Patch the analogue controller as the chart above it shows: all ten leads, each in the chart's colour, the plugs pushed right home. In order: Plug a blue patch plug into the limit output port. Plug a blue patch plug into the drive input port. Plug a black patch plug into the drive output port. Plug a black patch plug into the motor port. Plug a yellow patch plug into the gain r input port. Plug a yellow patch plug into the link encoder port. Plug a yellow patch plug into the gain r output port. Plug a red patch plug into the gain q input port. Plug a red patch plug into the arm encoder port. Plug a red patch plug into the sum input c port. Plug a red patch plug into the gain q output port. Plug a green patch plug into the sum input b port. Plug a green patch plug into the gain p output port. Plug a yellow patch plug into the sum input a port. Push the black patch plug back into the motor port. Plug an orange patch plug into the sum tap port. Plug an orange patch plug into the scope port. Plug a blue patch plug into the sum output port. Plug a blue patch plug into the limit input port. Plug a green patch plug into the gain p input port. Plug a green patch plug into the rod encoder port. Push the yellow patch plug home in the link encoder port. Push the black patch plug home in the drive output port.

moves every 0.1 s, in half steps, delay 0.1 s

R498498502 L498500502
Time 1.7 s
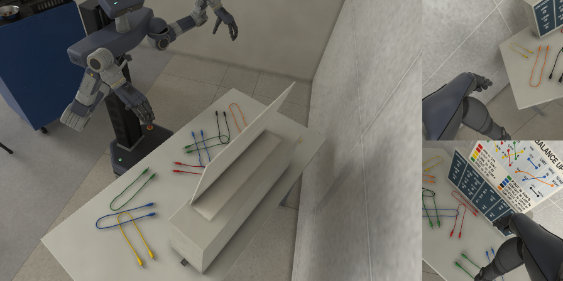C549 R439691448500600500589500454096t515488623i521606624m504606625r487607622l472604602e373703452 L526693606500600500411500546096t515512623i521394624m504394625r487393622l472396602e489699668

Lm500502500
Li498500500m500519499r500511501l500502501
Li496500500m500544485r500542494l502524507
Li495500500m502556462r502564467l506554496
Li496500500m502543456r503553448l507562468
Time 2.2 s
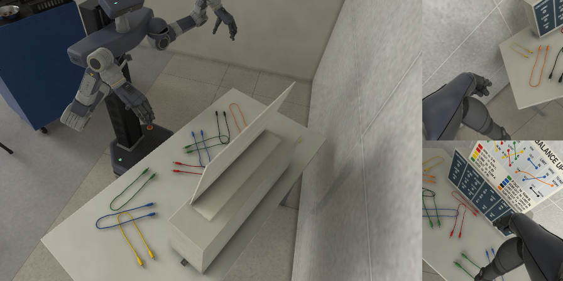C549 R439691448500600500589500454096t515488623i521606624m504606625r487607622l472604602e373703452 L526693606500600500411500546087t515512623i518395624m504426618r487420621l473409608e489699668

Lm502519467r502525452l504540454
Lm501505486
Lm500502493l501500485
Lm500500495r500500498l501500497
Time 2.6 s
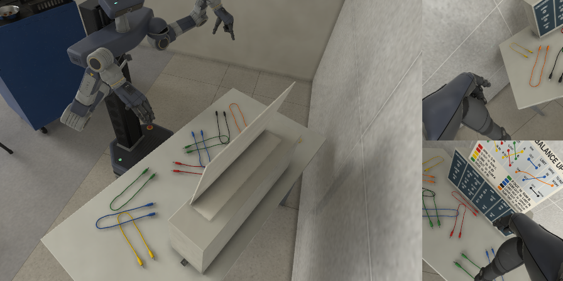C549 R439691448500600500589500454096t515488623i521606624m504606625r487607622l472604602e373703452 L526693606500600500411500546072t515512623i515395624m506456579r490460568l478461564e489699668

Rm500498500 Lr500500499l501500498
Ri498500500m500481499r500489501l500498501
Ri496500500m500456485r500458494l502476507 Ll500500498
Ri495500500m502444462r502436467l506446496 Ll500500498
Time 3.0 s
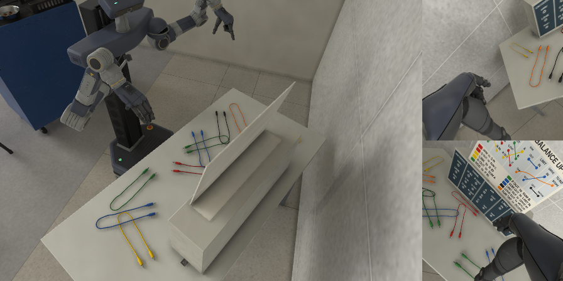C549 R439691448500600500589500454096t515488623i520606624m504595625r487601622l472603603e373703452 L526693606500600500411500546072t515512623i515395624m506456574r490460566l479461562e489699668

Ri496500500m502457456r503447447l507438468
Rm502481467r502475452l504460454
Rm501495486
Rm500498493l501500485
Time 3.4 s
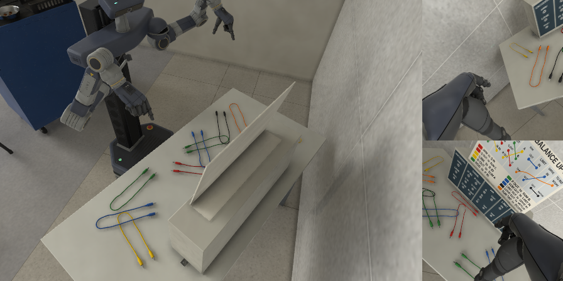C549 R439691448500600500589500454072t515488623i516605624m506544580r490540570l478538570e373703452 L526693606500600500411500546072t515512623i515395624m506456574r490460566l478461560e489699668

Rm500500495r500500498l501500497
R498496502l501500498 L498494500
R498486502e500486500 L498484502e500486498
R498472500l500500498e502472500 L498470502e500472500
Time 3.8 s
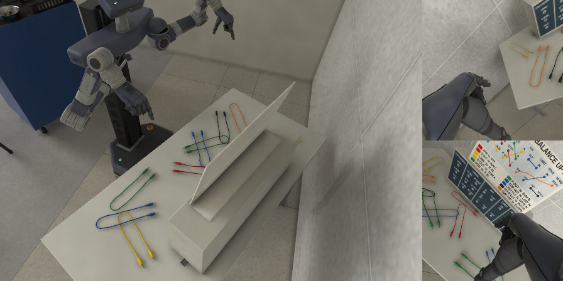C549 R439690448500600500589500454072t515488623i515605624m506544574r490540567l479539562e373703452 L526692606500600500411500546072t515512623i515395624m506456574r490460566l478461560e489699668

R498458500l500500498e502462500 L498458502e502460498
R498448502e504452500 L498450502e502454496
R498456502e502458500 L498458502e502460498
R498460502e502462500 L498460500e500460500
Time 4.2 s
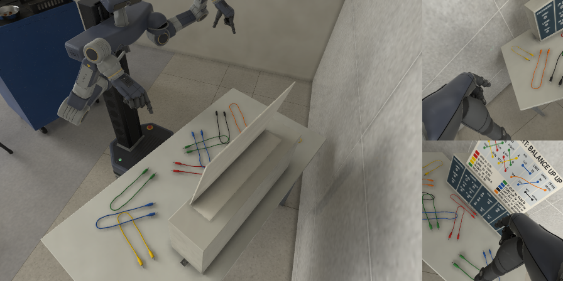C549 R439681448500600500589500454072t515488623i515605624m506544574r490540567l478539560e373695452 L526683606500600500411500546072t515512623i515395624m506456574r490460566l478461560e489691668

R498464502e502464500 L498462500e500462500
R498462502e502464500 L498462502e502464500
R498458502e502458500 L498458502e502462498
R498460502e500462500 L498462502e500462500
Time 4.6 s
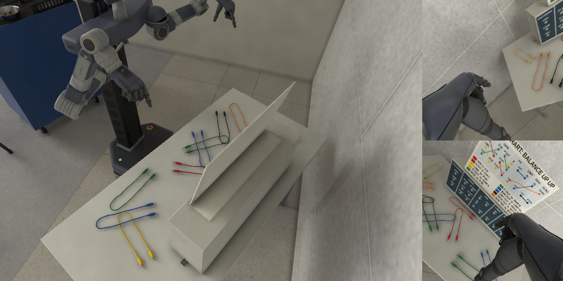C549 R439672448500600500589500454072t515488623i515605624m506544574r490540567l478539560e373686452 L526674606500600500411500546072t515512623i515395624m506456574r490460566l478461560e489682668

R498464502e500464500 L498464502e500464500
R498466502e500466500 L498466502e500466500
R498464502e502466500 L498464502e502466498
R498464502e502466500 L498464502e502466500
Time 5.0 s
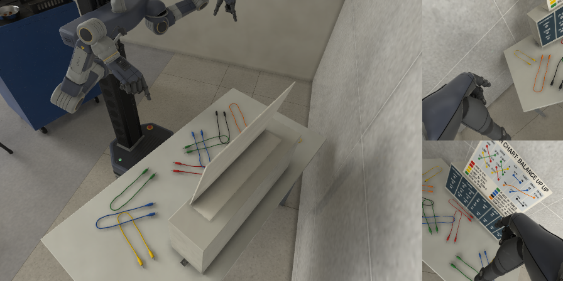C549 R439664448500600500589500454072t515488623i515605624m506544574r490540567l478539560e373678452 L525666606500600500411500546072t515512623i515395624m506456574r490460566l478461560e489674668

R500466502e500466500 L498466500e500466502
R498474500e498472500 L498474502e500472502
R498486500e498486500 L498486502e500484502
hold
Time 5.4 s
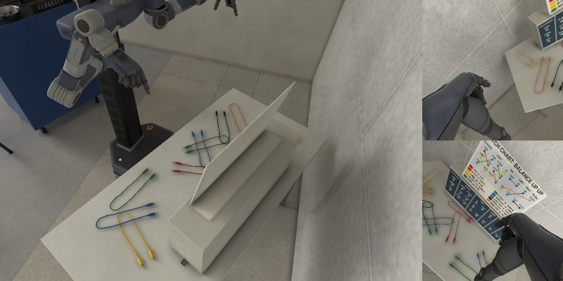C549 R439658448500600500589500454072t515488623i515605624m506544574r490540567l478539560e373671452 L525660606500600500411500546072t515512623i515395624m506456574r490460566l478461560e489666668

R498498502
hold
hold
R498508496500502498500t500502500i500495501e492502501 L501504494500498504500t500498500i500505501
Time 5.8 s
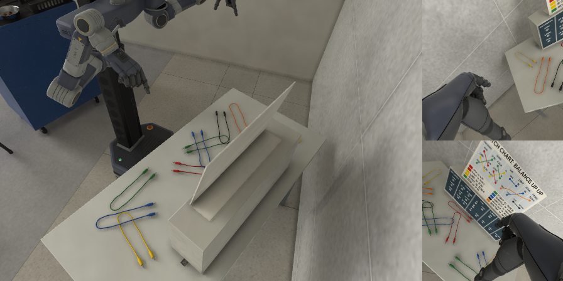C549 R439658448500600500589500454072t515488623i515605624m506544574r490540567l478539560e373670452 L526660606500600500411500546072t515512623i515395624m506456574r490460566l478461560e489666668

R497520488502504498500t500510501i500485501e480510502 L507512487499494508500t500490501i500515501e502492496
R498536478504506498500t500512501i500484498e465516507 L514524475499488514500t500488501i500516498e518500479
R499552470506510497500t500513499i500486493e449518512 L519532465500484520500t500487499i500514493e529502464
R497568460508514495500t500512494i501486483e438528517 L526544452498480528500t500488494i501514483
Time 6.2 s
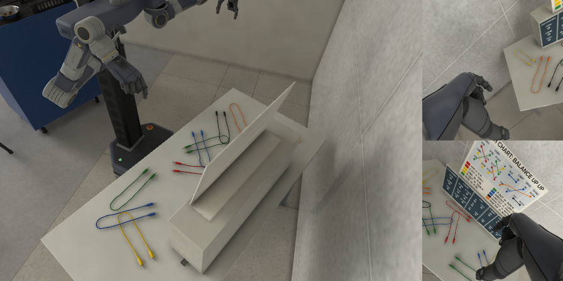C549 R439664445501600503587500451054t515498624i515589624m506544574r490540567l478539560e368672453 L528664601491600499409492540054t515502624i515411624m506456574r490460566l478461560e491665666

R498580454511516493500t500513486i501489485e452546516 L531552444497476532500t500487486i501511485e518500475
R498588450511516491500t501512484i501490490e473564512 L531558440495472534500t501488484i501510490e528500456
R496590448509518491500t501511488i501491497e483572513 L533560441493470536500t501489488i501509497e530504450
R497592446509518493500t501513494i500495500e489572515 L535564439491470535500t501487494i500505500e522492458
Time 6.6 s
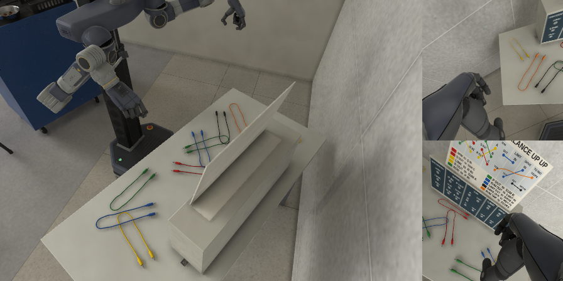C549 R439683434507599510581500441030t516514610i517575608m506544574r490540567l478539560e358682456 L534676588467594492408469522030t516486610i517425608m506456574r490460566l478461560e497665657

R498590448509518493500i501495500 L533562441491468533500i501505500e515486465
R498590450509518491500t501508499i500498500e502576518 L533560443489466533500t501492499i500502500e520504458
R496590450509518491500t500500499i501496498m500500499r500500499l501500499 L533562443487464533500t500500499i501504498m500500499r500500499l501500499e522528454
R498592448507518491500t500497500i500497500m500500501 L531564442485464531500t500503500i500503500m500500501r501500500
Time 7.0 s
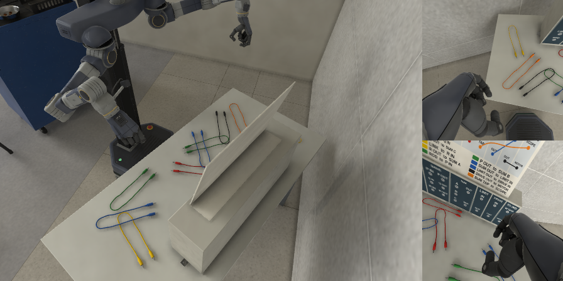C549 R439703422515597516572500430016t517526606i517569608m506544574r490540567l478539560e356698460 L541690574447581475416446503016t517474606i517431608m506456574r490460566l478461560e502664648

R498590448507518491500t500501500m500500501 L531564442485464531500t500499500m500500501
R498590450507518491500 L531564442485464531500
R498590450507518489500t501504500e510546523 L531564442483462531500t501496500
R496592450507518489500t500504499i501494498m500500499e510540521 L529564444482462529500t500496499i501506498m500500499r499500499l500500499
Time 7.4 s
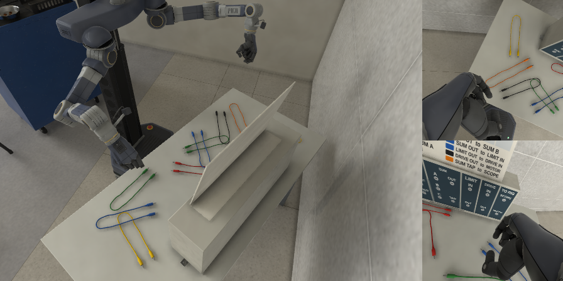C549 R440724410525595520562500421014t517526606i517567608m506544574r490540566l479539559e358712465 L548703559439562451433426489014t517474606i517433608m506456574r491460566l479461559e507674636

R496590448505518490500t500501500i500499500m500499500 L527562444482462529500t500499500i500501500m500501500r499500500l500500501
R498590448505518488500t500503499i501496499m500500499r500501499 L524558448484462527500t500497499i501504499m500500499r499500499l500500499
R498590450505518488500t500499501i499503501m500500501r500500501 L522554452486466523500t500501501i499497501m500500501r500500501l500500501
R498590450505518488500r500500501 L517546461486472519500
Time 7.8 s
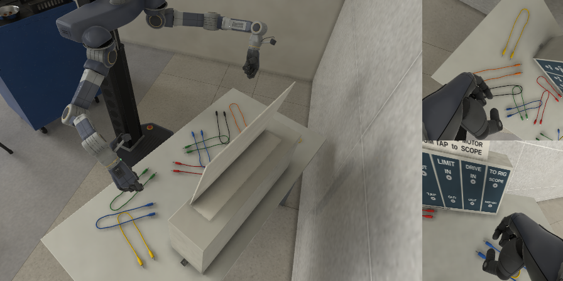C549 R440745399535591521551501414010t517529606i518564607m506543574r490540565l479539559e361720469 L555716546445541427455412483009t517471606i518436607m506457574r490460566l479461559e508685627

R498588450503518488500r500500501e528516502 L513536469489476515500
R498582454503518488500 L507518485493486507500i500499500
R500574458503516490500
R499562464501514492500
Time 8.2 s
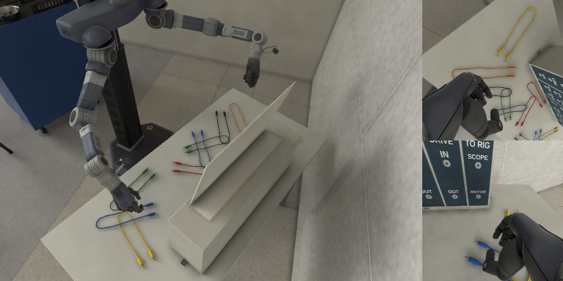C549 R440765388545587520539501408012t517528607i517566608m506543575r490540566l479539559e368724470 L558723540453531418466407484012t517472607i517434608m506457575r490460567l479461560e508691623

R499548470501510492500
R499524484500506496500 L498500504500500500500
R500504496
L498498502
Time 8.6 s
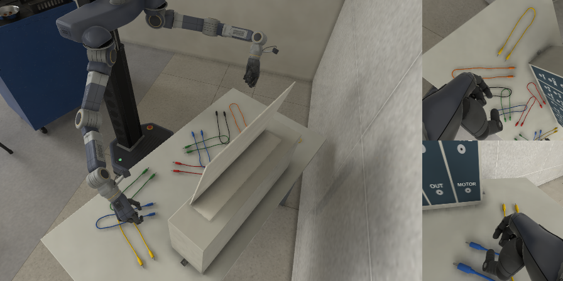C549 R440774382550585518533500406012t517528607i517566608m506543575r490540566l479539559e374725469 L558723540453531418466407484012t517472607i517434608m506457575r490460567l479461560e508691623

hold
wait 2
R500496502 L498498504
R500494504 L498496506
hold
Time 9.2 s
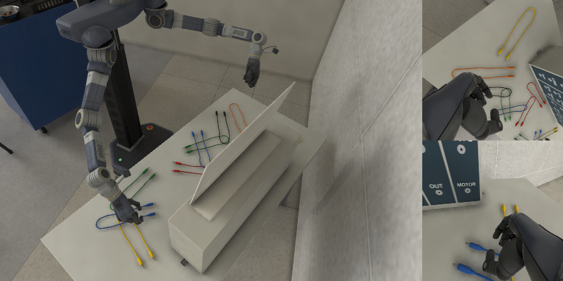C549 R440774382550585518533500406012t517528607i517566608m506543575r490540566l479539559e374725469 L558722540453531418466407484012t517472607i517434608m506457575r490460567l479461560e508691623

hold
hold
R506502504t500504500i500496500 L498500502
R513506507500502498500t500503499i500497499m500500499r500500499
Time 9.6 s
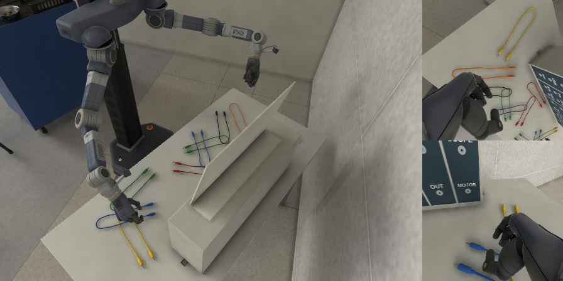C549 R440774382550585518533500406012t517528607i517566608m506543575r490540566l479539559e374725469 L557722540453531418466407484012t517472607i517434608m506457575r490460567l479461560e508691623

R525512510t501508497i502492497m500500497r500500498l500500498
R533518513t500500499i500498499m500500499r500501500l500500501
R529522512t501505498i501493498m500500499r500501499l500500499
R521522510498502500500t500498502i499501502m500500502r500500501l500500501
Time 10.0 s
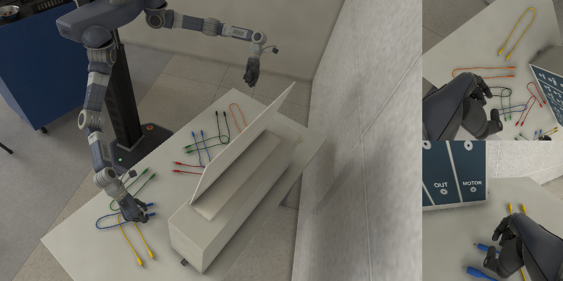C549 R446777384550585518533500405004t518533605i518561606m506543573r490540565l479539559e376726469 L557722540453531418466407484012t517472607i517434608m506457575r490460567l479461560e508691623

R511520507t500501500i500497500m500500501
R502520504t499498502i499503502
R498518502
R500516502t500499501
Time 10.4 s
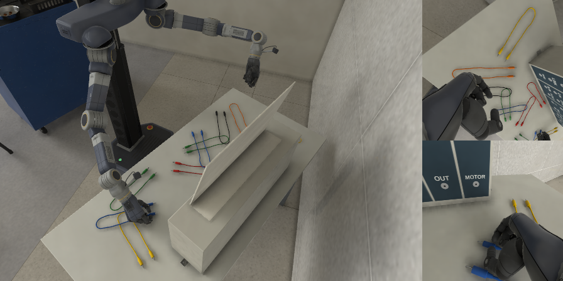C549 R448782385551585516532499405004t517533606i518560607m506543574r490540566l479539559e379728470 L557722540453531418466407484012t517472607i517434608m506457575r490460567l479461560e508691623

Ri500501500
hold
hold
hold
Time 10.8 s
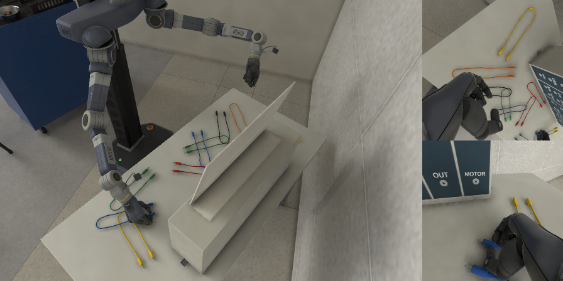C549 R449784385551585516532499405005t518532606i518562608m506543574r490540566l479539559e380728470 L557722540453531418466407484012t517472607i517434608m506457575r490460567l479461560e508691623

R498500502 L498498502
hold
R498500504
Rt499499500
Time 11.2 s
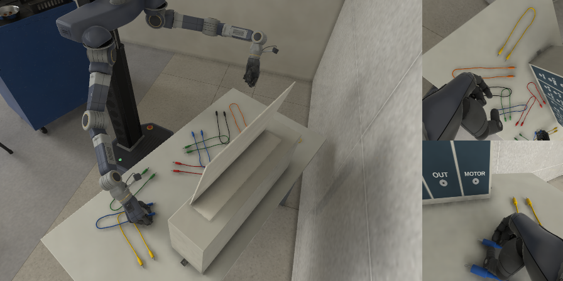C549 R448784385551585516532499405005t518532606i518562608m506543574r490540566l479539559e380728470 L557722540453531418466407484012t517472607i517434608m506457575r490460567l479461560e508691623

hold
hold
hold
R500500502t499504500i500495500
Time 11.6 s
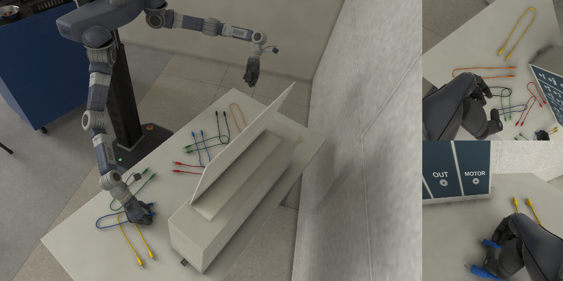C549 R448784385551585516532499405005t518532606i518562608m506543574r490540566l479539559e380728470 L557722540453531418466407484012t517472607i517434608m506457575r490460567l479461560e508691623

hold
Rt500504500
Rt500498500i500499500
Rt500502499i501496498m500500499r500500499l500500499
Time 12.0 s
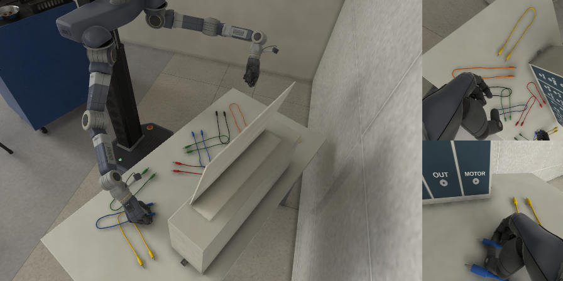C549 R448784385551585516532499405001t518535606i518559608m506543574r490540566l479539559e380728470 L557722540453531418466407484012t517472607i517434608m506457575r490460567l479461560e508691623

Rt501507496i502492495m500500497r500500497l501500497
Rt501510495i502490494
Rt501510495i502490495m500500497r500500497
Rt500506497i501493497m500500497r500500497l501501497
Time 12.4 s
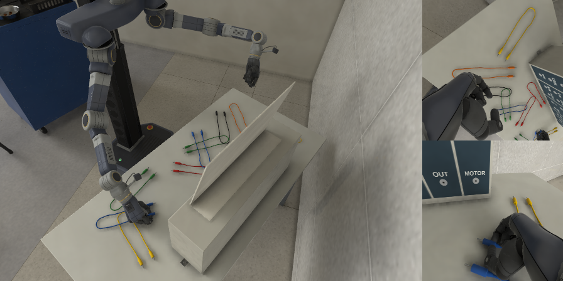C549 R448784385551585516532499405000t518536605i519557607m506543571r490540563l479539557e380728470 L557722540453531418466407484012t517472607i517434608m506457575r490460567l479461560e508691623

Rm500500497
Rt500507497i500492496m500500497r500500497
Rt500504499i500495498m500500497r500500497l500500498 L494500501
R498496502m500500497l500500498 L484504503
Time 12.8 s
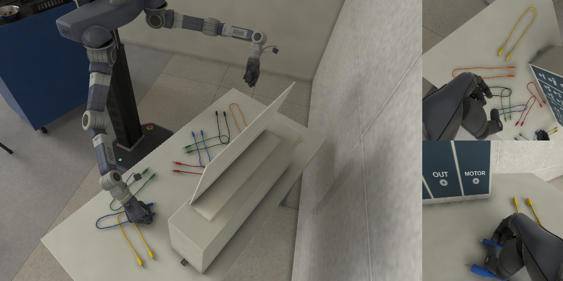C549 R448784385551585516532499405000t518536605i519557607m506543567r490540560l479540554e380728470 L557722540453531418466407484012t517472607i517434608m506457575r490460567l479461560e508691623

R498492502t500506498i501494497m500500497r500501497l500500498 L470508503500498500500
R500488502t500505498i501495497l500501498 L455512504500496500500
R500480502504500500500t501504498m500501498 L439518505500496500500
R500472502510500503500r499501499e493478485 L423522506498496500500
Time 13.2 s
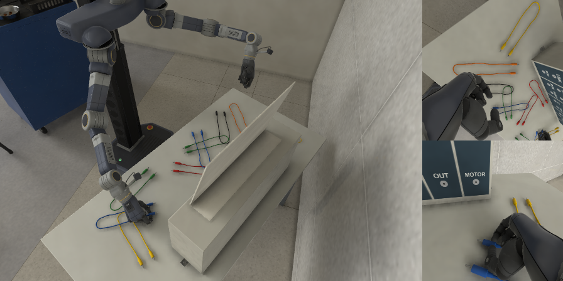C549 R448783385550585517532500405000t517535606i518557608m506543564r490541557l479540551e379728470 L550725540454532417466407483012t517472607i517434608m506457575r490460567l479461560e506695629

R503468510514502503500i501495498l500501500 L413526507498494500500
R508466521518506505500m500501499r499502499 L407528506500494500500e470542550
R515468535521510508500 L403528504500496500500e468536543
R520470552523514508500t500505498i501495497 L403528504500496500500e467538537
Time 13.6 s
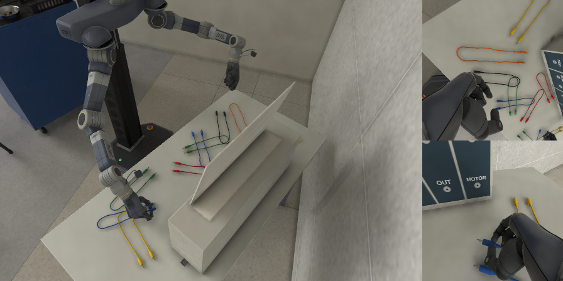C549 R450776388548584525528512405001t518535606i519557608m506545563r490542556l478542551e377725468 L531731541458532415467407482012t517472607i517434608m506457575r490460567l479461560e499706642

R526476568524518506500t500506497i501494496 L403528506500494502500e465538533
R533482583522522506500t500507497i501493496 L403528506500494502500e463538529
R534484591522522506500t501508496i502492495 L409526504500496500500e466534523
R536486595522524504500t501509496i502491495 L417526505500496500500e468530519
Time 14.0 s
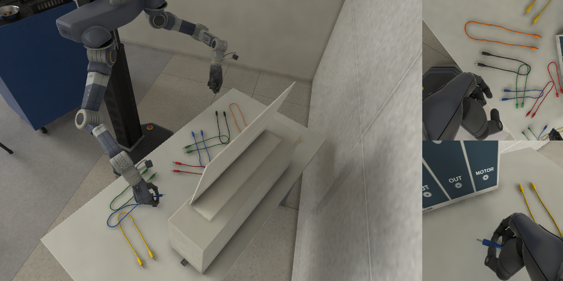C549 R456772404548582532513529405000t517535606i519556608m506545562r490543556l478542551e374727470 L509737541462531413468407481012t517472607i517434608m506457575r490460567l479461560e491714650

R538488596520524502500t501510495i502490494 L429522504e473524514
R538488596520524502500 L442518503500498500500e477520510
R538486596522524500500t501511495 L460512503500498500500
R536486595522524500500 L482504502
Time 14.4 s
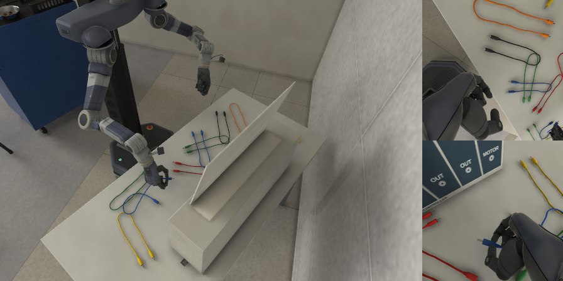C549 R465769425553577534495544410000t517536606i519556608m506545562r490543556l478542551e374732476 L495742542464531412469407480012t517472607i517434608m506457575r490460567l479461560e485720654

R536488595520524500500
R538488596520524498500e522520522
R536486595520524496500e522516520
R536486595520524496500t501509496i502491495e524518522 L498500502
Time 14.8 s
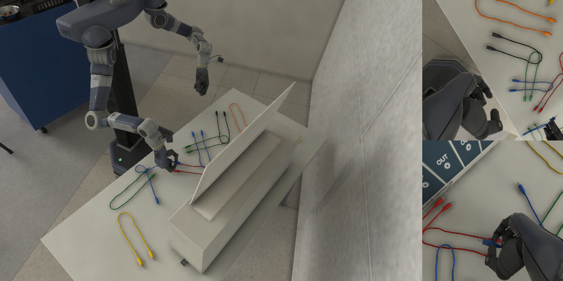C549 R473766446561571535479557420000t517536606i518557608m506545562r490543556l478542551e378737481 L494742542465531412469407480012t517472607i517434608m506457575r490460567l479461560e484721654

R534488591518522496500t501507497i502492496e524518522
R529490583517520493500t501504498i501495497l500500499e522516522
R526490572515518493500e518512520
R521492560512514495500i500495497
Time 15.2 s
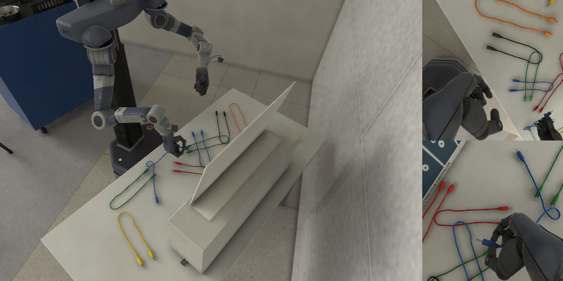C549 R481763465570564533469568433000t518536606i519557608m506545562r490543556l478542551e383741487 L494743542465531412469407480012t517472607i517434608m506457575r490460567l479461560e484721654

R515494541508510497500
R504498518504504498500
hold
R498498500
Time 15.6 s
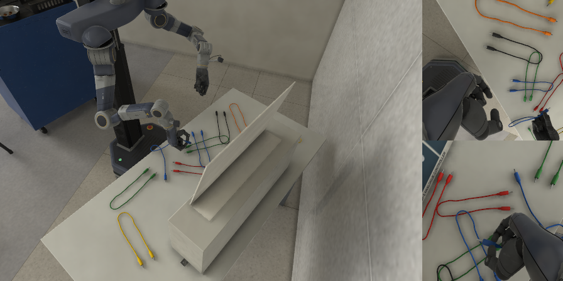C549 R484762472573561532467572439000t518535606i519557608m506545562r490543556l478542550e386743489 L494743542465531412469407480012t517472607i517434608m506457575r490460567l479461560e484721654

hold
hold
hold
hold
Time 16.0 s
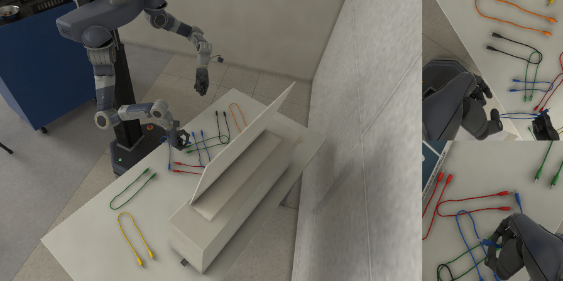C549 R484762472573561532467572439000t518535606i519557608m506545562r490543556l478542550e386743489 L494742542465531412469407480012t517472607i517434608m506457575r490460567l479461560e484721654

B506497496
B517493489
B528488482
B538484476
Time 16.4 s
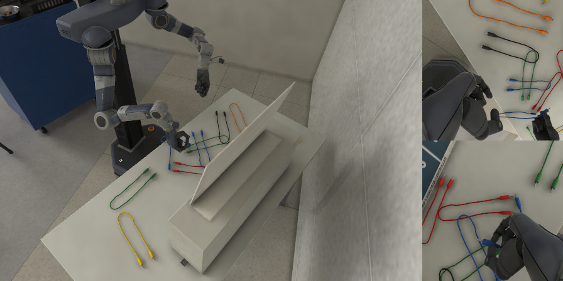C549 R484761467574561530466571439000t518535606i519557608m506545562r490543556l478542550e387743487 L496742537463531412468407481012t517472607i517434608m506457575r490460567l479461560e487721650

B545480471
B550478468
B551477467
B550478468
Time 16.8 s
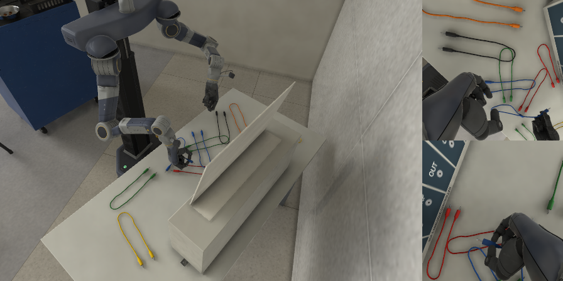C549 R488762441576561523460572443000t518535606i519557608m506545562r490543556l478542550e392743471 L506743509455531416467407483012t517472607i517434608m506457575r490460567l479461560e505721625

B546480470
B540483474
B531486479
B521491486
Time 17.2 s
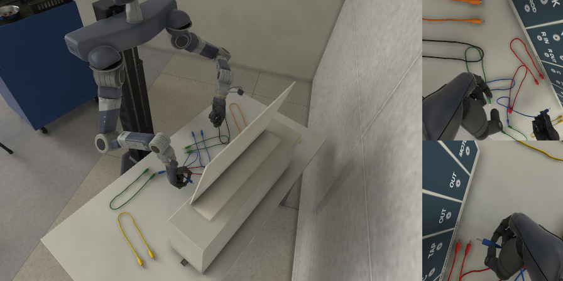C549 R488762416577561517455572447000t518535606i519557608m506545562r490543556l478542550e395743454 L512743482448531421465407486012t517472607i517434608m506457575r490460567l479461560e523721597

B510496494
hold
hold
hold
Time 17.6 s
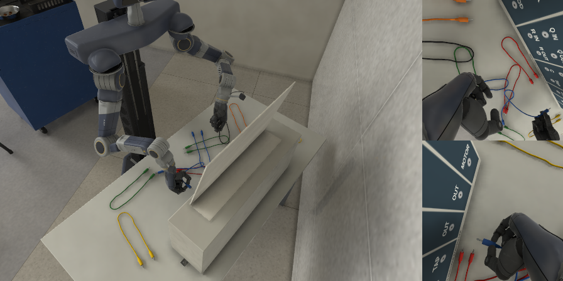C549 R487762412578561515455572447000t518535606i519557608m506545562r490543556l478542550e396743450 L513742477446531422465407487012t517472607i517434608m506457575r490460567l479461560e527721589

hold
hold
hold
hold
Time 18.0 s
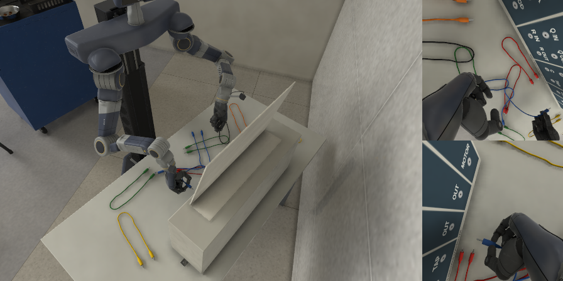C549 R488762411578561515454572447000t518535606i519557608m506545562r490543556l478542550e396743449 L513743477446531422465407487012t517472607i517434608m506457575r490460567l479461560e527721589

hold
hold
R504504496
R511510491
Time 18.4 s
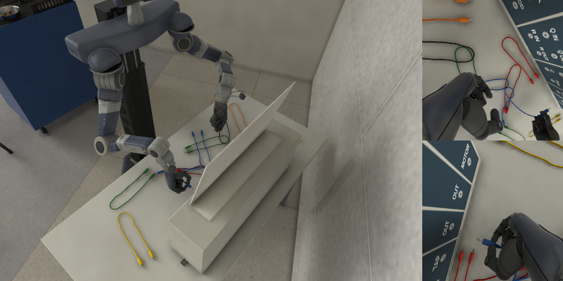C549 R488762411578561515454572447000t518535606i519557608m506545562r490543556l478542550e396743449 L513742477446531422465407487012t517472607i517434608m506457575r490460567l479461560e527721589

R519514484
R526514478
R528516474
R530516472
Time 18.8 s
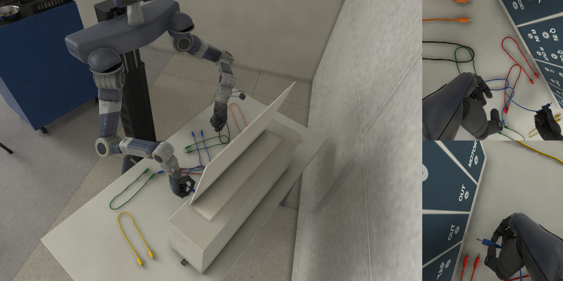C549 R493766407578561516454572447000t518535606i519557608m506545562r490543556l478542550e398741446 L513742477446531422465407487012t517472607i517434608m506457575r490460567l479461560e527721589

R530512474t500505498l500500501
R524508480t500507497i501494497
R511502489500502500500t500505498
R502500496i501495498l501500500
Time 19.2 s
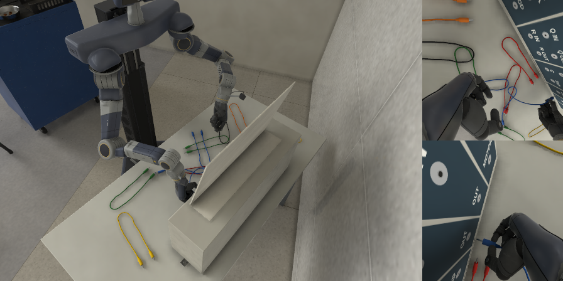C549 R499769402578561516454572447000t517536606i518557608m506545562r489543556l478542551e403739441 L513743477446531422465407487012t517472607i517434608m506457575r490460567l479461560e527721589

R500498502500500500500
R498498502e499494492
hold
hold
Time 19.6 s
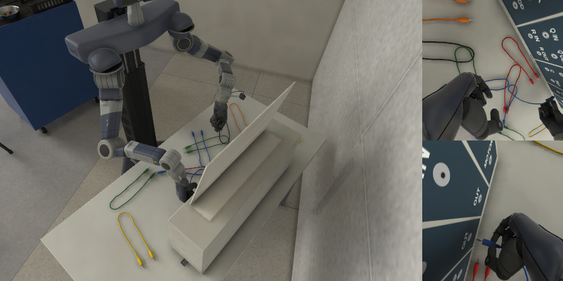C549 R499768402578561515454572448000t517535606i519557608m506545562r489543556l478542551e403738440 L513742477446531422465407487012t517472607i517434608m506457575r490460567l479461560e527721589

hold
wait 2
R498500500
hold
hold
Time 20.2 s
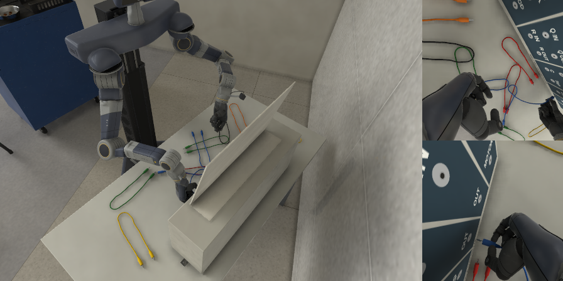C549 R499769402578561515454572448000t517535606i519557608m506545562r489543556l478542551e403738440 L513742477446531422465407487012t517472607i517434608m506457575r490460567l479461560e527721589

R498498502
hold
R500498500502500502500
R506498497505500506500
R510496495507500509500
R512496495507500509500
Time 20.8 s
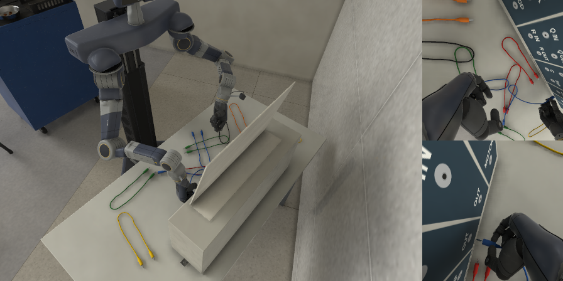C549 R500769401576563517452572449000t517535606i519557608m506545562r489543556l478542551e405736438 L513742477446531422465407487012t517472607i517434608m506457575r490460567l479461560e527721589

R511496493505500506500
R508496495
R506498495498504498500
R504498494493510493500
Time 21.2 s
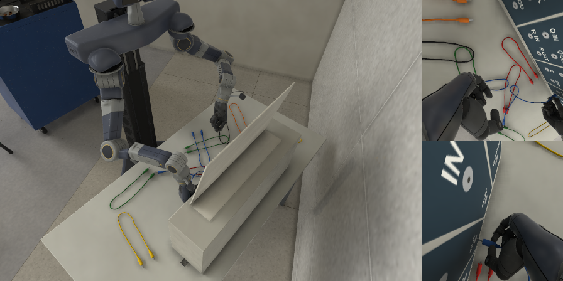C549 R502768400573565519449571452000t517535606i519557608m506545562r489543556l478542551e409733434 L513743477446531422465407487012t517472607i517434608m506457575r490460567l479461560e527721589

R502498496493510493500
hold
Rt502505498i501494497
Rt502506497i501493496
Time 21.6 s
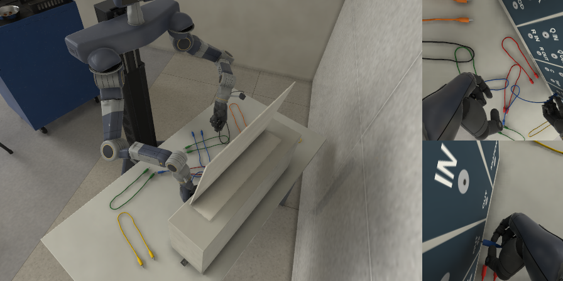C549 R503768399576563513449571452000t517535606i519557608m506545562r489543556l478542551e409734436 L513742477446531422465407487012t517472607i517434608m506457575r490460567l479461560e527721589

Rt502508496i501492495
Rt502509496i502491495
Rt502510495
R500498498t502515492i503486491m500500501
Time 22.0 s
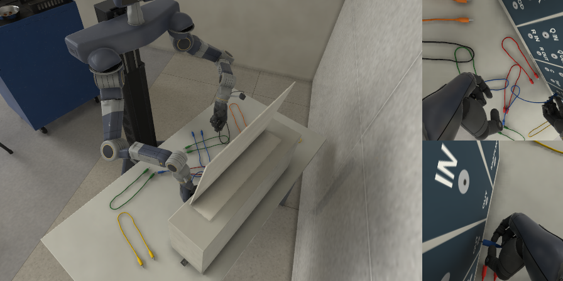C549 R503768399576563513449571452000t517535606i518556608m506545562r489543556l478542551e409734436 L513742477446531422465407487012t517472607i517434608m506457575r490460567l479461560e527721589

R502498496t503517490i504484489
R506498495i503483489
R507498493
R507498493t503517490m500500499
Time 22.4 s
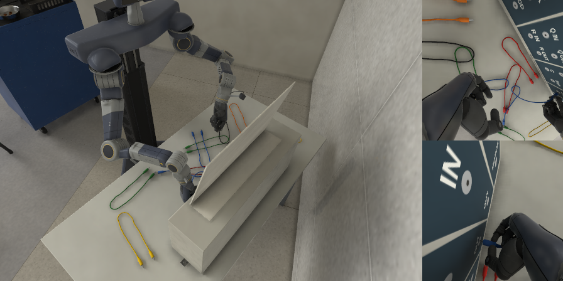C549 R504768398576563513449571452000t517536606i518556608m506545563r489543556l478542551e409734436 L513742477446531422465407487012t517472607i517434608m506457575r490460567l479461560e527721589

R509498491
R511498489
R513498489
R511498489
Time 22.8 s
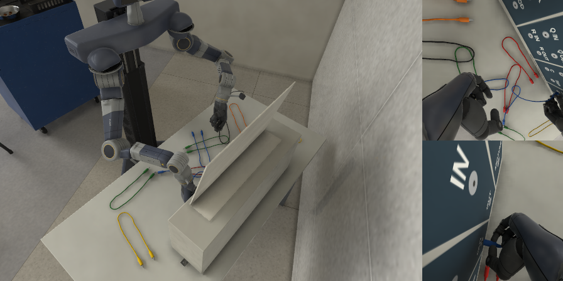C549 R505768397576563513449571452000t516536606i519557608m506545562r489543556l478542551e410733435 L513742477446531422465407487012t517472607i517434608m506457575r490460567l479461560e527721589

R509496491
hold
hold
hold
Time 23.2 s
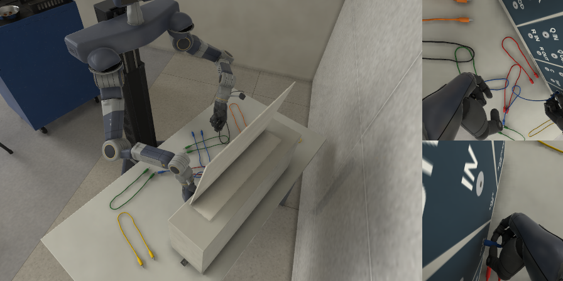C549 R506768397576564513448571453000t515536605i519557609m506545562r489543556l478542551e411733434 L513742477446531422465407487012t517472607i517434608m506457575r490460567l479461560e527721589

R502498496500500500500t503509496i502490495
R498498502t501500500i500499500
R498498502t500498500i500501500
Rt500497500i499503500
R496496502t499496500i499504499
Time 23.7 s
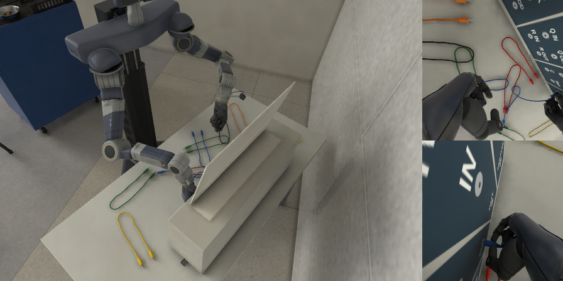C549 R505768397576564513448571453002t516535605i519558609m506545562r489543556l478542551e411733435 L513743477446531422465407487012t517472607i517434608m506457575r490460567l479461560e527721589

R492494503t500492501i499509499m500499503r500499502l500499501
R486492505t501495501m500499506r501497503l501497503
R479490506i499505500r500498506l501498505
R469486507i499501500m500500506r500499504e478504502
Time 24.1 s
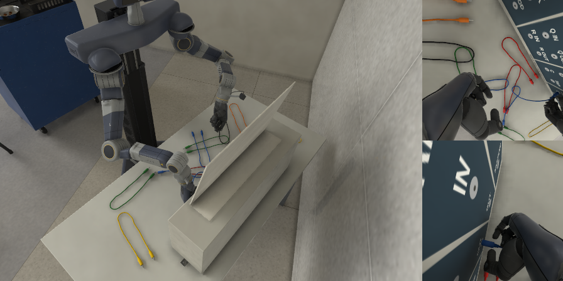C549 R504767397576564513448571452012t516528606i518566608m506544566r490541558l478540553e410733435 L513742477446531422465407487012t517472607i517434608m506457575r490460567l479461560e527721589

R463482513t501500500m500500506r500500503l500500502e472506504
R454478520500496502500m500500505r500500502l500501503
R450474526498490502500r500500502
R445470533498480502500m500500502r500500502
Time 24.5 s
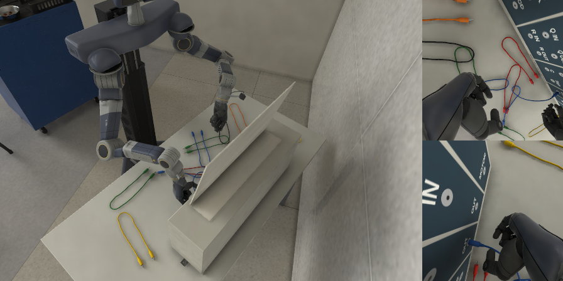C549 R495763400575564514449571451012t517528606i517567608m506544573r490540563l478540557e404735437 L513742477446531422465407487012t517472607i517434608m506457575r490460567l479461560e527721589

R442466541496470504500r500500502l500500502
R444464545494460505500r500500502e459502511
R448462548494454505500r500500502e462494503
R456466544492448503500l501499501e468492499
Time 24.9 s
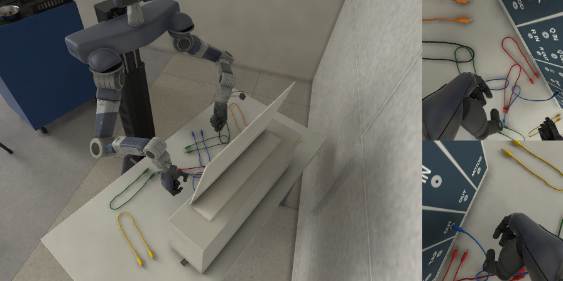C549 R482755410568567529461567437012t517528606i517567608m506544574r490540565l478540559e395738441 L513742477446531422465407487012t517472607i517434608m506457575r490460567l479461560e527721589

R467474539492446503500e472492494
R475484530492446503500e479488490
R484494523490446501500e483486489
R493500517490446499500
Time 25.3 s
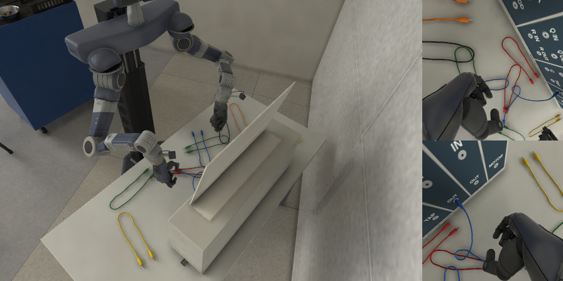C549 R475751418551571549489562422012t517528606i517567608m506544574r490540566l479539560e388736441 L513742477446531422465407487012t517472607i517434608m506457575r490460567l479461560e527721589

R497504514490446499500
R497506512490448499500
R497506512490448497500
R499506514490448495500
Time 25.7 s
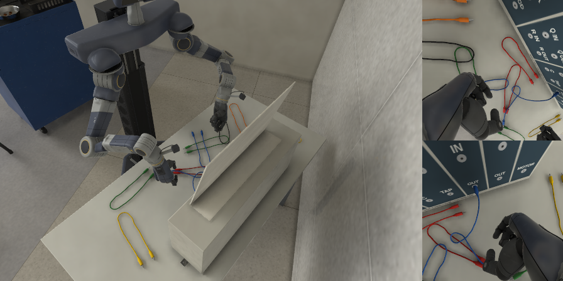C549 R473752422529575560522555420012t517528606i517567608m506544574r490540566l479539560e386734438 L513742477446531422465407487012t517472607i517434608m506457575r490460567l479461560e527721589

R499506516490448495500e495486488
R497506516493446493500e495484486
R497508514493446493500e497488488
R499508516493448491500e503492488
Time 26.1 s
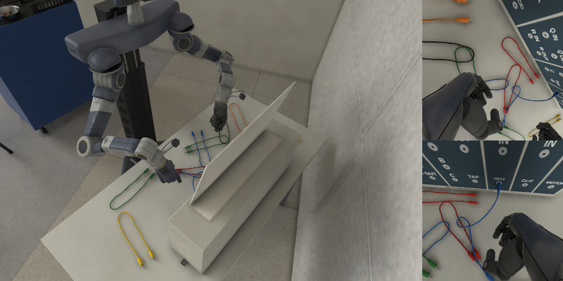C549 R472754425507578562555549432012t517528606i517567608m506544574r490540566l479539560e385731436 L513742477446531422465407487012t517472607i517434608m506457575r490460567l479461560e527721589

R497506516495448492500e503492488
R497506516495448492500e505490488
R496506518495448490500
R496506518497446490500
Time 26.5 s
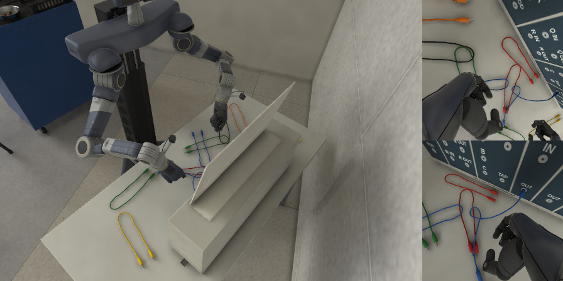C549 R471756428488581557581542458012t517528606i517567608m506544574r490540566l479539560e386729433 L513742477446531422465407487012t517472607i517434608m506457575r490460567l479461560e527721589

R497506516499446490500
R497506516499448490500
R496506518499448490500
R496508518501448490500e517488483
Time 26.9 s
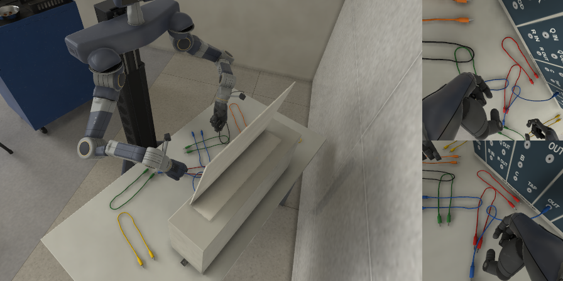C549 R470758431472583548594535494012t517528606i517567608m506544574r490540566l479539560e388727431 L513743477446531422465407487012t517472607i517434608m506457575r490460567l479461560e527721589

R495508518503448490500e519486484
R495506518503446490500e523488486
R495506518503446488500e527490486
R495506518505448490500e529490486
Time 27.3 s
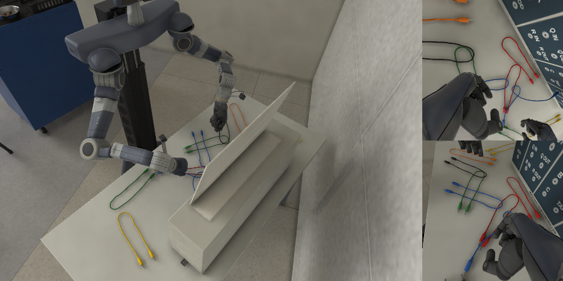C549 R469760434462585535590527533012t517528606i517567608m506544574r490540566l479539560e393725428 L513742477446531422465407487012t517472607i517434608m506457575r490460567l479461560e527721589

R495508518507448493500e533488487
R495508518507448493500e535488487
R495506518507448493500e537488487
R495506518509446493500e539488489
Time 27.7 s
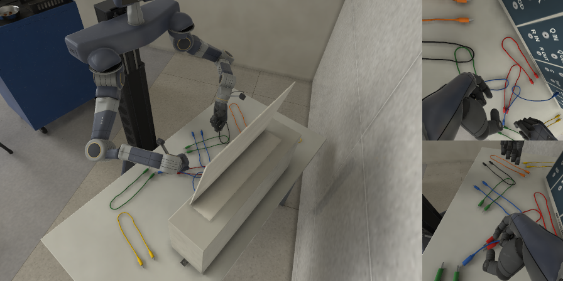C549 R468762437455587523571519568012t517528606i517567608m506544574r490540566l479539560e399723425 L513743477446531422465407487012t517472607i517434608m506457575r490460567l479461560e527721589

R495508518508446495500e540478483
R495508518508448497500e538462475
R493508517510448497500e540456475
R491514515510448497500e544458480
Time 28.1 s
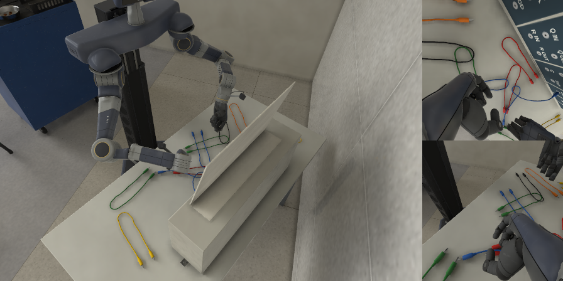C549 R466763440452587509538512592012t517528606i517567608m506544574r490540566l479539560e407717421 L513742477446531422465407487012t517472607i517434608m506457575r490460567l479461560e527721589

R487520513510448499500e546460484
R483526509510452499500e543466490
R482528504510456499500e538478497
R482530502508462501500e534484501
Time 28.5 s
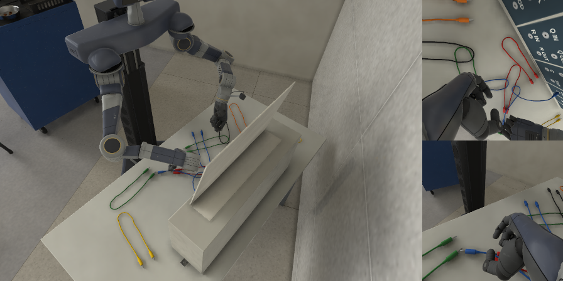C549 R463769442452587497501504600012t517528606i517567608m506544574r490540566l479539560e416709417 L513742477446531422465407487012t517472607i517434608m506457575r490460567l479461560e527721589

R482528500506470501500e528492502
R488516499502482500500e514500503
R496504502
hold
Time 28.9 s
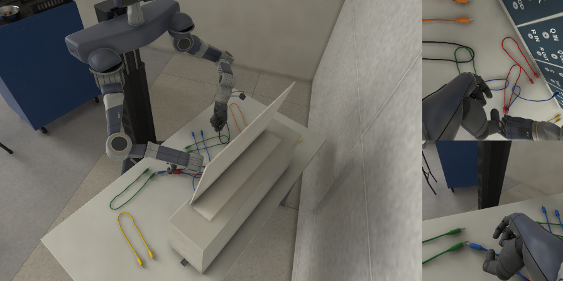C549 R461773442452587491482500598012t517528606i517567608m506544574r490540566l479539560e421707418 L513743477446531422465407487012t517472607i517434608m506457575r490460567l479461560e527721589

hold
R492502499500500500500t501504500i501496500
R484508499500498500500t500502499i500497499l500500499
R472516498500496500500t501508497i501492497m500500497r500500498l500500498
R466520495500496500500t500500499i500498499m499500500r500499500l500500499
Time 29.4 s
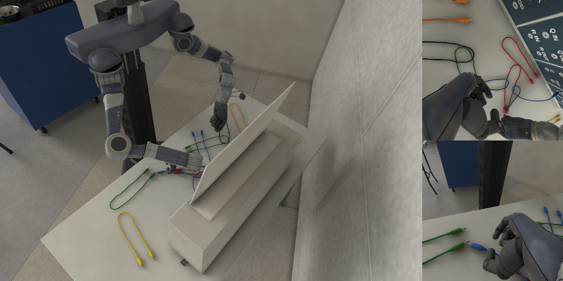C549 R459774442452587491481500598009t517530606i518564608m506544574r490540566l479539560e420707418 L513742477446531422465407487012t517472607i517434608m506457575r490460567l479461560e527721589

R470522495500496500500t501505498i501493497m500500498r500500498l500500499
R478524498t500498502i500501502m500500502r500500501l500500501
R488522499t500501500i500497500m500500501r500501500
R496520500t499498502i499503502r500500501
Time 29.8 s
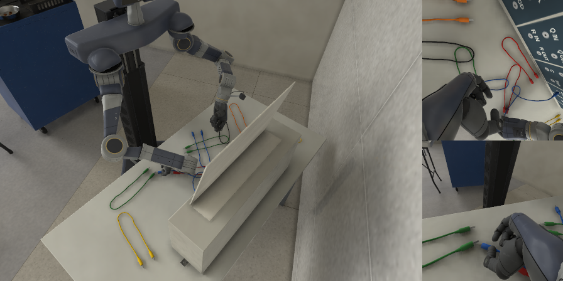C549 R453779441453587489478500598002t518534605i519559606m506543573r490540565l479539559e416710418 L513742477446531422465407487012t517472607i517434608m506457575r490460567l479461560e527721589

R500520502r500500501
R500516502
R498508500
hold
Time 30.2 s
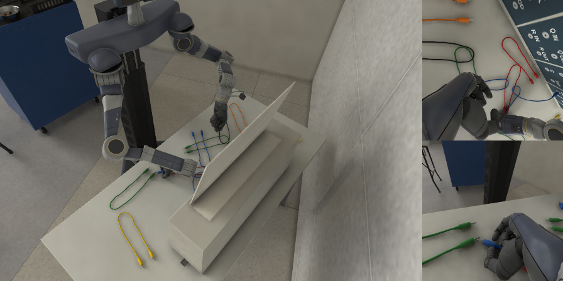C549 R453784441452587490478500598005t517532606i518562608m506543574r490540566l479539560e417712419 L513743477446531422465407487012t517472607i517434608m506457575r490460567l479461560e527721589

Rt500499500
hold
hold
Rt500503501i500496501
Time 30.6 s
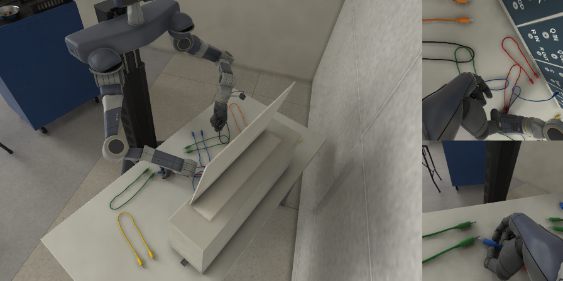C549 R453784440452587489478500598005t517532606i518562607m506543574r490540566l479539560e417712419 L513742477446531422465407487012t517472607i517434608m506457575r490460567l479461560e527721589

Rt500504501
Ri500495500
Rt500501500i501495500
Rt500502498i501496498r500500499
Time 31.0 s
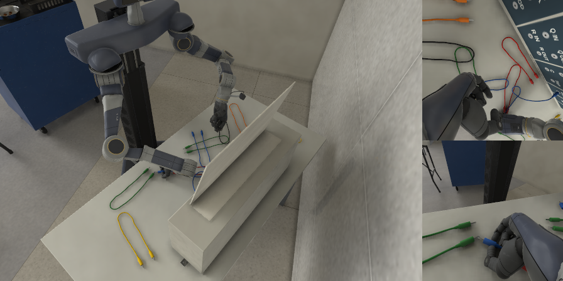C549 R453784441452587490478500598001t518535607i518559608m506543574r490540566l479539560e417712419 L513742477446531422465407487012t517472607i517434608m506457575r490460567l479461560e527721589

Rt501506496i502493495m500500497r500500497l501500497
Rt501510494i502490493
Rt501507497i501493496m500500497r500500497
Rt500504499i500495499m500500497r500500497l501500497
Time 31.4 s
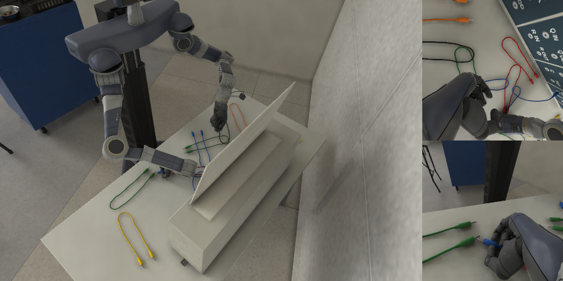C549 R453784440452587489478500598000t518535605i519557607m506543572r490540564l479539557e417712419 L513743477446531422465407487012t517472607i517434608m506457575r490460567l479461560e527721589

Ri500495498m500500497
R500500502m500500497r500500497
Rt500505498m500500497r500500497l500500498
Rm500500497l500500498
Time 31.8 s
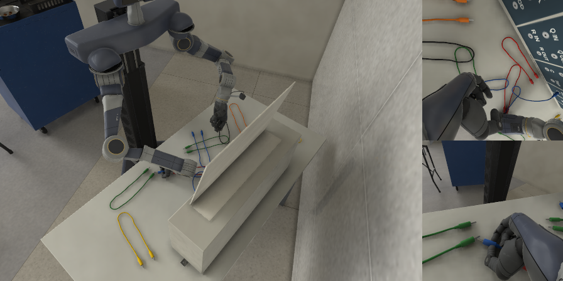C549 R453784440452587489478500598000t518535606i518557608m506543568r490540561l479539555e417712419 L513742477446531422465407487012t517472607i517434608m506457575r490460567l479461560e527721589

R498500502t500506497i501494497m500500497r500501497
R498498502t501507496i502492496m500500497l500501498
R498494502t501509496m500501498e502492496
R498488500t501505498i501495497m500501498r499501499
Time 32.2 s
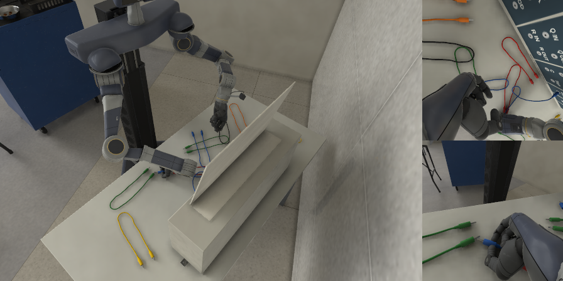C549 R453784441452587490478500598000t517535606i519557608m506543565r491540558l479539552e417712419 L513743477446531422465407487012t517472607i517434608m506457575r490460567l479461560e527721589

R498484500496500500500t500504499i500496498m500501499l500501499
R498478502490502497500r499501499
R498470504486504497500r500502499
R498466504480506496500t501504498l500501500
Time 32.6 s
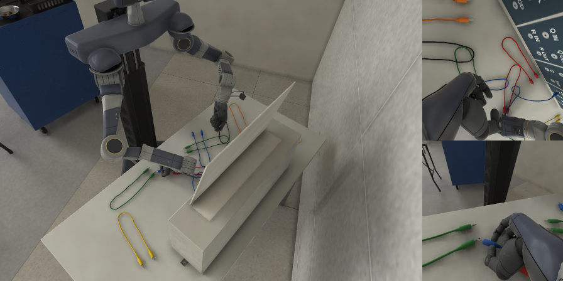C549 R453781440453587487479504598000t517535606i519557608m506545563r490541557l478541551e415709418 L513742477446531422465407487012t517472607i517434608m506457575r490460567l479461560e527721589

R498466504474512496500
R500468504470518495500
R500468504468524495500e483470487
R500472502470530497500t501505498i501494497
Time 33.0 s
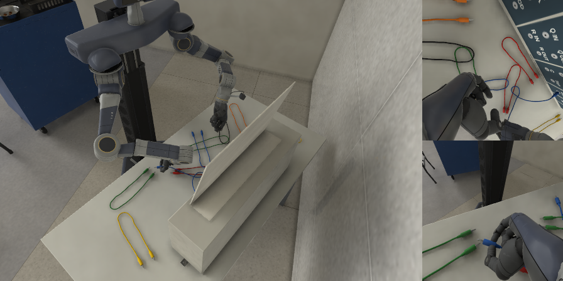C549 R453773441454585475488522597000t518535606i519557608m506545563r490543556l478542551e411705415 L513742477446531422465407487012t517472607i517434608m506457575r490460567l479461560e527721589

R500476502472532500500t501504498i501495497
R500480502472534502500
R502480500474536502500t500504498
R502480494476536504500
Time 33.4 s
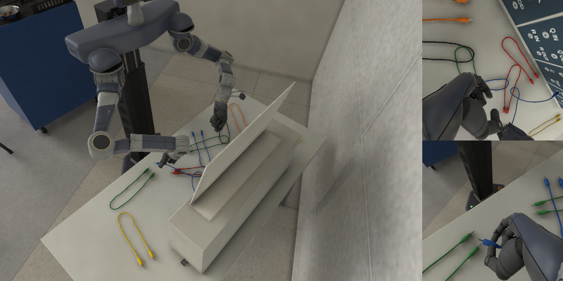C549 R453768441447579468511544589000t518535606i519557608m506545563r490543556l478542551e408700413 L513742477446531422465407487012t517472607i517434608m506457575r490460567l479461560e527721589

R505482490480538504500
R505482488484540505500e498486496
R507482483488542505500e496486496
R508484481490542505500e494490498
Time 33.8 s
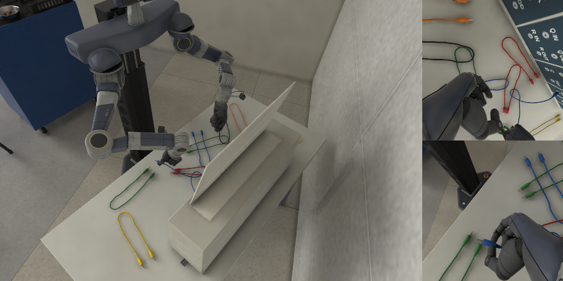C549 R454763439436572473534558574000t518535606i519557608m506545563r490543556l478542551e407697412 L513743477446531422465407487012t517472607i517434608m506457575r490460567l479461560e527721589

R508486479492542505500e492492497
R508486479492544505500
R508484479492544505500
R506484478491542507500
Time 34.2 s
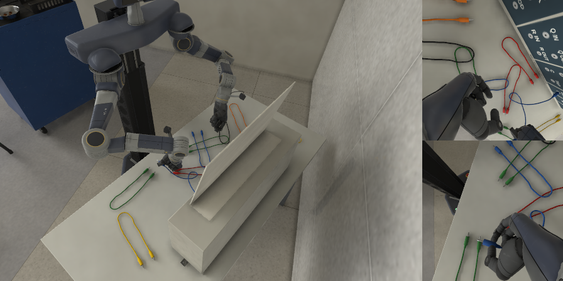C549 R455760435427568491553564555000t517535606i519557608m506545563r490543556l478542551e405696412 L513743477446531422465407487012t517472607i517434608m506457575r490460567l479461560e527721589

R506486478493542507500
R508486477493544507500
R506484476493544507500e496488498
R506484478495542510500e496486498
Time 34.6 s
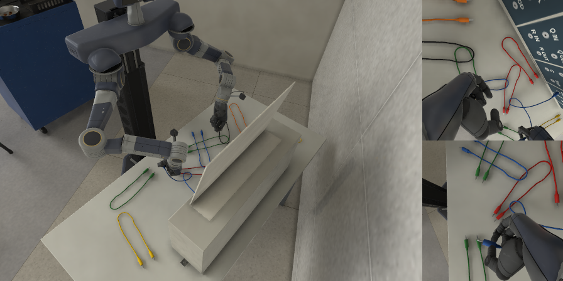C549 R457757430424563513564570532000t517535606i519557608m506545563r490543556l478542551e404695411 L513742477446531422465407487012t517472607i517434608m506457575r490460567l479461560e527721589

R506486478495542510500e498492498
R506486478497542510500e498492498
R504484478499544510500
R504484476499544510500
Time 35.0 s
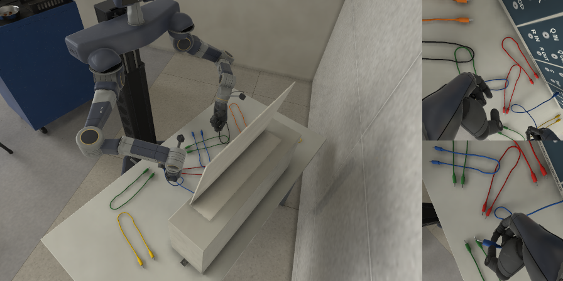C549 R459753426427559536565576508000t517535606i519557608m506545563r490543556l478542551e403692411 L513743477446531422465407487012t517472607i517434608m506457575r490460567l479461560e527721589

R504486478499542510500
R504486478499542510500
R504484478501544510500
R502484478501544508500e490494499
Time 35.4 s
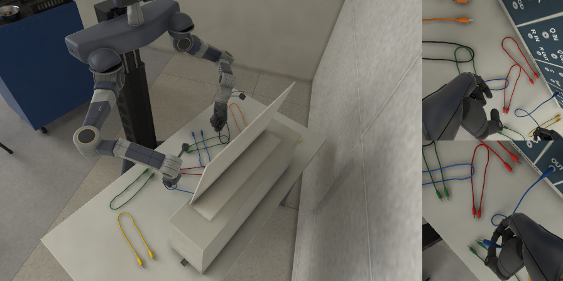C549 R461750421439553559558581487000t517535606i519557608m506545563r490543556l478542551e401692411 L513742477446531422465407487012t517472607i517434608m506457575r490460567l479461560e527721589

R502486480503542508500e490492499
R502486480505542508500
R502484480505544508500
R502484480505544508500
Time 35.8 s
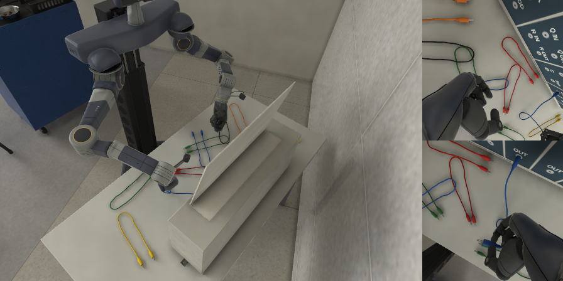C549 R462747417459548577545585471000t517535606i519557608m506545563r490543556l478542551e398691411 L513742477446531422465407487012t517472607i517434608m506457575r490460567l479461560e527721589

R502486480505542508500
R500486482507542509500
R500486482507544507500e480498502
R502484482508544505500e478496502
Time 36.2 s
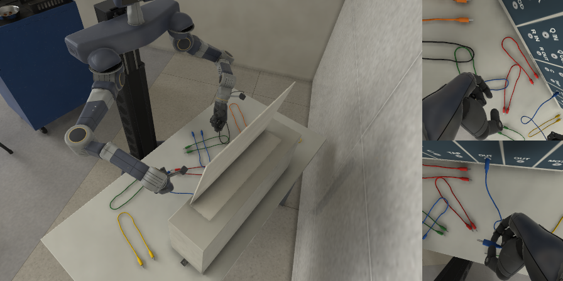C549 R464743413484542589528589463000t517535606i519557608m506545563r490543556l478542551e394692411 L513742477446531422465407487012t517472607i517434608m506457575r490460567l479461560e527721589

R502484482508542505500e478500504
R501484484510542505500e473504508
R499486486510544503500e471506508
R499486484510544503500
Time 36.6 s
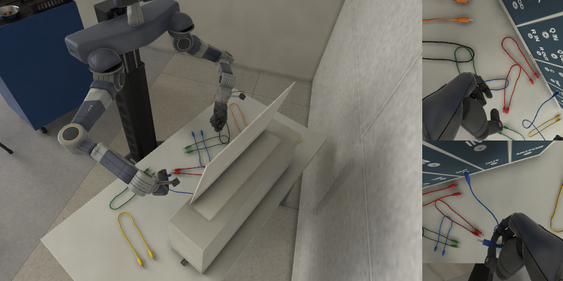C549 R465740408513536592512592463000t517535606i519557608m506545563r490543556l478542551e388691412 L513742477446531422465407487012t517472607i517434608m506457575r490460567l479461560e527721589

R501484484510542501500
R501484486510542501500
R501486486510542501500
R505488484508542499500e469506513
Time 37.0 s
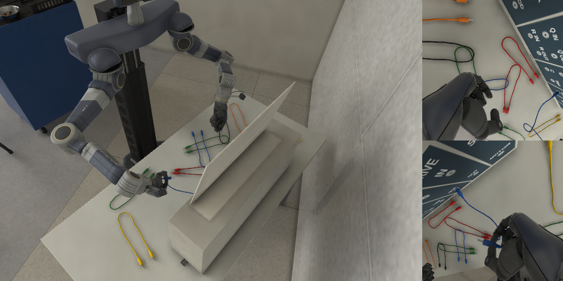C549 R467737404543529586498595468000t517535606i519557608m506545563r490543556l478542551e380693415 L513742477446531422465407487012t517472607i517434608m506457575r490460567l479461560e527721589

R509492483506542497500e471502512
R518496479506540499500e483508509
R526502476504538498500e496510504
R535508471502536498500
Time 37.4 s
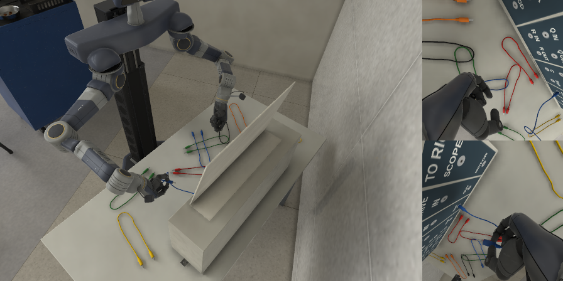C549 R470735399568524569491597476000t517535606i519557608m506545563r490543556l478542551e374695418 L513742477446531422465407487012t517472607i517434608m506457575r490460567l479461560e527721589

R539512467500534500500
R541514469500532500500
R538514473500528500500
R532512477500524500500t502506497
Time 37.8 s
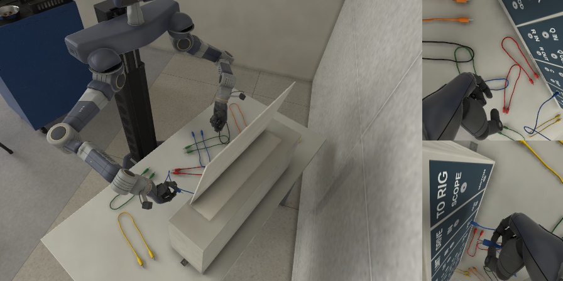C549 R479738391584523550485597480000t517535606i519557608m506545563r490543556l478542551e376697418 L513742477446531422465407487012t517472607i517434608m506457575r490460567l479461560e527721589

R526508482500520500500t502504498i501496498
R513504489i500496498
R504500498
hold
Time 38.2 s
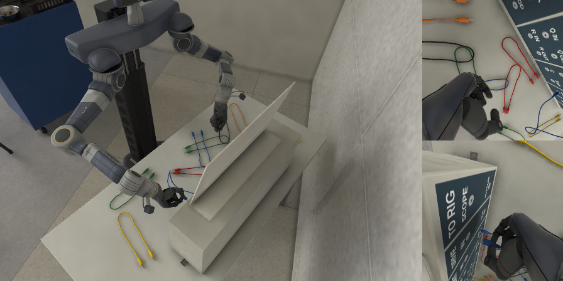C549 R485740386590523538483597483000t519535606i519557608m506545563r490543556l478542551e379698417 L513742477446531422465407487012t517472607i517434608m506457575r490460567l479461560e527721589

hold
hold
hold
hold
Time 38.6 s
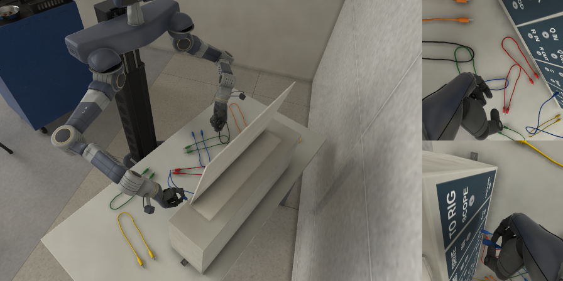C549 R486740386590523538483597483000t519535606i518557608m506545563r490543556l478542551e379698417 L513742477446531422465407487012t517472607i517434608m506457575r490460567l479461560e527721589

R504498498
R508498495
R513496493500498500500
R515496491e523490490
R513498493
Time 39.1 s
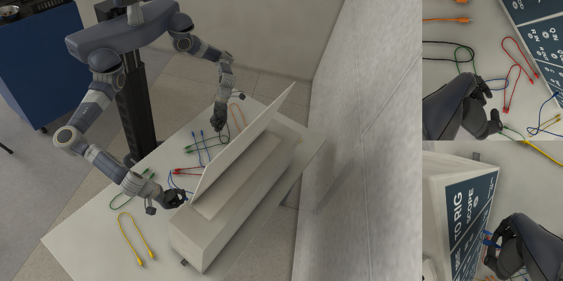C549 R487740385590523538483597483000t519535606i518557608m506545563r490543556l478542551e381698416 L513742477446531422465407487012t517472607i517434608m506457575r490460567l479461560e527721589

R508498495
R506498497
R506498495
hold
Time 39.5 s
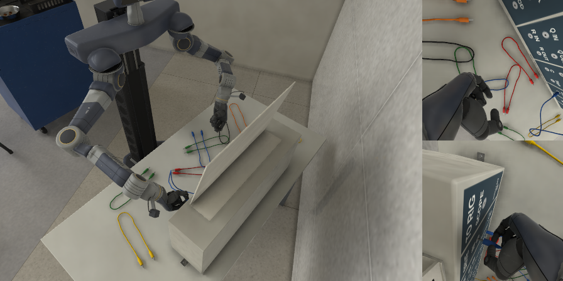C549 R490740383589523538483597483000t519535606i518557608m506545563r490543556l478542551e384697415 L513743477446531422465407487012t517472607i517434608m506457575r490460567l479461560e527721589

hold
Rt500505498i501495497
Rt500506497i501494496
Rt500507497i501493496
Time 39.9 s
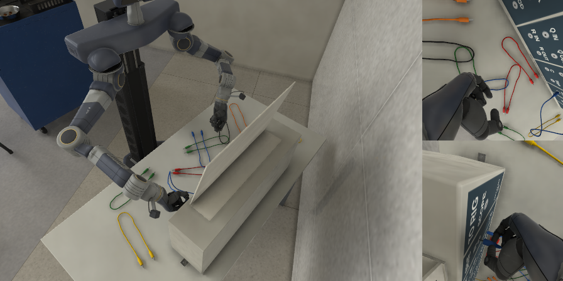C549 R490740383590523538483597483000t518535605i518557608m506545563r490543556l478542551e385697414 L513742477446531422465407487012t517472607i517434608m506457575r490460567l479461560e527721589

Rt501508496i502492495
Rt501511495i502489494
R504498498t502516492i504485490
R506498497i504484490
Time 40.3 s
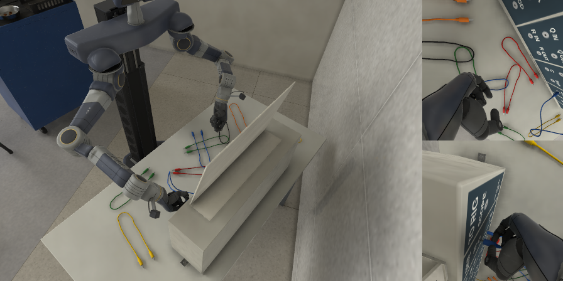C549 R490740383590523538483597483000t518536605i518557608m506545563r490543556l478542551e385697415 L513742477446531422465407487012t517472607i517434608m506457575r490460567l479461560e527721589

R508498495t502517491i504483489
R508498495
R509496493498500500500
R511496491
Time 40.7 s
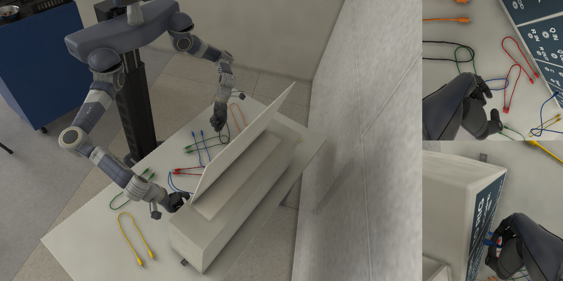C549 R491740382589523539483597483000t517536606i518557608m506545563r490543556l478542551e387697414 L513742477446531422465407487012t517472607i517434608m506457575r490460567l479461560e527721589

R513498491
R513498491
R511496491
R509496493
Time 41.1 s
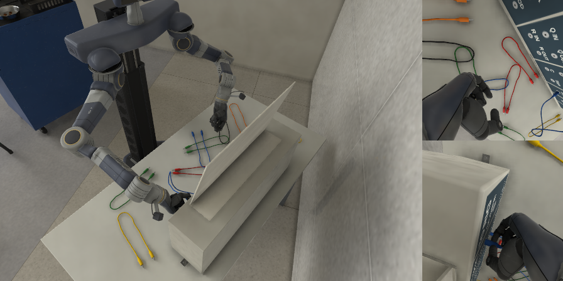C549 R493740381589523539482597482000t515537605i518557608m506545563r490543556l478542551e389697414 L513742477446531422465407487012t517472607i517434608m506457575r490460567l479461560e527721589

hold
hold
R502498498t504512494i503486491 L505494508
R498498502t502504498i501495497 L508486521500498500500
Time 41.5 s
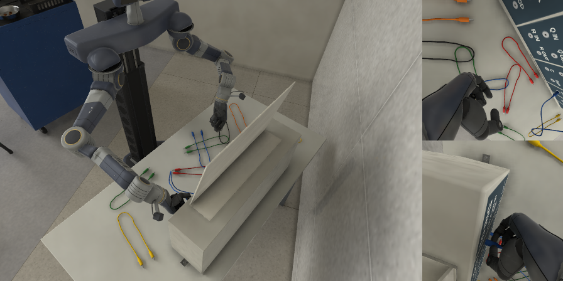C549 R493740381589523539482597482000t515537605i518557609m506545563r490543556l478542551e390697413 L513742477446531422465407487012t517472607i517434608m506457575r490460567l479461560e527721589

R498498502500500502500t500499500i500501500 L515476535500496500500
Rt500498500i500502500 L522468548500496500500
R496496502t500496500i500504500 L531458563500496500500
R492496503t500495500i499504500 L538450571500494500500e485476555
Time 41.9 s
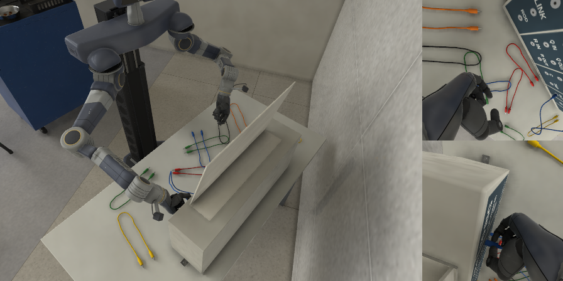C549 R493740380589524538482597482002t515535605i518559609m506545563r490543556l478542551e389696413 L517736486449531420466407486012t517472607i517434608m506457575r490460567l479461560e525719595

R484496503t501493500i499508499m500499505r500500503l501498502 L536450571500494500500e485472553
R478496502t501495501i499506500m500498507r500499504l501497503 L534452567500496500500e482478547
R467494505t502497501m500498508r500498507l501498506 L529458557500496500500e483482537
R459494509m500500506l500499505 L522468544e488486527
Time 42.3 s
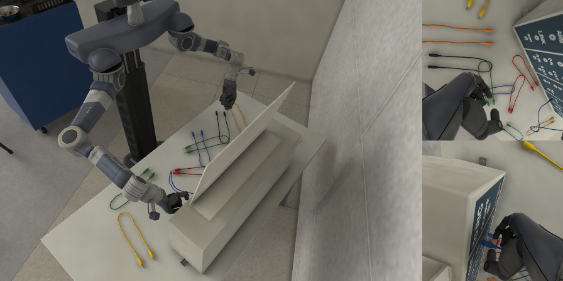C549 R489739381589524538482597482011t516528606i517566608m506543568r490542559l479539553e386696414 L526726501452532418466407484012t517472607i517434608m506457575r490460567l479461560e521714607

R454494516498496502500i500500499m500501504r500500504 L512482525e495494514
R453494528496490504500m500501503r500500502l500500502 Le500498504
R456494544492482505500r500500502l500500502
R459498561487474509500e463484511
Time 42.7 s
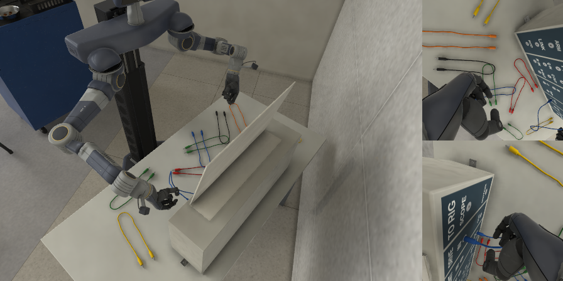C549 R479738385587527542481596479012t517528606i517567607m506543573r490541564l478539558e377696417 L528723505453532418466407484012t517472607i517434608m506457575r490460567l479461560e519712611

R466500573483466511500e467478509
R475500584481460510500r500499501e480478504
R480502593479456510500e486478503
R480504595475454510500
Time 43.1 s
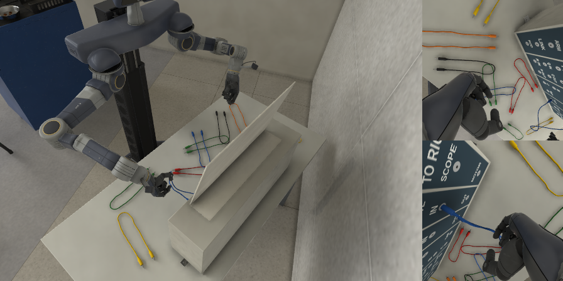C549 R472739403570540559482590461012t517528606i517567607m506543574r490540566l478539559e370692419 L528723505453532418466407484012t517472607i517434608m506457575r490460567l479461560e520712611

R480504595473454506500
R480504597476454504500
R482502597476452500500e494484501
R482504597474452498500e494484501
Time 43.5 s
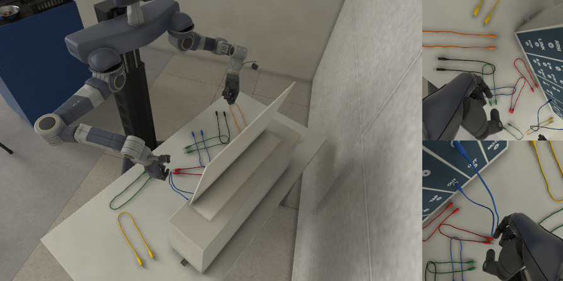C549 R466740424545555570496580440012t517528606i517567607m506543574r490540566l478539559e367689420 L528723505453532418466407484012t517472607i517434608m506457575r490460567l479461560e519712611

R484506597474454496500e498490500
R488506597476456494500e502492496
R498508594479456490500
R512510591481458488500
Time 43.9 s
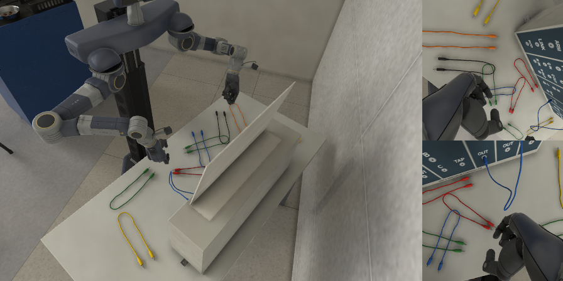C549 R463742446523568570523566429012t517528606i517567607m506543574r490540566l478539559e366686420 L528723505453532418466407484012t517472607i517434608m506457575r490460567l479461560e520712611

R531514589483462489500 L498500502
R543518586485466489500e591514466
R555520585487468489500
R563520584487470489500
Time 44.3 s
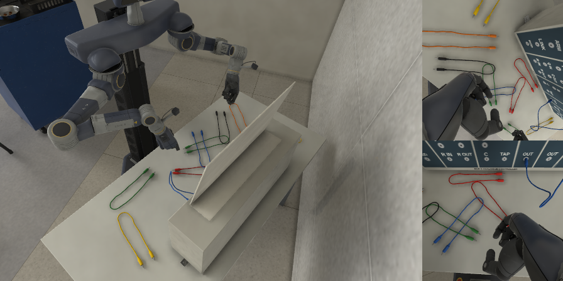C549 R470746465509575565549554431012t517528606i517567607m506543574r490540566l478539559e379689415 L528723505453532418466407484012t517472607i517434608m506457575r490460567l479461560e519712611

R567522582489470487500
R565522582489470485500e620532502
R563522582489470485500e617526512
R565522582491470485500e611528521
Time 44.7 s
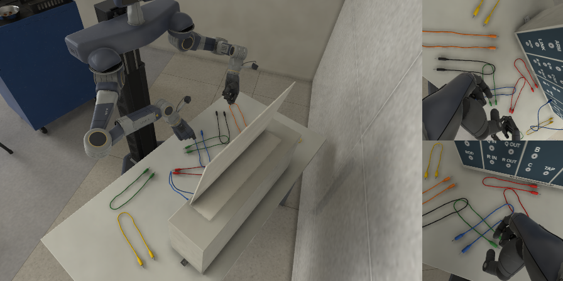C549 R485752483502580560569542441012t517528606i517567607m506543574r490540566l478539559e407696412 L528723505453532418466407484012t517472607i517434608m506457575r490460567l479461560e519712611

R566522580493470483500e600528530
R566522580493470483500e593522536
R566522580495470484500e589520544
R566522580496470482500e580518547
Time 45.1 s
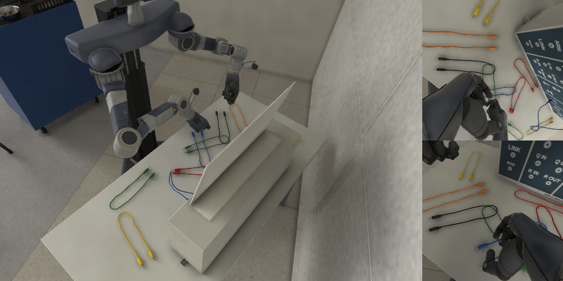C549 R499757502497583555585531458012t517528606i517567607m506543574r490540566l478539559e430701418 L528723505453532418466407484012t517472607i517434608m506457575r490460567l479461560e519712611

R566522578498470482500e574514550
R566522578498470482500e568512552
R562526575500470480500e558512553
R554530571502468480500e548512550
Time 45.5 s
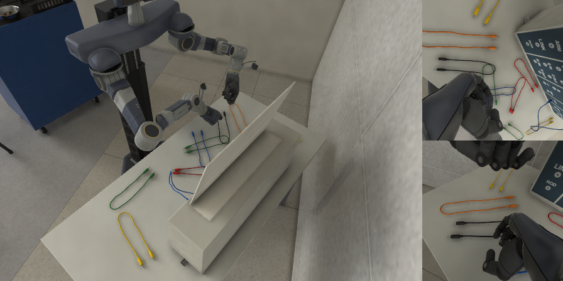C549 R514763520495585552596518480012t517528606i517567607m506543574r490540566l478539559e448704430 L528723505453532418466407484012t517472607i517434608m506457575r490460567l479461560e519712611

R543534560502468482500e538510545
R532536551502470482500e529510539
R519536538504474482500e520510530
R508534527503480486500
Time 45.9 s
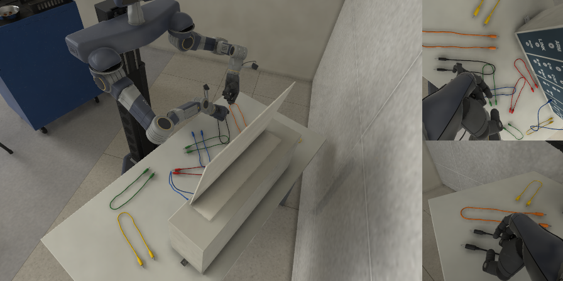C549 R522771534493585551600506504012t517528606i517567607m506543574r490540566l478539559e457706440 L528723505453532418466407484012t517472607i517434608m506457575r490460567l479461560e519712611

R503518510503488490500
R502504500
hold
hold
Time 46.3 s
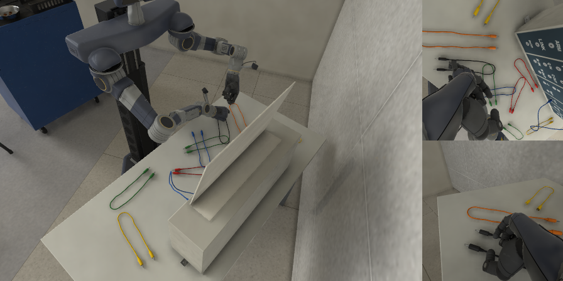C549 R523774536494585552599500512012t517528606i517567607m506543574r490540566l478539559e459707443 L528723505453532418466407484012t517472607i517434608m506457575r490460567l479461560e519712611

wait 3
L496498498
hold
hold
L498500500
hold
R496500504t500504500i500496500 L498498500500498500500
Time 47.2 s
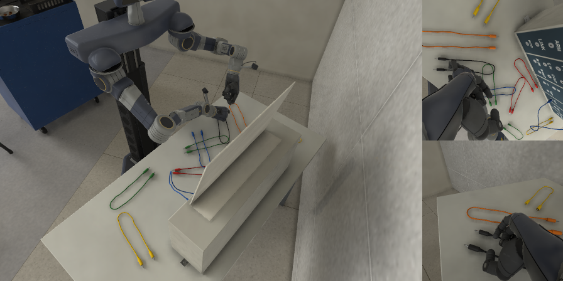C549 R523774536494585552599500512012t517528606i517567607m506543574r490540566l478539559e459707443 L528723505453532418466407484012t517472607i517434608m506457575r490460567l479461560e520712610

R493504511 L496498500
R490508523t500503500i500498500
R487514533t501503499i501497499m500500499r500500499
R487518535500502500500t501500500i500498500m500500501r499500500
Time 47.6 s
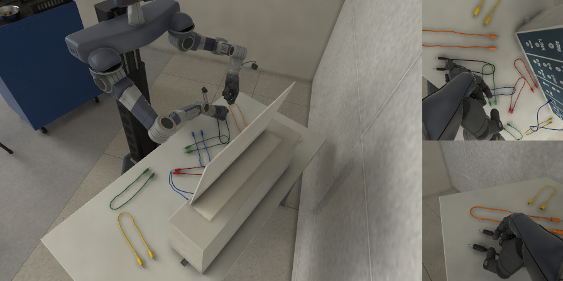C549 R522776540494585552599500512007t517531606i518564607m506543574r490540566l478539559e459710445 L528723505453531417466407484012t517472607i517434608m506457575r490460567l479461560e519712611

R489520531t501501499i501496499m500500499r500500499l501500500
R492522519t501507496i502491496m500500497r500500497l501501498
R493522507t500501500i500498500m500501500r501500500l501500500
R496520502t499499501i499502501m500500502r500500501l500500501
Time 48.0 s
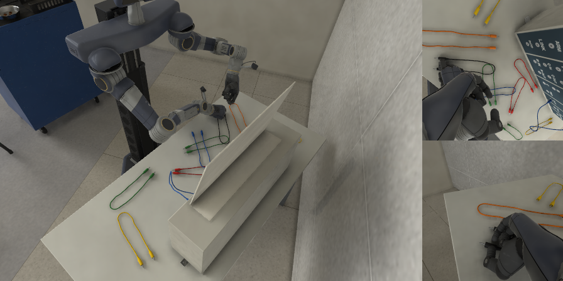C549 R520781545494585552599500511000t518535604i519557605m506543572r490540564l479539558e458716450 L528723505453531417466407484012t517472607i517434608m506457575r490460567l479461560e519712611

R498518500m500500502e501502506
R498512500i499503501m500500501
hold
Rt500499501i500501501
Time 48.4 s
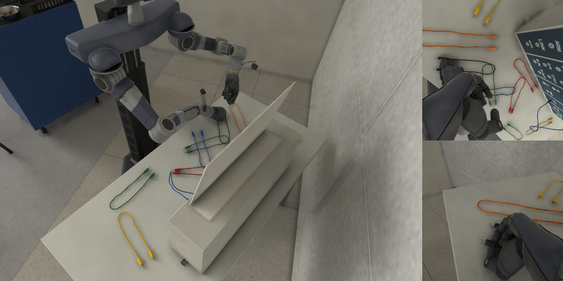C549 R520784545494585552599500511004t518533606i518561607m506544574r490540566l479539560e458718451 L528723505453532417466407484012t517472607i517434608m506457575r490460567l479461560e519712610

hold
Rr500500501
Rt500504501i500496501
hold
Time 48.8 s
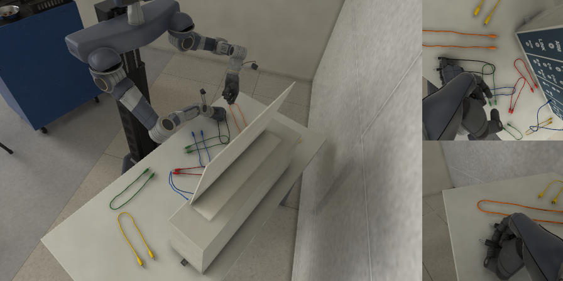C549 R520784545494585552599500511005t518533606i518561607m506544574r490540566l479539560e458718451 L528723505453531417466407484012t517472607i517434608m506457575r490460567l479461560e519712611

Ri500495500
R496504500t499500499i500498499
Rt500504497i501494497m500500498r500501498l500500498
Rt501509495i502491495m500500497r500500497l501500497
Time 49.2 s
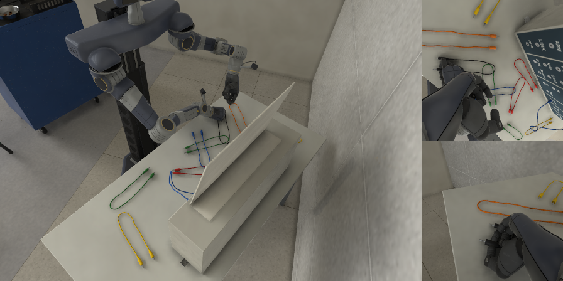C549 R520784545494585553599500511001t518535606i518558608m506544574r490540566l479539560e458718451 L528723505453531417466407484012t517472607i517434608m506457575r490460567l479461560e519712611

Rt501510495i502490495m500500497
Rt501510495i502490495m500500497r500500497l501501497
Rm500500497r500500497
Rm500500497l500500498
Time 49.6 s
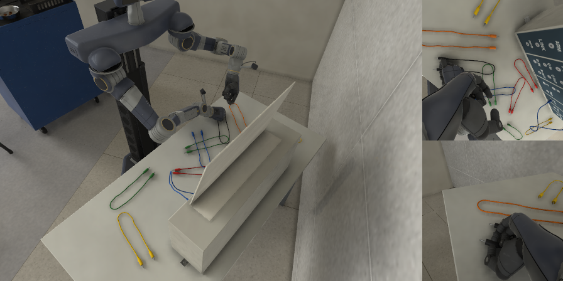C549 R520784545494585552599500511000t518536605i519557607m506544570r490540563l479540556e458718451 L528723505453531417466407484012t517472607i517434608m506457575r490460567l479461560e519712611

Rm500500497r500500497l500500498
Rt500509496i501492496r500500498
R496500500t500503498i500497498m500500502r500500501l500500501
Rt499497500i499504500m500500506l500499504
Rt499494502i499506501m500500506r500501505
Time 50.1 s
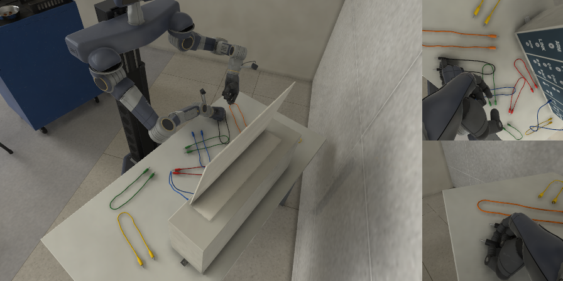C549 R520784545494585552599500511000t518536606i519557607m506544568r490540561l479540555e458718451 L528723505453531417466407484012t517472607i517434608m506457575r490460567l479461560e519712611

R498500500t500494502i499506501m500500505l500500503
Ri499505501r500501503
Rt499496501i499504501r500500502l500500502
Rr499499502
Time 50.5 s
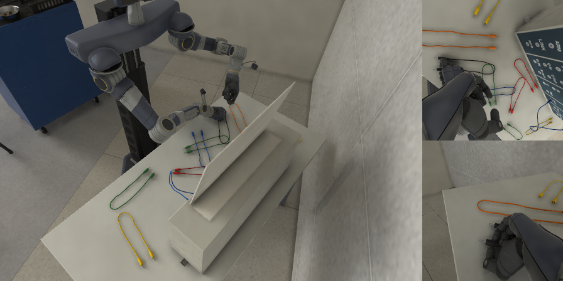C549 R520784545494585552599500511008t518531606i518563607m506543574r490541565l478539559e458718451 L528723505453531417466407484012t517472607i517434608m506457575r490460567l479461560e519712611

hold
R496500500i500501500
R496498500t500503499i500497499m500500499r500500499l501500499
R498492500t500506498i501494498m500500497r501500497l501500497
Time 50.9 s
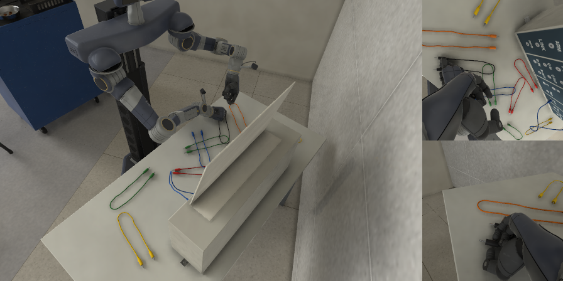C549 R520784545494585552599500511010t518529607i517565608m506543574r490540566l478539560e458718451 L528723505453531417466407484012t517472607i517434608m506457575r490460567l479461560e519712611

R498490496t501509497i502492497
R499494492t500499501i500501501m500500501r500500501l500500501
R499500492l500500502
R498506496
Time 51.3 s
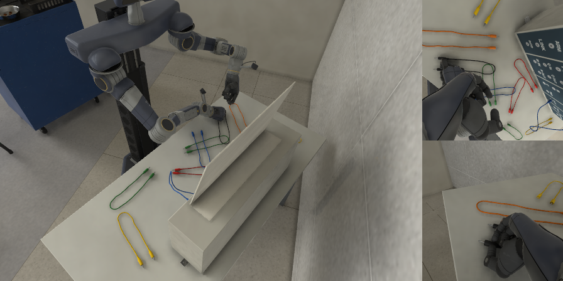C549 R520783544494585552599500511003t518534605i519560607m507543573r490540565l479539558e458717450 L528723505453531417466407484012t517472607i517434608m506457575r490460567l479461560e519712611

R498508498
R498506500
hold
hold
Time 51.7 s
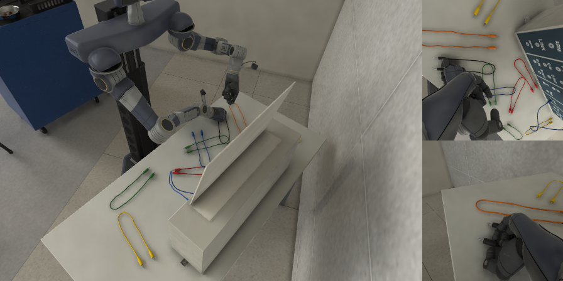C549 R520784544494585552599500511007t518531606i518563608m507543574r490540566l479539560e457717450 L528723505453532417466407484012t517472607i517434608m506457575r490460567l479461560e519712611

hold
Rt499505500i500495500
hold
hold
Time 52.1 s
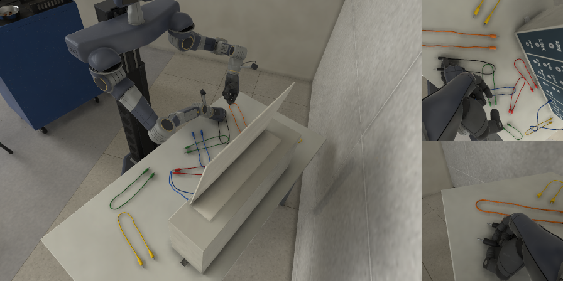C549 R520784544494585552599500511005t518533606i518561608m507543574r490540566l479539560e457717450 L528723505453531417466407484012t517472607i517434608m506457575r490460567l479461560e519712611

Rt500502500i501495500
Rt500499499i500498499
Rt500504497i501494497m500500498r500501498l500500498
Rt501509495i502490494m500500497r500500497l501500497
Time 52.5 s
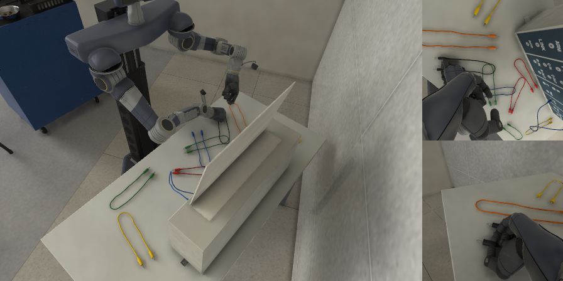C549 R520784544494585552599500511001t518534606i518558608m507543574r490540566l479539560e457717450 L528723505453531417466407484012t517472607i517434608m506457575r490460567l479461560e519712611

R496502500t501510495i502490495m500500497
Rm500500497r500500497l501501497
Rt501510496m500500497r500500497
Ri502490495m500500497l500500498
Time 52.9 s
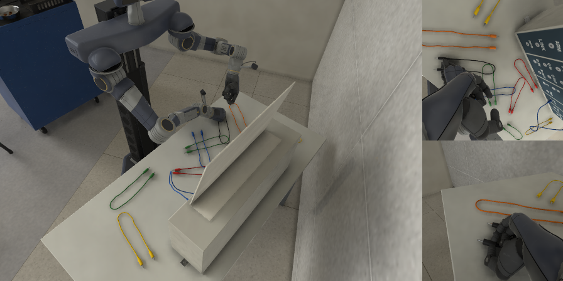C549 R520784544494585552599500511000t518535605i519557607m507543570r490540562l479540556e457717450 L528723505453531417466407484012t517472607i517434608m506457575r490460567l479461560e519712611

Rm500500497r500500497l500500498
R496498502
R496492502m500500497r500501497l500501498
R498488500500500502500t500508496i499492496m500500497r500501497l500501498
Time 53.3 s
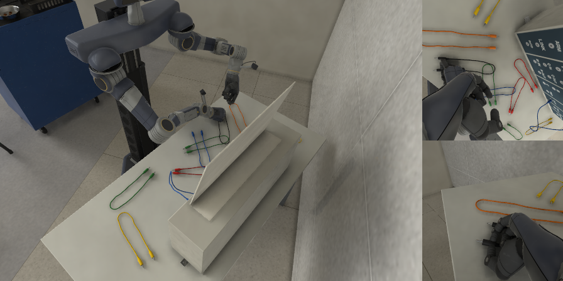C549 R520784544494585552599500511000t518535606i521556607m507543567r490540559l479540554e457717450 L528723505453531417466407484012t517472607i517434608m506457575r490460567l479461560e519712611

R498480498499502506500t500505497i498495497m500500497l500501498
R496474500499502510500t501504498i499496498m500501498r500501498
R493470493499504514500t501504498l500501499e525456494
R487470483498508520500m500501499r500501499e517456485
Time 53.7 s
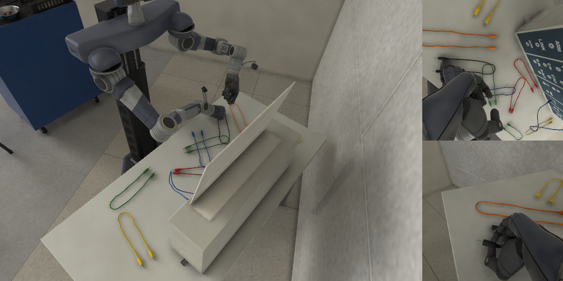C549 R520779544490585552599506510000t518535606i519556607m507544564r490541557l478541551e459714449 L528723505453531417466407484012t517472607i517434608m506457575r490460567l479461560e519712611

R476472470498516522500m500501499r499502499e500472476
R465474457498524524500e483486464
R455480444500530522500t500505497e469498457
R445486435500536520500t500506497i500494497e454508448
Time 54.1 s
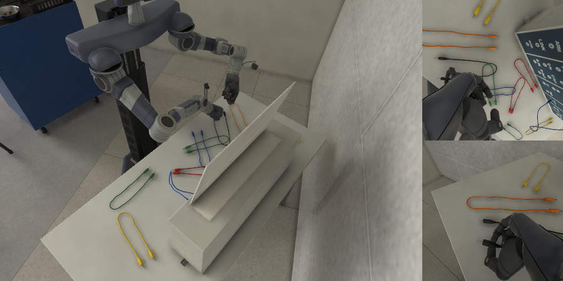C549 R514773536483583553597523495001t518535606i519556607m507545563r490543556l478542551e460707444 L528723505453531417466407484012t517472607i517434608m506457575r490460567l479461560e519712611

R442490431502540518500t501507496e442514447
R440492429502540518500t501508496i501492496e434514448
R440492429505540516500t501509495i502491495e430512452
R440494429505540516500t501510495e424512453
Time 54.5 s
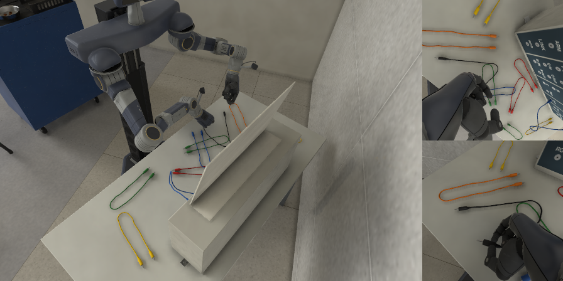C549 R502771520489580559587536467001t518535606i519556607m507545562r489543556l478542551e447710432 L528723505453531417466407484012t517472607i517434608m506457575r490460567l479461560e519712611

R440494427507540517500e419510457
R440492427509540515500t501511494i502490494e413504461
R440492429509540515500e407500464
R438492429511540515500e400496470
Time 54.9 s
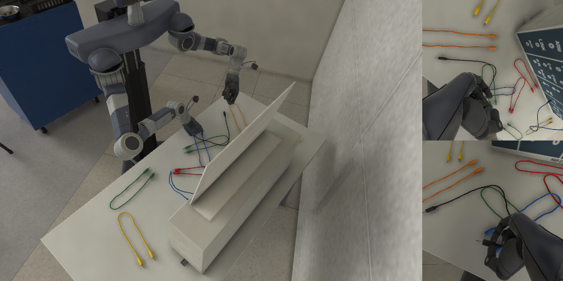C549 R490769504500575566568548445001t518535606i521556608m507545562r489543556l478542551e429712423 L528723505453531417466407484012t517472607i517434608m506457575r490460567l479461560e519713611

R438494429511540513500e394492475
R438492429511540511500e389486483
R440492429513540511500e385478488
R440494429515540511500e384472498
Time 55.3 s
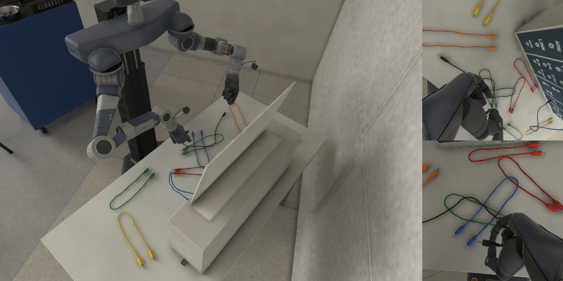C549 R477767489515570570544559432000t517535606i522556608m507545562r489543556l478542551e405710417 L528723505453531417466407484012t517472607i517434608m506457575r490460567l479461560e519712611

R440492431515540509500e381464508
R440492431515538507500t501508496i498493496e382458518
R440492431516538505500t501505498i497495498e385452528
R440492431516540505500e393448537
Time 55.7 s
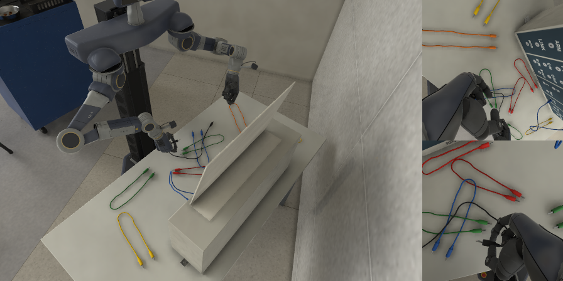C549 R465765473532563571518569430000t517535606i521556608m507545562r489543556l478542551e378703419 L528723505453531417466407484012t517472607i517434608m506457575r490460567l479461560e519712611

R440492431516540503500e400444546
R439494433516540501500e411440551
R448494429514538501500e426448550
R458494426514538499500e446460546
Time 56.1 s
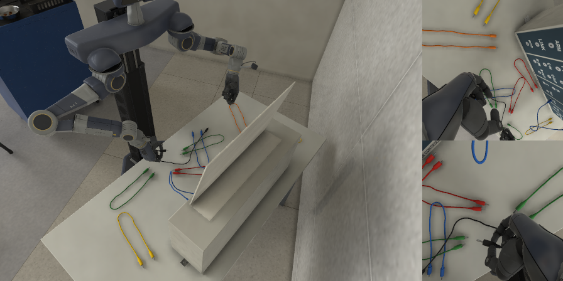C549 R452764457553555565496578437001t517535606i519556608m507545562r489543556l478542551e355690429 L528723505453532417466407484012t517472607i517434608m506457575r490460567l479461560e519713610

R474494424512536499500
R489494419506536499500
R507494414504534498500
R522494411502534500500e516504481
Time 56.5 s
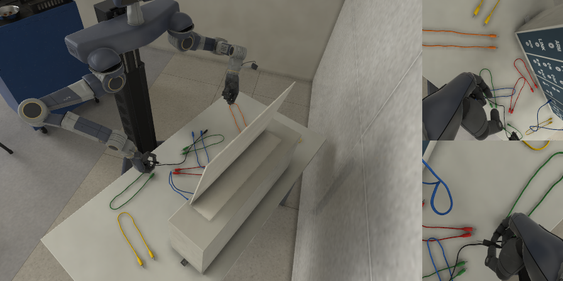C549 R449762438570550551480582447001t517535606i519556608m507545562r489543556l478542551e346685437 L528723505453532417466407484012t517472607i517434608m506457575r490460567l479461560e519712610

R530494410500532500500t499505497i501494496
R534494409500532500500t500507497i502493496
R537498415500528500500t499505497i501494496
R539500423498524500500t500506497i501493496e543510464
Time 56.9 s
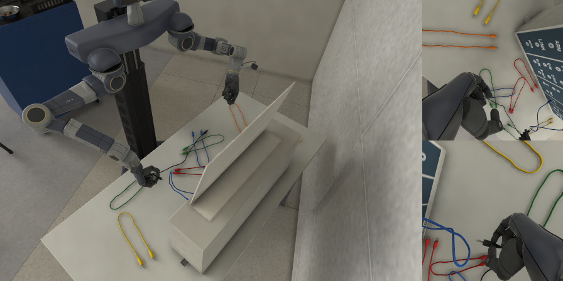C549 R456761417580550534468583454001t516535606i519556608m507545562r489543556l478542551e351687432 L528723505453532417466407483012t517472607i517434608m506457575r490460567l479461560e519712610

R540502431498518500500t500505498i501494497e545508464
R543506439498514500500t500507497i501493496e551512464
R544510450500508500500t500505498i501494497e553514466
R546510456t500507497i501493496
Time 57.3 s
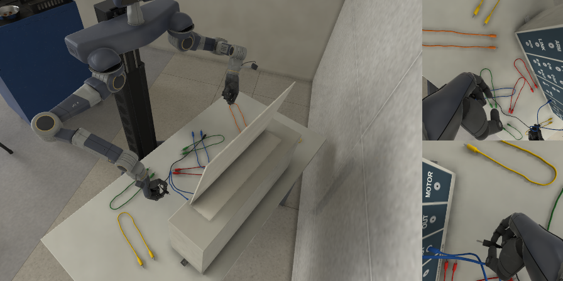C549 R466763402584550523463583458001t516535606i519556608m507545562r489543556l478542551e361689424 L528723505453532417466407483012t517472607i517434608m506457575r490460567l479461560e519712610

R548512460t500505498i501494497
R547512462i501495497
R545514464
R541512465e552508480
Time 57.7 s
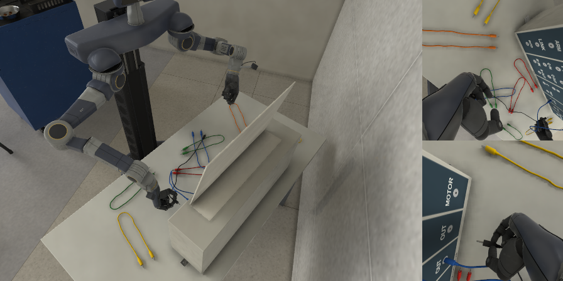C549 R477766393584550523462583458001t516535606i519556608m507545562r489543556l478542551e372694418 L528723505453532417466407483012t517472607i517434608m506457575r490460567l479461560e519712611

R537510471i501494497
R530506474
R519504484i501495497
R507500493
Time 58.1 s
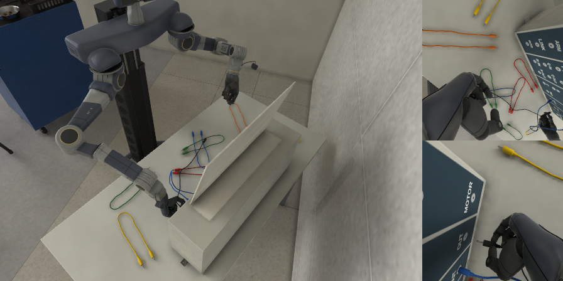C549 R485768386584550523462583458001t515535606i519556608m507545562r489543556l478542551e382696415 L528723505453532417466407483012t517472607i517434608m506457575r490460567l479461560e519712611

R500498500
hold
hold
hold
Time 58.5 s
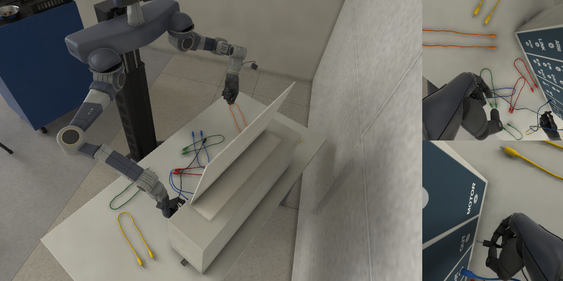C549 R485768386584550523462583458001t515535606i519556608m507545562r489543556l478542551e384696415 L528723505453532417466407484012t517472607i517434608m506457575r490460567l479461560e519712611

hold
hold
hold
R504500500504506504500
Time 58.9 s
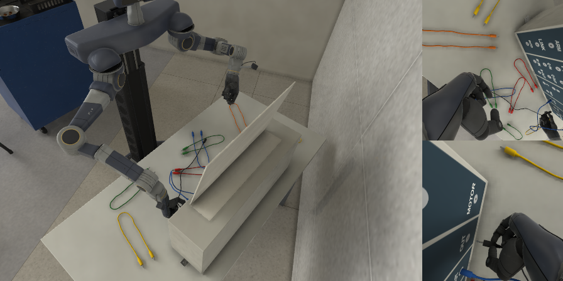C549 R485768386584550523462583458001t515535606i519556608m507545562r489543556l478542551e384696415 L528723505453532417466407484012t517472607i517434608m506457575r490460567l479461560e519712611

R512500499505510508500
R516500495507512511500
R518500496509512511500
R514500495507510509500
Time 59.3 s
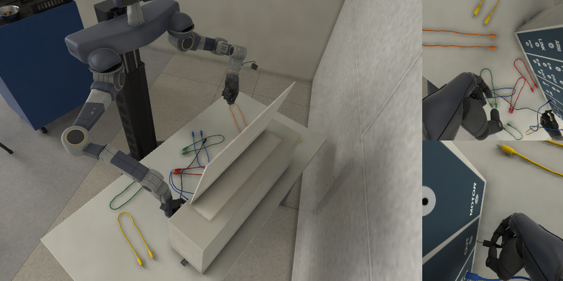C549 R488769385582554519454582465001t515535606i519556608m507545562r489543556l478542551e388695413 L528723505453532417466407484012t517472607i517434608m506457575r490460567l479461560e519712611

R510498497503506506500
R506498495502502502500
R505498492500502498500
R502496494496506496500
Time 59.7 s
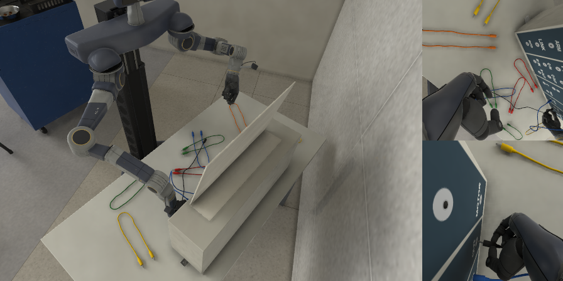C549 R490769383581556518450581470001t515535606i519556608m507545562r489543556l478542551e394694412 L528723505453532417466407484012t517472607i517434608m506457575r490460567l479461560e519712611

R501494492494510496500
R499494494496508498500
Rt502506497i502493496
Rt502507497i502492496
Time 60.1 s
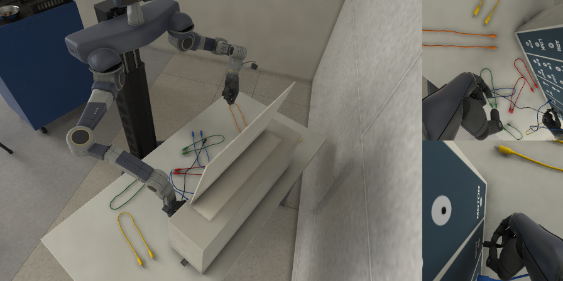C549 R491768382583555512450582470001t515535606i519556608m507545562r489543556l478542551e393694412 L528723505453532417466407484012t517472607i517434608m506457575r490460567l479461560e519712611

Rt502508496i502491495
Rt502509495i501490494
Rt502510495
Rt502511494i501489493
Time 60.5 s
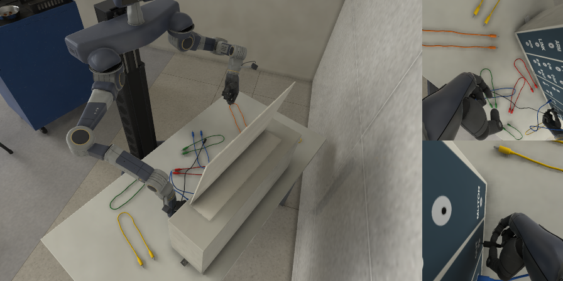C549 R491768382583555512450582470001t514535606i519556608m507545562r489543556l478542551e393694412 L528723505453532417466407484012t517472607i517434608m506457575r490460567l479461560e519712611

Rt503509496i502490494
Rt503508497i502491495
Rt502509496i501491494
Rt502510495i501490493
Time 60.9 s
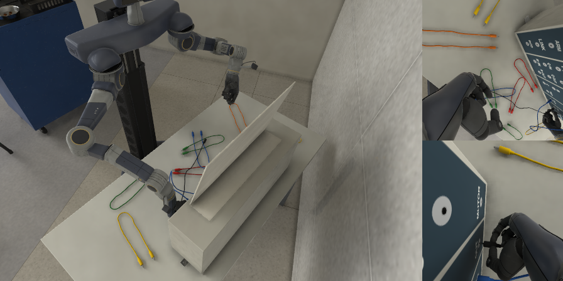C549 R490768382583555512450581470001t515535606i520556608m507545562r489543556l478542551e393694412 L528723505453532417466407484012t517472607i517434608m506457575r490460567l479461560e519712611

Rt502511494
Ri501489493
Rt504516492i500486491
R504496498t506518490i500484490
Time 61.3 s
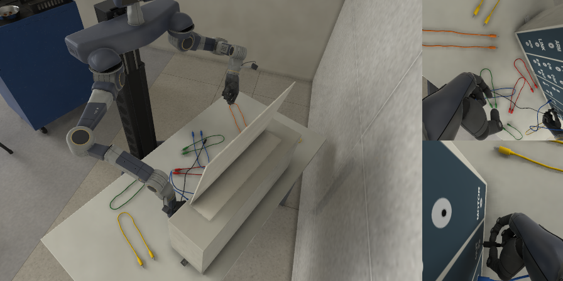C549 R490768382583555512450581470000t514535606i522556608m507545562r489543556l478542551e393694412 L528723505453532417466407483012t517472607i517434608m506457575r490460567l479461560e519712611

R506498497t506516491i501485490
R507500493t506517490i503484489e514496497
R507502493t506518490i504483488
R509500491
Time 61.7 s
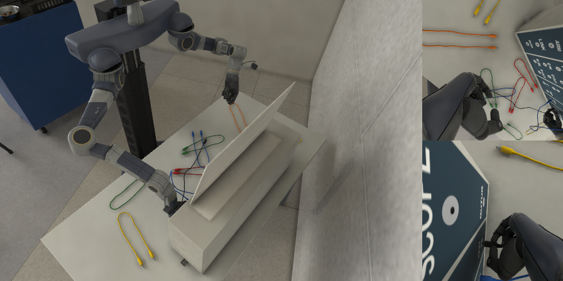C549 R492768381583555512450581470000t514536606i519556609m507545562r489543556l478542551e394693412 L528723505453532417466407484012t517472607i517434608m506457575r490460567l479461560e519712611

R509500489
R509498489
R509498491
R509498491
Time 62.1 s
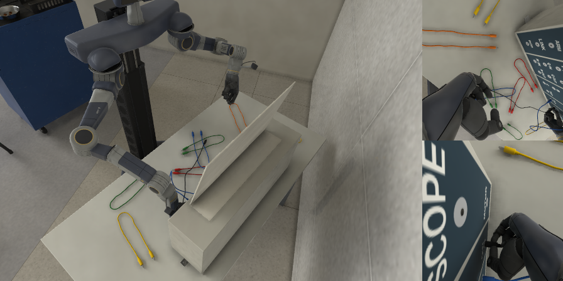C549 R493768380583555512450581470000t514536606i518556609m507545562r489543556l478542551e396694412 L528723505453532417466407484012t517472607i517434608m506457575r490460567l479461560e519712610

hold
hold
hold
hold
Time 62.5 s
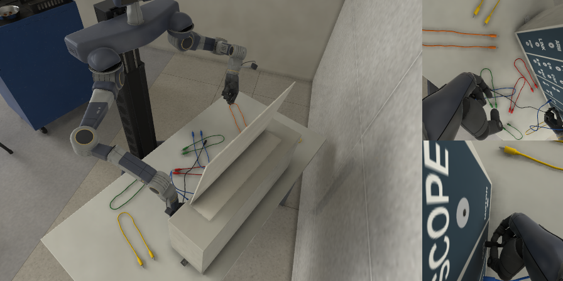C549 R493768380582555512450581470000t513536605i518556609m507545562r489543556l478542551e397694412 L528723505453532417466407484012t517472607i517434608m506457575r490460567l479461560e519712610

hold
R502498496t504511495i502489493
R498498500t501502499i501498499
R498498502t500499500i500501500
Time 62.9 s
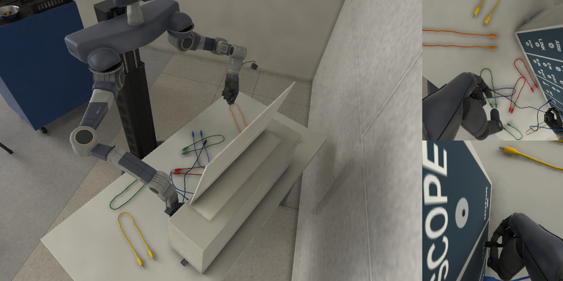C549 R493768380583555512450581470000t513536606i518556609m507545562r489543556l478542551e396694412 L528723505453532417466407484012t517472607i517434608m506457575r490460567l479461560e520712610

R498498502500500502500t500497501i500503500
R498498504t500496501i499504500
R494496503t501494501i499508499m500499502r500499501l500499501
R486494505t501487500i498515499m500499505r500499502l500500503
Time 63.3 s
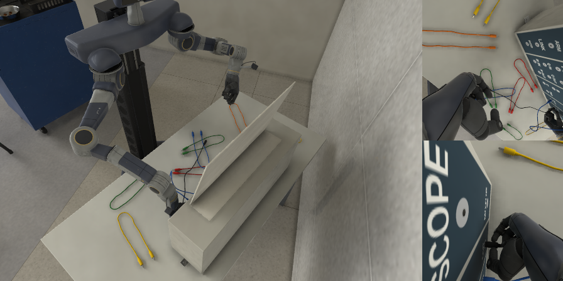C549 R493768380582556512450581470005t513532606i518560609m507545563r489543556l478542551e396693411 L528723505453532417466407483012t517472607i517434608m506457575r490460567l479461560e519712611

R479490506t500482506i497520503m500499506r500498506l500499504
R473488508t500486506i498517505m500500506r500499504l501497504
R465486511t501490505m500500506r500499506l501498505
R456484516m500500505r500499505l501500503e455482506
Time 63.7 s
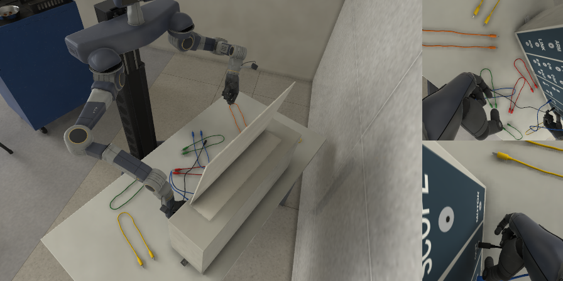C549 R488766381582556512450581470032t513515612i515581612m507544569r490541561l478539555e392692412 L528723505453532417466407484012t517472607i517434608m506457575r490460567l479461560e519712611

R450484522t501497500l501501503e451478508
R443482529t500499500m500500502l501500502
R437482537r500500501
R434482543
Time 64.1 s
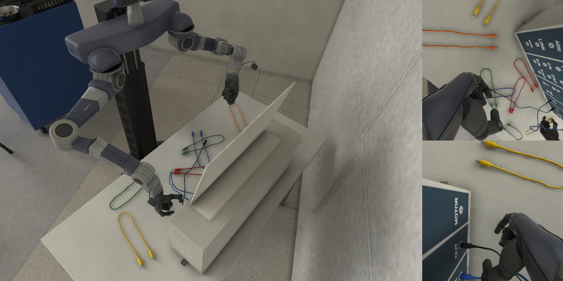C549 R476762386582556512449581470037t515512612i515582613m507544574r490540565l479539559e380688414 L528723505453532417466407484012t517472607i517434608m506457575r490460567l479461560e519713611

R434482549t501500500e433478528
R436480551500498500500e437472531
R439480551500494502500e441474533
R449480552498488504500
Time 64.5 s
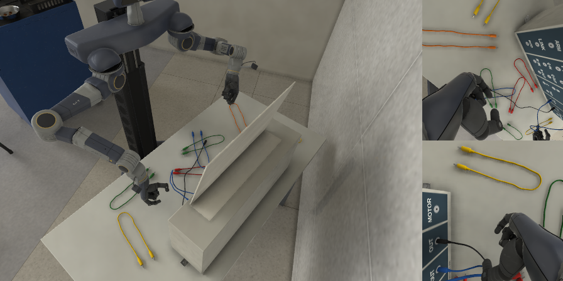C549 R462758397582556512450581469036t515512613i515582613m507544574r490540566l479539559e365684421 L528723505453532417466407484012t517472607i517434608m506457575r490460567l479461560e519712611

R459480553493480507500
R471478554491472509500
R481478555489464509500
R487478553485458511500e500464502
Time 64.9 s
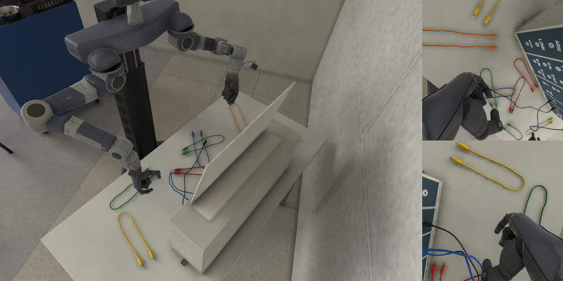C549 R453754409576561523452576456036t515512613i515582613m507544574r490540566l479539559e356678426 L528723505453532417466407484012t517472607i517434608m506457575r490460567l479461560e519712610

R493476556483454511500e504460498
R495476556481454508500e508462499
R495476556479454506500
R495478558480452504500
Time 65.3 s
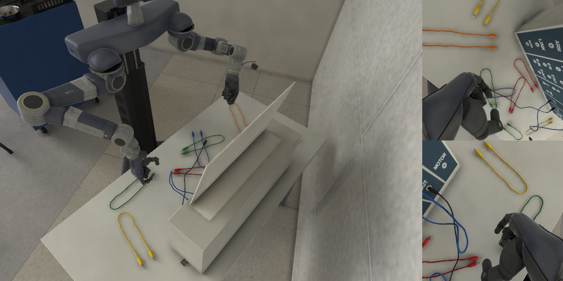C549 R451749421560571537466565432036t515512613i515582613m507544574r490540566l479539559e356670427 L528723505453532417466407483012t517472607i517434608m506457575r490460567l479461560e520713610

R495478558480452502500
R501480556480454500500e500480502
R507486557480454498500e510484495
R519494558480454496500e521500484
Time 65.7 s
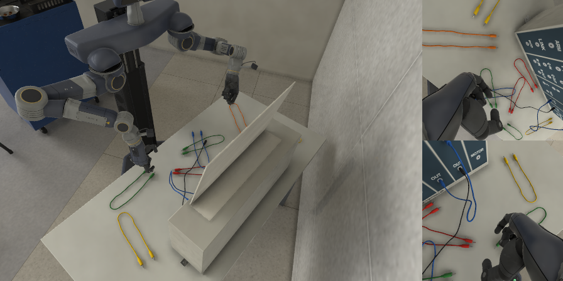C549 R451745434544578544493552415036t515512613i515582613m507544574r490540566l479539559e356664428 L528723505453532417466407484012t517472607i517434608m506457575r490460567l479461560e519713610

R535504557481456492500e537518469
R551514557483458493500e556540453
R564522556485458491500e575556448
R574530554485458489500e587564449
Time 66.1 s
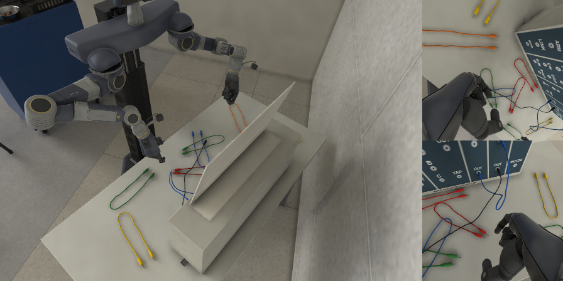C549 R459747447533583546526539411036t515512613i515582613m507544574r490540566l479539559e364668421 L528723505453532417466407483012t517472607i517434608m506457575r490460567l479461560e520712610

R578534553485458489500
R580534555485458487500
R580532555487458485500e592558482
R578534555489458485500e591546490
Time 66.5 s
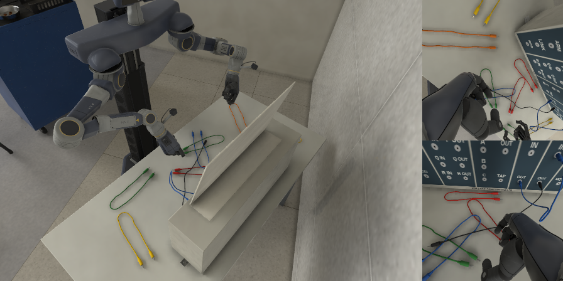C549 R477755459525585546557525422036t515512613i515582613m507544574r490540566l479539559e385683412 L528723505453532417466407483012t517472607i517434608m506457575r490460567l479461560e520713610

R578534555489458485500e589544497
R574538552491458483500e576540502
R566540550494460481500e566536508
R554542545496462482500
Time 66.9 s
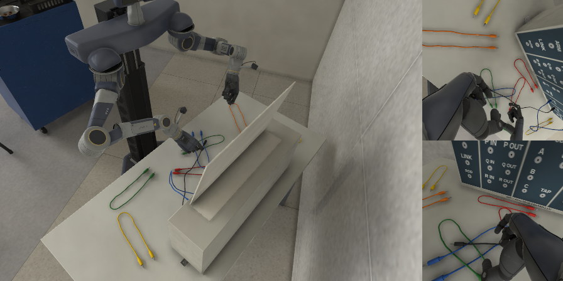C549 R494763471520586547581512443036t515512613i515582613m507544574r490540566l479539559e404692411 L528723505453532417466407483012t517472607i517434608m506457575r490460567l479461560e519713610

R543540538497466484500
R528538528497474488500
R516532521499480490500
R507518511501488494500
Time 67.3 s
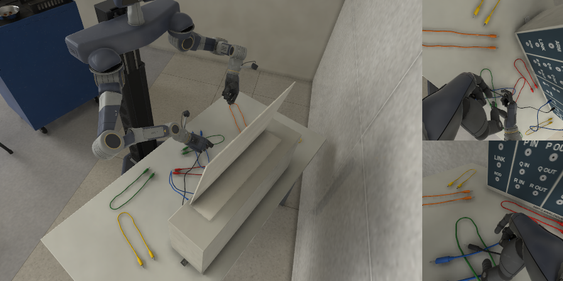C549 R502772479517585549593502464036t515512613i515582613m507544574r490540566l479539559e414699413 L528723505453532417466407484012t517472607i517434608m506457575r490460567l479461560e519713611

hold
hold
hold
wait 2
R500502504t501507494i501492495
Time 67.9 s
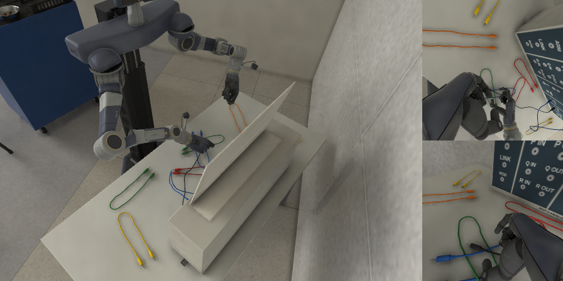C549 R503774480517585550595501468036t515512613i515582613m507544574r490540566l479539559e415701414 L528723505453532417466407484012t517472607i517434608m506457575r490460567l479461560e519713611

R499504510t501512494i501488495
R501508516500502498500t501511495
R504512522t501509498i501492498
R504514522t501508499i501494499
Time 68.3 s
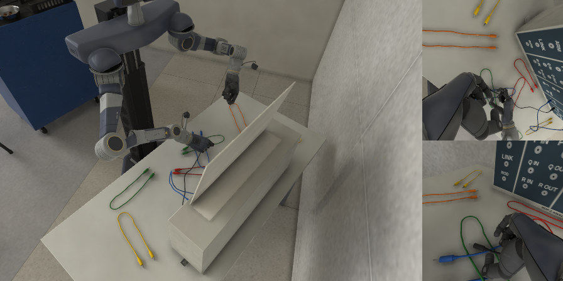C549 R503776483518585550594500467020t516523607i517571608m507544574r490540566l479539559e415704415 L528723505453532417466407484012t517472607i517434608m506457575r490460567l479461560e519713611

R504514522500502500500i501495500
R504516518t501504500i501495500
R501518514t500504500i500495500
R499520508t500499499i501495498m500500499e499518510
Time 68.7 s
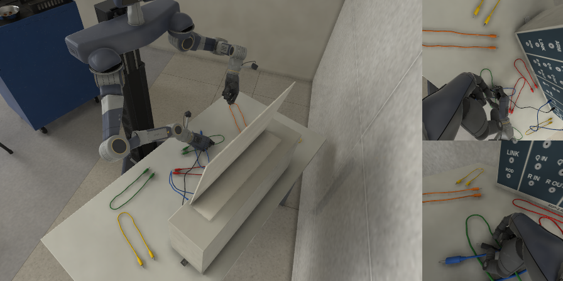C549 R505779487518585550594500466010t518530606i518565608m507544574r490540566l479539559e416711418 L528723505453532417466407484012t517472607i517434608m506457575r490460567l479461560e519713611

R498520502t500498500i500498500m499500500e497514508
R498518500500500498500t500499500i500499500e497512508
R498516498t501506498i501494498m500500499r500500498l500500498e498510506
R498510500t500502500i500500501m500500501r500500501l500500501
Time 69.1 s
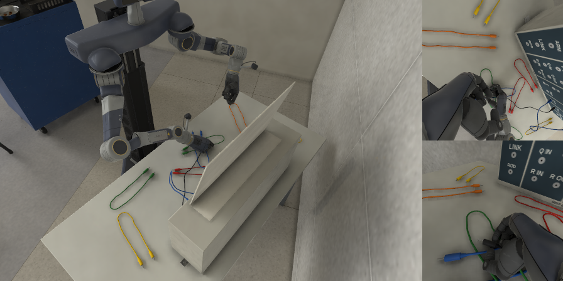C549 R505783488519585550594499466008t517529606i518562607m506544574r490540566l479539559e416714420 L528723505453532417466407484012t517472607i517434608m506457575r490460567l479461560e519712611

Rt500504499i500497499m501500500r501500500l501500500
Rt499500501i499503501m500500501r500500501l500500501
Ri499503501
Ri499504501
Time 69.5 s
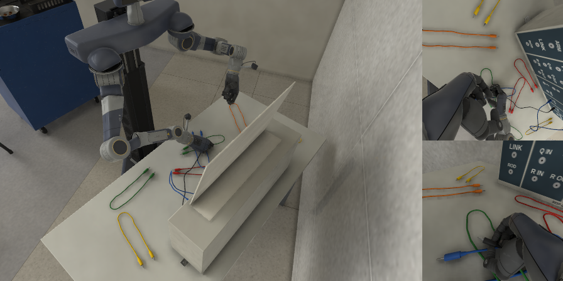C549 R505784488519585549594499466004t518532606i518560607m507544574r490540565l479539559e416715421 L528723505453531417466407484012t517472607i517434608m506457575r490460567l479461560e519713610

Rt499503501i500497501
Rt499504501
hold
Rt499504500i501494499
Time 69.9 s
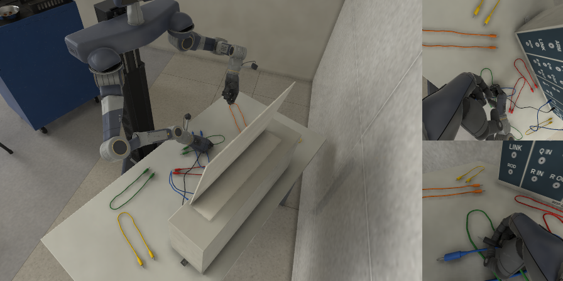C549 R505783488519585549594499466003t518534606i518559609m506544574r490540566l478539559e416715421 L528723505453532417466407484012t517472607i517434608m506457575r490460567l479461560e519713610

Rt499499500i500498499
Rt499503498i501494497m500500499r500500499l501500499
Rt500508496i502491495m500500497r500500497l501500497
Rt500511494i502489493
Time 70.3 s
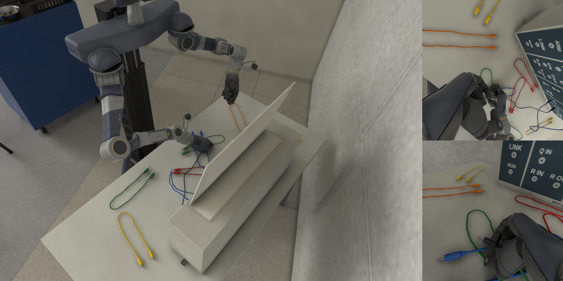C549 R505784488519585550594499466001t519534606i518558608m506544573r490540565l479539559e416715421 L528723505453532417466407484012t517472607i517434608m506457575r490460567l479461560e519713610

R496506500m500500497r500500497
Rt500511495i502490495m500500497r500500497l501501498
Rm500500497l501501498
Rm500500497r500500497l501500498
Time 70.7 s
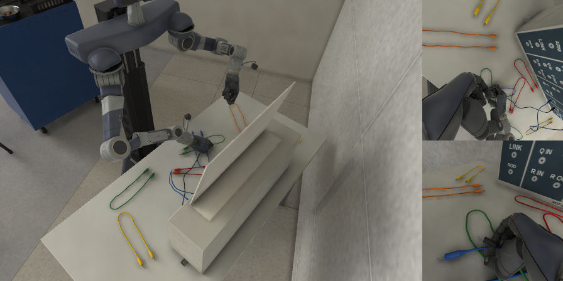C549 R505784488519585549594499466000t519535606i519556607m506544569r490540562l479540556e416715421 L528723505453532417466407484012t517472607i517434608m506457575r490460567l479461560e519713610

Rm500500497l500500498
hold
Rm500500497r500501497l500500498
hold
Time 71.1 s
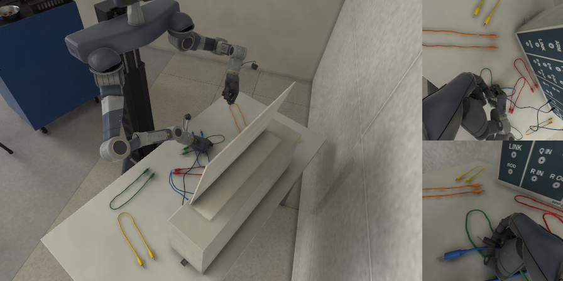C549 R505784488519585550594499466000t519535606i519556608m506544566r490540560l479540554e416715421 L528723505453532417466407484012t517472607i517434608m506457575r490460567l479461560e519713610

Rm500500497l500501498
Rm500501498r500501497
hold
hold
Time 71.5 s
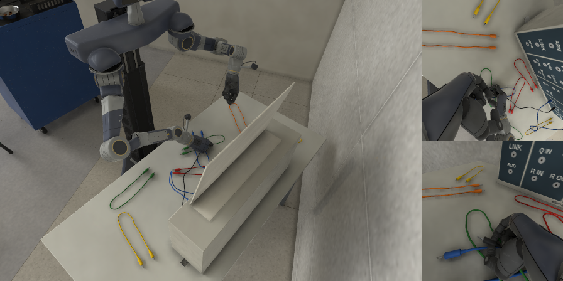C549 R505784488519585550594499466000t519535606i519556608m506544563r490542558l478541552e416715421 L528723505453532417466407484012t517472607i517434608m506457575r490460567l479461560e519713610

hold
hold
R498500500500500500500
R500494500
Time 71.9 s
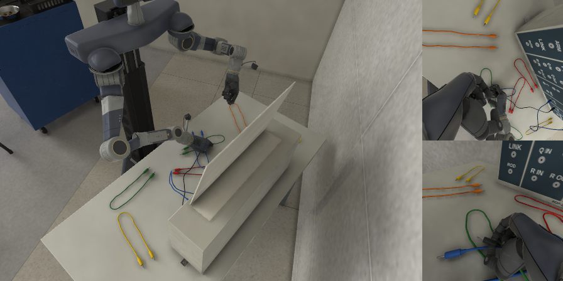C549 R505784488519585550594499466000t519536605i519556608m506545563r490542557l478541552e416715421 L528723505453532417466407484012t517472607i517434608m506457575r490460567l479461560e519713610

R500490502
R500484502500500502500
R498476500501500506500
R496468496505502512500
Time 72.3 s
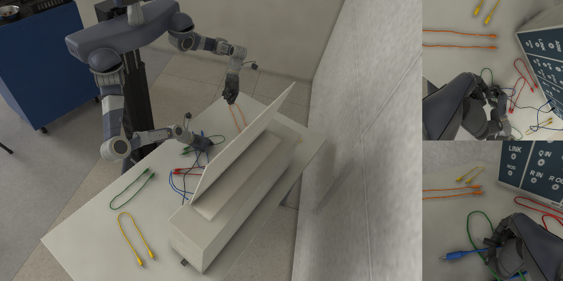C549 R505781488518585550594500466000t518536606i519556608m506545563r490542557l478541552e417713420 L528723505453532417466407484012t517472607i517434608m506457575r490460567l479461560e519713611

R491464483507508517500
R486462473508514519500e522422476
R477462460510520521500e504424476
R468462445510528521500e482426476
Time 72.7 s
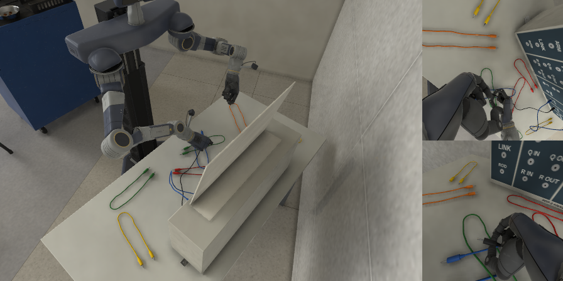C549 R503773483511584553590514459000t517536606i519556608m506545563r490542557l478541552e422700415 L528723505453531417466407484012t517472607i517434608m506457575r490460567l479461560e519713611

R460462432508534519500e458438478
R454466424509538517500e443448483
R454468422511540515500e433454486
R454466422511540513500e432452492
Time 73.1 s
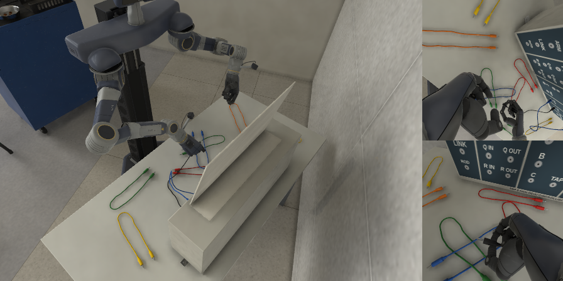C549 R494765468515581556573530438000t517536606i519556608m506545563r490542557l478541552e413686410 L528723505453531417466407484012t517472607i517434608m506457575r490460567l479461560e519713611

R454466422511540511500e434446496
R454468422513540511500e436442503
R454468422515540511500e439446509
R454468422515540509500e437446513
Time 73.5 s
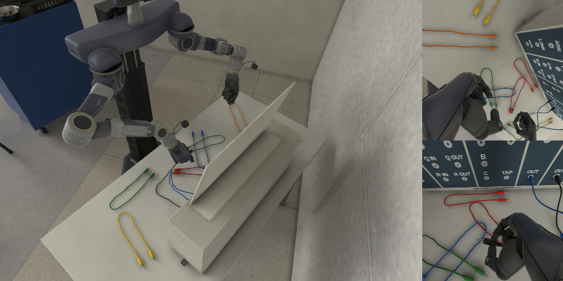C549 R485758450526577558547542423000t517536605i519556608m506545563r490542557l478541552e397675410 L528723505453532417466407484012t517472607i517434608m506457575r490460567l479461560e519713610

R454466424515540507500e436448517
R454466424515540507500e440456521
R452468424516540505500e440466525
R454468424516540503500e442476527
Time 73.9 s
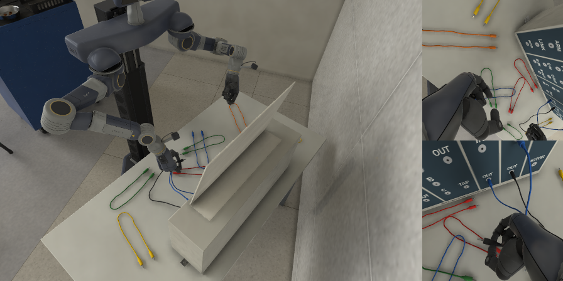C549 R475750433539572557519554418000t517536605i519556608m506545563r490542557l478541552e383664414 L528723505453531417466407484012t517472607i517434608m506457575r490460567l479461560e519713610

R454468424516540503500e444484527
R454468424518540502500e445490528
R456472424516540499500e454498524
R460480426514538499500e464504519
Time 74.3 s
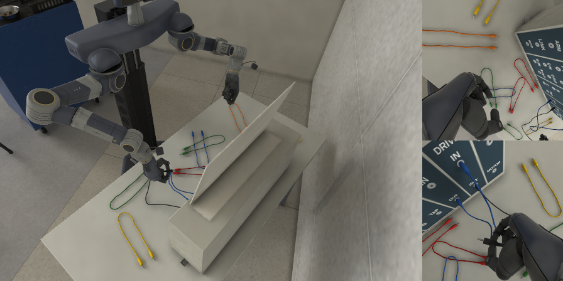C549 R466743415555566551493564424000t517536605i519556608m506545563r490542557l478541552e370660420 L528723505453532417466407484012t517472607i517434608m506457575r490460567l479461560e519713610

R468498427512536497500e479508510
R478516428510536497500e494516499
R490536431506534499500
R500552434504532500500
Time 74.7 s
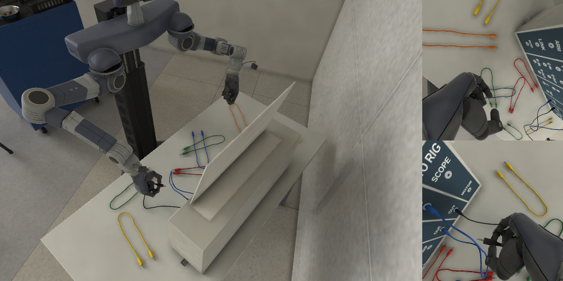C549 R460744398569561539474571435000t517536605i519556608m506545563r490542557l478541552e364662422 L528723505453532417466407484012t517472607i517434608m506457575r490460567l479461560e519713610

R506564434502532500500
R512568435500530500500i501489494r500501499l500501499
R519562439498524502500e551536472
R525554444498520502500e554532474
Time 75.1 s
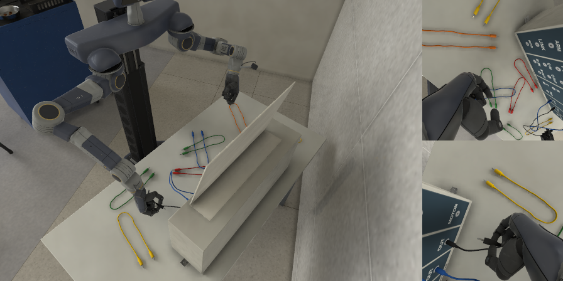C549 R463759382576560523460572444000t517536605i518556608m506545563r490543556l478542551e371671417 L528723505453532417466407483012t517472607i517434608m506457575r490460567l479461560e519713610

R528542452500516500500e550534478
R529530460500510500500
R529518468
R524510478
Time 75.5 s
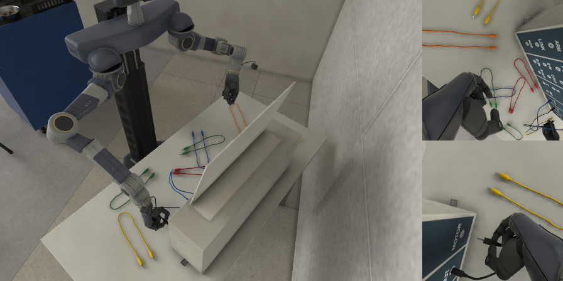C549 R469768372578561516455572448000t517536605i518556608m506545563r490543556l478542551e381678413 L528723505453532417466407483012t517472607i517434608m506457575r490460567l479461560e519712610

R513502489
R504498498
hold
hold
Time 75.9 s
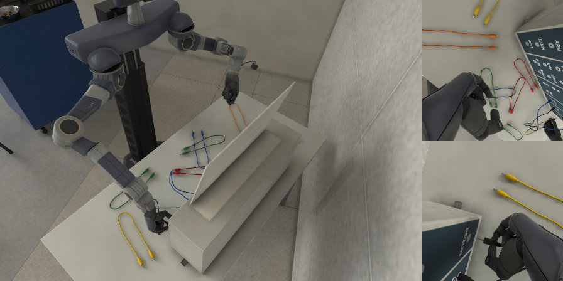C549 R472768369578561516455572448000t517536605i518556608m506545563r490543556l478542551e385681412 L528723505453532417466407484012t517472607i517434608m506457575r490460567l479461560e519713610

R491498507
R483498515t501509497i502490494
R468498525498502502500t501508497
R457500533496502504500i502491494e471472508
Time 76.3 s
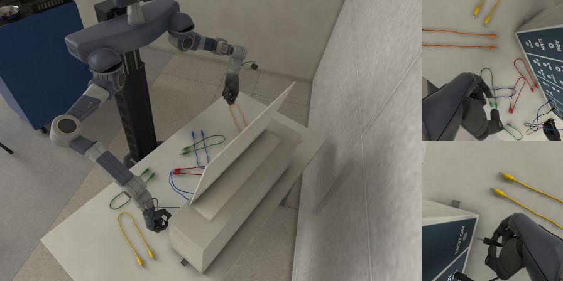C549 R470768371578561515454572447000t517536605i518556608m506545563r490543556l478542551e383680412 L528723505453532417466407483012t517472607i517434608m506457575r490460567l479461560e519713611

R457500533491500507500e481460506
R460500527485500513500i502491495e494462503
R464504519476500518500t501507497e494480503
R469504513470498522500e490508503
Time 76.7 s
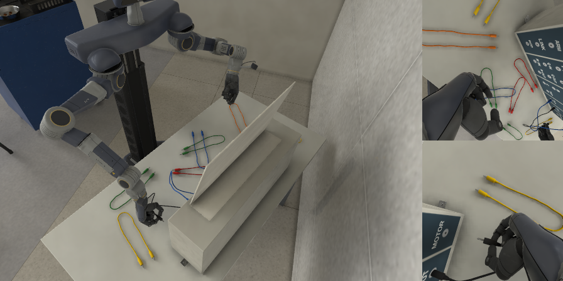C549 R460769377573568509449563441000t517536605i519556608m506545563r490543556l478542551e379673414 L528723505453532417466407484012t517472607i517434608m506457575r490460567l479461560e519713610

R473504510468500525500e486534503
R473504508466500525500e485550507
R473506506466500523500e487558507
R475508506466500523500e491568509
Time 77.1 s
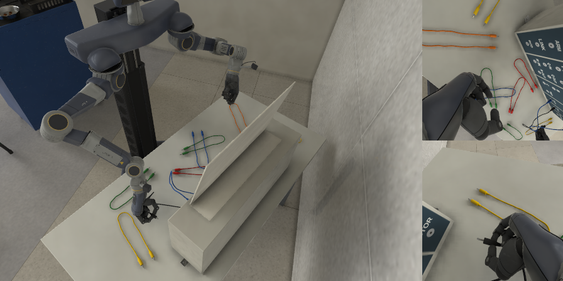C549 R453771378559580491440536429000t517536605i519556608m506545563r490543556l478542551e375678415 L528723505453532417466407484012t517472607i517434608m506457575r490460567l479461560e519713610

R481516506468500523500e501570508
R488526505470500522500e511568507
R494532505477500516500e517568509
R498536504483500513500e515562511
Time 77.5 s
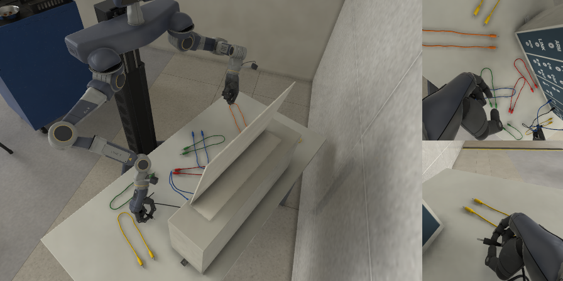C549 R449775379545585472436509423000t517536605i519556608m506545563r490543556l478542551e375693417 L528723505453532417466407483012t517472607i517434608m506457575r490460567l479461560e519713610

R500532502489500509500e511552513
R500528504494500503500e507540513
R498522502e501530512
R498516500e499524510
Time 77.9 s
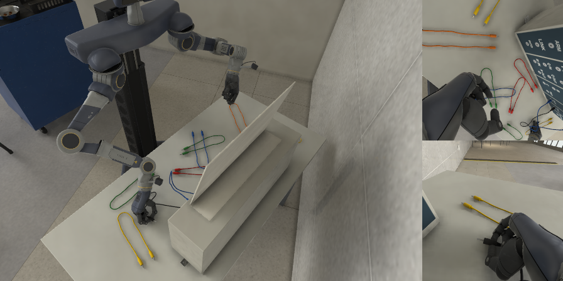C549 R449783379541585466436500423000t517536605i519556608m506545563r490543556l478542551e377704420 L528723505453532417466407483012t517472607i517434608m506457575r490460567l479461560e519713610

R498508500500500500500e499514506
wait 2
Ri501492496
Rt501505498i501495497m500500502r500499502l500499501
Rt501500500i500501499m500499506r500498506l501498505
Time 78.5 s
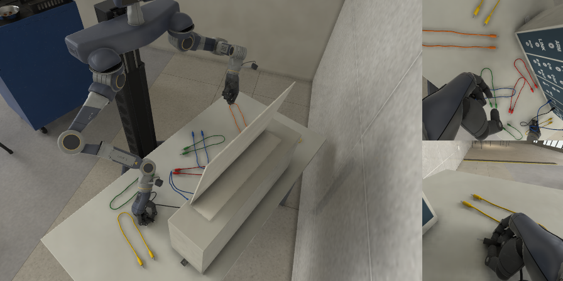C549 R449784379541585466436500423000t517536605i519556608m506545563r490543556l478542551e377707421 L528723505453532417466407484012t517472607i517434608m506457575r490460567l479461560e519713610

Rt500497501i499505499m500497509l501499506
R500502502t500496502i498505500m500499508r500498508l501498507
Ri499505500m500500506r500499505
Rt499496501i498504500r500500505
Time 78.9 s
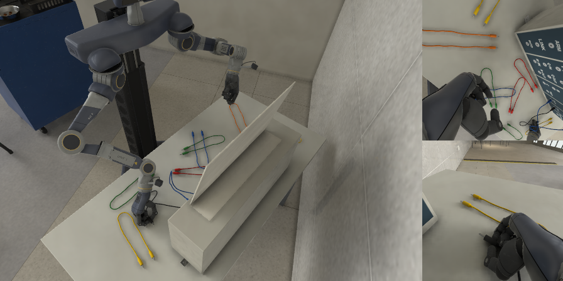C549 R449784379541585466436500423003t518534606i518561607m506543572r490540564l479540558e377707421 L528723505453532417466407484012t517472607i517434608m506457575r490460567l479461560e519713610

Ri499503500r500500502l500500501
Rt499497501
hold
Rt500503499i500497499m500500499r500500499
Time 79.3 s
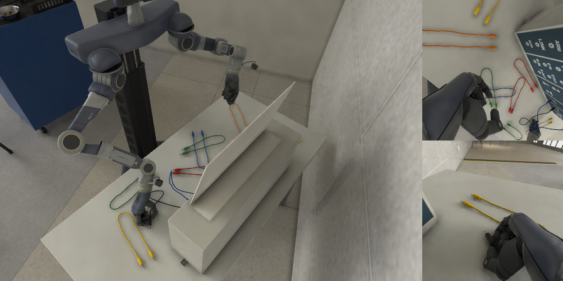C549 R449784379541585466436500423007t518532606i518563607m506543574r490540566l479539559e377707421 L528723505453532417466407484012t517472607i517434608m506457575r490460567l479461560e519713610

Rt500506498i501494498m500500497r500500497l501500497
Rt500508497i501493497
Rm500500497r500500497
Rm500500497r500500497l501500497
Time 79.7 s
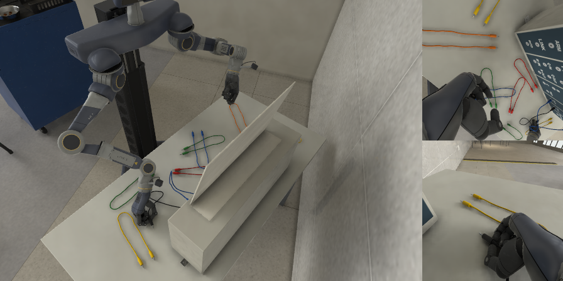C549 R449784379540585466436500423000t518537604i519558605m507543571r490540564l479539557e377707421 L528723505453532417466407484012t517472607i517434608m506457575r490460567l479461560e519713610

Rt501505498i501495499m500500497r500500497
Rt501505498i501495499m500500497r500500497
Rt500504499m500500497r500500497l500500498
Rt500501501i500499501m500500497l500500498
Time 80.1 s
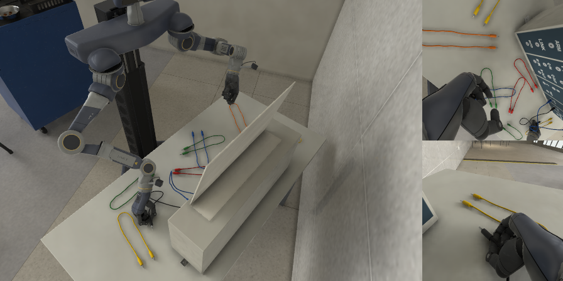C549 R449784379540585466436500423000t519542603i520554604m507543568r490540561l479539554e377707421 L528723505453532417466407484012t517472607i517434608m506457575r490460567l479461560e519713610

Rt500500501m500500497r500501497
Rl500501498
Rt500501500i500498500m500501498l500501499
Rr499501498
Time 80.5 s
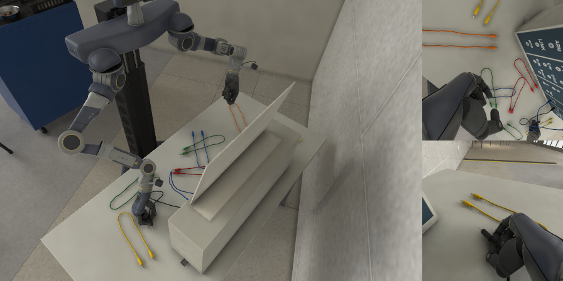C549 R449784379541585466436500423000t518541604i519554606m507543564r490541558l479540552e377707421 L528723505453532417466407484012t517472607i517434608m506457575r490460567l479461560e519713610

Rt500502500l500501499
Rm500501499r500501499
L498500500
Rt500499500i500501500m500500502r500500501l500500501e500506504 L494502496500500498500
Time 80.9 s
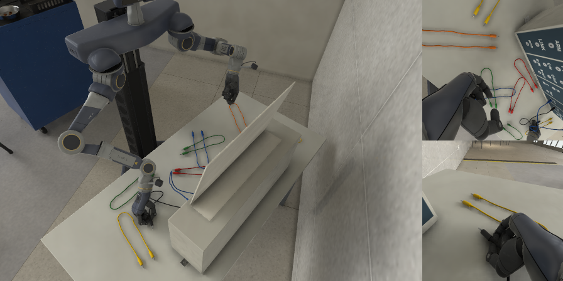C549 R449784379541585466436500423000t518542604i519554606m507545563r490541556l478541551e377707421 L528723505453532417466407484012t517472607i517434608m506457575r490460567l479461560e519713610

Rt499492501i499507501m500498507r500500504l501499505e497512508 L487506487502502494500
Rt499487502i498511501m500500508r500499508 L476510476505502490500
R498498500i498511502m500501507l500498507 L467516463507502487500
R498496500t499489503i498509501m500500505r500499506e498508506 L456522450508502481500e542486457
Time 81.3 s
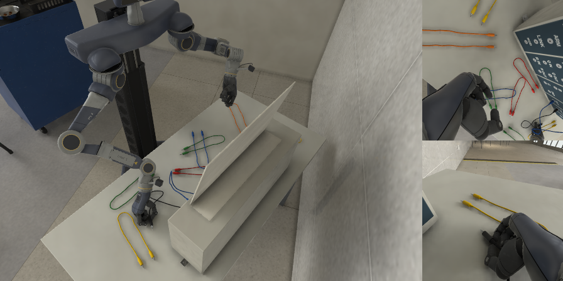C549 R449784379541585466436500423004t518534605i518561607m507544570r490541562l479540555e376708422 L525725501454536419461410482012t517472607i517434608m506457575r490460567l479461560e522712608

R498492500t499492502i499506501m500499504e493512509 L449528439510502479500e551482438
R500484502t500494501e491510509 L443530433510502477500e557482415
R500474502t500499500i500499500e487506509 L440532431510502477500e557484392
R498458504504498496500t500502499e475500514 L438532429510502477500e549488374
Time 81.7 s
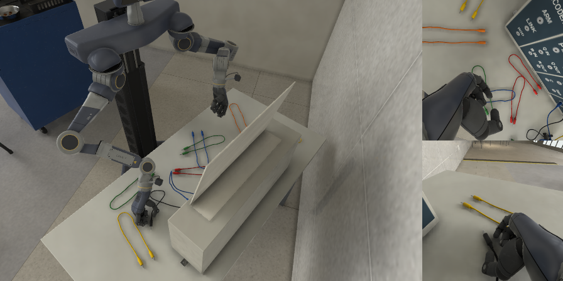C549 R449782379541585466436500423017t517524607i517569608m507543574r490540566l478539559e375710424 L513732487460549423446419476012t517472607i517434608m506457575r490460567l479461560e532709594

R496446506511494491500t500503499 L438534429510502477500e528504362
R497434510517490485500i500499500 L438532429508502479500e496536359
R497428516524488482500 L438532431508502479500e467556363
R496426520530484478500t500501500 L443532437510502481500e458546378
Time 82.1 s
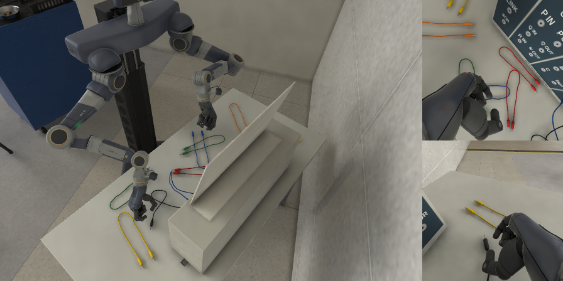C549 R449769381549584477441513421013t517527606i517567608m507543574r490540566l478539559e367706426 L500740470468561428433431472012t517472607i517434608m506457575r490460567l479461560e538711565

R496430524536480475500 L449528443507500483500
R498440526540478475500 L458522452505500484500e467510417
R500450528542478475500 L467518463505502488500e465514439
R502460528544478476500 L480512480502502494500e477512468
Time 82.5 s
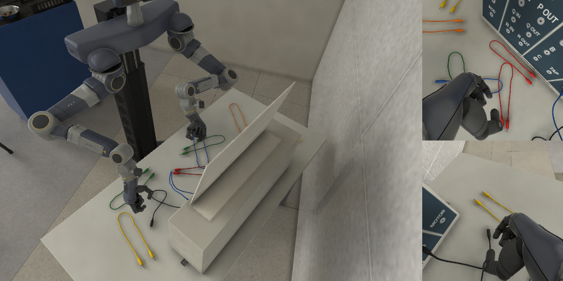C549 R449755387564576508457544421012t517528606i517566608m507543574r490540566l478539559e355694430 L490746458475569432424442469012t517472607i517434608m506457575r490460567l479461560e530717541

R501470530544478478500 L492504495500500498500e491506489
R501474530546478480500
R501478530546478484500
R502480528543480486500
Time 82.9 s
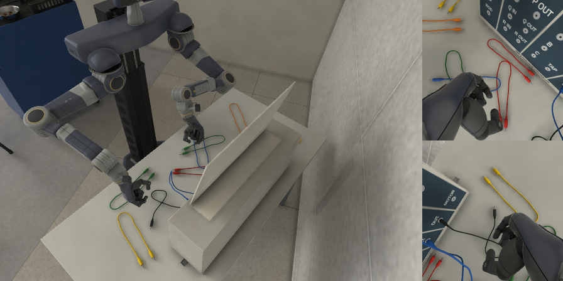C549 R449748394571557542478574437012t517528606i517566608m507543574r490540566l478539559e352691432 L488747456477570433423444468012t517472607i517434608m506457575r490460567l479461560e527719537

R502482526541482487500
R502484524535484491500
R502486522527486494500
R501490514516492495500
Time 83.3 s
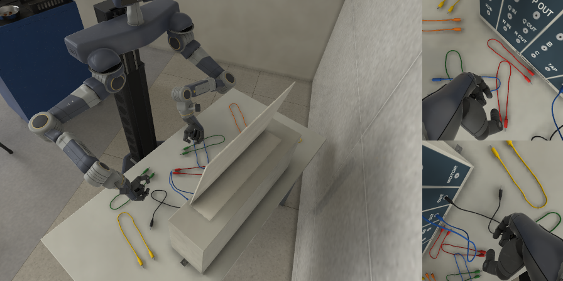C549 R450743400568536564492591459012t517528606i517566608m507543574r490540566l478539559e355695430 L488747456476570432423444469012t517472607i517434608m506457575r490460567l479461560e527719537

hold
hold
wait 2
R502500502
R502500504 L504500504
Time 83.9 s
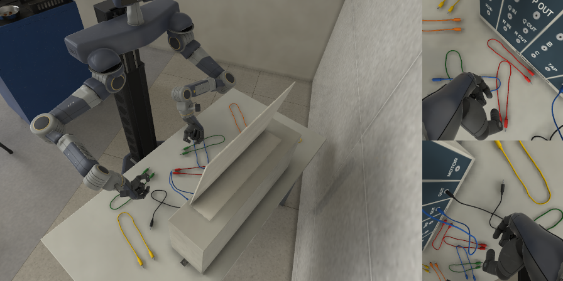C549 R450743401567531567494593463012t517528606i517566608m507543574r490540566l478539559e357696429 L488747456476570432423444469012t517472607i517434608m506457575r490460567l479461560e527719537

R502500504
hold
hold
hold
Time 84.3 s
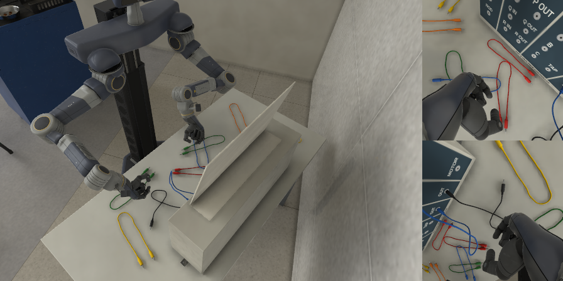C549 R450743401567531567494593463012t517528606i517566608m507543574r490540566l478539559e357697429 L489747457476570432423444469012t517472607i517434608m506457575r490460567l479461560e527719538

B500496500
B500487500
B500477500
B500469500
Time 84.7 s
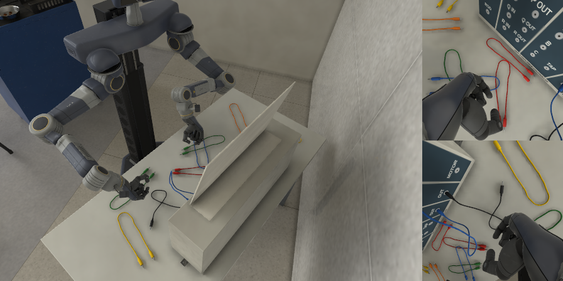C549 R448742399567532567494593463012t517528606i517566608m507543574r490540566l478539559e356697427 L487747455476570432424443469012t517472607i517434608m506457575r490460567l479461560e525719536

B500461500
B500454500
B499448500
B499444501
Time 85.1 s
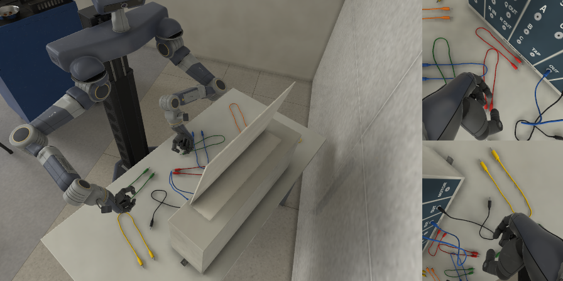C549 R436743384567531567494593463012t517528606i517566608m507543574r490540566l478539559e345697414 L475747440476570432424444469012t517472607i517434608m506457575r490460567l479461560e515719523

B500442501
B500441500
B500441500
B500443500
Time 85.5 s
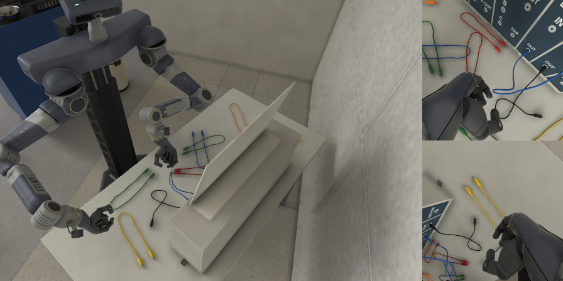C549 R419743364567531567494593463012t517528606i517566608m507543574r490540566l478539559e329697395 L458748420477570432423444468012t517472607i517434608m506457575r490460567l479461560e498719503

R500498504 B499447500
B499453500
B500460500
B500467500
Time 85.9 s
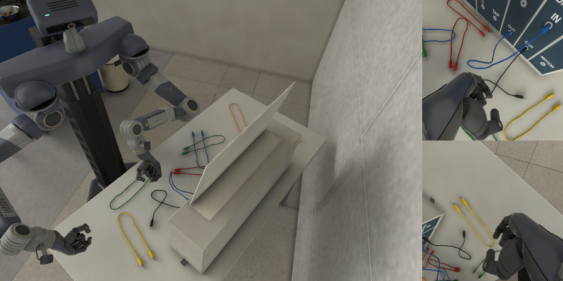C549 R404743347567531568494593463012t517528606i517566608m507543574r490540566l478539559e313697377 L443747402477570433423444468012t517472607i517434608m506457575r490460567l479461560e483719485

B500475500
B500485501
B500494500
hold
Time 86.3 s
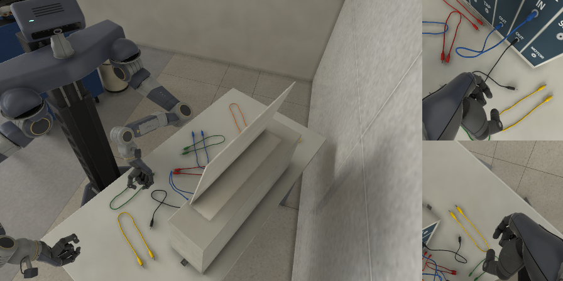C549 R399743339567531568494593463012t517528606i517566608m507543574r490540566l478539559e306697368 L437748395477570433423444468012t517472607i517434608m506457575r490460567l479461560e476719477

L501498506
hold
hold
L500506496502500494500
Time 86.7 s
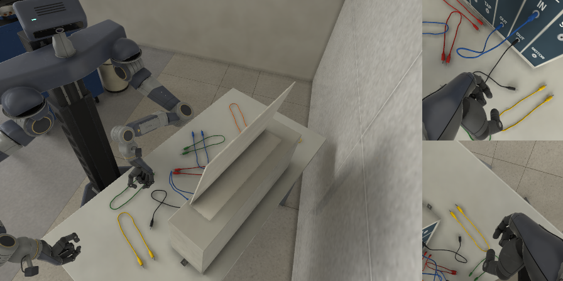C549 R399743340567531567494593463012t517528606i517566608m507543574r490540566l478539559e306697368 L438747396477570432424444468012t517472607i517434608m506457575r490460567l479461560e476719476

L507516493505502490500
L511528487507502483500
L514538481508502475500
L516552473513504467500e482484452
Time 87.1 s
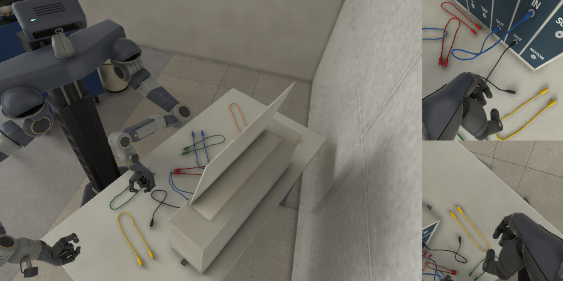C549 R399743340567531567494593463012t517528606i517566608m507543574r490540566l478539559e306697367 L440753393483575436418454467012t517472607i517434608m506457575r490460567l479461560e475718473

L519562467515504459500e473482442
L519562465515504459500e465488441
L519558469515504463500e460494448
L516552475513504467500e460498456
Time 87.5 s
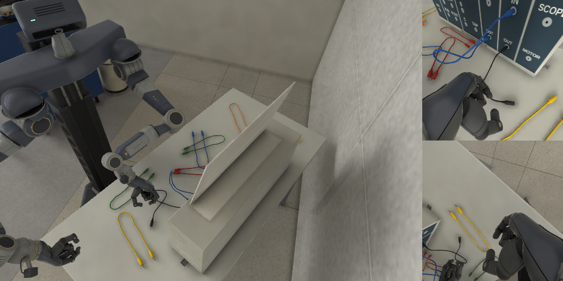C549 R399743340567531567494593463012t517528606i517566608m507543574r490540566l478539559e306697367 L445766385505584446407483466012t517472607i517434608m506457575r490460567l479461560e469715462

L512540481508502475500e463500465
L507522491503500486500
hold
hold
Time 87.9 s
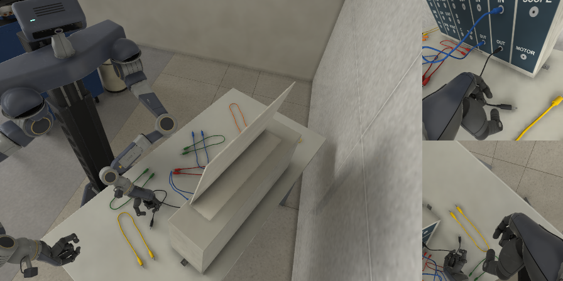C549 R399743340567531567494593463012t517528606i517566608m507543574r490540566l478539559e306697367 L448774382518585450406500467012t517472607i517434608m506457575r490460567l479461560e462715455

L500498504500500500500
L500498502500502500500t500496500i500504500
L500500500500506500500t500497499i500502499m500500499r500500499l500500499
L502502498500510500500t501492497i501507497m500500497r500500497l500500498
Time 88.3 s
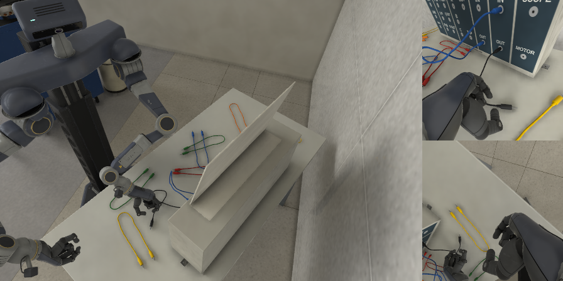C549 R399743340567531567494593463012t517528606i517566608m507543574r490540566l478539559e306697368 L448774382517585450405500468010t517471607i518435608m506457575r490460567l479461560e462715455

L504504496500516500500t500500499i500502499m500500499r500500499l500500499
L507508493500524500500t501495498i501507498m500500499r500500498l500500499e518504522
L509508489500530500500t500502502i500499502m500500502r500500501l500500501e521512532
L509510489498532500500t500498500i500503500m500500501l501500500
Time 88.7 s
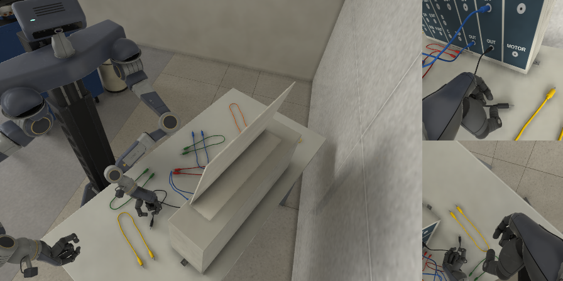C549 R399743340567531567494593463012t517528606i517566608m507543574r490540566l478539559e306697368 L449776380509585448402500483003t518467605i518440606m506457573r490460565l478461558e465715457

L509510489498530500500t499502502i499497502l501500501
L507510491500528500500m500500501r500500501
L504512494500524500500
L504514496500516500500t500501500
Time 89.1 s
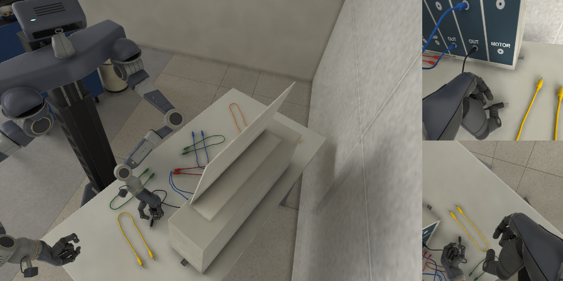C549 R399743340567531567494593463012t517528606i517566608m507543574r490540566l478539559e306697368 L450778377498585447400500505005t517468607i518438608m506457574r490460566l479461559e470716463

L502518500500508500500
L502520502e498502500
L500518502
L500514502
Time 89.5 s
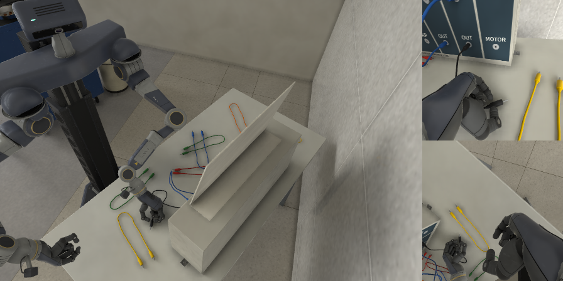C549 R399743340567531567494593463012t517528606i517566608m507543574r490540566l478539559e306697368 L450782376495585448401500511006t517468606i518438608m506457575r490460566l479461559e471716465

L500508504
hold
L500502502
hold
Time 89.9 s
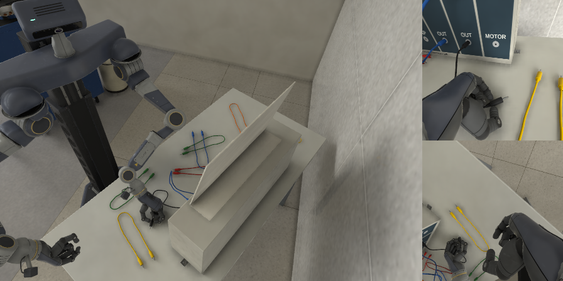C549 R399743340567531567494593463012t517528606i517566608m507543574r490540566l478539559e306697368 L450784376495585448401500511005t518468606i518438608m506457575r490460566l479461559e470717465

hold
Lt500496500i501504500
Lt500495500i501505500
hold
Lt500501500i499500500
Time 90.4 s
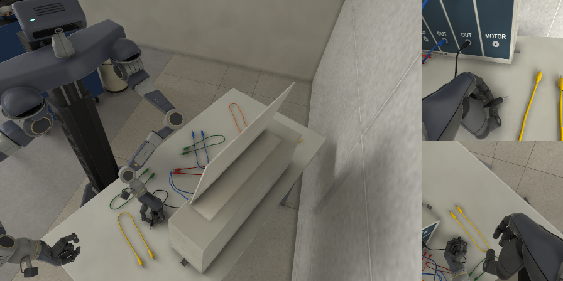C549 R399743340567531567494593463012t517528606i517566608m507543574r490540566l478539559e306697367 L450784376495585448401500510002t518466606i519441608m506457575r490460566l479461559e470717465

Lt500498498i500504498m500500499r500500499l500500499
Lt500494497i501508496m500500497r500500497l500500498
Lt501490495i502511495l500500497
Lt501490495i502510495m500500497r500500497
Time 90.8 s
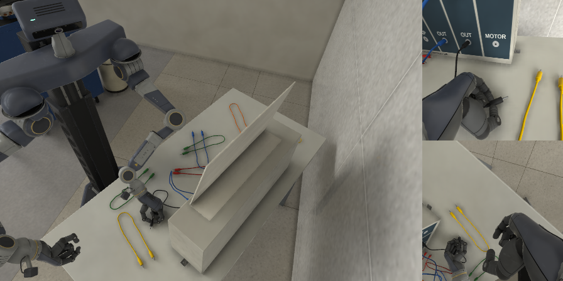C549 R399743340567531567494593463012t517528606i517566608m507543574r490540566l478539559e306697367 L450784376495585448401500510000t518465605i518442607m506457573r490460565l479461559e470717465

Lm500500497r500500497l501499497
Lm500500497r500500497
Lm500500497r500500497l501499498
Lt501490495i502510495m500500497r500500497l500500498
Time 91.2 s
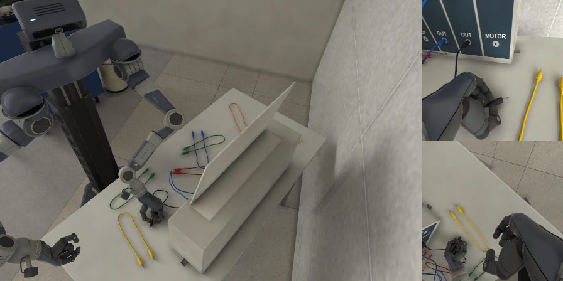C549 R399743340567531567494593463012t517528606i517566608m507543574r490540566l478539559e306697368 L450784376495585448401500510000t518464605i519443607m506457569r490460561l479460555e470717465

hold
L500496502m500500497r500499497l500500498
L500494502
L500488502t501491496i500509495m500500497l500499498
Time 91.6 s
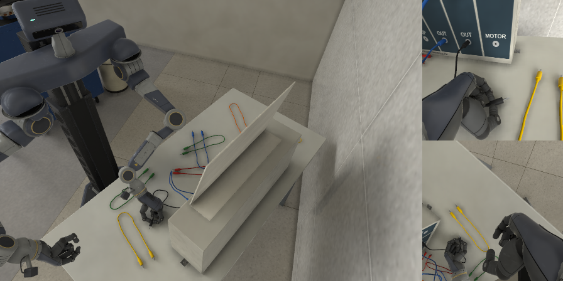C549 R399743340567531567494593463012t517528606i517566608m507543574r490540566l478539559e306697367 L450784376495585448401500511000t518464606i520443607m506457566r490460558l479460553e470717465

L502484502500502502500t500494498i499506497m500499498r499499499
L502476502501500508500t500496498i499505498l500499499
L502472502501498514500i501505498r499498499l500499499e515486507
L504470502502494520500t501495498m500499499e515486507
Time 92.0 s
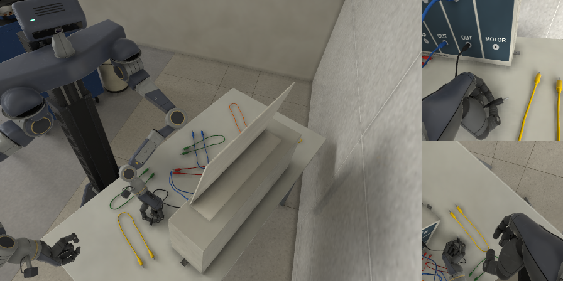C549 R399743340567531567494593463012t517528606i517566608m507543574r490540566l478539559e306697368 L450781376492585448401497511000t517465606i518443608m506456563r490459557l478459551e472716466

L508468501502488524500e513490509
L508472501502480526500
L512476501502474526500
L514482503500470526500
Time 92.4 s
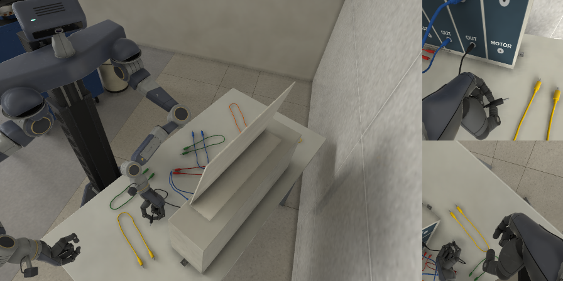C549 R399743340567531567494593463012t517528606i517566608m507543574r490540566l478539559e306697368 L451774376482584448402480501001t517465606i519444608m506455562r490457556l478458551e474714468

L514486503498466524500
L514488501496462524500e494506496
L514488501496462524500e494504496
L514488501494464522500e494508501
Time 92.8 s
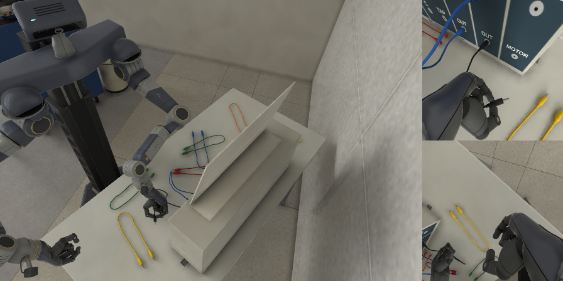C549 R399743340567531567494593463012t517528606i517566608m507543574r490540566l478539559e306697368 L454771376481579442411461477001t517465606i519444608m506455562r490457556l478458551e474715468

L512490503492464521500
L514488503490462521500e483528509
L514488503488462521500e473544514
L514490501486464519500e467548513
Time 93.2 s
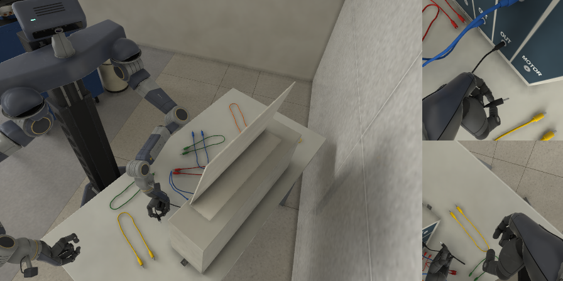C549 R399743340567531567494593463012t517528606i517566608m507543574r490540566l478539559e306697368 L458768375486573433428446456001t517465606i519444608m506455562r490457556l478458551e471719470

L516492499487466517500t501494497e463544509
L521496494489472513500e468534503
L523500488489476509500e472522498
L527502484491482507500e477514492
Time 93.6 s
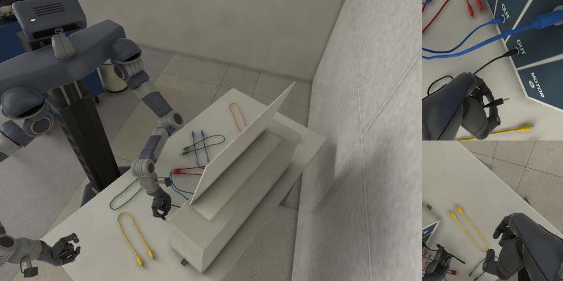C549 R399743340567531567494593463012t517528606i517566608m507543574r490540566l478539559e306697368 L462767374495565424449433446000t517465606i519444608m506455562r490457556l478458551e464729472

L530504480494490503500t501495498e481506488
L530508480496496502500e491498485
L526508482
L515502489
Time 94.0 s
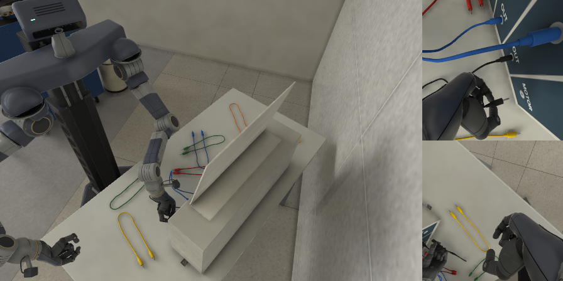C549 R399743340567531567494593463012t517528606i517566608m507543574r490540566l478539559e306697368 L468768369499561421457429445001t517465606i519444608m506455562r490457556l478458551e460730470

hold
hold
hold
hold
hold
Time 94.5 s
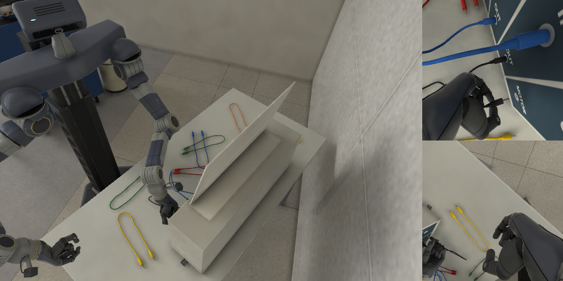C549 R399743340567531567494593463012t517528606i517566608m507543574r490540566l478539559e306697368 L470768368499561421457428445001t517465606i519444608m506455562r490457556l478458551e460729469

L504500496504500504500
L509500491507498509500
L509498489509498511500
L509498491507500509500
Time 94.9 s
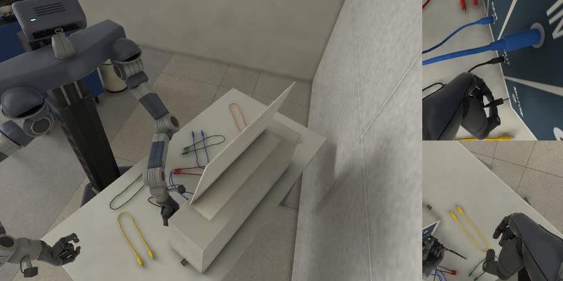C549 R399743340567531567494593463012t517528606i517566608m507543574r490540566l478539559e306697368 L472769366497564423460429442001t517465606i519444608m506455562r490457556l478458551e461727466

L509496493
L506498497
L508498499496494496500
L508496499495490494500
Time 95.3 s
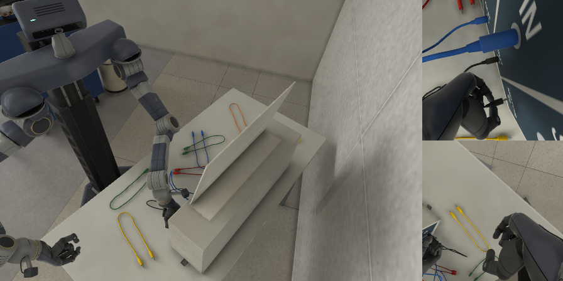C549 R399743340567531567494593463012t517528606i517566608m507543574r490540566l478539559e306697368 L473769364496566425462429440001t517465606i519444608m506455562r490457556l478458551e461724463

L504496500496494496500
L502498500498498498500
Lt501493497i501506497
L502498502t501492496i501507496
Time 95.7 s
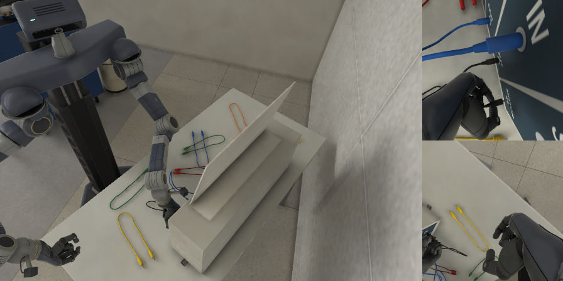C549 R399743340567531567494593463012t517528606i517566608m507543574r490540566l478539559e306697368 L474768364501564423463429440000t517465606i519444608m506455562r490457556l478458551e460725463

Lt501491496i501508496
Lt502490495i502509495
Lt502487493i502512493
L504498500t503483490i504516490l500500501
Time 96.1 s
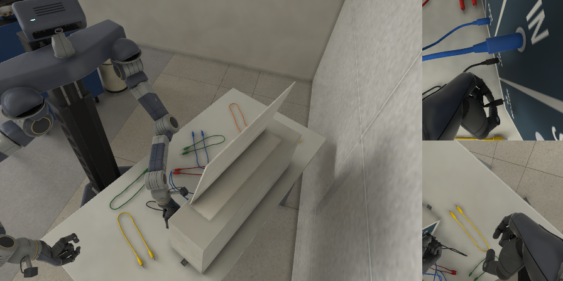C549 R399743340567531567494593463012t517528606i517566608m507543574r490540566l478539559e306697368 L474768364501564423463429440000t517464606i519443608m506455562r490457556l478458551e460725463

L508498497i502517489
L509494493t503482489
L508498497i503518488l501500500
L510500497i504517488
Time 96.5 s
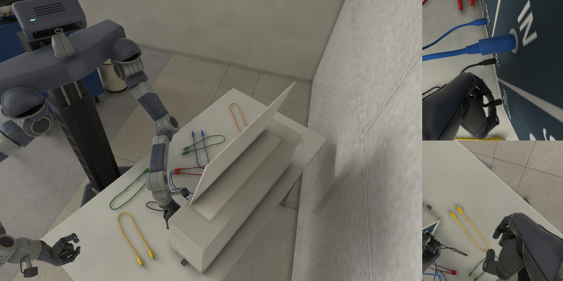C549 R399743340567531567494593463012t517528606i517566608m507543574r490540566l478539559e306697368 L475768363501564423463429440000t515463606i518443608m506455562r490457556l478458551e460724462

L510498495
L513498493
L515500493
L513498493
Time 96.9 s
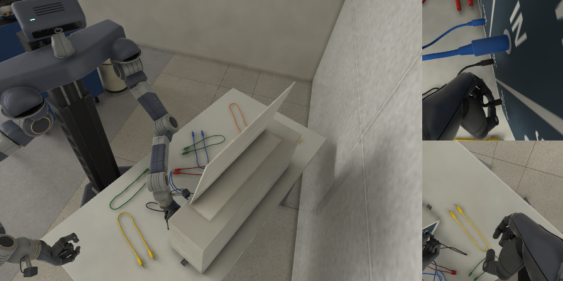C549 R399743340567531567494593463012t517528606i517566608m507543574r490540566l478539559e306697367 L476768362501564423463429440000t515463606i518443608m506455562r490457556l478458551e460723461

L510498495
hold
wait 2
L506498499t505486493i503514491m500500501
L502500502t501500503i500500499m500501505r500500502l501501503
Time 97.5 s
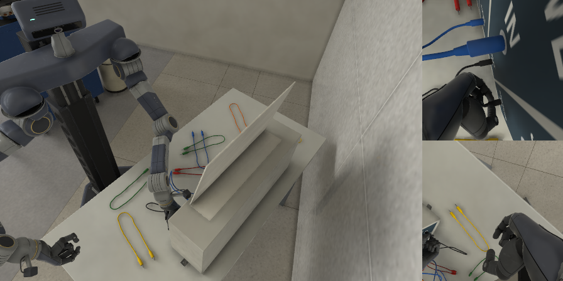C549 R399743340567531567494593463012t517528606i517566608m507543574r490540566l478539559e306697367 L477768362501564423463429440000t514463605i518443608m506455562r490457556l478458551e460723461

L500500502t501517508i498482505m500501506r500502507l501502507
L500500502502500500500t499525507i497477505m500502508r501502509l501502505
L498498506t499523504i497474504m500500506l500501503
L495494510i498487501m500500506r500501503l500500502
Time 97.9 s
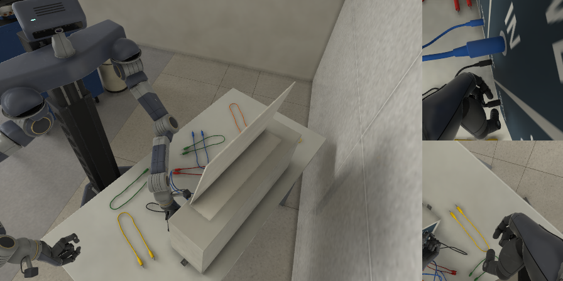C549 R399743340567531567494593463012t517528606i517566608m507543574r490540566l478539559e306697367 L477768362501564423463429440018t515476612i517429612m506456569r490459562l479460556e460723461

L495492516i499496500r500500502l500500502
L492490521i500501500
L488486529l500500501e510510521
L485482535t501500500l500500501
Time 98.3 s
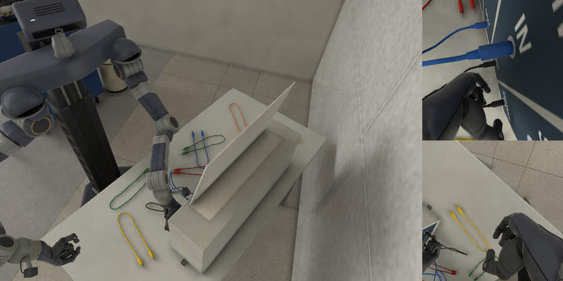C549 R399743340567531567494593463012t517528606i517566608m507543574r490540566l478539559e306697368 L476767364501565424463429440037t514489612i515417613m506457574r490460566l479460558e461725463

L476480542
L466480547
L457480553
L449480558
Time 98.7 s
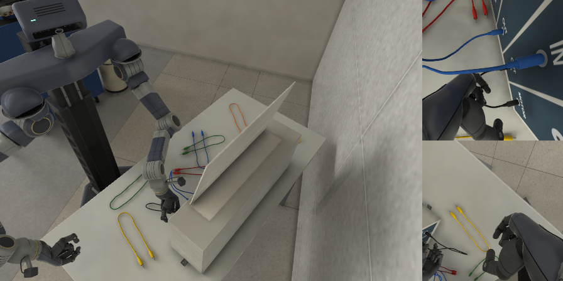C549 R399743340567531567494593463012t517528606i517566608m507543574r490540566l478539559e306697368 L470763373501564424463429440037t515489612i515418613m506456574r490460566l478460559e462729470

L443480559
L441480559
L445480560500504500500
L453480558502510498500
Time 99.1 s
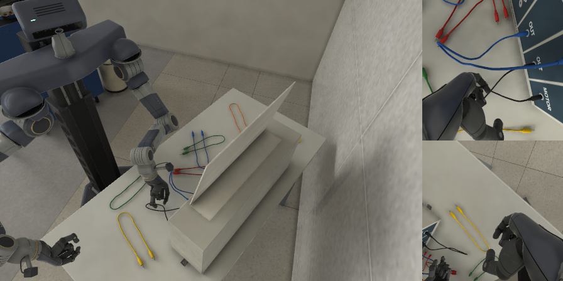C549 R399743340567531567494593463012t517528606i517566608m507543574r490540566l478539559e306697368 L458758386501564423463429440037t515489612i515418613m506456574r490460566l478460559e458736477

L467482555504518496500
L483482555506526495500
L499482554509536491500e513502537
L514482551509544489500e521498542
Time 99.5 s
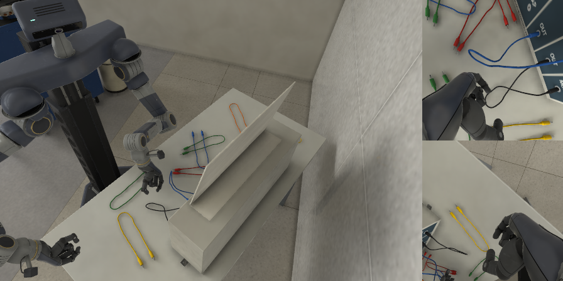C549 R399743340567531567494593463012t517528606i517566608m507543574r490540566l478539559e306697367 L451754398493566426453432444037t515489612i515418613m506456574r490460566l478460559e456740485

L522484550509548489500e520498546
L522484550507550487500e520496548
L524482550505550484500
L526484550505552484500
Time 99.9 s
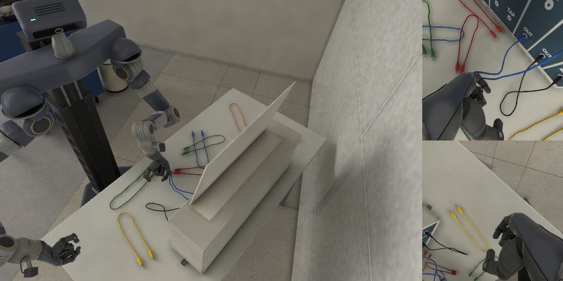C549 R399743340567531567494593463012t517528606i517566608m507543574r490540566l478539559e306697367 L454751409474572436430441461037t515489612i515418613m506456574r490460566l478460559e460740495

L528486549503552484500
L530490549501550484500e509492563
L532492551499550484500e504492571
L536496551497552484500e496494572
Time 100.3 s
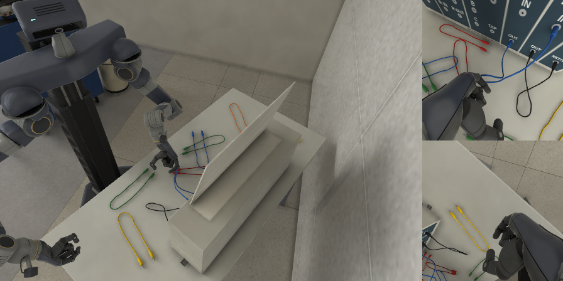C549 R399743340567531567494593463012t517528606i517566608m507543574r490540566l478539559e306697367 L459748420461578450413451491037t515489612i515418613m506456574r490460566l478460559e462739508

L538498551495552486500e488494571
L540500552495550486500e484490569
L540500550493550485500e482488565
L540502550491550485500e483486561
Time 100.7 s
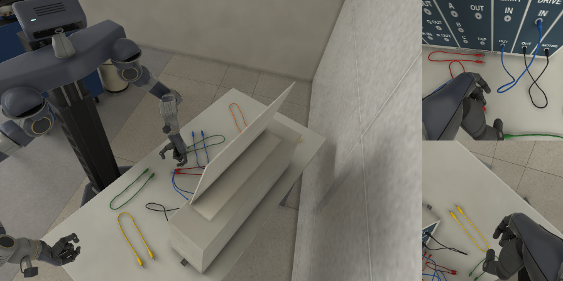C549 R399743340567531567494593463012t517528606i517566608m507543574r490540566l478539559e306697367 L468748432454581465412461527037t515489612i515418613m506456574r490460566l478460559e459737524

L540502552491552487500e485486555
L540502552491552489500e490484545
L540502552489552489500e495482538
L540502552487552491500e499482530
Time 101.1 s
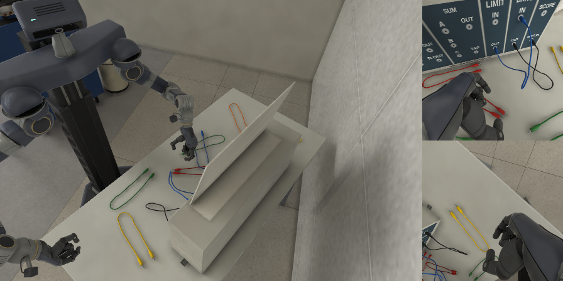C549 R399743340567531567494593463012t517528606i517566608m507543574r490540566l478539559e306697367 L476749443450584478426472562037t515489612i515418613m506456574r490460566l478460559e456734536

L540502552485550493500e506480523
L540502552484550495500
L540502552484552495500
L538502549484552495500
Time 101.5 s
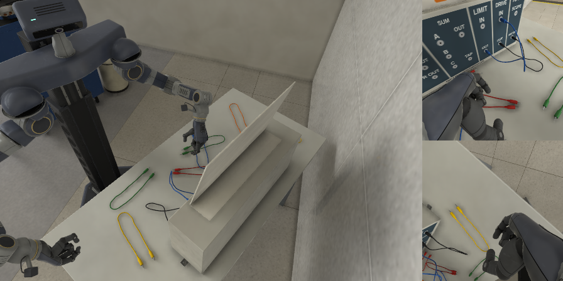C549 R399743340567531567494593463012t517528606i517566608m507543574r490540566l478539559e306697367 L486749455448585488454484587037t515489612i515418613m506456574r490460566l478460559e457730542

L536500547486548497500
L533500543486544499500
L527502536488538501500
L522502528492530501500
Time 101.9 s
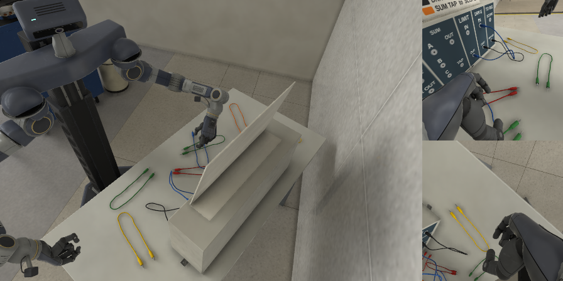C549 R399743340567531567494593463012t517528606i517566608m507543574r490540566l478539559e306697367 L494749465447585498489496599037t515489612i515418613m506456574r490460566l478460559e464725541

L511500517496516500500
hold
L498500502500500500500
hold
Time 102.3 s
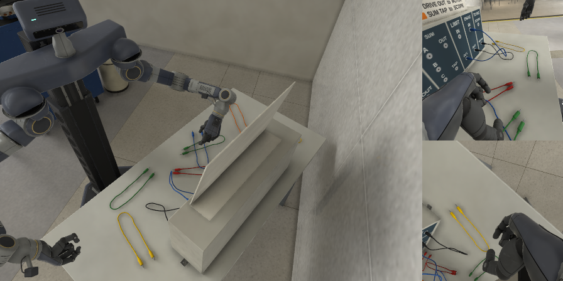C549 R399743340567531567494593463012t517528606i517566608m507543574r490540566l478539559e306697367 L497750469447585502503500600037t515489612i515418613m506456574r490460566l478460559e468722540

hold
B499504499
B499512497
B498520494
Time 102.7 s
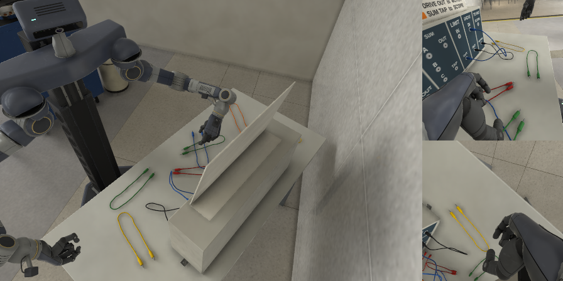C549 R399743340567531567494593463012t517528606i517566608m507543574r490540566l478539559e306697368 L497750469447585502503499600037t515489612i515418613m506456574r490460566l478460559e468722540

B496527492
B495535490
B495542488
B495548485
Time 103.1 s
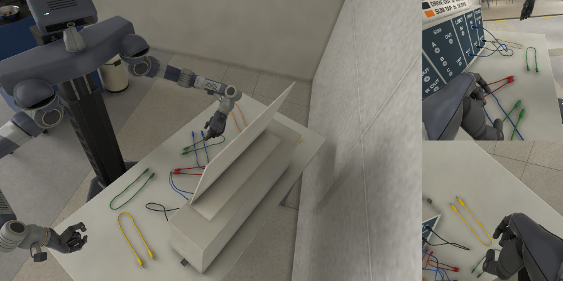C549 R403743351569531565493593463012t517528606i517566608m507543574r490540566l478539559e310697380 L504750478447585503506500600037t515489612i515418613m506456574r490460566l478460559e476722548

L502500502 B494553484
B493558483
B493562482
B493566481
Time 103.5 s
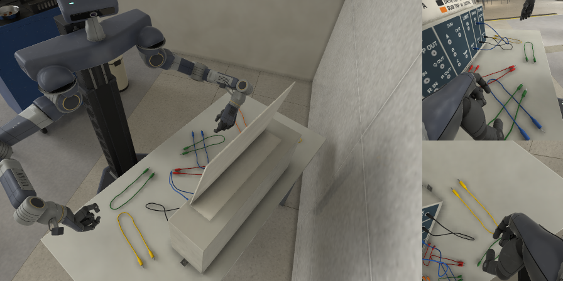C549 R410743370572531562491593464012t517528606i517566608m507543574r490540566l478539559e318697402 L518750491447585506511500599037t515489612i515418613m506456574r490460566l478460559e492722562

B492568480
B492569479
B492568480
B492568480
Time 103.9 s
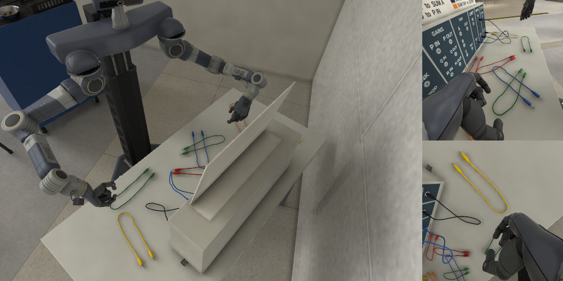C549 R420743394576531557489593464012t517528606i517566608m507543574r490540566l478539559e330697431 L536750508448585509517500599037t515489612i515418613m506456574r490460566l478460559e514722579

B493566480
B493564481
B493560483
B493556484
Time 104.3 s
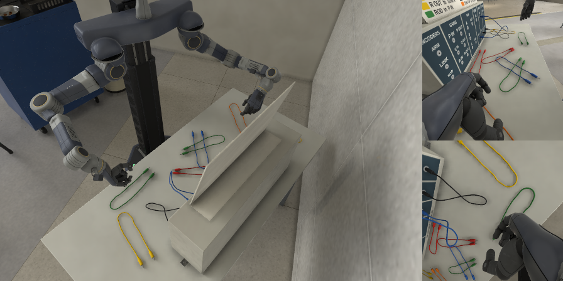C549 R432743415579531553487593465012t517528606i517566608m507543574r490540566l478539559e344697458 L554750522448585512523500597037t515489612i515418613m506456574r490460566l478460559e537722595

B494550485
B495544487
B496538489
B496531491
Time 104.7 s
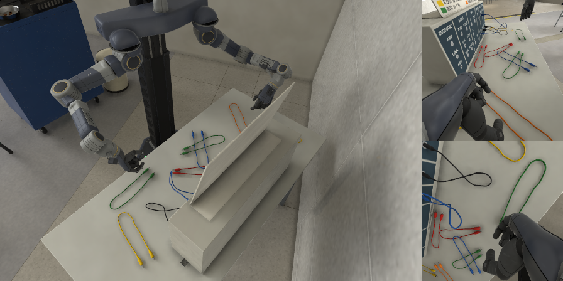C549 R441743431581532549485593465012t517528606i517566608m507543574r490540566l478539559e356697478 L568750532449585514527500596037t515489612i515418613m506456574r490460566l478460559e555722607

B497523493
B498515495
B499507498
hold
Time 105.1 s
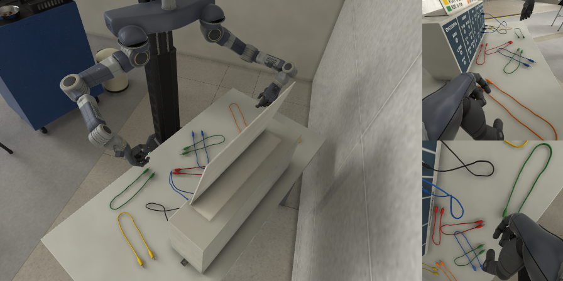C549 R445743438582532547484593466012t517528606i517566608m507543574r490540566l478539559e362697488 L574750536449585515529500596037t515489612i515418613m506456574r490460566l478460559e563722612

hold
hold
hold
hold
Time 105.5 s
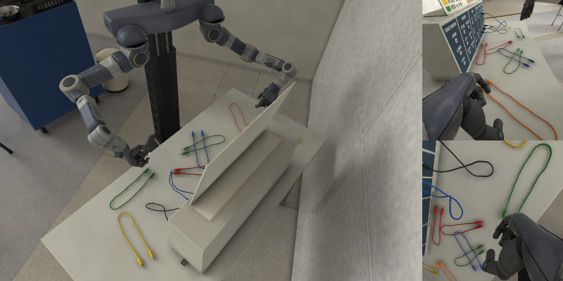C549 R445743437582531548484593466012t517528606i517566608m507543574r490540566l478539559e362697488 L573750536449585516529500596037t515489612i515418613m506456574r490460566l478460559e564722612

L506506499t501494494i501506494
L511514491t502488494i502512494
L520526482t502489495
L528538474t502490498
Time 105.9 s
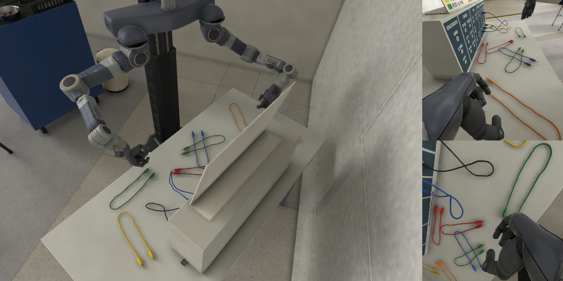C549 R445743437582531548484593466012t517528606i517566608m507543574r490540566l478539559e362697488 L575752535449585515529500596025t516481607i517426608m506456574r490460566l478460559e564722611

L539550467t501493499i500505500
L546560460t500496500i500502500
L546560460t499502500i500504499m500500499r500500499
L541554463t499503500i500502500m499500500r499500500
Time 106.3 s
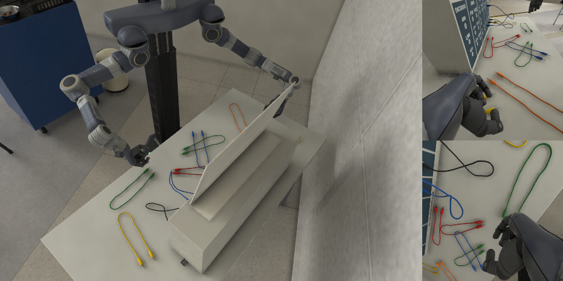C549 R445743437582531548484593466012t517528606i517566608m507543574r490540566l478539559e362697488 L584764526449584516529500596014t517473606i517432608m506456574r490460566l478460559e568721600

L537546469t501500500i500501500m499500500
L530538474498500498500t501494498i501506498m500500499r500500499l500500499
L515520487t501498500i500501500m501500500r501500500l500501500
Lt500496499i501504499m501500499r500500499
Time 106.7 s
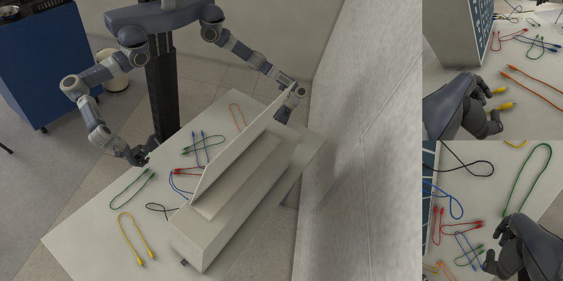C549 R445743437582531548484593466012t517528606i517566608m507543574r490540566l478539559e362697488 L592774520449585516529500596011t517472606i518435606m506457573r490460566l478460559e571717585

L500498502t500501501i500498501m500500501r500500501
hold
Li499498501
hold
hold
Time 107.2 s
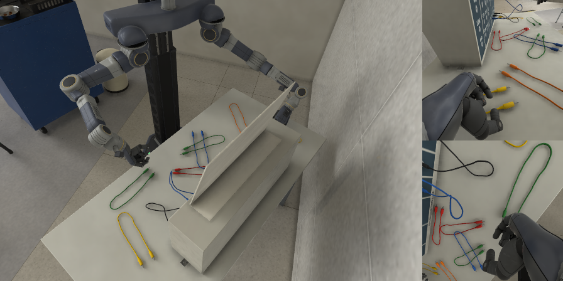C549 R445743437582531548484593466012t517528606i517566608m507543574r490540566l478539559e362697488 L592774520449585515529500596012t517472606i518434607m506457574r490460566l478461559e571717584

L498498502
L496498502
hold
hold
hold
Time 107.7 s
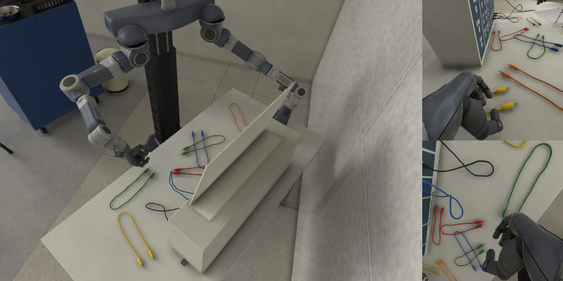C549 R445743437582531548484593466012t517528606i517566608m507543574r490540566l478539559e362697488 L592774519449585515529500596012t517472606i517434608m506457574r490460566l478461559e571717585

L494502503t500499500i500501500
L486508505t500495498i501505498m500500499r500500498l501499499
L475514508500502500500t500497500i500503500m500499500r500500499l501500500
L471518510t500496499i500504499m500500499e490516519
L473522508t501491497i502508497m500500497r500500498l500500498e493514513
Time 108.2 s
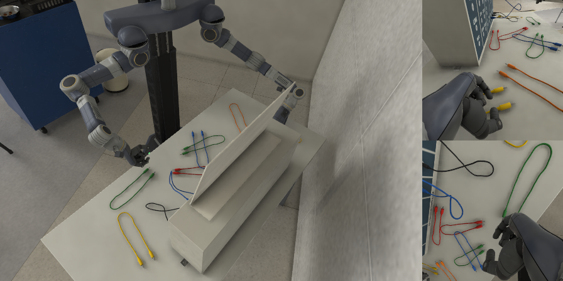C549 R445743437582531548484593466012t517528606i517566608m507543574r490540566l478539559e362697488 L589776520450585516529500596007t518469605i518437607m506457574r490460565l479461559e570719587

L479524506t500501500i500501500m500500501r500500501l500500501
L488522503t501496498i501506498m500500499r500500499l500499499
L498520504500502500500t500504502i499496502m500500502r500500502l500500502
L500518502i499497502m500500501r500500501
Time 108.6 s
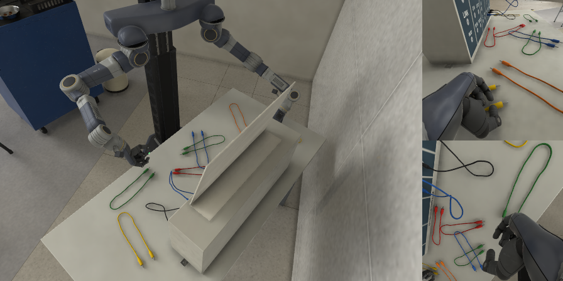C549 R445743437582531548484593466012t517528606i517566608m507543574r490540566l478539559e362697488 L584781521450585516530500595002t518466605i519441606m506457573r490460565l479461559e568722589

L500516500t499503502i499496502
hold
hold
hold
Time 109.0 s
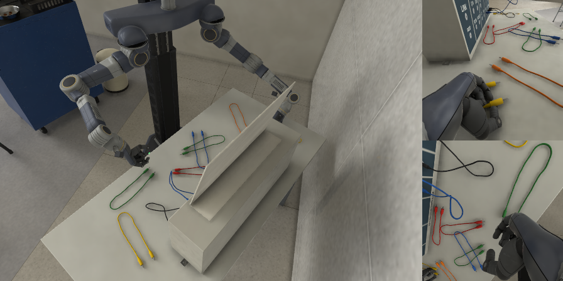C549 R445743437582531548484593466012t517528606i517566608m507543574r490540566l478539559e362697488 L584784521449585516531500595005t518468606i518439607m506457574r490460566l479461560e568722587

hold
hold
Lt499496501i500504501
hold
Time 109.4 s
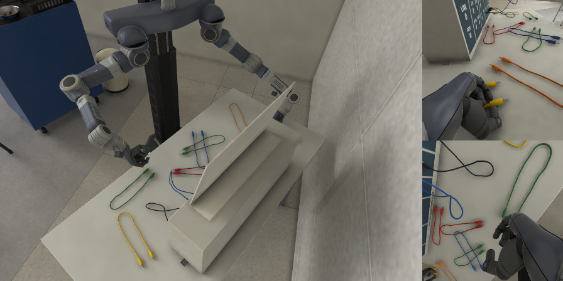C549 R445743437582531548484593466012t517528606i517566608m507543574r490540566l478539559e362697488 L584784521450585516531500595005t518468606i518439607m506457574r490460566l479461560e568722587

Lt500496500i501505500
Lt500502499i500501499
Lt500497497i501505497m500500499r500500499l500500499
Lt500493496i501508496m500500497r500500497l501500497
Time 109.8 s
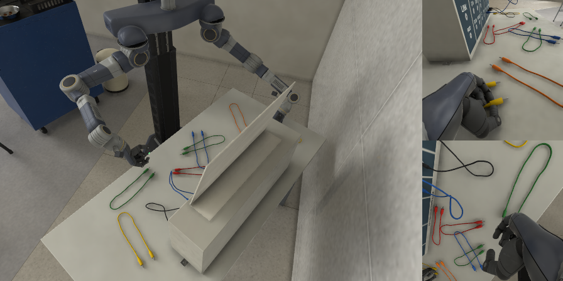C549 R445743437582531548484593466012t517528606i517566608m507543574r490540566l478539559e362697488 L584784521450585516531500595001t518466606i518442608m506457574r490460566l479461560e568722587

Lt501489495i502510495
Lm500500497r500500497
Li502509495m500500497r500500497l501500497
Lm500500497r500500497
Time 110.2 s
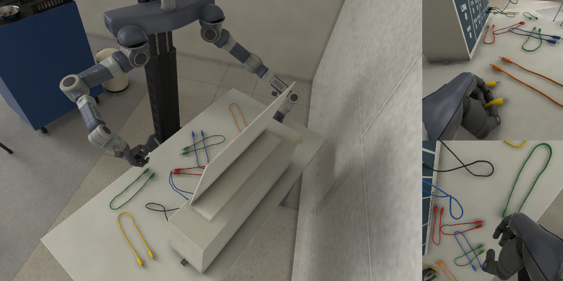C549 R445743437582531548484593466012t517528606i517566608m507543574r490540566l478539559e362697488 L584784521450585516531500595000t518464605i519443607m506457571r490460563l479461557e568722587

Lm500500497r500500497
Lt501490495i501510495m500500497r500500497l500500498
L498496502
L500492502m500500497r500499497l500500498
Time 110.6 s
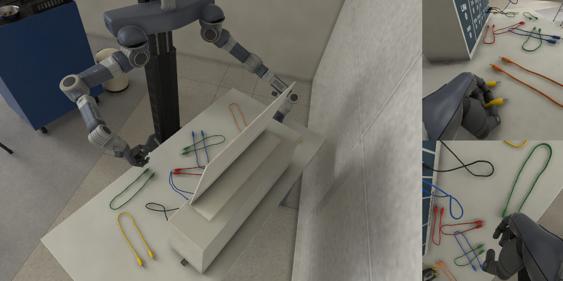C549 R445743437582531548484593466012t517528606i517566608m507543574r490540566l478539559e362697488 L584784521450585516531500595000t518464605i518443607m506457567r490460560l479461554e568722587

L500488502502500500500t501492496i502508496m500500497l500499498
L500480500504500498500t500495498i501505497
L498472500510500497500t500496498i501504498m500499498r499499499
L494470496514496495500l500499499
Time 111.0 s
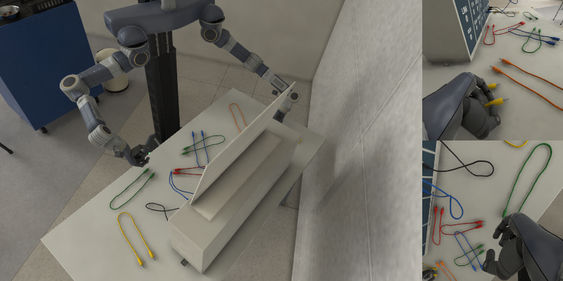C549 R445743437582531548484593466012t517528606i517566608m507543574r490540566l478539559e362697488 L584781521450585519531497595000t518464606i519443608m507457564r491459557l479460552e568722588

L493470491516488495500r499499499
L487474487518480496500m500499500r500499499l500499499
L483478485518474496500e502496518
L480484480516468497500r500498499l500499500e498500520
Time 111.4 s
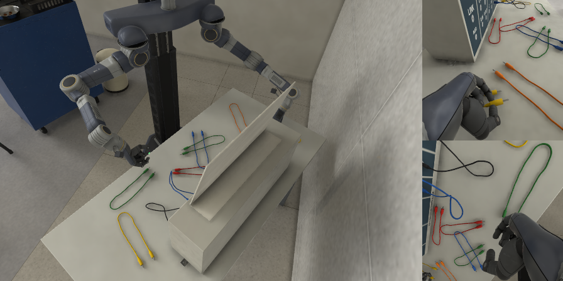C549 R445743437582531548484593466012t517528606i517566608m507543574r490540566l478539559e362697488 L582775519451584525519483597000t517465606i519443608m506455563r490458556l478459551e569721591

L478490476512462499500e492510521
L476494474510460499500
L476494472508458499500
L474494474508456501500
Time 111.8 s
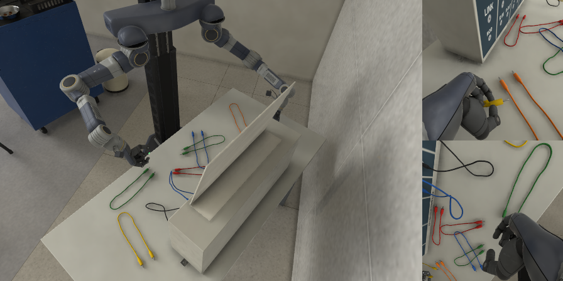C549 R445743437582531548484593466012t517528606i517566608m507543574r490540566l478539559e362697488 L577773513446582518491473596001t517465606i519443608m506455563r490457556l478458551e567722596

L474494474510456503500t501494497i501506497
L474494474510456503500t501493496i501507496
L474494474508458503500t501492496i501508496
L474496474508458505500t501491495i501509495e494506501
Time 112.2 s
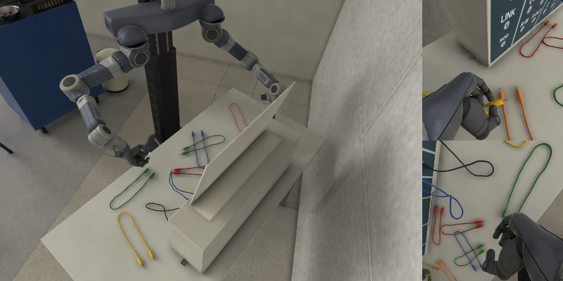C549 R445743437582531548484593466012t517528606i517566608m507543574r490540566l478539559e362697488 L571772506441581505461466586000t517464606i519443608m506455563r490457556l478458551e564726599

L474494474510456505500t502490495i502510494
L474494474508456505500t501493497i501507496
L474496474507458507500t501494498i501506497
L474496476507458507500t501495498i501504498
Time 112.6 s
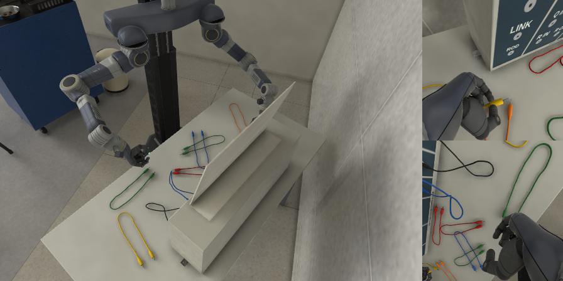C549 R445743437582531548484593466012t517528606i517566608m507543574r490540566l478539559e362697488 L566771499439579490437460566000t518464606i519444608m506455563r490457556l478458551e562728599

L474494476507458507500t501496498
L472494476505458508500
L472496474505456508500e492510477
L472496474505456508500e494508473
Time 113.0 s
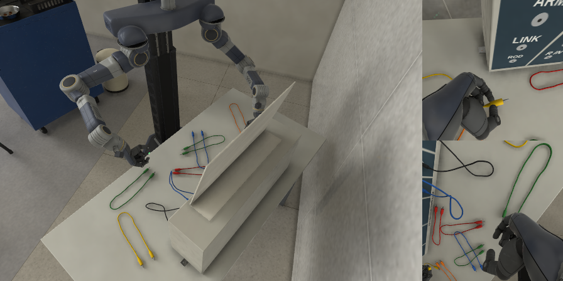C549 R445743437582531548484593466012t517528606i517566608m507543574r490540566l478539559e362697488 L560770492440576474422453541001t518465606i519443608m506455563r490457556l478458551e559731595

L474494476503458508500e490510471
L474494474503458508500e489512469
L472496474503456510500e487510465
L470496475501456510500e487510465
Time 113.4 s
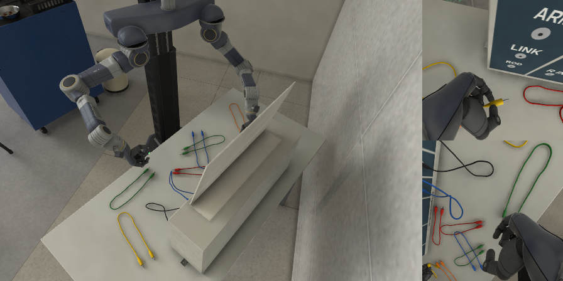C549 R445743437582531548484593466012t517528606i517566608m507543574r490540566l478539559e362697488 L554769485447573458416447512001t518465606i519443608m506455563r490457556l478458551e557734589

L472494476499458510500
L472494474499458510500
L472496474499458510500
L470496475499458510500
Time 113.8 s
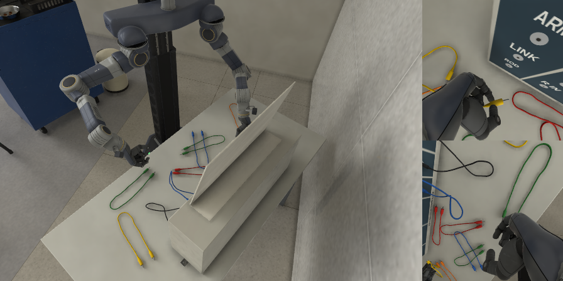C549 R445743437582531548484593466012t517528606i517566608m507543574r490540566l478539559e362697488 L548767479458570442421440485001t518465606i519443608m506455563r490457556l478458551e554736581

L470494475497456510500
L472494474495456508500e485498459
L472496474495458508500e488494457
L472496474495458510500
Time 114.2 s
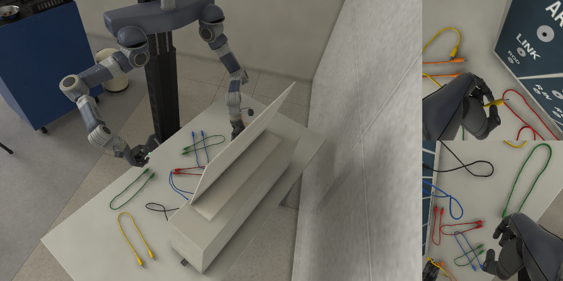C549 R445743437582531548484593466012t517528606i517566608m507543574r490540566l478539559e362697488 L542766472475566429434435463001t518465606i519443608m506455563r490457556l478458551e550737572

L474496474495460510500e468504455
L482498472495464508500e461508459
L495502469496470506500e463506463
L507504470496478504500e470500469
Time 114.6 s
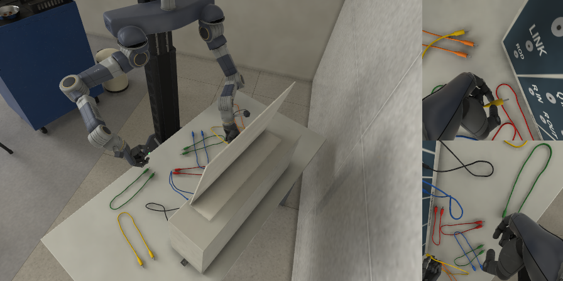C549 R445743437582531548484593466012t517528606i517566608m507543574r490540566l478539559e362697488 L538766465492563423451430448001t518465606i519443608m506455563r490457556l478458551e543737563

L514506471496486502500e478498476
L522506476498492500500e482498478
L526506480e485500483
L519506486e491500489
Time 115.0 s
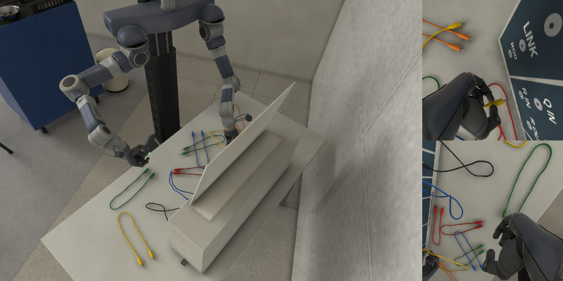C549 R445743437582531548484593466012t517528606i517566608m507543574r490540566l478539559e362697488 L542768458500562421457429444001t518465606i519443608m506455563r490457556l478458551e538737557

L508502495
hold
hold
hold
hold
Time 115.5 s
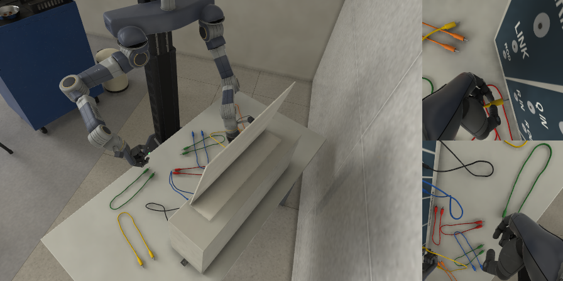C549 R445743437582531548484593466012t517528606i517566608m507543574r490540566l478539559e362697488 L544768457499561421457429445001t518465606i519443608m506455563r490457556l478458551e537737555

L502500504
hold
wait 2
L504498498502498504500
L509496493505496508500
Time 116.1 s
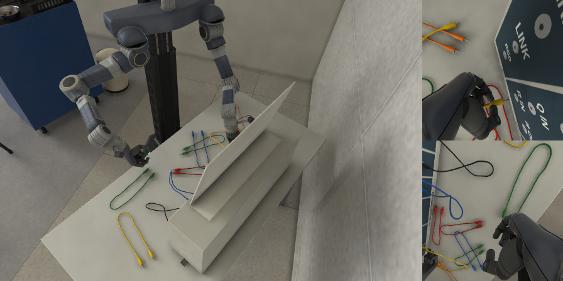C549 R445743437582531548484593466012t517528606i517566608m507543574r490540566l478539559e362697488 L544768457499561421457429445001t518465606i519443608m506455563r490457556l478458551e537737556

L511496489507496509500
L511496491505498506500
L509496493
L508498497500498500500
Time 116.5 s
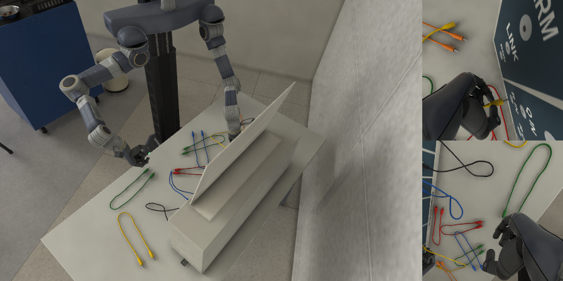C549 R445743437582531548484593466012t517528606i517566608m507543574r490540566l478539559e362697488 L546768455498565424463429440001t518465606i519443608m506455563r490457556l478458551e538734551

L506498497496496498500
L506498497494494496500
L504498498496494496500
hold
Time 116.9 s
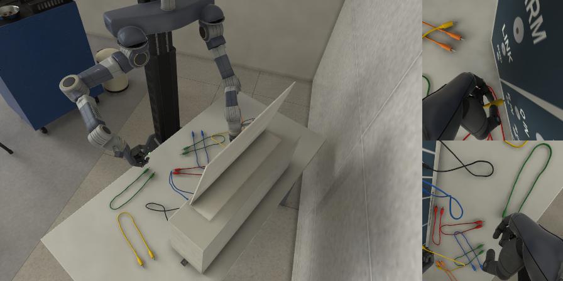C549 R445743437582531548485593466012t517528606i517566608m507543574r490540566l478539559e362697488 L548768453501564423463428441001t518465606i519443608m506455563r490457556l478458551e538734551

Lt501494497i501506497
Lt501493497i501507497
Lt501492496i501508496
Lt501491496i502509495
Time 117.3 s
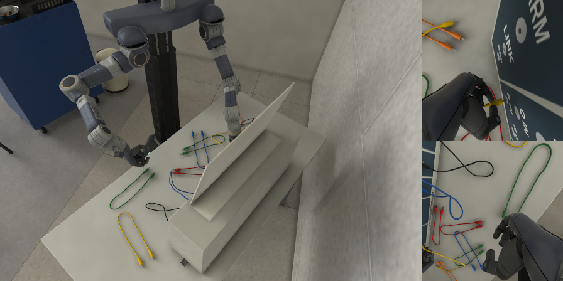C549 R445743437582531548485593466012t517528606i517566608m507543574r490540566l478539559e362697488 L548768453502563422464428441001t518465606i519443608m506455563r490457556l478458551e537734551

Lt501488494i502512493
L506500501t502483491i503516490
L508498497t502482490i501517489
L509494493
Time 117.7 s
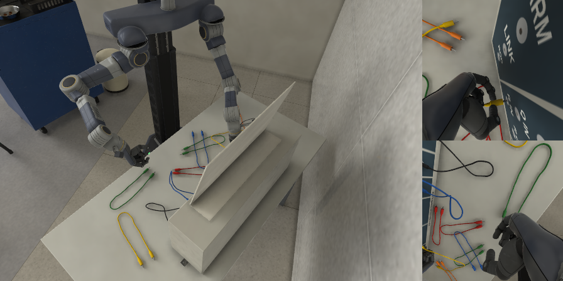C549 R445743437582531548484593466012t517528606i517566608m507543574r490540566l478539559e362697488 L548769453503563423464429440000t517464606i524443609m506455563r490457556l478458551e538734551

L508498495
L508500495i503518488
L511500493
L513498493
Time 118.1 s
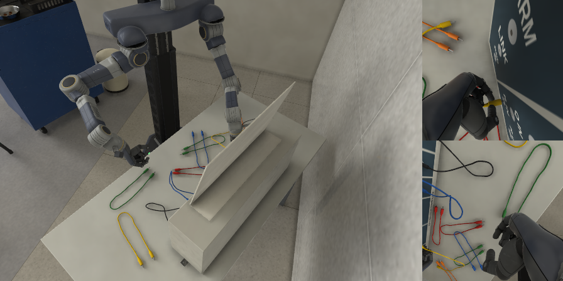C549 R444743437582531548485593466012t517528606i517566608m507543574r490540566l478539559e362697488 L549768452502563423464428440000t515463606i519443609m506455563r490457556l478458551e538733550

L515498493
L515498493
L512498495
hold
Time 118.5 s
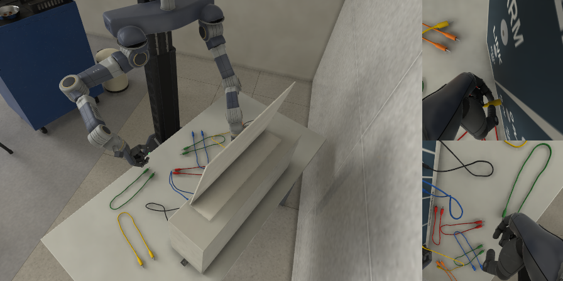C549 R445743437582531548485593466012t517528606i517566608m507543574r490540566l478539559e362697488 L550768451502563423464428440000t514463605i518443608m506455563r490457556l478458551e538732549

hold
hold
L506498499t503491496i502510495
L502498502t501500500i500501500
L500498502t500502500i500499500
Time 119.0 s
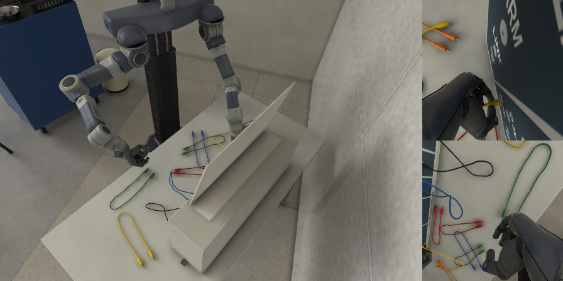C549 R445743437582531548485593466012t517528606i517566608m507543574r490540566l478539559e362697488 L550768451502563423463428440000t514463605i518443608m506455563r490457556l478458551e538732549

Lt500503501i500497500
L500498504t500504501i500496499
L497496510t500508500i499491499m500501503r500501502l500501501
L495492516t502506500i499493499m500501507r500504504l501502505
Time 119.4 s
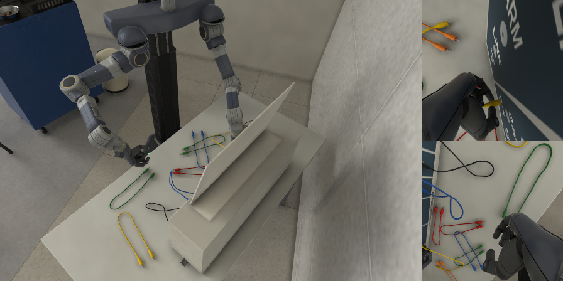C549 R445743437582531548484593466012t517528606i517566608m507543574r490540566l478539559e362697488 L551768451503563422464428441004t514466606i518440609m506455563r490457556l478458551e538732549

L494490520i499496500m500502507r500501505l500501503
L490488525t503501500m500501507r500503505l501502506
L485484531m500500505r500500506
L481482541t501500500
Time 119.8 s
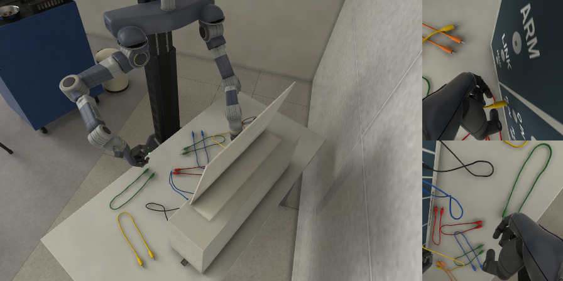C549 R445743437582531548485593466012t517528606i517566608m507543574r490540566l478539559e362697488 L549766455502563422464428441012t516472606i517434608m506457570r490459561l478460555e538734552

L476480550498502500500l500500502e499520534
L471476560496508502500m500500501r500500502
L470470568494512501500
L474464576492516503500
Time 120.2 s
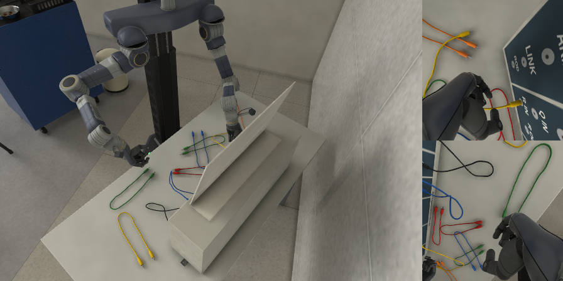C549 R445743437582531548485593466012t517528606i517566608m507543574r490540566l478539559e362697488 L543761465500562421462427443012t517472606i517434608m506456574r490460565l478461559e537739560

L479460581490518503500
L487454583488522505500
L493450586488526505500
L501446584487526507500
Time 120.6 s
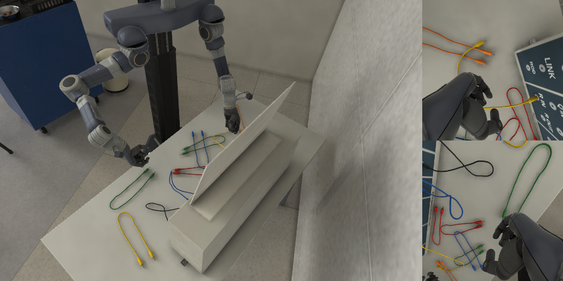C549 R445743437582531548485593466012t517528606i517566608m507543574r490540566l478539559e362697488 L538752482487555418457422454012t517472606i517434608m506457574r490460566l478461559e531747574

L505444583487526509500
L508446575489524507500e491504531
L506452567491522507500e502500520
L505460557493520507500
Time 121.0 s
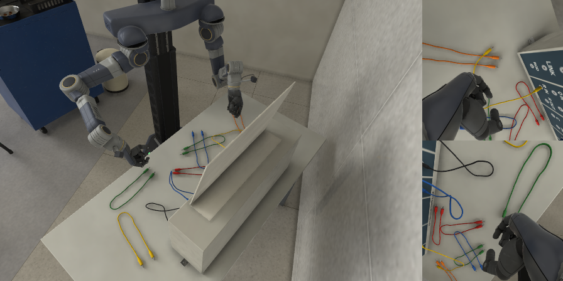C549 R445743437582531548485593466012t517528606i517566608m507543574r490540566l478539559e362697488 L538740500469546417454416470012t517472606i517434608m506457574r490460566l478461559e526750585

L506468547494516505500
L504480526
L501494510
hold
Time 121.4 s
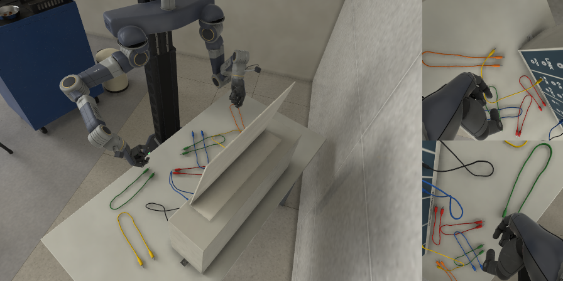C549 R445743437582531548485593466012t517528606i517566608m507543574r490540566l478539559e362697488 L538733510459542419455413479012t517472606i517434608m506457574r490460566l478461559e526750587

hold
hold
L504504502502498496500
L508512503505496492500
L512522503509492487500
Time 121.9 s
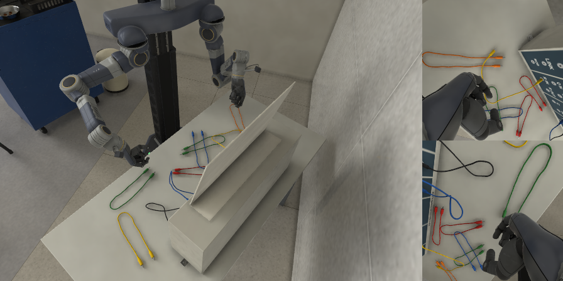C549 R445743437582531548484593466012t517528606i517566608m507543574r490540566l478539559e362697488 L539733510459543419454414478012t517472606i517434608m506457574r490460566l478461559e526750586

L514530503512486479500
L518540504518482473500
L522548504523480468500
L526552502527476466500
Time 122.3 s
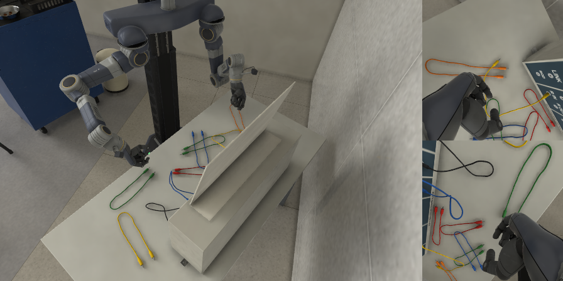C549 R445743437582531548484593466012t517528606i517566608m507543574r490540566l478539559e362697488 L542741510474556421445425465012t517472606i517434608m506457574r490460566l478461559e523751588

L526554502529474466500
L526558502531476468500
L526558500533476471500
L526556500535474471500
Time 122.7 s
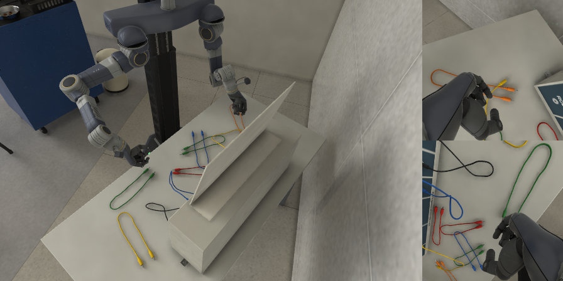C549 R445743437582531548484593466012t517528606i517566608m507543574r490540566l478539559e362697488 L549754510504575434437450440012t517472606i517434608m506457574r490460566l478461559e521751587

L528554498534474473500e519492463
L526548498532476479500e487498459
L520544500528480482500e465502459
L516540501525484486500e467500463
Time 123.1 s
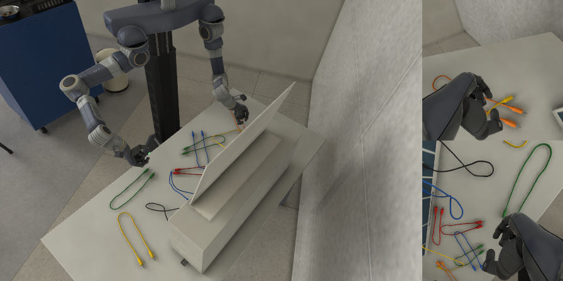C549 R445743437582531548484593466012t517528606i517566608m507543574r490540566l478539559e362697488 L556766510531585458443481420012t517472606i517434608m506457574r490460566l478461559e523750580

L514534501523486488500e475496464
L510522501515490493500e484496475
hold
L502500502500500500500
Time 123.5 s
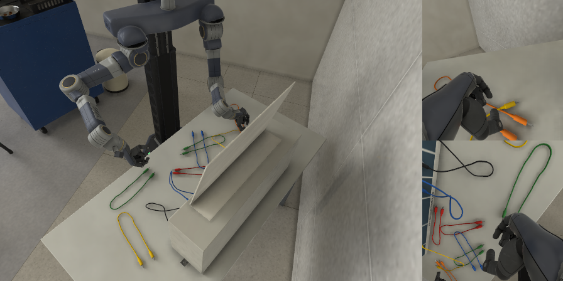C549 R445743437582531548484593466012t517528606i517566608m507543574r490540566l478539559e362697488 L560774511542588477451500413012t517472606i517434608m506457574r490460566l478461559e517750573

hold
Lt500499501i500502500
L506504499t500499500i500502499
L514510495t500494498i501506497m500500499r500500498l501500499
L525516490t500497500i500503500m500500501r500500499l501500500
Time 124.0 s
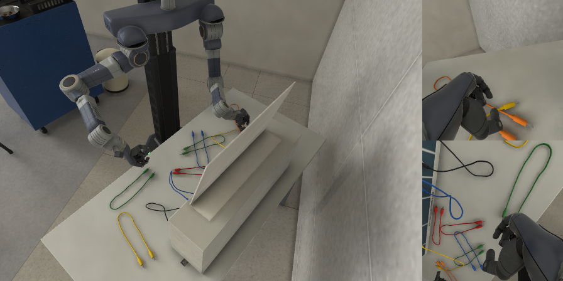C549 R445743437582531548485593466012t517528606i517566608m507543574r490540566l478539559e362697488 L560774510542588477451500413011t517471607i517435608m507457574r490460566l478461559e517749572

L531522487500502500500t501495498i501505498m500500499r500500499l501500499
L525524490t500503501i500499501m499500500l500500501
L512522497t500500499i500502500r500500501
L506516502t500495498i501506498m500500498r500500498l500500499
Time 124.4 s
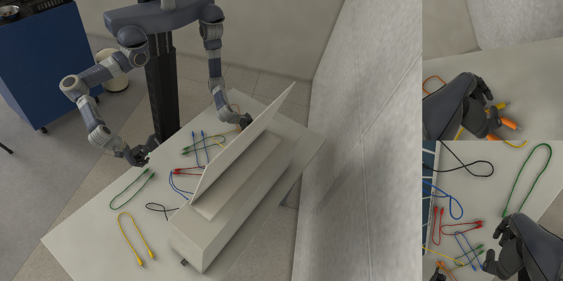C549 R445743437582531548484593466012t517528606i517566608m507543574r490540566l478539559e362697488 L566779508542588477451500413004t518467605i518439606m506457573r490460565l479461559e519749571

L505512508t500500501i500499501m500500501r500500501l500500501
L505508512
L507506515t500503502i499496502l500500501
L507512515500500500500
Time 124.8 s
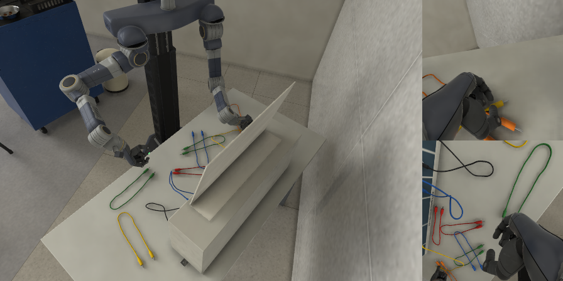C549 R445743437582531548485593466012t517528606i517566608m507543574r490540566l478539559e362697488 L567782508542588476451500413004t518467605i518439607m506457574r490460566l479461559e518749572

L507518515t499501502
L505510508
Lt499500501
hold
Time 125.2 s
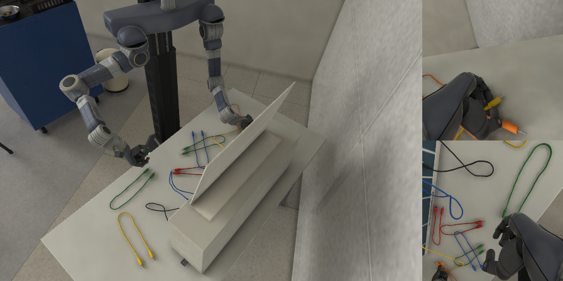C549 R445743437582531548485593466012t517528606i517566608m507543574r490540566l478539559e362697488 L568784510542587476451500413006t518469607i518438608m506457574r490460566l478461560e518750574

Lt499499500
Lt499498500i500502500
Lt499495500i500505500
hold
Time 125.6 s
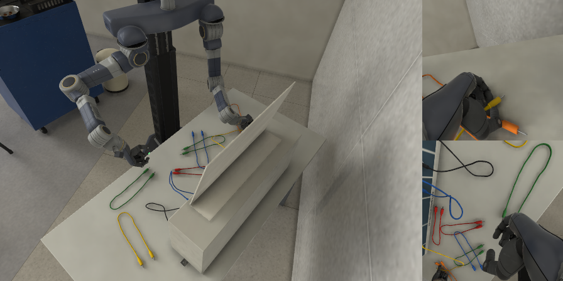C549 R445743437582531548485593466012t517528606i517566608m507543574r490540566l478539559e362697488 L568784510542587476451500413006t518469607i518438608m506457574r490460566l478461560e518750574

Li501505500
Lt500499498i501503498
Lt500494496i501507496m500500497r500500497l501500498
Lt501489494i502510494
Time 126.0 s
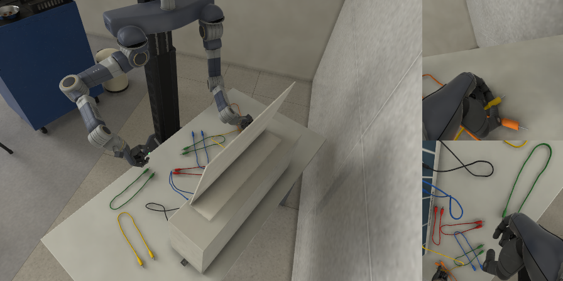C549 R445743437582531548485593466012t517528606i517566608m507543574r490540566l478539559e362697488 L568784510542587476451500413002t518466607i519442608m506457574r490460566l478461560e518750574

Li502510495m500500497r500500497l501500497
Lm500500497r500500497l501500497
Lm500500497r500500497
Li501510495m500500497r500500497l500500498
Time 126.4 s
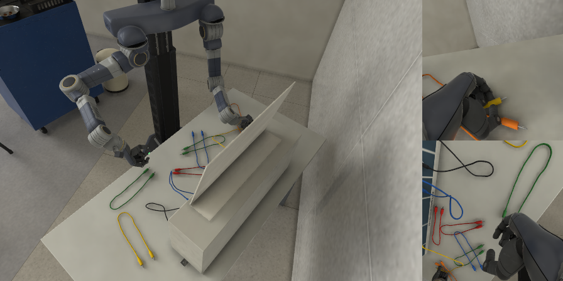C549 R445743437582531548485593466012t517528606i517566608m507543574r490540566l478539559e362697488 L569784510542587476451500413000t518465605i520443607m506457571r490460563l479461557e518750574

Lt501490496m500500497r500500497l500500498
hold
Lm500500497r500499497l500499498
hold
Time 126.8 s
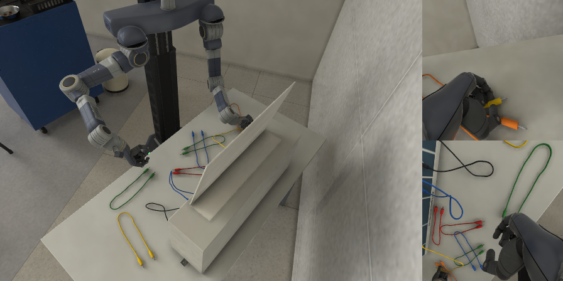C549 R445743437582531548485593466012t517528606i517566608m507543574r490540566l478539559e362697488 L569784510542587476451500413000t518464605i520443608m506457567r490460559l479461554e518750574

Lt501489495m500500497l500499498
hold
Lm500499498r499499499l500499499
hold
hold
Lm500499500r500498499l500499499
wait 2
L500498502
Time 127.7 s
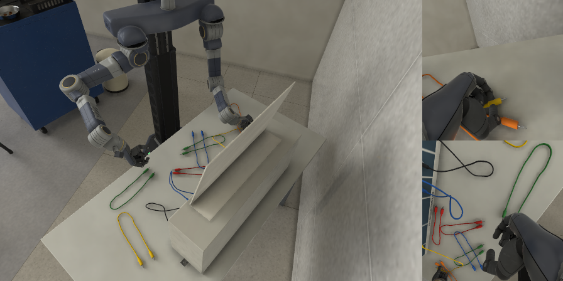C549 R445743437582531548485593466012t517528606i517566608m507543574r490540566l478539559e362697488 L569784510542587476451500413000t518464605i520443608m506455563r490457556l478458551e518750574

L500494502
L500490502t501491496
L500486504498500500500t501495498i500506497
L500478502492500503500t501496498i500505497
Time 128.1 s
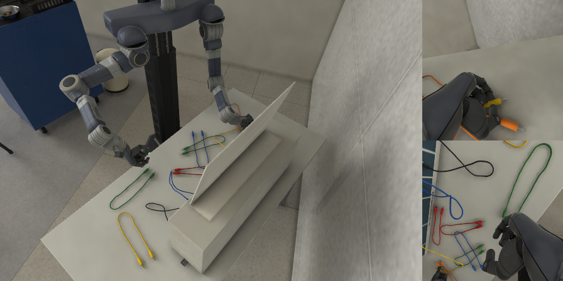C549 R445743437582531548484593466012t517528606i517566608m507543574r490540566l478539559e362697488 L568783510542588476451500413000t517464606i520443608m506455563r490457556l478458551e518750574

L500470502487500507500
L496464496481502512500
L491460487475504516500
L486458479470504520500
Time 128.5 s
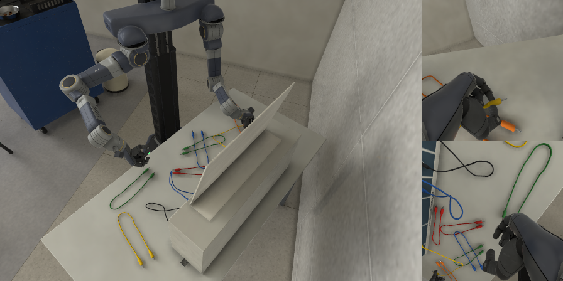C549 R445743437582531548485593466012t517528606i517566608m507543574r490540566l478539559e362697488 L567776509535587465450486414001t518465606i519443608m506455563r490457556l478458551e517750575

L482456470466504521500
L477456462464506523500
L472458455466510525500
L470460451466510527500
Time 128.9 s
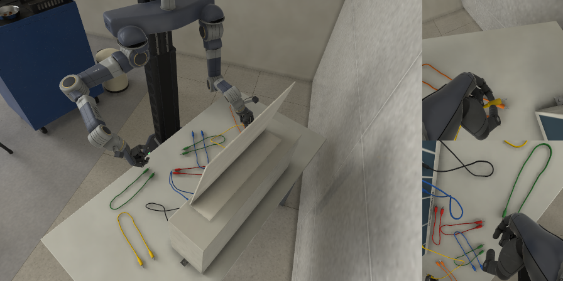C549 R445743437582531548485593466012t517528606i517566608m507543574r490540566l478539559e362697488 L562766500519580443452457424001t518465606i519443608m506455563r490457556l478458551e517750574

L472462451466510527500
L474462452468510525500t500494498i500506497
L478466452470508524500t500495498i500505497
L488472453472508522500
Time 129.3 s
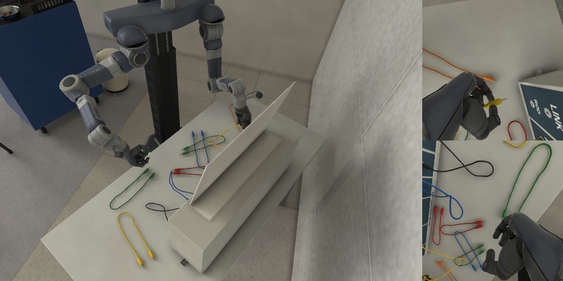C549 R445743437582531548485593466012t517528606i517566608m507543574r490540566l478539559e362697488 L555757488500565424458431441001t517465606i519443608m506455563r490457556l478458551e519749571

L498482458478506518500t501494498i501506497
L511490463485504513500t502493497i502507496
L519498465489504507500i501506497
L524504472t501495498
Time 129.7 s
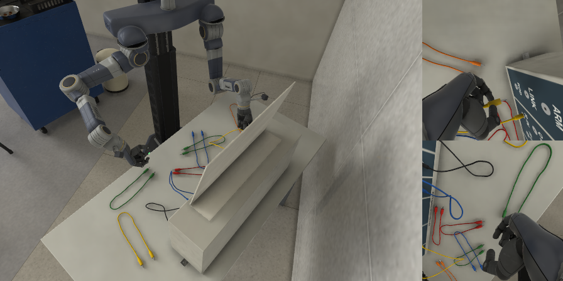C549 R445743437582531548484593466012t517528606i517566608m507543574r490540566l478539559e362697488 L555753478489552415465418454000t517465606i519443608m506455563r490457556l478458551e520747566

L524508482
L515504491
hold
hold
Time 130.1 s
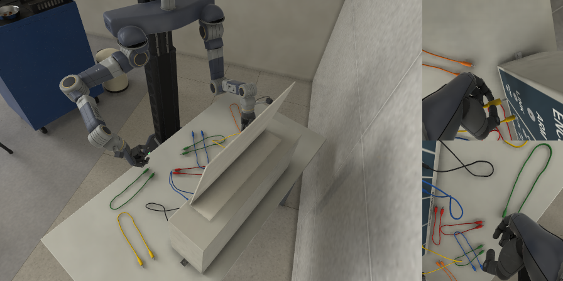C549 R445743437582531548484593466012t517528606i517566608m507543574r490540566l478539559e362697488 L559755474488551415465418455001t517465606i518443608m506455563r490457556l478458551e523746563

hold
hold
L504498498500498502500
L509498493502496502500
L511496489502496502500
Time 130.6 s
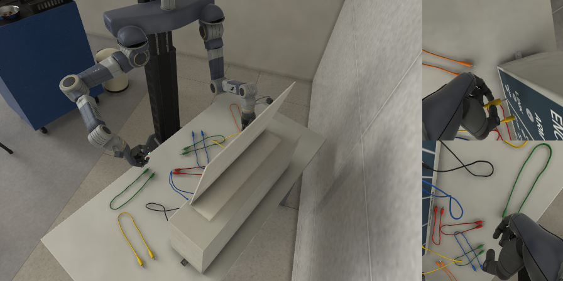C549 R445743437582531548485593466012t517528606i517566608m507543574r490540566l478539559e362697488 L559754473489551415467417455001t517465606i518443608m506455563r490457556l478458551e523745563

L511498489
L511498493500498502500
L508498497
L508498497500500500500
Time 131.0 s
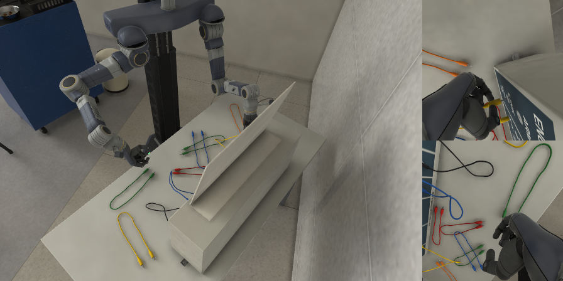C549 R445743437582531548484593466012t517528606i517566608m507543574r490540566l478539559e362697488 L562754471490552415469417453001t517465606i518443608m506455563r490457556l478458551e524744560

L508498495
hold
hold
Lt502493497i502507496
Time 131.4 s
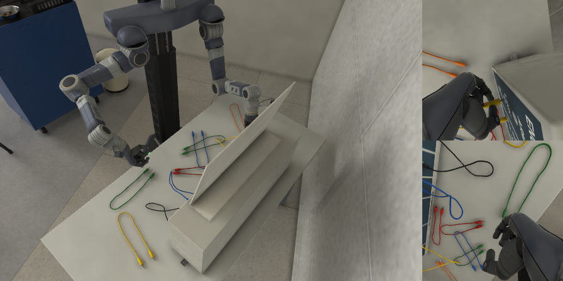C549 R445743437582531548485593466012t517528606i517566608m507543574r490540566l478539559e362697488 L563754470490552415468418453001t516465606i518443608m506455563r490457556l478458551e525743559

Lt502492497i502508496
Lt502491496i502509495
Lt502490496i501510495
L504498500t502488494i501513493
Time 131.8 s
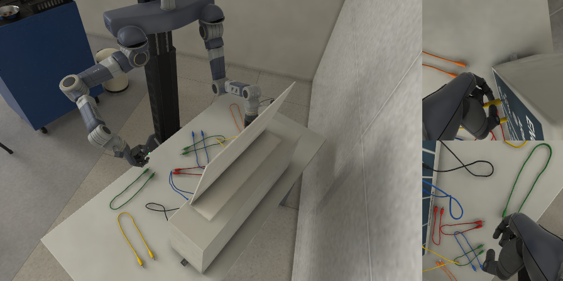C549 R445743437582531548485593466012t517528606i517566608m507543574r490540566l478539559e362697488 L563754470490552415468418453000t517464606i519443608m506455563r490457556l478458551e525743559

L506498499t503484491i503516490
L506498497t503484490i502517488
L508496495t503483490i500518487
L510498495
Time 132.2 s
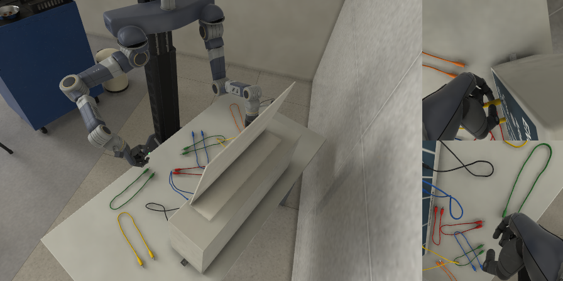C549 R445743437582531548485593466012t517528606i517566608m507543574r490540566l478539559e362697488 L563754469490552415468418453000t516463605i519443608m506455563r490457556l478458551e525743558

L512498495i503517488
L513498493
L515498491
L515498491
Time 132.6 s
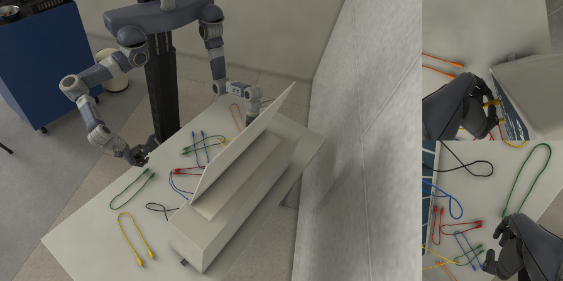C549 R444743437582531548485593466012t517528606i517566608m507543574r490540566l478539559e362697488 L565754468490552415468418453000t515463605i519443608m506455563r490457556l478458551e526742557

L513498493
hold
L513498493
hold
hold
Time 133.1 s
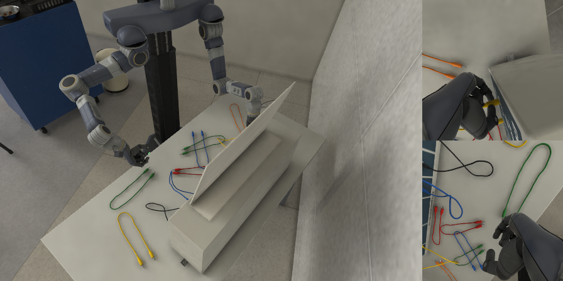C549 R444743437582531548485593466012t517528606i517566608m507543574r490540566l478539559e362697488 L565754468490553416469418453000t514463605i519443608m506455563r490457556l478458551e527741557

R500500498496504502500 L506498499t505488494i503513492
R497500494492506505500 L502498502500500500500t502496498i501505498
R493500489485510509500 L500498502t500501500i500499500
R491502483479516510500 Lt499502500i500498500
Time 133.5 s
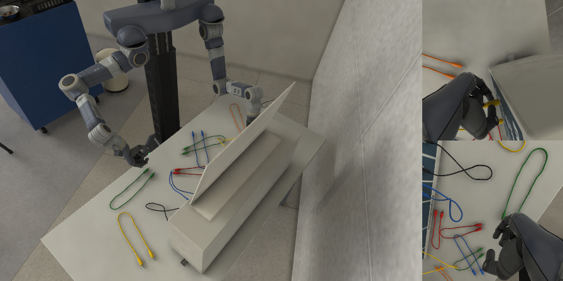C549 R444743436583536543481591462012t517528606i517566608m507543574r490540566l478539559e362696489 L565754468490553416469418452000t515464605i518443608m506455563r490457556l478458551e526742557

R490504475473522516500 L500498504t500503500i500497500
R487506469468526521500 L497496508t500504500i500496500
R487506467466528525500 L497494516t501512501i499486499m500501505r500502504l501502504
R489506467468528527500e495460494 L496492522t500517503i497480501m500500506r500501503l500501503
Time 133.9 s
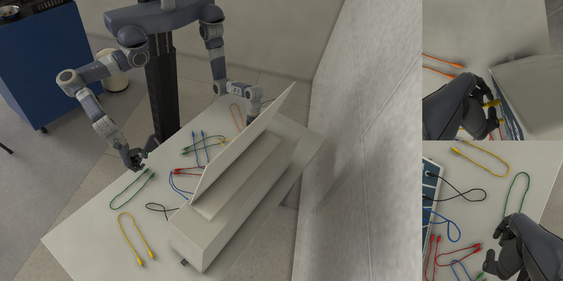C549 R441746428582554519462577449012t517528606i517566608m507543574r490540566l478539559e359693493 L565754469490553416468418453006t514467605i518438608m506455563r490457556l478458551e526742557

R489506467469528530500 L492488527t499516506i497481505m500500506r500502507l501502506
R491508467469528532500 L489486535t499513506i498489505m500500506r500500504
R491508465471530534500 L488486545498502500500t499507504m500501505r500500504l500501502
R491508463473530534500 L491486553498506502500m500501504r500500502l500500502
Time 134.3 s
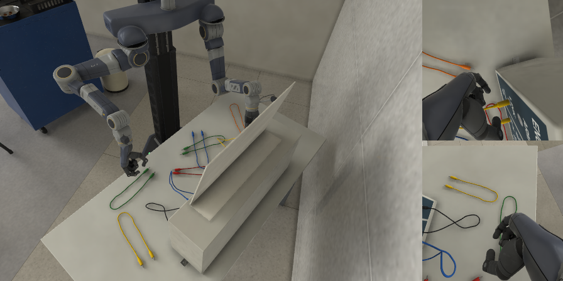C549 R438748419568572488435552444012t517528606i517566608m507543574r490540566l478539559e359685489 L563751475490552415468418453034t514486611i515418613m506456571r490459562l479460557e525744560

R491508463475530536500 L499488562498510502500r500500502
R491508463477530536500e562500433 L510488571496516502500t502501500m500500501r500500502l501501502
R493508465479528536500e564496435 L523490580492522501500r500500502l500500502
R495506469483526533500e565506443 L537490587492526503500r500501501l500500501
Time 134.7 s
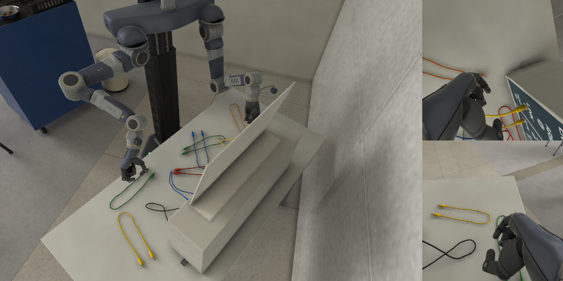C549 R435751409542582462414522454012t517528606i517566608m507543574r490540566l478539559e369684477 L563748489481550415465416459036t514489612i515418613m506456574r490459565l479461558e523747567

R496506474488522529500e560526457 L547490590492530505500r500501501l500500501
R496506480492518523500e551536470 L549490586492532505500
R499502490495510514500e529524484 L540492572492526503500
L531494557494520503500e531494515
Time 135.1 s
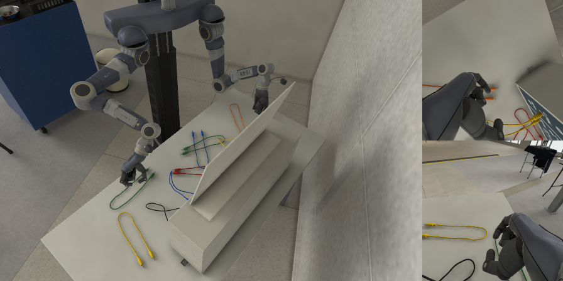C549 R434752403519585450406501466012t517528606i517566608m507543574r490540566l478539559e381688468 L573746508461543419460412473037t515489612i515418613m506456574r490460566l478461560e526748572

L528494551496518504500e540494527
R498500504 L530494551496518502500e552492551
L532496553496520504500e558486571
L535496557496520506500e558480575
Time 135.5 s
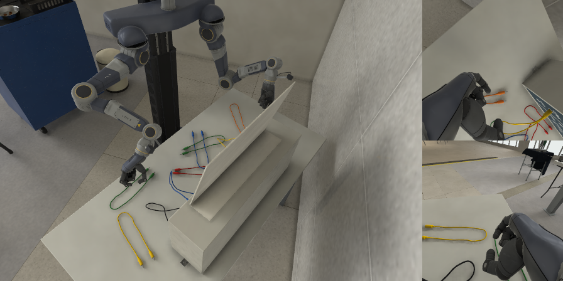C549 R434753403518585450406500467012t517528606i517566608m507543574r490540566l478539559e382689467 L578745520449539424459411482037t515489612i515418613m506456574r490460566l478461560e535747579

L537494561496520506500e556474573
L536492567496522506500e556466575
L538492569496524506500e554460573
L535494561498520506500e545458560
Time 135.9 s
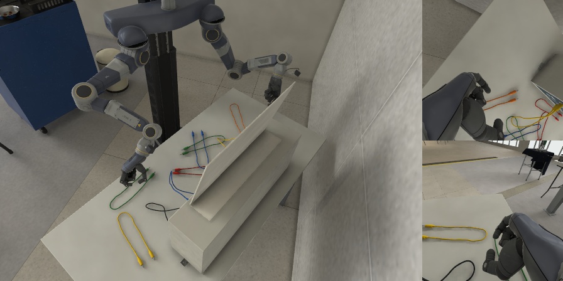C549 R434752403518585450406500466012t517528606i517566608m507543574r490540566l478539559e382689467 L586744534435534432461408492037t515489612i515418613m506456574r490460566l478461560e547741596

L526496546498516504500e535464543
L512498525e518480522
hold
L498498500500500500500
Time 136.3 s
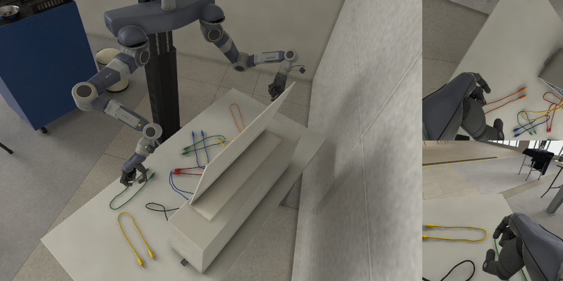C549 R434752403518585450406500466012t517528606i517566608m507543574r490540566l478539559e382689467 L591743542428531439463407497037t515489612i515418613m506456574r490460566l478461560e554734606

hold
hold
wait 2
R498498500
hold
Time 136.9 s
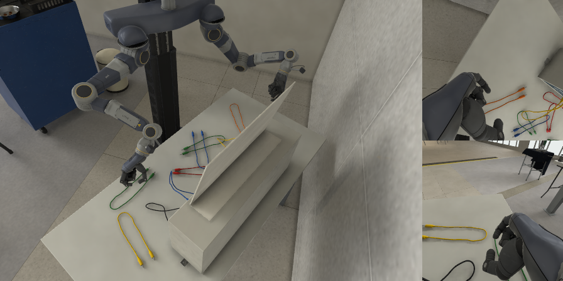C549 R434752403518585450406500466012t517528606i517566608m507543574r490540566l478539559e382689467 L591743542427531439463407497037t515489612i515418613m506456574r490460566l478461560e554734606

R498498502
R498498502
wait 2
B501495503
B502485509
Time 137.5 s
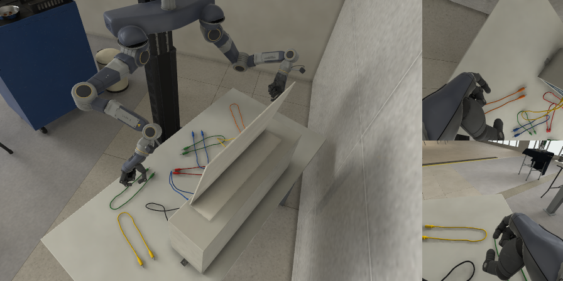C549 R433752403518585450406500466012t517528606i517566608m507543574r490540566l478539559e382689467 L590743542428531439463407497037t515489612i515418613m506456574r490460566l478461560e554734606

B504472518
B506460525
B508451531
B509444535
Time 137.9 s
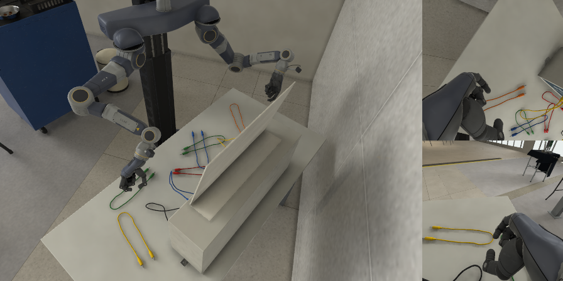C549 R435752395520585451408500462012t517528606i517566608m507543574r490540566l478539559e379689456 L584743541431531435463407495037t515489612i515418613m506456574r490460566l478461560e544734603

B510440538
B510440539
B510443537
B508448533
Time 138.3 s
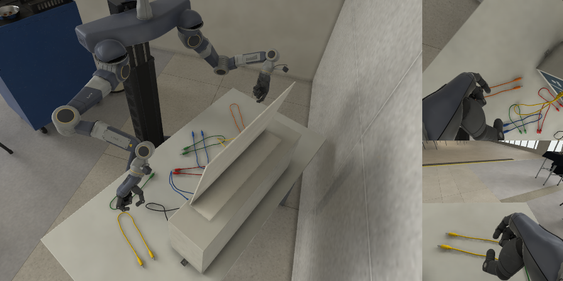C549 R437752375526585454413500451012t517528606i517566608m507543574r490540566l478539559e375689429 L569743537439531428464407491037t515489612i515418613m506456574r490460566l478461560e523734594

B507456528
B505467521
B503479514
hold
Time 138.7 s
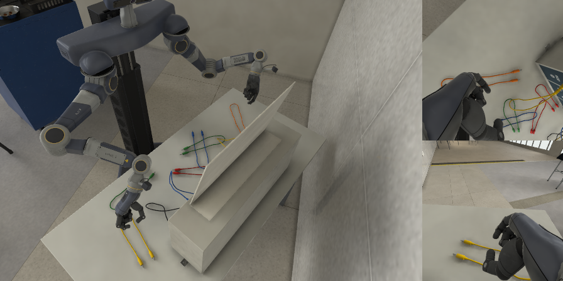C549 R440753359530585456417500444012t517528606i517566608m507543574r490540566l478539559e374689409 L557743532445532423464407487037t515489612i515418613m506456574r490460566l478461560e507734586

hold
hold
hold
hold
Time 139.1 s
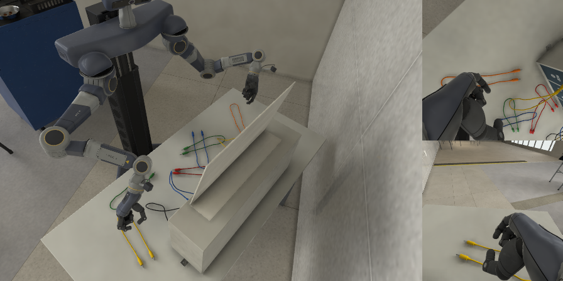C549 R441752359530585456418500443012t517528606i517566608m507543574r490540566l478539559e375689406 L557743533446531422465407487037t515489612i515418613m506456574r490460566l478461560e505734586

hold
hold
hold
hold
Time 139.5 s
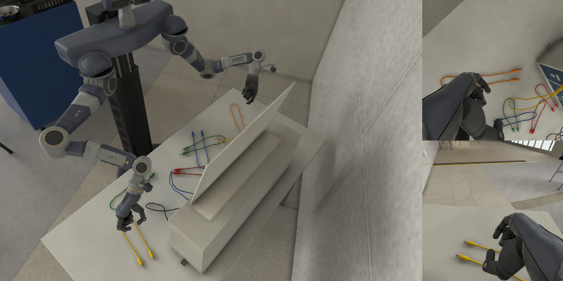C549 R441752358530585456418500443012t517528606i517566608m507543574r490540566l478539559e374689407 L557743533446531422465407487037t515489612i515418613m506456574r490460566l478461560e505734585

R502508498
R508522495
R515538489
R519548486
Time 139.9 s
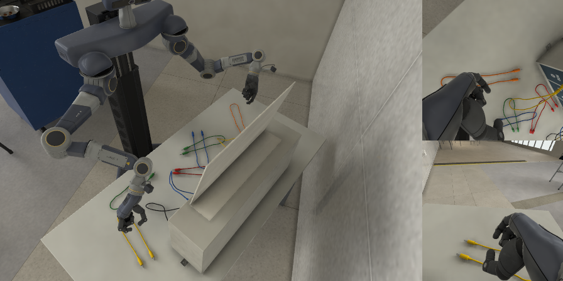C549 R442755358530585456418500443012t517528606i517566608m507543574r490540566l478539559e376691406 L557743533446531422465407487037t515489612i515418613m506456574r490460566l478461560e505734585

R522558482e532554507
R524562478e538554507
R520556480e536536505
R516544481e530522503
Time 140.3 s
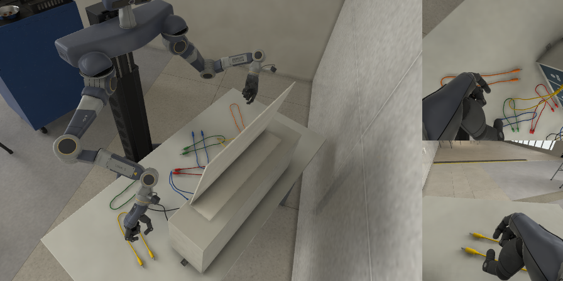C549 R447767353530585456418500443012t517528606i517566608m507543574r490540566l478539559e383701407 L557743533446531422465407487037t515489612i515418613m506456574r490460566l478461560e505734585

R507524491
hold
R498498500
hold
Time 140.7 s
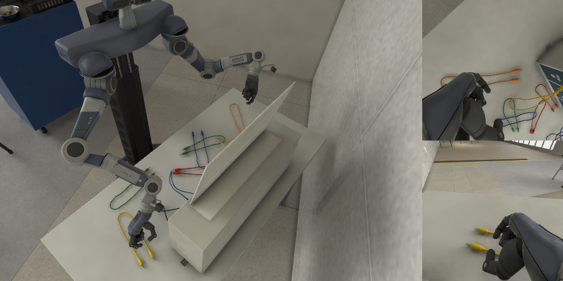C549 R449774351530585456418500443012t517528606i517566608m507543574r490540566l478539559e387704408 L557743533446531422465407487037t515489612i515418613m506456574r490460566l478461560e505734585

Rt500503500i500496500
R502502496t500501499i500498499
R507508489500498500500t501505498i501495498m500500498r500501498l501501499
R512514481500496500500t500501500i500499500m499500500r499500500l501500500
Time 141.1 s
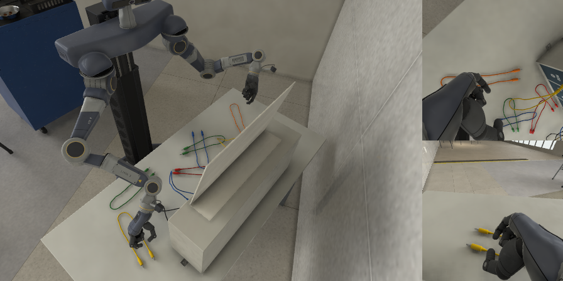C549 R450774350530585456418500443009t517530606i518564608m507543574r490540566l478539559e387704408 L557743533446531422465407487037t515489612i515418613m506456574r490460566l478461560e505734585

R516520475500494500500t501503499i501496499m500500499r500500499l501500499
R514522477t500500501i500500501m500500501r500500501l500500501
R509522485500496500500t500501500i500498500
R503522492t500505498i501494498m500500498r500501498l500501498
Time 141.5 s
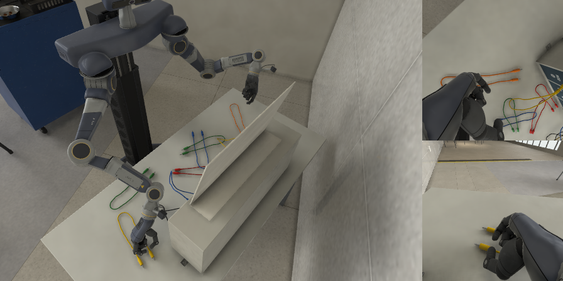C549 R453778345531585458420500441005t518532605i518561607m506543573r490540565l479539559e392706408 L557743533446531422465407487037t515489612i515418613m506456574r490460566l478461560e505734585

R500520498t500500501i500500501m500500501r500500501l500500501
R498518502r500500501l500500501e512504501
R498516502
hold
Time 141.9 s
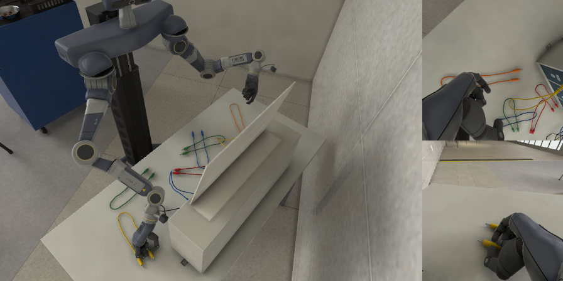C549 R454783344532585458420500440003t518533606i518560608m507543574r490540566l479539559e394708409 L557743533446531422465407487037t515489612i515418613m506456574r490460566l478461560e505734585

R500504502
hold
Rt499499500i499501500
Rt499504500i500496500
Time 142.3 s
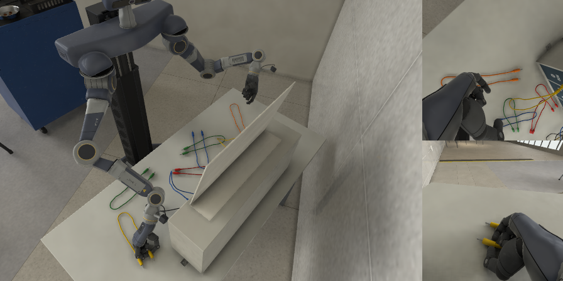C549 R454784344532585458420500440004t518533606i518561608m507543575r490541566l478539560e394708409 L557743533446531422465407487037t515489612i515418613m506456574r490460566l478461560e505734585

Ri500495500
hold
R498504502t500499500i500499500
R498504502t500503498i501496498m500500498r500500498l501500499
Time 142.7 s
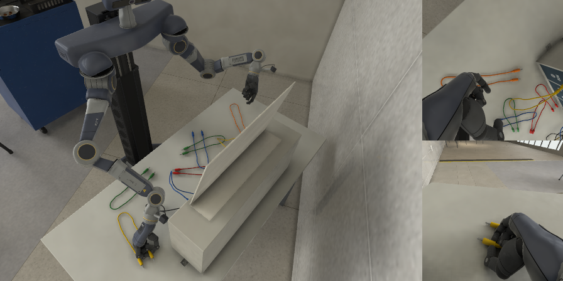C549 R454784344532585458420500440001t518535606i518558608m507543575r490541566l478539560e395708409 L557743533446531422465407487037t515489612i515418613m506456574r490460566l478461560e505734585

Rt501508496i502492496m500500497r500500497l501500497
Rt501511495i502490495m500500497
Rm500500497r500500497
Ri501490495m500500497r500500497l501500497
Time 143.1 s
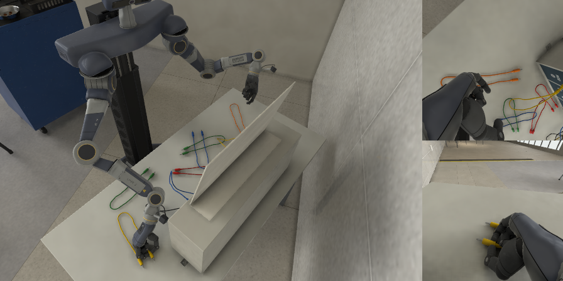C549 R454784344532585458420500440000t518536605i519557607m507543572r490541564l479539558e394708409 L557743533446531422465407487037t515489612i515418613m506456574r490460566l478461560e505734585

Rm500500497
Rm500500497r500500497
Rm500500497r500500497l500500498
R500498502
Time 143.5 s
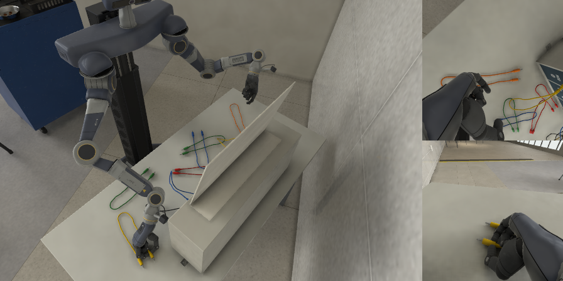C549 R454784344532585458420500440000t518536606i519557607m507543568r490540561l480539555e394708409 L557743533446531422465407487037t515489612i515418613m506456574r490460566l478461560e505734585

R500494500m500500497r500501497l500500498
R498488500t501508496i502492496m500500497l500501498
R498484500502500498500t500505497i501495497
R498476502505500492500t500504498i501496498m500501498r499501498
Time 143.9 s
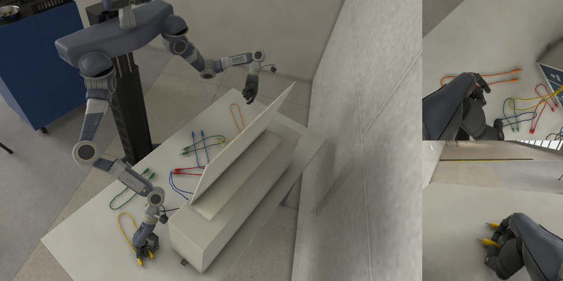C549 R454783344532585458420500440000t518536606i519557608m507543565r491541558l479540552e394707408 L557743533446531422465407487037t515489612i515418613m506456574r490460566l478461560e505734585

R496468506507500487500l500501499
R491466517513500483500r499501499
R489464533516498479500m500501499r500502499e446484501
R486464551518498477500e433486508
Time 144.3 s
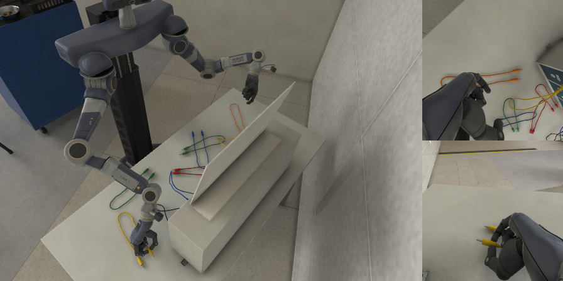C549 R453777346539584463421511440000t518535606i519557608m507544563r490542556l478541551e387705408 L557743533446531422465407487037t515489612i515418613m506456574r490460566l478461560e505734585

R482464567520496476500t501506497i501495497l500501500e426494518
R481468583520496476500t501507497i501494497e421500527
R480472595520496476500t501508496i501493496e423504534
R479474601522496476500t501509496i501492496e426508540
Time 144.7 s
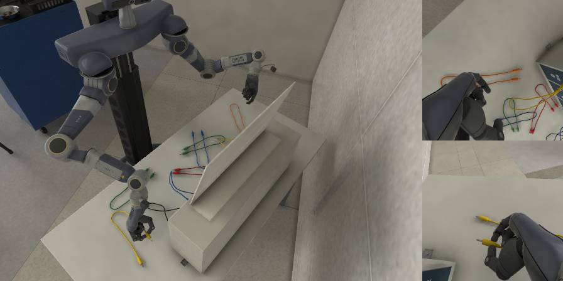C549 R451769360555580476426533441000t518536606i519557608m507545562r490543556l478542551e370703412 L557743533446531422465407487037t515489612i515418613m506456574r490460566l478461560e505734585

R479474601522496478500t502510495i502491495e430508544
R482474599520496478500e436510549
R484476599520494478500t502511495i502490494e439510551
R492478598520494480500e452510546
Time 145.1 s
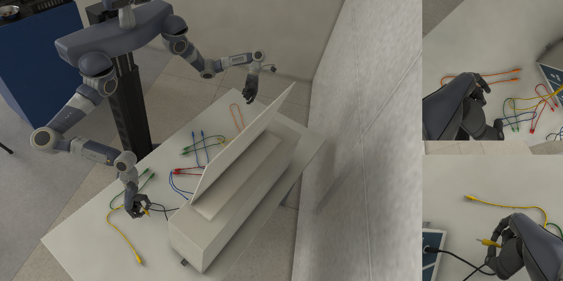C549 R447763383569572489435554446000t518536606i520557608m507545562r490543556l478542551e355705422 L557743533446531422465407487037t515489612i515418613m506456574r490460566l478461560e505734585

R504482595517496483500e471512536
R522490590513496487500e495518518
R539494584509494491500t501509495i500491495e516524499
R556498579506494495500t501508496i500492496e544536484
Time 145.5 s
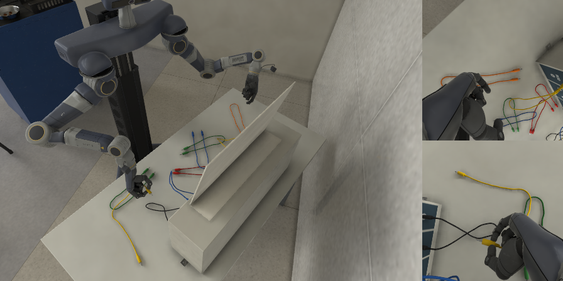C549 R448758404578563500445568452000t518536606i520557608m507545562r490543556l478542551e348708430 L557743533446531422465407487037t515489612i515418613m506456574r490460566l478461560e505734585

R568500576504494498500t501504498i500495498e569568490
R574502574502494500500e588596509
R576502573500494500500e598602528
R576502573500494500500t500505498e603596541
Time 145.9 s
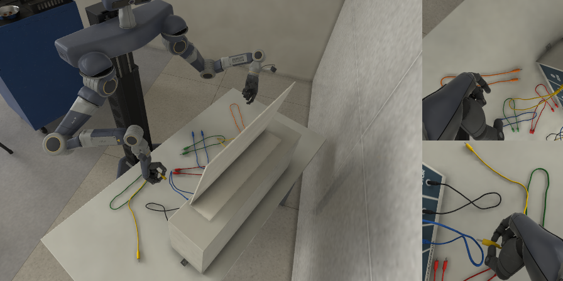C549 R463758421579561506449571452000t518536606i518557608m507545562r490543556l478542551e361722429 L557743533446531422465407487037t515489612i515418613m506456574r490460566l478461560e505734585

R574504572500496500500e606584551
R574504572500496500500e604570557
R576504575502494498500t501506497i501494497e598548550
R576502575502494498500e593528534
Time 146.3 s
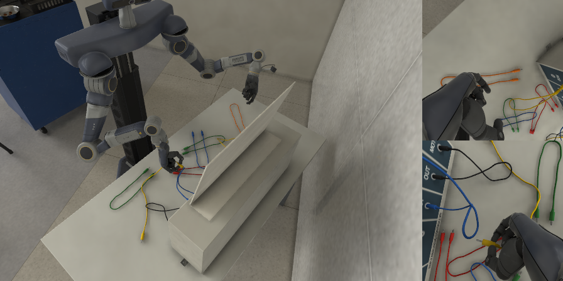C549 R480759437578561509450571450000t517536606i518557608m507545562r490543556l478542551e385741440 L557743533446531422465407487037t515489612i515418613m506456574r490460566l478461560e505734585

R574502572e590514524
R574502572500496498500t501507497e586506523
R573502568500494498500t501508496i501492496e582500523
R570504554500494498500t501509495i502491495e573496518
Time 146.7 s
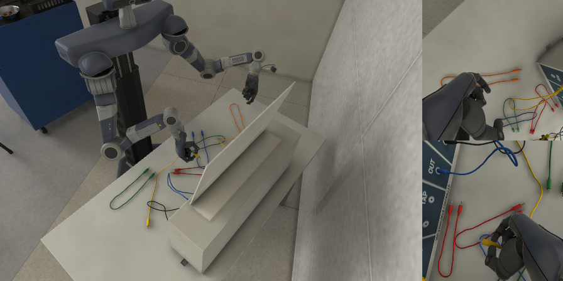C549 R497760453578562512452571449000t517536606i518557608m507545562r490543556l478542551e405745446 L557743533446531422465407487037t515489612i515418613m506456574r490460566l478461560e505734585

R567506536502496498500t501510495e563492515
R561506513502496498500t501511494i502489494e552486502
R557508495
R552510476
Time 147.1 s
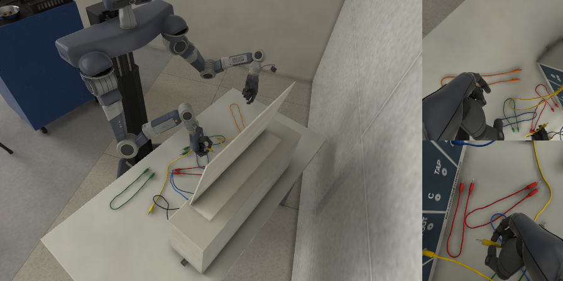C549 R512762462577562515453571448000t517536606i519557608m507545562r490543556l478542551e419743449 L557743533446531422465407487037t515489612i515418613m506456574r490460566l478461560e505734585

R549510466
R548512460
R546512458
R541512463e527476484
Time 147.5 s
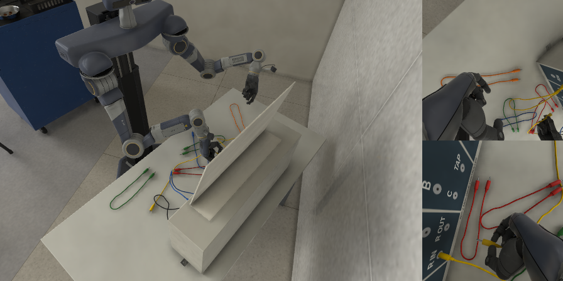C549 R524765455577561515454572448000t517536606i518557608m507545562r490543556l478542551e426739446 L557743533446531422465407487037t515489612i515418613m506456574r490460566l478461560e505734585

R537510465e527476484
R533508471
R524506476
R513502487t501508496i501492495
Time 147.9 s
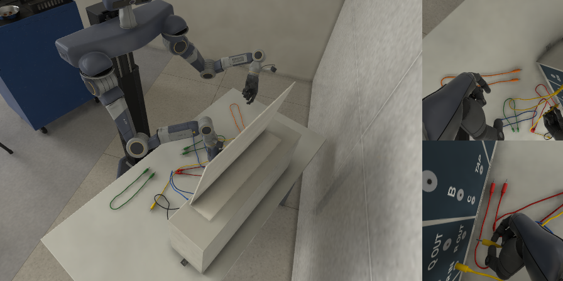C549 R533768447577561516454572448000t517536606i518557608m507545562r490543556l478542551e432734443 L557743533446531422465407487037t515489612i515418613m506456574r490460566l478461560e505734585

Rt501505498i501495497
hold
hold
hold
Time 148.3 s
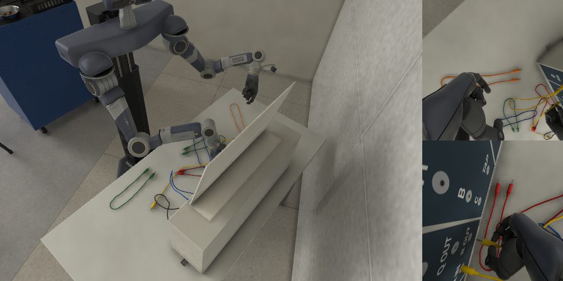C549 R535768446578561516454572448000t517536606i518557608m507545562r490543556l478542551e434733443 L557743533446531422465407487037t515489612i515418613m506456574r490460566l478461560e505734585

hold
hold
R496500498
hold
hold
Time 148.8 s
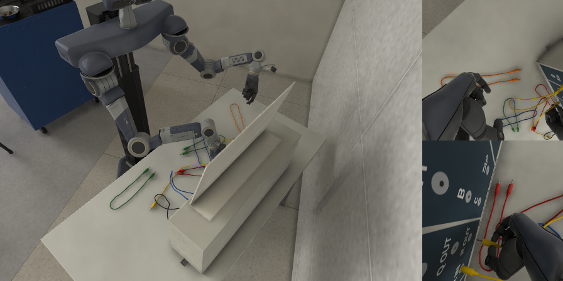C549 R535768445578561516454572448000t517536606i518557608m507545562r490543556l478542551e433733443 L557743533446531422465407487037t515489612i515418613m506456574r490460566l478461560e505734585

hold
hold
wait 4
R502496496504500504500
R506494495507502509500
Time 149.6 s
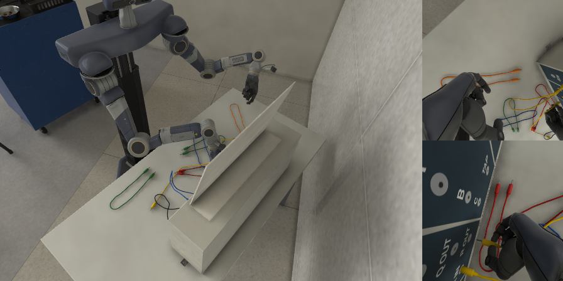C549 R535768445578561516454572448000t517536606i518557608m507545562r490543556l478542551e433733443 L557743533446531422465407487037t515489612i515418613m506456574r490460566l478461560e505734585

R510494495507502509500
R510496495507500509500
R507498493
R505498492
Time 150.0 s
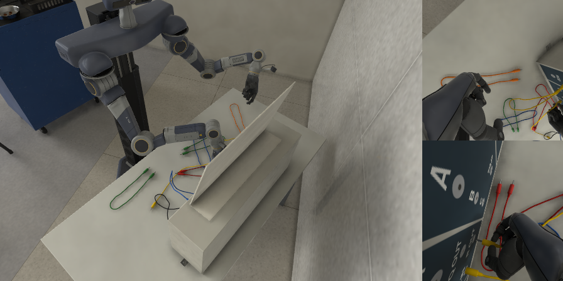C549 R537768444573565518449571452000t517536606i518557608m507545562r490543556l478542551e438729442 L557743533446531422465407487037t515489612i515418613m506456574r490460566l478461560e505734585

R504498494496506496500
R504498494493510493500
R502498496494508496500
R500498498t501506497i501494497
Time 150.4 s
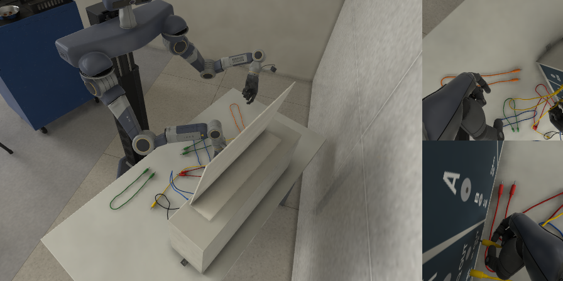C549 R539768443575564514448571453000t517536606i518557608m507545562r490543556l478542551e439729443 L557743533446531422465407487037t515489612i515418613m506456574r490460566l478461560e505734585

Rt501507496i501493496
R500500498500500498500t501508496i501492496
Rt502509496i502491495
R498498498t502510495i502490494
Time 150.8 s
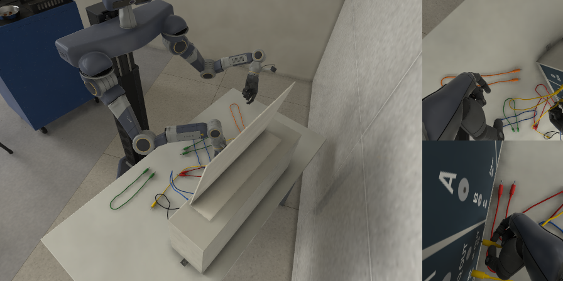C549 R539768443576564513448571453000t517536606i518557608m507545562r490543556l478542551e439729443 L557743533446531422465407487037t515489612i515418613m506456574r490460566l478461560e505734585

Rt502513493i503487492m500500501
R500498496t503517490i504484489
R504498494i504483489
R507498493t503518490
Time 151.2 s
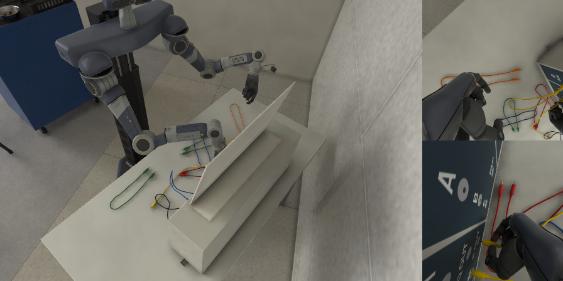C549 R539768442576564513448571453000t517536606i518557608m507545563r490543556l478542551e439729443 L557743533446531422465407487037t515489612i515418613m506456574r490460566l478461560e505734585

R507498491
R509498489
R509498487
R511496487
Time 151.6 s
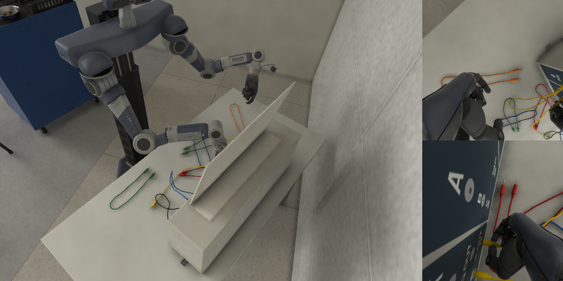C549 R540768442576564513448571453000t516537606i518557609m507545563r490543556l478542551e440728443 L557743533446531422465407487037t515489612i515418613m506456574r490460566l478461560e505734585

R511496487
R509496489
R509496489
hold
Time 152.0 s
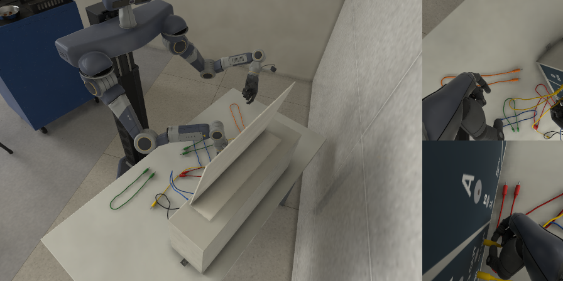C549 R541768441576564513448571453000t515537606i518557609m507545563r490543556l478542551e441728443 L557743533446531422465407487037t515489612i515418613m506456574r490460566l478461560e505734585

hold
hold
hold
hold
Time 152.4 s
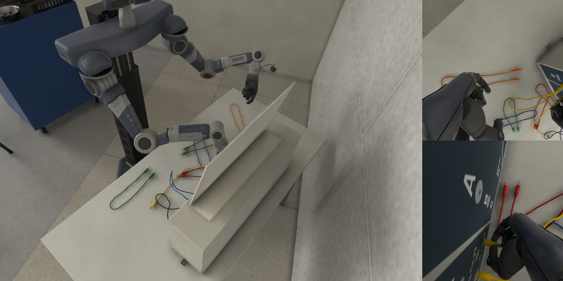C549 R542768441576564513448571453000t515537606i518558609m507545563r490543556l478542551e441727443 L557743533446531422465407487037t515489612i515418613m506456574r490460566l478461560e505734585

R502496494t505516491i504483489 L491500491502502496500t501493494i501507494
R498498500500500500500t504508495i502491493m500499503r500498503l501498502 L481500484503506492500t502488494i502512494e489502507
Rt503497500i500503498m500498508r500498507l501498506 L468502473503512486500t501488495i501511496e485500517
R498496500t502492502i499508499m500500508r500498506l501498505 L457504462506516480500t501490498e482500523
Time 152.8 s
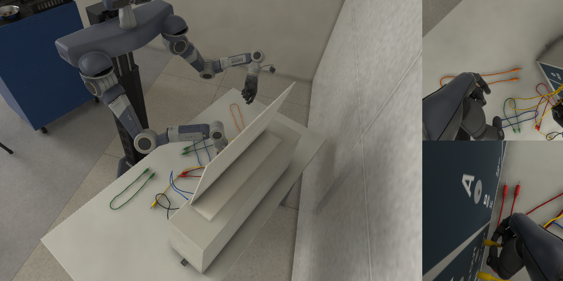C549 R541768441576564513448571453000t515537606i518557609m507545564r490543556l478542551e441728443 L555743531445534423462408487028t516483608i516424609m506456574r490460566l478461560e504734586

R494494499t502491500i499509500 L446506447508520473500t501493500i501505500e482500527
R490494501t501492501i499508500m499501503r500500502l500500502 L437508436507524466500t500500501i500502499e484498525
R484494503t500496500i499503500m499499503r500500502l500500502 L436510428505526466500t500500499i501507497m500500498r500500498l501500498e485504507
R480490504t500499500i500500501 L438512423505526466500t500501500i500502500m500500501r499500500l501500500e491512485
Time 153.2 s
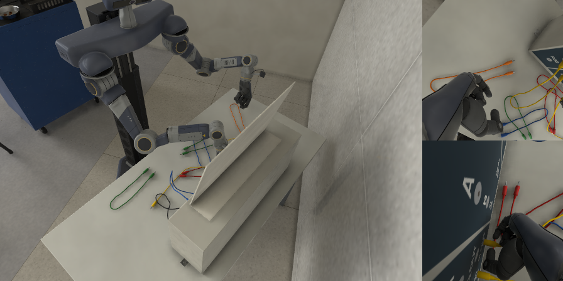C549 R541767441576564513448571453012t518529606i517566608m507545572r490541562l479540556e441728443 L544746521443549434443419490014t517473607i517432608m506456574r490460566l478461560e500734591

R471486506i500499500r500500502l500500502 L447514415503524468500t500500499i500501500m500500501r500500501e498514474
R463484509i500499500 L455516412501522470500t501493498i501506499m500500499r500500499l500500499e509512471
R453482510500498500500e467518489 L464516409500520472500t500498500i500500501m500500501r501500500l500500501e517506465
R441480507500496498500r500499501l501499501 L470518405498518474500t500496499i500504499m500500499r500500499l500500499e520508454
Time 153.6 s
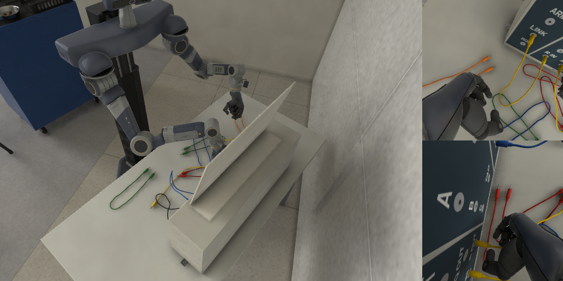C549 R535765442576564513448571453012t518528606i517567608m506543574r490541565l478540559e436731442 L533750503445564446424435501013t517473606i518435607m506457574r490460566l479461559e499737587

R430480502502494496500 L472518403498518476500t500502501i499497501m500500501r500500501l500500501e520506450
R420482497502492494500r500499501 L472518403498518476500e524502450
R411480486505490492500 L474520403496516474500m500500501e528496452
R404482478505488492500 L474520403494516475500e528494450
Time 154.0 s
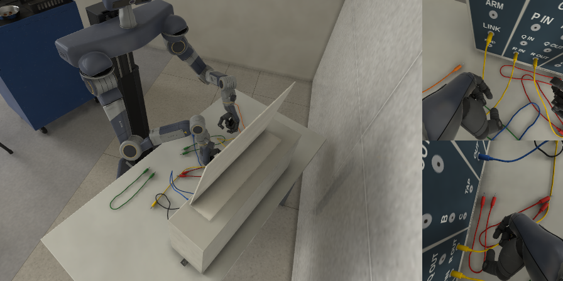C549 R520760443577562517452573451012t518528606i517567608m506543574r490540566l479539560e423738441 L527754482451574454414451514010t517471606i518435607m506457574r490460566l479461559e504738576

R402482472507484493500 L476520404494516475500e527492446
R400482468507484493500 L476520404494516475500e525490442
R401482466507484491500 L476520404492516475500e521490440
R400482468507484493500 L476522406492516475500e517490439
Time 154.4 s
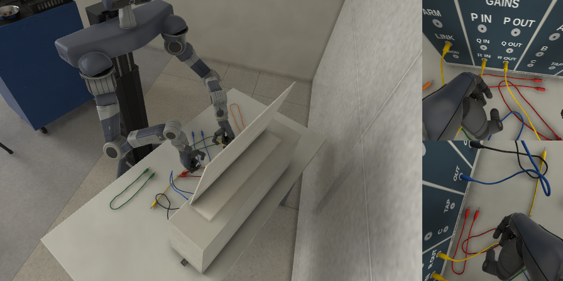C549 R499756437578556528462578450012t518528606i517567608m506543574r490540566l479539560e404746448 L521759460459580457409469527012t517472606i517434607m506457574r490460566l479461560e510736564

R400480468509484493500 L477526412490516477500e509490443
R400480468509484493500 L479530420490516479500e502494448
R400482468509484493500 L480534432492514479500e498498456
R400482468508482495500 L483534444492512481500
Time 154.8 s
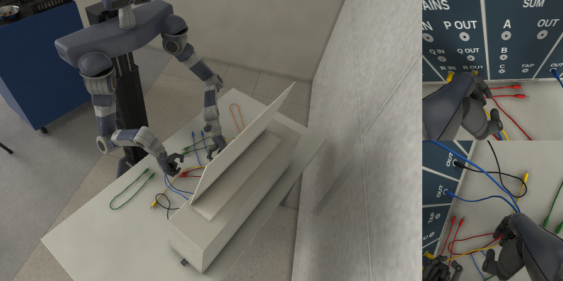C549 R477751430578549540473583452012t518528606i517567608m506543574r490540566l479539560e393750460 L516765440468584456410487541012t517472606i517434607m506457574r490460566l479461560e513734551

R405482466508482495500 L487534459491510487500
R411482460510484495500 L490532473493506491500
R428482450510484495500e462480447 L495520490497502494500
R447484439510484495500e444468425
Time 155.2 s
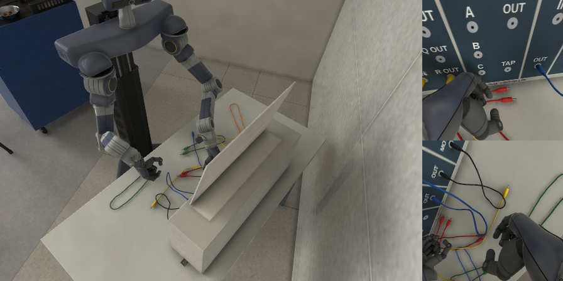C549 R456747423574542552483588455012t518528606i517567608m506543574r490540566l479539560e390750461 L512773430473585454413499549012t517472606i517434607m506457574r490460566l479461560e511734545

R465486435510484495500e443458415 L502500502
R486486433510486495500e451450414
R501486436508488497500e463444419
R507488446504492498500e472446431
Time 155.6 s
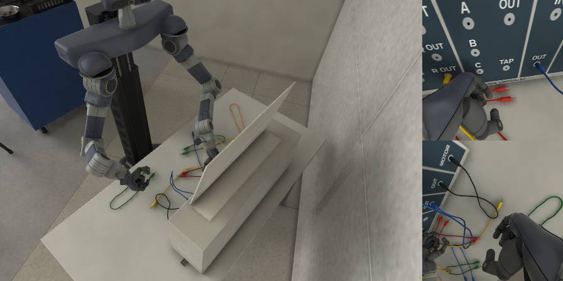C549 R448744409569534564491592461012t518528606i517567608m506543574r490540566l479539560e378741443 L512774429474585454413500549012t517472606i517434607m506457574r490460566l479461560e510735545

R507494470502496498500e485468463
R503498492
R500498502
hold
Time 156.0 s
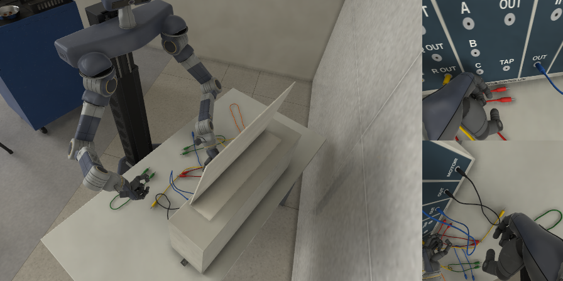C549 R449743401566531568494593463012t518528606i517567608m506543574r490540566l479539560e374734434 L512774429474585454413500549012t517472606i517434607m506457574r490460566l479461560e510735545

hold
hold
R502500504
R501500506
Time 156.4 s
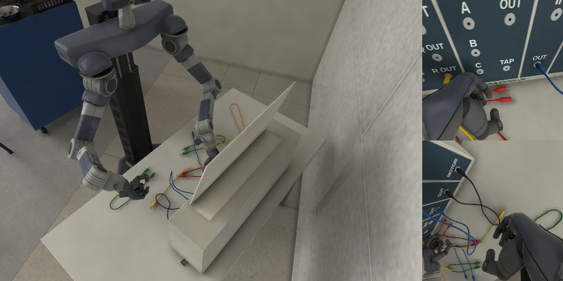C549 R449743401567531568494593463012t518528606i517567608m506543574r490540566l479539560e374734434 L512774429474585454413500549012t517472606i517434607m506457574r490460566l479461560e510735545

hold
hold
hold
L500500498498500498500t500499500
L501504492497498494500t500495499i501504499m500500499r500500499l500500499
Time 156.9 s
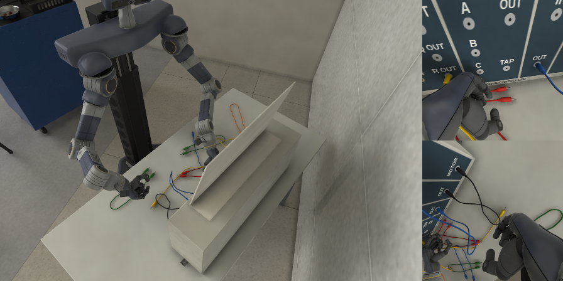C549 R449743401567531568494593463012t518528606i517567608m506543574r490540566l479539560e374734434 L512774429474585454413500549012t517472606i517434607m506457574r490460566l479461560e510735545

L501506486495496492500t500497500i500503500m500499500r499500500l501500500
L499508484493496487500t500496499i500504499m500500499r500500499
L500510482491496485500t501491496i501509496m500500497r500499498l500499498
L500510482491496487500t500501500i500501500m500500501r500500501l500499500
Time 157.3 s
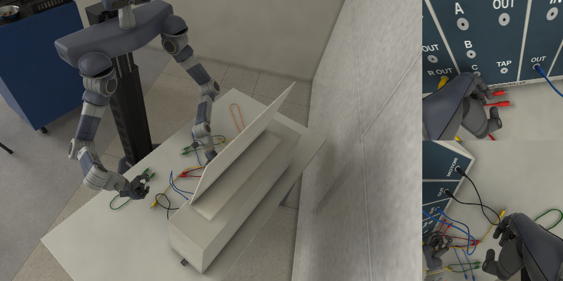C549 R449743401567531568494593463012t518528606i517567608m506543574r490540566l479539560e374734434 L513776425482585450412509547006t518468605i518438607m506456573r490460565l479461559e508736543

L500508480493496487500t501496498i501506498m500500499r500500499l500500499
L500510482493496487500t499504503i499496503m500500502r500500502l500500501
L499512486495496490500m500500501r500500501
L501514492497498492500l500500501
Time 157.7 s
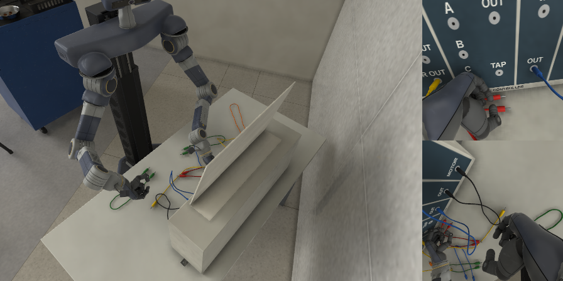C549 R449743401567531568494593463012t518528606i517567608m506543574r490540566l479539560e374734434 L513778421491583445412520544002t518466605i518441607m506457573r490460565l478461559e505737539

L500514498
L500516502
L500516502500500502500
L500514504500500504500e504496496
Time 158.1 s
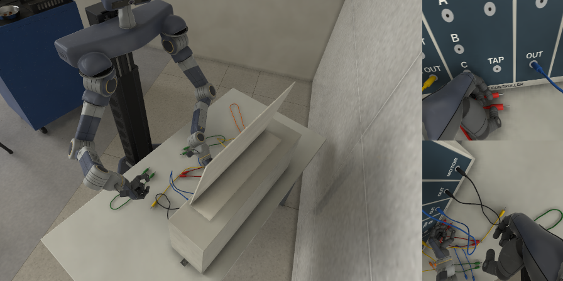C549 R449743401567531568494593463012t518528606i517567608m506543574r490540566l479539560e374734434 L514782420494583444413522543005t517468606i518438608m506457574r490460566l478461559e503738538

L498508506503500508500
L493508507507500513500t500501500
L491506509507500515500
L489508511509500517500
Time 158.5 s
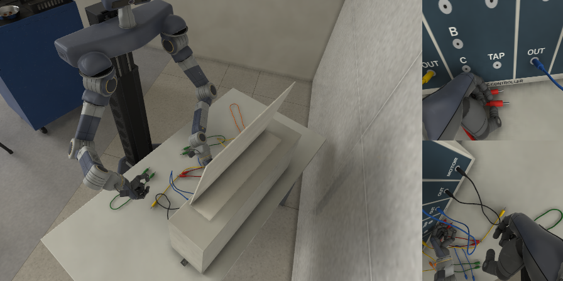C549 R449743401567531568494593463012t518528606i517567608m506543574r490540566l479539560e374734434 L512783420488584447411515544005t517468606i518438608m506457574r490460566l478461559e504737538

L491508509510500519500
L491504509508500519500
L493504509505500512500
Ll501501500
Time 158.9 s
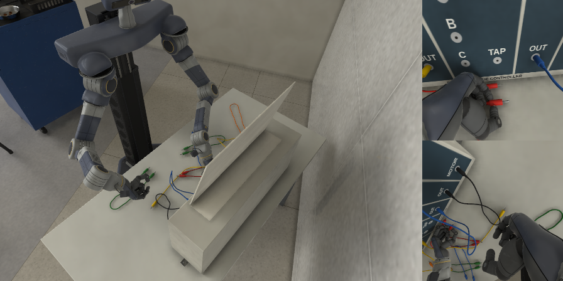C549 R449743401567531568494593463012t518528606i517567608m506543574r490540566l479539560e374734434 L510784422478585452410502544006t518468606i518438608m506457574r490460566l479461560e506736537

hold
L498504504
hold
Lt500495500i501505500
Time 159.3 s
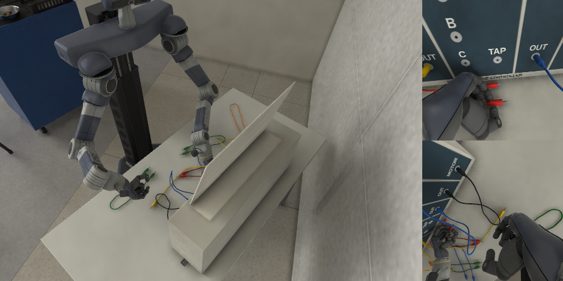C549 R449743401567531568494593463012t518528606i517567608m506543574r490540566l479539560e374734434 L510784422477585452410501545006t517468606i518438608m506457574r490460566l479461560e506736537

hold
Li501505500
Lt500500499i500502498
Lt501495497i501506496m500500498r500500498l500500498
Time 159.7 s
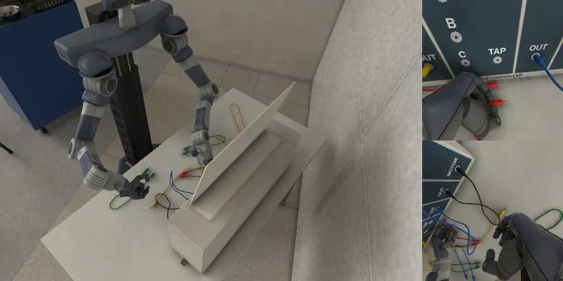C549 R449743401567531568494593463012t518528606i517567608m506543574r490540566l479539560e374734434 L510784422477585452410501545001t517465607i519441609m506457574r490460566l479461560e506735537

Lt501491495i501510494m500500497r500500497l500500497
Lt501490495i502510495m500500497
Lt501490495m500500497r500500497l501500497
Li502509496m500500497r500500497
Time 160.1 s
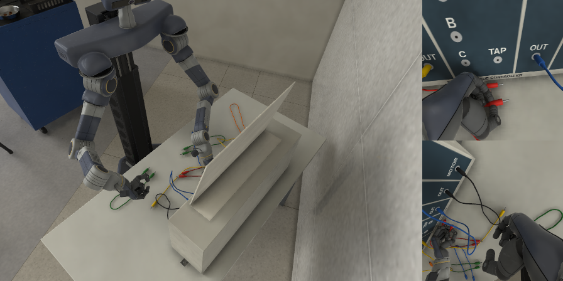C549 R449743401567531568494593463012t518528606i517567608m506543574r490540566l479539560e374734434 L510784422477585452410501545000t518465606i519443607m506457571r490460564l479461557e506735537

Lm500500497l501499497
Lt501489494i501510495m500500497r500500497
hold
Lm500500497r500500497l500500498
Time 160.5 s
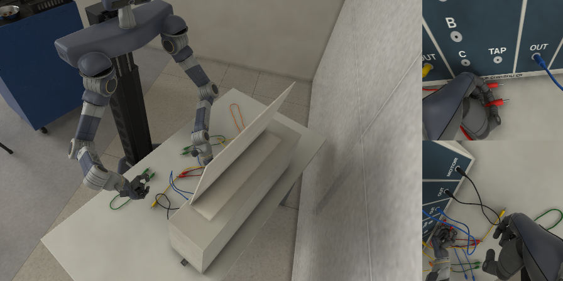C549 R449743401567531568494593463012t518528606i517567608m506543574r490540566l479539560e374734434 L510784422477585452410501545000t518465606i519444607m506457567r490460560l480460554e506735537

hold
Lm500500497r500499498l500500498
hold
Lt501486492i503512493m500499498l500499499
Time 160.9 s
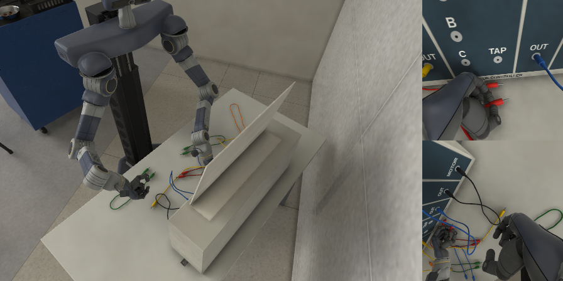C549 R449743401567531568494593463012t518528606i517567608m506543574r490540566l479539560e374734434 L510784422477585452410501544000t518465606i519444607m506456564r491460558l479460553e506736537

L498498502500500500500t501483490i503515491r499499499
L500494502l500499499
L500488502t501482489i503516490m500499500l500499499
L502482502502500504500r500499499
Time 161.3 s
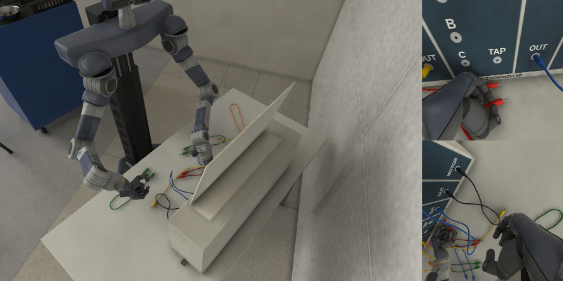C549 R449743401567531568494593463012t518528606i517567608m506543574r490540566l479539560e374734434 L510783422477585453410500545000t518464606i519444607m506456563r490459557l479459552e506735537

L502474502503500510500i503516490
L502464504507498515500r500499499
L503454508512496523500e527472486
L503446512513494531500e531468485
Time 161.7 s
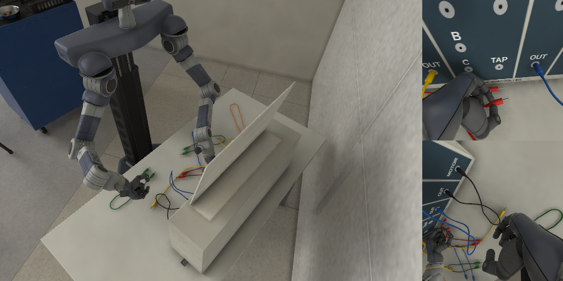C549 R449743401567531568494593463012t518528606i517567608m506543574r490540566l479539560e374734434 L510777423470585456410490543000t518464606i519444608m506455563r490458556l478458551e509733536

L504438518517490538500
L504432524519488542500
L501428530518488544500
L501426534518486546500
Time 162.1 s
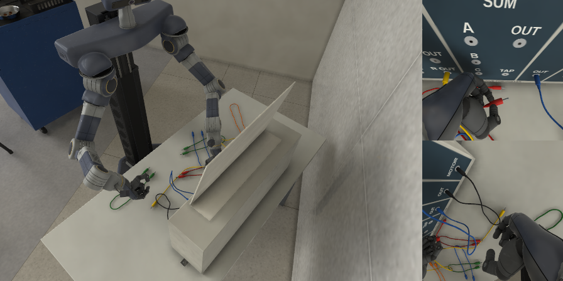C549 R449743401567531568494593463012t518528606i517567608m506543574r490540566l479539560e374734434 L510763427449578463414460533000t518464606i519444608m506455563r490458556l478458551e515727534

L501426536516484548500e521472494
L501428536514484549500e520476498
L503428536512484549500e516482499
L503428538512484547500e512486501
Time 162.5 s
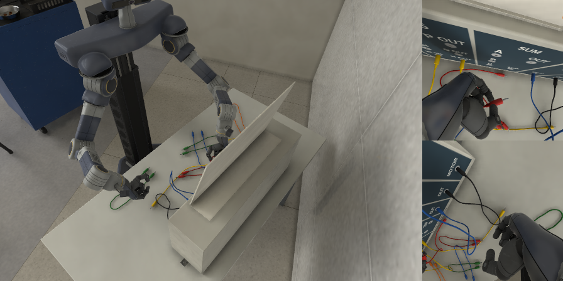C549 R449743401567531568494593463012t518528606i517567608m506543574r490540566l479539560e374734434 L510746434429559463432429517000t518464606i519444608m506455563r490458556l478458551e519722533

L501426540510484547500e510488505
L501422540506482545500e509492509
L498416544505482541500
L498408548503484536500
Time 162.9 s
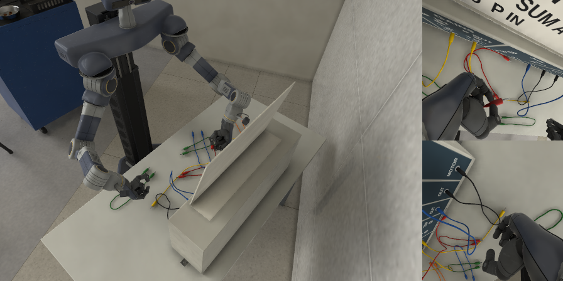C549 R449743401567531568494593463012t518528606i517567608m506543574r490540566l479539560e374734434 L509728442418535456459409504000t518464606i519444608m506455563r490458556l478458551e521720534

L498400550501484530500e518486522
L498394552502484526500e537466539
L495390556500484524500e544452550
L495388556498482524500e540450554
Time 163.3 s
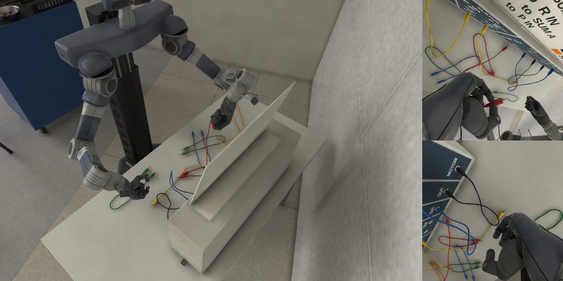C549 R449743401567531568494593463012t518528606i517567608m506543574r490540566l479539560e374734434 L509705453418518445480402499000t518464606i519444608m506455563r490458556l478458551e526716540

L495388556498482524500e534450553
L495388556496484524500e525458540
L495388556496484524500e521458538
L495388554494482524500e519456542
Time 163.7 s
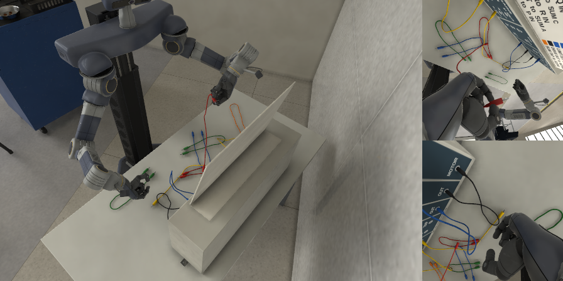C549 R449743401567531568494593463012t518528606i517567608m506543574r490540566l479539560e374734434 L508680464425503434497400500000t518464606i519444608m506455563r490458556l478458551e533706551

L495390556492482521500e515460539
L499398560492484521500e512458549
L506412567492482519500e507462563
L516430574491478517500e496484566
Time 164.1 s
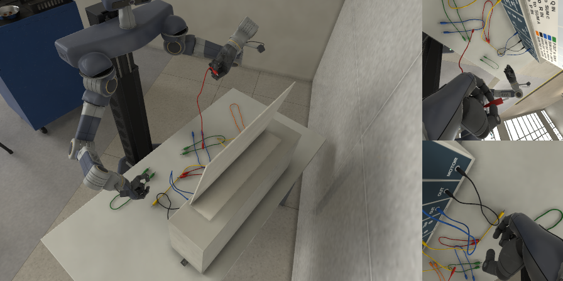C549 R449743401567531568494593463012t518528606i517567608m506543574r490540566l479539560e374734434 L508656476436488424513401505000t518464606i519444608m506455563r490458556l478458551e537696562

L529452585489476515500e485500583
L535472585491478513500e476508588
L522488554495488508500e484508551
L505496516498496502500e495504514
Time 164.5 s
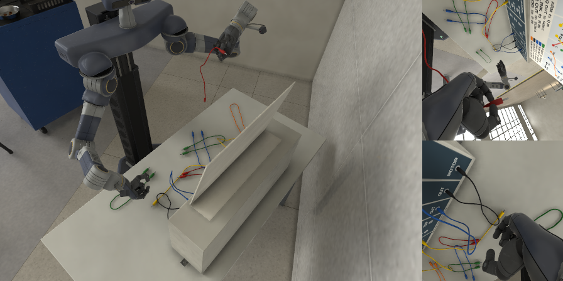C549 R449742402567531568494593463012t518528606i517567608m506543574r490540566l479539560e374734434 L515646493451477416522403514000t518464606i519444608m506455563r490458556l478458551e534694580

hold
hold
hold
hold
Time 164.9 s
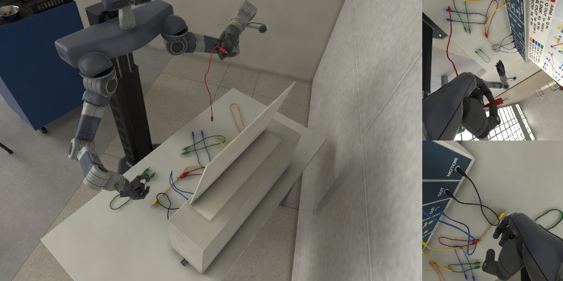C549 R449743401567531568494593463012t518528606i517567608m506543574r490540566l479539560e374734434 L515646493452477416522403514000t518464606i519444608m506455563r490458556l478458551e533695582

hold
L498498502
hold
hold
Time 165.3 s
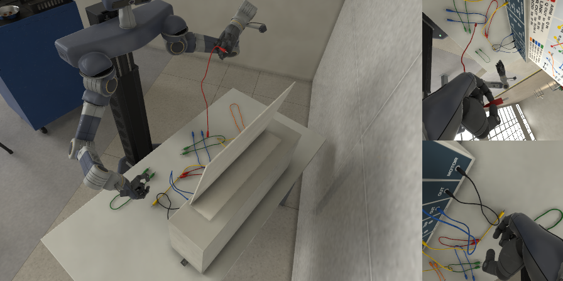C549 R449743401567531568494593463012t518528606i517567608m506543574r490540566l479539560e374734434 L515646494452477416522403514000t518464606i519444608m506455563r490458556l478458551e533695582

hold
hold
L524502550494488501500
L548504596490474505500e453536582
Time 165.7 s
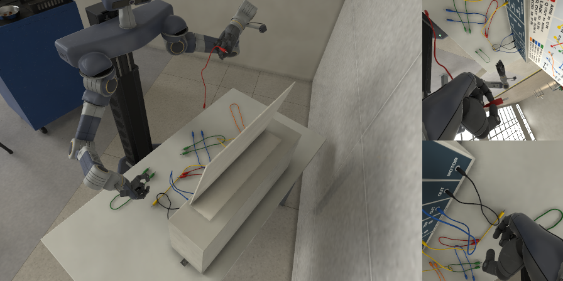C549 R449743401567531568494593463012t518528606i517567608m506543574r490540566l479539560e374734434 L516646494453476415522404515000t518464606i519444608m506455563r490458556l478458551e533695582

L559506615488468505500e438534597
L557506613488470503500e439536575
L557506609488470503500e445538554
L556508601488470501500
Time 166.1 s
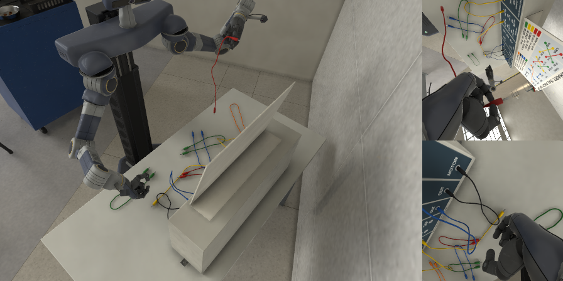C549 R449742402567531568494593463012t518528606i517567608m506543574r490540566l479539560e374734434 L530647519474466409520407529000t518464606i519444608m506455563r490458556l478458551e521703599

L547516582492474497500
L537528561498478496500
L523544532506482497500
L512558503514488495500
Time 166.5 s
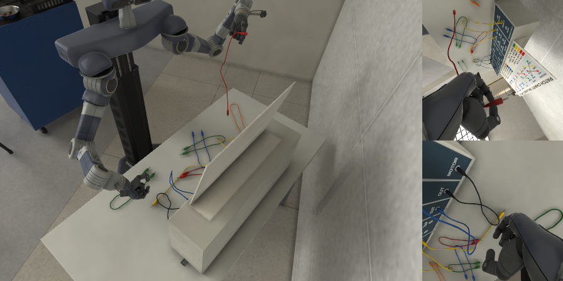C549 R449743401567531568494593463012t518528606i517567608m506543574r490540566l479539560e374734434 L541652536492463408512408536000t518464606i519444608m506455563r490458556l478458551e511710606

L499574470523496494500
L487586445529500492500
L482592432533502491500
L480594430533502491500
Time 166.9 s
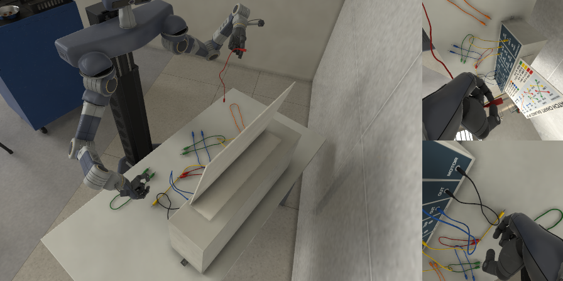C549 R449743401567531568494593463012t518528606i517567608m506543574r490540566l479539560e374734434 L540671527493480402506402519000t518464606i519444608m506455563r490458556l478458551e508716605

L480594432531502491500
L480592432531502489500
L482592428531504487500
L484594428527504486500
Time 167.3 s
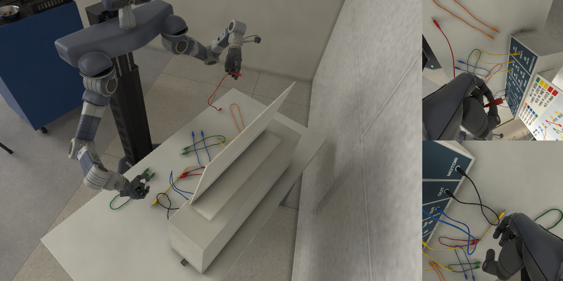C549 R449743401567531568494593463012t518528606i517567608m506543574r490540566l479539560e374734434 L536693511490505401498400496000t518464606i519444608m506455563r490458556l478458551e508721600

L486594427525502488500
L490592425523500488500
L492592423521502488500e515510463
L494592423519502488500e517508459
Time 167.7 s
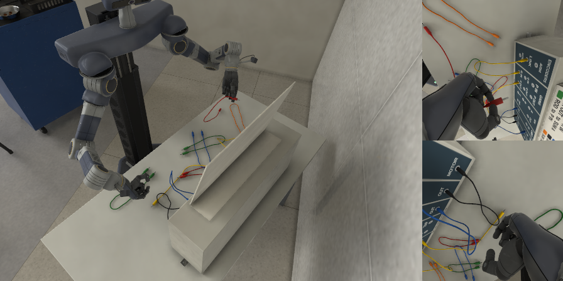C549 R449743401567531568494593463012t518528606i517567608m506543574r490540566l479539560e374734434 L534715494489524403487403478000t518464606i519444608m506455563r490458556l478458551e511725592

L497592421517500487500e520508454
L499590422515500487500e520508450
L502586426515502487500e521504446
L508578430515502487500e523498444
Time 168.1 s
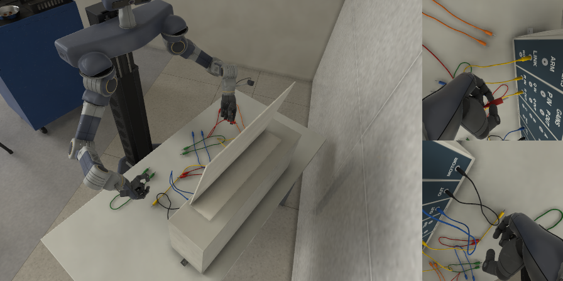C549 R449743401567531568494593463012t518528606i517567608m506543574r490540566l479539560e374734434 L533736476490536407477409466000t518464606i519444608m506455563r490458556l478458551e515727582

L517566437513500489500e525492444
L525554446511500491500e524490448
L532540455509500491500e524486454
L537528465507500493500
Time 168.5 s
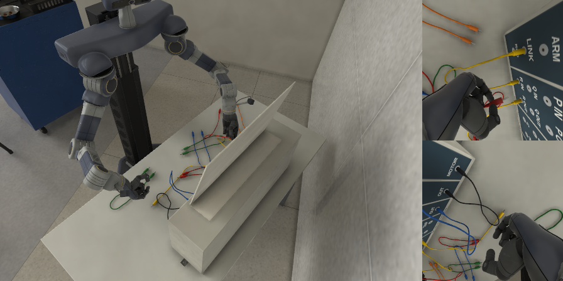C549 R449743401567531568494593463012t518528606i517567608m506543574r490540566l479539560e374734434 L537750463491546412469414459000t518464606i519444608m506455563r490458556l478458551e520726570

L534518473504500494500
L528512480504500496500
L515506489t502484491i503515491r500499499
Lt501489494i502511494m500500499l500500499
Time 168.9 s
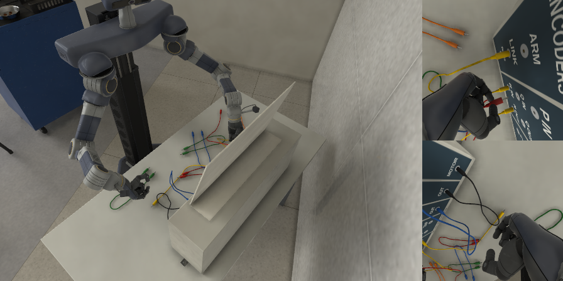C549 R449743401567531568494593463012t518528606i517567608m506543574r490540566l479539560e374734434 L544754457493550414466417455000t518464606i519444608m506455563r490458556l478458551e523723563

Lt501492496i502508496
hold
R500498502
Ll500500501
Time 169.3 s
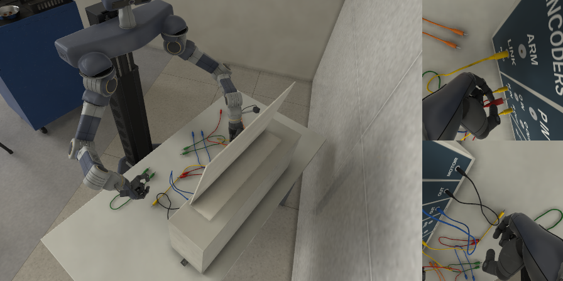C549 R449743401567531568494593463012t518528606i517567608m506543574r490540566l479539560e374734434 L544754457493550413466417455000t518464606i520443608m506455562r490457555l478458550e523723562

L502498502
hold
hold
hold
L500500500504502502500t501492496i500508496m500500501
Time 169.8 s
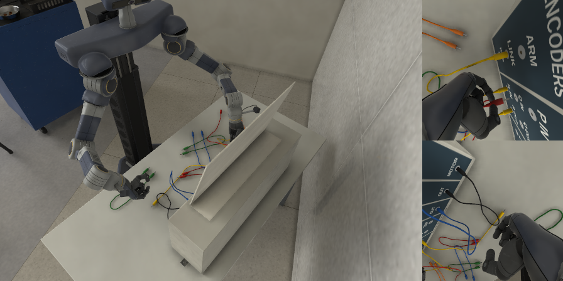C549 R449743401567531568494593463012t518528606i517567608m506543574r490540566l479539560e374734434 L544754457493550413466417455000t518464606i520443608m506455562r490457555l478458551e523723562

L502498498505504506500t501493496i500507496
L504498496509506511500t501494497
L504498496511508513500i501506497
L504496496511508515500
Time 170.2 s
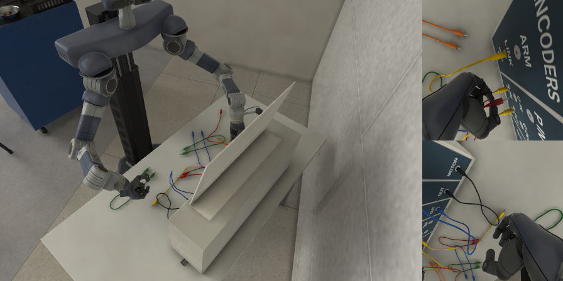C549 R449743401567531568494593463012t518528606i517567608m506543574r490540566l479539560e374734434 L545755456488553416469418453000t518464606i519444608m506455563r490457555l478458551e525721560

L502496496511508513500
L502496496509508511500e514474475
L504496494507506509500
L506498497
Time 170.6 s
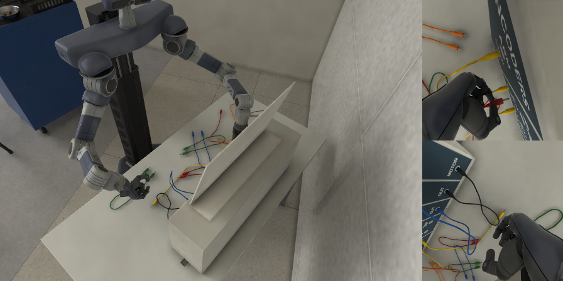C549 R449743401567531568494593463012t518528606i517567608m506543574r490540566l479539560e374734434 L545754455478558422474419448000t518464607i519444608m506455563r490457555l478458551e528716554

L506498497502500502500
L506498497500500502500
L506498495t501493496i501507496
hold
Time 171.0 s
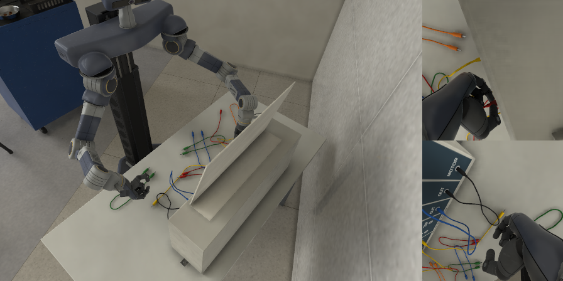C549 R449743401567531568494593463012t518528606i517567608m506543574r490540566l479539560e374734434 L547754454475559423476419446000t518464607i519443608m506455563r490457555l478458551e529714551

Lt501492496
L502500500t501491496i501508496
Lt502490495i502509495
Lt502489494i502510494
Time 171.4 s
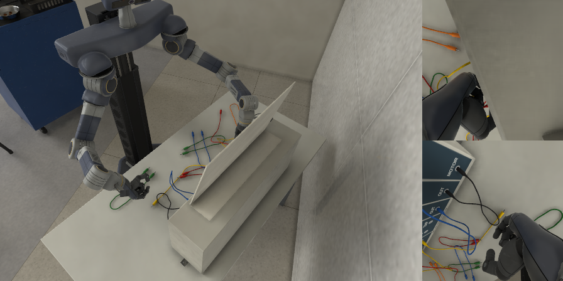C549 R449743401567531568494593463012t518528606i517567608m506543574r490540566l479539560e374734434 L547754453475559423475419446000t517464606i519444608m506455563r490457555l478458551e529713551

Li502511494
Lt502489494
L502498500t502487492i500513492r500500501l501500500
L504496498t503483489i499517488
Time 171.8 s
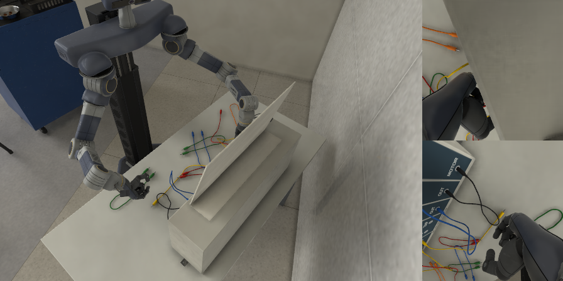C549 R449743401567531568494593463012t518528606i517567608m506543574r490540566l479539560e374734434 L547754453475559423476419446000t518464606i523443609m506455563r490457555l478458551e529714551

L504496496t503482489
L506498497t504484491i502516490
L510500497t504482490i503517489r500500499
L510500495
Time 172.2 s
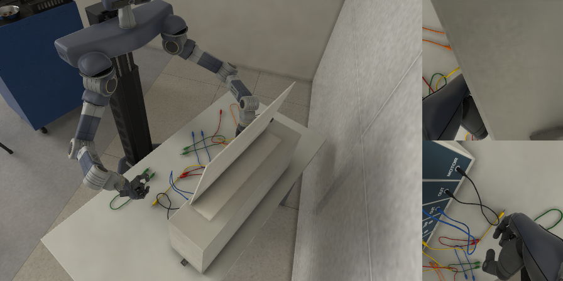C549 R449743401567531568494593463012t518528606i517567608m506543574r490540566l479539560e374734434 L548754452475559423475419446000t516464606i519444608m506455563r490457556l478458551e529713550

L513500493t505482489
L515498491
L515498491
L513498493
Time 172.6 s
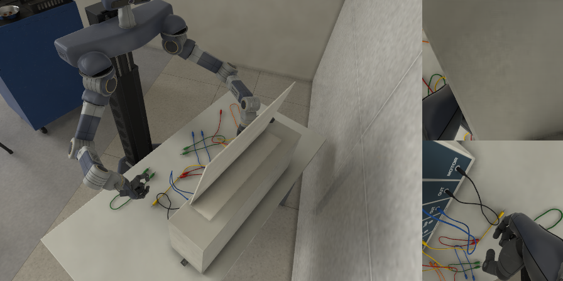C549 R449743401567531568494593463012t518528606i517567608m506543574r490540566l479539560e374734434 L549754452475559423475419446000t515463606i519444608m506455563r490457556l478458551e530712548

L510498495
hold
hold
R505500510498496502500 L504498498t505487493i502513492
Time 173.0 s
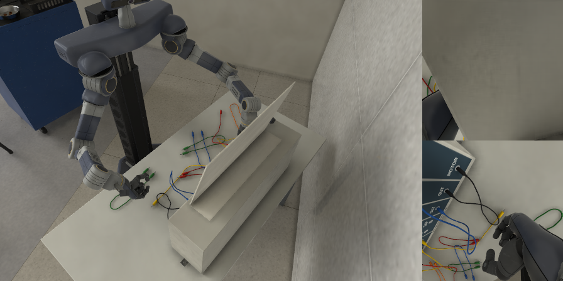C549 R449742402567531568494593463012t518528606i517567608m506543574r490540566l479539560e374734434 L550754451475559423475419446000t515463606i519443608m506455563r490457556l478458551e530712548

R512502523494492501500e492498499 L500498500t502495498i501505498
R523504538490488501500e482492498 L500498500t500501500i499500500
R530506551488482501500e482488495 L502498500t499502500i497498500
R540508568486476501500e496496496 L500496504t500504500i499497499
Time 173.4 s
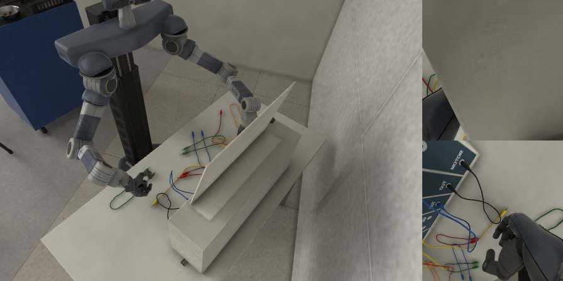C549 R452743406562535570495591458012t518528606i517567608m506543574r490540566l479539560e372733434 L550754451475559423476419446000t515463606i519443609m506455563r490457556l478458551e530713548

R547510580482472500500e514506499 L495496508t500505500i500496499
R553510589478470498500e524510500 L495492514t500512500i499487499m500501505r500502504l500502504
R555512591478468498500e528508496 L496490522t499518503i497480499m500500506r500501503l500501503
R555512591478468498500e535506491 L493488530t499517506i497480505m500500506r500502507l501502506
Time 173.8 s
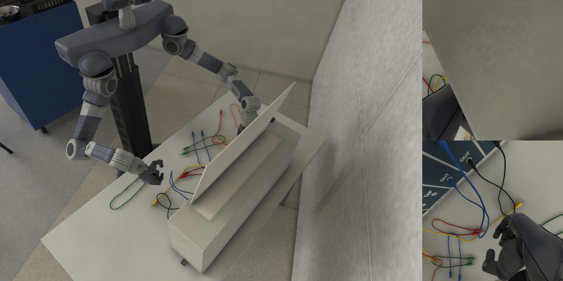C549 R462746423547545576505584446012t518528606i517567608m506543574r490540566l479539560e374734434 L549753452475559423475419446009t515470606i518437608m506455564r490458556l478459551e530713550

R555512591478468496500e539504489 L489484535t500512506i498488506m500500506r500501504
R554512593480468494500e543502488 L486484547500502498500t500506504m500501505l500500503
R555512591481468492500e548498484 L485484559498504498500i500500501m500501504r500500502l500500502
R555512591481468492500e554498482 L488486573496506500500r500500502l500500502e488514567
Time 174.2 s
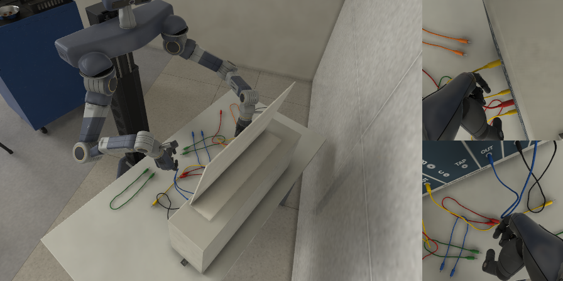C549 R474750443529557577522574437012t518528606i517567608m506543574r490540566l479539560e382735432 L548750460475559423475419447035t514487612i515417613m506456572r490460562l479461557e529714557

R555512591481470490500 L491488584494508498500t501501500e481518579
R554514593481470488500e568502498 L496490592492510497500r500500502e469522584
R554514593481468488500 L504494597490510499500r500500502e461524583
R555514591481470486500 L514494598488512499500e455520579
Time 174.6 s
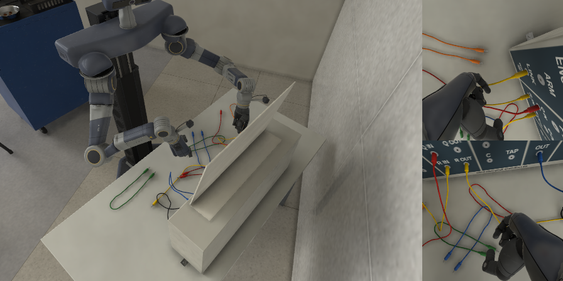C549 R485753463515567573543562435012t518528606i517567608m506543574r490540566l479539560e396735429 L546748478472556422470418452036t515489613i515418613m506456574r490460564l479461559e525719574

R553512591483470487500 L522494598488514497500e456514571
R553512591485470487500 L528494597490512499500e459508561
R553514589485470485500 L534494595490512499500e466502551
R553514591485470483500 L538494594490512499500e472498544
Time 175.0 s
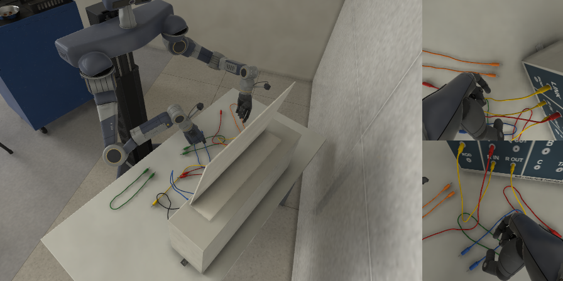C549 R497756484504575566564549440012t518528606i517567608m506543574r490540566l479539560e414732429 L550746500466549420466414462037t515489613i515418613m506456574r490460566l479461559e514722591

R553514591488470481500 L540494594490512501500e479492536
R553514589488470481500 L540492594490512501500e486486529
R553514587488470481500 L540492594490512501500e494482524
R553512589490470479500 L540494594490512503500e502478520
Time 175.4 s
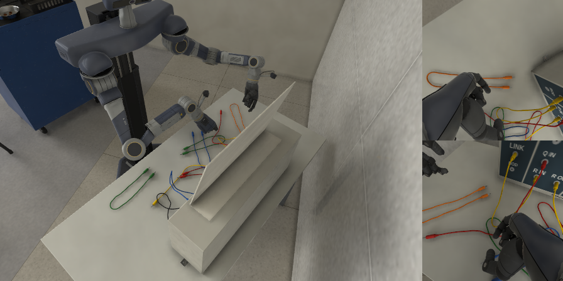C549 R509760504499582558582533454012t518528606i517567608m506543574r490540566l479539560e431728434 L560745521458542420463411473037t515489613i515418613m506456574r490460566l479461559e509721599

R551514589492470479500 L540494592492510503500
R547518582494470479500 L537492583492510503500
R542524578494470479500 L532492575494510503500
R534528567496472480500e533490539 L527494562496508502500
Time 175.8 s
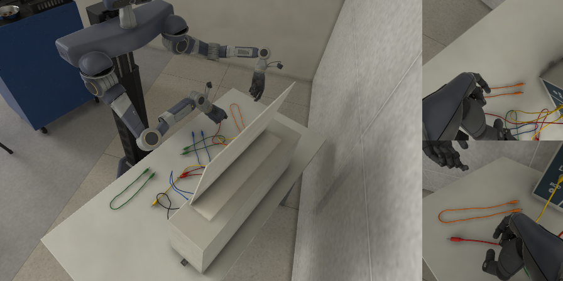C549 R520764524498586551595518474012t518528606i517567608m506543574r490540566l479539560e445725444 L569744541451535420464408483037t515489613i515418613m506456574r490460566l479461559e510716603

R526532554498476480500e523494532 L520496550496506502500
R517534540500480482500 L510498527
R508532525499484486500 L501496508
R501520510
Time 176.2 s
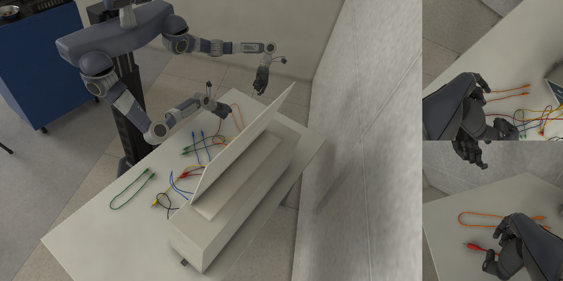C549 R526771537500587548600504493012t518528606i517567608m506543574r490540566l479539560e450723452 L574743552446531422465407487037t515489613i515418613m506456574r490460566l479461559e514711603

L496498498
hold
hold
hold
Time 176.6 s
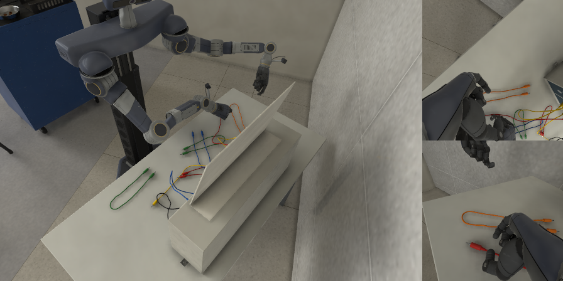C549 R527774539501588548600501496012t518528606i517567608m506543574r490540566l479539560e450724453 L574743552446532422465407487037t515489613i515418613m506456574r490460566l479461559e514711603

hold
R498498496
L494498498
hold
hold
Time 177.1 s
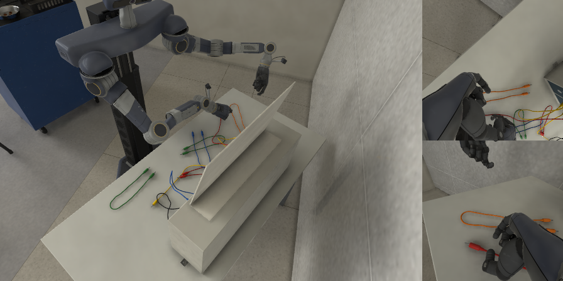C549 R527774538501588548600501496012t518528606i517567608m506543574r490540566l479539560e450724453 L573743552446532422465407487037t515489613i515418613m506456574r490460566l479461559e514711603

hold
R498502506t500501500
R497506514t500505499i501495498m500500499r500500499l500501499
R496514526t500503501i500497500m501500500r499500500l500501500
R495520532t500504499i501496498r500500499l500500499
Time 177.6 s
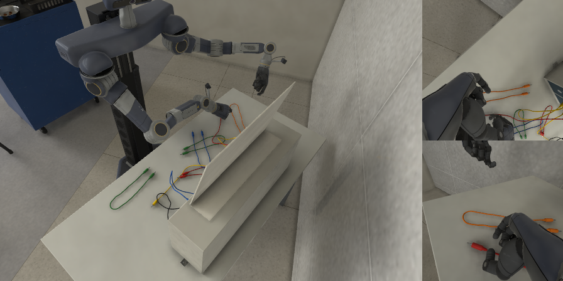C549 R527775541501588548600501496009t518530606i518565607m506543573r490540566l479539559e450725454 L573743552446532422465407487037t515489613i515418613m506456574r490460566l479461559e514711603

R495520530500502498500t501509496i502491496m500500498r500501498l500500498
R498520522t500499500i500499500m500500501r500500501l500499500
R497522512t501504499i501494499m500500499r500500499l500500499
R496522502t500496503i499503503m500500502r500500502l500500501
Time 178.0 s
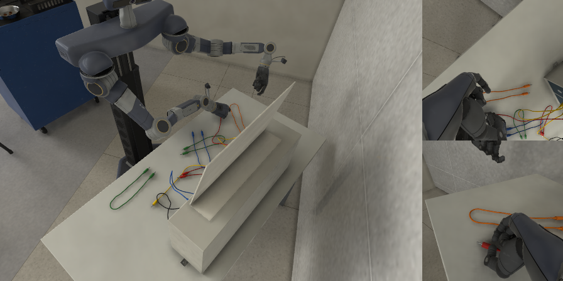C549 R527780546502588548600500496002t518535604i519559606m506543573r490540565l479539559e451726460 L573743552446532422465407487037t515489613i515418613m506456574r490460566l479461559e514711603

R498518498t500502500i500497500m500501500r500500499
R498514498t499497502i499504502m500500501r500500501
R498508500t499498501
hold
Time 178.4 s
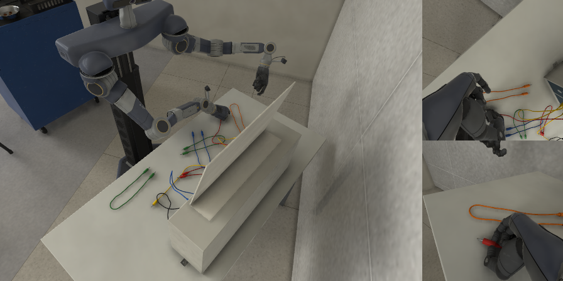C549 R527784546502588548600500496002t518534606i518560607m507543574r490540565l478539559e450728461 L573743552446532422465407487037t515489613i515418613m506456574r490460566l479461559e514711603

R496502500t499497501
Ri499502501
Rt499502501i500497501
Rt500503501i501496501
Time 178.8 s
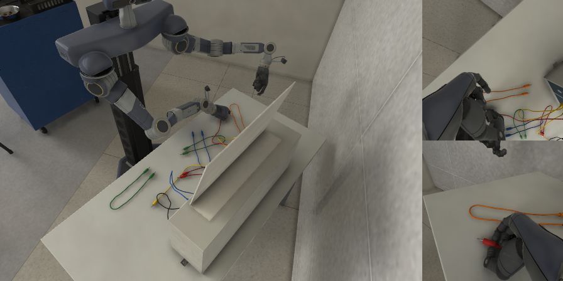C549 R527784546502587548600500496004t518533606i518561607m507543574r490540566l478539559e450728461 L573743552446532422465407487037t515489613i515418613m506456574r490460566l479461559e514711603

hold
Rt500503500i501495500
Rt500502498i500497498
Rt500506496i501493495m500500497r500500497l501500498
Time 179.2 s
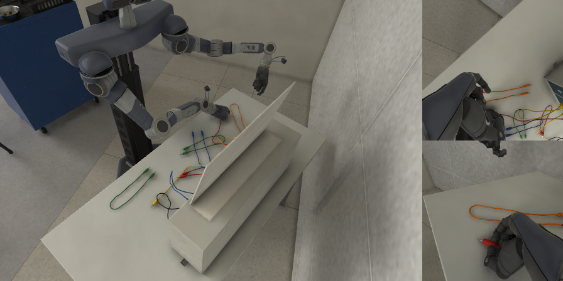C549 R527784546502587548600500496001t518535607i519558609m507543574r490540566l478539559e450728461 L573743552446532422465407487037t515489613i515418613m506456574r490460566l479461559e514711603

Rt501510494i502491493
Rt501509495i502492495m500500497r500500497l501501497
Rt501510496i501491496m500500497r500500497l501500497
Rm500500497
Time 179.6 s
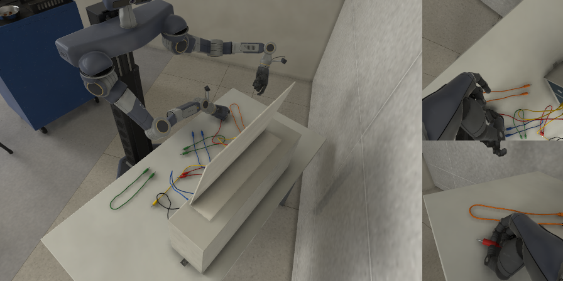C549 R527784546502588548600500496000t518536605i520557607m507543571r490540563l479540557e450728461 L573743552446532422465407487037t515489613i515418613m506456574r490460566l479461559e514711603

Rm500500497r500500497l500500498
Rm500500497r500500497l500500498
hold
R496498500m500500497r500501497l500501498
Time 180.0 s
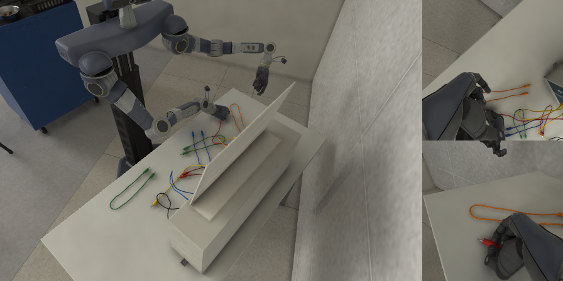C549 R527784546502588548600500496000t518536605i519557607m507543567r490540559l479540554e450728461 L573743552446532422465407487037t515489613i515418613m506456574r490460566l479461559e514711603

R496494500
R498490500t501508496i502492496m500500497e508490497
R498484500500500502500t501504498i501495498m500501498r500501499l500501499
R500476498501500508500t500503498i500496498l500501499
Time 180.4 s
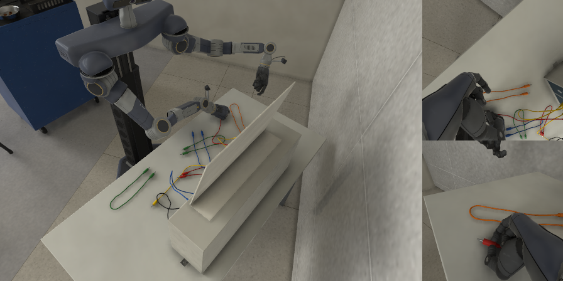C549 R527783546502588548600500495000t518536606i519557607m507543564r490541557l479541552e451727461 L573743552446532422465407487037t515489613i515418613m506456574r490460566l479461559e514711603

R502470496501502512500i500496498m500502499r499501499
R503466492500506518500r499501499
R503464488500512522500
R506466480502520524500
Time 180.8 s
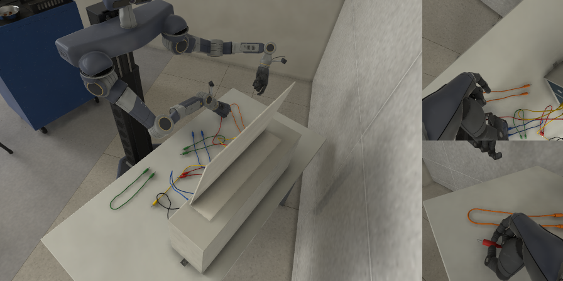C549 R527777545494587549599512492001t517535606i519557607m507545563r490542556l478542551e454723460 L573743552446532422465407487037t515489613i515418613m506456574r490460566l479461559e514711603

R508468475504526526500
R511470469504532524500
R511474465502536520500r500501500e512482499
R513476461504538518500e510484497
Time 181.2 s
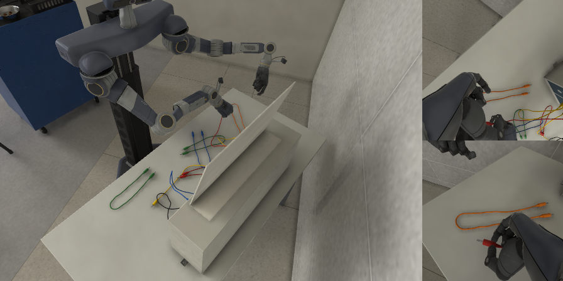C549 R530770539489584553591530471001t517535606i519557607m507545563r490542556l478542551e457719460 L573743552446532422465407487037t515489613i515418613m506456574r490460566l479461559e514711603

R513478461506540519500e506488497
R512478459508540519500e506490497
R512478459509538517500
R511478461511538517500
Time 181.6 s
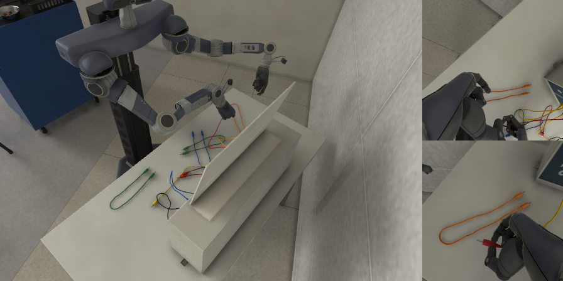C549 R533765531495580560573544448001t517535606i519557607m507545563r490543556l478542551e459716459 L573743552446532422465407487037t515489613i515418613m506456574r490460566l479461559e514711603

R511476463513538517500
R511476461513538515500
R511478461513538513500
R509478461515538511500
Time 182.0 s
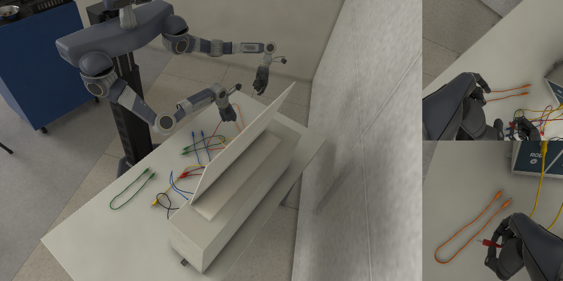C549 R537760522504573568549558435001t517535606i519557607m507545563r490543556l478542551e459715457 L573743552446532422465407487037t515489613i515418613m506456574r490460566l479461559e514711603

R509478461517538511500e497496486
R509478463517538509500e497496486
R509478463517538507500e495500486
R507480462517538507500
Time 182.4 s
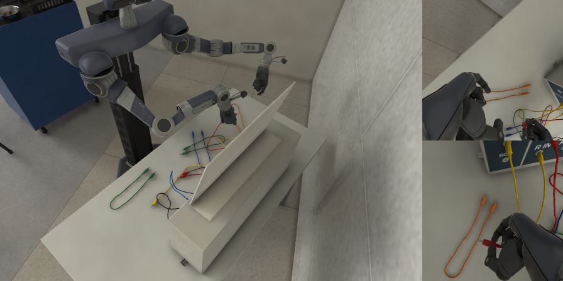C549 R540755514520565573524569432001t517535606i519557607m507545563r490543556l478542551e458715454 L573743552446532422465407487037t515489613i515418613m506456574r490460566l479461559e514711603

R509478461520538506500
R509478463520538504500
R509478463520538502500
R509478465520538500500
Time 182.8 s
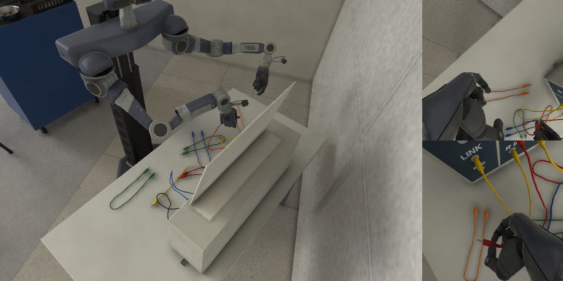C549 R543750506539555574501580439001t517535606i519557607m507545563r490543556l478542551e455717451 L573743552446532422465407487037t515489613i515418613m506456574r490460566l479461559e514711603

R507478464520538500500
R507478464520538498500
R509478465518538496500
R509478467519538494500e483512489
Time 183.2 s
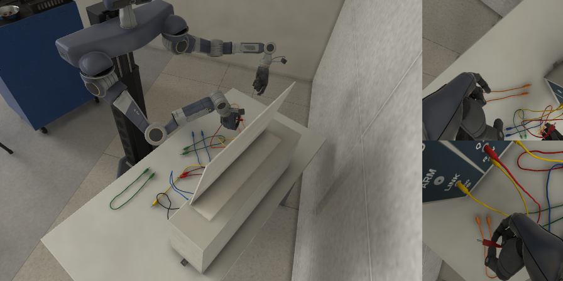C549 R547745497561544566486588455001t517535606i519557607m507545563r490543556l478542551e451721448 L573743552446532422465407487037t515489613i515418613m506456574r490460566l479461559e514711603

R509480465519538492500
R509482467517536491500
R513480467515534489500
R517486465513530489500t502504498
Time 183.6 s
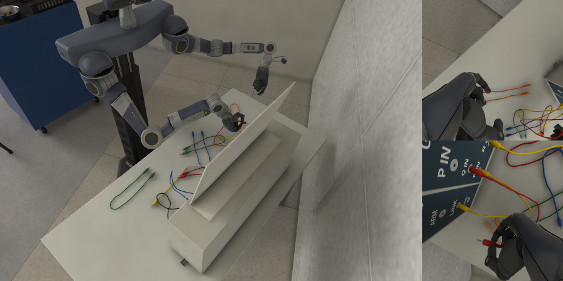C549 R550740489580531551481594472001t517535606i519557607m507545563r490543556l478542551e447724447 L573743552446532422465407487037t515489613i515418613m506456574r490460566l479461559e514711603

R523492464511524493500
R527498466506518495500e505506516
R527502468504512496500e507502517
R524506474
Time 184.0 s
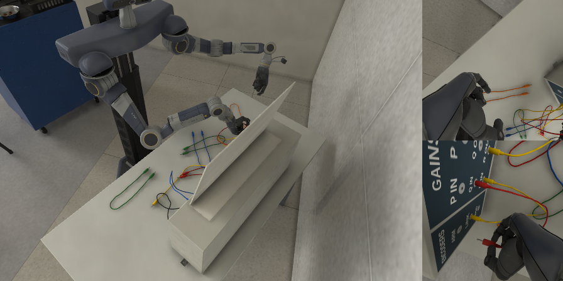C549 R557739481589524539482597482001t519535605i519557607m507545563r490543556l478542551e446726448 L573743552446532422465407487037t515489613i515418613m506456574r490460566l479461559e514711603

R524504478t500504499
R513504487500500498500t500505499
hold
hold
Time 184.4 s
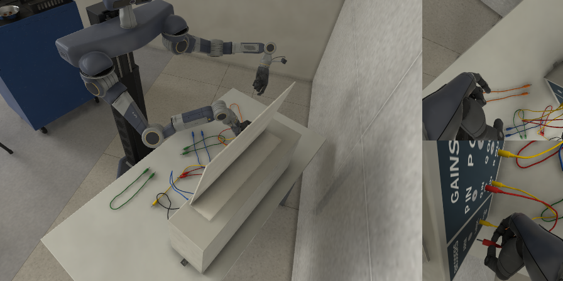C549 R561740477590523538483597483001t518535606i519557607m507545563r490543556l478542551e448725449 L573743552446532422465407487037t515489613i515418613m506456574r490460566l479461559e514711603

hold
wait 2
R496498502
hold
hold
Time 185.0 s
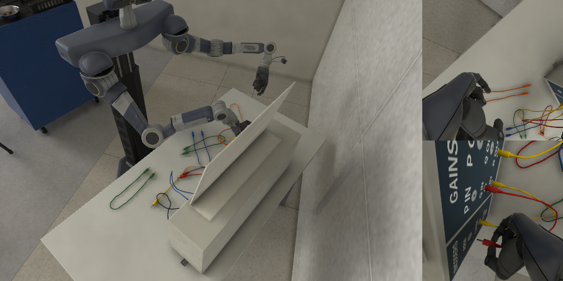C549 R561740477590523538483597482001t518536606i519557608m507545563r490543556l478542551e448725449 L573743552446532422465407487037t515489613i515418613m506456574r490460566l479461559e514711603

hold
R500498496502500504500
R505496492505500506500
R509496491505500506500
R509496489505500506500
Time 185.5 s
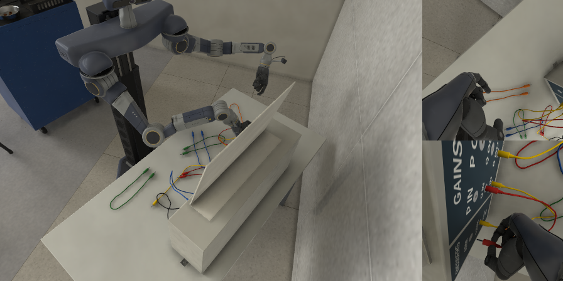C549 R562740476589524538480597484001t518536606i519557608m507545563r490543556l478542551e449724449 L573743552446532422465407487037t515489613i515418613m506456574r490460566l479461559e514711603

R507496491
R505498492
R504498494
R504496494
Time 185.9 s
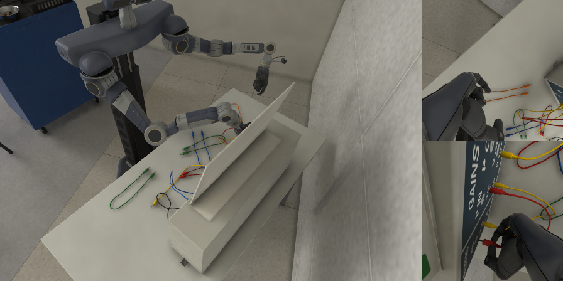C549 R564740474588526539477596486001t518536606i519557608m507545563r490543556l478542551e451721450 L573743552446532422465407487037t515489613i515418613m506456574r490460566l479461559e514711603

R502498496
hold
Rt502506497i501494497
Rt502507497
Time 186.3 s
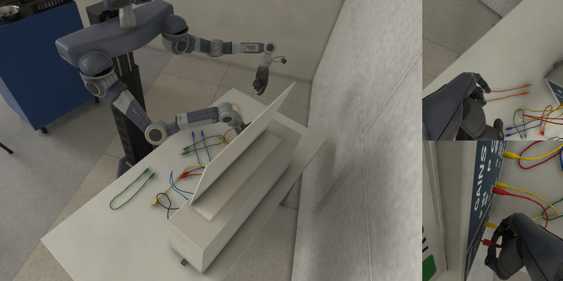C549 R565740474588526539477596487001t518536606i518557608m507545563r490543556l478542551e452720450 L573743552446532422465407487037t515489613i515418613m506456574r490460566l479461559e514711603

Rt502508496i502492496
R498498498t502509496
Rt502510495i502490495
hold
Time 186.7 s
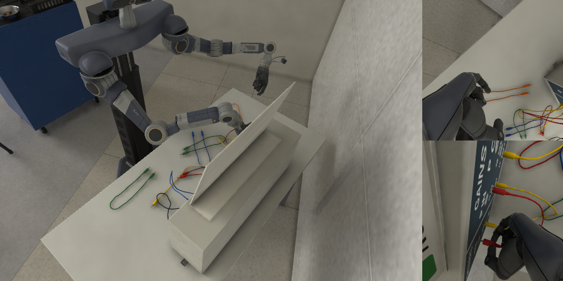C549 R565740474588526539477596486000t518536606i519557608m507545563r490543556l478542551e452720450 L573743552446532422465407487037t515489613i515418613m506456574r490460566l479461559e514711603

hold
hold
hold
hold
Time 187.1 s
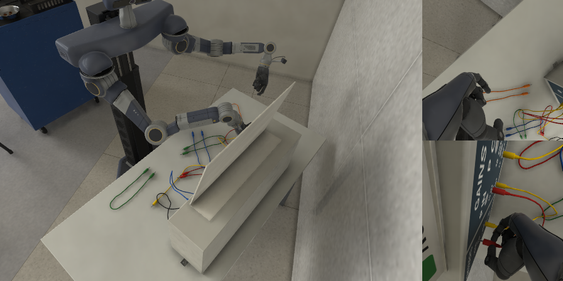C549 R565740474588526539477596487000t518536606i519557608m507545563r490543556l478542551e452720450 L573743552446532422465407487037t515489613i515418613m506456574r490460566l479461559e514711603

hold
R500498496t502512493i502488493
R505498492t503516490i503485490
R507498491t503517490i503484490
R507500491
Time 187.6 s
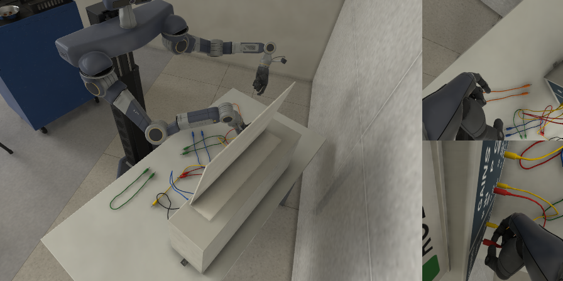C549 R566740473588526539477596486000t518536606i518557608m507545563r490543556l478542551e452720450 L573743552446532422465407487037t515489613i515418613m506456574r490460566l479461559e514711603

R507498489
R509498487
R509498485
R509498485
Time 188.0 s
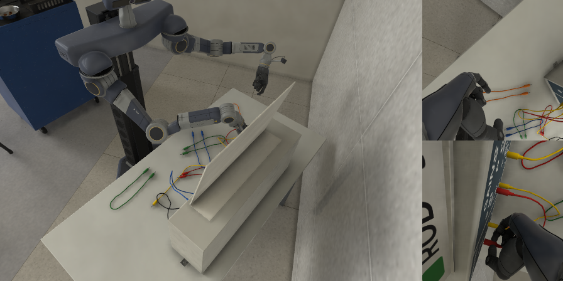C549 R567740473588526539477596486000t517537606i519557608m507545563r490543556l478542551e453719450 L573743552447532422465407487037t515489613i515418613m506456574r490460566l479461559e514711603

R509498487
hold
hold
hold
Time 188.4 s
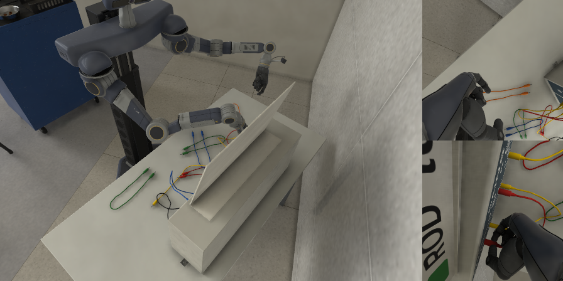C549 R567740472588526539477596486000t516537605i519557608m507545563r490543556l478542551e454718450 L573743552447532422464407487037t515489613i515418613m506456574r490460566l479461559e514711603

R502498494t504513493i503487492 L491498491500504498500t501496495i501504495
R496498500500500500500t502504498i501495498 L479498482501508494500t502488494i502512495
Rt500499500i500501500 L466502469503514490500t502488495
R496498500t500498500i500502500 L455502458505520486500t501490497i501510498e483514507
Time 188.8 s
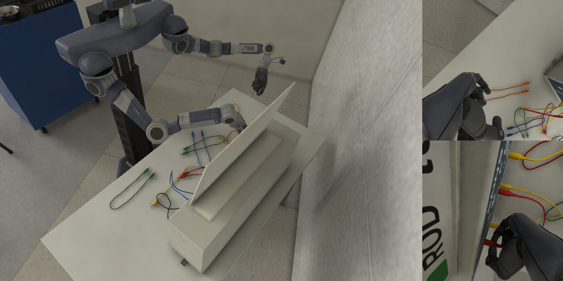C549 R567740472588526539477596486000t517536606i518557608m507545563r490543556l478542551e454718450 L570743549444534424461409488026t516482608i517425609m506456574r490460566l479461559e513712603

R494496499t500497500i500504500 L442504445504526482500t501493499i501506499e482518504
R490496499t500496500i500504500 L433504434504530480500t499502499i500502499e482524496
R484496499t500489501i499513499m500499505r500499502l500499501 L426506428504534478500t500498498i501506497m500500498r500500498l500500499e485526493
R476496500t498481505i497519501m500498507r500498506l501498505 L422506423502536476500t500499500i500501500m500500501r499500500l500500501e489524489
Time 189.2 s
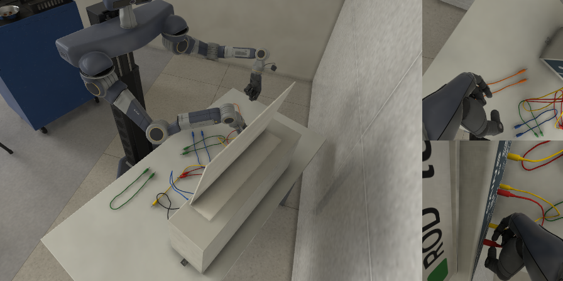C549 R566740472588526539477596486006t516533606i518562608m507545563r490543556l478542551e453719450 L557745537435545438447415495016t517476606i517433607m506456574r490460566l479461559e509717604

R468494501t498481506i497519505m500499508r500499504l500499504 L422506423500536476500m500500501e491524485
R460492503m500499507r500499503l500499503 L422506423498536476500i500501501r500500501e495522484
R452492502500498500500t499494503r500500502l500500502 L422508423496536478500t501493498i501507498m500500498r500500498l501500498e498520480
R442492497i500501501 L424508423494534477500t500498500i500502500m499500500r501500500l501500500e502518478
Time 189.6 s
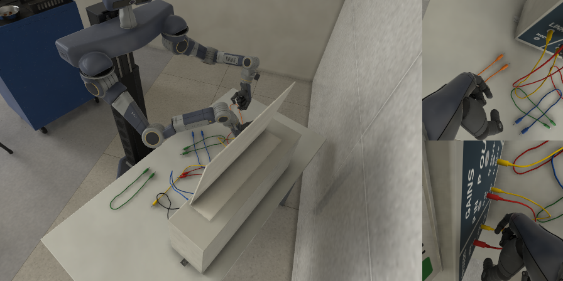C549 R559739472588527539477596486035t514513612i515582613m507543572r490541561l478540555e449723448 L540747520430557457433427512012t517473606i518435607m506456574r490460566l478461560e506722601

R433494488498496500500r500500502e456528480 L422506423492534477500i499498501e504518474
R428498478498494500500t501500500m499500501r500500502l501500502e450530478 L420506425492536477500t500503501m500500501r500500501e509518471
R423500465498494500500r500500502e443532481 L420508425492536477500e511514467
R418502453496492502500r500500502e439532483 L422508425490534479500t500501500i500499500e513514463
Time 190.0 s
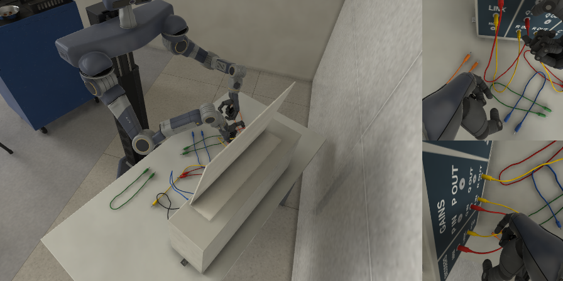C549 R544738469587527542478596485036t515511613i515583613m506543574r490541564l479540558e439730444 L523750504431568473428440535011t517472606i517435608m506457574r490460566l479461560e507726595

R414502445496490502500l500500501e437530485 L422508425488534481500e513514459
R415504441496488500500r500499501e437528489 L420508425486536481500e516514455
R417504439496488500500r500499501l500499501e436524493 L420508425484536481500e516512453
R417504437496490500500e440522497 L422508425483534483500e515510447
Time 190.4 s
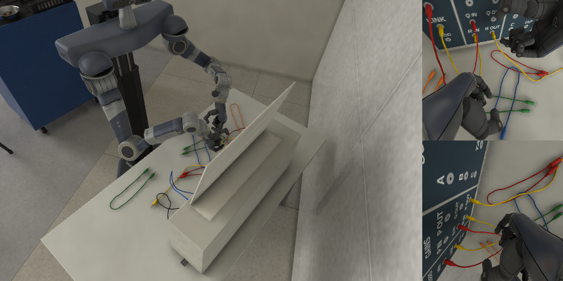C549 R526739457584529547479596480036t515512613i515583613m506543574r490541565l478539559e425737441 L506752488437576485433456560012t517472606i518434608m506456574r490460566l479461560e510729586

R415504437496490500500e442520501 L428510426483532485500e515510443
R415504439496488500500e446516503 L434512424483532487500e515508439
R415504439496488500500e450514504 L449516419483530489500e516504435
R417504439496490500500e453510504 L465520415483528491500e516498433
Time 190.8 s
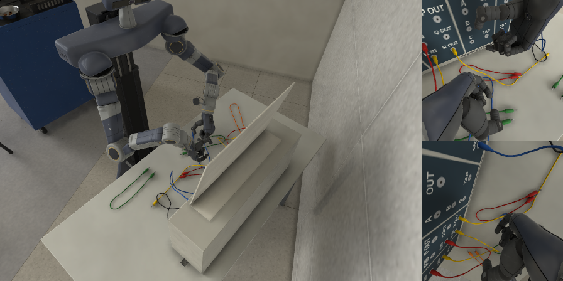C549 R507739443580530552481595475036t515512613i515583613m506543574r490540566l478539560e412742442 L491755471442581491447472580012t517472606i518434608m506456574r490460566l479461560e514731574

R417502439496490500500 L485524410483524491500e516494431
R417502439496488500500 L500528408485522493500e516490429
R417504439494488498500 L506532410484522495500e510490431
R417504439494490498500 L507536418484520495500e503490438
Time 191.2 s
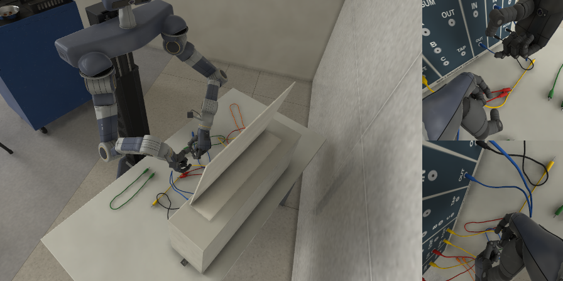C549 R488740429576531558484594471036t515512613i515583613m506543574r490540566l478539560e402744443 L488761451446584493463484592012t517472606i518434608m506456574r490460566l479461560e518729558

R417504441496490498500 L502540434484518495500
R417504441496488498500e456490480 L496540450484518495500
R417502441496488498500e439478467 L491538467486518497500
R417502441496490500500e431472466 L487534483488514497500
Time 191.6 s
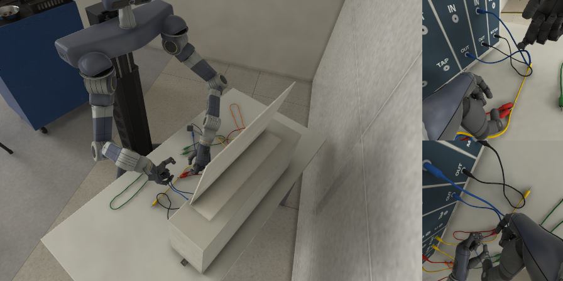C549 R470742416572531563489594467036t515512613i515583613m506543574r490540566l478539560e393743442 L487770437448585492478496597012t517472606i518434608m506456574r490460566l479461560e518728546

R424502447496490498500e434468470 L492520495492506497500
R432502454496492498500e440468475 L500506502496502500500
R443502461498494498500e450470478
R455502468498494500500e461472483
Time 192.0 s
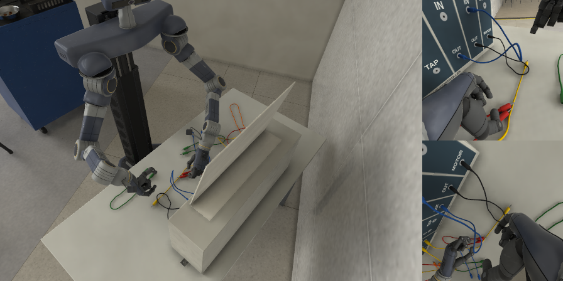C549 R453742404568531567493593464036t515512613i515583613m506543574r490540566l478539560e378737436 L485774435448585491484500599012t517472606i518434608m506456574r490460566l479461560e516730544

R475500482498496500500e479482488
L500500502
R500498504
hold
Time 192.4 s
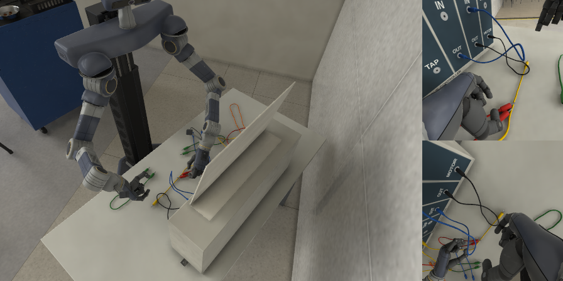C549 R449743401566531568494593463036t515512613i515583613m506543574r490540566l478539560e373733433 L486774435448585491483500599012t517472606i518434608m506456574r490460566l479461560e516730544

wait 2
R502498502 L500498504
hold
R502498504 L502498504
hold
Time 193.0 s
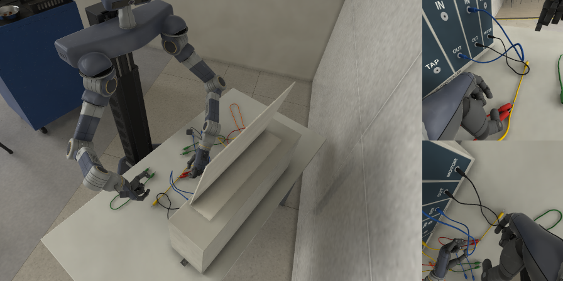C549 R449743401566531568494593463036t515512613i515583613m506543574r490540566l478539560e373733433 L486774435448585491483500599012t517472606i518434608m506456574r490460566l479461560e516730544

hold
hold
L490502501500496500500t500499500i500501500
L478508498500494500500t501495498i501505498m500500499r500500499l500500499
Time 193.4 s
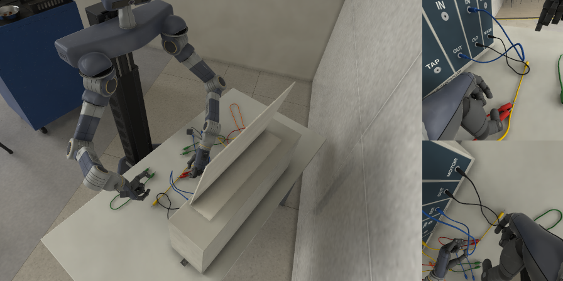C549 R449743401566531568494593463036t515512613i515583613m506543574r490540566l478539560e373733433 L486774435448585491483500599012t517472606i518434608m506456574r490460566l479461560e516730544

L464514495500490500500t500497500i500503500m500500501r500500501l500501500
L458518492500488500500t500496499i500504499m500500499r500500499l500500499
L462520495500488500500t501491497i502508496m500500497r500500498l500500498
L472520498500490500500t500501500i500501500m500499500r500500501l500499500
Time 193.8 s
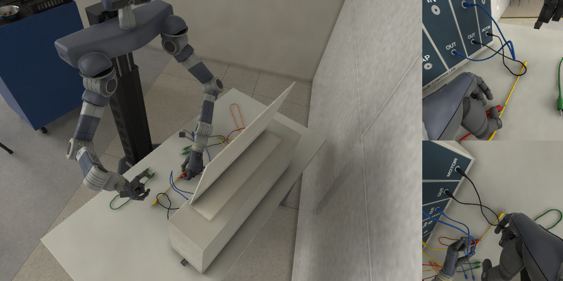C549 R449743401566531568494593463036t515512613i515583613m506543574r490540566l478539560e373733433 L478777434449585487475500597006t518468605i518438607m506457574r490460565l479461559e512733544

L486520499t501496499i501505499m500500499r500500499l500500499
L498520500t500504503i499496503m500500502r500500502l500500501
L502516498
L502510496t499503502m500500502
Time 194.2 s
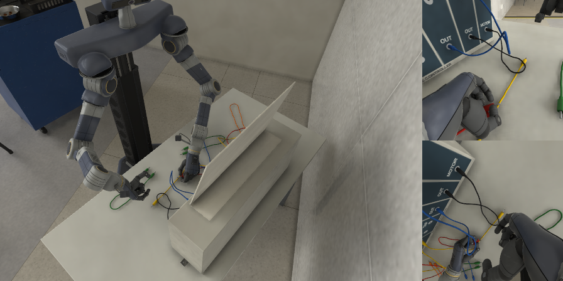C549 R449743401566531568494593463036t515512613i515583613m506543574r490540566l478539560e373733433 L476782433449585486472500596002t518466605i519441607m506457573r490460565l478461559e509735543

L503504492
L503504490
L503504490t499501500e505490486
L505506492
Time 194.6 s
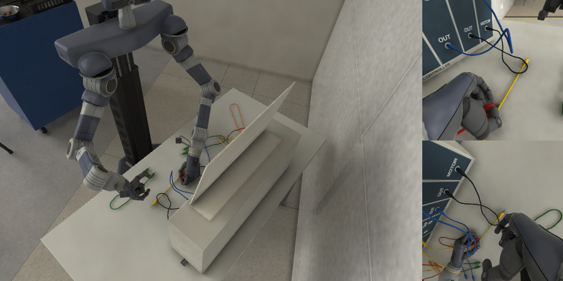C549 R449743401566531568494593463036t515512613i515583613m506543574r490540566l478539560e373733433 L476783431449585486472500596005t518468607i518438608m506456574r490460566l478461559e509735541

L502506496
L502506500
hold
hold
Lt497499500
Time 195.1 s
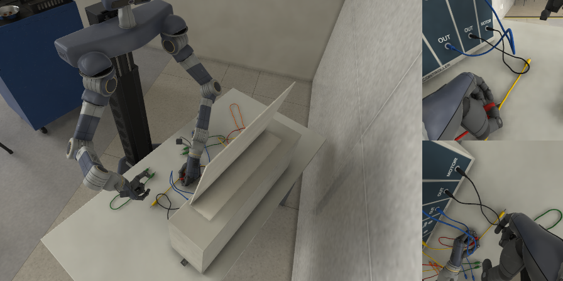C549 R449743401566531568494593463036t515512613i515583613m506543574r490540566l478539560e373733433 L477783430449585486472500596006t519469606i518438608m506456574r490460566l478461559e510733539

Lt498500500i500505500
hold
Li500505500
Li501505500
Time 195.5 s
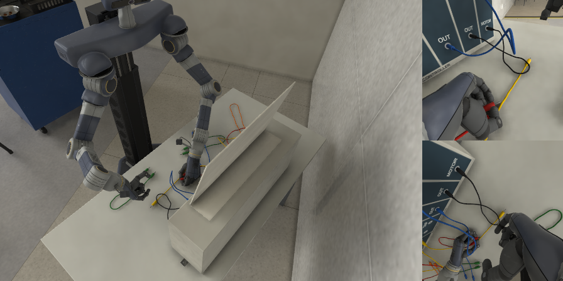C549 R449743401566531568494593463036t515512613i515583613m506543574r490540566l478539560e373733433 L477784429449585486472500596004t518468606i518442608m506456574r490460566l478461559e510733539

Lt499500501i501505500
Li501505500
Lt499496499i500503498m500500499r500500499
Lt500491497i501507495m500500497r500500497l501500498
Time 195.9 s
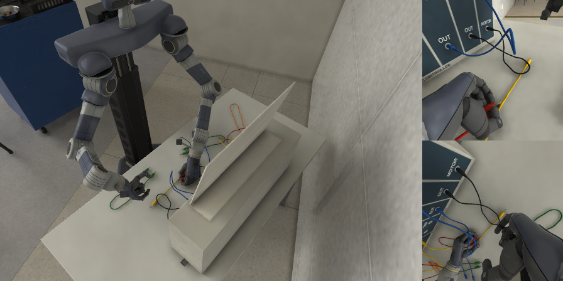C549 R449743401566531568494593463036t515512613i515583613m506543574r490540566l478539560e373733433 L477784429449585485472500596002t519469606i519446609m506456574r490460566l478461559e510733539

Lt500487495i502510493
Lm500500497r500500497l501500497
Lt500488494m500500497r500500497
Lm500500497r500500497l500500498
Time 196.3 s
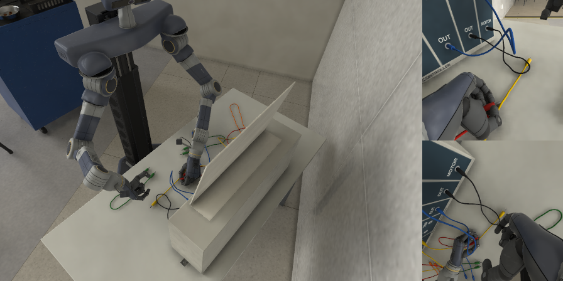C549 R449743401566531568494593463036t515512613i515583613m506543574r490540566l478539560e373733433 L477784429449585485472500596000t519466606i519446608m507456571r490460563l479461557e510733539

Li503512493m500500497r500500497l500500498
hold
Lm500500497r500500497l500499498
L500502502
L500498500m500500497r500499498l500499498
L501496494
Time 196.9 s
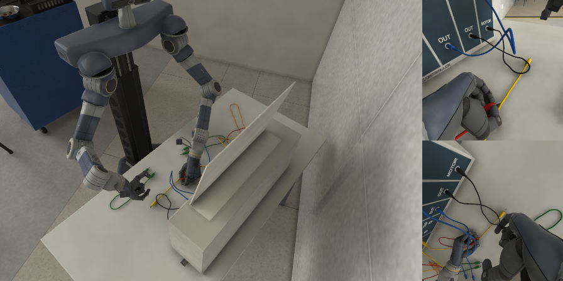C549 R449743401566531568494593463036t515512613i515583613m506543574r490540566l478539560e373733433 L477784429449585486472500596000t519466606i519446608m507456566r490460559l479460553e510733539

L503496488t500490495i502510494m500499497r500499499l500499498
L503498488t500493497i502507496r499499498
L503502490t500494498i501506497
L502504494t500494497r499499499
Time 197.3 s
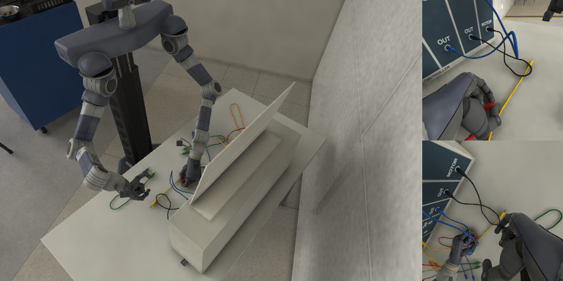C549 R449743401566531568494593463036t515512613i515583613m506543574r490540566l478539560e373733433 L477783427449585486472499596000t518466607i520446609m507455563r490459557l478459551e510732537

L502504498r500498499
Lt500493497i501507496
L500506502t500492496i502509495
Lt500491495
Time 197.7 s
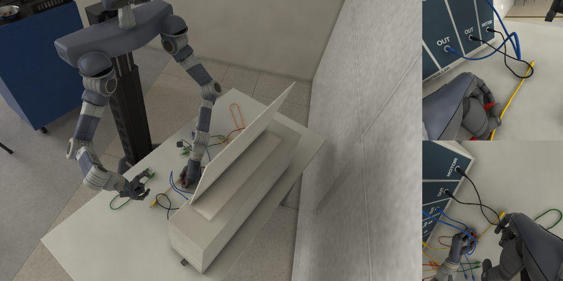C549 R449742401566531568494593463036t515512613i515583613m506543574r490540566l478539560e373733433 L478784426449585486472500596001t518466607i519446608m507455563r490457556l478459551e510732535

Lt500490495i502510494
Lt500488494i502512493
hold
hold
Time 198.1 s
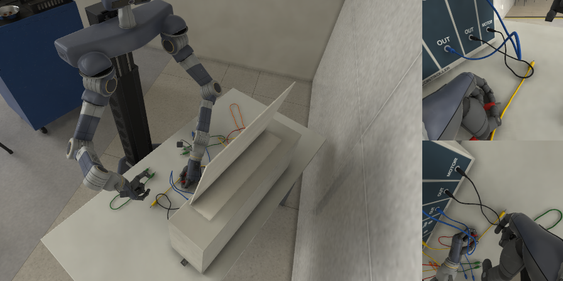C549 R449743401566531568494593463036t515512613i515583613m506543574r490540566l478539560e373733433 L478784426449585485472500596001t518466607i520446609m507455563r490457556l478459551e510732535

L500498502
hold
L500500502
hold
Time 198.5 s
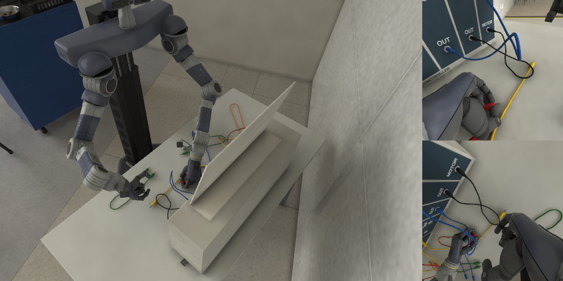C549 R449743401566531568494593463036t515512613i515583613m506543574r490540566l478539560e373733433 L478783425449585486472500596001t518466607i519446609m507455563r490457556l478459551e510732535

hold
L500498502
hold
hold
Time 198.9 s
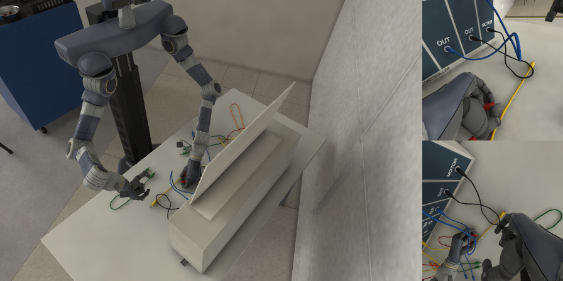C549 R449743401566531568494593463036t515512613i515583613m506543574r490540566l478539560e373733433 L478783425449585486472500596001t518466607i519446609m507455563r490457556l478459551e510732535

hold
Lt500491496i502509495
L498502504t500497499i501503499
L498504504t500501500i500499500
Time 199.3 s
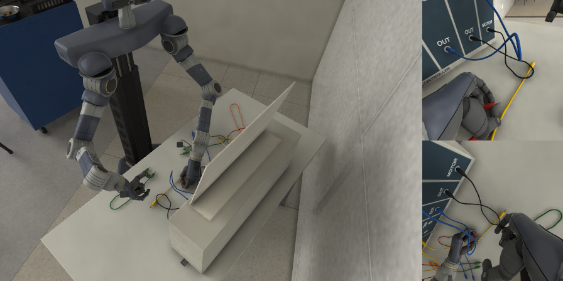C549 R449743401566531568494593463036t515512613i515583613m506543574r490540566l478539560e373733433 L478783425449585486472500596001t518466607i519446609m507455563r490457556l478459551e510732535

Lt500503500i499498500
Lt500504501i499496500
Lt500505501i499495499m500500501
L500502504t499506500i499491499m500501505r500501502l501502503
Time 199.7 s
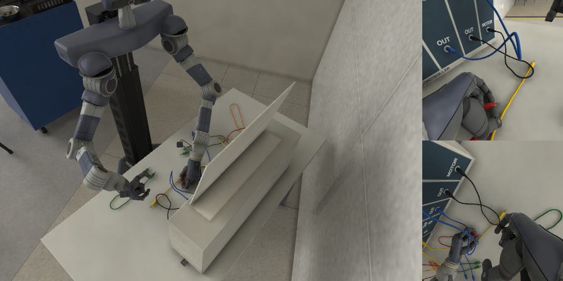C549 R449743401566531568494593463036t515512613i515583613m506543574r490540566l478539560e373733433 L478784425449585486472500596004t518469607i518444609m507455563r490457556l478459551e510732535

Li499491499m500502507r500502506l501502505
Lt499504499i499493499m500502508r500501504l500501504
Lt499498500i500498500m499500507r500502508l500501506
Lt500496499i501504499r500501505
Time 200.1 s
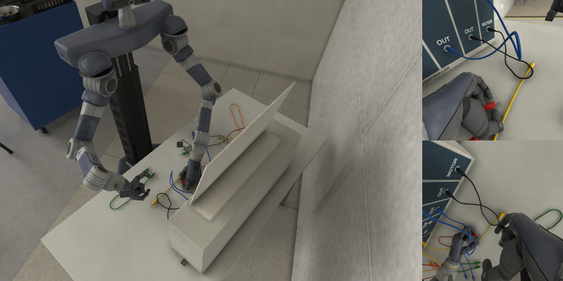C549 R449743401566531568494593463036t515512613i515583613m506543574r490540566l478539560e373733433 L478784426449585486472500596013t518474606i517434607m507457569r490459560l479460555e510732535

Lt500492498i502509498m500499501r500500502l501500501
Lt501489496i502512496m500500497r500500497l501499497
Lr500500497l501499497
Lm500500497r500500497l501500498
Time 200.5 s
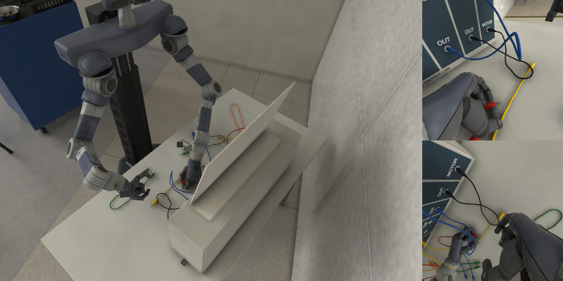C549 R449743401566531568494593463036t515512613i515583613m506543574r490540566l478539560e373733433 L478784426449585486472500596003t518467605i519441605m506457570r490459563l479461557e510732535

Lt499504501i498493503m500501505r500500504l500500503
L500498502t499505502i498492503m500501505
L500492504t498506503i498491504
L504492504t499504502i500497501m500499504l500500502
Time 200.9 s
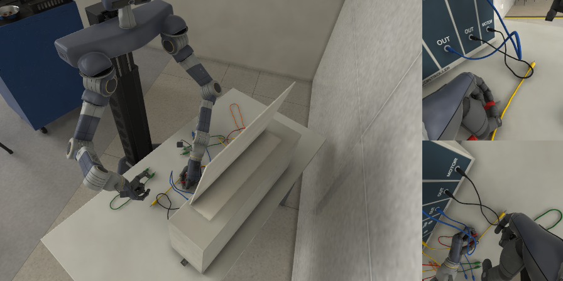C549 R449743401566531568494593463036t515512613i515583613m506543574r490540566l478539560e373733433 L478784426449585486472500596005t518468605i518438607m506458571r490460564l479461558e510732535

L515494507i500501500
L525496510t499501501
L517502507m500499500
L508508505
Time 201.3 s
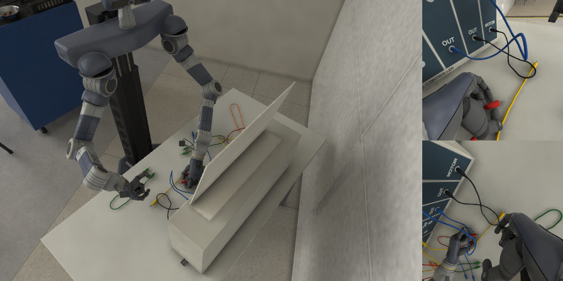C549 R449743401566531568494593463036t515512613i515583613m506543574r490540566l478539560e373733433 L481783427449585486472500596010t517472607i518436608m506457575r490460566l479461560e511732537

L502508502t499499500
L502506502t499499499
Lt498498499
Lt498498499
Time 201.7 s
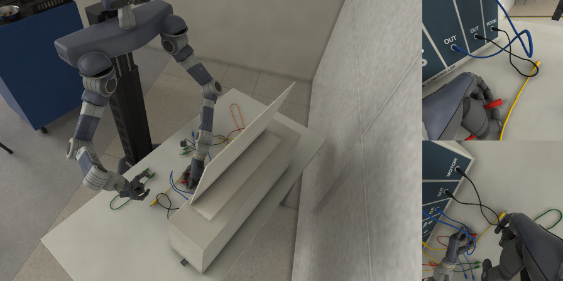C549 R449743401566531568494593463036t515512613i515583613m506543574r490540566l478539560e373733433 L482784427449585486472499596010t518471607i518436608m506456574r490460566l479461560e511732537

hold
hold
Lt499495500i501505500
hold
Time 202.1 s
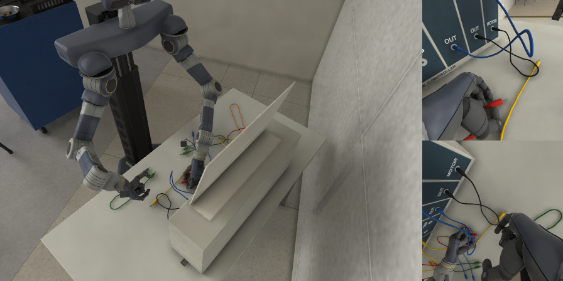C549 R449743401566531568494593463036t515512613i515583613m506543574r490540566l478539560e373733433 L482784427449585486472500596009t518470607i518436608m506456574r490460566l479461560e511732537

Li501505500
Li500505500
Lt499498500i500505500
Lt499502499i500501499
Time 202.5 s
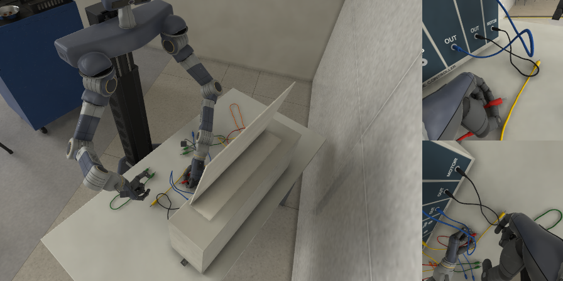C549 R449743401566531568494593463036t515512613i515583613m506543574r490540566l478539560e373733433 L482784427449585486472500596002t518466607i519442608m506456574r490460566l479461560e511732537

Lt500497497i501505497m500500499r500500499l500500499
Lt501492495i502509495m500500497r500500497l500500497
Lt501489495i502511494
Lt500491497i501508496m500500497r500500497l501500497
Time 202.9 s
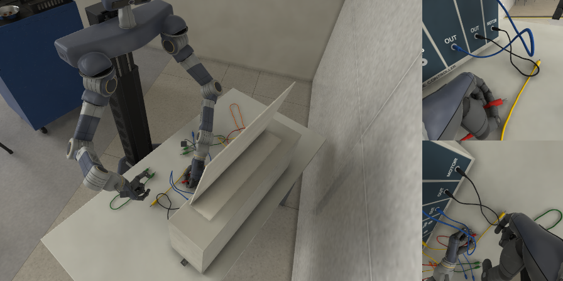C549 R449743401566531568494593463036t515512613i515583613m506543574r490540566l478539560e373733433 L482784427449585486472500596001t518466605i519444607m506456573r490460565l479460559e511732537

Lt501490496i502510495m500500497r500500497l501499498
Lm500500497l501499498
Lt501490495m500500497r500500497l500500498
Lm500500497r500500497l500500498
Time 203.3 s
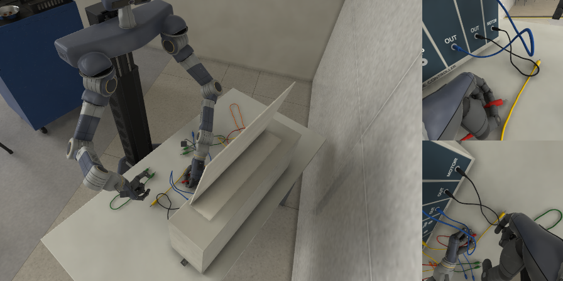C549 R449743401566531568494593463036t515512613i515583613m506543574r490540566l478539560e373733433 L482784427449585486472500596000t518466606i520444608m507456569r490460561l479460555e511732537

hold
Lm500500497r500499497l500499498
hold
hold
L500498502m500499498r499499499l500499498
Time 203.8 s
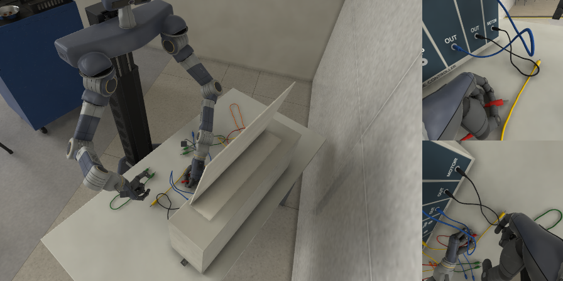C549 R449743401566531568494593463036t515512613i515583613m506543574r490540566l478539560e373733433 L482784427449585486472500596000t518466606i521444608m507456565r490459557l479459552e511732537

L500494504
L500488502500500500500
L500482502504500500500t501493496i499507495r500498499
L500474500508498503500t500496498i498505497m500500499
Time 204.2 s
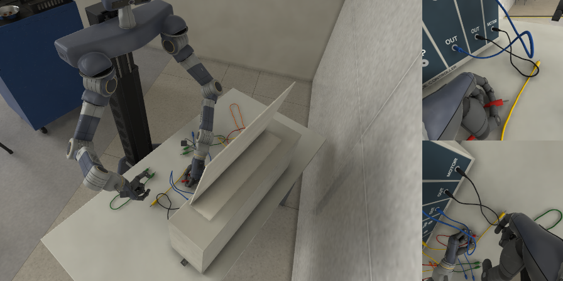C549 R449743401566531568494593463036t515512613i515583613m506543574r490540566l478539560e373733433 L482783427449585486472499596001t518465606i521445608m507455563r490458556l478458551e511732537

L500468500512496503500
L504468502518490505500
L508470503519484508500t501496498
L512476505519476508500e515478485
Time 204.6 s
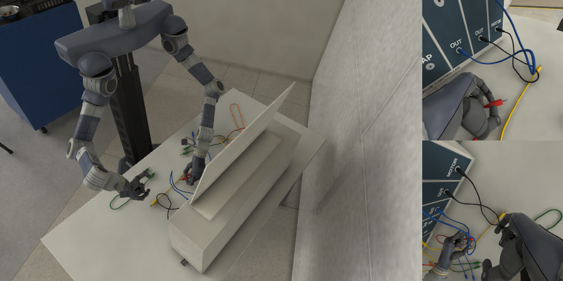C549 R449743401566531568494593463036t515512613i515583613m506543574r490540566l478539560e373733433 L483776427447584493467487593001t518466606i519444608m507455562r490457556l478458550e513728534

L515480507517470507500
L519486510516464505500
L521490510512458505500t500496498
L521494510509456507500
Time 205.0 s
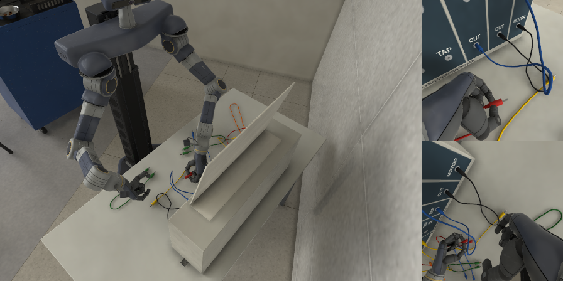C549 R449743401566531568494593463036t515512613i515583613m506543574r490540566l478539560e373733433 L487773428445583490446474580001t518466606i519444608m507455562r490457556l478458550e516726533

L519494510509456509500
L519494510509458509500
L519494512509458509500e496502500
L519494512507456509500e498502500
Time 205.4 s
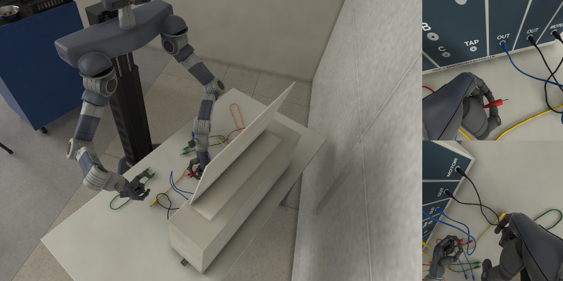C549 R449743401566531568494593463036t515512613i515583613m506543574r490540566l478539560e373733433 L491772430445580477425465556001t518466606i519444608m507455562r490457556l478458550e514728534

L521492510507456511500
L519492510507458511500
L519494512505458510500
L519494512503456512500
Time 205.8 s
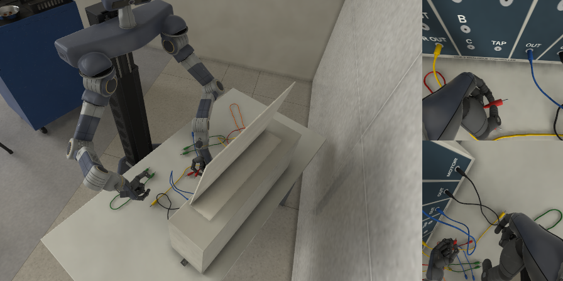C549 R449743401566531568494593463036t515512613i515583613m506543574r490540566l478539560e373733433 L496770431449578463414456527001t518466606i519444608m507455562r490457556l478458550e513729534

L519494512503456512500
L517494511501458512500e494504498
L517494511501458512500
L519494512501458512500
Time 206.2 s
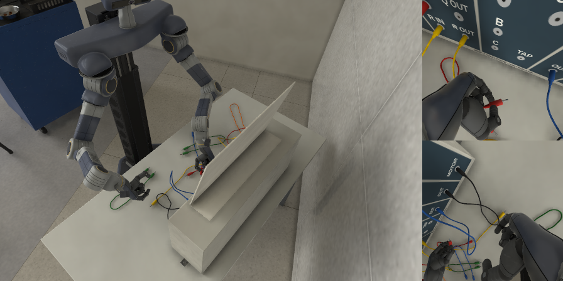C549 R449743401566531568494593463036t515512613i515583613m506543574r490540566l478539560e373733433 L500769432457574448415448497001t518466606i519444608m507455562r490457556l478458550e511731535

L517494509499458512500
L517494509497458512500
L517494511497456512500
L517494511495456512500e492504499
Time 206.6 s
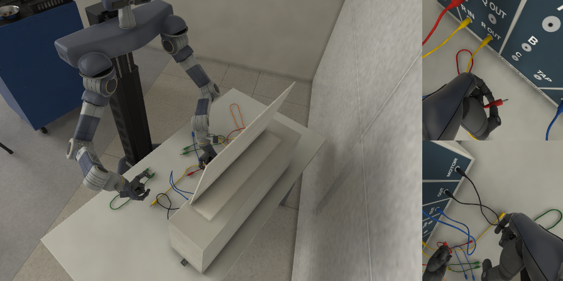C549 R449743401566531568494593463036t515512613i515583613m506543574r490540566l478539560e373733433 L505767434469570435426440471001t518466606i519444608m507455562r490457556l478458550e508733534

L517494509495458510500
L519494508493458509500
L518496505493460509500
L522498500493466507500
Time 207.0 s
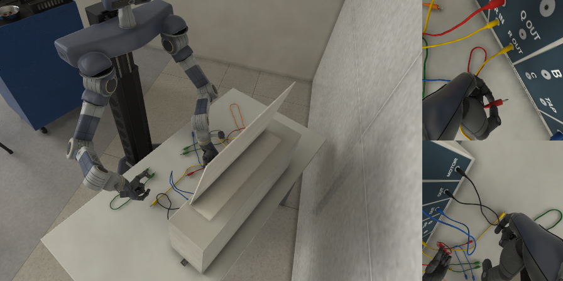C549 R449743401566531568494593463036t515512613i515583613m506543574r490540566l478539560e373733434 L510766435487565425444433452001t518466606i519444608m507455562r490457556l478458550e505735534

L527502494496474506500
L531506487496482504500
L532506481496488502500
L530508480498494502500e511484483
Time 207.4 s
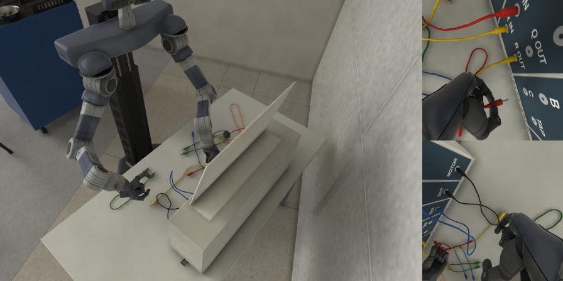C549 R449743401566531568494593463036t515512613i515583613m506543574r490540566l478539560e373733434 L517767432499562421456429445001t518466606i519444608m507455562r490457556l478458550e504735532

L526506482
L515502491
L504498500
L500498504
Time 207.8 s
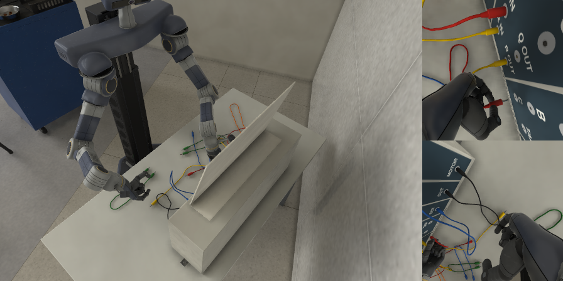C549 R449743401566531568494593463036t515512613i515583613m506543574r490540566l478539560e373733434 L521768428499561421457428445001t518466606i519444608m507455562r490457556l478458550e506732529

Lt499496498i501505497
L500500502
L504500498502498502500
L509498493504498504500
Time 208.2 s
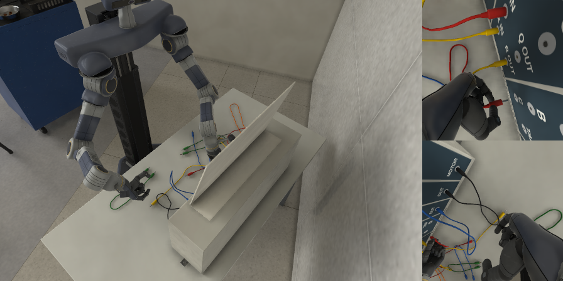C549 R449743401566531568494593463036t515512613i515583613m506543574r490540566l478539560e373733434 L521769428499561421458428445001t517465606i519444608m507455562r490457556l478458550e506732529

L511496491505500506500
L511496491
L508498495502500502500
L508498497
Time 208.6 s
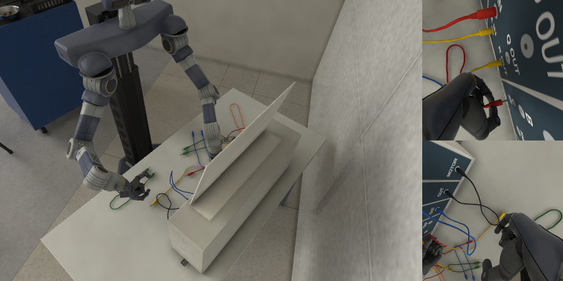C549 R449743401566531568494593463036t515512613i515583613m506543574r490540566l478539560e373733434 L524768426498564423460429442001t517465606i519444608m507455562r490457556l478458550e507729525

L508498497498498498500
L506498497496496496500
hold
hold
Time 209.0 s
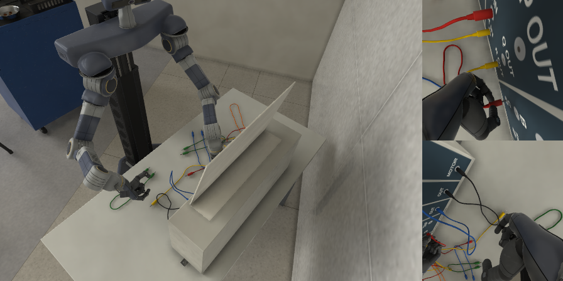C549 R449743401566531568494593463036t515512613i515583613m506543574r490540566l478539560e373733434 L525768425500563422461429442001t517465606i519444608m507455562r490457556l478458550e507728524

Lt500495498i501507497
Lt500494497i501508496
Lt501493496i502509495
Lt501492496i502509494
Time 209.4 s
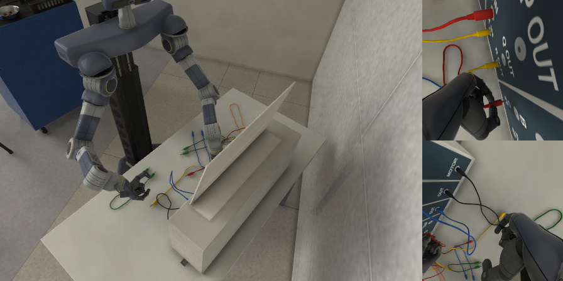C549 R449743401566531568494593463036t515512613i515583613m506543574r490540566l478539560e373733434 L525768425500563422461429442001t517465606i519444608m507455562r490457556l478458550e507728524

Lt502488494i503512492m500500501l500500501
L504500500t502484491i504516489
L506500497t501486492i503514490
L508498495500498500500t502484491i504516489
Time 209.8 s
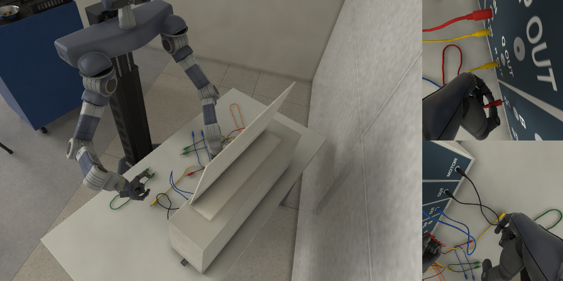C549 R449743401566531568494593463036t515512613i515583613m506543574r490540566l478539560e373733434 L525768425500563422460429442000t517465606i519444608m507455563r490457556l478458551e507728524

L510498495
L510498495i504517488
L512498495
L515498493
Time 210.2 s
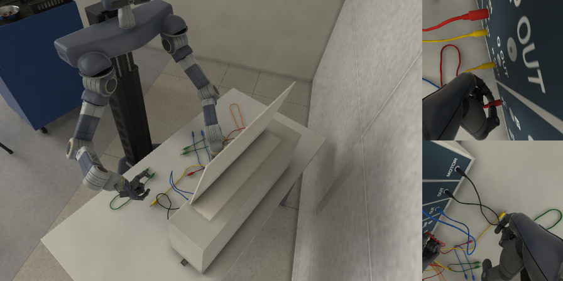C549 R449742401566531568494593463036t515512613i515583613m506543574r490540566l478539560e373733433 L526768424500563422461429442000t516465605i519444608m507455563r490457556l478458551e507727523

L515498491
L513498493
hold
hold
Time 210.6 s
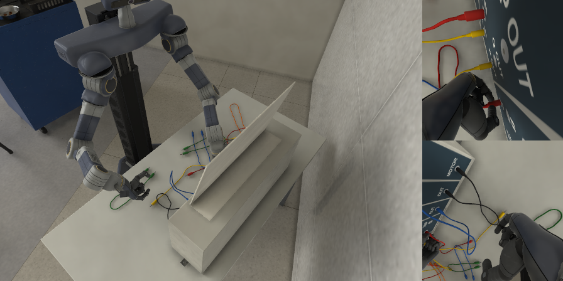C549 R449742401566531568494593463036t515512613i515583613m506543574r490540566l478539560e373733433 L527769423500563422461429442000t515465605i519444608m507455563r490457556l478458551e507727522

Lt504485492i504516489
L504498498t502493497i502508495
L500500502t500501500i500501500
L500500504t500502500i500499500
Lt500504501i499497500
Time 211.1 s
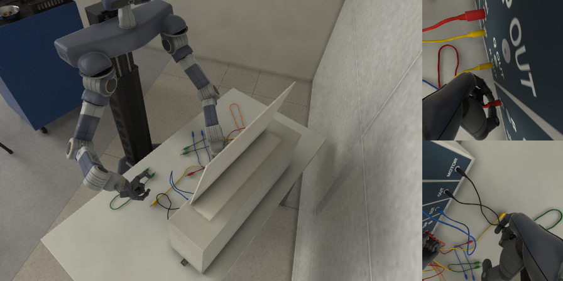C549 R449743401566531568494593463036t515512613i515583613m506543574r490540566l478539560e373733433 L527769423501563422461429442001t515465605i519444608m507455563r490457556l478458551e507727522

L498498506t500504501i499496500
L495496508t501507500i499490499m500501503r500502502l500501502
L495492514t501505501i499492500m500501507r500501503l500501503
L494488520t502502500m500502507r500502506l501502505
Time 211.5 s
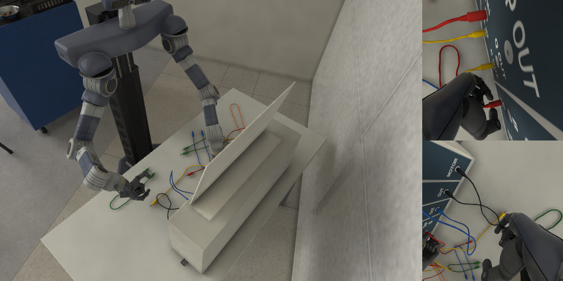C549 R449743401566531568494593463036t515512613i515583613m506543574r490540566l478539560e373733433 L527768424501563422461429442010t515471606i518437608m507456565r490458557l478459552e507728523

L490486527i500499500m500500506r500501504l501501503e506506519
L483484535m500500505r500503504
L474482542502504500500r500502503l501501503
L468478545504508498500r500501503
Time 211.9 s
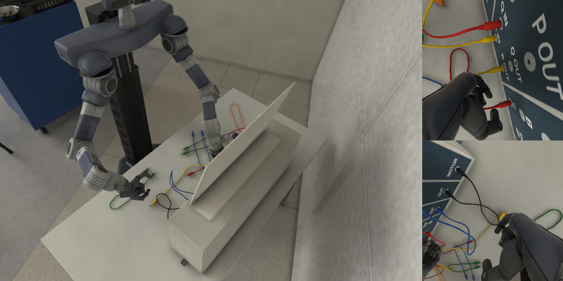C549 R449743401566531568494593463036t515512613i515583613m506543574r490540566l478539560e373733434 L524765430500563422461429442012t517472606i517434608m507457573r490460562l478460556e508730528

L458476551504514496500
L447474556506524495500r500499502l500500502e499518534
L439470557509532491500e503512530
L433466557511540487500e504508526
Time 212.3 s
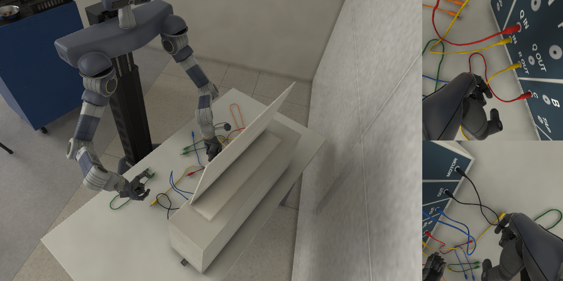C549 R449743401566531568494593463036t515512613i515583613m506543574r490540566l478539560e373733434 L513760441492566426450433445012t517472606i518434608m507457574r490460565l479461559e507734535

L429466558511546485500e502504522
L427466558511548485500e504502518
L425464558509548483500e507500515
L425466556507550483500e509498511
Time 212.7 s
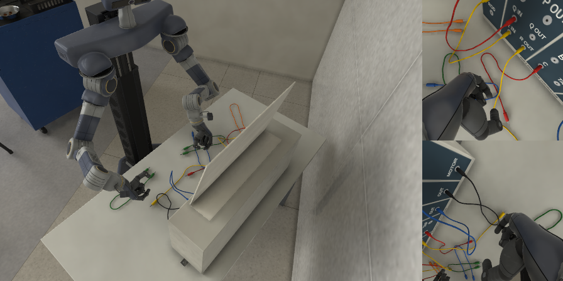C549 R449743401566531568494593463036t515512613i515583613m506543574r490540566l478539560e373733433 L497752454477574437427444462012t517472606i518434608m507457574r490460566l479461560e507736541

L429468552506550480500e509494509
L436472547504550480500e512490505
L451482534502550482500e517488507
L472496518502548482500e521486514
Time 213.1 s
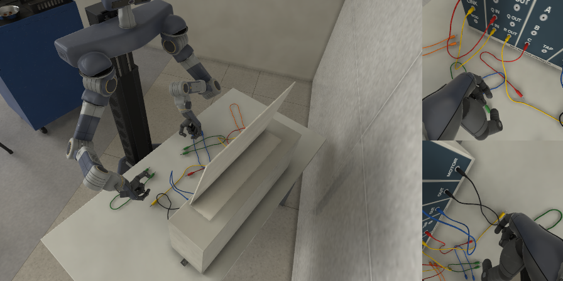C549 R449743401566531568494593463036t515512613i515583613m506543574r490540566l478539560e373733433 L482746465467580450410457491012t517472606i518434608m507457574r490460566l479461560e509735543

L496510496500548480500e524484524
L516522477496550482500e527482532
L533532463493550483500e529482539
L544538454491548483500e527478538
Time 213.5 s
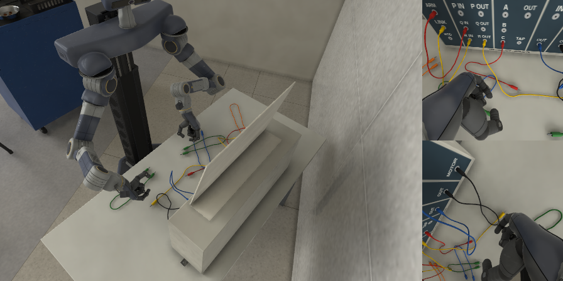C549 R449743401566531568494593463036t515512613i515583613m506543574r490540566l478539560e373733433 L482750463462585463408471527012t517472606i518434608m507457574r490460566l479461560e515732548

L548540452489548483500e525476534
L548542452487548485500e522478528
L542546453487546487500e518480520
L536548455485544487500e517480509
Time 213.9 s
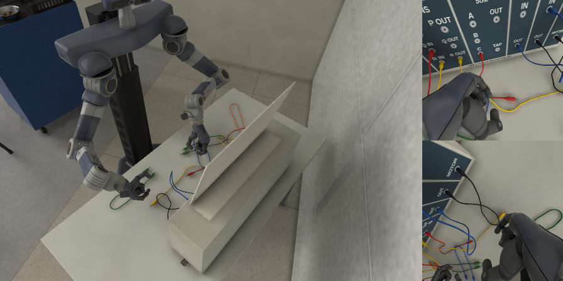C549 R449743401566531568494593463036t515512613i515583613m506543574r490540566l478539560e373733433 L492759452460587471422485560012t517472606i518434608m507457574r490460566l479461560e520727555

L525548462485540489500
L513546469487536493500
L500540478488528495500
L493534485490520495500
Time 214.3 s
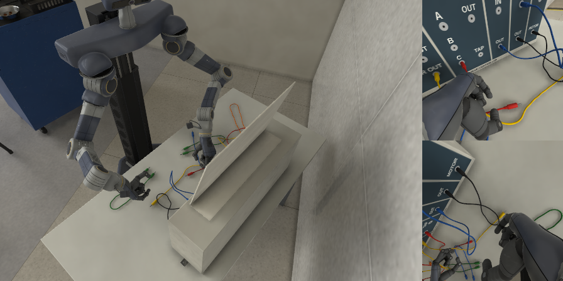C549 R449743401566531568494593463036t515512613i515583613m506543574r490540566l478539560e373733433 L496770445459588475443496582012t517472606i518434608m507457574r490460566l479461560e524723556

L495520494494510498500
L498506498
hold
hold
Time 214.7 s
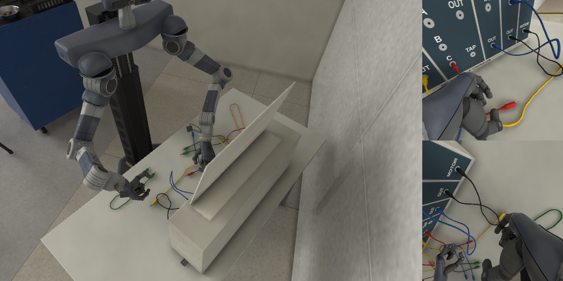C549 R449743401566531568494593463036t515512613i515583613m506543574r490540566l478539560e373733433 L495774443459588475448500586012t517472606i518434608m507457574r490460566l479461560e524723555

L494502499500500500500t500496500i500504500
L486508495t500498499i500502499
L477514488t501492497i501507497m500500498r500500498l500500498
L473518486t501500500i500502500m499500500r499500500l501500500
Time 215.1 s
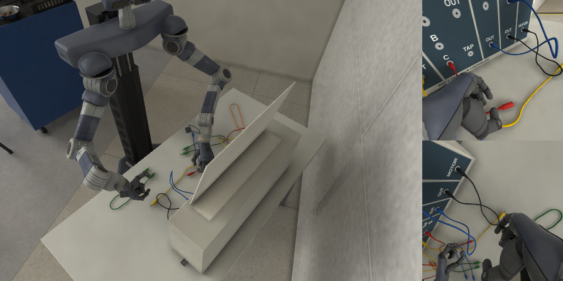C549 R449743401566531568494593463036t515512613i515583613m506543574r490540566l478539560e373733433 L493775442459588475448500586008t517470606i518436607m507457574r490460566l479461560e523724554

L475522488t501495499i501507498m500500499r500500498l500500498e488510479
L481522490t500502502i500499502m500500502r500500501l500500501e489506483
L488522497t500498499i501503499m500499500r501500500l500500499e491508491
L498520502t499502502i499497502m500500501r500500502l500500501e492510497
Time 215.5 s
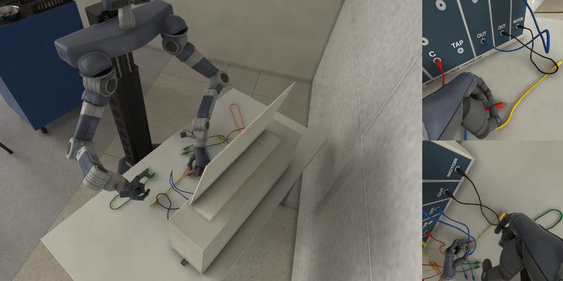C549 R449743401566531568494593463036t515512613i515583613m506543574r490540566l478539560e373733433 L489780439459588475448500586003t518467605i518440607m506457574r490460565l478461559e520726550

L500518502t500501501r500500501
L500516502m500500501
Li500499500
hold
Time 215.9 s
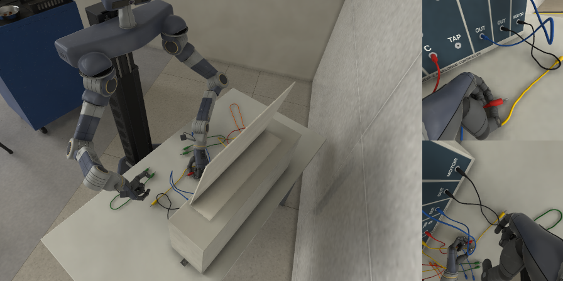C549 R449743401566531568494593463036t515512613i515583613m506543574r490540566l478539560e373733433 L489784439459588475448500586005t518467606i518439608m506457574r490460566l478461559e518728549

hold
L500502502
Lt499495500i500504500
hold
Li500504500
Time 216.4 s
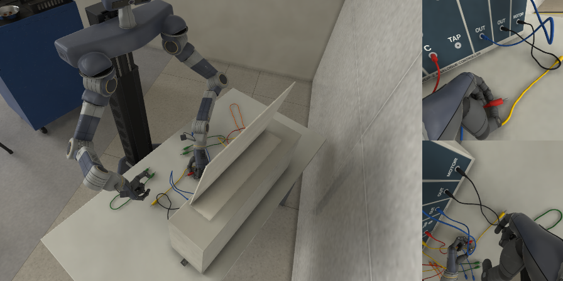C549 R449743401566531568494593463036t515512613i515583613m506543574r490540566l478539560e373733433 L489784439459588475449500586004t518467606i518439607m506456574r490460566l478461559e518728549

Lt500502500i500501500
Lt500498498i501504498m500500499r500500499l501500499
Lt501493496i502508496m500500497r500500497l501500497
Lt501490495i502510495
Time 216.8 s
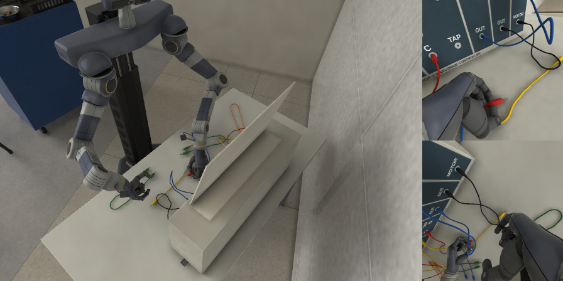C549 R449743401566531568494593463036t515512613i515583613m506543574r490540566l478539560e373733433 L489784439459588475448500586001t518465606i518441607m506456574r490460566l478461559e518728549

Lm500500497r500500497
Lt501490495m500500497r500500497l501500498
Li501509495m500500497l501499498
Lm500500497r500500497l501499498
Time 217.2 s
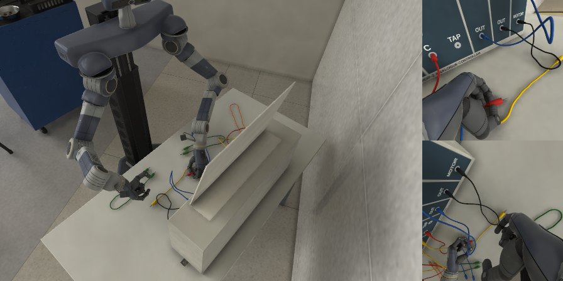C549 R449743401566531568494593463036t515512613i515583613m506543574r490540566l478539560e373733433 L488784439459588475448500586000t518464605i519443607m506456570r490460562l479461556e518728549

Lm500500497r500500497l500500498
L500496502
L500492502m500500497r500499497l500500498
L500488502502500502500t501492496i502508496m500500497
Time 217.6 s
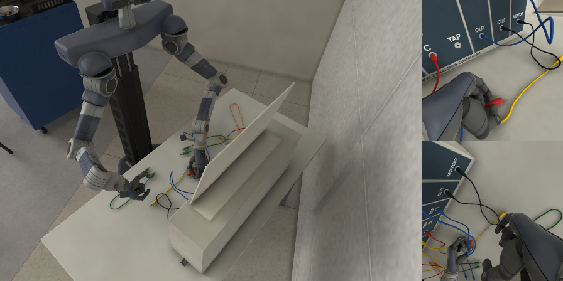C549 R449743401566531568494593463036t515512613i515583613m506543574r490540566l478539560e373733433 L488784439459588475448500586000t518464605i519443607m506456567r491460559l479460553e518728549

L500480502504500502500t500495498i501505498l500499498
L500474502508500505500t500496499i501504499m500499498r499499499
L502470502511496509500l500499499
L508468503515490509500r499499499
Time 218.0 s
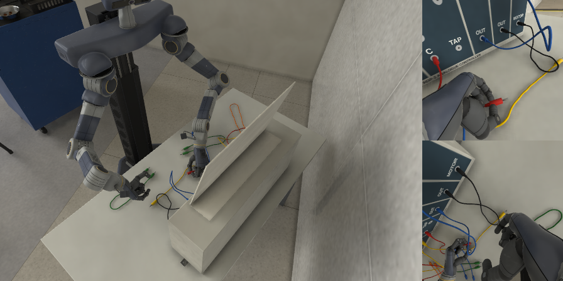C549 R449743401566531568494593463036t515512613i515583613m506543574r490540566l478539560e373733433 L488780439457588478448496586000t518464606i519443607m507456564r490459557l479460551e520726548

L512466503517484509500r500498499l500499500
L515468507515476511500e509482487
L521474510513468511500
L525478512511464509500
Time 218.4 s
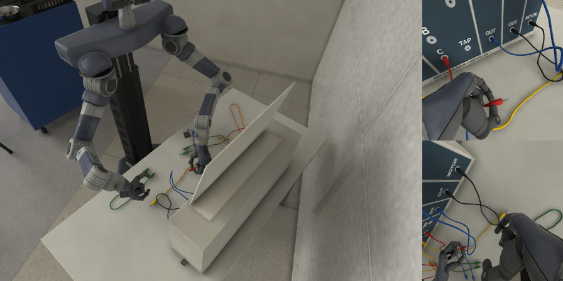C549 R449743401566531568494593463036t515512613i515583613m506543574r490540566l478539560e373733433 L491773439452586483439481577000t518464606i519443608m506455563r490457556l478458551e523722545

L525482514509460507500
L527482514507458507500
L527482512505458506500i501505497e498504500
L527484512505458506500e498502496
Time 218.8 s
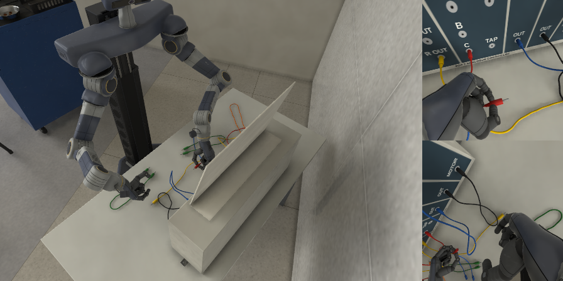C549 R449743401566531568494593463036t515512613i515583613m506543574r490540566l478539560e373733434 L497769441453584475421472554000t518464606i519443608m506455563r490457556l478458551e522723545

L527482514505458508500i500504498e496504496
L525482514505458508500e494506496
L525484514503458508500e495504494
L525484514503460508500
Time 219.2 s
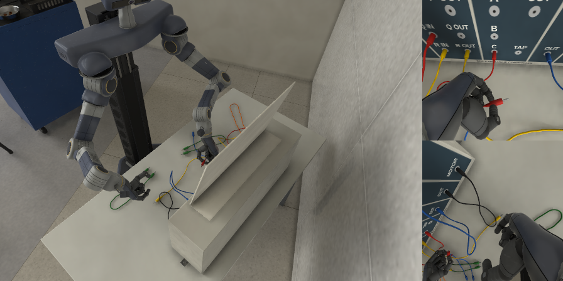C549 R449743401566531568494593463036t515512613i515583613m506543574r490540566l478539560e373733433 L503765444458583463409465524000t517464606i519443608m506455563r490457556l478458551e521724545

L527482514501460510500
L525482512501458510500
L525484512501458510500
L525484514499458510500e499500492
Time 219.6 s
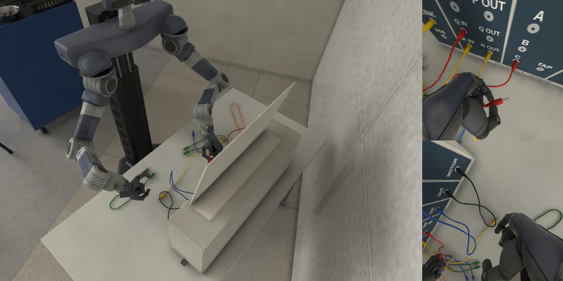C549 R449743401566531568494593463036t515512613i515583613m506543574r490540566l478539560e373733434 L509762446466581452409458494000t517464606i518443608m506455563r490457556l478458551e520725543

L525482514499458508500
L525482514499458508500
L525484514497458510500
L525482512495458510500
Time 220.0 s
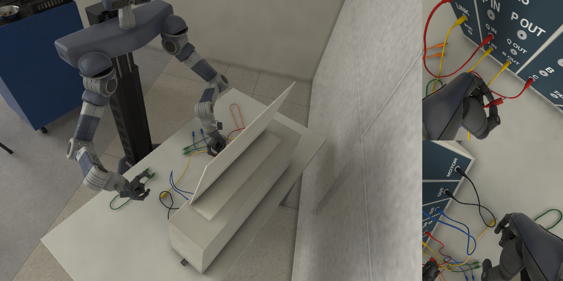C549 R449743401566531568494593463036t515512613i515583613m506543574r490540566l478539560e373733433 L515758448478578442419452466000t518464606i518443608m506455563r490457556l478458551e519726542

L525482512495460508500e499498492
L525484510495462508500e501496490
L528488504496464506500e499498488
L530494499496470506500e499496486
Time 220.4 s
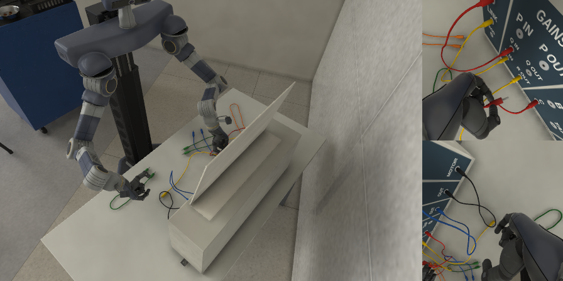C549 R449743401566531568494593463036t515512613i515583613m506543574r490540566l478539560e373733433 L521754450492575434437445445000t518464606i518443608m506455563r490457556l478458551e518726540

L533498491496478504500
L533502485498486502500
L532504483500492502500
L528506482
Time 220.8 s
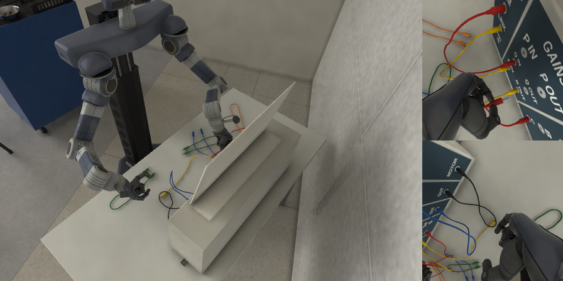C549 R449743401566531568494593463036t515512613i515583613m506543574r490540566l478539560e373733433 L529754447502573432449442436000t518464606i518443608m506455563r490457556l478458551e518725537

L519506486
L510502495498500498500
L502498502
hold
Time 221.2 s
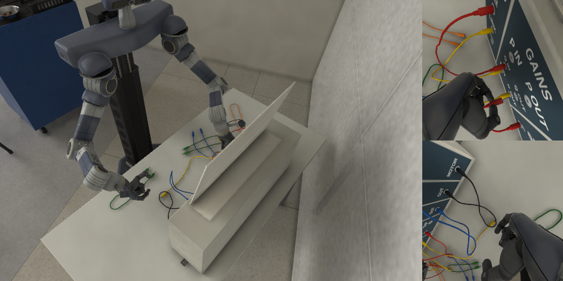C549 R449743401566531568494593463036t515512613i515583613m506543574r490540566l478539560e373733433 L534755444502573432450442436000t518464606i518443608m506455563r490457556l478458551e518724534

hold
L502498500504502504500
L504496498507504511500
L506494497511506513500
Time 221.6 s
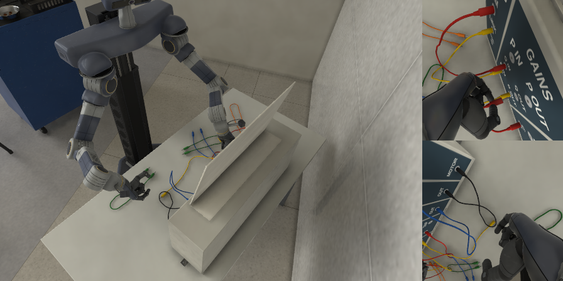C549 R449743401566531568494593463036t515512613i515583613m506543574r490540566l478539560e373733433 L534755444501574433451442435000t518464606i518443608m506455563r490457556l478458551e518723534

L504496494513506515500
L506496495511504515500
L506496495509504511500
L506496497505504506500
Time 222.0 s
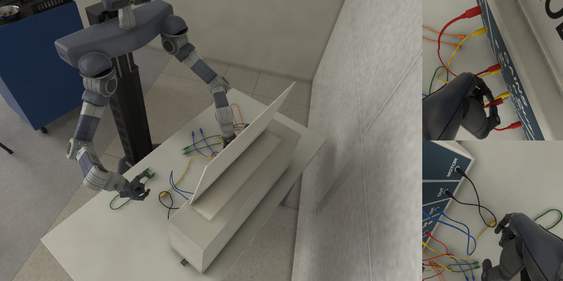C549 R449743401566531568494593463036t515512613i515583613m506543574r490540566l478539560e373733433 L535755442491579439454442432000t518464606i518443608m506455563r490457556l478458551e519719529

L506498497e505486492
L508498497496496496500e504494500
L508498497493490491500
L504498500495494494500
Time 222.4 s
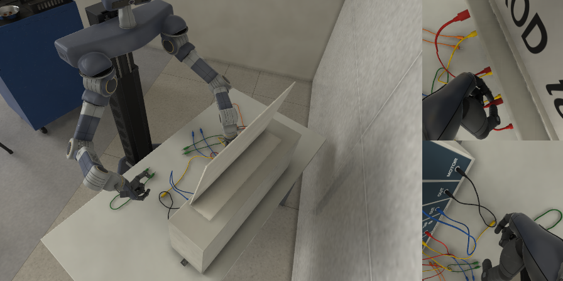C549 R449743401566531568494593463036t515512613i515583613m506543574r490540566l478539560e373733434 L536754441489580441455443431000t518464606i518443608m506455563r490457556l478458551e520716527

L502498502
Lt500495497i501505497
Lt500494496i501506496
Lt501492496i502507496
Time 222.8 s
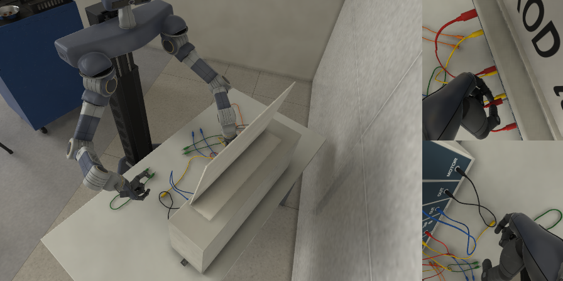C549 R449743401566531568494593463036t515512613i515583613m506543574r490540566l478539560e373733433 L537754440493579439455443432000t517464606i518443608m506455563r490457556l478458551e520717527

Li502509496
Lt501489494i502511494
L504498500t502486492i502514491
L506498497i502513491
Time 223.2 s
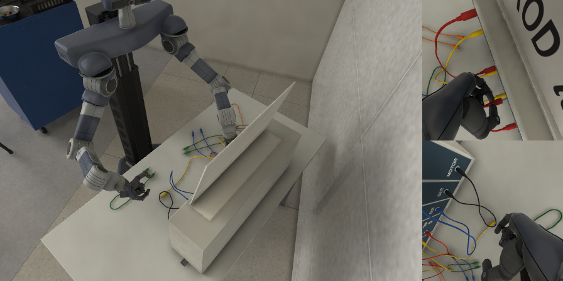C549 R449743401566531568494593463036t515512613i515583613m506543574r490540566l478539560e373733433 L537754440493579439455443432000t517464606i519443608m506455563r490457556l478458551e520717527

L508500497t502489494i502511493
L508498495t502487493i502513492
L510498495t502485491i502515490
L513498493t503484490i503516489
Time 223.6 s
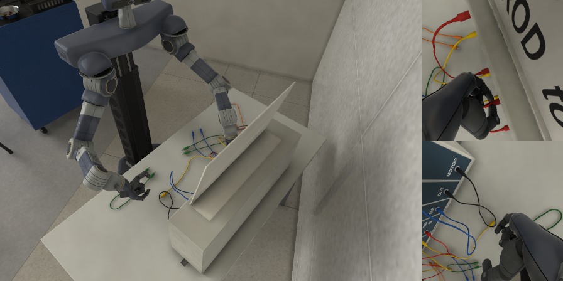C549 R449743401566531568494593463036t515512613i515583613m506543574r490540566l478539560e373733433 L538755439493579439455443431000t517463606i518443608m506455563r490457556l478458551e520716526

L513496493498498498500
L513496493i503516489
L513496493
L510496495
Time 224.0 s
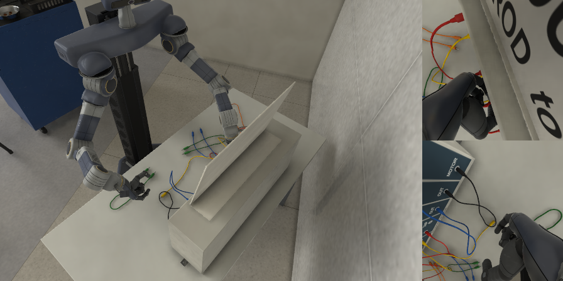C549 R449743401566531568494593463036t515512613i515583613m506543574r490540566l478539560e373733433 L539755438493579439455443431000t515463605i520443608m506455563r490457556l478458551e520716525

hold
hold
L508496497
Rt501504495i501496494 Lt504488494i502513492
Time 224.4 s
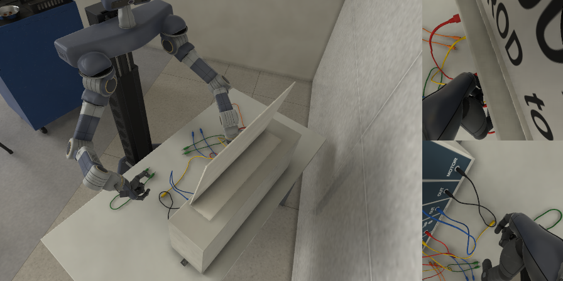C549 R449742401566531568494593463036t515512613i515583613m506543574r490540566l478539560e373733433 L539755438493579439455443431000t514463605i519442608m506455563r490457556l478458551e520715525

R500488502t502512494i502488494 L504498500500500500500t502496498i501505498
R500476502498498500500i502488496e487482487 L500498502t500501500i499500500
R500458502496496500500t501510498i501490499e474464474 L500498504t500502500i497498499
R498442504496496502500t501507499e469450463 L498498504t500504500i499496500
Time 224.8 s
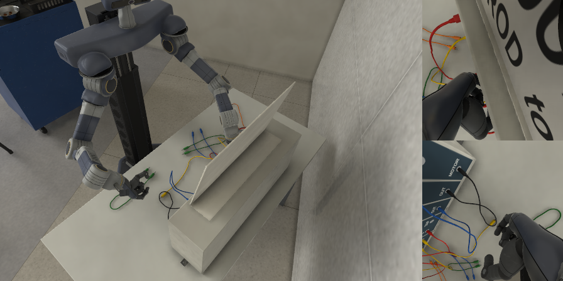C549 R449740401566532568494593463022t517521607i517573608m506543574r490540566l478539560e372731432 L540755438494579439456443431000t514463605i520442608m506455563r490457556l478458551e520715525

R496426504492494501500t500499499i500498499e468436455 L496496506t500505500i499496500
R494418503490490501500t500502498i501494497m501500498r500500498l500501498e466422453 L495494508t500512501i498488500m500501505r500502504l500501501
R488426501486484501500t500499500i500498500m501500500r500500501l501500500e467416459 L497490514t500519504i497482501m500502507r500501504l501502505
R482438500482480500500t500502501r500500501e466418469 L495488518t500518507i497481505m500502508r500502507l500501504
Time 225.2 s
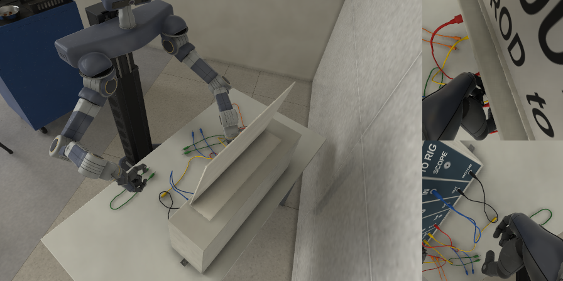C549 R448725401562537569495590457016t517525606i517567607m506543574r490540566l478539559e364718423 L539754439494579439455443431008t514469605i518436608m507456564r490458557l478459551e520716526

R472454500476474500500t500502500i500498500r500500501e461424483 L490484525t499512506i498486505m500500506l500501503
R462472499470470499500t501509497i502491497m500500498r500500497l500501498e460430495 L487478535500500500500t500506503i499490504m500499504r500500503l500500502
R458490496468468497500t500502499i500498499m499500500r500500499l500501500e459450509 L480474544498502500500i499493502m500499503r500500502
R458506498468468497500t500499501i499503502r500500501e468482517 L474474552494504501500t500501500r500500502l500500502
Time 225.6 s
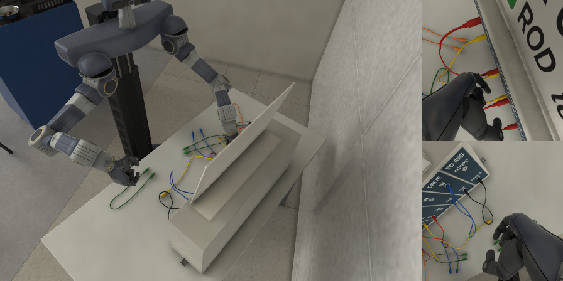C549 R442716400548550572504581441010t517528606i518563606m507543574r490540566l479539559e355701419 L537751443493579439455443431035t514487612i515417614m507457573r490459563l478460556e521717529

R464524499472470496500i499506502r500500502e478510522 L469472560490506503500t501501500i500501499
R470544499476474494500t500498501 L468470568484510505500i500504499r500500502l500500502
R476564500480480496500i500501500 L474466572477514508500t501500500e489540583
R484578501484486497500 L486460573471518512500e483538587
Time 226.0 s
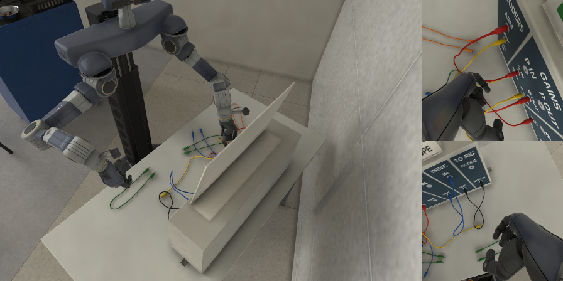C549 R433722399534564569522566428011t517528606i518566608m506543574r490540566l479540559e349701425 L530744456489573433453437438037t515489612i515416614m506456574r490459565l478460558e520724542

R490582501488488497500e501560536 L502454570466522517500e477534582
R492578501490490497500e505556535 L517448566466522521500e476526570
R494568501492492497500e501540530 L527448556470520522500l501501501e484514553
R496556502494496498500e500526524 L532452547472518522500e495502536
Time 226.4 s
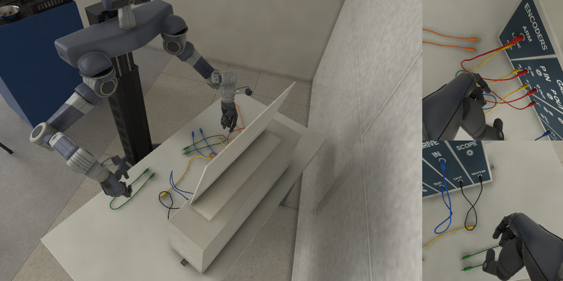C549 R430740399529569566531558425012t517528606i518566608m506543574r490540566l479540559e349713432 L529733471471553421455419463036t515488612i515418614m506456574r490459566l478460559e516732560

R498530502496498500500e501514512 L531460539478516522500
R498508502 L526466530484512519500
L515480517491506509500
hold
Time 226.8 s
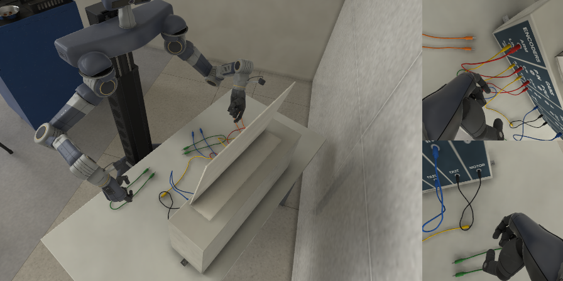C549 R430748399528571565533556424012t517528606i518566608m506543574r490540566l479540559e349717436 L535724479454533418465408482036t515488612i515418614m506456574r490459566l479461560e515731566

L498498502
L498498502500500500500
B499501500
B493506500
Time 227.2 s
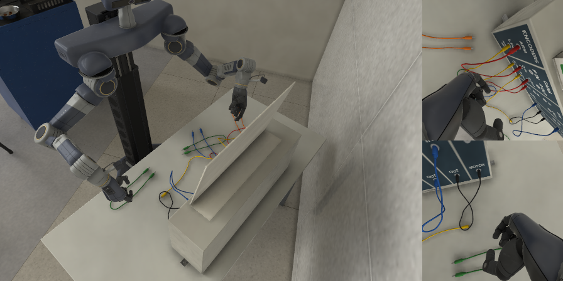C549 R429748399528571565533556424012t517528606i518566608m506543574r490540566l479540559e349717436 L536723480453532417466407484036t515488612i515418614m506456574r490459566l479461560e516731566

B482516500
B471526500
B464532501
L499498512 B463533501
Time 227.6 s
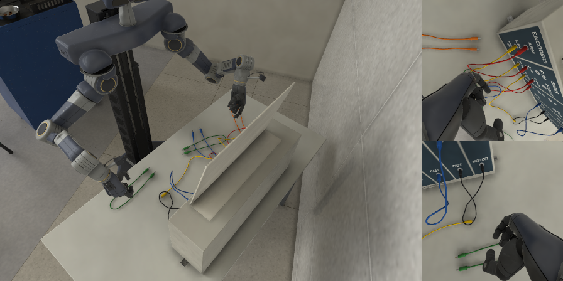C549 R428748407528571565533557425012t517528606i518566608m506543574r490540566l479540559e347717446 L534723488453532418466407483036t515488612i515418614m506456574r490459566l479461560e514731576

B467530500
B475523500
B487512500
hold
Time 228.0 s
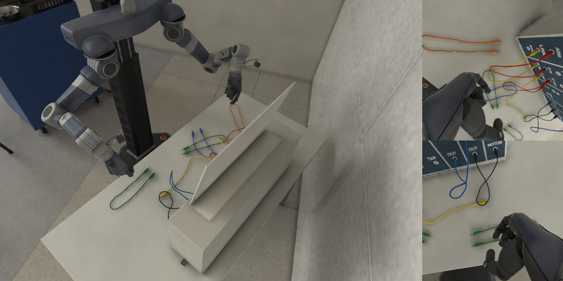C549 R425747429528571564533556424012t517528606i518566608m506543574r490540566l479540559e345717464 L532722510453531417466407484036t515488612i515418614m506456574r490459566l479461560e511731595

hold
hold
hold
hold
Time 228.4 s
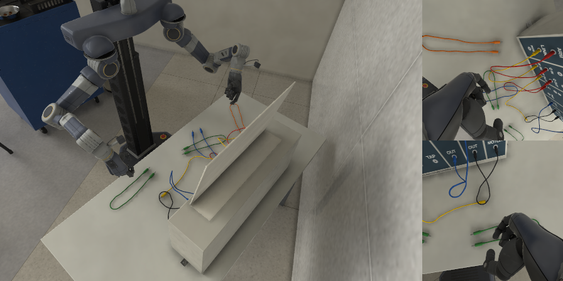C549 R426748427528571565533556424012t517528606i518566608m506543574r490540566l479540559e344717465 L532723509453532418466407483036t515488612i515418614m506456574r490459566l479461560e511731596

hold
hold
hold
hold
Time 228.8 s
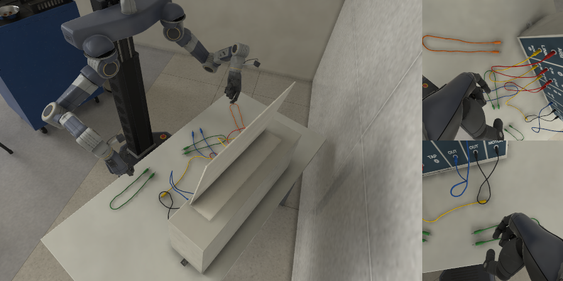C549 R425747429528571565533556424012t517528606i518566608m506543574r490540566l479540559e344717466 L532723510453532417466407484036t515488612i515418614m506456574r490459566l479461560e511731596

hold
R498488502496496498500
R498478502492492497500
R498464500486486495500
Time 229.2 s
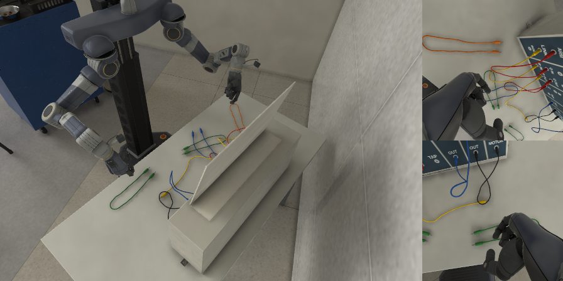C549 R425747428527571564535555424012t517528606i518566608m506543574r490540566l479540559e344716466 L532723510453532417466407483036t515488612i515418614m506456574r490459566l479461560e511731596

R500448500481480490500
R498432500477472486500
R496422498473468484500e491476491
R496424498471466482500e491478493
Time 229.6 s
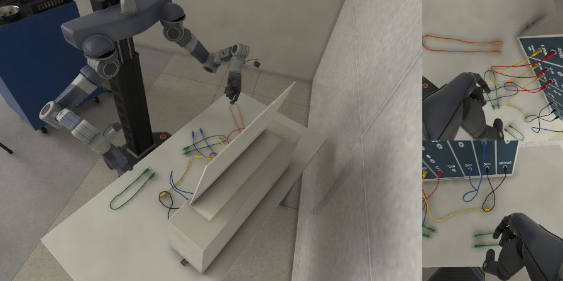C549 R425736428523578558550542424012t517528606i518566608m506543574r490540566l479540559e343714465 L532723510453532417466407483036t515488612i515418614m506456574r490459566l479461560e511731596

R496434498474468480500
R496462498479474482500
R496494498485480487500
R498530500491486489500
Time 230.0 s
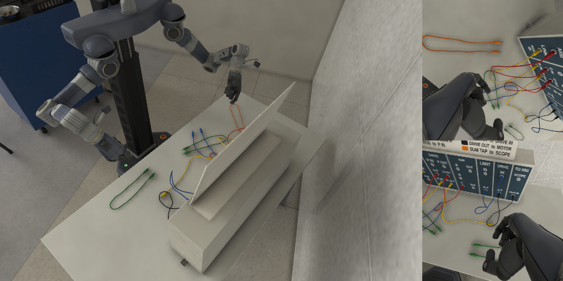C549 R424723426522586547571519432012t517528606i518566608m506543574r490540566l479540559e342712464 L532723510453532417466407484036t515488612i515418614m506456574r490459566l479461560e511731596

R500560500495492494500
R500580504498496496500e509544535
R501590506498496496500e511546541
R505592512496496498500e516548544
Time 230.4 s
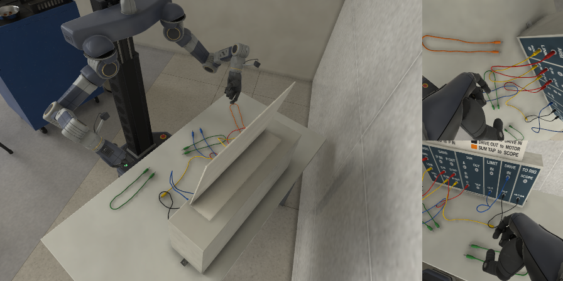C549 R424735426524586544577511437012t517528606i518566608m506543574r490540566l479540559e343720471 L532723510453532417466407483036t515488612i515418614m506456574r490459566l479461560e511731596

R509588517494494496500e518546544
R510584519495492494500e520542544
R510582521495492494500e536552549
R510574521494494496500e566570556
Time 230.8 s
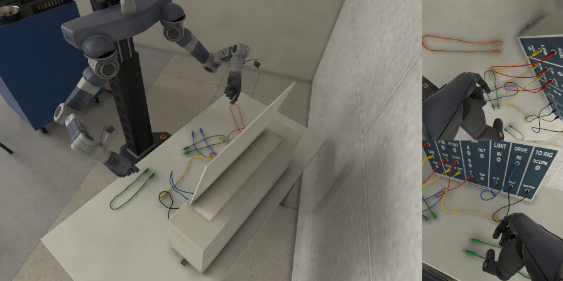C549 R426755429525587543580507441012t517528606i518566608m506543574r490540566l479540559e347730481 L532723510453532417466407483036t515488612i515418614m506456574r490459566l479461560e511731596

R510566519494494496500e581570557
R509556517494494496500e572550546
R507544515496494498500e553532533
R503524508e529516516
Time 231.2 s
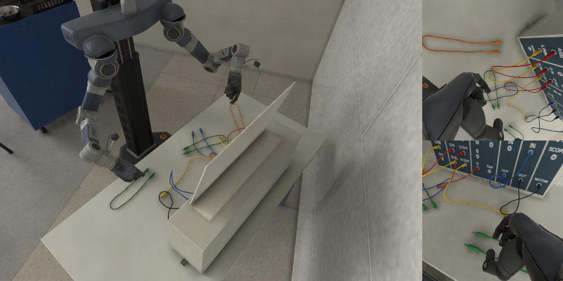C549 R429770432526587541583501445012t517528606i518566608m506543574r490540566l479540559e362744493 L532723510453532417466407483036t515488612i515418614m506456574r490459566l479461560e511731596

R500506504
R498500502500500500500
hold
Rt500504500i500496500
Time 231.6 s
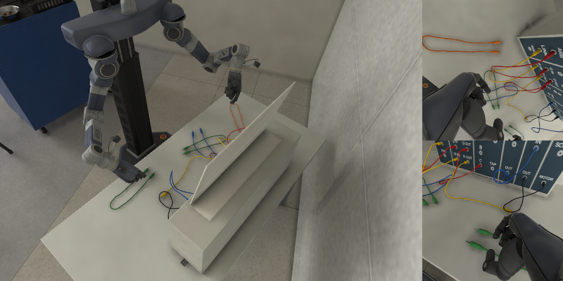C549 R429774434526587541584500446012t517528606i518566608m506543574r490540566l479540559e366746495 L532723510453532417466407484036t515488612i515418614m506456574r490459566l479461560e511731596

R503502506t500502499i500498499e515506509
R507506513500502500500t501508497i501493497m500501498r500501498l500500498e536516523
R514514521498506498500t500500499i500498499m500501500r500501500l500499500e561524539
R518520528498508498500t501506498i501493498m500500499r500500498l500500499e576524551
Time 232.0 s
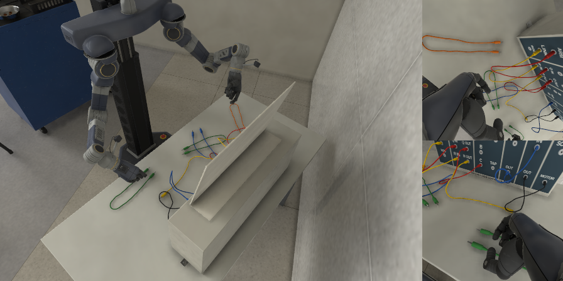C549 R430775435527587540583500445005t518533605i518562606m506543573r490540565l479540559e370748497 L532723510453532417466407483036t515488612i515418614m506456574r490459566l479461560e511731596

R516522527500506500500t500499502i500501502m500500502r500500501l500500501e571516544
R510522521500504502500t500502500i500497500m500500501r500500499e553508533
R505522510t499498502i499503502r500500501e533502519
R500522504500500500500t500498501m500500501
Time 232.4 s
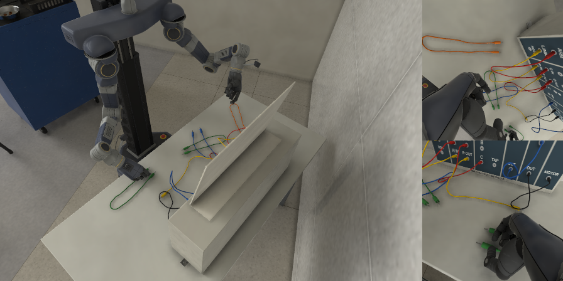C549 R434780440529588539581499441003t518534605i518560607m506543574r490541565l479539559e385752507 L532723510453532417466407484036t515488612i515418614m506456574r490459566l479461560e511731596

R498520502t500498501
R498516500
R498510500
hold
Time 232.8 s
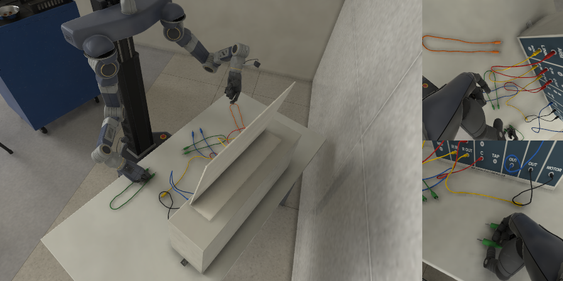C549 R434784440529587539581499441005t518532606i518562608m506543574r490540566l478539559e388752509 L532723510453532417466407484036t515488612i515418614m506456574r490459566l479461560e511731596

hold
hold
Rt499504501i500496501
hold
Ri500495500
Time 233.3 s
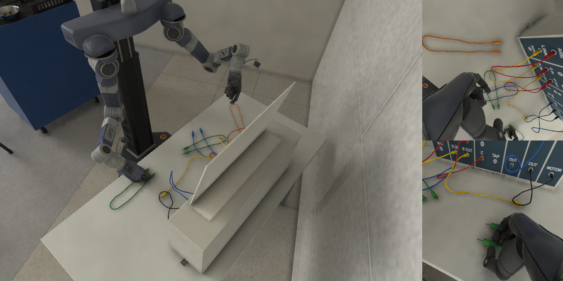C549 R434784440529588538581499441003t518534606i518561608m506543574r490540566l478539559e388752509 L532723510453532417466407484036t515488612i515418614m506456574r490459566l479461560e511731596

Rt500501500i501495500
Rt500501498i501497498m500500499
Rt500505496i501493496m500500497r500500497l500500498
Rt500509495i501491495l501500497
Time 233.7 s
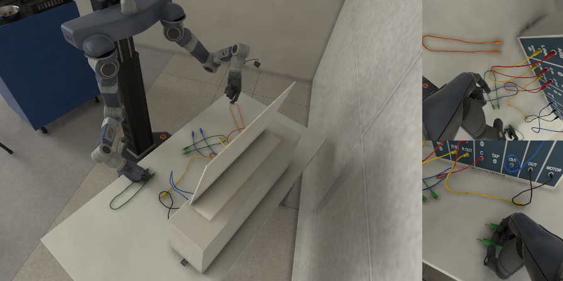C549 R434784440529588539581499441001t519535606i519558607m506543574r490540566l478539559e388752509 L532723510453532417466407484036t515488612i515418614m506456574r490459566l479461560e511731596

Rt500510495i501490495m500500497r500500497
Ri502491496m500500497r500500497l501501498
Rm500500497r500500497l501500498
Rm500500497l500500498
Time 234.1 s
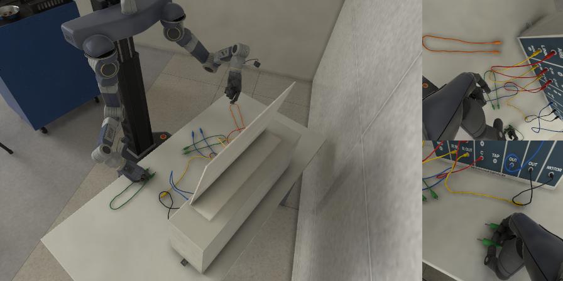C549 R434784440529588539581499441000t518536605i519557607m506543570r490540562l479540556e388752509 L532723510453532417466407484036t515488612i515418614m506456574r490459566l479461560e511731596

R500502502m500500497r500500497l500500498
R500498502
R500494500500500498500m500500497r500501497l500501498
R500490500t500508497i500492496m500500497l500501498
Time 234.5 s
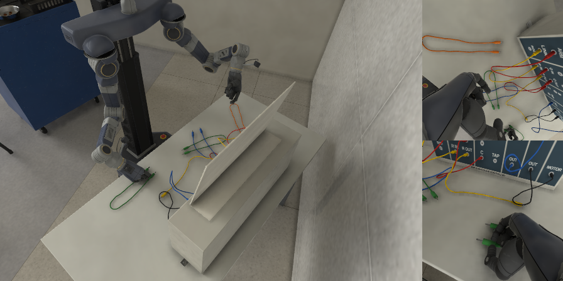C549 R434784440529587539581499441000t518536605i520557607m506543567r490540559l479540554e388752509 L532723510453532417466407484036t515488612i515418614m506456574r490459566l479461560e511731596

R500484502502500502500t501504499i500495498l500501498e502500494
R500478502503500506500t500503499i500496498m500501498r499501498l500501498e497500486
R504472500507502511500e486500479
R510468499511508515500r499501499
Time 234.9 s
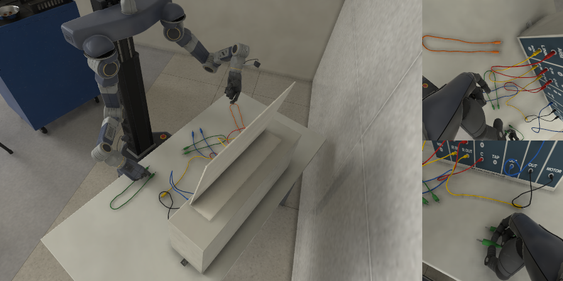C549 R434780440527587540580503441000t518535606i519557607m506544563r490541556l478541551e388752507 L532723510453532417466407484036t515488612i515418614m506456574r490459566l479461560e511731596

R522468498513512517500m500501499r500502500
R534468499515518517500
R544470500517526517500
R554474499517534515500t501505498
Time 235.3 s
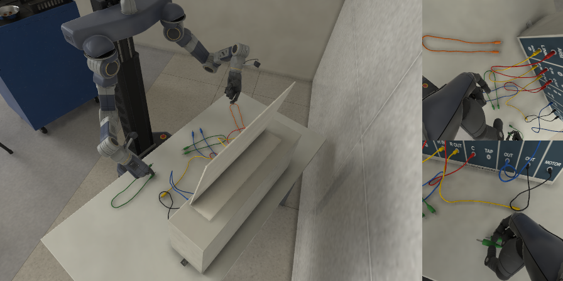C549 R440773440520586547572520433001t518535606i519557607m506545562r490543556l478542551e383751500 L532723510453532417466407484036t515488612i515418614m506456574r490459566l479461560e511731596

R560478499515538513500t501506497i501495497
R562480499515540511500t501507497i501494497
R562480499515540511500t501508496i501493496
R562480499515540509500t501509495i501492495
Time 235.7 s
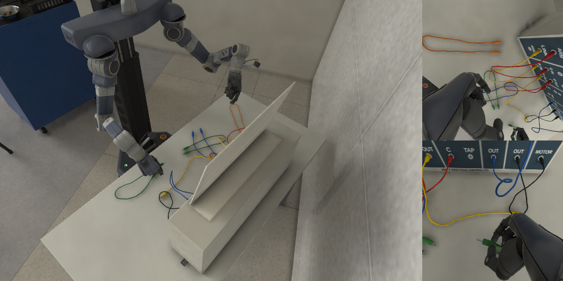C549 R454768439525582551547535419000t518536606i519557607m506545562r490543556l478542551e382749490 L532723510453532417466407484036t515488612i515418614m506456574r490459566l479461560e511731596

R562480499517540507500t501510495i502491495
R562482499518540505500
R562482499518540505500i502490495
R562480499520540504500
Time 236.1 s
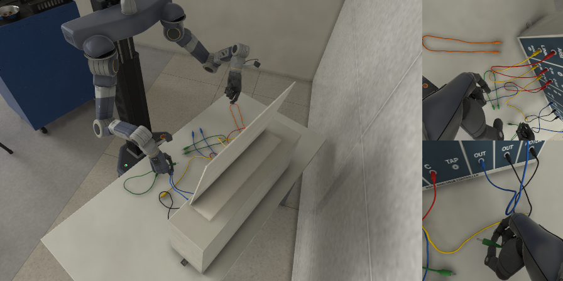C549 R468764439536577552520549415000t518536606i519557607m506545562r490543556l478542551e386746478 L532723510453532417466407484036t515488612i515418614m506456574r490459566l479461560e511731596

R562480499520540502500
R562480499520540500500e542476457
R562480499518538500500
R560482501518538498500
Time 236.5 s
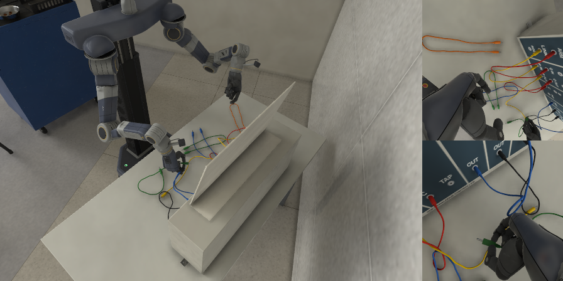C549 R483760439550570551494561421000t518536606i519557608m506545562r490543556l478542551e394741468 L532723510453532417466407484036t515488612i515418614m506456574r490459566l479461560e511731596

R560482501520540496500
R560480501518540496500
R562480501519538494500
R560482501517538491500
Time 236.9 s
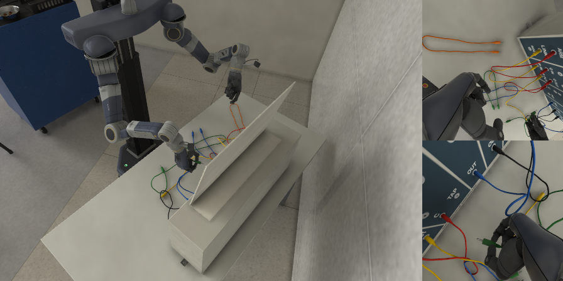C549 R498756439566562543474572436000t518536606i519557608m506545562r490543556l478542551e405737464 L532723510453532417466407484036t515488612i515418614m506456574r490459566l479461560e511731596

R558484499515536491500
R557490493513530491500
R555494487511524493500t500507497i501492496r500500499e537476489
R550498482506518495500t501509496
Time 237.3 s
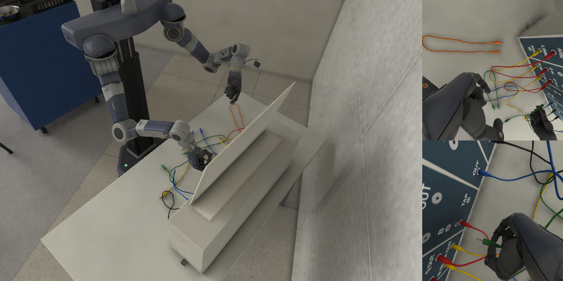C549 R512753437578553532464581453000t518536606i519557608m506545562r490543556l478542551e414734463 L532723510453532417466407484036t515488612i515418614m506456574r490459566l479461560e511731596

R542502479504512496500t501510495i502490495
R532506479t501511494i502489494
R526504480
R513502489
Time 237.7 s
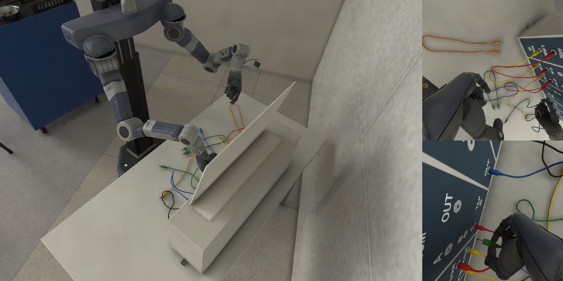C549 R521754432582551528463583458000t518536606i518556608m506545562r490543556l478542551e421729461 L532723510453532417466407484036t515488612i515418614m506456574r490459566l479461560e511731596

Rt501508497i502492496
Rt500505498i501495497
hold
hold
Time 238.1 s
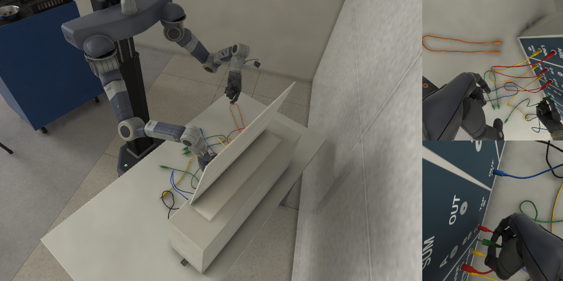C549 R523754431582551527463583458000t518536606i519557608m506545562r490543556l478542551e423727460 L532723510453532417466407484036t515488612i515418614m506456574r490459566l479461560e511731596

R498500500
R500500498502502500500
R504500494504504504500
R511498493503504506500
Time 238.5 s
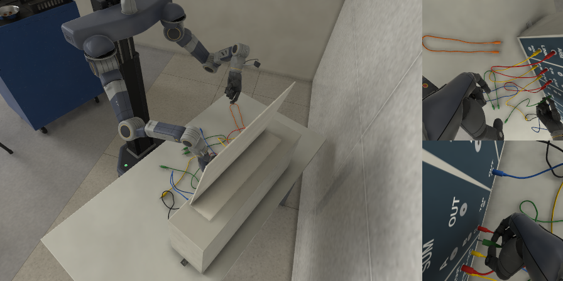C549 R523754431582551527462583459000t517536606i518557608m506545562r490543556l478542551e423727460 L532723510453532417466407484036t515488612i515418614m506456574r490459566l479461560e511731596

R513498493505504506500
R509500493504504504500
R506498495502502502500
R507498493
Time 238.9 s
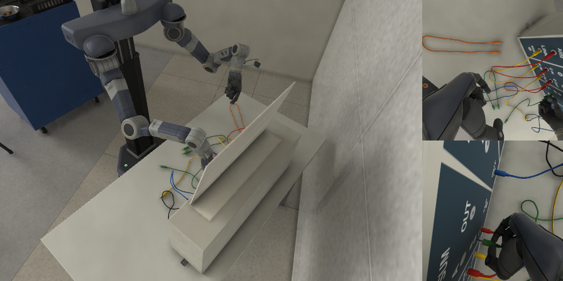C549 R526755429580554526457582463000t517536606i518557608m506545562r490543556l478542551e427723459 L532723510453532417466407484036t515488612i515418614m506456574r490459566l479461560e511731596

R507498493
R504498496
hold
Rt502506497i501494497
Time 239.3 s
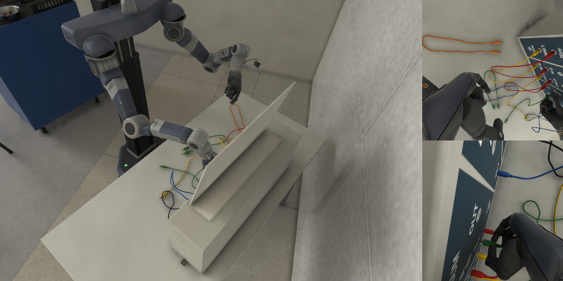C549 R527755428580554527457582463000t517536606i518557608m506545562r490543556l478542551e429721458 L532723510453532417466407484036t515488612i515418614m506456574r490459566l479461560e511731596

Rt502507496i501493496
Rt502509496i501492496
Rt503510495i502491495
Rt502511495i502490495
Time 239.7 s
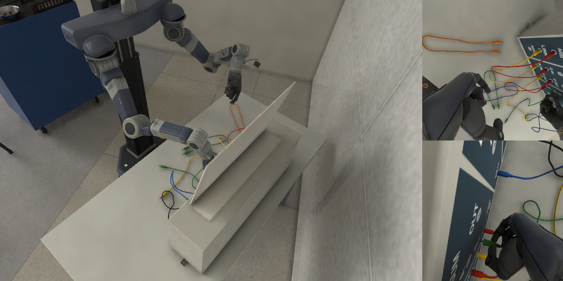C549 R527754428580554527457582463000t517536606i518557608m506545562r490543556l478542551e429721458 L532723510453532417466407484036t515488612i515418614m506456574r490459566l479461560e511731596

Rt502511494i502489494
R500498498t503516491i503485491m500500501
R502498496t504517490i504484490
R506498495t504518489
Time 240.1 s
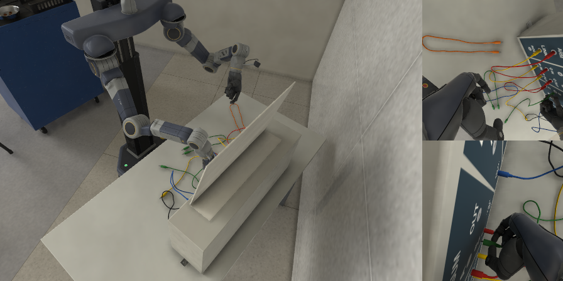C549 R527754428580554527457582463000t517536606i518557608m506545563r490543556l478542551e429721458 L532723510453532417466407484036t515488612i515418614m506456574r490459566l479461560e511731596

R507500493
R507498491i504484489
R509498489
R511498489
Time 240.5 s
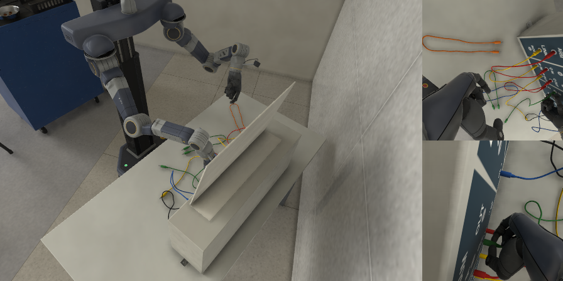C549 R528754427580554527457582463000t516536606i518557608m506545563r490543556l478542551e431719458 L531723510453532417466407484036t515488612i515418614m506456574r490459566l479461560e511731596

R511498489
R509498489
hold
R509498489
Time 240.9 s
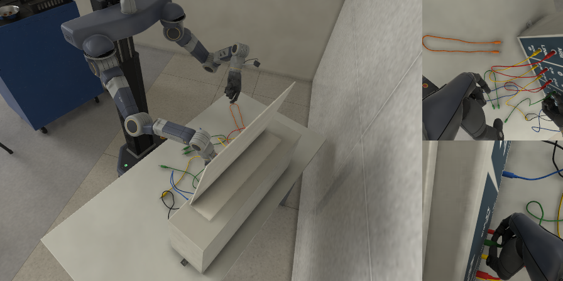C549 R529755426580554527457582463000t515537605i518557608m506545563r490543556l478542551e432718458 L531723510453532417466407484036t515488612i515418614m506456574r490459566l479461560e511731596

hold
Rt505517491i504483489m500500499
hold
Rt505516491i504484489
R502498494t503508496i502492495
R500500498t501500500i500499500m500500501
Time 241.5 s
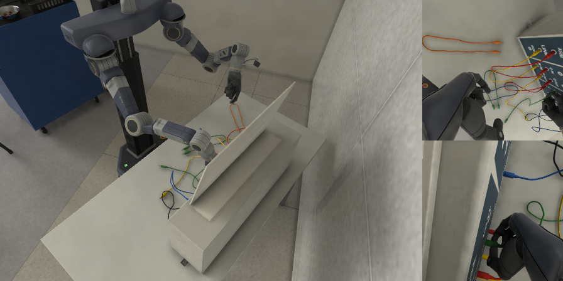C549 R530755426580554527457582463000t514537605i518557608m506545562r490543556l478542551e433717458 L531723510453532417466407484036t515488612i515418614m506456574r490459566l479461560e511731596

R498500500t500498500i500501500
Rt500497501i499503500
R496498504t500496502i499504500
R494496503t501494499i499509499m500499503r500498502l500499502
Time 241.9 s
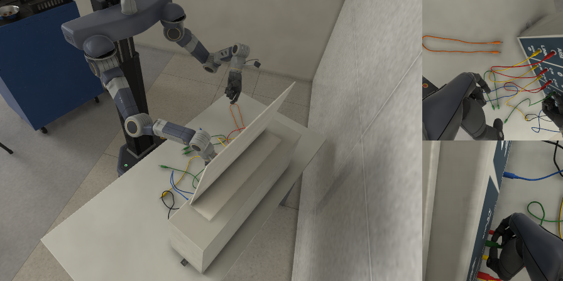C549 R530755425580554526457582463002t514535605i518558608m506545563r490543556l478542551e432718458 L532723510453532417466407483036t515488612i515418614m506456574r490459566l479461560e511731596

R488494503t502493500i499507500m500499507r500499504l500499503
R482492502t502496500m500498508r500498507l501498506
R474490502t502499501i500501500m500500507r500499506l501498505
R467486505m500500504r500499503l500500502
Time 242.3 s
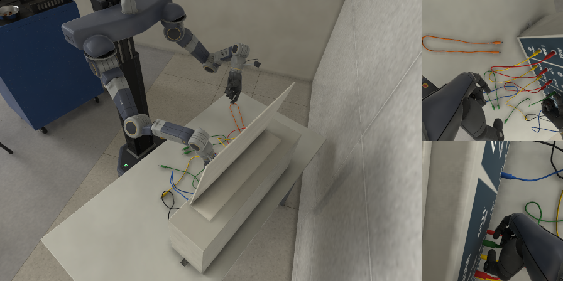C549 R528754426580554526457582463012t516527606i517566608m506544569r490542559l478540554e430720458 L532723510453532417466407484036t515488612i515418614m506456574r490459566l479461560e511731596

R457486508m500500503r500500502l500500502e468518493
R447484508500498500500r500500502
R437484505500496500500m500500501l501499503
R428484500500494498500r500500502l500500502
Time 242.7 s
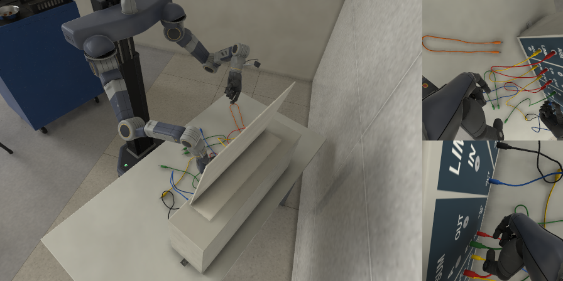C549 R519751427580554527457582463012t517528606i517566608m506543574r490541564l478539557e423725457 L532723510453532417466407484036t515488612i515418614m506456574r490459566l479461560e511731596

R418484493500490496500l500500502
R411482484500488496500l500500501
R408482474498488496500
R407482466499486494500e446510495
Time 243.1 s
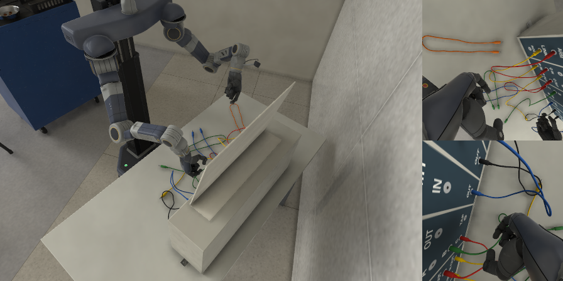C549 R501747426579552531461583460012t517528606i517566608m506543574r490541566l478539560e411731458 L532723510453532417466407484036t515488612i515418614m506456574r490459566l479461560e511731596

R409482460501486494500e449502490
R412482454500486496500
R414480449498486496500
R416480445501486494500
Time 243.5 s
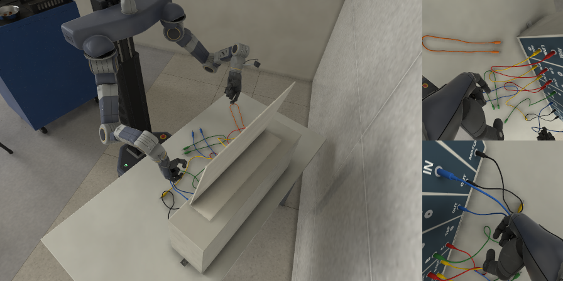C549 R481743417578549539469584456012t517528606i517566608m506543574r490541566l478539560e400732457 L532723510453532417466407484036t515488612i515418614m506456574r490459566l479461560e511731596

R419480443501488494500
R418480445500488496500
R416480445500488496500e466466469
R417480443500488496500e465462467
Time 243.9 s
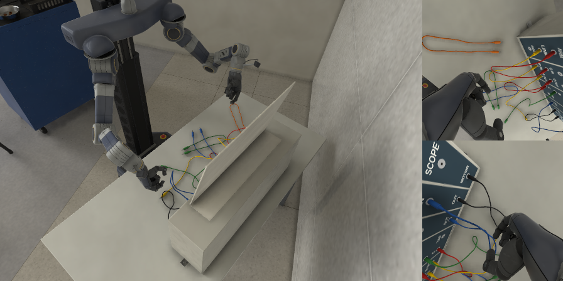C549 R463739404576546547477585453012t517528606i517566608m506543574r490541566l478539560e393728452 L532723510453532417466407484036t515488612i515418614m506456574r490459566l479461560e511731596

R422480447500488496500
R430482454500488496500
R439484461500490496500
R449486468500494498500
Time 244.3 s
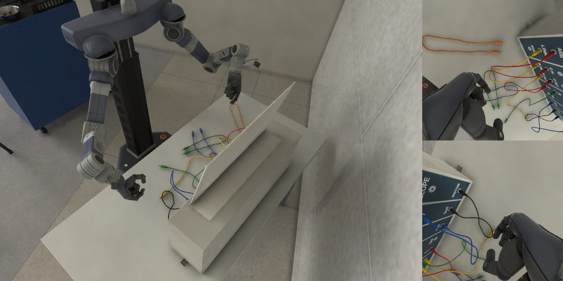C549 R445735393572543554485586452012t517528606i517566608m506543574r490541566l478539560e386720446 L531723510453532417466407483036t515488612i515418614m506456574r490459566l479461560e511731596

R466490479500496498500
hold
hold
hold
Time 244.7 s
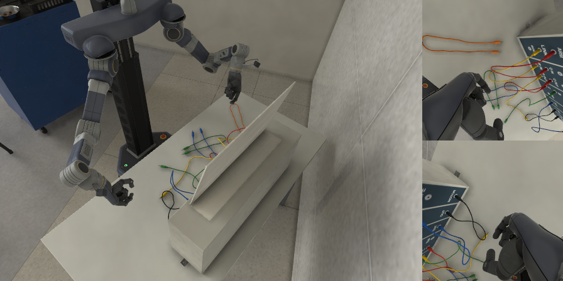C549 R438733387571541557488587452012t517528606i517566608m506543574r490541566l478539560e384715443 L531723510453532417466407483036t515488612i515418614m506456574r490459566l479461560e511731596

hold
L494502498500504498500t501495495i501505494
L489506491502510494500t502488494i502512494
L483510483505518492500i502511495
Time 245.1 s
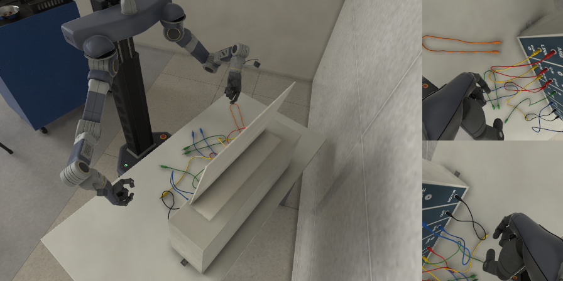C549 R438733388571541557488587452012t517528606i517566608m506543574r490541566l478539560e384715443 L531723509453532418465408484035t515487611i515419613m506456574r490459566l479461560e511731596

L476514474505526488500t501490498i501509499
L469520463503534484500t501493500i501505500
L462524455504540480500t500501500i500502499
L456526452504542476500t500498498i501506497m500500498r500500498l500499498
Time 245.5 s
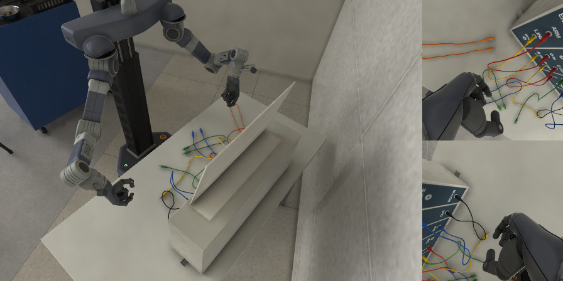C549 R438733388571541557488587452012t517528606i517566608m506543574r490541566l478539560e384715443 L526727503441539430455412489016t517475607i517431608m506456574r490459566l479461560e514729592

L456526450502544476500t500500499i500502500m499500500r500501500l500499500e517478465
L454528450500546476500t500497500l500500501e517478463
L454528450498546476500t500497500i500503500m500500501r499500500l500501500
L454528450496544478500t501491497i502510496m500500497r500500497l500500498
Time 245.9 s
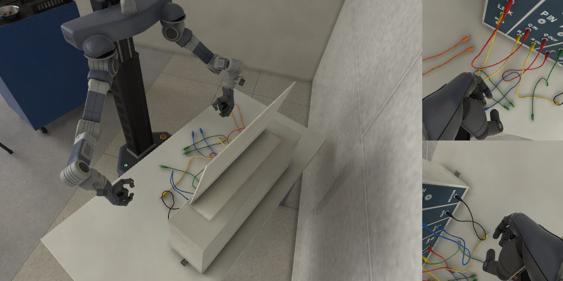C549 R438733388571541557488587452012t517528606i517566608m506543574r490541566l478539560e384715443 L515734493429553454438422506013t517473606i517434607m506457574r490460566l479460559e517725584

L454526450494544477500t500499500i500499500m500500501r500499500l501500500
L452528450492546477500t500502501m500500501r500500501l500500501
L450528452490546477500
R500498502 L452528452488544479500e497488462
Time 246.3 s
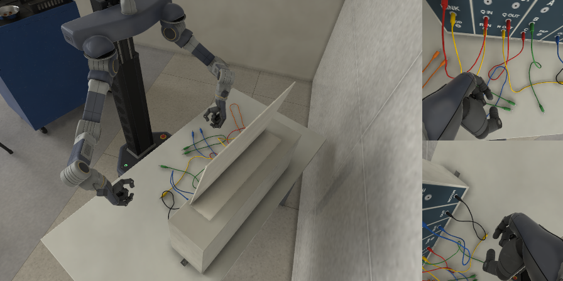C549 R438733388571541557488587452012t517528606i517566608m506543574r490541566l478539560e384715443 L505741482427564477432434532008t517470605i518436607m506457574r490460565l479461559e518722574

L452528452486544481500e495488461
L452528452483544483500e491494461
L452528452483544483500
L450528452481544484500
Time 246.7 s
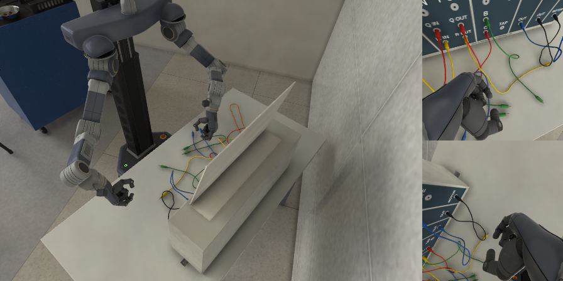C549 R438733387571541557488587452012t517528606i517566608m506543574r490541566l478539560e384715443 L494748471432574496440448561012t517472606i518434607m506457574r490460566l478461560e517720566

L450528454479544486500
L452528454479544488500
L452528454477544488500
L452528454477544490500
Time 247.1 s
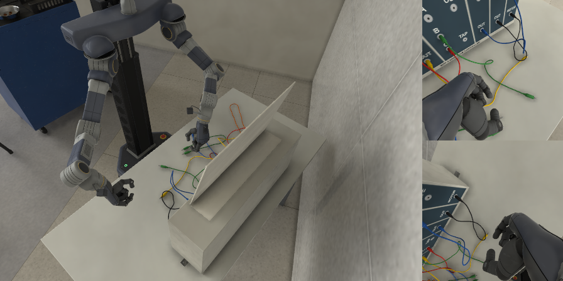C549 R438733387571541557488587452012t517528606i517566608m506543574r490541566l478539560e384715443 L484755460442581507461465585012t517472606i518434607m506457574r490460566l478461560e513720557

L452530456476544494500e475496462
L451534460474544496500
L455536466476542498500
L458538474478538500500
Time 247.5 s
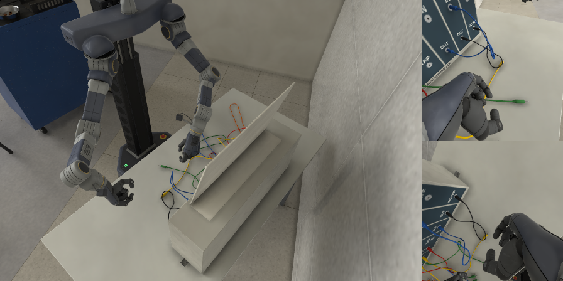C549 R438733387571541557488587452012t517528606i517566608m506543574r490541566l478539560e384715443 L473762450450586511492483598012t517472606i518434607m506457574r490460566l478461560e507720548

L463540485480534500500
L468538493484528503500
L476534500488522503500
L488520503492512501500
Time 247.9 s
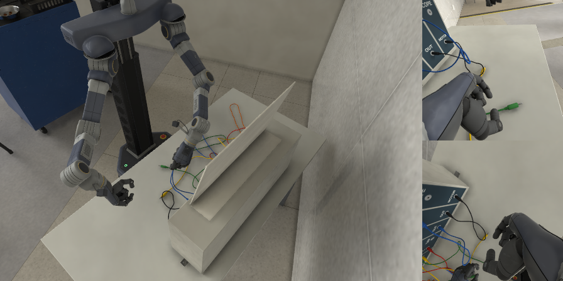C549 R438733387571541557488587452012t517528606i517566608m506543574r490541566l478539560e384715443 L465771445453587512519496598012t517472606i518434607m506457574r490460566l478461560e499722542

hold
hold
hold
L500498504
L496500504t500499500
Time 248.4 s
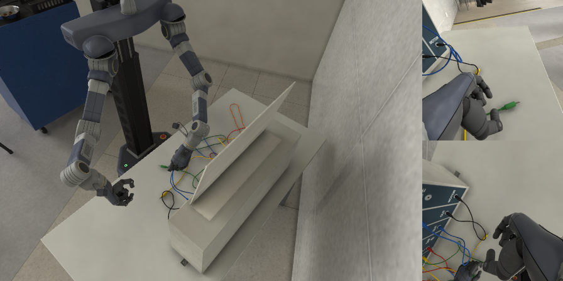C549 R438733387571541557488587452012t517528606i517566608m506543574r490541566l478539560e384715443 L463774445453587512524500597012t517472606i518434607m506457574r490460566l478461560e497723542

L490504505t501495498i501505498m500500499r500500499l501500499
L479510508500498500500t500497500i500503500m500499500r500499500l501500500
L471516510t500496499i500504499m500500499r500500499l501500499
L469520509500498500500t501491497i501508497m500500497r500500498l500500498
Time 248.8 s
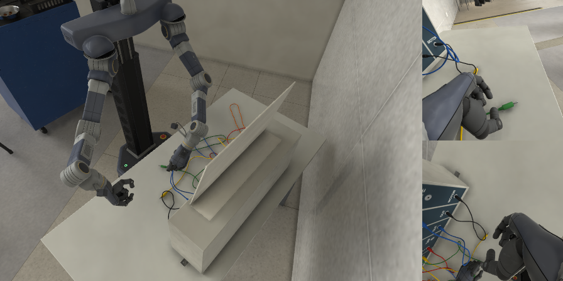C549 R438733387571541557488587452012t517528606i517566608m506543574r490541566l478539560e384715443 L461775446453587511523500597007t518469605i518437607m506457574r490460566l479461559e497724543

L473522510498498498500t500501500i500501500m500500501r500500501l500500501
L483522507t501496498i501506498m500500499r500500499l500500499
L494520505500498500500t499504503i499497503m500500503r500500501l500500501
L500518504
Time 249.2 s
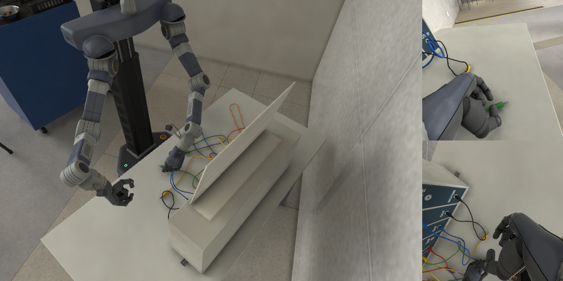C549 R438733387571541557488587452012t517528606i517566608m506543574r490541566l478539560e384715443 L456780447453588510522500598003t518466605i518440606m506457573r490460566l479461559e494727544

L502518502r500500501
L500512502
hold
hold
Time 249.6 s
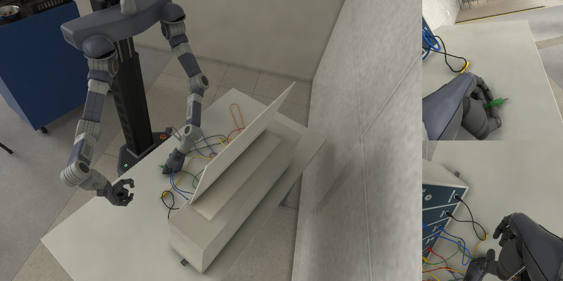C549 R438733387571541557488587452012t517528606i517566608m506543574r490541566l478539560e384715443 L456784447453588510521500598005t518468606i518439608m506457575r490460566l478461559e493728544

Lt500501500i500499500
hold
Lt500495500i501505500
Lt500495500
hold
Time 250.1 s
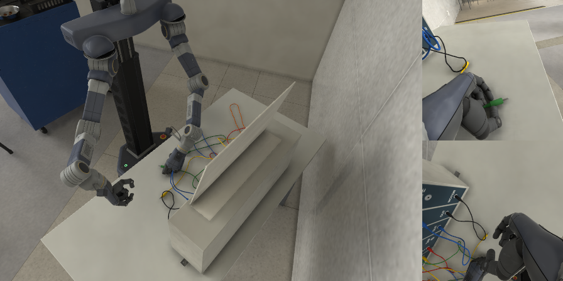C549 R438733387571541557488587452012t517528606i517566608m506543574r490541566l478539560e384715443 L456784447453588510521500598002t518466606i519440608m506457575r490460566l478461559e493728544

L500502504t500501499i500501499
Lt500497497i501505497m500500497r500500498l500500499
Lt500492496i501509495r500500497l501500497
Lt501490495i502510495m500500497
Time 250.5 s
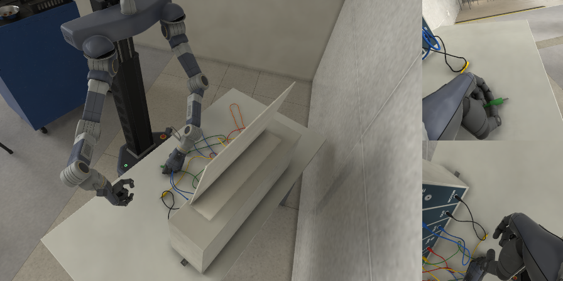C549 R438733387571541557488587452012t517528606i517566608m506543574r490541566l478539560e384715443 L456784447453588510521500598001t518465605i519443607m506457573r490460565l478461559e493728544

Lm500500497r500500497
Lt501490496m500500497r500500497l501499498
Lm500500497l501499498
Li500510495m500500497r500500497l500500498
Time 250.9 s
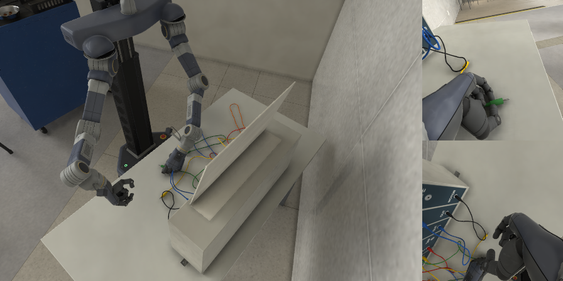C549 R438733387571541557488587452012t517528606i517566608m506543574r490541566l478539560e384715443 L456784447453588510521500598000t518464605i520443607m506457569r490460561l479460556e493728544

Lm500500497l500500498
Lm500500497r500499497l500500498
hold
Lt501490495i502509495m500500497l500499498
hold
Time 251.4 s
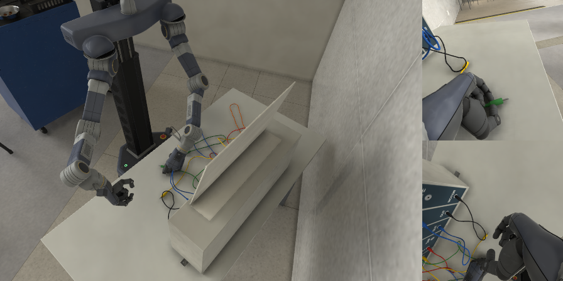C549 R438733387571541557488587452012t517528606i517566608m506543574r490541566l478539560e384715443 L456784447453588510521500598000t518464606i519443607m506456566r490460558l479460553e493728544

Lm500499498r499499499
hold
hold
L500498504r500499499l500499499
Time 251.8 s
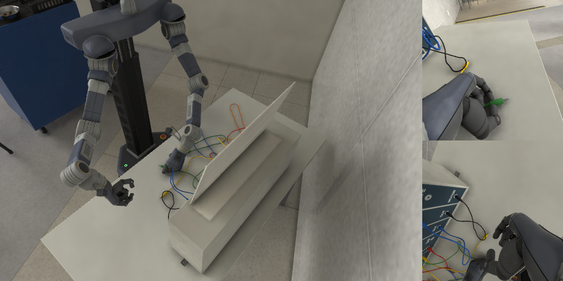C549 R438733387571541557488587452012t517528606i517566608m506543574r490541566l478539560e384715443 L456784447453588510521500598000t518464606i519443607m506456563r490459557l478459551e493728544

L500494504
L500488502t500492496i501508496r500499499
L500482502502500498500t500495498i500505498m500499499r500499499
L500474502508498497500t500496498i500504498e511480487
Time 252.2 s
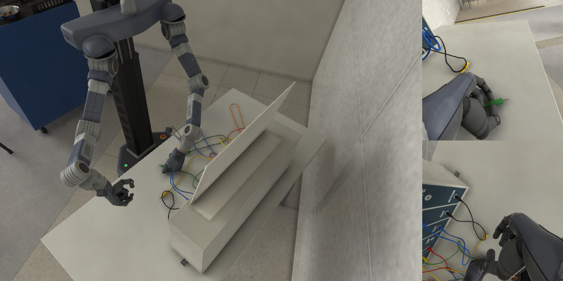C549 R438733387571541557488587452012t517528606i517566608m506543574r490541566l478539560e384715443 L456783447453588510521500598000t518464606i519443607m506456563r490458556l478458551e493728544

L502468500514496497500e514470479
L506466501518492498500
L512466501520486496500
L518466502522480496500
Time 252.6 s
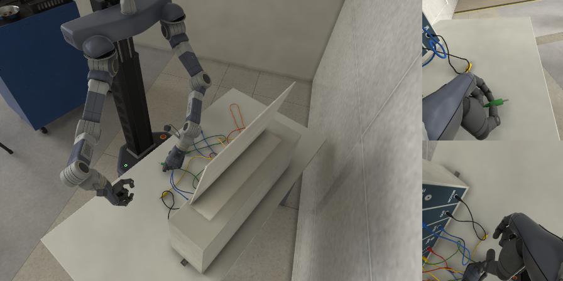C549 R438733387571541557488587452012t517528606i517566608m506543574r490541566l478539560e384715443 L457777447454587517518490598001t517465606i519443607m506455562r490457556l478458550e496723541

L526468504522472498500
L532474505522464498500
L536478505520460500500
L536480505518460502500
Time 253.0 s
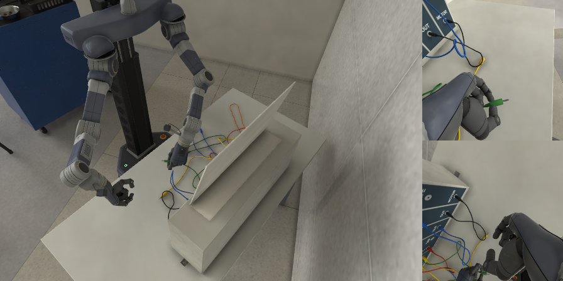C549 R438733387571541557488587452012t517528606i517566608m506543574r490541566l478539560e384715443 L462771447452585522496473596001t517465606i519443607m506455562r490457556l478458550e499718539

L538480505516460501500
L538480505518460502500
L536478505518458504500e514482499
L536478505515458507500e516482501
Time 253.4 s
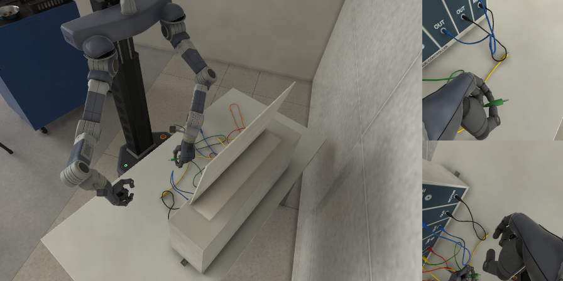C549 R438733387571541557488587452012t517528606i517566608m506543574r490541566l478539560e384715443 L470766448445581517468460586001t517465606i519443607m506455562r490457556l478458550e503716540

L538480507515460507500
L538480507515460509500
L538480505513460509500
L538480507513460511500
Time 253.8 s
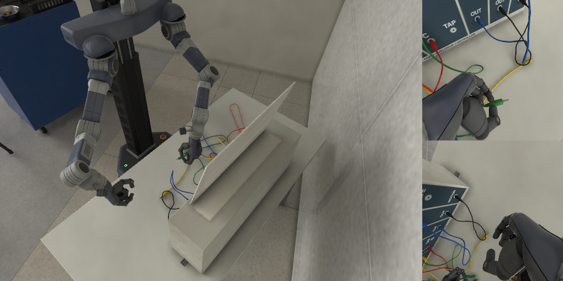C549 R438733387571541557488587452012t517528606i517566608m506543574r490541566l478539560e384715443 L478762448436576508446448566001t517465606i519443607m506455562r490457556l478458550e506713541

L536480507513460513500
L536480507513460513500
L538480507511460513500
L537480509509460515500e513494509
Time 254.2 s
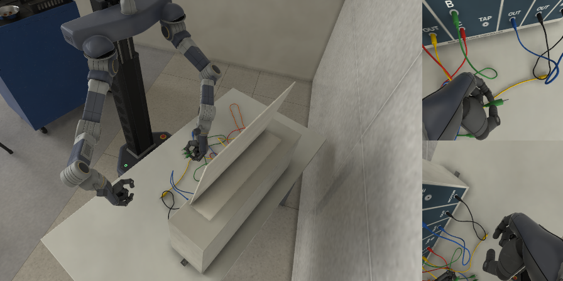C549 R438733387571541557488587452012t517528606i517566608m506543574r490541566l478539560e384715443 L486757448429570494435437542001t517465606i519443607m506455562r490457556l478458550e508712543

L535480509507460515500e513496511
L535480509507460515500e511498513
L533482509505460516500e511502513
L535482509502460518500
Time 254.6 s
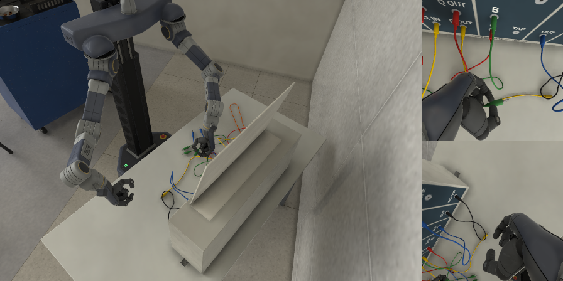C549 R438733387571541557488587452012t517528606i517566608m506543574r490541566l478539560e384715443 L494753449426563475433428516001t517465606i519443607m506455562r490457556l478458550e511711546

L535482509502460518500
L533480509500460518500
L533480509499460516500
L533482509499460516500
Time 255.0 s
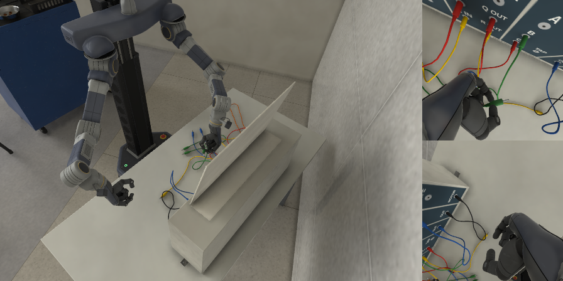C549 R438733387571541557488587452012t517528606i517566608m506543574r490541566l478539560e384715443 L502749449430553453442419495001t517465606i519443607m506455562r490457556l478458550e513713550

L533482509496460518500
L531482509495460518500
L531480509493460515500e504512524
L531480509491460515500e504512524
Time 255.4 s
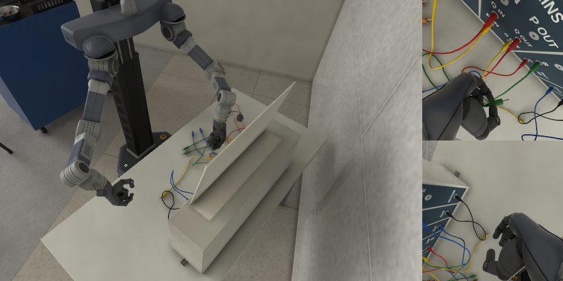C549 R438733387571541557488587452012t517528606i517566608m506543574r490541566l478539560e384715443 L510745450441543431457412481001t517465606i519443607m506455562r490457556l478458550e514717555

L531482509491462515500
L532482507491462513500
L532484503489462513500
L534488497489468511500
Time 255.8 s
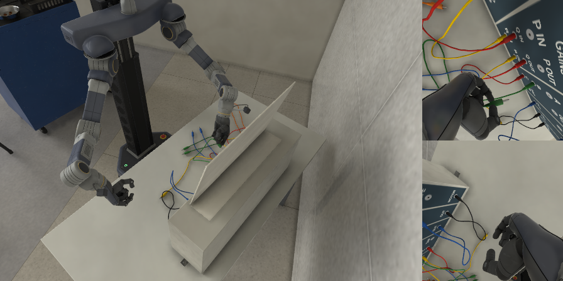C549 R438733387571541557488587452012t517528606i517566608m506543574r490541566l478539560e384715443 L518740450461532414474406477001t517465606i519443607m506455562r490457556l478458550e514721561

L537494491491474507500
L537498487494480505500
L534502483496488504500
L532506481498494500500
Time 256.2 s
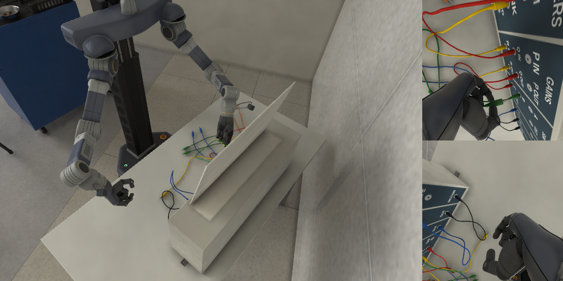C549 R438733387571541557488587452012t517528606i517566608m506543574r490541566l478539560e384715443 L527739448478524405485403479001t517465606i519443607m506455562r490457556l478458550e513723561

L526506480
L515504489
hold
hold
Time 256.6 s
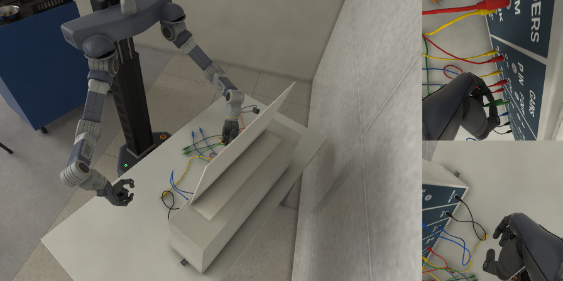C549 R438733387571541557488587452012t517528606i517566608m506543574r490541566l478539560e384715443 L533740443480523405486403479001t517465606i519443607m506455562r490457556l478458550e513720558

hold
hold
L500498504
L502498502502498502500
L506498497503498506500
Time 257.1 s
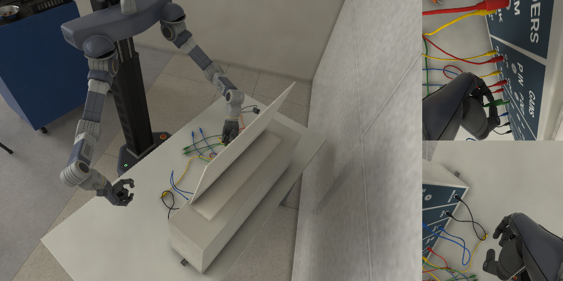C549 R438733387571541557488587452012t517528606i517566608m506543574r490541566l478539560e384715443 L533740443481523405486403479001t517465606i519443607m506455562r490457556l478458550e513720558

L509496493505496508500
L511494491507496509500
L511496493505498506500
L508496495502498504500
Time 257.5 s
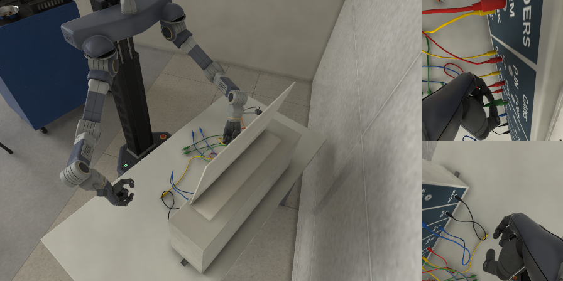C549 R438733387571541557488587452012t517528606i517566608m506543574r490541566l478539560e384715443 L535740442482526405492404475001t517465606i519443607m506455562r490457556l478458550e514716554

L506498497
L508498497500500500500
L506498499
hold
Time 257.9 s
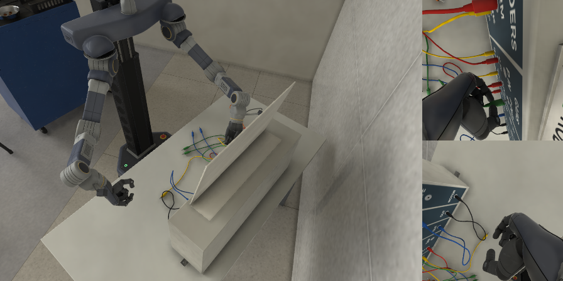C549 R438733387571541557488587452012t517528606i517566608m506543574r490541566l478539560e384715443 L537740440482527405494404474001t517465606i519443607m506455562r490457556l478458550e514714551

Lt501494498i501506498
Lt501493497i501507497m500500501
Lt502492496i502508496
Lt502491496i502509495
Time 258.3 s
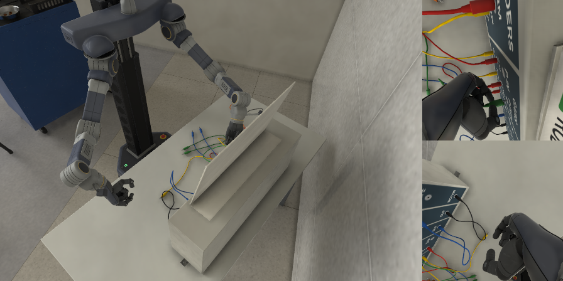C549 R438733387571541557488587452012t517528606i517566608m506543574r490541566l478539560e384715443 L537740440482527406494404474001t517464606i518443608m506455562r490457556l478458550e514714551

Lt502490495i502510494
L502498500t502485492i502514491e504490496
L504498498t503483491i503516490
L508500497t503483490
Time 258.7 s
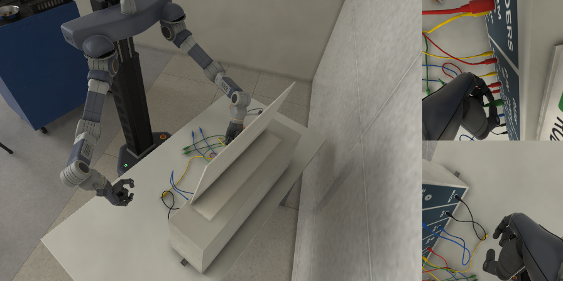C549 R438733387571541557488587452012t517528606i517566608m506543574r490541566l478539560e384715443 L537740440482527406494404474000t517464606i519443608m506455563r490457556l478458550e514713551

L508498495i503517489
L510498495
L512500495
L513498493
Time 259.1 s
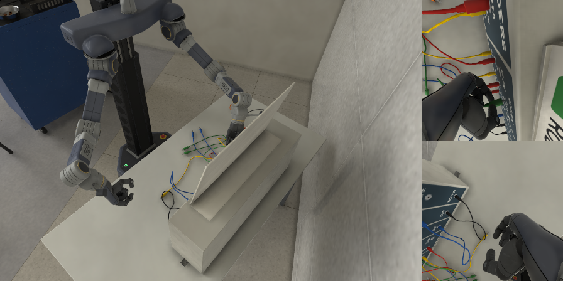C549 R438733388571541557488587452012t517528606i517566608m506543574r490541566l478539560e384715443 L538740439481527406494404473000t516464605i519443608m506455563r490457556l478458550e514711550

L515498493
L513498493
L512498495
hold
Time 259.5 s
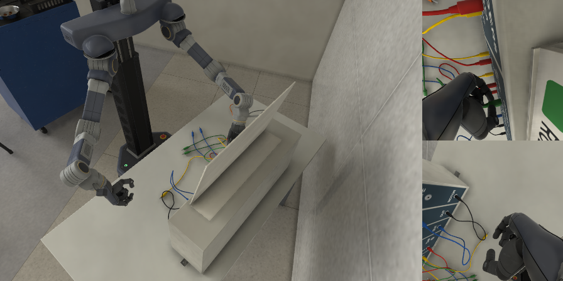C549 R438733388571541557488587452012t517528606i517566608m506543574r490541566l478539560e384715443 L539740438481527406494404473000t515463605i519443608m506455563r490457556l478458550e514710548

hold
hold
L506498501t503492497i501509495
L500498504t501500500i500501500
Lt500502500i500499500
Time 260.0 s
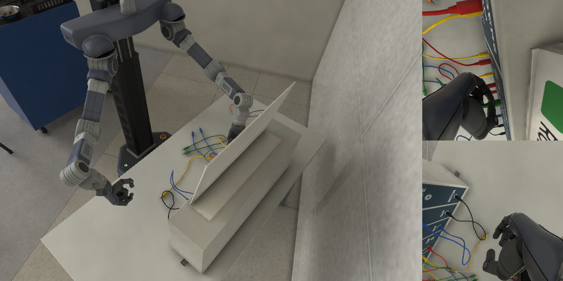C549 R438733388571541557488587452012t517528606i517566608m506543574r490541566l478539560e384714443 L539740437482527406494404474000t514463605i518443608m506455563r490457556l478458550e514710548

Lt500503500i500497500
L498496506t500504500i500496500
L495496510t500507501i499491499m500501503r500501502l500501501
L496496518t500514501i498484499m500501506r500502506l501502505
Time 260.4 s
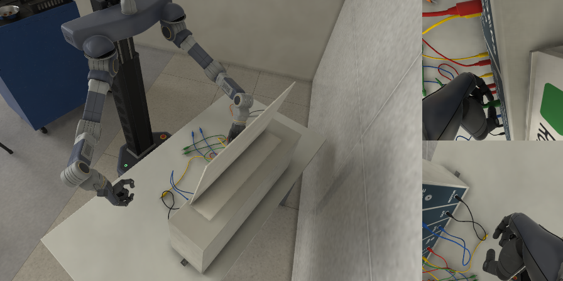C549 R438733387571541557488587452012t517528606i517566608m506543574r490541566l478539560e384715443 L539740438482527405494404474004t514467605i518440608m506455563r490457556l478458550e514711549

L496496524t499519507i497480505r500501504l500501504
L491494531t500514506m500500506r500503504l501502504
L489492537t500510505m500500505r500501505l500501504
L478492542502504500500m500501505l501501504
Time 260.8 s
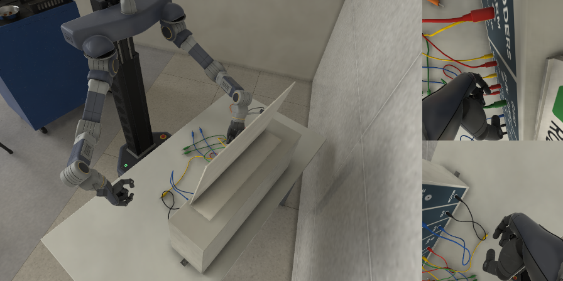C549 R438733387571541557488587452012t517528606i517566608m506543574r490541566l478539560e384715443 L538739442482527405494404474031t514484611i515420612m506456569r490459560l478460555e515714553

L468492545504508498500l500500504
L454496544508512497500r500500502e506512527
L442498539514518495500t501500500r500500501e507502517
L429500532519528490500e504496500
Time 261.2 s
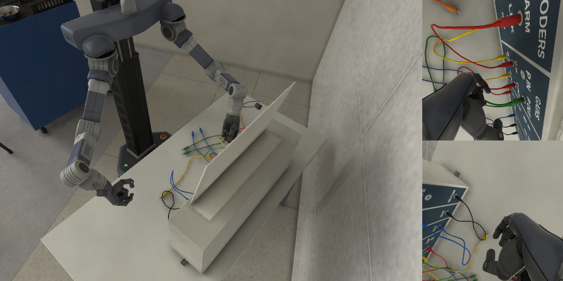C549 R438733387571541557488587452012t517528606i517566608m506543574r490541566l478539560e384715443 L531738451477531408491405470036t514489612i515418613m506457574r490460565l478461559e516719561

L418502525521534486500e503490488
L410504519522538482500e502484478
L408504516522540480500e498480472
L411506513520542478500
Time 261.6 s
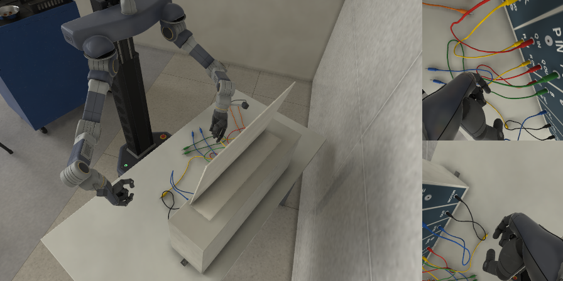C549 R438733387571541557488587452012t517528606i517566608m506543574r490541566l478539560e384715443 L513739457461548421473412461036t515489612i515418613m506457574r490460566l478461560e516717559

L417506507516542475500
L426506498512540473500
L433506490508538473500
L441508483506538472500
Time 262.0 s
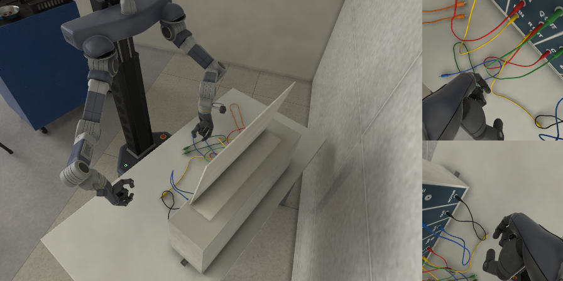C549 R438733387571541557488587452012t517528606i517566608m506543574r490541566l478539560e384715443 L494742459451565442445425463036t515489612i515418613m506457574r490460566l478461560e515713551

L448508478504538472500e484466452
L452508474500538472500
L454508470498538472500
L452508472496540472500
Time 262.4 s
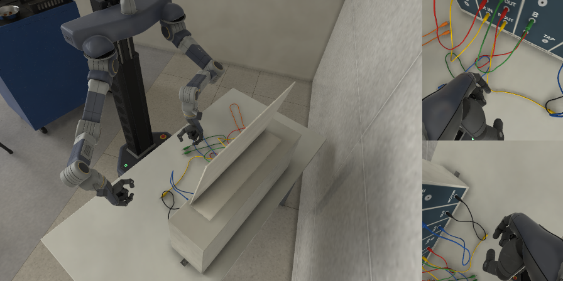C549 R438733387571541557488587452012t517528606i517566608m506543574r490541566l478539560e384715443 L482744454452578459421441481036t515489612i515418613m506457574r490460566l478461560e511707542

L452508472492540473500
L454508472488538475500
L454510472486538475500
L454510474484540475500e485490483
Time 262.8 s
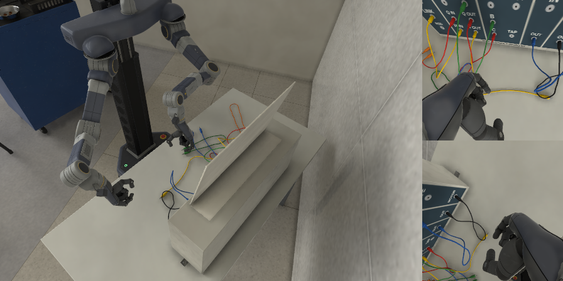C549 R438733387571541557488587452012t517528606i517566608m506543574r490541566l478539560e384715443 L472747448458585469409459509036t515489612i515418613m506457574r490460566l478461560e505704535

L454510474482542476500
L454510474480542478500
L454510476480540480500
L458510478479538484500
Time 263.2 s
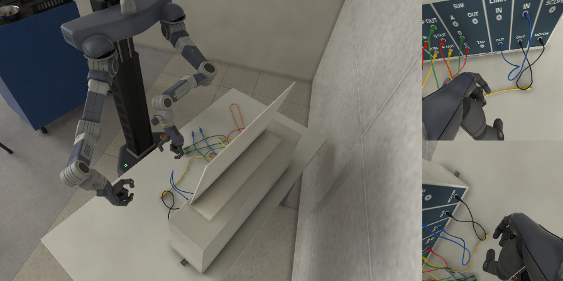C549 R438733387571541557488587452012t517528606i517566608m506543574r490541566l478539560e384715443 L462750441465589470412479543036t515489612i515418613m506457574r490460566l478461560e502703532

L463508481481536488500
L469506483483530491500e500502502
L475506488485524493500
L486502495490512497500
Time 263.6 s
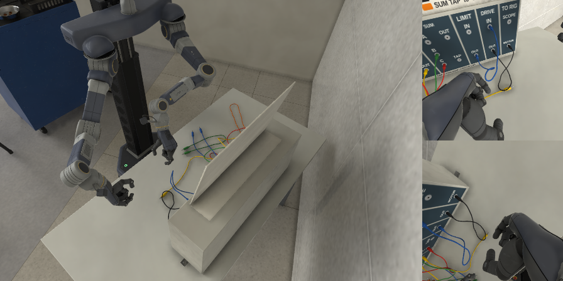C549 R438733387571541557488587452012t517528606i517566608m506543574r490541566l478539560e384715443 L454752436466588467426496567036t515489612i515418613m506457574r490460566l478461560e501704532

L498500500496504500500
L500498502
hold
B501500500
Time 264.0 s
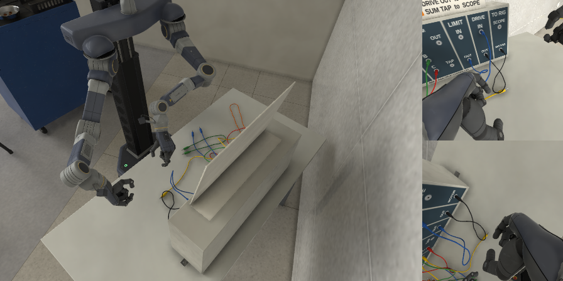C549 R438733387571541557488587452012t517528606i517566608m506543574r490541566l478539560e384715443 L452752435465587466430500571036t515489612i515418613m506457574r490460566l478461560e502705532

B508500500
B520501500
B531501500
R508502499500500502500 B538501500
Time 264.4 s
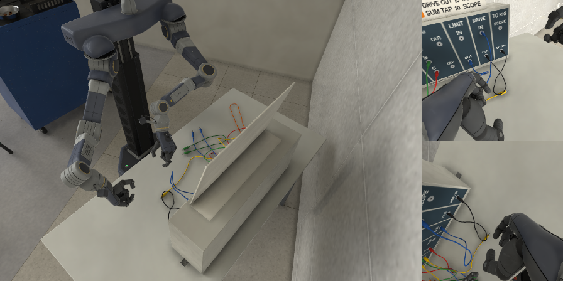C549 R440732386571541557488587452012t517528606i517566608m506543574r490541566l478539560e387715440 L454752433466587465430501571036t515489612i515418613m506457574r490460566l478461560e505705530

B539501500
B534501500
B522500500
hold
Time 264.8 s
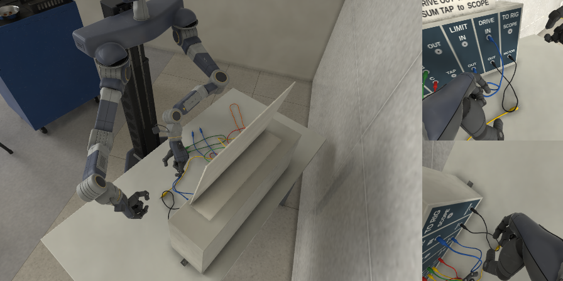C549 R455734374571542557487587452012t517528606i517566608m506543574r490541566l478539560e400715430 L469753422465587466430499571036t515489612i515418613m506457574r490460566l478461560e518705520

hold
hold
hold
hold
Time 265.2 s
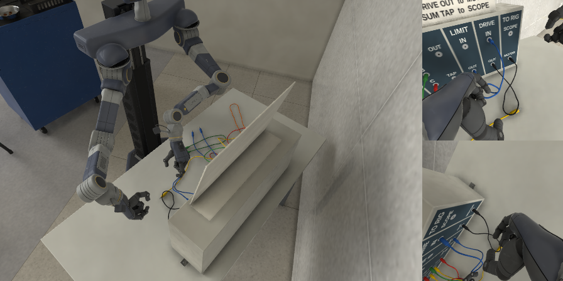C549 R454732374571542557488587452012t517528606i517566608m506543574r490541566l478539560e401715429 L468752422465587466430500571036t515489612i515418613m506457574r490460566l478461560e519705519

R506502499
hold
hold
hold
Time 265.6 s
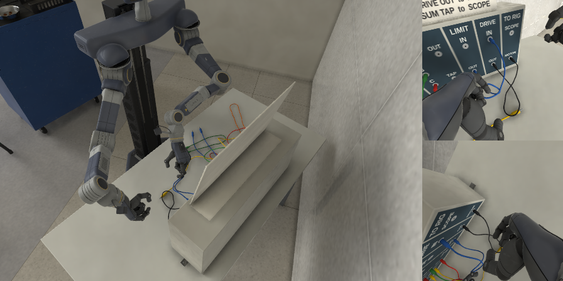C549 R456733373571542557488587452012t517528606i517566608m506543574r490541566l478539560e402715429 L470752421465587466430500571036t515489612i515418613m506457574r490460566l478461560e519705519

hold
hold
L500510500
L500522500
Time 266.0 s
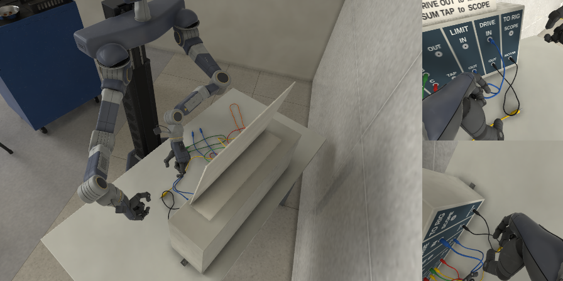C549 R455733374571542557488587452012t517528606i517566608m506543574r490541566l478539560e401715429 L469752421465587466430500571036t515489612i515418613m506457574r490460566l478461560e519705519

L496538498
L495550494
L493560489e473518492
L489562487e469516489
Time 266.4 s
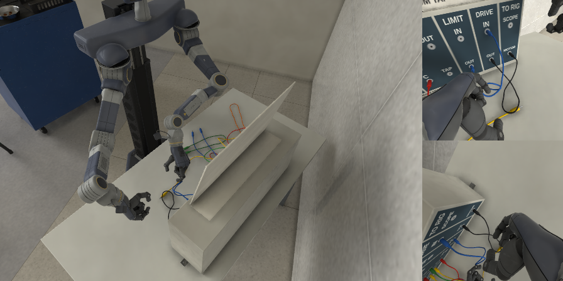C549 R455733374571542557488587452012t517528606i517566608m506543574r490541566l478539560e401715429 L469760420465587466430500571036t515489612i515418613m506457574r490460566l478461560e516709519

L487556487e465518487
L487544489
L492522495
hold
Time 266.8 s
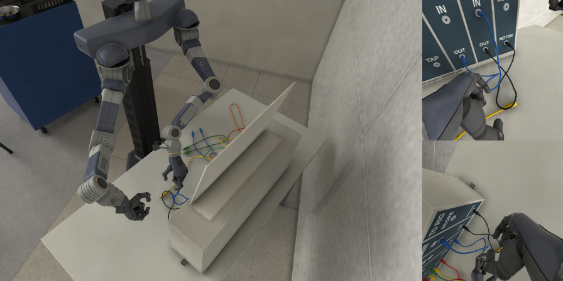C549 R455733374571542557488587452012t517528606i517566608m506543574r490541566l478539560e401715429 L466773416465587466430500571036t515489612i515418613m506457574r490460566l478461560e509712516

hold
hold
L500500502
L498500500500498500500t501492494i501508494
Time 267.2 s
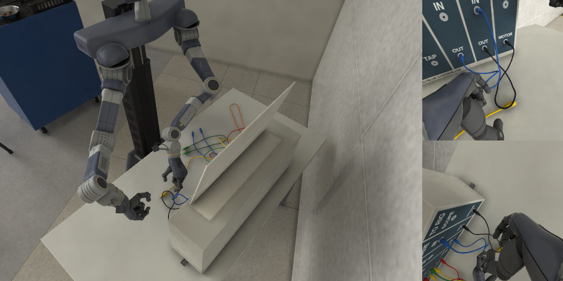C549 R455733374571542557488587452012t517528606i517566608m506543574r490541566l478539560e402715429 L466774416465587466430500571036t515489612i515418613m506457574r490460566l478461560e509713516

L494502498t502488494i502511494
L491504493500496500500i502511496
L485506489500492500500t501491498i501509499
L483508485500490500500t501492499i501510500
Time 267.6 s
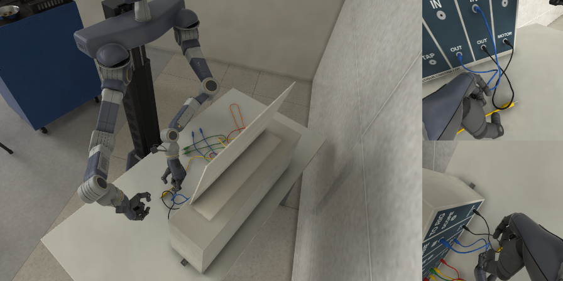C549 R455733374571542557488587452012t517528606i517566608m506543574r490541566l478539560e402715429 L464775414466587465428500569020t517478607i517429608m506457574r490460566l478461560e507713515

L481510482500492498500i501505500
L483512485500492498500t501495500i501505500
L487514491500494500500t500502500i500502499
L492516495500496500500t500498499i501508497m500500498r500499498l501500498
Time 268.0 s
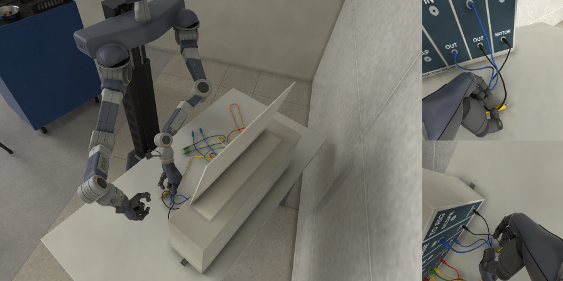C549 R455733374571542557488587452012t517528606i517566608m506543574r490541566l478539560e402715429 L461778410469588463424500565008t518470606i518437608m506457574r490460566l478461560e498713511

L498520500t500499500i500501500m500499500r500500501l501500500
L500520502t500497500m500500501r500500501
L500518504t500497499i500503500m500500501r500500501l500499500
L500512504t500499501i500499501l500500501
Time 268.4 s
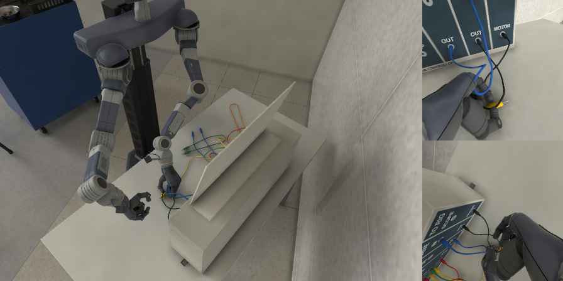C549 R455733374571542557488587452012t517528606i517566608m506543574r490541566l478539560e402715429 L460782409469588463423500564006t518469606i518439607m506456574r490460566l479461560e493714511

Ll500501500
Li500497501l500501500
Li499498500m500500501
hold
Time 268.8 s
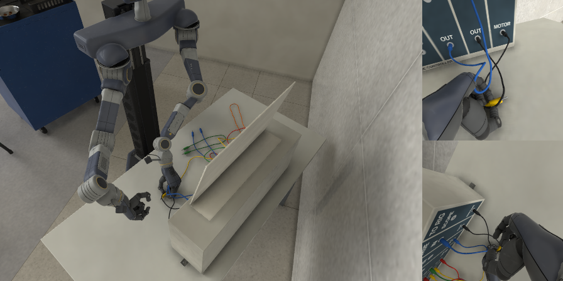C549 R455733374571542557488587452012t517528606i517566608m506543574r490541566l478539560e402715429 L460783410469588463423500564005t518468606i518438608m506457574r490460566l479461560e492714511

hold
Lt500495500i501505500
hold
Li500501500
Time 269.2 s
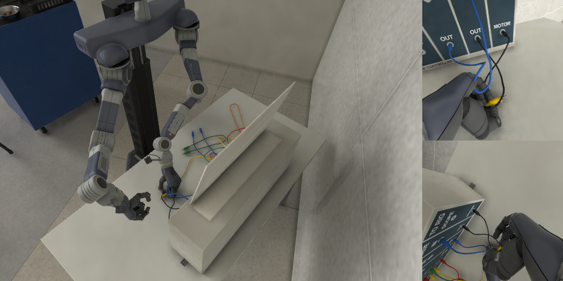C549 R455733374571542557488587452012t517528606i517566608m506543574r490541566l478539560e402715429 L460784410469588463423500564003t518466607i518439608m506457574r490460566l479461559e492714511

Lt500501499i500501499
Lt500499498i500504498m500500499l500499499
Lt500495496i501509496m500500497r500500497l501499498
Lt501490495i502511494l501500497
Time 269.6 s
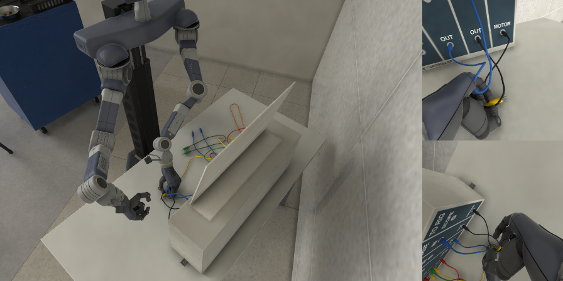C549 R455733374571542557488587452012t517528606i517566608m506543574r490541566l478539560e402715429 L460784410469588463423500564003t518466606i518440608m506457574r490460566l479461559e492714511

Lt501489495i502511495m500500497r500500497l501500497
Li502510495m500500497r500500497
Lm500500497r500500497l500500498
Lm500500497r500500497l500500498
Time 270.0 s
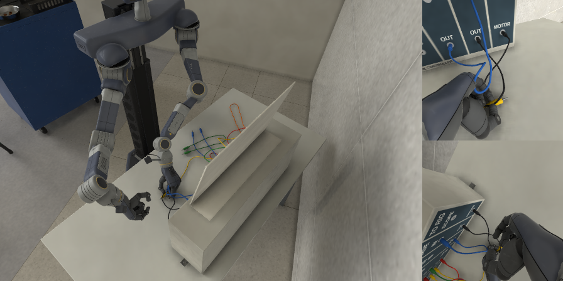C549 R455733374571542557488587452012t517528606i517566608m506543574r490541566l478539560e402715429 L460783410469588463423500564000t518464604i518442608m507457570r490460562l479461556e492714511

Li502511494m500500497r500500497l500499498
Lm500500497l500499498
Lt500491497m500500497r500499497l500499498
hold
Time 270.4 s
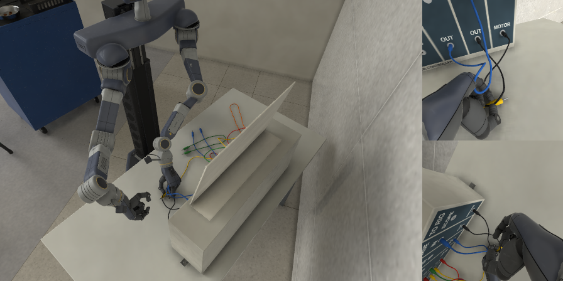C549 R455733374571542557488587452012t517528606i517566608m506543574r490541566l478539560e402715429 L460783410469588463423500564000t518463604i518442608m507457566r490460559l479460553e492714511

Lm500499498l500499498
hold
Lm500499498r499499499l500499499
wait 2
L500500502r500498499
L500496502
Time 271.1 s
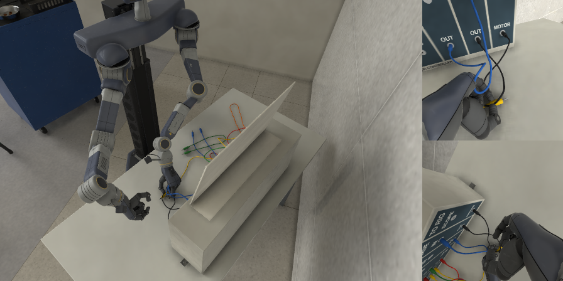C549 R455733374571542557488587452012t517528606i517566608m506543574r490541566l478539560e402715429 L460783410469588463423500564000t518463604i518441609m507455563r490458556l478458551e492714511

L500490502
L502482502502500502500
L502474502505498506500t501491496i503513492e509484493
L504468504509496511500
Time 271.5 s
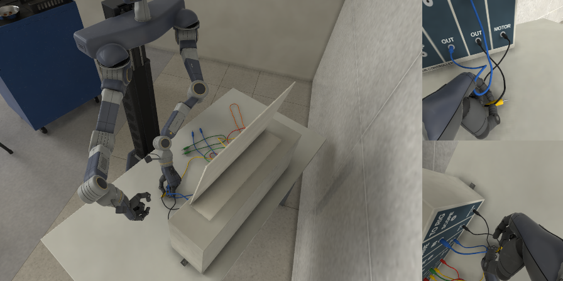C549 R455733374571542557488587452012t517528606i517566608m506543574r490541566l478539560e402715429 L460781410468588464423498564000t518463605i518441609m507455563r490457556l478458551e493714511

L509462509511492515500
L513458513512486519500t501491496
L520456520514480521500t501494498i498509494m500499500
L526456528514474521500t501493498i498510493
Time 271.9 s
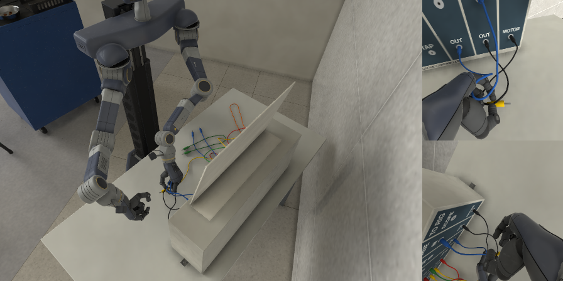C549 R455733374571542557488587452012t517528606i517566608m506543574r490541566l478539560e402715429 L462773411460586469419483556000t517462604i523442610m507455563r490457556l478458551e498710510

L529458535512466519500t501492497i498511492
L533460537511462517500t502491496i500513491e529490509
L535460539509460517500e531490511
L537460541508460519500
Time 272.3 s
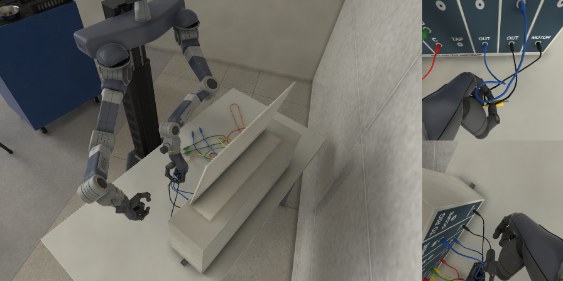C549 R455733374571542557488587452012t517528606i517566608m506543574r490541566l478539560e402715429 L469763418456583465411466531000t517462605i518441610m507455563r490457556l478458551e505709513

L535462541506460521500
L535462541504460518500
L536462545504460518500
L536462551502458520500e530506523
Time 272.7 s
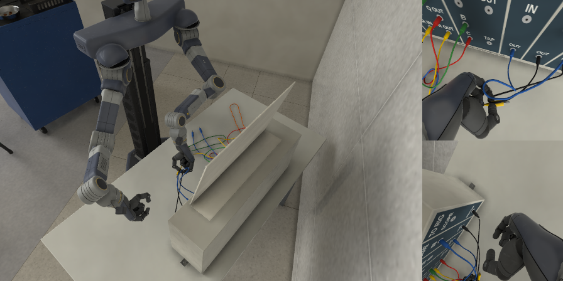C549 R455733373571542557488587452012t517528606i517566608m506543574r490541566l478539560e401715429 L476754424456578454412452503000t518461604i519441611m507455563r490457556l478458551e512710517

L537462559502458520500
L541458564500458518500t502492497i502515489
L542456572500456518500t501493498i502514489
L545454580501456516500t501492497i502515488
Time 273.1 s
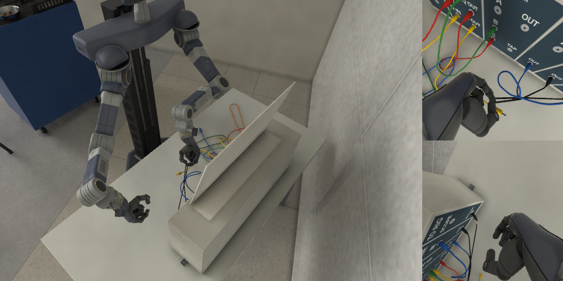C549 R455734372571541557487587452012t517528606i517566608m506543574r490541566l478539560e401715429 L483747428459569440424438480000t518458604i519444613m507455563r490457556l478458551e518712522

L497494516498504498500t502490496i503515487 B500500500
hold
Li503511492
L499506486
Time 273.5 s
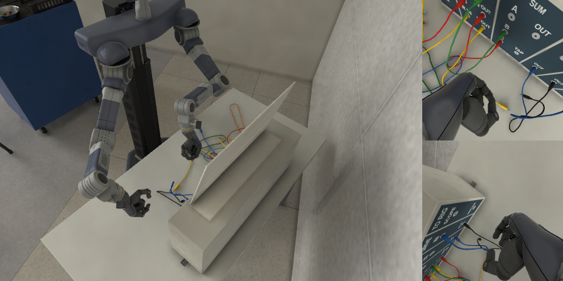C549 R455732376571542556488586451012t517528606i517566608m506543574r490541566l478539560e401715430 L484745432460567438425437480000t518457605i519448609m507455563r490457556l478458551e518714523

hold
Lt502491495
hold
hold
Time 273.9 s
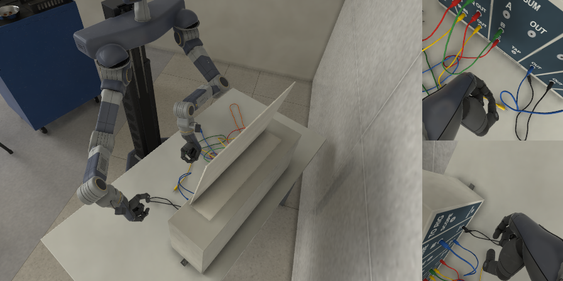C549 R455733373571542557487587452012t517528606i517566608m506543574r490541566l478539560e401715429 L484746430460568439425437479000t518457605i519448609m507455563r490457556l478458551e518713522

hold
hold
hold
L500498502
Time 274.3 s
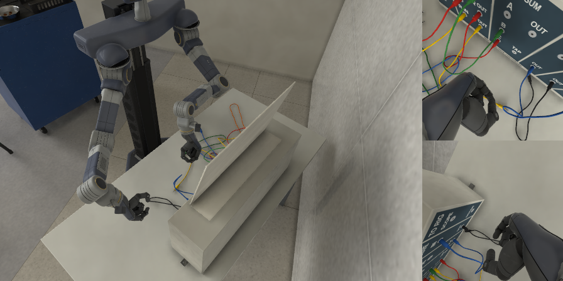C549 R455733373571542557487587452012t517528606i517566608m506543574r490541566l478539560e401715429 L483746430460568439425437479000t518457605i519448609m507455563r490457556l478458551e518713522

hold
hold
hold
L499502506502504498500
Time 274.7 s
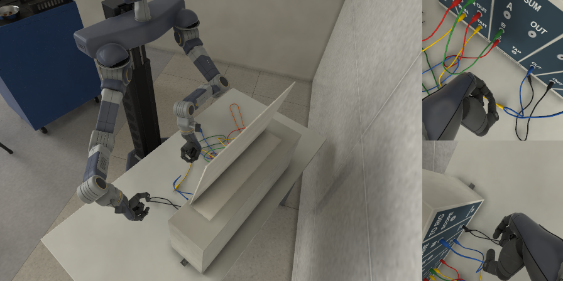C549 R455733373571542557487587452012t517528606i517566608m506543574r490541566l478539560e401715429 L483746430460568438425437480000t518457605i519448609m507455563r490457556l478458551e518713522

L501506508506510495500t500499501i501502497m500500502r500501502l500501501e504490496
L505510512509516489500t498516506i498484503m500502507r500502506l501501503e506484495
L504514518513522483500t497527508i496472505m500501507r500501506l501502507
L504520524518528479500t496529506m500501509r500502508l501501505
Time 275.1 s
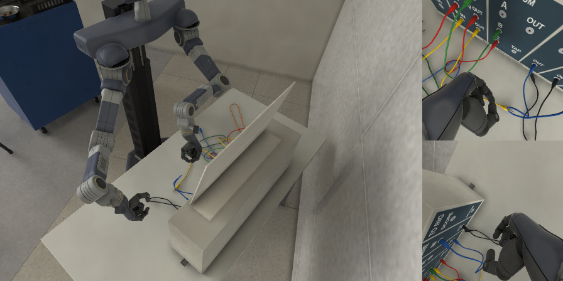C549 R455733373571542557487587452012t517528606i517566608m506543574r490541566l478539560e401715429 L484748432459574446420443483000t517464608i518441610m507456567r490458559l478459553e518712522

L504522526520534476500i498483501
L504526526520536472500t499509500i499493500l500500502
L504528528521536468500t501503500
L503528530521534468500t501501500i500499500r500500501l500500502
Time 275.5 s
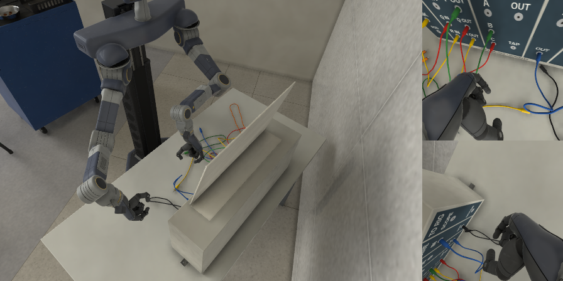C549 R455733373571542557487587452012t517528606i517566608m506543574r490541566l478539560e401715429 L485754438464588469408462499036t514488612i515418613m507456574r490460565l479460558e518709520

L501528530519532467500e493484485
L502532528517530467500
L500536524515528469500l500501501
L498542520512524473500
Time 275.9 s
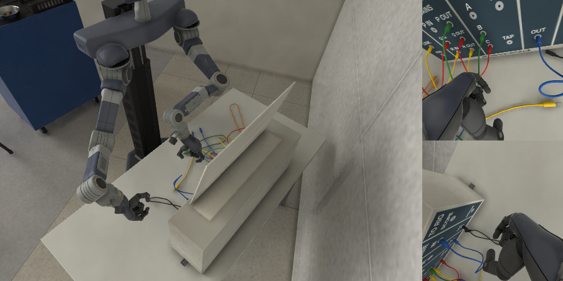C549 R455733373571542557487587452012t517528606i517566608m506543574r490541566l478539560e401715429 L487762444483598489403485518036t515488612i515418613m507456574r490460566l479460559e517706518

L499546516508518477500
L499546510505512482500
L498540506503510488500
L500524504
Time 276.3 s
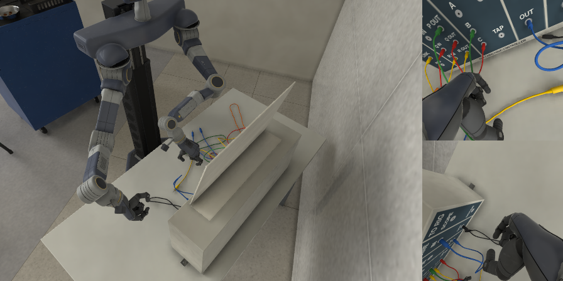C549 R455733373571542557487587452012t517528606i517566608m506543574r490541566l478539560e401715429 L487772447498600497405499530036t515488612i515418613m507456574r490460566l478461560e513708516

hold
hold
hold
L495504494t501493494i501508494
L489512483t502488494i502512494e479494484
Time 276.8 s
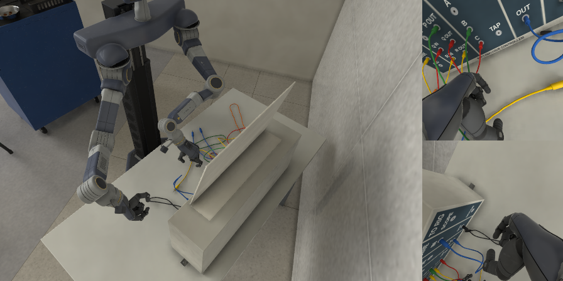C549 R455733373571542557487587452012t517528606i517566608m506543574r490541566l478539560e401715429 L487774447499600497405500532036t515488612i515418613m507456574r490460566l478461560e512710516

L488520477
L488522475500500500500t502490498i501509499
L491524485t501492500
L496522496t501494500i501505500
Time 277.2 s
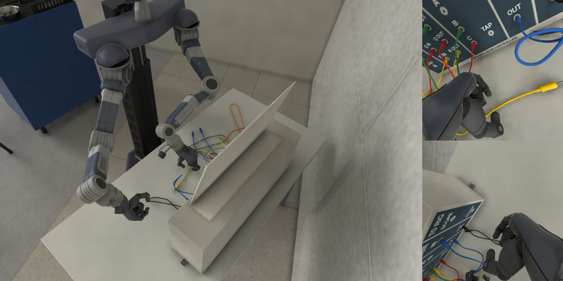C549 R455733373571542557487587452012t517528606i517566608m506543574r490541566l478539560e401715429 L485778442499600497405500531018t517476606i517430607m507456574r490460566l478461560e507709513

L500520502t501496500i501505500
L498518504t499505499i500502499
L492512505t500501498i501505498m500500498r500500498l501499498
L485504507t500499500i500501500m500500501r499500500l501500500
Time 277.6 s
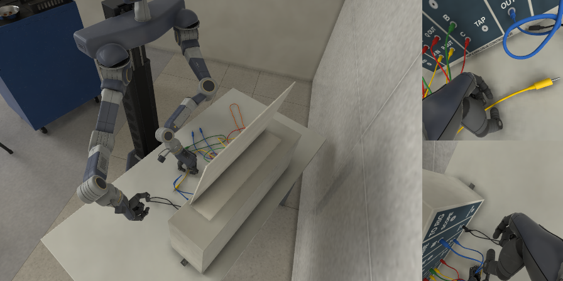C549 R455733373571542557487587452012t517528606i517566608m506543574r490541566l478539560e401715429 L484783441499600497405500531010t518471606i518436608m507456574r490460566l478461560e504711513

L479500508t501497501r499500500
L471498512t500497501r500500501l500500501
L460498517t500497499i500504499m500500499r500500499l500500499
L454500518t500498500i500500501m499500500r501500500l500499500e477500490
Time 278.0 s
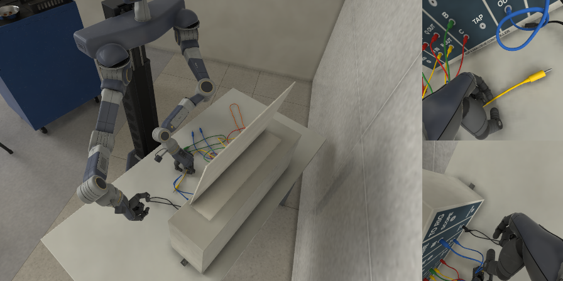C549 R455733373571542557487587452012t517528606i517566608m506543574r490541566l478539560e401715429 L479784443499600497405500532008t518470607i518437607m507456574r490460566l479461560e502712512

L450500520t500497499i500503499m500500499r500500499l500500499e473498490
L450498520t500500501i500498501m500500501r500500501l500500501e471500490
L448500520
L450498520
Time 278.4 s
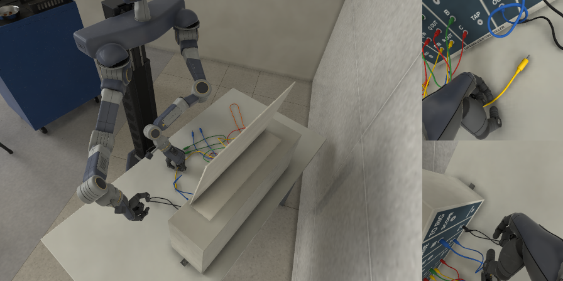C549 R455733373571542557488587452012t517528606i517566608m506543574r490541566l478539560e401715429 L469784446499600497405500531004t518467606i518439607m506456574r490460566l478461559e497712511

L448500520t500501500
L450500518
L454500518i499499501
L460500517
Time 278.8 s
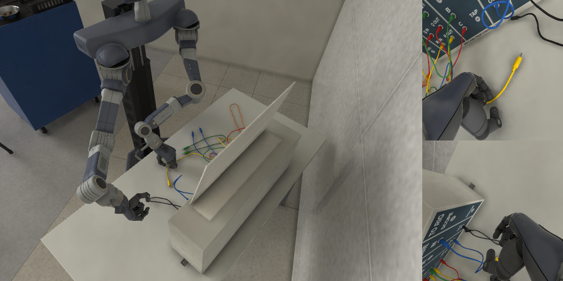C549 R455733373571542557487587452012t517528606i517566608m506543574r490541566l478539560e401715429 L458784450499600497405500531007t517468607i518437608m507456575r490460566l478461560e490714510

hold
L498500502
Li500501500
hold
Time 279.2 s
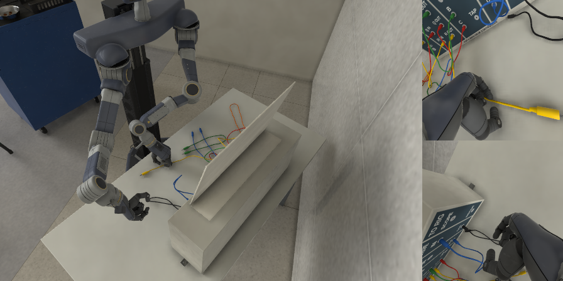C549 R455733373571542557487587452012t517528606i517566608m506543574r490541566l478539560e401715429 L453784452499600497405500531007t517469607i518437608m507456575r490460566l478461560e487714509

hold
hold
hold
L502496502t500504500i499495500
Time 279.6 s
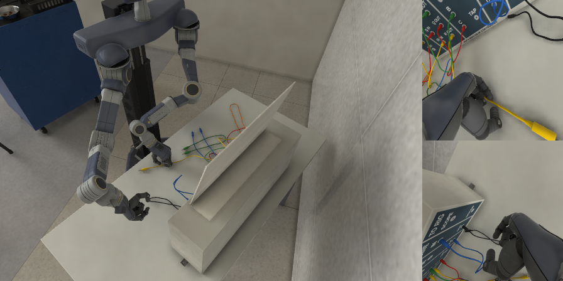C549 R455733373571542557487587452012t517528606i517566608m506543574r490541566l478539560e401715429 L453784452499600497405500531007t518469607i518438608m507456575r490460566l478461560e487714509

L504492500t499511501i498485500
L506488501t497516506i497478507
L508486501t496517512i498482512
L512488499t497515512i499491511
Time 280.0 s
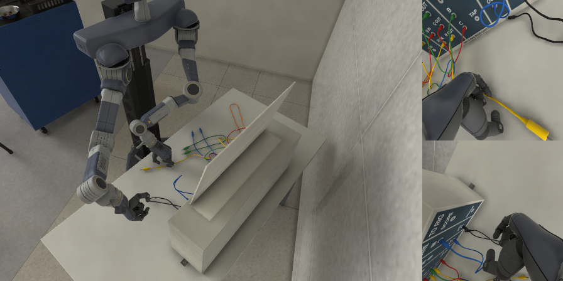C549 R455733373571542557487587452012t517528606i517566608m506543574r490541566l478539560e401715429 L453783451499600497405500532023t517478608i516424610m507456575r490460566l478461560e488714509

L512492499i500497506
L514496499t499504503i500495504
L512494499t501504501i500497501e508490497
L514478497t500502500
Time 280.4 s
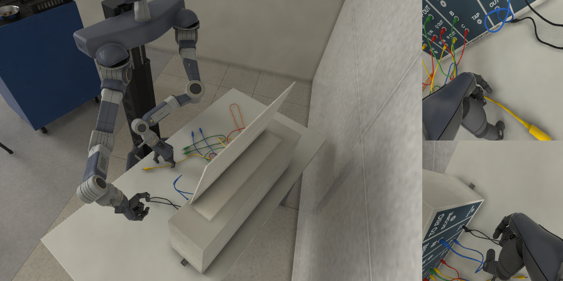C549 R455733373571542557487587452012t517528606i517566608m506543574r490541566l478539560e401715429 L456780450499600497405500531042t514492620i515414621m507456575r490460566l478461560e490713509

L516460497t501501500
L518446496
L520436496
L520436496
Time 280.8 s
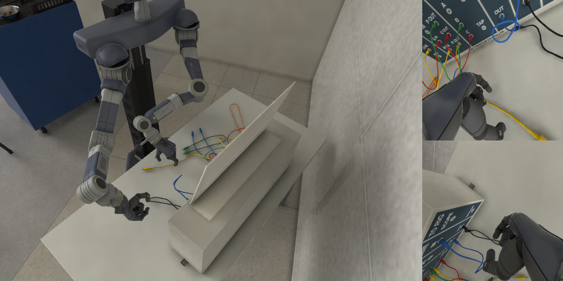C549 R455733373571542557487587452012t517528606i517566608m506543574r490541566l478539560e401715429 L460773449499600497405500532044t515494620i515412621m507456575r490460566l478461560e494709508

L518444498e519472492
L514458497
L512472499
L506486501
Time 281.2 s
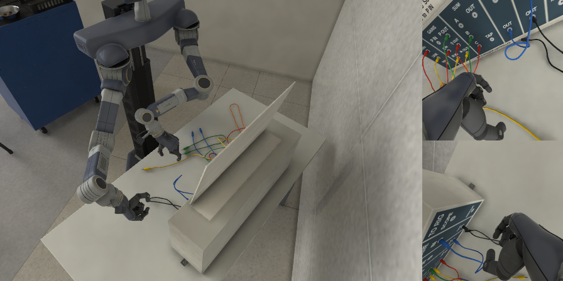C549 R455733373571542557487587452012t517528606i517566608m506543574r490541566l478539560e401715429 L464761448499600497405500532044t515494620i515412621m507456575r490460566l478461560e499704507

hold
hold
R499500506498494500500 L509498509500498504500t500498497i500505493
R499500510496488502500 L521494518499494510500t501490489i501512486
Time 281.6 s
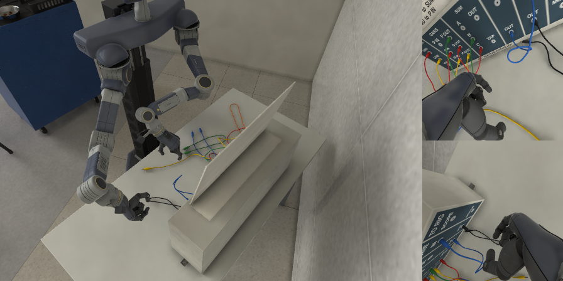C549 R455733373571542557487587452012t517528606i517566608m506543574r490541566l478539560e401715429 L465759448499600497405500531044t515494620i515412621m507456575r490460566l478461560e500703507

R503502514494480501500 L536492529497490516500t501488487i501512488
R502504518492470501500 L549490540496488522500t501490489i501510493
R502506522490462501500 L562486551495484530500t501492495i501509499e587522564
R502508526486454501500 L573484560493478536500t502491498i501506499e593528584
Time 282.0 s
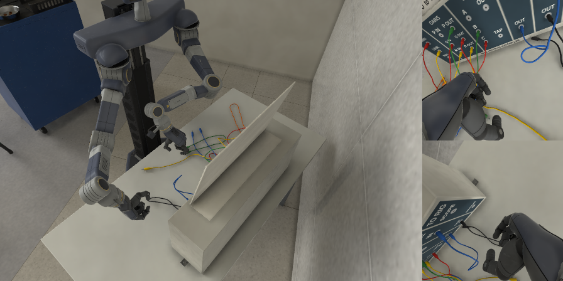C549 R454734376561545565495584447012t517528606i517566608m506543574r490541566l478539560e402714428 L472758453487599495404489525026t516482608i516425608m507456575r490460566l478461560e511707514

R503508530484450499500 L581482565491474539500t501492500i501505500e587538606
R503508532486448499500 L582482569489474539500t500501500i500501499m500500499r500500499l501500499e572544620
R503510532486448497500 L580484569489472539500t500500499i501505498m500500497r500500498l501500498e555546629
R501510532486448495500 L580486571489472537500t500500499i500502500m499500500r500499500l501500500e535546633
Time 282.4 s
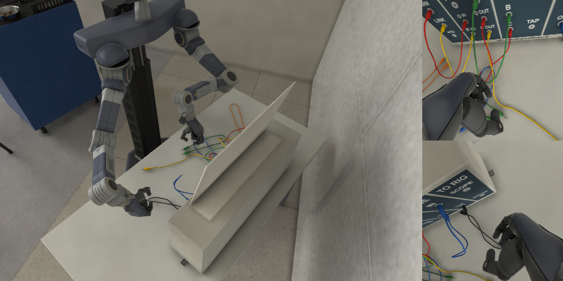C549 R454737382534552578517578440012t517528606i517566608m506543574r490541566l478539560e403712427 L488754466461591483408463510015t517474607i517432608m507456574r490460566l478461560e530715537

R501510532487448493500 L582484571487470537500t500497500m500500501e514548638
R501510534487450493500 L582484571485468537500t500499500i500500501r500500501l500500501e493548634
R503512536487450491500 L580486571485468535500t501496499i501505498m500500498r500500498l500500499e473546626
R503512538489448489500e494506505 L580486571485468535500t500499500i500501500m499500500r500501500l500500499e458542613
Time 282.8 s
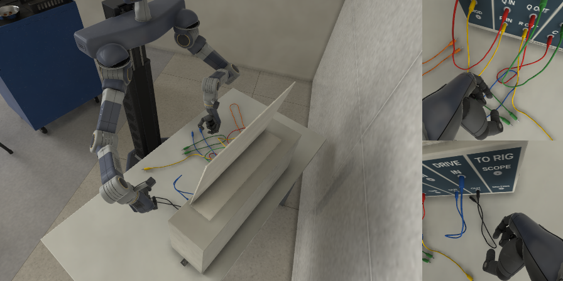C549 R454740389505560580544571444012t517528606i517566608m506543574r490541566l478539560e404713428 L505750481443573462422437495013t517474606i517434608m506456574r490459566l479461560e534726568

R500514542489448489500e482500502 L580486571483466535500i499499501m500500501l500500501e446538598
R500514544491448489500e476500504 L576486571483466535500t500500501i499497501r500500501l500500501e439534581
R500516546493448487500e476498502 L569488566483468531500m500500501e443528559
R498516546493450485500e474496502 L563490560486470527500
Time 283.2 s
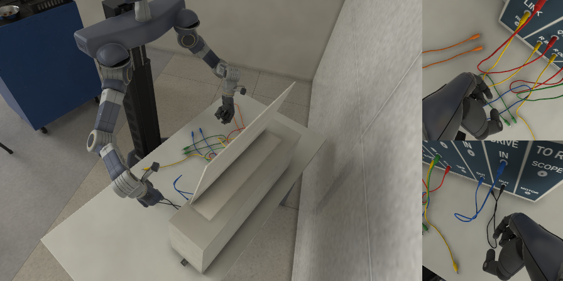C549 R453743398479567571569562462012t517528606i517566608m506543574r490541566l478539560e400715429 L523746495439550439445418487012t517472606i517435608m506456575r490460566l479461560e522735590

R498516546495450486500e474494502 L554490551488474523500
R500516548497448486500e478490500 L543492540490480519500
R498516548499448486500e478488498 L524496522495488512500
R498516548499450486500e480486496
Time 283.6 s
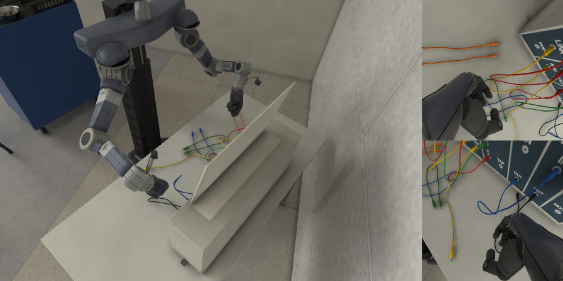C549 R452748407461573556585553491012t517528606i517566608m506543574r490541566l478539560e395713429 L535743505445533423463408487011t517472606i517434608m506456575r490460566l479461560e512739597

R498516548501450484500e482484496
R496516548503450484500e486480495 L498500502
R496516548503450484500e489478493
R496518548505450486500e497486494
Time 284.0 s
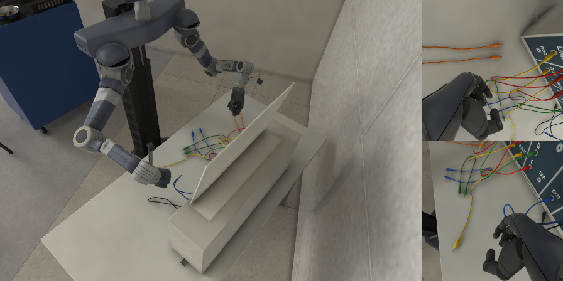C549 R452752417450578539587543526012t517528606i517566608m506543574r490541566l478539560e390710429 L536743506446531422465407487011t517472606i517434608m506456575r490460566l479461560e512739597

R496518548507450487500e503486492
R496516548509448487500e506492495
R496516548509448487500e510496495
R496518548509450489500e515490491
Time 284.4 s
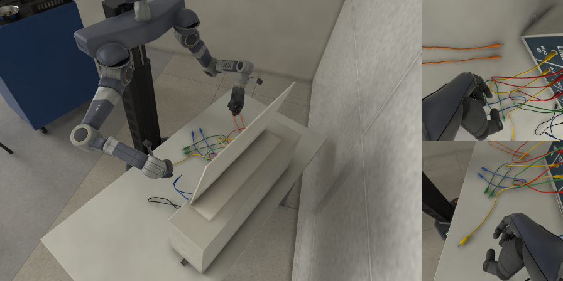C549 R451756427447582522573532560012t517528606i517566608m506543574r490541566l478539560e390707427 L536743506446531422465407487011t517472606i517434608m506456575r490460566l479461560e512739597

R496516548511450491500e519492492
R494516548513450491500e523492490
R494518548513450491500e527488488
R494518546515450493500e533482487
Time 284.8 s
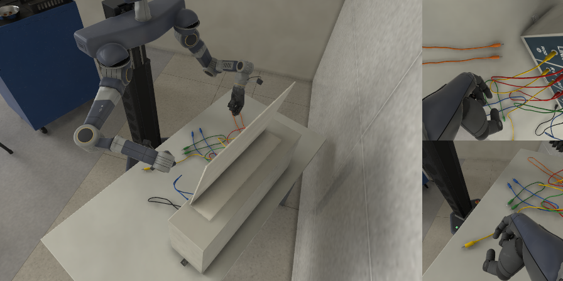C549 R450760437448585508546521586012t517528606i517566608m506543574r490541566l478539560e394705425 L536743506446532422465407487011t517472606i517434608m506456575r490460566l479461560e512739597

R491522539514450495500e539484487
R487528533514450497500e537498493
R486530525514452497500e536506497
R482532519512456499500e537492493
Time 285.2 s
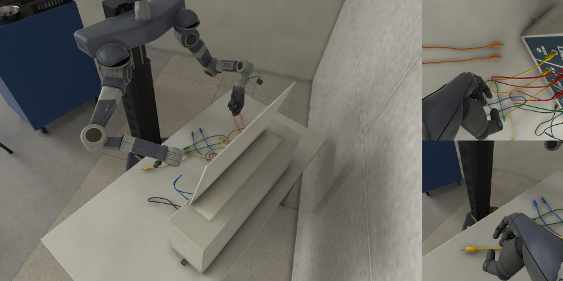C549 R448766445450587497509509599012t517528606i517566608m506543574r490541566l478539560e401702423 L536743506446532422465407487011t517472606i517434608m506456575r490460566l479461560e512739597

R481534508510464501500e533492495
R482530502510472501500e522502500
R488518501506484501500
hold
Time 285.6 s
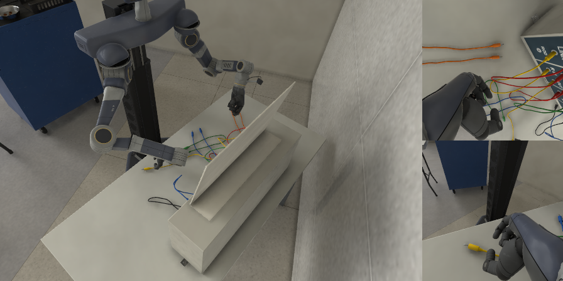C549 R444773447452587490481500598012t517528606i517566608m506543574r490541566l478539560e407702422 L536743506446532422465407487011t517472606i517434608m506456575r490460566l479461560e512739597

hold
hold
R492502499t501501500i500499500
R484508499t501505498i501495498m500500499r500500499l501500499
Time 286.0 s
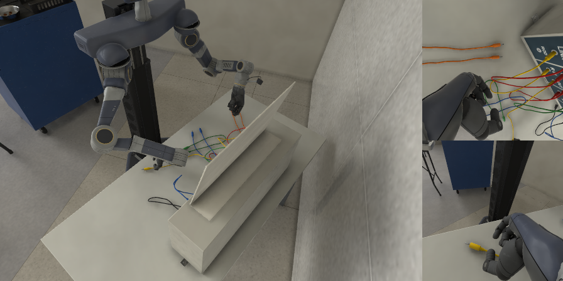C549 R444774447452587490479500598012t517528606i517566608m506543574r490541566l478539560e408702422 L536743506446531422465407487011t517472606i517434608m506456575r490460566l479461560e512739597

R472514496t500503500i500497500m500501500r500499500l501500500
R466520493500502498500t500504499i500496499l500500499
R470524495t501509497i501492497m500500498r500500498l500500498
R476522496t500499500i500499500m500500501r500500501l500500501
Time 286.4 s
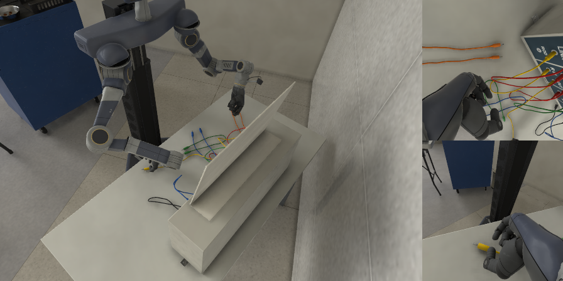C549 R438778445453588490479500598006t517532606i518563607m506544574r490540566l479539559e403703423 L536743506446531422465407487011t517472606i517434608m506456575r490460566l479461560e512739597

R486522497t501504498i501494498m500500499r500501499l500500499
R496522500t499496502i499503502m500500502r500500502l500500501
R500520502
R500516502
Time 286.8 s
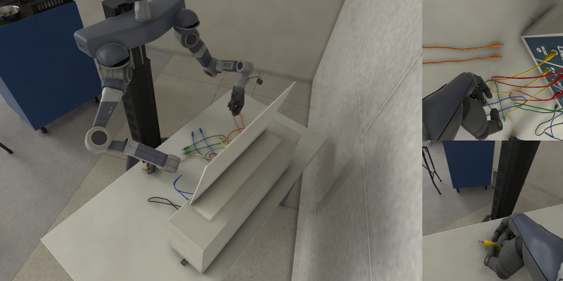C549 R436783445453588490479500598002t518535605i518559606m506543573r490540565l479539559e401706424 L536743506446532422465407487011t517472606i517434608m506456575r490460566l479461560e512739597

R500508502t500498501
Ri500501501
hold
hold
Rt499504501i500496501
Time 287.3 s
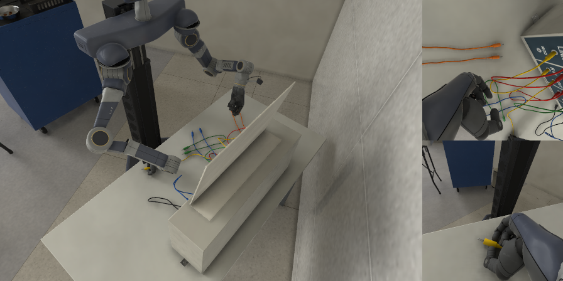C549 R436784445453588490479500598004t518533605i518561607m506543574r490540566l479539559e402707425 L536743506446532422465407487011t517472606i517434608m506456575r490460566l479461560e512739597

hold
hold
Rt500499499i500499499
Rt500504497i501495497m500500498r500500498l500500499
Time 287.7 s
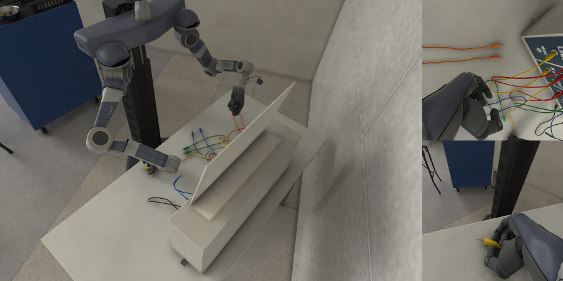C549 R436784445453588490479500598001t518535607i518559608m506543574r490540566l479539559e402707425 L536743506446531422465407487011t517472606i517434608m506456575r490460566l479461560e512739597

R498504500t501508495i502492495m500500497r500500497l501500497
Rt501510495i502490495m500500497
Rm500500497r500500497
Rm500500497r500500497l501501497
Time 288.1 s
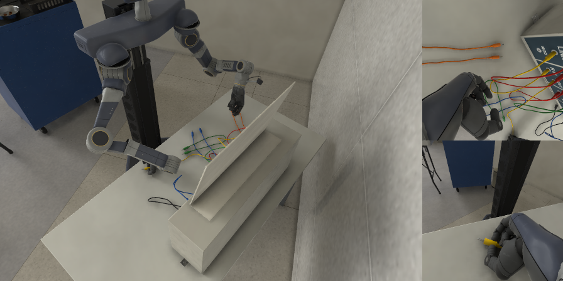C549 R436784445453588490479500598000t518536605i519557607m506544571r490540563l479539557e402707425 L536743506446531422465407487011t517472606i517434608m506456575r490460566l479461560e512739597

Rm500500497
Rm500500497r500500497
R498500500m500500497r500500497l500500498
R500496500
R500492502498500498500m500500497r500501497l500500498
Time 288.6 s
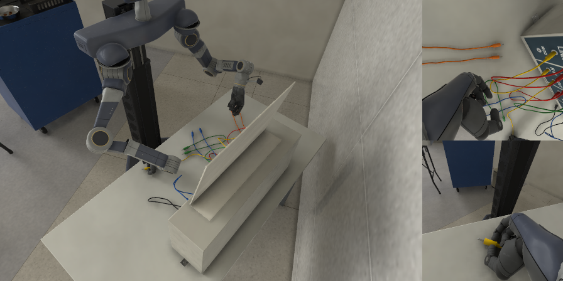C549 R436784445453588490479500598000t518536605i519557607m506544567r491540560l479540554e402707425 L536743506446531422465407487011t517472606i517434608m506456575r490460566l479461560e512739597

R498486502t500506498i501494497m500500497l500501498
R498480502494500499500t500503499i500496498
R498474504488502499500m500501498r499501499e493476491
R498468504482504496500l500501500
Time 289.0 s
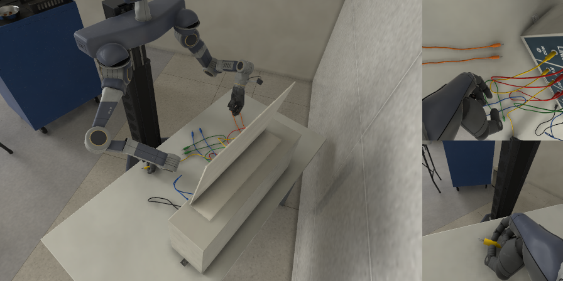C549 R436782445454588488479502598000t518536606i519557607m506544564r491541557l479541551e400705424 L536743506446532422465407487011t517472606i517434608m506456575r490460566l479461560e512739597

R498466504478510494500r499501499
R500466504472516496500
R500468504470522495500
R500472504470526497500
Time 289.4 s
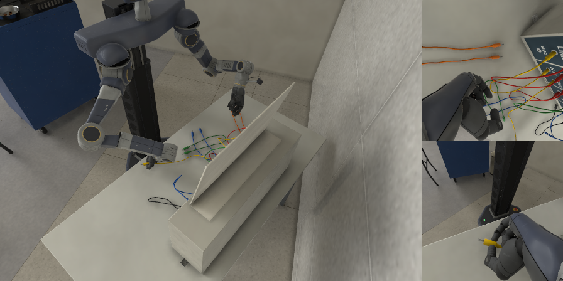C549 R436774445455586477487520597001t518535606i518557607m506545563r490542556l478542551e396699423 L536743506446531422465407487011t517472606i517434608m506456575r490460566l479461560e512739597

R500476502470530499500
R502478502472534500500r500501499
R504478502472536502500
R508480503474536504500e502482494
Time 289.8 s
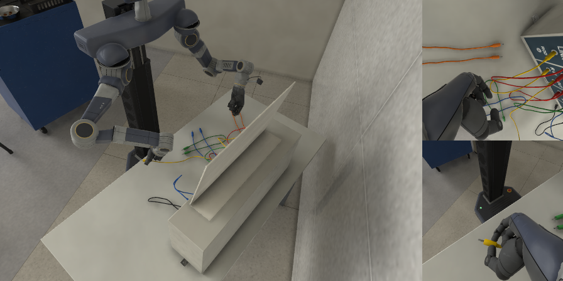C549 R436769445450580469509541591001t518535606i518557607m506545563r490542556l478542551e391695423 L536743506446531422465407487011t517472606i517434608m506456575r490460566l479461560e512739597

R512482501478536504500r500501500
R520482500484538505500
R526482498486540505500
R528484498488542505500
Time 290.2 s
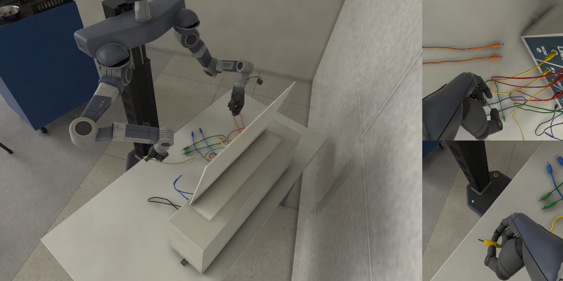C549 R439764445438573471531556576001t518535606i518557607m506545563r490543556l478542551e393693422 L536743506446532422465407487011t517472606i517434608m506456575r490460566l479461560e512739597

R532486499490544505500
R534486499492544505500
R534484497492544505500e520498496
R532484497492544505500e518494496
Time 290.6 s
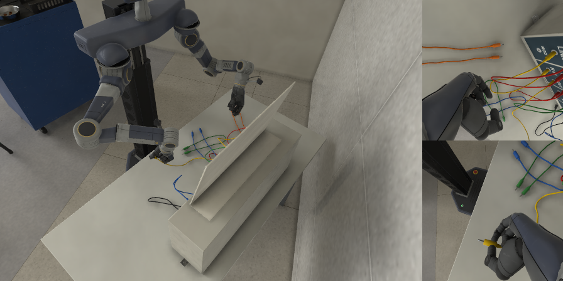C549 R446761445428569488551564557001t518535606i518557607m506545563r490543556l478542551e397693421 L536743506446532422465407487011t517472606i517434608m506456575r490460566l479461560e512739597

R532486497494542505500e518494496
R532486497495542508500e520494496
R532484497495544508500
R532484497495544508500
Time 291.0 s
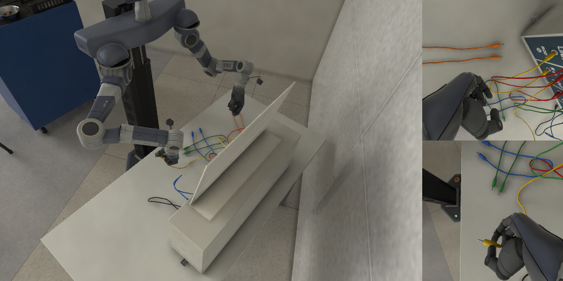C549 R453757445424565510563569535001t518535606i518557607m506545563r490543556l478542551e401692420 L536743506446532422465407487011t517472606i517434608m506456575r490460566l479461560e512739597

R530486497495544510500
R530486499497542510500
R530484499497542510500
R530484497497544510500e516492497
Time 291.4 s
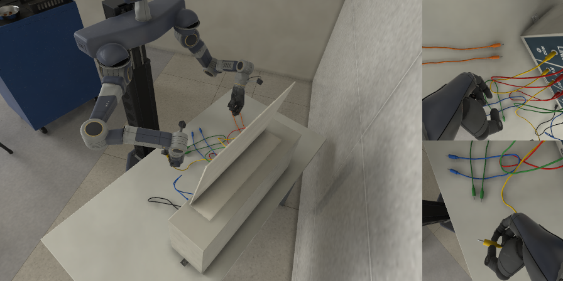C549 R461754445427560533566574510001t518535606i518557607m506545563r490543556l478542551e404692420 L536743506446532422465407487011t517472606i517434608m506456575r490460566l479461560e512739597

R530486497499544510500e514490497
R528486496501542510500
R528484498501542508500
R528484498501544508500
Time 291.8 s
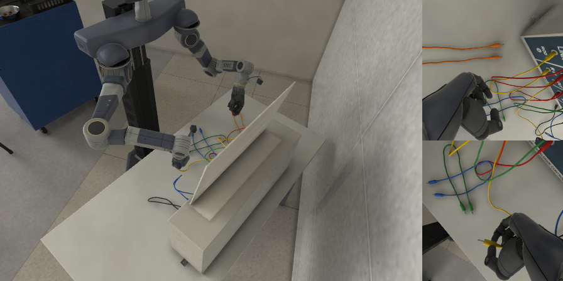C549 R468751445437555556559580489001t518535606i518557607m506545563r490543556l478542551e407691419 L536743506446532422465407487011t517472606i517434608m506456575r490460566l479461560e512739597

R528486498503544510500
R528486498505544508500
R528484498505542508500e498496500
R526484498505542508500e502492498
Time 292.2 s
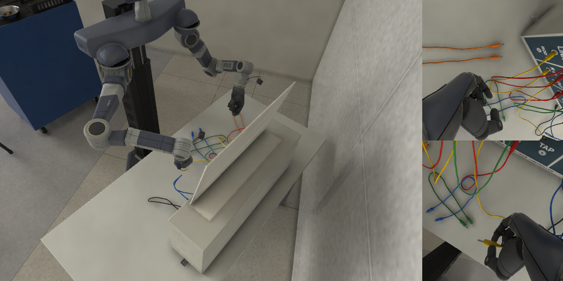C549 R476747445456549575547584473001t518535606i518557607m506545563r490543556l478542551e407692419 L536743506446531422465407487011t517472606i517434608m506456575r490460566l479461560e512739597

R526486498505544508500
R526486498505544506500
R526484500508544505500
R526484502510544505500
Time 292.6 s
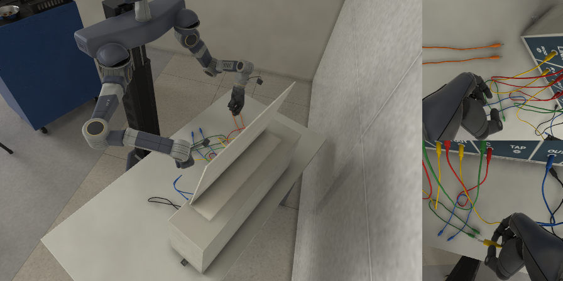C549 R483744445481544588531588463001t518535606i518557607m506545563r490543556l478542551e406691419 L536743506446531422465407487011t517472606i517434608m506456575r490460566l479461560e512739597

R526486502510542505500
R526486502510542505500e488500501
R526484502510544505500
R526484502508544503500
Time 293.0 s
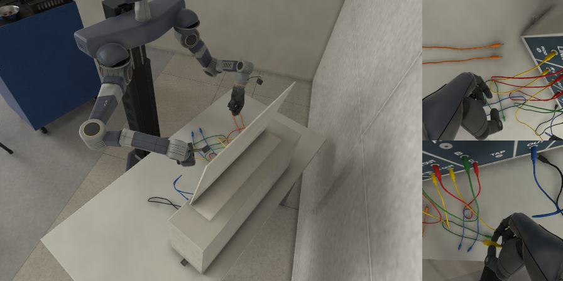C549 R490741445509536593514592463001t518535606i518557607m506545563r490543556l478542551e403692420 L536743506446532422465407487011t517472606i517434608m506456575r490460566l479461560e512739597

R526484502510542501500
R526486502510542501500
R526486504510544501500e484500503
R526488502510544499500
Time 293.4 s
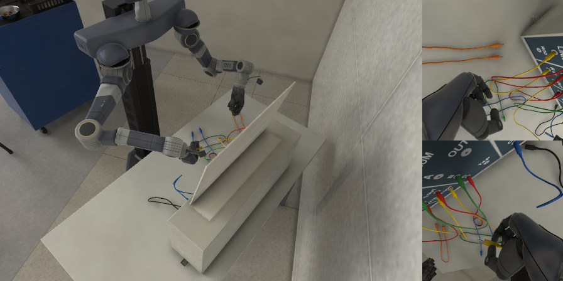C549 R498737445539530587501594467000t518535606i518557607m506545563r490543556l478542551e399694421 L536743506446532422465407487011t517472606i517434608m506456575r490460566l479461560e512739597

R528490500508542499500
R533494495506540499500
R535498487506538499500
R538506479504538498500e512496497
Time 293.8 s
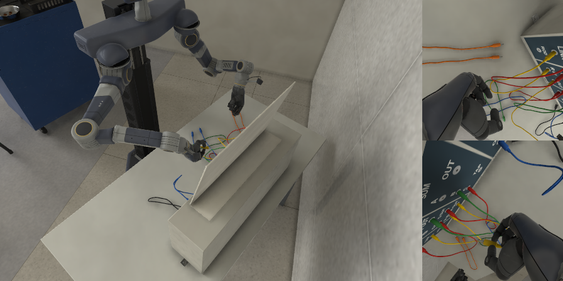C549 R506735444565525572492596474000t518535606i518557607m506545563r490543556l478542551e396694421 L536743506446532422465407487011t517472606i517434608m506456575r490460566l479461560e512739597

R543512471502536498500
R543512469500532498500t500505498
R539512471500530500500
R534512473500526500500t500506497i501494498
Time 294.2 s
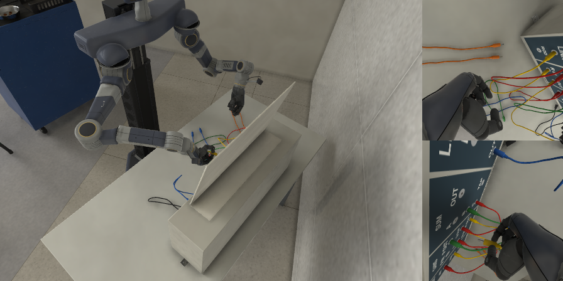C549 R516737437582522552487597480000t518536606i518557607m506545563r490543556l478542551e399694421 L536743506446532422465407487011t517472606i517434608m506456575r490460566l479461560e512739597

R528510476500522500500t500505498i501495498
R519508484500516500500t501504498e520490496
Re510490497
hold
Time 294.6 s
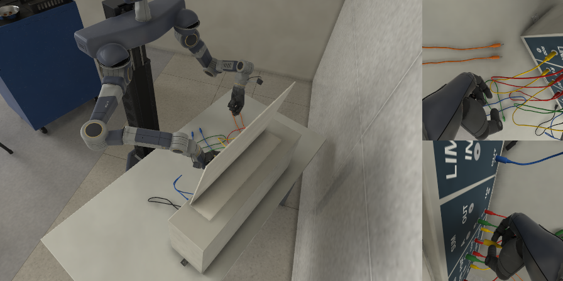C549 R523740431590522538483597483000t518536606i519557608m506545563r490543556l478542551e404693420 L536743506446532422465407487011t517472606i517434608m506456575r490460566l479461560e512739597

Rt500504498
hold
hold
R504498498502500504500
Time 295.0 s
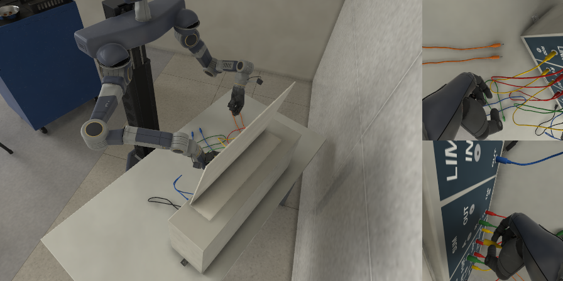C549 R523740431590522538483597483000t518536606i519557608m506545563r490543556l478542551e404693420 L536743506446532422465407487011t517472606i517434608m506456575r490460566l479461560e512739597

R510498495503498506500
R513498491504496504500
R513498491504498504500
R511496493
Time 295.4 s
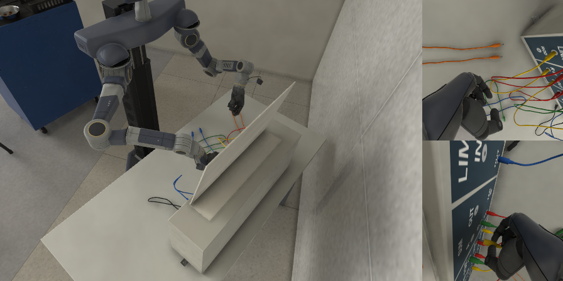C549 R525740430589524539480597484000t518536606i519557608m506545563r490543556l478542551e407692420 L536743506446531422465407487011t517472606i517434608m506456575r490460566l479461560e512739597

R508498495
R506498497500498500500
R506498495
hold
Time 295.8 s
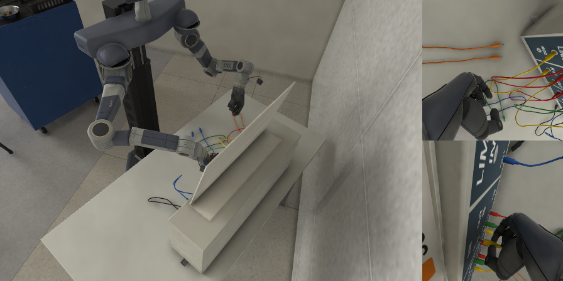C549 R527740428588525540479597485000t518536606i519557608m506545563r490543556l478542551e410693419 L536743506446532422465407487011t517472606i517434608m506456575r490460566l479461560e512739597

hold
Rt501505498i501494497
Rt501506497
Rt501507497i502492496
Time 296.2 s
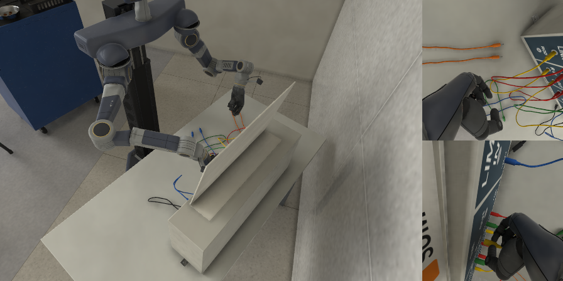C549 R527740428588525541479597485000t518536605i519557608m506545563r490543556l478542551e411693420 L536743506446531422465407487011t517472606i517434608m506456575r490460566l479461560e512739597

Rt501508496i502491495
Rt501511494i502489493
R502498498t502516491i503485490
R506498497t502514492i503486491
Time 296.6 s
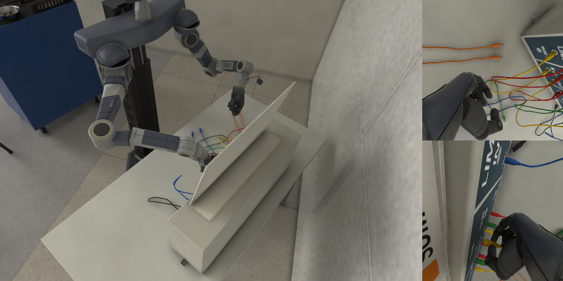C549 R528740428588525540479597485000t518536605i519557608m506545563r490543556l478542551e411693420 L536743506446531422465407487011t517472606i517434608m506456575r490460566l479461560e512739597

R508500495t502515491i503485490
R509500493t503516491i504484490
R509498491
R509498489t503516491
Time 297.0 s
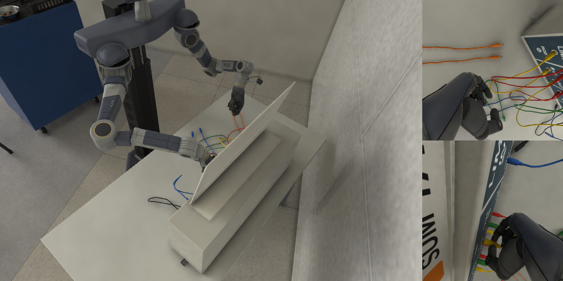C549 R529740427588525541479597485000t517536605i519557608m506545563r490543556l478542551e413693420 L536743506446531422465407487011t517472606i517434608m506456575r490460566l479461560e512739597

R511498489
R513498489
R511498489
hold
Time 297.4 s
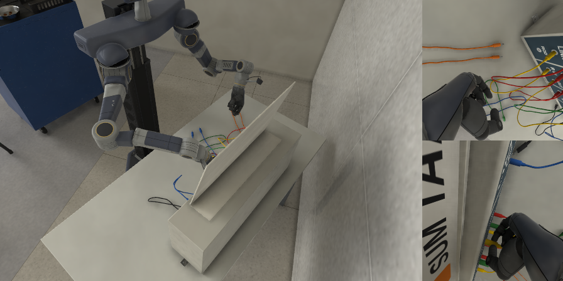C549 R530740426588525541479597485000t516537605i518557608m506545563r490543556l478542551e414693420 L536743506446531422465407487011t517472606i517434608m506456575r490460566l479461560e512739597

hold
hold
R502498496t503508496i502491495
R500498500500500500500t501500500i500499500
R498498502t500498500i500501500
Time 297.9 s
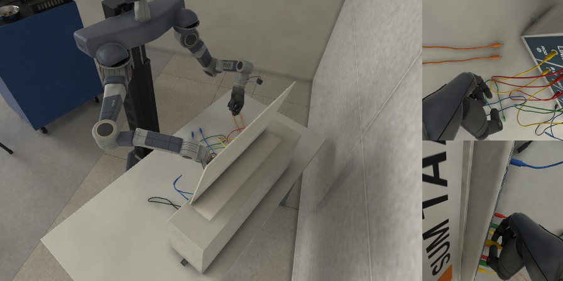C549 R530740426588525541479597485000t515537605i518557608m506545563r490543556l478542551e414693420 L536743506446531422465407487011t517472606i517434608m506456575r490460566l479461560e512739597

Rt500497501i500503500
R496498502t500496501i500504500
R492496503t500494499i499508499m500499503r500499502l500499501
R484496503t501495500i499506500m500499506r500500504l500498504
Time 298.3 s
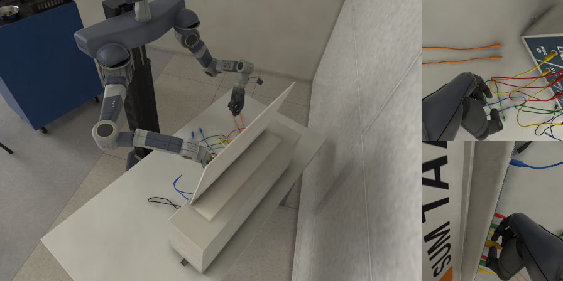C549 R530740425588525541479597485004t515534606i518560608m506545563r490543556l478542551e414693420 L536743506446532422465407487011t517472606i517434608m506456575r490460566l479461560e512739597

R478494500t501496501r500499504l500499503 L498498502
R470494501t502498501m500500506r500497504l501499505e476490498
R461494505498500502500m500500506r500497504l501499504
R450494504t501499500r500499504l501499504
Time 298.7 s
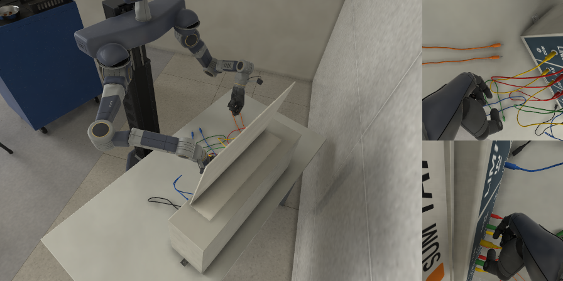C549 R526739426588525541479597485011t516529606i517566608m506544569r490542560l478540555e409692419 L536743506446531422465407487011t517472606i517434608m506456575r490460566l479461560e512739597

R440492501498498502500m500500503r500501503l500500502
R428496496498496504500r500500502l500500502
R418498491496496506500r500500502
R413502481493494509500e433486512
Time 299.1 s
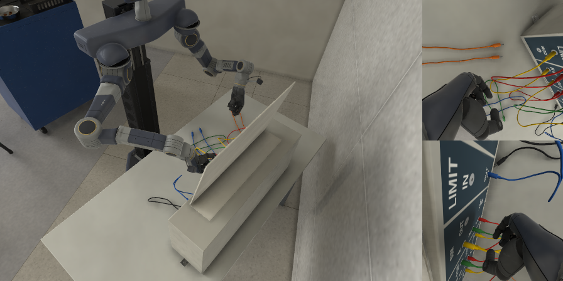C549 R513738425587528541477596483012t517528606i517566608m506543574r490541565l479539559e397691420 L536743506446531422465407487011t517472606i517434608m506456575r490460566l479461560e512739597

R410504472491492511500e441480513
R406504468491492511500e440480517
R405504464491492511500
R405506464489492511500
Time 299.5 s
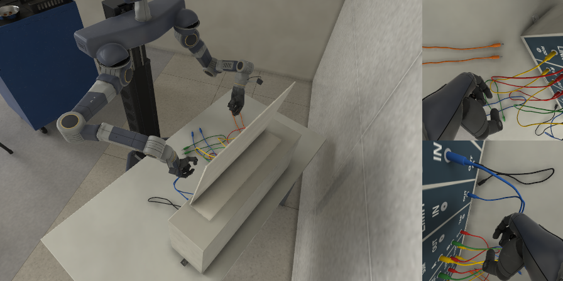C549 R492739419582537543471593476012t517528606i517566608m506543574r490540566l479539560e383687424 L536743506446531422465407487011t517472606i517434608m506456575r490460566l479461560e512739597

R405506464487492511500
R405506464489492511500e447482528
R405506464489492511500e456480526
R405504464487492511500e457484529
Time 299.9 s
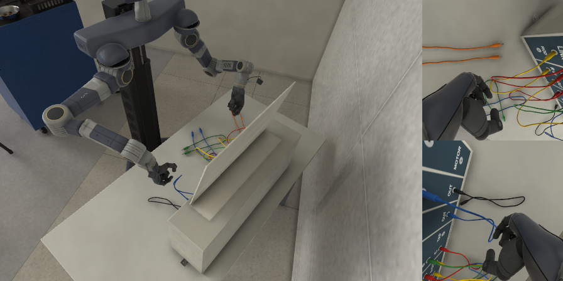C549 R471741411576547544465588466012t517528606i517566608m506543574r490540566l479539560e370684430 L536743506446532422465407487011t517472606i517434608m506456575r490460566l479461560e512739597

R407504464487492511500e457486531
R407506464487492509500e461488531
R405506464487492509500e465490531
R405506464487492511500e469492530
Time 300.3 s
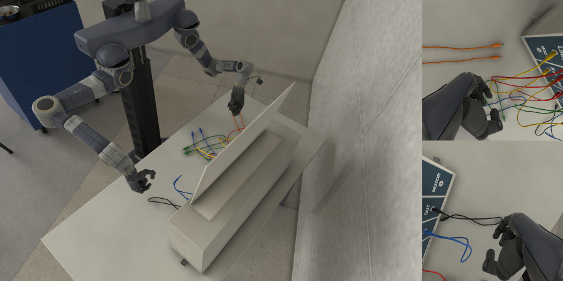C549 R450743402570557543461581456012t517528606i517566608m506543574r490540566l479539560e360681437 L536743506446532422465407487011t517472606i517434608m506456575r490460566l479461560e512739597

R407506462487492511500e474490526
R413506457485490509500e482492519
R422504449483490509500e487494515
R432506448483490509500e493496507
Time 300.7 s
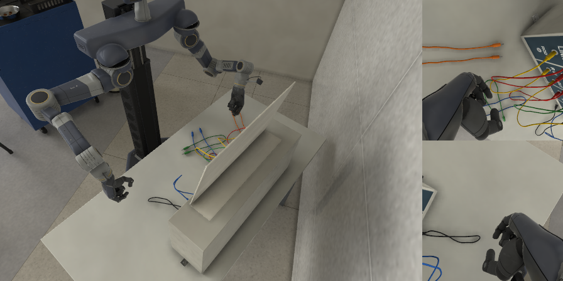C549 R429745393562566542459573445012t517528606i517566608m506543574r490540566l479539560e354680443 L536743506446532422465407487011t517472606i517434608m506456575r490460566l479461560e512739597

R444506447485492509500
R458502448485492509500
R471502457487494507500
R486502477492496503500
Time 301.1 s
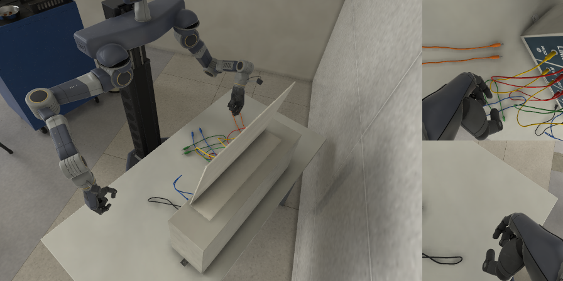C549 R416746381555575538459563434012t517528606i517566608m506543574r490540566l479539560e353679444 L536743506446532422465407487011t517472606i517434608m506456575r490460566l479461560e512739597

R495498494
hold
hold
B500501500
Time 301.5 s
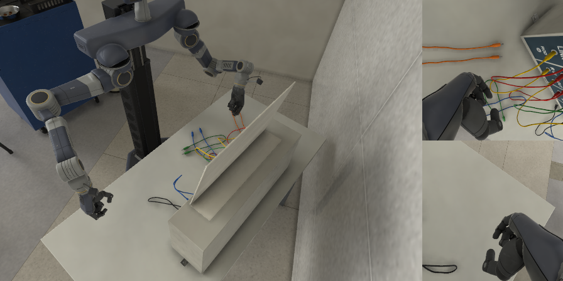C549 R414747377553577536459560431012t517528606i517566608m506543574r490540566l479539560e354680443 L536743506446532422465407487011t517472606i517434608m506456575r490460566l479461560e512739597

B500508500
B500522500
B500537501
B500548501
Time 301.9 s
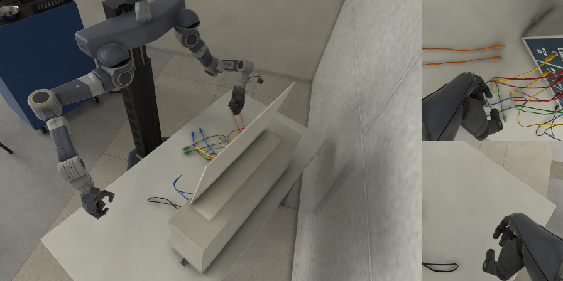C549 R415748379553576537460561432012t517528606i517566608m506543574r490540566l479539560e357680446 L538742508446532422465408486011t517472606i517434608m506456575r490460566l479461560e515739601

B500555501
B500555501
B501550501
B501541500
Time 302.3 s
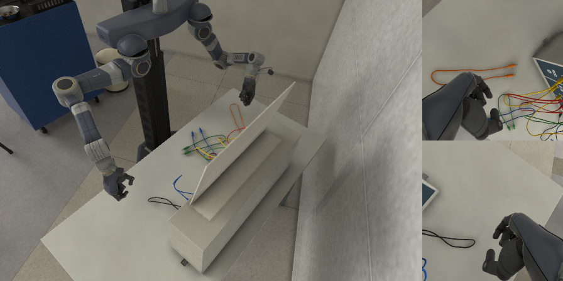C549 R432746399553577536459560431012t517528606i517566608m506543574r490540566l479539560e371680464 L554743528447531421465407487011t517472606i517434608m506456575r490460566l479461560e529739619

B500528500
B500513500
hold
hold
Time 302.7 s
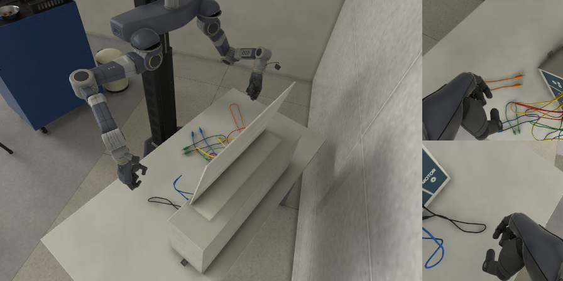C549 R441746409552577536459560431012t517528606i517566608m506543574r490540566l479539560e380680474 L563743538446531421465407487011t517472606i517434608m506456575r490460566l479461560e538739629

hold
hold
hold
hold
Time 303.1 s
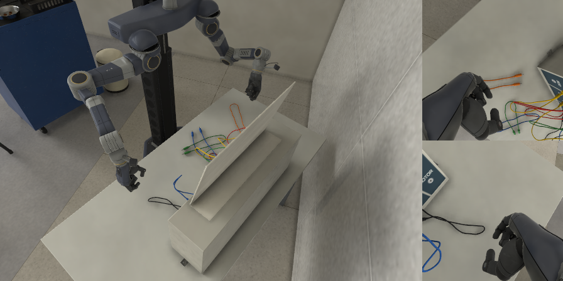C549 R440747407553577536460561431012t517528606i517566608m506543574r490540566l479539560e380680474 L562743537447532422465407486011t517472606i517434608m506456575r490460566l479461560e538739628

hold
hold
hold
R500488502
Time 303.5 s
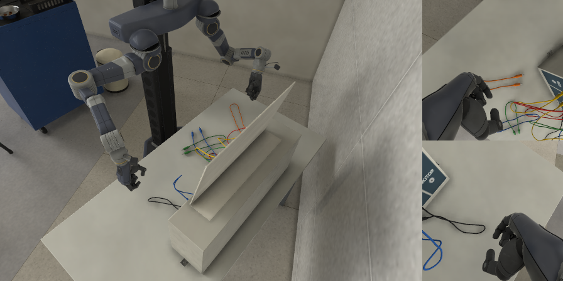C549 R440747408553577536460560431012t517528606i517566608m506543574r490540566l479539560e380680474 L562743537447532422465407486011t517472606i517434608m506456575r490460566l479461560e538739629

R500474504498500500500
R500456504496498502500
R500440504496496502500
R500424502496496502500e500458502
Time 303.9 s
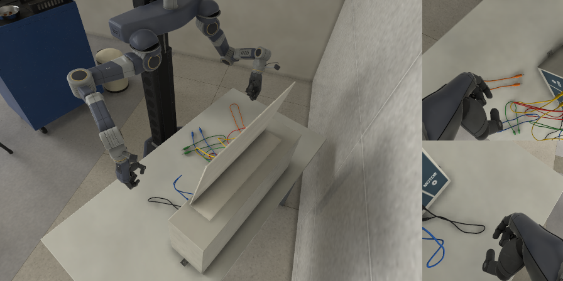C549 R440742408552578535460559430012t517528606i517566608m506543574r490540566l479539560e379678474 L562743537447532422465407486011t517472606i517434608m506456575r490460566l479461560e538739629

R502416504494496503500e500454504
R502430504490494503500e497462508
R502456502486492505500
R502492502482490504500
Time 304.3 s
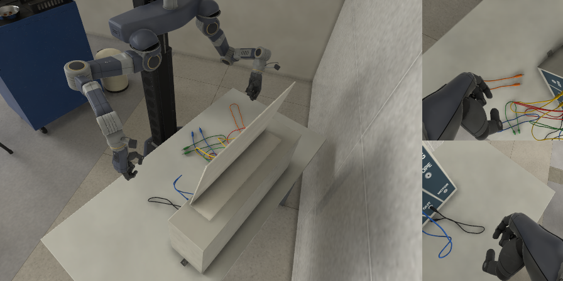C549 R440726408549581533461554426012t517528606i517566608m506543574r490540566l479539560e379669476 L562743537447532422465407486011t517472606i517434608m506456575r490460566l479461560e538739629

R502526502479488506500
R502560504475484506500
R504584504469482505500e482542519
R504598504467482505500e482548519
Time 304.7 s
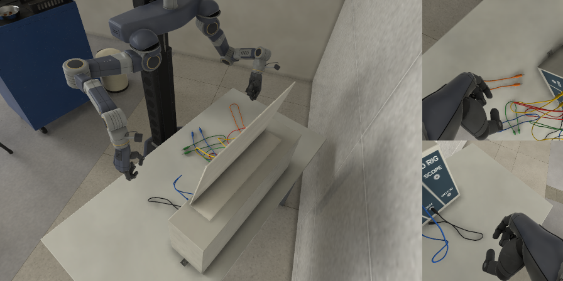C549 R440731408542587524466540415012t517528606i517566608m506543574r490540566l479539560e376671479 L562743537447532422465407486011t517472606i517434608m506456575r490460566l479461560e538739629

R504600504468482503500e486558521
R506598504470482501500e488568523
R508596503472484502500e496576520
R510588503476486502500e502576518
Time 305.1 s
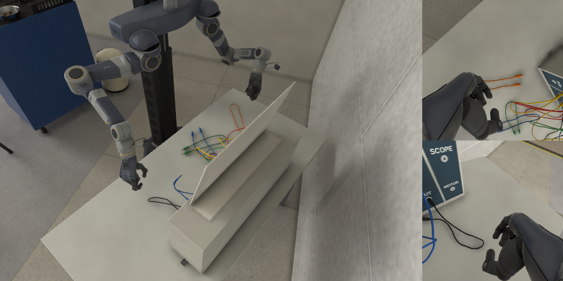C549 R441753407538592508479517404012t517528606i517566608m506543574r490540566l479539560e373684484 L562743537447532422465407486011t517472606i517434608m506456575r490460566l479461560e538739629

R512578503480488500500e507570517
R512562503484492499500e509560515
R512546503490496499500
R508524501
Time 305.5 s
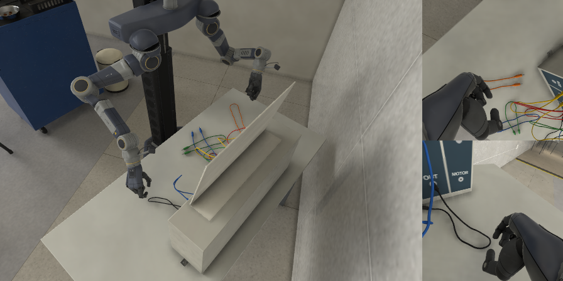C549 R444771407537593498488502401012t517528606i517566608m506543574r490540566l479539560e374698487 L562743537447532422465407486011t517472606i517434608m506456575r490460566l479461560e538739628

R502506502498500500500
hold
R500498502
R502500500t500503500i500496500
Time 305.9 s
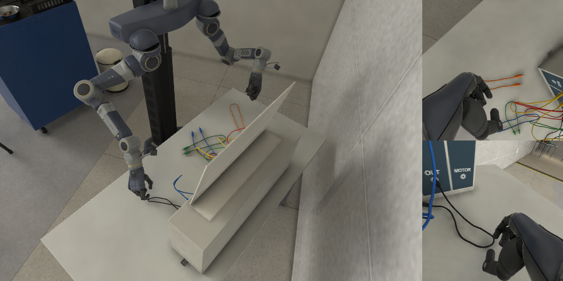C549 R445774407537593496489500401012t517528606i517566608m506543574r490540566l479539560e375702488 L562743537447532422465407486011t517472606i517434608m506456575r490460566l479461560e538739628

R510506499t500504499i500496498r500500499l500500499
R520512498t500503500i500497499r500500501l501500500
R532518497500498500500t501504499i501496498r500500499l500500499
R536524497t501508497i502492497m500500497r500500497l500500498
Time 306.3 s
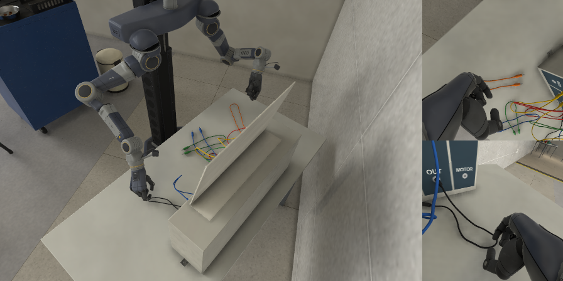C549 R448776407537593496489500401007t517531606i518563607m506543574r490540566l479539559e376705487 L562743537447532422465407486011t517472606i517434608m506456575r490460566l479461560e538739628

R524526500t500499500i500499500m500500501r499500500l499500500
R510522501t499498502i499503502m500500501r500500501l500500501
R500520502t499496502
R498518504
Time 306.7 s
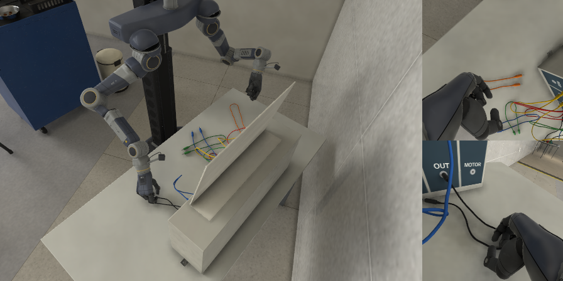C549 R453781406537593496490500401004t518533605i518560607m506543574r490540565l478539559e381710485 L562743537447532422465407486011t517472606i517434608m506456575r490460566l479461560e538739628

R495512508
R493506513
R488502521e491502517
R484502529e484494521
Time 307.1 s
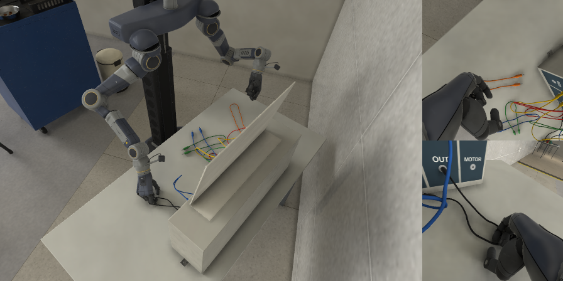C549 R452784407538593496490500401006t517532606i518563608m506543574r490540566l478539560e381712487 L562743537447532422465407486011t517472606i517434608m506456575r490460566l479461560e538739628

R479502538t500499501e475466508
R474502546e471432490
R472502552e473418482
R472502552500500500500e481422482
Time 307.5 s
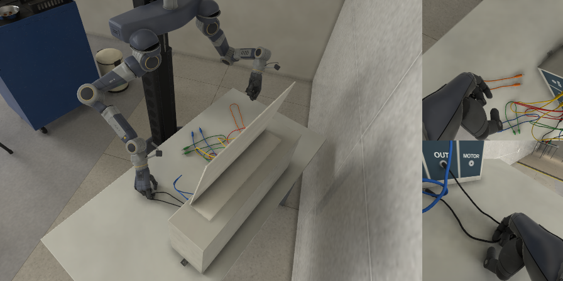C549 R448784415537593496490500401006t518532606i518563608m506543574r490540566l478539560e376705489 L562743537447531422465407487011t517472606i517434608m506456575r490460566l479461560e538739628

R470502552t500498501i500499500e489428483
R465504553e491432487
R463504553e495444492
R465504555i499497499e499452492
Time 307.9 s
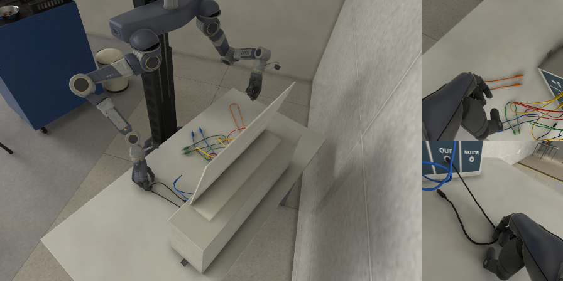C549 R443784425537593495491499400008t518531607i518565608m506543574r490540566l478539560e373689485 L562743537447531422465407486011t517472606i517434608m506456575r490460566l479461560e538739629

R463504553i499495498e501458494
R468504541t500501499i499496498e498470500
R482504523t500504498i500495498m500500499r500500499l501500499
Rt500506497i501495497m500500497r500500497l501500497
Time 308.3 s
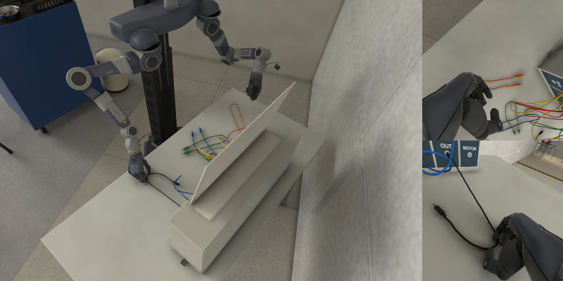C549 R438784435537593495490499400009t518530607i518564608m506543574r490540566l478539560e372680485 L562743537447531422465407487011t517472606i517434608m506456575r490460566l479461560e538739628

Rt500507497i501493497
R496502504502502500500t500506498i501493497m500500497r500500497
Rm500500497r500500497l501500497
Rt500501500i500498499m500500497
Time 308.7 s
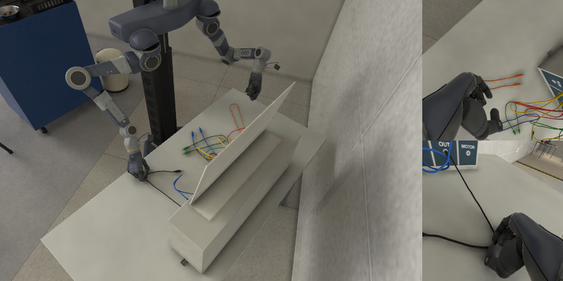C549 R437784436537593496490500401000t518537604i518560606m507543571r490540563l479539557e372680485 L562743537447532422465407486011t517472606i517434608m506456575r490460566l479461560e538739628

Rt500500501i500500501m500500497r500500497
Rt500499501l500500498
R500496500t499493507i499506506m499500500r499500500l500501500
R500492498t498482512i497517512m500500504r500500502l500500502
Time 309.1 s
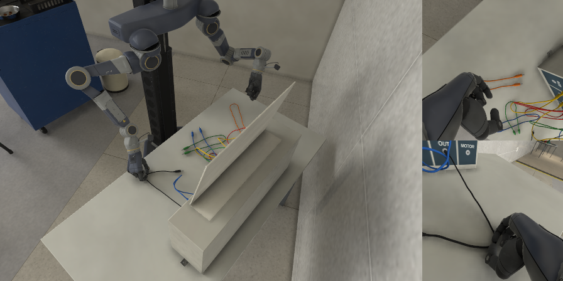C549 R437784436537593496489500401000t518539604i519559606m507543568r490540560l479539554e372680485 L562743537447532422465407487011t517472606i517434608m506456575r490460566l479461560e538739628

R502490496t497472515i497527514m500500506r500501505l500500505
R504490494t499472511i497526510m500500506
R505498492t497474507i498524506r500501503l500500504
R507502489t499478502i498519502r500500502l500500502
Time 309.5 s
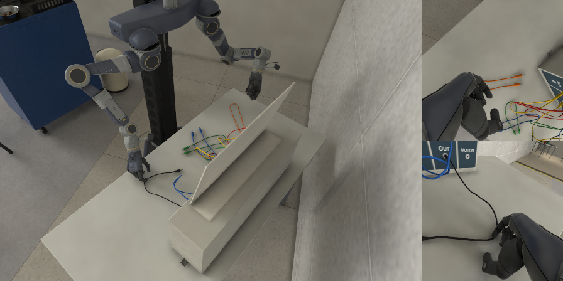C549 R437781435537593495489499401026t517519618i516577619m506543573r490541564l479539558e373677483 L562743538447531422465407487011t517472606i517434608m506456575r490460566l479461560e538739628

R507502489t496483501i499514501
R507498489t499487499
R507482487t496494499i499505500
R509462485t497502500i499500500
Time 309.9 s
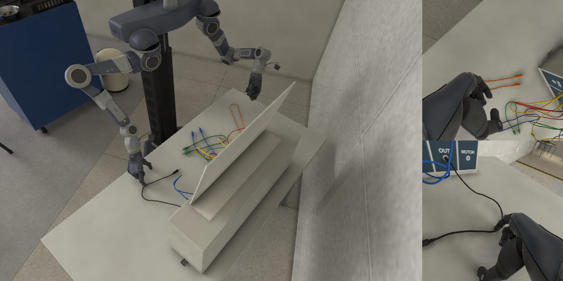C549 R439780432537593496489500401057t515497620i515595621m506543574r490541566l479539560e374675481 L562743537447532422465407486011t517472606i517434608m506456575r490460566l479461560e538739628

R509444485t499509501i500493500
R509436485t501510501i501491500e515436493
R511436483t501507500e519438494
R509444485i500496500
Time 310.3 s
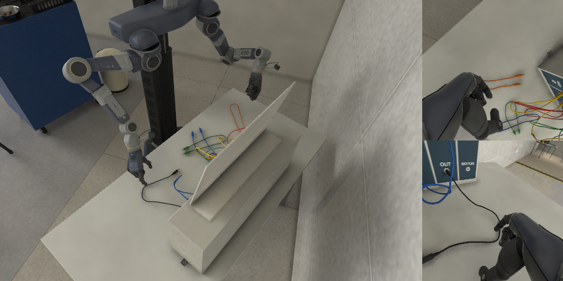C549 R441769428537593496489500401049t514503621i514591621m506543574r490541566l479539560e377664479 L562743537447532422465407486011t517472606i517434608m506456575r490460566l479461560e538739628

R507464491t500501500i500498500
R502484496t502500500
Rt500501500
hold
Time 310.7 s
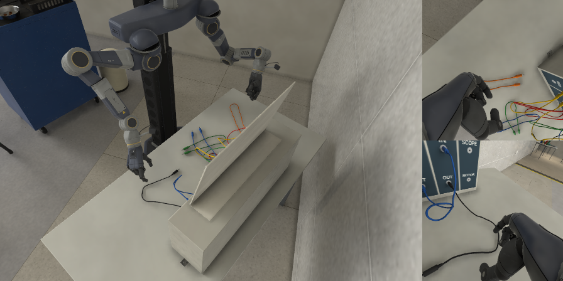C549 R442761426537593496489500401044t515506620i515587621m506543574r490541566l479539560e380656478 L562743537447532422465407486011t517472606i517434608m506456575r490460566l479461560e538739628

Rt499500500
Rt501500500
R500500504t501502497i500496493 L500498504
R505506512t501510489i501488486 L501494508
R512510525500498500500t501512486 L505486514500498500500
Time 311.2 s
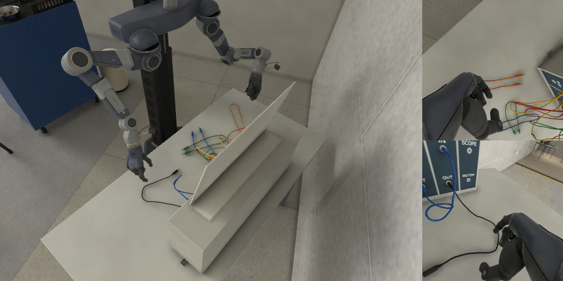C549 R442761426537593496489500401043t515507620i515586620m506543574r490541566l479539560e380656478 L562743537447532422465407486011t517472606i517434608m506456575r490460566l479461560e538739629

R527506538500496500500t501510490i502490493 L510476525
R540498548500494500500t501508495i501491498 L513468533500496500500
R555492559500494498500t502510499i501495500e511508483 L518458544500494500500e514482527
R565490568500492498500t501508499i501495500e518512475 L520450550498494500500e522464546
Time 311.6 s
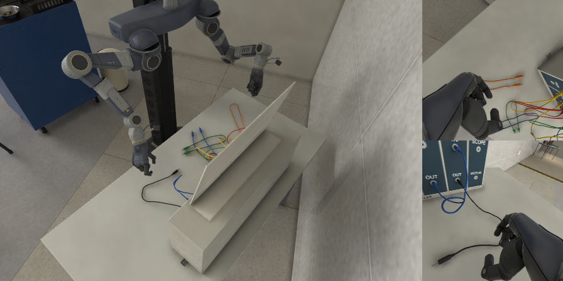C549 R448763433537593497492500400023t516520607i517572608m506543574r490541566l479539560e379659477 L564738542448532421465407486011t517472606i517434608m506456575r490460566l479461560e539738630

R570490574500490498500t499498499i500498499e521522470 L520450550498496500500e523452558
R572490576500490498500t499501498i501493497m500500498r500500498l500500498e525532464 L518454548500496500500e518454550
R572490576500492498500t500499500i500498500m500501500r500500501l500500499e521554468 L517460542500496500500e513460541
R572490576500492498500t501502501l501500500e521574470 L513468533500496500500e509464537
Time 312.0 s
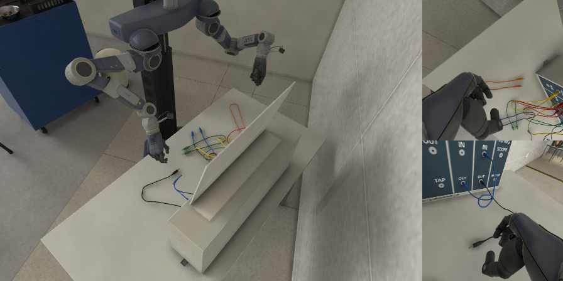C549 R463760449539592500499500400016t516524606i517567607m506543574r490541565l479539560e384664471 L569727553452532418466407484011t517472606i517434608m506456575r490460566l479461560e543729641

R572490576500490498500t501501500i500499501m500500501r500500501l500500501e539576461 L506482519e504478522
R572492576500490498500t501507498i501493497m500500498r500500498l500500499e549588462 Le501494506
R572492576500490498500t500502499i500498499m500499500r499500500l499500500e557606471
R572490576500490498500t500500501i500502501m500500501l500500501e577600468 L498498500
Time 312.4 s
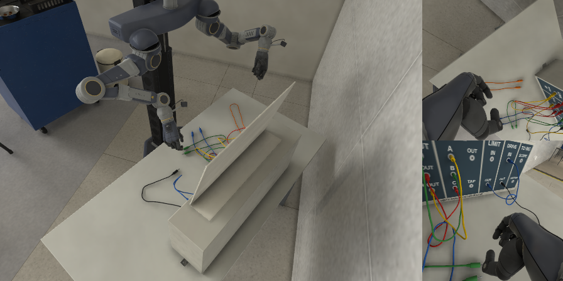C549 R480758466540592503506500400011t517527606i518564607m506544574r490541566l479539559e392681463 L571723557453532417466407483011t517472606i517434608m506456575r490460566l479461560e545724646

R572490574500490498500i499505502r500500501e601590470
R572490576500492498500l501500500e614586478
R572490576500492498500e621584492
R572490576500490498500e622578506
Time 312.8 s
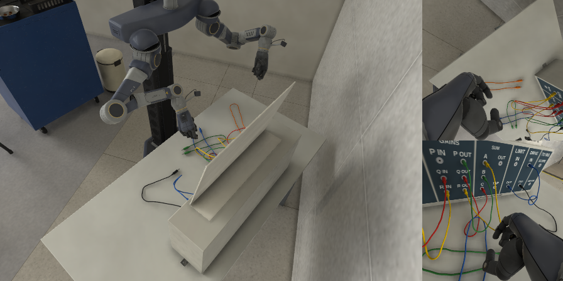C549 R496756483541591506513501401012t517528606i517566608m506543575r490540566l478539560e413703457 L571723557453532418466407483011t517472606i517434608m506456575r490460566l479461560e545724646

R572490576500490498500e621570518
R572490576500492496500e618560530
R570490576500492496500e615544538
R570490576500490498500e615524538
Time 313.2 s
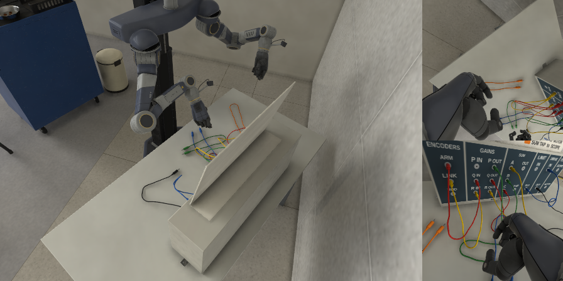C549 R512754500541591509519501402012t517528607i517566608m506543575r490540566l479539559e440718461 L571723557453532417466407483011t517472606i517434608m506456575r490460566l479461560e545724646

R572490576500490498500e611514543
R572490576500490496500e598512550
R570490578500490496500e590506554
R570490576500490496500e584498553
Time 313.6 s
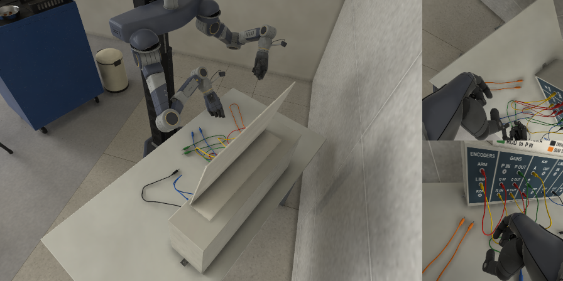C549 R528752517542590512526501403012t517528607i517566608m506543575r490540566l479539559e464723471 L571723557453532417466407484011t517472606i517434608m506456575r490460566l479461560e545724646

R566490570500490496500e572490550
R559490563502492496500e560488547
R550490554502492498500e549488540
R539492541500494498500e538490531
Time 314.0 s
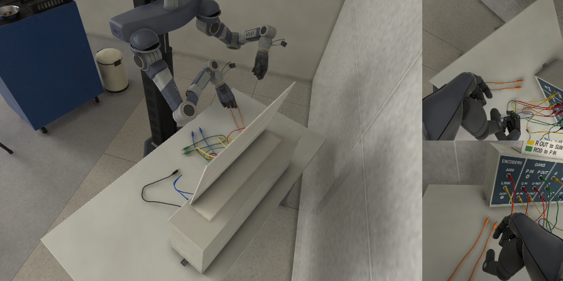C549 R543750533542590515532501405012t517528607i517566608m506543575r490540566l479539559e481721483 L571723557453532417466407484011t517472606i517434608m506456575r490460566l479461560e545724646

R520494522e521492518
R503496506
hold
R496500500
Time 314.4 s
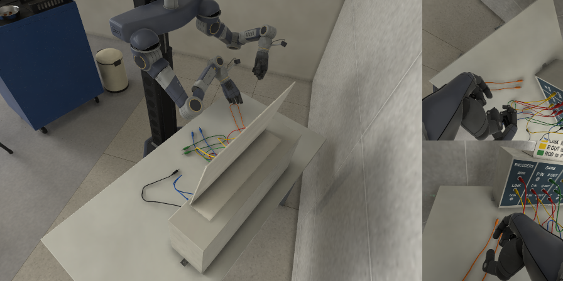C549 R549749539542589516535500406012t517528607i517566608m506543575r490540566l479539559e486720487 L571723557453532417466407484011t517472606i517434608m506456575r490460566l479461560e545724646

hold
hold
hold
R496500498
hold
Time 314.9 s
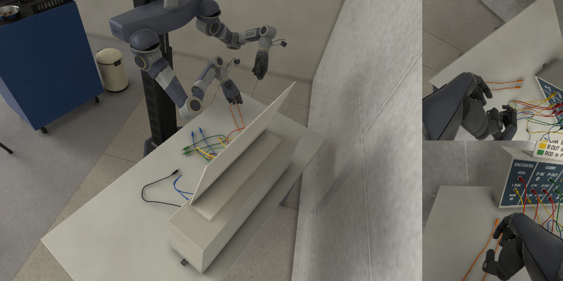C549 R549749539542589516535500406012t517528607i517566608m506543575r490540566l479539559e486720487 L571723557453532417466407484011t517472606i517434608m506456575r490460566l479461560e545724646

hold
hold
B500498500
B500493500
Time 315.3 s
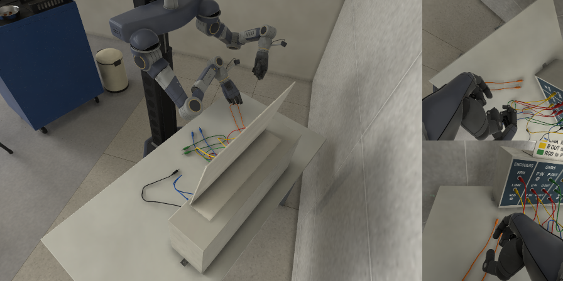C549 R549749538542589516535500406012t517528607i517566608m506543575r490540566l479539559e486720487 L571723557453532417466407484011t517472606i517434608m506456575r490460566l479461560e545724646

L496498498 B500486500
B500478500
B500470500
B500463500
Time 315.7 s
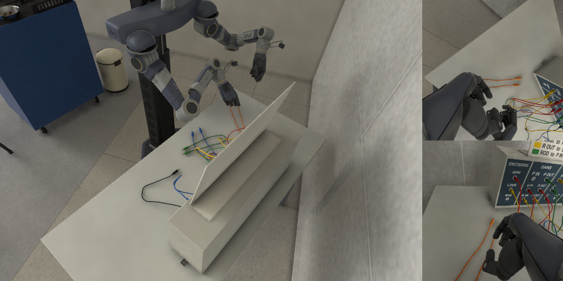C549 R544750533542589516535500406012t517528607i517566608m506543575r490540566l479539559e482720483 L566723551453531417466407484011t517472606i517434608m506456575r490460566l479461560e541724642

B500457500
B500452500
B500447500
B500442500
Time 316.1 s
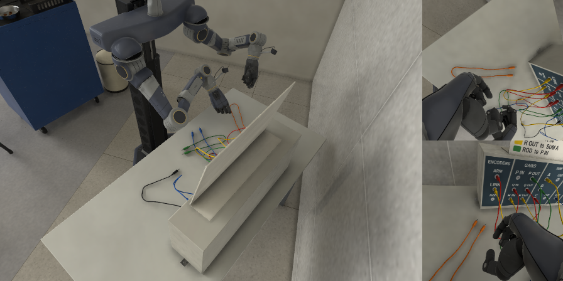C549 R531750517542589516535500406012t517528607i517566608m506543575r490540566l479539559e470720468 L554723536453532417466407484011t517472606i517434608m506456575r490460566l479461560e529724627

B500437500
B500434500
B500432500
B500431500
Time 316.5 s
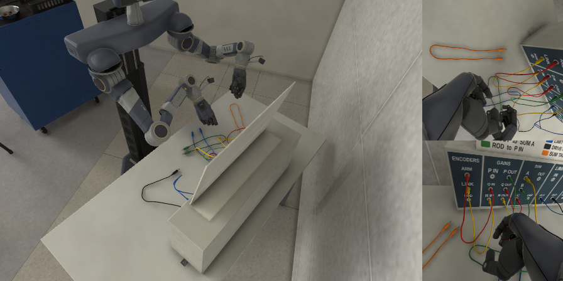C549 R513749495542589516535500406012t517528607i517566608m506543575r490540566l479539559e453720447 L535723514453532417466407484011t517472606i517434608m506456575r490460566l479461560e512724606

B500430500
B500431500
B500432500
B500433500
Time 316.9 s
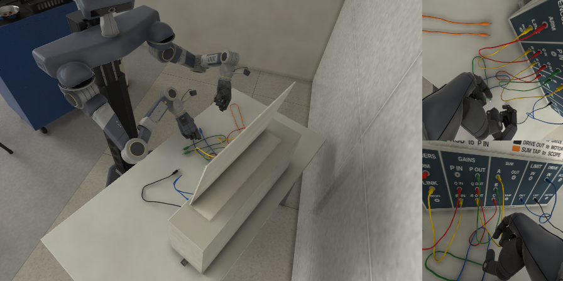C549 R494749471542589516535500406012t517528607i517566608m506543575r490540566l479539559e433720423 L516723490453532417466407484011t517472606i517434608m506456575r490460566l479461560e492724582

B500436500
B500440500
B500444500
B500448500
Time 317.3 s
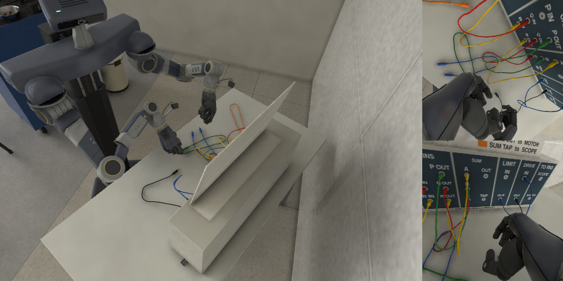C549 R476749450542589516535500406012t517528607i517566608m506543575r490540566l479539559e415720401 L498723468453532417466407484011t517472606i517434608m506456575r490460566l479461560e474724560

B500454500
B500460500
B500467500
B500474500
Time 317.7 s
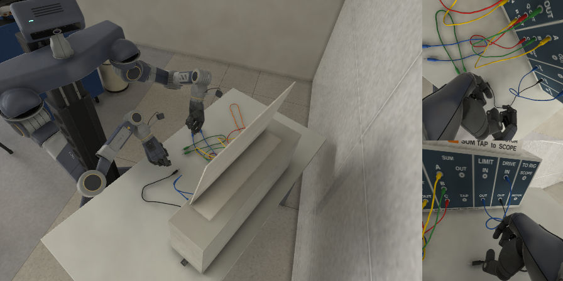C549 R463749434542589516535500406012t517528607i517566608m506543575r490540566l479539559e402720385 L485723453453532417466407483011t517472606i517434608m506456575r490460566l479461560e460724544

B500481500
B500489500
hold
hold
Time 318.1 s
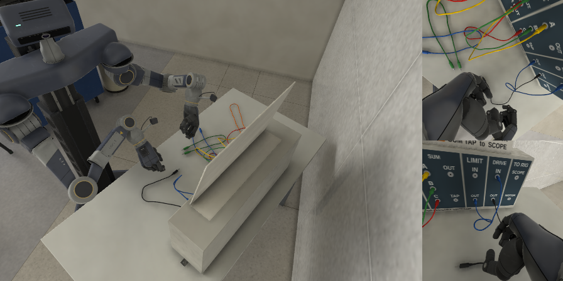C549 R459749429542589516535500406012t517528607i517566608m506543575r490540566l479539559e396720378 L481723447453532418466407483011t517472606i517434608m506456575r490460566l479461560e455724537

hold
hold
hold
R496500498t500499500i500501500
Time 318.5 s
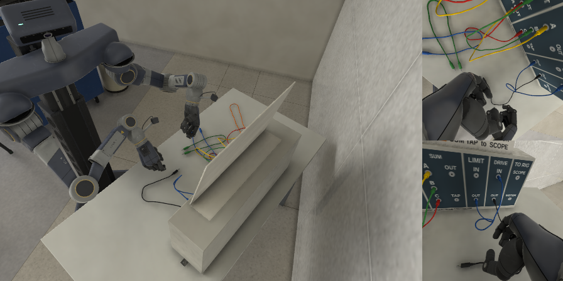C549 R459750430542589516535500406012t517528607i517566608m506543575r490540566l479539559e396720378 L481723448453532417466407484011t517472606i517434608m506456575r490460566l479461560e455724537

R498506500500494498500t499491501i499509500
R500514500500488498500t498487505i498516506
R500524498502480496500t497489505
R500536498502470494500t498491504
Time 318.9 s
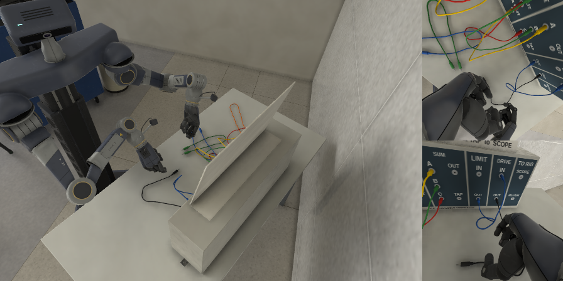C549 R459752429542589519541500409027t516518609i516577611m506543575r490540566l479539559e394720377 L481723448453532417466407484011t517472606i517434608m506456575r490460566l479461560e455724537

R504548500502464494500e455504458
R508558505505462492500t499497501e455500460
R509560509504466494500t500499501e462502469
R511556511504470496500t501500500e475502482
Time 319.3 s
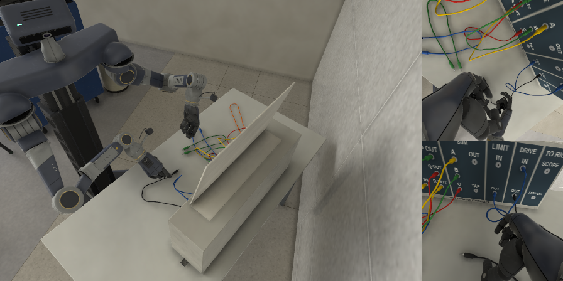C549 R461763431539586532564500423036t514512612i515582614m506543575r490540566l479539559e385722368 L481723448453532417466407484011t517472606i517434608m506456575r490460566l479461560e455724537

R513548513504480496500e488504495
R511540513502488496500
R505524508
hold
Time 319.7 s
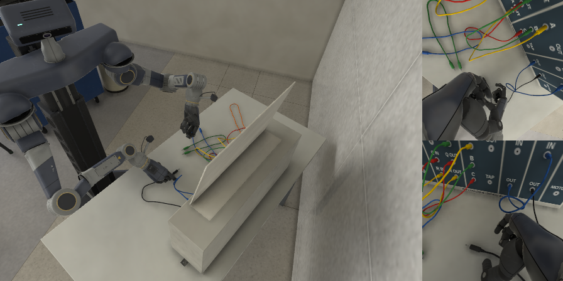C549 R464774434536585539574500432036t515512612i515582614m506543575r490540566l479539559e382723367 L481723448453532417466407484011t517472606i517434608m506456575r490460566l479461560e455724537

R498498500500500500500
hold
Rt500504495i500496494
R502500502t501512494i501488494
R503504506
R507508513t501511498i501490499
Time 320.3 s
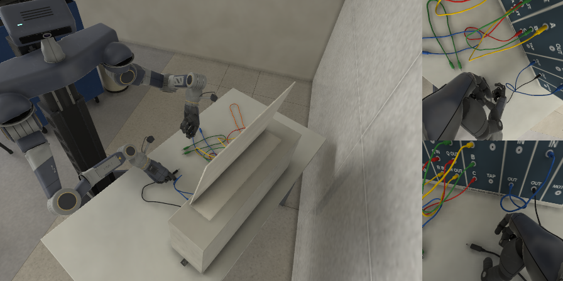C549 R464774434536585539574500432030t516516609i516577609m506543575r490540566l479539559e382723367 L481723448453532417466407484011t517472606i517434608m506456575r490460566l479461560e455724537

R511510517t501509500i501489500
R512514519500502500500t501506500i501495500
R512516519t501504500i501495500e520504522
R509516515t500500499
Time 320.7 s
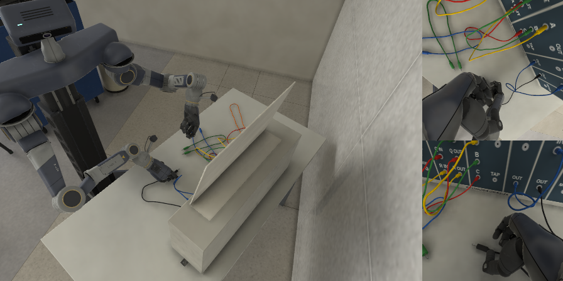C549 R467777437536585539573500432011t517528607i517565608m506543575r490540566l479539559e385725371 L481723448453532417466407484011t517472606i517434608m506456575r490460566l479461560e455724537

R505516510t500498499i501494498m500500498r500500499l500500499
R502518504t500499500i500498500m500500499r500499500l500500501
R500520500t500501500i500498499r499500500l500500501
R498520500t501508497i501494497m500500499r500500499l500500499
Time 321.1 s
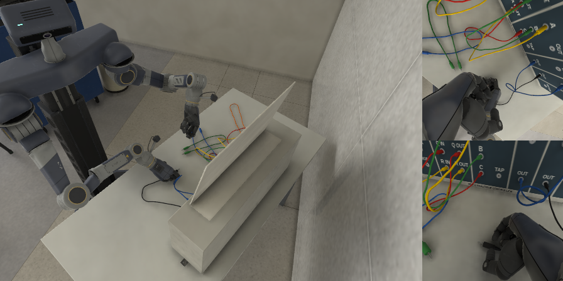C549 R469781440536585539573500432009t517528606i518561607m506543573r490540565l479539559e387726374 L481723448453532417466407484011t517472606i517434608m506456575r490460566l479461560e455724537

R496516500t500503500i499501500m500500501r500500501l501500500
R496508500t500503499i500497499m500500501r501500500l500500499
Rt500499502i499504502r500500501l500500501
hold
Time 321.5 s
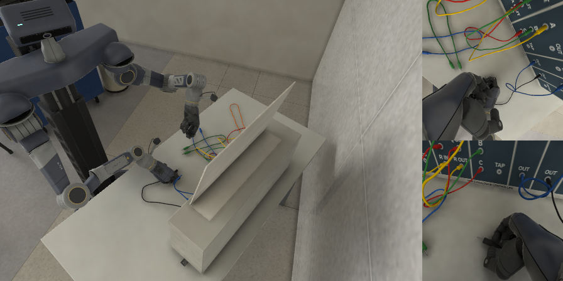C549 R469784440536585539573500432003t518533605i518559607m506543574r490540566l479539559e386727375 L481723448453532417466407484011t517472606i517434608m506456575r490460566l479461560e455724537

Rt500498502
hold
Rt499503501i500497501
Rt499504501i500496501
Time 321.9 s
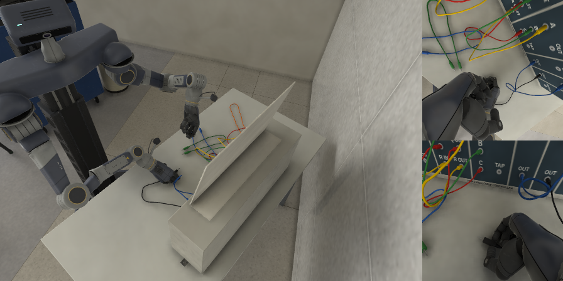C549 R469784440536585539573500432004t518533606i518561607m506543574r490540566l478539560e386727375 L481723448453532417466407484011t517472606i517434608m506456575r490460566l479461560e455724537

hold
Rt499499500i500499500
Rt500503497i501495497m500500499r500500499l500500499
Rt501508495i502492495m500500497r500500497l501500497
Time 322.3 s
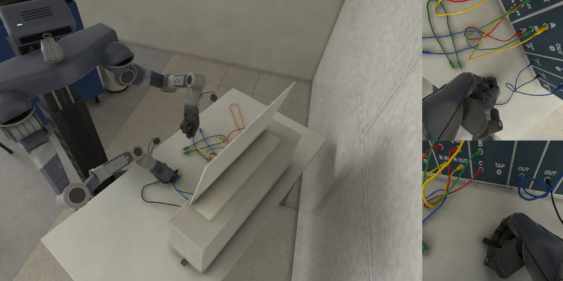C549 R469784440536585539573500432001t518535607i518559608m506543574r490540566l478539560e386727375 L481723448453532417466407484011t517472606i517434608m506456575r490460566l479461560e455724537

Rt501511494i502490494
Rm500500497r500500497
Rm500500497r500500497l501500497
Ri502491496m500500497
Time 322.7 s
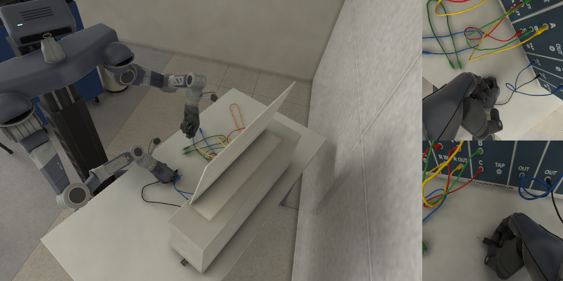C549 R469784440536585539573500432000t518536605i519557607m506543571r490540563l479539557e386727375 L481723448453532417466407484011t517472606i517434608m506456575r490460566l479461560e455724537

Rm500500497r500500497
Rm500500497r500500497l500500498
R498496500
R498492500i501490495m500500497r500501497l500500498
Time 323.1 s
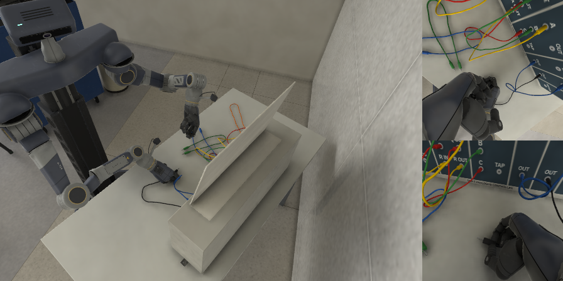C549 R469784440536585539573500432000t518536605i520557607m506543567r490540560l479539554e386727375 L481723448453532417466407484011t517472606i517434608m506456575r490460566l479461560e455724537

R500488500t501508497i501491496m500500497l500501498e506490497
R500484500502500502500t500505498i500494497
R498476500505500506500t500504499i500495498m500501498r499501499
R494468501509502511500l500501499
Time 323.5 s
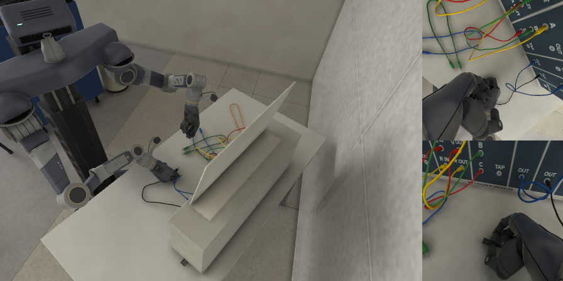C549 R469782440535585539573501432000t518536606i520557608m506543564r490541557l479540552e387726375 L481723448453532417466407484011t517472606i517434608m506456575r490460566l479461560e455724537

R485462509515504515500r499501499
R474456518519508518500m500501500r500501499l500501499e507488493
R461454529520512520500e508492499
R453454534522516522500t501505497r500502499e506502504
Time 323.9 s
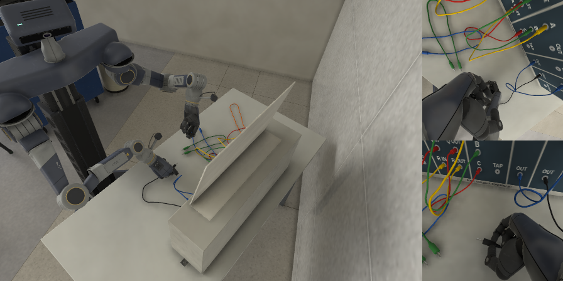C549 R466774442528584547570516430000t517536606i519557608m506545563r490542556l478541551e388723373 L481723448453532417466407484011t517472606i517434608m506456575r490460566l479461560e455724537

R449458528522520520500t501506497i501494497e497510508
R448466516521526518500t501508496i501493496e489514507
R459474490519530514500i501492495e480516500
R471484465517534511500t501509495i501491494
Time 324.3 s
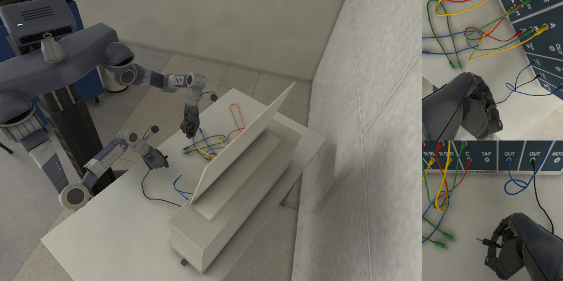C549 R455765448524579557554538425000t517536606i519557608m506545563r490543556l478542551e387725374 L481723448453532417466407484011t517472606i517434608m506456575r490460566l479461560e455724537

R485490441513538509500t501510495i502490494
R492496425513540507500t501509496i501492496
R497500417514542505500t501507497e453514482
R497500413512542505500t501504498i501496498m500500499e455510482
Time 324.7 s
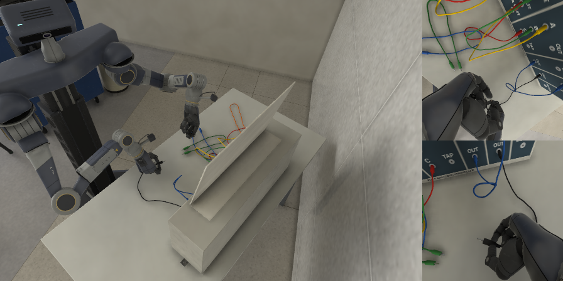C549 R452762436535574557528550418000t517536606i518557607m506545563r490543556l478542551e378730372 L481723448453532417466407484011t517472606i517434608m506456575r490460566l479461560e455724537

R497500415512542505500e455512488
R499500416512542503500e456514494
R499500414512542501500e456514496
R497500415512542499500e460512499
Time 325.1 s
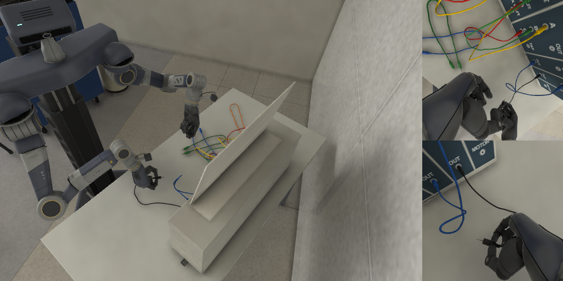C549 R453762417550570550500559419000t518536606i519557608m506545562r490543556l478542551e368733369 L481723448453532417466407484011t517472606i517434608m506456575r490460566l479461560e455724537

R497500415512542499500e464512501
R499500418512542497500e470510503
R505502420512540497500e478508502
R508504426510536497500e488504503
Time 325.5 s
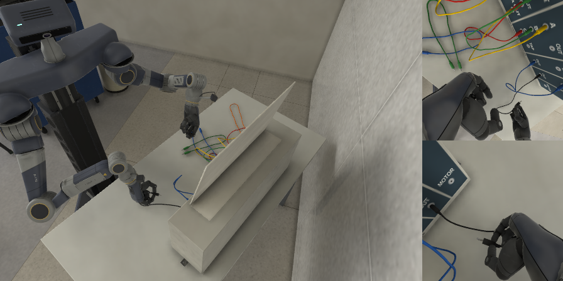C549 R453762398566565538475566429000t518536606i519557608m506545562r490543556l478542551e359735369 L481723448453532417466407484011t517472606i517434608m506456575r490460566l479461560e455724537

R518506435506530497500
R525508442504526496500
R534512449502520498500
R540514455500516500500e533484489
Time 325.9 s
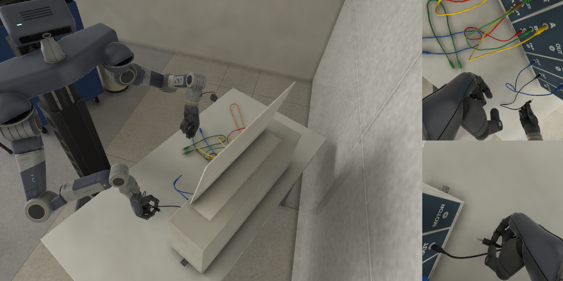C549 R458764382575561525461571442000t518536606i519557608m506545562r490543556l478542551e359736370 L481723448453532417466407484011t517472606i517434608m506456575r490460566l479461560e455724537

R541514463500512500500i501495498m500500501e535480487
R539512467500510500500t501506497i501494497e533484493
R532510473500510500500t501507497i501493496e528486496
R524508478500508498500t501508496i501492495e522488498
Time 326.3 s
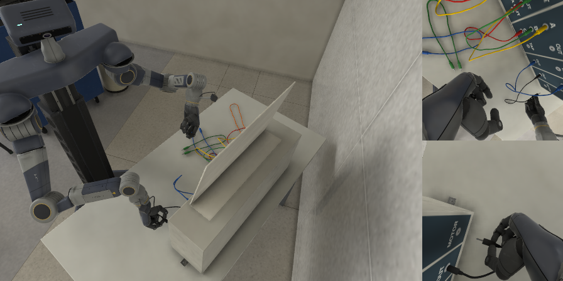C549 R467767373577562518455571446000t518536606i519557608m506545563r490543556l478542551e366732368 L481723448453532417466407484011t517472606i517434608m506456575r490460566l479461560e455724537

R511504489t501507497i501493496
Rt500504498i501496498
R498498500
hold
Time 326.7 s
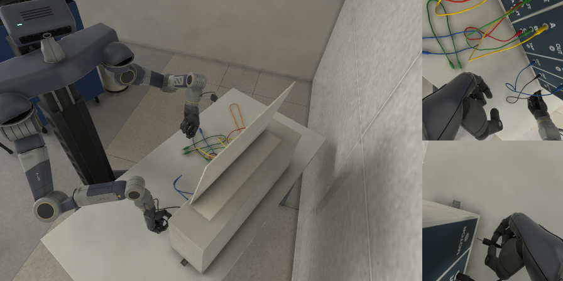C549 R471768370578561516454572448000t518536606i518557607m506545563r490543556l478542551e369731367 L481723448453532417466407484011t517472606i517434608m506456575r490460566l479461560e455724537

R498498500
hold
R502498496504500504500
R508498495507500511500
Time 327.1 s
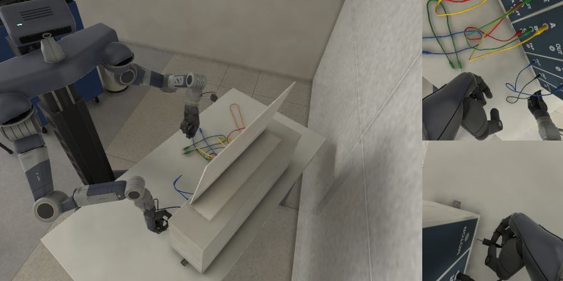C549 R471768370578561515454572448000t517536606i519557608m506545563r490543556l478542551e369731367 L481723448453532417466407484011t517472606i517434608m506456575r490460566l479461560e455724537

R513498493511498513500
R515498493513498513500
R513498493511498513500
R511498493507498509500
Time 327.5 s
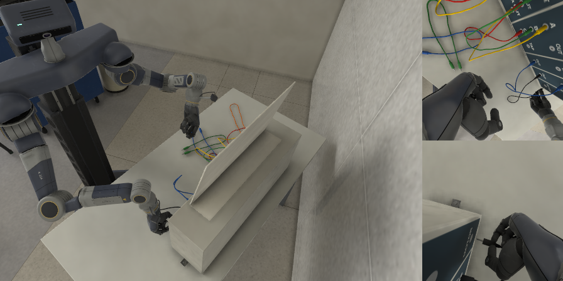C549 R474769369572567521448571453000t517536606i519557608m506545563r490543556l478542551e375726366 L481723448453532417466407484011t517472606i517434608m506456575r490460566l479461560e455724537

R507498493
R504498494
R503496492
R503494492498502498500
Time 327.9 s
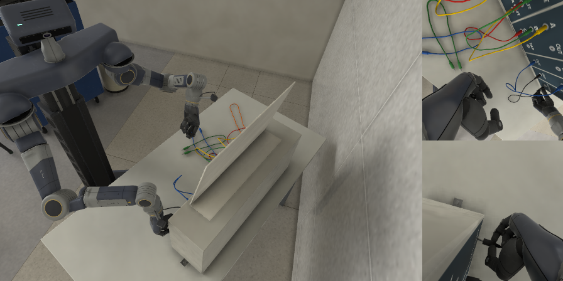C549 R476769367569569524445570455000t517536606i519557608m506545563r490543556l478542551e379724366 L481723448453532417466407484011t517472606i517434608m506456575r490460566l479461560e455724537

R501496494
Ri501495497
Rt502506498i501494497
Rt502507497i501493496
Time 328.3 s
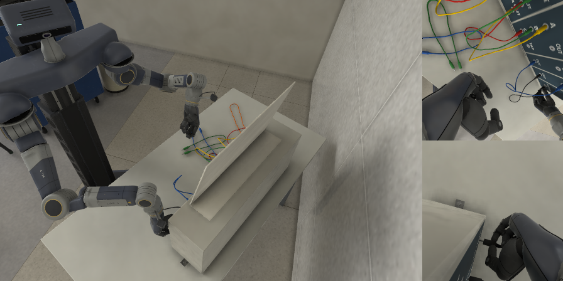C549 R476768367569568523446571455000t517536606i519557608m506545563r490543556l478542551e379723366 L481723448453532417466407484011t517472606i517434608m506456575r490460566l479461560e455724537

Rt502508496i501492496
Rt502509495i501491495
Rt502512494i502488494
R500498496t503516491i503485491
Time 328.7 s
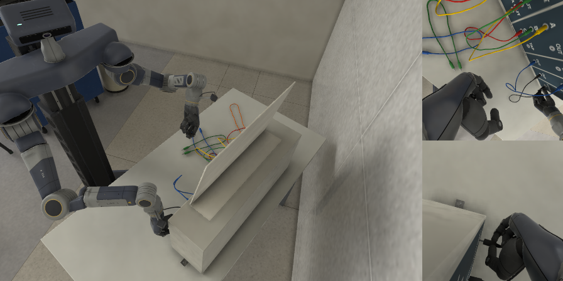C549 R477768367570568523446571455000t517536606i518557607m506545563r490543556l478542551e379724366 L481723448453532417466407484011t517472606i517434608m506456575r490460566l479461560e455724537

R505498492i503484490
R507498491t504517490i504484489
R507498491t503517490
R509498489
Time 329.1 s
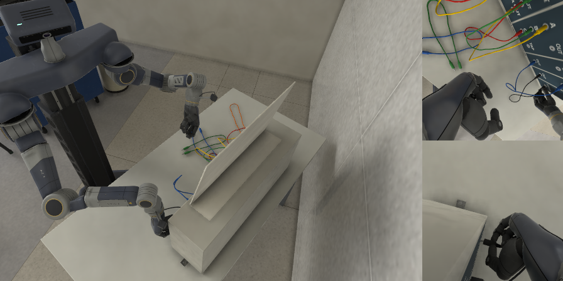C549 R477768366569568523445570455000t516537606i519557608m506545563r490543556l478542551e380723366 L481723448453532417466407484011t517472606i517434608m506456575r490460566l479461560e455724537

R509498487
R511498487
R511496487
R509496489
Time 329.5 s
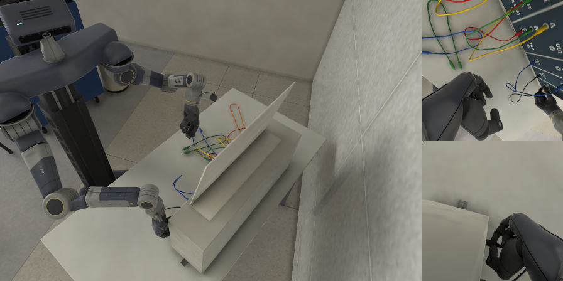C549 R479768365569568523445570455000t515537605i518557608m506545563r490543556l478542551e382722366 L481723448453532417466407484011t517472606i517434608m506456575r490460566l479461560e455724537

R509496489
hold
hold
hold
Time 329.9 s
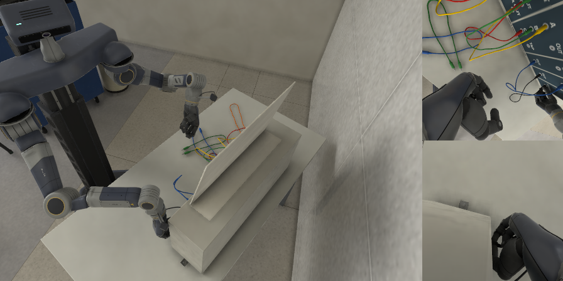C549 R479768365569569523445570455000t514537605i518557608m506545563r490543556l478542551e382722366 L481723448453532417466407484011t517472606i517434608m506456575r490460566l479461560e455724537

R502498494500500500500t504508496i502491495
R498498498t501500500i500499500
R498498500t500498500i500501500
Rt500497500i500503500
R496496502t500496500i500504500
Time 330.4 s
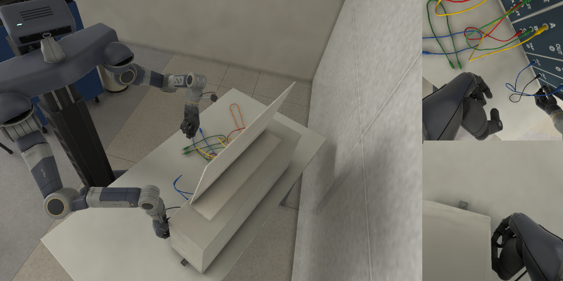C549 R479768364569569523445570455001t514536605i518558608m506545563r490543556l478542551e382722366 L481723448453532417466407484011t517472606i517434608m506456575r490460566l479461560e455724537

R492494501t500493501i499508499m500499503r500499502l500499501
R484492501t502494502i499507500m500499507r500496504l501498505e493498491
R478488502t502496501i499504500m500498507r500499505l500499504
R471484506m500499507r500499503l501498504
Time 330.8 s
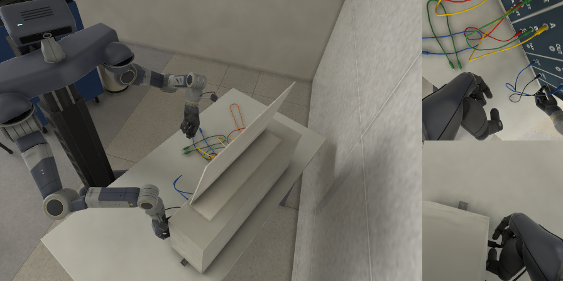C549 R478767365569569523445570455010t515529606i518565608m506544566r490542557l478540552e381722365 L481723448453532417466407484011t517472606i517434608m506456575r490460566l479461560e455724537

R463482511t502499500m500500505r500500506l500499504
R462482521498500498500l501499504
R469484534494502496500l500501503
R482486551493504493500m500500501r500500502l501500502
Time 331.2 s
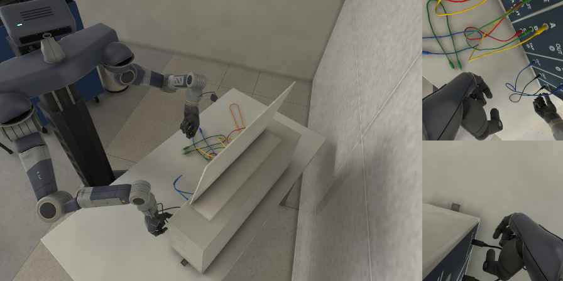C549 R471764367570568522446570454012t517528607i517566608m506543573r490540564l478539558e375725364 L481723448453532417466407484011t517472606i517434608m506456575r490460566l479461560e455724537

R495490564489504489500
R513496565487504485500e509532541
R529500559487506485500e520536554
R537506541489506487500e526524548
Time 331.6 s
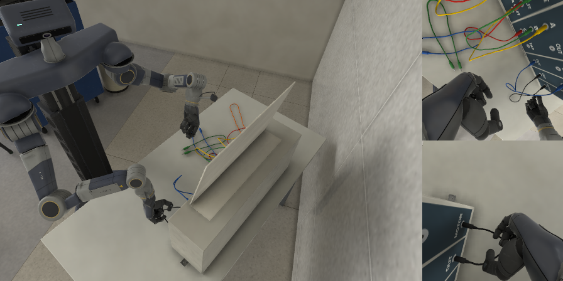C549 R470762379576564515450571450012t518528607i517566608m506543574r490540566l479539560e374731370 L481723448453532417466407484011t517472606i517434608m506456575r490460566l479461560e455724537

R540508521493504489500e523512538
R536510499497502494500e522506528
R529510484498502496500e518502520
R517504487e511500511
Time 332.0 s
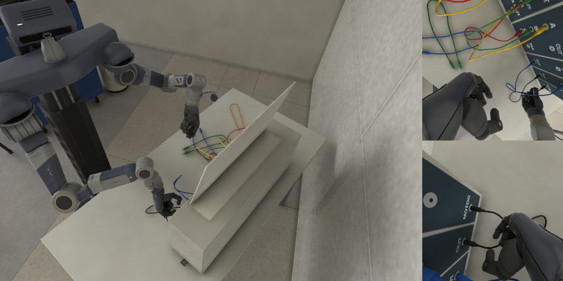C549 R479763385580559509453571448012t518528607i517566608m506543574r490540566l479539560e379734379 L481723448453532417466407484011t517472606i517434608m506456575r490460566l479461560e455724537

hold
hold
hold
R502502498t500502499i500498499
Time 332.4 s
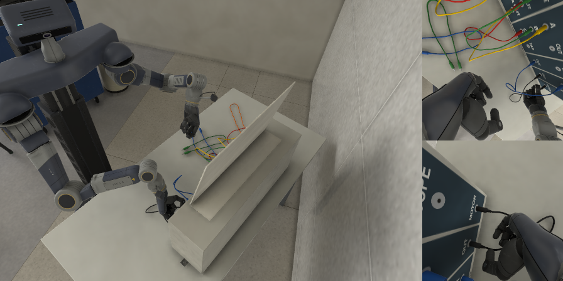C549 R482764383581558508454572448012t518528607i517566608m506543574r490540566l479539560e380734380 L481723448453532417466407484011t517472606i517434608m506456575r490460566l479461560e455724537

R510506497t500505498i501495498m500500499r500500499l500501499
R516508495t500502499i500498499m499500500r500500501l500501500
R523510494t500505499i500496499m500500498r500500498l500501498
R525510494t500499501i500501501m500500501r500500501l500500501
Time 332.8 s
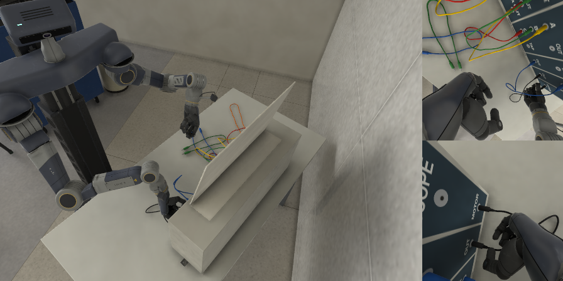C549 R484765382581558508454572448007t518531605i518563607m506543573r490540565l479539559e382733380 L481723448453532417466407484011t517472606i517434608m506456575r490460566l479461560e455724537

R523510494t500501500i500498500m501500500r500500499l500499500
R516510495t500498501i500502501m500500502r500500501
R512506497
R506502501
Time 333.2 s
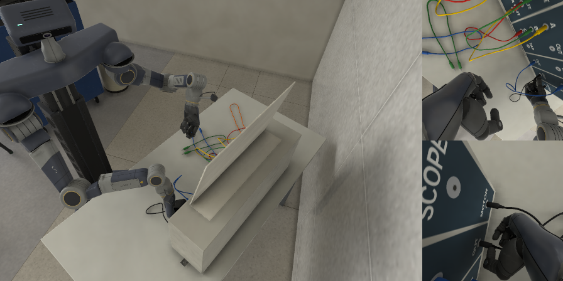C549 R490768381581558508454572448006t518531606i518563607m507543574r490540565l479539559e386731381 L481723448453532417466407484011t517472606i517434608m506456575r490460566l479461560e455724537

Rt500499500
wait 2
Rt500505500i500495500
hold
Ri500495500
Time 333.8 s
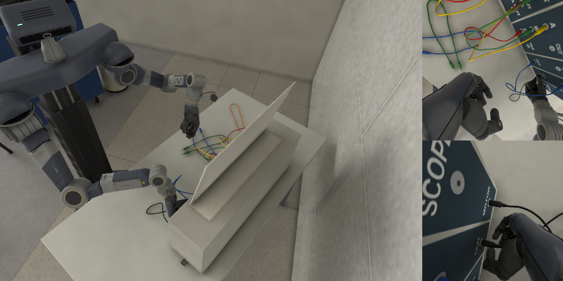C549 R491769381581558508454572448008t518531606i518564608m506543575r490540566l478539559e387731381 L481723448453532417466407484011t517472606i517434608m506456575r490460566l479461560e455724537

Rt500501500i501495500
Rt500496500i501495500
Rt500496500i501495500
Rt500501499i500498499
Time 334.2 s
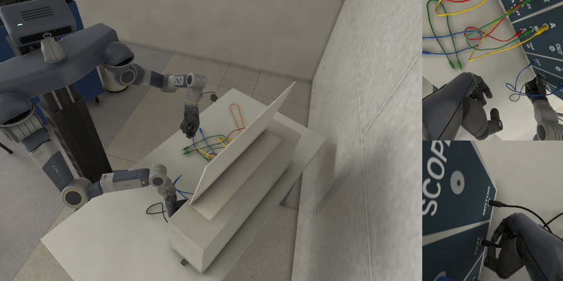C549 R491769381581558508454572448002t518534606i519557608m506543575r490540566l478539559e387731381 L481723448453532417466407484011t517472606i517434608m506456575r490460566l479461560e455724537

Rt501508497i501494496m500500497r500500498l500501498
Rt501514494i502490493r500500497l501500497
Rt501511495i502490494m500500497l501501497
Rt501509496i501492496m500500497r500500497l501501497
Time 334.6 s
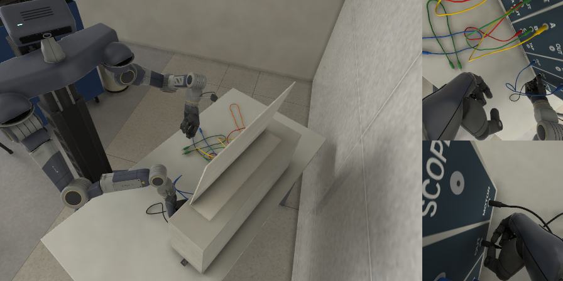C549 R491769381581558508454572448001t518534606i519556608m506543572r490540564l479539558e387731381 L481723448453532417466407484011t517472606i517434608m506456575r490460566l479461560e455724537

Rm500500497r500500497
Rm500500497l500500498
Rm500500497r500500497l500500498
Ri501491495m500500497l500500498
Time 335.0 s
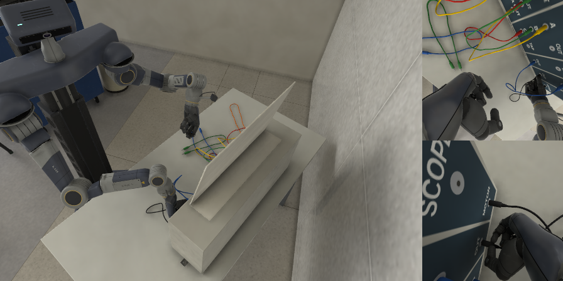C549 R491768381581558508454572448000t518534606i519556608m506543569r490540561l479540555e387731381 L481723448453532417466407484011t517472606i517434608m506456575r490460566l479461560e455724537

Rt501509496m500500497r500501497l500501498
hold
Rm500500497l500501499
Rm500501498r500501499l500501499
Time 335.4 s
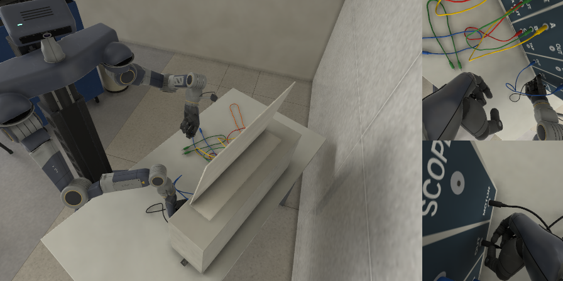C549 R491768381581558508454572448000t517534606i518556608m506543566r490541558l479541552e387731381 L481723448453532417466407484011t517472606i517434608m506456575r490460566l479461560e455724537

hold
hold
R500500498m500501499r499501499
R502500496
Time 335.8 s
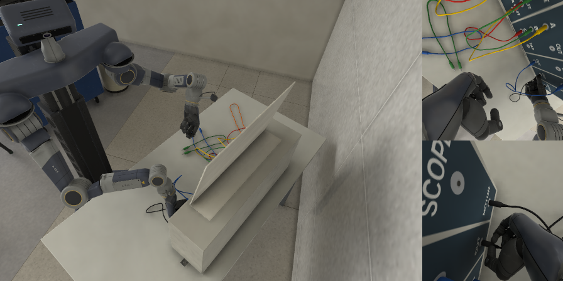C549 R491769381581558508454572448001t517534606i518556608m506544563r490542557l478542551e387731381 L481723448453532417466407484011t517472606i517434608m506456575r490460566l479461560e455724537

R504500494t501510495i502490494r499501499
R505500492t501512494i502488493
R507498493500500498500t502513493i503487492
R507498491t503515492i502485490
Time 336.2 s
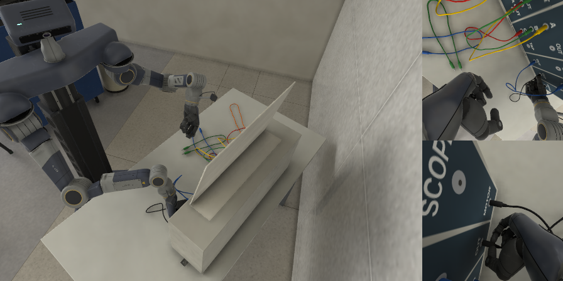C549 R491769381581558508454572448001t516535606i522556609m506545563r489543556l478542551e387730381 L481723448453532417466407484011t517472606i517434608m506456575r490460566l479461560e455724537

R509496491t504516491i499484489
R507498493t505518490i503483488
hold
hold
R504498494
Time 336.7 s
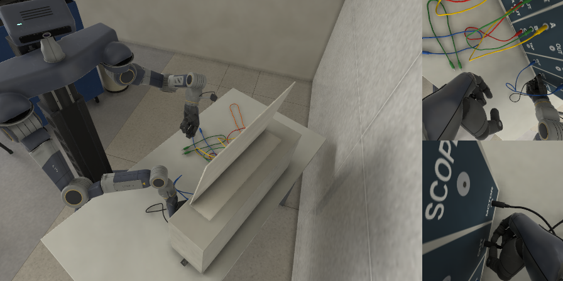C549 R492769380581558509454572448001t515535606i518556608m506545563r489543556l478542551e388730381 L481723448453532417466407484011t517472606i517434608m506456575r490460566l479461560e455724537

hold
Ri504483489 L500500500
R500498496t504509497i502492495m500499503r500500502l500499501 L505502506502500498500
R498500500t500493506i498510503m500498507r500499504l501497503 L513506513502500494500
R498500500t500478507i496524505m500499507r500499506l501498507 L524512522505500488500
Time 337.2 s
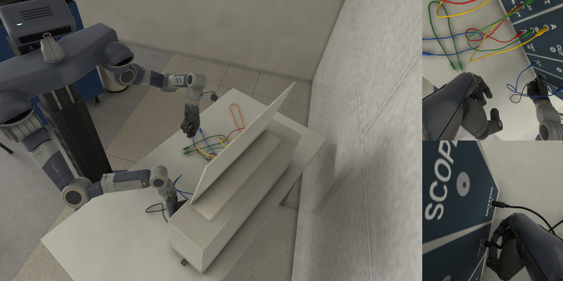C549 R492769380581558508454572448000t515535606i519556608m506544564r490542557l478541552e388730381 L482723449454533418465408483011t517472606i517434608m506456575r490460566l479461560e455723537

Rt499478506i496527505m500500506 L536518531507502487500
R494496499t498481502m500500506l500500505 L549524542509502483500
R490494501t499492500r500500502l500500502 L556528551510502477500e492488519
R486492503t500497500i500501500r500500502l500500502 L562530555510504475500
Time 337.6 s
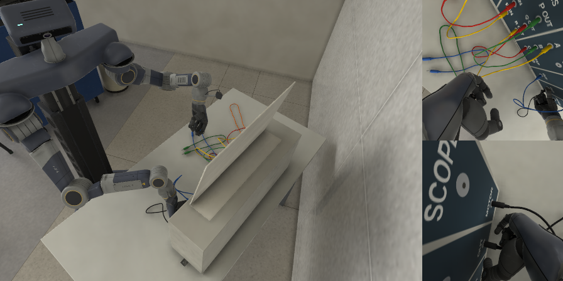C549 R491769380581558508454572448035t514512613i515582613m506543573r490542563l478539558e387730381 L492729457457543420454414478011t517472606i517434608m506456575r490460566l479461560e454723540

R480490504 L566532556512504473500
R473488506t501500500r500500502 L570534556512502473500
R467486509r500499501 L568534556512502473500e493492513
R459484515 L567534558512502473500e493490513
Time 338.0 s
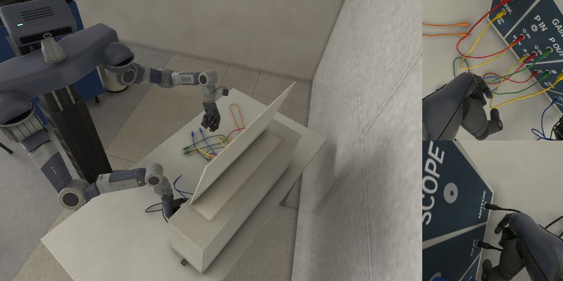C549 R487767381581558508454572448037t515511613i515582613m506543574r490541565l478539560e384733381 L508737470465557426438427473011t517472606i517434608m506456575r490460566l479461560e452721543

R450484520r500499501e469526515 L567534558512502473500e493496507
R444484527 L568534556512502473500e494500505
R439482533 L568534556510502473500e496502504
R437482539e463522509 L568534556510502473500e496502502
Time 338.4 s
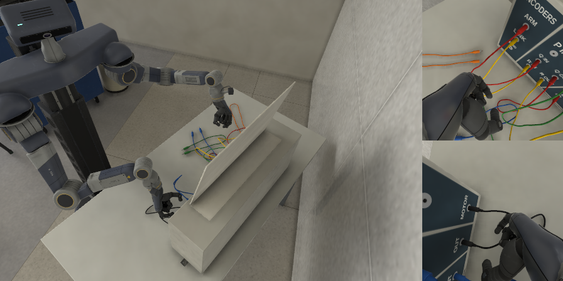C549 R476763387581558508454572448037t515511613i515582613m506543574r490540566l478539560e377738383 L524745483475569432424443469011t517472606i517434608m506456575r490460566l479461560e450720545

R434482545e463520511 L568534556512502473500e496504498
R432482542500498500500 L568534556512502471500e498506496
R433480536502496500500 L568534556510502471500e501506494
R436480525506490497500 L566536554508502473500e503506492
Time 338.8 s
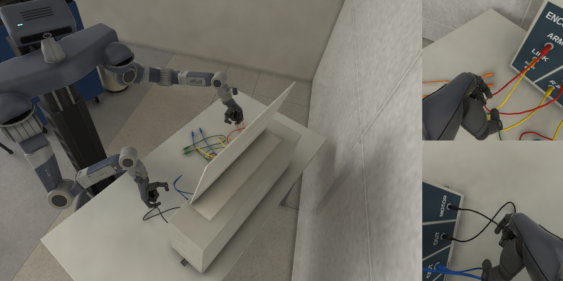C549 R461759396581557509455572447037t515511613i515582613m506543574r490540566l478539560e368744387 L540754496489579439413463467011t517472606i517434608m506456575r490460566l479461560e449720545

R437480507509484493500 L566536552510502473500e507506489
R437476483513476491500 L563540543510502473500e507510485
R437474465517470491500 L555542535508502473500e508514481
R438472445521466490500 L544542520508502475500e506516480
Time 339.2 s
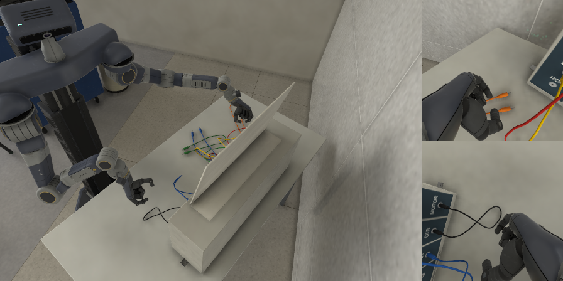C549 R447754396582552526467579448037t515511613i515582613m506543574r490540566l478539560e353749394 L555763508503584445407483468011t517472606i517434608m506456575r490460566l479461560e451721543

R441470433523462488500 L534540507506500478500e504516480
R445470433523462490500 L523538494503500484500
R449472437521466494500 L513532487503500488500
R456476448518472496500 L505518488503500492500
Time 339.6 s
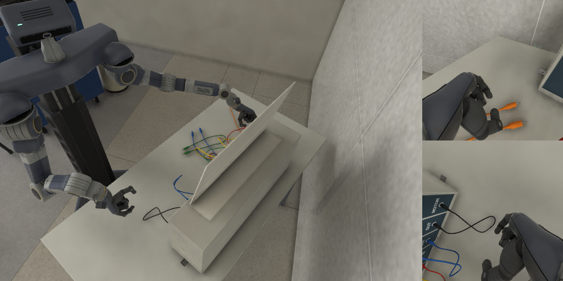C549 R435747383574539555486589456037t515511613i515582613m506543574r490540566l478539560e345750397 L563772509514585449405497469011t517472606i517434608m506456575r490460566l479461560e452724539

R465480459514476495500
R480486478508486497500
hold
R498500500
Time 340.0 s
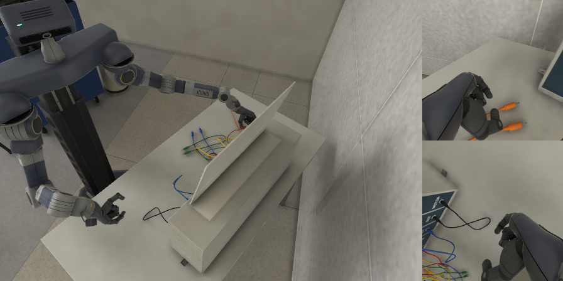C549 R429743376567531568494593463037t515511613i515582613m506543574r490540566l478539560e345748389 L563774508516585450405500469011t517472606i517434608m506456575r490460566l479461560e452726538

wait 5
L498496498
hold
hold
hold
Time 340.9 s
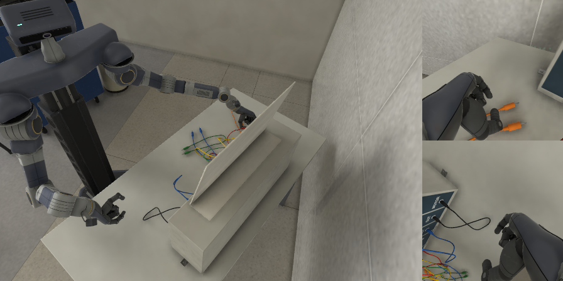C549 R429743376567531568494593463037t515511613i515582613m506543574r490540566l478539560e345748389 L563774508516585450405500469011t517472606i517434608m506456575r490460566l479461560e452726538

L499502494t500499500i500501500
L501506486500498498500t500495499i500504499m500500498r500500499l500500499
L504514476t500499500i500501500m500500499r500499500l501500500
L507520468500496500500t501495498i501504498m500500498r500500498l500500499
L506522472t500499501i500502501m500500501r500500501l501500500
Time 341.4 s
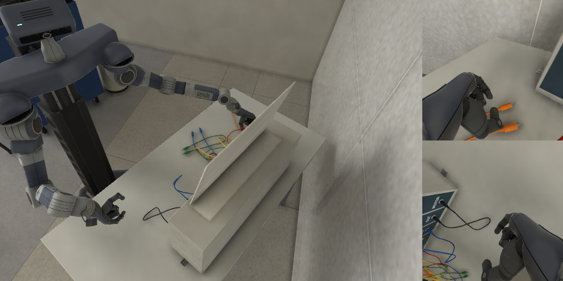C549 R429743376567531568494593463037t515511613i515582613m506543574r490540566l478539560e345748389 L564775505517585450405500468007t517469606i518436607m506457573r490460566l479461559e453727536

L504522480500498500500t500499499i500503499r500501500
L501520490t500496498i501506498m500500498r500500498l500500498
L498520498t500500499i500501500m500500501r500499500l500500501
L498516500t500497499i500504499m500500499r500499498l500500499
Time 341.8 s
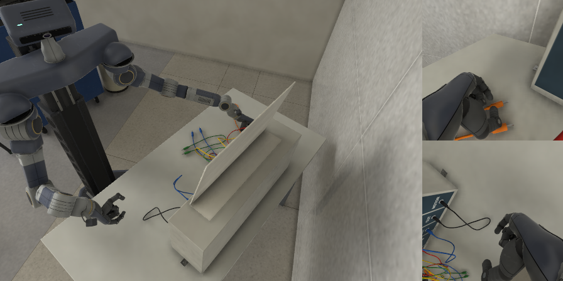C549 R429743376567531568494593463037t515511613i515582613m506543574r490540566l478539560e345748389 L566781500518585450406500466004t518467605i518439606m506457573r490460565l479461559e455728532

L498514500t499503502i499497502m500500502r500500502l500500501
L498508500
L498502500t500503502l500500501
hold
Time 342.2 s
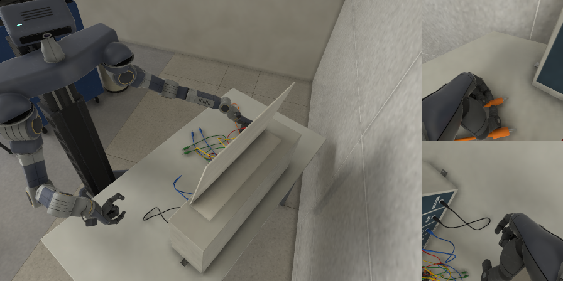C549 R429743376567531568494593463037t515511613i515582613m506543574r490540566l478539560e345748389 L566784500518585450406500466003t517467605i518440607m506457574r490460565l479461559e455728531

hold
hold
Lt499496501i500504501
hold
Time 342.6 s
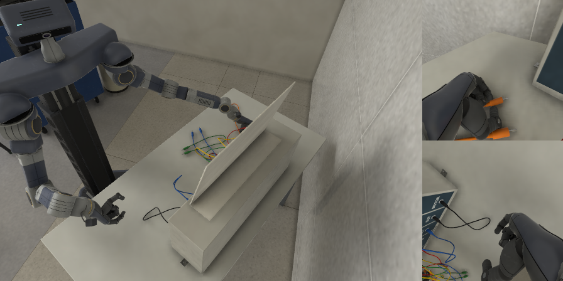C549 R429743376567531568494593463037t515511613i515582613m506543574r490540566l478539560e345748389 L566784501518585450406500466004t518467606i518439607m506457574r490460566l479461560e455728531

Lt500496500i501505500
Lt500501499i500501499
Lt500496497i501505497m500500498r500500498l500500499
Lt501492495i502509495m500500497r500500497l501500497
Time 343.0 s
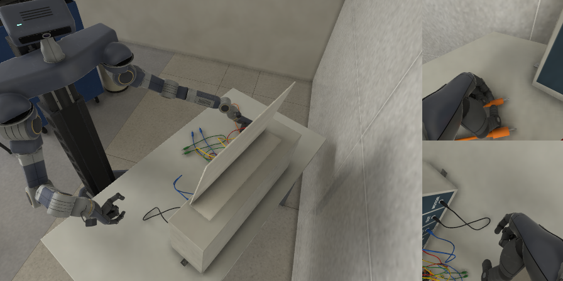C549 R429743376567531568494593463037t515511613i515582613m506543574r490540566l478539560e345748389 L566784501518585450406500466001t518465607i518442608m506457574r490460566l479461560e455728531

Lt501490495i502510495m500500497
Lm500500497r500500497
Lt501490495i501510495m500500497r500500497l501500497
Lm500500497
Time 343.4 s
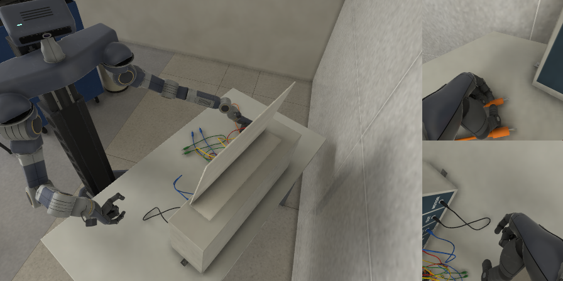C549 R429743376567531568494593463037t515511613i515582613m506543574r490540566l478539560e345748389 L566784500518585450406500466000t518464605i519443607m506457571r490460563l479461557e455728531

Lm500500497r500500497
Lm500500497r500500497l500500498
L496500500t501486492i503513492m500500497l500500498
L498496500t501484491i503515491m500500497r500499498
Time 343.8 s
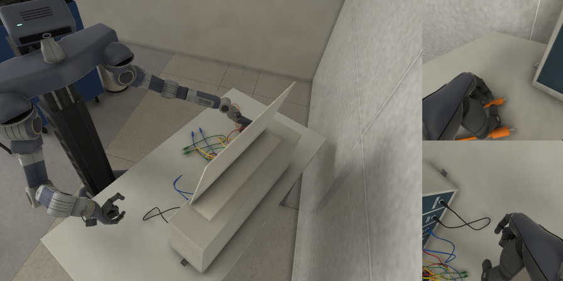C549 R429743376567531568494593463037t515511613i515582613m506543574r490540566l478539560e345748389 L566784500518585450406500466000t518464605i519443607m506457567r491460560l479461554e455728531

L498492500t502484491m500499498r499499498l500499499
L498486500t502485491m500499498l500499499
L498478502498498504500t501489494i502511494r499499498l500499499
L498468502495498512500t500493496i501508496m500499498l500499499e515478511
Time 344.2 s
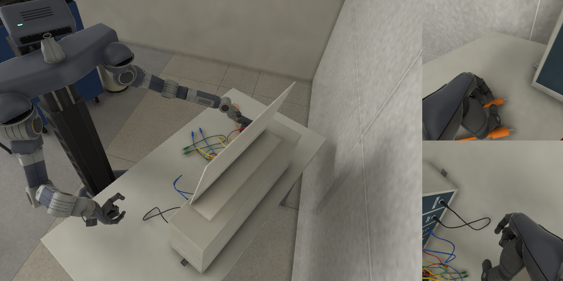C549 R429743376567531568494593463037t515511613i515582613m506543574r490540566l478539560e345748389 L566783500518585450406500466000t518464606i519443607m506456564r490459557l479460552e455728531

L496456500495498518500m500499499r500499499
L492446499492496525500r500498499l500499499
L486436497489492535500
L478424494487488541500t501491496
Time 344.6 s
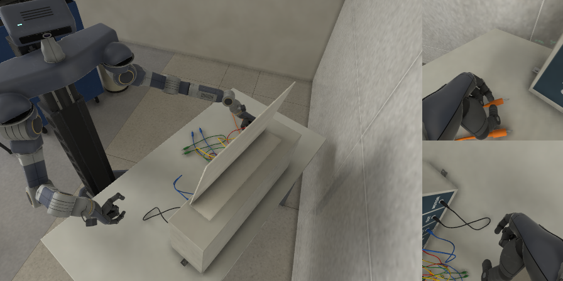C549 R429743376567531568494593463037t515511613i515582613m506543574r490540566l478539560e345748389 L565774500508584446408486464000t517464606i519443607m506455562r490458556l478459551e459723534

L472418494486486545500t502490495i502510495e538442507
L468414493484486545500t502488494i502511494e540438505
L464410493482484545500t502486492i503513492e536442501
L462410493480484544500t502485491i503514491e532446497
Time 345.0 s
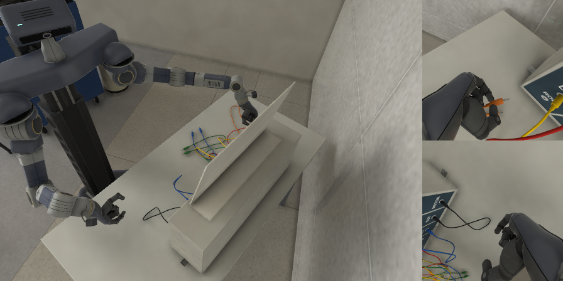C549 R429743376567531568494593463037t515511613i515582613m506543574r490540566l478539560e345748389 L559757499488577437422453458000t518464606i519444608m506455562r490457556l478458551e467711536

L462412493478484544500t502483490i503516490e531446495
L462414495474484544500
L460412495472486542500
L458410492473486538500i503516489
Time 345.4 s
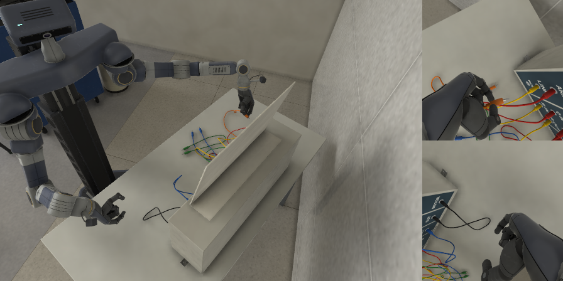C549 R429743376567531568494593463037t515511613i515582613m506543574r490540566l478539560e345748389 L551737497474559423448425460000t518464606i519443608m506455562r490457556l478458551e472700536

L456408492473486534500
L454404492473488532500
L453400492474488528500e497480514
L451394490474488524500e488474527
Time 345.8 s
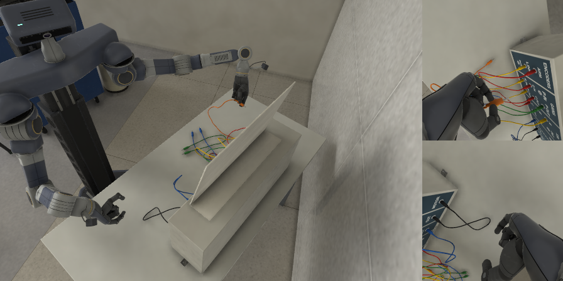C549 R429743376567531568494593463037t515511613i515582613m506543574r490540566l478539560e345748389 L542716495471535411474407473000t518464606i519444608m506455562r490457556l478458551e473695537

L449390492476490520500e479464538
L447386491476490518500e472454546
L447386489477488516500e466446549
L447386489477488514500e468452541
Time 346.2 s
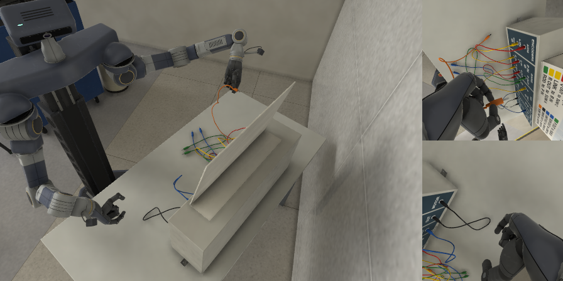C549 R429743376567531568494593463037t515511613i515582613m506543574r490540566l478539560e345748388 L531692493475514404492401488000t518464606i519444608m506455562r490457556l478458551e469687545

L447386489475490514500e469474530
L447388487473490512500e476488522
L447386487473490510500
L447386489473490510500
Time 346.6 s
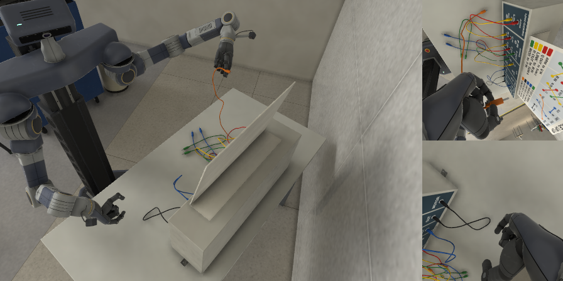C549 R429743376567531568494593463037t515511613i515582613m506543574r490540566l478539560e345747389 L520666490484494402502400505000t518464606i519444608m506455562r490457556l478458551e462680553

L447388489473488510500
L445388487473488508500
L443392483473492506500
L444402477476494504500
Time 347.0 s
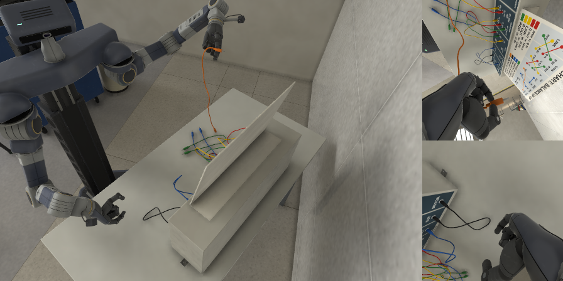C549 R429743376567531568494593463037t515511613i515582613m506543574r490540566l478539560e345747389 L509641487494475404508403525000t518464606i519444608m506455562r490457556l478458551e458678556

L441418467478498502500e511504493
L434436452482506500500e519512486
L431458436488514501500
L426478422494520501500
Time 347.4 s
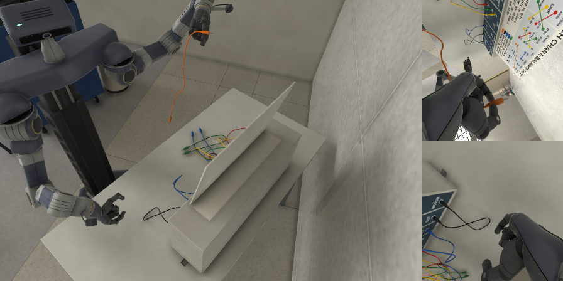C549 R429743376567531568494593463037t515511613i515582613m506543574r490540566l478539560e345748388 L496622480495460409510409540000t518464606i519444608m506455562r490457556l478458551e458679556

L423492411498524500500
L420498407498528500500e533498471
L420502405498528500500e537492463
L420502405500528498500e544488456
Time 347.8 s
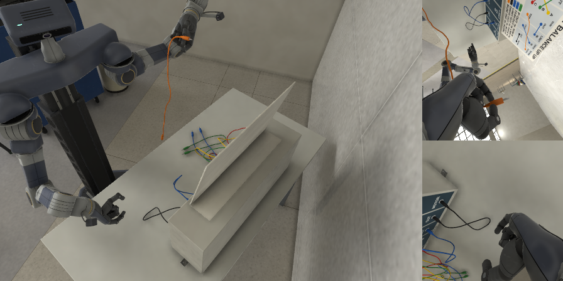C549 R429743376567531568494593463037t515511613i515582613m506543574r490540566l478539560e345748388 L479619461480457412518410540000t518464606i519444608m506455562r490457556l478458551e465679550

L420502403500528498500e547482446
L420502403500528500500e545478442
L434502422500524500500
L465500463
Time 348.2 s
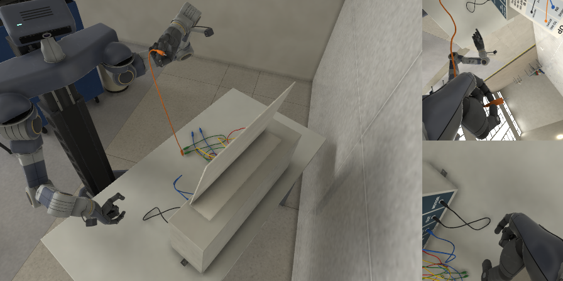C549 R429743376567531568494593463037t515511613i515582613m506543574r490540566l478539560e345747389 L461619440462457418526410535000t518464606i519444608m506455562r490457556l478458551e474675539

L491500493i503516490
Lt502485492i503514492
Lt501490495i502510495r500499499
Lt500492496i501508496
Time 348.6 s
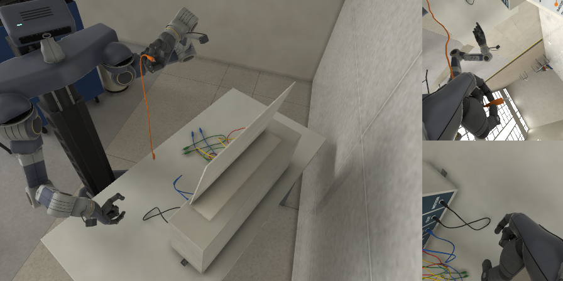C549 R429743376567531568494593463037t515511613i515582613m506543574r490540566l478539560e345748389 L457620435458457420527410534000t518464606i519443608m506455562r490457556l478458551e477674535

Lt501492496
L498500500
hold
L498500502
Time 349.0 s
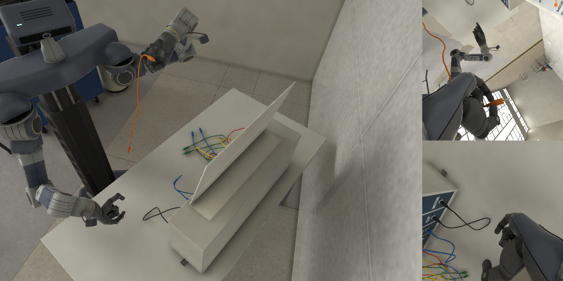C549 R429743376567531568494593463037t515511613i515582613m506543574r490540566l478539560e345748389 L457620435458457420527410534000t517464606i518443608m506455562r490456555l478458551e477674535

hold
hold
hold
L463500459500512500500
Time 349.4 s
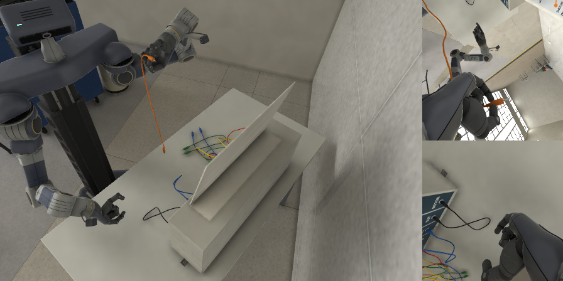C549 R429743376567531568494593463037t515511613i515582613m506543574r490540566l478539560e345748389 L457620435458457420527410534000t517464606i518443608m506455562r490456555l478458551e477674535

L429502416500524500500
L416502399500528500500e540470403
R496500498 L418502399500528500500t501490494i502510494r500500501e532468400
L418500403500528500500t501488493i502512493e525468390
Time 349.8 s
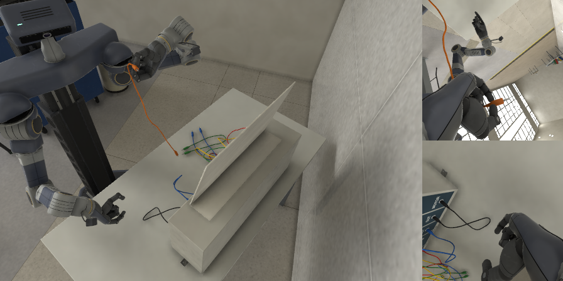C549 R429743376567531568494593463037t515511613i515582613m506543574r490540566l478539560e345748389 L445620420446457428532410530000t518464606i518443608m506455562r490456555l478458550e483670522

L418500405500528500500t502486492i503513492e516470377
L420502405500528500500t502484491i502515490e507478374
L422504403500526500500t503483489i498516489e496492361
L426506407500524498500t504482489i503517488e484504360
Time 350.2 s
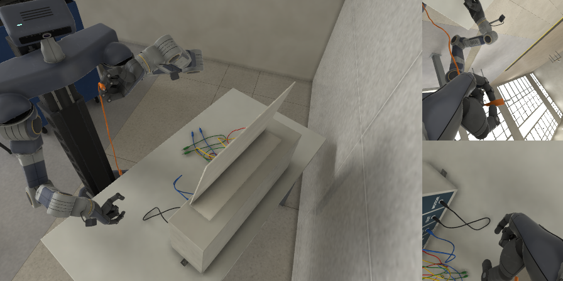C549 R429743376567531568494593463037t515511613i515582613m506543574r490540566l478539560e345748389 L427621399432457441538410522000t517464606i520444608m506455562r490456556l478458551e487664496

L435512416502522496500t503482489
L457528440504514494500
L479542466505506492500t503484491i504516490
L508560495505498488500i503515491r500500499
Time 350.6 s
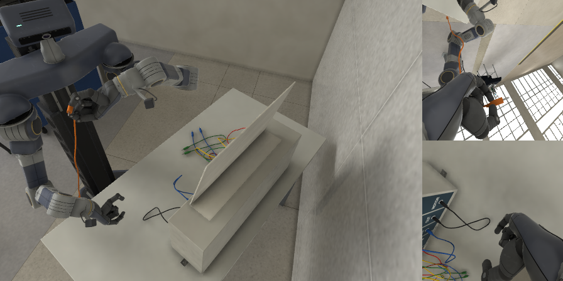C549 R428743376567531568494593463037t515511613i515582613m506543574r490540566l478539560e345748389 L413625381422460452538409514000t517464606i518444608m506455562r490456556l478458551e483664471

L533576519507490483500t502489494i502511494
L551588534510484479500t502492496i502509495e524514574
L557594543512482479500t502491495e521512584
L558598545512480479500t502489494i503511493e517520588
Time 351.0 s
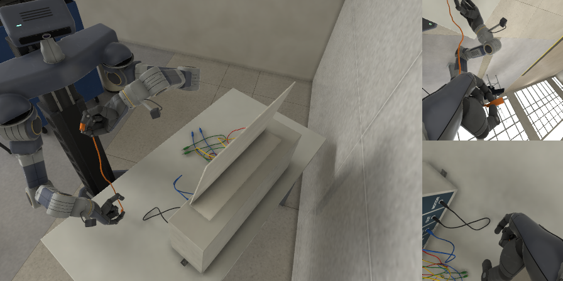C549 R429743376567531568494593463037t515511613i515582613m506543574r490540566l478539560e345748389 L419641383421472446526404511000t517464606i518444608m506455562r490457555l478458551e485668478

L558598545512480479500t502487493i503513492e511518589
L556596545512480479500t502485492i501514491
L557596543512480477500t503483490i497514491e497504580
L557596543512480479500t503482489i504517488e491496580
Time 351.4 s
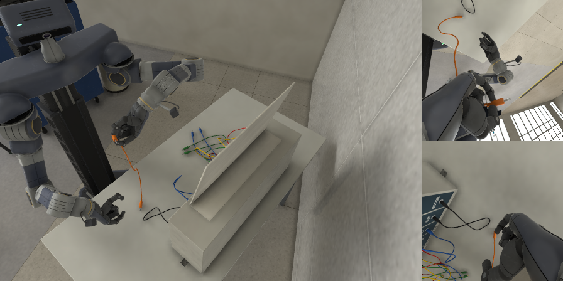C549 R429743376567531568494593463037t515511613i515582613m506543574r490540566l478539560e345748389 L433664392427489432510401505000t516464606i518444608m506455562r490457555l478458550e488672498

L557596543512480479500e488500571
L557596543514482479500e487504563
L557596541514482479500e485504557
L559596539516480477500e484496547
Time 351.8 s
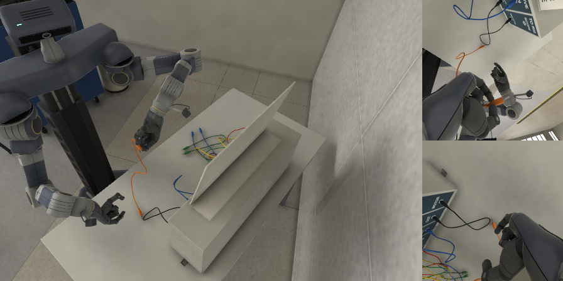C549 R429743376567531568494593463037t515511613i515582613m506543574r490540566l478539560e345747389 L446687401438506422494400497000t517464606i518444608m506455562r490457555l478458550e485673515

L561594537516482477500e485490537
L563594533516482477500
L564594531516482475500t502483490i504518488
L564594531518484475500
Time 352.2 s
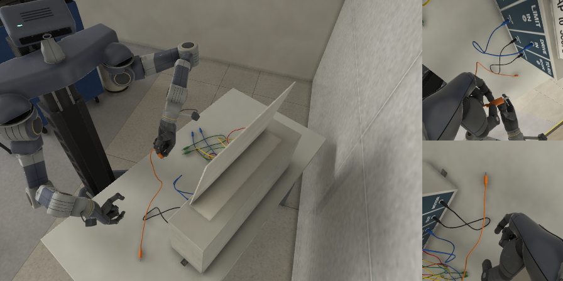C549 R429743376567531568494593463037t515511613i515582613m506543574r490540566l478539560e345748388 L461709409452525416479404484000t517464606i518444608m506455562r490457555l478458550e482672525

L564594531520484476500
L564594531520484476500
L566592530518484475500
L566592530518484475500t501483490i504518487
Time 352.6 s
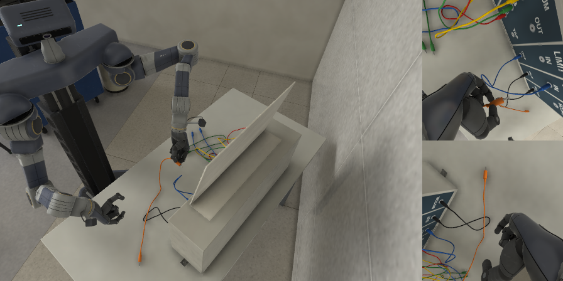C549 R429743376567531568494593463037t515511613i515582613m506543574r490540566l478539560e345748388 L476731416468544416464412468000t517464606i519444608m506455562r490457555l478458550e482672526

L564592527520484476500
L562588521520484478500
L559580513518486479500
L556566503516486481500e511546461
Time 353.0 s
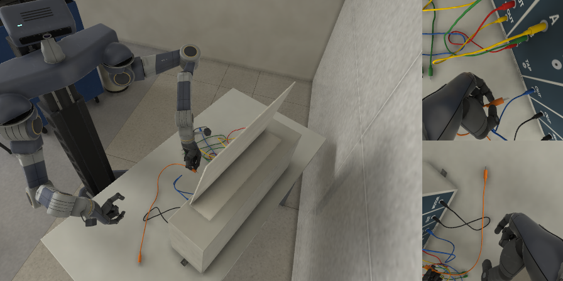C549 R429743376567531568494593463037t515511613i515582613m506543574r490540566l478539560e345748388 L492752422487559421454425452000t516464606i519444608m506455562r490457555l478458550e484676521

L553552490513488483500e507562460
L546540480511490487500t501483490e503568460
L538528475509490489500e497570464
L532518475507492491500e495558465
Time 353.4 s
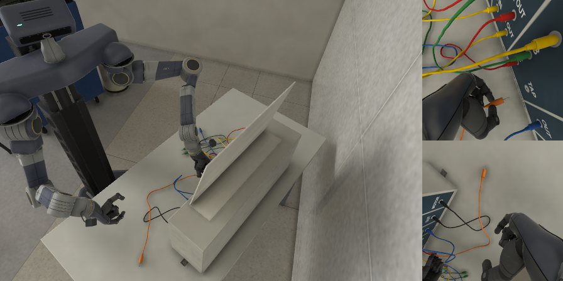C549 R429743376567531568494593463037t515511613i515582613m506543574r490540566l478539560e345748389 L504766420501568427450437441000t516464606i519444608m506455562r490457555l478458550e485688514

L524512478506494495500t505482489i504517488e497540468
L513506487t504484490i503516489e498524480
L502500496500498498500t504485492i503514491
Lt502490495i502510494l500499500
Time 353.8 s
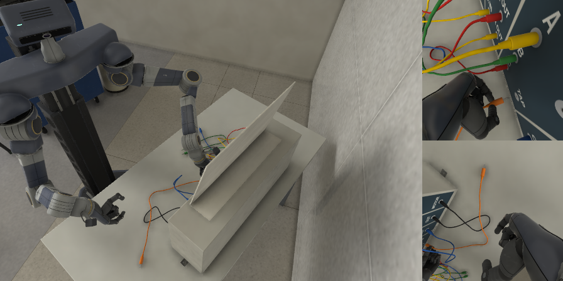C549 R429743376567531568494593463037t515511613i515582613m506543574r490540566l478539560e345748389 L510769416507571430450441436000t516464606i519444608m506455562r490457555l478458550e484697508

Lt502491496i501509495
Li502509495
hold
L500498502
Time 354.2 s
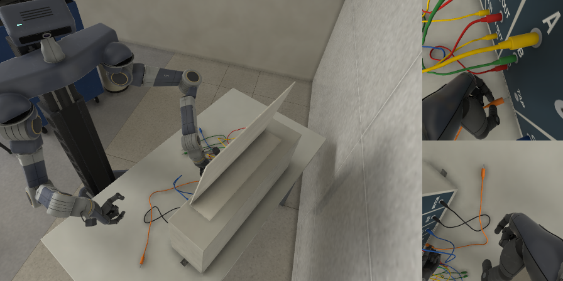C549 R429743376567531568494593463037t515511613i515582613m506543574r490540566l478539560e345748389 L510769416508571430450442436000t516464607i518444609m506455562r490457555l478458550e484698508

hold
hold
hold
hold
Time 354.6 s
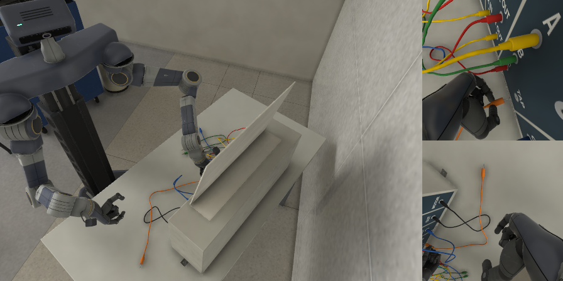C549 R429743376567531568494593463037t515511613i515582613m506543574r490540566l478539560e345748389 L510769416508571430450442436000t517464607i519444609m506455562r490457555l478458550e484698508

hold
hold
L500500496504500504500t502492495i501508495l501501500
L503500492507498509500t502492496i501507496
L503502488511496511500t502493496
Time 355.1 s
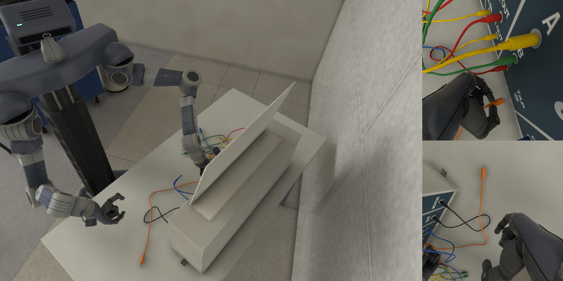C549 R429743376567531568494593463037t515511613i515582613m506543574r490540566l478539560e345748389 L511769415507572431451442435000t517464607i519444609m506455562r490457555l478458550e484698507

L503502486511496511500t501493497
L505500488505498506500
L505498492i501506497
L504496496
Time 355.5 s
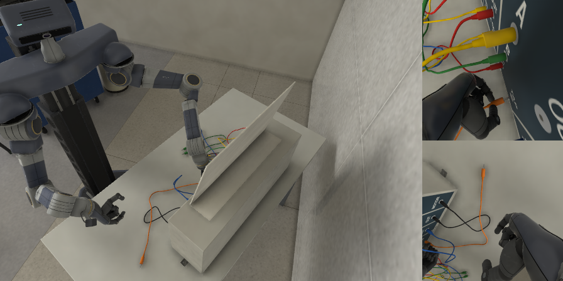C549 R429743376567531568494593463037t515511613i515582613m506543574r490540566l478539560e345748389 L512770413503576436457443430000t517464607i519444609m506455562r490457555l478458550e485697500

L506494501498498498500
L506492502495494494500
L506490502493494491500t501494497
L504494500496496496500t502493496i501507496e502494502
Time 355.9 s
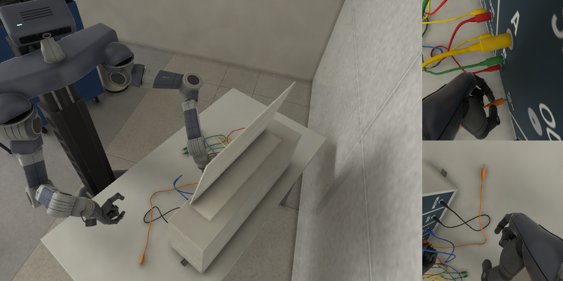C549 R429743376567531568494593463037t515511613i515582613m506543574r490540566l478539560e345748389 L513769412506575434457442430000t517464607i519444609m506455562r490457555l478458550e485697501

L500496500t502491496i501508495
Lt502490495i501509494
Lt502489494i501510493
Lt502490495i501509494
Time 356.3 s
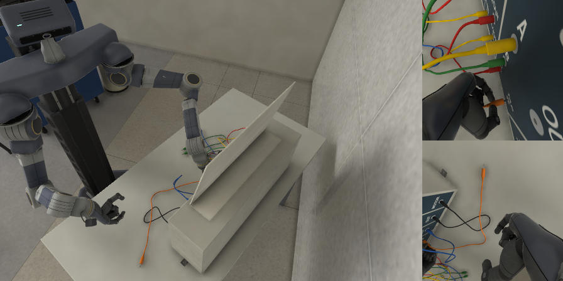C549 R429743376567531568494593463037t515511613i515582613m506543574r490540566l478539560e345748389 L514768412508574433458442430000t516464607i519443609m506455562r490457555l478458550e485696501

Lt502492496i501508495
Lt502493497i501507496
L502500498t502491496i502509495
L504500496t502491495
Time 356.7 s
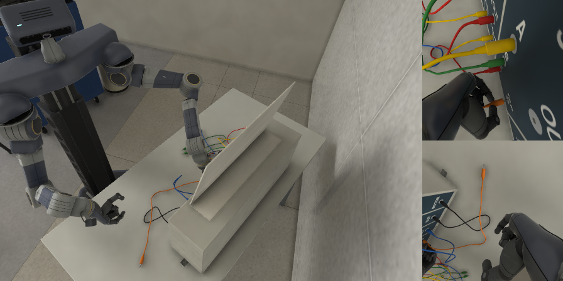C549 R429743376567531568494593463037t515511613i515582613m506543574r490540566l478539560e345748389 L514768412508574433457442430000t516464607i518444609m506455562r490457555l478458550e485696501

L508498495t502489494i502511493
L509498493t502487493i502513492
L509498493t503485492i503514491
L511498493t504484491i504516490
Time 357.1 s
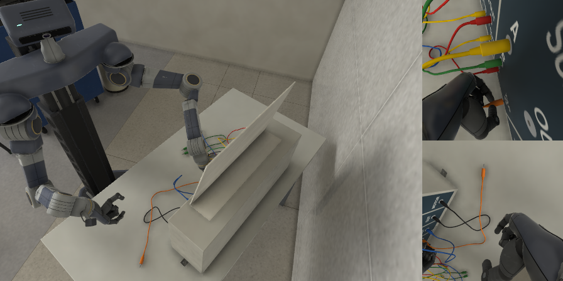C549 R428743376567531568494593463037t515511613i515582613m506543574r490540566l478539560e345748389 L515768412508574433458442430000t516464606i518443609m506455562r490457555l478458550e486696500

L513498491t505482490i504517488
L513498489t505482489i504518487
L511498491
L509498493
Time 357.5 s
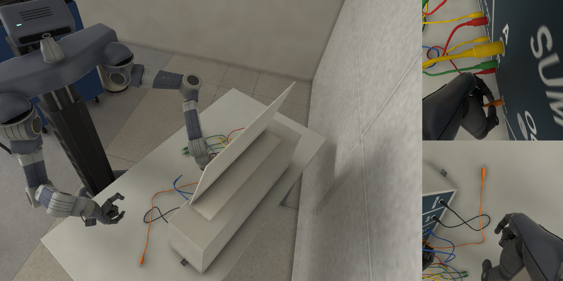C549 R428743376567531568494593463037t515511613i515582613m506543574r490540566l478539560e345748389 L516768411508574434458442430000t515463606i518443609m506455562r490457555l478458550e485697499

hold
hold
R493500493t501504495i501496494 L502498498t505486493i503514491
R483498483t502512494i502488494 L498498500t502495498i501505497
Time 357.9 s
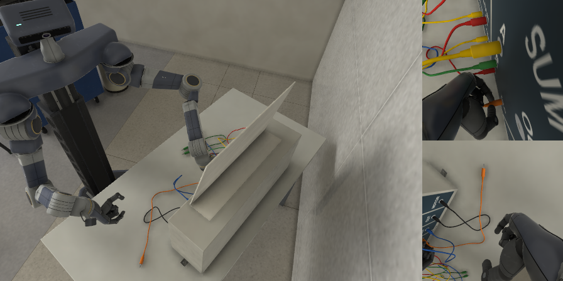C549 R428743376567531568494593463037t515511613i515582613m506543574r490540566l478539560e345748388 L516768410508574434458442430000t514463606i518443609m506455562r490457555l478459550e485697498

R472498470t502512494 L498498502500502500500t500501500i500499500
R461498459t501510498i501490499 Lt500503500i500498500
R449498443t501508499e476488478 L496496502t500504500i500497500
R440498431t500501500i500499500e457480462 L494494505t500505500i500496500
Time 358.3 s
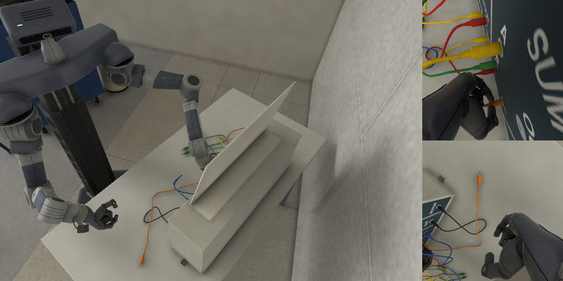C549 R423743370567531568494593463019t517523607i517570608m506543574r490540566l478539560e343747388 L516768411508574433457442431001t514464606i518442609m506455562r490457555l478458550e486697499

R434500424t500500499i501496498m500500499r500500499l501500499e444472453 L493492511t500511501i498486498m500501505r500502504l501502502
R434500424t500498500i500498500m500501500r501500500l501500500e436464450 L491488517t499518504i497480499m500502507r500504505l500502505
R438498429t500502500e440460455 L486484525t499518508i497481505m500502508r500501505l500501504
R443498435t500505499i500496499m500500499r500500499l500500499e445458461 L479480532t500512505i498487505m500500506r500501503l500501506
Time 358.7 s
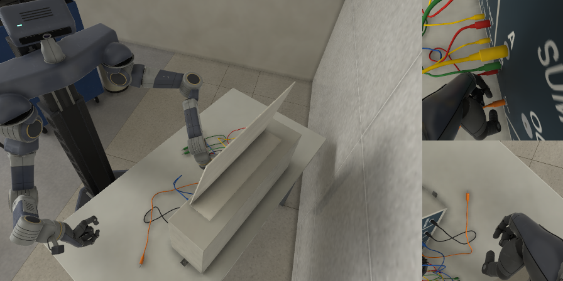C549 R409743353567531568494593463015t517525606i518566607m506543574r490540565l479539559e331742379 L515767413508574433457442431018t514476607i517429608m506456566r490459558l479460552e486696502

R452498446t500503500i500500501m500500501r499500500l500499500e451458466 L473478540t500506503i499492505m500500505r500500502e499484538
R463498459t501504499i501496499m500500499l500500499e456462470 L466478545r500500502l501500504e496484542
R480500478t500499501i499502501m500500501r500500501l500500501e475476482 L456478550t500501500i500500501m500500502r500500502l501500502e492488549
R493500493i500501500 L447478556t501501500i500502500r500500502e483508557
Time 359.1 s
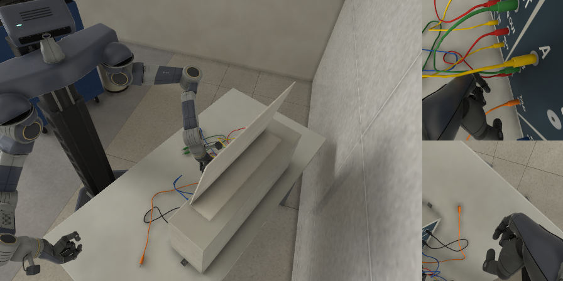C549 R399743340567531568494593463011t517529606i518565608m506544574r490540565l479539559e320733371 L509762421508574433457442431037t513488613i515415614m506457573r490459562l479461558e485693510

L443480557i500503499r500500502l500500501e471538562
Ri500501500 L439480557t501500500r500500502e459562559
L438480547502504498500r500500502e458564545
L437482531504508496500e464558525
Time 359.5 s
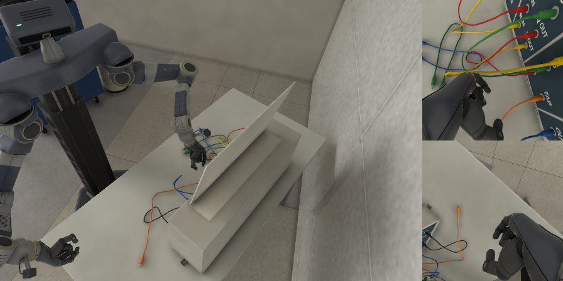C549 R398743339567531568494593463012t517528607i518566608m506544574r490540566l479539560e319732371 L497757433508574433457442431037t515489613i515418613m506457574r490459564l479461560e479700524

L437484507506514495500e478552496
L439486483509522493500e500530472
L440490455511530489500
L439492433513536485500
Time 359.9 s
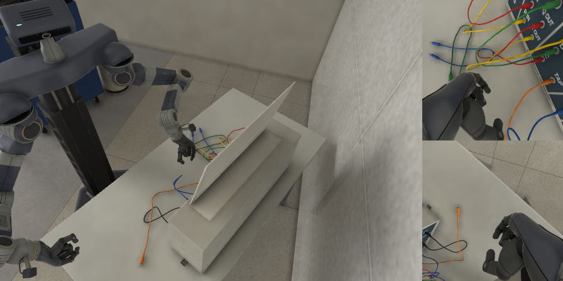C549 R398743340567531568494593463012t517528607i518566608m506544574r490540566l479539560e319732371 L483754435504577436447447434036t515488613i515418613m506457574r490459566l479461560e474710525

L438494421513538483500e539484391
L439494417511538483500e530480384
L439494415509538483500e518482383
L439494415507536483500e506484384
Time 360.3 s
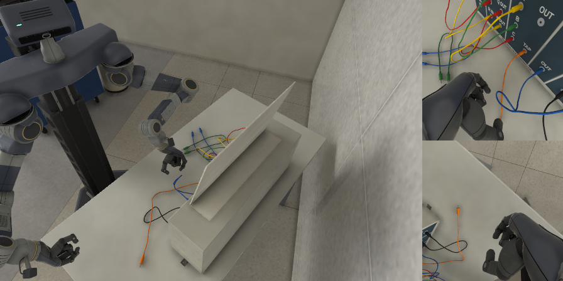C549 R398743339567531568494593463012t517528607i518566608m506544574r490540566l479539560e319732371 L469753419496583444424461447036t515488613i515418613m506457574r490459566l479461560e482707502

L437494414504536482500e495484389
L437494414504536482500e487482395
L439494417504536482500e478480400
L439492417502534482500e472482407
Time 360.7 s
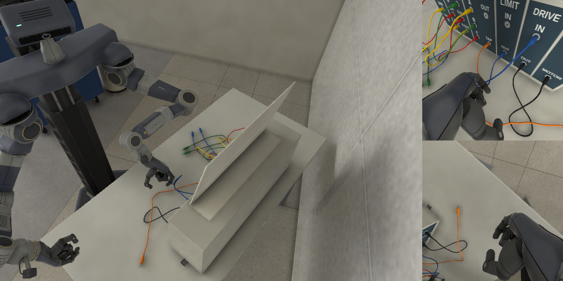C549 R398743339567531568494593463012t517528607i518566608m506544574r490540566l479539560e319732371 L456752399493586450408475469036t515488613i515418613m506457574r490459566l479461560e481703477

L439494417500534482500e467480413
L439494419498536482500e463480421
L444494423497534484500e463484435
L450496432497530486500e465484445
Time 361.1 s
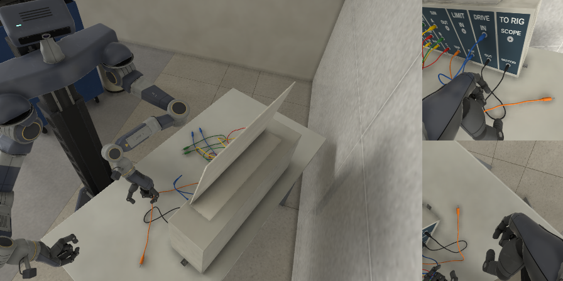C549 R398743339567531568494593463012t517528607i518566608m506544574r490540566l479539560e319732371 L442751380493588453401489495036t515488613i515418613m506457574r490459566l479461560e473699457

L459496444495524488500e470484455
L467496457495520490500
L482496476497512494500
hold
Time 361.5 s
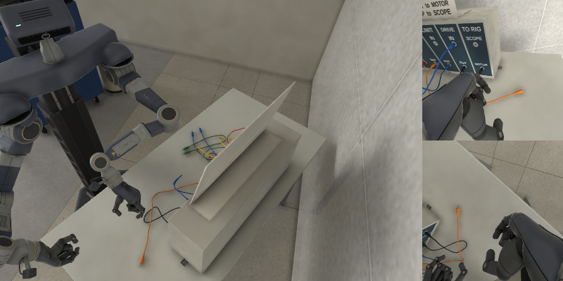C549 R398743339567531568494593463012t517528607i518566608m506544574r490540566l479539560e319732371 L432750367492588453401500515036t515488613i515418613m506457574r490459566l479461560e466696446

L500498502
hold
hold
hold
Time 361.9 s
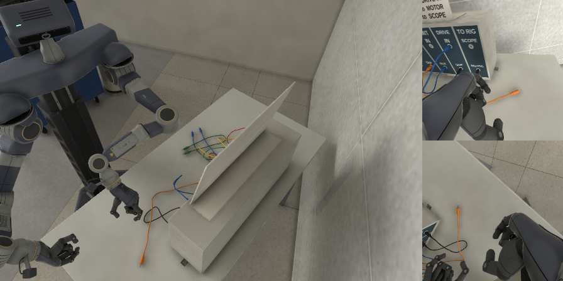C549 R398743339567531568494593463012t517528607i518566608m506544574r490540566l479539560e319732371 L431750365492587452401500517036t515488613i515418613m506457574r490459566l479461560e466696445

R500498504 L502500504
L501500506
R502498504
hold
hold
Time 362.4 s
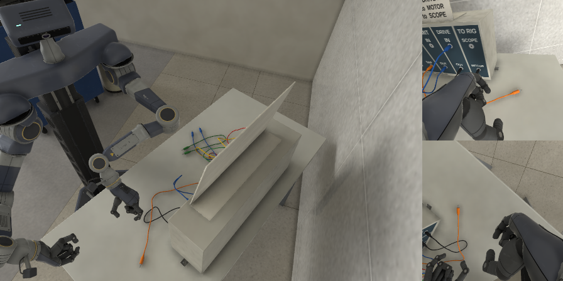C549 R398743340567531568494593463012t517528607i518566608m506544574r490540566l479539560e319732371 L432750366492587452401500517036t515488613i515418613m506457574r490459566l479461560e466696446

hold
B500501500
B499503500
B499504500
hold
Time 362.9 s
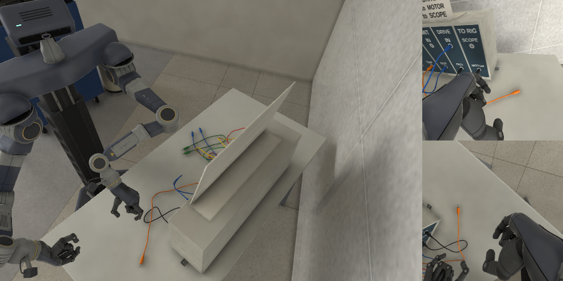C549 R399743340567531568494593463012t517528607i518566608m506544574r490540566l479539560e319732371 L432750366492587452401500517036t515488613i515418613m506457574r490459566l479461560e466696446

hold
hold
hold
hold
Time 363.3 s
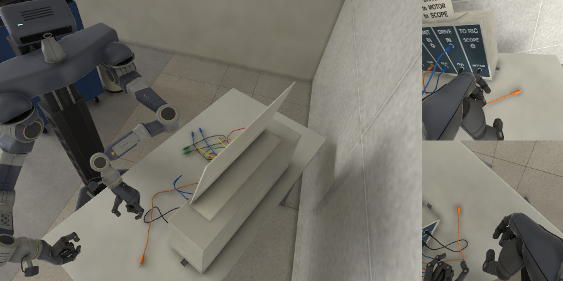C549 R399743340567531568494593463012t517528607i518566608m506544574r490540566l479539560e320732372 L432750367492587452401500517036t515488613i515418613m506457574r490459566l479461560e466696447

hold
hold
hold
hold
L504506496t501494494i501507494
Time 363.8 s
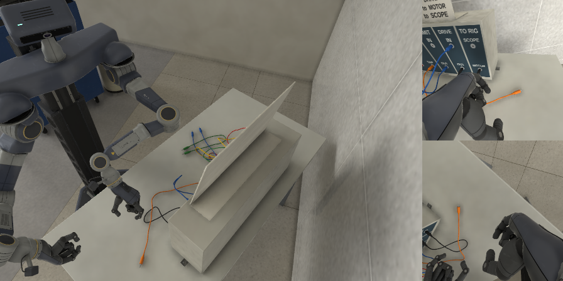C549 R399743341567531568494593463012t517528607i518566608m506544574r490540566l479539560e320732372 L432750367492587452401500517036t515488613i515418613m506457574r490459566l479461560e466696447

L511514489t502489494i502512494
L516526479t502489495
L523536470t502491498i501506499
L531548461t501493499i501505500e487514493
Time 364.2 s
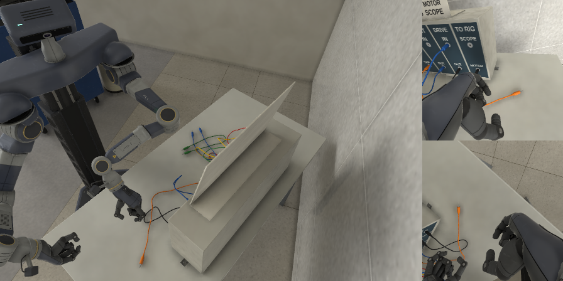C549 R399743341567531568494593463012t517528607i518566608m506544574r490540566l479539560e320732372 L434754364492587452401500516022t516479607i517428608m506457574r490459566l479461560e466697447

L538556453t500499500i500501500e481516488
L538558453t500501499i501505498m500500499r500500499l500500499e477520486
L536554457t500502500i500502500m500500501r500500501l501500500
L531546462t500498500l501500500
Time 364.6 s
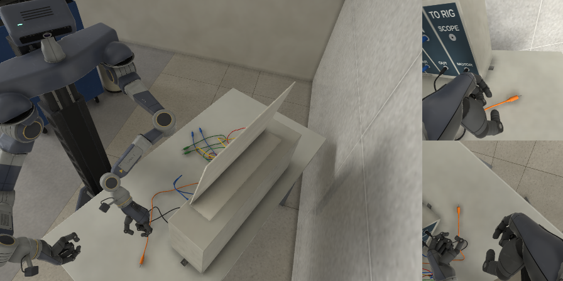C549 R399743341567531568494593463012t517528607i518566608m506544574r490540566l479539560e320732372 L442766353492588452401500516015t517475606i517432607m506457574r490459566l479461560e462701444

L523536470t500494499i500505499m500500499r500500499l500500499
L511518485t500498500i500500501m500499500r499500500l499500500
L504504498t501497499i501504499m500500499r500500499l500500499
Lt500501501i499498501m500500501r500500501l500500501
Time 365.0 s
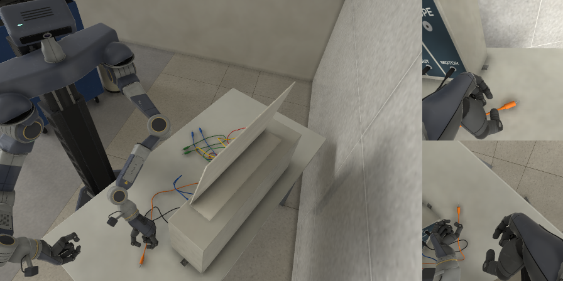C549 R399743340567531568494593463012t517528607i518566608m506544574r490540566l479539560e320732372 L447774347492588452401500517010t517471606i518436607m506457573r490460565l479461559e457705442

Li500499500
hold
hold
L498498500
L498496500
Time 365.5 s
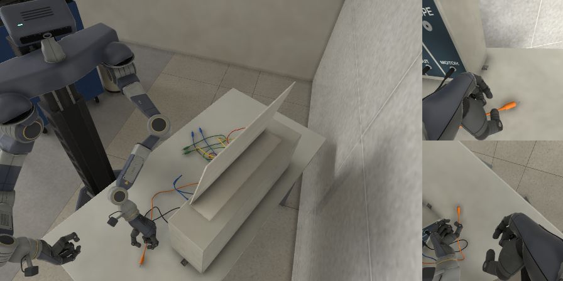C549 R399743341567531568494593463012t517528607i518566608m506544574r490540566l479539560e320732372 L448774347492587452401500517012t517472607i518434608m506457574r490460566l478461560e457705442

hold
hold
hold
L498502496500498500500t500498499i500501499
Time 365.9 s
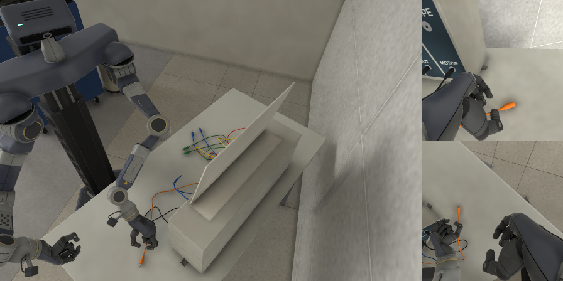C549 R399743341567531568494593463012t517528607i518566608m506544574r490540566l479539560e320732372 L447774346492587452401500517012t517472607i518434608m506457574r490460566l478461560e457705442

L497508488t501492497i501507497m500500498r500500498l500500498
L496516480500496502500t500498499i500502500m499500500r500501500l501500500
L496520476500494502500t501493498i501507498m500500498r500500498l501500498
L496522478t500501502i500500502m500500501r500500501l500500501
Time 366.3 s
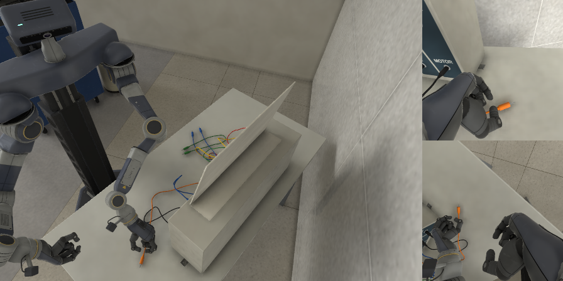C549 R399743341567531568494593463012t517528607i518566608m506544574r490540566l479539560e320732372 L447776342493587452401499514005t518468605i518438606m506457573r490460565l479461559e453706440

L497522484500498500500t500498500i500503500m501500500r500499500l500500499
L499522494500498500500t500493497i501508497m500500498r500499498l500499498
L498520500t500501501i500499501m500500501r500500501l500500501
L500518504
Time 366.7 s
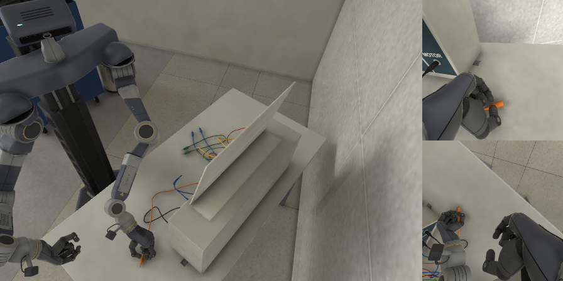C549 R399743341567531568494593463012t517528607i518566608m506544574r490540566l479539560e320732372 L446782339493588452401499512000t518463604i519444605m507457572r490459564l479460558e446708436

L500516504t500506503i499493503r500500502l500500502
L499516506i498493504
Le494498496
hold
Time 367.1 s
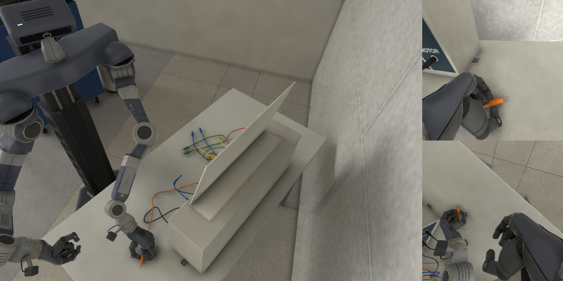C549 R399743341567531568494593463012t517528607i518566608m506544574r490540566l479539560e320732372 L446784339493587452401499512004t518467606i518439607m506457574r490459566l479461560e444710436

Lt499501501r500501500
Lt499497501i500502502
Lt499496500i500504501
hold
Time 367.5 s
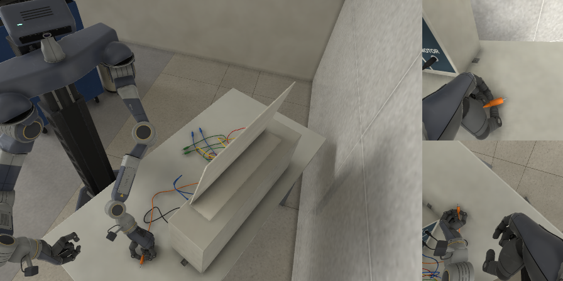C549 R399743341567531568494593463012t517528607i518566608m506544574r490540566l479539560e320732372 L446784339494587452401500512003t518467607i518439608m506457574r490460566l479460560e444709436

Lt500497500i501505500
Lt500500499i500502499
Lt500495497i501506497m500500498r500499498l500500498
Lt501491495i502510495m500500497r500500497
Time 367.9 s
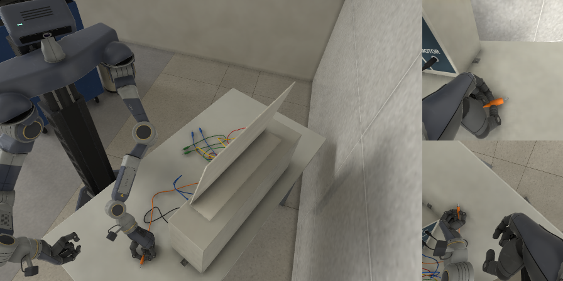C549 R399743341567531568494593463012t517528607i518566608m506544574r490540566l479539560e320732372 L447784339494587452401500512001t518465606i518442608m506457574r490460566l479460560e444708436

Lt501490495i502510495m500500497l501500497
L498502504t501490495m500500497r500500497
Lm500500497r500500497l501499498
Lm500500497l500500498
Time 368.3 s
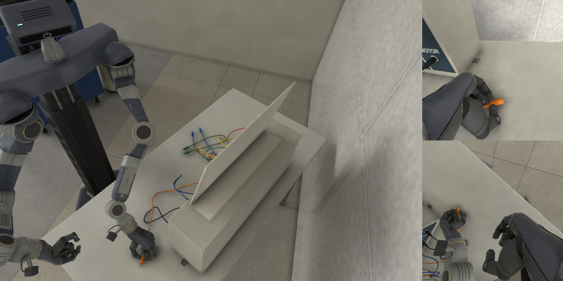C549 R399743341567531568494593463012t517528607i518566608m506544574r490540566l479539560e320732372 L447784339494587452401500512000t518464605i519443607m506457570r490460562l479460557e444709436

Lm500500497r500500497l500500498
L498498504
L500494502m500500497r500500497l500499498
L500490502500500502500
L502484502500500504500t500493497i501507497m500500497r499499498l500499498
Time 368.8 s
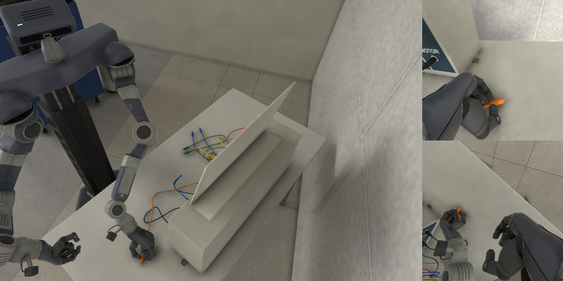C549 R399743341567531568494593463012t517528607i518566608m506544574r490540566l479539560e320732372 L446784339493588452401499512000t518464605i519443607m507457567r491460559l479460554e444708436

L502476504499500508500t500496498i501504498m500499498l500499498
L502470504501498514500m500499498r500499499
L501468508502496522500r500499499
L499468512504496528500m500499499
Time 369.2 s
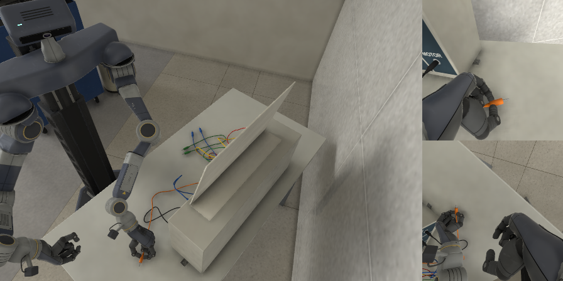C549 R399743341567531568494593463012t517528607i518566608m506544574r490540566l479539560e320732372 L446779339488587452401493512000t518464606i519443608m507456564r490459557l478458552e448707437

L496470520505494535500
L494472524505490539500r500499499
L491476529503488540500i500505498
L487482533502486542500t501494497i501506497r500498499e534506531
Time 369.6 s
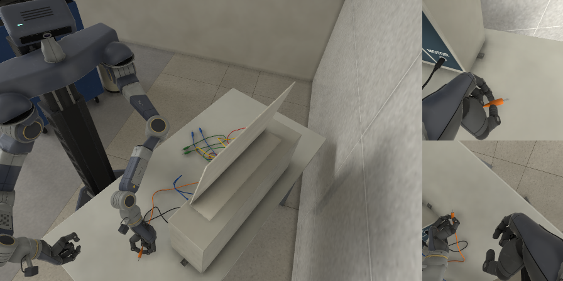C549 R399743341567531568494593463012t517528607i518566608m506544574r490540566l479539560e320732372 L445773342469583454405468505000t518464606i519443608m507455563r490458556l478458551e456706442

L487484535502486542500t501495498i501505498
L487486535501486540500t501494498i501506497
L487488537499486540500t500495498i500505497
L489486537496486542500t500496498i500504498
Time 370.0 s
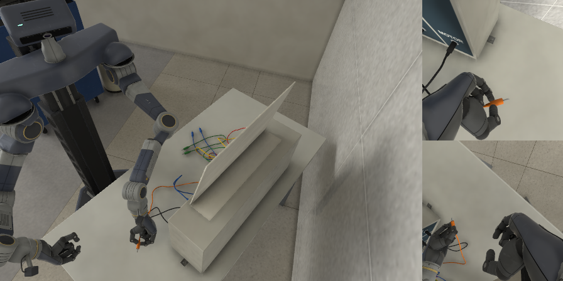C549 R399743341567531568494593463012t517528607i518566608m506544574r490540566l479539560e320732372 L441769349450571450420440495000t518464606i519443608m507455563r490457556l478458551e463709450

L493484538497484540500t501495498
L497480538495482536500t501494497i501506497
L505474537495478532500t501496498i501504498e518522554
L517466538495474530500t501495498e518518554
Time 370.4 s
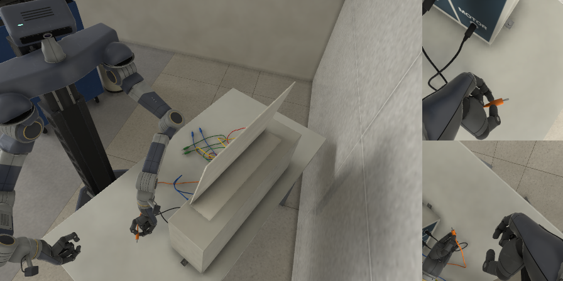C549 R399743341567531568494593463012t517528607i518566608m506544574r490540566l479539560e320732372 L439765357438552441443419488000t518464606i519443608m507455563r490457556l478458551e467716461

L527458538494470524500t501496498e515518557
L537452537494464520500t501495498e513516555
L541448538493462517500t501496498e510514553
L543446536493462515500e508512551
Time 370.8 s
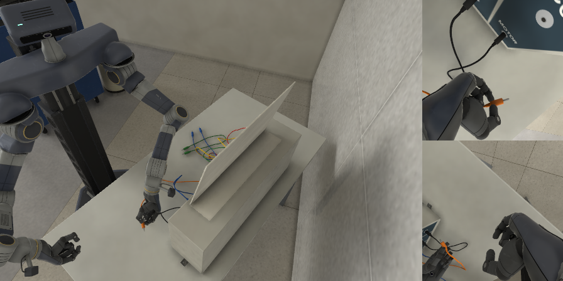C549 R399743341567531568494593463012t517528607i518566608m506544574r490540566l479539560e320732372 L445755364446538425463409481000t518465606i519443608m507455563r490457556l478458551e471720474

L545446534493462513500t500496498
L546450530491462511500
L544460520491468509500t501495497i501505497
L544472508493476507500t501496498i501504498
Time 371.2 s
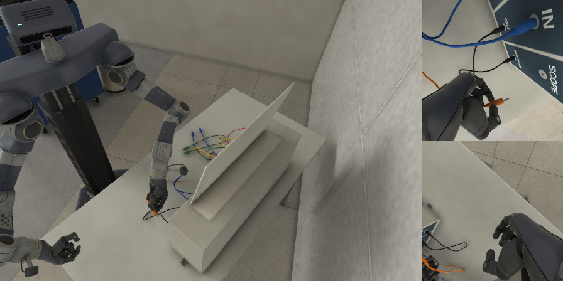C549 R399743341567531568494593463012t517528607i518566608m506544574r490540566l479539560e320732372 L456743371467528410479405478001t518465606i519443608m507455563r490457556l478458551e472723485

L542482498496482506500
L539492489496488504500i500504498e506492497
L534500483
L527506484
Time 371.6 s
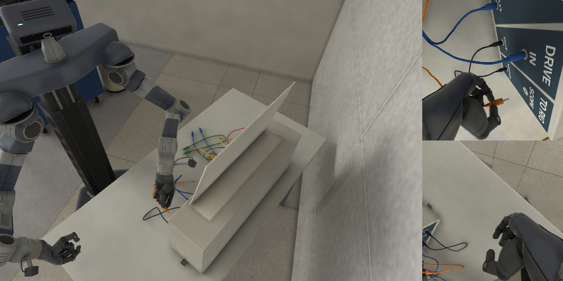C549 R399743341567531568494593463012t517528607i518566608m506544574r490540566l479539560e320732372 L466739370480523405487403479001t518465606i519443608m507455563r490457556l478458551e472723486

L513504491
hold
L500498502
hold
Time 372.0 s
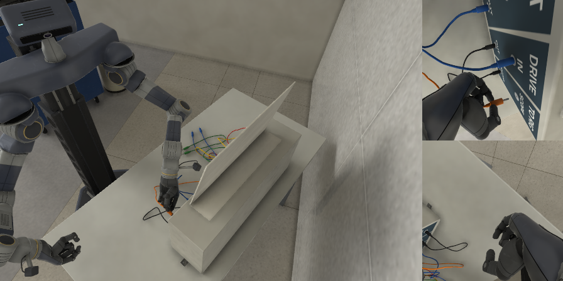C549 R399743341567531568494593463012t517528607i518566608m506544574r490540566l479539560e320732372 L470740367480523405487403479001t518465606i519443608m507455563r490457556l478458551e473722484

hold
hold
hold
L502500504
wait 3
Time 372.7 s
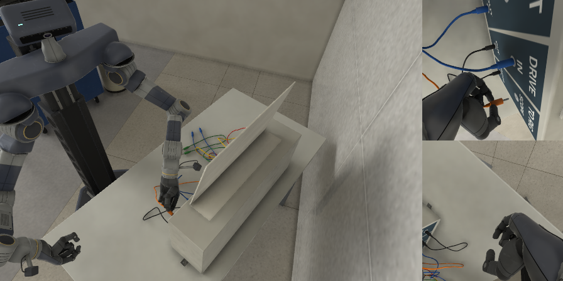C549 R399743341567531568494593463012t517528607i518566608m506544574r490540566l479539560e320732372 L470740367480523405487403479001t518465606i519443608m507455563r490457556l478458551e473722484

L502496498502498502500
L505494492
L507494491504498504500
L507496491504498504500
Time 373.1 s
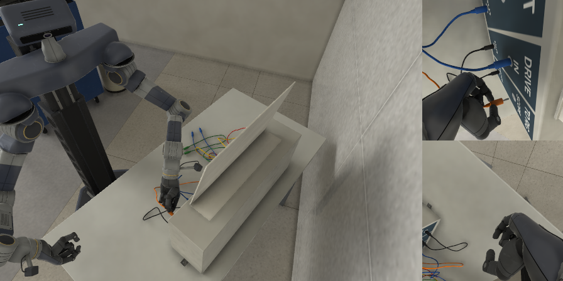C549 R399743341567531568494593463012t517528607i518566608m506544574r490540566l479539560e320732372 L471740366481524405488403478001t518465606i519443608m507455563r490457556l478458551e473721483

L509498493502498502500
L508498497
L506498497
L506498497
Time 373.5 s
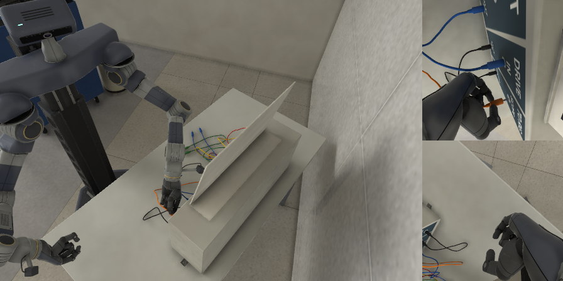C549 R399743341567531568494593463012t517528607i518566608m506544574r490540566l479539560e320732372 L473740364481525405490403476001t518465606i519443608m507455563r490457556l478458551e474719480

hold
hold
Lt500495498i501505497
Lt500494497i501506496
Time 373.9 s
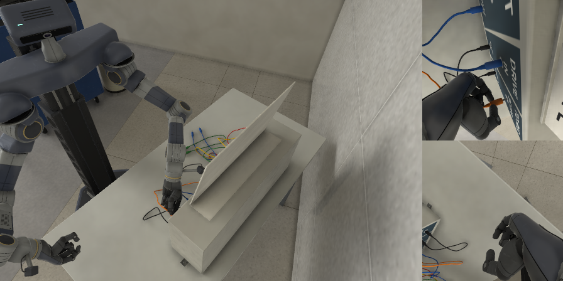C549 R399743341567531568494593463012t517528607i518566608m506544574r490540566l479539560e320732372 L474740363481525405490403476001t518465606i519443608m507455563r490457556l478458551e474719480

Lt500492497i501507496
Lt501491496i502508495
L502498500t501489495i502511494
L504498498t502484491i503515490
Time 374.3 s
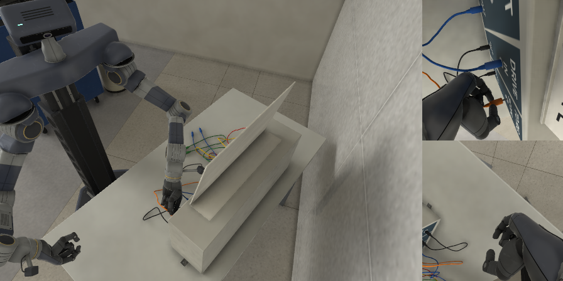C549 R399743341567531568494593463012t517528607i518566608m506544574r490540566l479539560e320732372 L474740363481525405490403476000t517464606i519443607m507455563r490457556l478458551e474719480

L506498497i503516490
L508500497t502484491
L508498495i503517489
L510498495
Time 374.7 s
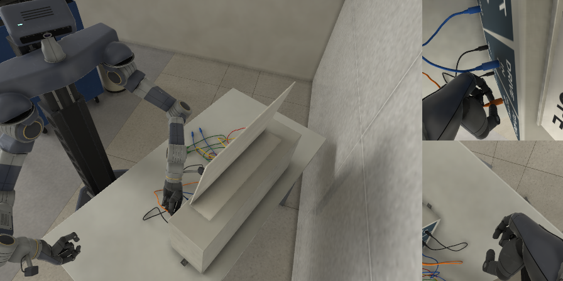C549 R399743341567531568494593463012t517528607i518566608m506544574r490540566l479539560e320732372 L474740363481525405490403476000t517463606i519443608m507455563r490457556l478458551e474718479

L513498493
L515498491
L517496491
L515496493
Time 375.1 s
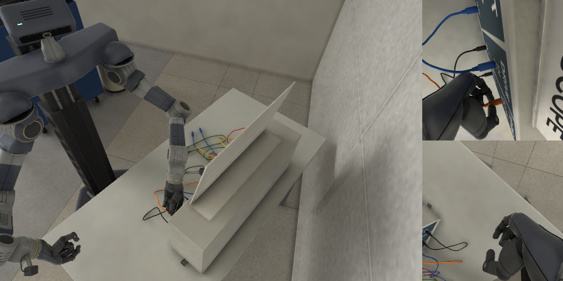C549 R399743341567531568494593463012t517528607i518566608m506544574r490540566l479539560e320732372 L476740361481525405490403476000t515463605i519443608m507455563r490457556l478458551e474718478

L510496495
hold
hold
L506498499t504488494i502513492e504492500
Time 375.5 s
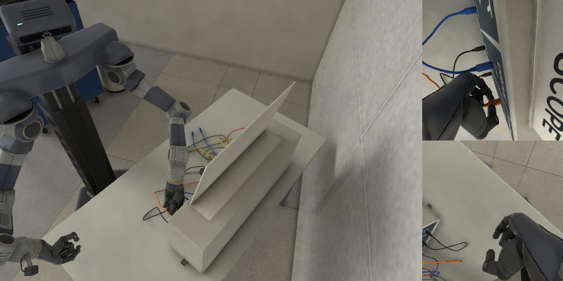C549 R399743341567531568494593463012t517528607i518566608m506544574r490540566l479539560e320732372 L476740361481526405490403476000t515463605i519443608m507455563r490457556l478458551e474718477

L500498502t502496498i501505497
L500498502t500501500i500499500
L500498502500500500500t499502501i498498500
L499496506t499504500i499496500
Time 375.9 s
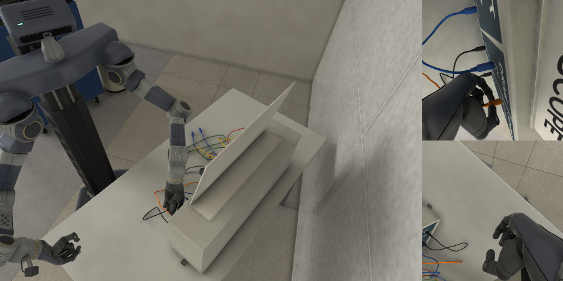C549 R399743341567531568494593463012t517528607i518566608m506544574r490540566l479539560e320732372 L476740361482525405490403476001t516464605i519442608m507455563r490457556l478458551e474717478

R500498504 L497496510t500504500i499496500
R503498512498496500500 L495496516t500511501i498487500m500501505r500502504l500501501
R510498525494490501500e492494495 L494496524t499519505i497481502m500501506l500502505
R523498540490484501500e489488489 L493492534t499518507i497482506m500500506r500502507l500501504
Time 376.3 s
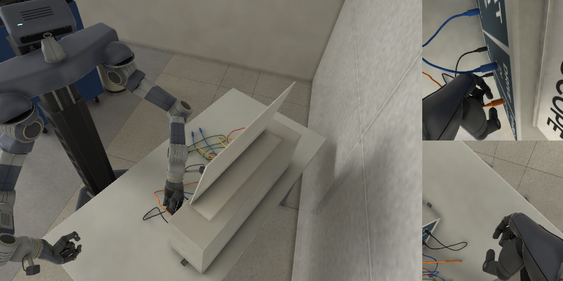C549 R400743342565532569495592462012t517528607i518566608m506544574r490540566l479539560e320732372 L475739363481525405490403476012t515472606i518433608m507456565r490458557l478459552e474718479

R532500553486478501500e501494490 L488492541t499513505i498489505m500500506r500500504l500501503
R542502570480470500500e515500491 L480492550m500500505r500500502l501502503
R551502583478464500500 L469490556m500501504r500500502l501501503
R555502589476460498500 L459486559l501500504e492516544
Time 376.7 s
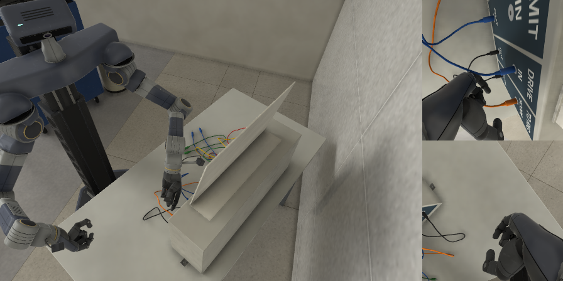C549 R407744355550542576503587450012t517528607i518566608m506544574r490540566l479539560e320731371 L472738373482525405490403476036t514488612i515418613m507456572r490459562l479461557e474721486

R555504591474460496500 L451486562t501500500m500500501l500500502e490516543
R554504593474460494500 L445486562r500500502l500500501e475532536
R556504593477460492500 L441484561e452554522
R556504593477460492500 L448482564500502500500e440560517
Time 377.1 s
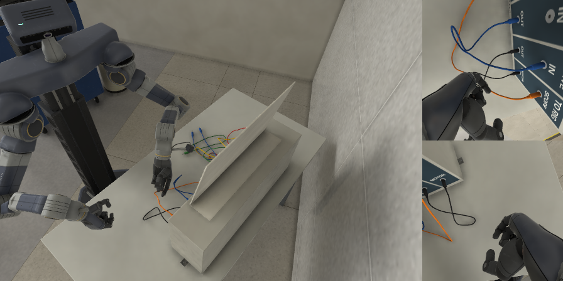C549 R419745375528555579523576439012t517528607i518566608m506544574r490540566l479539560e327731367 L461735386481525405490403476036t515488612i515418614m507456574r490459565l479461559e470726496

R554504593477460490500 L460484569r500501501e440554521
R554504595479460486500 L481486577502504498500e451538534
R554504595479460484500 L499486582502508496500e464522545
R554504595479460484500e577498496 L519488588502510496500e471512556
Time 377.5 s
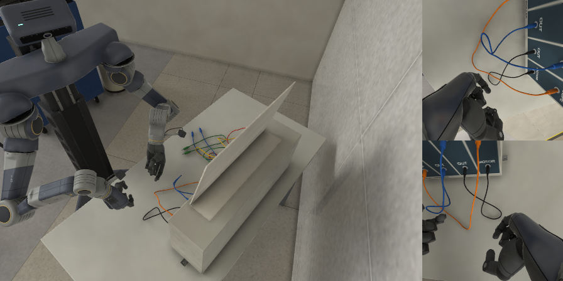C549 R430747396508567574549562438012t517528607i518566608m506544574r490540566l479539560e340730362 L454731402480526406489404476036t515488612i515418614m507456574r490460566l479461559e458738502

R554504595481462482500e580498503 L536490591502510496500e475504562
R554504595484462481500e578492503 L544490594500512496500e480496567
R552504593484460481500e580488505 L546490596500512496500e481492563
R552504593486460479500e577488511 L548488596502512494500e481492555
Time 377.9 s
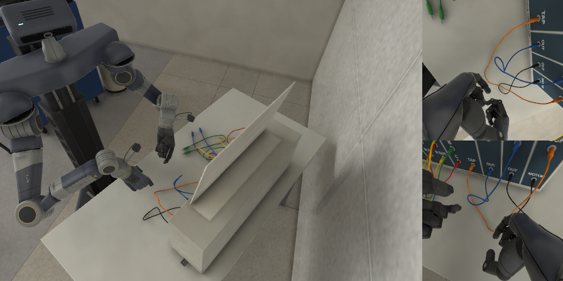C549 R442748417496577564574545450012t517528607i518566608m506544574r490540566l479539560e358728361 L462729422473527408484404476036t515488612i515418614m507456574r490460566l479461559e451739516

R552506593488462477500e575486516 L548488596502512494500e487480561
R552506593490462475500e570486522 L548490596501512494500e493462582
R552506593492462475500e568488528 L548490596501512494500e493454586
R551506591492462475500e566488532 L548488594501512494500e490456571
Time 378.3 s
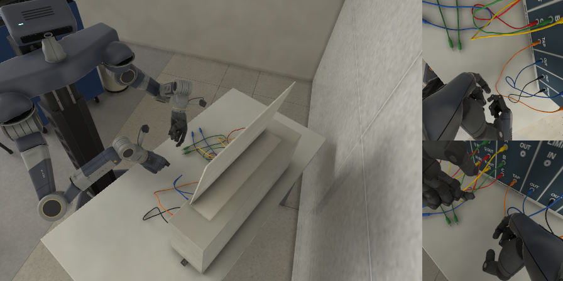C549 R454750437492583555592527473012t517528607i518566608m506544574r490540566l479539560e376725365 L473727444467530410478405477036t515488612i515418614m507456574r490460566l479461559e448735531

R551504589494462473500e559488535 L548488592501512494500e490466551
R547504582498464476500e553488535 L555490585498512496500e499472534
R542504574500468478500e545488534 L560490573498512496500e512468527
R537504561502474480500e536490529 L563488560499512494500e521452532
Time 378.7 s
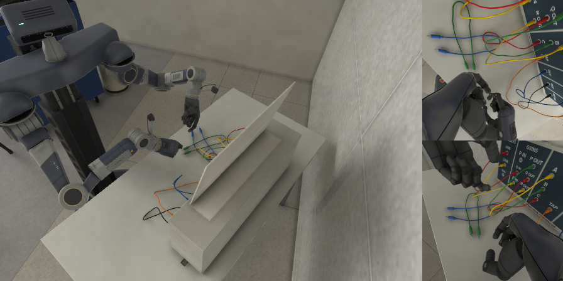C549 R465752457491587548600510500012t517528607i518566608m506544574r490540566l479539560e390721373 L485725464460530413472406480036t515488612i515418614m507456574r490460566l479461559e446727543

R530502547501480484500 L564490548499512494500e528448526
R516500523501490490500 L561492533499510494500e533460511
R504498504 L553494518498506496500
L529496509500502498500
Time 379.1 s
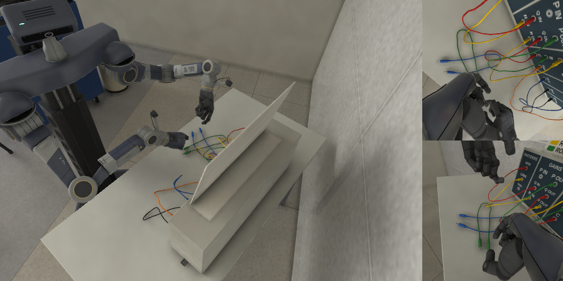C549 R470753466494588547599500513012t517528607i518566608m506544574r490540566l479539560e396719378 L499723474454531417467407484036t515488612i515418614m507456574r490460566l479461559e451717548

hold
L496498500500500498500
hold
hold
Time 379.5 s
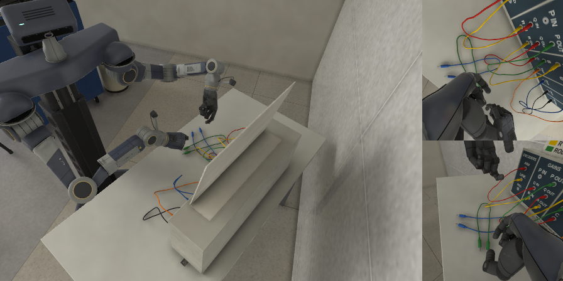C549 R470752466494588548599500513012t517528607i518566608m506544574r490540566l479539560e396720378 L501723474453531417466407484036t515488612i515418614m507456574r490460566l479461559e454715547

hold
R498498498 L496498498
R496498496 L494498496
hold
hold
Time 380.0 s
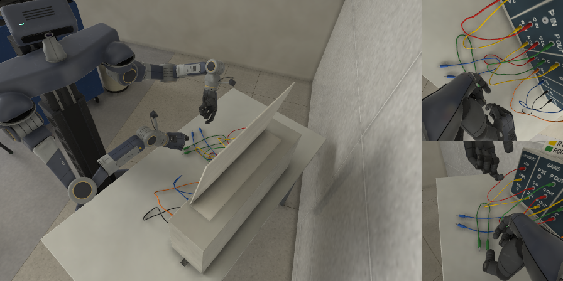C549 R470752465494588548599500513012t517528607i518566608m506544574r490540566l479539560e396720378 L501723474454531417466407484036t515488612i515418614m507456574r490460566l479461559e454716547

hold
B500503500
B500513500
B500526500
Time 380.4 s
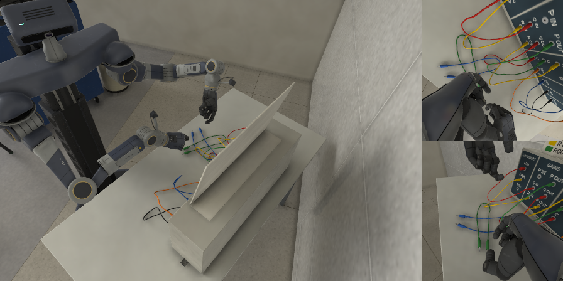C549 R471752466494587548599500513012t517528607i518566608m506544574r490540566l479539560e396720378 L502723474454531417466407484036t515488612i515418614m507456574r490460566l479461559e454716548

B500538500
B500544500
B500545500
B500540500
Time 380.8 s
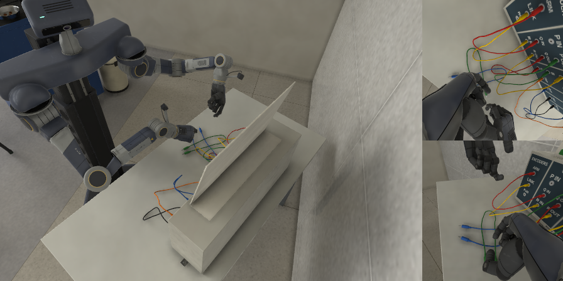C549 R482753479494588548599500513012t517528607i518566608m506544574r490540566l479539560e406720390 L513723488454531417466407484036t515488612i515418614m507456574r490460566l479461559e464716559

B500530500
B500517500
hold
hold
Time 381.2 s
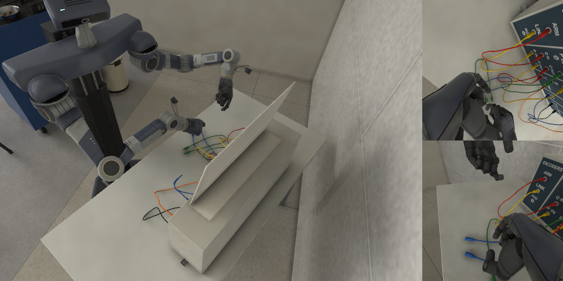C549 R489753488494588548599500513012t517528607i518566608m506544574r490540566l479539560e414720400 L520723497453531417466407484036t515488612i515418614m507456574r490460566l479461559e472716570

hold
hold
hold
hold
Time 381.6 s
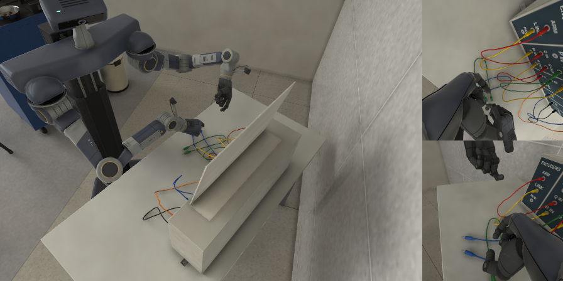C549 R488752487494588548599500513012t517528607i518566608m506544574r490540566l479539560e414720400 L519723496454531417466407484036t515488612i515418614m507456574r490460566l479461559e472716570

L496498500
hold
hold
hold
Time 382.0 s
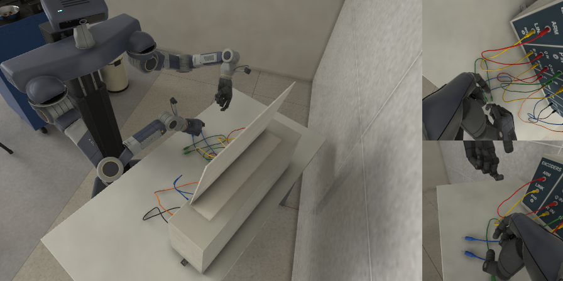C549 R489752487494588548599500513012t517528607i518566608m506544574r490540566l479539560e414720400 L520723496454531417466407484036t515488612i515418614m507456574r490460566l479461559e472716570

R498510502
R500522504
R499538508
R497550512
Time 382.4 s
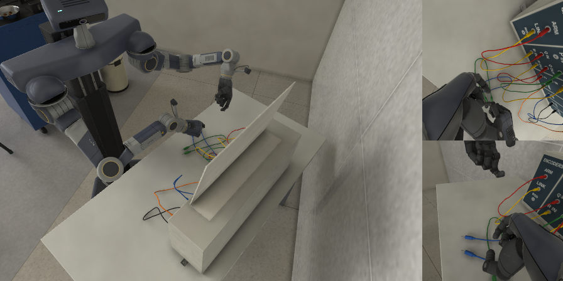C549 R489756488494588548599500512012t517528607i518566608m506544574r490540566l479539560e414721401 L520723496454531417466407484036t515488612i515418614m507456574r490460566l479461559e472716570

R497558516
R496562518e496518520
R496556520
R496544520
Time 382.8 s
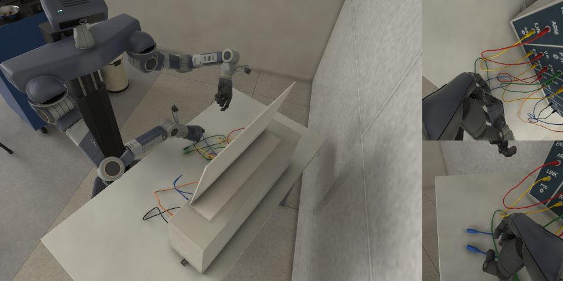C549 R489769492494588548599500513012t517528607i518566608m506544574r490540566l479539560e412725405 L520723496454531417466407484036t515488612i515418614m507456574r490460566l479461559e472716570

R495524512
hold
hold
hold
R498500500
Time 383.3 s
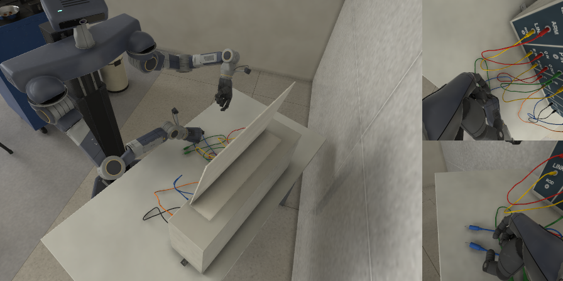C549 R489774494494588548599500513012t517528607i518566608m506544574r490540566l479539560e412728407 L520723496454531417466407484036t515488612i515418614m507456574r490460566l479461559e472716570

R498502504t500502499i500498499
R495504510t501508497i501493497m500500498r500500498l500500498
R494510520500502500500t500503499i500498499m499500500r500500499l500500499
R493516530500504500500t501507498i501494498m500500498r500500498l500500498
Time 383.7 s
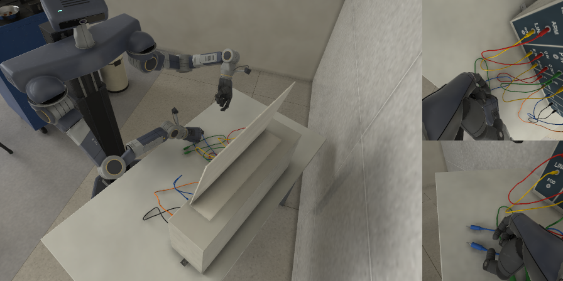C549 R488775495494588548599500512006t517532605i518562606m506544573r490540565l478539559e412728408 L520723496454531417466407484036t515488612i515418614m507456574r490460566l479461559e472716570

R491520531502504500500t500499502i500500502m500500501r500500501l500500501
R492522525t500501500i500497500m501500500l501500500
R495524516500502500500t501507497i502492497m500500498r500501498l501501498
R498522506t500499501i500501501m500500501r500500501l500500501
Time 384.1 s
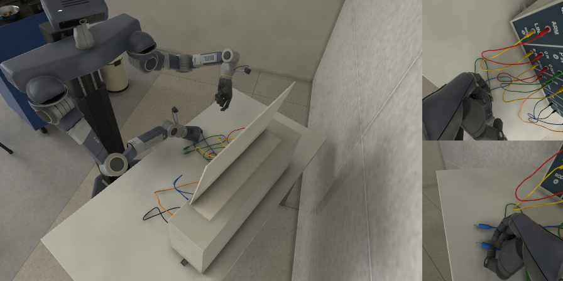C549 R487780502495587549599501510003t518533606i518560607m507543573r490540565l479539559e412730413 L520723496454531417466407484036t515488612i515418614m507456574r490460566l479461559e472716570

R498520500l500500501
R496518500r500500502
R498512500
R498504500
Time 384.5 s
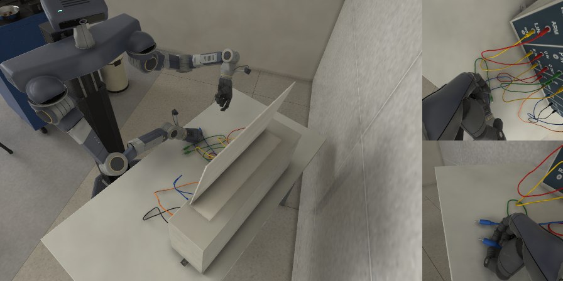C549 R487784502495587549600500510004t518533606i518561608m507543574r490540566l479539559e412732415 L520723496454531417466407484036t515488612i515418614m507456574r490460566l479461559e472716570

Ri499501500
Rt499499500
hold
hold
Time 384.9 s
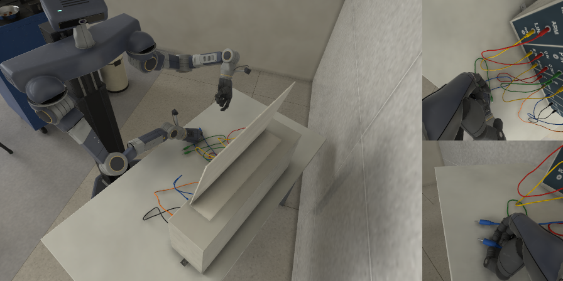C549 R487784502495587549600500510005t518533606i518561607m507543574r490541566l479539559e412732415 L520723496454531417466407484036t515488612i515418614m507456574r490460566l479461559e472716570

Rt499504501i500496501
hold
R496504498500500500500t500504500i501496500
Rt500498500i500499500e504496498
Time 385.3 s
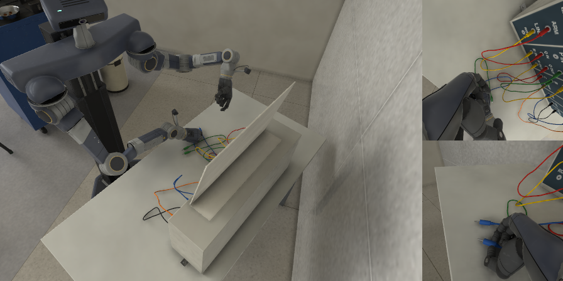C549 R487784502495587549600500510001t518535607i518559608m507543574r490541566l479539559e412732415 L520723496454531417466407484036t515488612i515418614m507456574r490460566l479461559e472716570

Rt500502498i501496498m500500499r500500499l500500499
Rt500507496i501492496m500500497r500500497l500500497
Rt501510495i502490495l501500497
Rt501510495i502490495m500500497r500500497
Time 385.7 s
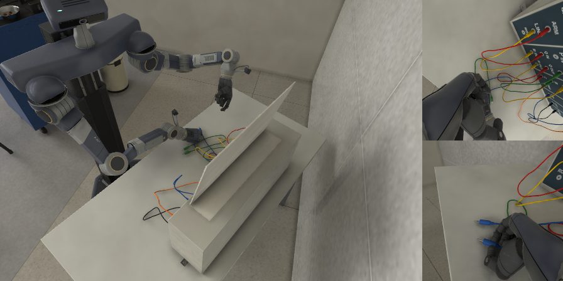C549 R487784502495587548600500510000t518535605i519557607m507543572r490541564l479539558e412731415 L520723496454531417466407484036t515488612i515418614m507456574r490460566l479461559e472716570

Rm500500497r500500497l501501498
R496502500m500500497l500500498
Rt500510495i501490495m500500497r500500497l500500498
Rm500500497r500500497l500500498
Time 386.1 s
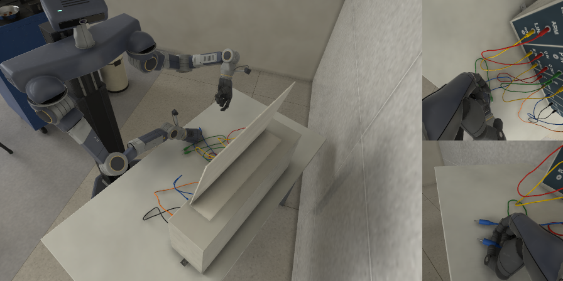C549 R487784502495587548600500510000t519536605i520557607m507543569r490540561l479540555e412731415 L520723496454531417466407484036t515488612i515418614m507456574r490460566l479461559e472716570

hold
Rm500500497r500501497l500501498
hold
hold
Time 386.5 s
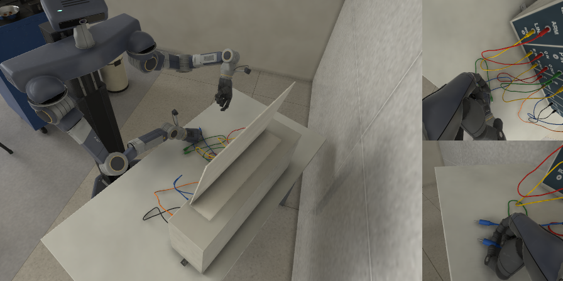C549 R487784502495587549600500510000t518536606i519557607m507544566r490541558l479540553e412731415 L520723496454531417466407484036t515488612i515418614m507456574r490460566l479461559e472716570

Rm500501498r499501499l500501499
Rt501514492i502486492l500501499
R498498500t502516491i503484491r499501499
R498492500i503484490m500501499r500501499
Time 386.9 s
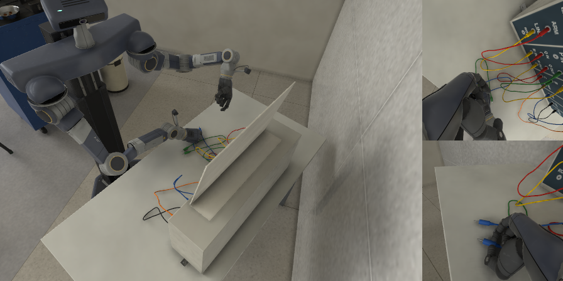C549 R487784502495587548600500510000t518536606i520557608m507544563r490542557l478542552e412731415 L520723496454531417466407484036t515488612i515418614m507456574r490460566l479461559e472716570

R498488500l500500499
R498480500500500504500t501512494i502489493r500501499
R500472500499500512500t500508497i501492496m500500499
R500462498500502520500
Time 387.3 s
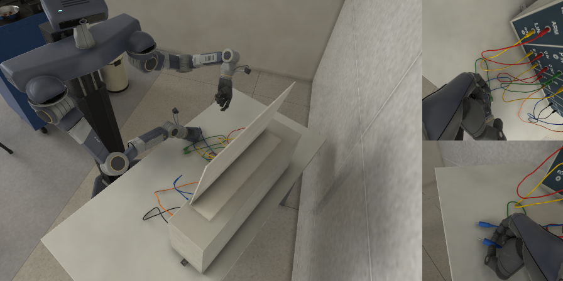C549 R487781502493587548599503510000t518536606i519556608m507545563r490543556l478542551e413730414 L520723496454531417466407484036t515488612i515418614m507456574r490460566l479461559e472716570

R502454496500504528500t500508496i501492496
R502444496499508534500
R502438494501512540500t501509495i502491495m500500501e545450512
R501434492504514545500e543450514
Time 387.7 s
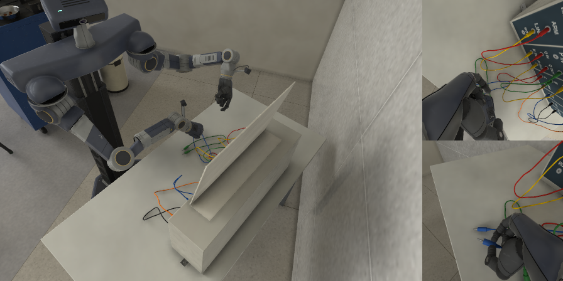C549 R488770501475584549597526505000t518536606i518557608m507545562r490543556l478542551e420723415 L520723496454531417466407484036t515488612i515418614m507456574r490460566l479461559e472716570

R501432490506518545500t501511494i502489493e537454515
R501432490506520545500t501513493i502488492
R501432488508520545500t501511495i502489494
R499432490510522545500t502512493i503488492
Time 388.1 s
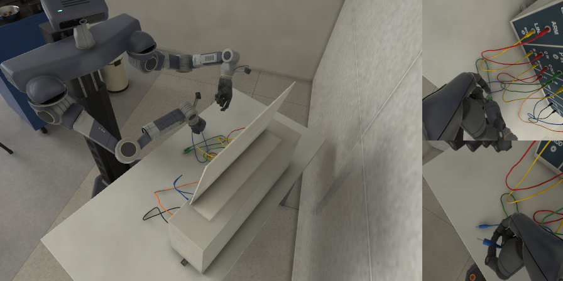C549 R488755499456569558582557494000t517536606i520557608m507545563r490543556l478542551e428713418 L520723496454531417466407484036t515488612i515418614m507456574r490460566l479461559e472716570

R499432490510522545500t502509496i500491495m500500499
R497432488510522545500t502510495
R497432488512522543500t502511494i503489494
R497428488515524539500t502513492i503487492e512470501
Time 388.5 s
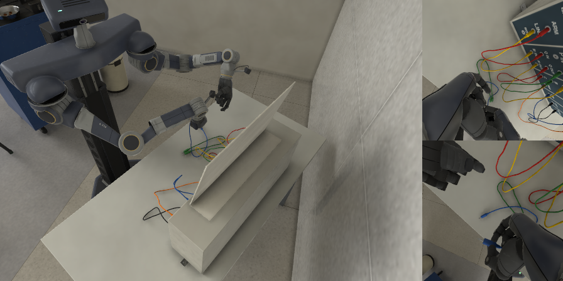C549 R488739497448546571556582487000t518536606i519556608m507545562r490543556l478542551e433706421 L520723496454531417466407484036t515488612i515418614m507456574r490460566l479461559e472716570

R495420486515526537500t502513493
R495410484513526533500t502510494i496491494
R493400483514528529500t502509495i500491495
R493392483514530525500
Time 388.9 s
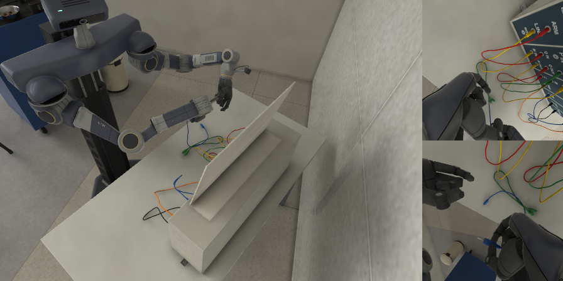C549 R488720495454524585529595489000t517536606i518556608m507545562r490543556l478542551e434701420 L520723496454531417466407484036t515488612i515418614m507456574r490460566l479461559e472716570

R491384483514530521500m500500501e500476474
R491380483514530521500t502511494i502490494e500472474
R491378483514530521500t502513493i502488493e500470478
R491378483514530519500t503514492i503487492e502466480
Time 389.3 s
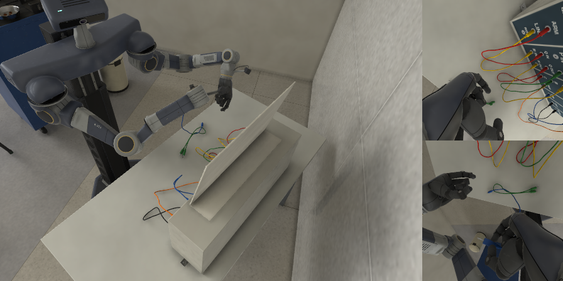C549 R487693491473508596510599494000t517536606i518556608m507545563r490543556l478542551e434696414 L520723496454531417466407484036t515488612i515418614m507456574r490460566l479461559e472716570

R491378483514532519500t502511495i501490494m500500499
R489380483514532519500t502509496i497492495
R488384481517530517500t502508496
R482396474517530515500
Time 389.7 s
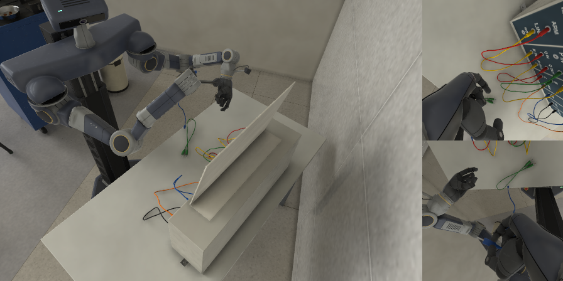C549 R487666488497495600495600504000t518536606i518556608m507545562r490543556l478542551e434689409 L520723496454531417466407484036t515488612i515418614m507456574r490460566l479461559e472716570

R475414460515528511500m500500501
R465438443514524505500e474500450
R454460426512520497500
R449486413509518493500t502510495i502491495
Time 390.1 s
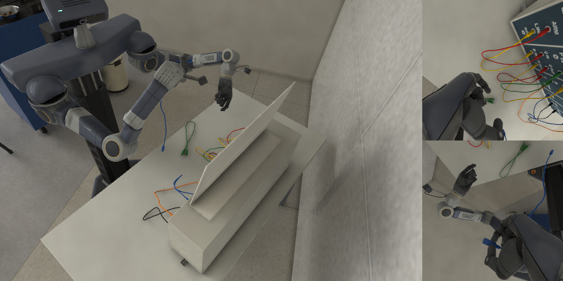C549 R482649477518485597491598517000t518536606i518556608m507545563r490543556l478542551e430686402 L520723496454531417466407484036t515488612i515418614m507456574r490460566l479461559e472716570

R451512410503518490500t502512493i502489493
R459536416495520490500t502513492i502487492
R474554430489522493500t502515491i503486491
R491572443482526498500t502517490i503484490
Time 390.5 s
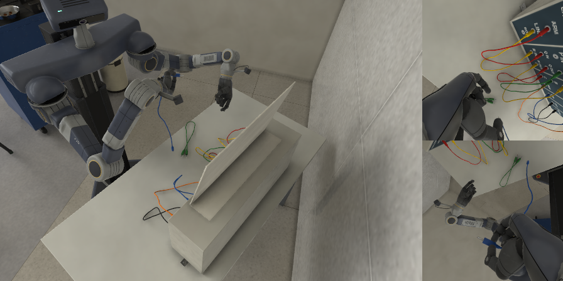C549 R473653458532484593501599517000t518536606i520556608m507545563r490543556l478542551e419695389 L520723496454531417466407484036t515488612i515418614m507456574r490460566l479461559e472716570

R508590456478528502500t502516491
R517602465475530506500t502513493i502487492e456536480
R523608470475534508500t503515492i503486491
R527610470475534510500t503516490i503485489
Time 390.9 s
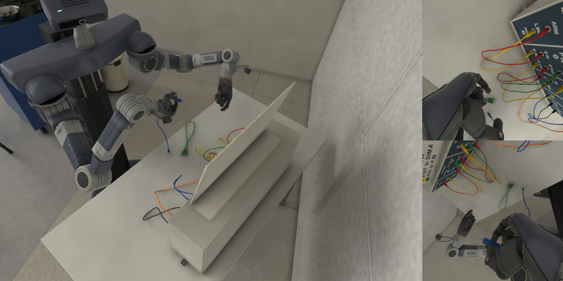C549 R477674448553500585500600500000t518536606i519556608m507545563r490543556l478542551e408705383 L520723496454531417466407484036t515488612i515418614m507456574r490460566l479461559e472716570

R529610470475532510500t503517489i504484489
R533608469477530508500
R537606465481530508500e480528504
R539604463483528509500e484524505
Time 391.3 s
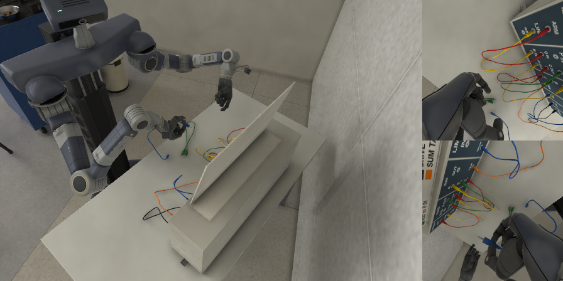C549 R485700441571517569492598484000t518536606i518556608m507545563r490543556l478542551e402713383 L520723496454531417466407484036t515488612i515418614m507456574r490460566l479461559e472716570

R541604461483526509500e489526511
R544598460485526507500e495524516
R543590462487524507500e501516514
R545580462487522507500
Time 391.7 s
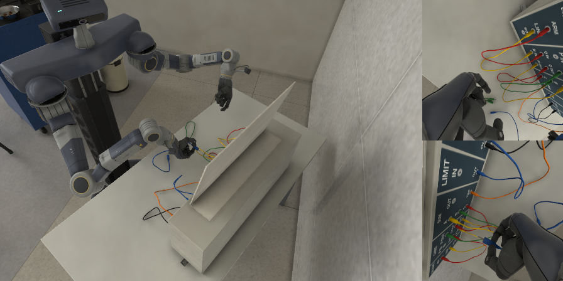C549 R496723432581528551482595476000t518536606i518556608m507545563r490543556l478542551e398719385 L520723496454531417466407484036t515488612i515418614m507456574r490460566l479461559e472716570

R545566462490518505500e518518528
R543550464492514505500e522516528
R539536465494512503500e523500516
R537524469496510502500
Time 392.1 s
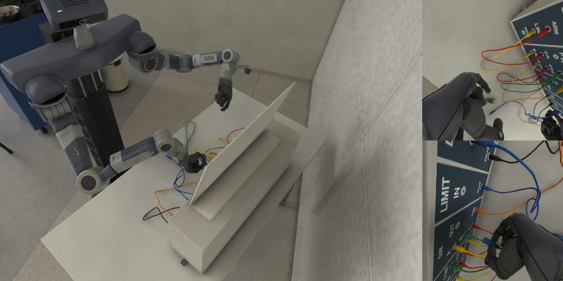C549 R506737423585536539475592471000t518536606i518556608m507545563r490543556l478542551e401722390 L520723496454531417466407484036t515488612i515418614m507456574r490460566l479461559e472716570

R530516474496506502500
R520508482498504502500t502516491i503485490
R507502491t502514492i503486491
Rt502510495i502490494m500500499
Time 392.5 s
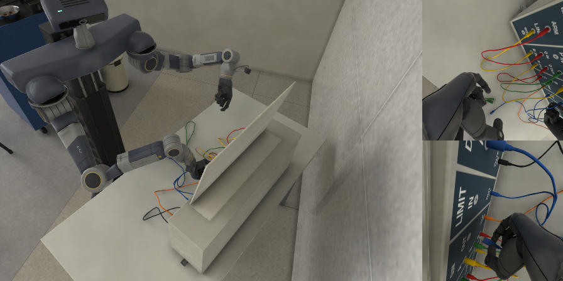C549 R512741418586537534472591470000t518536606i519556608m507545563r490543556l478542551e405721391 L520723496454531417466407484036t515488612i515418614m507456574r490460566l479461559e472716570

Rt501508496i501492495
hold
hold
hold
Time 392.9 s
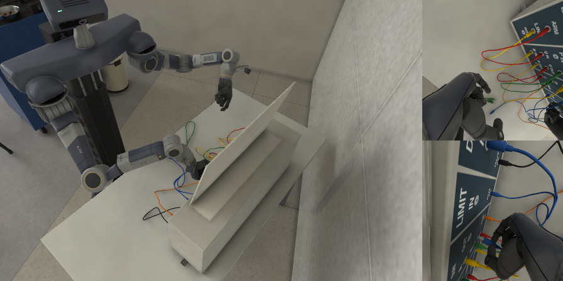C549 R512741418586537534472591470000t518536606i518556608m507545562r490543556l478542551e405720391 L520723496454531417466407484036t515488612i515418614m507456574r490460566l479461559e472716570

hold
hold
hold
R498498498500496502500
R500498496502490502500t501506497i501493496m500500501
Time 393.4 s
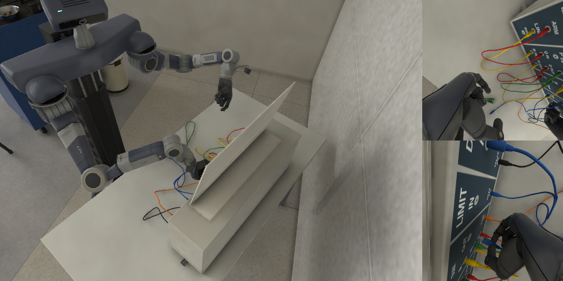C549 R512741418586537534472591470000t518536606i518556608m507545562r490543556l478542551e405720391 L520723496454531417466407484036t515488612i515418614m507456574r490460566l479461559e472716570

R502496496504486504500i501494496
R504494494504484504500
R504494494506482504500t501505498i501494497
R502496494506482504500
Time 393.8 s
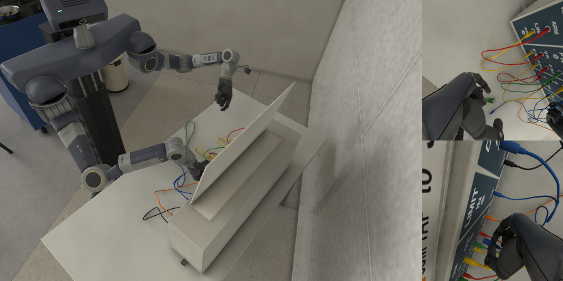C549 R513740417581539543472591469000t518536606i518557608m507545563r490543556l478542551e407718391 L520723496454531417466407484036t515488612i515418614m507456574r490460566l479461559e472716570

R502496494504486504500i501494497
R504496494502492502500
R504498494500496502500
R504500494i501495497
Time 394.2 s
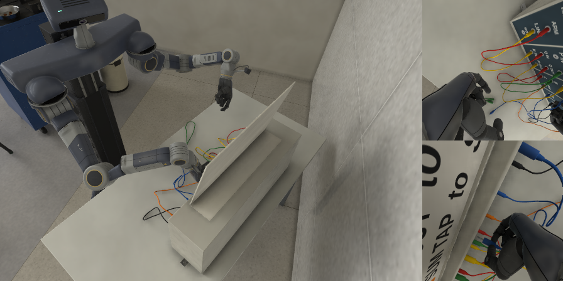C549 R514740416575540552473591469000t518536606i518557608m507545563r490543556l478542551e409716391 L520723496454531417466407484036t515488612i515418614m507456574r490460566l479461559e472716570

R504498494498504498500
R502498494498510496500
hold
Ri501494497
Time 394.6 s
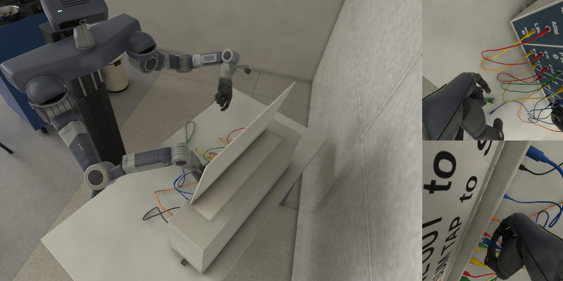C549 R516740415577540550472591469000t518536606i518557608m507545563r490543556l478542551e410715391 L520723496454531417466407484036t515488612i515418614m507456574r490460566l479461559e472716570

R500498498t501506497i502493496
Rt501508496i502492495
Rt501509496i502491495
Rt501510495i501490494
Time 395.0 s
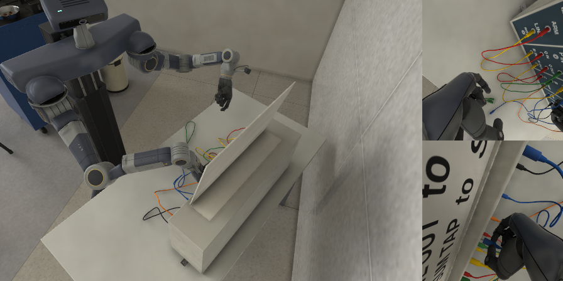C549 R516740415577540549472591469000t518536606i519557608m507545563r490543556l478542551e410715391 L520723496454531417466407484036t515488612i515418614m507456574r490460566l479461559e472716570

Rt502513493i502487492
R500498496t502516490i503484489
R502498494t502515491i503485490e504490496
R507496493t503517490i504483488
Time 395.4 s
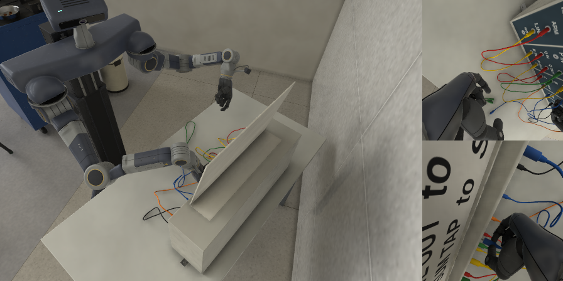C549 R516740415577540549472591469000t518536606i518557608m507545563r490543556l478542551e410715391 L520723496454531417466407484036t515488612i515418614m507456574r490460566l479461559e472716570

R507496491
R507496489
R509496489
R511496487498502498500
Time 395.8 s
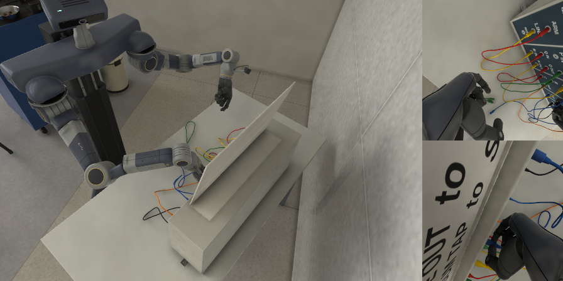C549 R517740414577540550472591469000t517537606i518557608m507545563r490543556l478542551e411714391 L519723496454531417466407484036t515488612i515418614m507456574r490460566l479461559e472716570

R511496485
hold
R507496487
hold
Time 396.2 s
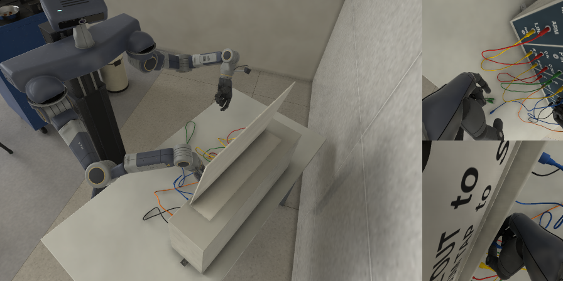C549 R518740413577540549472591469000t517537606i518557608m507545563r490543556l478542551e412713391 L519723496454531417466407484036t515488612i515418614m507456574r490460566l479461559e472716570

hold
R502498494t503512494i503487492
R498498500500500500500t501504498i501495498
Rt500499500i500501500
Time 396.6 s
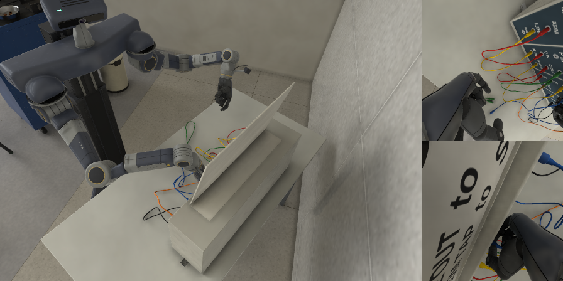C549 R518740413578540549472591469000t516537606i518557608m507545563r490543556l478542551e411713391 L519723496454531417466407484036t515488612i515418614m507456574r490460566l479461559e472716570

R498498500t500498500i500502500
R494498499t500497500i499504500
R490496501t500496500i499504500
R482494498t500492500i499508499m500499505r500498504l500499504
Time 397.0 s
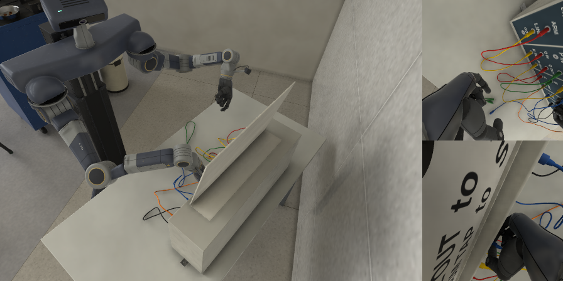C549 R518740413577540549472591469003t516535606i518559608m507545563r490543556l478542551e411714391 L520723496454531417466407484036t515488612i515418614m507456574r490460566l479461559e472716570

R476492498t501495500i500506499m500499506r500499504l500499503
R466490501t501497501i500504500m500500506r500498507l501498506
R455490504m500500506r500499505l500500503
R447490514498494502500m500499505r500500504l500501503e469512485
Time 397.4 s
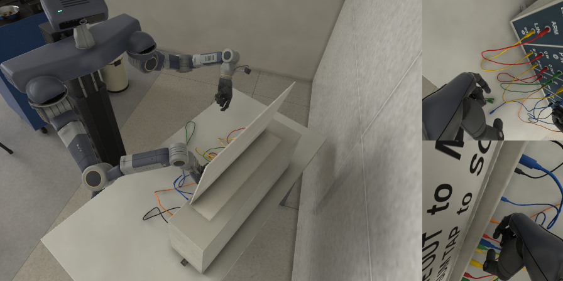C549 R513739413577540549472591469012t517528606i518566607m507544568r490541560l478540554e408716389 L520723496454531417466407484036t515488612i515418614m507456574r490460566l479461559e472716570

R440494523496486504500m500499504r500500502l500500502e471510486
R435500535494478503500i500499500r500500502e471514490
R432504546492472505500e474514494
R437508551487462507500r500500502l501500501e484506495
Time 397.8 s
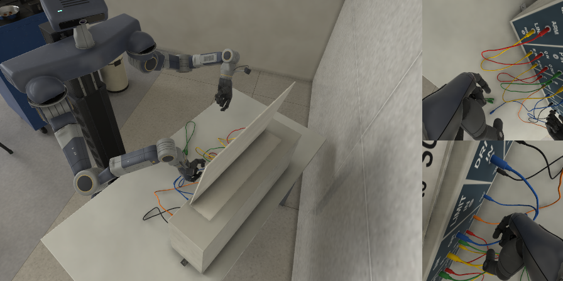C549 R500738418572543555474589463012t517528607i518567608m507543573r490541564l478540558e400719386 L520723496454531417466407484036t515488612i515418614m507456574r490460566l479461559e472716570

R446514550483454507500l501500501e494498496
R456516542482452504500e502492494
R467514535482452502500l500499501e508488495
R480514526482452500500e514484497
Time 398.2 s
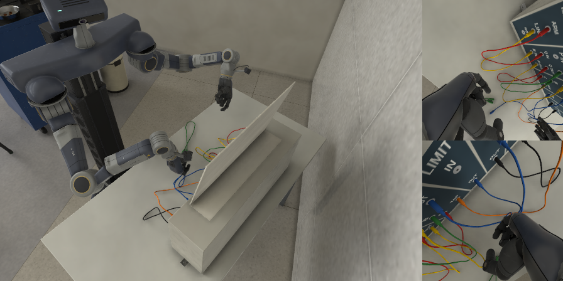C549 R488741429550554568485583446011t517528607i518566608m507543574r490541566l479540559e398719385 L520723496454531417466407484036t515488612i515418614m507456574r490460566l479461559e472716570

R488514521482450500500t500499500e518480498
R491514517482450498500e518480498
R493514517482452495500e514484499
R493512517485452493500e512488499
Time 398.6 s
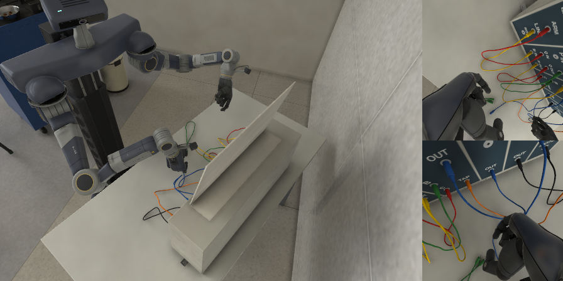C549 R484745435522564574508574433012t517528607i518566608m507543574r490541566l478539560e402715385 L520723496454531417466407484036t515488612i515418614m507456574r490460566l479461559e472716570

R491514517485452493500e510490499
R491514517485452489500e508492501
R491514517485452487500e504494500
R490514519487452487500e504496500
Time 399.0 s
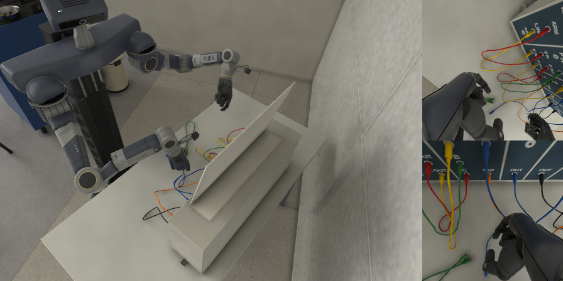C549 R482749439500572570538565434012t517528607i518566608m507543574r490541566l478539560e404713384 L520723496454531417466407484036t515488612i515418614m507456574r490460566l479461559e472716570

R490514519489450485500e500498498
R488514519491450485500
R489514517491452483500
R488514519494452481500
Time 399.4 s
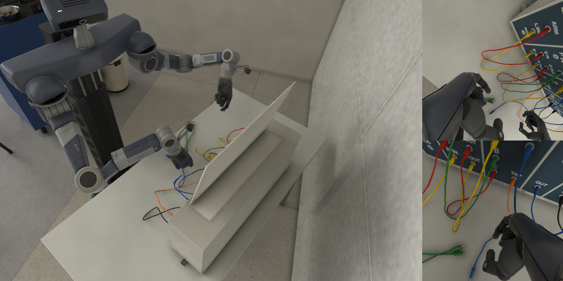C549 R479752442483579559567553449012t517528607i518566608m507543574r490541566l478539560e404713384 L520723496454531417466407484036t515488612i515418614m507456574r490460566l479461559e472716570

R488514519496450482500
R488514519498450482500
R488514519500450482500e488506497
R487516517502450482500e488506497
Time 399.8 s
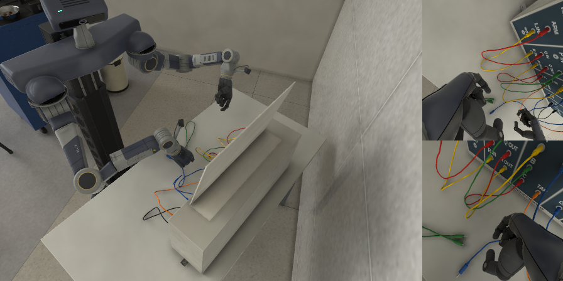C549 R477756446474584548588541477012t517528607i518566608m507543574r490541566l478539560e402715384 L520723496454531417466407484036t515488612i515418614m507456574r490460566l479461559e472716570

R487516517504450482500e488512501
R488514519505450482500e490516503
R489514517507450483500e494514505
R487516517509450483500e495514508
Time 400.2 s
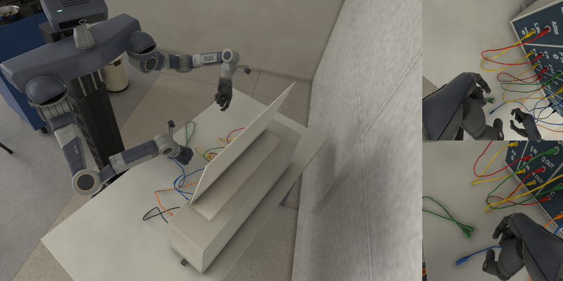C549 R474760450468587538595528514012t517528607i518566608m507543574r490541566l478539560e399717384 L520723496454531417466407484036t515488612i515418614m507456574r490460566l479461559e472716570

R487516517511450483500
R484520519511450485500
R484526519513450487500
R482530519513452489500
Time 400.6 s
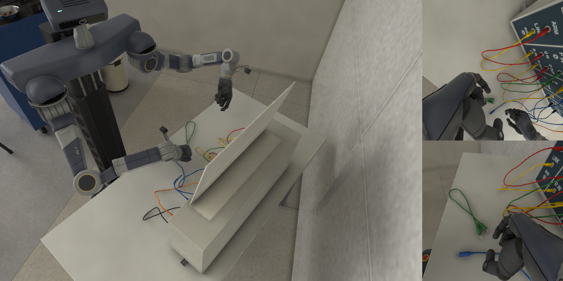C549 R472764454465588532585515551012t517528607i518566608m507543574r490541566l478539560e399721387 L520723496454531417466407484036t515488612i515418614m507456574r490460566l479461559e472716570

R481532516513456489500
R481534514511462491500
R483532511508470495500
R489518507506484497500
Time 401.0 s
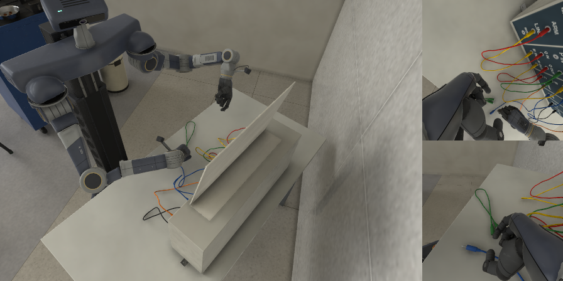C549 R468771458462588528564503577012t517528607i518566608m507543574r490541566l478539560e401725392 L520723496454531417466407484036t515488612i515418614m507456574r490460566l479461559e472716570

hold
R498500500
hold
R496500500t500504500i500496500
R492502503t500505498i500496498r500500499l501500499
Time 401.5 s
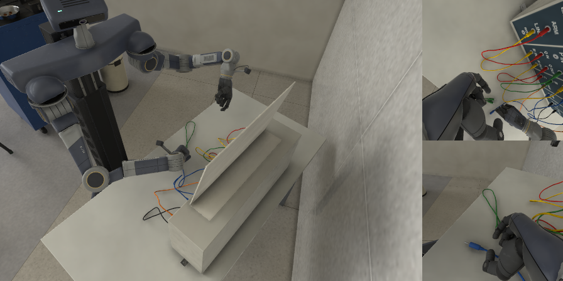C549 R467774458461588528558500581012t517528607i518566608m507543574r490541566l478539560e402726394 L520723496454531417466407484036t515488612i515418614m507456574r490460566l479461559e472716570

R485508509t500503500i500497500r500499500l501500500e494500498
R475514514t501504498i501496498r500500499l500500499
R470518518500502500500t501508496i501491496m500500497r500500497l500500498
R472522518t500499500i500499500m500500501r500501500l500500501
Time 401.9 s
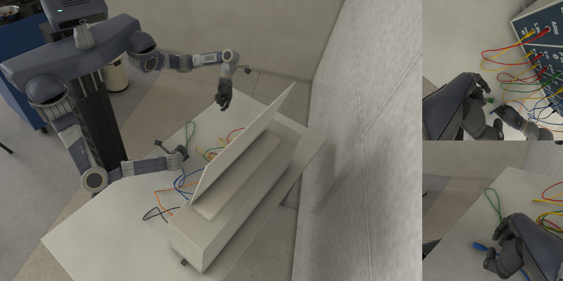C549 R464776460461588528558500581006t517532606i518562607m507543574r490540566l479539559e400727394 L520723496454531417466407484036t515488612i515418614m507456574r490460566l479461559e472716570

R479524512500502500500t500503499i500496499m500500499r500500499l500500499
R488522505t500496503i499505503m499500502r500500502l500500502
R494522499
R498520498
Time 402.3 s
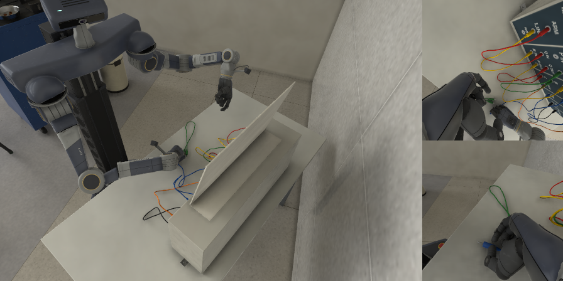C549 R460781463461588529559500580000t518535605i519558606m507543573r490540565l478539559e396730395 L520723496454531417466407484036t515488612i515418614m507456574r490460566l479461559e472716570

R498516500m500500501
hold
Rt499499500
R498504500
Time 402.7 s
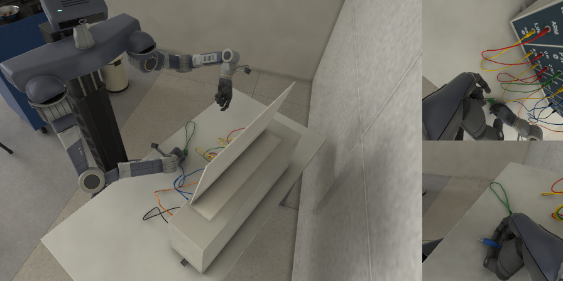C549 R460784463461587529559500580004t518533606i518561607m506543574r490540566l478539560e396731396 L520723496454531417466407484036t515488612i515418614m507456574r490460566l479461559e472716570

Ri499501501
Rt499504501i500497501
Ri500496501
hold
Rt499499500
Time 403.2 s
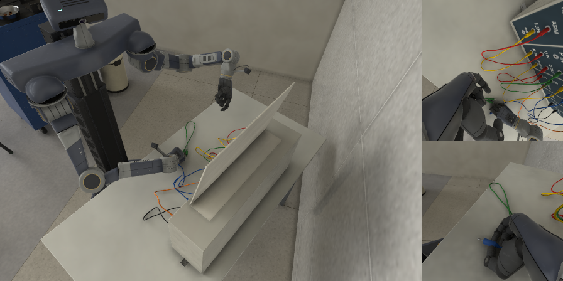C549 R460784463461588529559500580001t518535606i518559608m506543574r490540566l478539560e396731396 L520723496454531417466407484036t515488612i515418614m507456574r490460566l479461559e472716570

Rt500502498i501496498m500500499r500500499l501500499
Rt500507496i501492496m500500497r500500497l501500497
Rt501511494i502490494
Rt501510495m500500497r500500497
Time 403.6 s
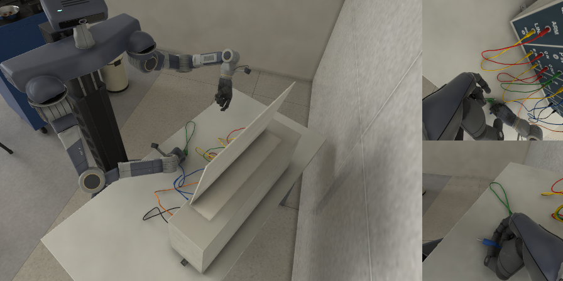C549 R460784463461588529559500580000t518535605i519557607m506543572r490540564l479539558e396731396 L520723496454531417466407484036t515488612i515418614m507456574r490460566l479461559e472716570

Rm500500497r500500497l501500497
Ri502491496m500500497
Rm500500497r500500497
Rm500500497r500500497l500500498
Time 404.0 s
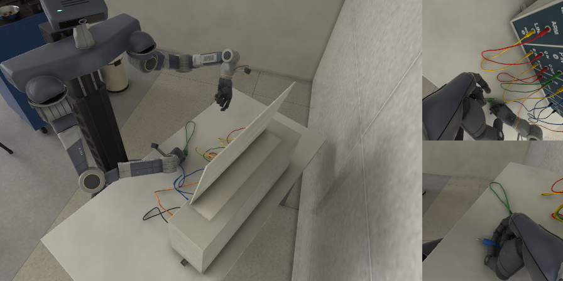C549 R460784463461588529560500580000t518536605i519557607m506543569r490540561l479539555e396731396 L520723496454531417466407484036t515488612i515418614m507456574r490460566l479461559e472716570

R496498500
R496494500m500500497r500501497l500501498
R498490500498500502500t500508497i500492496m500500497l500501498
R498484500t500505498i500495497
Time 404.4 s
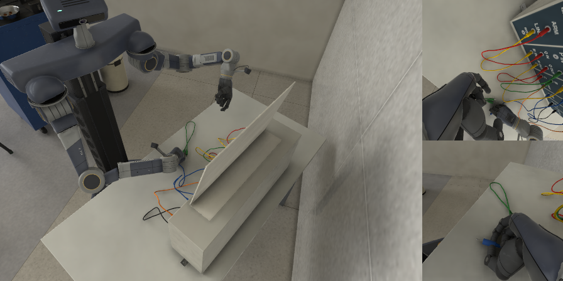C549 R460784463461588529559500580000t518536605i520557607m506543566r490541558l479540553e396731396 L520723496454531417466407484036t515488612i515418614m507456574r490460566l479461559e472716570

R498476500494500503500t500503498i500496498m500501498r499501499l500501499
R498470500489502509500e523474486
R500468500485508513500l500501499
R500468496483514513500t501504498m500501499r500501499l500501499
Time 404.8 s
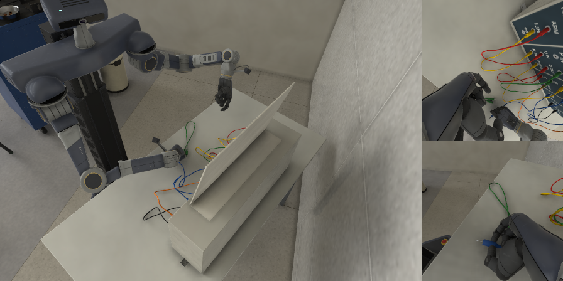C549 R460778463457587524560509579000t518535606i519557607m506544563r490542557l478541551e399728394 L520723496454531417466407484036t515488612i515418614m507456574r490460566l479461559e472716570

R499468494481522514500
R499472492481528516500
R499478488485534515500t501505498r500501500
R499480486487540513500
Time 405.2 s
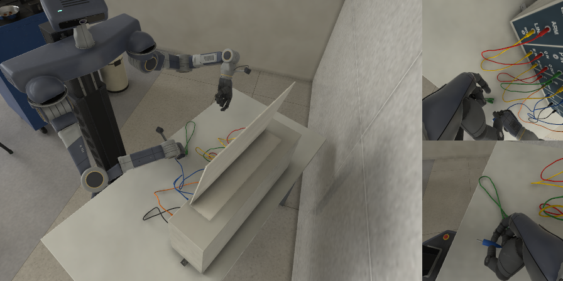C549 R460772461451585520572526564001t518535606i519557607m506545562r490542556l478542551e402722391 L520723496454531417466407484036t515488612i515418614m507456574r490460566l479461559e472716570

R497482484489542513500e494486481
R497482484491540515500t500504498
R499482484491540515500
R499482486491540515500
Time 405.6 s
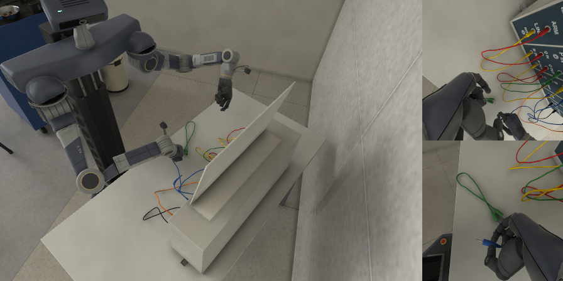C549 R460768458449581529584539537001t518535606i519557607m506545562r490543556l478542551e401720387 L520723496454531417466407484036t515488612i515418614m507456574r490460566l479461559e472716570

R497482484493540517500
R497482484495542518500
R497484484496542518500e497490492
R497484484498540518500e497490492
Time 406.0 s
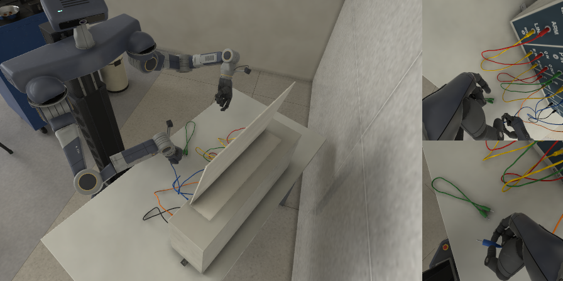C549 R460764455450576541585552507001t518535606i519557607m506545562r490543556l478542551e400718385 L520723496454531417466407484036t515488612i515418614m507456574r490460566l479461559e472716570

R497484484500540518500e495494494
R497482484500540518500e495498494
R497482484502540518500e493498493
R497482484504540518500
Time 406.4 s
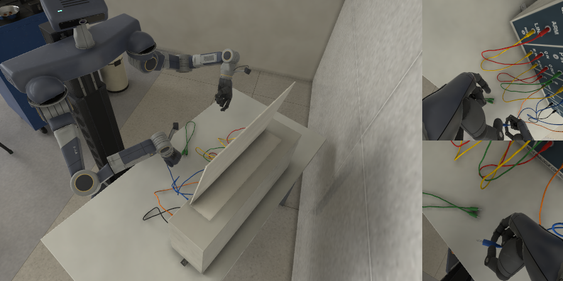C549 R461760452455570556575563482001t518535606i519557607m506545562r490543556l478542551e398717383 L520723496454531417466407484036t515488612i515418614m507456574r490460566l479461559e472716570

R495484484505540516500
R495484484507540517500
R495484484509540517500
R493484485509540515500
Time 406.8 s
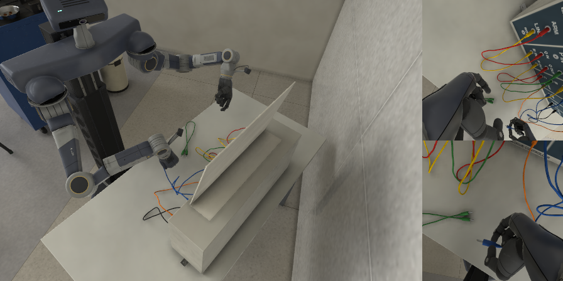C549 R461756449467561572557573464001t518535606i519557607m506545562r490543556l478542551e395718382 L520723496454531417466407484036t515488612i515418614m507456574r490460566l479461559e472716570

R493484485511540513500e476508494
R493484483513538513500
R493484483513538513500
R493484483513540513500
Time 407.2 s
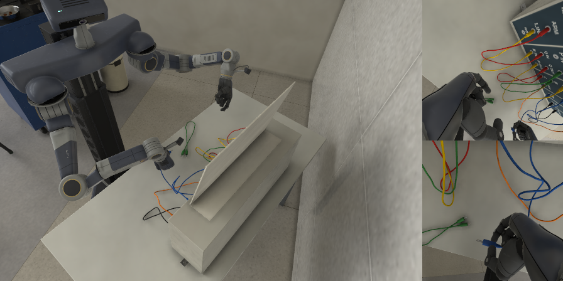C549 R461753446485552584537582456001t518535606i519557607m506545562r490543556l478542551e389720381 L520723496454531417466407484036t515488612i515418614m507456574r490460566l479461559e472716570

R493484485515540511500
R493484487515540507500
R493484487516540505500e459520505
R493484485518540505500
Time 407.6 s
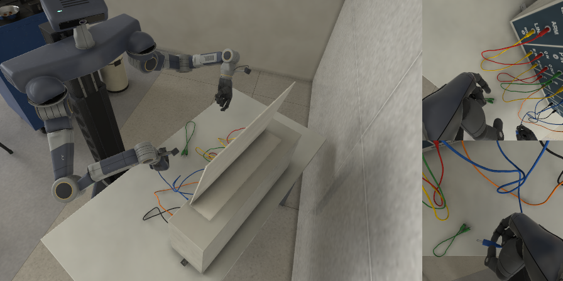C549 R461749443509541591516589458001t518535606i519557607m506545562r490543556l478542551e381725382 L520723496454531417466407484036t515488612i515418614m507456574r490460566l479461559e472716570

R493484485518538505500
R493484487518538504500
R500484482516540501500
R510484475514542501500
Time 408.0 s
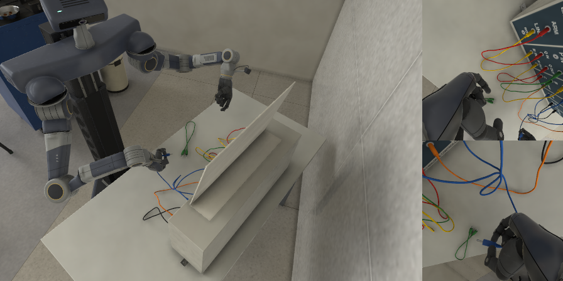C549 R461745439535530589502595468001t518535606i519557607m506545562r490543556l478542551e372730385 L520723496454531417466407484036t515488612i515418614m507456574r490460566l479461559e472716570

R523484466510542499500e483510513
R536486457506542499500e494504505
R549486448504544498500e510498499
R559486441502544500500e525492492
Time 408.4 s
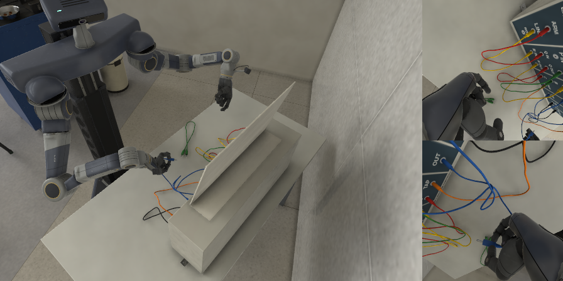C549 R469741430563524574492597475001t518535606i519557607m506545562r490543556l478542551e368733388 L520723496454531417466407484036t515488612i515418614m507456574r490460566l479461559e472716570

R564486437500544500500e533486489
R566486437500542500500t501506498i501495498e537484489
R563490441500536500500t501507497i501494497e541484489
R559494445500530498500t501508496i501492496e539482491
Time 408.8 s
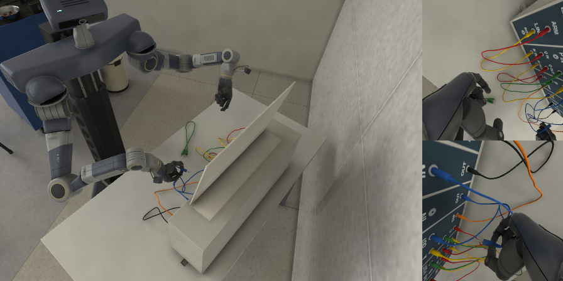C549 R484739416583524551485597480001t518535606i519557607m506545562r490543556l478542551e375731386 L520723496454531417466407484036t515488612i515418614m507456574r490460566l479461559e472716570

R552500450500522498500t501509496e535482493
R544504458500514500500t501510495i502490495e531484495
R535506467500508500500t501511495e526488496
R526506476t500509496i501491495e520490496
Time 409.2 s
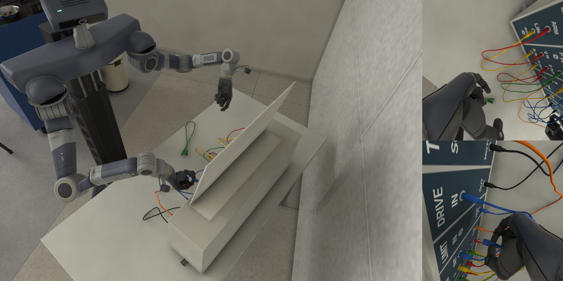C549 R496739405589524538482597482000t518536606i520557608m506545562r490543556l478542551e383727384 L520723496454531417466407484036t515488612i515418614m507456574r490460566l479461559e472716570

R513504487t501506497i499494497r500500499
Rt501505498i499495498
R496498500
hold
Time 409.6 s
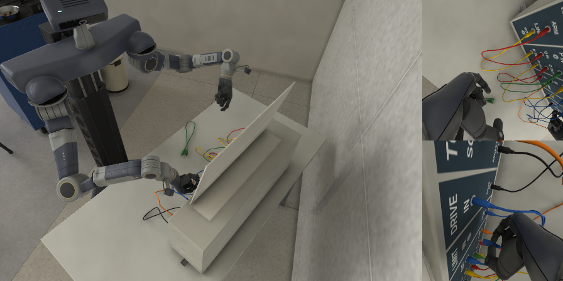C549 R499740402590523538482597482000t518535606i519556608m506545562r490543556l478542550e385725384 L520723496454531417466407484036t515488612i515418614m507456574r490460566l479461559e472716570

Ri500495497
hold
hold
hold
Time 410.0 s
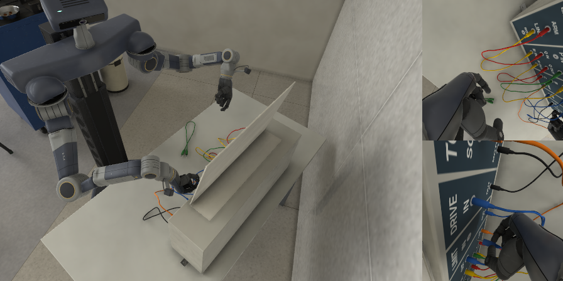C549 R499740402590523538482597482000t518535606i518556608m506545562r490543556l478542550e385725384 L520723496454531417466407484036t515488612i515418614m507456574r490460566l479461559e472716570

R496500502
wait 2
R498498500
R500498496500498500500
R505496492502496504500
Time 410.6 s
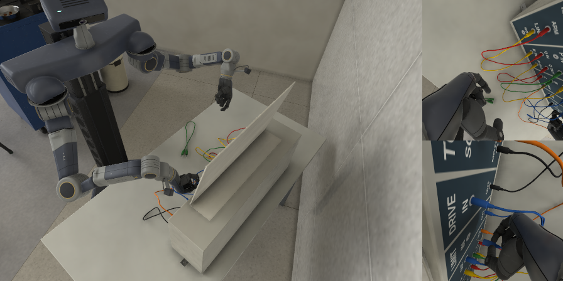C549 R499740403590523538482597482000t518535606i518556608m506545562r490543556l478542550e385726384 L520723496454531417466407484036t515488612i515418614m507456574r490460566l479461559e472716570

R507496489505494506500
R511494489505492506500
R509494489504494504500
R507496491
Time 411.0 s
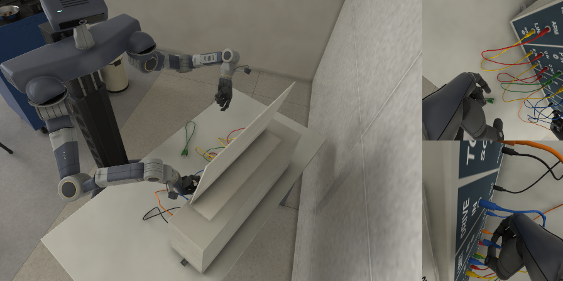C549 R501740401587526542479596484000t518535606i518556608m506545562r490543556l478542550e389722383 L520723496454531417466407484036t515488612i515418614m507456574r490460566l479461559e472716570

R505498492
R505498492
R504498494
R502498496t500506497i501494497
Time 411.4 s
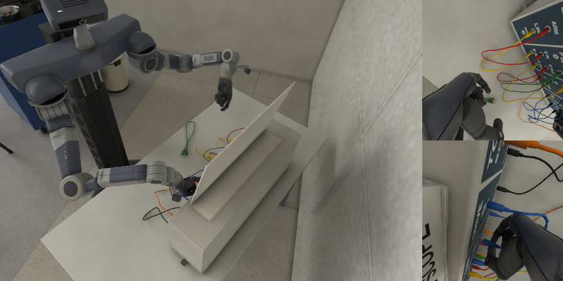C549 R503740399586526543478596485000t518535606i518556608m506545562r490543556l478542550e391721382 L520723496454531417466407484036t515488612i515418614m507456574r490460566l479461559e472716570

Rt500507496
Rt501508496i502492496
Rt501509495i502491495
Rt501510495i502490494
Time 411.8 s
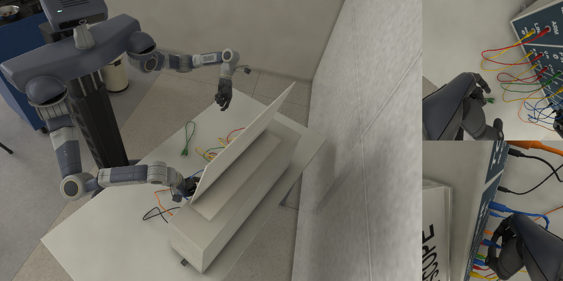C549 R503740399586526543478596485000t517536606i519557608m506545562r490543556l478542550e391721382 L520723496454531417466407484036t515488612i515418614m507456574r490460566l479461559e472716570

Rt501511494i501489493
hold
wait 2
R500498496t502513493i503487492
R504498494t503517490i504484489
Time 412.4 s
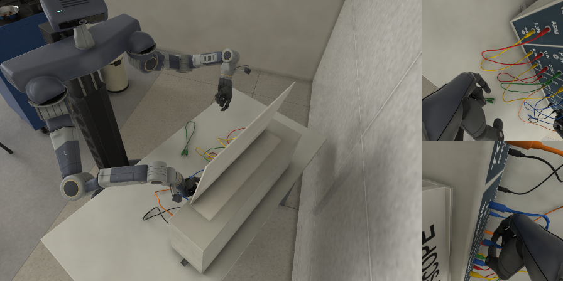C549 R503740399586526543478596485000t517536606i518557608m506545562r490543556l478542550e391721382 L520723496454531417466407484036t515488612i515418614m507456574r490460566l479461559e472716570

R507498491i504483489
R507498491
R507498489
R509498485
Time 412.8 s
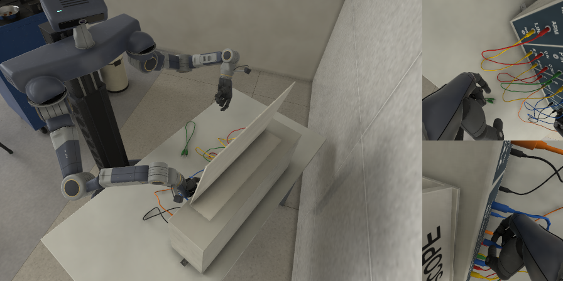C549 R504740399586527544478596485000t517536606i518557608m506545562r490543556l478542550e392720382 L519723496454531417466407484036t515488612i515418614m507456574r490460566l479461559e472716570

R511496485t503517490
R511496485
R509496487
R507496487
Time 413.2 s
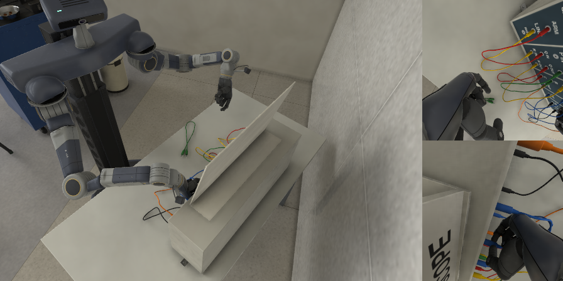C549 R506740397586527544478596485000t516536606i518557608m506545562r490543556l478542550e393720382 L519723496454531417466407484036t515488612i515418614m507456574r490460566l479461559e472716570

hold
hold
hold
hold
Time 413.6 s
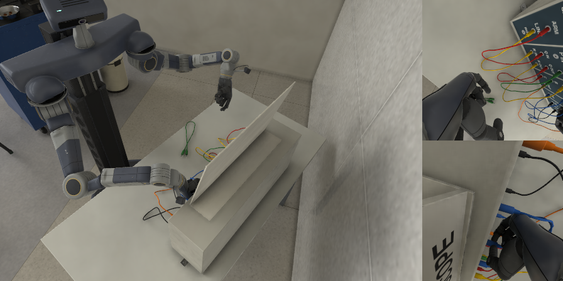C549 R506740397586527544478596485000t515537605i518557608m506545562r490543556l478542550e394719383 L519723496454531417466407484036t515488612i515418614m507456574r490460566l479461559e472716570

hold
hold
hold
R502496494t504514493i503485490 Lt500499497i500502496
R498498498t502506497i501493496 Lt502489494i502510494
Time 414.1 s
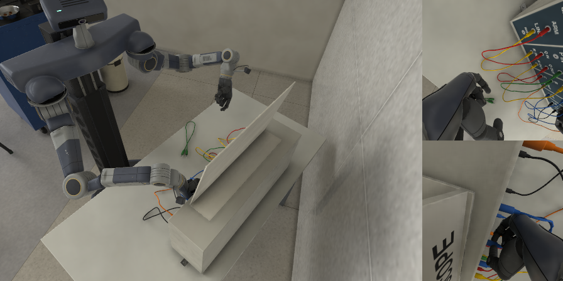C549 R506740397586527544478596485000t515537605i518557608m506545562r490543556l478542550e394719383 L519723496454531417466407484036t515488612i515418613m507456574r490460566l479461559e473716570

R498498500t500499500i500501500 L491500491500502498500t502488495i502511495
Rt500498500i500502500 L481502484502504494500i502510498
R496496498t500497500i500503500 L470506471505506488500t501492499
R492496497t500496500i500504500e497494494 L463508459507510485500t500496500
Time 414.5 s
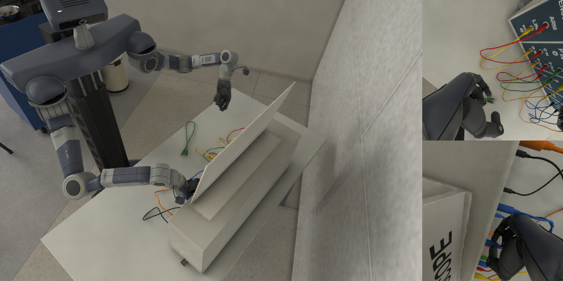C549 R506740397586526543478596485002t515535605i518559608m506545562r490543556l478542550e393720383 L517724494453534419463409484018t517477607i517430608m507456574r490460566l479461559e472716569

R484496499t500490500i498511499m500499504r500499504l501498502 L453512444507514483500t499501499i500504498r500500499
R476494498t499483502i497519499m500498507l500498505 L442516431508518479500t500504500i500503500r499500500e507510485
R466494497t499481508i497520505m500499508r500498507l500499504 L436518424510518475500t501499500i500502500e514506481
R458494502t500488506m500499507r500499504l500499506 L434518422510518473500t501497500e522506476
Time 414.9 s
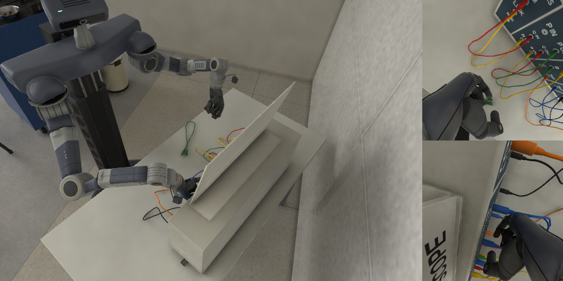C549 R503739397586526543479596485021t515522607i516573608m506543567r490542559l478540554e391720382 L507728481450546427448416483016t517476606i517434607m507456574r490460566l479461559e472719567

R447492508t500493504i499505505m500500505 L434520420508518473500t500498499i500503499e529506468
R441490513t500497501i500501501r500500502l501499504 L434520420506520474500t500493497i501508497m500500498r500499498l500499498e533502463
R438488523r500500502 L432518422506520474500t500498499i500502499m499500500r501500500l501500500e540498455
R435488531t500499500m500500501r500500502 L434520422504518472500t500499501i499497501m500500501l500500501e545496446
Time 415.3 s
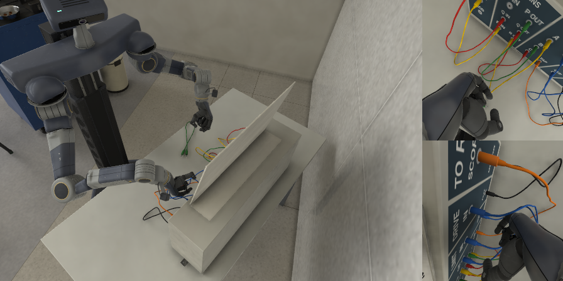C549 R492737399586526543478596485036t514512612i515582613m506543573r490541563l479539559e383723381 L492733463450560438430430488009t517471605i518438606m507456573r490460565l478461558e478720560

R433486538r500500502 L434520422504518472500t500502502i499495502r500500501e550496434
R430484542 L434520422504518472500m500500501e551492420
R431484538500498500500 L434520422502518472500t500501500e546492410
R433484530 L434520422500518472500e539492399
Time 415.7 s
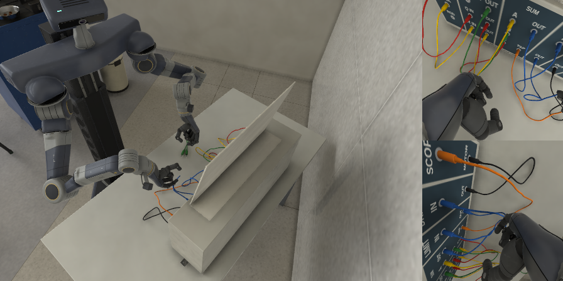C549 R477734408586526543479596485036t515512612i515583613m506543574r490541565l479539559e372729384 L478738446456573447415447497011t517472607i517434608m506456574r490460566l478461560e489719546

R437484509498496502500 L432522424500518472500e531492390
R439486485498494502500 L432522424500518472500e520492383
R443488461496492500500 L432522424498518472500e508492380
R447486441494490499500 L432522424498518474500e496490381
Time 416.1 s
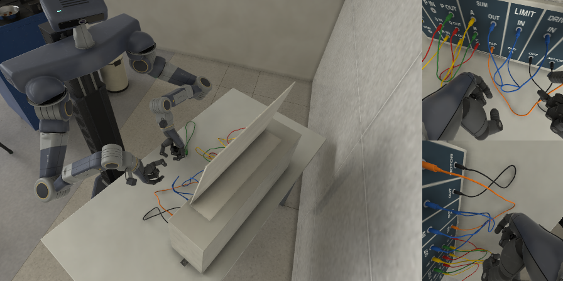C549 R463731407585527545479596482036t515512612i515583613m506543574r490541565l479539559e362732386 L464744429466581453406466509012t517472606i517434608m506456574r490460566l478461560e496717521

R448486425494488501500 L432522424496518474500e484490384
R449486415494488499500 L434522426496518474500e473490391
R449488413494488499500 L439520433496516476500e468492405
R449488413494490499500 L445518441494514477500e465492419
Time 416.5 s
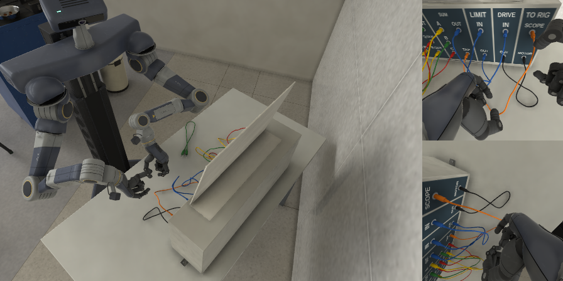C549 R451728390581529551481595476036t515512612i515583613m506543574r490541565l479539559e352729385 L450749412477586455404486523012t517472606i517434608m506456574r490460566l478461560e493714495

R451486416492490497500 L454514450496512482500e467494437
R451486416492488497500 L465510461495510486500e472494453
R451486416492488497500 L480506480497506492500
R453486416492490497500
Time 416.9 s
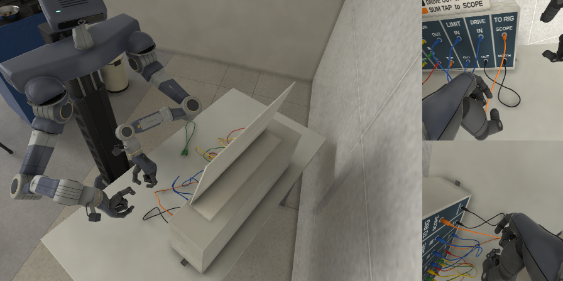C549 R440726370577531556484594470036t515512612i515583613m506543574r490541565l479539559e346724382 L441752401485588454405500532012t517472606i517434608m506456574r490460566l478461560e486713480

R456488424494490496500
R462490433494490496500
R467490443494492498500e493472483
R474492456496496498500e493474485
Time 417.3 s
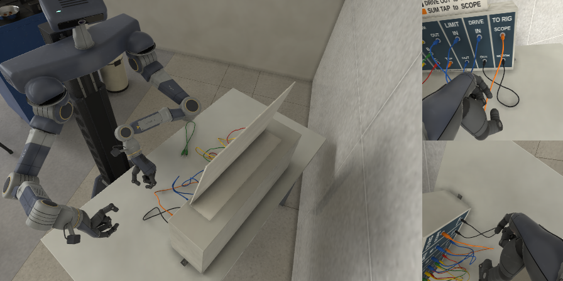C549 R431724353573531561490593465036t515512612i515583613m506543574r490541565l479539559e343718379 L441752401485588454405500532012t517472606i517434608m506456574r490460566l478461560e485713479

R484494477
R494496496498500500500
R500498502
hold
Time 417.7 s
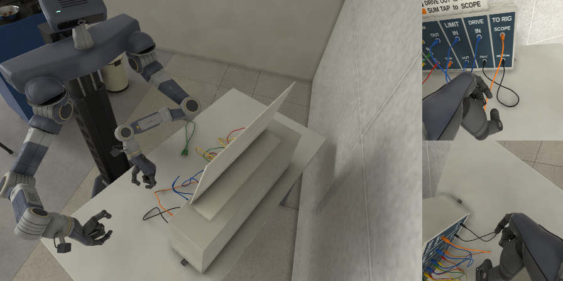C549 R428723349572531562491593463036t515512612i515583613m506543574r490541565l479539559e342715377 L441752401485588454405500532012t517472606i517434608m506456574r490460566l478461560e485713479

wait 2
R502498504 L502498502
R503498506 L504498504
hold
L500500504
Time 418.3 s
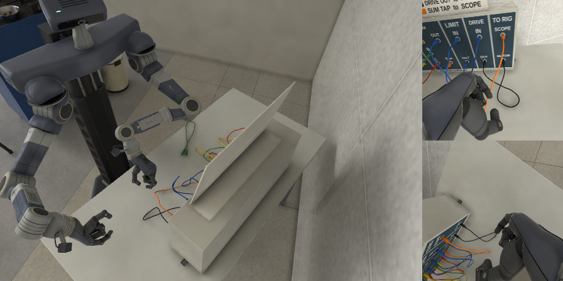C549 R428723349572531561491593463036t515512612i515583613m506543574r490541565l479539559e342715377 L441752401485588454405500532012t517472606i517434608m506456574r490460566l478461560e485713480

hold
hold
B499502500
B498509500
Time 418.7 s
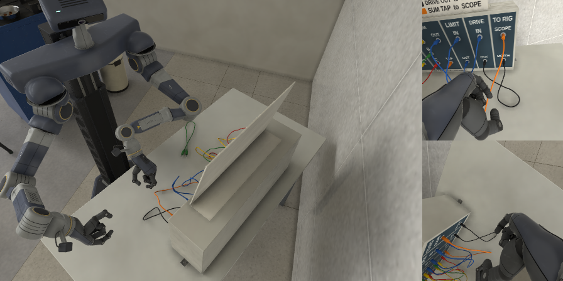C549 R428723349572531562491593463036t515512612i515583613m506543574r490541565l479539559e342715377 L441753402485588454405500532012t517472606i517434608m506456574r490460566l478461560e485713480

B496519500
B493529500
B490538500
B488546500
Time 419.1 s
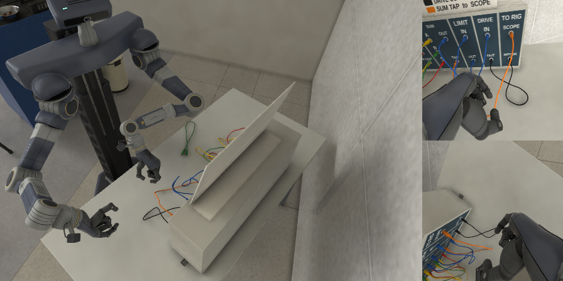C549 R433723358572531562491593464036t515512612i515583613m506543574r490541565l479539559e346715384 L445753410485588454405500532012t517472606i517434608m506456574r490460566l478461560e489713487

B487552501
B486557501
B485561500
B485563500
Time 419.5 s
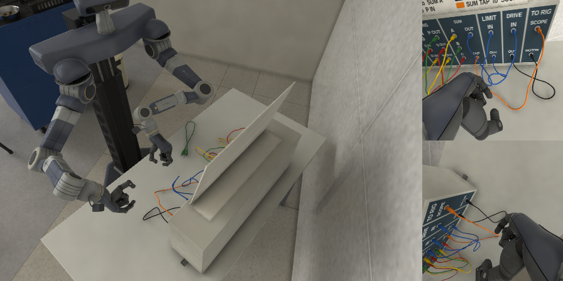C549 R443723380572531562491593463036t515512612i515583613m506543574r490541565l479539559e356715405 L456753433485588454405500532012t517472606i517434608m506456574r490460566l478461560e499713508

B484564500
B484563500
B485561501
B486557501
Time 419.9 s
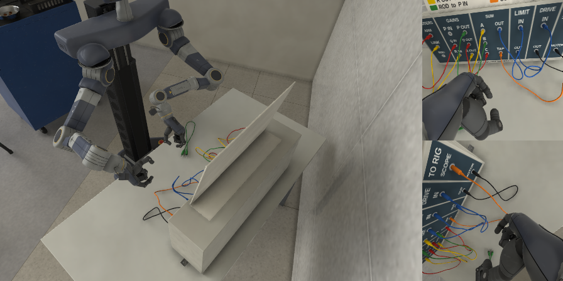C549 R456723407572531562491593463036t515512612i515583613m506543574r490541565l479539559e368715432 L469752459485587454405500532012t517472606i517434608m506456574r490460566l478461560e511713535

B487552500
B489545500
B491538500
B493529500
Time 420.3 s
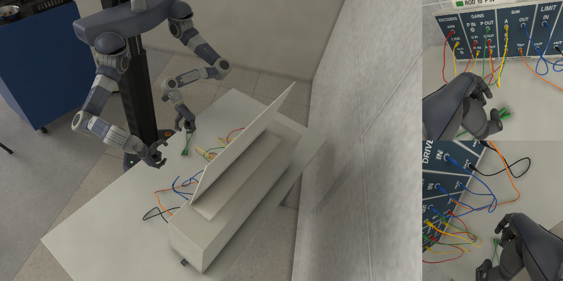C549 R466723428572532562491593463036t515512612i515583613m506543574r490541565l479539559e379715453 L479752480485587454405500532012t517472606i517434608m506456574r490460566l478461560e522713556

B495520500
B497510500
hold
hold
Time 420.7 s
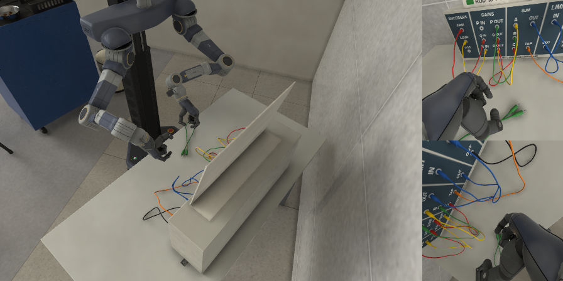C549 R470723435572532562491593463036t515512612i515583613m506543574r490541565l479539559e383715462 L482752487485587454405500532012t517472606i517434608m506456574r490460566l478461560e526713565

hold
hold
hold
L500508502
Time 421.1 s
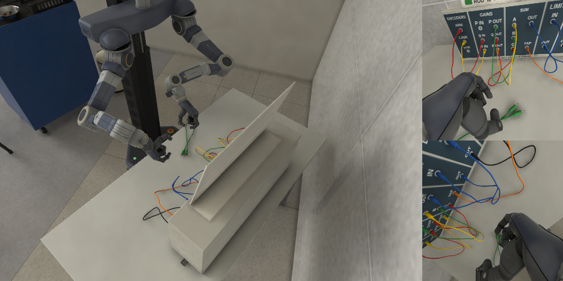C549 R469723434572531562491593463036t515512612i515583613m506543574r490541565l479539559e383715462 L482753486485588454405500532012t517472606i517434608m506456574r490460566l478461560e526713565

L498522498
L497538492
L497550488e488514499
L495558486e486516497
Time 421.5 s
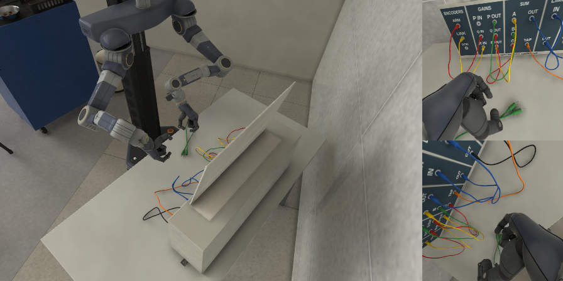C549 R469723434572531562491593463036t515512612i515583613m506543574r490541565l479539559e383715462 L481759485485588454405500532012t517472606i517434608m506456574r490460566l478461560e524715565

L493560483e482518495
L494556481e481516492
L493544483
L495524492
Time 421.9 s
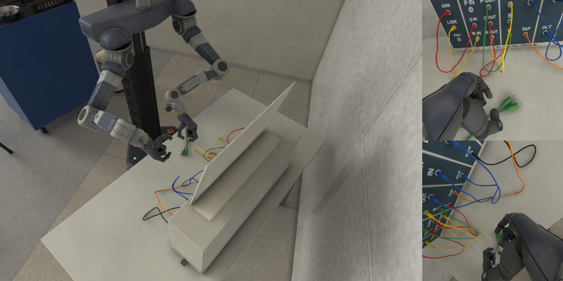C549 R469723434572531562491593463036t515512612i515583613m506543574r490541565l479539559e383715462 L480772480485588454405500532012t517472606i517434608m506456574r490460566l478461560e520718564

hold
hold
hold
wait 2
L497504492t500499500i500502500
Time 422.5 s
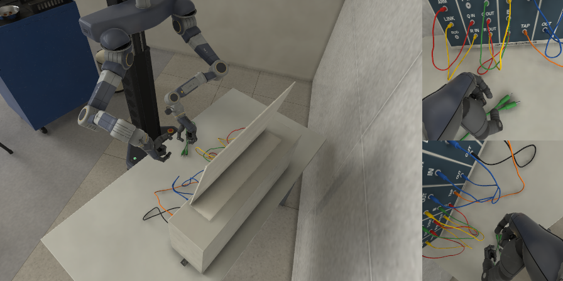C549 R469723434572531562491593463036t515512612i515583613m506543574r490541565l479539559e383715462 L480774480485588454405500532012t517472606i517434608m506456574r490460566l478461560e519720563

L494510481500498500500t501493498i501507497m500500498r500500498l501500498
L488518473500496500500t500498499i500502499m500500499r500500501l501500500
L487522469498494500500t501492497i502507497m500500498r500500499l501500498
L490524477t500500501i500500501m500500501r500500501l500500501
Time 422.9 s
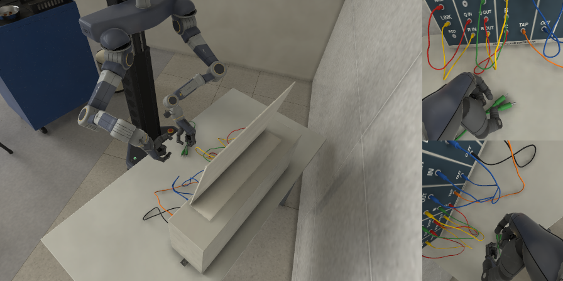C549 R469723434572531562491593463036t515512612i515583613m506543574r490541565l479539559e383715462 L478776475485588454405500530006t518468605i518438606m506456573r490460565l479461559e515720560

L495522490t500499500i500503500l500500499e485502487
L496516500500498500500t501494498i501507498m500500498r500500498l500499498
L494510503t499501501i499499501m500500501r500500501l500500501
L489506507r500500501
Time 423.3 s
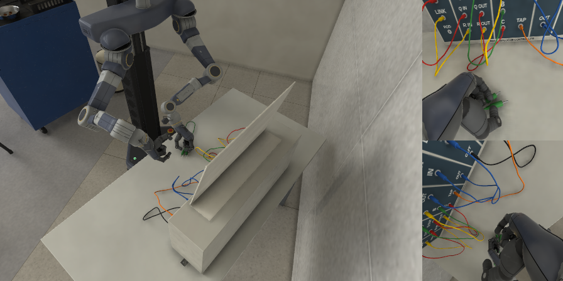C549 R469723434572531562491593463036t515512612i515583613m506543574r490541565l479539559e383715462 L477781472487587453404500528002t518466605i519441606m506457573r490460565l479461558e511721557

L487502507t499505502l500500502
L485504507i499496502
L485508507i499496502
L485514507i499496503
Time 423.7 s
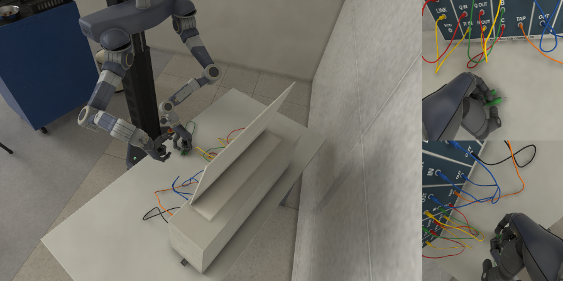C549 R469723434572531562491593463036t515512612i515583613m506543574r490541565l479539559e383715462 L474782472487587453404501527004t517468606i518440606m506457574r490460566l478461560e510722557

L487518507
L489518507
Li498496505
L494518505i498496506
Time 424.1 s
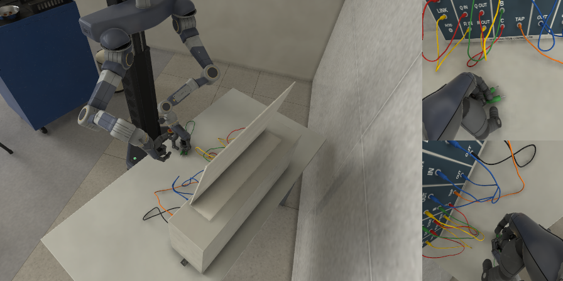C549 R469723434572531562491593463036t515512612i515583613m506543574r490541565l479539559e383715462 L473782473488587452404502527005t517468606i519439605m506457574r490460566l478461560e508723556

hold
Li498496507
Lt500497500i499498505
Lt500496500i499502503
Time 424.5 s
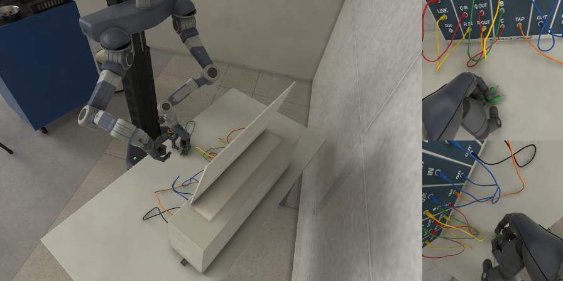C549 R469723434572531562491593463036t515512612i515583613m506543574r490541565l479539559e383715462 L473782473488587452404502527005t517468606i518439605m506457574r490460566l478461560e508723556

Li500503502
Lt500497500
Li499501503
Lt500498500i499500504
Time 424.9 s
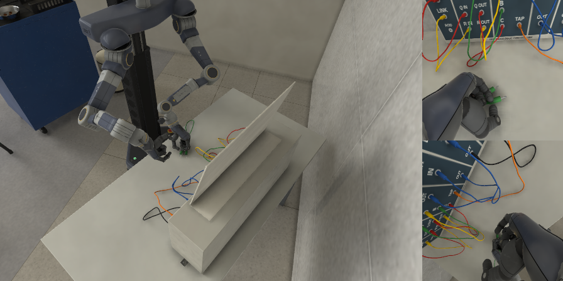C549 R469723434572531562491593463036t515512612i515583613m506543574r490541565l479539559e383715462 L473782473488587452404502527000t517464606i519444604m506457574r490460566l478461560e508723556

Lt500503500
Li499500504
Li499500505
Li499499506
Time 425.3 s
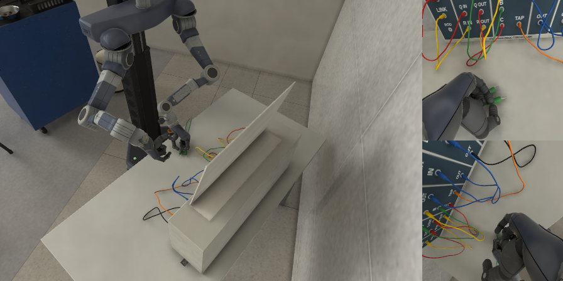C549 R469723434572531562491593463036t515512612i515583613m506543574r490541565l479539559e383715462 L472782473487587453404501528000t517465606i520449602m506457574r490460566l478461560e508723556

Li499498506
Lt500499500i498494505
Lt501495498i499497503m500500499r500500499l501500499
Lt501491496i500500502m500500497r500500497l501500497
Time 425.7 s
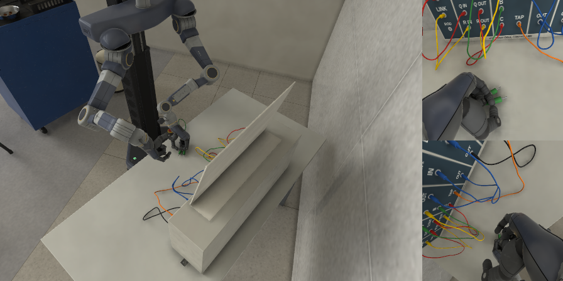C549 R469723434572531562491593463036t515512612i515583613m506543574r490541565l479539559e383715462 L472783473487587453404501528000t517466606i520452603m506457574r490460566l478461560e508723556

Lt501488494i500503500
Lt501489495m500500497r500500497
Li500503500m500500497r500500497l501500498
Li500504500m500500497r500500497l501500498
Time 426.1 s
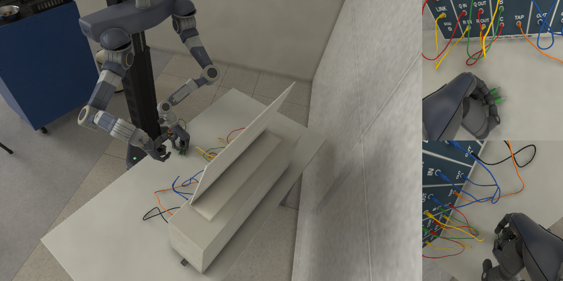C549 R469723434572531562491593463036t515512612i515583613m506543574r490541565l479539559e383715462 L472783473487587453404501528000t518464605i520452602m506457571r490460563l479461557e508723556

Lm500500497r500500497l500500498
Lt500495501i499497505m500500505r500500505l500501504
Lr500500505
Lt501495501l500500504
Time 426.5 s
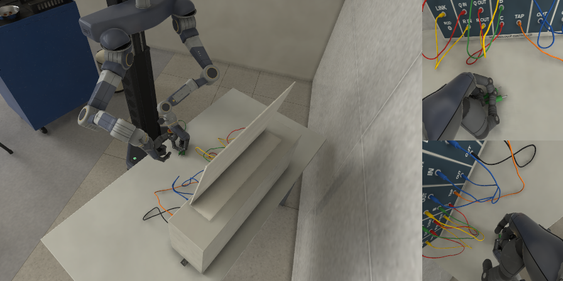C549 R469723434572531562491593463036t515512612i515583613m506543574r490541565l479539559e383715462 L472783473487587453404501528000t516463606i522453603m506457569r490460561l479461555e508723556

Lt501497498i498497503
Lt501493496i499501501m500500499r500499499l500499499
Lt502489493i501505499m500500497r500500497l500500497
Lt502487492i501506498l501500497
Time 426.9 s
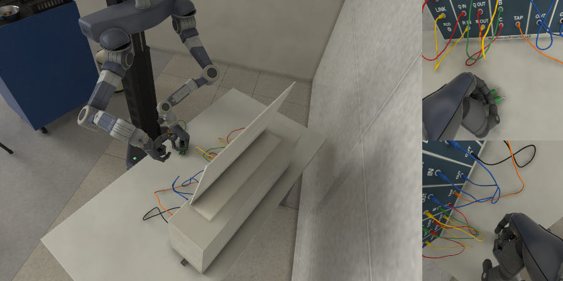C549 R469723434572531562491593463036t515512612i515583613m506543574r490541565l479539559e383715462 L472782473487587452404501528000t517463607i520451604m506456574r490460566l479461559e508723556

Lm500500497r500500497l501500497
Lt502488493m500500497r500500497l501499498
Lm500500497r500500497l500500498
Lm500500497r500500497l500500498
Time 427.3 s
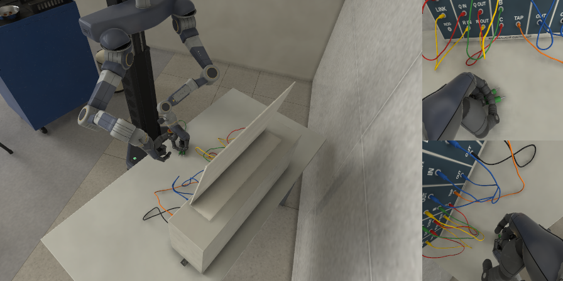C549 R469723434572531562491593463036t515512612i515583613m506543574r490541565l479539559e383715462 L472782473487587452404501528000t517462606i520451604m506456570r490460562l479460556e508723556

Lm500500497r500500497l500500498
Lm500500497l500499498
Lr500500498
Lt502491495i501504499r500499499
L501512506t501499499i499495502m500500504r500500503l501501502
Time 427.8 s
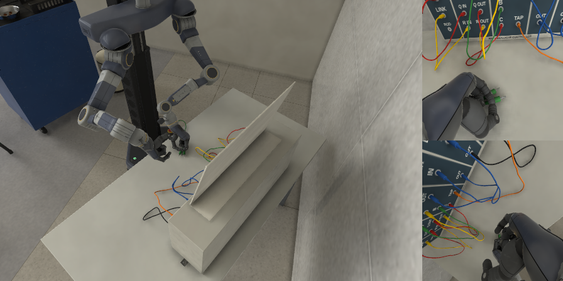C549 R469723434572531562491593463036t515512612i515583613m506543574r490541565l479539559e383715462 L472782473487587453404501528000t517462606i520451605m507456566r491460558l479460553e508723556

L502508504t500507501i497486503m500501507r500501504l500501504
L502502502t500510501i496484504m500501507r499500507
L504496504t500509500i496482504m500500505
L504488504t500506500i496484504l500500502
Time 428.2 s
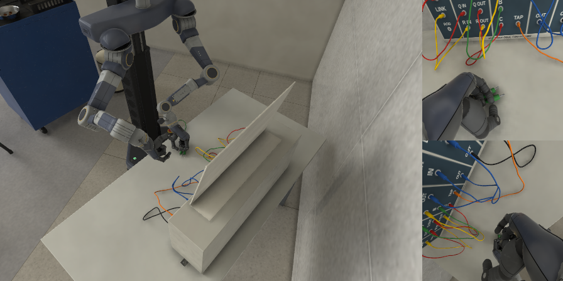C549 R469723434572531562491593463036t515512612i515583613m506543574r490541565l479539559e383715462 L471782473487587453404501528001t517466607i520444605m507457572r490461562l479461556e508723556

L507480509500500502500i496488503r500500502e512490501
L511472515i499497501l500500502e522488506
L516468523i500504499e527492514
L521468532i501506499e530494523
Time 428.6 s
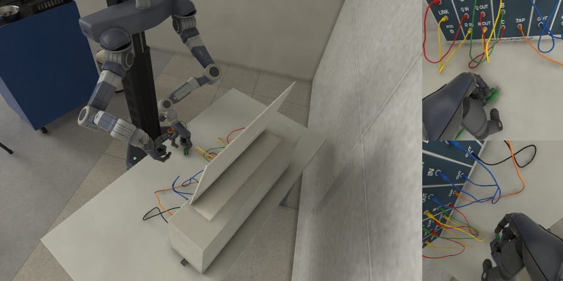C549 R469723434572531562491593463036t515512612i515583613m506543574r490541565l479539559e383715462 L473778474486587453404500528015t517472607i516428609m506457574r490460566l478461558e511721557

L518478526l501500501
L509490513
hold
hold
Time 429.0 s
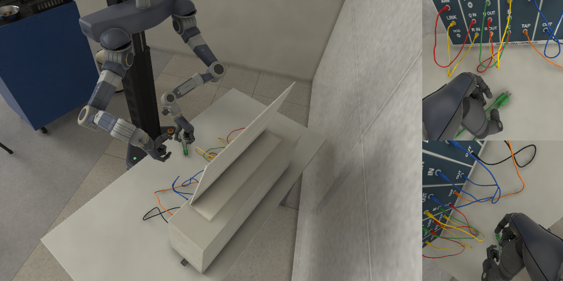C549 R469723434572531562491593463036t515512612i515583613m506543574r490541565l479539559e383715462 L477774479486587453404500528012t517473607i517434608m507457574r490460566l479461559e516720561

hold
L500500502
L500500502500498500500t500497500i500504500
L498502502500492500500
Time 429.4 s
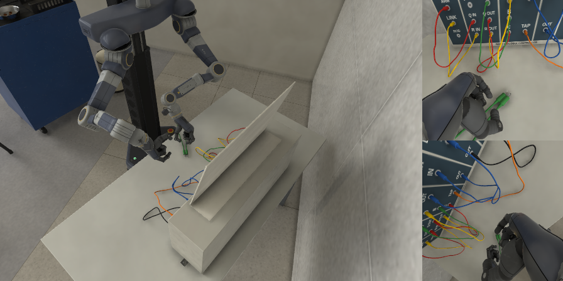C549 R469723434572531562491593463036t515512612i515583613m506543574r490541565l479539559e383715462 L477774479487587453404500528012t517472607i517434608m507457574r490460566l479461559e516720561

L498506500500484500500t500497500
L496510498500476500500t500500499
L494510498500468500500t501498498i501504498m500500499r500500499
L496512500498466500500t500498500i500501500m500500501r500499500e454506470
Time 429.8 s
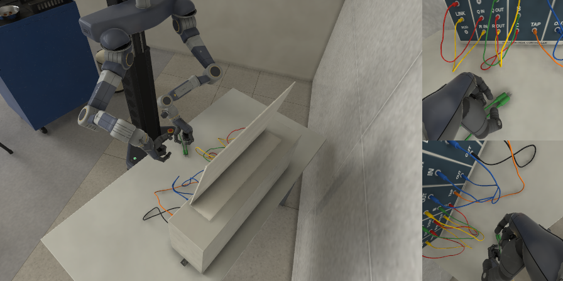C549 R469723434572531562491593463036t515512612i515583613m506543574r490541565l479539559e383715462 L476776478493587452401500513007t517470606i518438608m507457574r490460566l479461559e511722558

L496514500498466500500t500498500i500503499m500499500r500500499
L496512498500466500500t501495498i501505498m500500497r500500497l500500498
L494512499502470500500t500500501i500499500m499500500r500500501l500501500
L496514502500480498500t500501501m500500501r500500501l500500501
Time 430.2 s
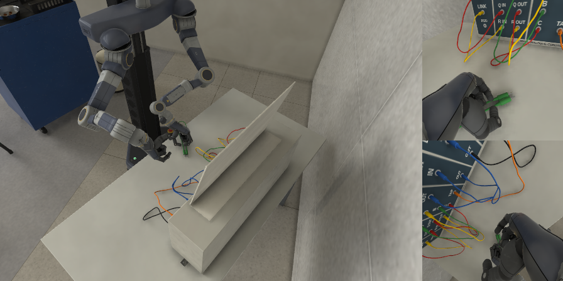C549 R469723434572531562491593463036t515512612i515583613m506543574r490541565l479539559e383715462 L476779477506587452401500487002t518466605i519442606m507456572r490460564l479461558e501724552

L498514502500488498500
L500514502
L500514502
L498514502
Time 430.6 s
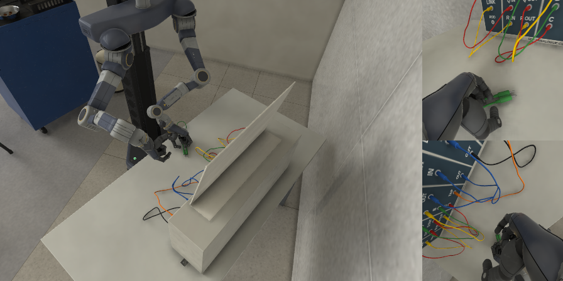C549 R469723434572531562491593463036t515512612i515583613m506543574r490541565l479539559e383715462 L476782477511587453402501479005t518468607i518438607m507456574r490460566l479461560e495724550

L494512501
L488506499
L482504498
L478504498i500500501
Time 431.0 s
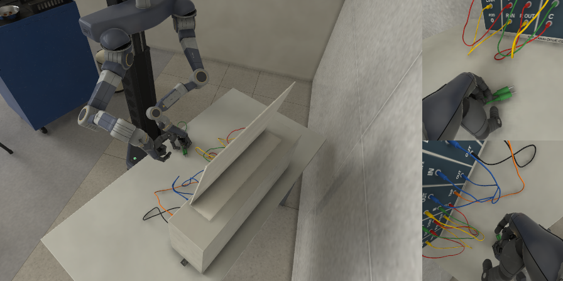C549 R469723434572531562491593463036t515512612i515583613m506543574r490541565l479539559e383715462 L474784477511587453402501479006t518468607i518438607m507456574r490460566l479461560e494725550

L478502498
L478502498
L480504498i499500501
L486504501
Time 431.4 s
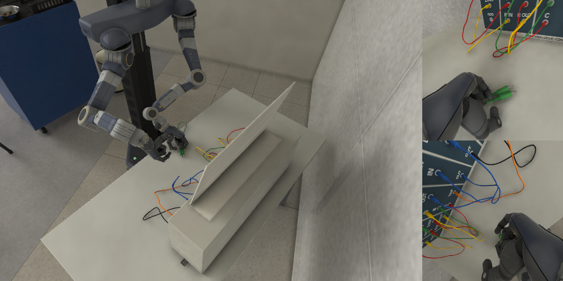C549 R469723434572531562491593463036t515512612i515583613m506543574r490541565l479539559e383715462 L470784476511587453402501479006t518468607i518438608m507456574r490460566l479461560e490724549

Li499501501
hold
Lr500500499
Li500501500
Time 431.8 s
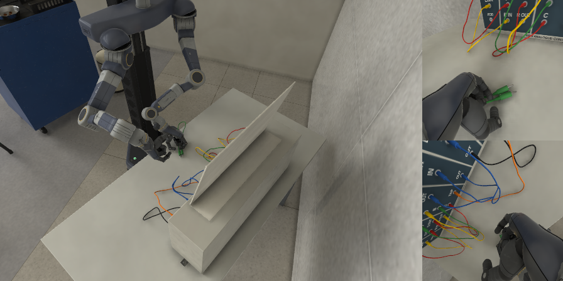C549 R469723434572531562491593463036t515512612i515583613m506543574r490541565l479539559e383715462 L469784476511587453402501479006t518468607i518438608m507456574r490460566l479461560e489724548

hold
L498504502
L502504496500502502500
L507504493i500501500
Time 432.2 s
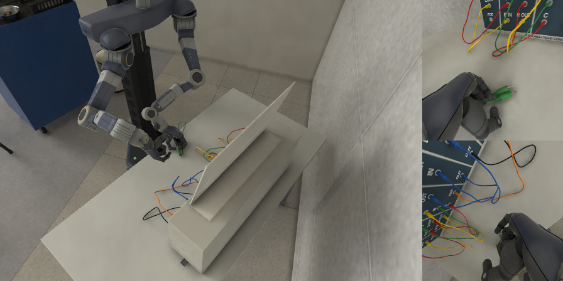C549 R469723434572531562491593463036t515512612i515583613m506543574r490541565l479539559e383715462 L469784476511587453402501480006t518468607i518438608m507456574r490460566l479461560e489724548

L509504489i500501500e504492496
L511504489e504492496
Le502496498
Li499499501r500500501
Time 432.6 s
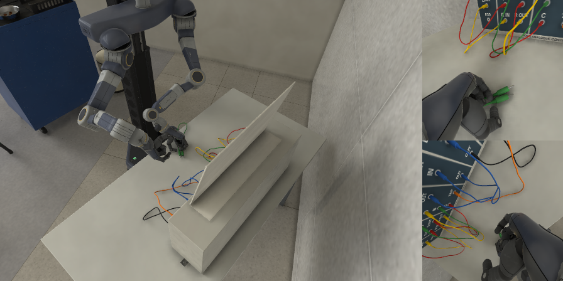C549 R469723434572531562491593463036t515512612i515583613m506543574r490541565l479539559e383715462 L471784473510588453402501480005t518468606i518440607m507456574r490460565l479461560e489723547

Li499498501
hold
Lr500499501
Lt500495500i500504501
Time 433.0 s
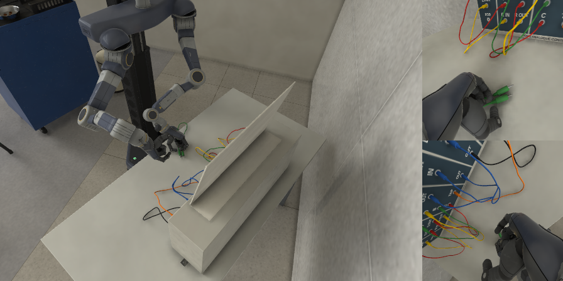C549 R469723434572531562491593463036t515512612i515583613m506543574r490541565l479539559e383715462 L471784473510588453402501480005t518468606i518440607m507456574r490460566l479461560e489723547

hold
hold
Li501505500
Lt500499500i501505500
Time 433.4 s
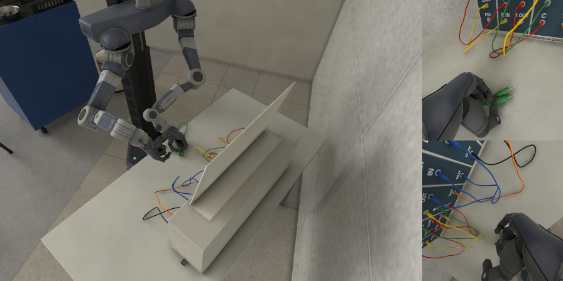C549 R469723434572531562491593463036t515512612i515583613m506543574r490541565l479539559e383715462 L471784473510587453402501480000t518463606i518443608m507456574r490460566l479461560e490723547

Lt500499500i501505500
Lt500502499i500501499
Lt500497498i501505497m500500499r500500499l500500498
Lt501492496i502509495m500500497r500500497
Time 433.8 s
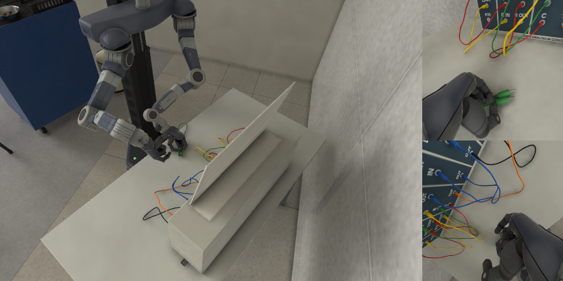C549 R469723434572531562491593463036t515512612i515583613m506543574r490541565l479539559e383715462 L471784473510587453402501480000t518464606i519445608m507456574r490460566l479461560e490723547

Lt501490495i502510495l501500497
Lm500500497r500500497
Lm500500497r500500497l501499497
Lm500500497
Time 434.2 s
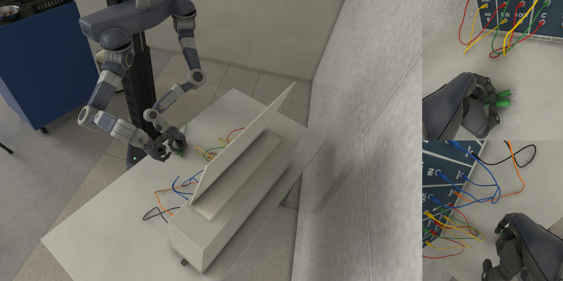C549 R469723434572531562491593463036t515512612i515583613m506543574r490541565l479539559e383715462 L471784473510588453402501480000t517462606i523448607m507456571r490460563l479460557e490723547

Li497507496m500500497r500500497l500500498
Lm500500497r500500497l500500498
hold
Lt502491496m500500497r500499497l500499498
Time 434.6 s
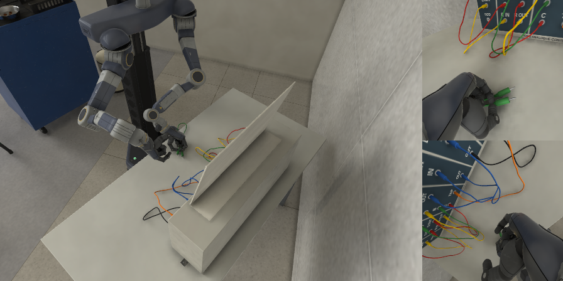C549 R469723434572531562491593463036t515512612i515583613m506543574r490541565l479539559e383715462 L471784473510587453402501480000t517462606i519448607m507456567r490460560l479460554e490723547

L498500502
L498496498
L497492494i501508495m500499498r500499498l500499498
L497490488t502492496i501507496
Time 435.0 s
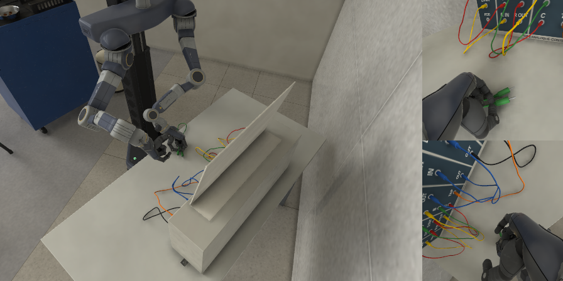C549 R469723434572531562491593463036t515512612i515583613m506543574r490541565l479539559e383715462 L471783473510588453402500480000t516462606i519448607m507456564r490459557l478459552e489723547

L496492480t501495498i499504498r500499499
L494494471r499498500
L493496465t502496498
L493498465m500500501r500499500l501500501
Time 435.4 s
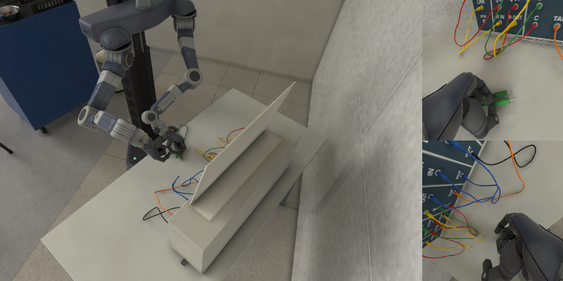C549 R469723434572531562491593463036t515512612i515583613m506543574r490541565l479539559e383715462 L470782467510588453402501480000t516463606i519448608m507455563r490457556l478458551e486721544

L492502471
L496504478
L497508486
L499510494
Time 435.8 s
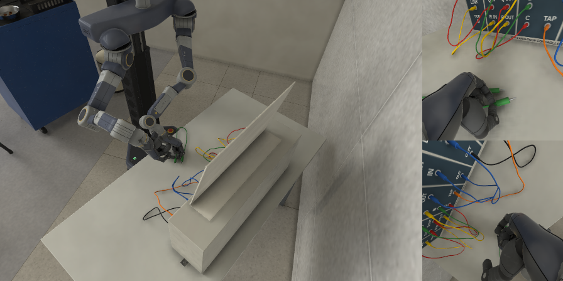C549 R469723434572531562491593463036t515512612i515583613m506543574r490541565l479539559e383715462 L469783460510588453402501480000t516463607i519448608m507455564r490457556l479458552e478718541

Lt502495498
Lt502494497i501506497
Lt502493497m500500499l500500499
Lt502492496i501507496
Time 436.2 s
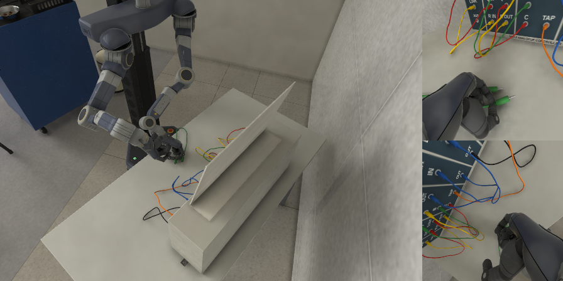C549 R469723434572531562491593463036t515512612i515583613m506543574r490541565l479539559e383715462 L468784460510587452402500480000t516462606i519447608m507455564r490457556l479458552e476717541

Lt502491496i502508496
L500498502i502509495
hold
hold
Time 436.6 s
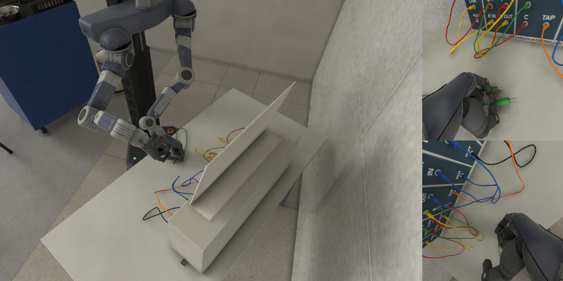C549 R469723434572531562491593463036t515512612i515583613m506543574r490541565l479539559e383715462 L468784459510587453402500480000t516462606i521448608m507455563r490457556l478458551e476717541

hold
hold
Li502507496l500500501
Lt502497498i500500498m500499503r500501502l501502502
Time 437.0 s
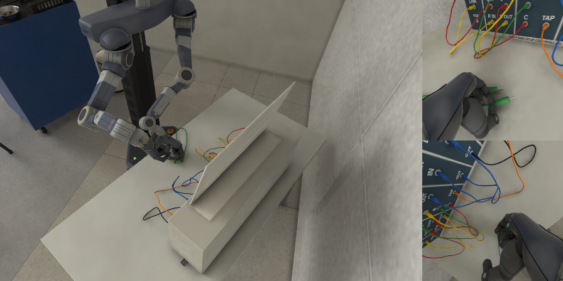C549 R469723434572531562491593463036t515512612i515583613m506543574r490541565l479539559e383715462 L468784459510587453402500480000t516462606i519448608m507455563r490457556l478458551e476717541

Lt501504500i499492500m500501506r500502507l500501504
Lt501507501i497489500m500503509r500502508l500502505
Lt501509502i498489501m499502508l500501504
Lt500506502i498494501m499500506r500501504
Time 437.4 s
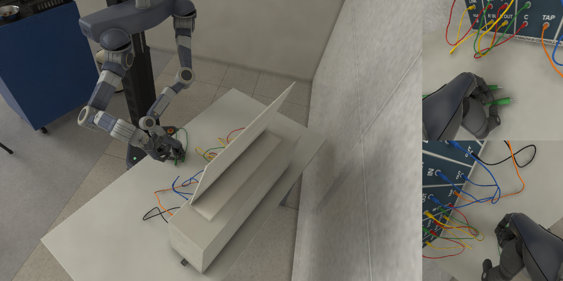C549 R469723434572531562491593463036t515512612i515583613m506543574r490541565l479539559e383715462 L468784459510587453402500480003t517466606i519440607m507457570r490459563l478460555e476717541

Lt500504500i499499500r500500502l500500502
hold
Ll500500502
hold
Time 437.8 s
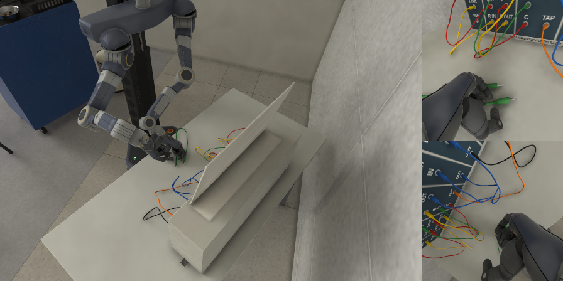C549 R469723434572531562491593463036t515512612i515583613m506543574r490541565l479539559e383715462 L468784459510587453402500480009t518471606i518436608m506457574r490459566l478460558e476717541

hold
Lt499500500l501500501
hold
Lt500499500
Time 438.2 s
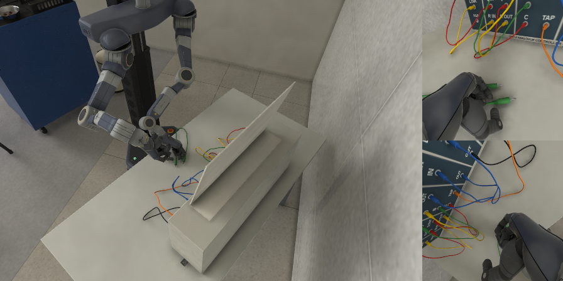C549 R469723434572531562491593463036t515512612i515583613m506543574r490541565l479539559e383715462 L468784459510587453402500480009t518471606i518436608m506457574r490459566l479461559e476717541

Lt500499500
hold
Lt500499500
hold
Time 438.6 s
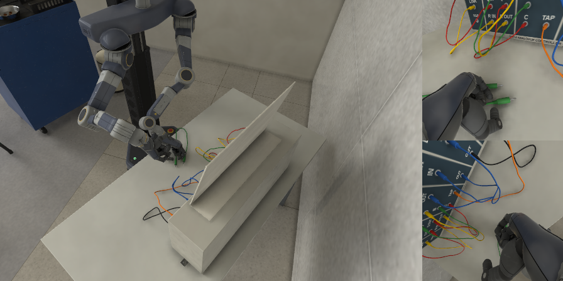C549 R469723434572531562491593463036t515512612i515583613m506543574r490541565l479539559e383715462 L468784459510587453402500480008t517470606i518436608m506457574r490459566l479461559e476717541

L500500502500502500500t500499500
L502498498500506500500
L502496494500512500500
L503494490498516500500
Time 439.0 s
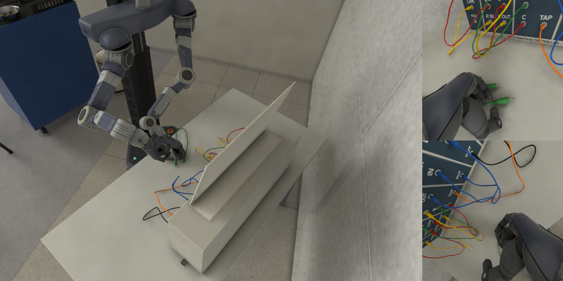C549 R469723434572531562491593463036t515512612i515583613m506543574r490541565l479539559e383715462 L468784459508588452401500483008t518469606i518436608m506457574r490459566l479461559e477717541

L503496488498520500500
L505500488500518500500
L502506494500512500500
L500508498
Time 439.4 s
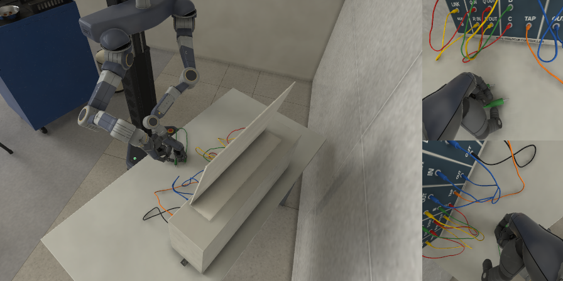C549 R469723434572531562491593463036t515512612i515583613m506543574r490541565l479539559e383715462 L469784456502587451400500496008t518469606i518436608m506457574r490459566l479461559e482718542

L500504502500502500500
Lt500501501
hold
hold
Lt500496501i501505501
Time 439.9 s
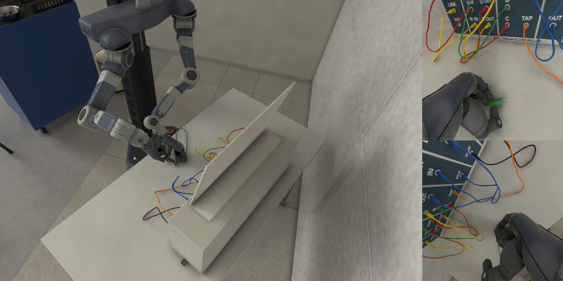C549 R469723434572531562491593463036t515512612i515583613m506543574r490541565l479539559e383715462 L469784456501587451400501498007t518469606i518437607m506457574r490459566l479461559e482718542

hold
Li500505500
Lt499498500i500505500
Lt499502499i500501499
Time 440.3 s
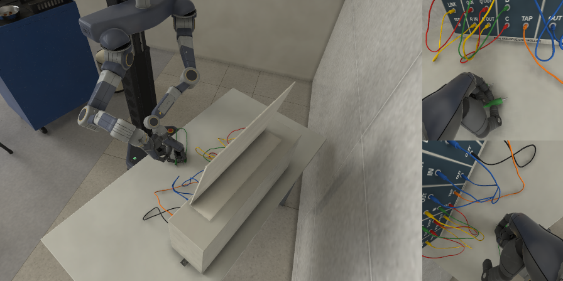C549 R469723434572531562491593463036t515512612i515583613m506543574r490541565l479539559e383715462 L469784455501587451400501498002t518466606i519441608m506457574r490459566l479461559e482718542

Lt500498498i501505498m500500498r500500499l500500499
Lt500493496i501508496m500500497r500500497l500500497
Lt501490496i502510495
Li502510495m500500497r500500497
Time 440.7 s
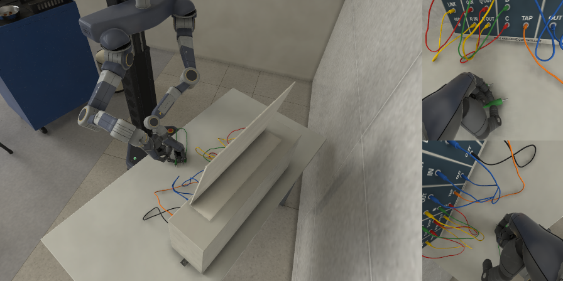C549 R469723434572531562491593463036t515512612i515583613m506543574r490541565l479539559e383715462 L469784455501587451400501498000t518465605i519443607m506457573r490459565l479461558e482718542

Lt501490495m500500497r500500497l501499498
Ll501499498
Lm501500497r500500497l501499498
L500498502m501500497r500500497l500500498
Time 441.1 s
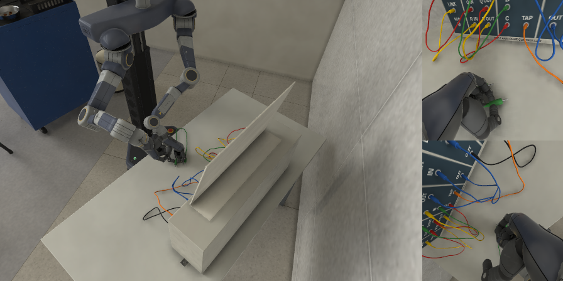C549 R469723434572531562491593463036t515512612i515583613m506543574r490541565l479539559e383715462 L469784455501587451400501498000t519465605i520444607m506457569r490459561l479460555e482718542

L500492500
L500488500t500492496i501509495m500500497r499499497l500500498
L502480504498500504500t500495498i500506497m500500497l500500498
L503472506499500512500t499497499i499505498l500499498
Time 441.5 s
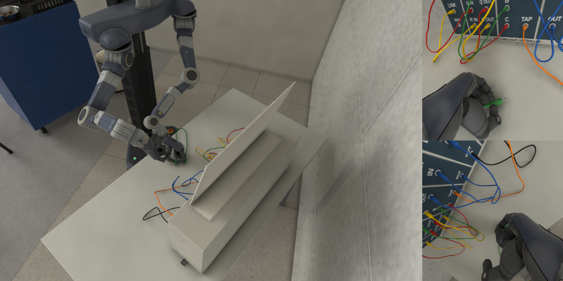C549 R469723434572531562491593463036t515512612i515583613m506543574r490541565l479539559e383715462 L469783455501587452400500498000t519465606i520444608m507457566r490459558l479460553e482718542

L505464508500498518500m500499498r500499499
L509454513500496526500t500496498l500499499
L514446523499494532500r500499499e566498522
L519438534499494538500t501495497i501505497m500499500r500499499
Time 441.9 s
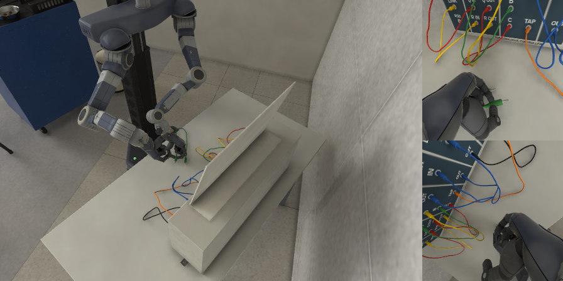C549 R469723434572531562491593463036t515512612i515583613m506543574r490541565l479539559e383715462 L470775457490587451401487497001t517465606i519444608m507456563r490458557l478459551e492718544

L523430542499492540500t501493497i501506497
L528428551496490542500t501492496i501507496
L530430553496488542500t501491496i502508495e556518553
L532430551496486542500t501490495i502509494e548516552
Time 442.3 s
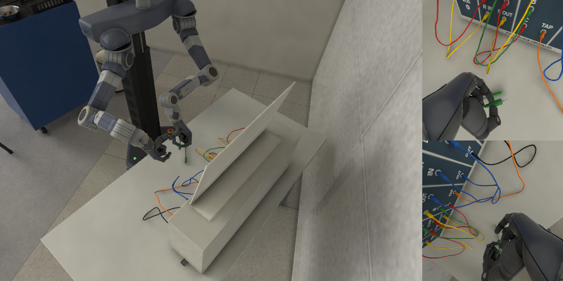C549 R469723434572531562491593463036t515512612i515583613m506543574r490541565l479539559e383715462 L474760465468579448410458491001t518465606i519444608m507455563r490457556l478458551e507721554

L536438545496484542500i502510494e536518551
L547448534495482538500t501489495e528518549
L560460521493478536500i502511494e521516542
L572470506493474532500t501491496i502509495e515512535
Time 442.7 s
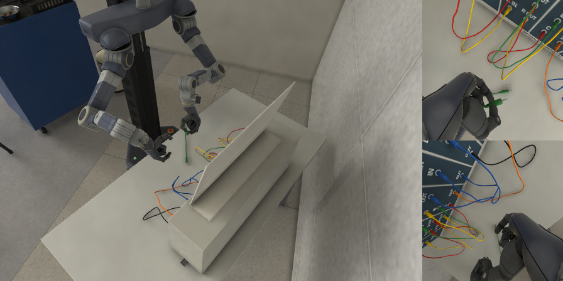C549 R469723434572531562491593463036t515512612i515583613m506543574r490541565l479539559e383715462 L482746474453565441428432483000t518465606i519444608m507455563r490457556l478458551e516725565

L581480495493470530500t501492496e512508527
L590488485492468527500t501495498i501506497m500500499e510506521
L596490482488466525500e508506519
L596490482486466523500t501494497e505504514
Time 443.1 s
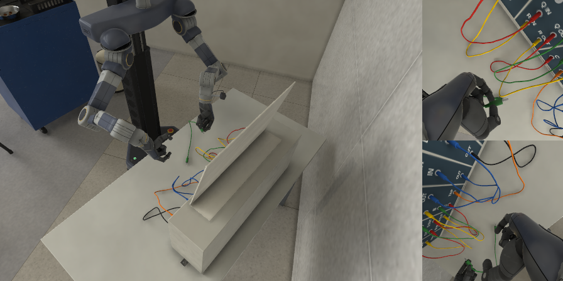C549 R469723434572531562491593463036t515512612i515583613m506543574r490541565l479539559e383715462 L500741472454550427451417474000t518465606i519444608m507455563r490457556l478458551e519727572

L594492482486466523500t501493496i502507496e503502510
L590494479484468521500t501492496i502508495m500500501e503500506
L586496477485470517500t501491496i502509495e504498502
L582498475485474513500t501490495i501511494e504492494
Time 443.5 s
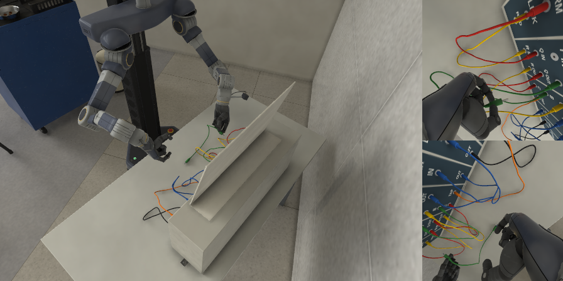C549 R469723434572531562491593463036t515512612i515583613m506543574r490541565l479539559e383715462 L522739467467534412473407474000t518465606i520444608m507455562r490457556l478458551e520727574

L572502474489480509500t501489494e505488488
L558504475492486505500e505484482
L546506476494492503500e506482480
L536506479
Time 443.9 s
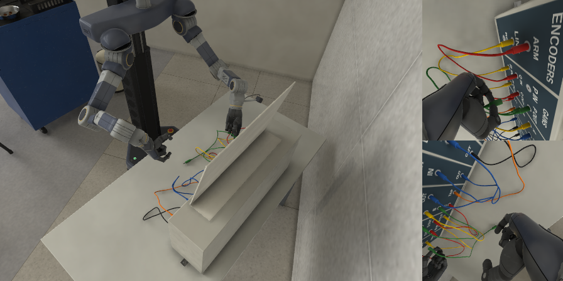C549 R469723434572531562491593463036t515512612i515583613m506543574r490541565l479539559e383715462 L538739460479524405485403479000t518465606i519444608m507455563r490457556l478458551e521725572

L521506486t501491495i502509494
L508500495t501492496i502508495
Lt500495498i501505497m500500499
hold
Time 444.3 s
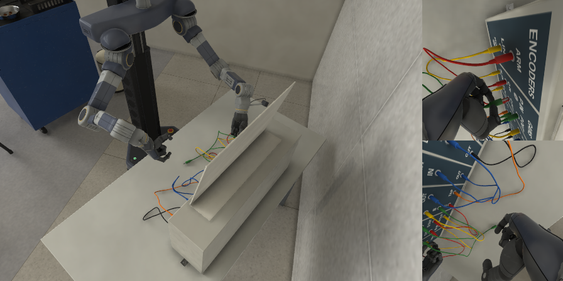C549 R469723434572531562491593463036t515512612i515583613m506543574r490541565l479539559e383715462 L544740456480523405486403480000t518465606i519444608m507455563r490457556l478458551e521722569

hold
L500500502
hold
L504498498504502504500
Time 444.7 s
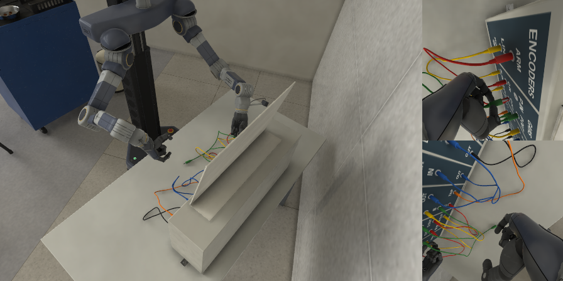C549 R469723434572531562491593463036t515512612i515583613m506543574r490541565l479539559e383715462 L544740456480523405486403480001t518465606i519444608m507455562r490457556l478458551e521722569

L508496497505506506500
L509496493507508509500
L511496493507506509500
L510496495503504506500
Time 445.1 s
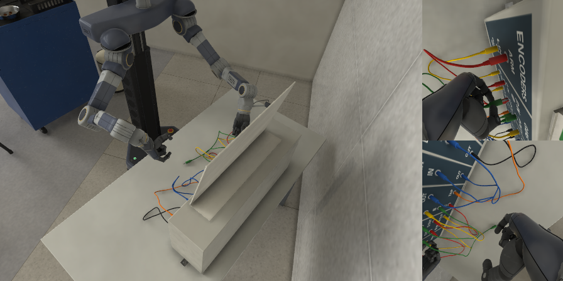C549 R469723434572531562491593463036t515512612i515583613m506543574r490541565l479539559e383715462 L545740455476526406489403476001t518465606i519444608m507455562r490457556l478458551e523718565

L506498497
L506498497
L508496497
hold
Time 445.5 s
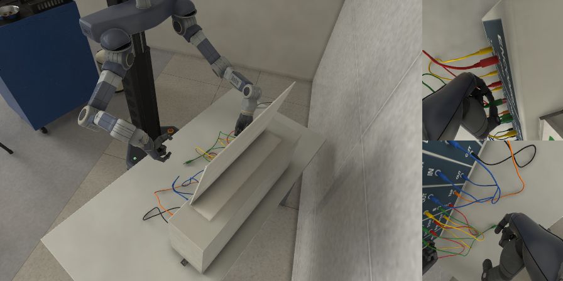C549 R469723434572531562491593463036t515512612i515583613m506543574r490541565l479539559e383715462 L547740453473527407492404475001t517465606i519444608m507455562r490457556l478458551e523714562

L502498500i501506497m500500501
Lt501494497i501507496
Lt502492496i502508495
Lt502491496i502509495
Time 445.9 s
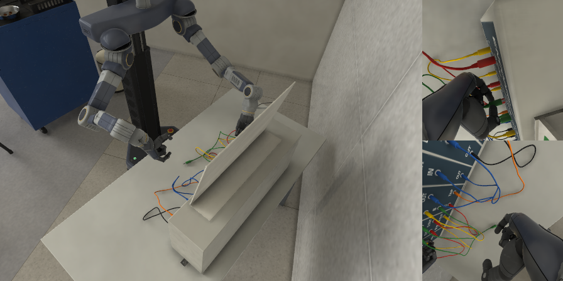C549 R469723434572531562491593463036t515512612i515583613m506543574r490541565l479539559e383715462 L548740453473527407492404475000t517465606i519444608m507455563r490457556l478458551e523713562

Lt502490495i502510494
Lt502488494i502512493
L504500500t502483490i503516489
L506500499
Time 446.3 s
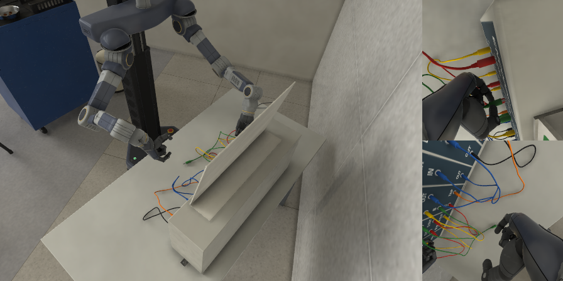C549 R469723434572531562491593463036t515512612i515583613m506543574r490541565l479539559e383715462 L548740452474526407492404475000t517465606i519444608m507455563r490457556l478458551e523713562

L508500497t503482490i504517489
L508498497
L510498495
L512498495
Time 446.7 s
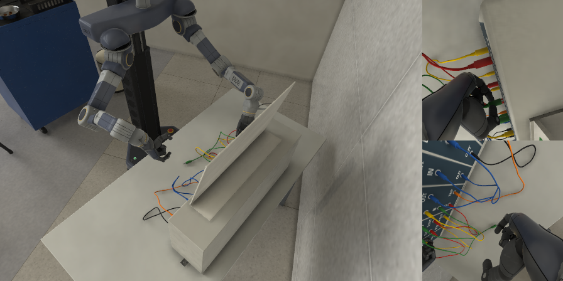C549 R469723434572531562491593463036t515512612i515583613m506543574r490541565l479539559e383715462 L549740452473526407492404475000t517464606i519444608m507455563r490457556l478458551e523711560

L514498495
L515498493
L512498495
L512498495
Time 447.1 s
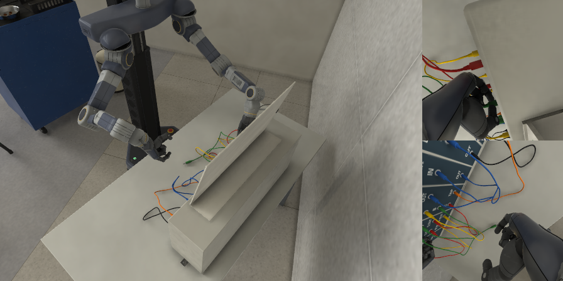C549 R469723434572531562491593463036t515512612i515583613m506543574r490541565l479539559e383715462 L550740451473527408492404475000t515464606i518444608m507455563r490457556l478458551e523709558

R502500500
hold
hold
hold
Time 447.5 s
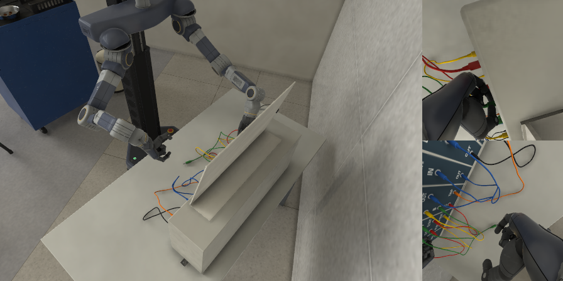C549 R469723434572531562491593463036t515512612i515583613m506543574r490541565l479539559e383715462 L550740450473527407492404475000t514464606i518444608m507455563r490457556l478458551e523708558

R502504504496496502500t502507494i501492494 L504498498500500500500t504491495i502510494
R501510506492492503500t503512494i502488494 L500500502t500499500i500501500
R503518508486486505500t502511495i502489495 Lt500501500i500499500
R505526514479480508500t501510498i501494499 L500498502t500503500i500497500
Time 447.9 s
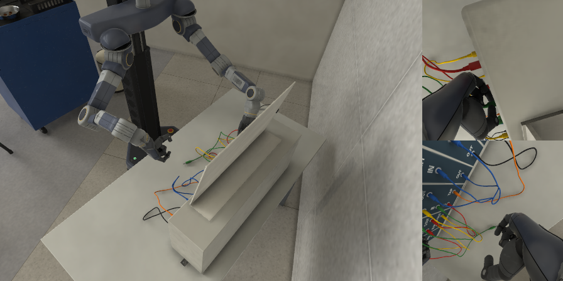C549 R469725435569535563491591459024t517520607i516573608m506543574r490541565l479539559e383715462 L550740451473527407492404474000t514464606i518444608m507455563r490457556l478458551e523709558

R508532519471474510500i500495500 L498498506t500504500i499496500
R510538523465470509500t500503500i500498500 L497498510t501507501i499491500m500501502r500501502l500501501
R510542525463468511500t500497500i501496499m500500499 L496494518t501514500i498484499m500501506r500501504l500501504
R512546525461468511500t500498500i500498500m500501500 L496492526t499517507i497479505l500501503
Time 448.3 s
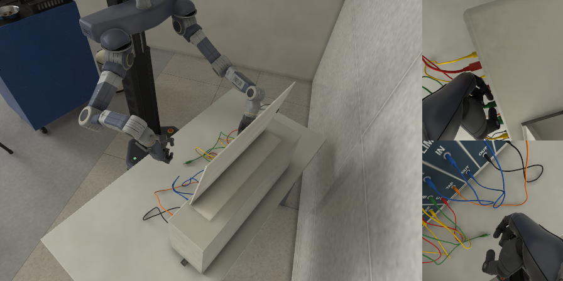C549 R470734438552555566496578438014t517527606i517568607m506543574r490541565l479539559e384715462 L550740451473527407492404474009t514470606i518437608m507455564r490458557l478459551e523710559

R512546527459468509500i500498500e496506506 L495492534t499515506m500500506r500501506l501501505
R510546527459470507500t501508497i501492497m500500498r500500498l500501498e491506507 L488492541t500510505m499500506l500500503
R510546525459472507500t500501500i500499500m500500501r500500501l500501500 L480490550t500505501r500500504l500500503
R510548527457472506500t501507498i501494498m500500499r500500499l500501499 L471490556r500500502l500500502e504538549
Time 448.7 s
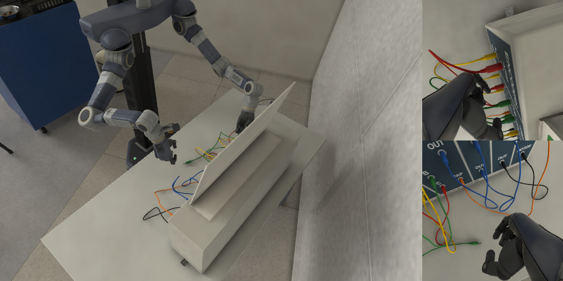C549 R472745443533576556510556418010t517528605i518563606m506544573r490541565l479539558e383717463 L548738459473527408492404474035t514487612i515418613m506456572r490459563l478460556e524715565

R510548529457472504500t500499502i499504502m500500502r500500502l500500501 L461488561t500501500r500500502
R510548529458472502500t500499501 L453486562t501500500m500500501
R508552527460474501500 L445484562l500500501
R508554525462476499500e484524529 L442482563r500501501
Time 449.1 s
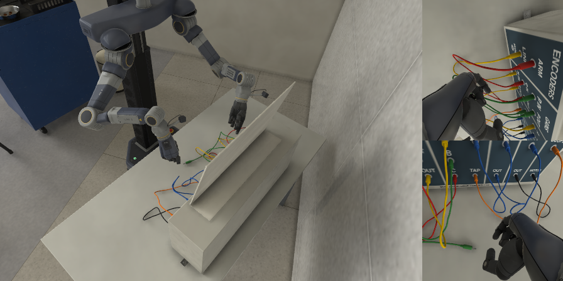C549 R474757448520592534528528408011t517529606i518565607m506543574r490541566l478539559e380721467 L539736472474527407492404474037t515489612i515418613m506456574r490459565l478460558e523725577

R510554523466480497500e486522527 L450484566
R510552519472484498500e490522527 L462488569500502498500l501501501
R509548515478488498500e494520524 L482494575500504496500
R507542511484492499500 L501498580502506496500
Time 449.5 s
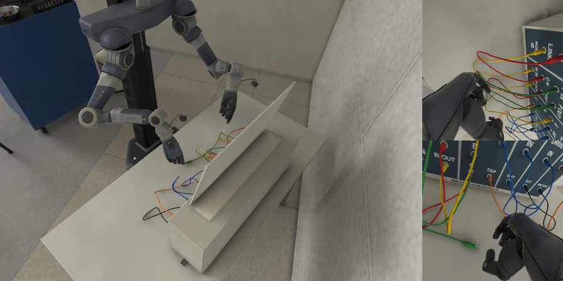C549 R476769451518597514542505409012t517528606i517566608m506543574r490541566l478539559e377726474 L529733487473527408490404475036t515489612i515418613m506456574r490460566l479461559e519734586

R503524506 L521504586502508496500
L534508591501510494500e489516555
L542510596501510492500e489512555
L546510596501508492500e488512549
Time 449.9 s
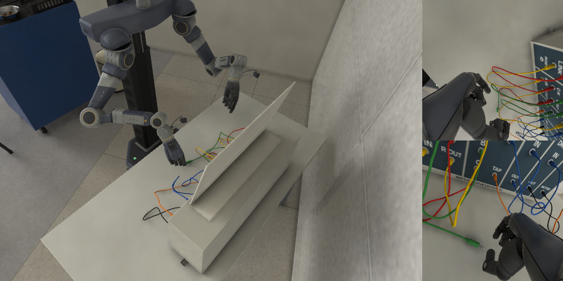C549 R477774452518598510544501410012t517528606i517566608m506543574r490541566l478539559e376729477 L535734506469529409485405474036t515489612i515418613m506456574r490460566l479461560e515739598

L546510596501508494500e486510545
L546510596501508494500e487508541
L546508594499508492500e489504539
L546510594499508492500
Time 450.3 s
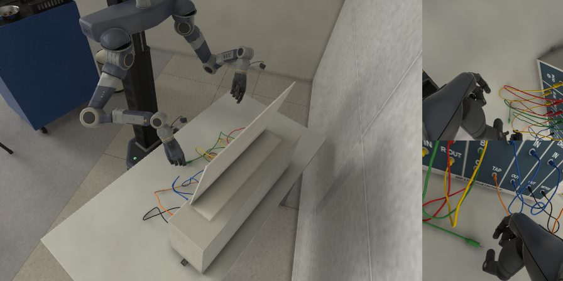C549 R477774452518598510544501410012t517528606i517566608m506543574r490541566l478539559e376729477 L545736527466531411478405476036t515489612i515418613m506456574r490460566l479461560e512741608

L546510594499506494500
L544510594499506494500e502490552
L541508588499508494500e508478571
L539508580499506494500e508474571
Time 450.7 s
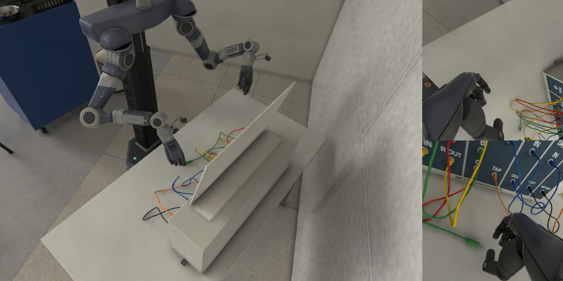C549 R477774452518598510544501410012t517528606i517566608m506543574r490541566l478539559e376729477 L555739548463531413472406478036t515489612i515418613m506456574r490460566l479461560e510741618

L532508569499504494500e505478557
L526506554498504496500e504480547
R498500500 L514502529e504486526
Le501494508
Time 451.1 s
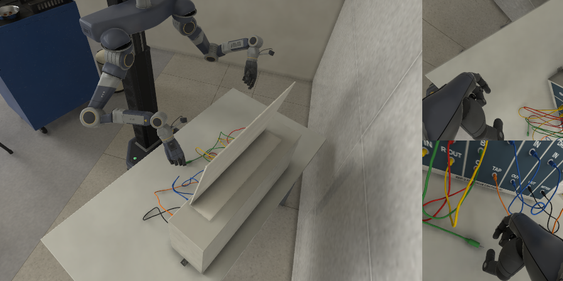C549 R477774452518598510544501410012t517528606i517566608m506543574r490541566l478539559e376729477 L562740562461531414468407481036t515489612i515418613m506456574r490460566l479461560e511736631

L498498500
hold
hold
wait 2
R498498500 L496500500
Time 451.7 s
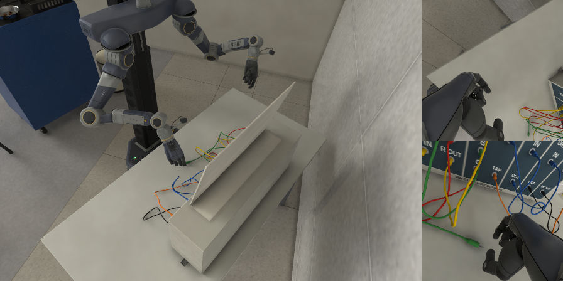C549 R477774452518598510544501410012t517528606i517566608m506543574r490541566l478539559e376729477 L562740562461531414468407481036t515489612i515418613m506456574r490460566l479461560e511735632

hold
hold
hold
R504504504498498500500t500501500
R511508507t501505498i501495498m500500498r500500499l500500499
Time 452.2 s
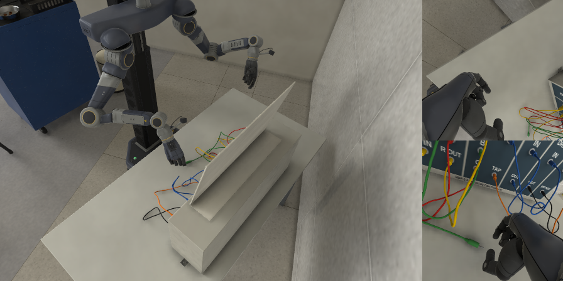C549 R477774452518598509544500410012t517528606i517566608m506543574r490541566l478539559e376729477 L562740562461531414468407481036t515489612i515418613m506456574r490460566l479461560e511735632

R523514512500498498500t500503500i500497500m500500499r500499500l500500501
R529520514500496498500t500504499i500496499r500500499l501500500
R527522514t501509497i502492497m500500498r500500497l501500498
R519522512498496500500t500499500i500499500m500500501r499500500l501500500
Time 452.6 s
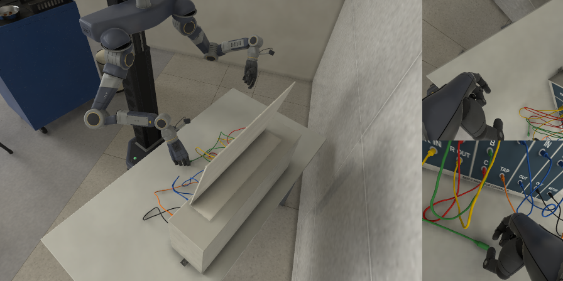C549 R482778455519598510546500411006t518532605i518562607m506543573r490540566l479539559e380731477 L562740562461531414468407481036t515489612i515418613m506456574r490460566l479461560e511735632

R509522507t501504498i501494498m500500499r500500499l500500499
R502522502t500496503i499504503m500500502r500500502l500500502
R498520500t499498502
R498516500t499497502i499504502
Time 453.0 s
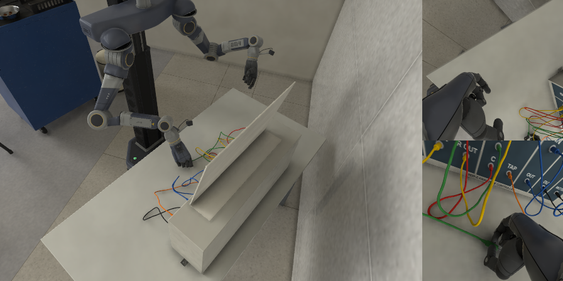C549 R485783456518598509547499412002t518534605i519559607m506543573r490540565l479539559e383733478 L562740562461531414468407481036t515489612i515418613m506456574r490460566l479461560e511735632

R498510500
hold
Rt500499501
hold
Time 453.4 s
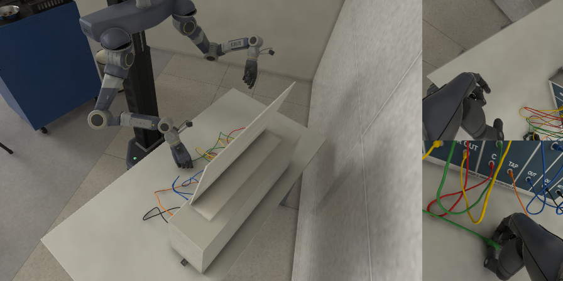C549 R485784456519598509547499412005t518533606i518562607m506543574r490540566l479539560e383733479 L562740562461531414468407481036t515489612i515418613m506456574r490460566l479461560e511735632

Rt500503501i500496500
Rt500504501
Ri501495501
Rt500500501i500500501
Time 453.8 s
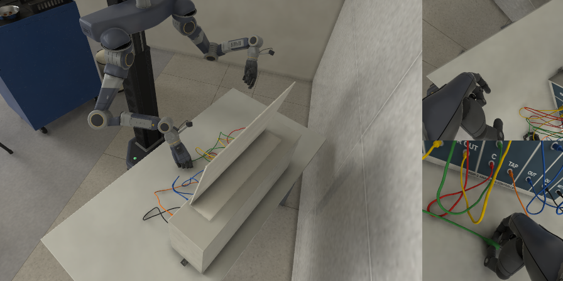C549 R485784456519598509547499412001t518535606i518559608m506543574r490540566l479539560e383733479 L562740562461531414468407481036t515489612i515418613m506456574r490460566l479461560e511735632

Rt500502499i501497498m500500499r500500499l500500499
R498504502t500506496i501493495m500500497r500500497l500500497
Rt501509495i502490494e501496494
Ri502491496m500500497r500500497
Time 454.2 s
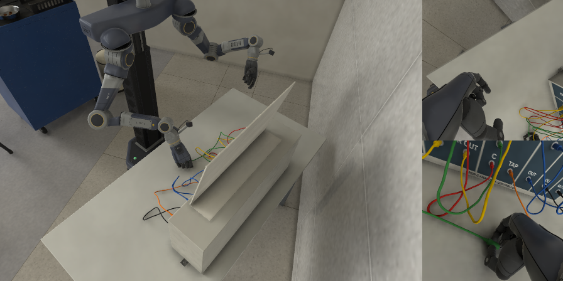C549 R485784456519598509547499412000t518536605i519558607m506543572r490540564l479539558e383733479 L562740562461531414468407481036t515489612i515418613m506456574r490460566l479461560e511735632

Rt501509496i502491496m500500497r500500497l501501498
Rm500500497l501501498
Rm500500497r500500497l501501498
R498500500m500500497r500500497l500500498
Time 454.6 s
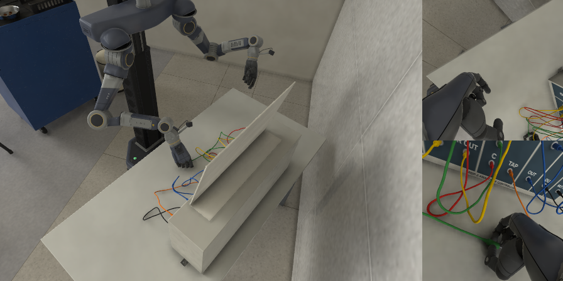C549 R484784456519598509547499412000t518536605i520557607m507543569r490540561l479540555e383733478 L562740562461531414468407481036t515489612i515418613m506456574r490460566l479461560e511735632

R498496500
R498490500m500500497r500501497l500500498
R498482502500498498500t501505498i500494497m500500497l500501498
R498476504500494498500t501503499i499496498
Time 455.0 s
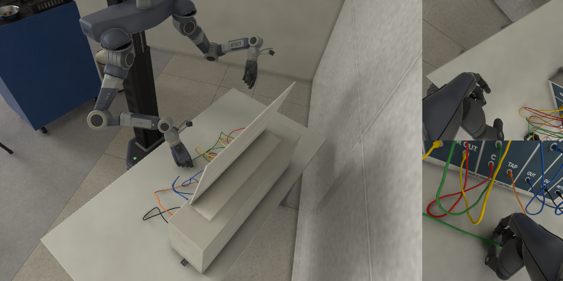C549 R485783456519598509547499412000t518536605i520557607m507543565r490541558l479540553e383733478 L562740562461531414468407481036t515489612i515418613m506456574r490460566l479461560e511735632

R496472506500488500500m500501498r499501498l500501498
R495468508500480500500
R495470512500470500500r499501499
R495474516500460500500
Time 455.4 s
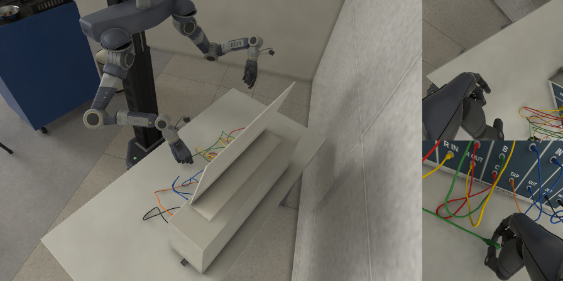C549 R484777457518598511558499418001t518535606i518557607m507544563r490542556l478542551e380729475 L562740562461531414468407481036t515489612i515418613m506456574r490460566l479461560e511735632

R495486518500456500500e481440458
R494498520500456500500m500501500r500501500
R494512520502456500500t501506498i501495498
R495522518502458500500t501507497i501494497
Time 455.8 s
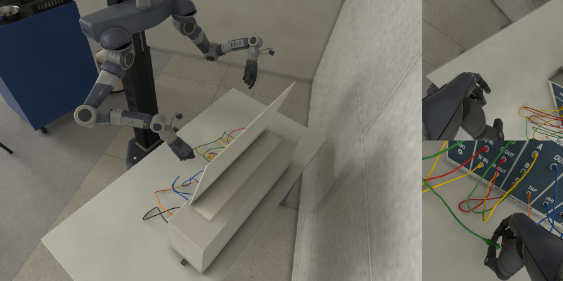C549 R483775461513598516581499442001t518535606i518557607m506545563r490542556l478542551e376717467 L562740562461531414468407481036t515489612i515418613m506456574r490460566l479461560e511735632

R495524512500468500500t501508496i501493496
R495524508500478500500t501508496i502492495
R498524506500486500500t501505498i501495497
R498522504500494500500t501503499i501496498
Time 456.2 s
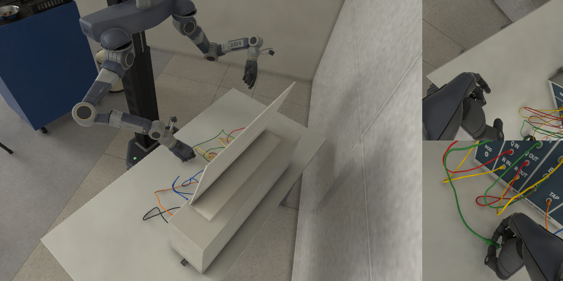C549 R482781464508598519592500461000t518536605i519557607m506545563r490543556l478542551e378708461 L562740562461531414468407481036t515489612i515418613m506456574r490460566l479461560e511735632

R498520502
R498514502t500503499
R498508502
Rt500504498
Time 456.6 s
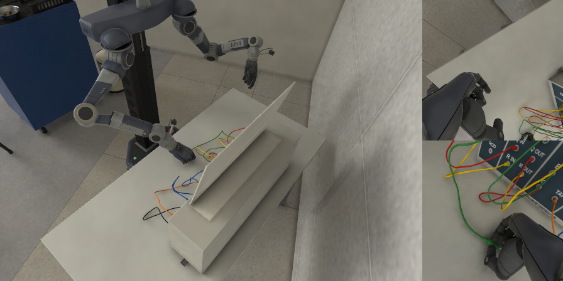C549 R482784464508598519593499463001t519535606i519557607m506545563r490543556l478542551e379709461 L562740562461531414468407481036t515489612i515418613m506456574r490460566l479461560e511735632

Rt500505498i501495498
Rt500506497i501494497
R498500500500500500500t500507497i501493497
hold
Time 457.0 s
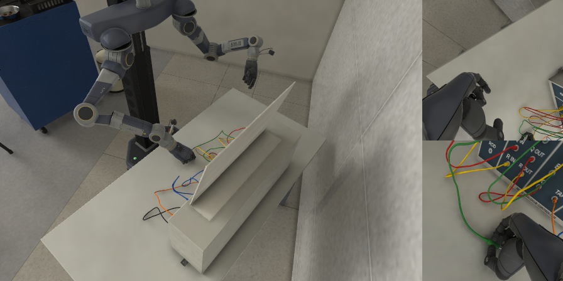C549 R482784464508598519593499463001t518536605i519557607m506545563r490543556l478542551e379709461 L562740562461531414468407481036t515489612i515418613m506456574r490460566l479461560e511735632

Rt500508497i501492496
Rt501508497
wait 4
Rt500507497i501493497
Rt500503499i501496499
Rt500499500i500499500
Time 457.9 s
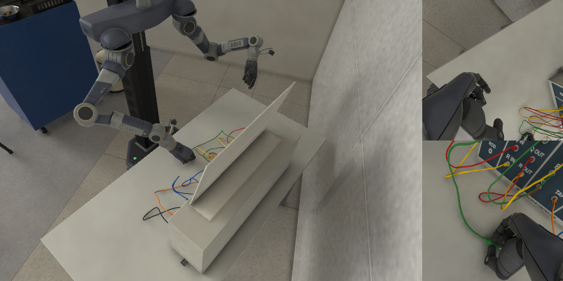C549 R482784464508598519593499463000t518536605i519557607m506545563r490543556l478542551e378709461 L562740562461531414468407481036t515489612i515418613m506456574r490460566l479461560e511735632

R498500500t500498500i500501500
Rt500497501i499503499
Rt500496501i499504499
Rt500494502i499508500m500499503r500499502l500499502
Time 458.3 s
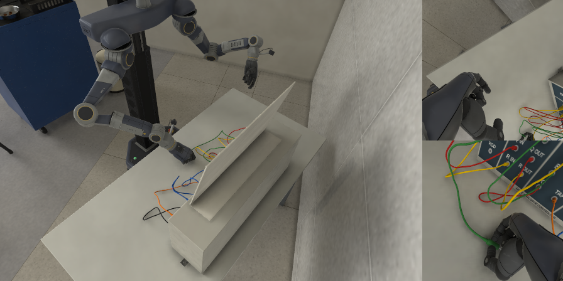C549 R482784464508598519593499463003t518534606i518559607m506545563r490543556l478542551e378709461 L562740562461531414468407481036t515489612i515418613m506456574r490460566l479461560e511735632

Rt499492502m500498507r500499504l500499503
Rt499492502m500498507r500497505l501497504
Rt498494501m500499507r500499506l501499505
Rt498495500m500500505r500500504
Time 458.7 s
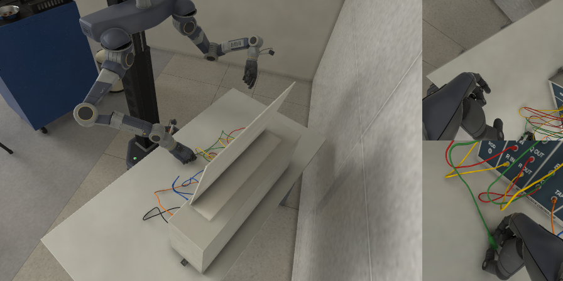C549 R482784464508598519593499463012t518528606i517566607m506543569r490541560l478540554e379709461 L562740562461531414468407481036t515489612i515418613m506456574r490460566l479461560e511735632

Rr500500504l500500503
Rt499498500r500500502
R498498502r500500502l500500502
R498494502t499500500m500500501
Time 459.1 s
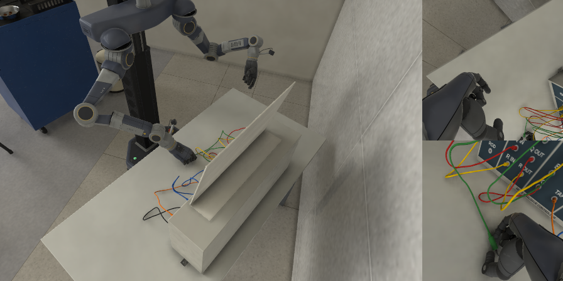C549 R482784464508598519593500463016t517524606i517567607m506543573r490540565l478539558e379709461 L562740562461531414468407481036t515489612i515418613m506456574r490460566l479461560e511735632

R498484502t500501500r500500501
R498472500t501503500
R497466494t501503500
R491464483
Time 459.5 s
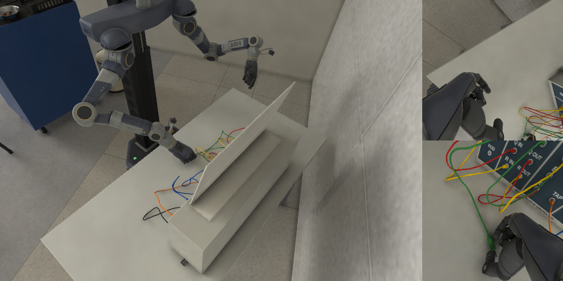C549 R482781464508598519593499463015t517525606i517567607m507543574r490541566l478539559e378708460 L562740562461531414468407481036t515489612i515418613m506456574r490460566l479461560e511735632

R488462473
R485460467
R488470473
hold
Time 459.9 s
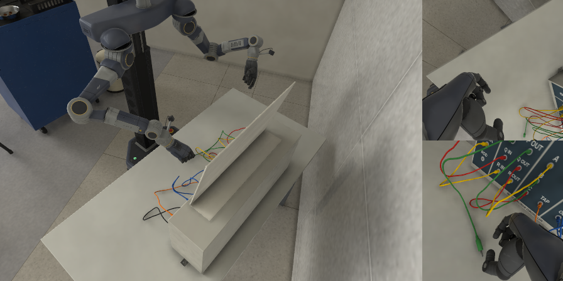C549 R479773458508598519593499463013t517527606i517567607m507543574r490540566l478539559e375700458 L562740562461531414468407481036t515489612i515418613m506456574r490460566l479461560e511735632

hold
hold
hold
R498502502500504500500t500504500i500495500e502498498
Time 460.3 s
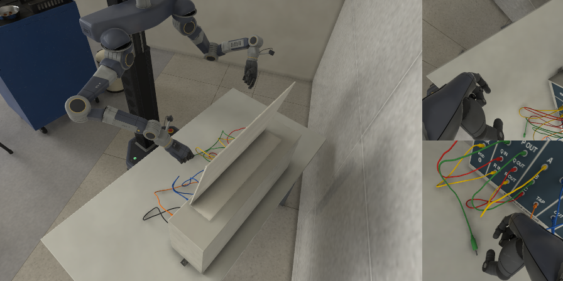C549 R479771456508598519593499463013t517527606i517567607m507543574r490540566l478539559e375698458 L562740562461531414468407481036t515489612i515418613m506456574r490460566l479461560e511735632

R500506504500510500500
R501508508500518500500
R501508510500524500500t500500501i500499500
R503508510500530500500t500501499i500497499m500500499
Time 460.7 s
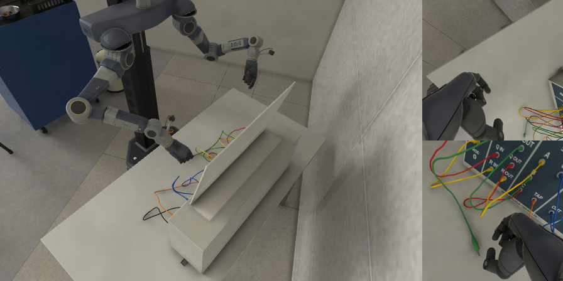C549 R479773457510598518589500454007t517531606i518562608m507543574r490540566l478539559e375701459 L562740562461531414468407481036t515489612i515418613m506456574r490460566l479461560e511735632

R503508510500532500500t501500500i500499500m500501500
R503508510500532500500t500501499i500497499
R503510510500534500500t500501501i500501501m500500501
R505510512500534500500
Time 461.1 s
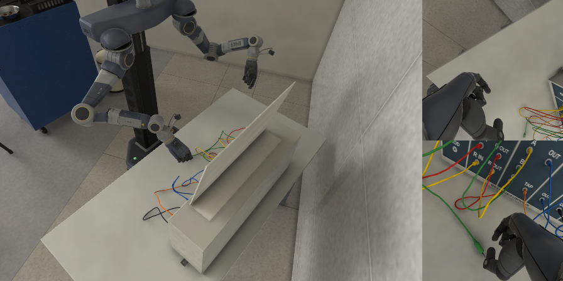C549 R481775459514598516575500433006t518531606i518560607m507544574r490540566l478539559e374715466 L562740562461531414468407481036t515489612i515418613m506456574r490460566l479461560e511735632

R503510510498532502500e520548530
R503510510498532502500e524542526
R503508512500532500500
R503508510500532500500
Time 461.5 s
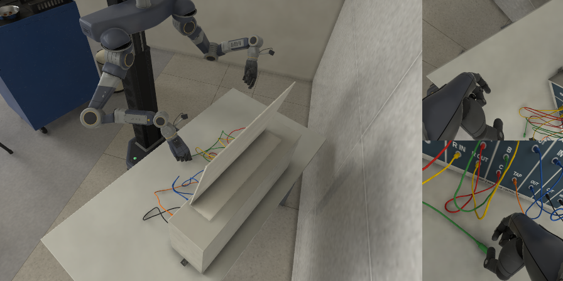C549 R482777462517598511555500417006t517532607i518562608m507543575r490540566l478539559e378727474 L562740562461531414468407481036t515489612i515418613m506456574r490460566l479461560e511735632

R503512510500530500500
R501514508500522500500
R499516506500516500500
R500520504
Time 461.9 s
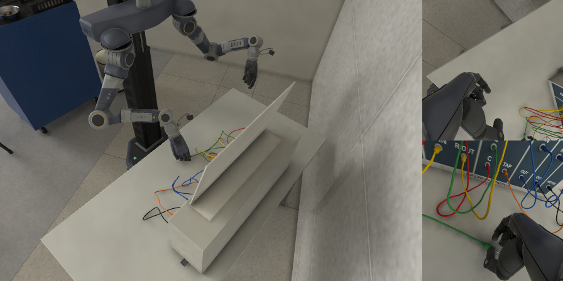C549 R483780463519598508538500407006t517532607i518562608m507543575r490540566l478539559e383735480 L562740562461531414468407481036t515489612i515418613m506456574r490460566l479461560e511735632

R500520502500502500500
R498518500
R496516502
R496510500
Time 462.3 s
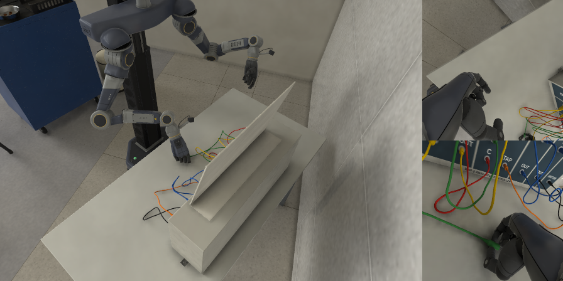C549 R483784463520598508535500406005t517532606i518562608m507543575r490540566l478539559e384736483 L562740562461531414468407481036t515489612i515418613m506456574r490460566l479461560e511735632

R498508500
hold
hold
Rt500504500i500495500
hold
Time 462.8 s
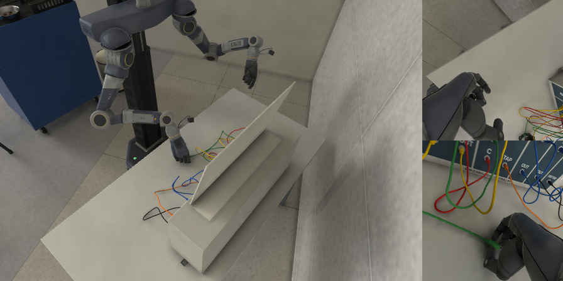C549 R483784463520598507535500406005t518532606i518561608m507543575r490540566l478539559e383737483 L562740562461531414468407481036t515489612i515418613m506456574r490460566l479461560e511735632

hold
Rt500499500i500499500
Rt500504498i501496498m500500498r500500498l501500499
Rt501508496i502492496m500500497r500500497l501500497
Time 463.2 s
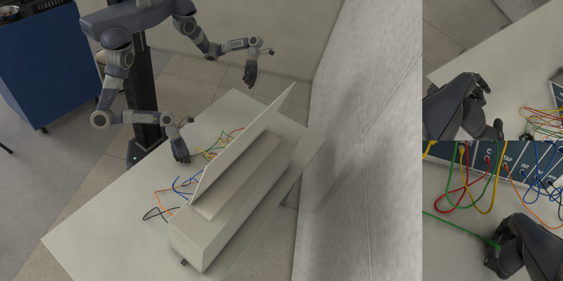C549 R483784463520598507535500406001t518534606i518558607m507543575r490540566l478539559e383737483 L562740562461531414468407481036t515489612i515418613m506456574r490460566l479461560e511735632

Rt501510496i502491496m500500497
Rm500500497r500500497
R498504502i501491496m500500497r500500497l500500498
Rm500500497l501500498
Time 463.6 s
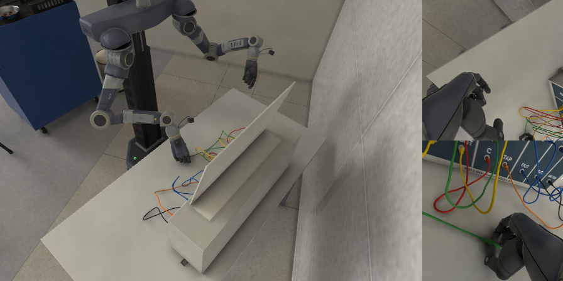C549 R483784463520598507535500406000t518536605i520557606m507543571r490540562l479540556e383737483 L562740562461531414468407481036t515489612i515418613m506456574r490460566l479461560e511735632

Rt501509496m500500497r500500497l500501498
R498502502m500500497l500501498
R498498504
R495494510m500500497r500501497l500501498
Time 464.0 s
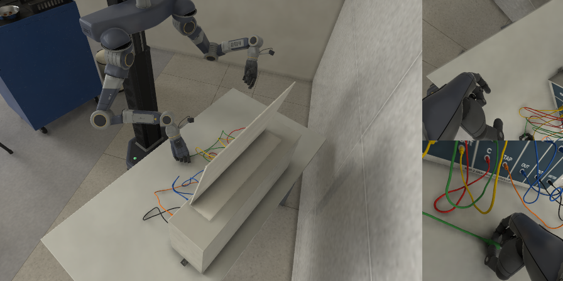C549 R483784463520598507535500406000t518536605i519557607m507543567r490540559l479540554e383737483 L562740562461531414468407481036t515489612i515418613m506456574r490460566l479461560e511735632

R493488515t501507497i501493497m500500497l500501498
R490486527t500504498i500496498e494498501
R484490543t500503499i500497498m500501498r500501499l500501498e492500505
R482494553
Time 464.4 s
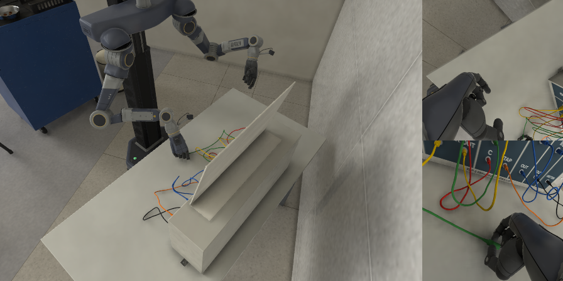C549 R481782468520598508535500406000t518536605i518557607m507543564r490541557l478541552e382737483 L562740562461531414468407481036t515489612i515418613m506456574r490460566l479461560e511735632

R481498559r500501499
R482502553m500501499r499501499
R485508541
R490512527
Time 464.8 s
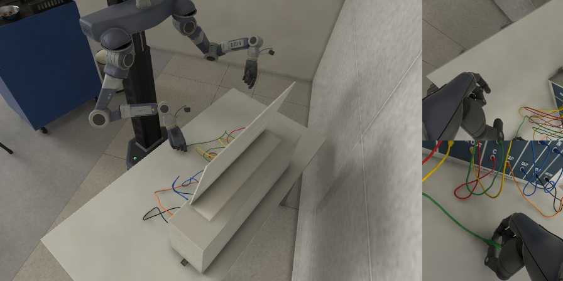C549 R477782480520598507535500406001t518535606i518557607m507545563r490542556l478542550e380737486 L562740562461531414468407481036t515489612i515418613m506456574r490460566l479461560e511735632

R495514516
R497512508
R498506502
Rt501505498i501494498l500500501
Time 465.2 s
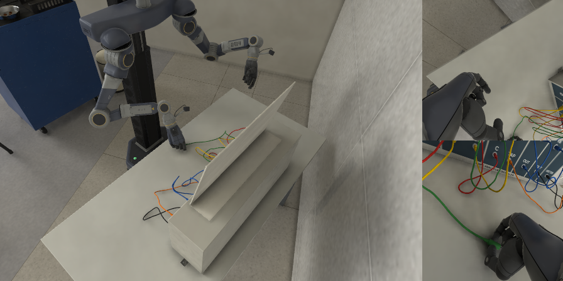C549 R476784483520598507535500406001t518536605i519558607m507545562r490543556l478542550e379737487 L562740562461531414468407481036t515489612i515418613m506456574r490460566l479461560e511735632

Rt501506498i501493498
Rt501507497i501492497
R498500500t501508497
hold
hold
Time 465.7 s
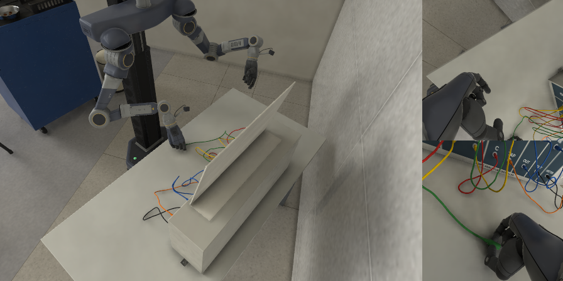C549 R476784482520598508535500406000t518536605i519557607m507545562r489543556l478542551e379737486 L562740562461531414468407481036t515489612i515418613m506456574r490460566l479461560e511735632

hold
R498500500
hold
hold
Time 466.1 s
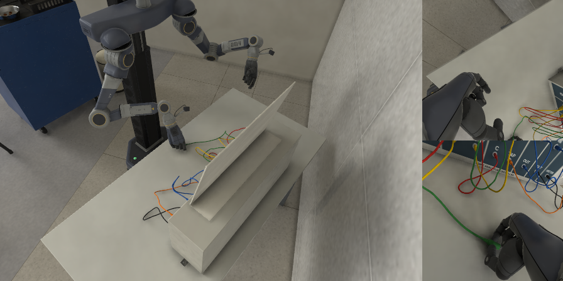C549 R476784482520598508535500406000t518536605i519557607m507545562r489543556l478542551e379737486 L562740562461531414468407481036t515489612i515418613m506456574r490460566l479461560e511735632

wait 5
Rt500506498i501494497
Rt500502499i500497499
Rt500499500i500501500
Rt500498500i500502500
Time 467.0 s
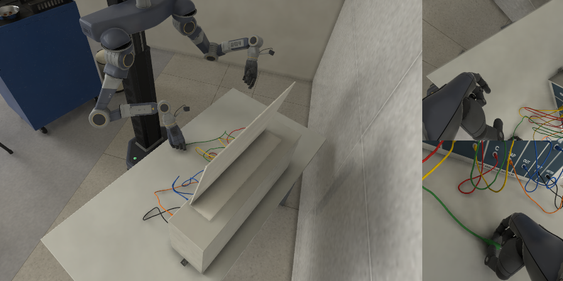C549 R476784482520598508535500406000t518536606i518557607m507545562r489543556l478542551e379737486 L562740562461531414468407481036t515489612i515418613m506456574r490460566l479461560e511735632

Rt500497501i499503500
Rt500496501i499504500
Rt500494500i499508500m500499505r500498503l500500502
Rt499492501i499508500m500499506r500498506l501498504
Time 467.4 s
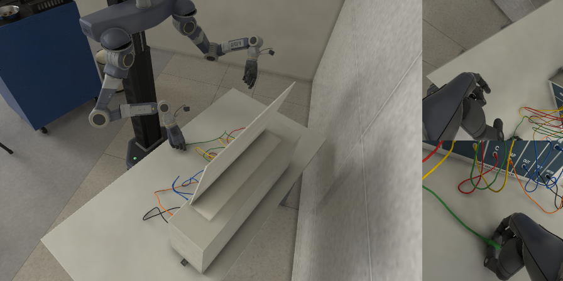C549 R476784482520598508535500406005t518533606i518560607m507545562r489543556l478542551e379737486 L562740562461531414468407481036t515489612i515418613m506456574r490460566l479461560e511735632

Rt499492501i499507500r500499505l501497506
Rm500500506r500500503l501498503
Rt500498501i500500501m500499507r500500505l501499505
R498500502t500503499i501497499m500499505l501500503
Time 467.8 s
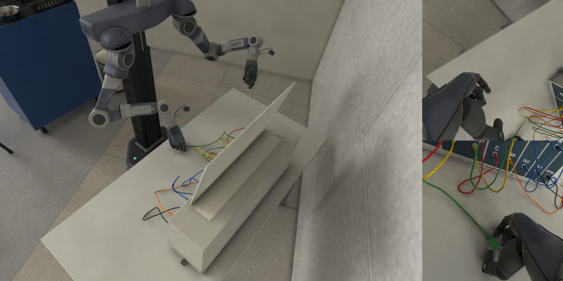C549 R476784482520598508535500406016t517525606i517569607m507544569r490541561l478540556e379737486 L562740562461531414468407481036t515489612i515418613m506456574r490460566l479461560e511735632

Rt500508498i501492498m500500499r500500501l501500500
R498498502t501512497i502490496m500500497r500500497
R500492502t501510497i501492497m500500497
R498482502t500496502i499504502m500500502r500500502l500500502
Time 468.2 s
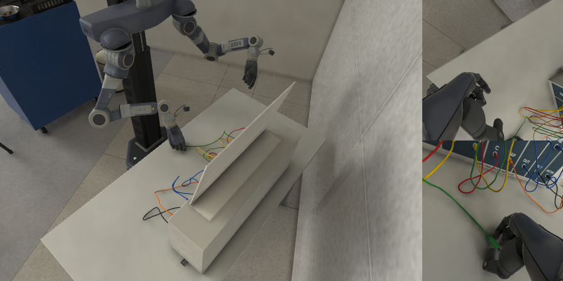C549 R476784483519598508535500406006t518532604i518562605m507544571r490541563l479539557e379737486 L562740562461531414468407481036t515489612i515418613m506456574r490460566l479461560e511735632

R496472500t499492503i498507504r500499503l500500502
R486466497t499491503i498508504
R476464494t500496501i500503501m499500502r500500502l500500501
R467462487t500499500
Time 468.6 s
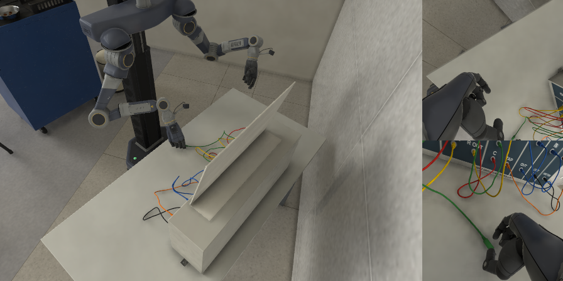C549 R475779482520598508535500406012t517528606i517566608m507543573r490540565l479539559e379737486 L562740562461531414468407481036t515489612i515418613m506456574r490460566l479461560e511735632

R463464487t500501500i500499499 L498498500
R475478492
R490492497
hold
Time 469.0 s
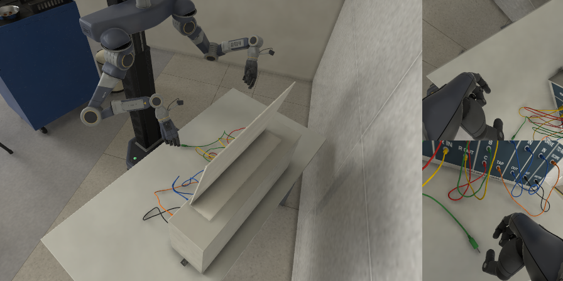C549 R469772480520598508535500406012t517528607i517567608m506543574r490540566l478539559e372732484 L562740562461531414468407481036t515489612i515418613m506456574r490460566l479461560e511735632

hold
R500498496504502500500 L493500493500506496500t501497496i501503495
R503496490510504501500 L487502485502512494500t502488494i502511494
R507490483518508502500 L478508474505518490500i502511495
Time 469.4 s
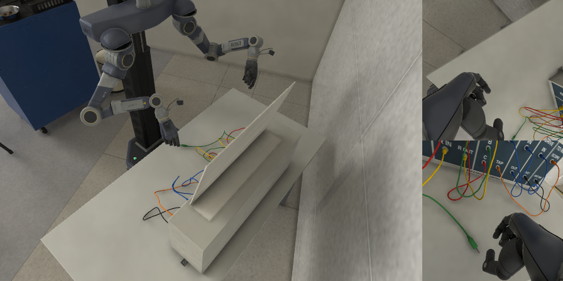C549 R469771479520598509535501406012t517528607i517567608m506543574r490540566l478539559e373732484 L561740561459532414467408481035t515488611i515419612m506456574r490460566l479461560e511735632

R512482473524512502500 L469512465507526487500t501490497i501510498
R515474465532516501500 L460516452507536483500t501493499
R517468459538518497500 L453518444506542478500i500505500
R520466458543522496500e544504478 L447520439506546476500t500501500i501504499m500500499r500499499l500500499e517494483
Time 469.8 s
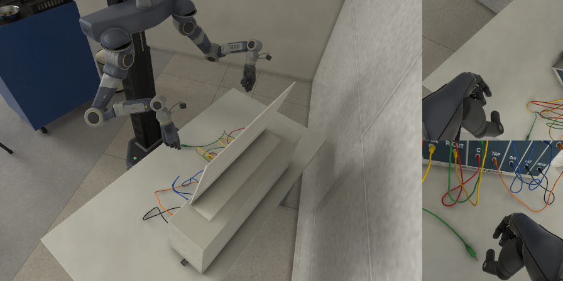C549 R472768474520595525526519405012t517528607i517567608m506543574r490540566l478539559e378736485 L555744554447540426455412485017t517475606i517431607m506456574r490460566l479461560e513735629

R518466455545524496500e541492463 L445520437504546474500i500502500m500501500r500499500l500500501
R518464453545526496500e537486463 L445520437500546474500t500499500l500500501
R520464456543526494500e533482465 L445520437498548476500t500496499i501505499m500500499r500500499l500500499
R520466458543526492500 L443520437496548476500t500498500i500500501m500499500r500501500l500500499
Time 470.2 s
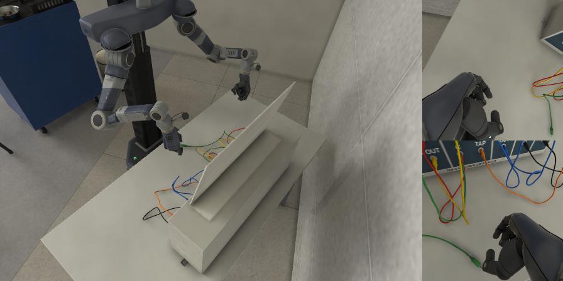C549 R477760465529581551511550414012t517528607i517567608m506543574r490540566l478539559e387735479 L543749540433554449436423502015t517475606i517434607m506457574r490459566l479461560e517734625

R520466458543528492500 L443520439494546475500t500497499i500504499r500500499
R518466457541530489500 L443522439492546475500t500500501i499498501m500500501r500500501l500500501
R517468459541530489500 L443522439490546477500
R515470463539528491500 L443522439488546477500e513496469
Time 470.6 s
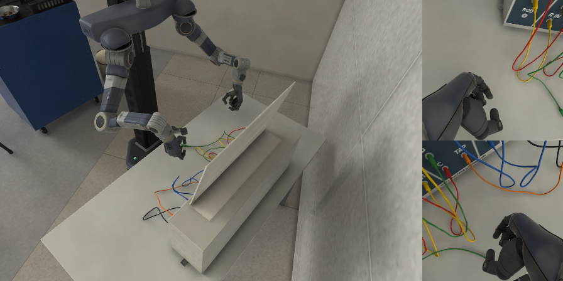C549 R482752456546559566498575434012t517528607i517567608m506543574r490540566l478539559e393732473 L530754527430565472429437531010t517471606i518436607m506456574r490460565l479461559e520734618

R515472467533524491500 L443522439486546479500i500499500e513494467
R512478473529522490500 L443522439484546481500e509496465
R510482479523518494500 L443522441481548482500e505498462
R505488488512510497500 L443522441479548484500e503500462
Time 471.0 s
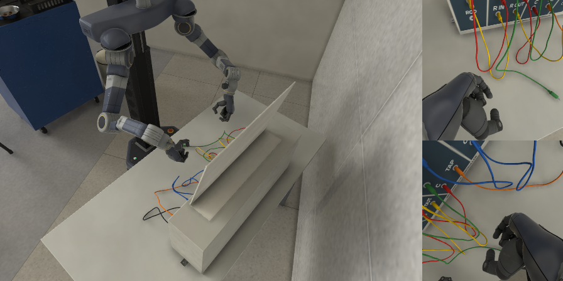C549 R486745449563537569494590458012t517528607i517567608m506543574r490540566l478539559e397730470 L518760514434575490437453561012t517472607i517434608m506457574r490460566l479461560e522733610

L443522441477546486500e503500460
L443522441477546488500e502498458
L443522443477546490500e500498454
L443522443475546492500e496498451
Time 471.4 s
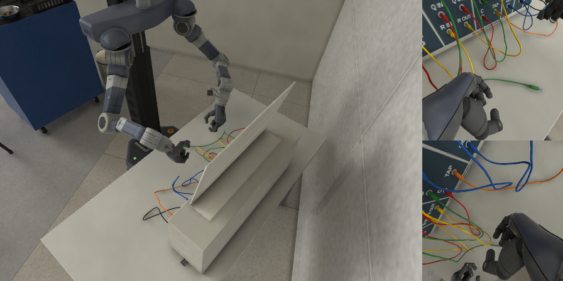C549 R487744447566532568493593463012t517528607i517567608m506543574r490540566l478539559e398729469 L505766501442581501461470587012t517472607i517434608m506457574r490460566l479461560e523733601

L445522443474546494500e494496447
L448520445474542498500e492494447
L454518450476538500500
L461516459480532500500
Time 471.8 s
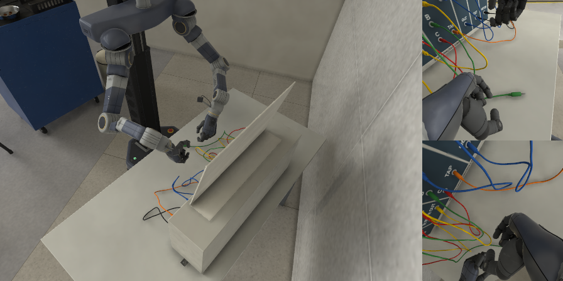C549 R487744447566532568493593463012t517528607i517567608m506543574r490540566l478539559e398729469 L493771488447585506494489599012t517472607i517434608m506457574r490460566l479461560e522731589

L468512469484526501500
L483506483490514501500
L494500496
hold
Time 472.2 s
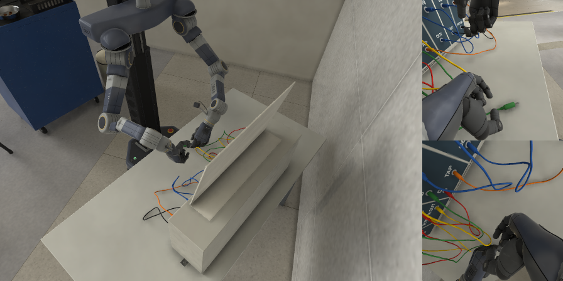C549 R487744447566532568493593463012t517528607i517567608m506543574r490540566l478539559e398729469 L486774480448585507513500599012t517472607i517434608m506457574r490460566l479461560e519731580

hold
hold
hold
L502500504
hold
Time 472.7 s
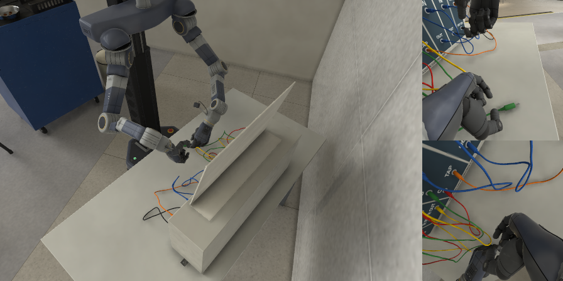C549 R487744447566532568493593463012t517528607i517567608m506543574r490540566l478539559e398729469 L486774480448585506513500599012t517472607i517434608m506457574r490460566l479461560e519731581

hold
hold
L494502503t500498499i500502499
L484506505502502500500t501492497i501507497m500500498r500500498l500500498
L473512506t500498499i500502499m501500500r499500500l501500500
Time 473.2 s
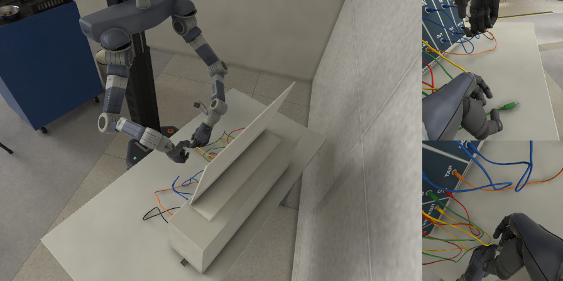C549 R487744447566532568493593463012t517528607i517567608m506543574r490540566l478539559e398729469 L486774481448585506513500599011t517472607i517434608m506457574r490460566l479461560e519731581

L467518507500502500500t501493497i501507497m500500498r500500498l500500498
L469522507t500501502i500500502m500500502r500500501l500500501
L480522504500502500500t500499500i500503500m499500500r500500499l500500499
L490522503t500494498i501507498m500500498r500499498l500499498
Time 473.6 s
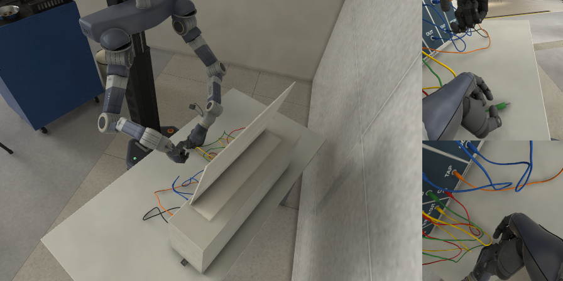C549 R487744447566532568493593463012t517528607i517567608m506543574r490540566l478539559e398729469 L479778482448585508514500599002t518466604i518440606m506457573r490460565l479461559e517733581

L496520504t500501501i500499501m500500501r500500501l500500501
L500518504
L502516502m500500502r500500502l500500501
Li499497501l501500500
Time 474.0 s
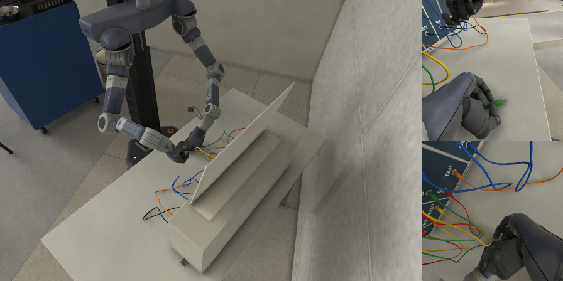C549 R487744447566532568493593463012t517528607i517567608m506543574r490540566l478539559e398729469 L478783482448585509515499599002t518466606i518440607m506457574r490460565l478461559e515734581

L500502502
Lt499501500
hold
Lt499496500i500503500
Li501504501
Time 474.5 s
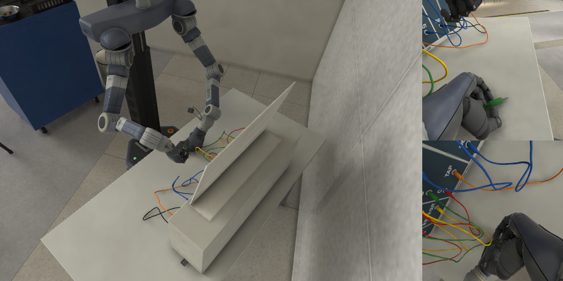C549 R487744447566532568493593463012t517528607i517567608m506543574r490540566l478539559e398729469 L478784482448585508515500599005t518467606i518439607m506457574r490460566l479461559e515735580

hold
Lt500502500i500500501
Lt500497498i500504498r500500499
Lt501493496i501508495m500500497r500500497l500500498
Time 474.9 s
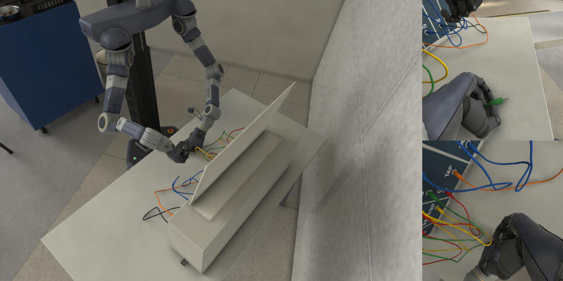C549 R487744447566532568493593463012t517528607i517567608m506543574r490540566l478539559e398729469 L478784482448585508515500599001t518465606i519441608m506457574r490459566l479461559e515735580

Lt501489495i502510494
Lm500500497r500500497l501500497
Lm500500497r500500497
Lm500500497l501500498
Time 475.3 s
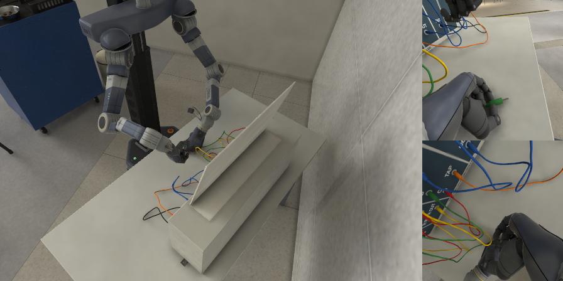C549 R487744447566532568493593463012t517528607i517567608m506543574r490540566l478539559e398729469 L478784482448585508515500599000t518464605i519443607m506457571r490460563l479461557e515735580

Li501509495m500500497r500500497l500500498
Lt501490495m500500497l500500498
L500498504
L500494504m500500497r500499497l500499498
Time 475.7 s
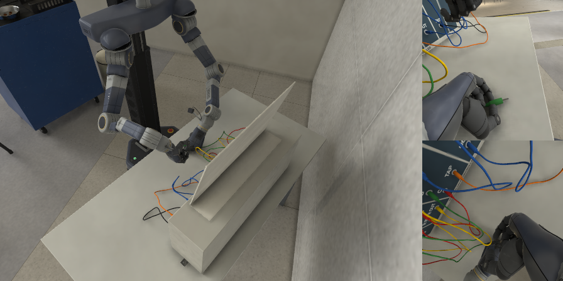C549 R487744447566532568493593463012t517528607i517567608m506543574r490540566l478539559e398729469 L478784482448585508515500599000t518464605i519443607m506457567r490460560l479461554e515735580

L500488502502500500500t501492496i501508496m500500497l500499498
L500482502504500500500t501495498i501505498
L500476502508500499500t501497499i501504499m500499498r499499498l500499498e517480487
L502470502512498497500
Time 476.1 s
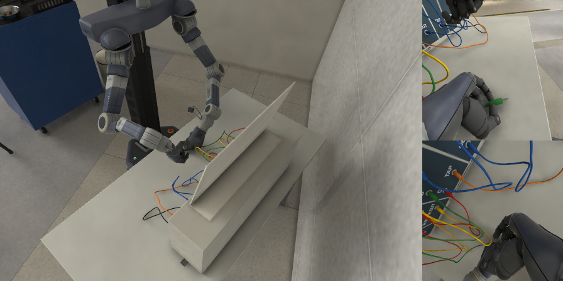C549 R487744447566532568493593463012t517528607i517567608m506543574r490540566l478539559e398729469 L478782482448585510515498599000t518464606i519443607m506457564r491459557l479460552e515734580

L506470502516492497500t500496498m500498499r499499499
L507472507518486498500i500504498r500498499l500499500
L513474509518478498500
L519478514518470500500
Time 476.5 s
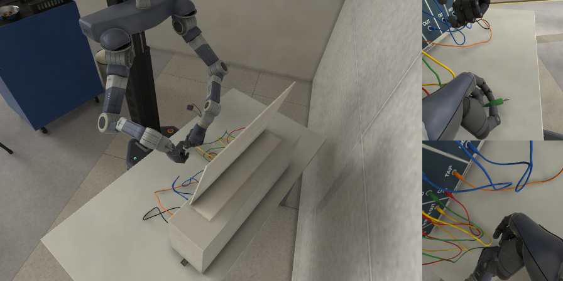C549 R487744447566532568493593463012t517528607i517567608m506543574r490540566l478539559e398729469 L479776482449584517509486599000t517464606i519443608m506455562r490458556l478459551e520729577

L523484518514462501500t501495497i501505497
L525490518510458501500t501494497i501506497
L526492520510458501500t501493496i501507496e507508533
L526492520510456501500t501496498i501504498e503508530
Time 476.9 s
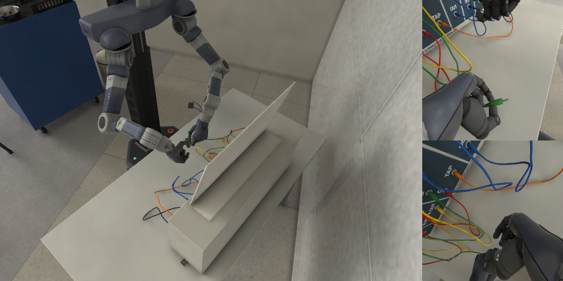C549 R487744447566532568493593463012t517528607i517567608m506543574r490540566l478539559e398729469 L484772485445583511482475595000t517464606i518443607m506455562r490457556l478458551e522730582

L524492520510456503500e498512528
L524494520510456503500t501495498i501505498e494512526
L526494520510456503500e492514523
L526492520508458505500e490514521
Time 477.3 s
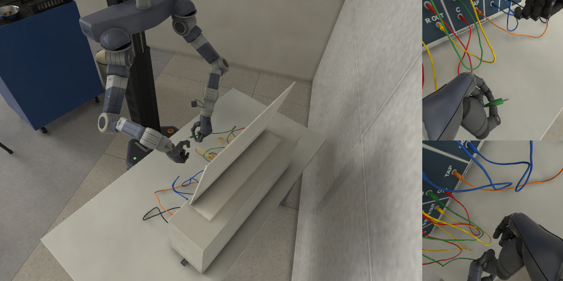C549 R487744447566532568493593463012t517528607i517567608m506543574r490540566l478539559e398729469 L490771489442581498452468582000t518464606i519443607m506455562r490457556l478458551e521732589

L524492520507458507500e488514519
L524492520507456507500e487514517
L524494520507456507500e487514515
L524494520505458506500e485514513
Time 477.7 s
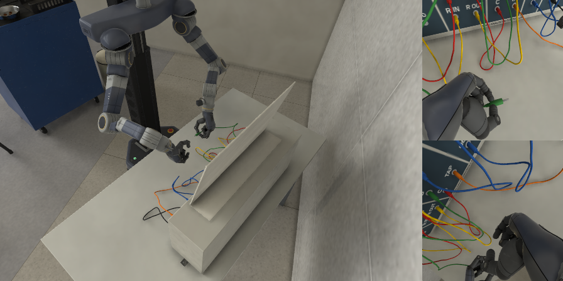C549 R487744447566532568493593463012t517528607i517567608m506543574r490540566l478539559e398729469 L496769492441579483430461560000t518464606i519443608m506455562r490457556l478458551e518736594

L524494520505458506500e485512513
L524492520505456506500e485512509
L524492520503456508500e483512509
L522494522503458508500e483512509
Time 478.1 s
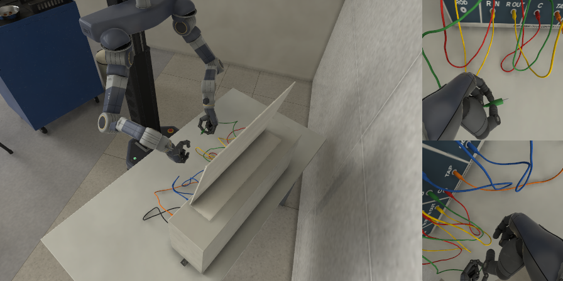C549 R487744447566532568493593463012t517528607i517567608m506543574r490540566l478539559e398729469 L502768496446577467416455532000t518464606i519443608m506455562r490457556l478458551e515739597

L522494522503458508500e484510505
L522494520503456510500e484510503
L522492520501456510500e484510503
L523494518499458508500e486510501
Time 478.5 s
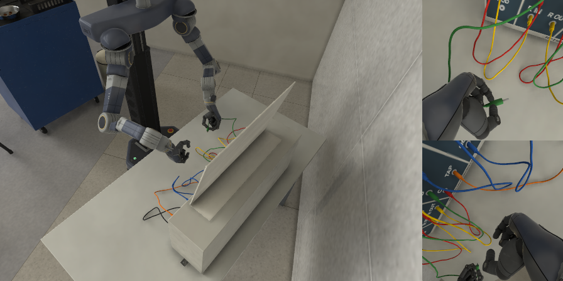C549 R487744447566532568493593463012t517528607i517567608m506543574r490540566l478539559e398729469 L507767499454574451414448502000t518464606i519443608m506455562r490457556l478458551e511742599

L529494512499458506500e490506497
L536494505499458506500e499500488
L547496492499460506500e510492479
L560498481500460504500e521484470
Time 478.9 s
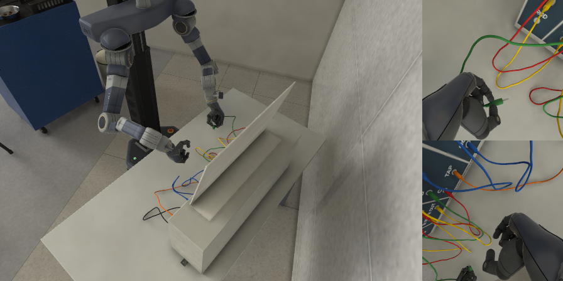C549 R487744447566532568493593463012t517528607i517567608m506543574r490540566l478539559e398729469 L514765501468572438421444475000t518464606i519443608m506455562r490457556l478458551e508743598

L571500468500460502500e528476458
L578500458500462500500e532470449
L582500453500464500500e533464443
L582500451500466500500t501493497i501506497e529458440
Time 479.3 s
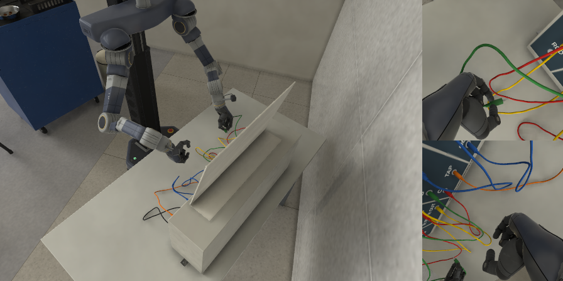C549 R487744447566532568493593463012t517528607i517567608m506543574r490540566l478539559e398729469 L530765494487571431434442452000t518464606i519443608m506455562r490457556l478458551e514738589

L578502452498470500500t501492496i501507496e523458440
L574504454498476500500t501491496i502508496e517458441
L564506459500482500500t501490495i502509495e511460447
L551508466500488498500t501489494i502510494e508462453
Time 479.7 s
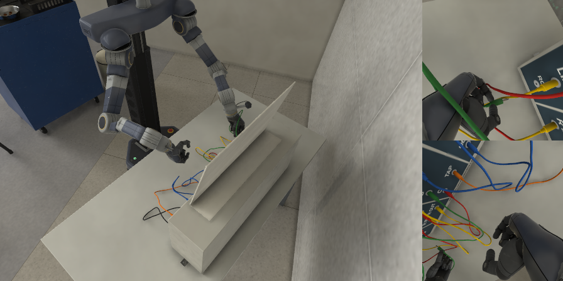C549 R487744447566532568493593463012t517528607i517567608m506543574r490540566l478539559e398729469 L549766482503571430447442439000t518464606i519443608m506455562r490457556l478458551e519729576

L540508473
L530506480
L515504491
L504500498t501493496i501508496
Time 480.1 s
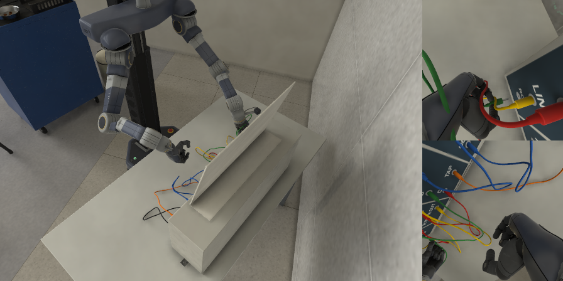C549 R487744447566532568493593463012t517528607i517567608m506543574r490540566l478539559e398729470 L558768475507571430450442436000t517464606i519443608m506455562r490457556l478458551e520722568

Lt501495498i501505498
hold
L500500502500500502500
L504500498504498504500
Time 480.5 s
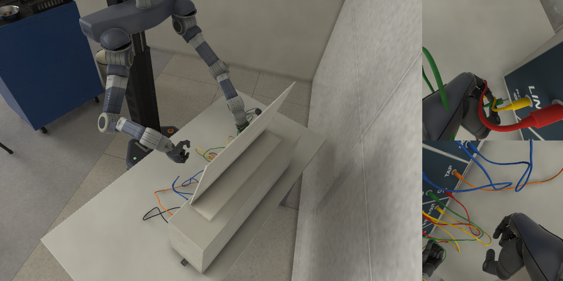C549 R487744447566532568493593463012t517528607i517567608m506543574r490540566l478539559e398729470 L559768475507571430450442436000t518464606i519443608m506455562r490457556l478458551e520722567

L507498493507496509500
L509498491507496511500
L509500491507496509500
L507498493
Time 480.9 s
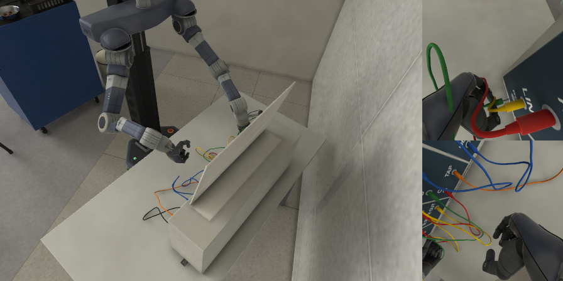C549 R487744447566532568493593463012t517528607i517567608m506543574r490540566l478539559e398729470 L560769473504574433454442432000t518464606i519443608m506455562r490457556l478458551e520717562

L506496495
L508496499498498498500
L508494499495494494500
L508496499t501493497i501507497
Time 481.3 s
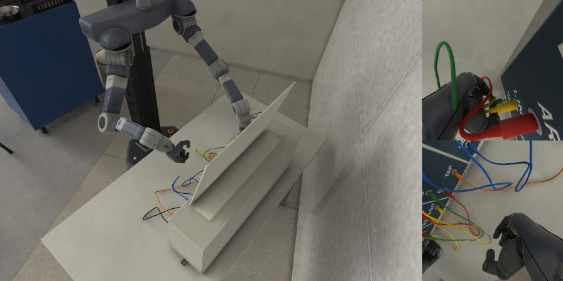C549 R487744447566532568493593463012t517528607i517567608m506543574r490540566l478539559e398729470 L562769471504575434457442431000t517464606i519443608m506455562r490457556l478458551e519714559

R502500502 Lt501492496i501508496
Lt502491496i502509495
Lt503490495i502510494
Lt503489494i502511493
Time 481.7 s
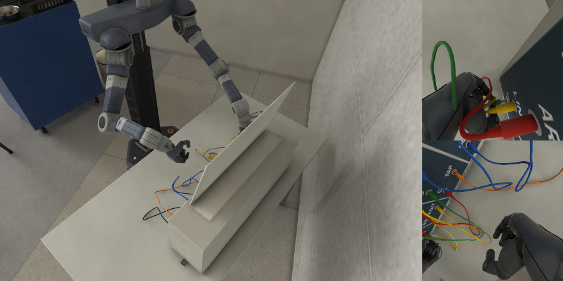C549 R487744447566532568493593463012t517528607i517567608m506543574r490540566l478539559e398729469 L562768471507574433457442431000t516464606i519443608m506455562r490457556l478458551e519714559

hold
hold
Li502511494
hold
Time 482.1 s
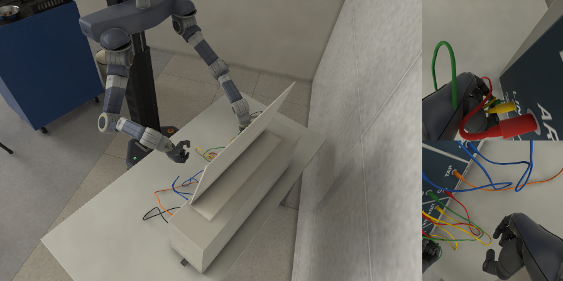C549 R487744447566532568493593463012t517528607i517567608m506543574r490540566l478539559e398729469 L562768471507574433457442431000t516464606i518443608m506455562r490457556l478458551e519714559

hold
L499500506
L493500509
L487500513t502491496i502509495
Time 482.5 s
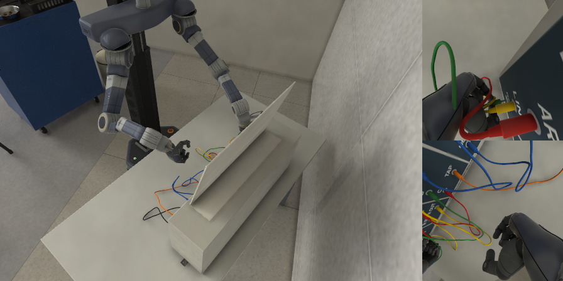C549 R487744447566532568493593463012t517528607i517567608m506543574r490540566l478539559e398729469 L562768471508574433456442431000t517464606i518443608m506455562r490457556l478458551e519715559

L485498515t501494497i501506496
L489498511t501495498i501505497
hold
hold
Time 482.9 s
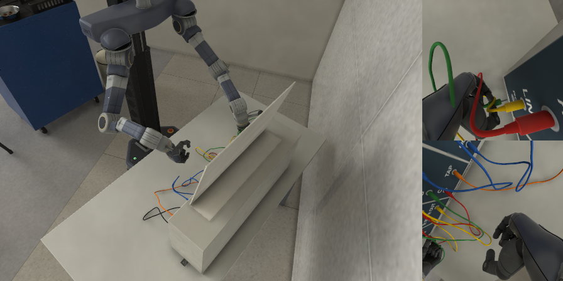C549 R487744447566532568493593463012t517528607i517567608m506543574r490540566l478539559e398729470 L560768473508574433456442431000t517464606i518443608m506455562r490457556l478458551e520718562

hold
hold
L504496500500502502500
L508496499500506502500
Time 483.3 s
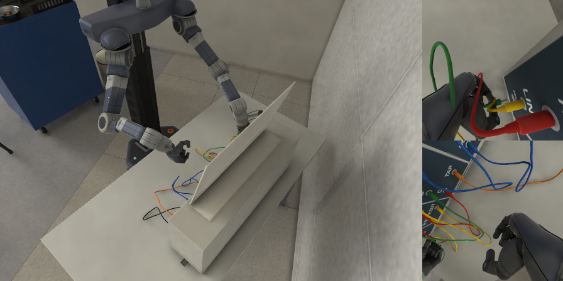C549 R487744447566532568493593463012t517528607i517567608m506543574r490540566l478539559e398729470 L560769473507574433456442431000t517464606i518443608m506455562r490457556l478458551e519718562

L510496497500506500500
L510498497
L508498497500502500500
L506498497
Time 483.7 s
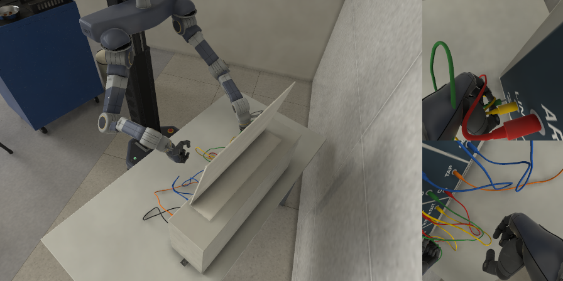C549 R487744447566532568493593463012t517528607i517567608m506543574r490540566l478539559e398729470 L562768472505574433455442432000t517464606i518443608m506455562r490457556l478458551e520716561

L504498496496496496500
L504498496495494494500i501506497
L504500500496496496500i501505497
Lt501494497i501506497
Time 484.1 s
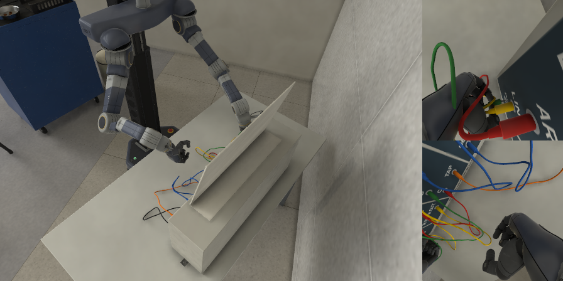C549 R487744447566532568493593463012t517528607i517567608m506543574r490540566l478539559e398729470 L563768471508573432454442433000t517464606i518443608m506455562r490457556l478458551e519715560

Lt502493497i502507496
Lt502492496i502508495
Lt502491496i502509495
Lt502489495i501510494
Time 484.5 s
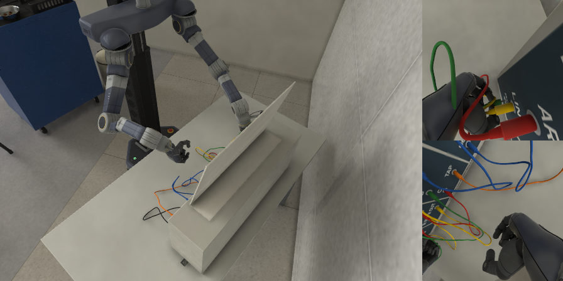C549 R487744447566532568493593463012t517528607i517567608m506543574r490540566l478539559e398729470 L563768471509572432454442433000t517464606i519443608m506455562r490457556l478458551e519716560

Lt502489494i501511494
hold
hold
L498498506
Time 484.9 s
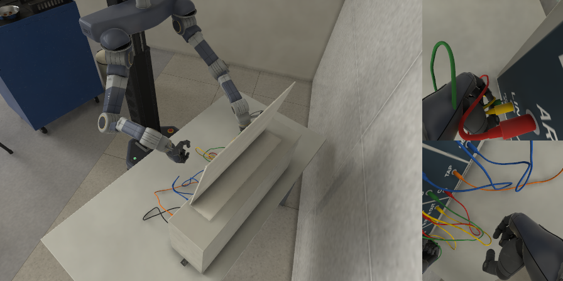C549 R487744447566532568493593463012t517528607i517567608m506543574r490540566l478539559e398729470 L564768470509572431454442433000t516464606i518443608m506455562r490457556l478458551e519716560

L493500509
L487500513t502491495i502509494
L485498515t501494497i501506496
L491498511t501495498i501505497
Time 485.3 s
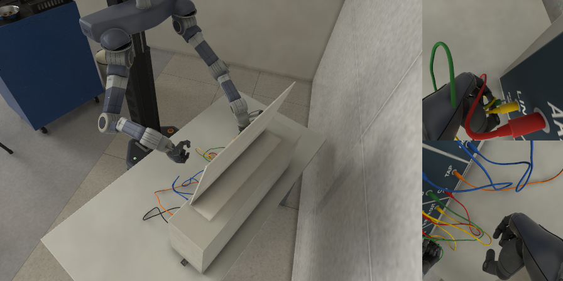C549 R487744447566532568493593463012t517528607i517567608m506543574r490540566l478539559e398729470 L562768472509572432454442433000t517464606i518443608m506455562r490457556l478458551e520717562

hold
hold
hold
hold
L500498498504498504500
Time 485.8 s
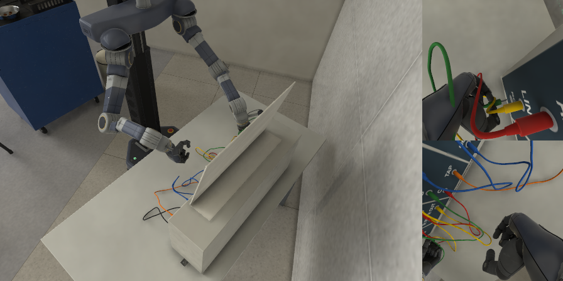C549 R487744447566532568493593463012t517528607i517567608m506543574r490540566l478539559e398729470 L561768473509572432454442433000t517464606i518443608m506455562r490457556l478458551e520719563

L502500496505498508500
L502500494505498506500
L504500496504498504500
L506498497
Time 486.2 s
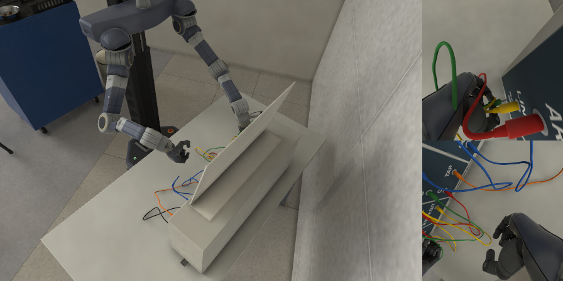C549 R487744447566532568493593463012t517528607i517567608m506543574r490540566l478539559e398729470 L561769472507575434458442430000t517464606i518443608m506455562r490457556l478458551e519715559

L506498499
L506496501496498496500
L508494501495494494500t501494497i501506497
L508494501496496496500t502493497i502508496
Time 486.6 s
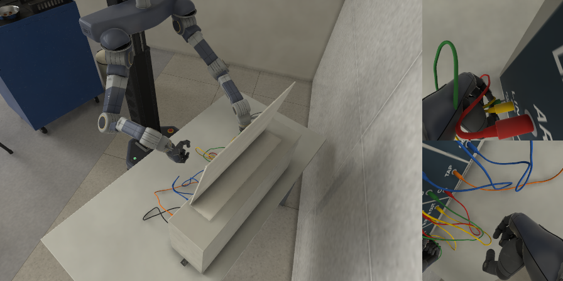C549 R487744447566532568493593463012t517528607i517567608m506543574r490540566l478539559e398729470 L562768471507575434458442430000t516464606i518443608m506455562r490457556l478458551e519714558

Lt502492496i502509495
Lt502491496i502510495
Lt503490495i502511494
Lt503489494
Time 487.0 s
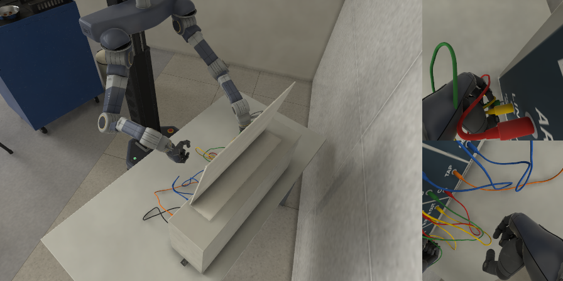C549 R487744447566532568493593463012t517528607i517567608m506543574r490540566l478539559e398729470 L563768471510574433459442430000t516464606i519442608m506455562r490457556l478458551e519714558

hold
Li500511493
hold
hold
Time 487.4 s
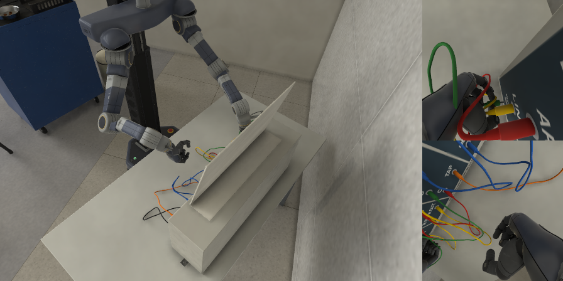C549 R487744447566532568493593463012t517528607i517567608m506543574r490540566l478539559e398729469 L563768471510574433459442430000t516464606i521442609m506455562r490457556l478458551e519714558

L498498504
L493498507
L487498513
L485498515t502492496i501508495
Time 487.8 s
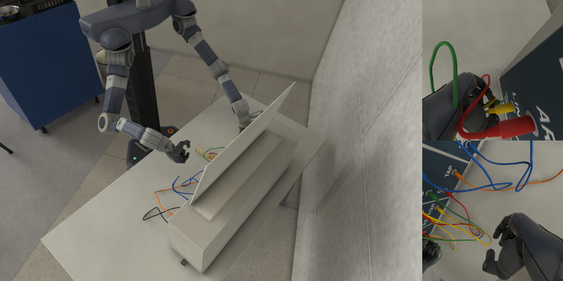C549 R487744447566532568493593463012t517528607i517567608m506543574r490540566l478539559e398729470 L563768471510574433459442430000t517464606i519442608m506455562r490457556l478458551e519715559

L491498511t501495498i500506497
hold
hold
hold
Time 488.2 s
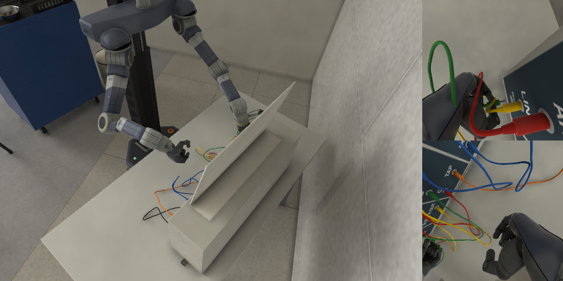C549 R487744447566532568493593463012t517528607i517567608m506543574r490540566l478539559e398729470 L561768473510574433459442430000t517464606i518443608m506455562r490457556l478458551e519717561

L504500498496502498500
L508500497493504493500
L510500497495502494500e506496502
L510500495
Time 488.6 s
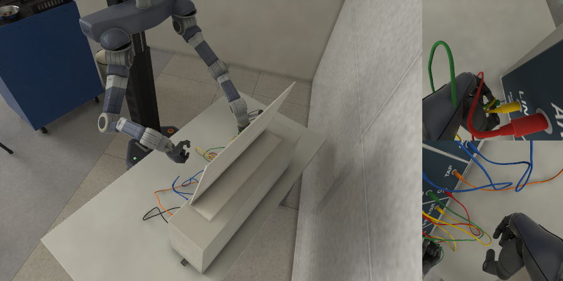C549 R487744447566532568493593463012t517528607i517567608m506543574r490540566l478539559e398729470 L562768472511572431456441432000t517464606i518443608m506455562r490457556l478458551e519718562

L510498495
L508498495
hold
Lt502493497i501507496
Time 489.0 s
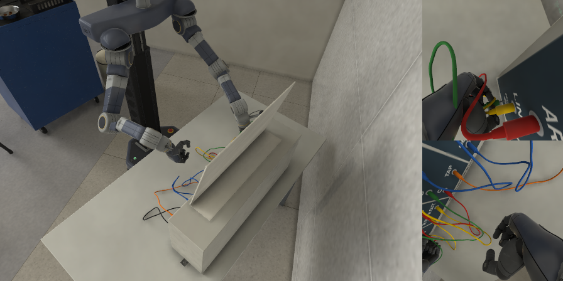C549 R487744447566532568493593463012t517528607i517567608m506543574r490540566l478539559e398729470 L564768470512571431456441432000t516464606i518442608m506455562r490457556l478458551e520716561

Lt502492496i502508495
Lt502491496i502509495
Lt502490495i502510494
Lt502491496i501509495
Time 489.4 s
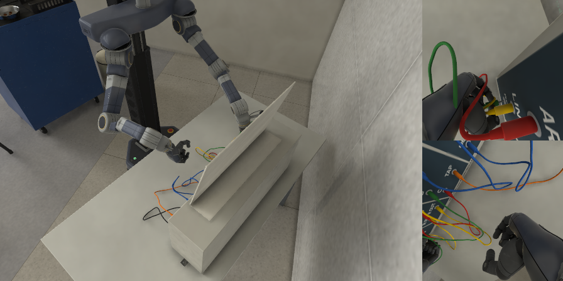C549 R487744447566532568493593463012t517528607i517567608m506543574r490540566l478539559e398729470 L564768470512571430455441433000t516464606i519442608m506455562r490457556l478458551e520716560

Lt502490495i502510494
Lt502489495i502511494
hold
Lt502490495i502510494
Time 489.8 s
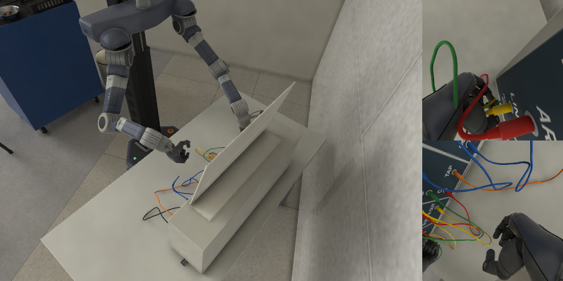C549 R487744447566532568493593463012t517528607i517567608m506543574r490540566l478539559e398729470 L564768470512571430455441433000t517464606i519443608m506455562r490457556l478458551e520716560

hold
hold
Li502511494
L502498500t502486492i502514491
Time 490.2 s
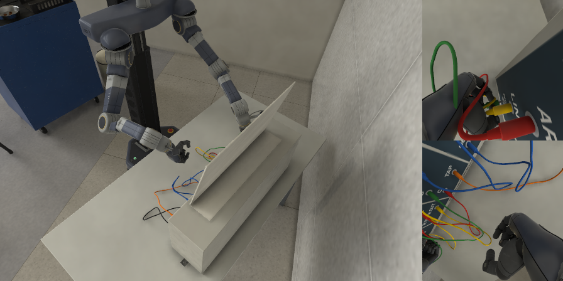C549 R487744447566532568493593463012t517528607i517567608m506543574r490540566l478539559e398729470 L564768470512571430455441433000t517464606i519443608m506455562r490457556l478458551e520716560

L504498498t503482490i503517489
L506498497t503482489
L508498495
L510500495
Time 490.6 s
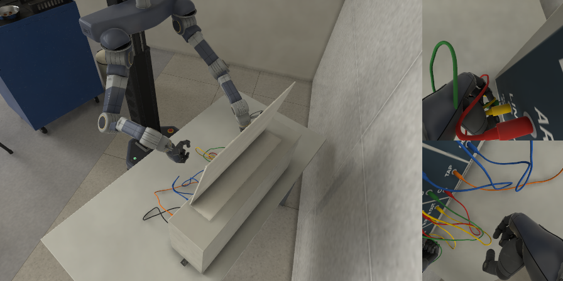C549 R487744447566532568493593463012t517528607i517567608m506543574r490540566l478539559e398729470 L565768469512571430455441433000t517464606i518443608m506455562r490457556l478458551e519715559

L510498495
L513498493
L515498491
L515498491
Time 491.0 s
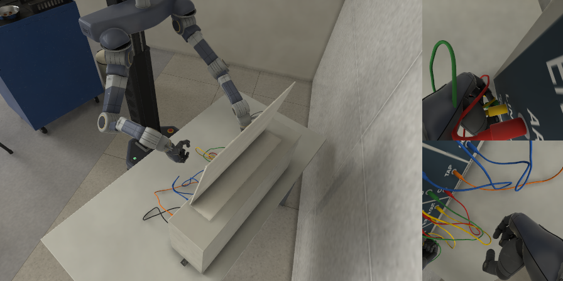C549 R487743447566532568493593463012t517528607i517567608m506543574r490540566l478539559e398729469 L566768469512571430456441432000t516463606i518443608m506455562r490457556l478458551e519713558

L515500491
hold
L510498495500502500500
hold
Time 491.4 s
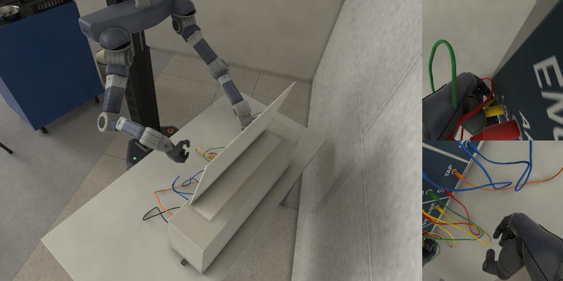C549 R487743447566532568493593463012t517528607i517567608m506543574r490540566l478539559e398729469 L567768468512571430455441433000t515463605i518442609m506455562r490457556l478458551e518712556

hold
L502500500500500500500
hold
hold
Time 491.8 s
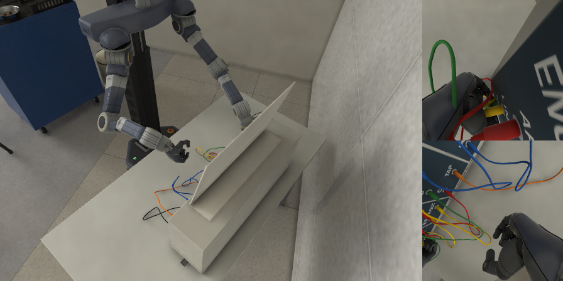C549 R487744447566532568493593463012t517528607i517567608m506543574r490540566l478539559e398729469 L567768468512570430455441433000t515463605i518442609m506455562r490457556l478458551e519713557

hold
hold
L500498502500500500500
hold
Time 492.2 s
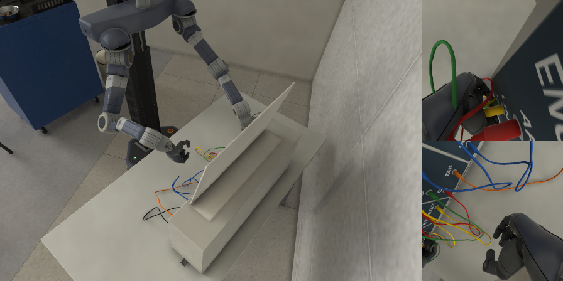C549 R487744447566532568493593463012t517528607i517567608m506543574r490540566l478539559e398729469 L567768468512570430455441433000t515463605i518442609m506455562r490457556l478458551e519713557

hold
hold
L500498504
hold
hold
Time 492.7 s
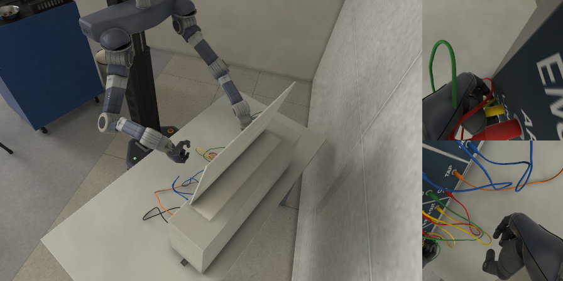C549 R487744447566532568493593463012t517528607i517567608m506543574r490540566l478539559e398729469 L567768468512570430455441433000t516463606i518443609m506455562r490457556l478458551e519713558

hold
Lt504483490
Lt503492495i502508493m500501503r500502502l500501501
Lt501507500i499492498m500501506r500502503l501502505
Lt499517501i498482499m500501510r500502506
Lt499518502i498481500m500501509r500501505l500501504
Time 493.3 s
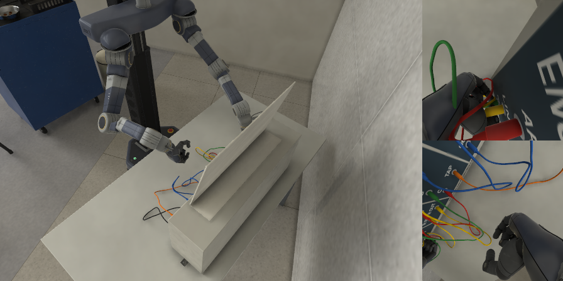C549 R487744447566532568493593463012t517528607i517567608m506543574r490540566l478539559e398729470 L567768468512570430455441433000t516464605i518442608m506456565r490458557l478459552e519713558

Lt499517500i498482500m500500506
L500500502500500500500t500512499i499488499r500500502l500500502
Li499492500r500500502
Lm500500501r500500502
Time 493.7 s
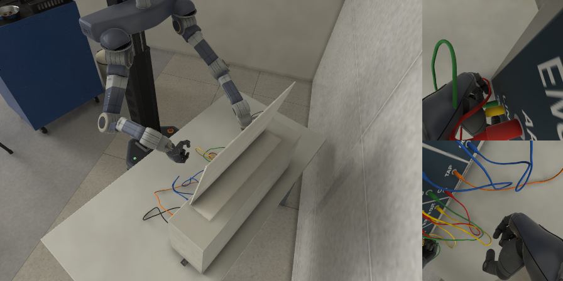C549 R487744447566532568493593463012t517528607i517567608m506543574r490540566l478539559e398729470 L567768468513570430455441433030t516484607i516422606m506456574r490459562l478460557e519713558

Lr500500502l500500502
Lt500501497i500499501r500500502
Lt500500497i500500501m500500502
Lt500500497i500501501l501501501
L504498500t500500497i500502501
L506496501500500502500i500502501
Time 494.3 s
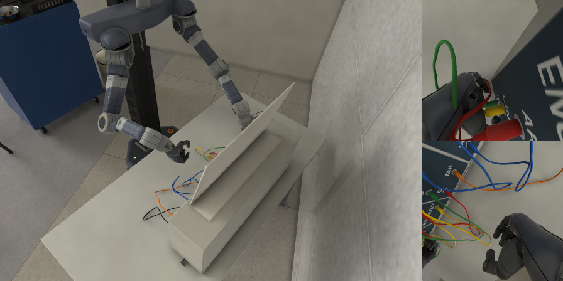C549 R487744447566532568493593463012t517528607i517567608m506543574r490540566l478539559e398729470 L567768468513570430455441433031t516485607i516420607m506456575r490459565l478460559e519713558

L501494506i500502501
L497490514t500501498m499501500
L495488518t501500500i500501501
L492486519i500501500
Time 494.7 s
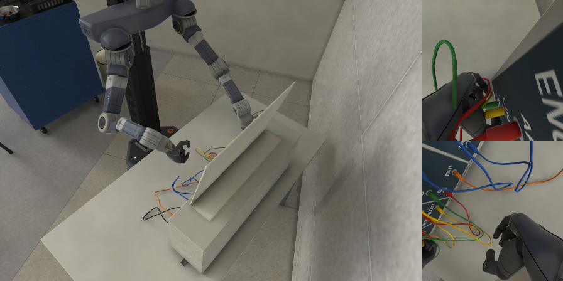C549 R487744447566532568493593463012t517528607i517567608m506543574r490540566l478539559e398729470 L567767469512570430455441433028t516483606i516423608m506456575r490459566l479461560e520714559

L490488519m500500499
L493486517
L492486519t500496500i500501499
L494484522t500494499i501504498m501500497r500500497l500500498
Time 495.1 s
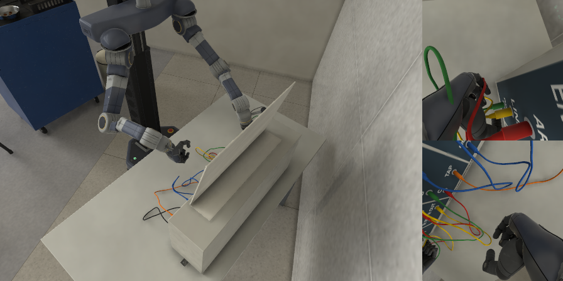C549 R487744447566532568493593463012t517528607i517567608m506543574r490540566l478539559e398729470 L565764472512570430455441433027t517483606i516424608m506457574r490459566l479461560e521717563

L494484522t500495499i500502499
L492484521t500498500m501500497l501500497
L492482521t500505501i500497501m500500502r500500502l500500501
L492482523t499506500r500500502
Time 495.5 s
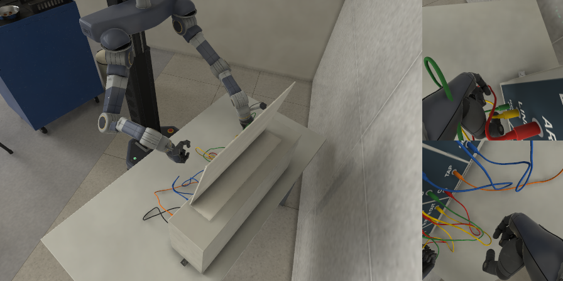C549 R487744447566532568493593463012t517528607i517567608m506543574r490540566l478539559e398729470 L564761476512570430455441433022t517478606i516426607m507457572r490459563l479461558e522720567

Lt497506499
Lr500500502
L493490509
Lt495501497
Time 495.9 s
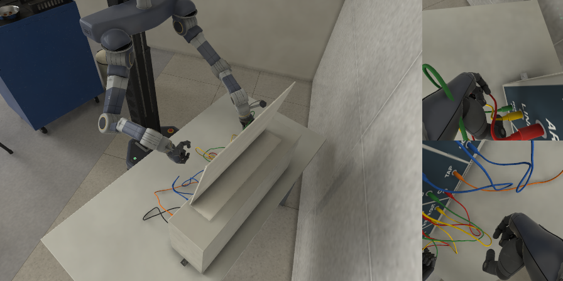C549 R487744447566532568493593463012t517528607i517567608m506543574r490540566l478539559e397729470 L564760478512571431456442432029t519484608i517423607m506457574r490459565l479461559e523720569

Lt494506502i499494507
L492492505t492512510i498489513
L490494505t492513511
L488498503t493508507
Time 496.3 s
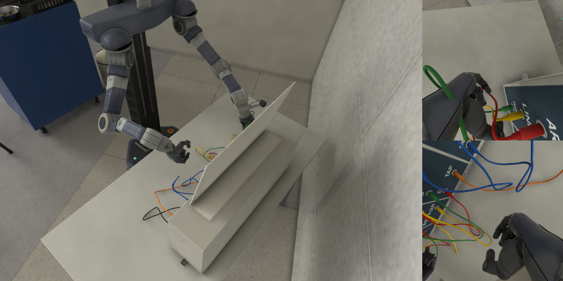C549 R487744447566532568493593463012t517528607i517567608m506543574r490540566l478539559e397729470 L563759479512571431456441432041t514492615i515415618m506457574r490460566l479461559e523720569

L492506497t500499503i500500502
L495508494t503496501
L492506495t505497501
L488502503
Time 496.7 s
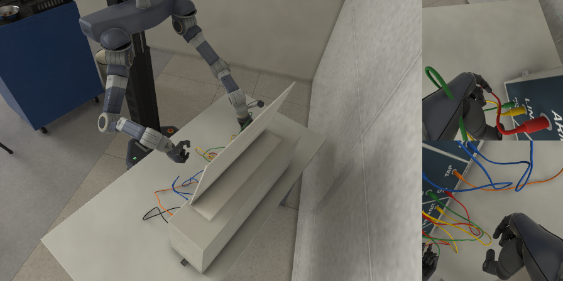C549 R487744447566532568493593463012t517528607i517567608m506543574r490540566l478539559e398729470 L561761478512571430455441433044t512494620i515413621m506457574r490460566l479461559e522721569

L485500509
L485500513
L485500515
L485498515
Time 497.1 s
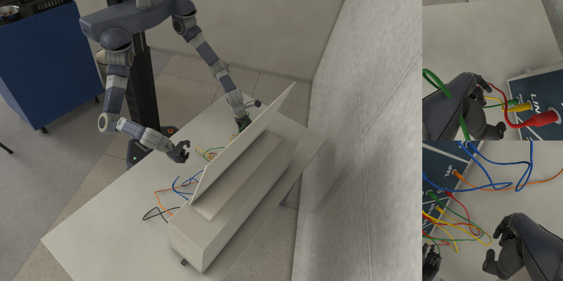C549 R487744447566532568493593463012t517528607i517567608m506543574r490540566l478539559e398729470 L558761479512570430455441433043t515493620i515413621m506457574r490460566l479461559e521723570

L485498515e503504510
hold
L498498506
hold
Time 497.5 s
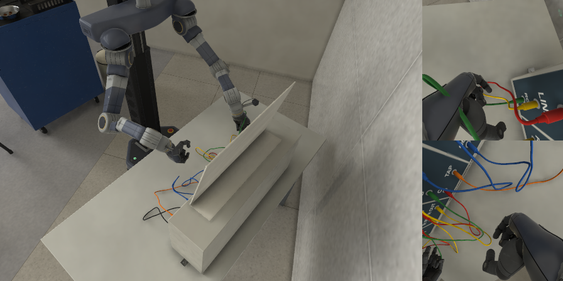C549 R487744447566532568493593463012t517528607i517567608m506543574r490540566l478539559e398729470 L555761481512570430455441433043t515493620i515413621m506457574r490460566l479461559e521725572

Lr499500500
hold
L498496504
L498492504r500501499
L498490506
L498488506
L496488506
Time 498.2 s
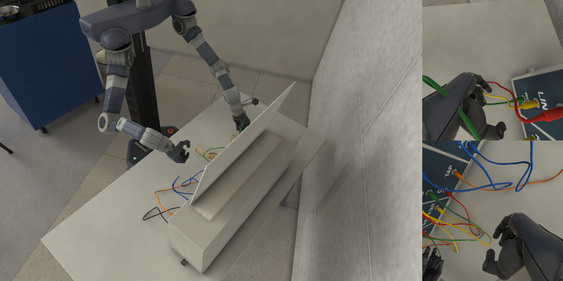C549 R487744447566532568493593463012t517528607i517567608m506543574r490540566l478539559e398729470 L555760481512570430455441433043t515493620i515413621m506457574r490460566l479461559e521725573

L496488506
L495488508r500499500
L495488508l501500501
L495488508r501499501
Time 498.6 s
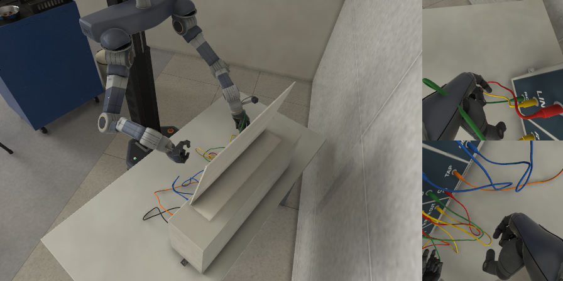C549 R487744447566532568493593463012t517528607i517567608m506543574r490540566l478539559e398729470 L554758482512570430455441433043t515493620i515413621m506457574r490460566l479461559e521725573

L495486508
L497486508
L495486508
L495486508
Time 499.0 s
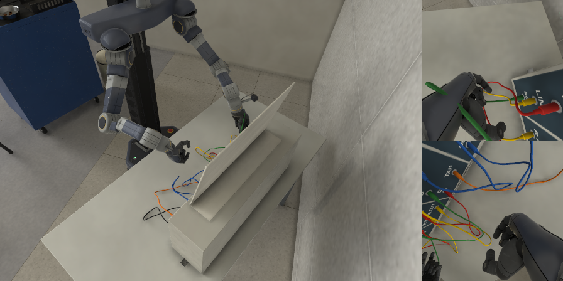C549 R487744447566532568493593463012t517528607i517567608m506543574r490540566l478539559e398729470 L554755483512570430455441433043t515493620i515413621m506457574r490460566l479461560e522724573

L495486508
L495486508l500499500
L493486509r499500500
L493486509
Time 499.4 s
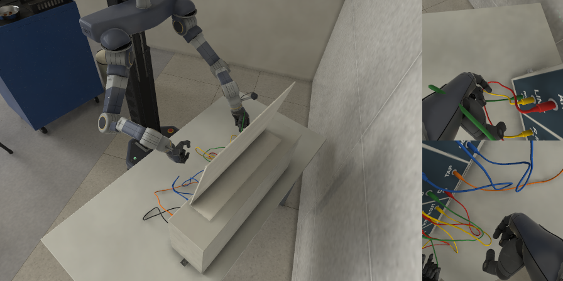C549 R487744447566532568493593463012t517528607i517567608m506543574r490540566l478539559e398729470 L553753483512570430455441433043t515493620i515413621m506457574r490459567l479461560e522724573

L495486510r500500499
L495486510
L493486511l500500499
L500500504500500500500l500501499
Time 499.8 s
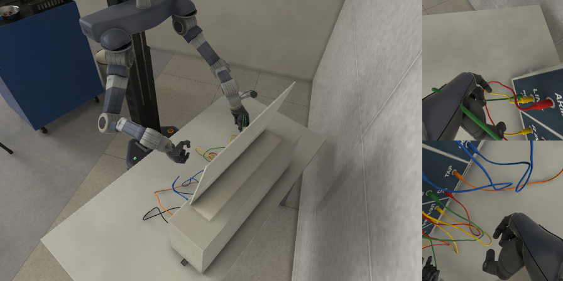C549 R487744447566532568493593463012t517528607i517567608m506543574r490540566l478539559e398729470 L552751483512570430455441433043t515493620i515413621m506457574r490459566l479460560e522724573

L502504504r500501500
hold
hold
hold
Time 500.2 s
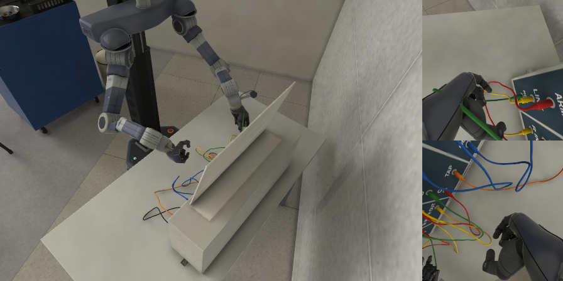C549 R487744447566532568493593463012t517528607i517567608m506543574r490540566l478539559e398729470 L552751483512570430454441433043t515493620i515413621m506457574r490460566l479461559e522724573

hold
L496496504502502502500l501500501
L492496499504504502500r500499500
L489496493508506501500
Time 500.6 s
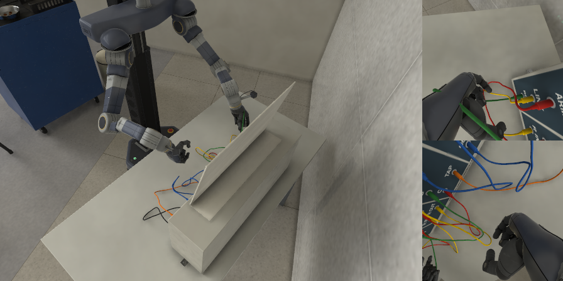C549 R487744447566532568493593463012t517528607i517567608m506543574r490540566l478539559e398729470 L552751483512571430454442433043t515493620i515413621m506457574r490460566l479461559e522724573

L485494489510508499500
L481492486512508499500
L479492486514508501500
L475490488514510501500
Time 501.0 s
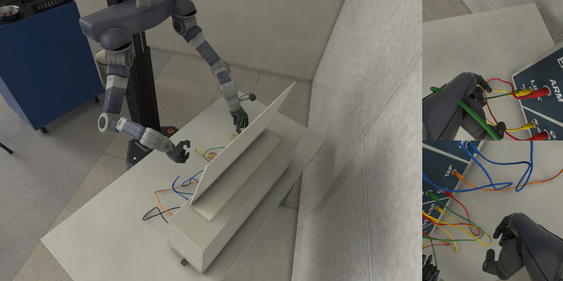C549 R487744447566532568493593463012t517528607i517567608m506543574r490540566l478539559e398729470 L550751480508576435451447431043t515493620i515413621m506457574r490460566l479461560e522721568

L470490493514510499500
L470488493514510499500
L473490492514510499500
L475492492514508499500
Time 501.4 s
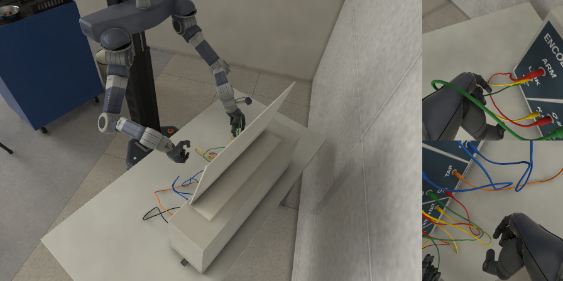C549 R487744447566532568493593463012t517528607i517567608m506543574r490540566l478539559e398729470 L544749478504582443445454430043t515493620i515413621m506457574r490460566l479461560e520716562

L475494492514508499500
L473492492512510499500
L472492494512510499500
L475492492514508499500
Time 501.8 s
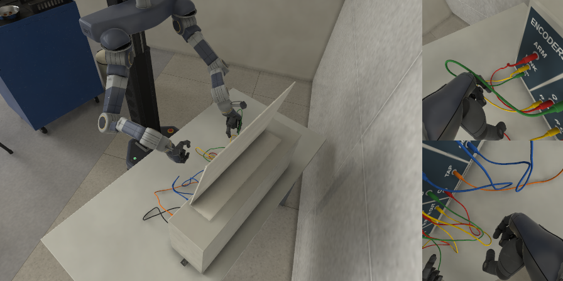C549 R487744447566532568493593463012t517528607i517567608m506543574r490540566l478539559e398729470 L538748476501588452440462429043t515493620i515413621m506457574r490460566l479461560e518712556

L476494494512506499500
L484494497506504499500
hold
hold
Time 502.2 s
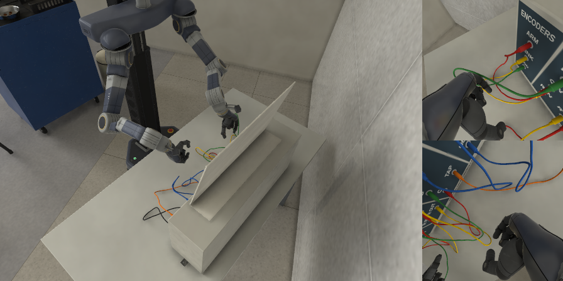C549 R487744447566532568493593463012t517528607i517567608m506543574r490540566l478539559e398729470 L533747474500591459436469430043t515493620i515413621m506457574r490460566l479461560e515709552

hold
hold
hold
L498496502
L498492502
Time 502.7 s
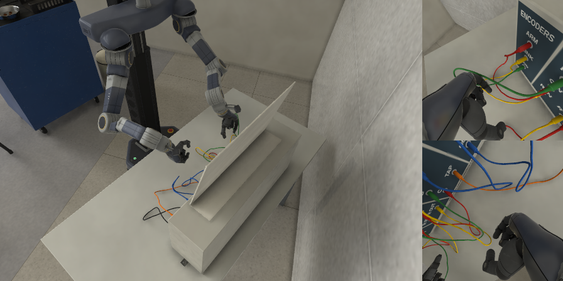C549 R487744447566532568493593463012t517528607i517567608m506543574r490540566l478539559e398729470 L533747474500591459436469430043t515493620i515413621m506457574r490460566l479461560e515709551

L496490502
L494488499
L494488499
L496488502
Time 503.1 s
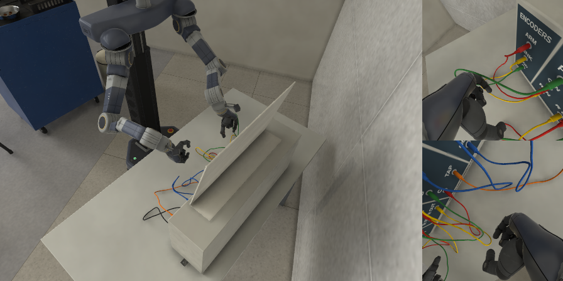C549 R487744447566532568493593463012t517528607i517567608m506543574r490540566l478539559e398729470 L532745474500591459436469430043t515493620i515413621m506457574r490460566l479461560e515708551

L496488502
L496488500
L494490499e502486494
L494490501
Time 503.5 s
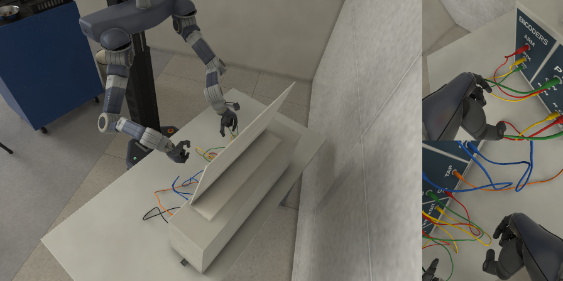C549 R487744447566532568493593463012t517528607i517567608m506543574r490540566l478539559e398729470 L531743473500591459436468430043t515493620i515413621m506457574r490460566l479461560e515707550

L496488502
L496488500
L496488500
L496490502
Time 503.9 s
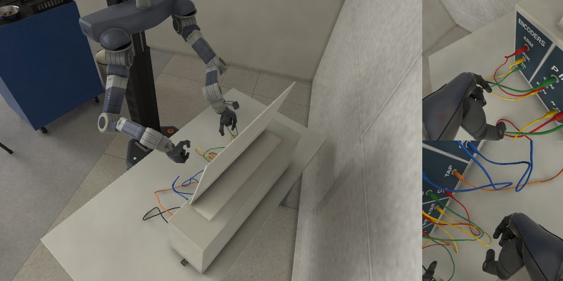C549 R487744447566532568493593463012t517528607i517567608m506543574r490540566l478539559e398729470 L530741473500591459436469430043t515493620i515413621m506457574r490460566l479461560e515705549

L496490502
L494488501
L494488501
L496488500
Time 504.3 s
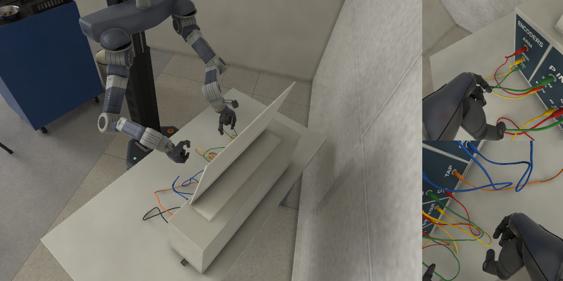C549 R487744447566532568493593463012t517528607i517567608m506543574r490540566l478539559e398729470 L529738472500591459436469430043t515493620i515413621m506457574r490460566l479461560e515704548

L496488500
L496488502
L496490502
L494490499
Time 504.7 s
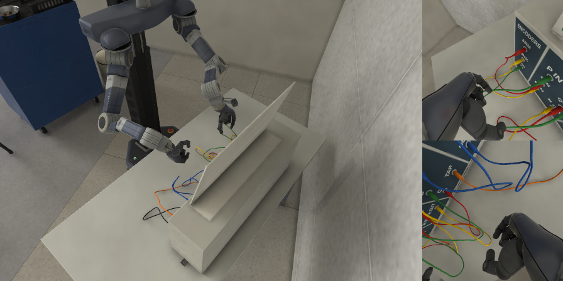C549 R487744447566532568493593463012t517528607i517567608m506543574r490540566l478539559e398729470 L529736472500591459436469430043t515493620i515413621m506457574r490460566l479461560e514703548

L494488499
L496488502
L496488502
L494488501
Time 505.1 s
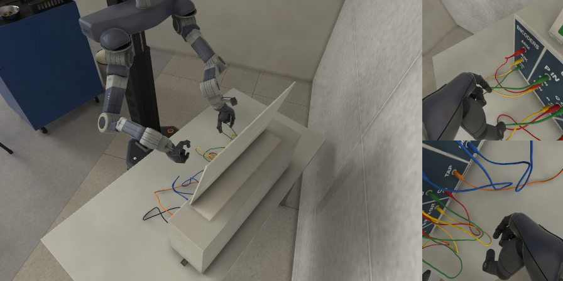C549 R487744447566532568493593463012t517528607i517567608m506543574r490540566l478539559e398729470 L528734471500591459436469430043t515493620i515413621m506457574r490460566l479461560e514702547

L494488499
L496490500
L496490502
L496490502
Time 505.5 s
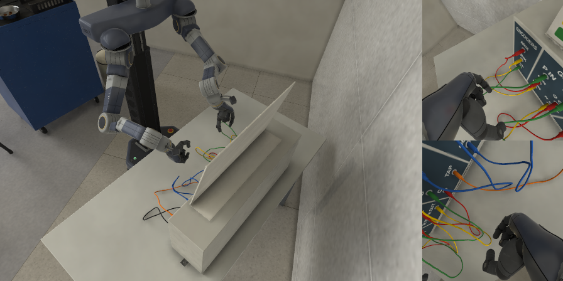C549 R487744447566532568493593463012t517528607i517567608m506543574r490540566l478539559e398729470 L526732471500591459436469430043t515493620i515413621m506457574r490460566l479461560e513700546

hold
hold
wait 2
L509498513494500503500t500496495i501507489
L518500526485500507500t501488486i501511486
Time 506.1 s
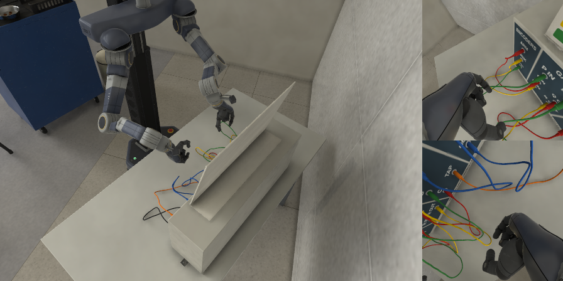C549 R487744447566532568493593463012t517528607i517567608m506543574r490540566l478539559e398729470 L526731470500591459436469430043t515493620i515413621m506457574r490460566l479461560e513700545

L535500543475498512500i501510488
L547500558465498515500t501491490i501510495
L555500567458496519500t501493497i501510499e543574604
L554502571456494522500t501490499i501508500e527574607
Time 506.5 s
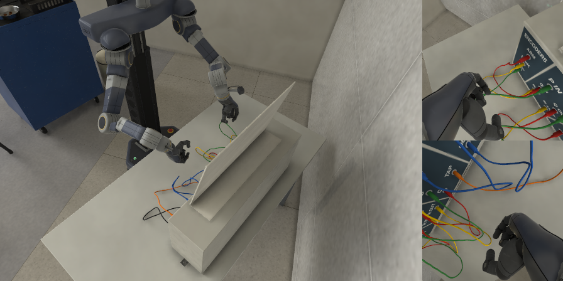C549 R487744447566532568493593463012t517528607i517567608m506543574r490540566l478539559e398729470 L533731478493582443440451437025t516481607i516426608m506457574r490460566l479461560e521711558

L555506567456492522500t500496499i500503499m500500499r500500499l500500499e506572601
L555510561456490524500t500502500i500503500m500499500r500501500e488568591
L554520547458490527500t501496500r500501500
L553532535460490527500t500498499i501506498m500500499r500500499
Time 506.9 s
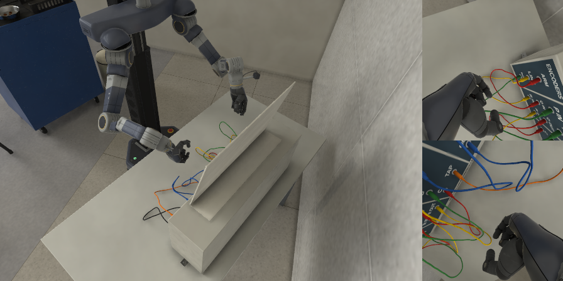C549 R487744447566532568493593463012t517528607i517567608m506543574r490540566l478539559e398729470 L545731491485556419455423455015t517475606i517433607m506457574r490460566l479461559e523727581

L552542524459488529500t500499500i500502500m500500501r500499500
L551548516461486531500t500498500
L549548514463486531500t501494499i501505499m500500499r500500499l500500499
L549546512467486531500t501498501i500499501m500500501r500500501l500500501
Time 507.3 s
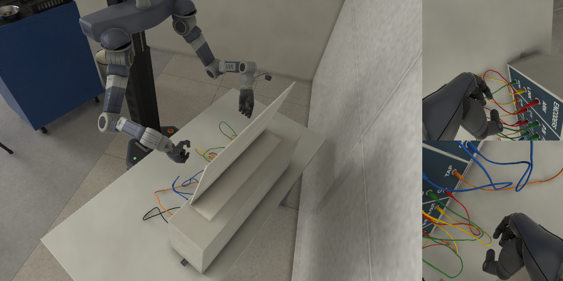C549 R487744447566532568493593463012t517528607i517567608m506543574r490540566l478539559e398729470 L557739496484525405478405479012t517474606i518436607m506457574r490460566l479461559e515738592

L542544504471488530500t500497499i500503499m500500499r500500499l500499500
L533538491478488524500t500501501i499497501m500500501r500500501l500500501
L520528474487492517500
L509520461491496509500
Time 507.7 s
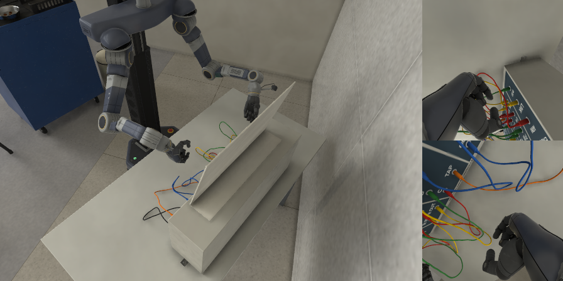C549 R487744447566532568493593463012t517528607i517567608m506543574r490540566l478539559e398729470 L567748496491500400501400500007t517469606i518438607m506457574r490460566l478461559e511740593

L504516454494498505500
L500514452496498506500
L500512454
L501510462498498502500
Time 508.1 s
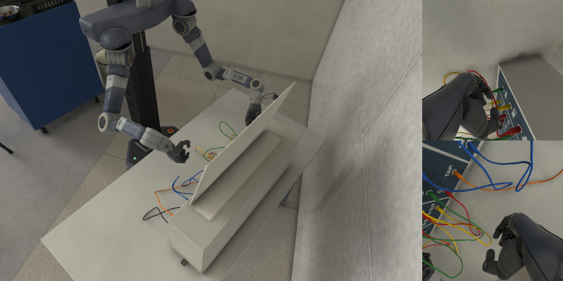C549 R487744447566532568493593463012t517528607i517567608m506543574r490540566l478539559e398729470 L568752486493494400507400505009t518470606i518436608m506457574r490460566l478461560e513738587

L500506478
hold
hold
hold
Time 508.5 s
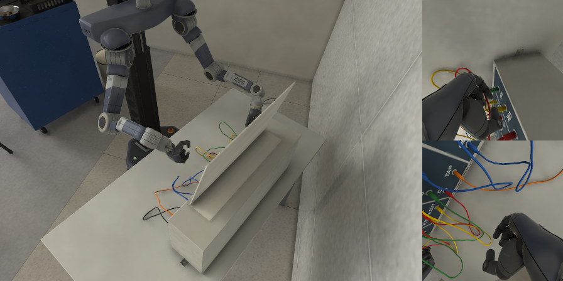C549 R487744447566532568493593463012t517528607i517567608m506543574r490540566l478539559e398729470 L569753480494493400508401506009t518470606i518436608m506457574r490460566l478461560e514736584

L496498498
L493498489
L488498479500500502500
L484500473e507492489
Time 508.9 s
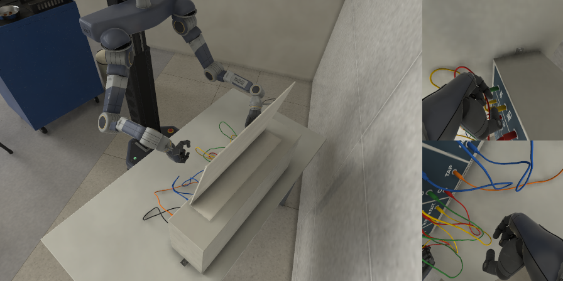C549 R487744447566532568493593463012t517528607i517567608m506543574r490540566l478539559e398729470 L568753478494493400508401506009t518470606i518436608m506457574r490460566l478461560e514736583

L484498473
L484498475
L488498477
L493498483
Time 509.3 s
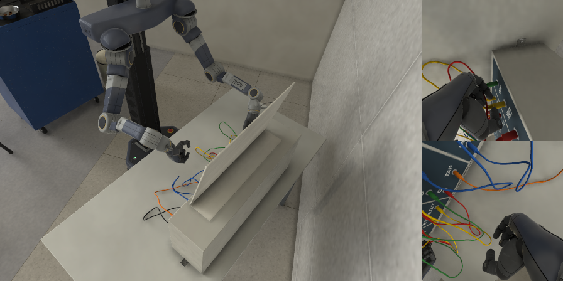C549 R487744447566532568493593463012t517528607i517567608m506543574r490540566l478539559e398729470 L564753472494493400509401506009t518470606i518436608m506457574r490460566l478461560e515735581

L495498492
L498498498
hold
hold
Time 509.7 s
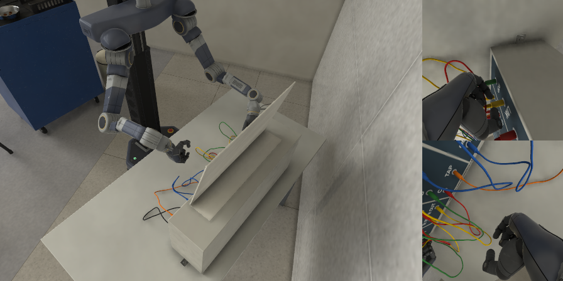C549 R487744447566532568493593463012t517528607i517567608m506543574r490540566l478539559e398729470 L564753469494493400509401506009t518470606i518436608m506457574r490460566l478461560e515734579

Lt500496500i500504500
Lt500495500i501505500
hold
Li501505500
Lt500503500i500505500
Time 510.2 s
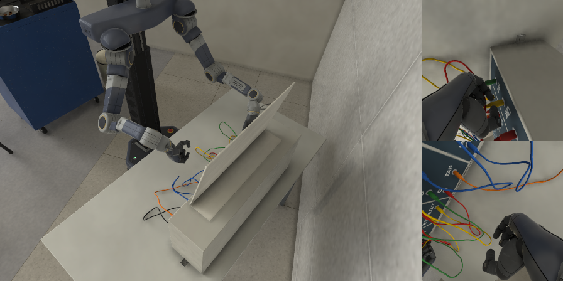C549 R487744447566532568493593463012t517528607i517567608m506543574r490540566l478539559e398729470 L564753469494493400509401506003t518466607i518440608m506457574r490460566l478461560e515734579

Li500505500
Lt500502500i500501500
Lt500493497i501506496m500500499r500500499l501500499
Lt501485493i502511492m500500497r500500497l501500497
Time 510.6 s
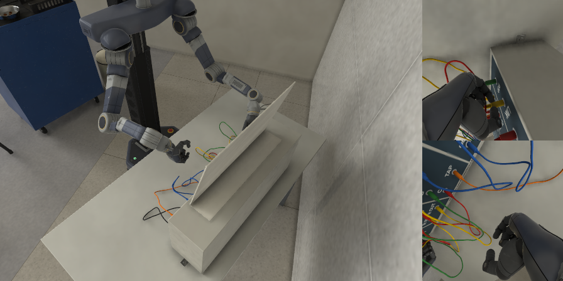C549 R487744447566532568493593463012t517528607i517567608m506543574r490540566l478539559e398729470 L564753469494493400509401506003t517469607i519444608m506457574r490460566l478461560e515734579

Lt502482490i503516489
Lt502482490m500500497r500500497
Lm500500497r500500497l501499497
Lt503482489i501517489m500500497
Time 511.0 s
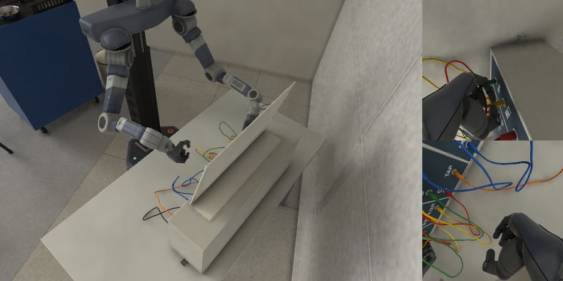C549 R487744447566532568493593463012t517528607i517567608m506543574r490540566l478539559e398729470 L564753469494493400509401506000t517466606i521444608m506457571r490460563l479461557e515734579

Lm500500497r500500497
Lt503482489m500500497r500500497l500500498
hold
Lt503481489i503518488m500500497r500499497l500500498
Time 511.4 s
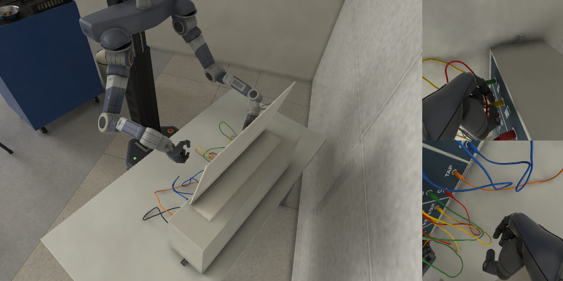C549 R487744447566532568493593463012t517528607i517567608m506543574r490540566l478539559e398729470 L564753469494493400509401506000t516466607i519444609m506456568r490460560l479460554e515734579

hold
Li503518487m500500497l500499499
hold
Lt504481488i504519487m500499498r499499499l500499499
hold
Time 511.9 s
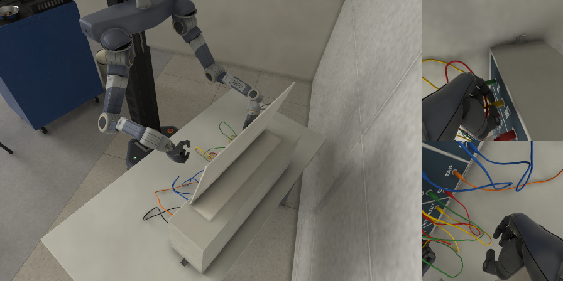C549 R487744447566532568493593463012t517528607i517567608m506543574r490540566l478539559e398729470 L564753470494493400509401506000t516466607i519444609m506456564r490459557l479460552e515734579

hold
L500498500r500498499l500499499
hold
L502498498
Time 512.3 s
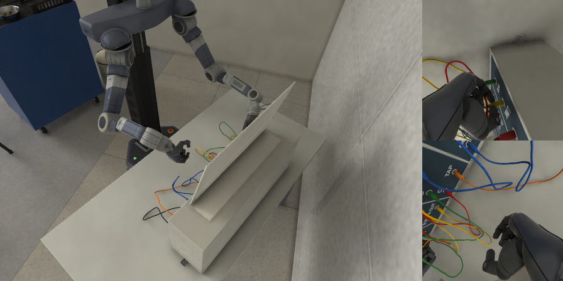C549 R487744447566532568493593463012t517528607i517567608m506543574r490540566l478539559e398729470 L564753469494493400509401506001t516466607i518444610m506455563r490458556l478459551e515734579

L504498496
L506498495
L508498495
L509498493
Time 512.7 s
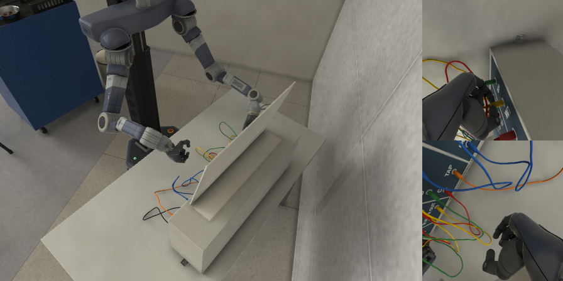C549 R487743447566532568493593463012t517528607i517567608m506543574r490540566l478539559e398729470 L564753469493493400509401506001t516466607i518444610m507455563r490457556l478458550e515733578

hold
L508496495
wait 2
L511496493
L513496491
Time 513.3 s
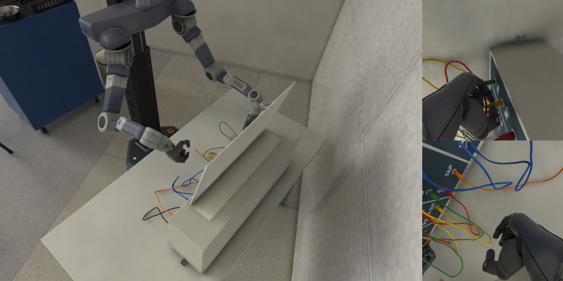C549 R487744447566532568493593463012t517528607i517567608m506543574r490540566l478539559e398729469 L564754469493494400509401506001t516466607i518444610m507455563r490457556l478458550e516733578

L513496491
L513498491
hold
hold
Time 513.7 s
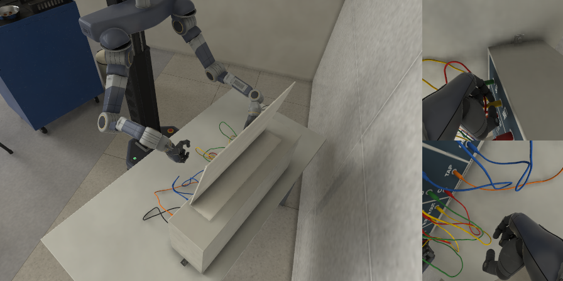C549 R487743447566532568493593463012t517528607i517567608m506543574r490540566l478539559e398729469 L565753468493494400509401506000t515465606i518444609m507455563r490457556l478458550e516732577

L506498499t505481490
L502498504t504486493i503513490m500500503r500501502l500501501
L500498504t504497498i501501496m500501506r500501503l501501503
Lt503504502i499493498m500501511r500502508l501502508
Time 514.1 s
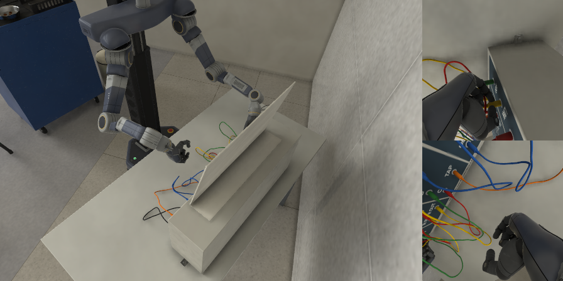C549 R487744447566532568493593463012t517528607i517567608m506543574r490540566l478539559e398729469 L565753468494493400509401506000t515465606i518444610m507455563r490457556l478458551e516732577

L503498508t503506502i499491498m500500510r500501505l501502505
L507498515t501507503i498491500m499499508l500501503
L512498525t500503499i499495500m499499505r500500502l500500502
L517498534l500500502
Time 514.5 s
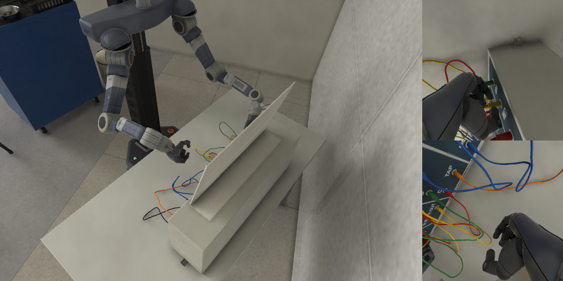C549 R487744447566532568493593463012t517528607i517567608m506543574r490540566l478539559e398729469 L566753470494493400509401506009t518470608i518436607m506456574r490459562l479461557e516733578

L519498540i500500501r500500502
L519498542r500500502l500500501
L516494548500500498500m500500499
L512488553i500501500m500500498r500501501
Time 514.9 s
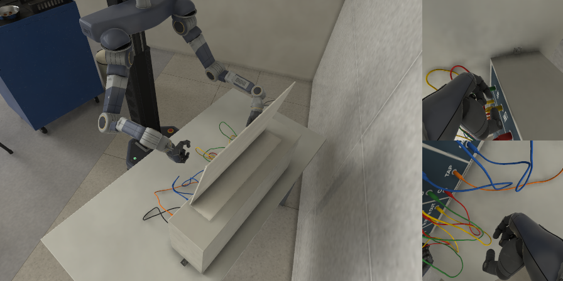C549 R487744447566532568493593463012t517528607i517567608m506543574r490540566l478539559e398729470 L570753477494493400509401506010t518471606i517434608m506456577r490459565l478461559e516734582

L503478562502500498500r500501501
L494468572502500496500
L486464575504498494500
L480460575507498493500e480520542
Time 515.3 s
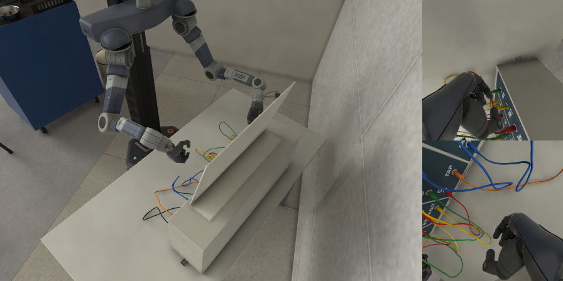C549 R487744447566532568493593463012t517528607i517567608m506543574r490540566l478539559e398729470 L571749491494495400507400505010t518471606i518435608m506456575r490460566l478461559e513738590

L468456568509498489500
L453454556513498483500
L440452545520496480500
L433450538524496478500
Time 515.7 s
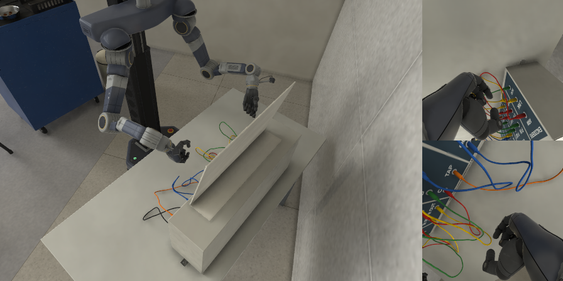C549 R487744447566532568493593463012t517528607i517567608m506543574r490540566l478539559e398729470 L564740506496503400498400497010t518471606i518435608m506456575r490460566l478461559e507743598

L427450536528496478500
L429450536530494480500
L433452532528494482500
L444458527525496486500
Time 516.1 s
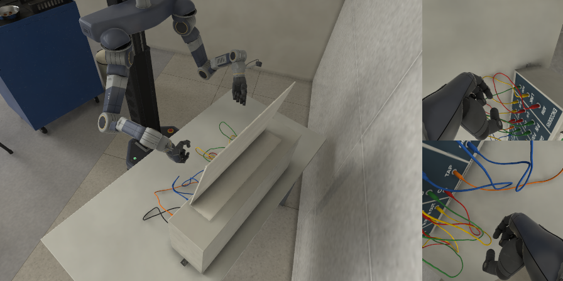C549 R487744447566532568493593463012t517528607i517567608m506543574r490540566l478539559e398729470 L549730514503524403482405476010t518471606i518435608m506456575r490460566l478461559e505745599

L467476515515498491500
L488492505
hold
hold
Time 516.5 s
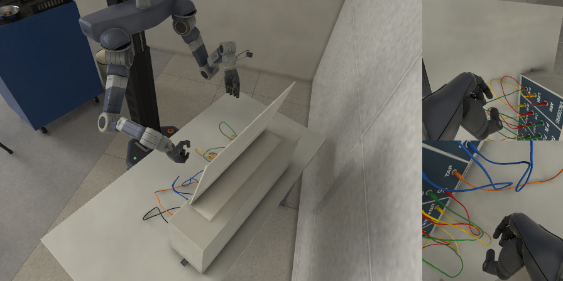C549 R487744447566532568493593463012t517528607i517567608m506543574r490540566l478539559e398729469 L542725518507535406476409465010t518471606i518435608m506456575r490460566l478461559e508743597

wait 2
L498498500
L498498498
L498500500
Le508496505
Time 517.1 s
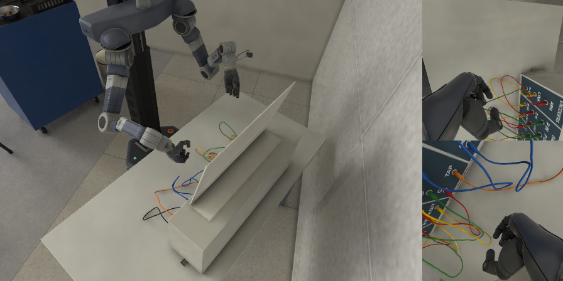C549 R487744447566532568493593463012t517528607i517567608m506543574r490540566l478539559e398729469 L542725517507534406476409465010t518471606i518435608m506456575r490460566l478461559e508743596

hold
L500498504500500500500
Lt499508500i499492499
Lt498514503i498484503
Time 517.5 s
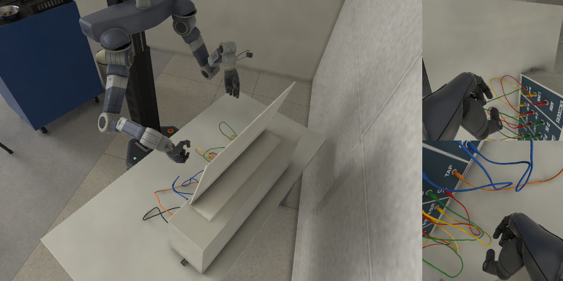C549 R487744447566532568493593463012t517528607i517567608m506543574r490540566l478539559e398729469 L542725518507535406476409465010t518471606i518435608m506456575r490460566l478461559e509743597

Lt497516511i498479513
Lt497516514
hold
Lt498506504
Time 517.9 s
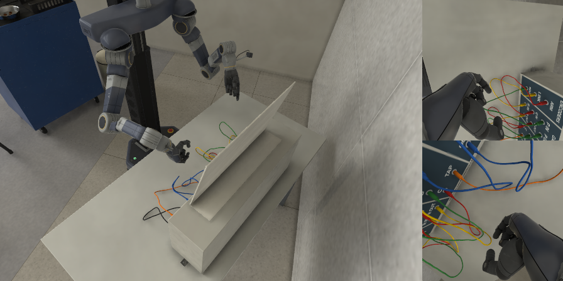C549 R487744447566532568493593463012t517528607i517567608m506543574r490540566l478539559e398729469 L542725518507535406476409465037t515487616i515414619m506456575r490460566l478461559e509743597

Lt501502500
Lt501501500
hold
hold
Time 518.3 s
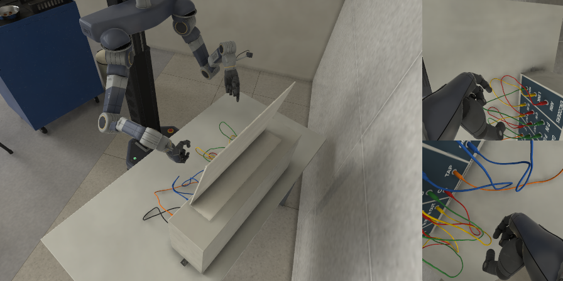C549 R487744447566532568493593463012t517528607i517567608m506543574r490540566l478539559e398729469 L542725518507535406476409465044t514493620i515413621m506456575r490460566l478461559e509743597

hold
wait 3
R489496491498500502500t499491500i499508500
R478492478494500503500t497484506i498514505
R461488459490500505500
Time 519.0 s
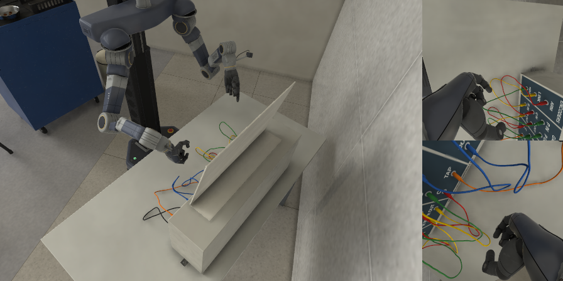C549 R486743445566534567492592462018t517524607i517570608m506543574r490540566l478539559e397729469 L542725518507535406476409465044t515494620i515413621m506456575r490460566l478461559e509743597

R447484443487498507500i499509505
R435482432485498511500t500496501
R434484426483500513500e476456472
R438490423483500513500t500499500e480454472
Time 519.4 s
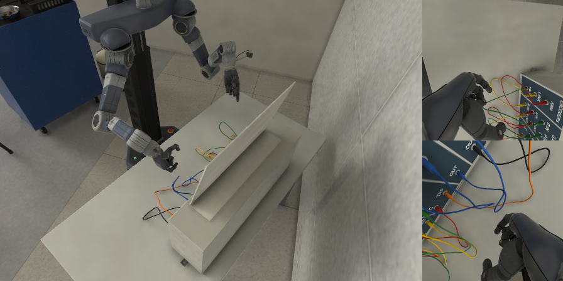C549 R473741432563544564487587453036t515512612i515582614m506543574r490540566l478539559e394724465 L542725518507535406476409465044t515494620i515413621m506456575r490460566l478461559e509743597

R445496419485500513500e490454471
R449500415485500515500
R453504414485500517500
R459506420487502515500
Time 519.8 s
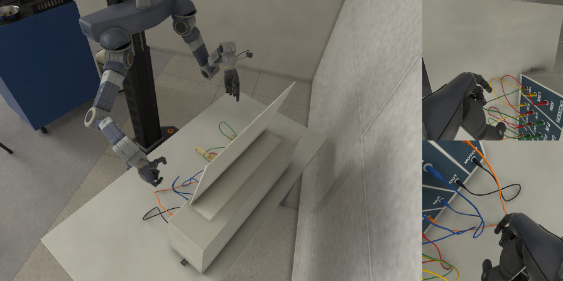C549 R461741412557558558478579443037t515511612i515582614m506543574r490540566l478539559e391713459 L542725518507535406476409465044t515494620i515413621m506456575r490460566l478461559e509743597

R465506435489502513500
R479502464491502507500
hold
R500498502
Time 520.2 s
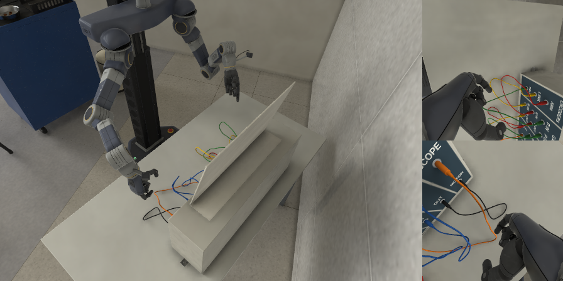C549 R454742400553566554472573438037t515511612i515582614m506543574r490540566l478539559e393706455 L542725517507535406476410465044t515494620i515413621m506456575r490460566l478461559e509743597

hold
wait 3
R502498504
hold
R502498504
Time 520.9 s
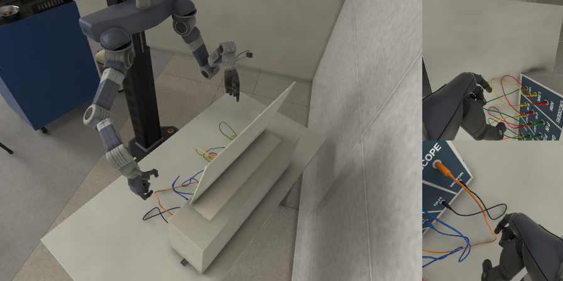C549 R455742400553566553472573438037t515511612i515582614m506543574r490540566l478539559e393706455 L542725518507535406476409465044t515494620i515413621m506456575r490460566l478461559e509743597

hold
hold
hold
R504500500500504498500t502508494i501492494
R508500495498510496500t502512494i501489494
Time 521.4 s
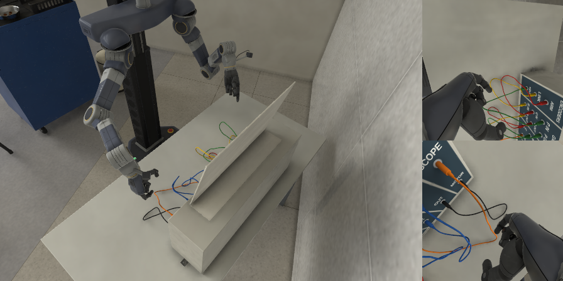C549 R455743400553566553472573438037t515511612i515582614m506543574r490540566l478539559e393706455 L542725518507535406476409465044t515494620i515413621m506456575r490460566l478461559e509743597

R513504487497516492500t502511495i501490495
R518506479497524488500t501509498i501493498
R520510476497528486500t501508499i501495499e502512504
R522510474495530486500i501495500
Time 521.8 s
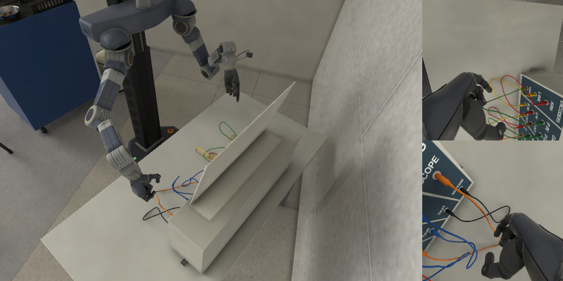C549 R458744396563563545469574441019t517523607i517571608m506543574r490540566l478539559e394708456 L542725518507535406476409465044t515494620i515413621m506456575r490460566l478461559e509743597

R522510472495532486500i501495500
R526510474495532486500t500496500i500499500
R526512476493530487500t500500499i501495498m501500498r500500498l501500498
R526514480493526489500t500501500i500499500m501500500r501500500l501500500
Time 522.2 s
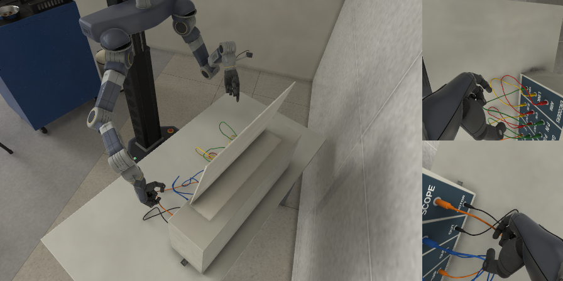C549 R464746389578556527464576447011t517529606i518566608m506543574r490540566l478539559e395712458 L541725518507535406476409465044t515494620i515413621m506456575r490460566l478461559e509743597

R525520486497520492500t500502499i500496499m500500499r500500499
R527524492497514494500t500502501i499501501m500500501r500500501
R526526496496510496500t500502499i500497499r499500500
R526530498498508496500t500501501i500501501
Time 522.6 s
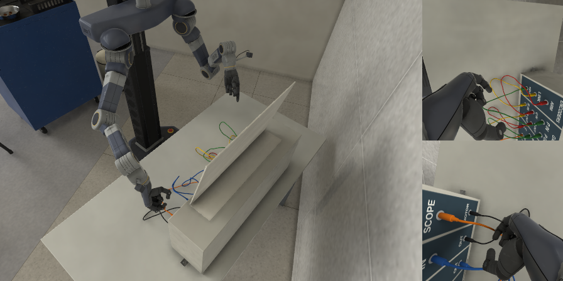C549 R470751385585551512461577450009t517529606i518563607m506543573r490540566l479539559e397716459 L542725518507535406476409465044t515494620i515413621m506456575r490460566l478461559e509743597

R526530500498508498500
R526530500498508498500t500499501
R526530500498508498500r501500500
R526528500498508498500
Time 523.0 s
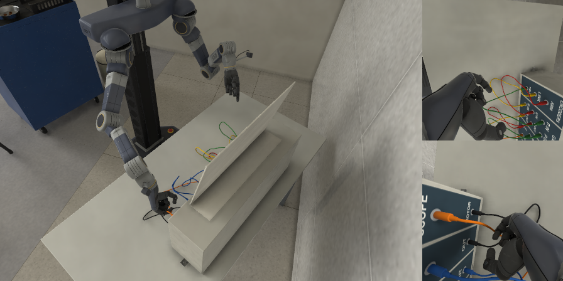C549 R477758384587550507459577451008t517530606i518564608m506543574r490540566l479539559e401719461 L542725518507535406476409465044t515494620i515413621m506456575r490460566l478461559e509743597

R524526500498506498500e516500499
R520522500498504498500
R512512501
R504504504500502500500i499501500
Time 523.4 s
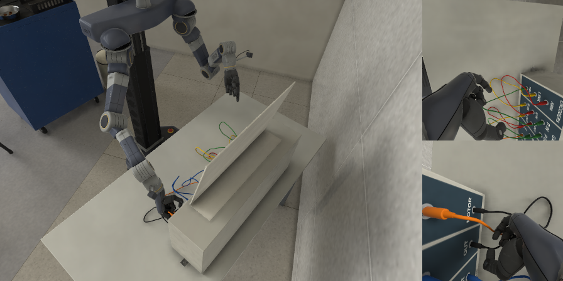C549 R482764383588548502458578452009t517530607i518564608m506543574r491540566l479539559e405720461 L542725518507535406476409465044t515494620i515413621m506456575r490460566l478461559e509743597

hold
hold
hold
hold
R506500501
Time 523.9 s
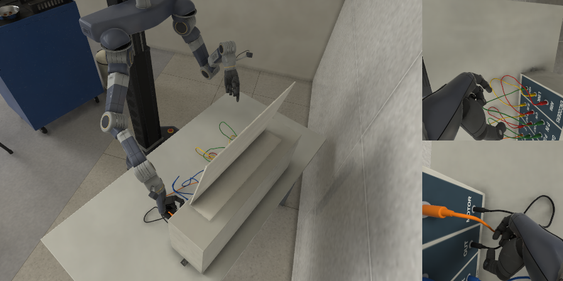C549 R482765383588548501458578453009t517530607i518564608m506543574r491540566l479539559e405720461 L542725518507535406476409465044t515494620i515413621m506456575r490460566l478461559e509743597

R514504501
R524508500
R530510501
R526512502
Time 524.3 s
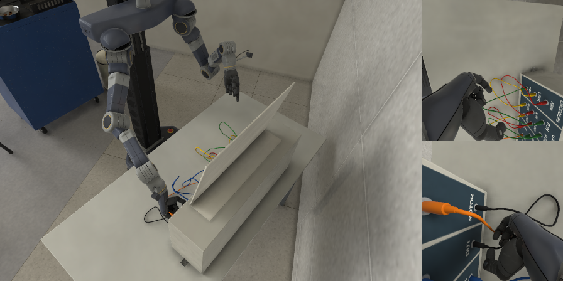C549 R485766382588548501458578453009t517530607i518564607m506543574r491540566l479539559e408719461 L541725518507535406476409465044t515494620i515413621m506456575r490460566l478461559e509743597

R520510502i499501501
R512504503
R504500502
hold
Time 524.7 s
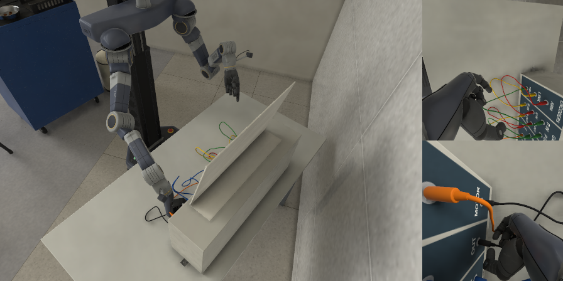C549 R490768382588548501458577453009t517530607i518564608m506543574r491540566l479539559e412718460 L542725518507535406476409465044t515494620i515413621m506456575r490460566l478461559e509743597

hold
Rt500504500i500496500
Rt500505500i500495500
Ri501495500
Ri500495500
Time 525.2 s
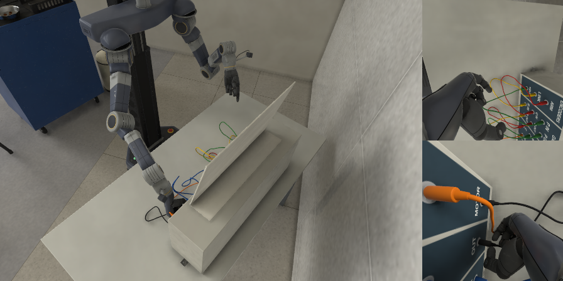C549 R490768382588548501458577453003t517533607i518560608m506543574r491540566l479539559e412718460 L542725518507535406476409465044t515494620i515413621m506456575r490460566l478461559e509743597

Ri500495500
Rt500501500i500495500
Rt500502500i500501500
Rt501502498i501497498
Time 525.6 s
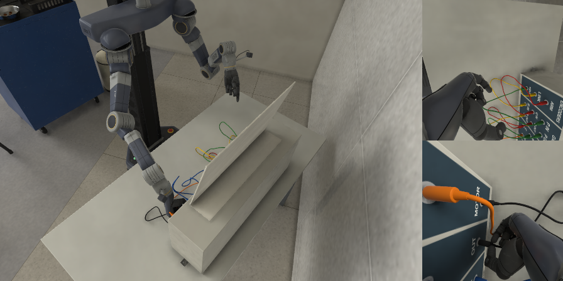C549 R490768382588548501458578453000t517535607i518556608m507543574r491540566l479539559e412718460 L542725518507535406476409465044t515494620i515413621m506456575r490460566l478461559e509743597

Rt501509494i502490494m500500498r499500498l500500498
Rt502515490i503484490m500500497r500500497
Rt502518489i504483489m500500497l500500497
Ri504483489m500500497r500500497
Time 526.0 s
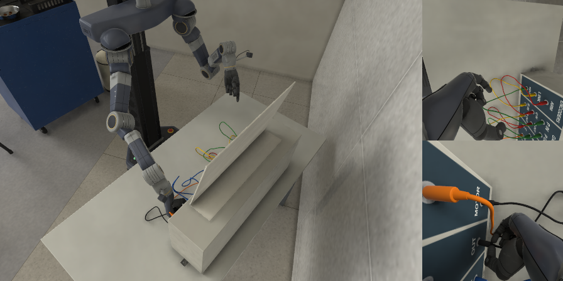C549 R490768382588548501458578453000t518535606i519556608m507543572r490540564l479539558e412718460 L542725518507535406476409465044t515494620i515413621m506456575r490460566l478461559e509743597

Rm500500497r500500497l501500498
Rm500500497l501501498
Ri504482488m500500497r500500497l501501498
hold
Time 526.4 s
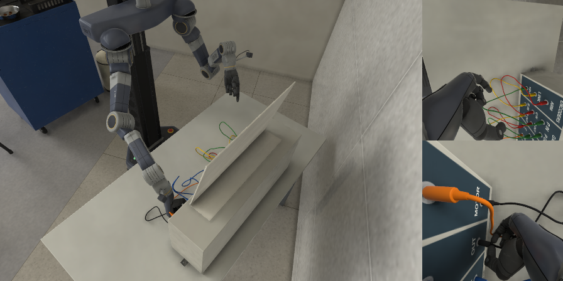C549 R490768382588548501458578453000t518535607i519556608m507543568r490540560l479540555e412718460 L542725518507535406476409465044t515494620i515413621m506456575r490460566l478461559e509743597

Rm500500497r500501497l500500498
hold
Rt502519488m500500497l500500498
Rm500501498r499501498l500501498
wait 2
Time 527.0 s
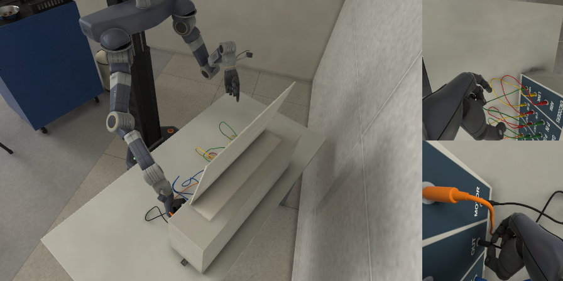C549 R490768382588548501458578453000t518535607i519555608m507544564r490541557l479541552e412718460 L541725518507535406476409465044t515494620i515413621m506456575r490460566l478461559e509743597

R504498500m500501499r500502499l500501499
R506498499
R508496497
R510496495
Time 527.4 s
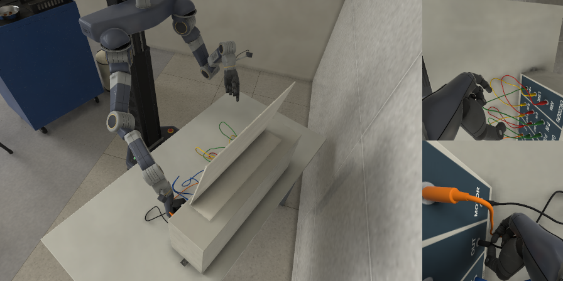C549 R490768382588548501458578453001t517535607i519556608m507545563r490543556l478542551e413718460 L541725518507535406476409465044t515494620i515413621m506456575r490460566l478461559e509743597

R512496495
R515496493
R515496493
R515496493498500498500
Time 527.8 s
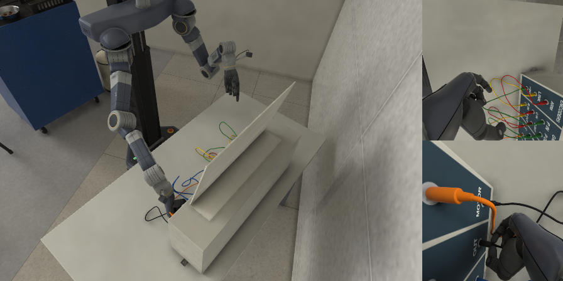C549 R491769382587549501458578453000t515535606i518556609m507545563r490543556l478542551e414717460 L541725518507534406476409465044t515494620i515413621m506456575r490460566l478461559e509743597

hold
R513496493
hold
hold
R506496499t505516492i504484489m500500501r500500501l500500501
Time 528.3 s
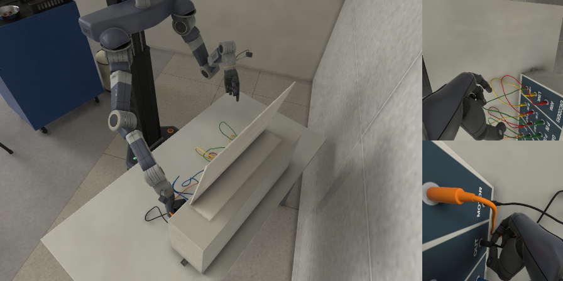C549 R491769381588548501458578453000t514535605i518556609m507545563r490543556l478542551e415716460 L541725518507534406476409465044t515494620i515413621m506456575r490460566l478461559e509743597

R502496502t504507497i501494495m500499505r500499502l501499504
R502496504t503497500i499506498m500499506r500498505l501498506
Rt503492501i499511499m500499506r500497509
R498494502t503492501i499512500r500498508
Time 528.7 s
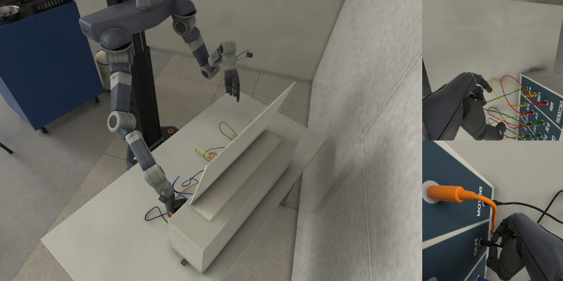C549 R491768381588548501458578453001t516535605i518558607m507544568r490542559l479540555e414717460 L542725517507535406476409465044t515494620i515413621m506456575r490460566l478461559e509743597

R492494503t501493501i499510500r500499507l500500502
R484492505t500498500i499506500m499500505r500500505
R478490504l500500502
R474486504r500501500
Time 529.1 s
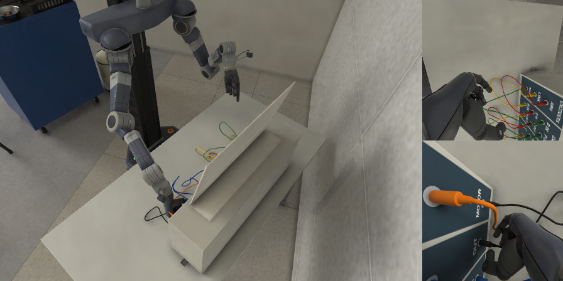C549 R489767382588548501458578453015t517527606i517570607m506544572r490540568l479540558e412718460 L542725518507535406476409465044t515494620i515413621m506456575r490460566l478461559e509743597

R471482506i500498500m500500501r500500498
R467476507500498502500i500496500l500499501
R463468507502496502500
R461460507502494502500e470490495
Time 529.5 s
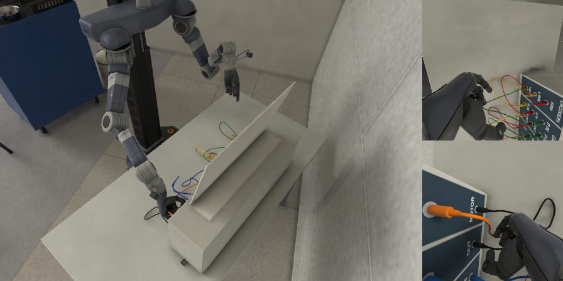C549 R482763382587549502458577452014t517527606i517568607m506544574r490540567l479540559e406720461 L542725518507535406476409465044t515494620i515413621m506456575r490460566l478461559e509743597

R459454509502492502500e468488493
R457452510502492502500e470490495
R459452513502492504500e472488496
R460452519501488506500
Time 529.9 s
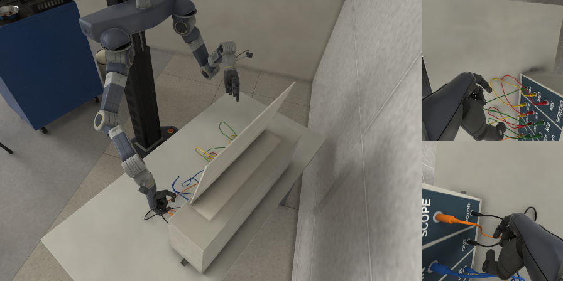C549 R473753384586550507459577451013t517527606i517567607m506544574r490540567l479539559e399718460 L541725518507535406476409465044t515494620i515413621m506456575r490460566l478461559e509743597

R462454527503484508500
R465456539505478510500
R466458551505474512500
R467460557505472514500
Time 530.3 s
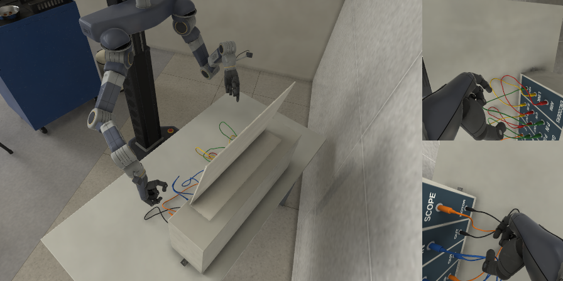C549 R464744391581556520460576448013t517527606i517567607m506544574r490540567l479539559e393715460 L542725518507535406476409465044t515494620i515413621m506456575r490460566l478461559e508743597

R469460558505470514500
R473464554505472514500e481476492
R478470548505476512500
R486482529503484508500
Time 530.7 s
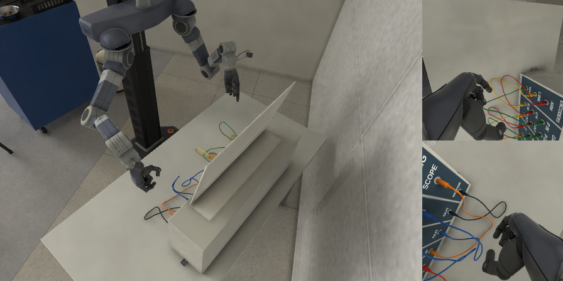C549 R457736403568563537463573442013t517527606i517567607m506544574r490540567l479539559e387712459 L542725518507535406476409465044t515494620i515413621m506456575r490460566l478461559e508742597

hold
hold
hold
hold
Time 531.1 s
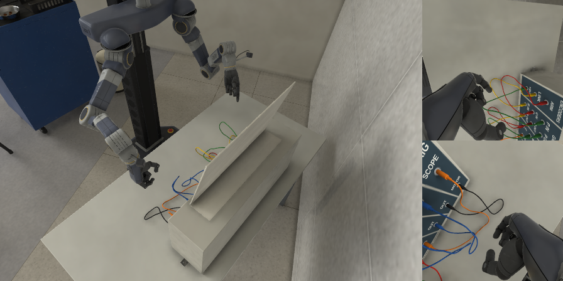C549 R456735406565564541464573442013t517527606i517567607m506544574r490540567l479539559e386711459 L542725517507535406476409465044t515494620i515413621m506456575r490460566l478461559e508742597

hold
hold
hold
hold
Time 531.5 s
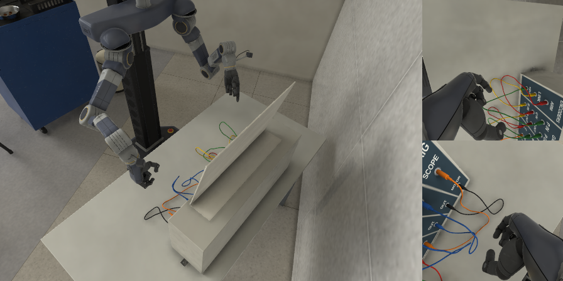C549 R456735406565564541464573442013t517527606i517567607m506544574r490540567l479539559e386711459 L542725518507535406476409465044t515494620i515413621m506456575r490460566l478461559e508742597

hold
hold
hold
hold
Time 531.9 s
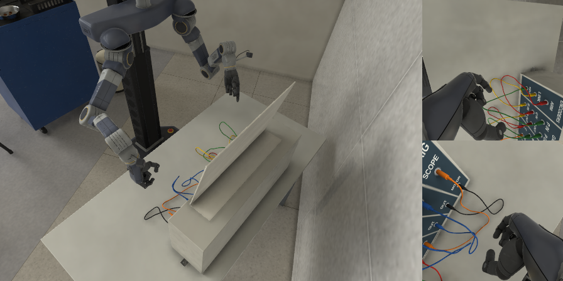C549 R456735406565564541464573442013t517527606i517567607m506544574r490540567l479539559e387711459 L542725517507535406476409465044t515494620i515413621m506456575r490460566l478461559e508742597

done
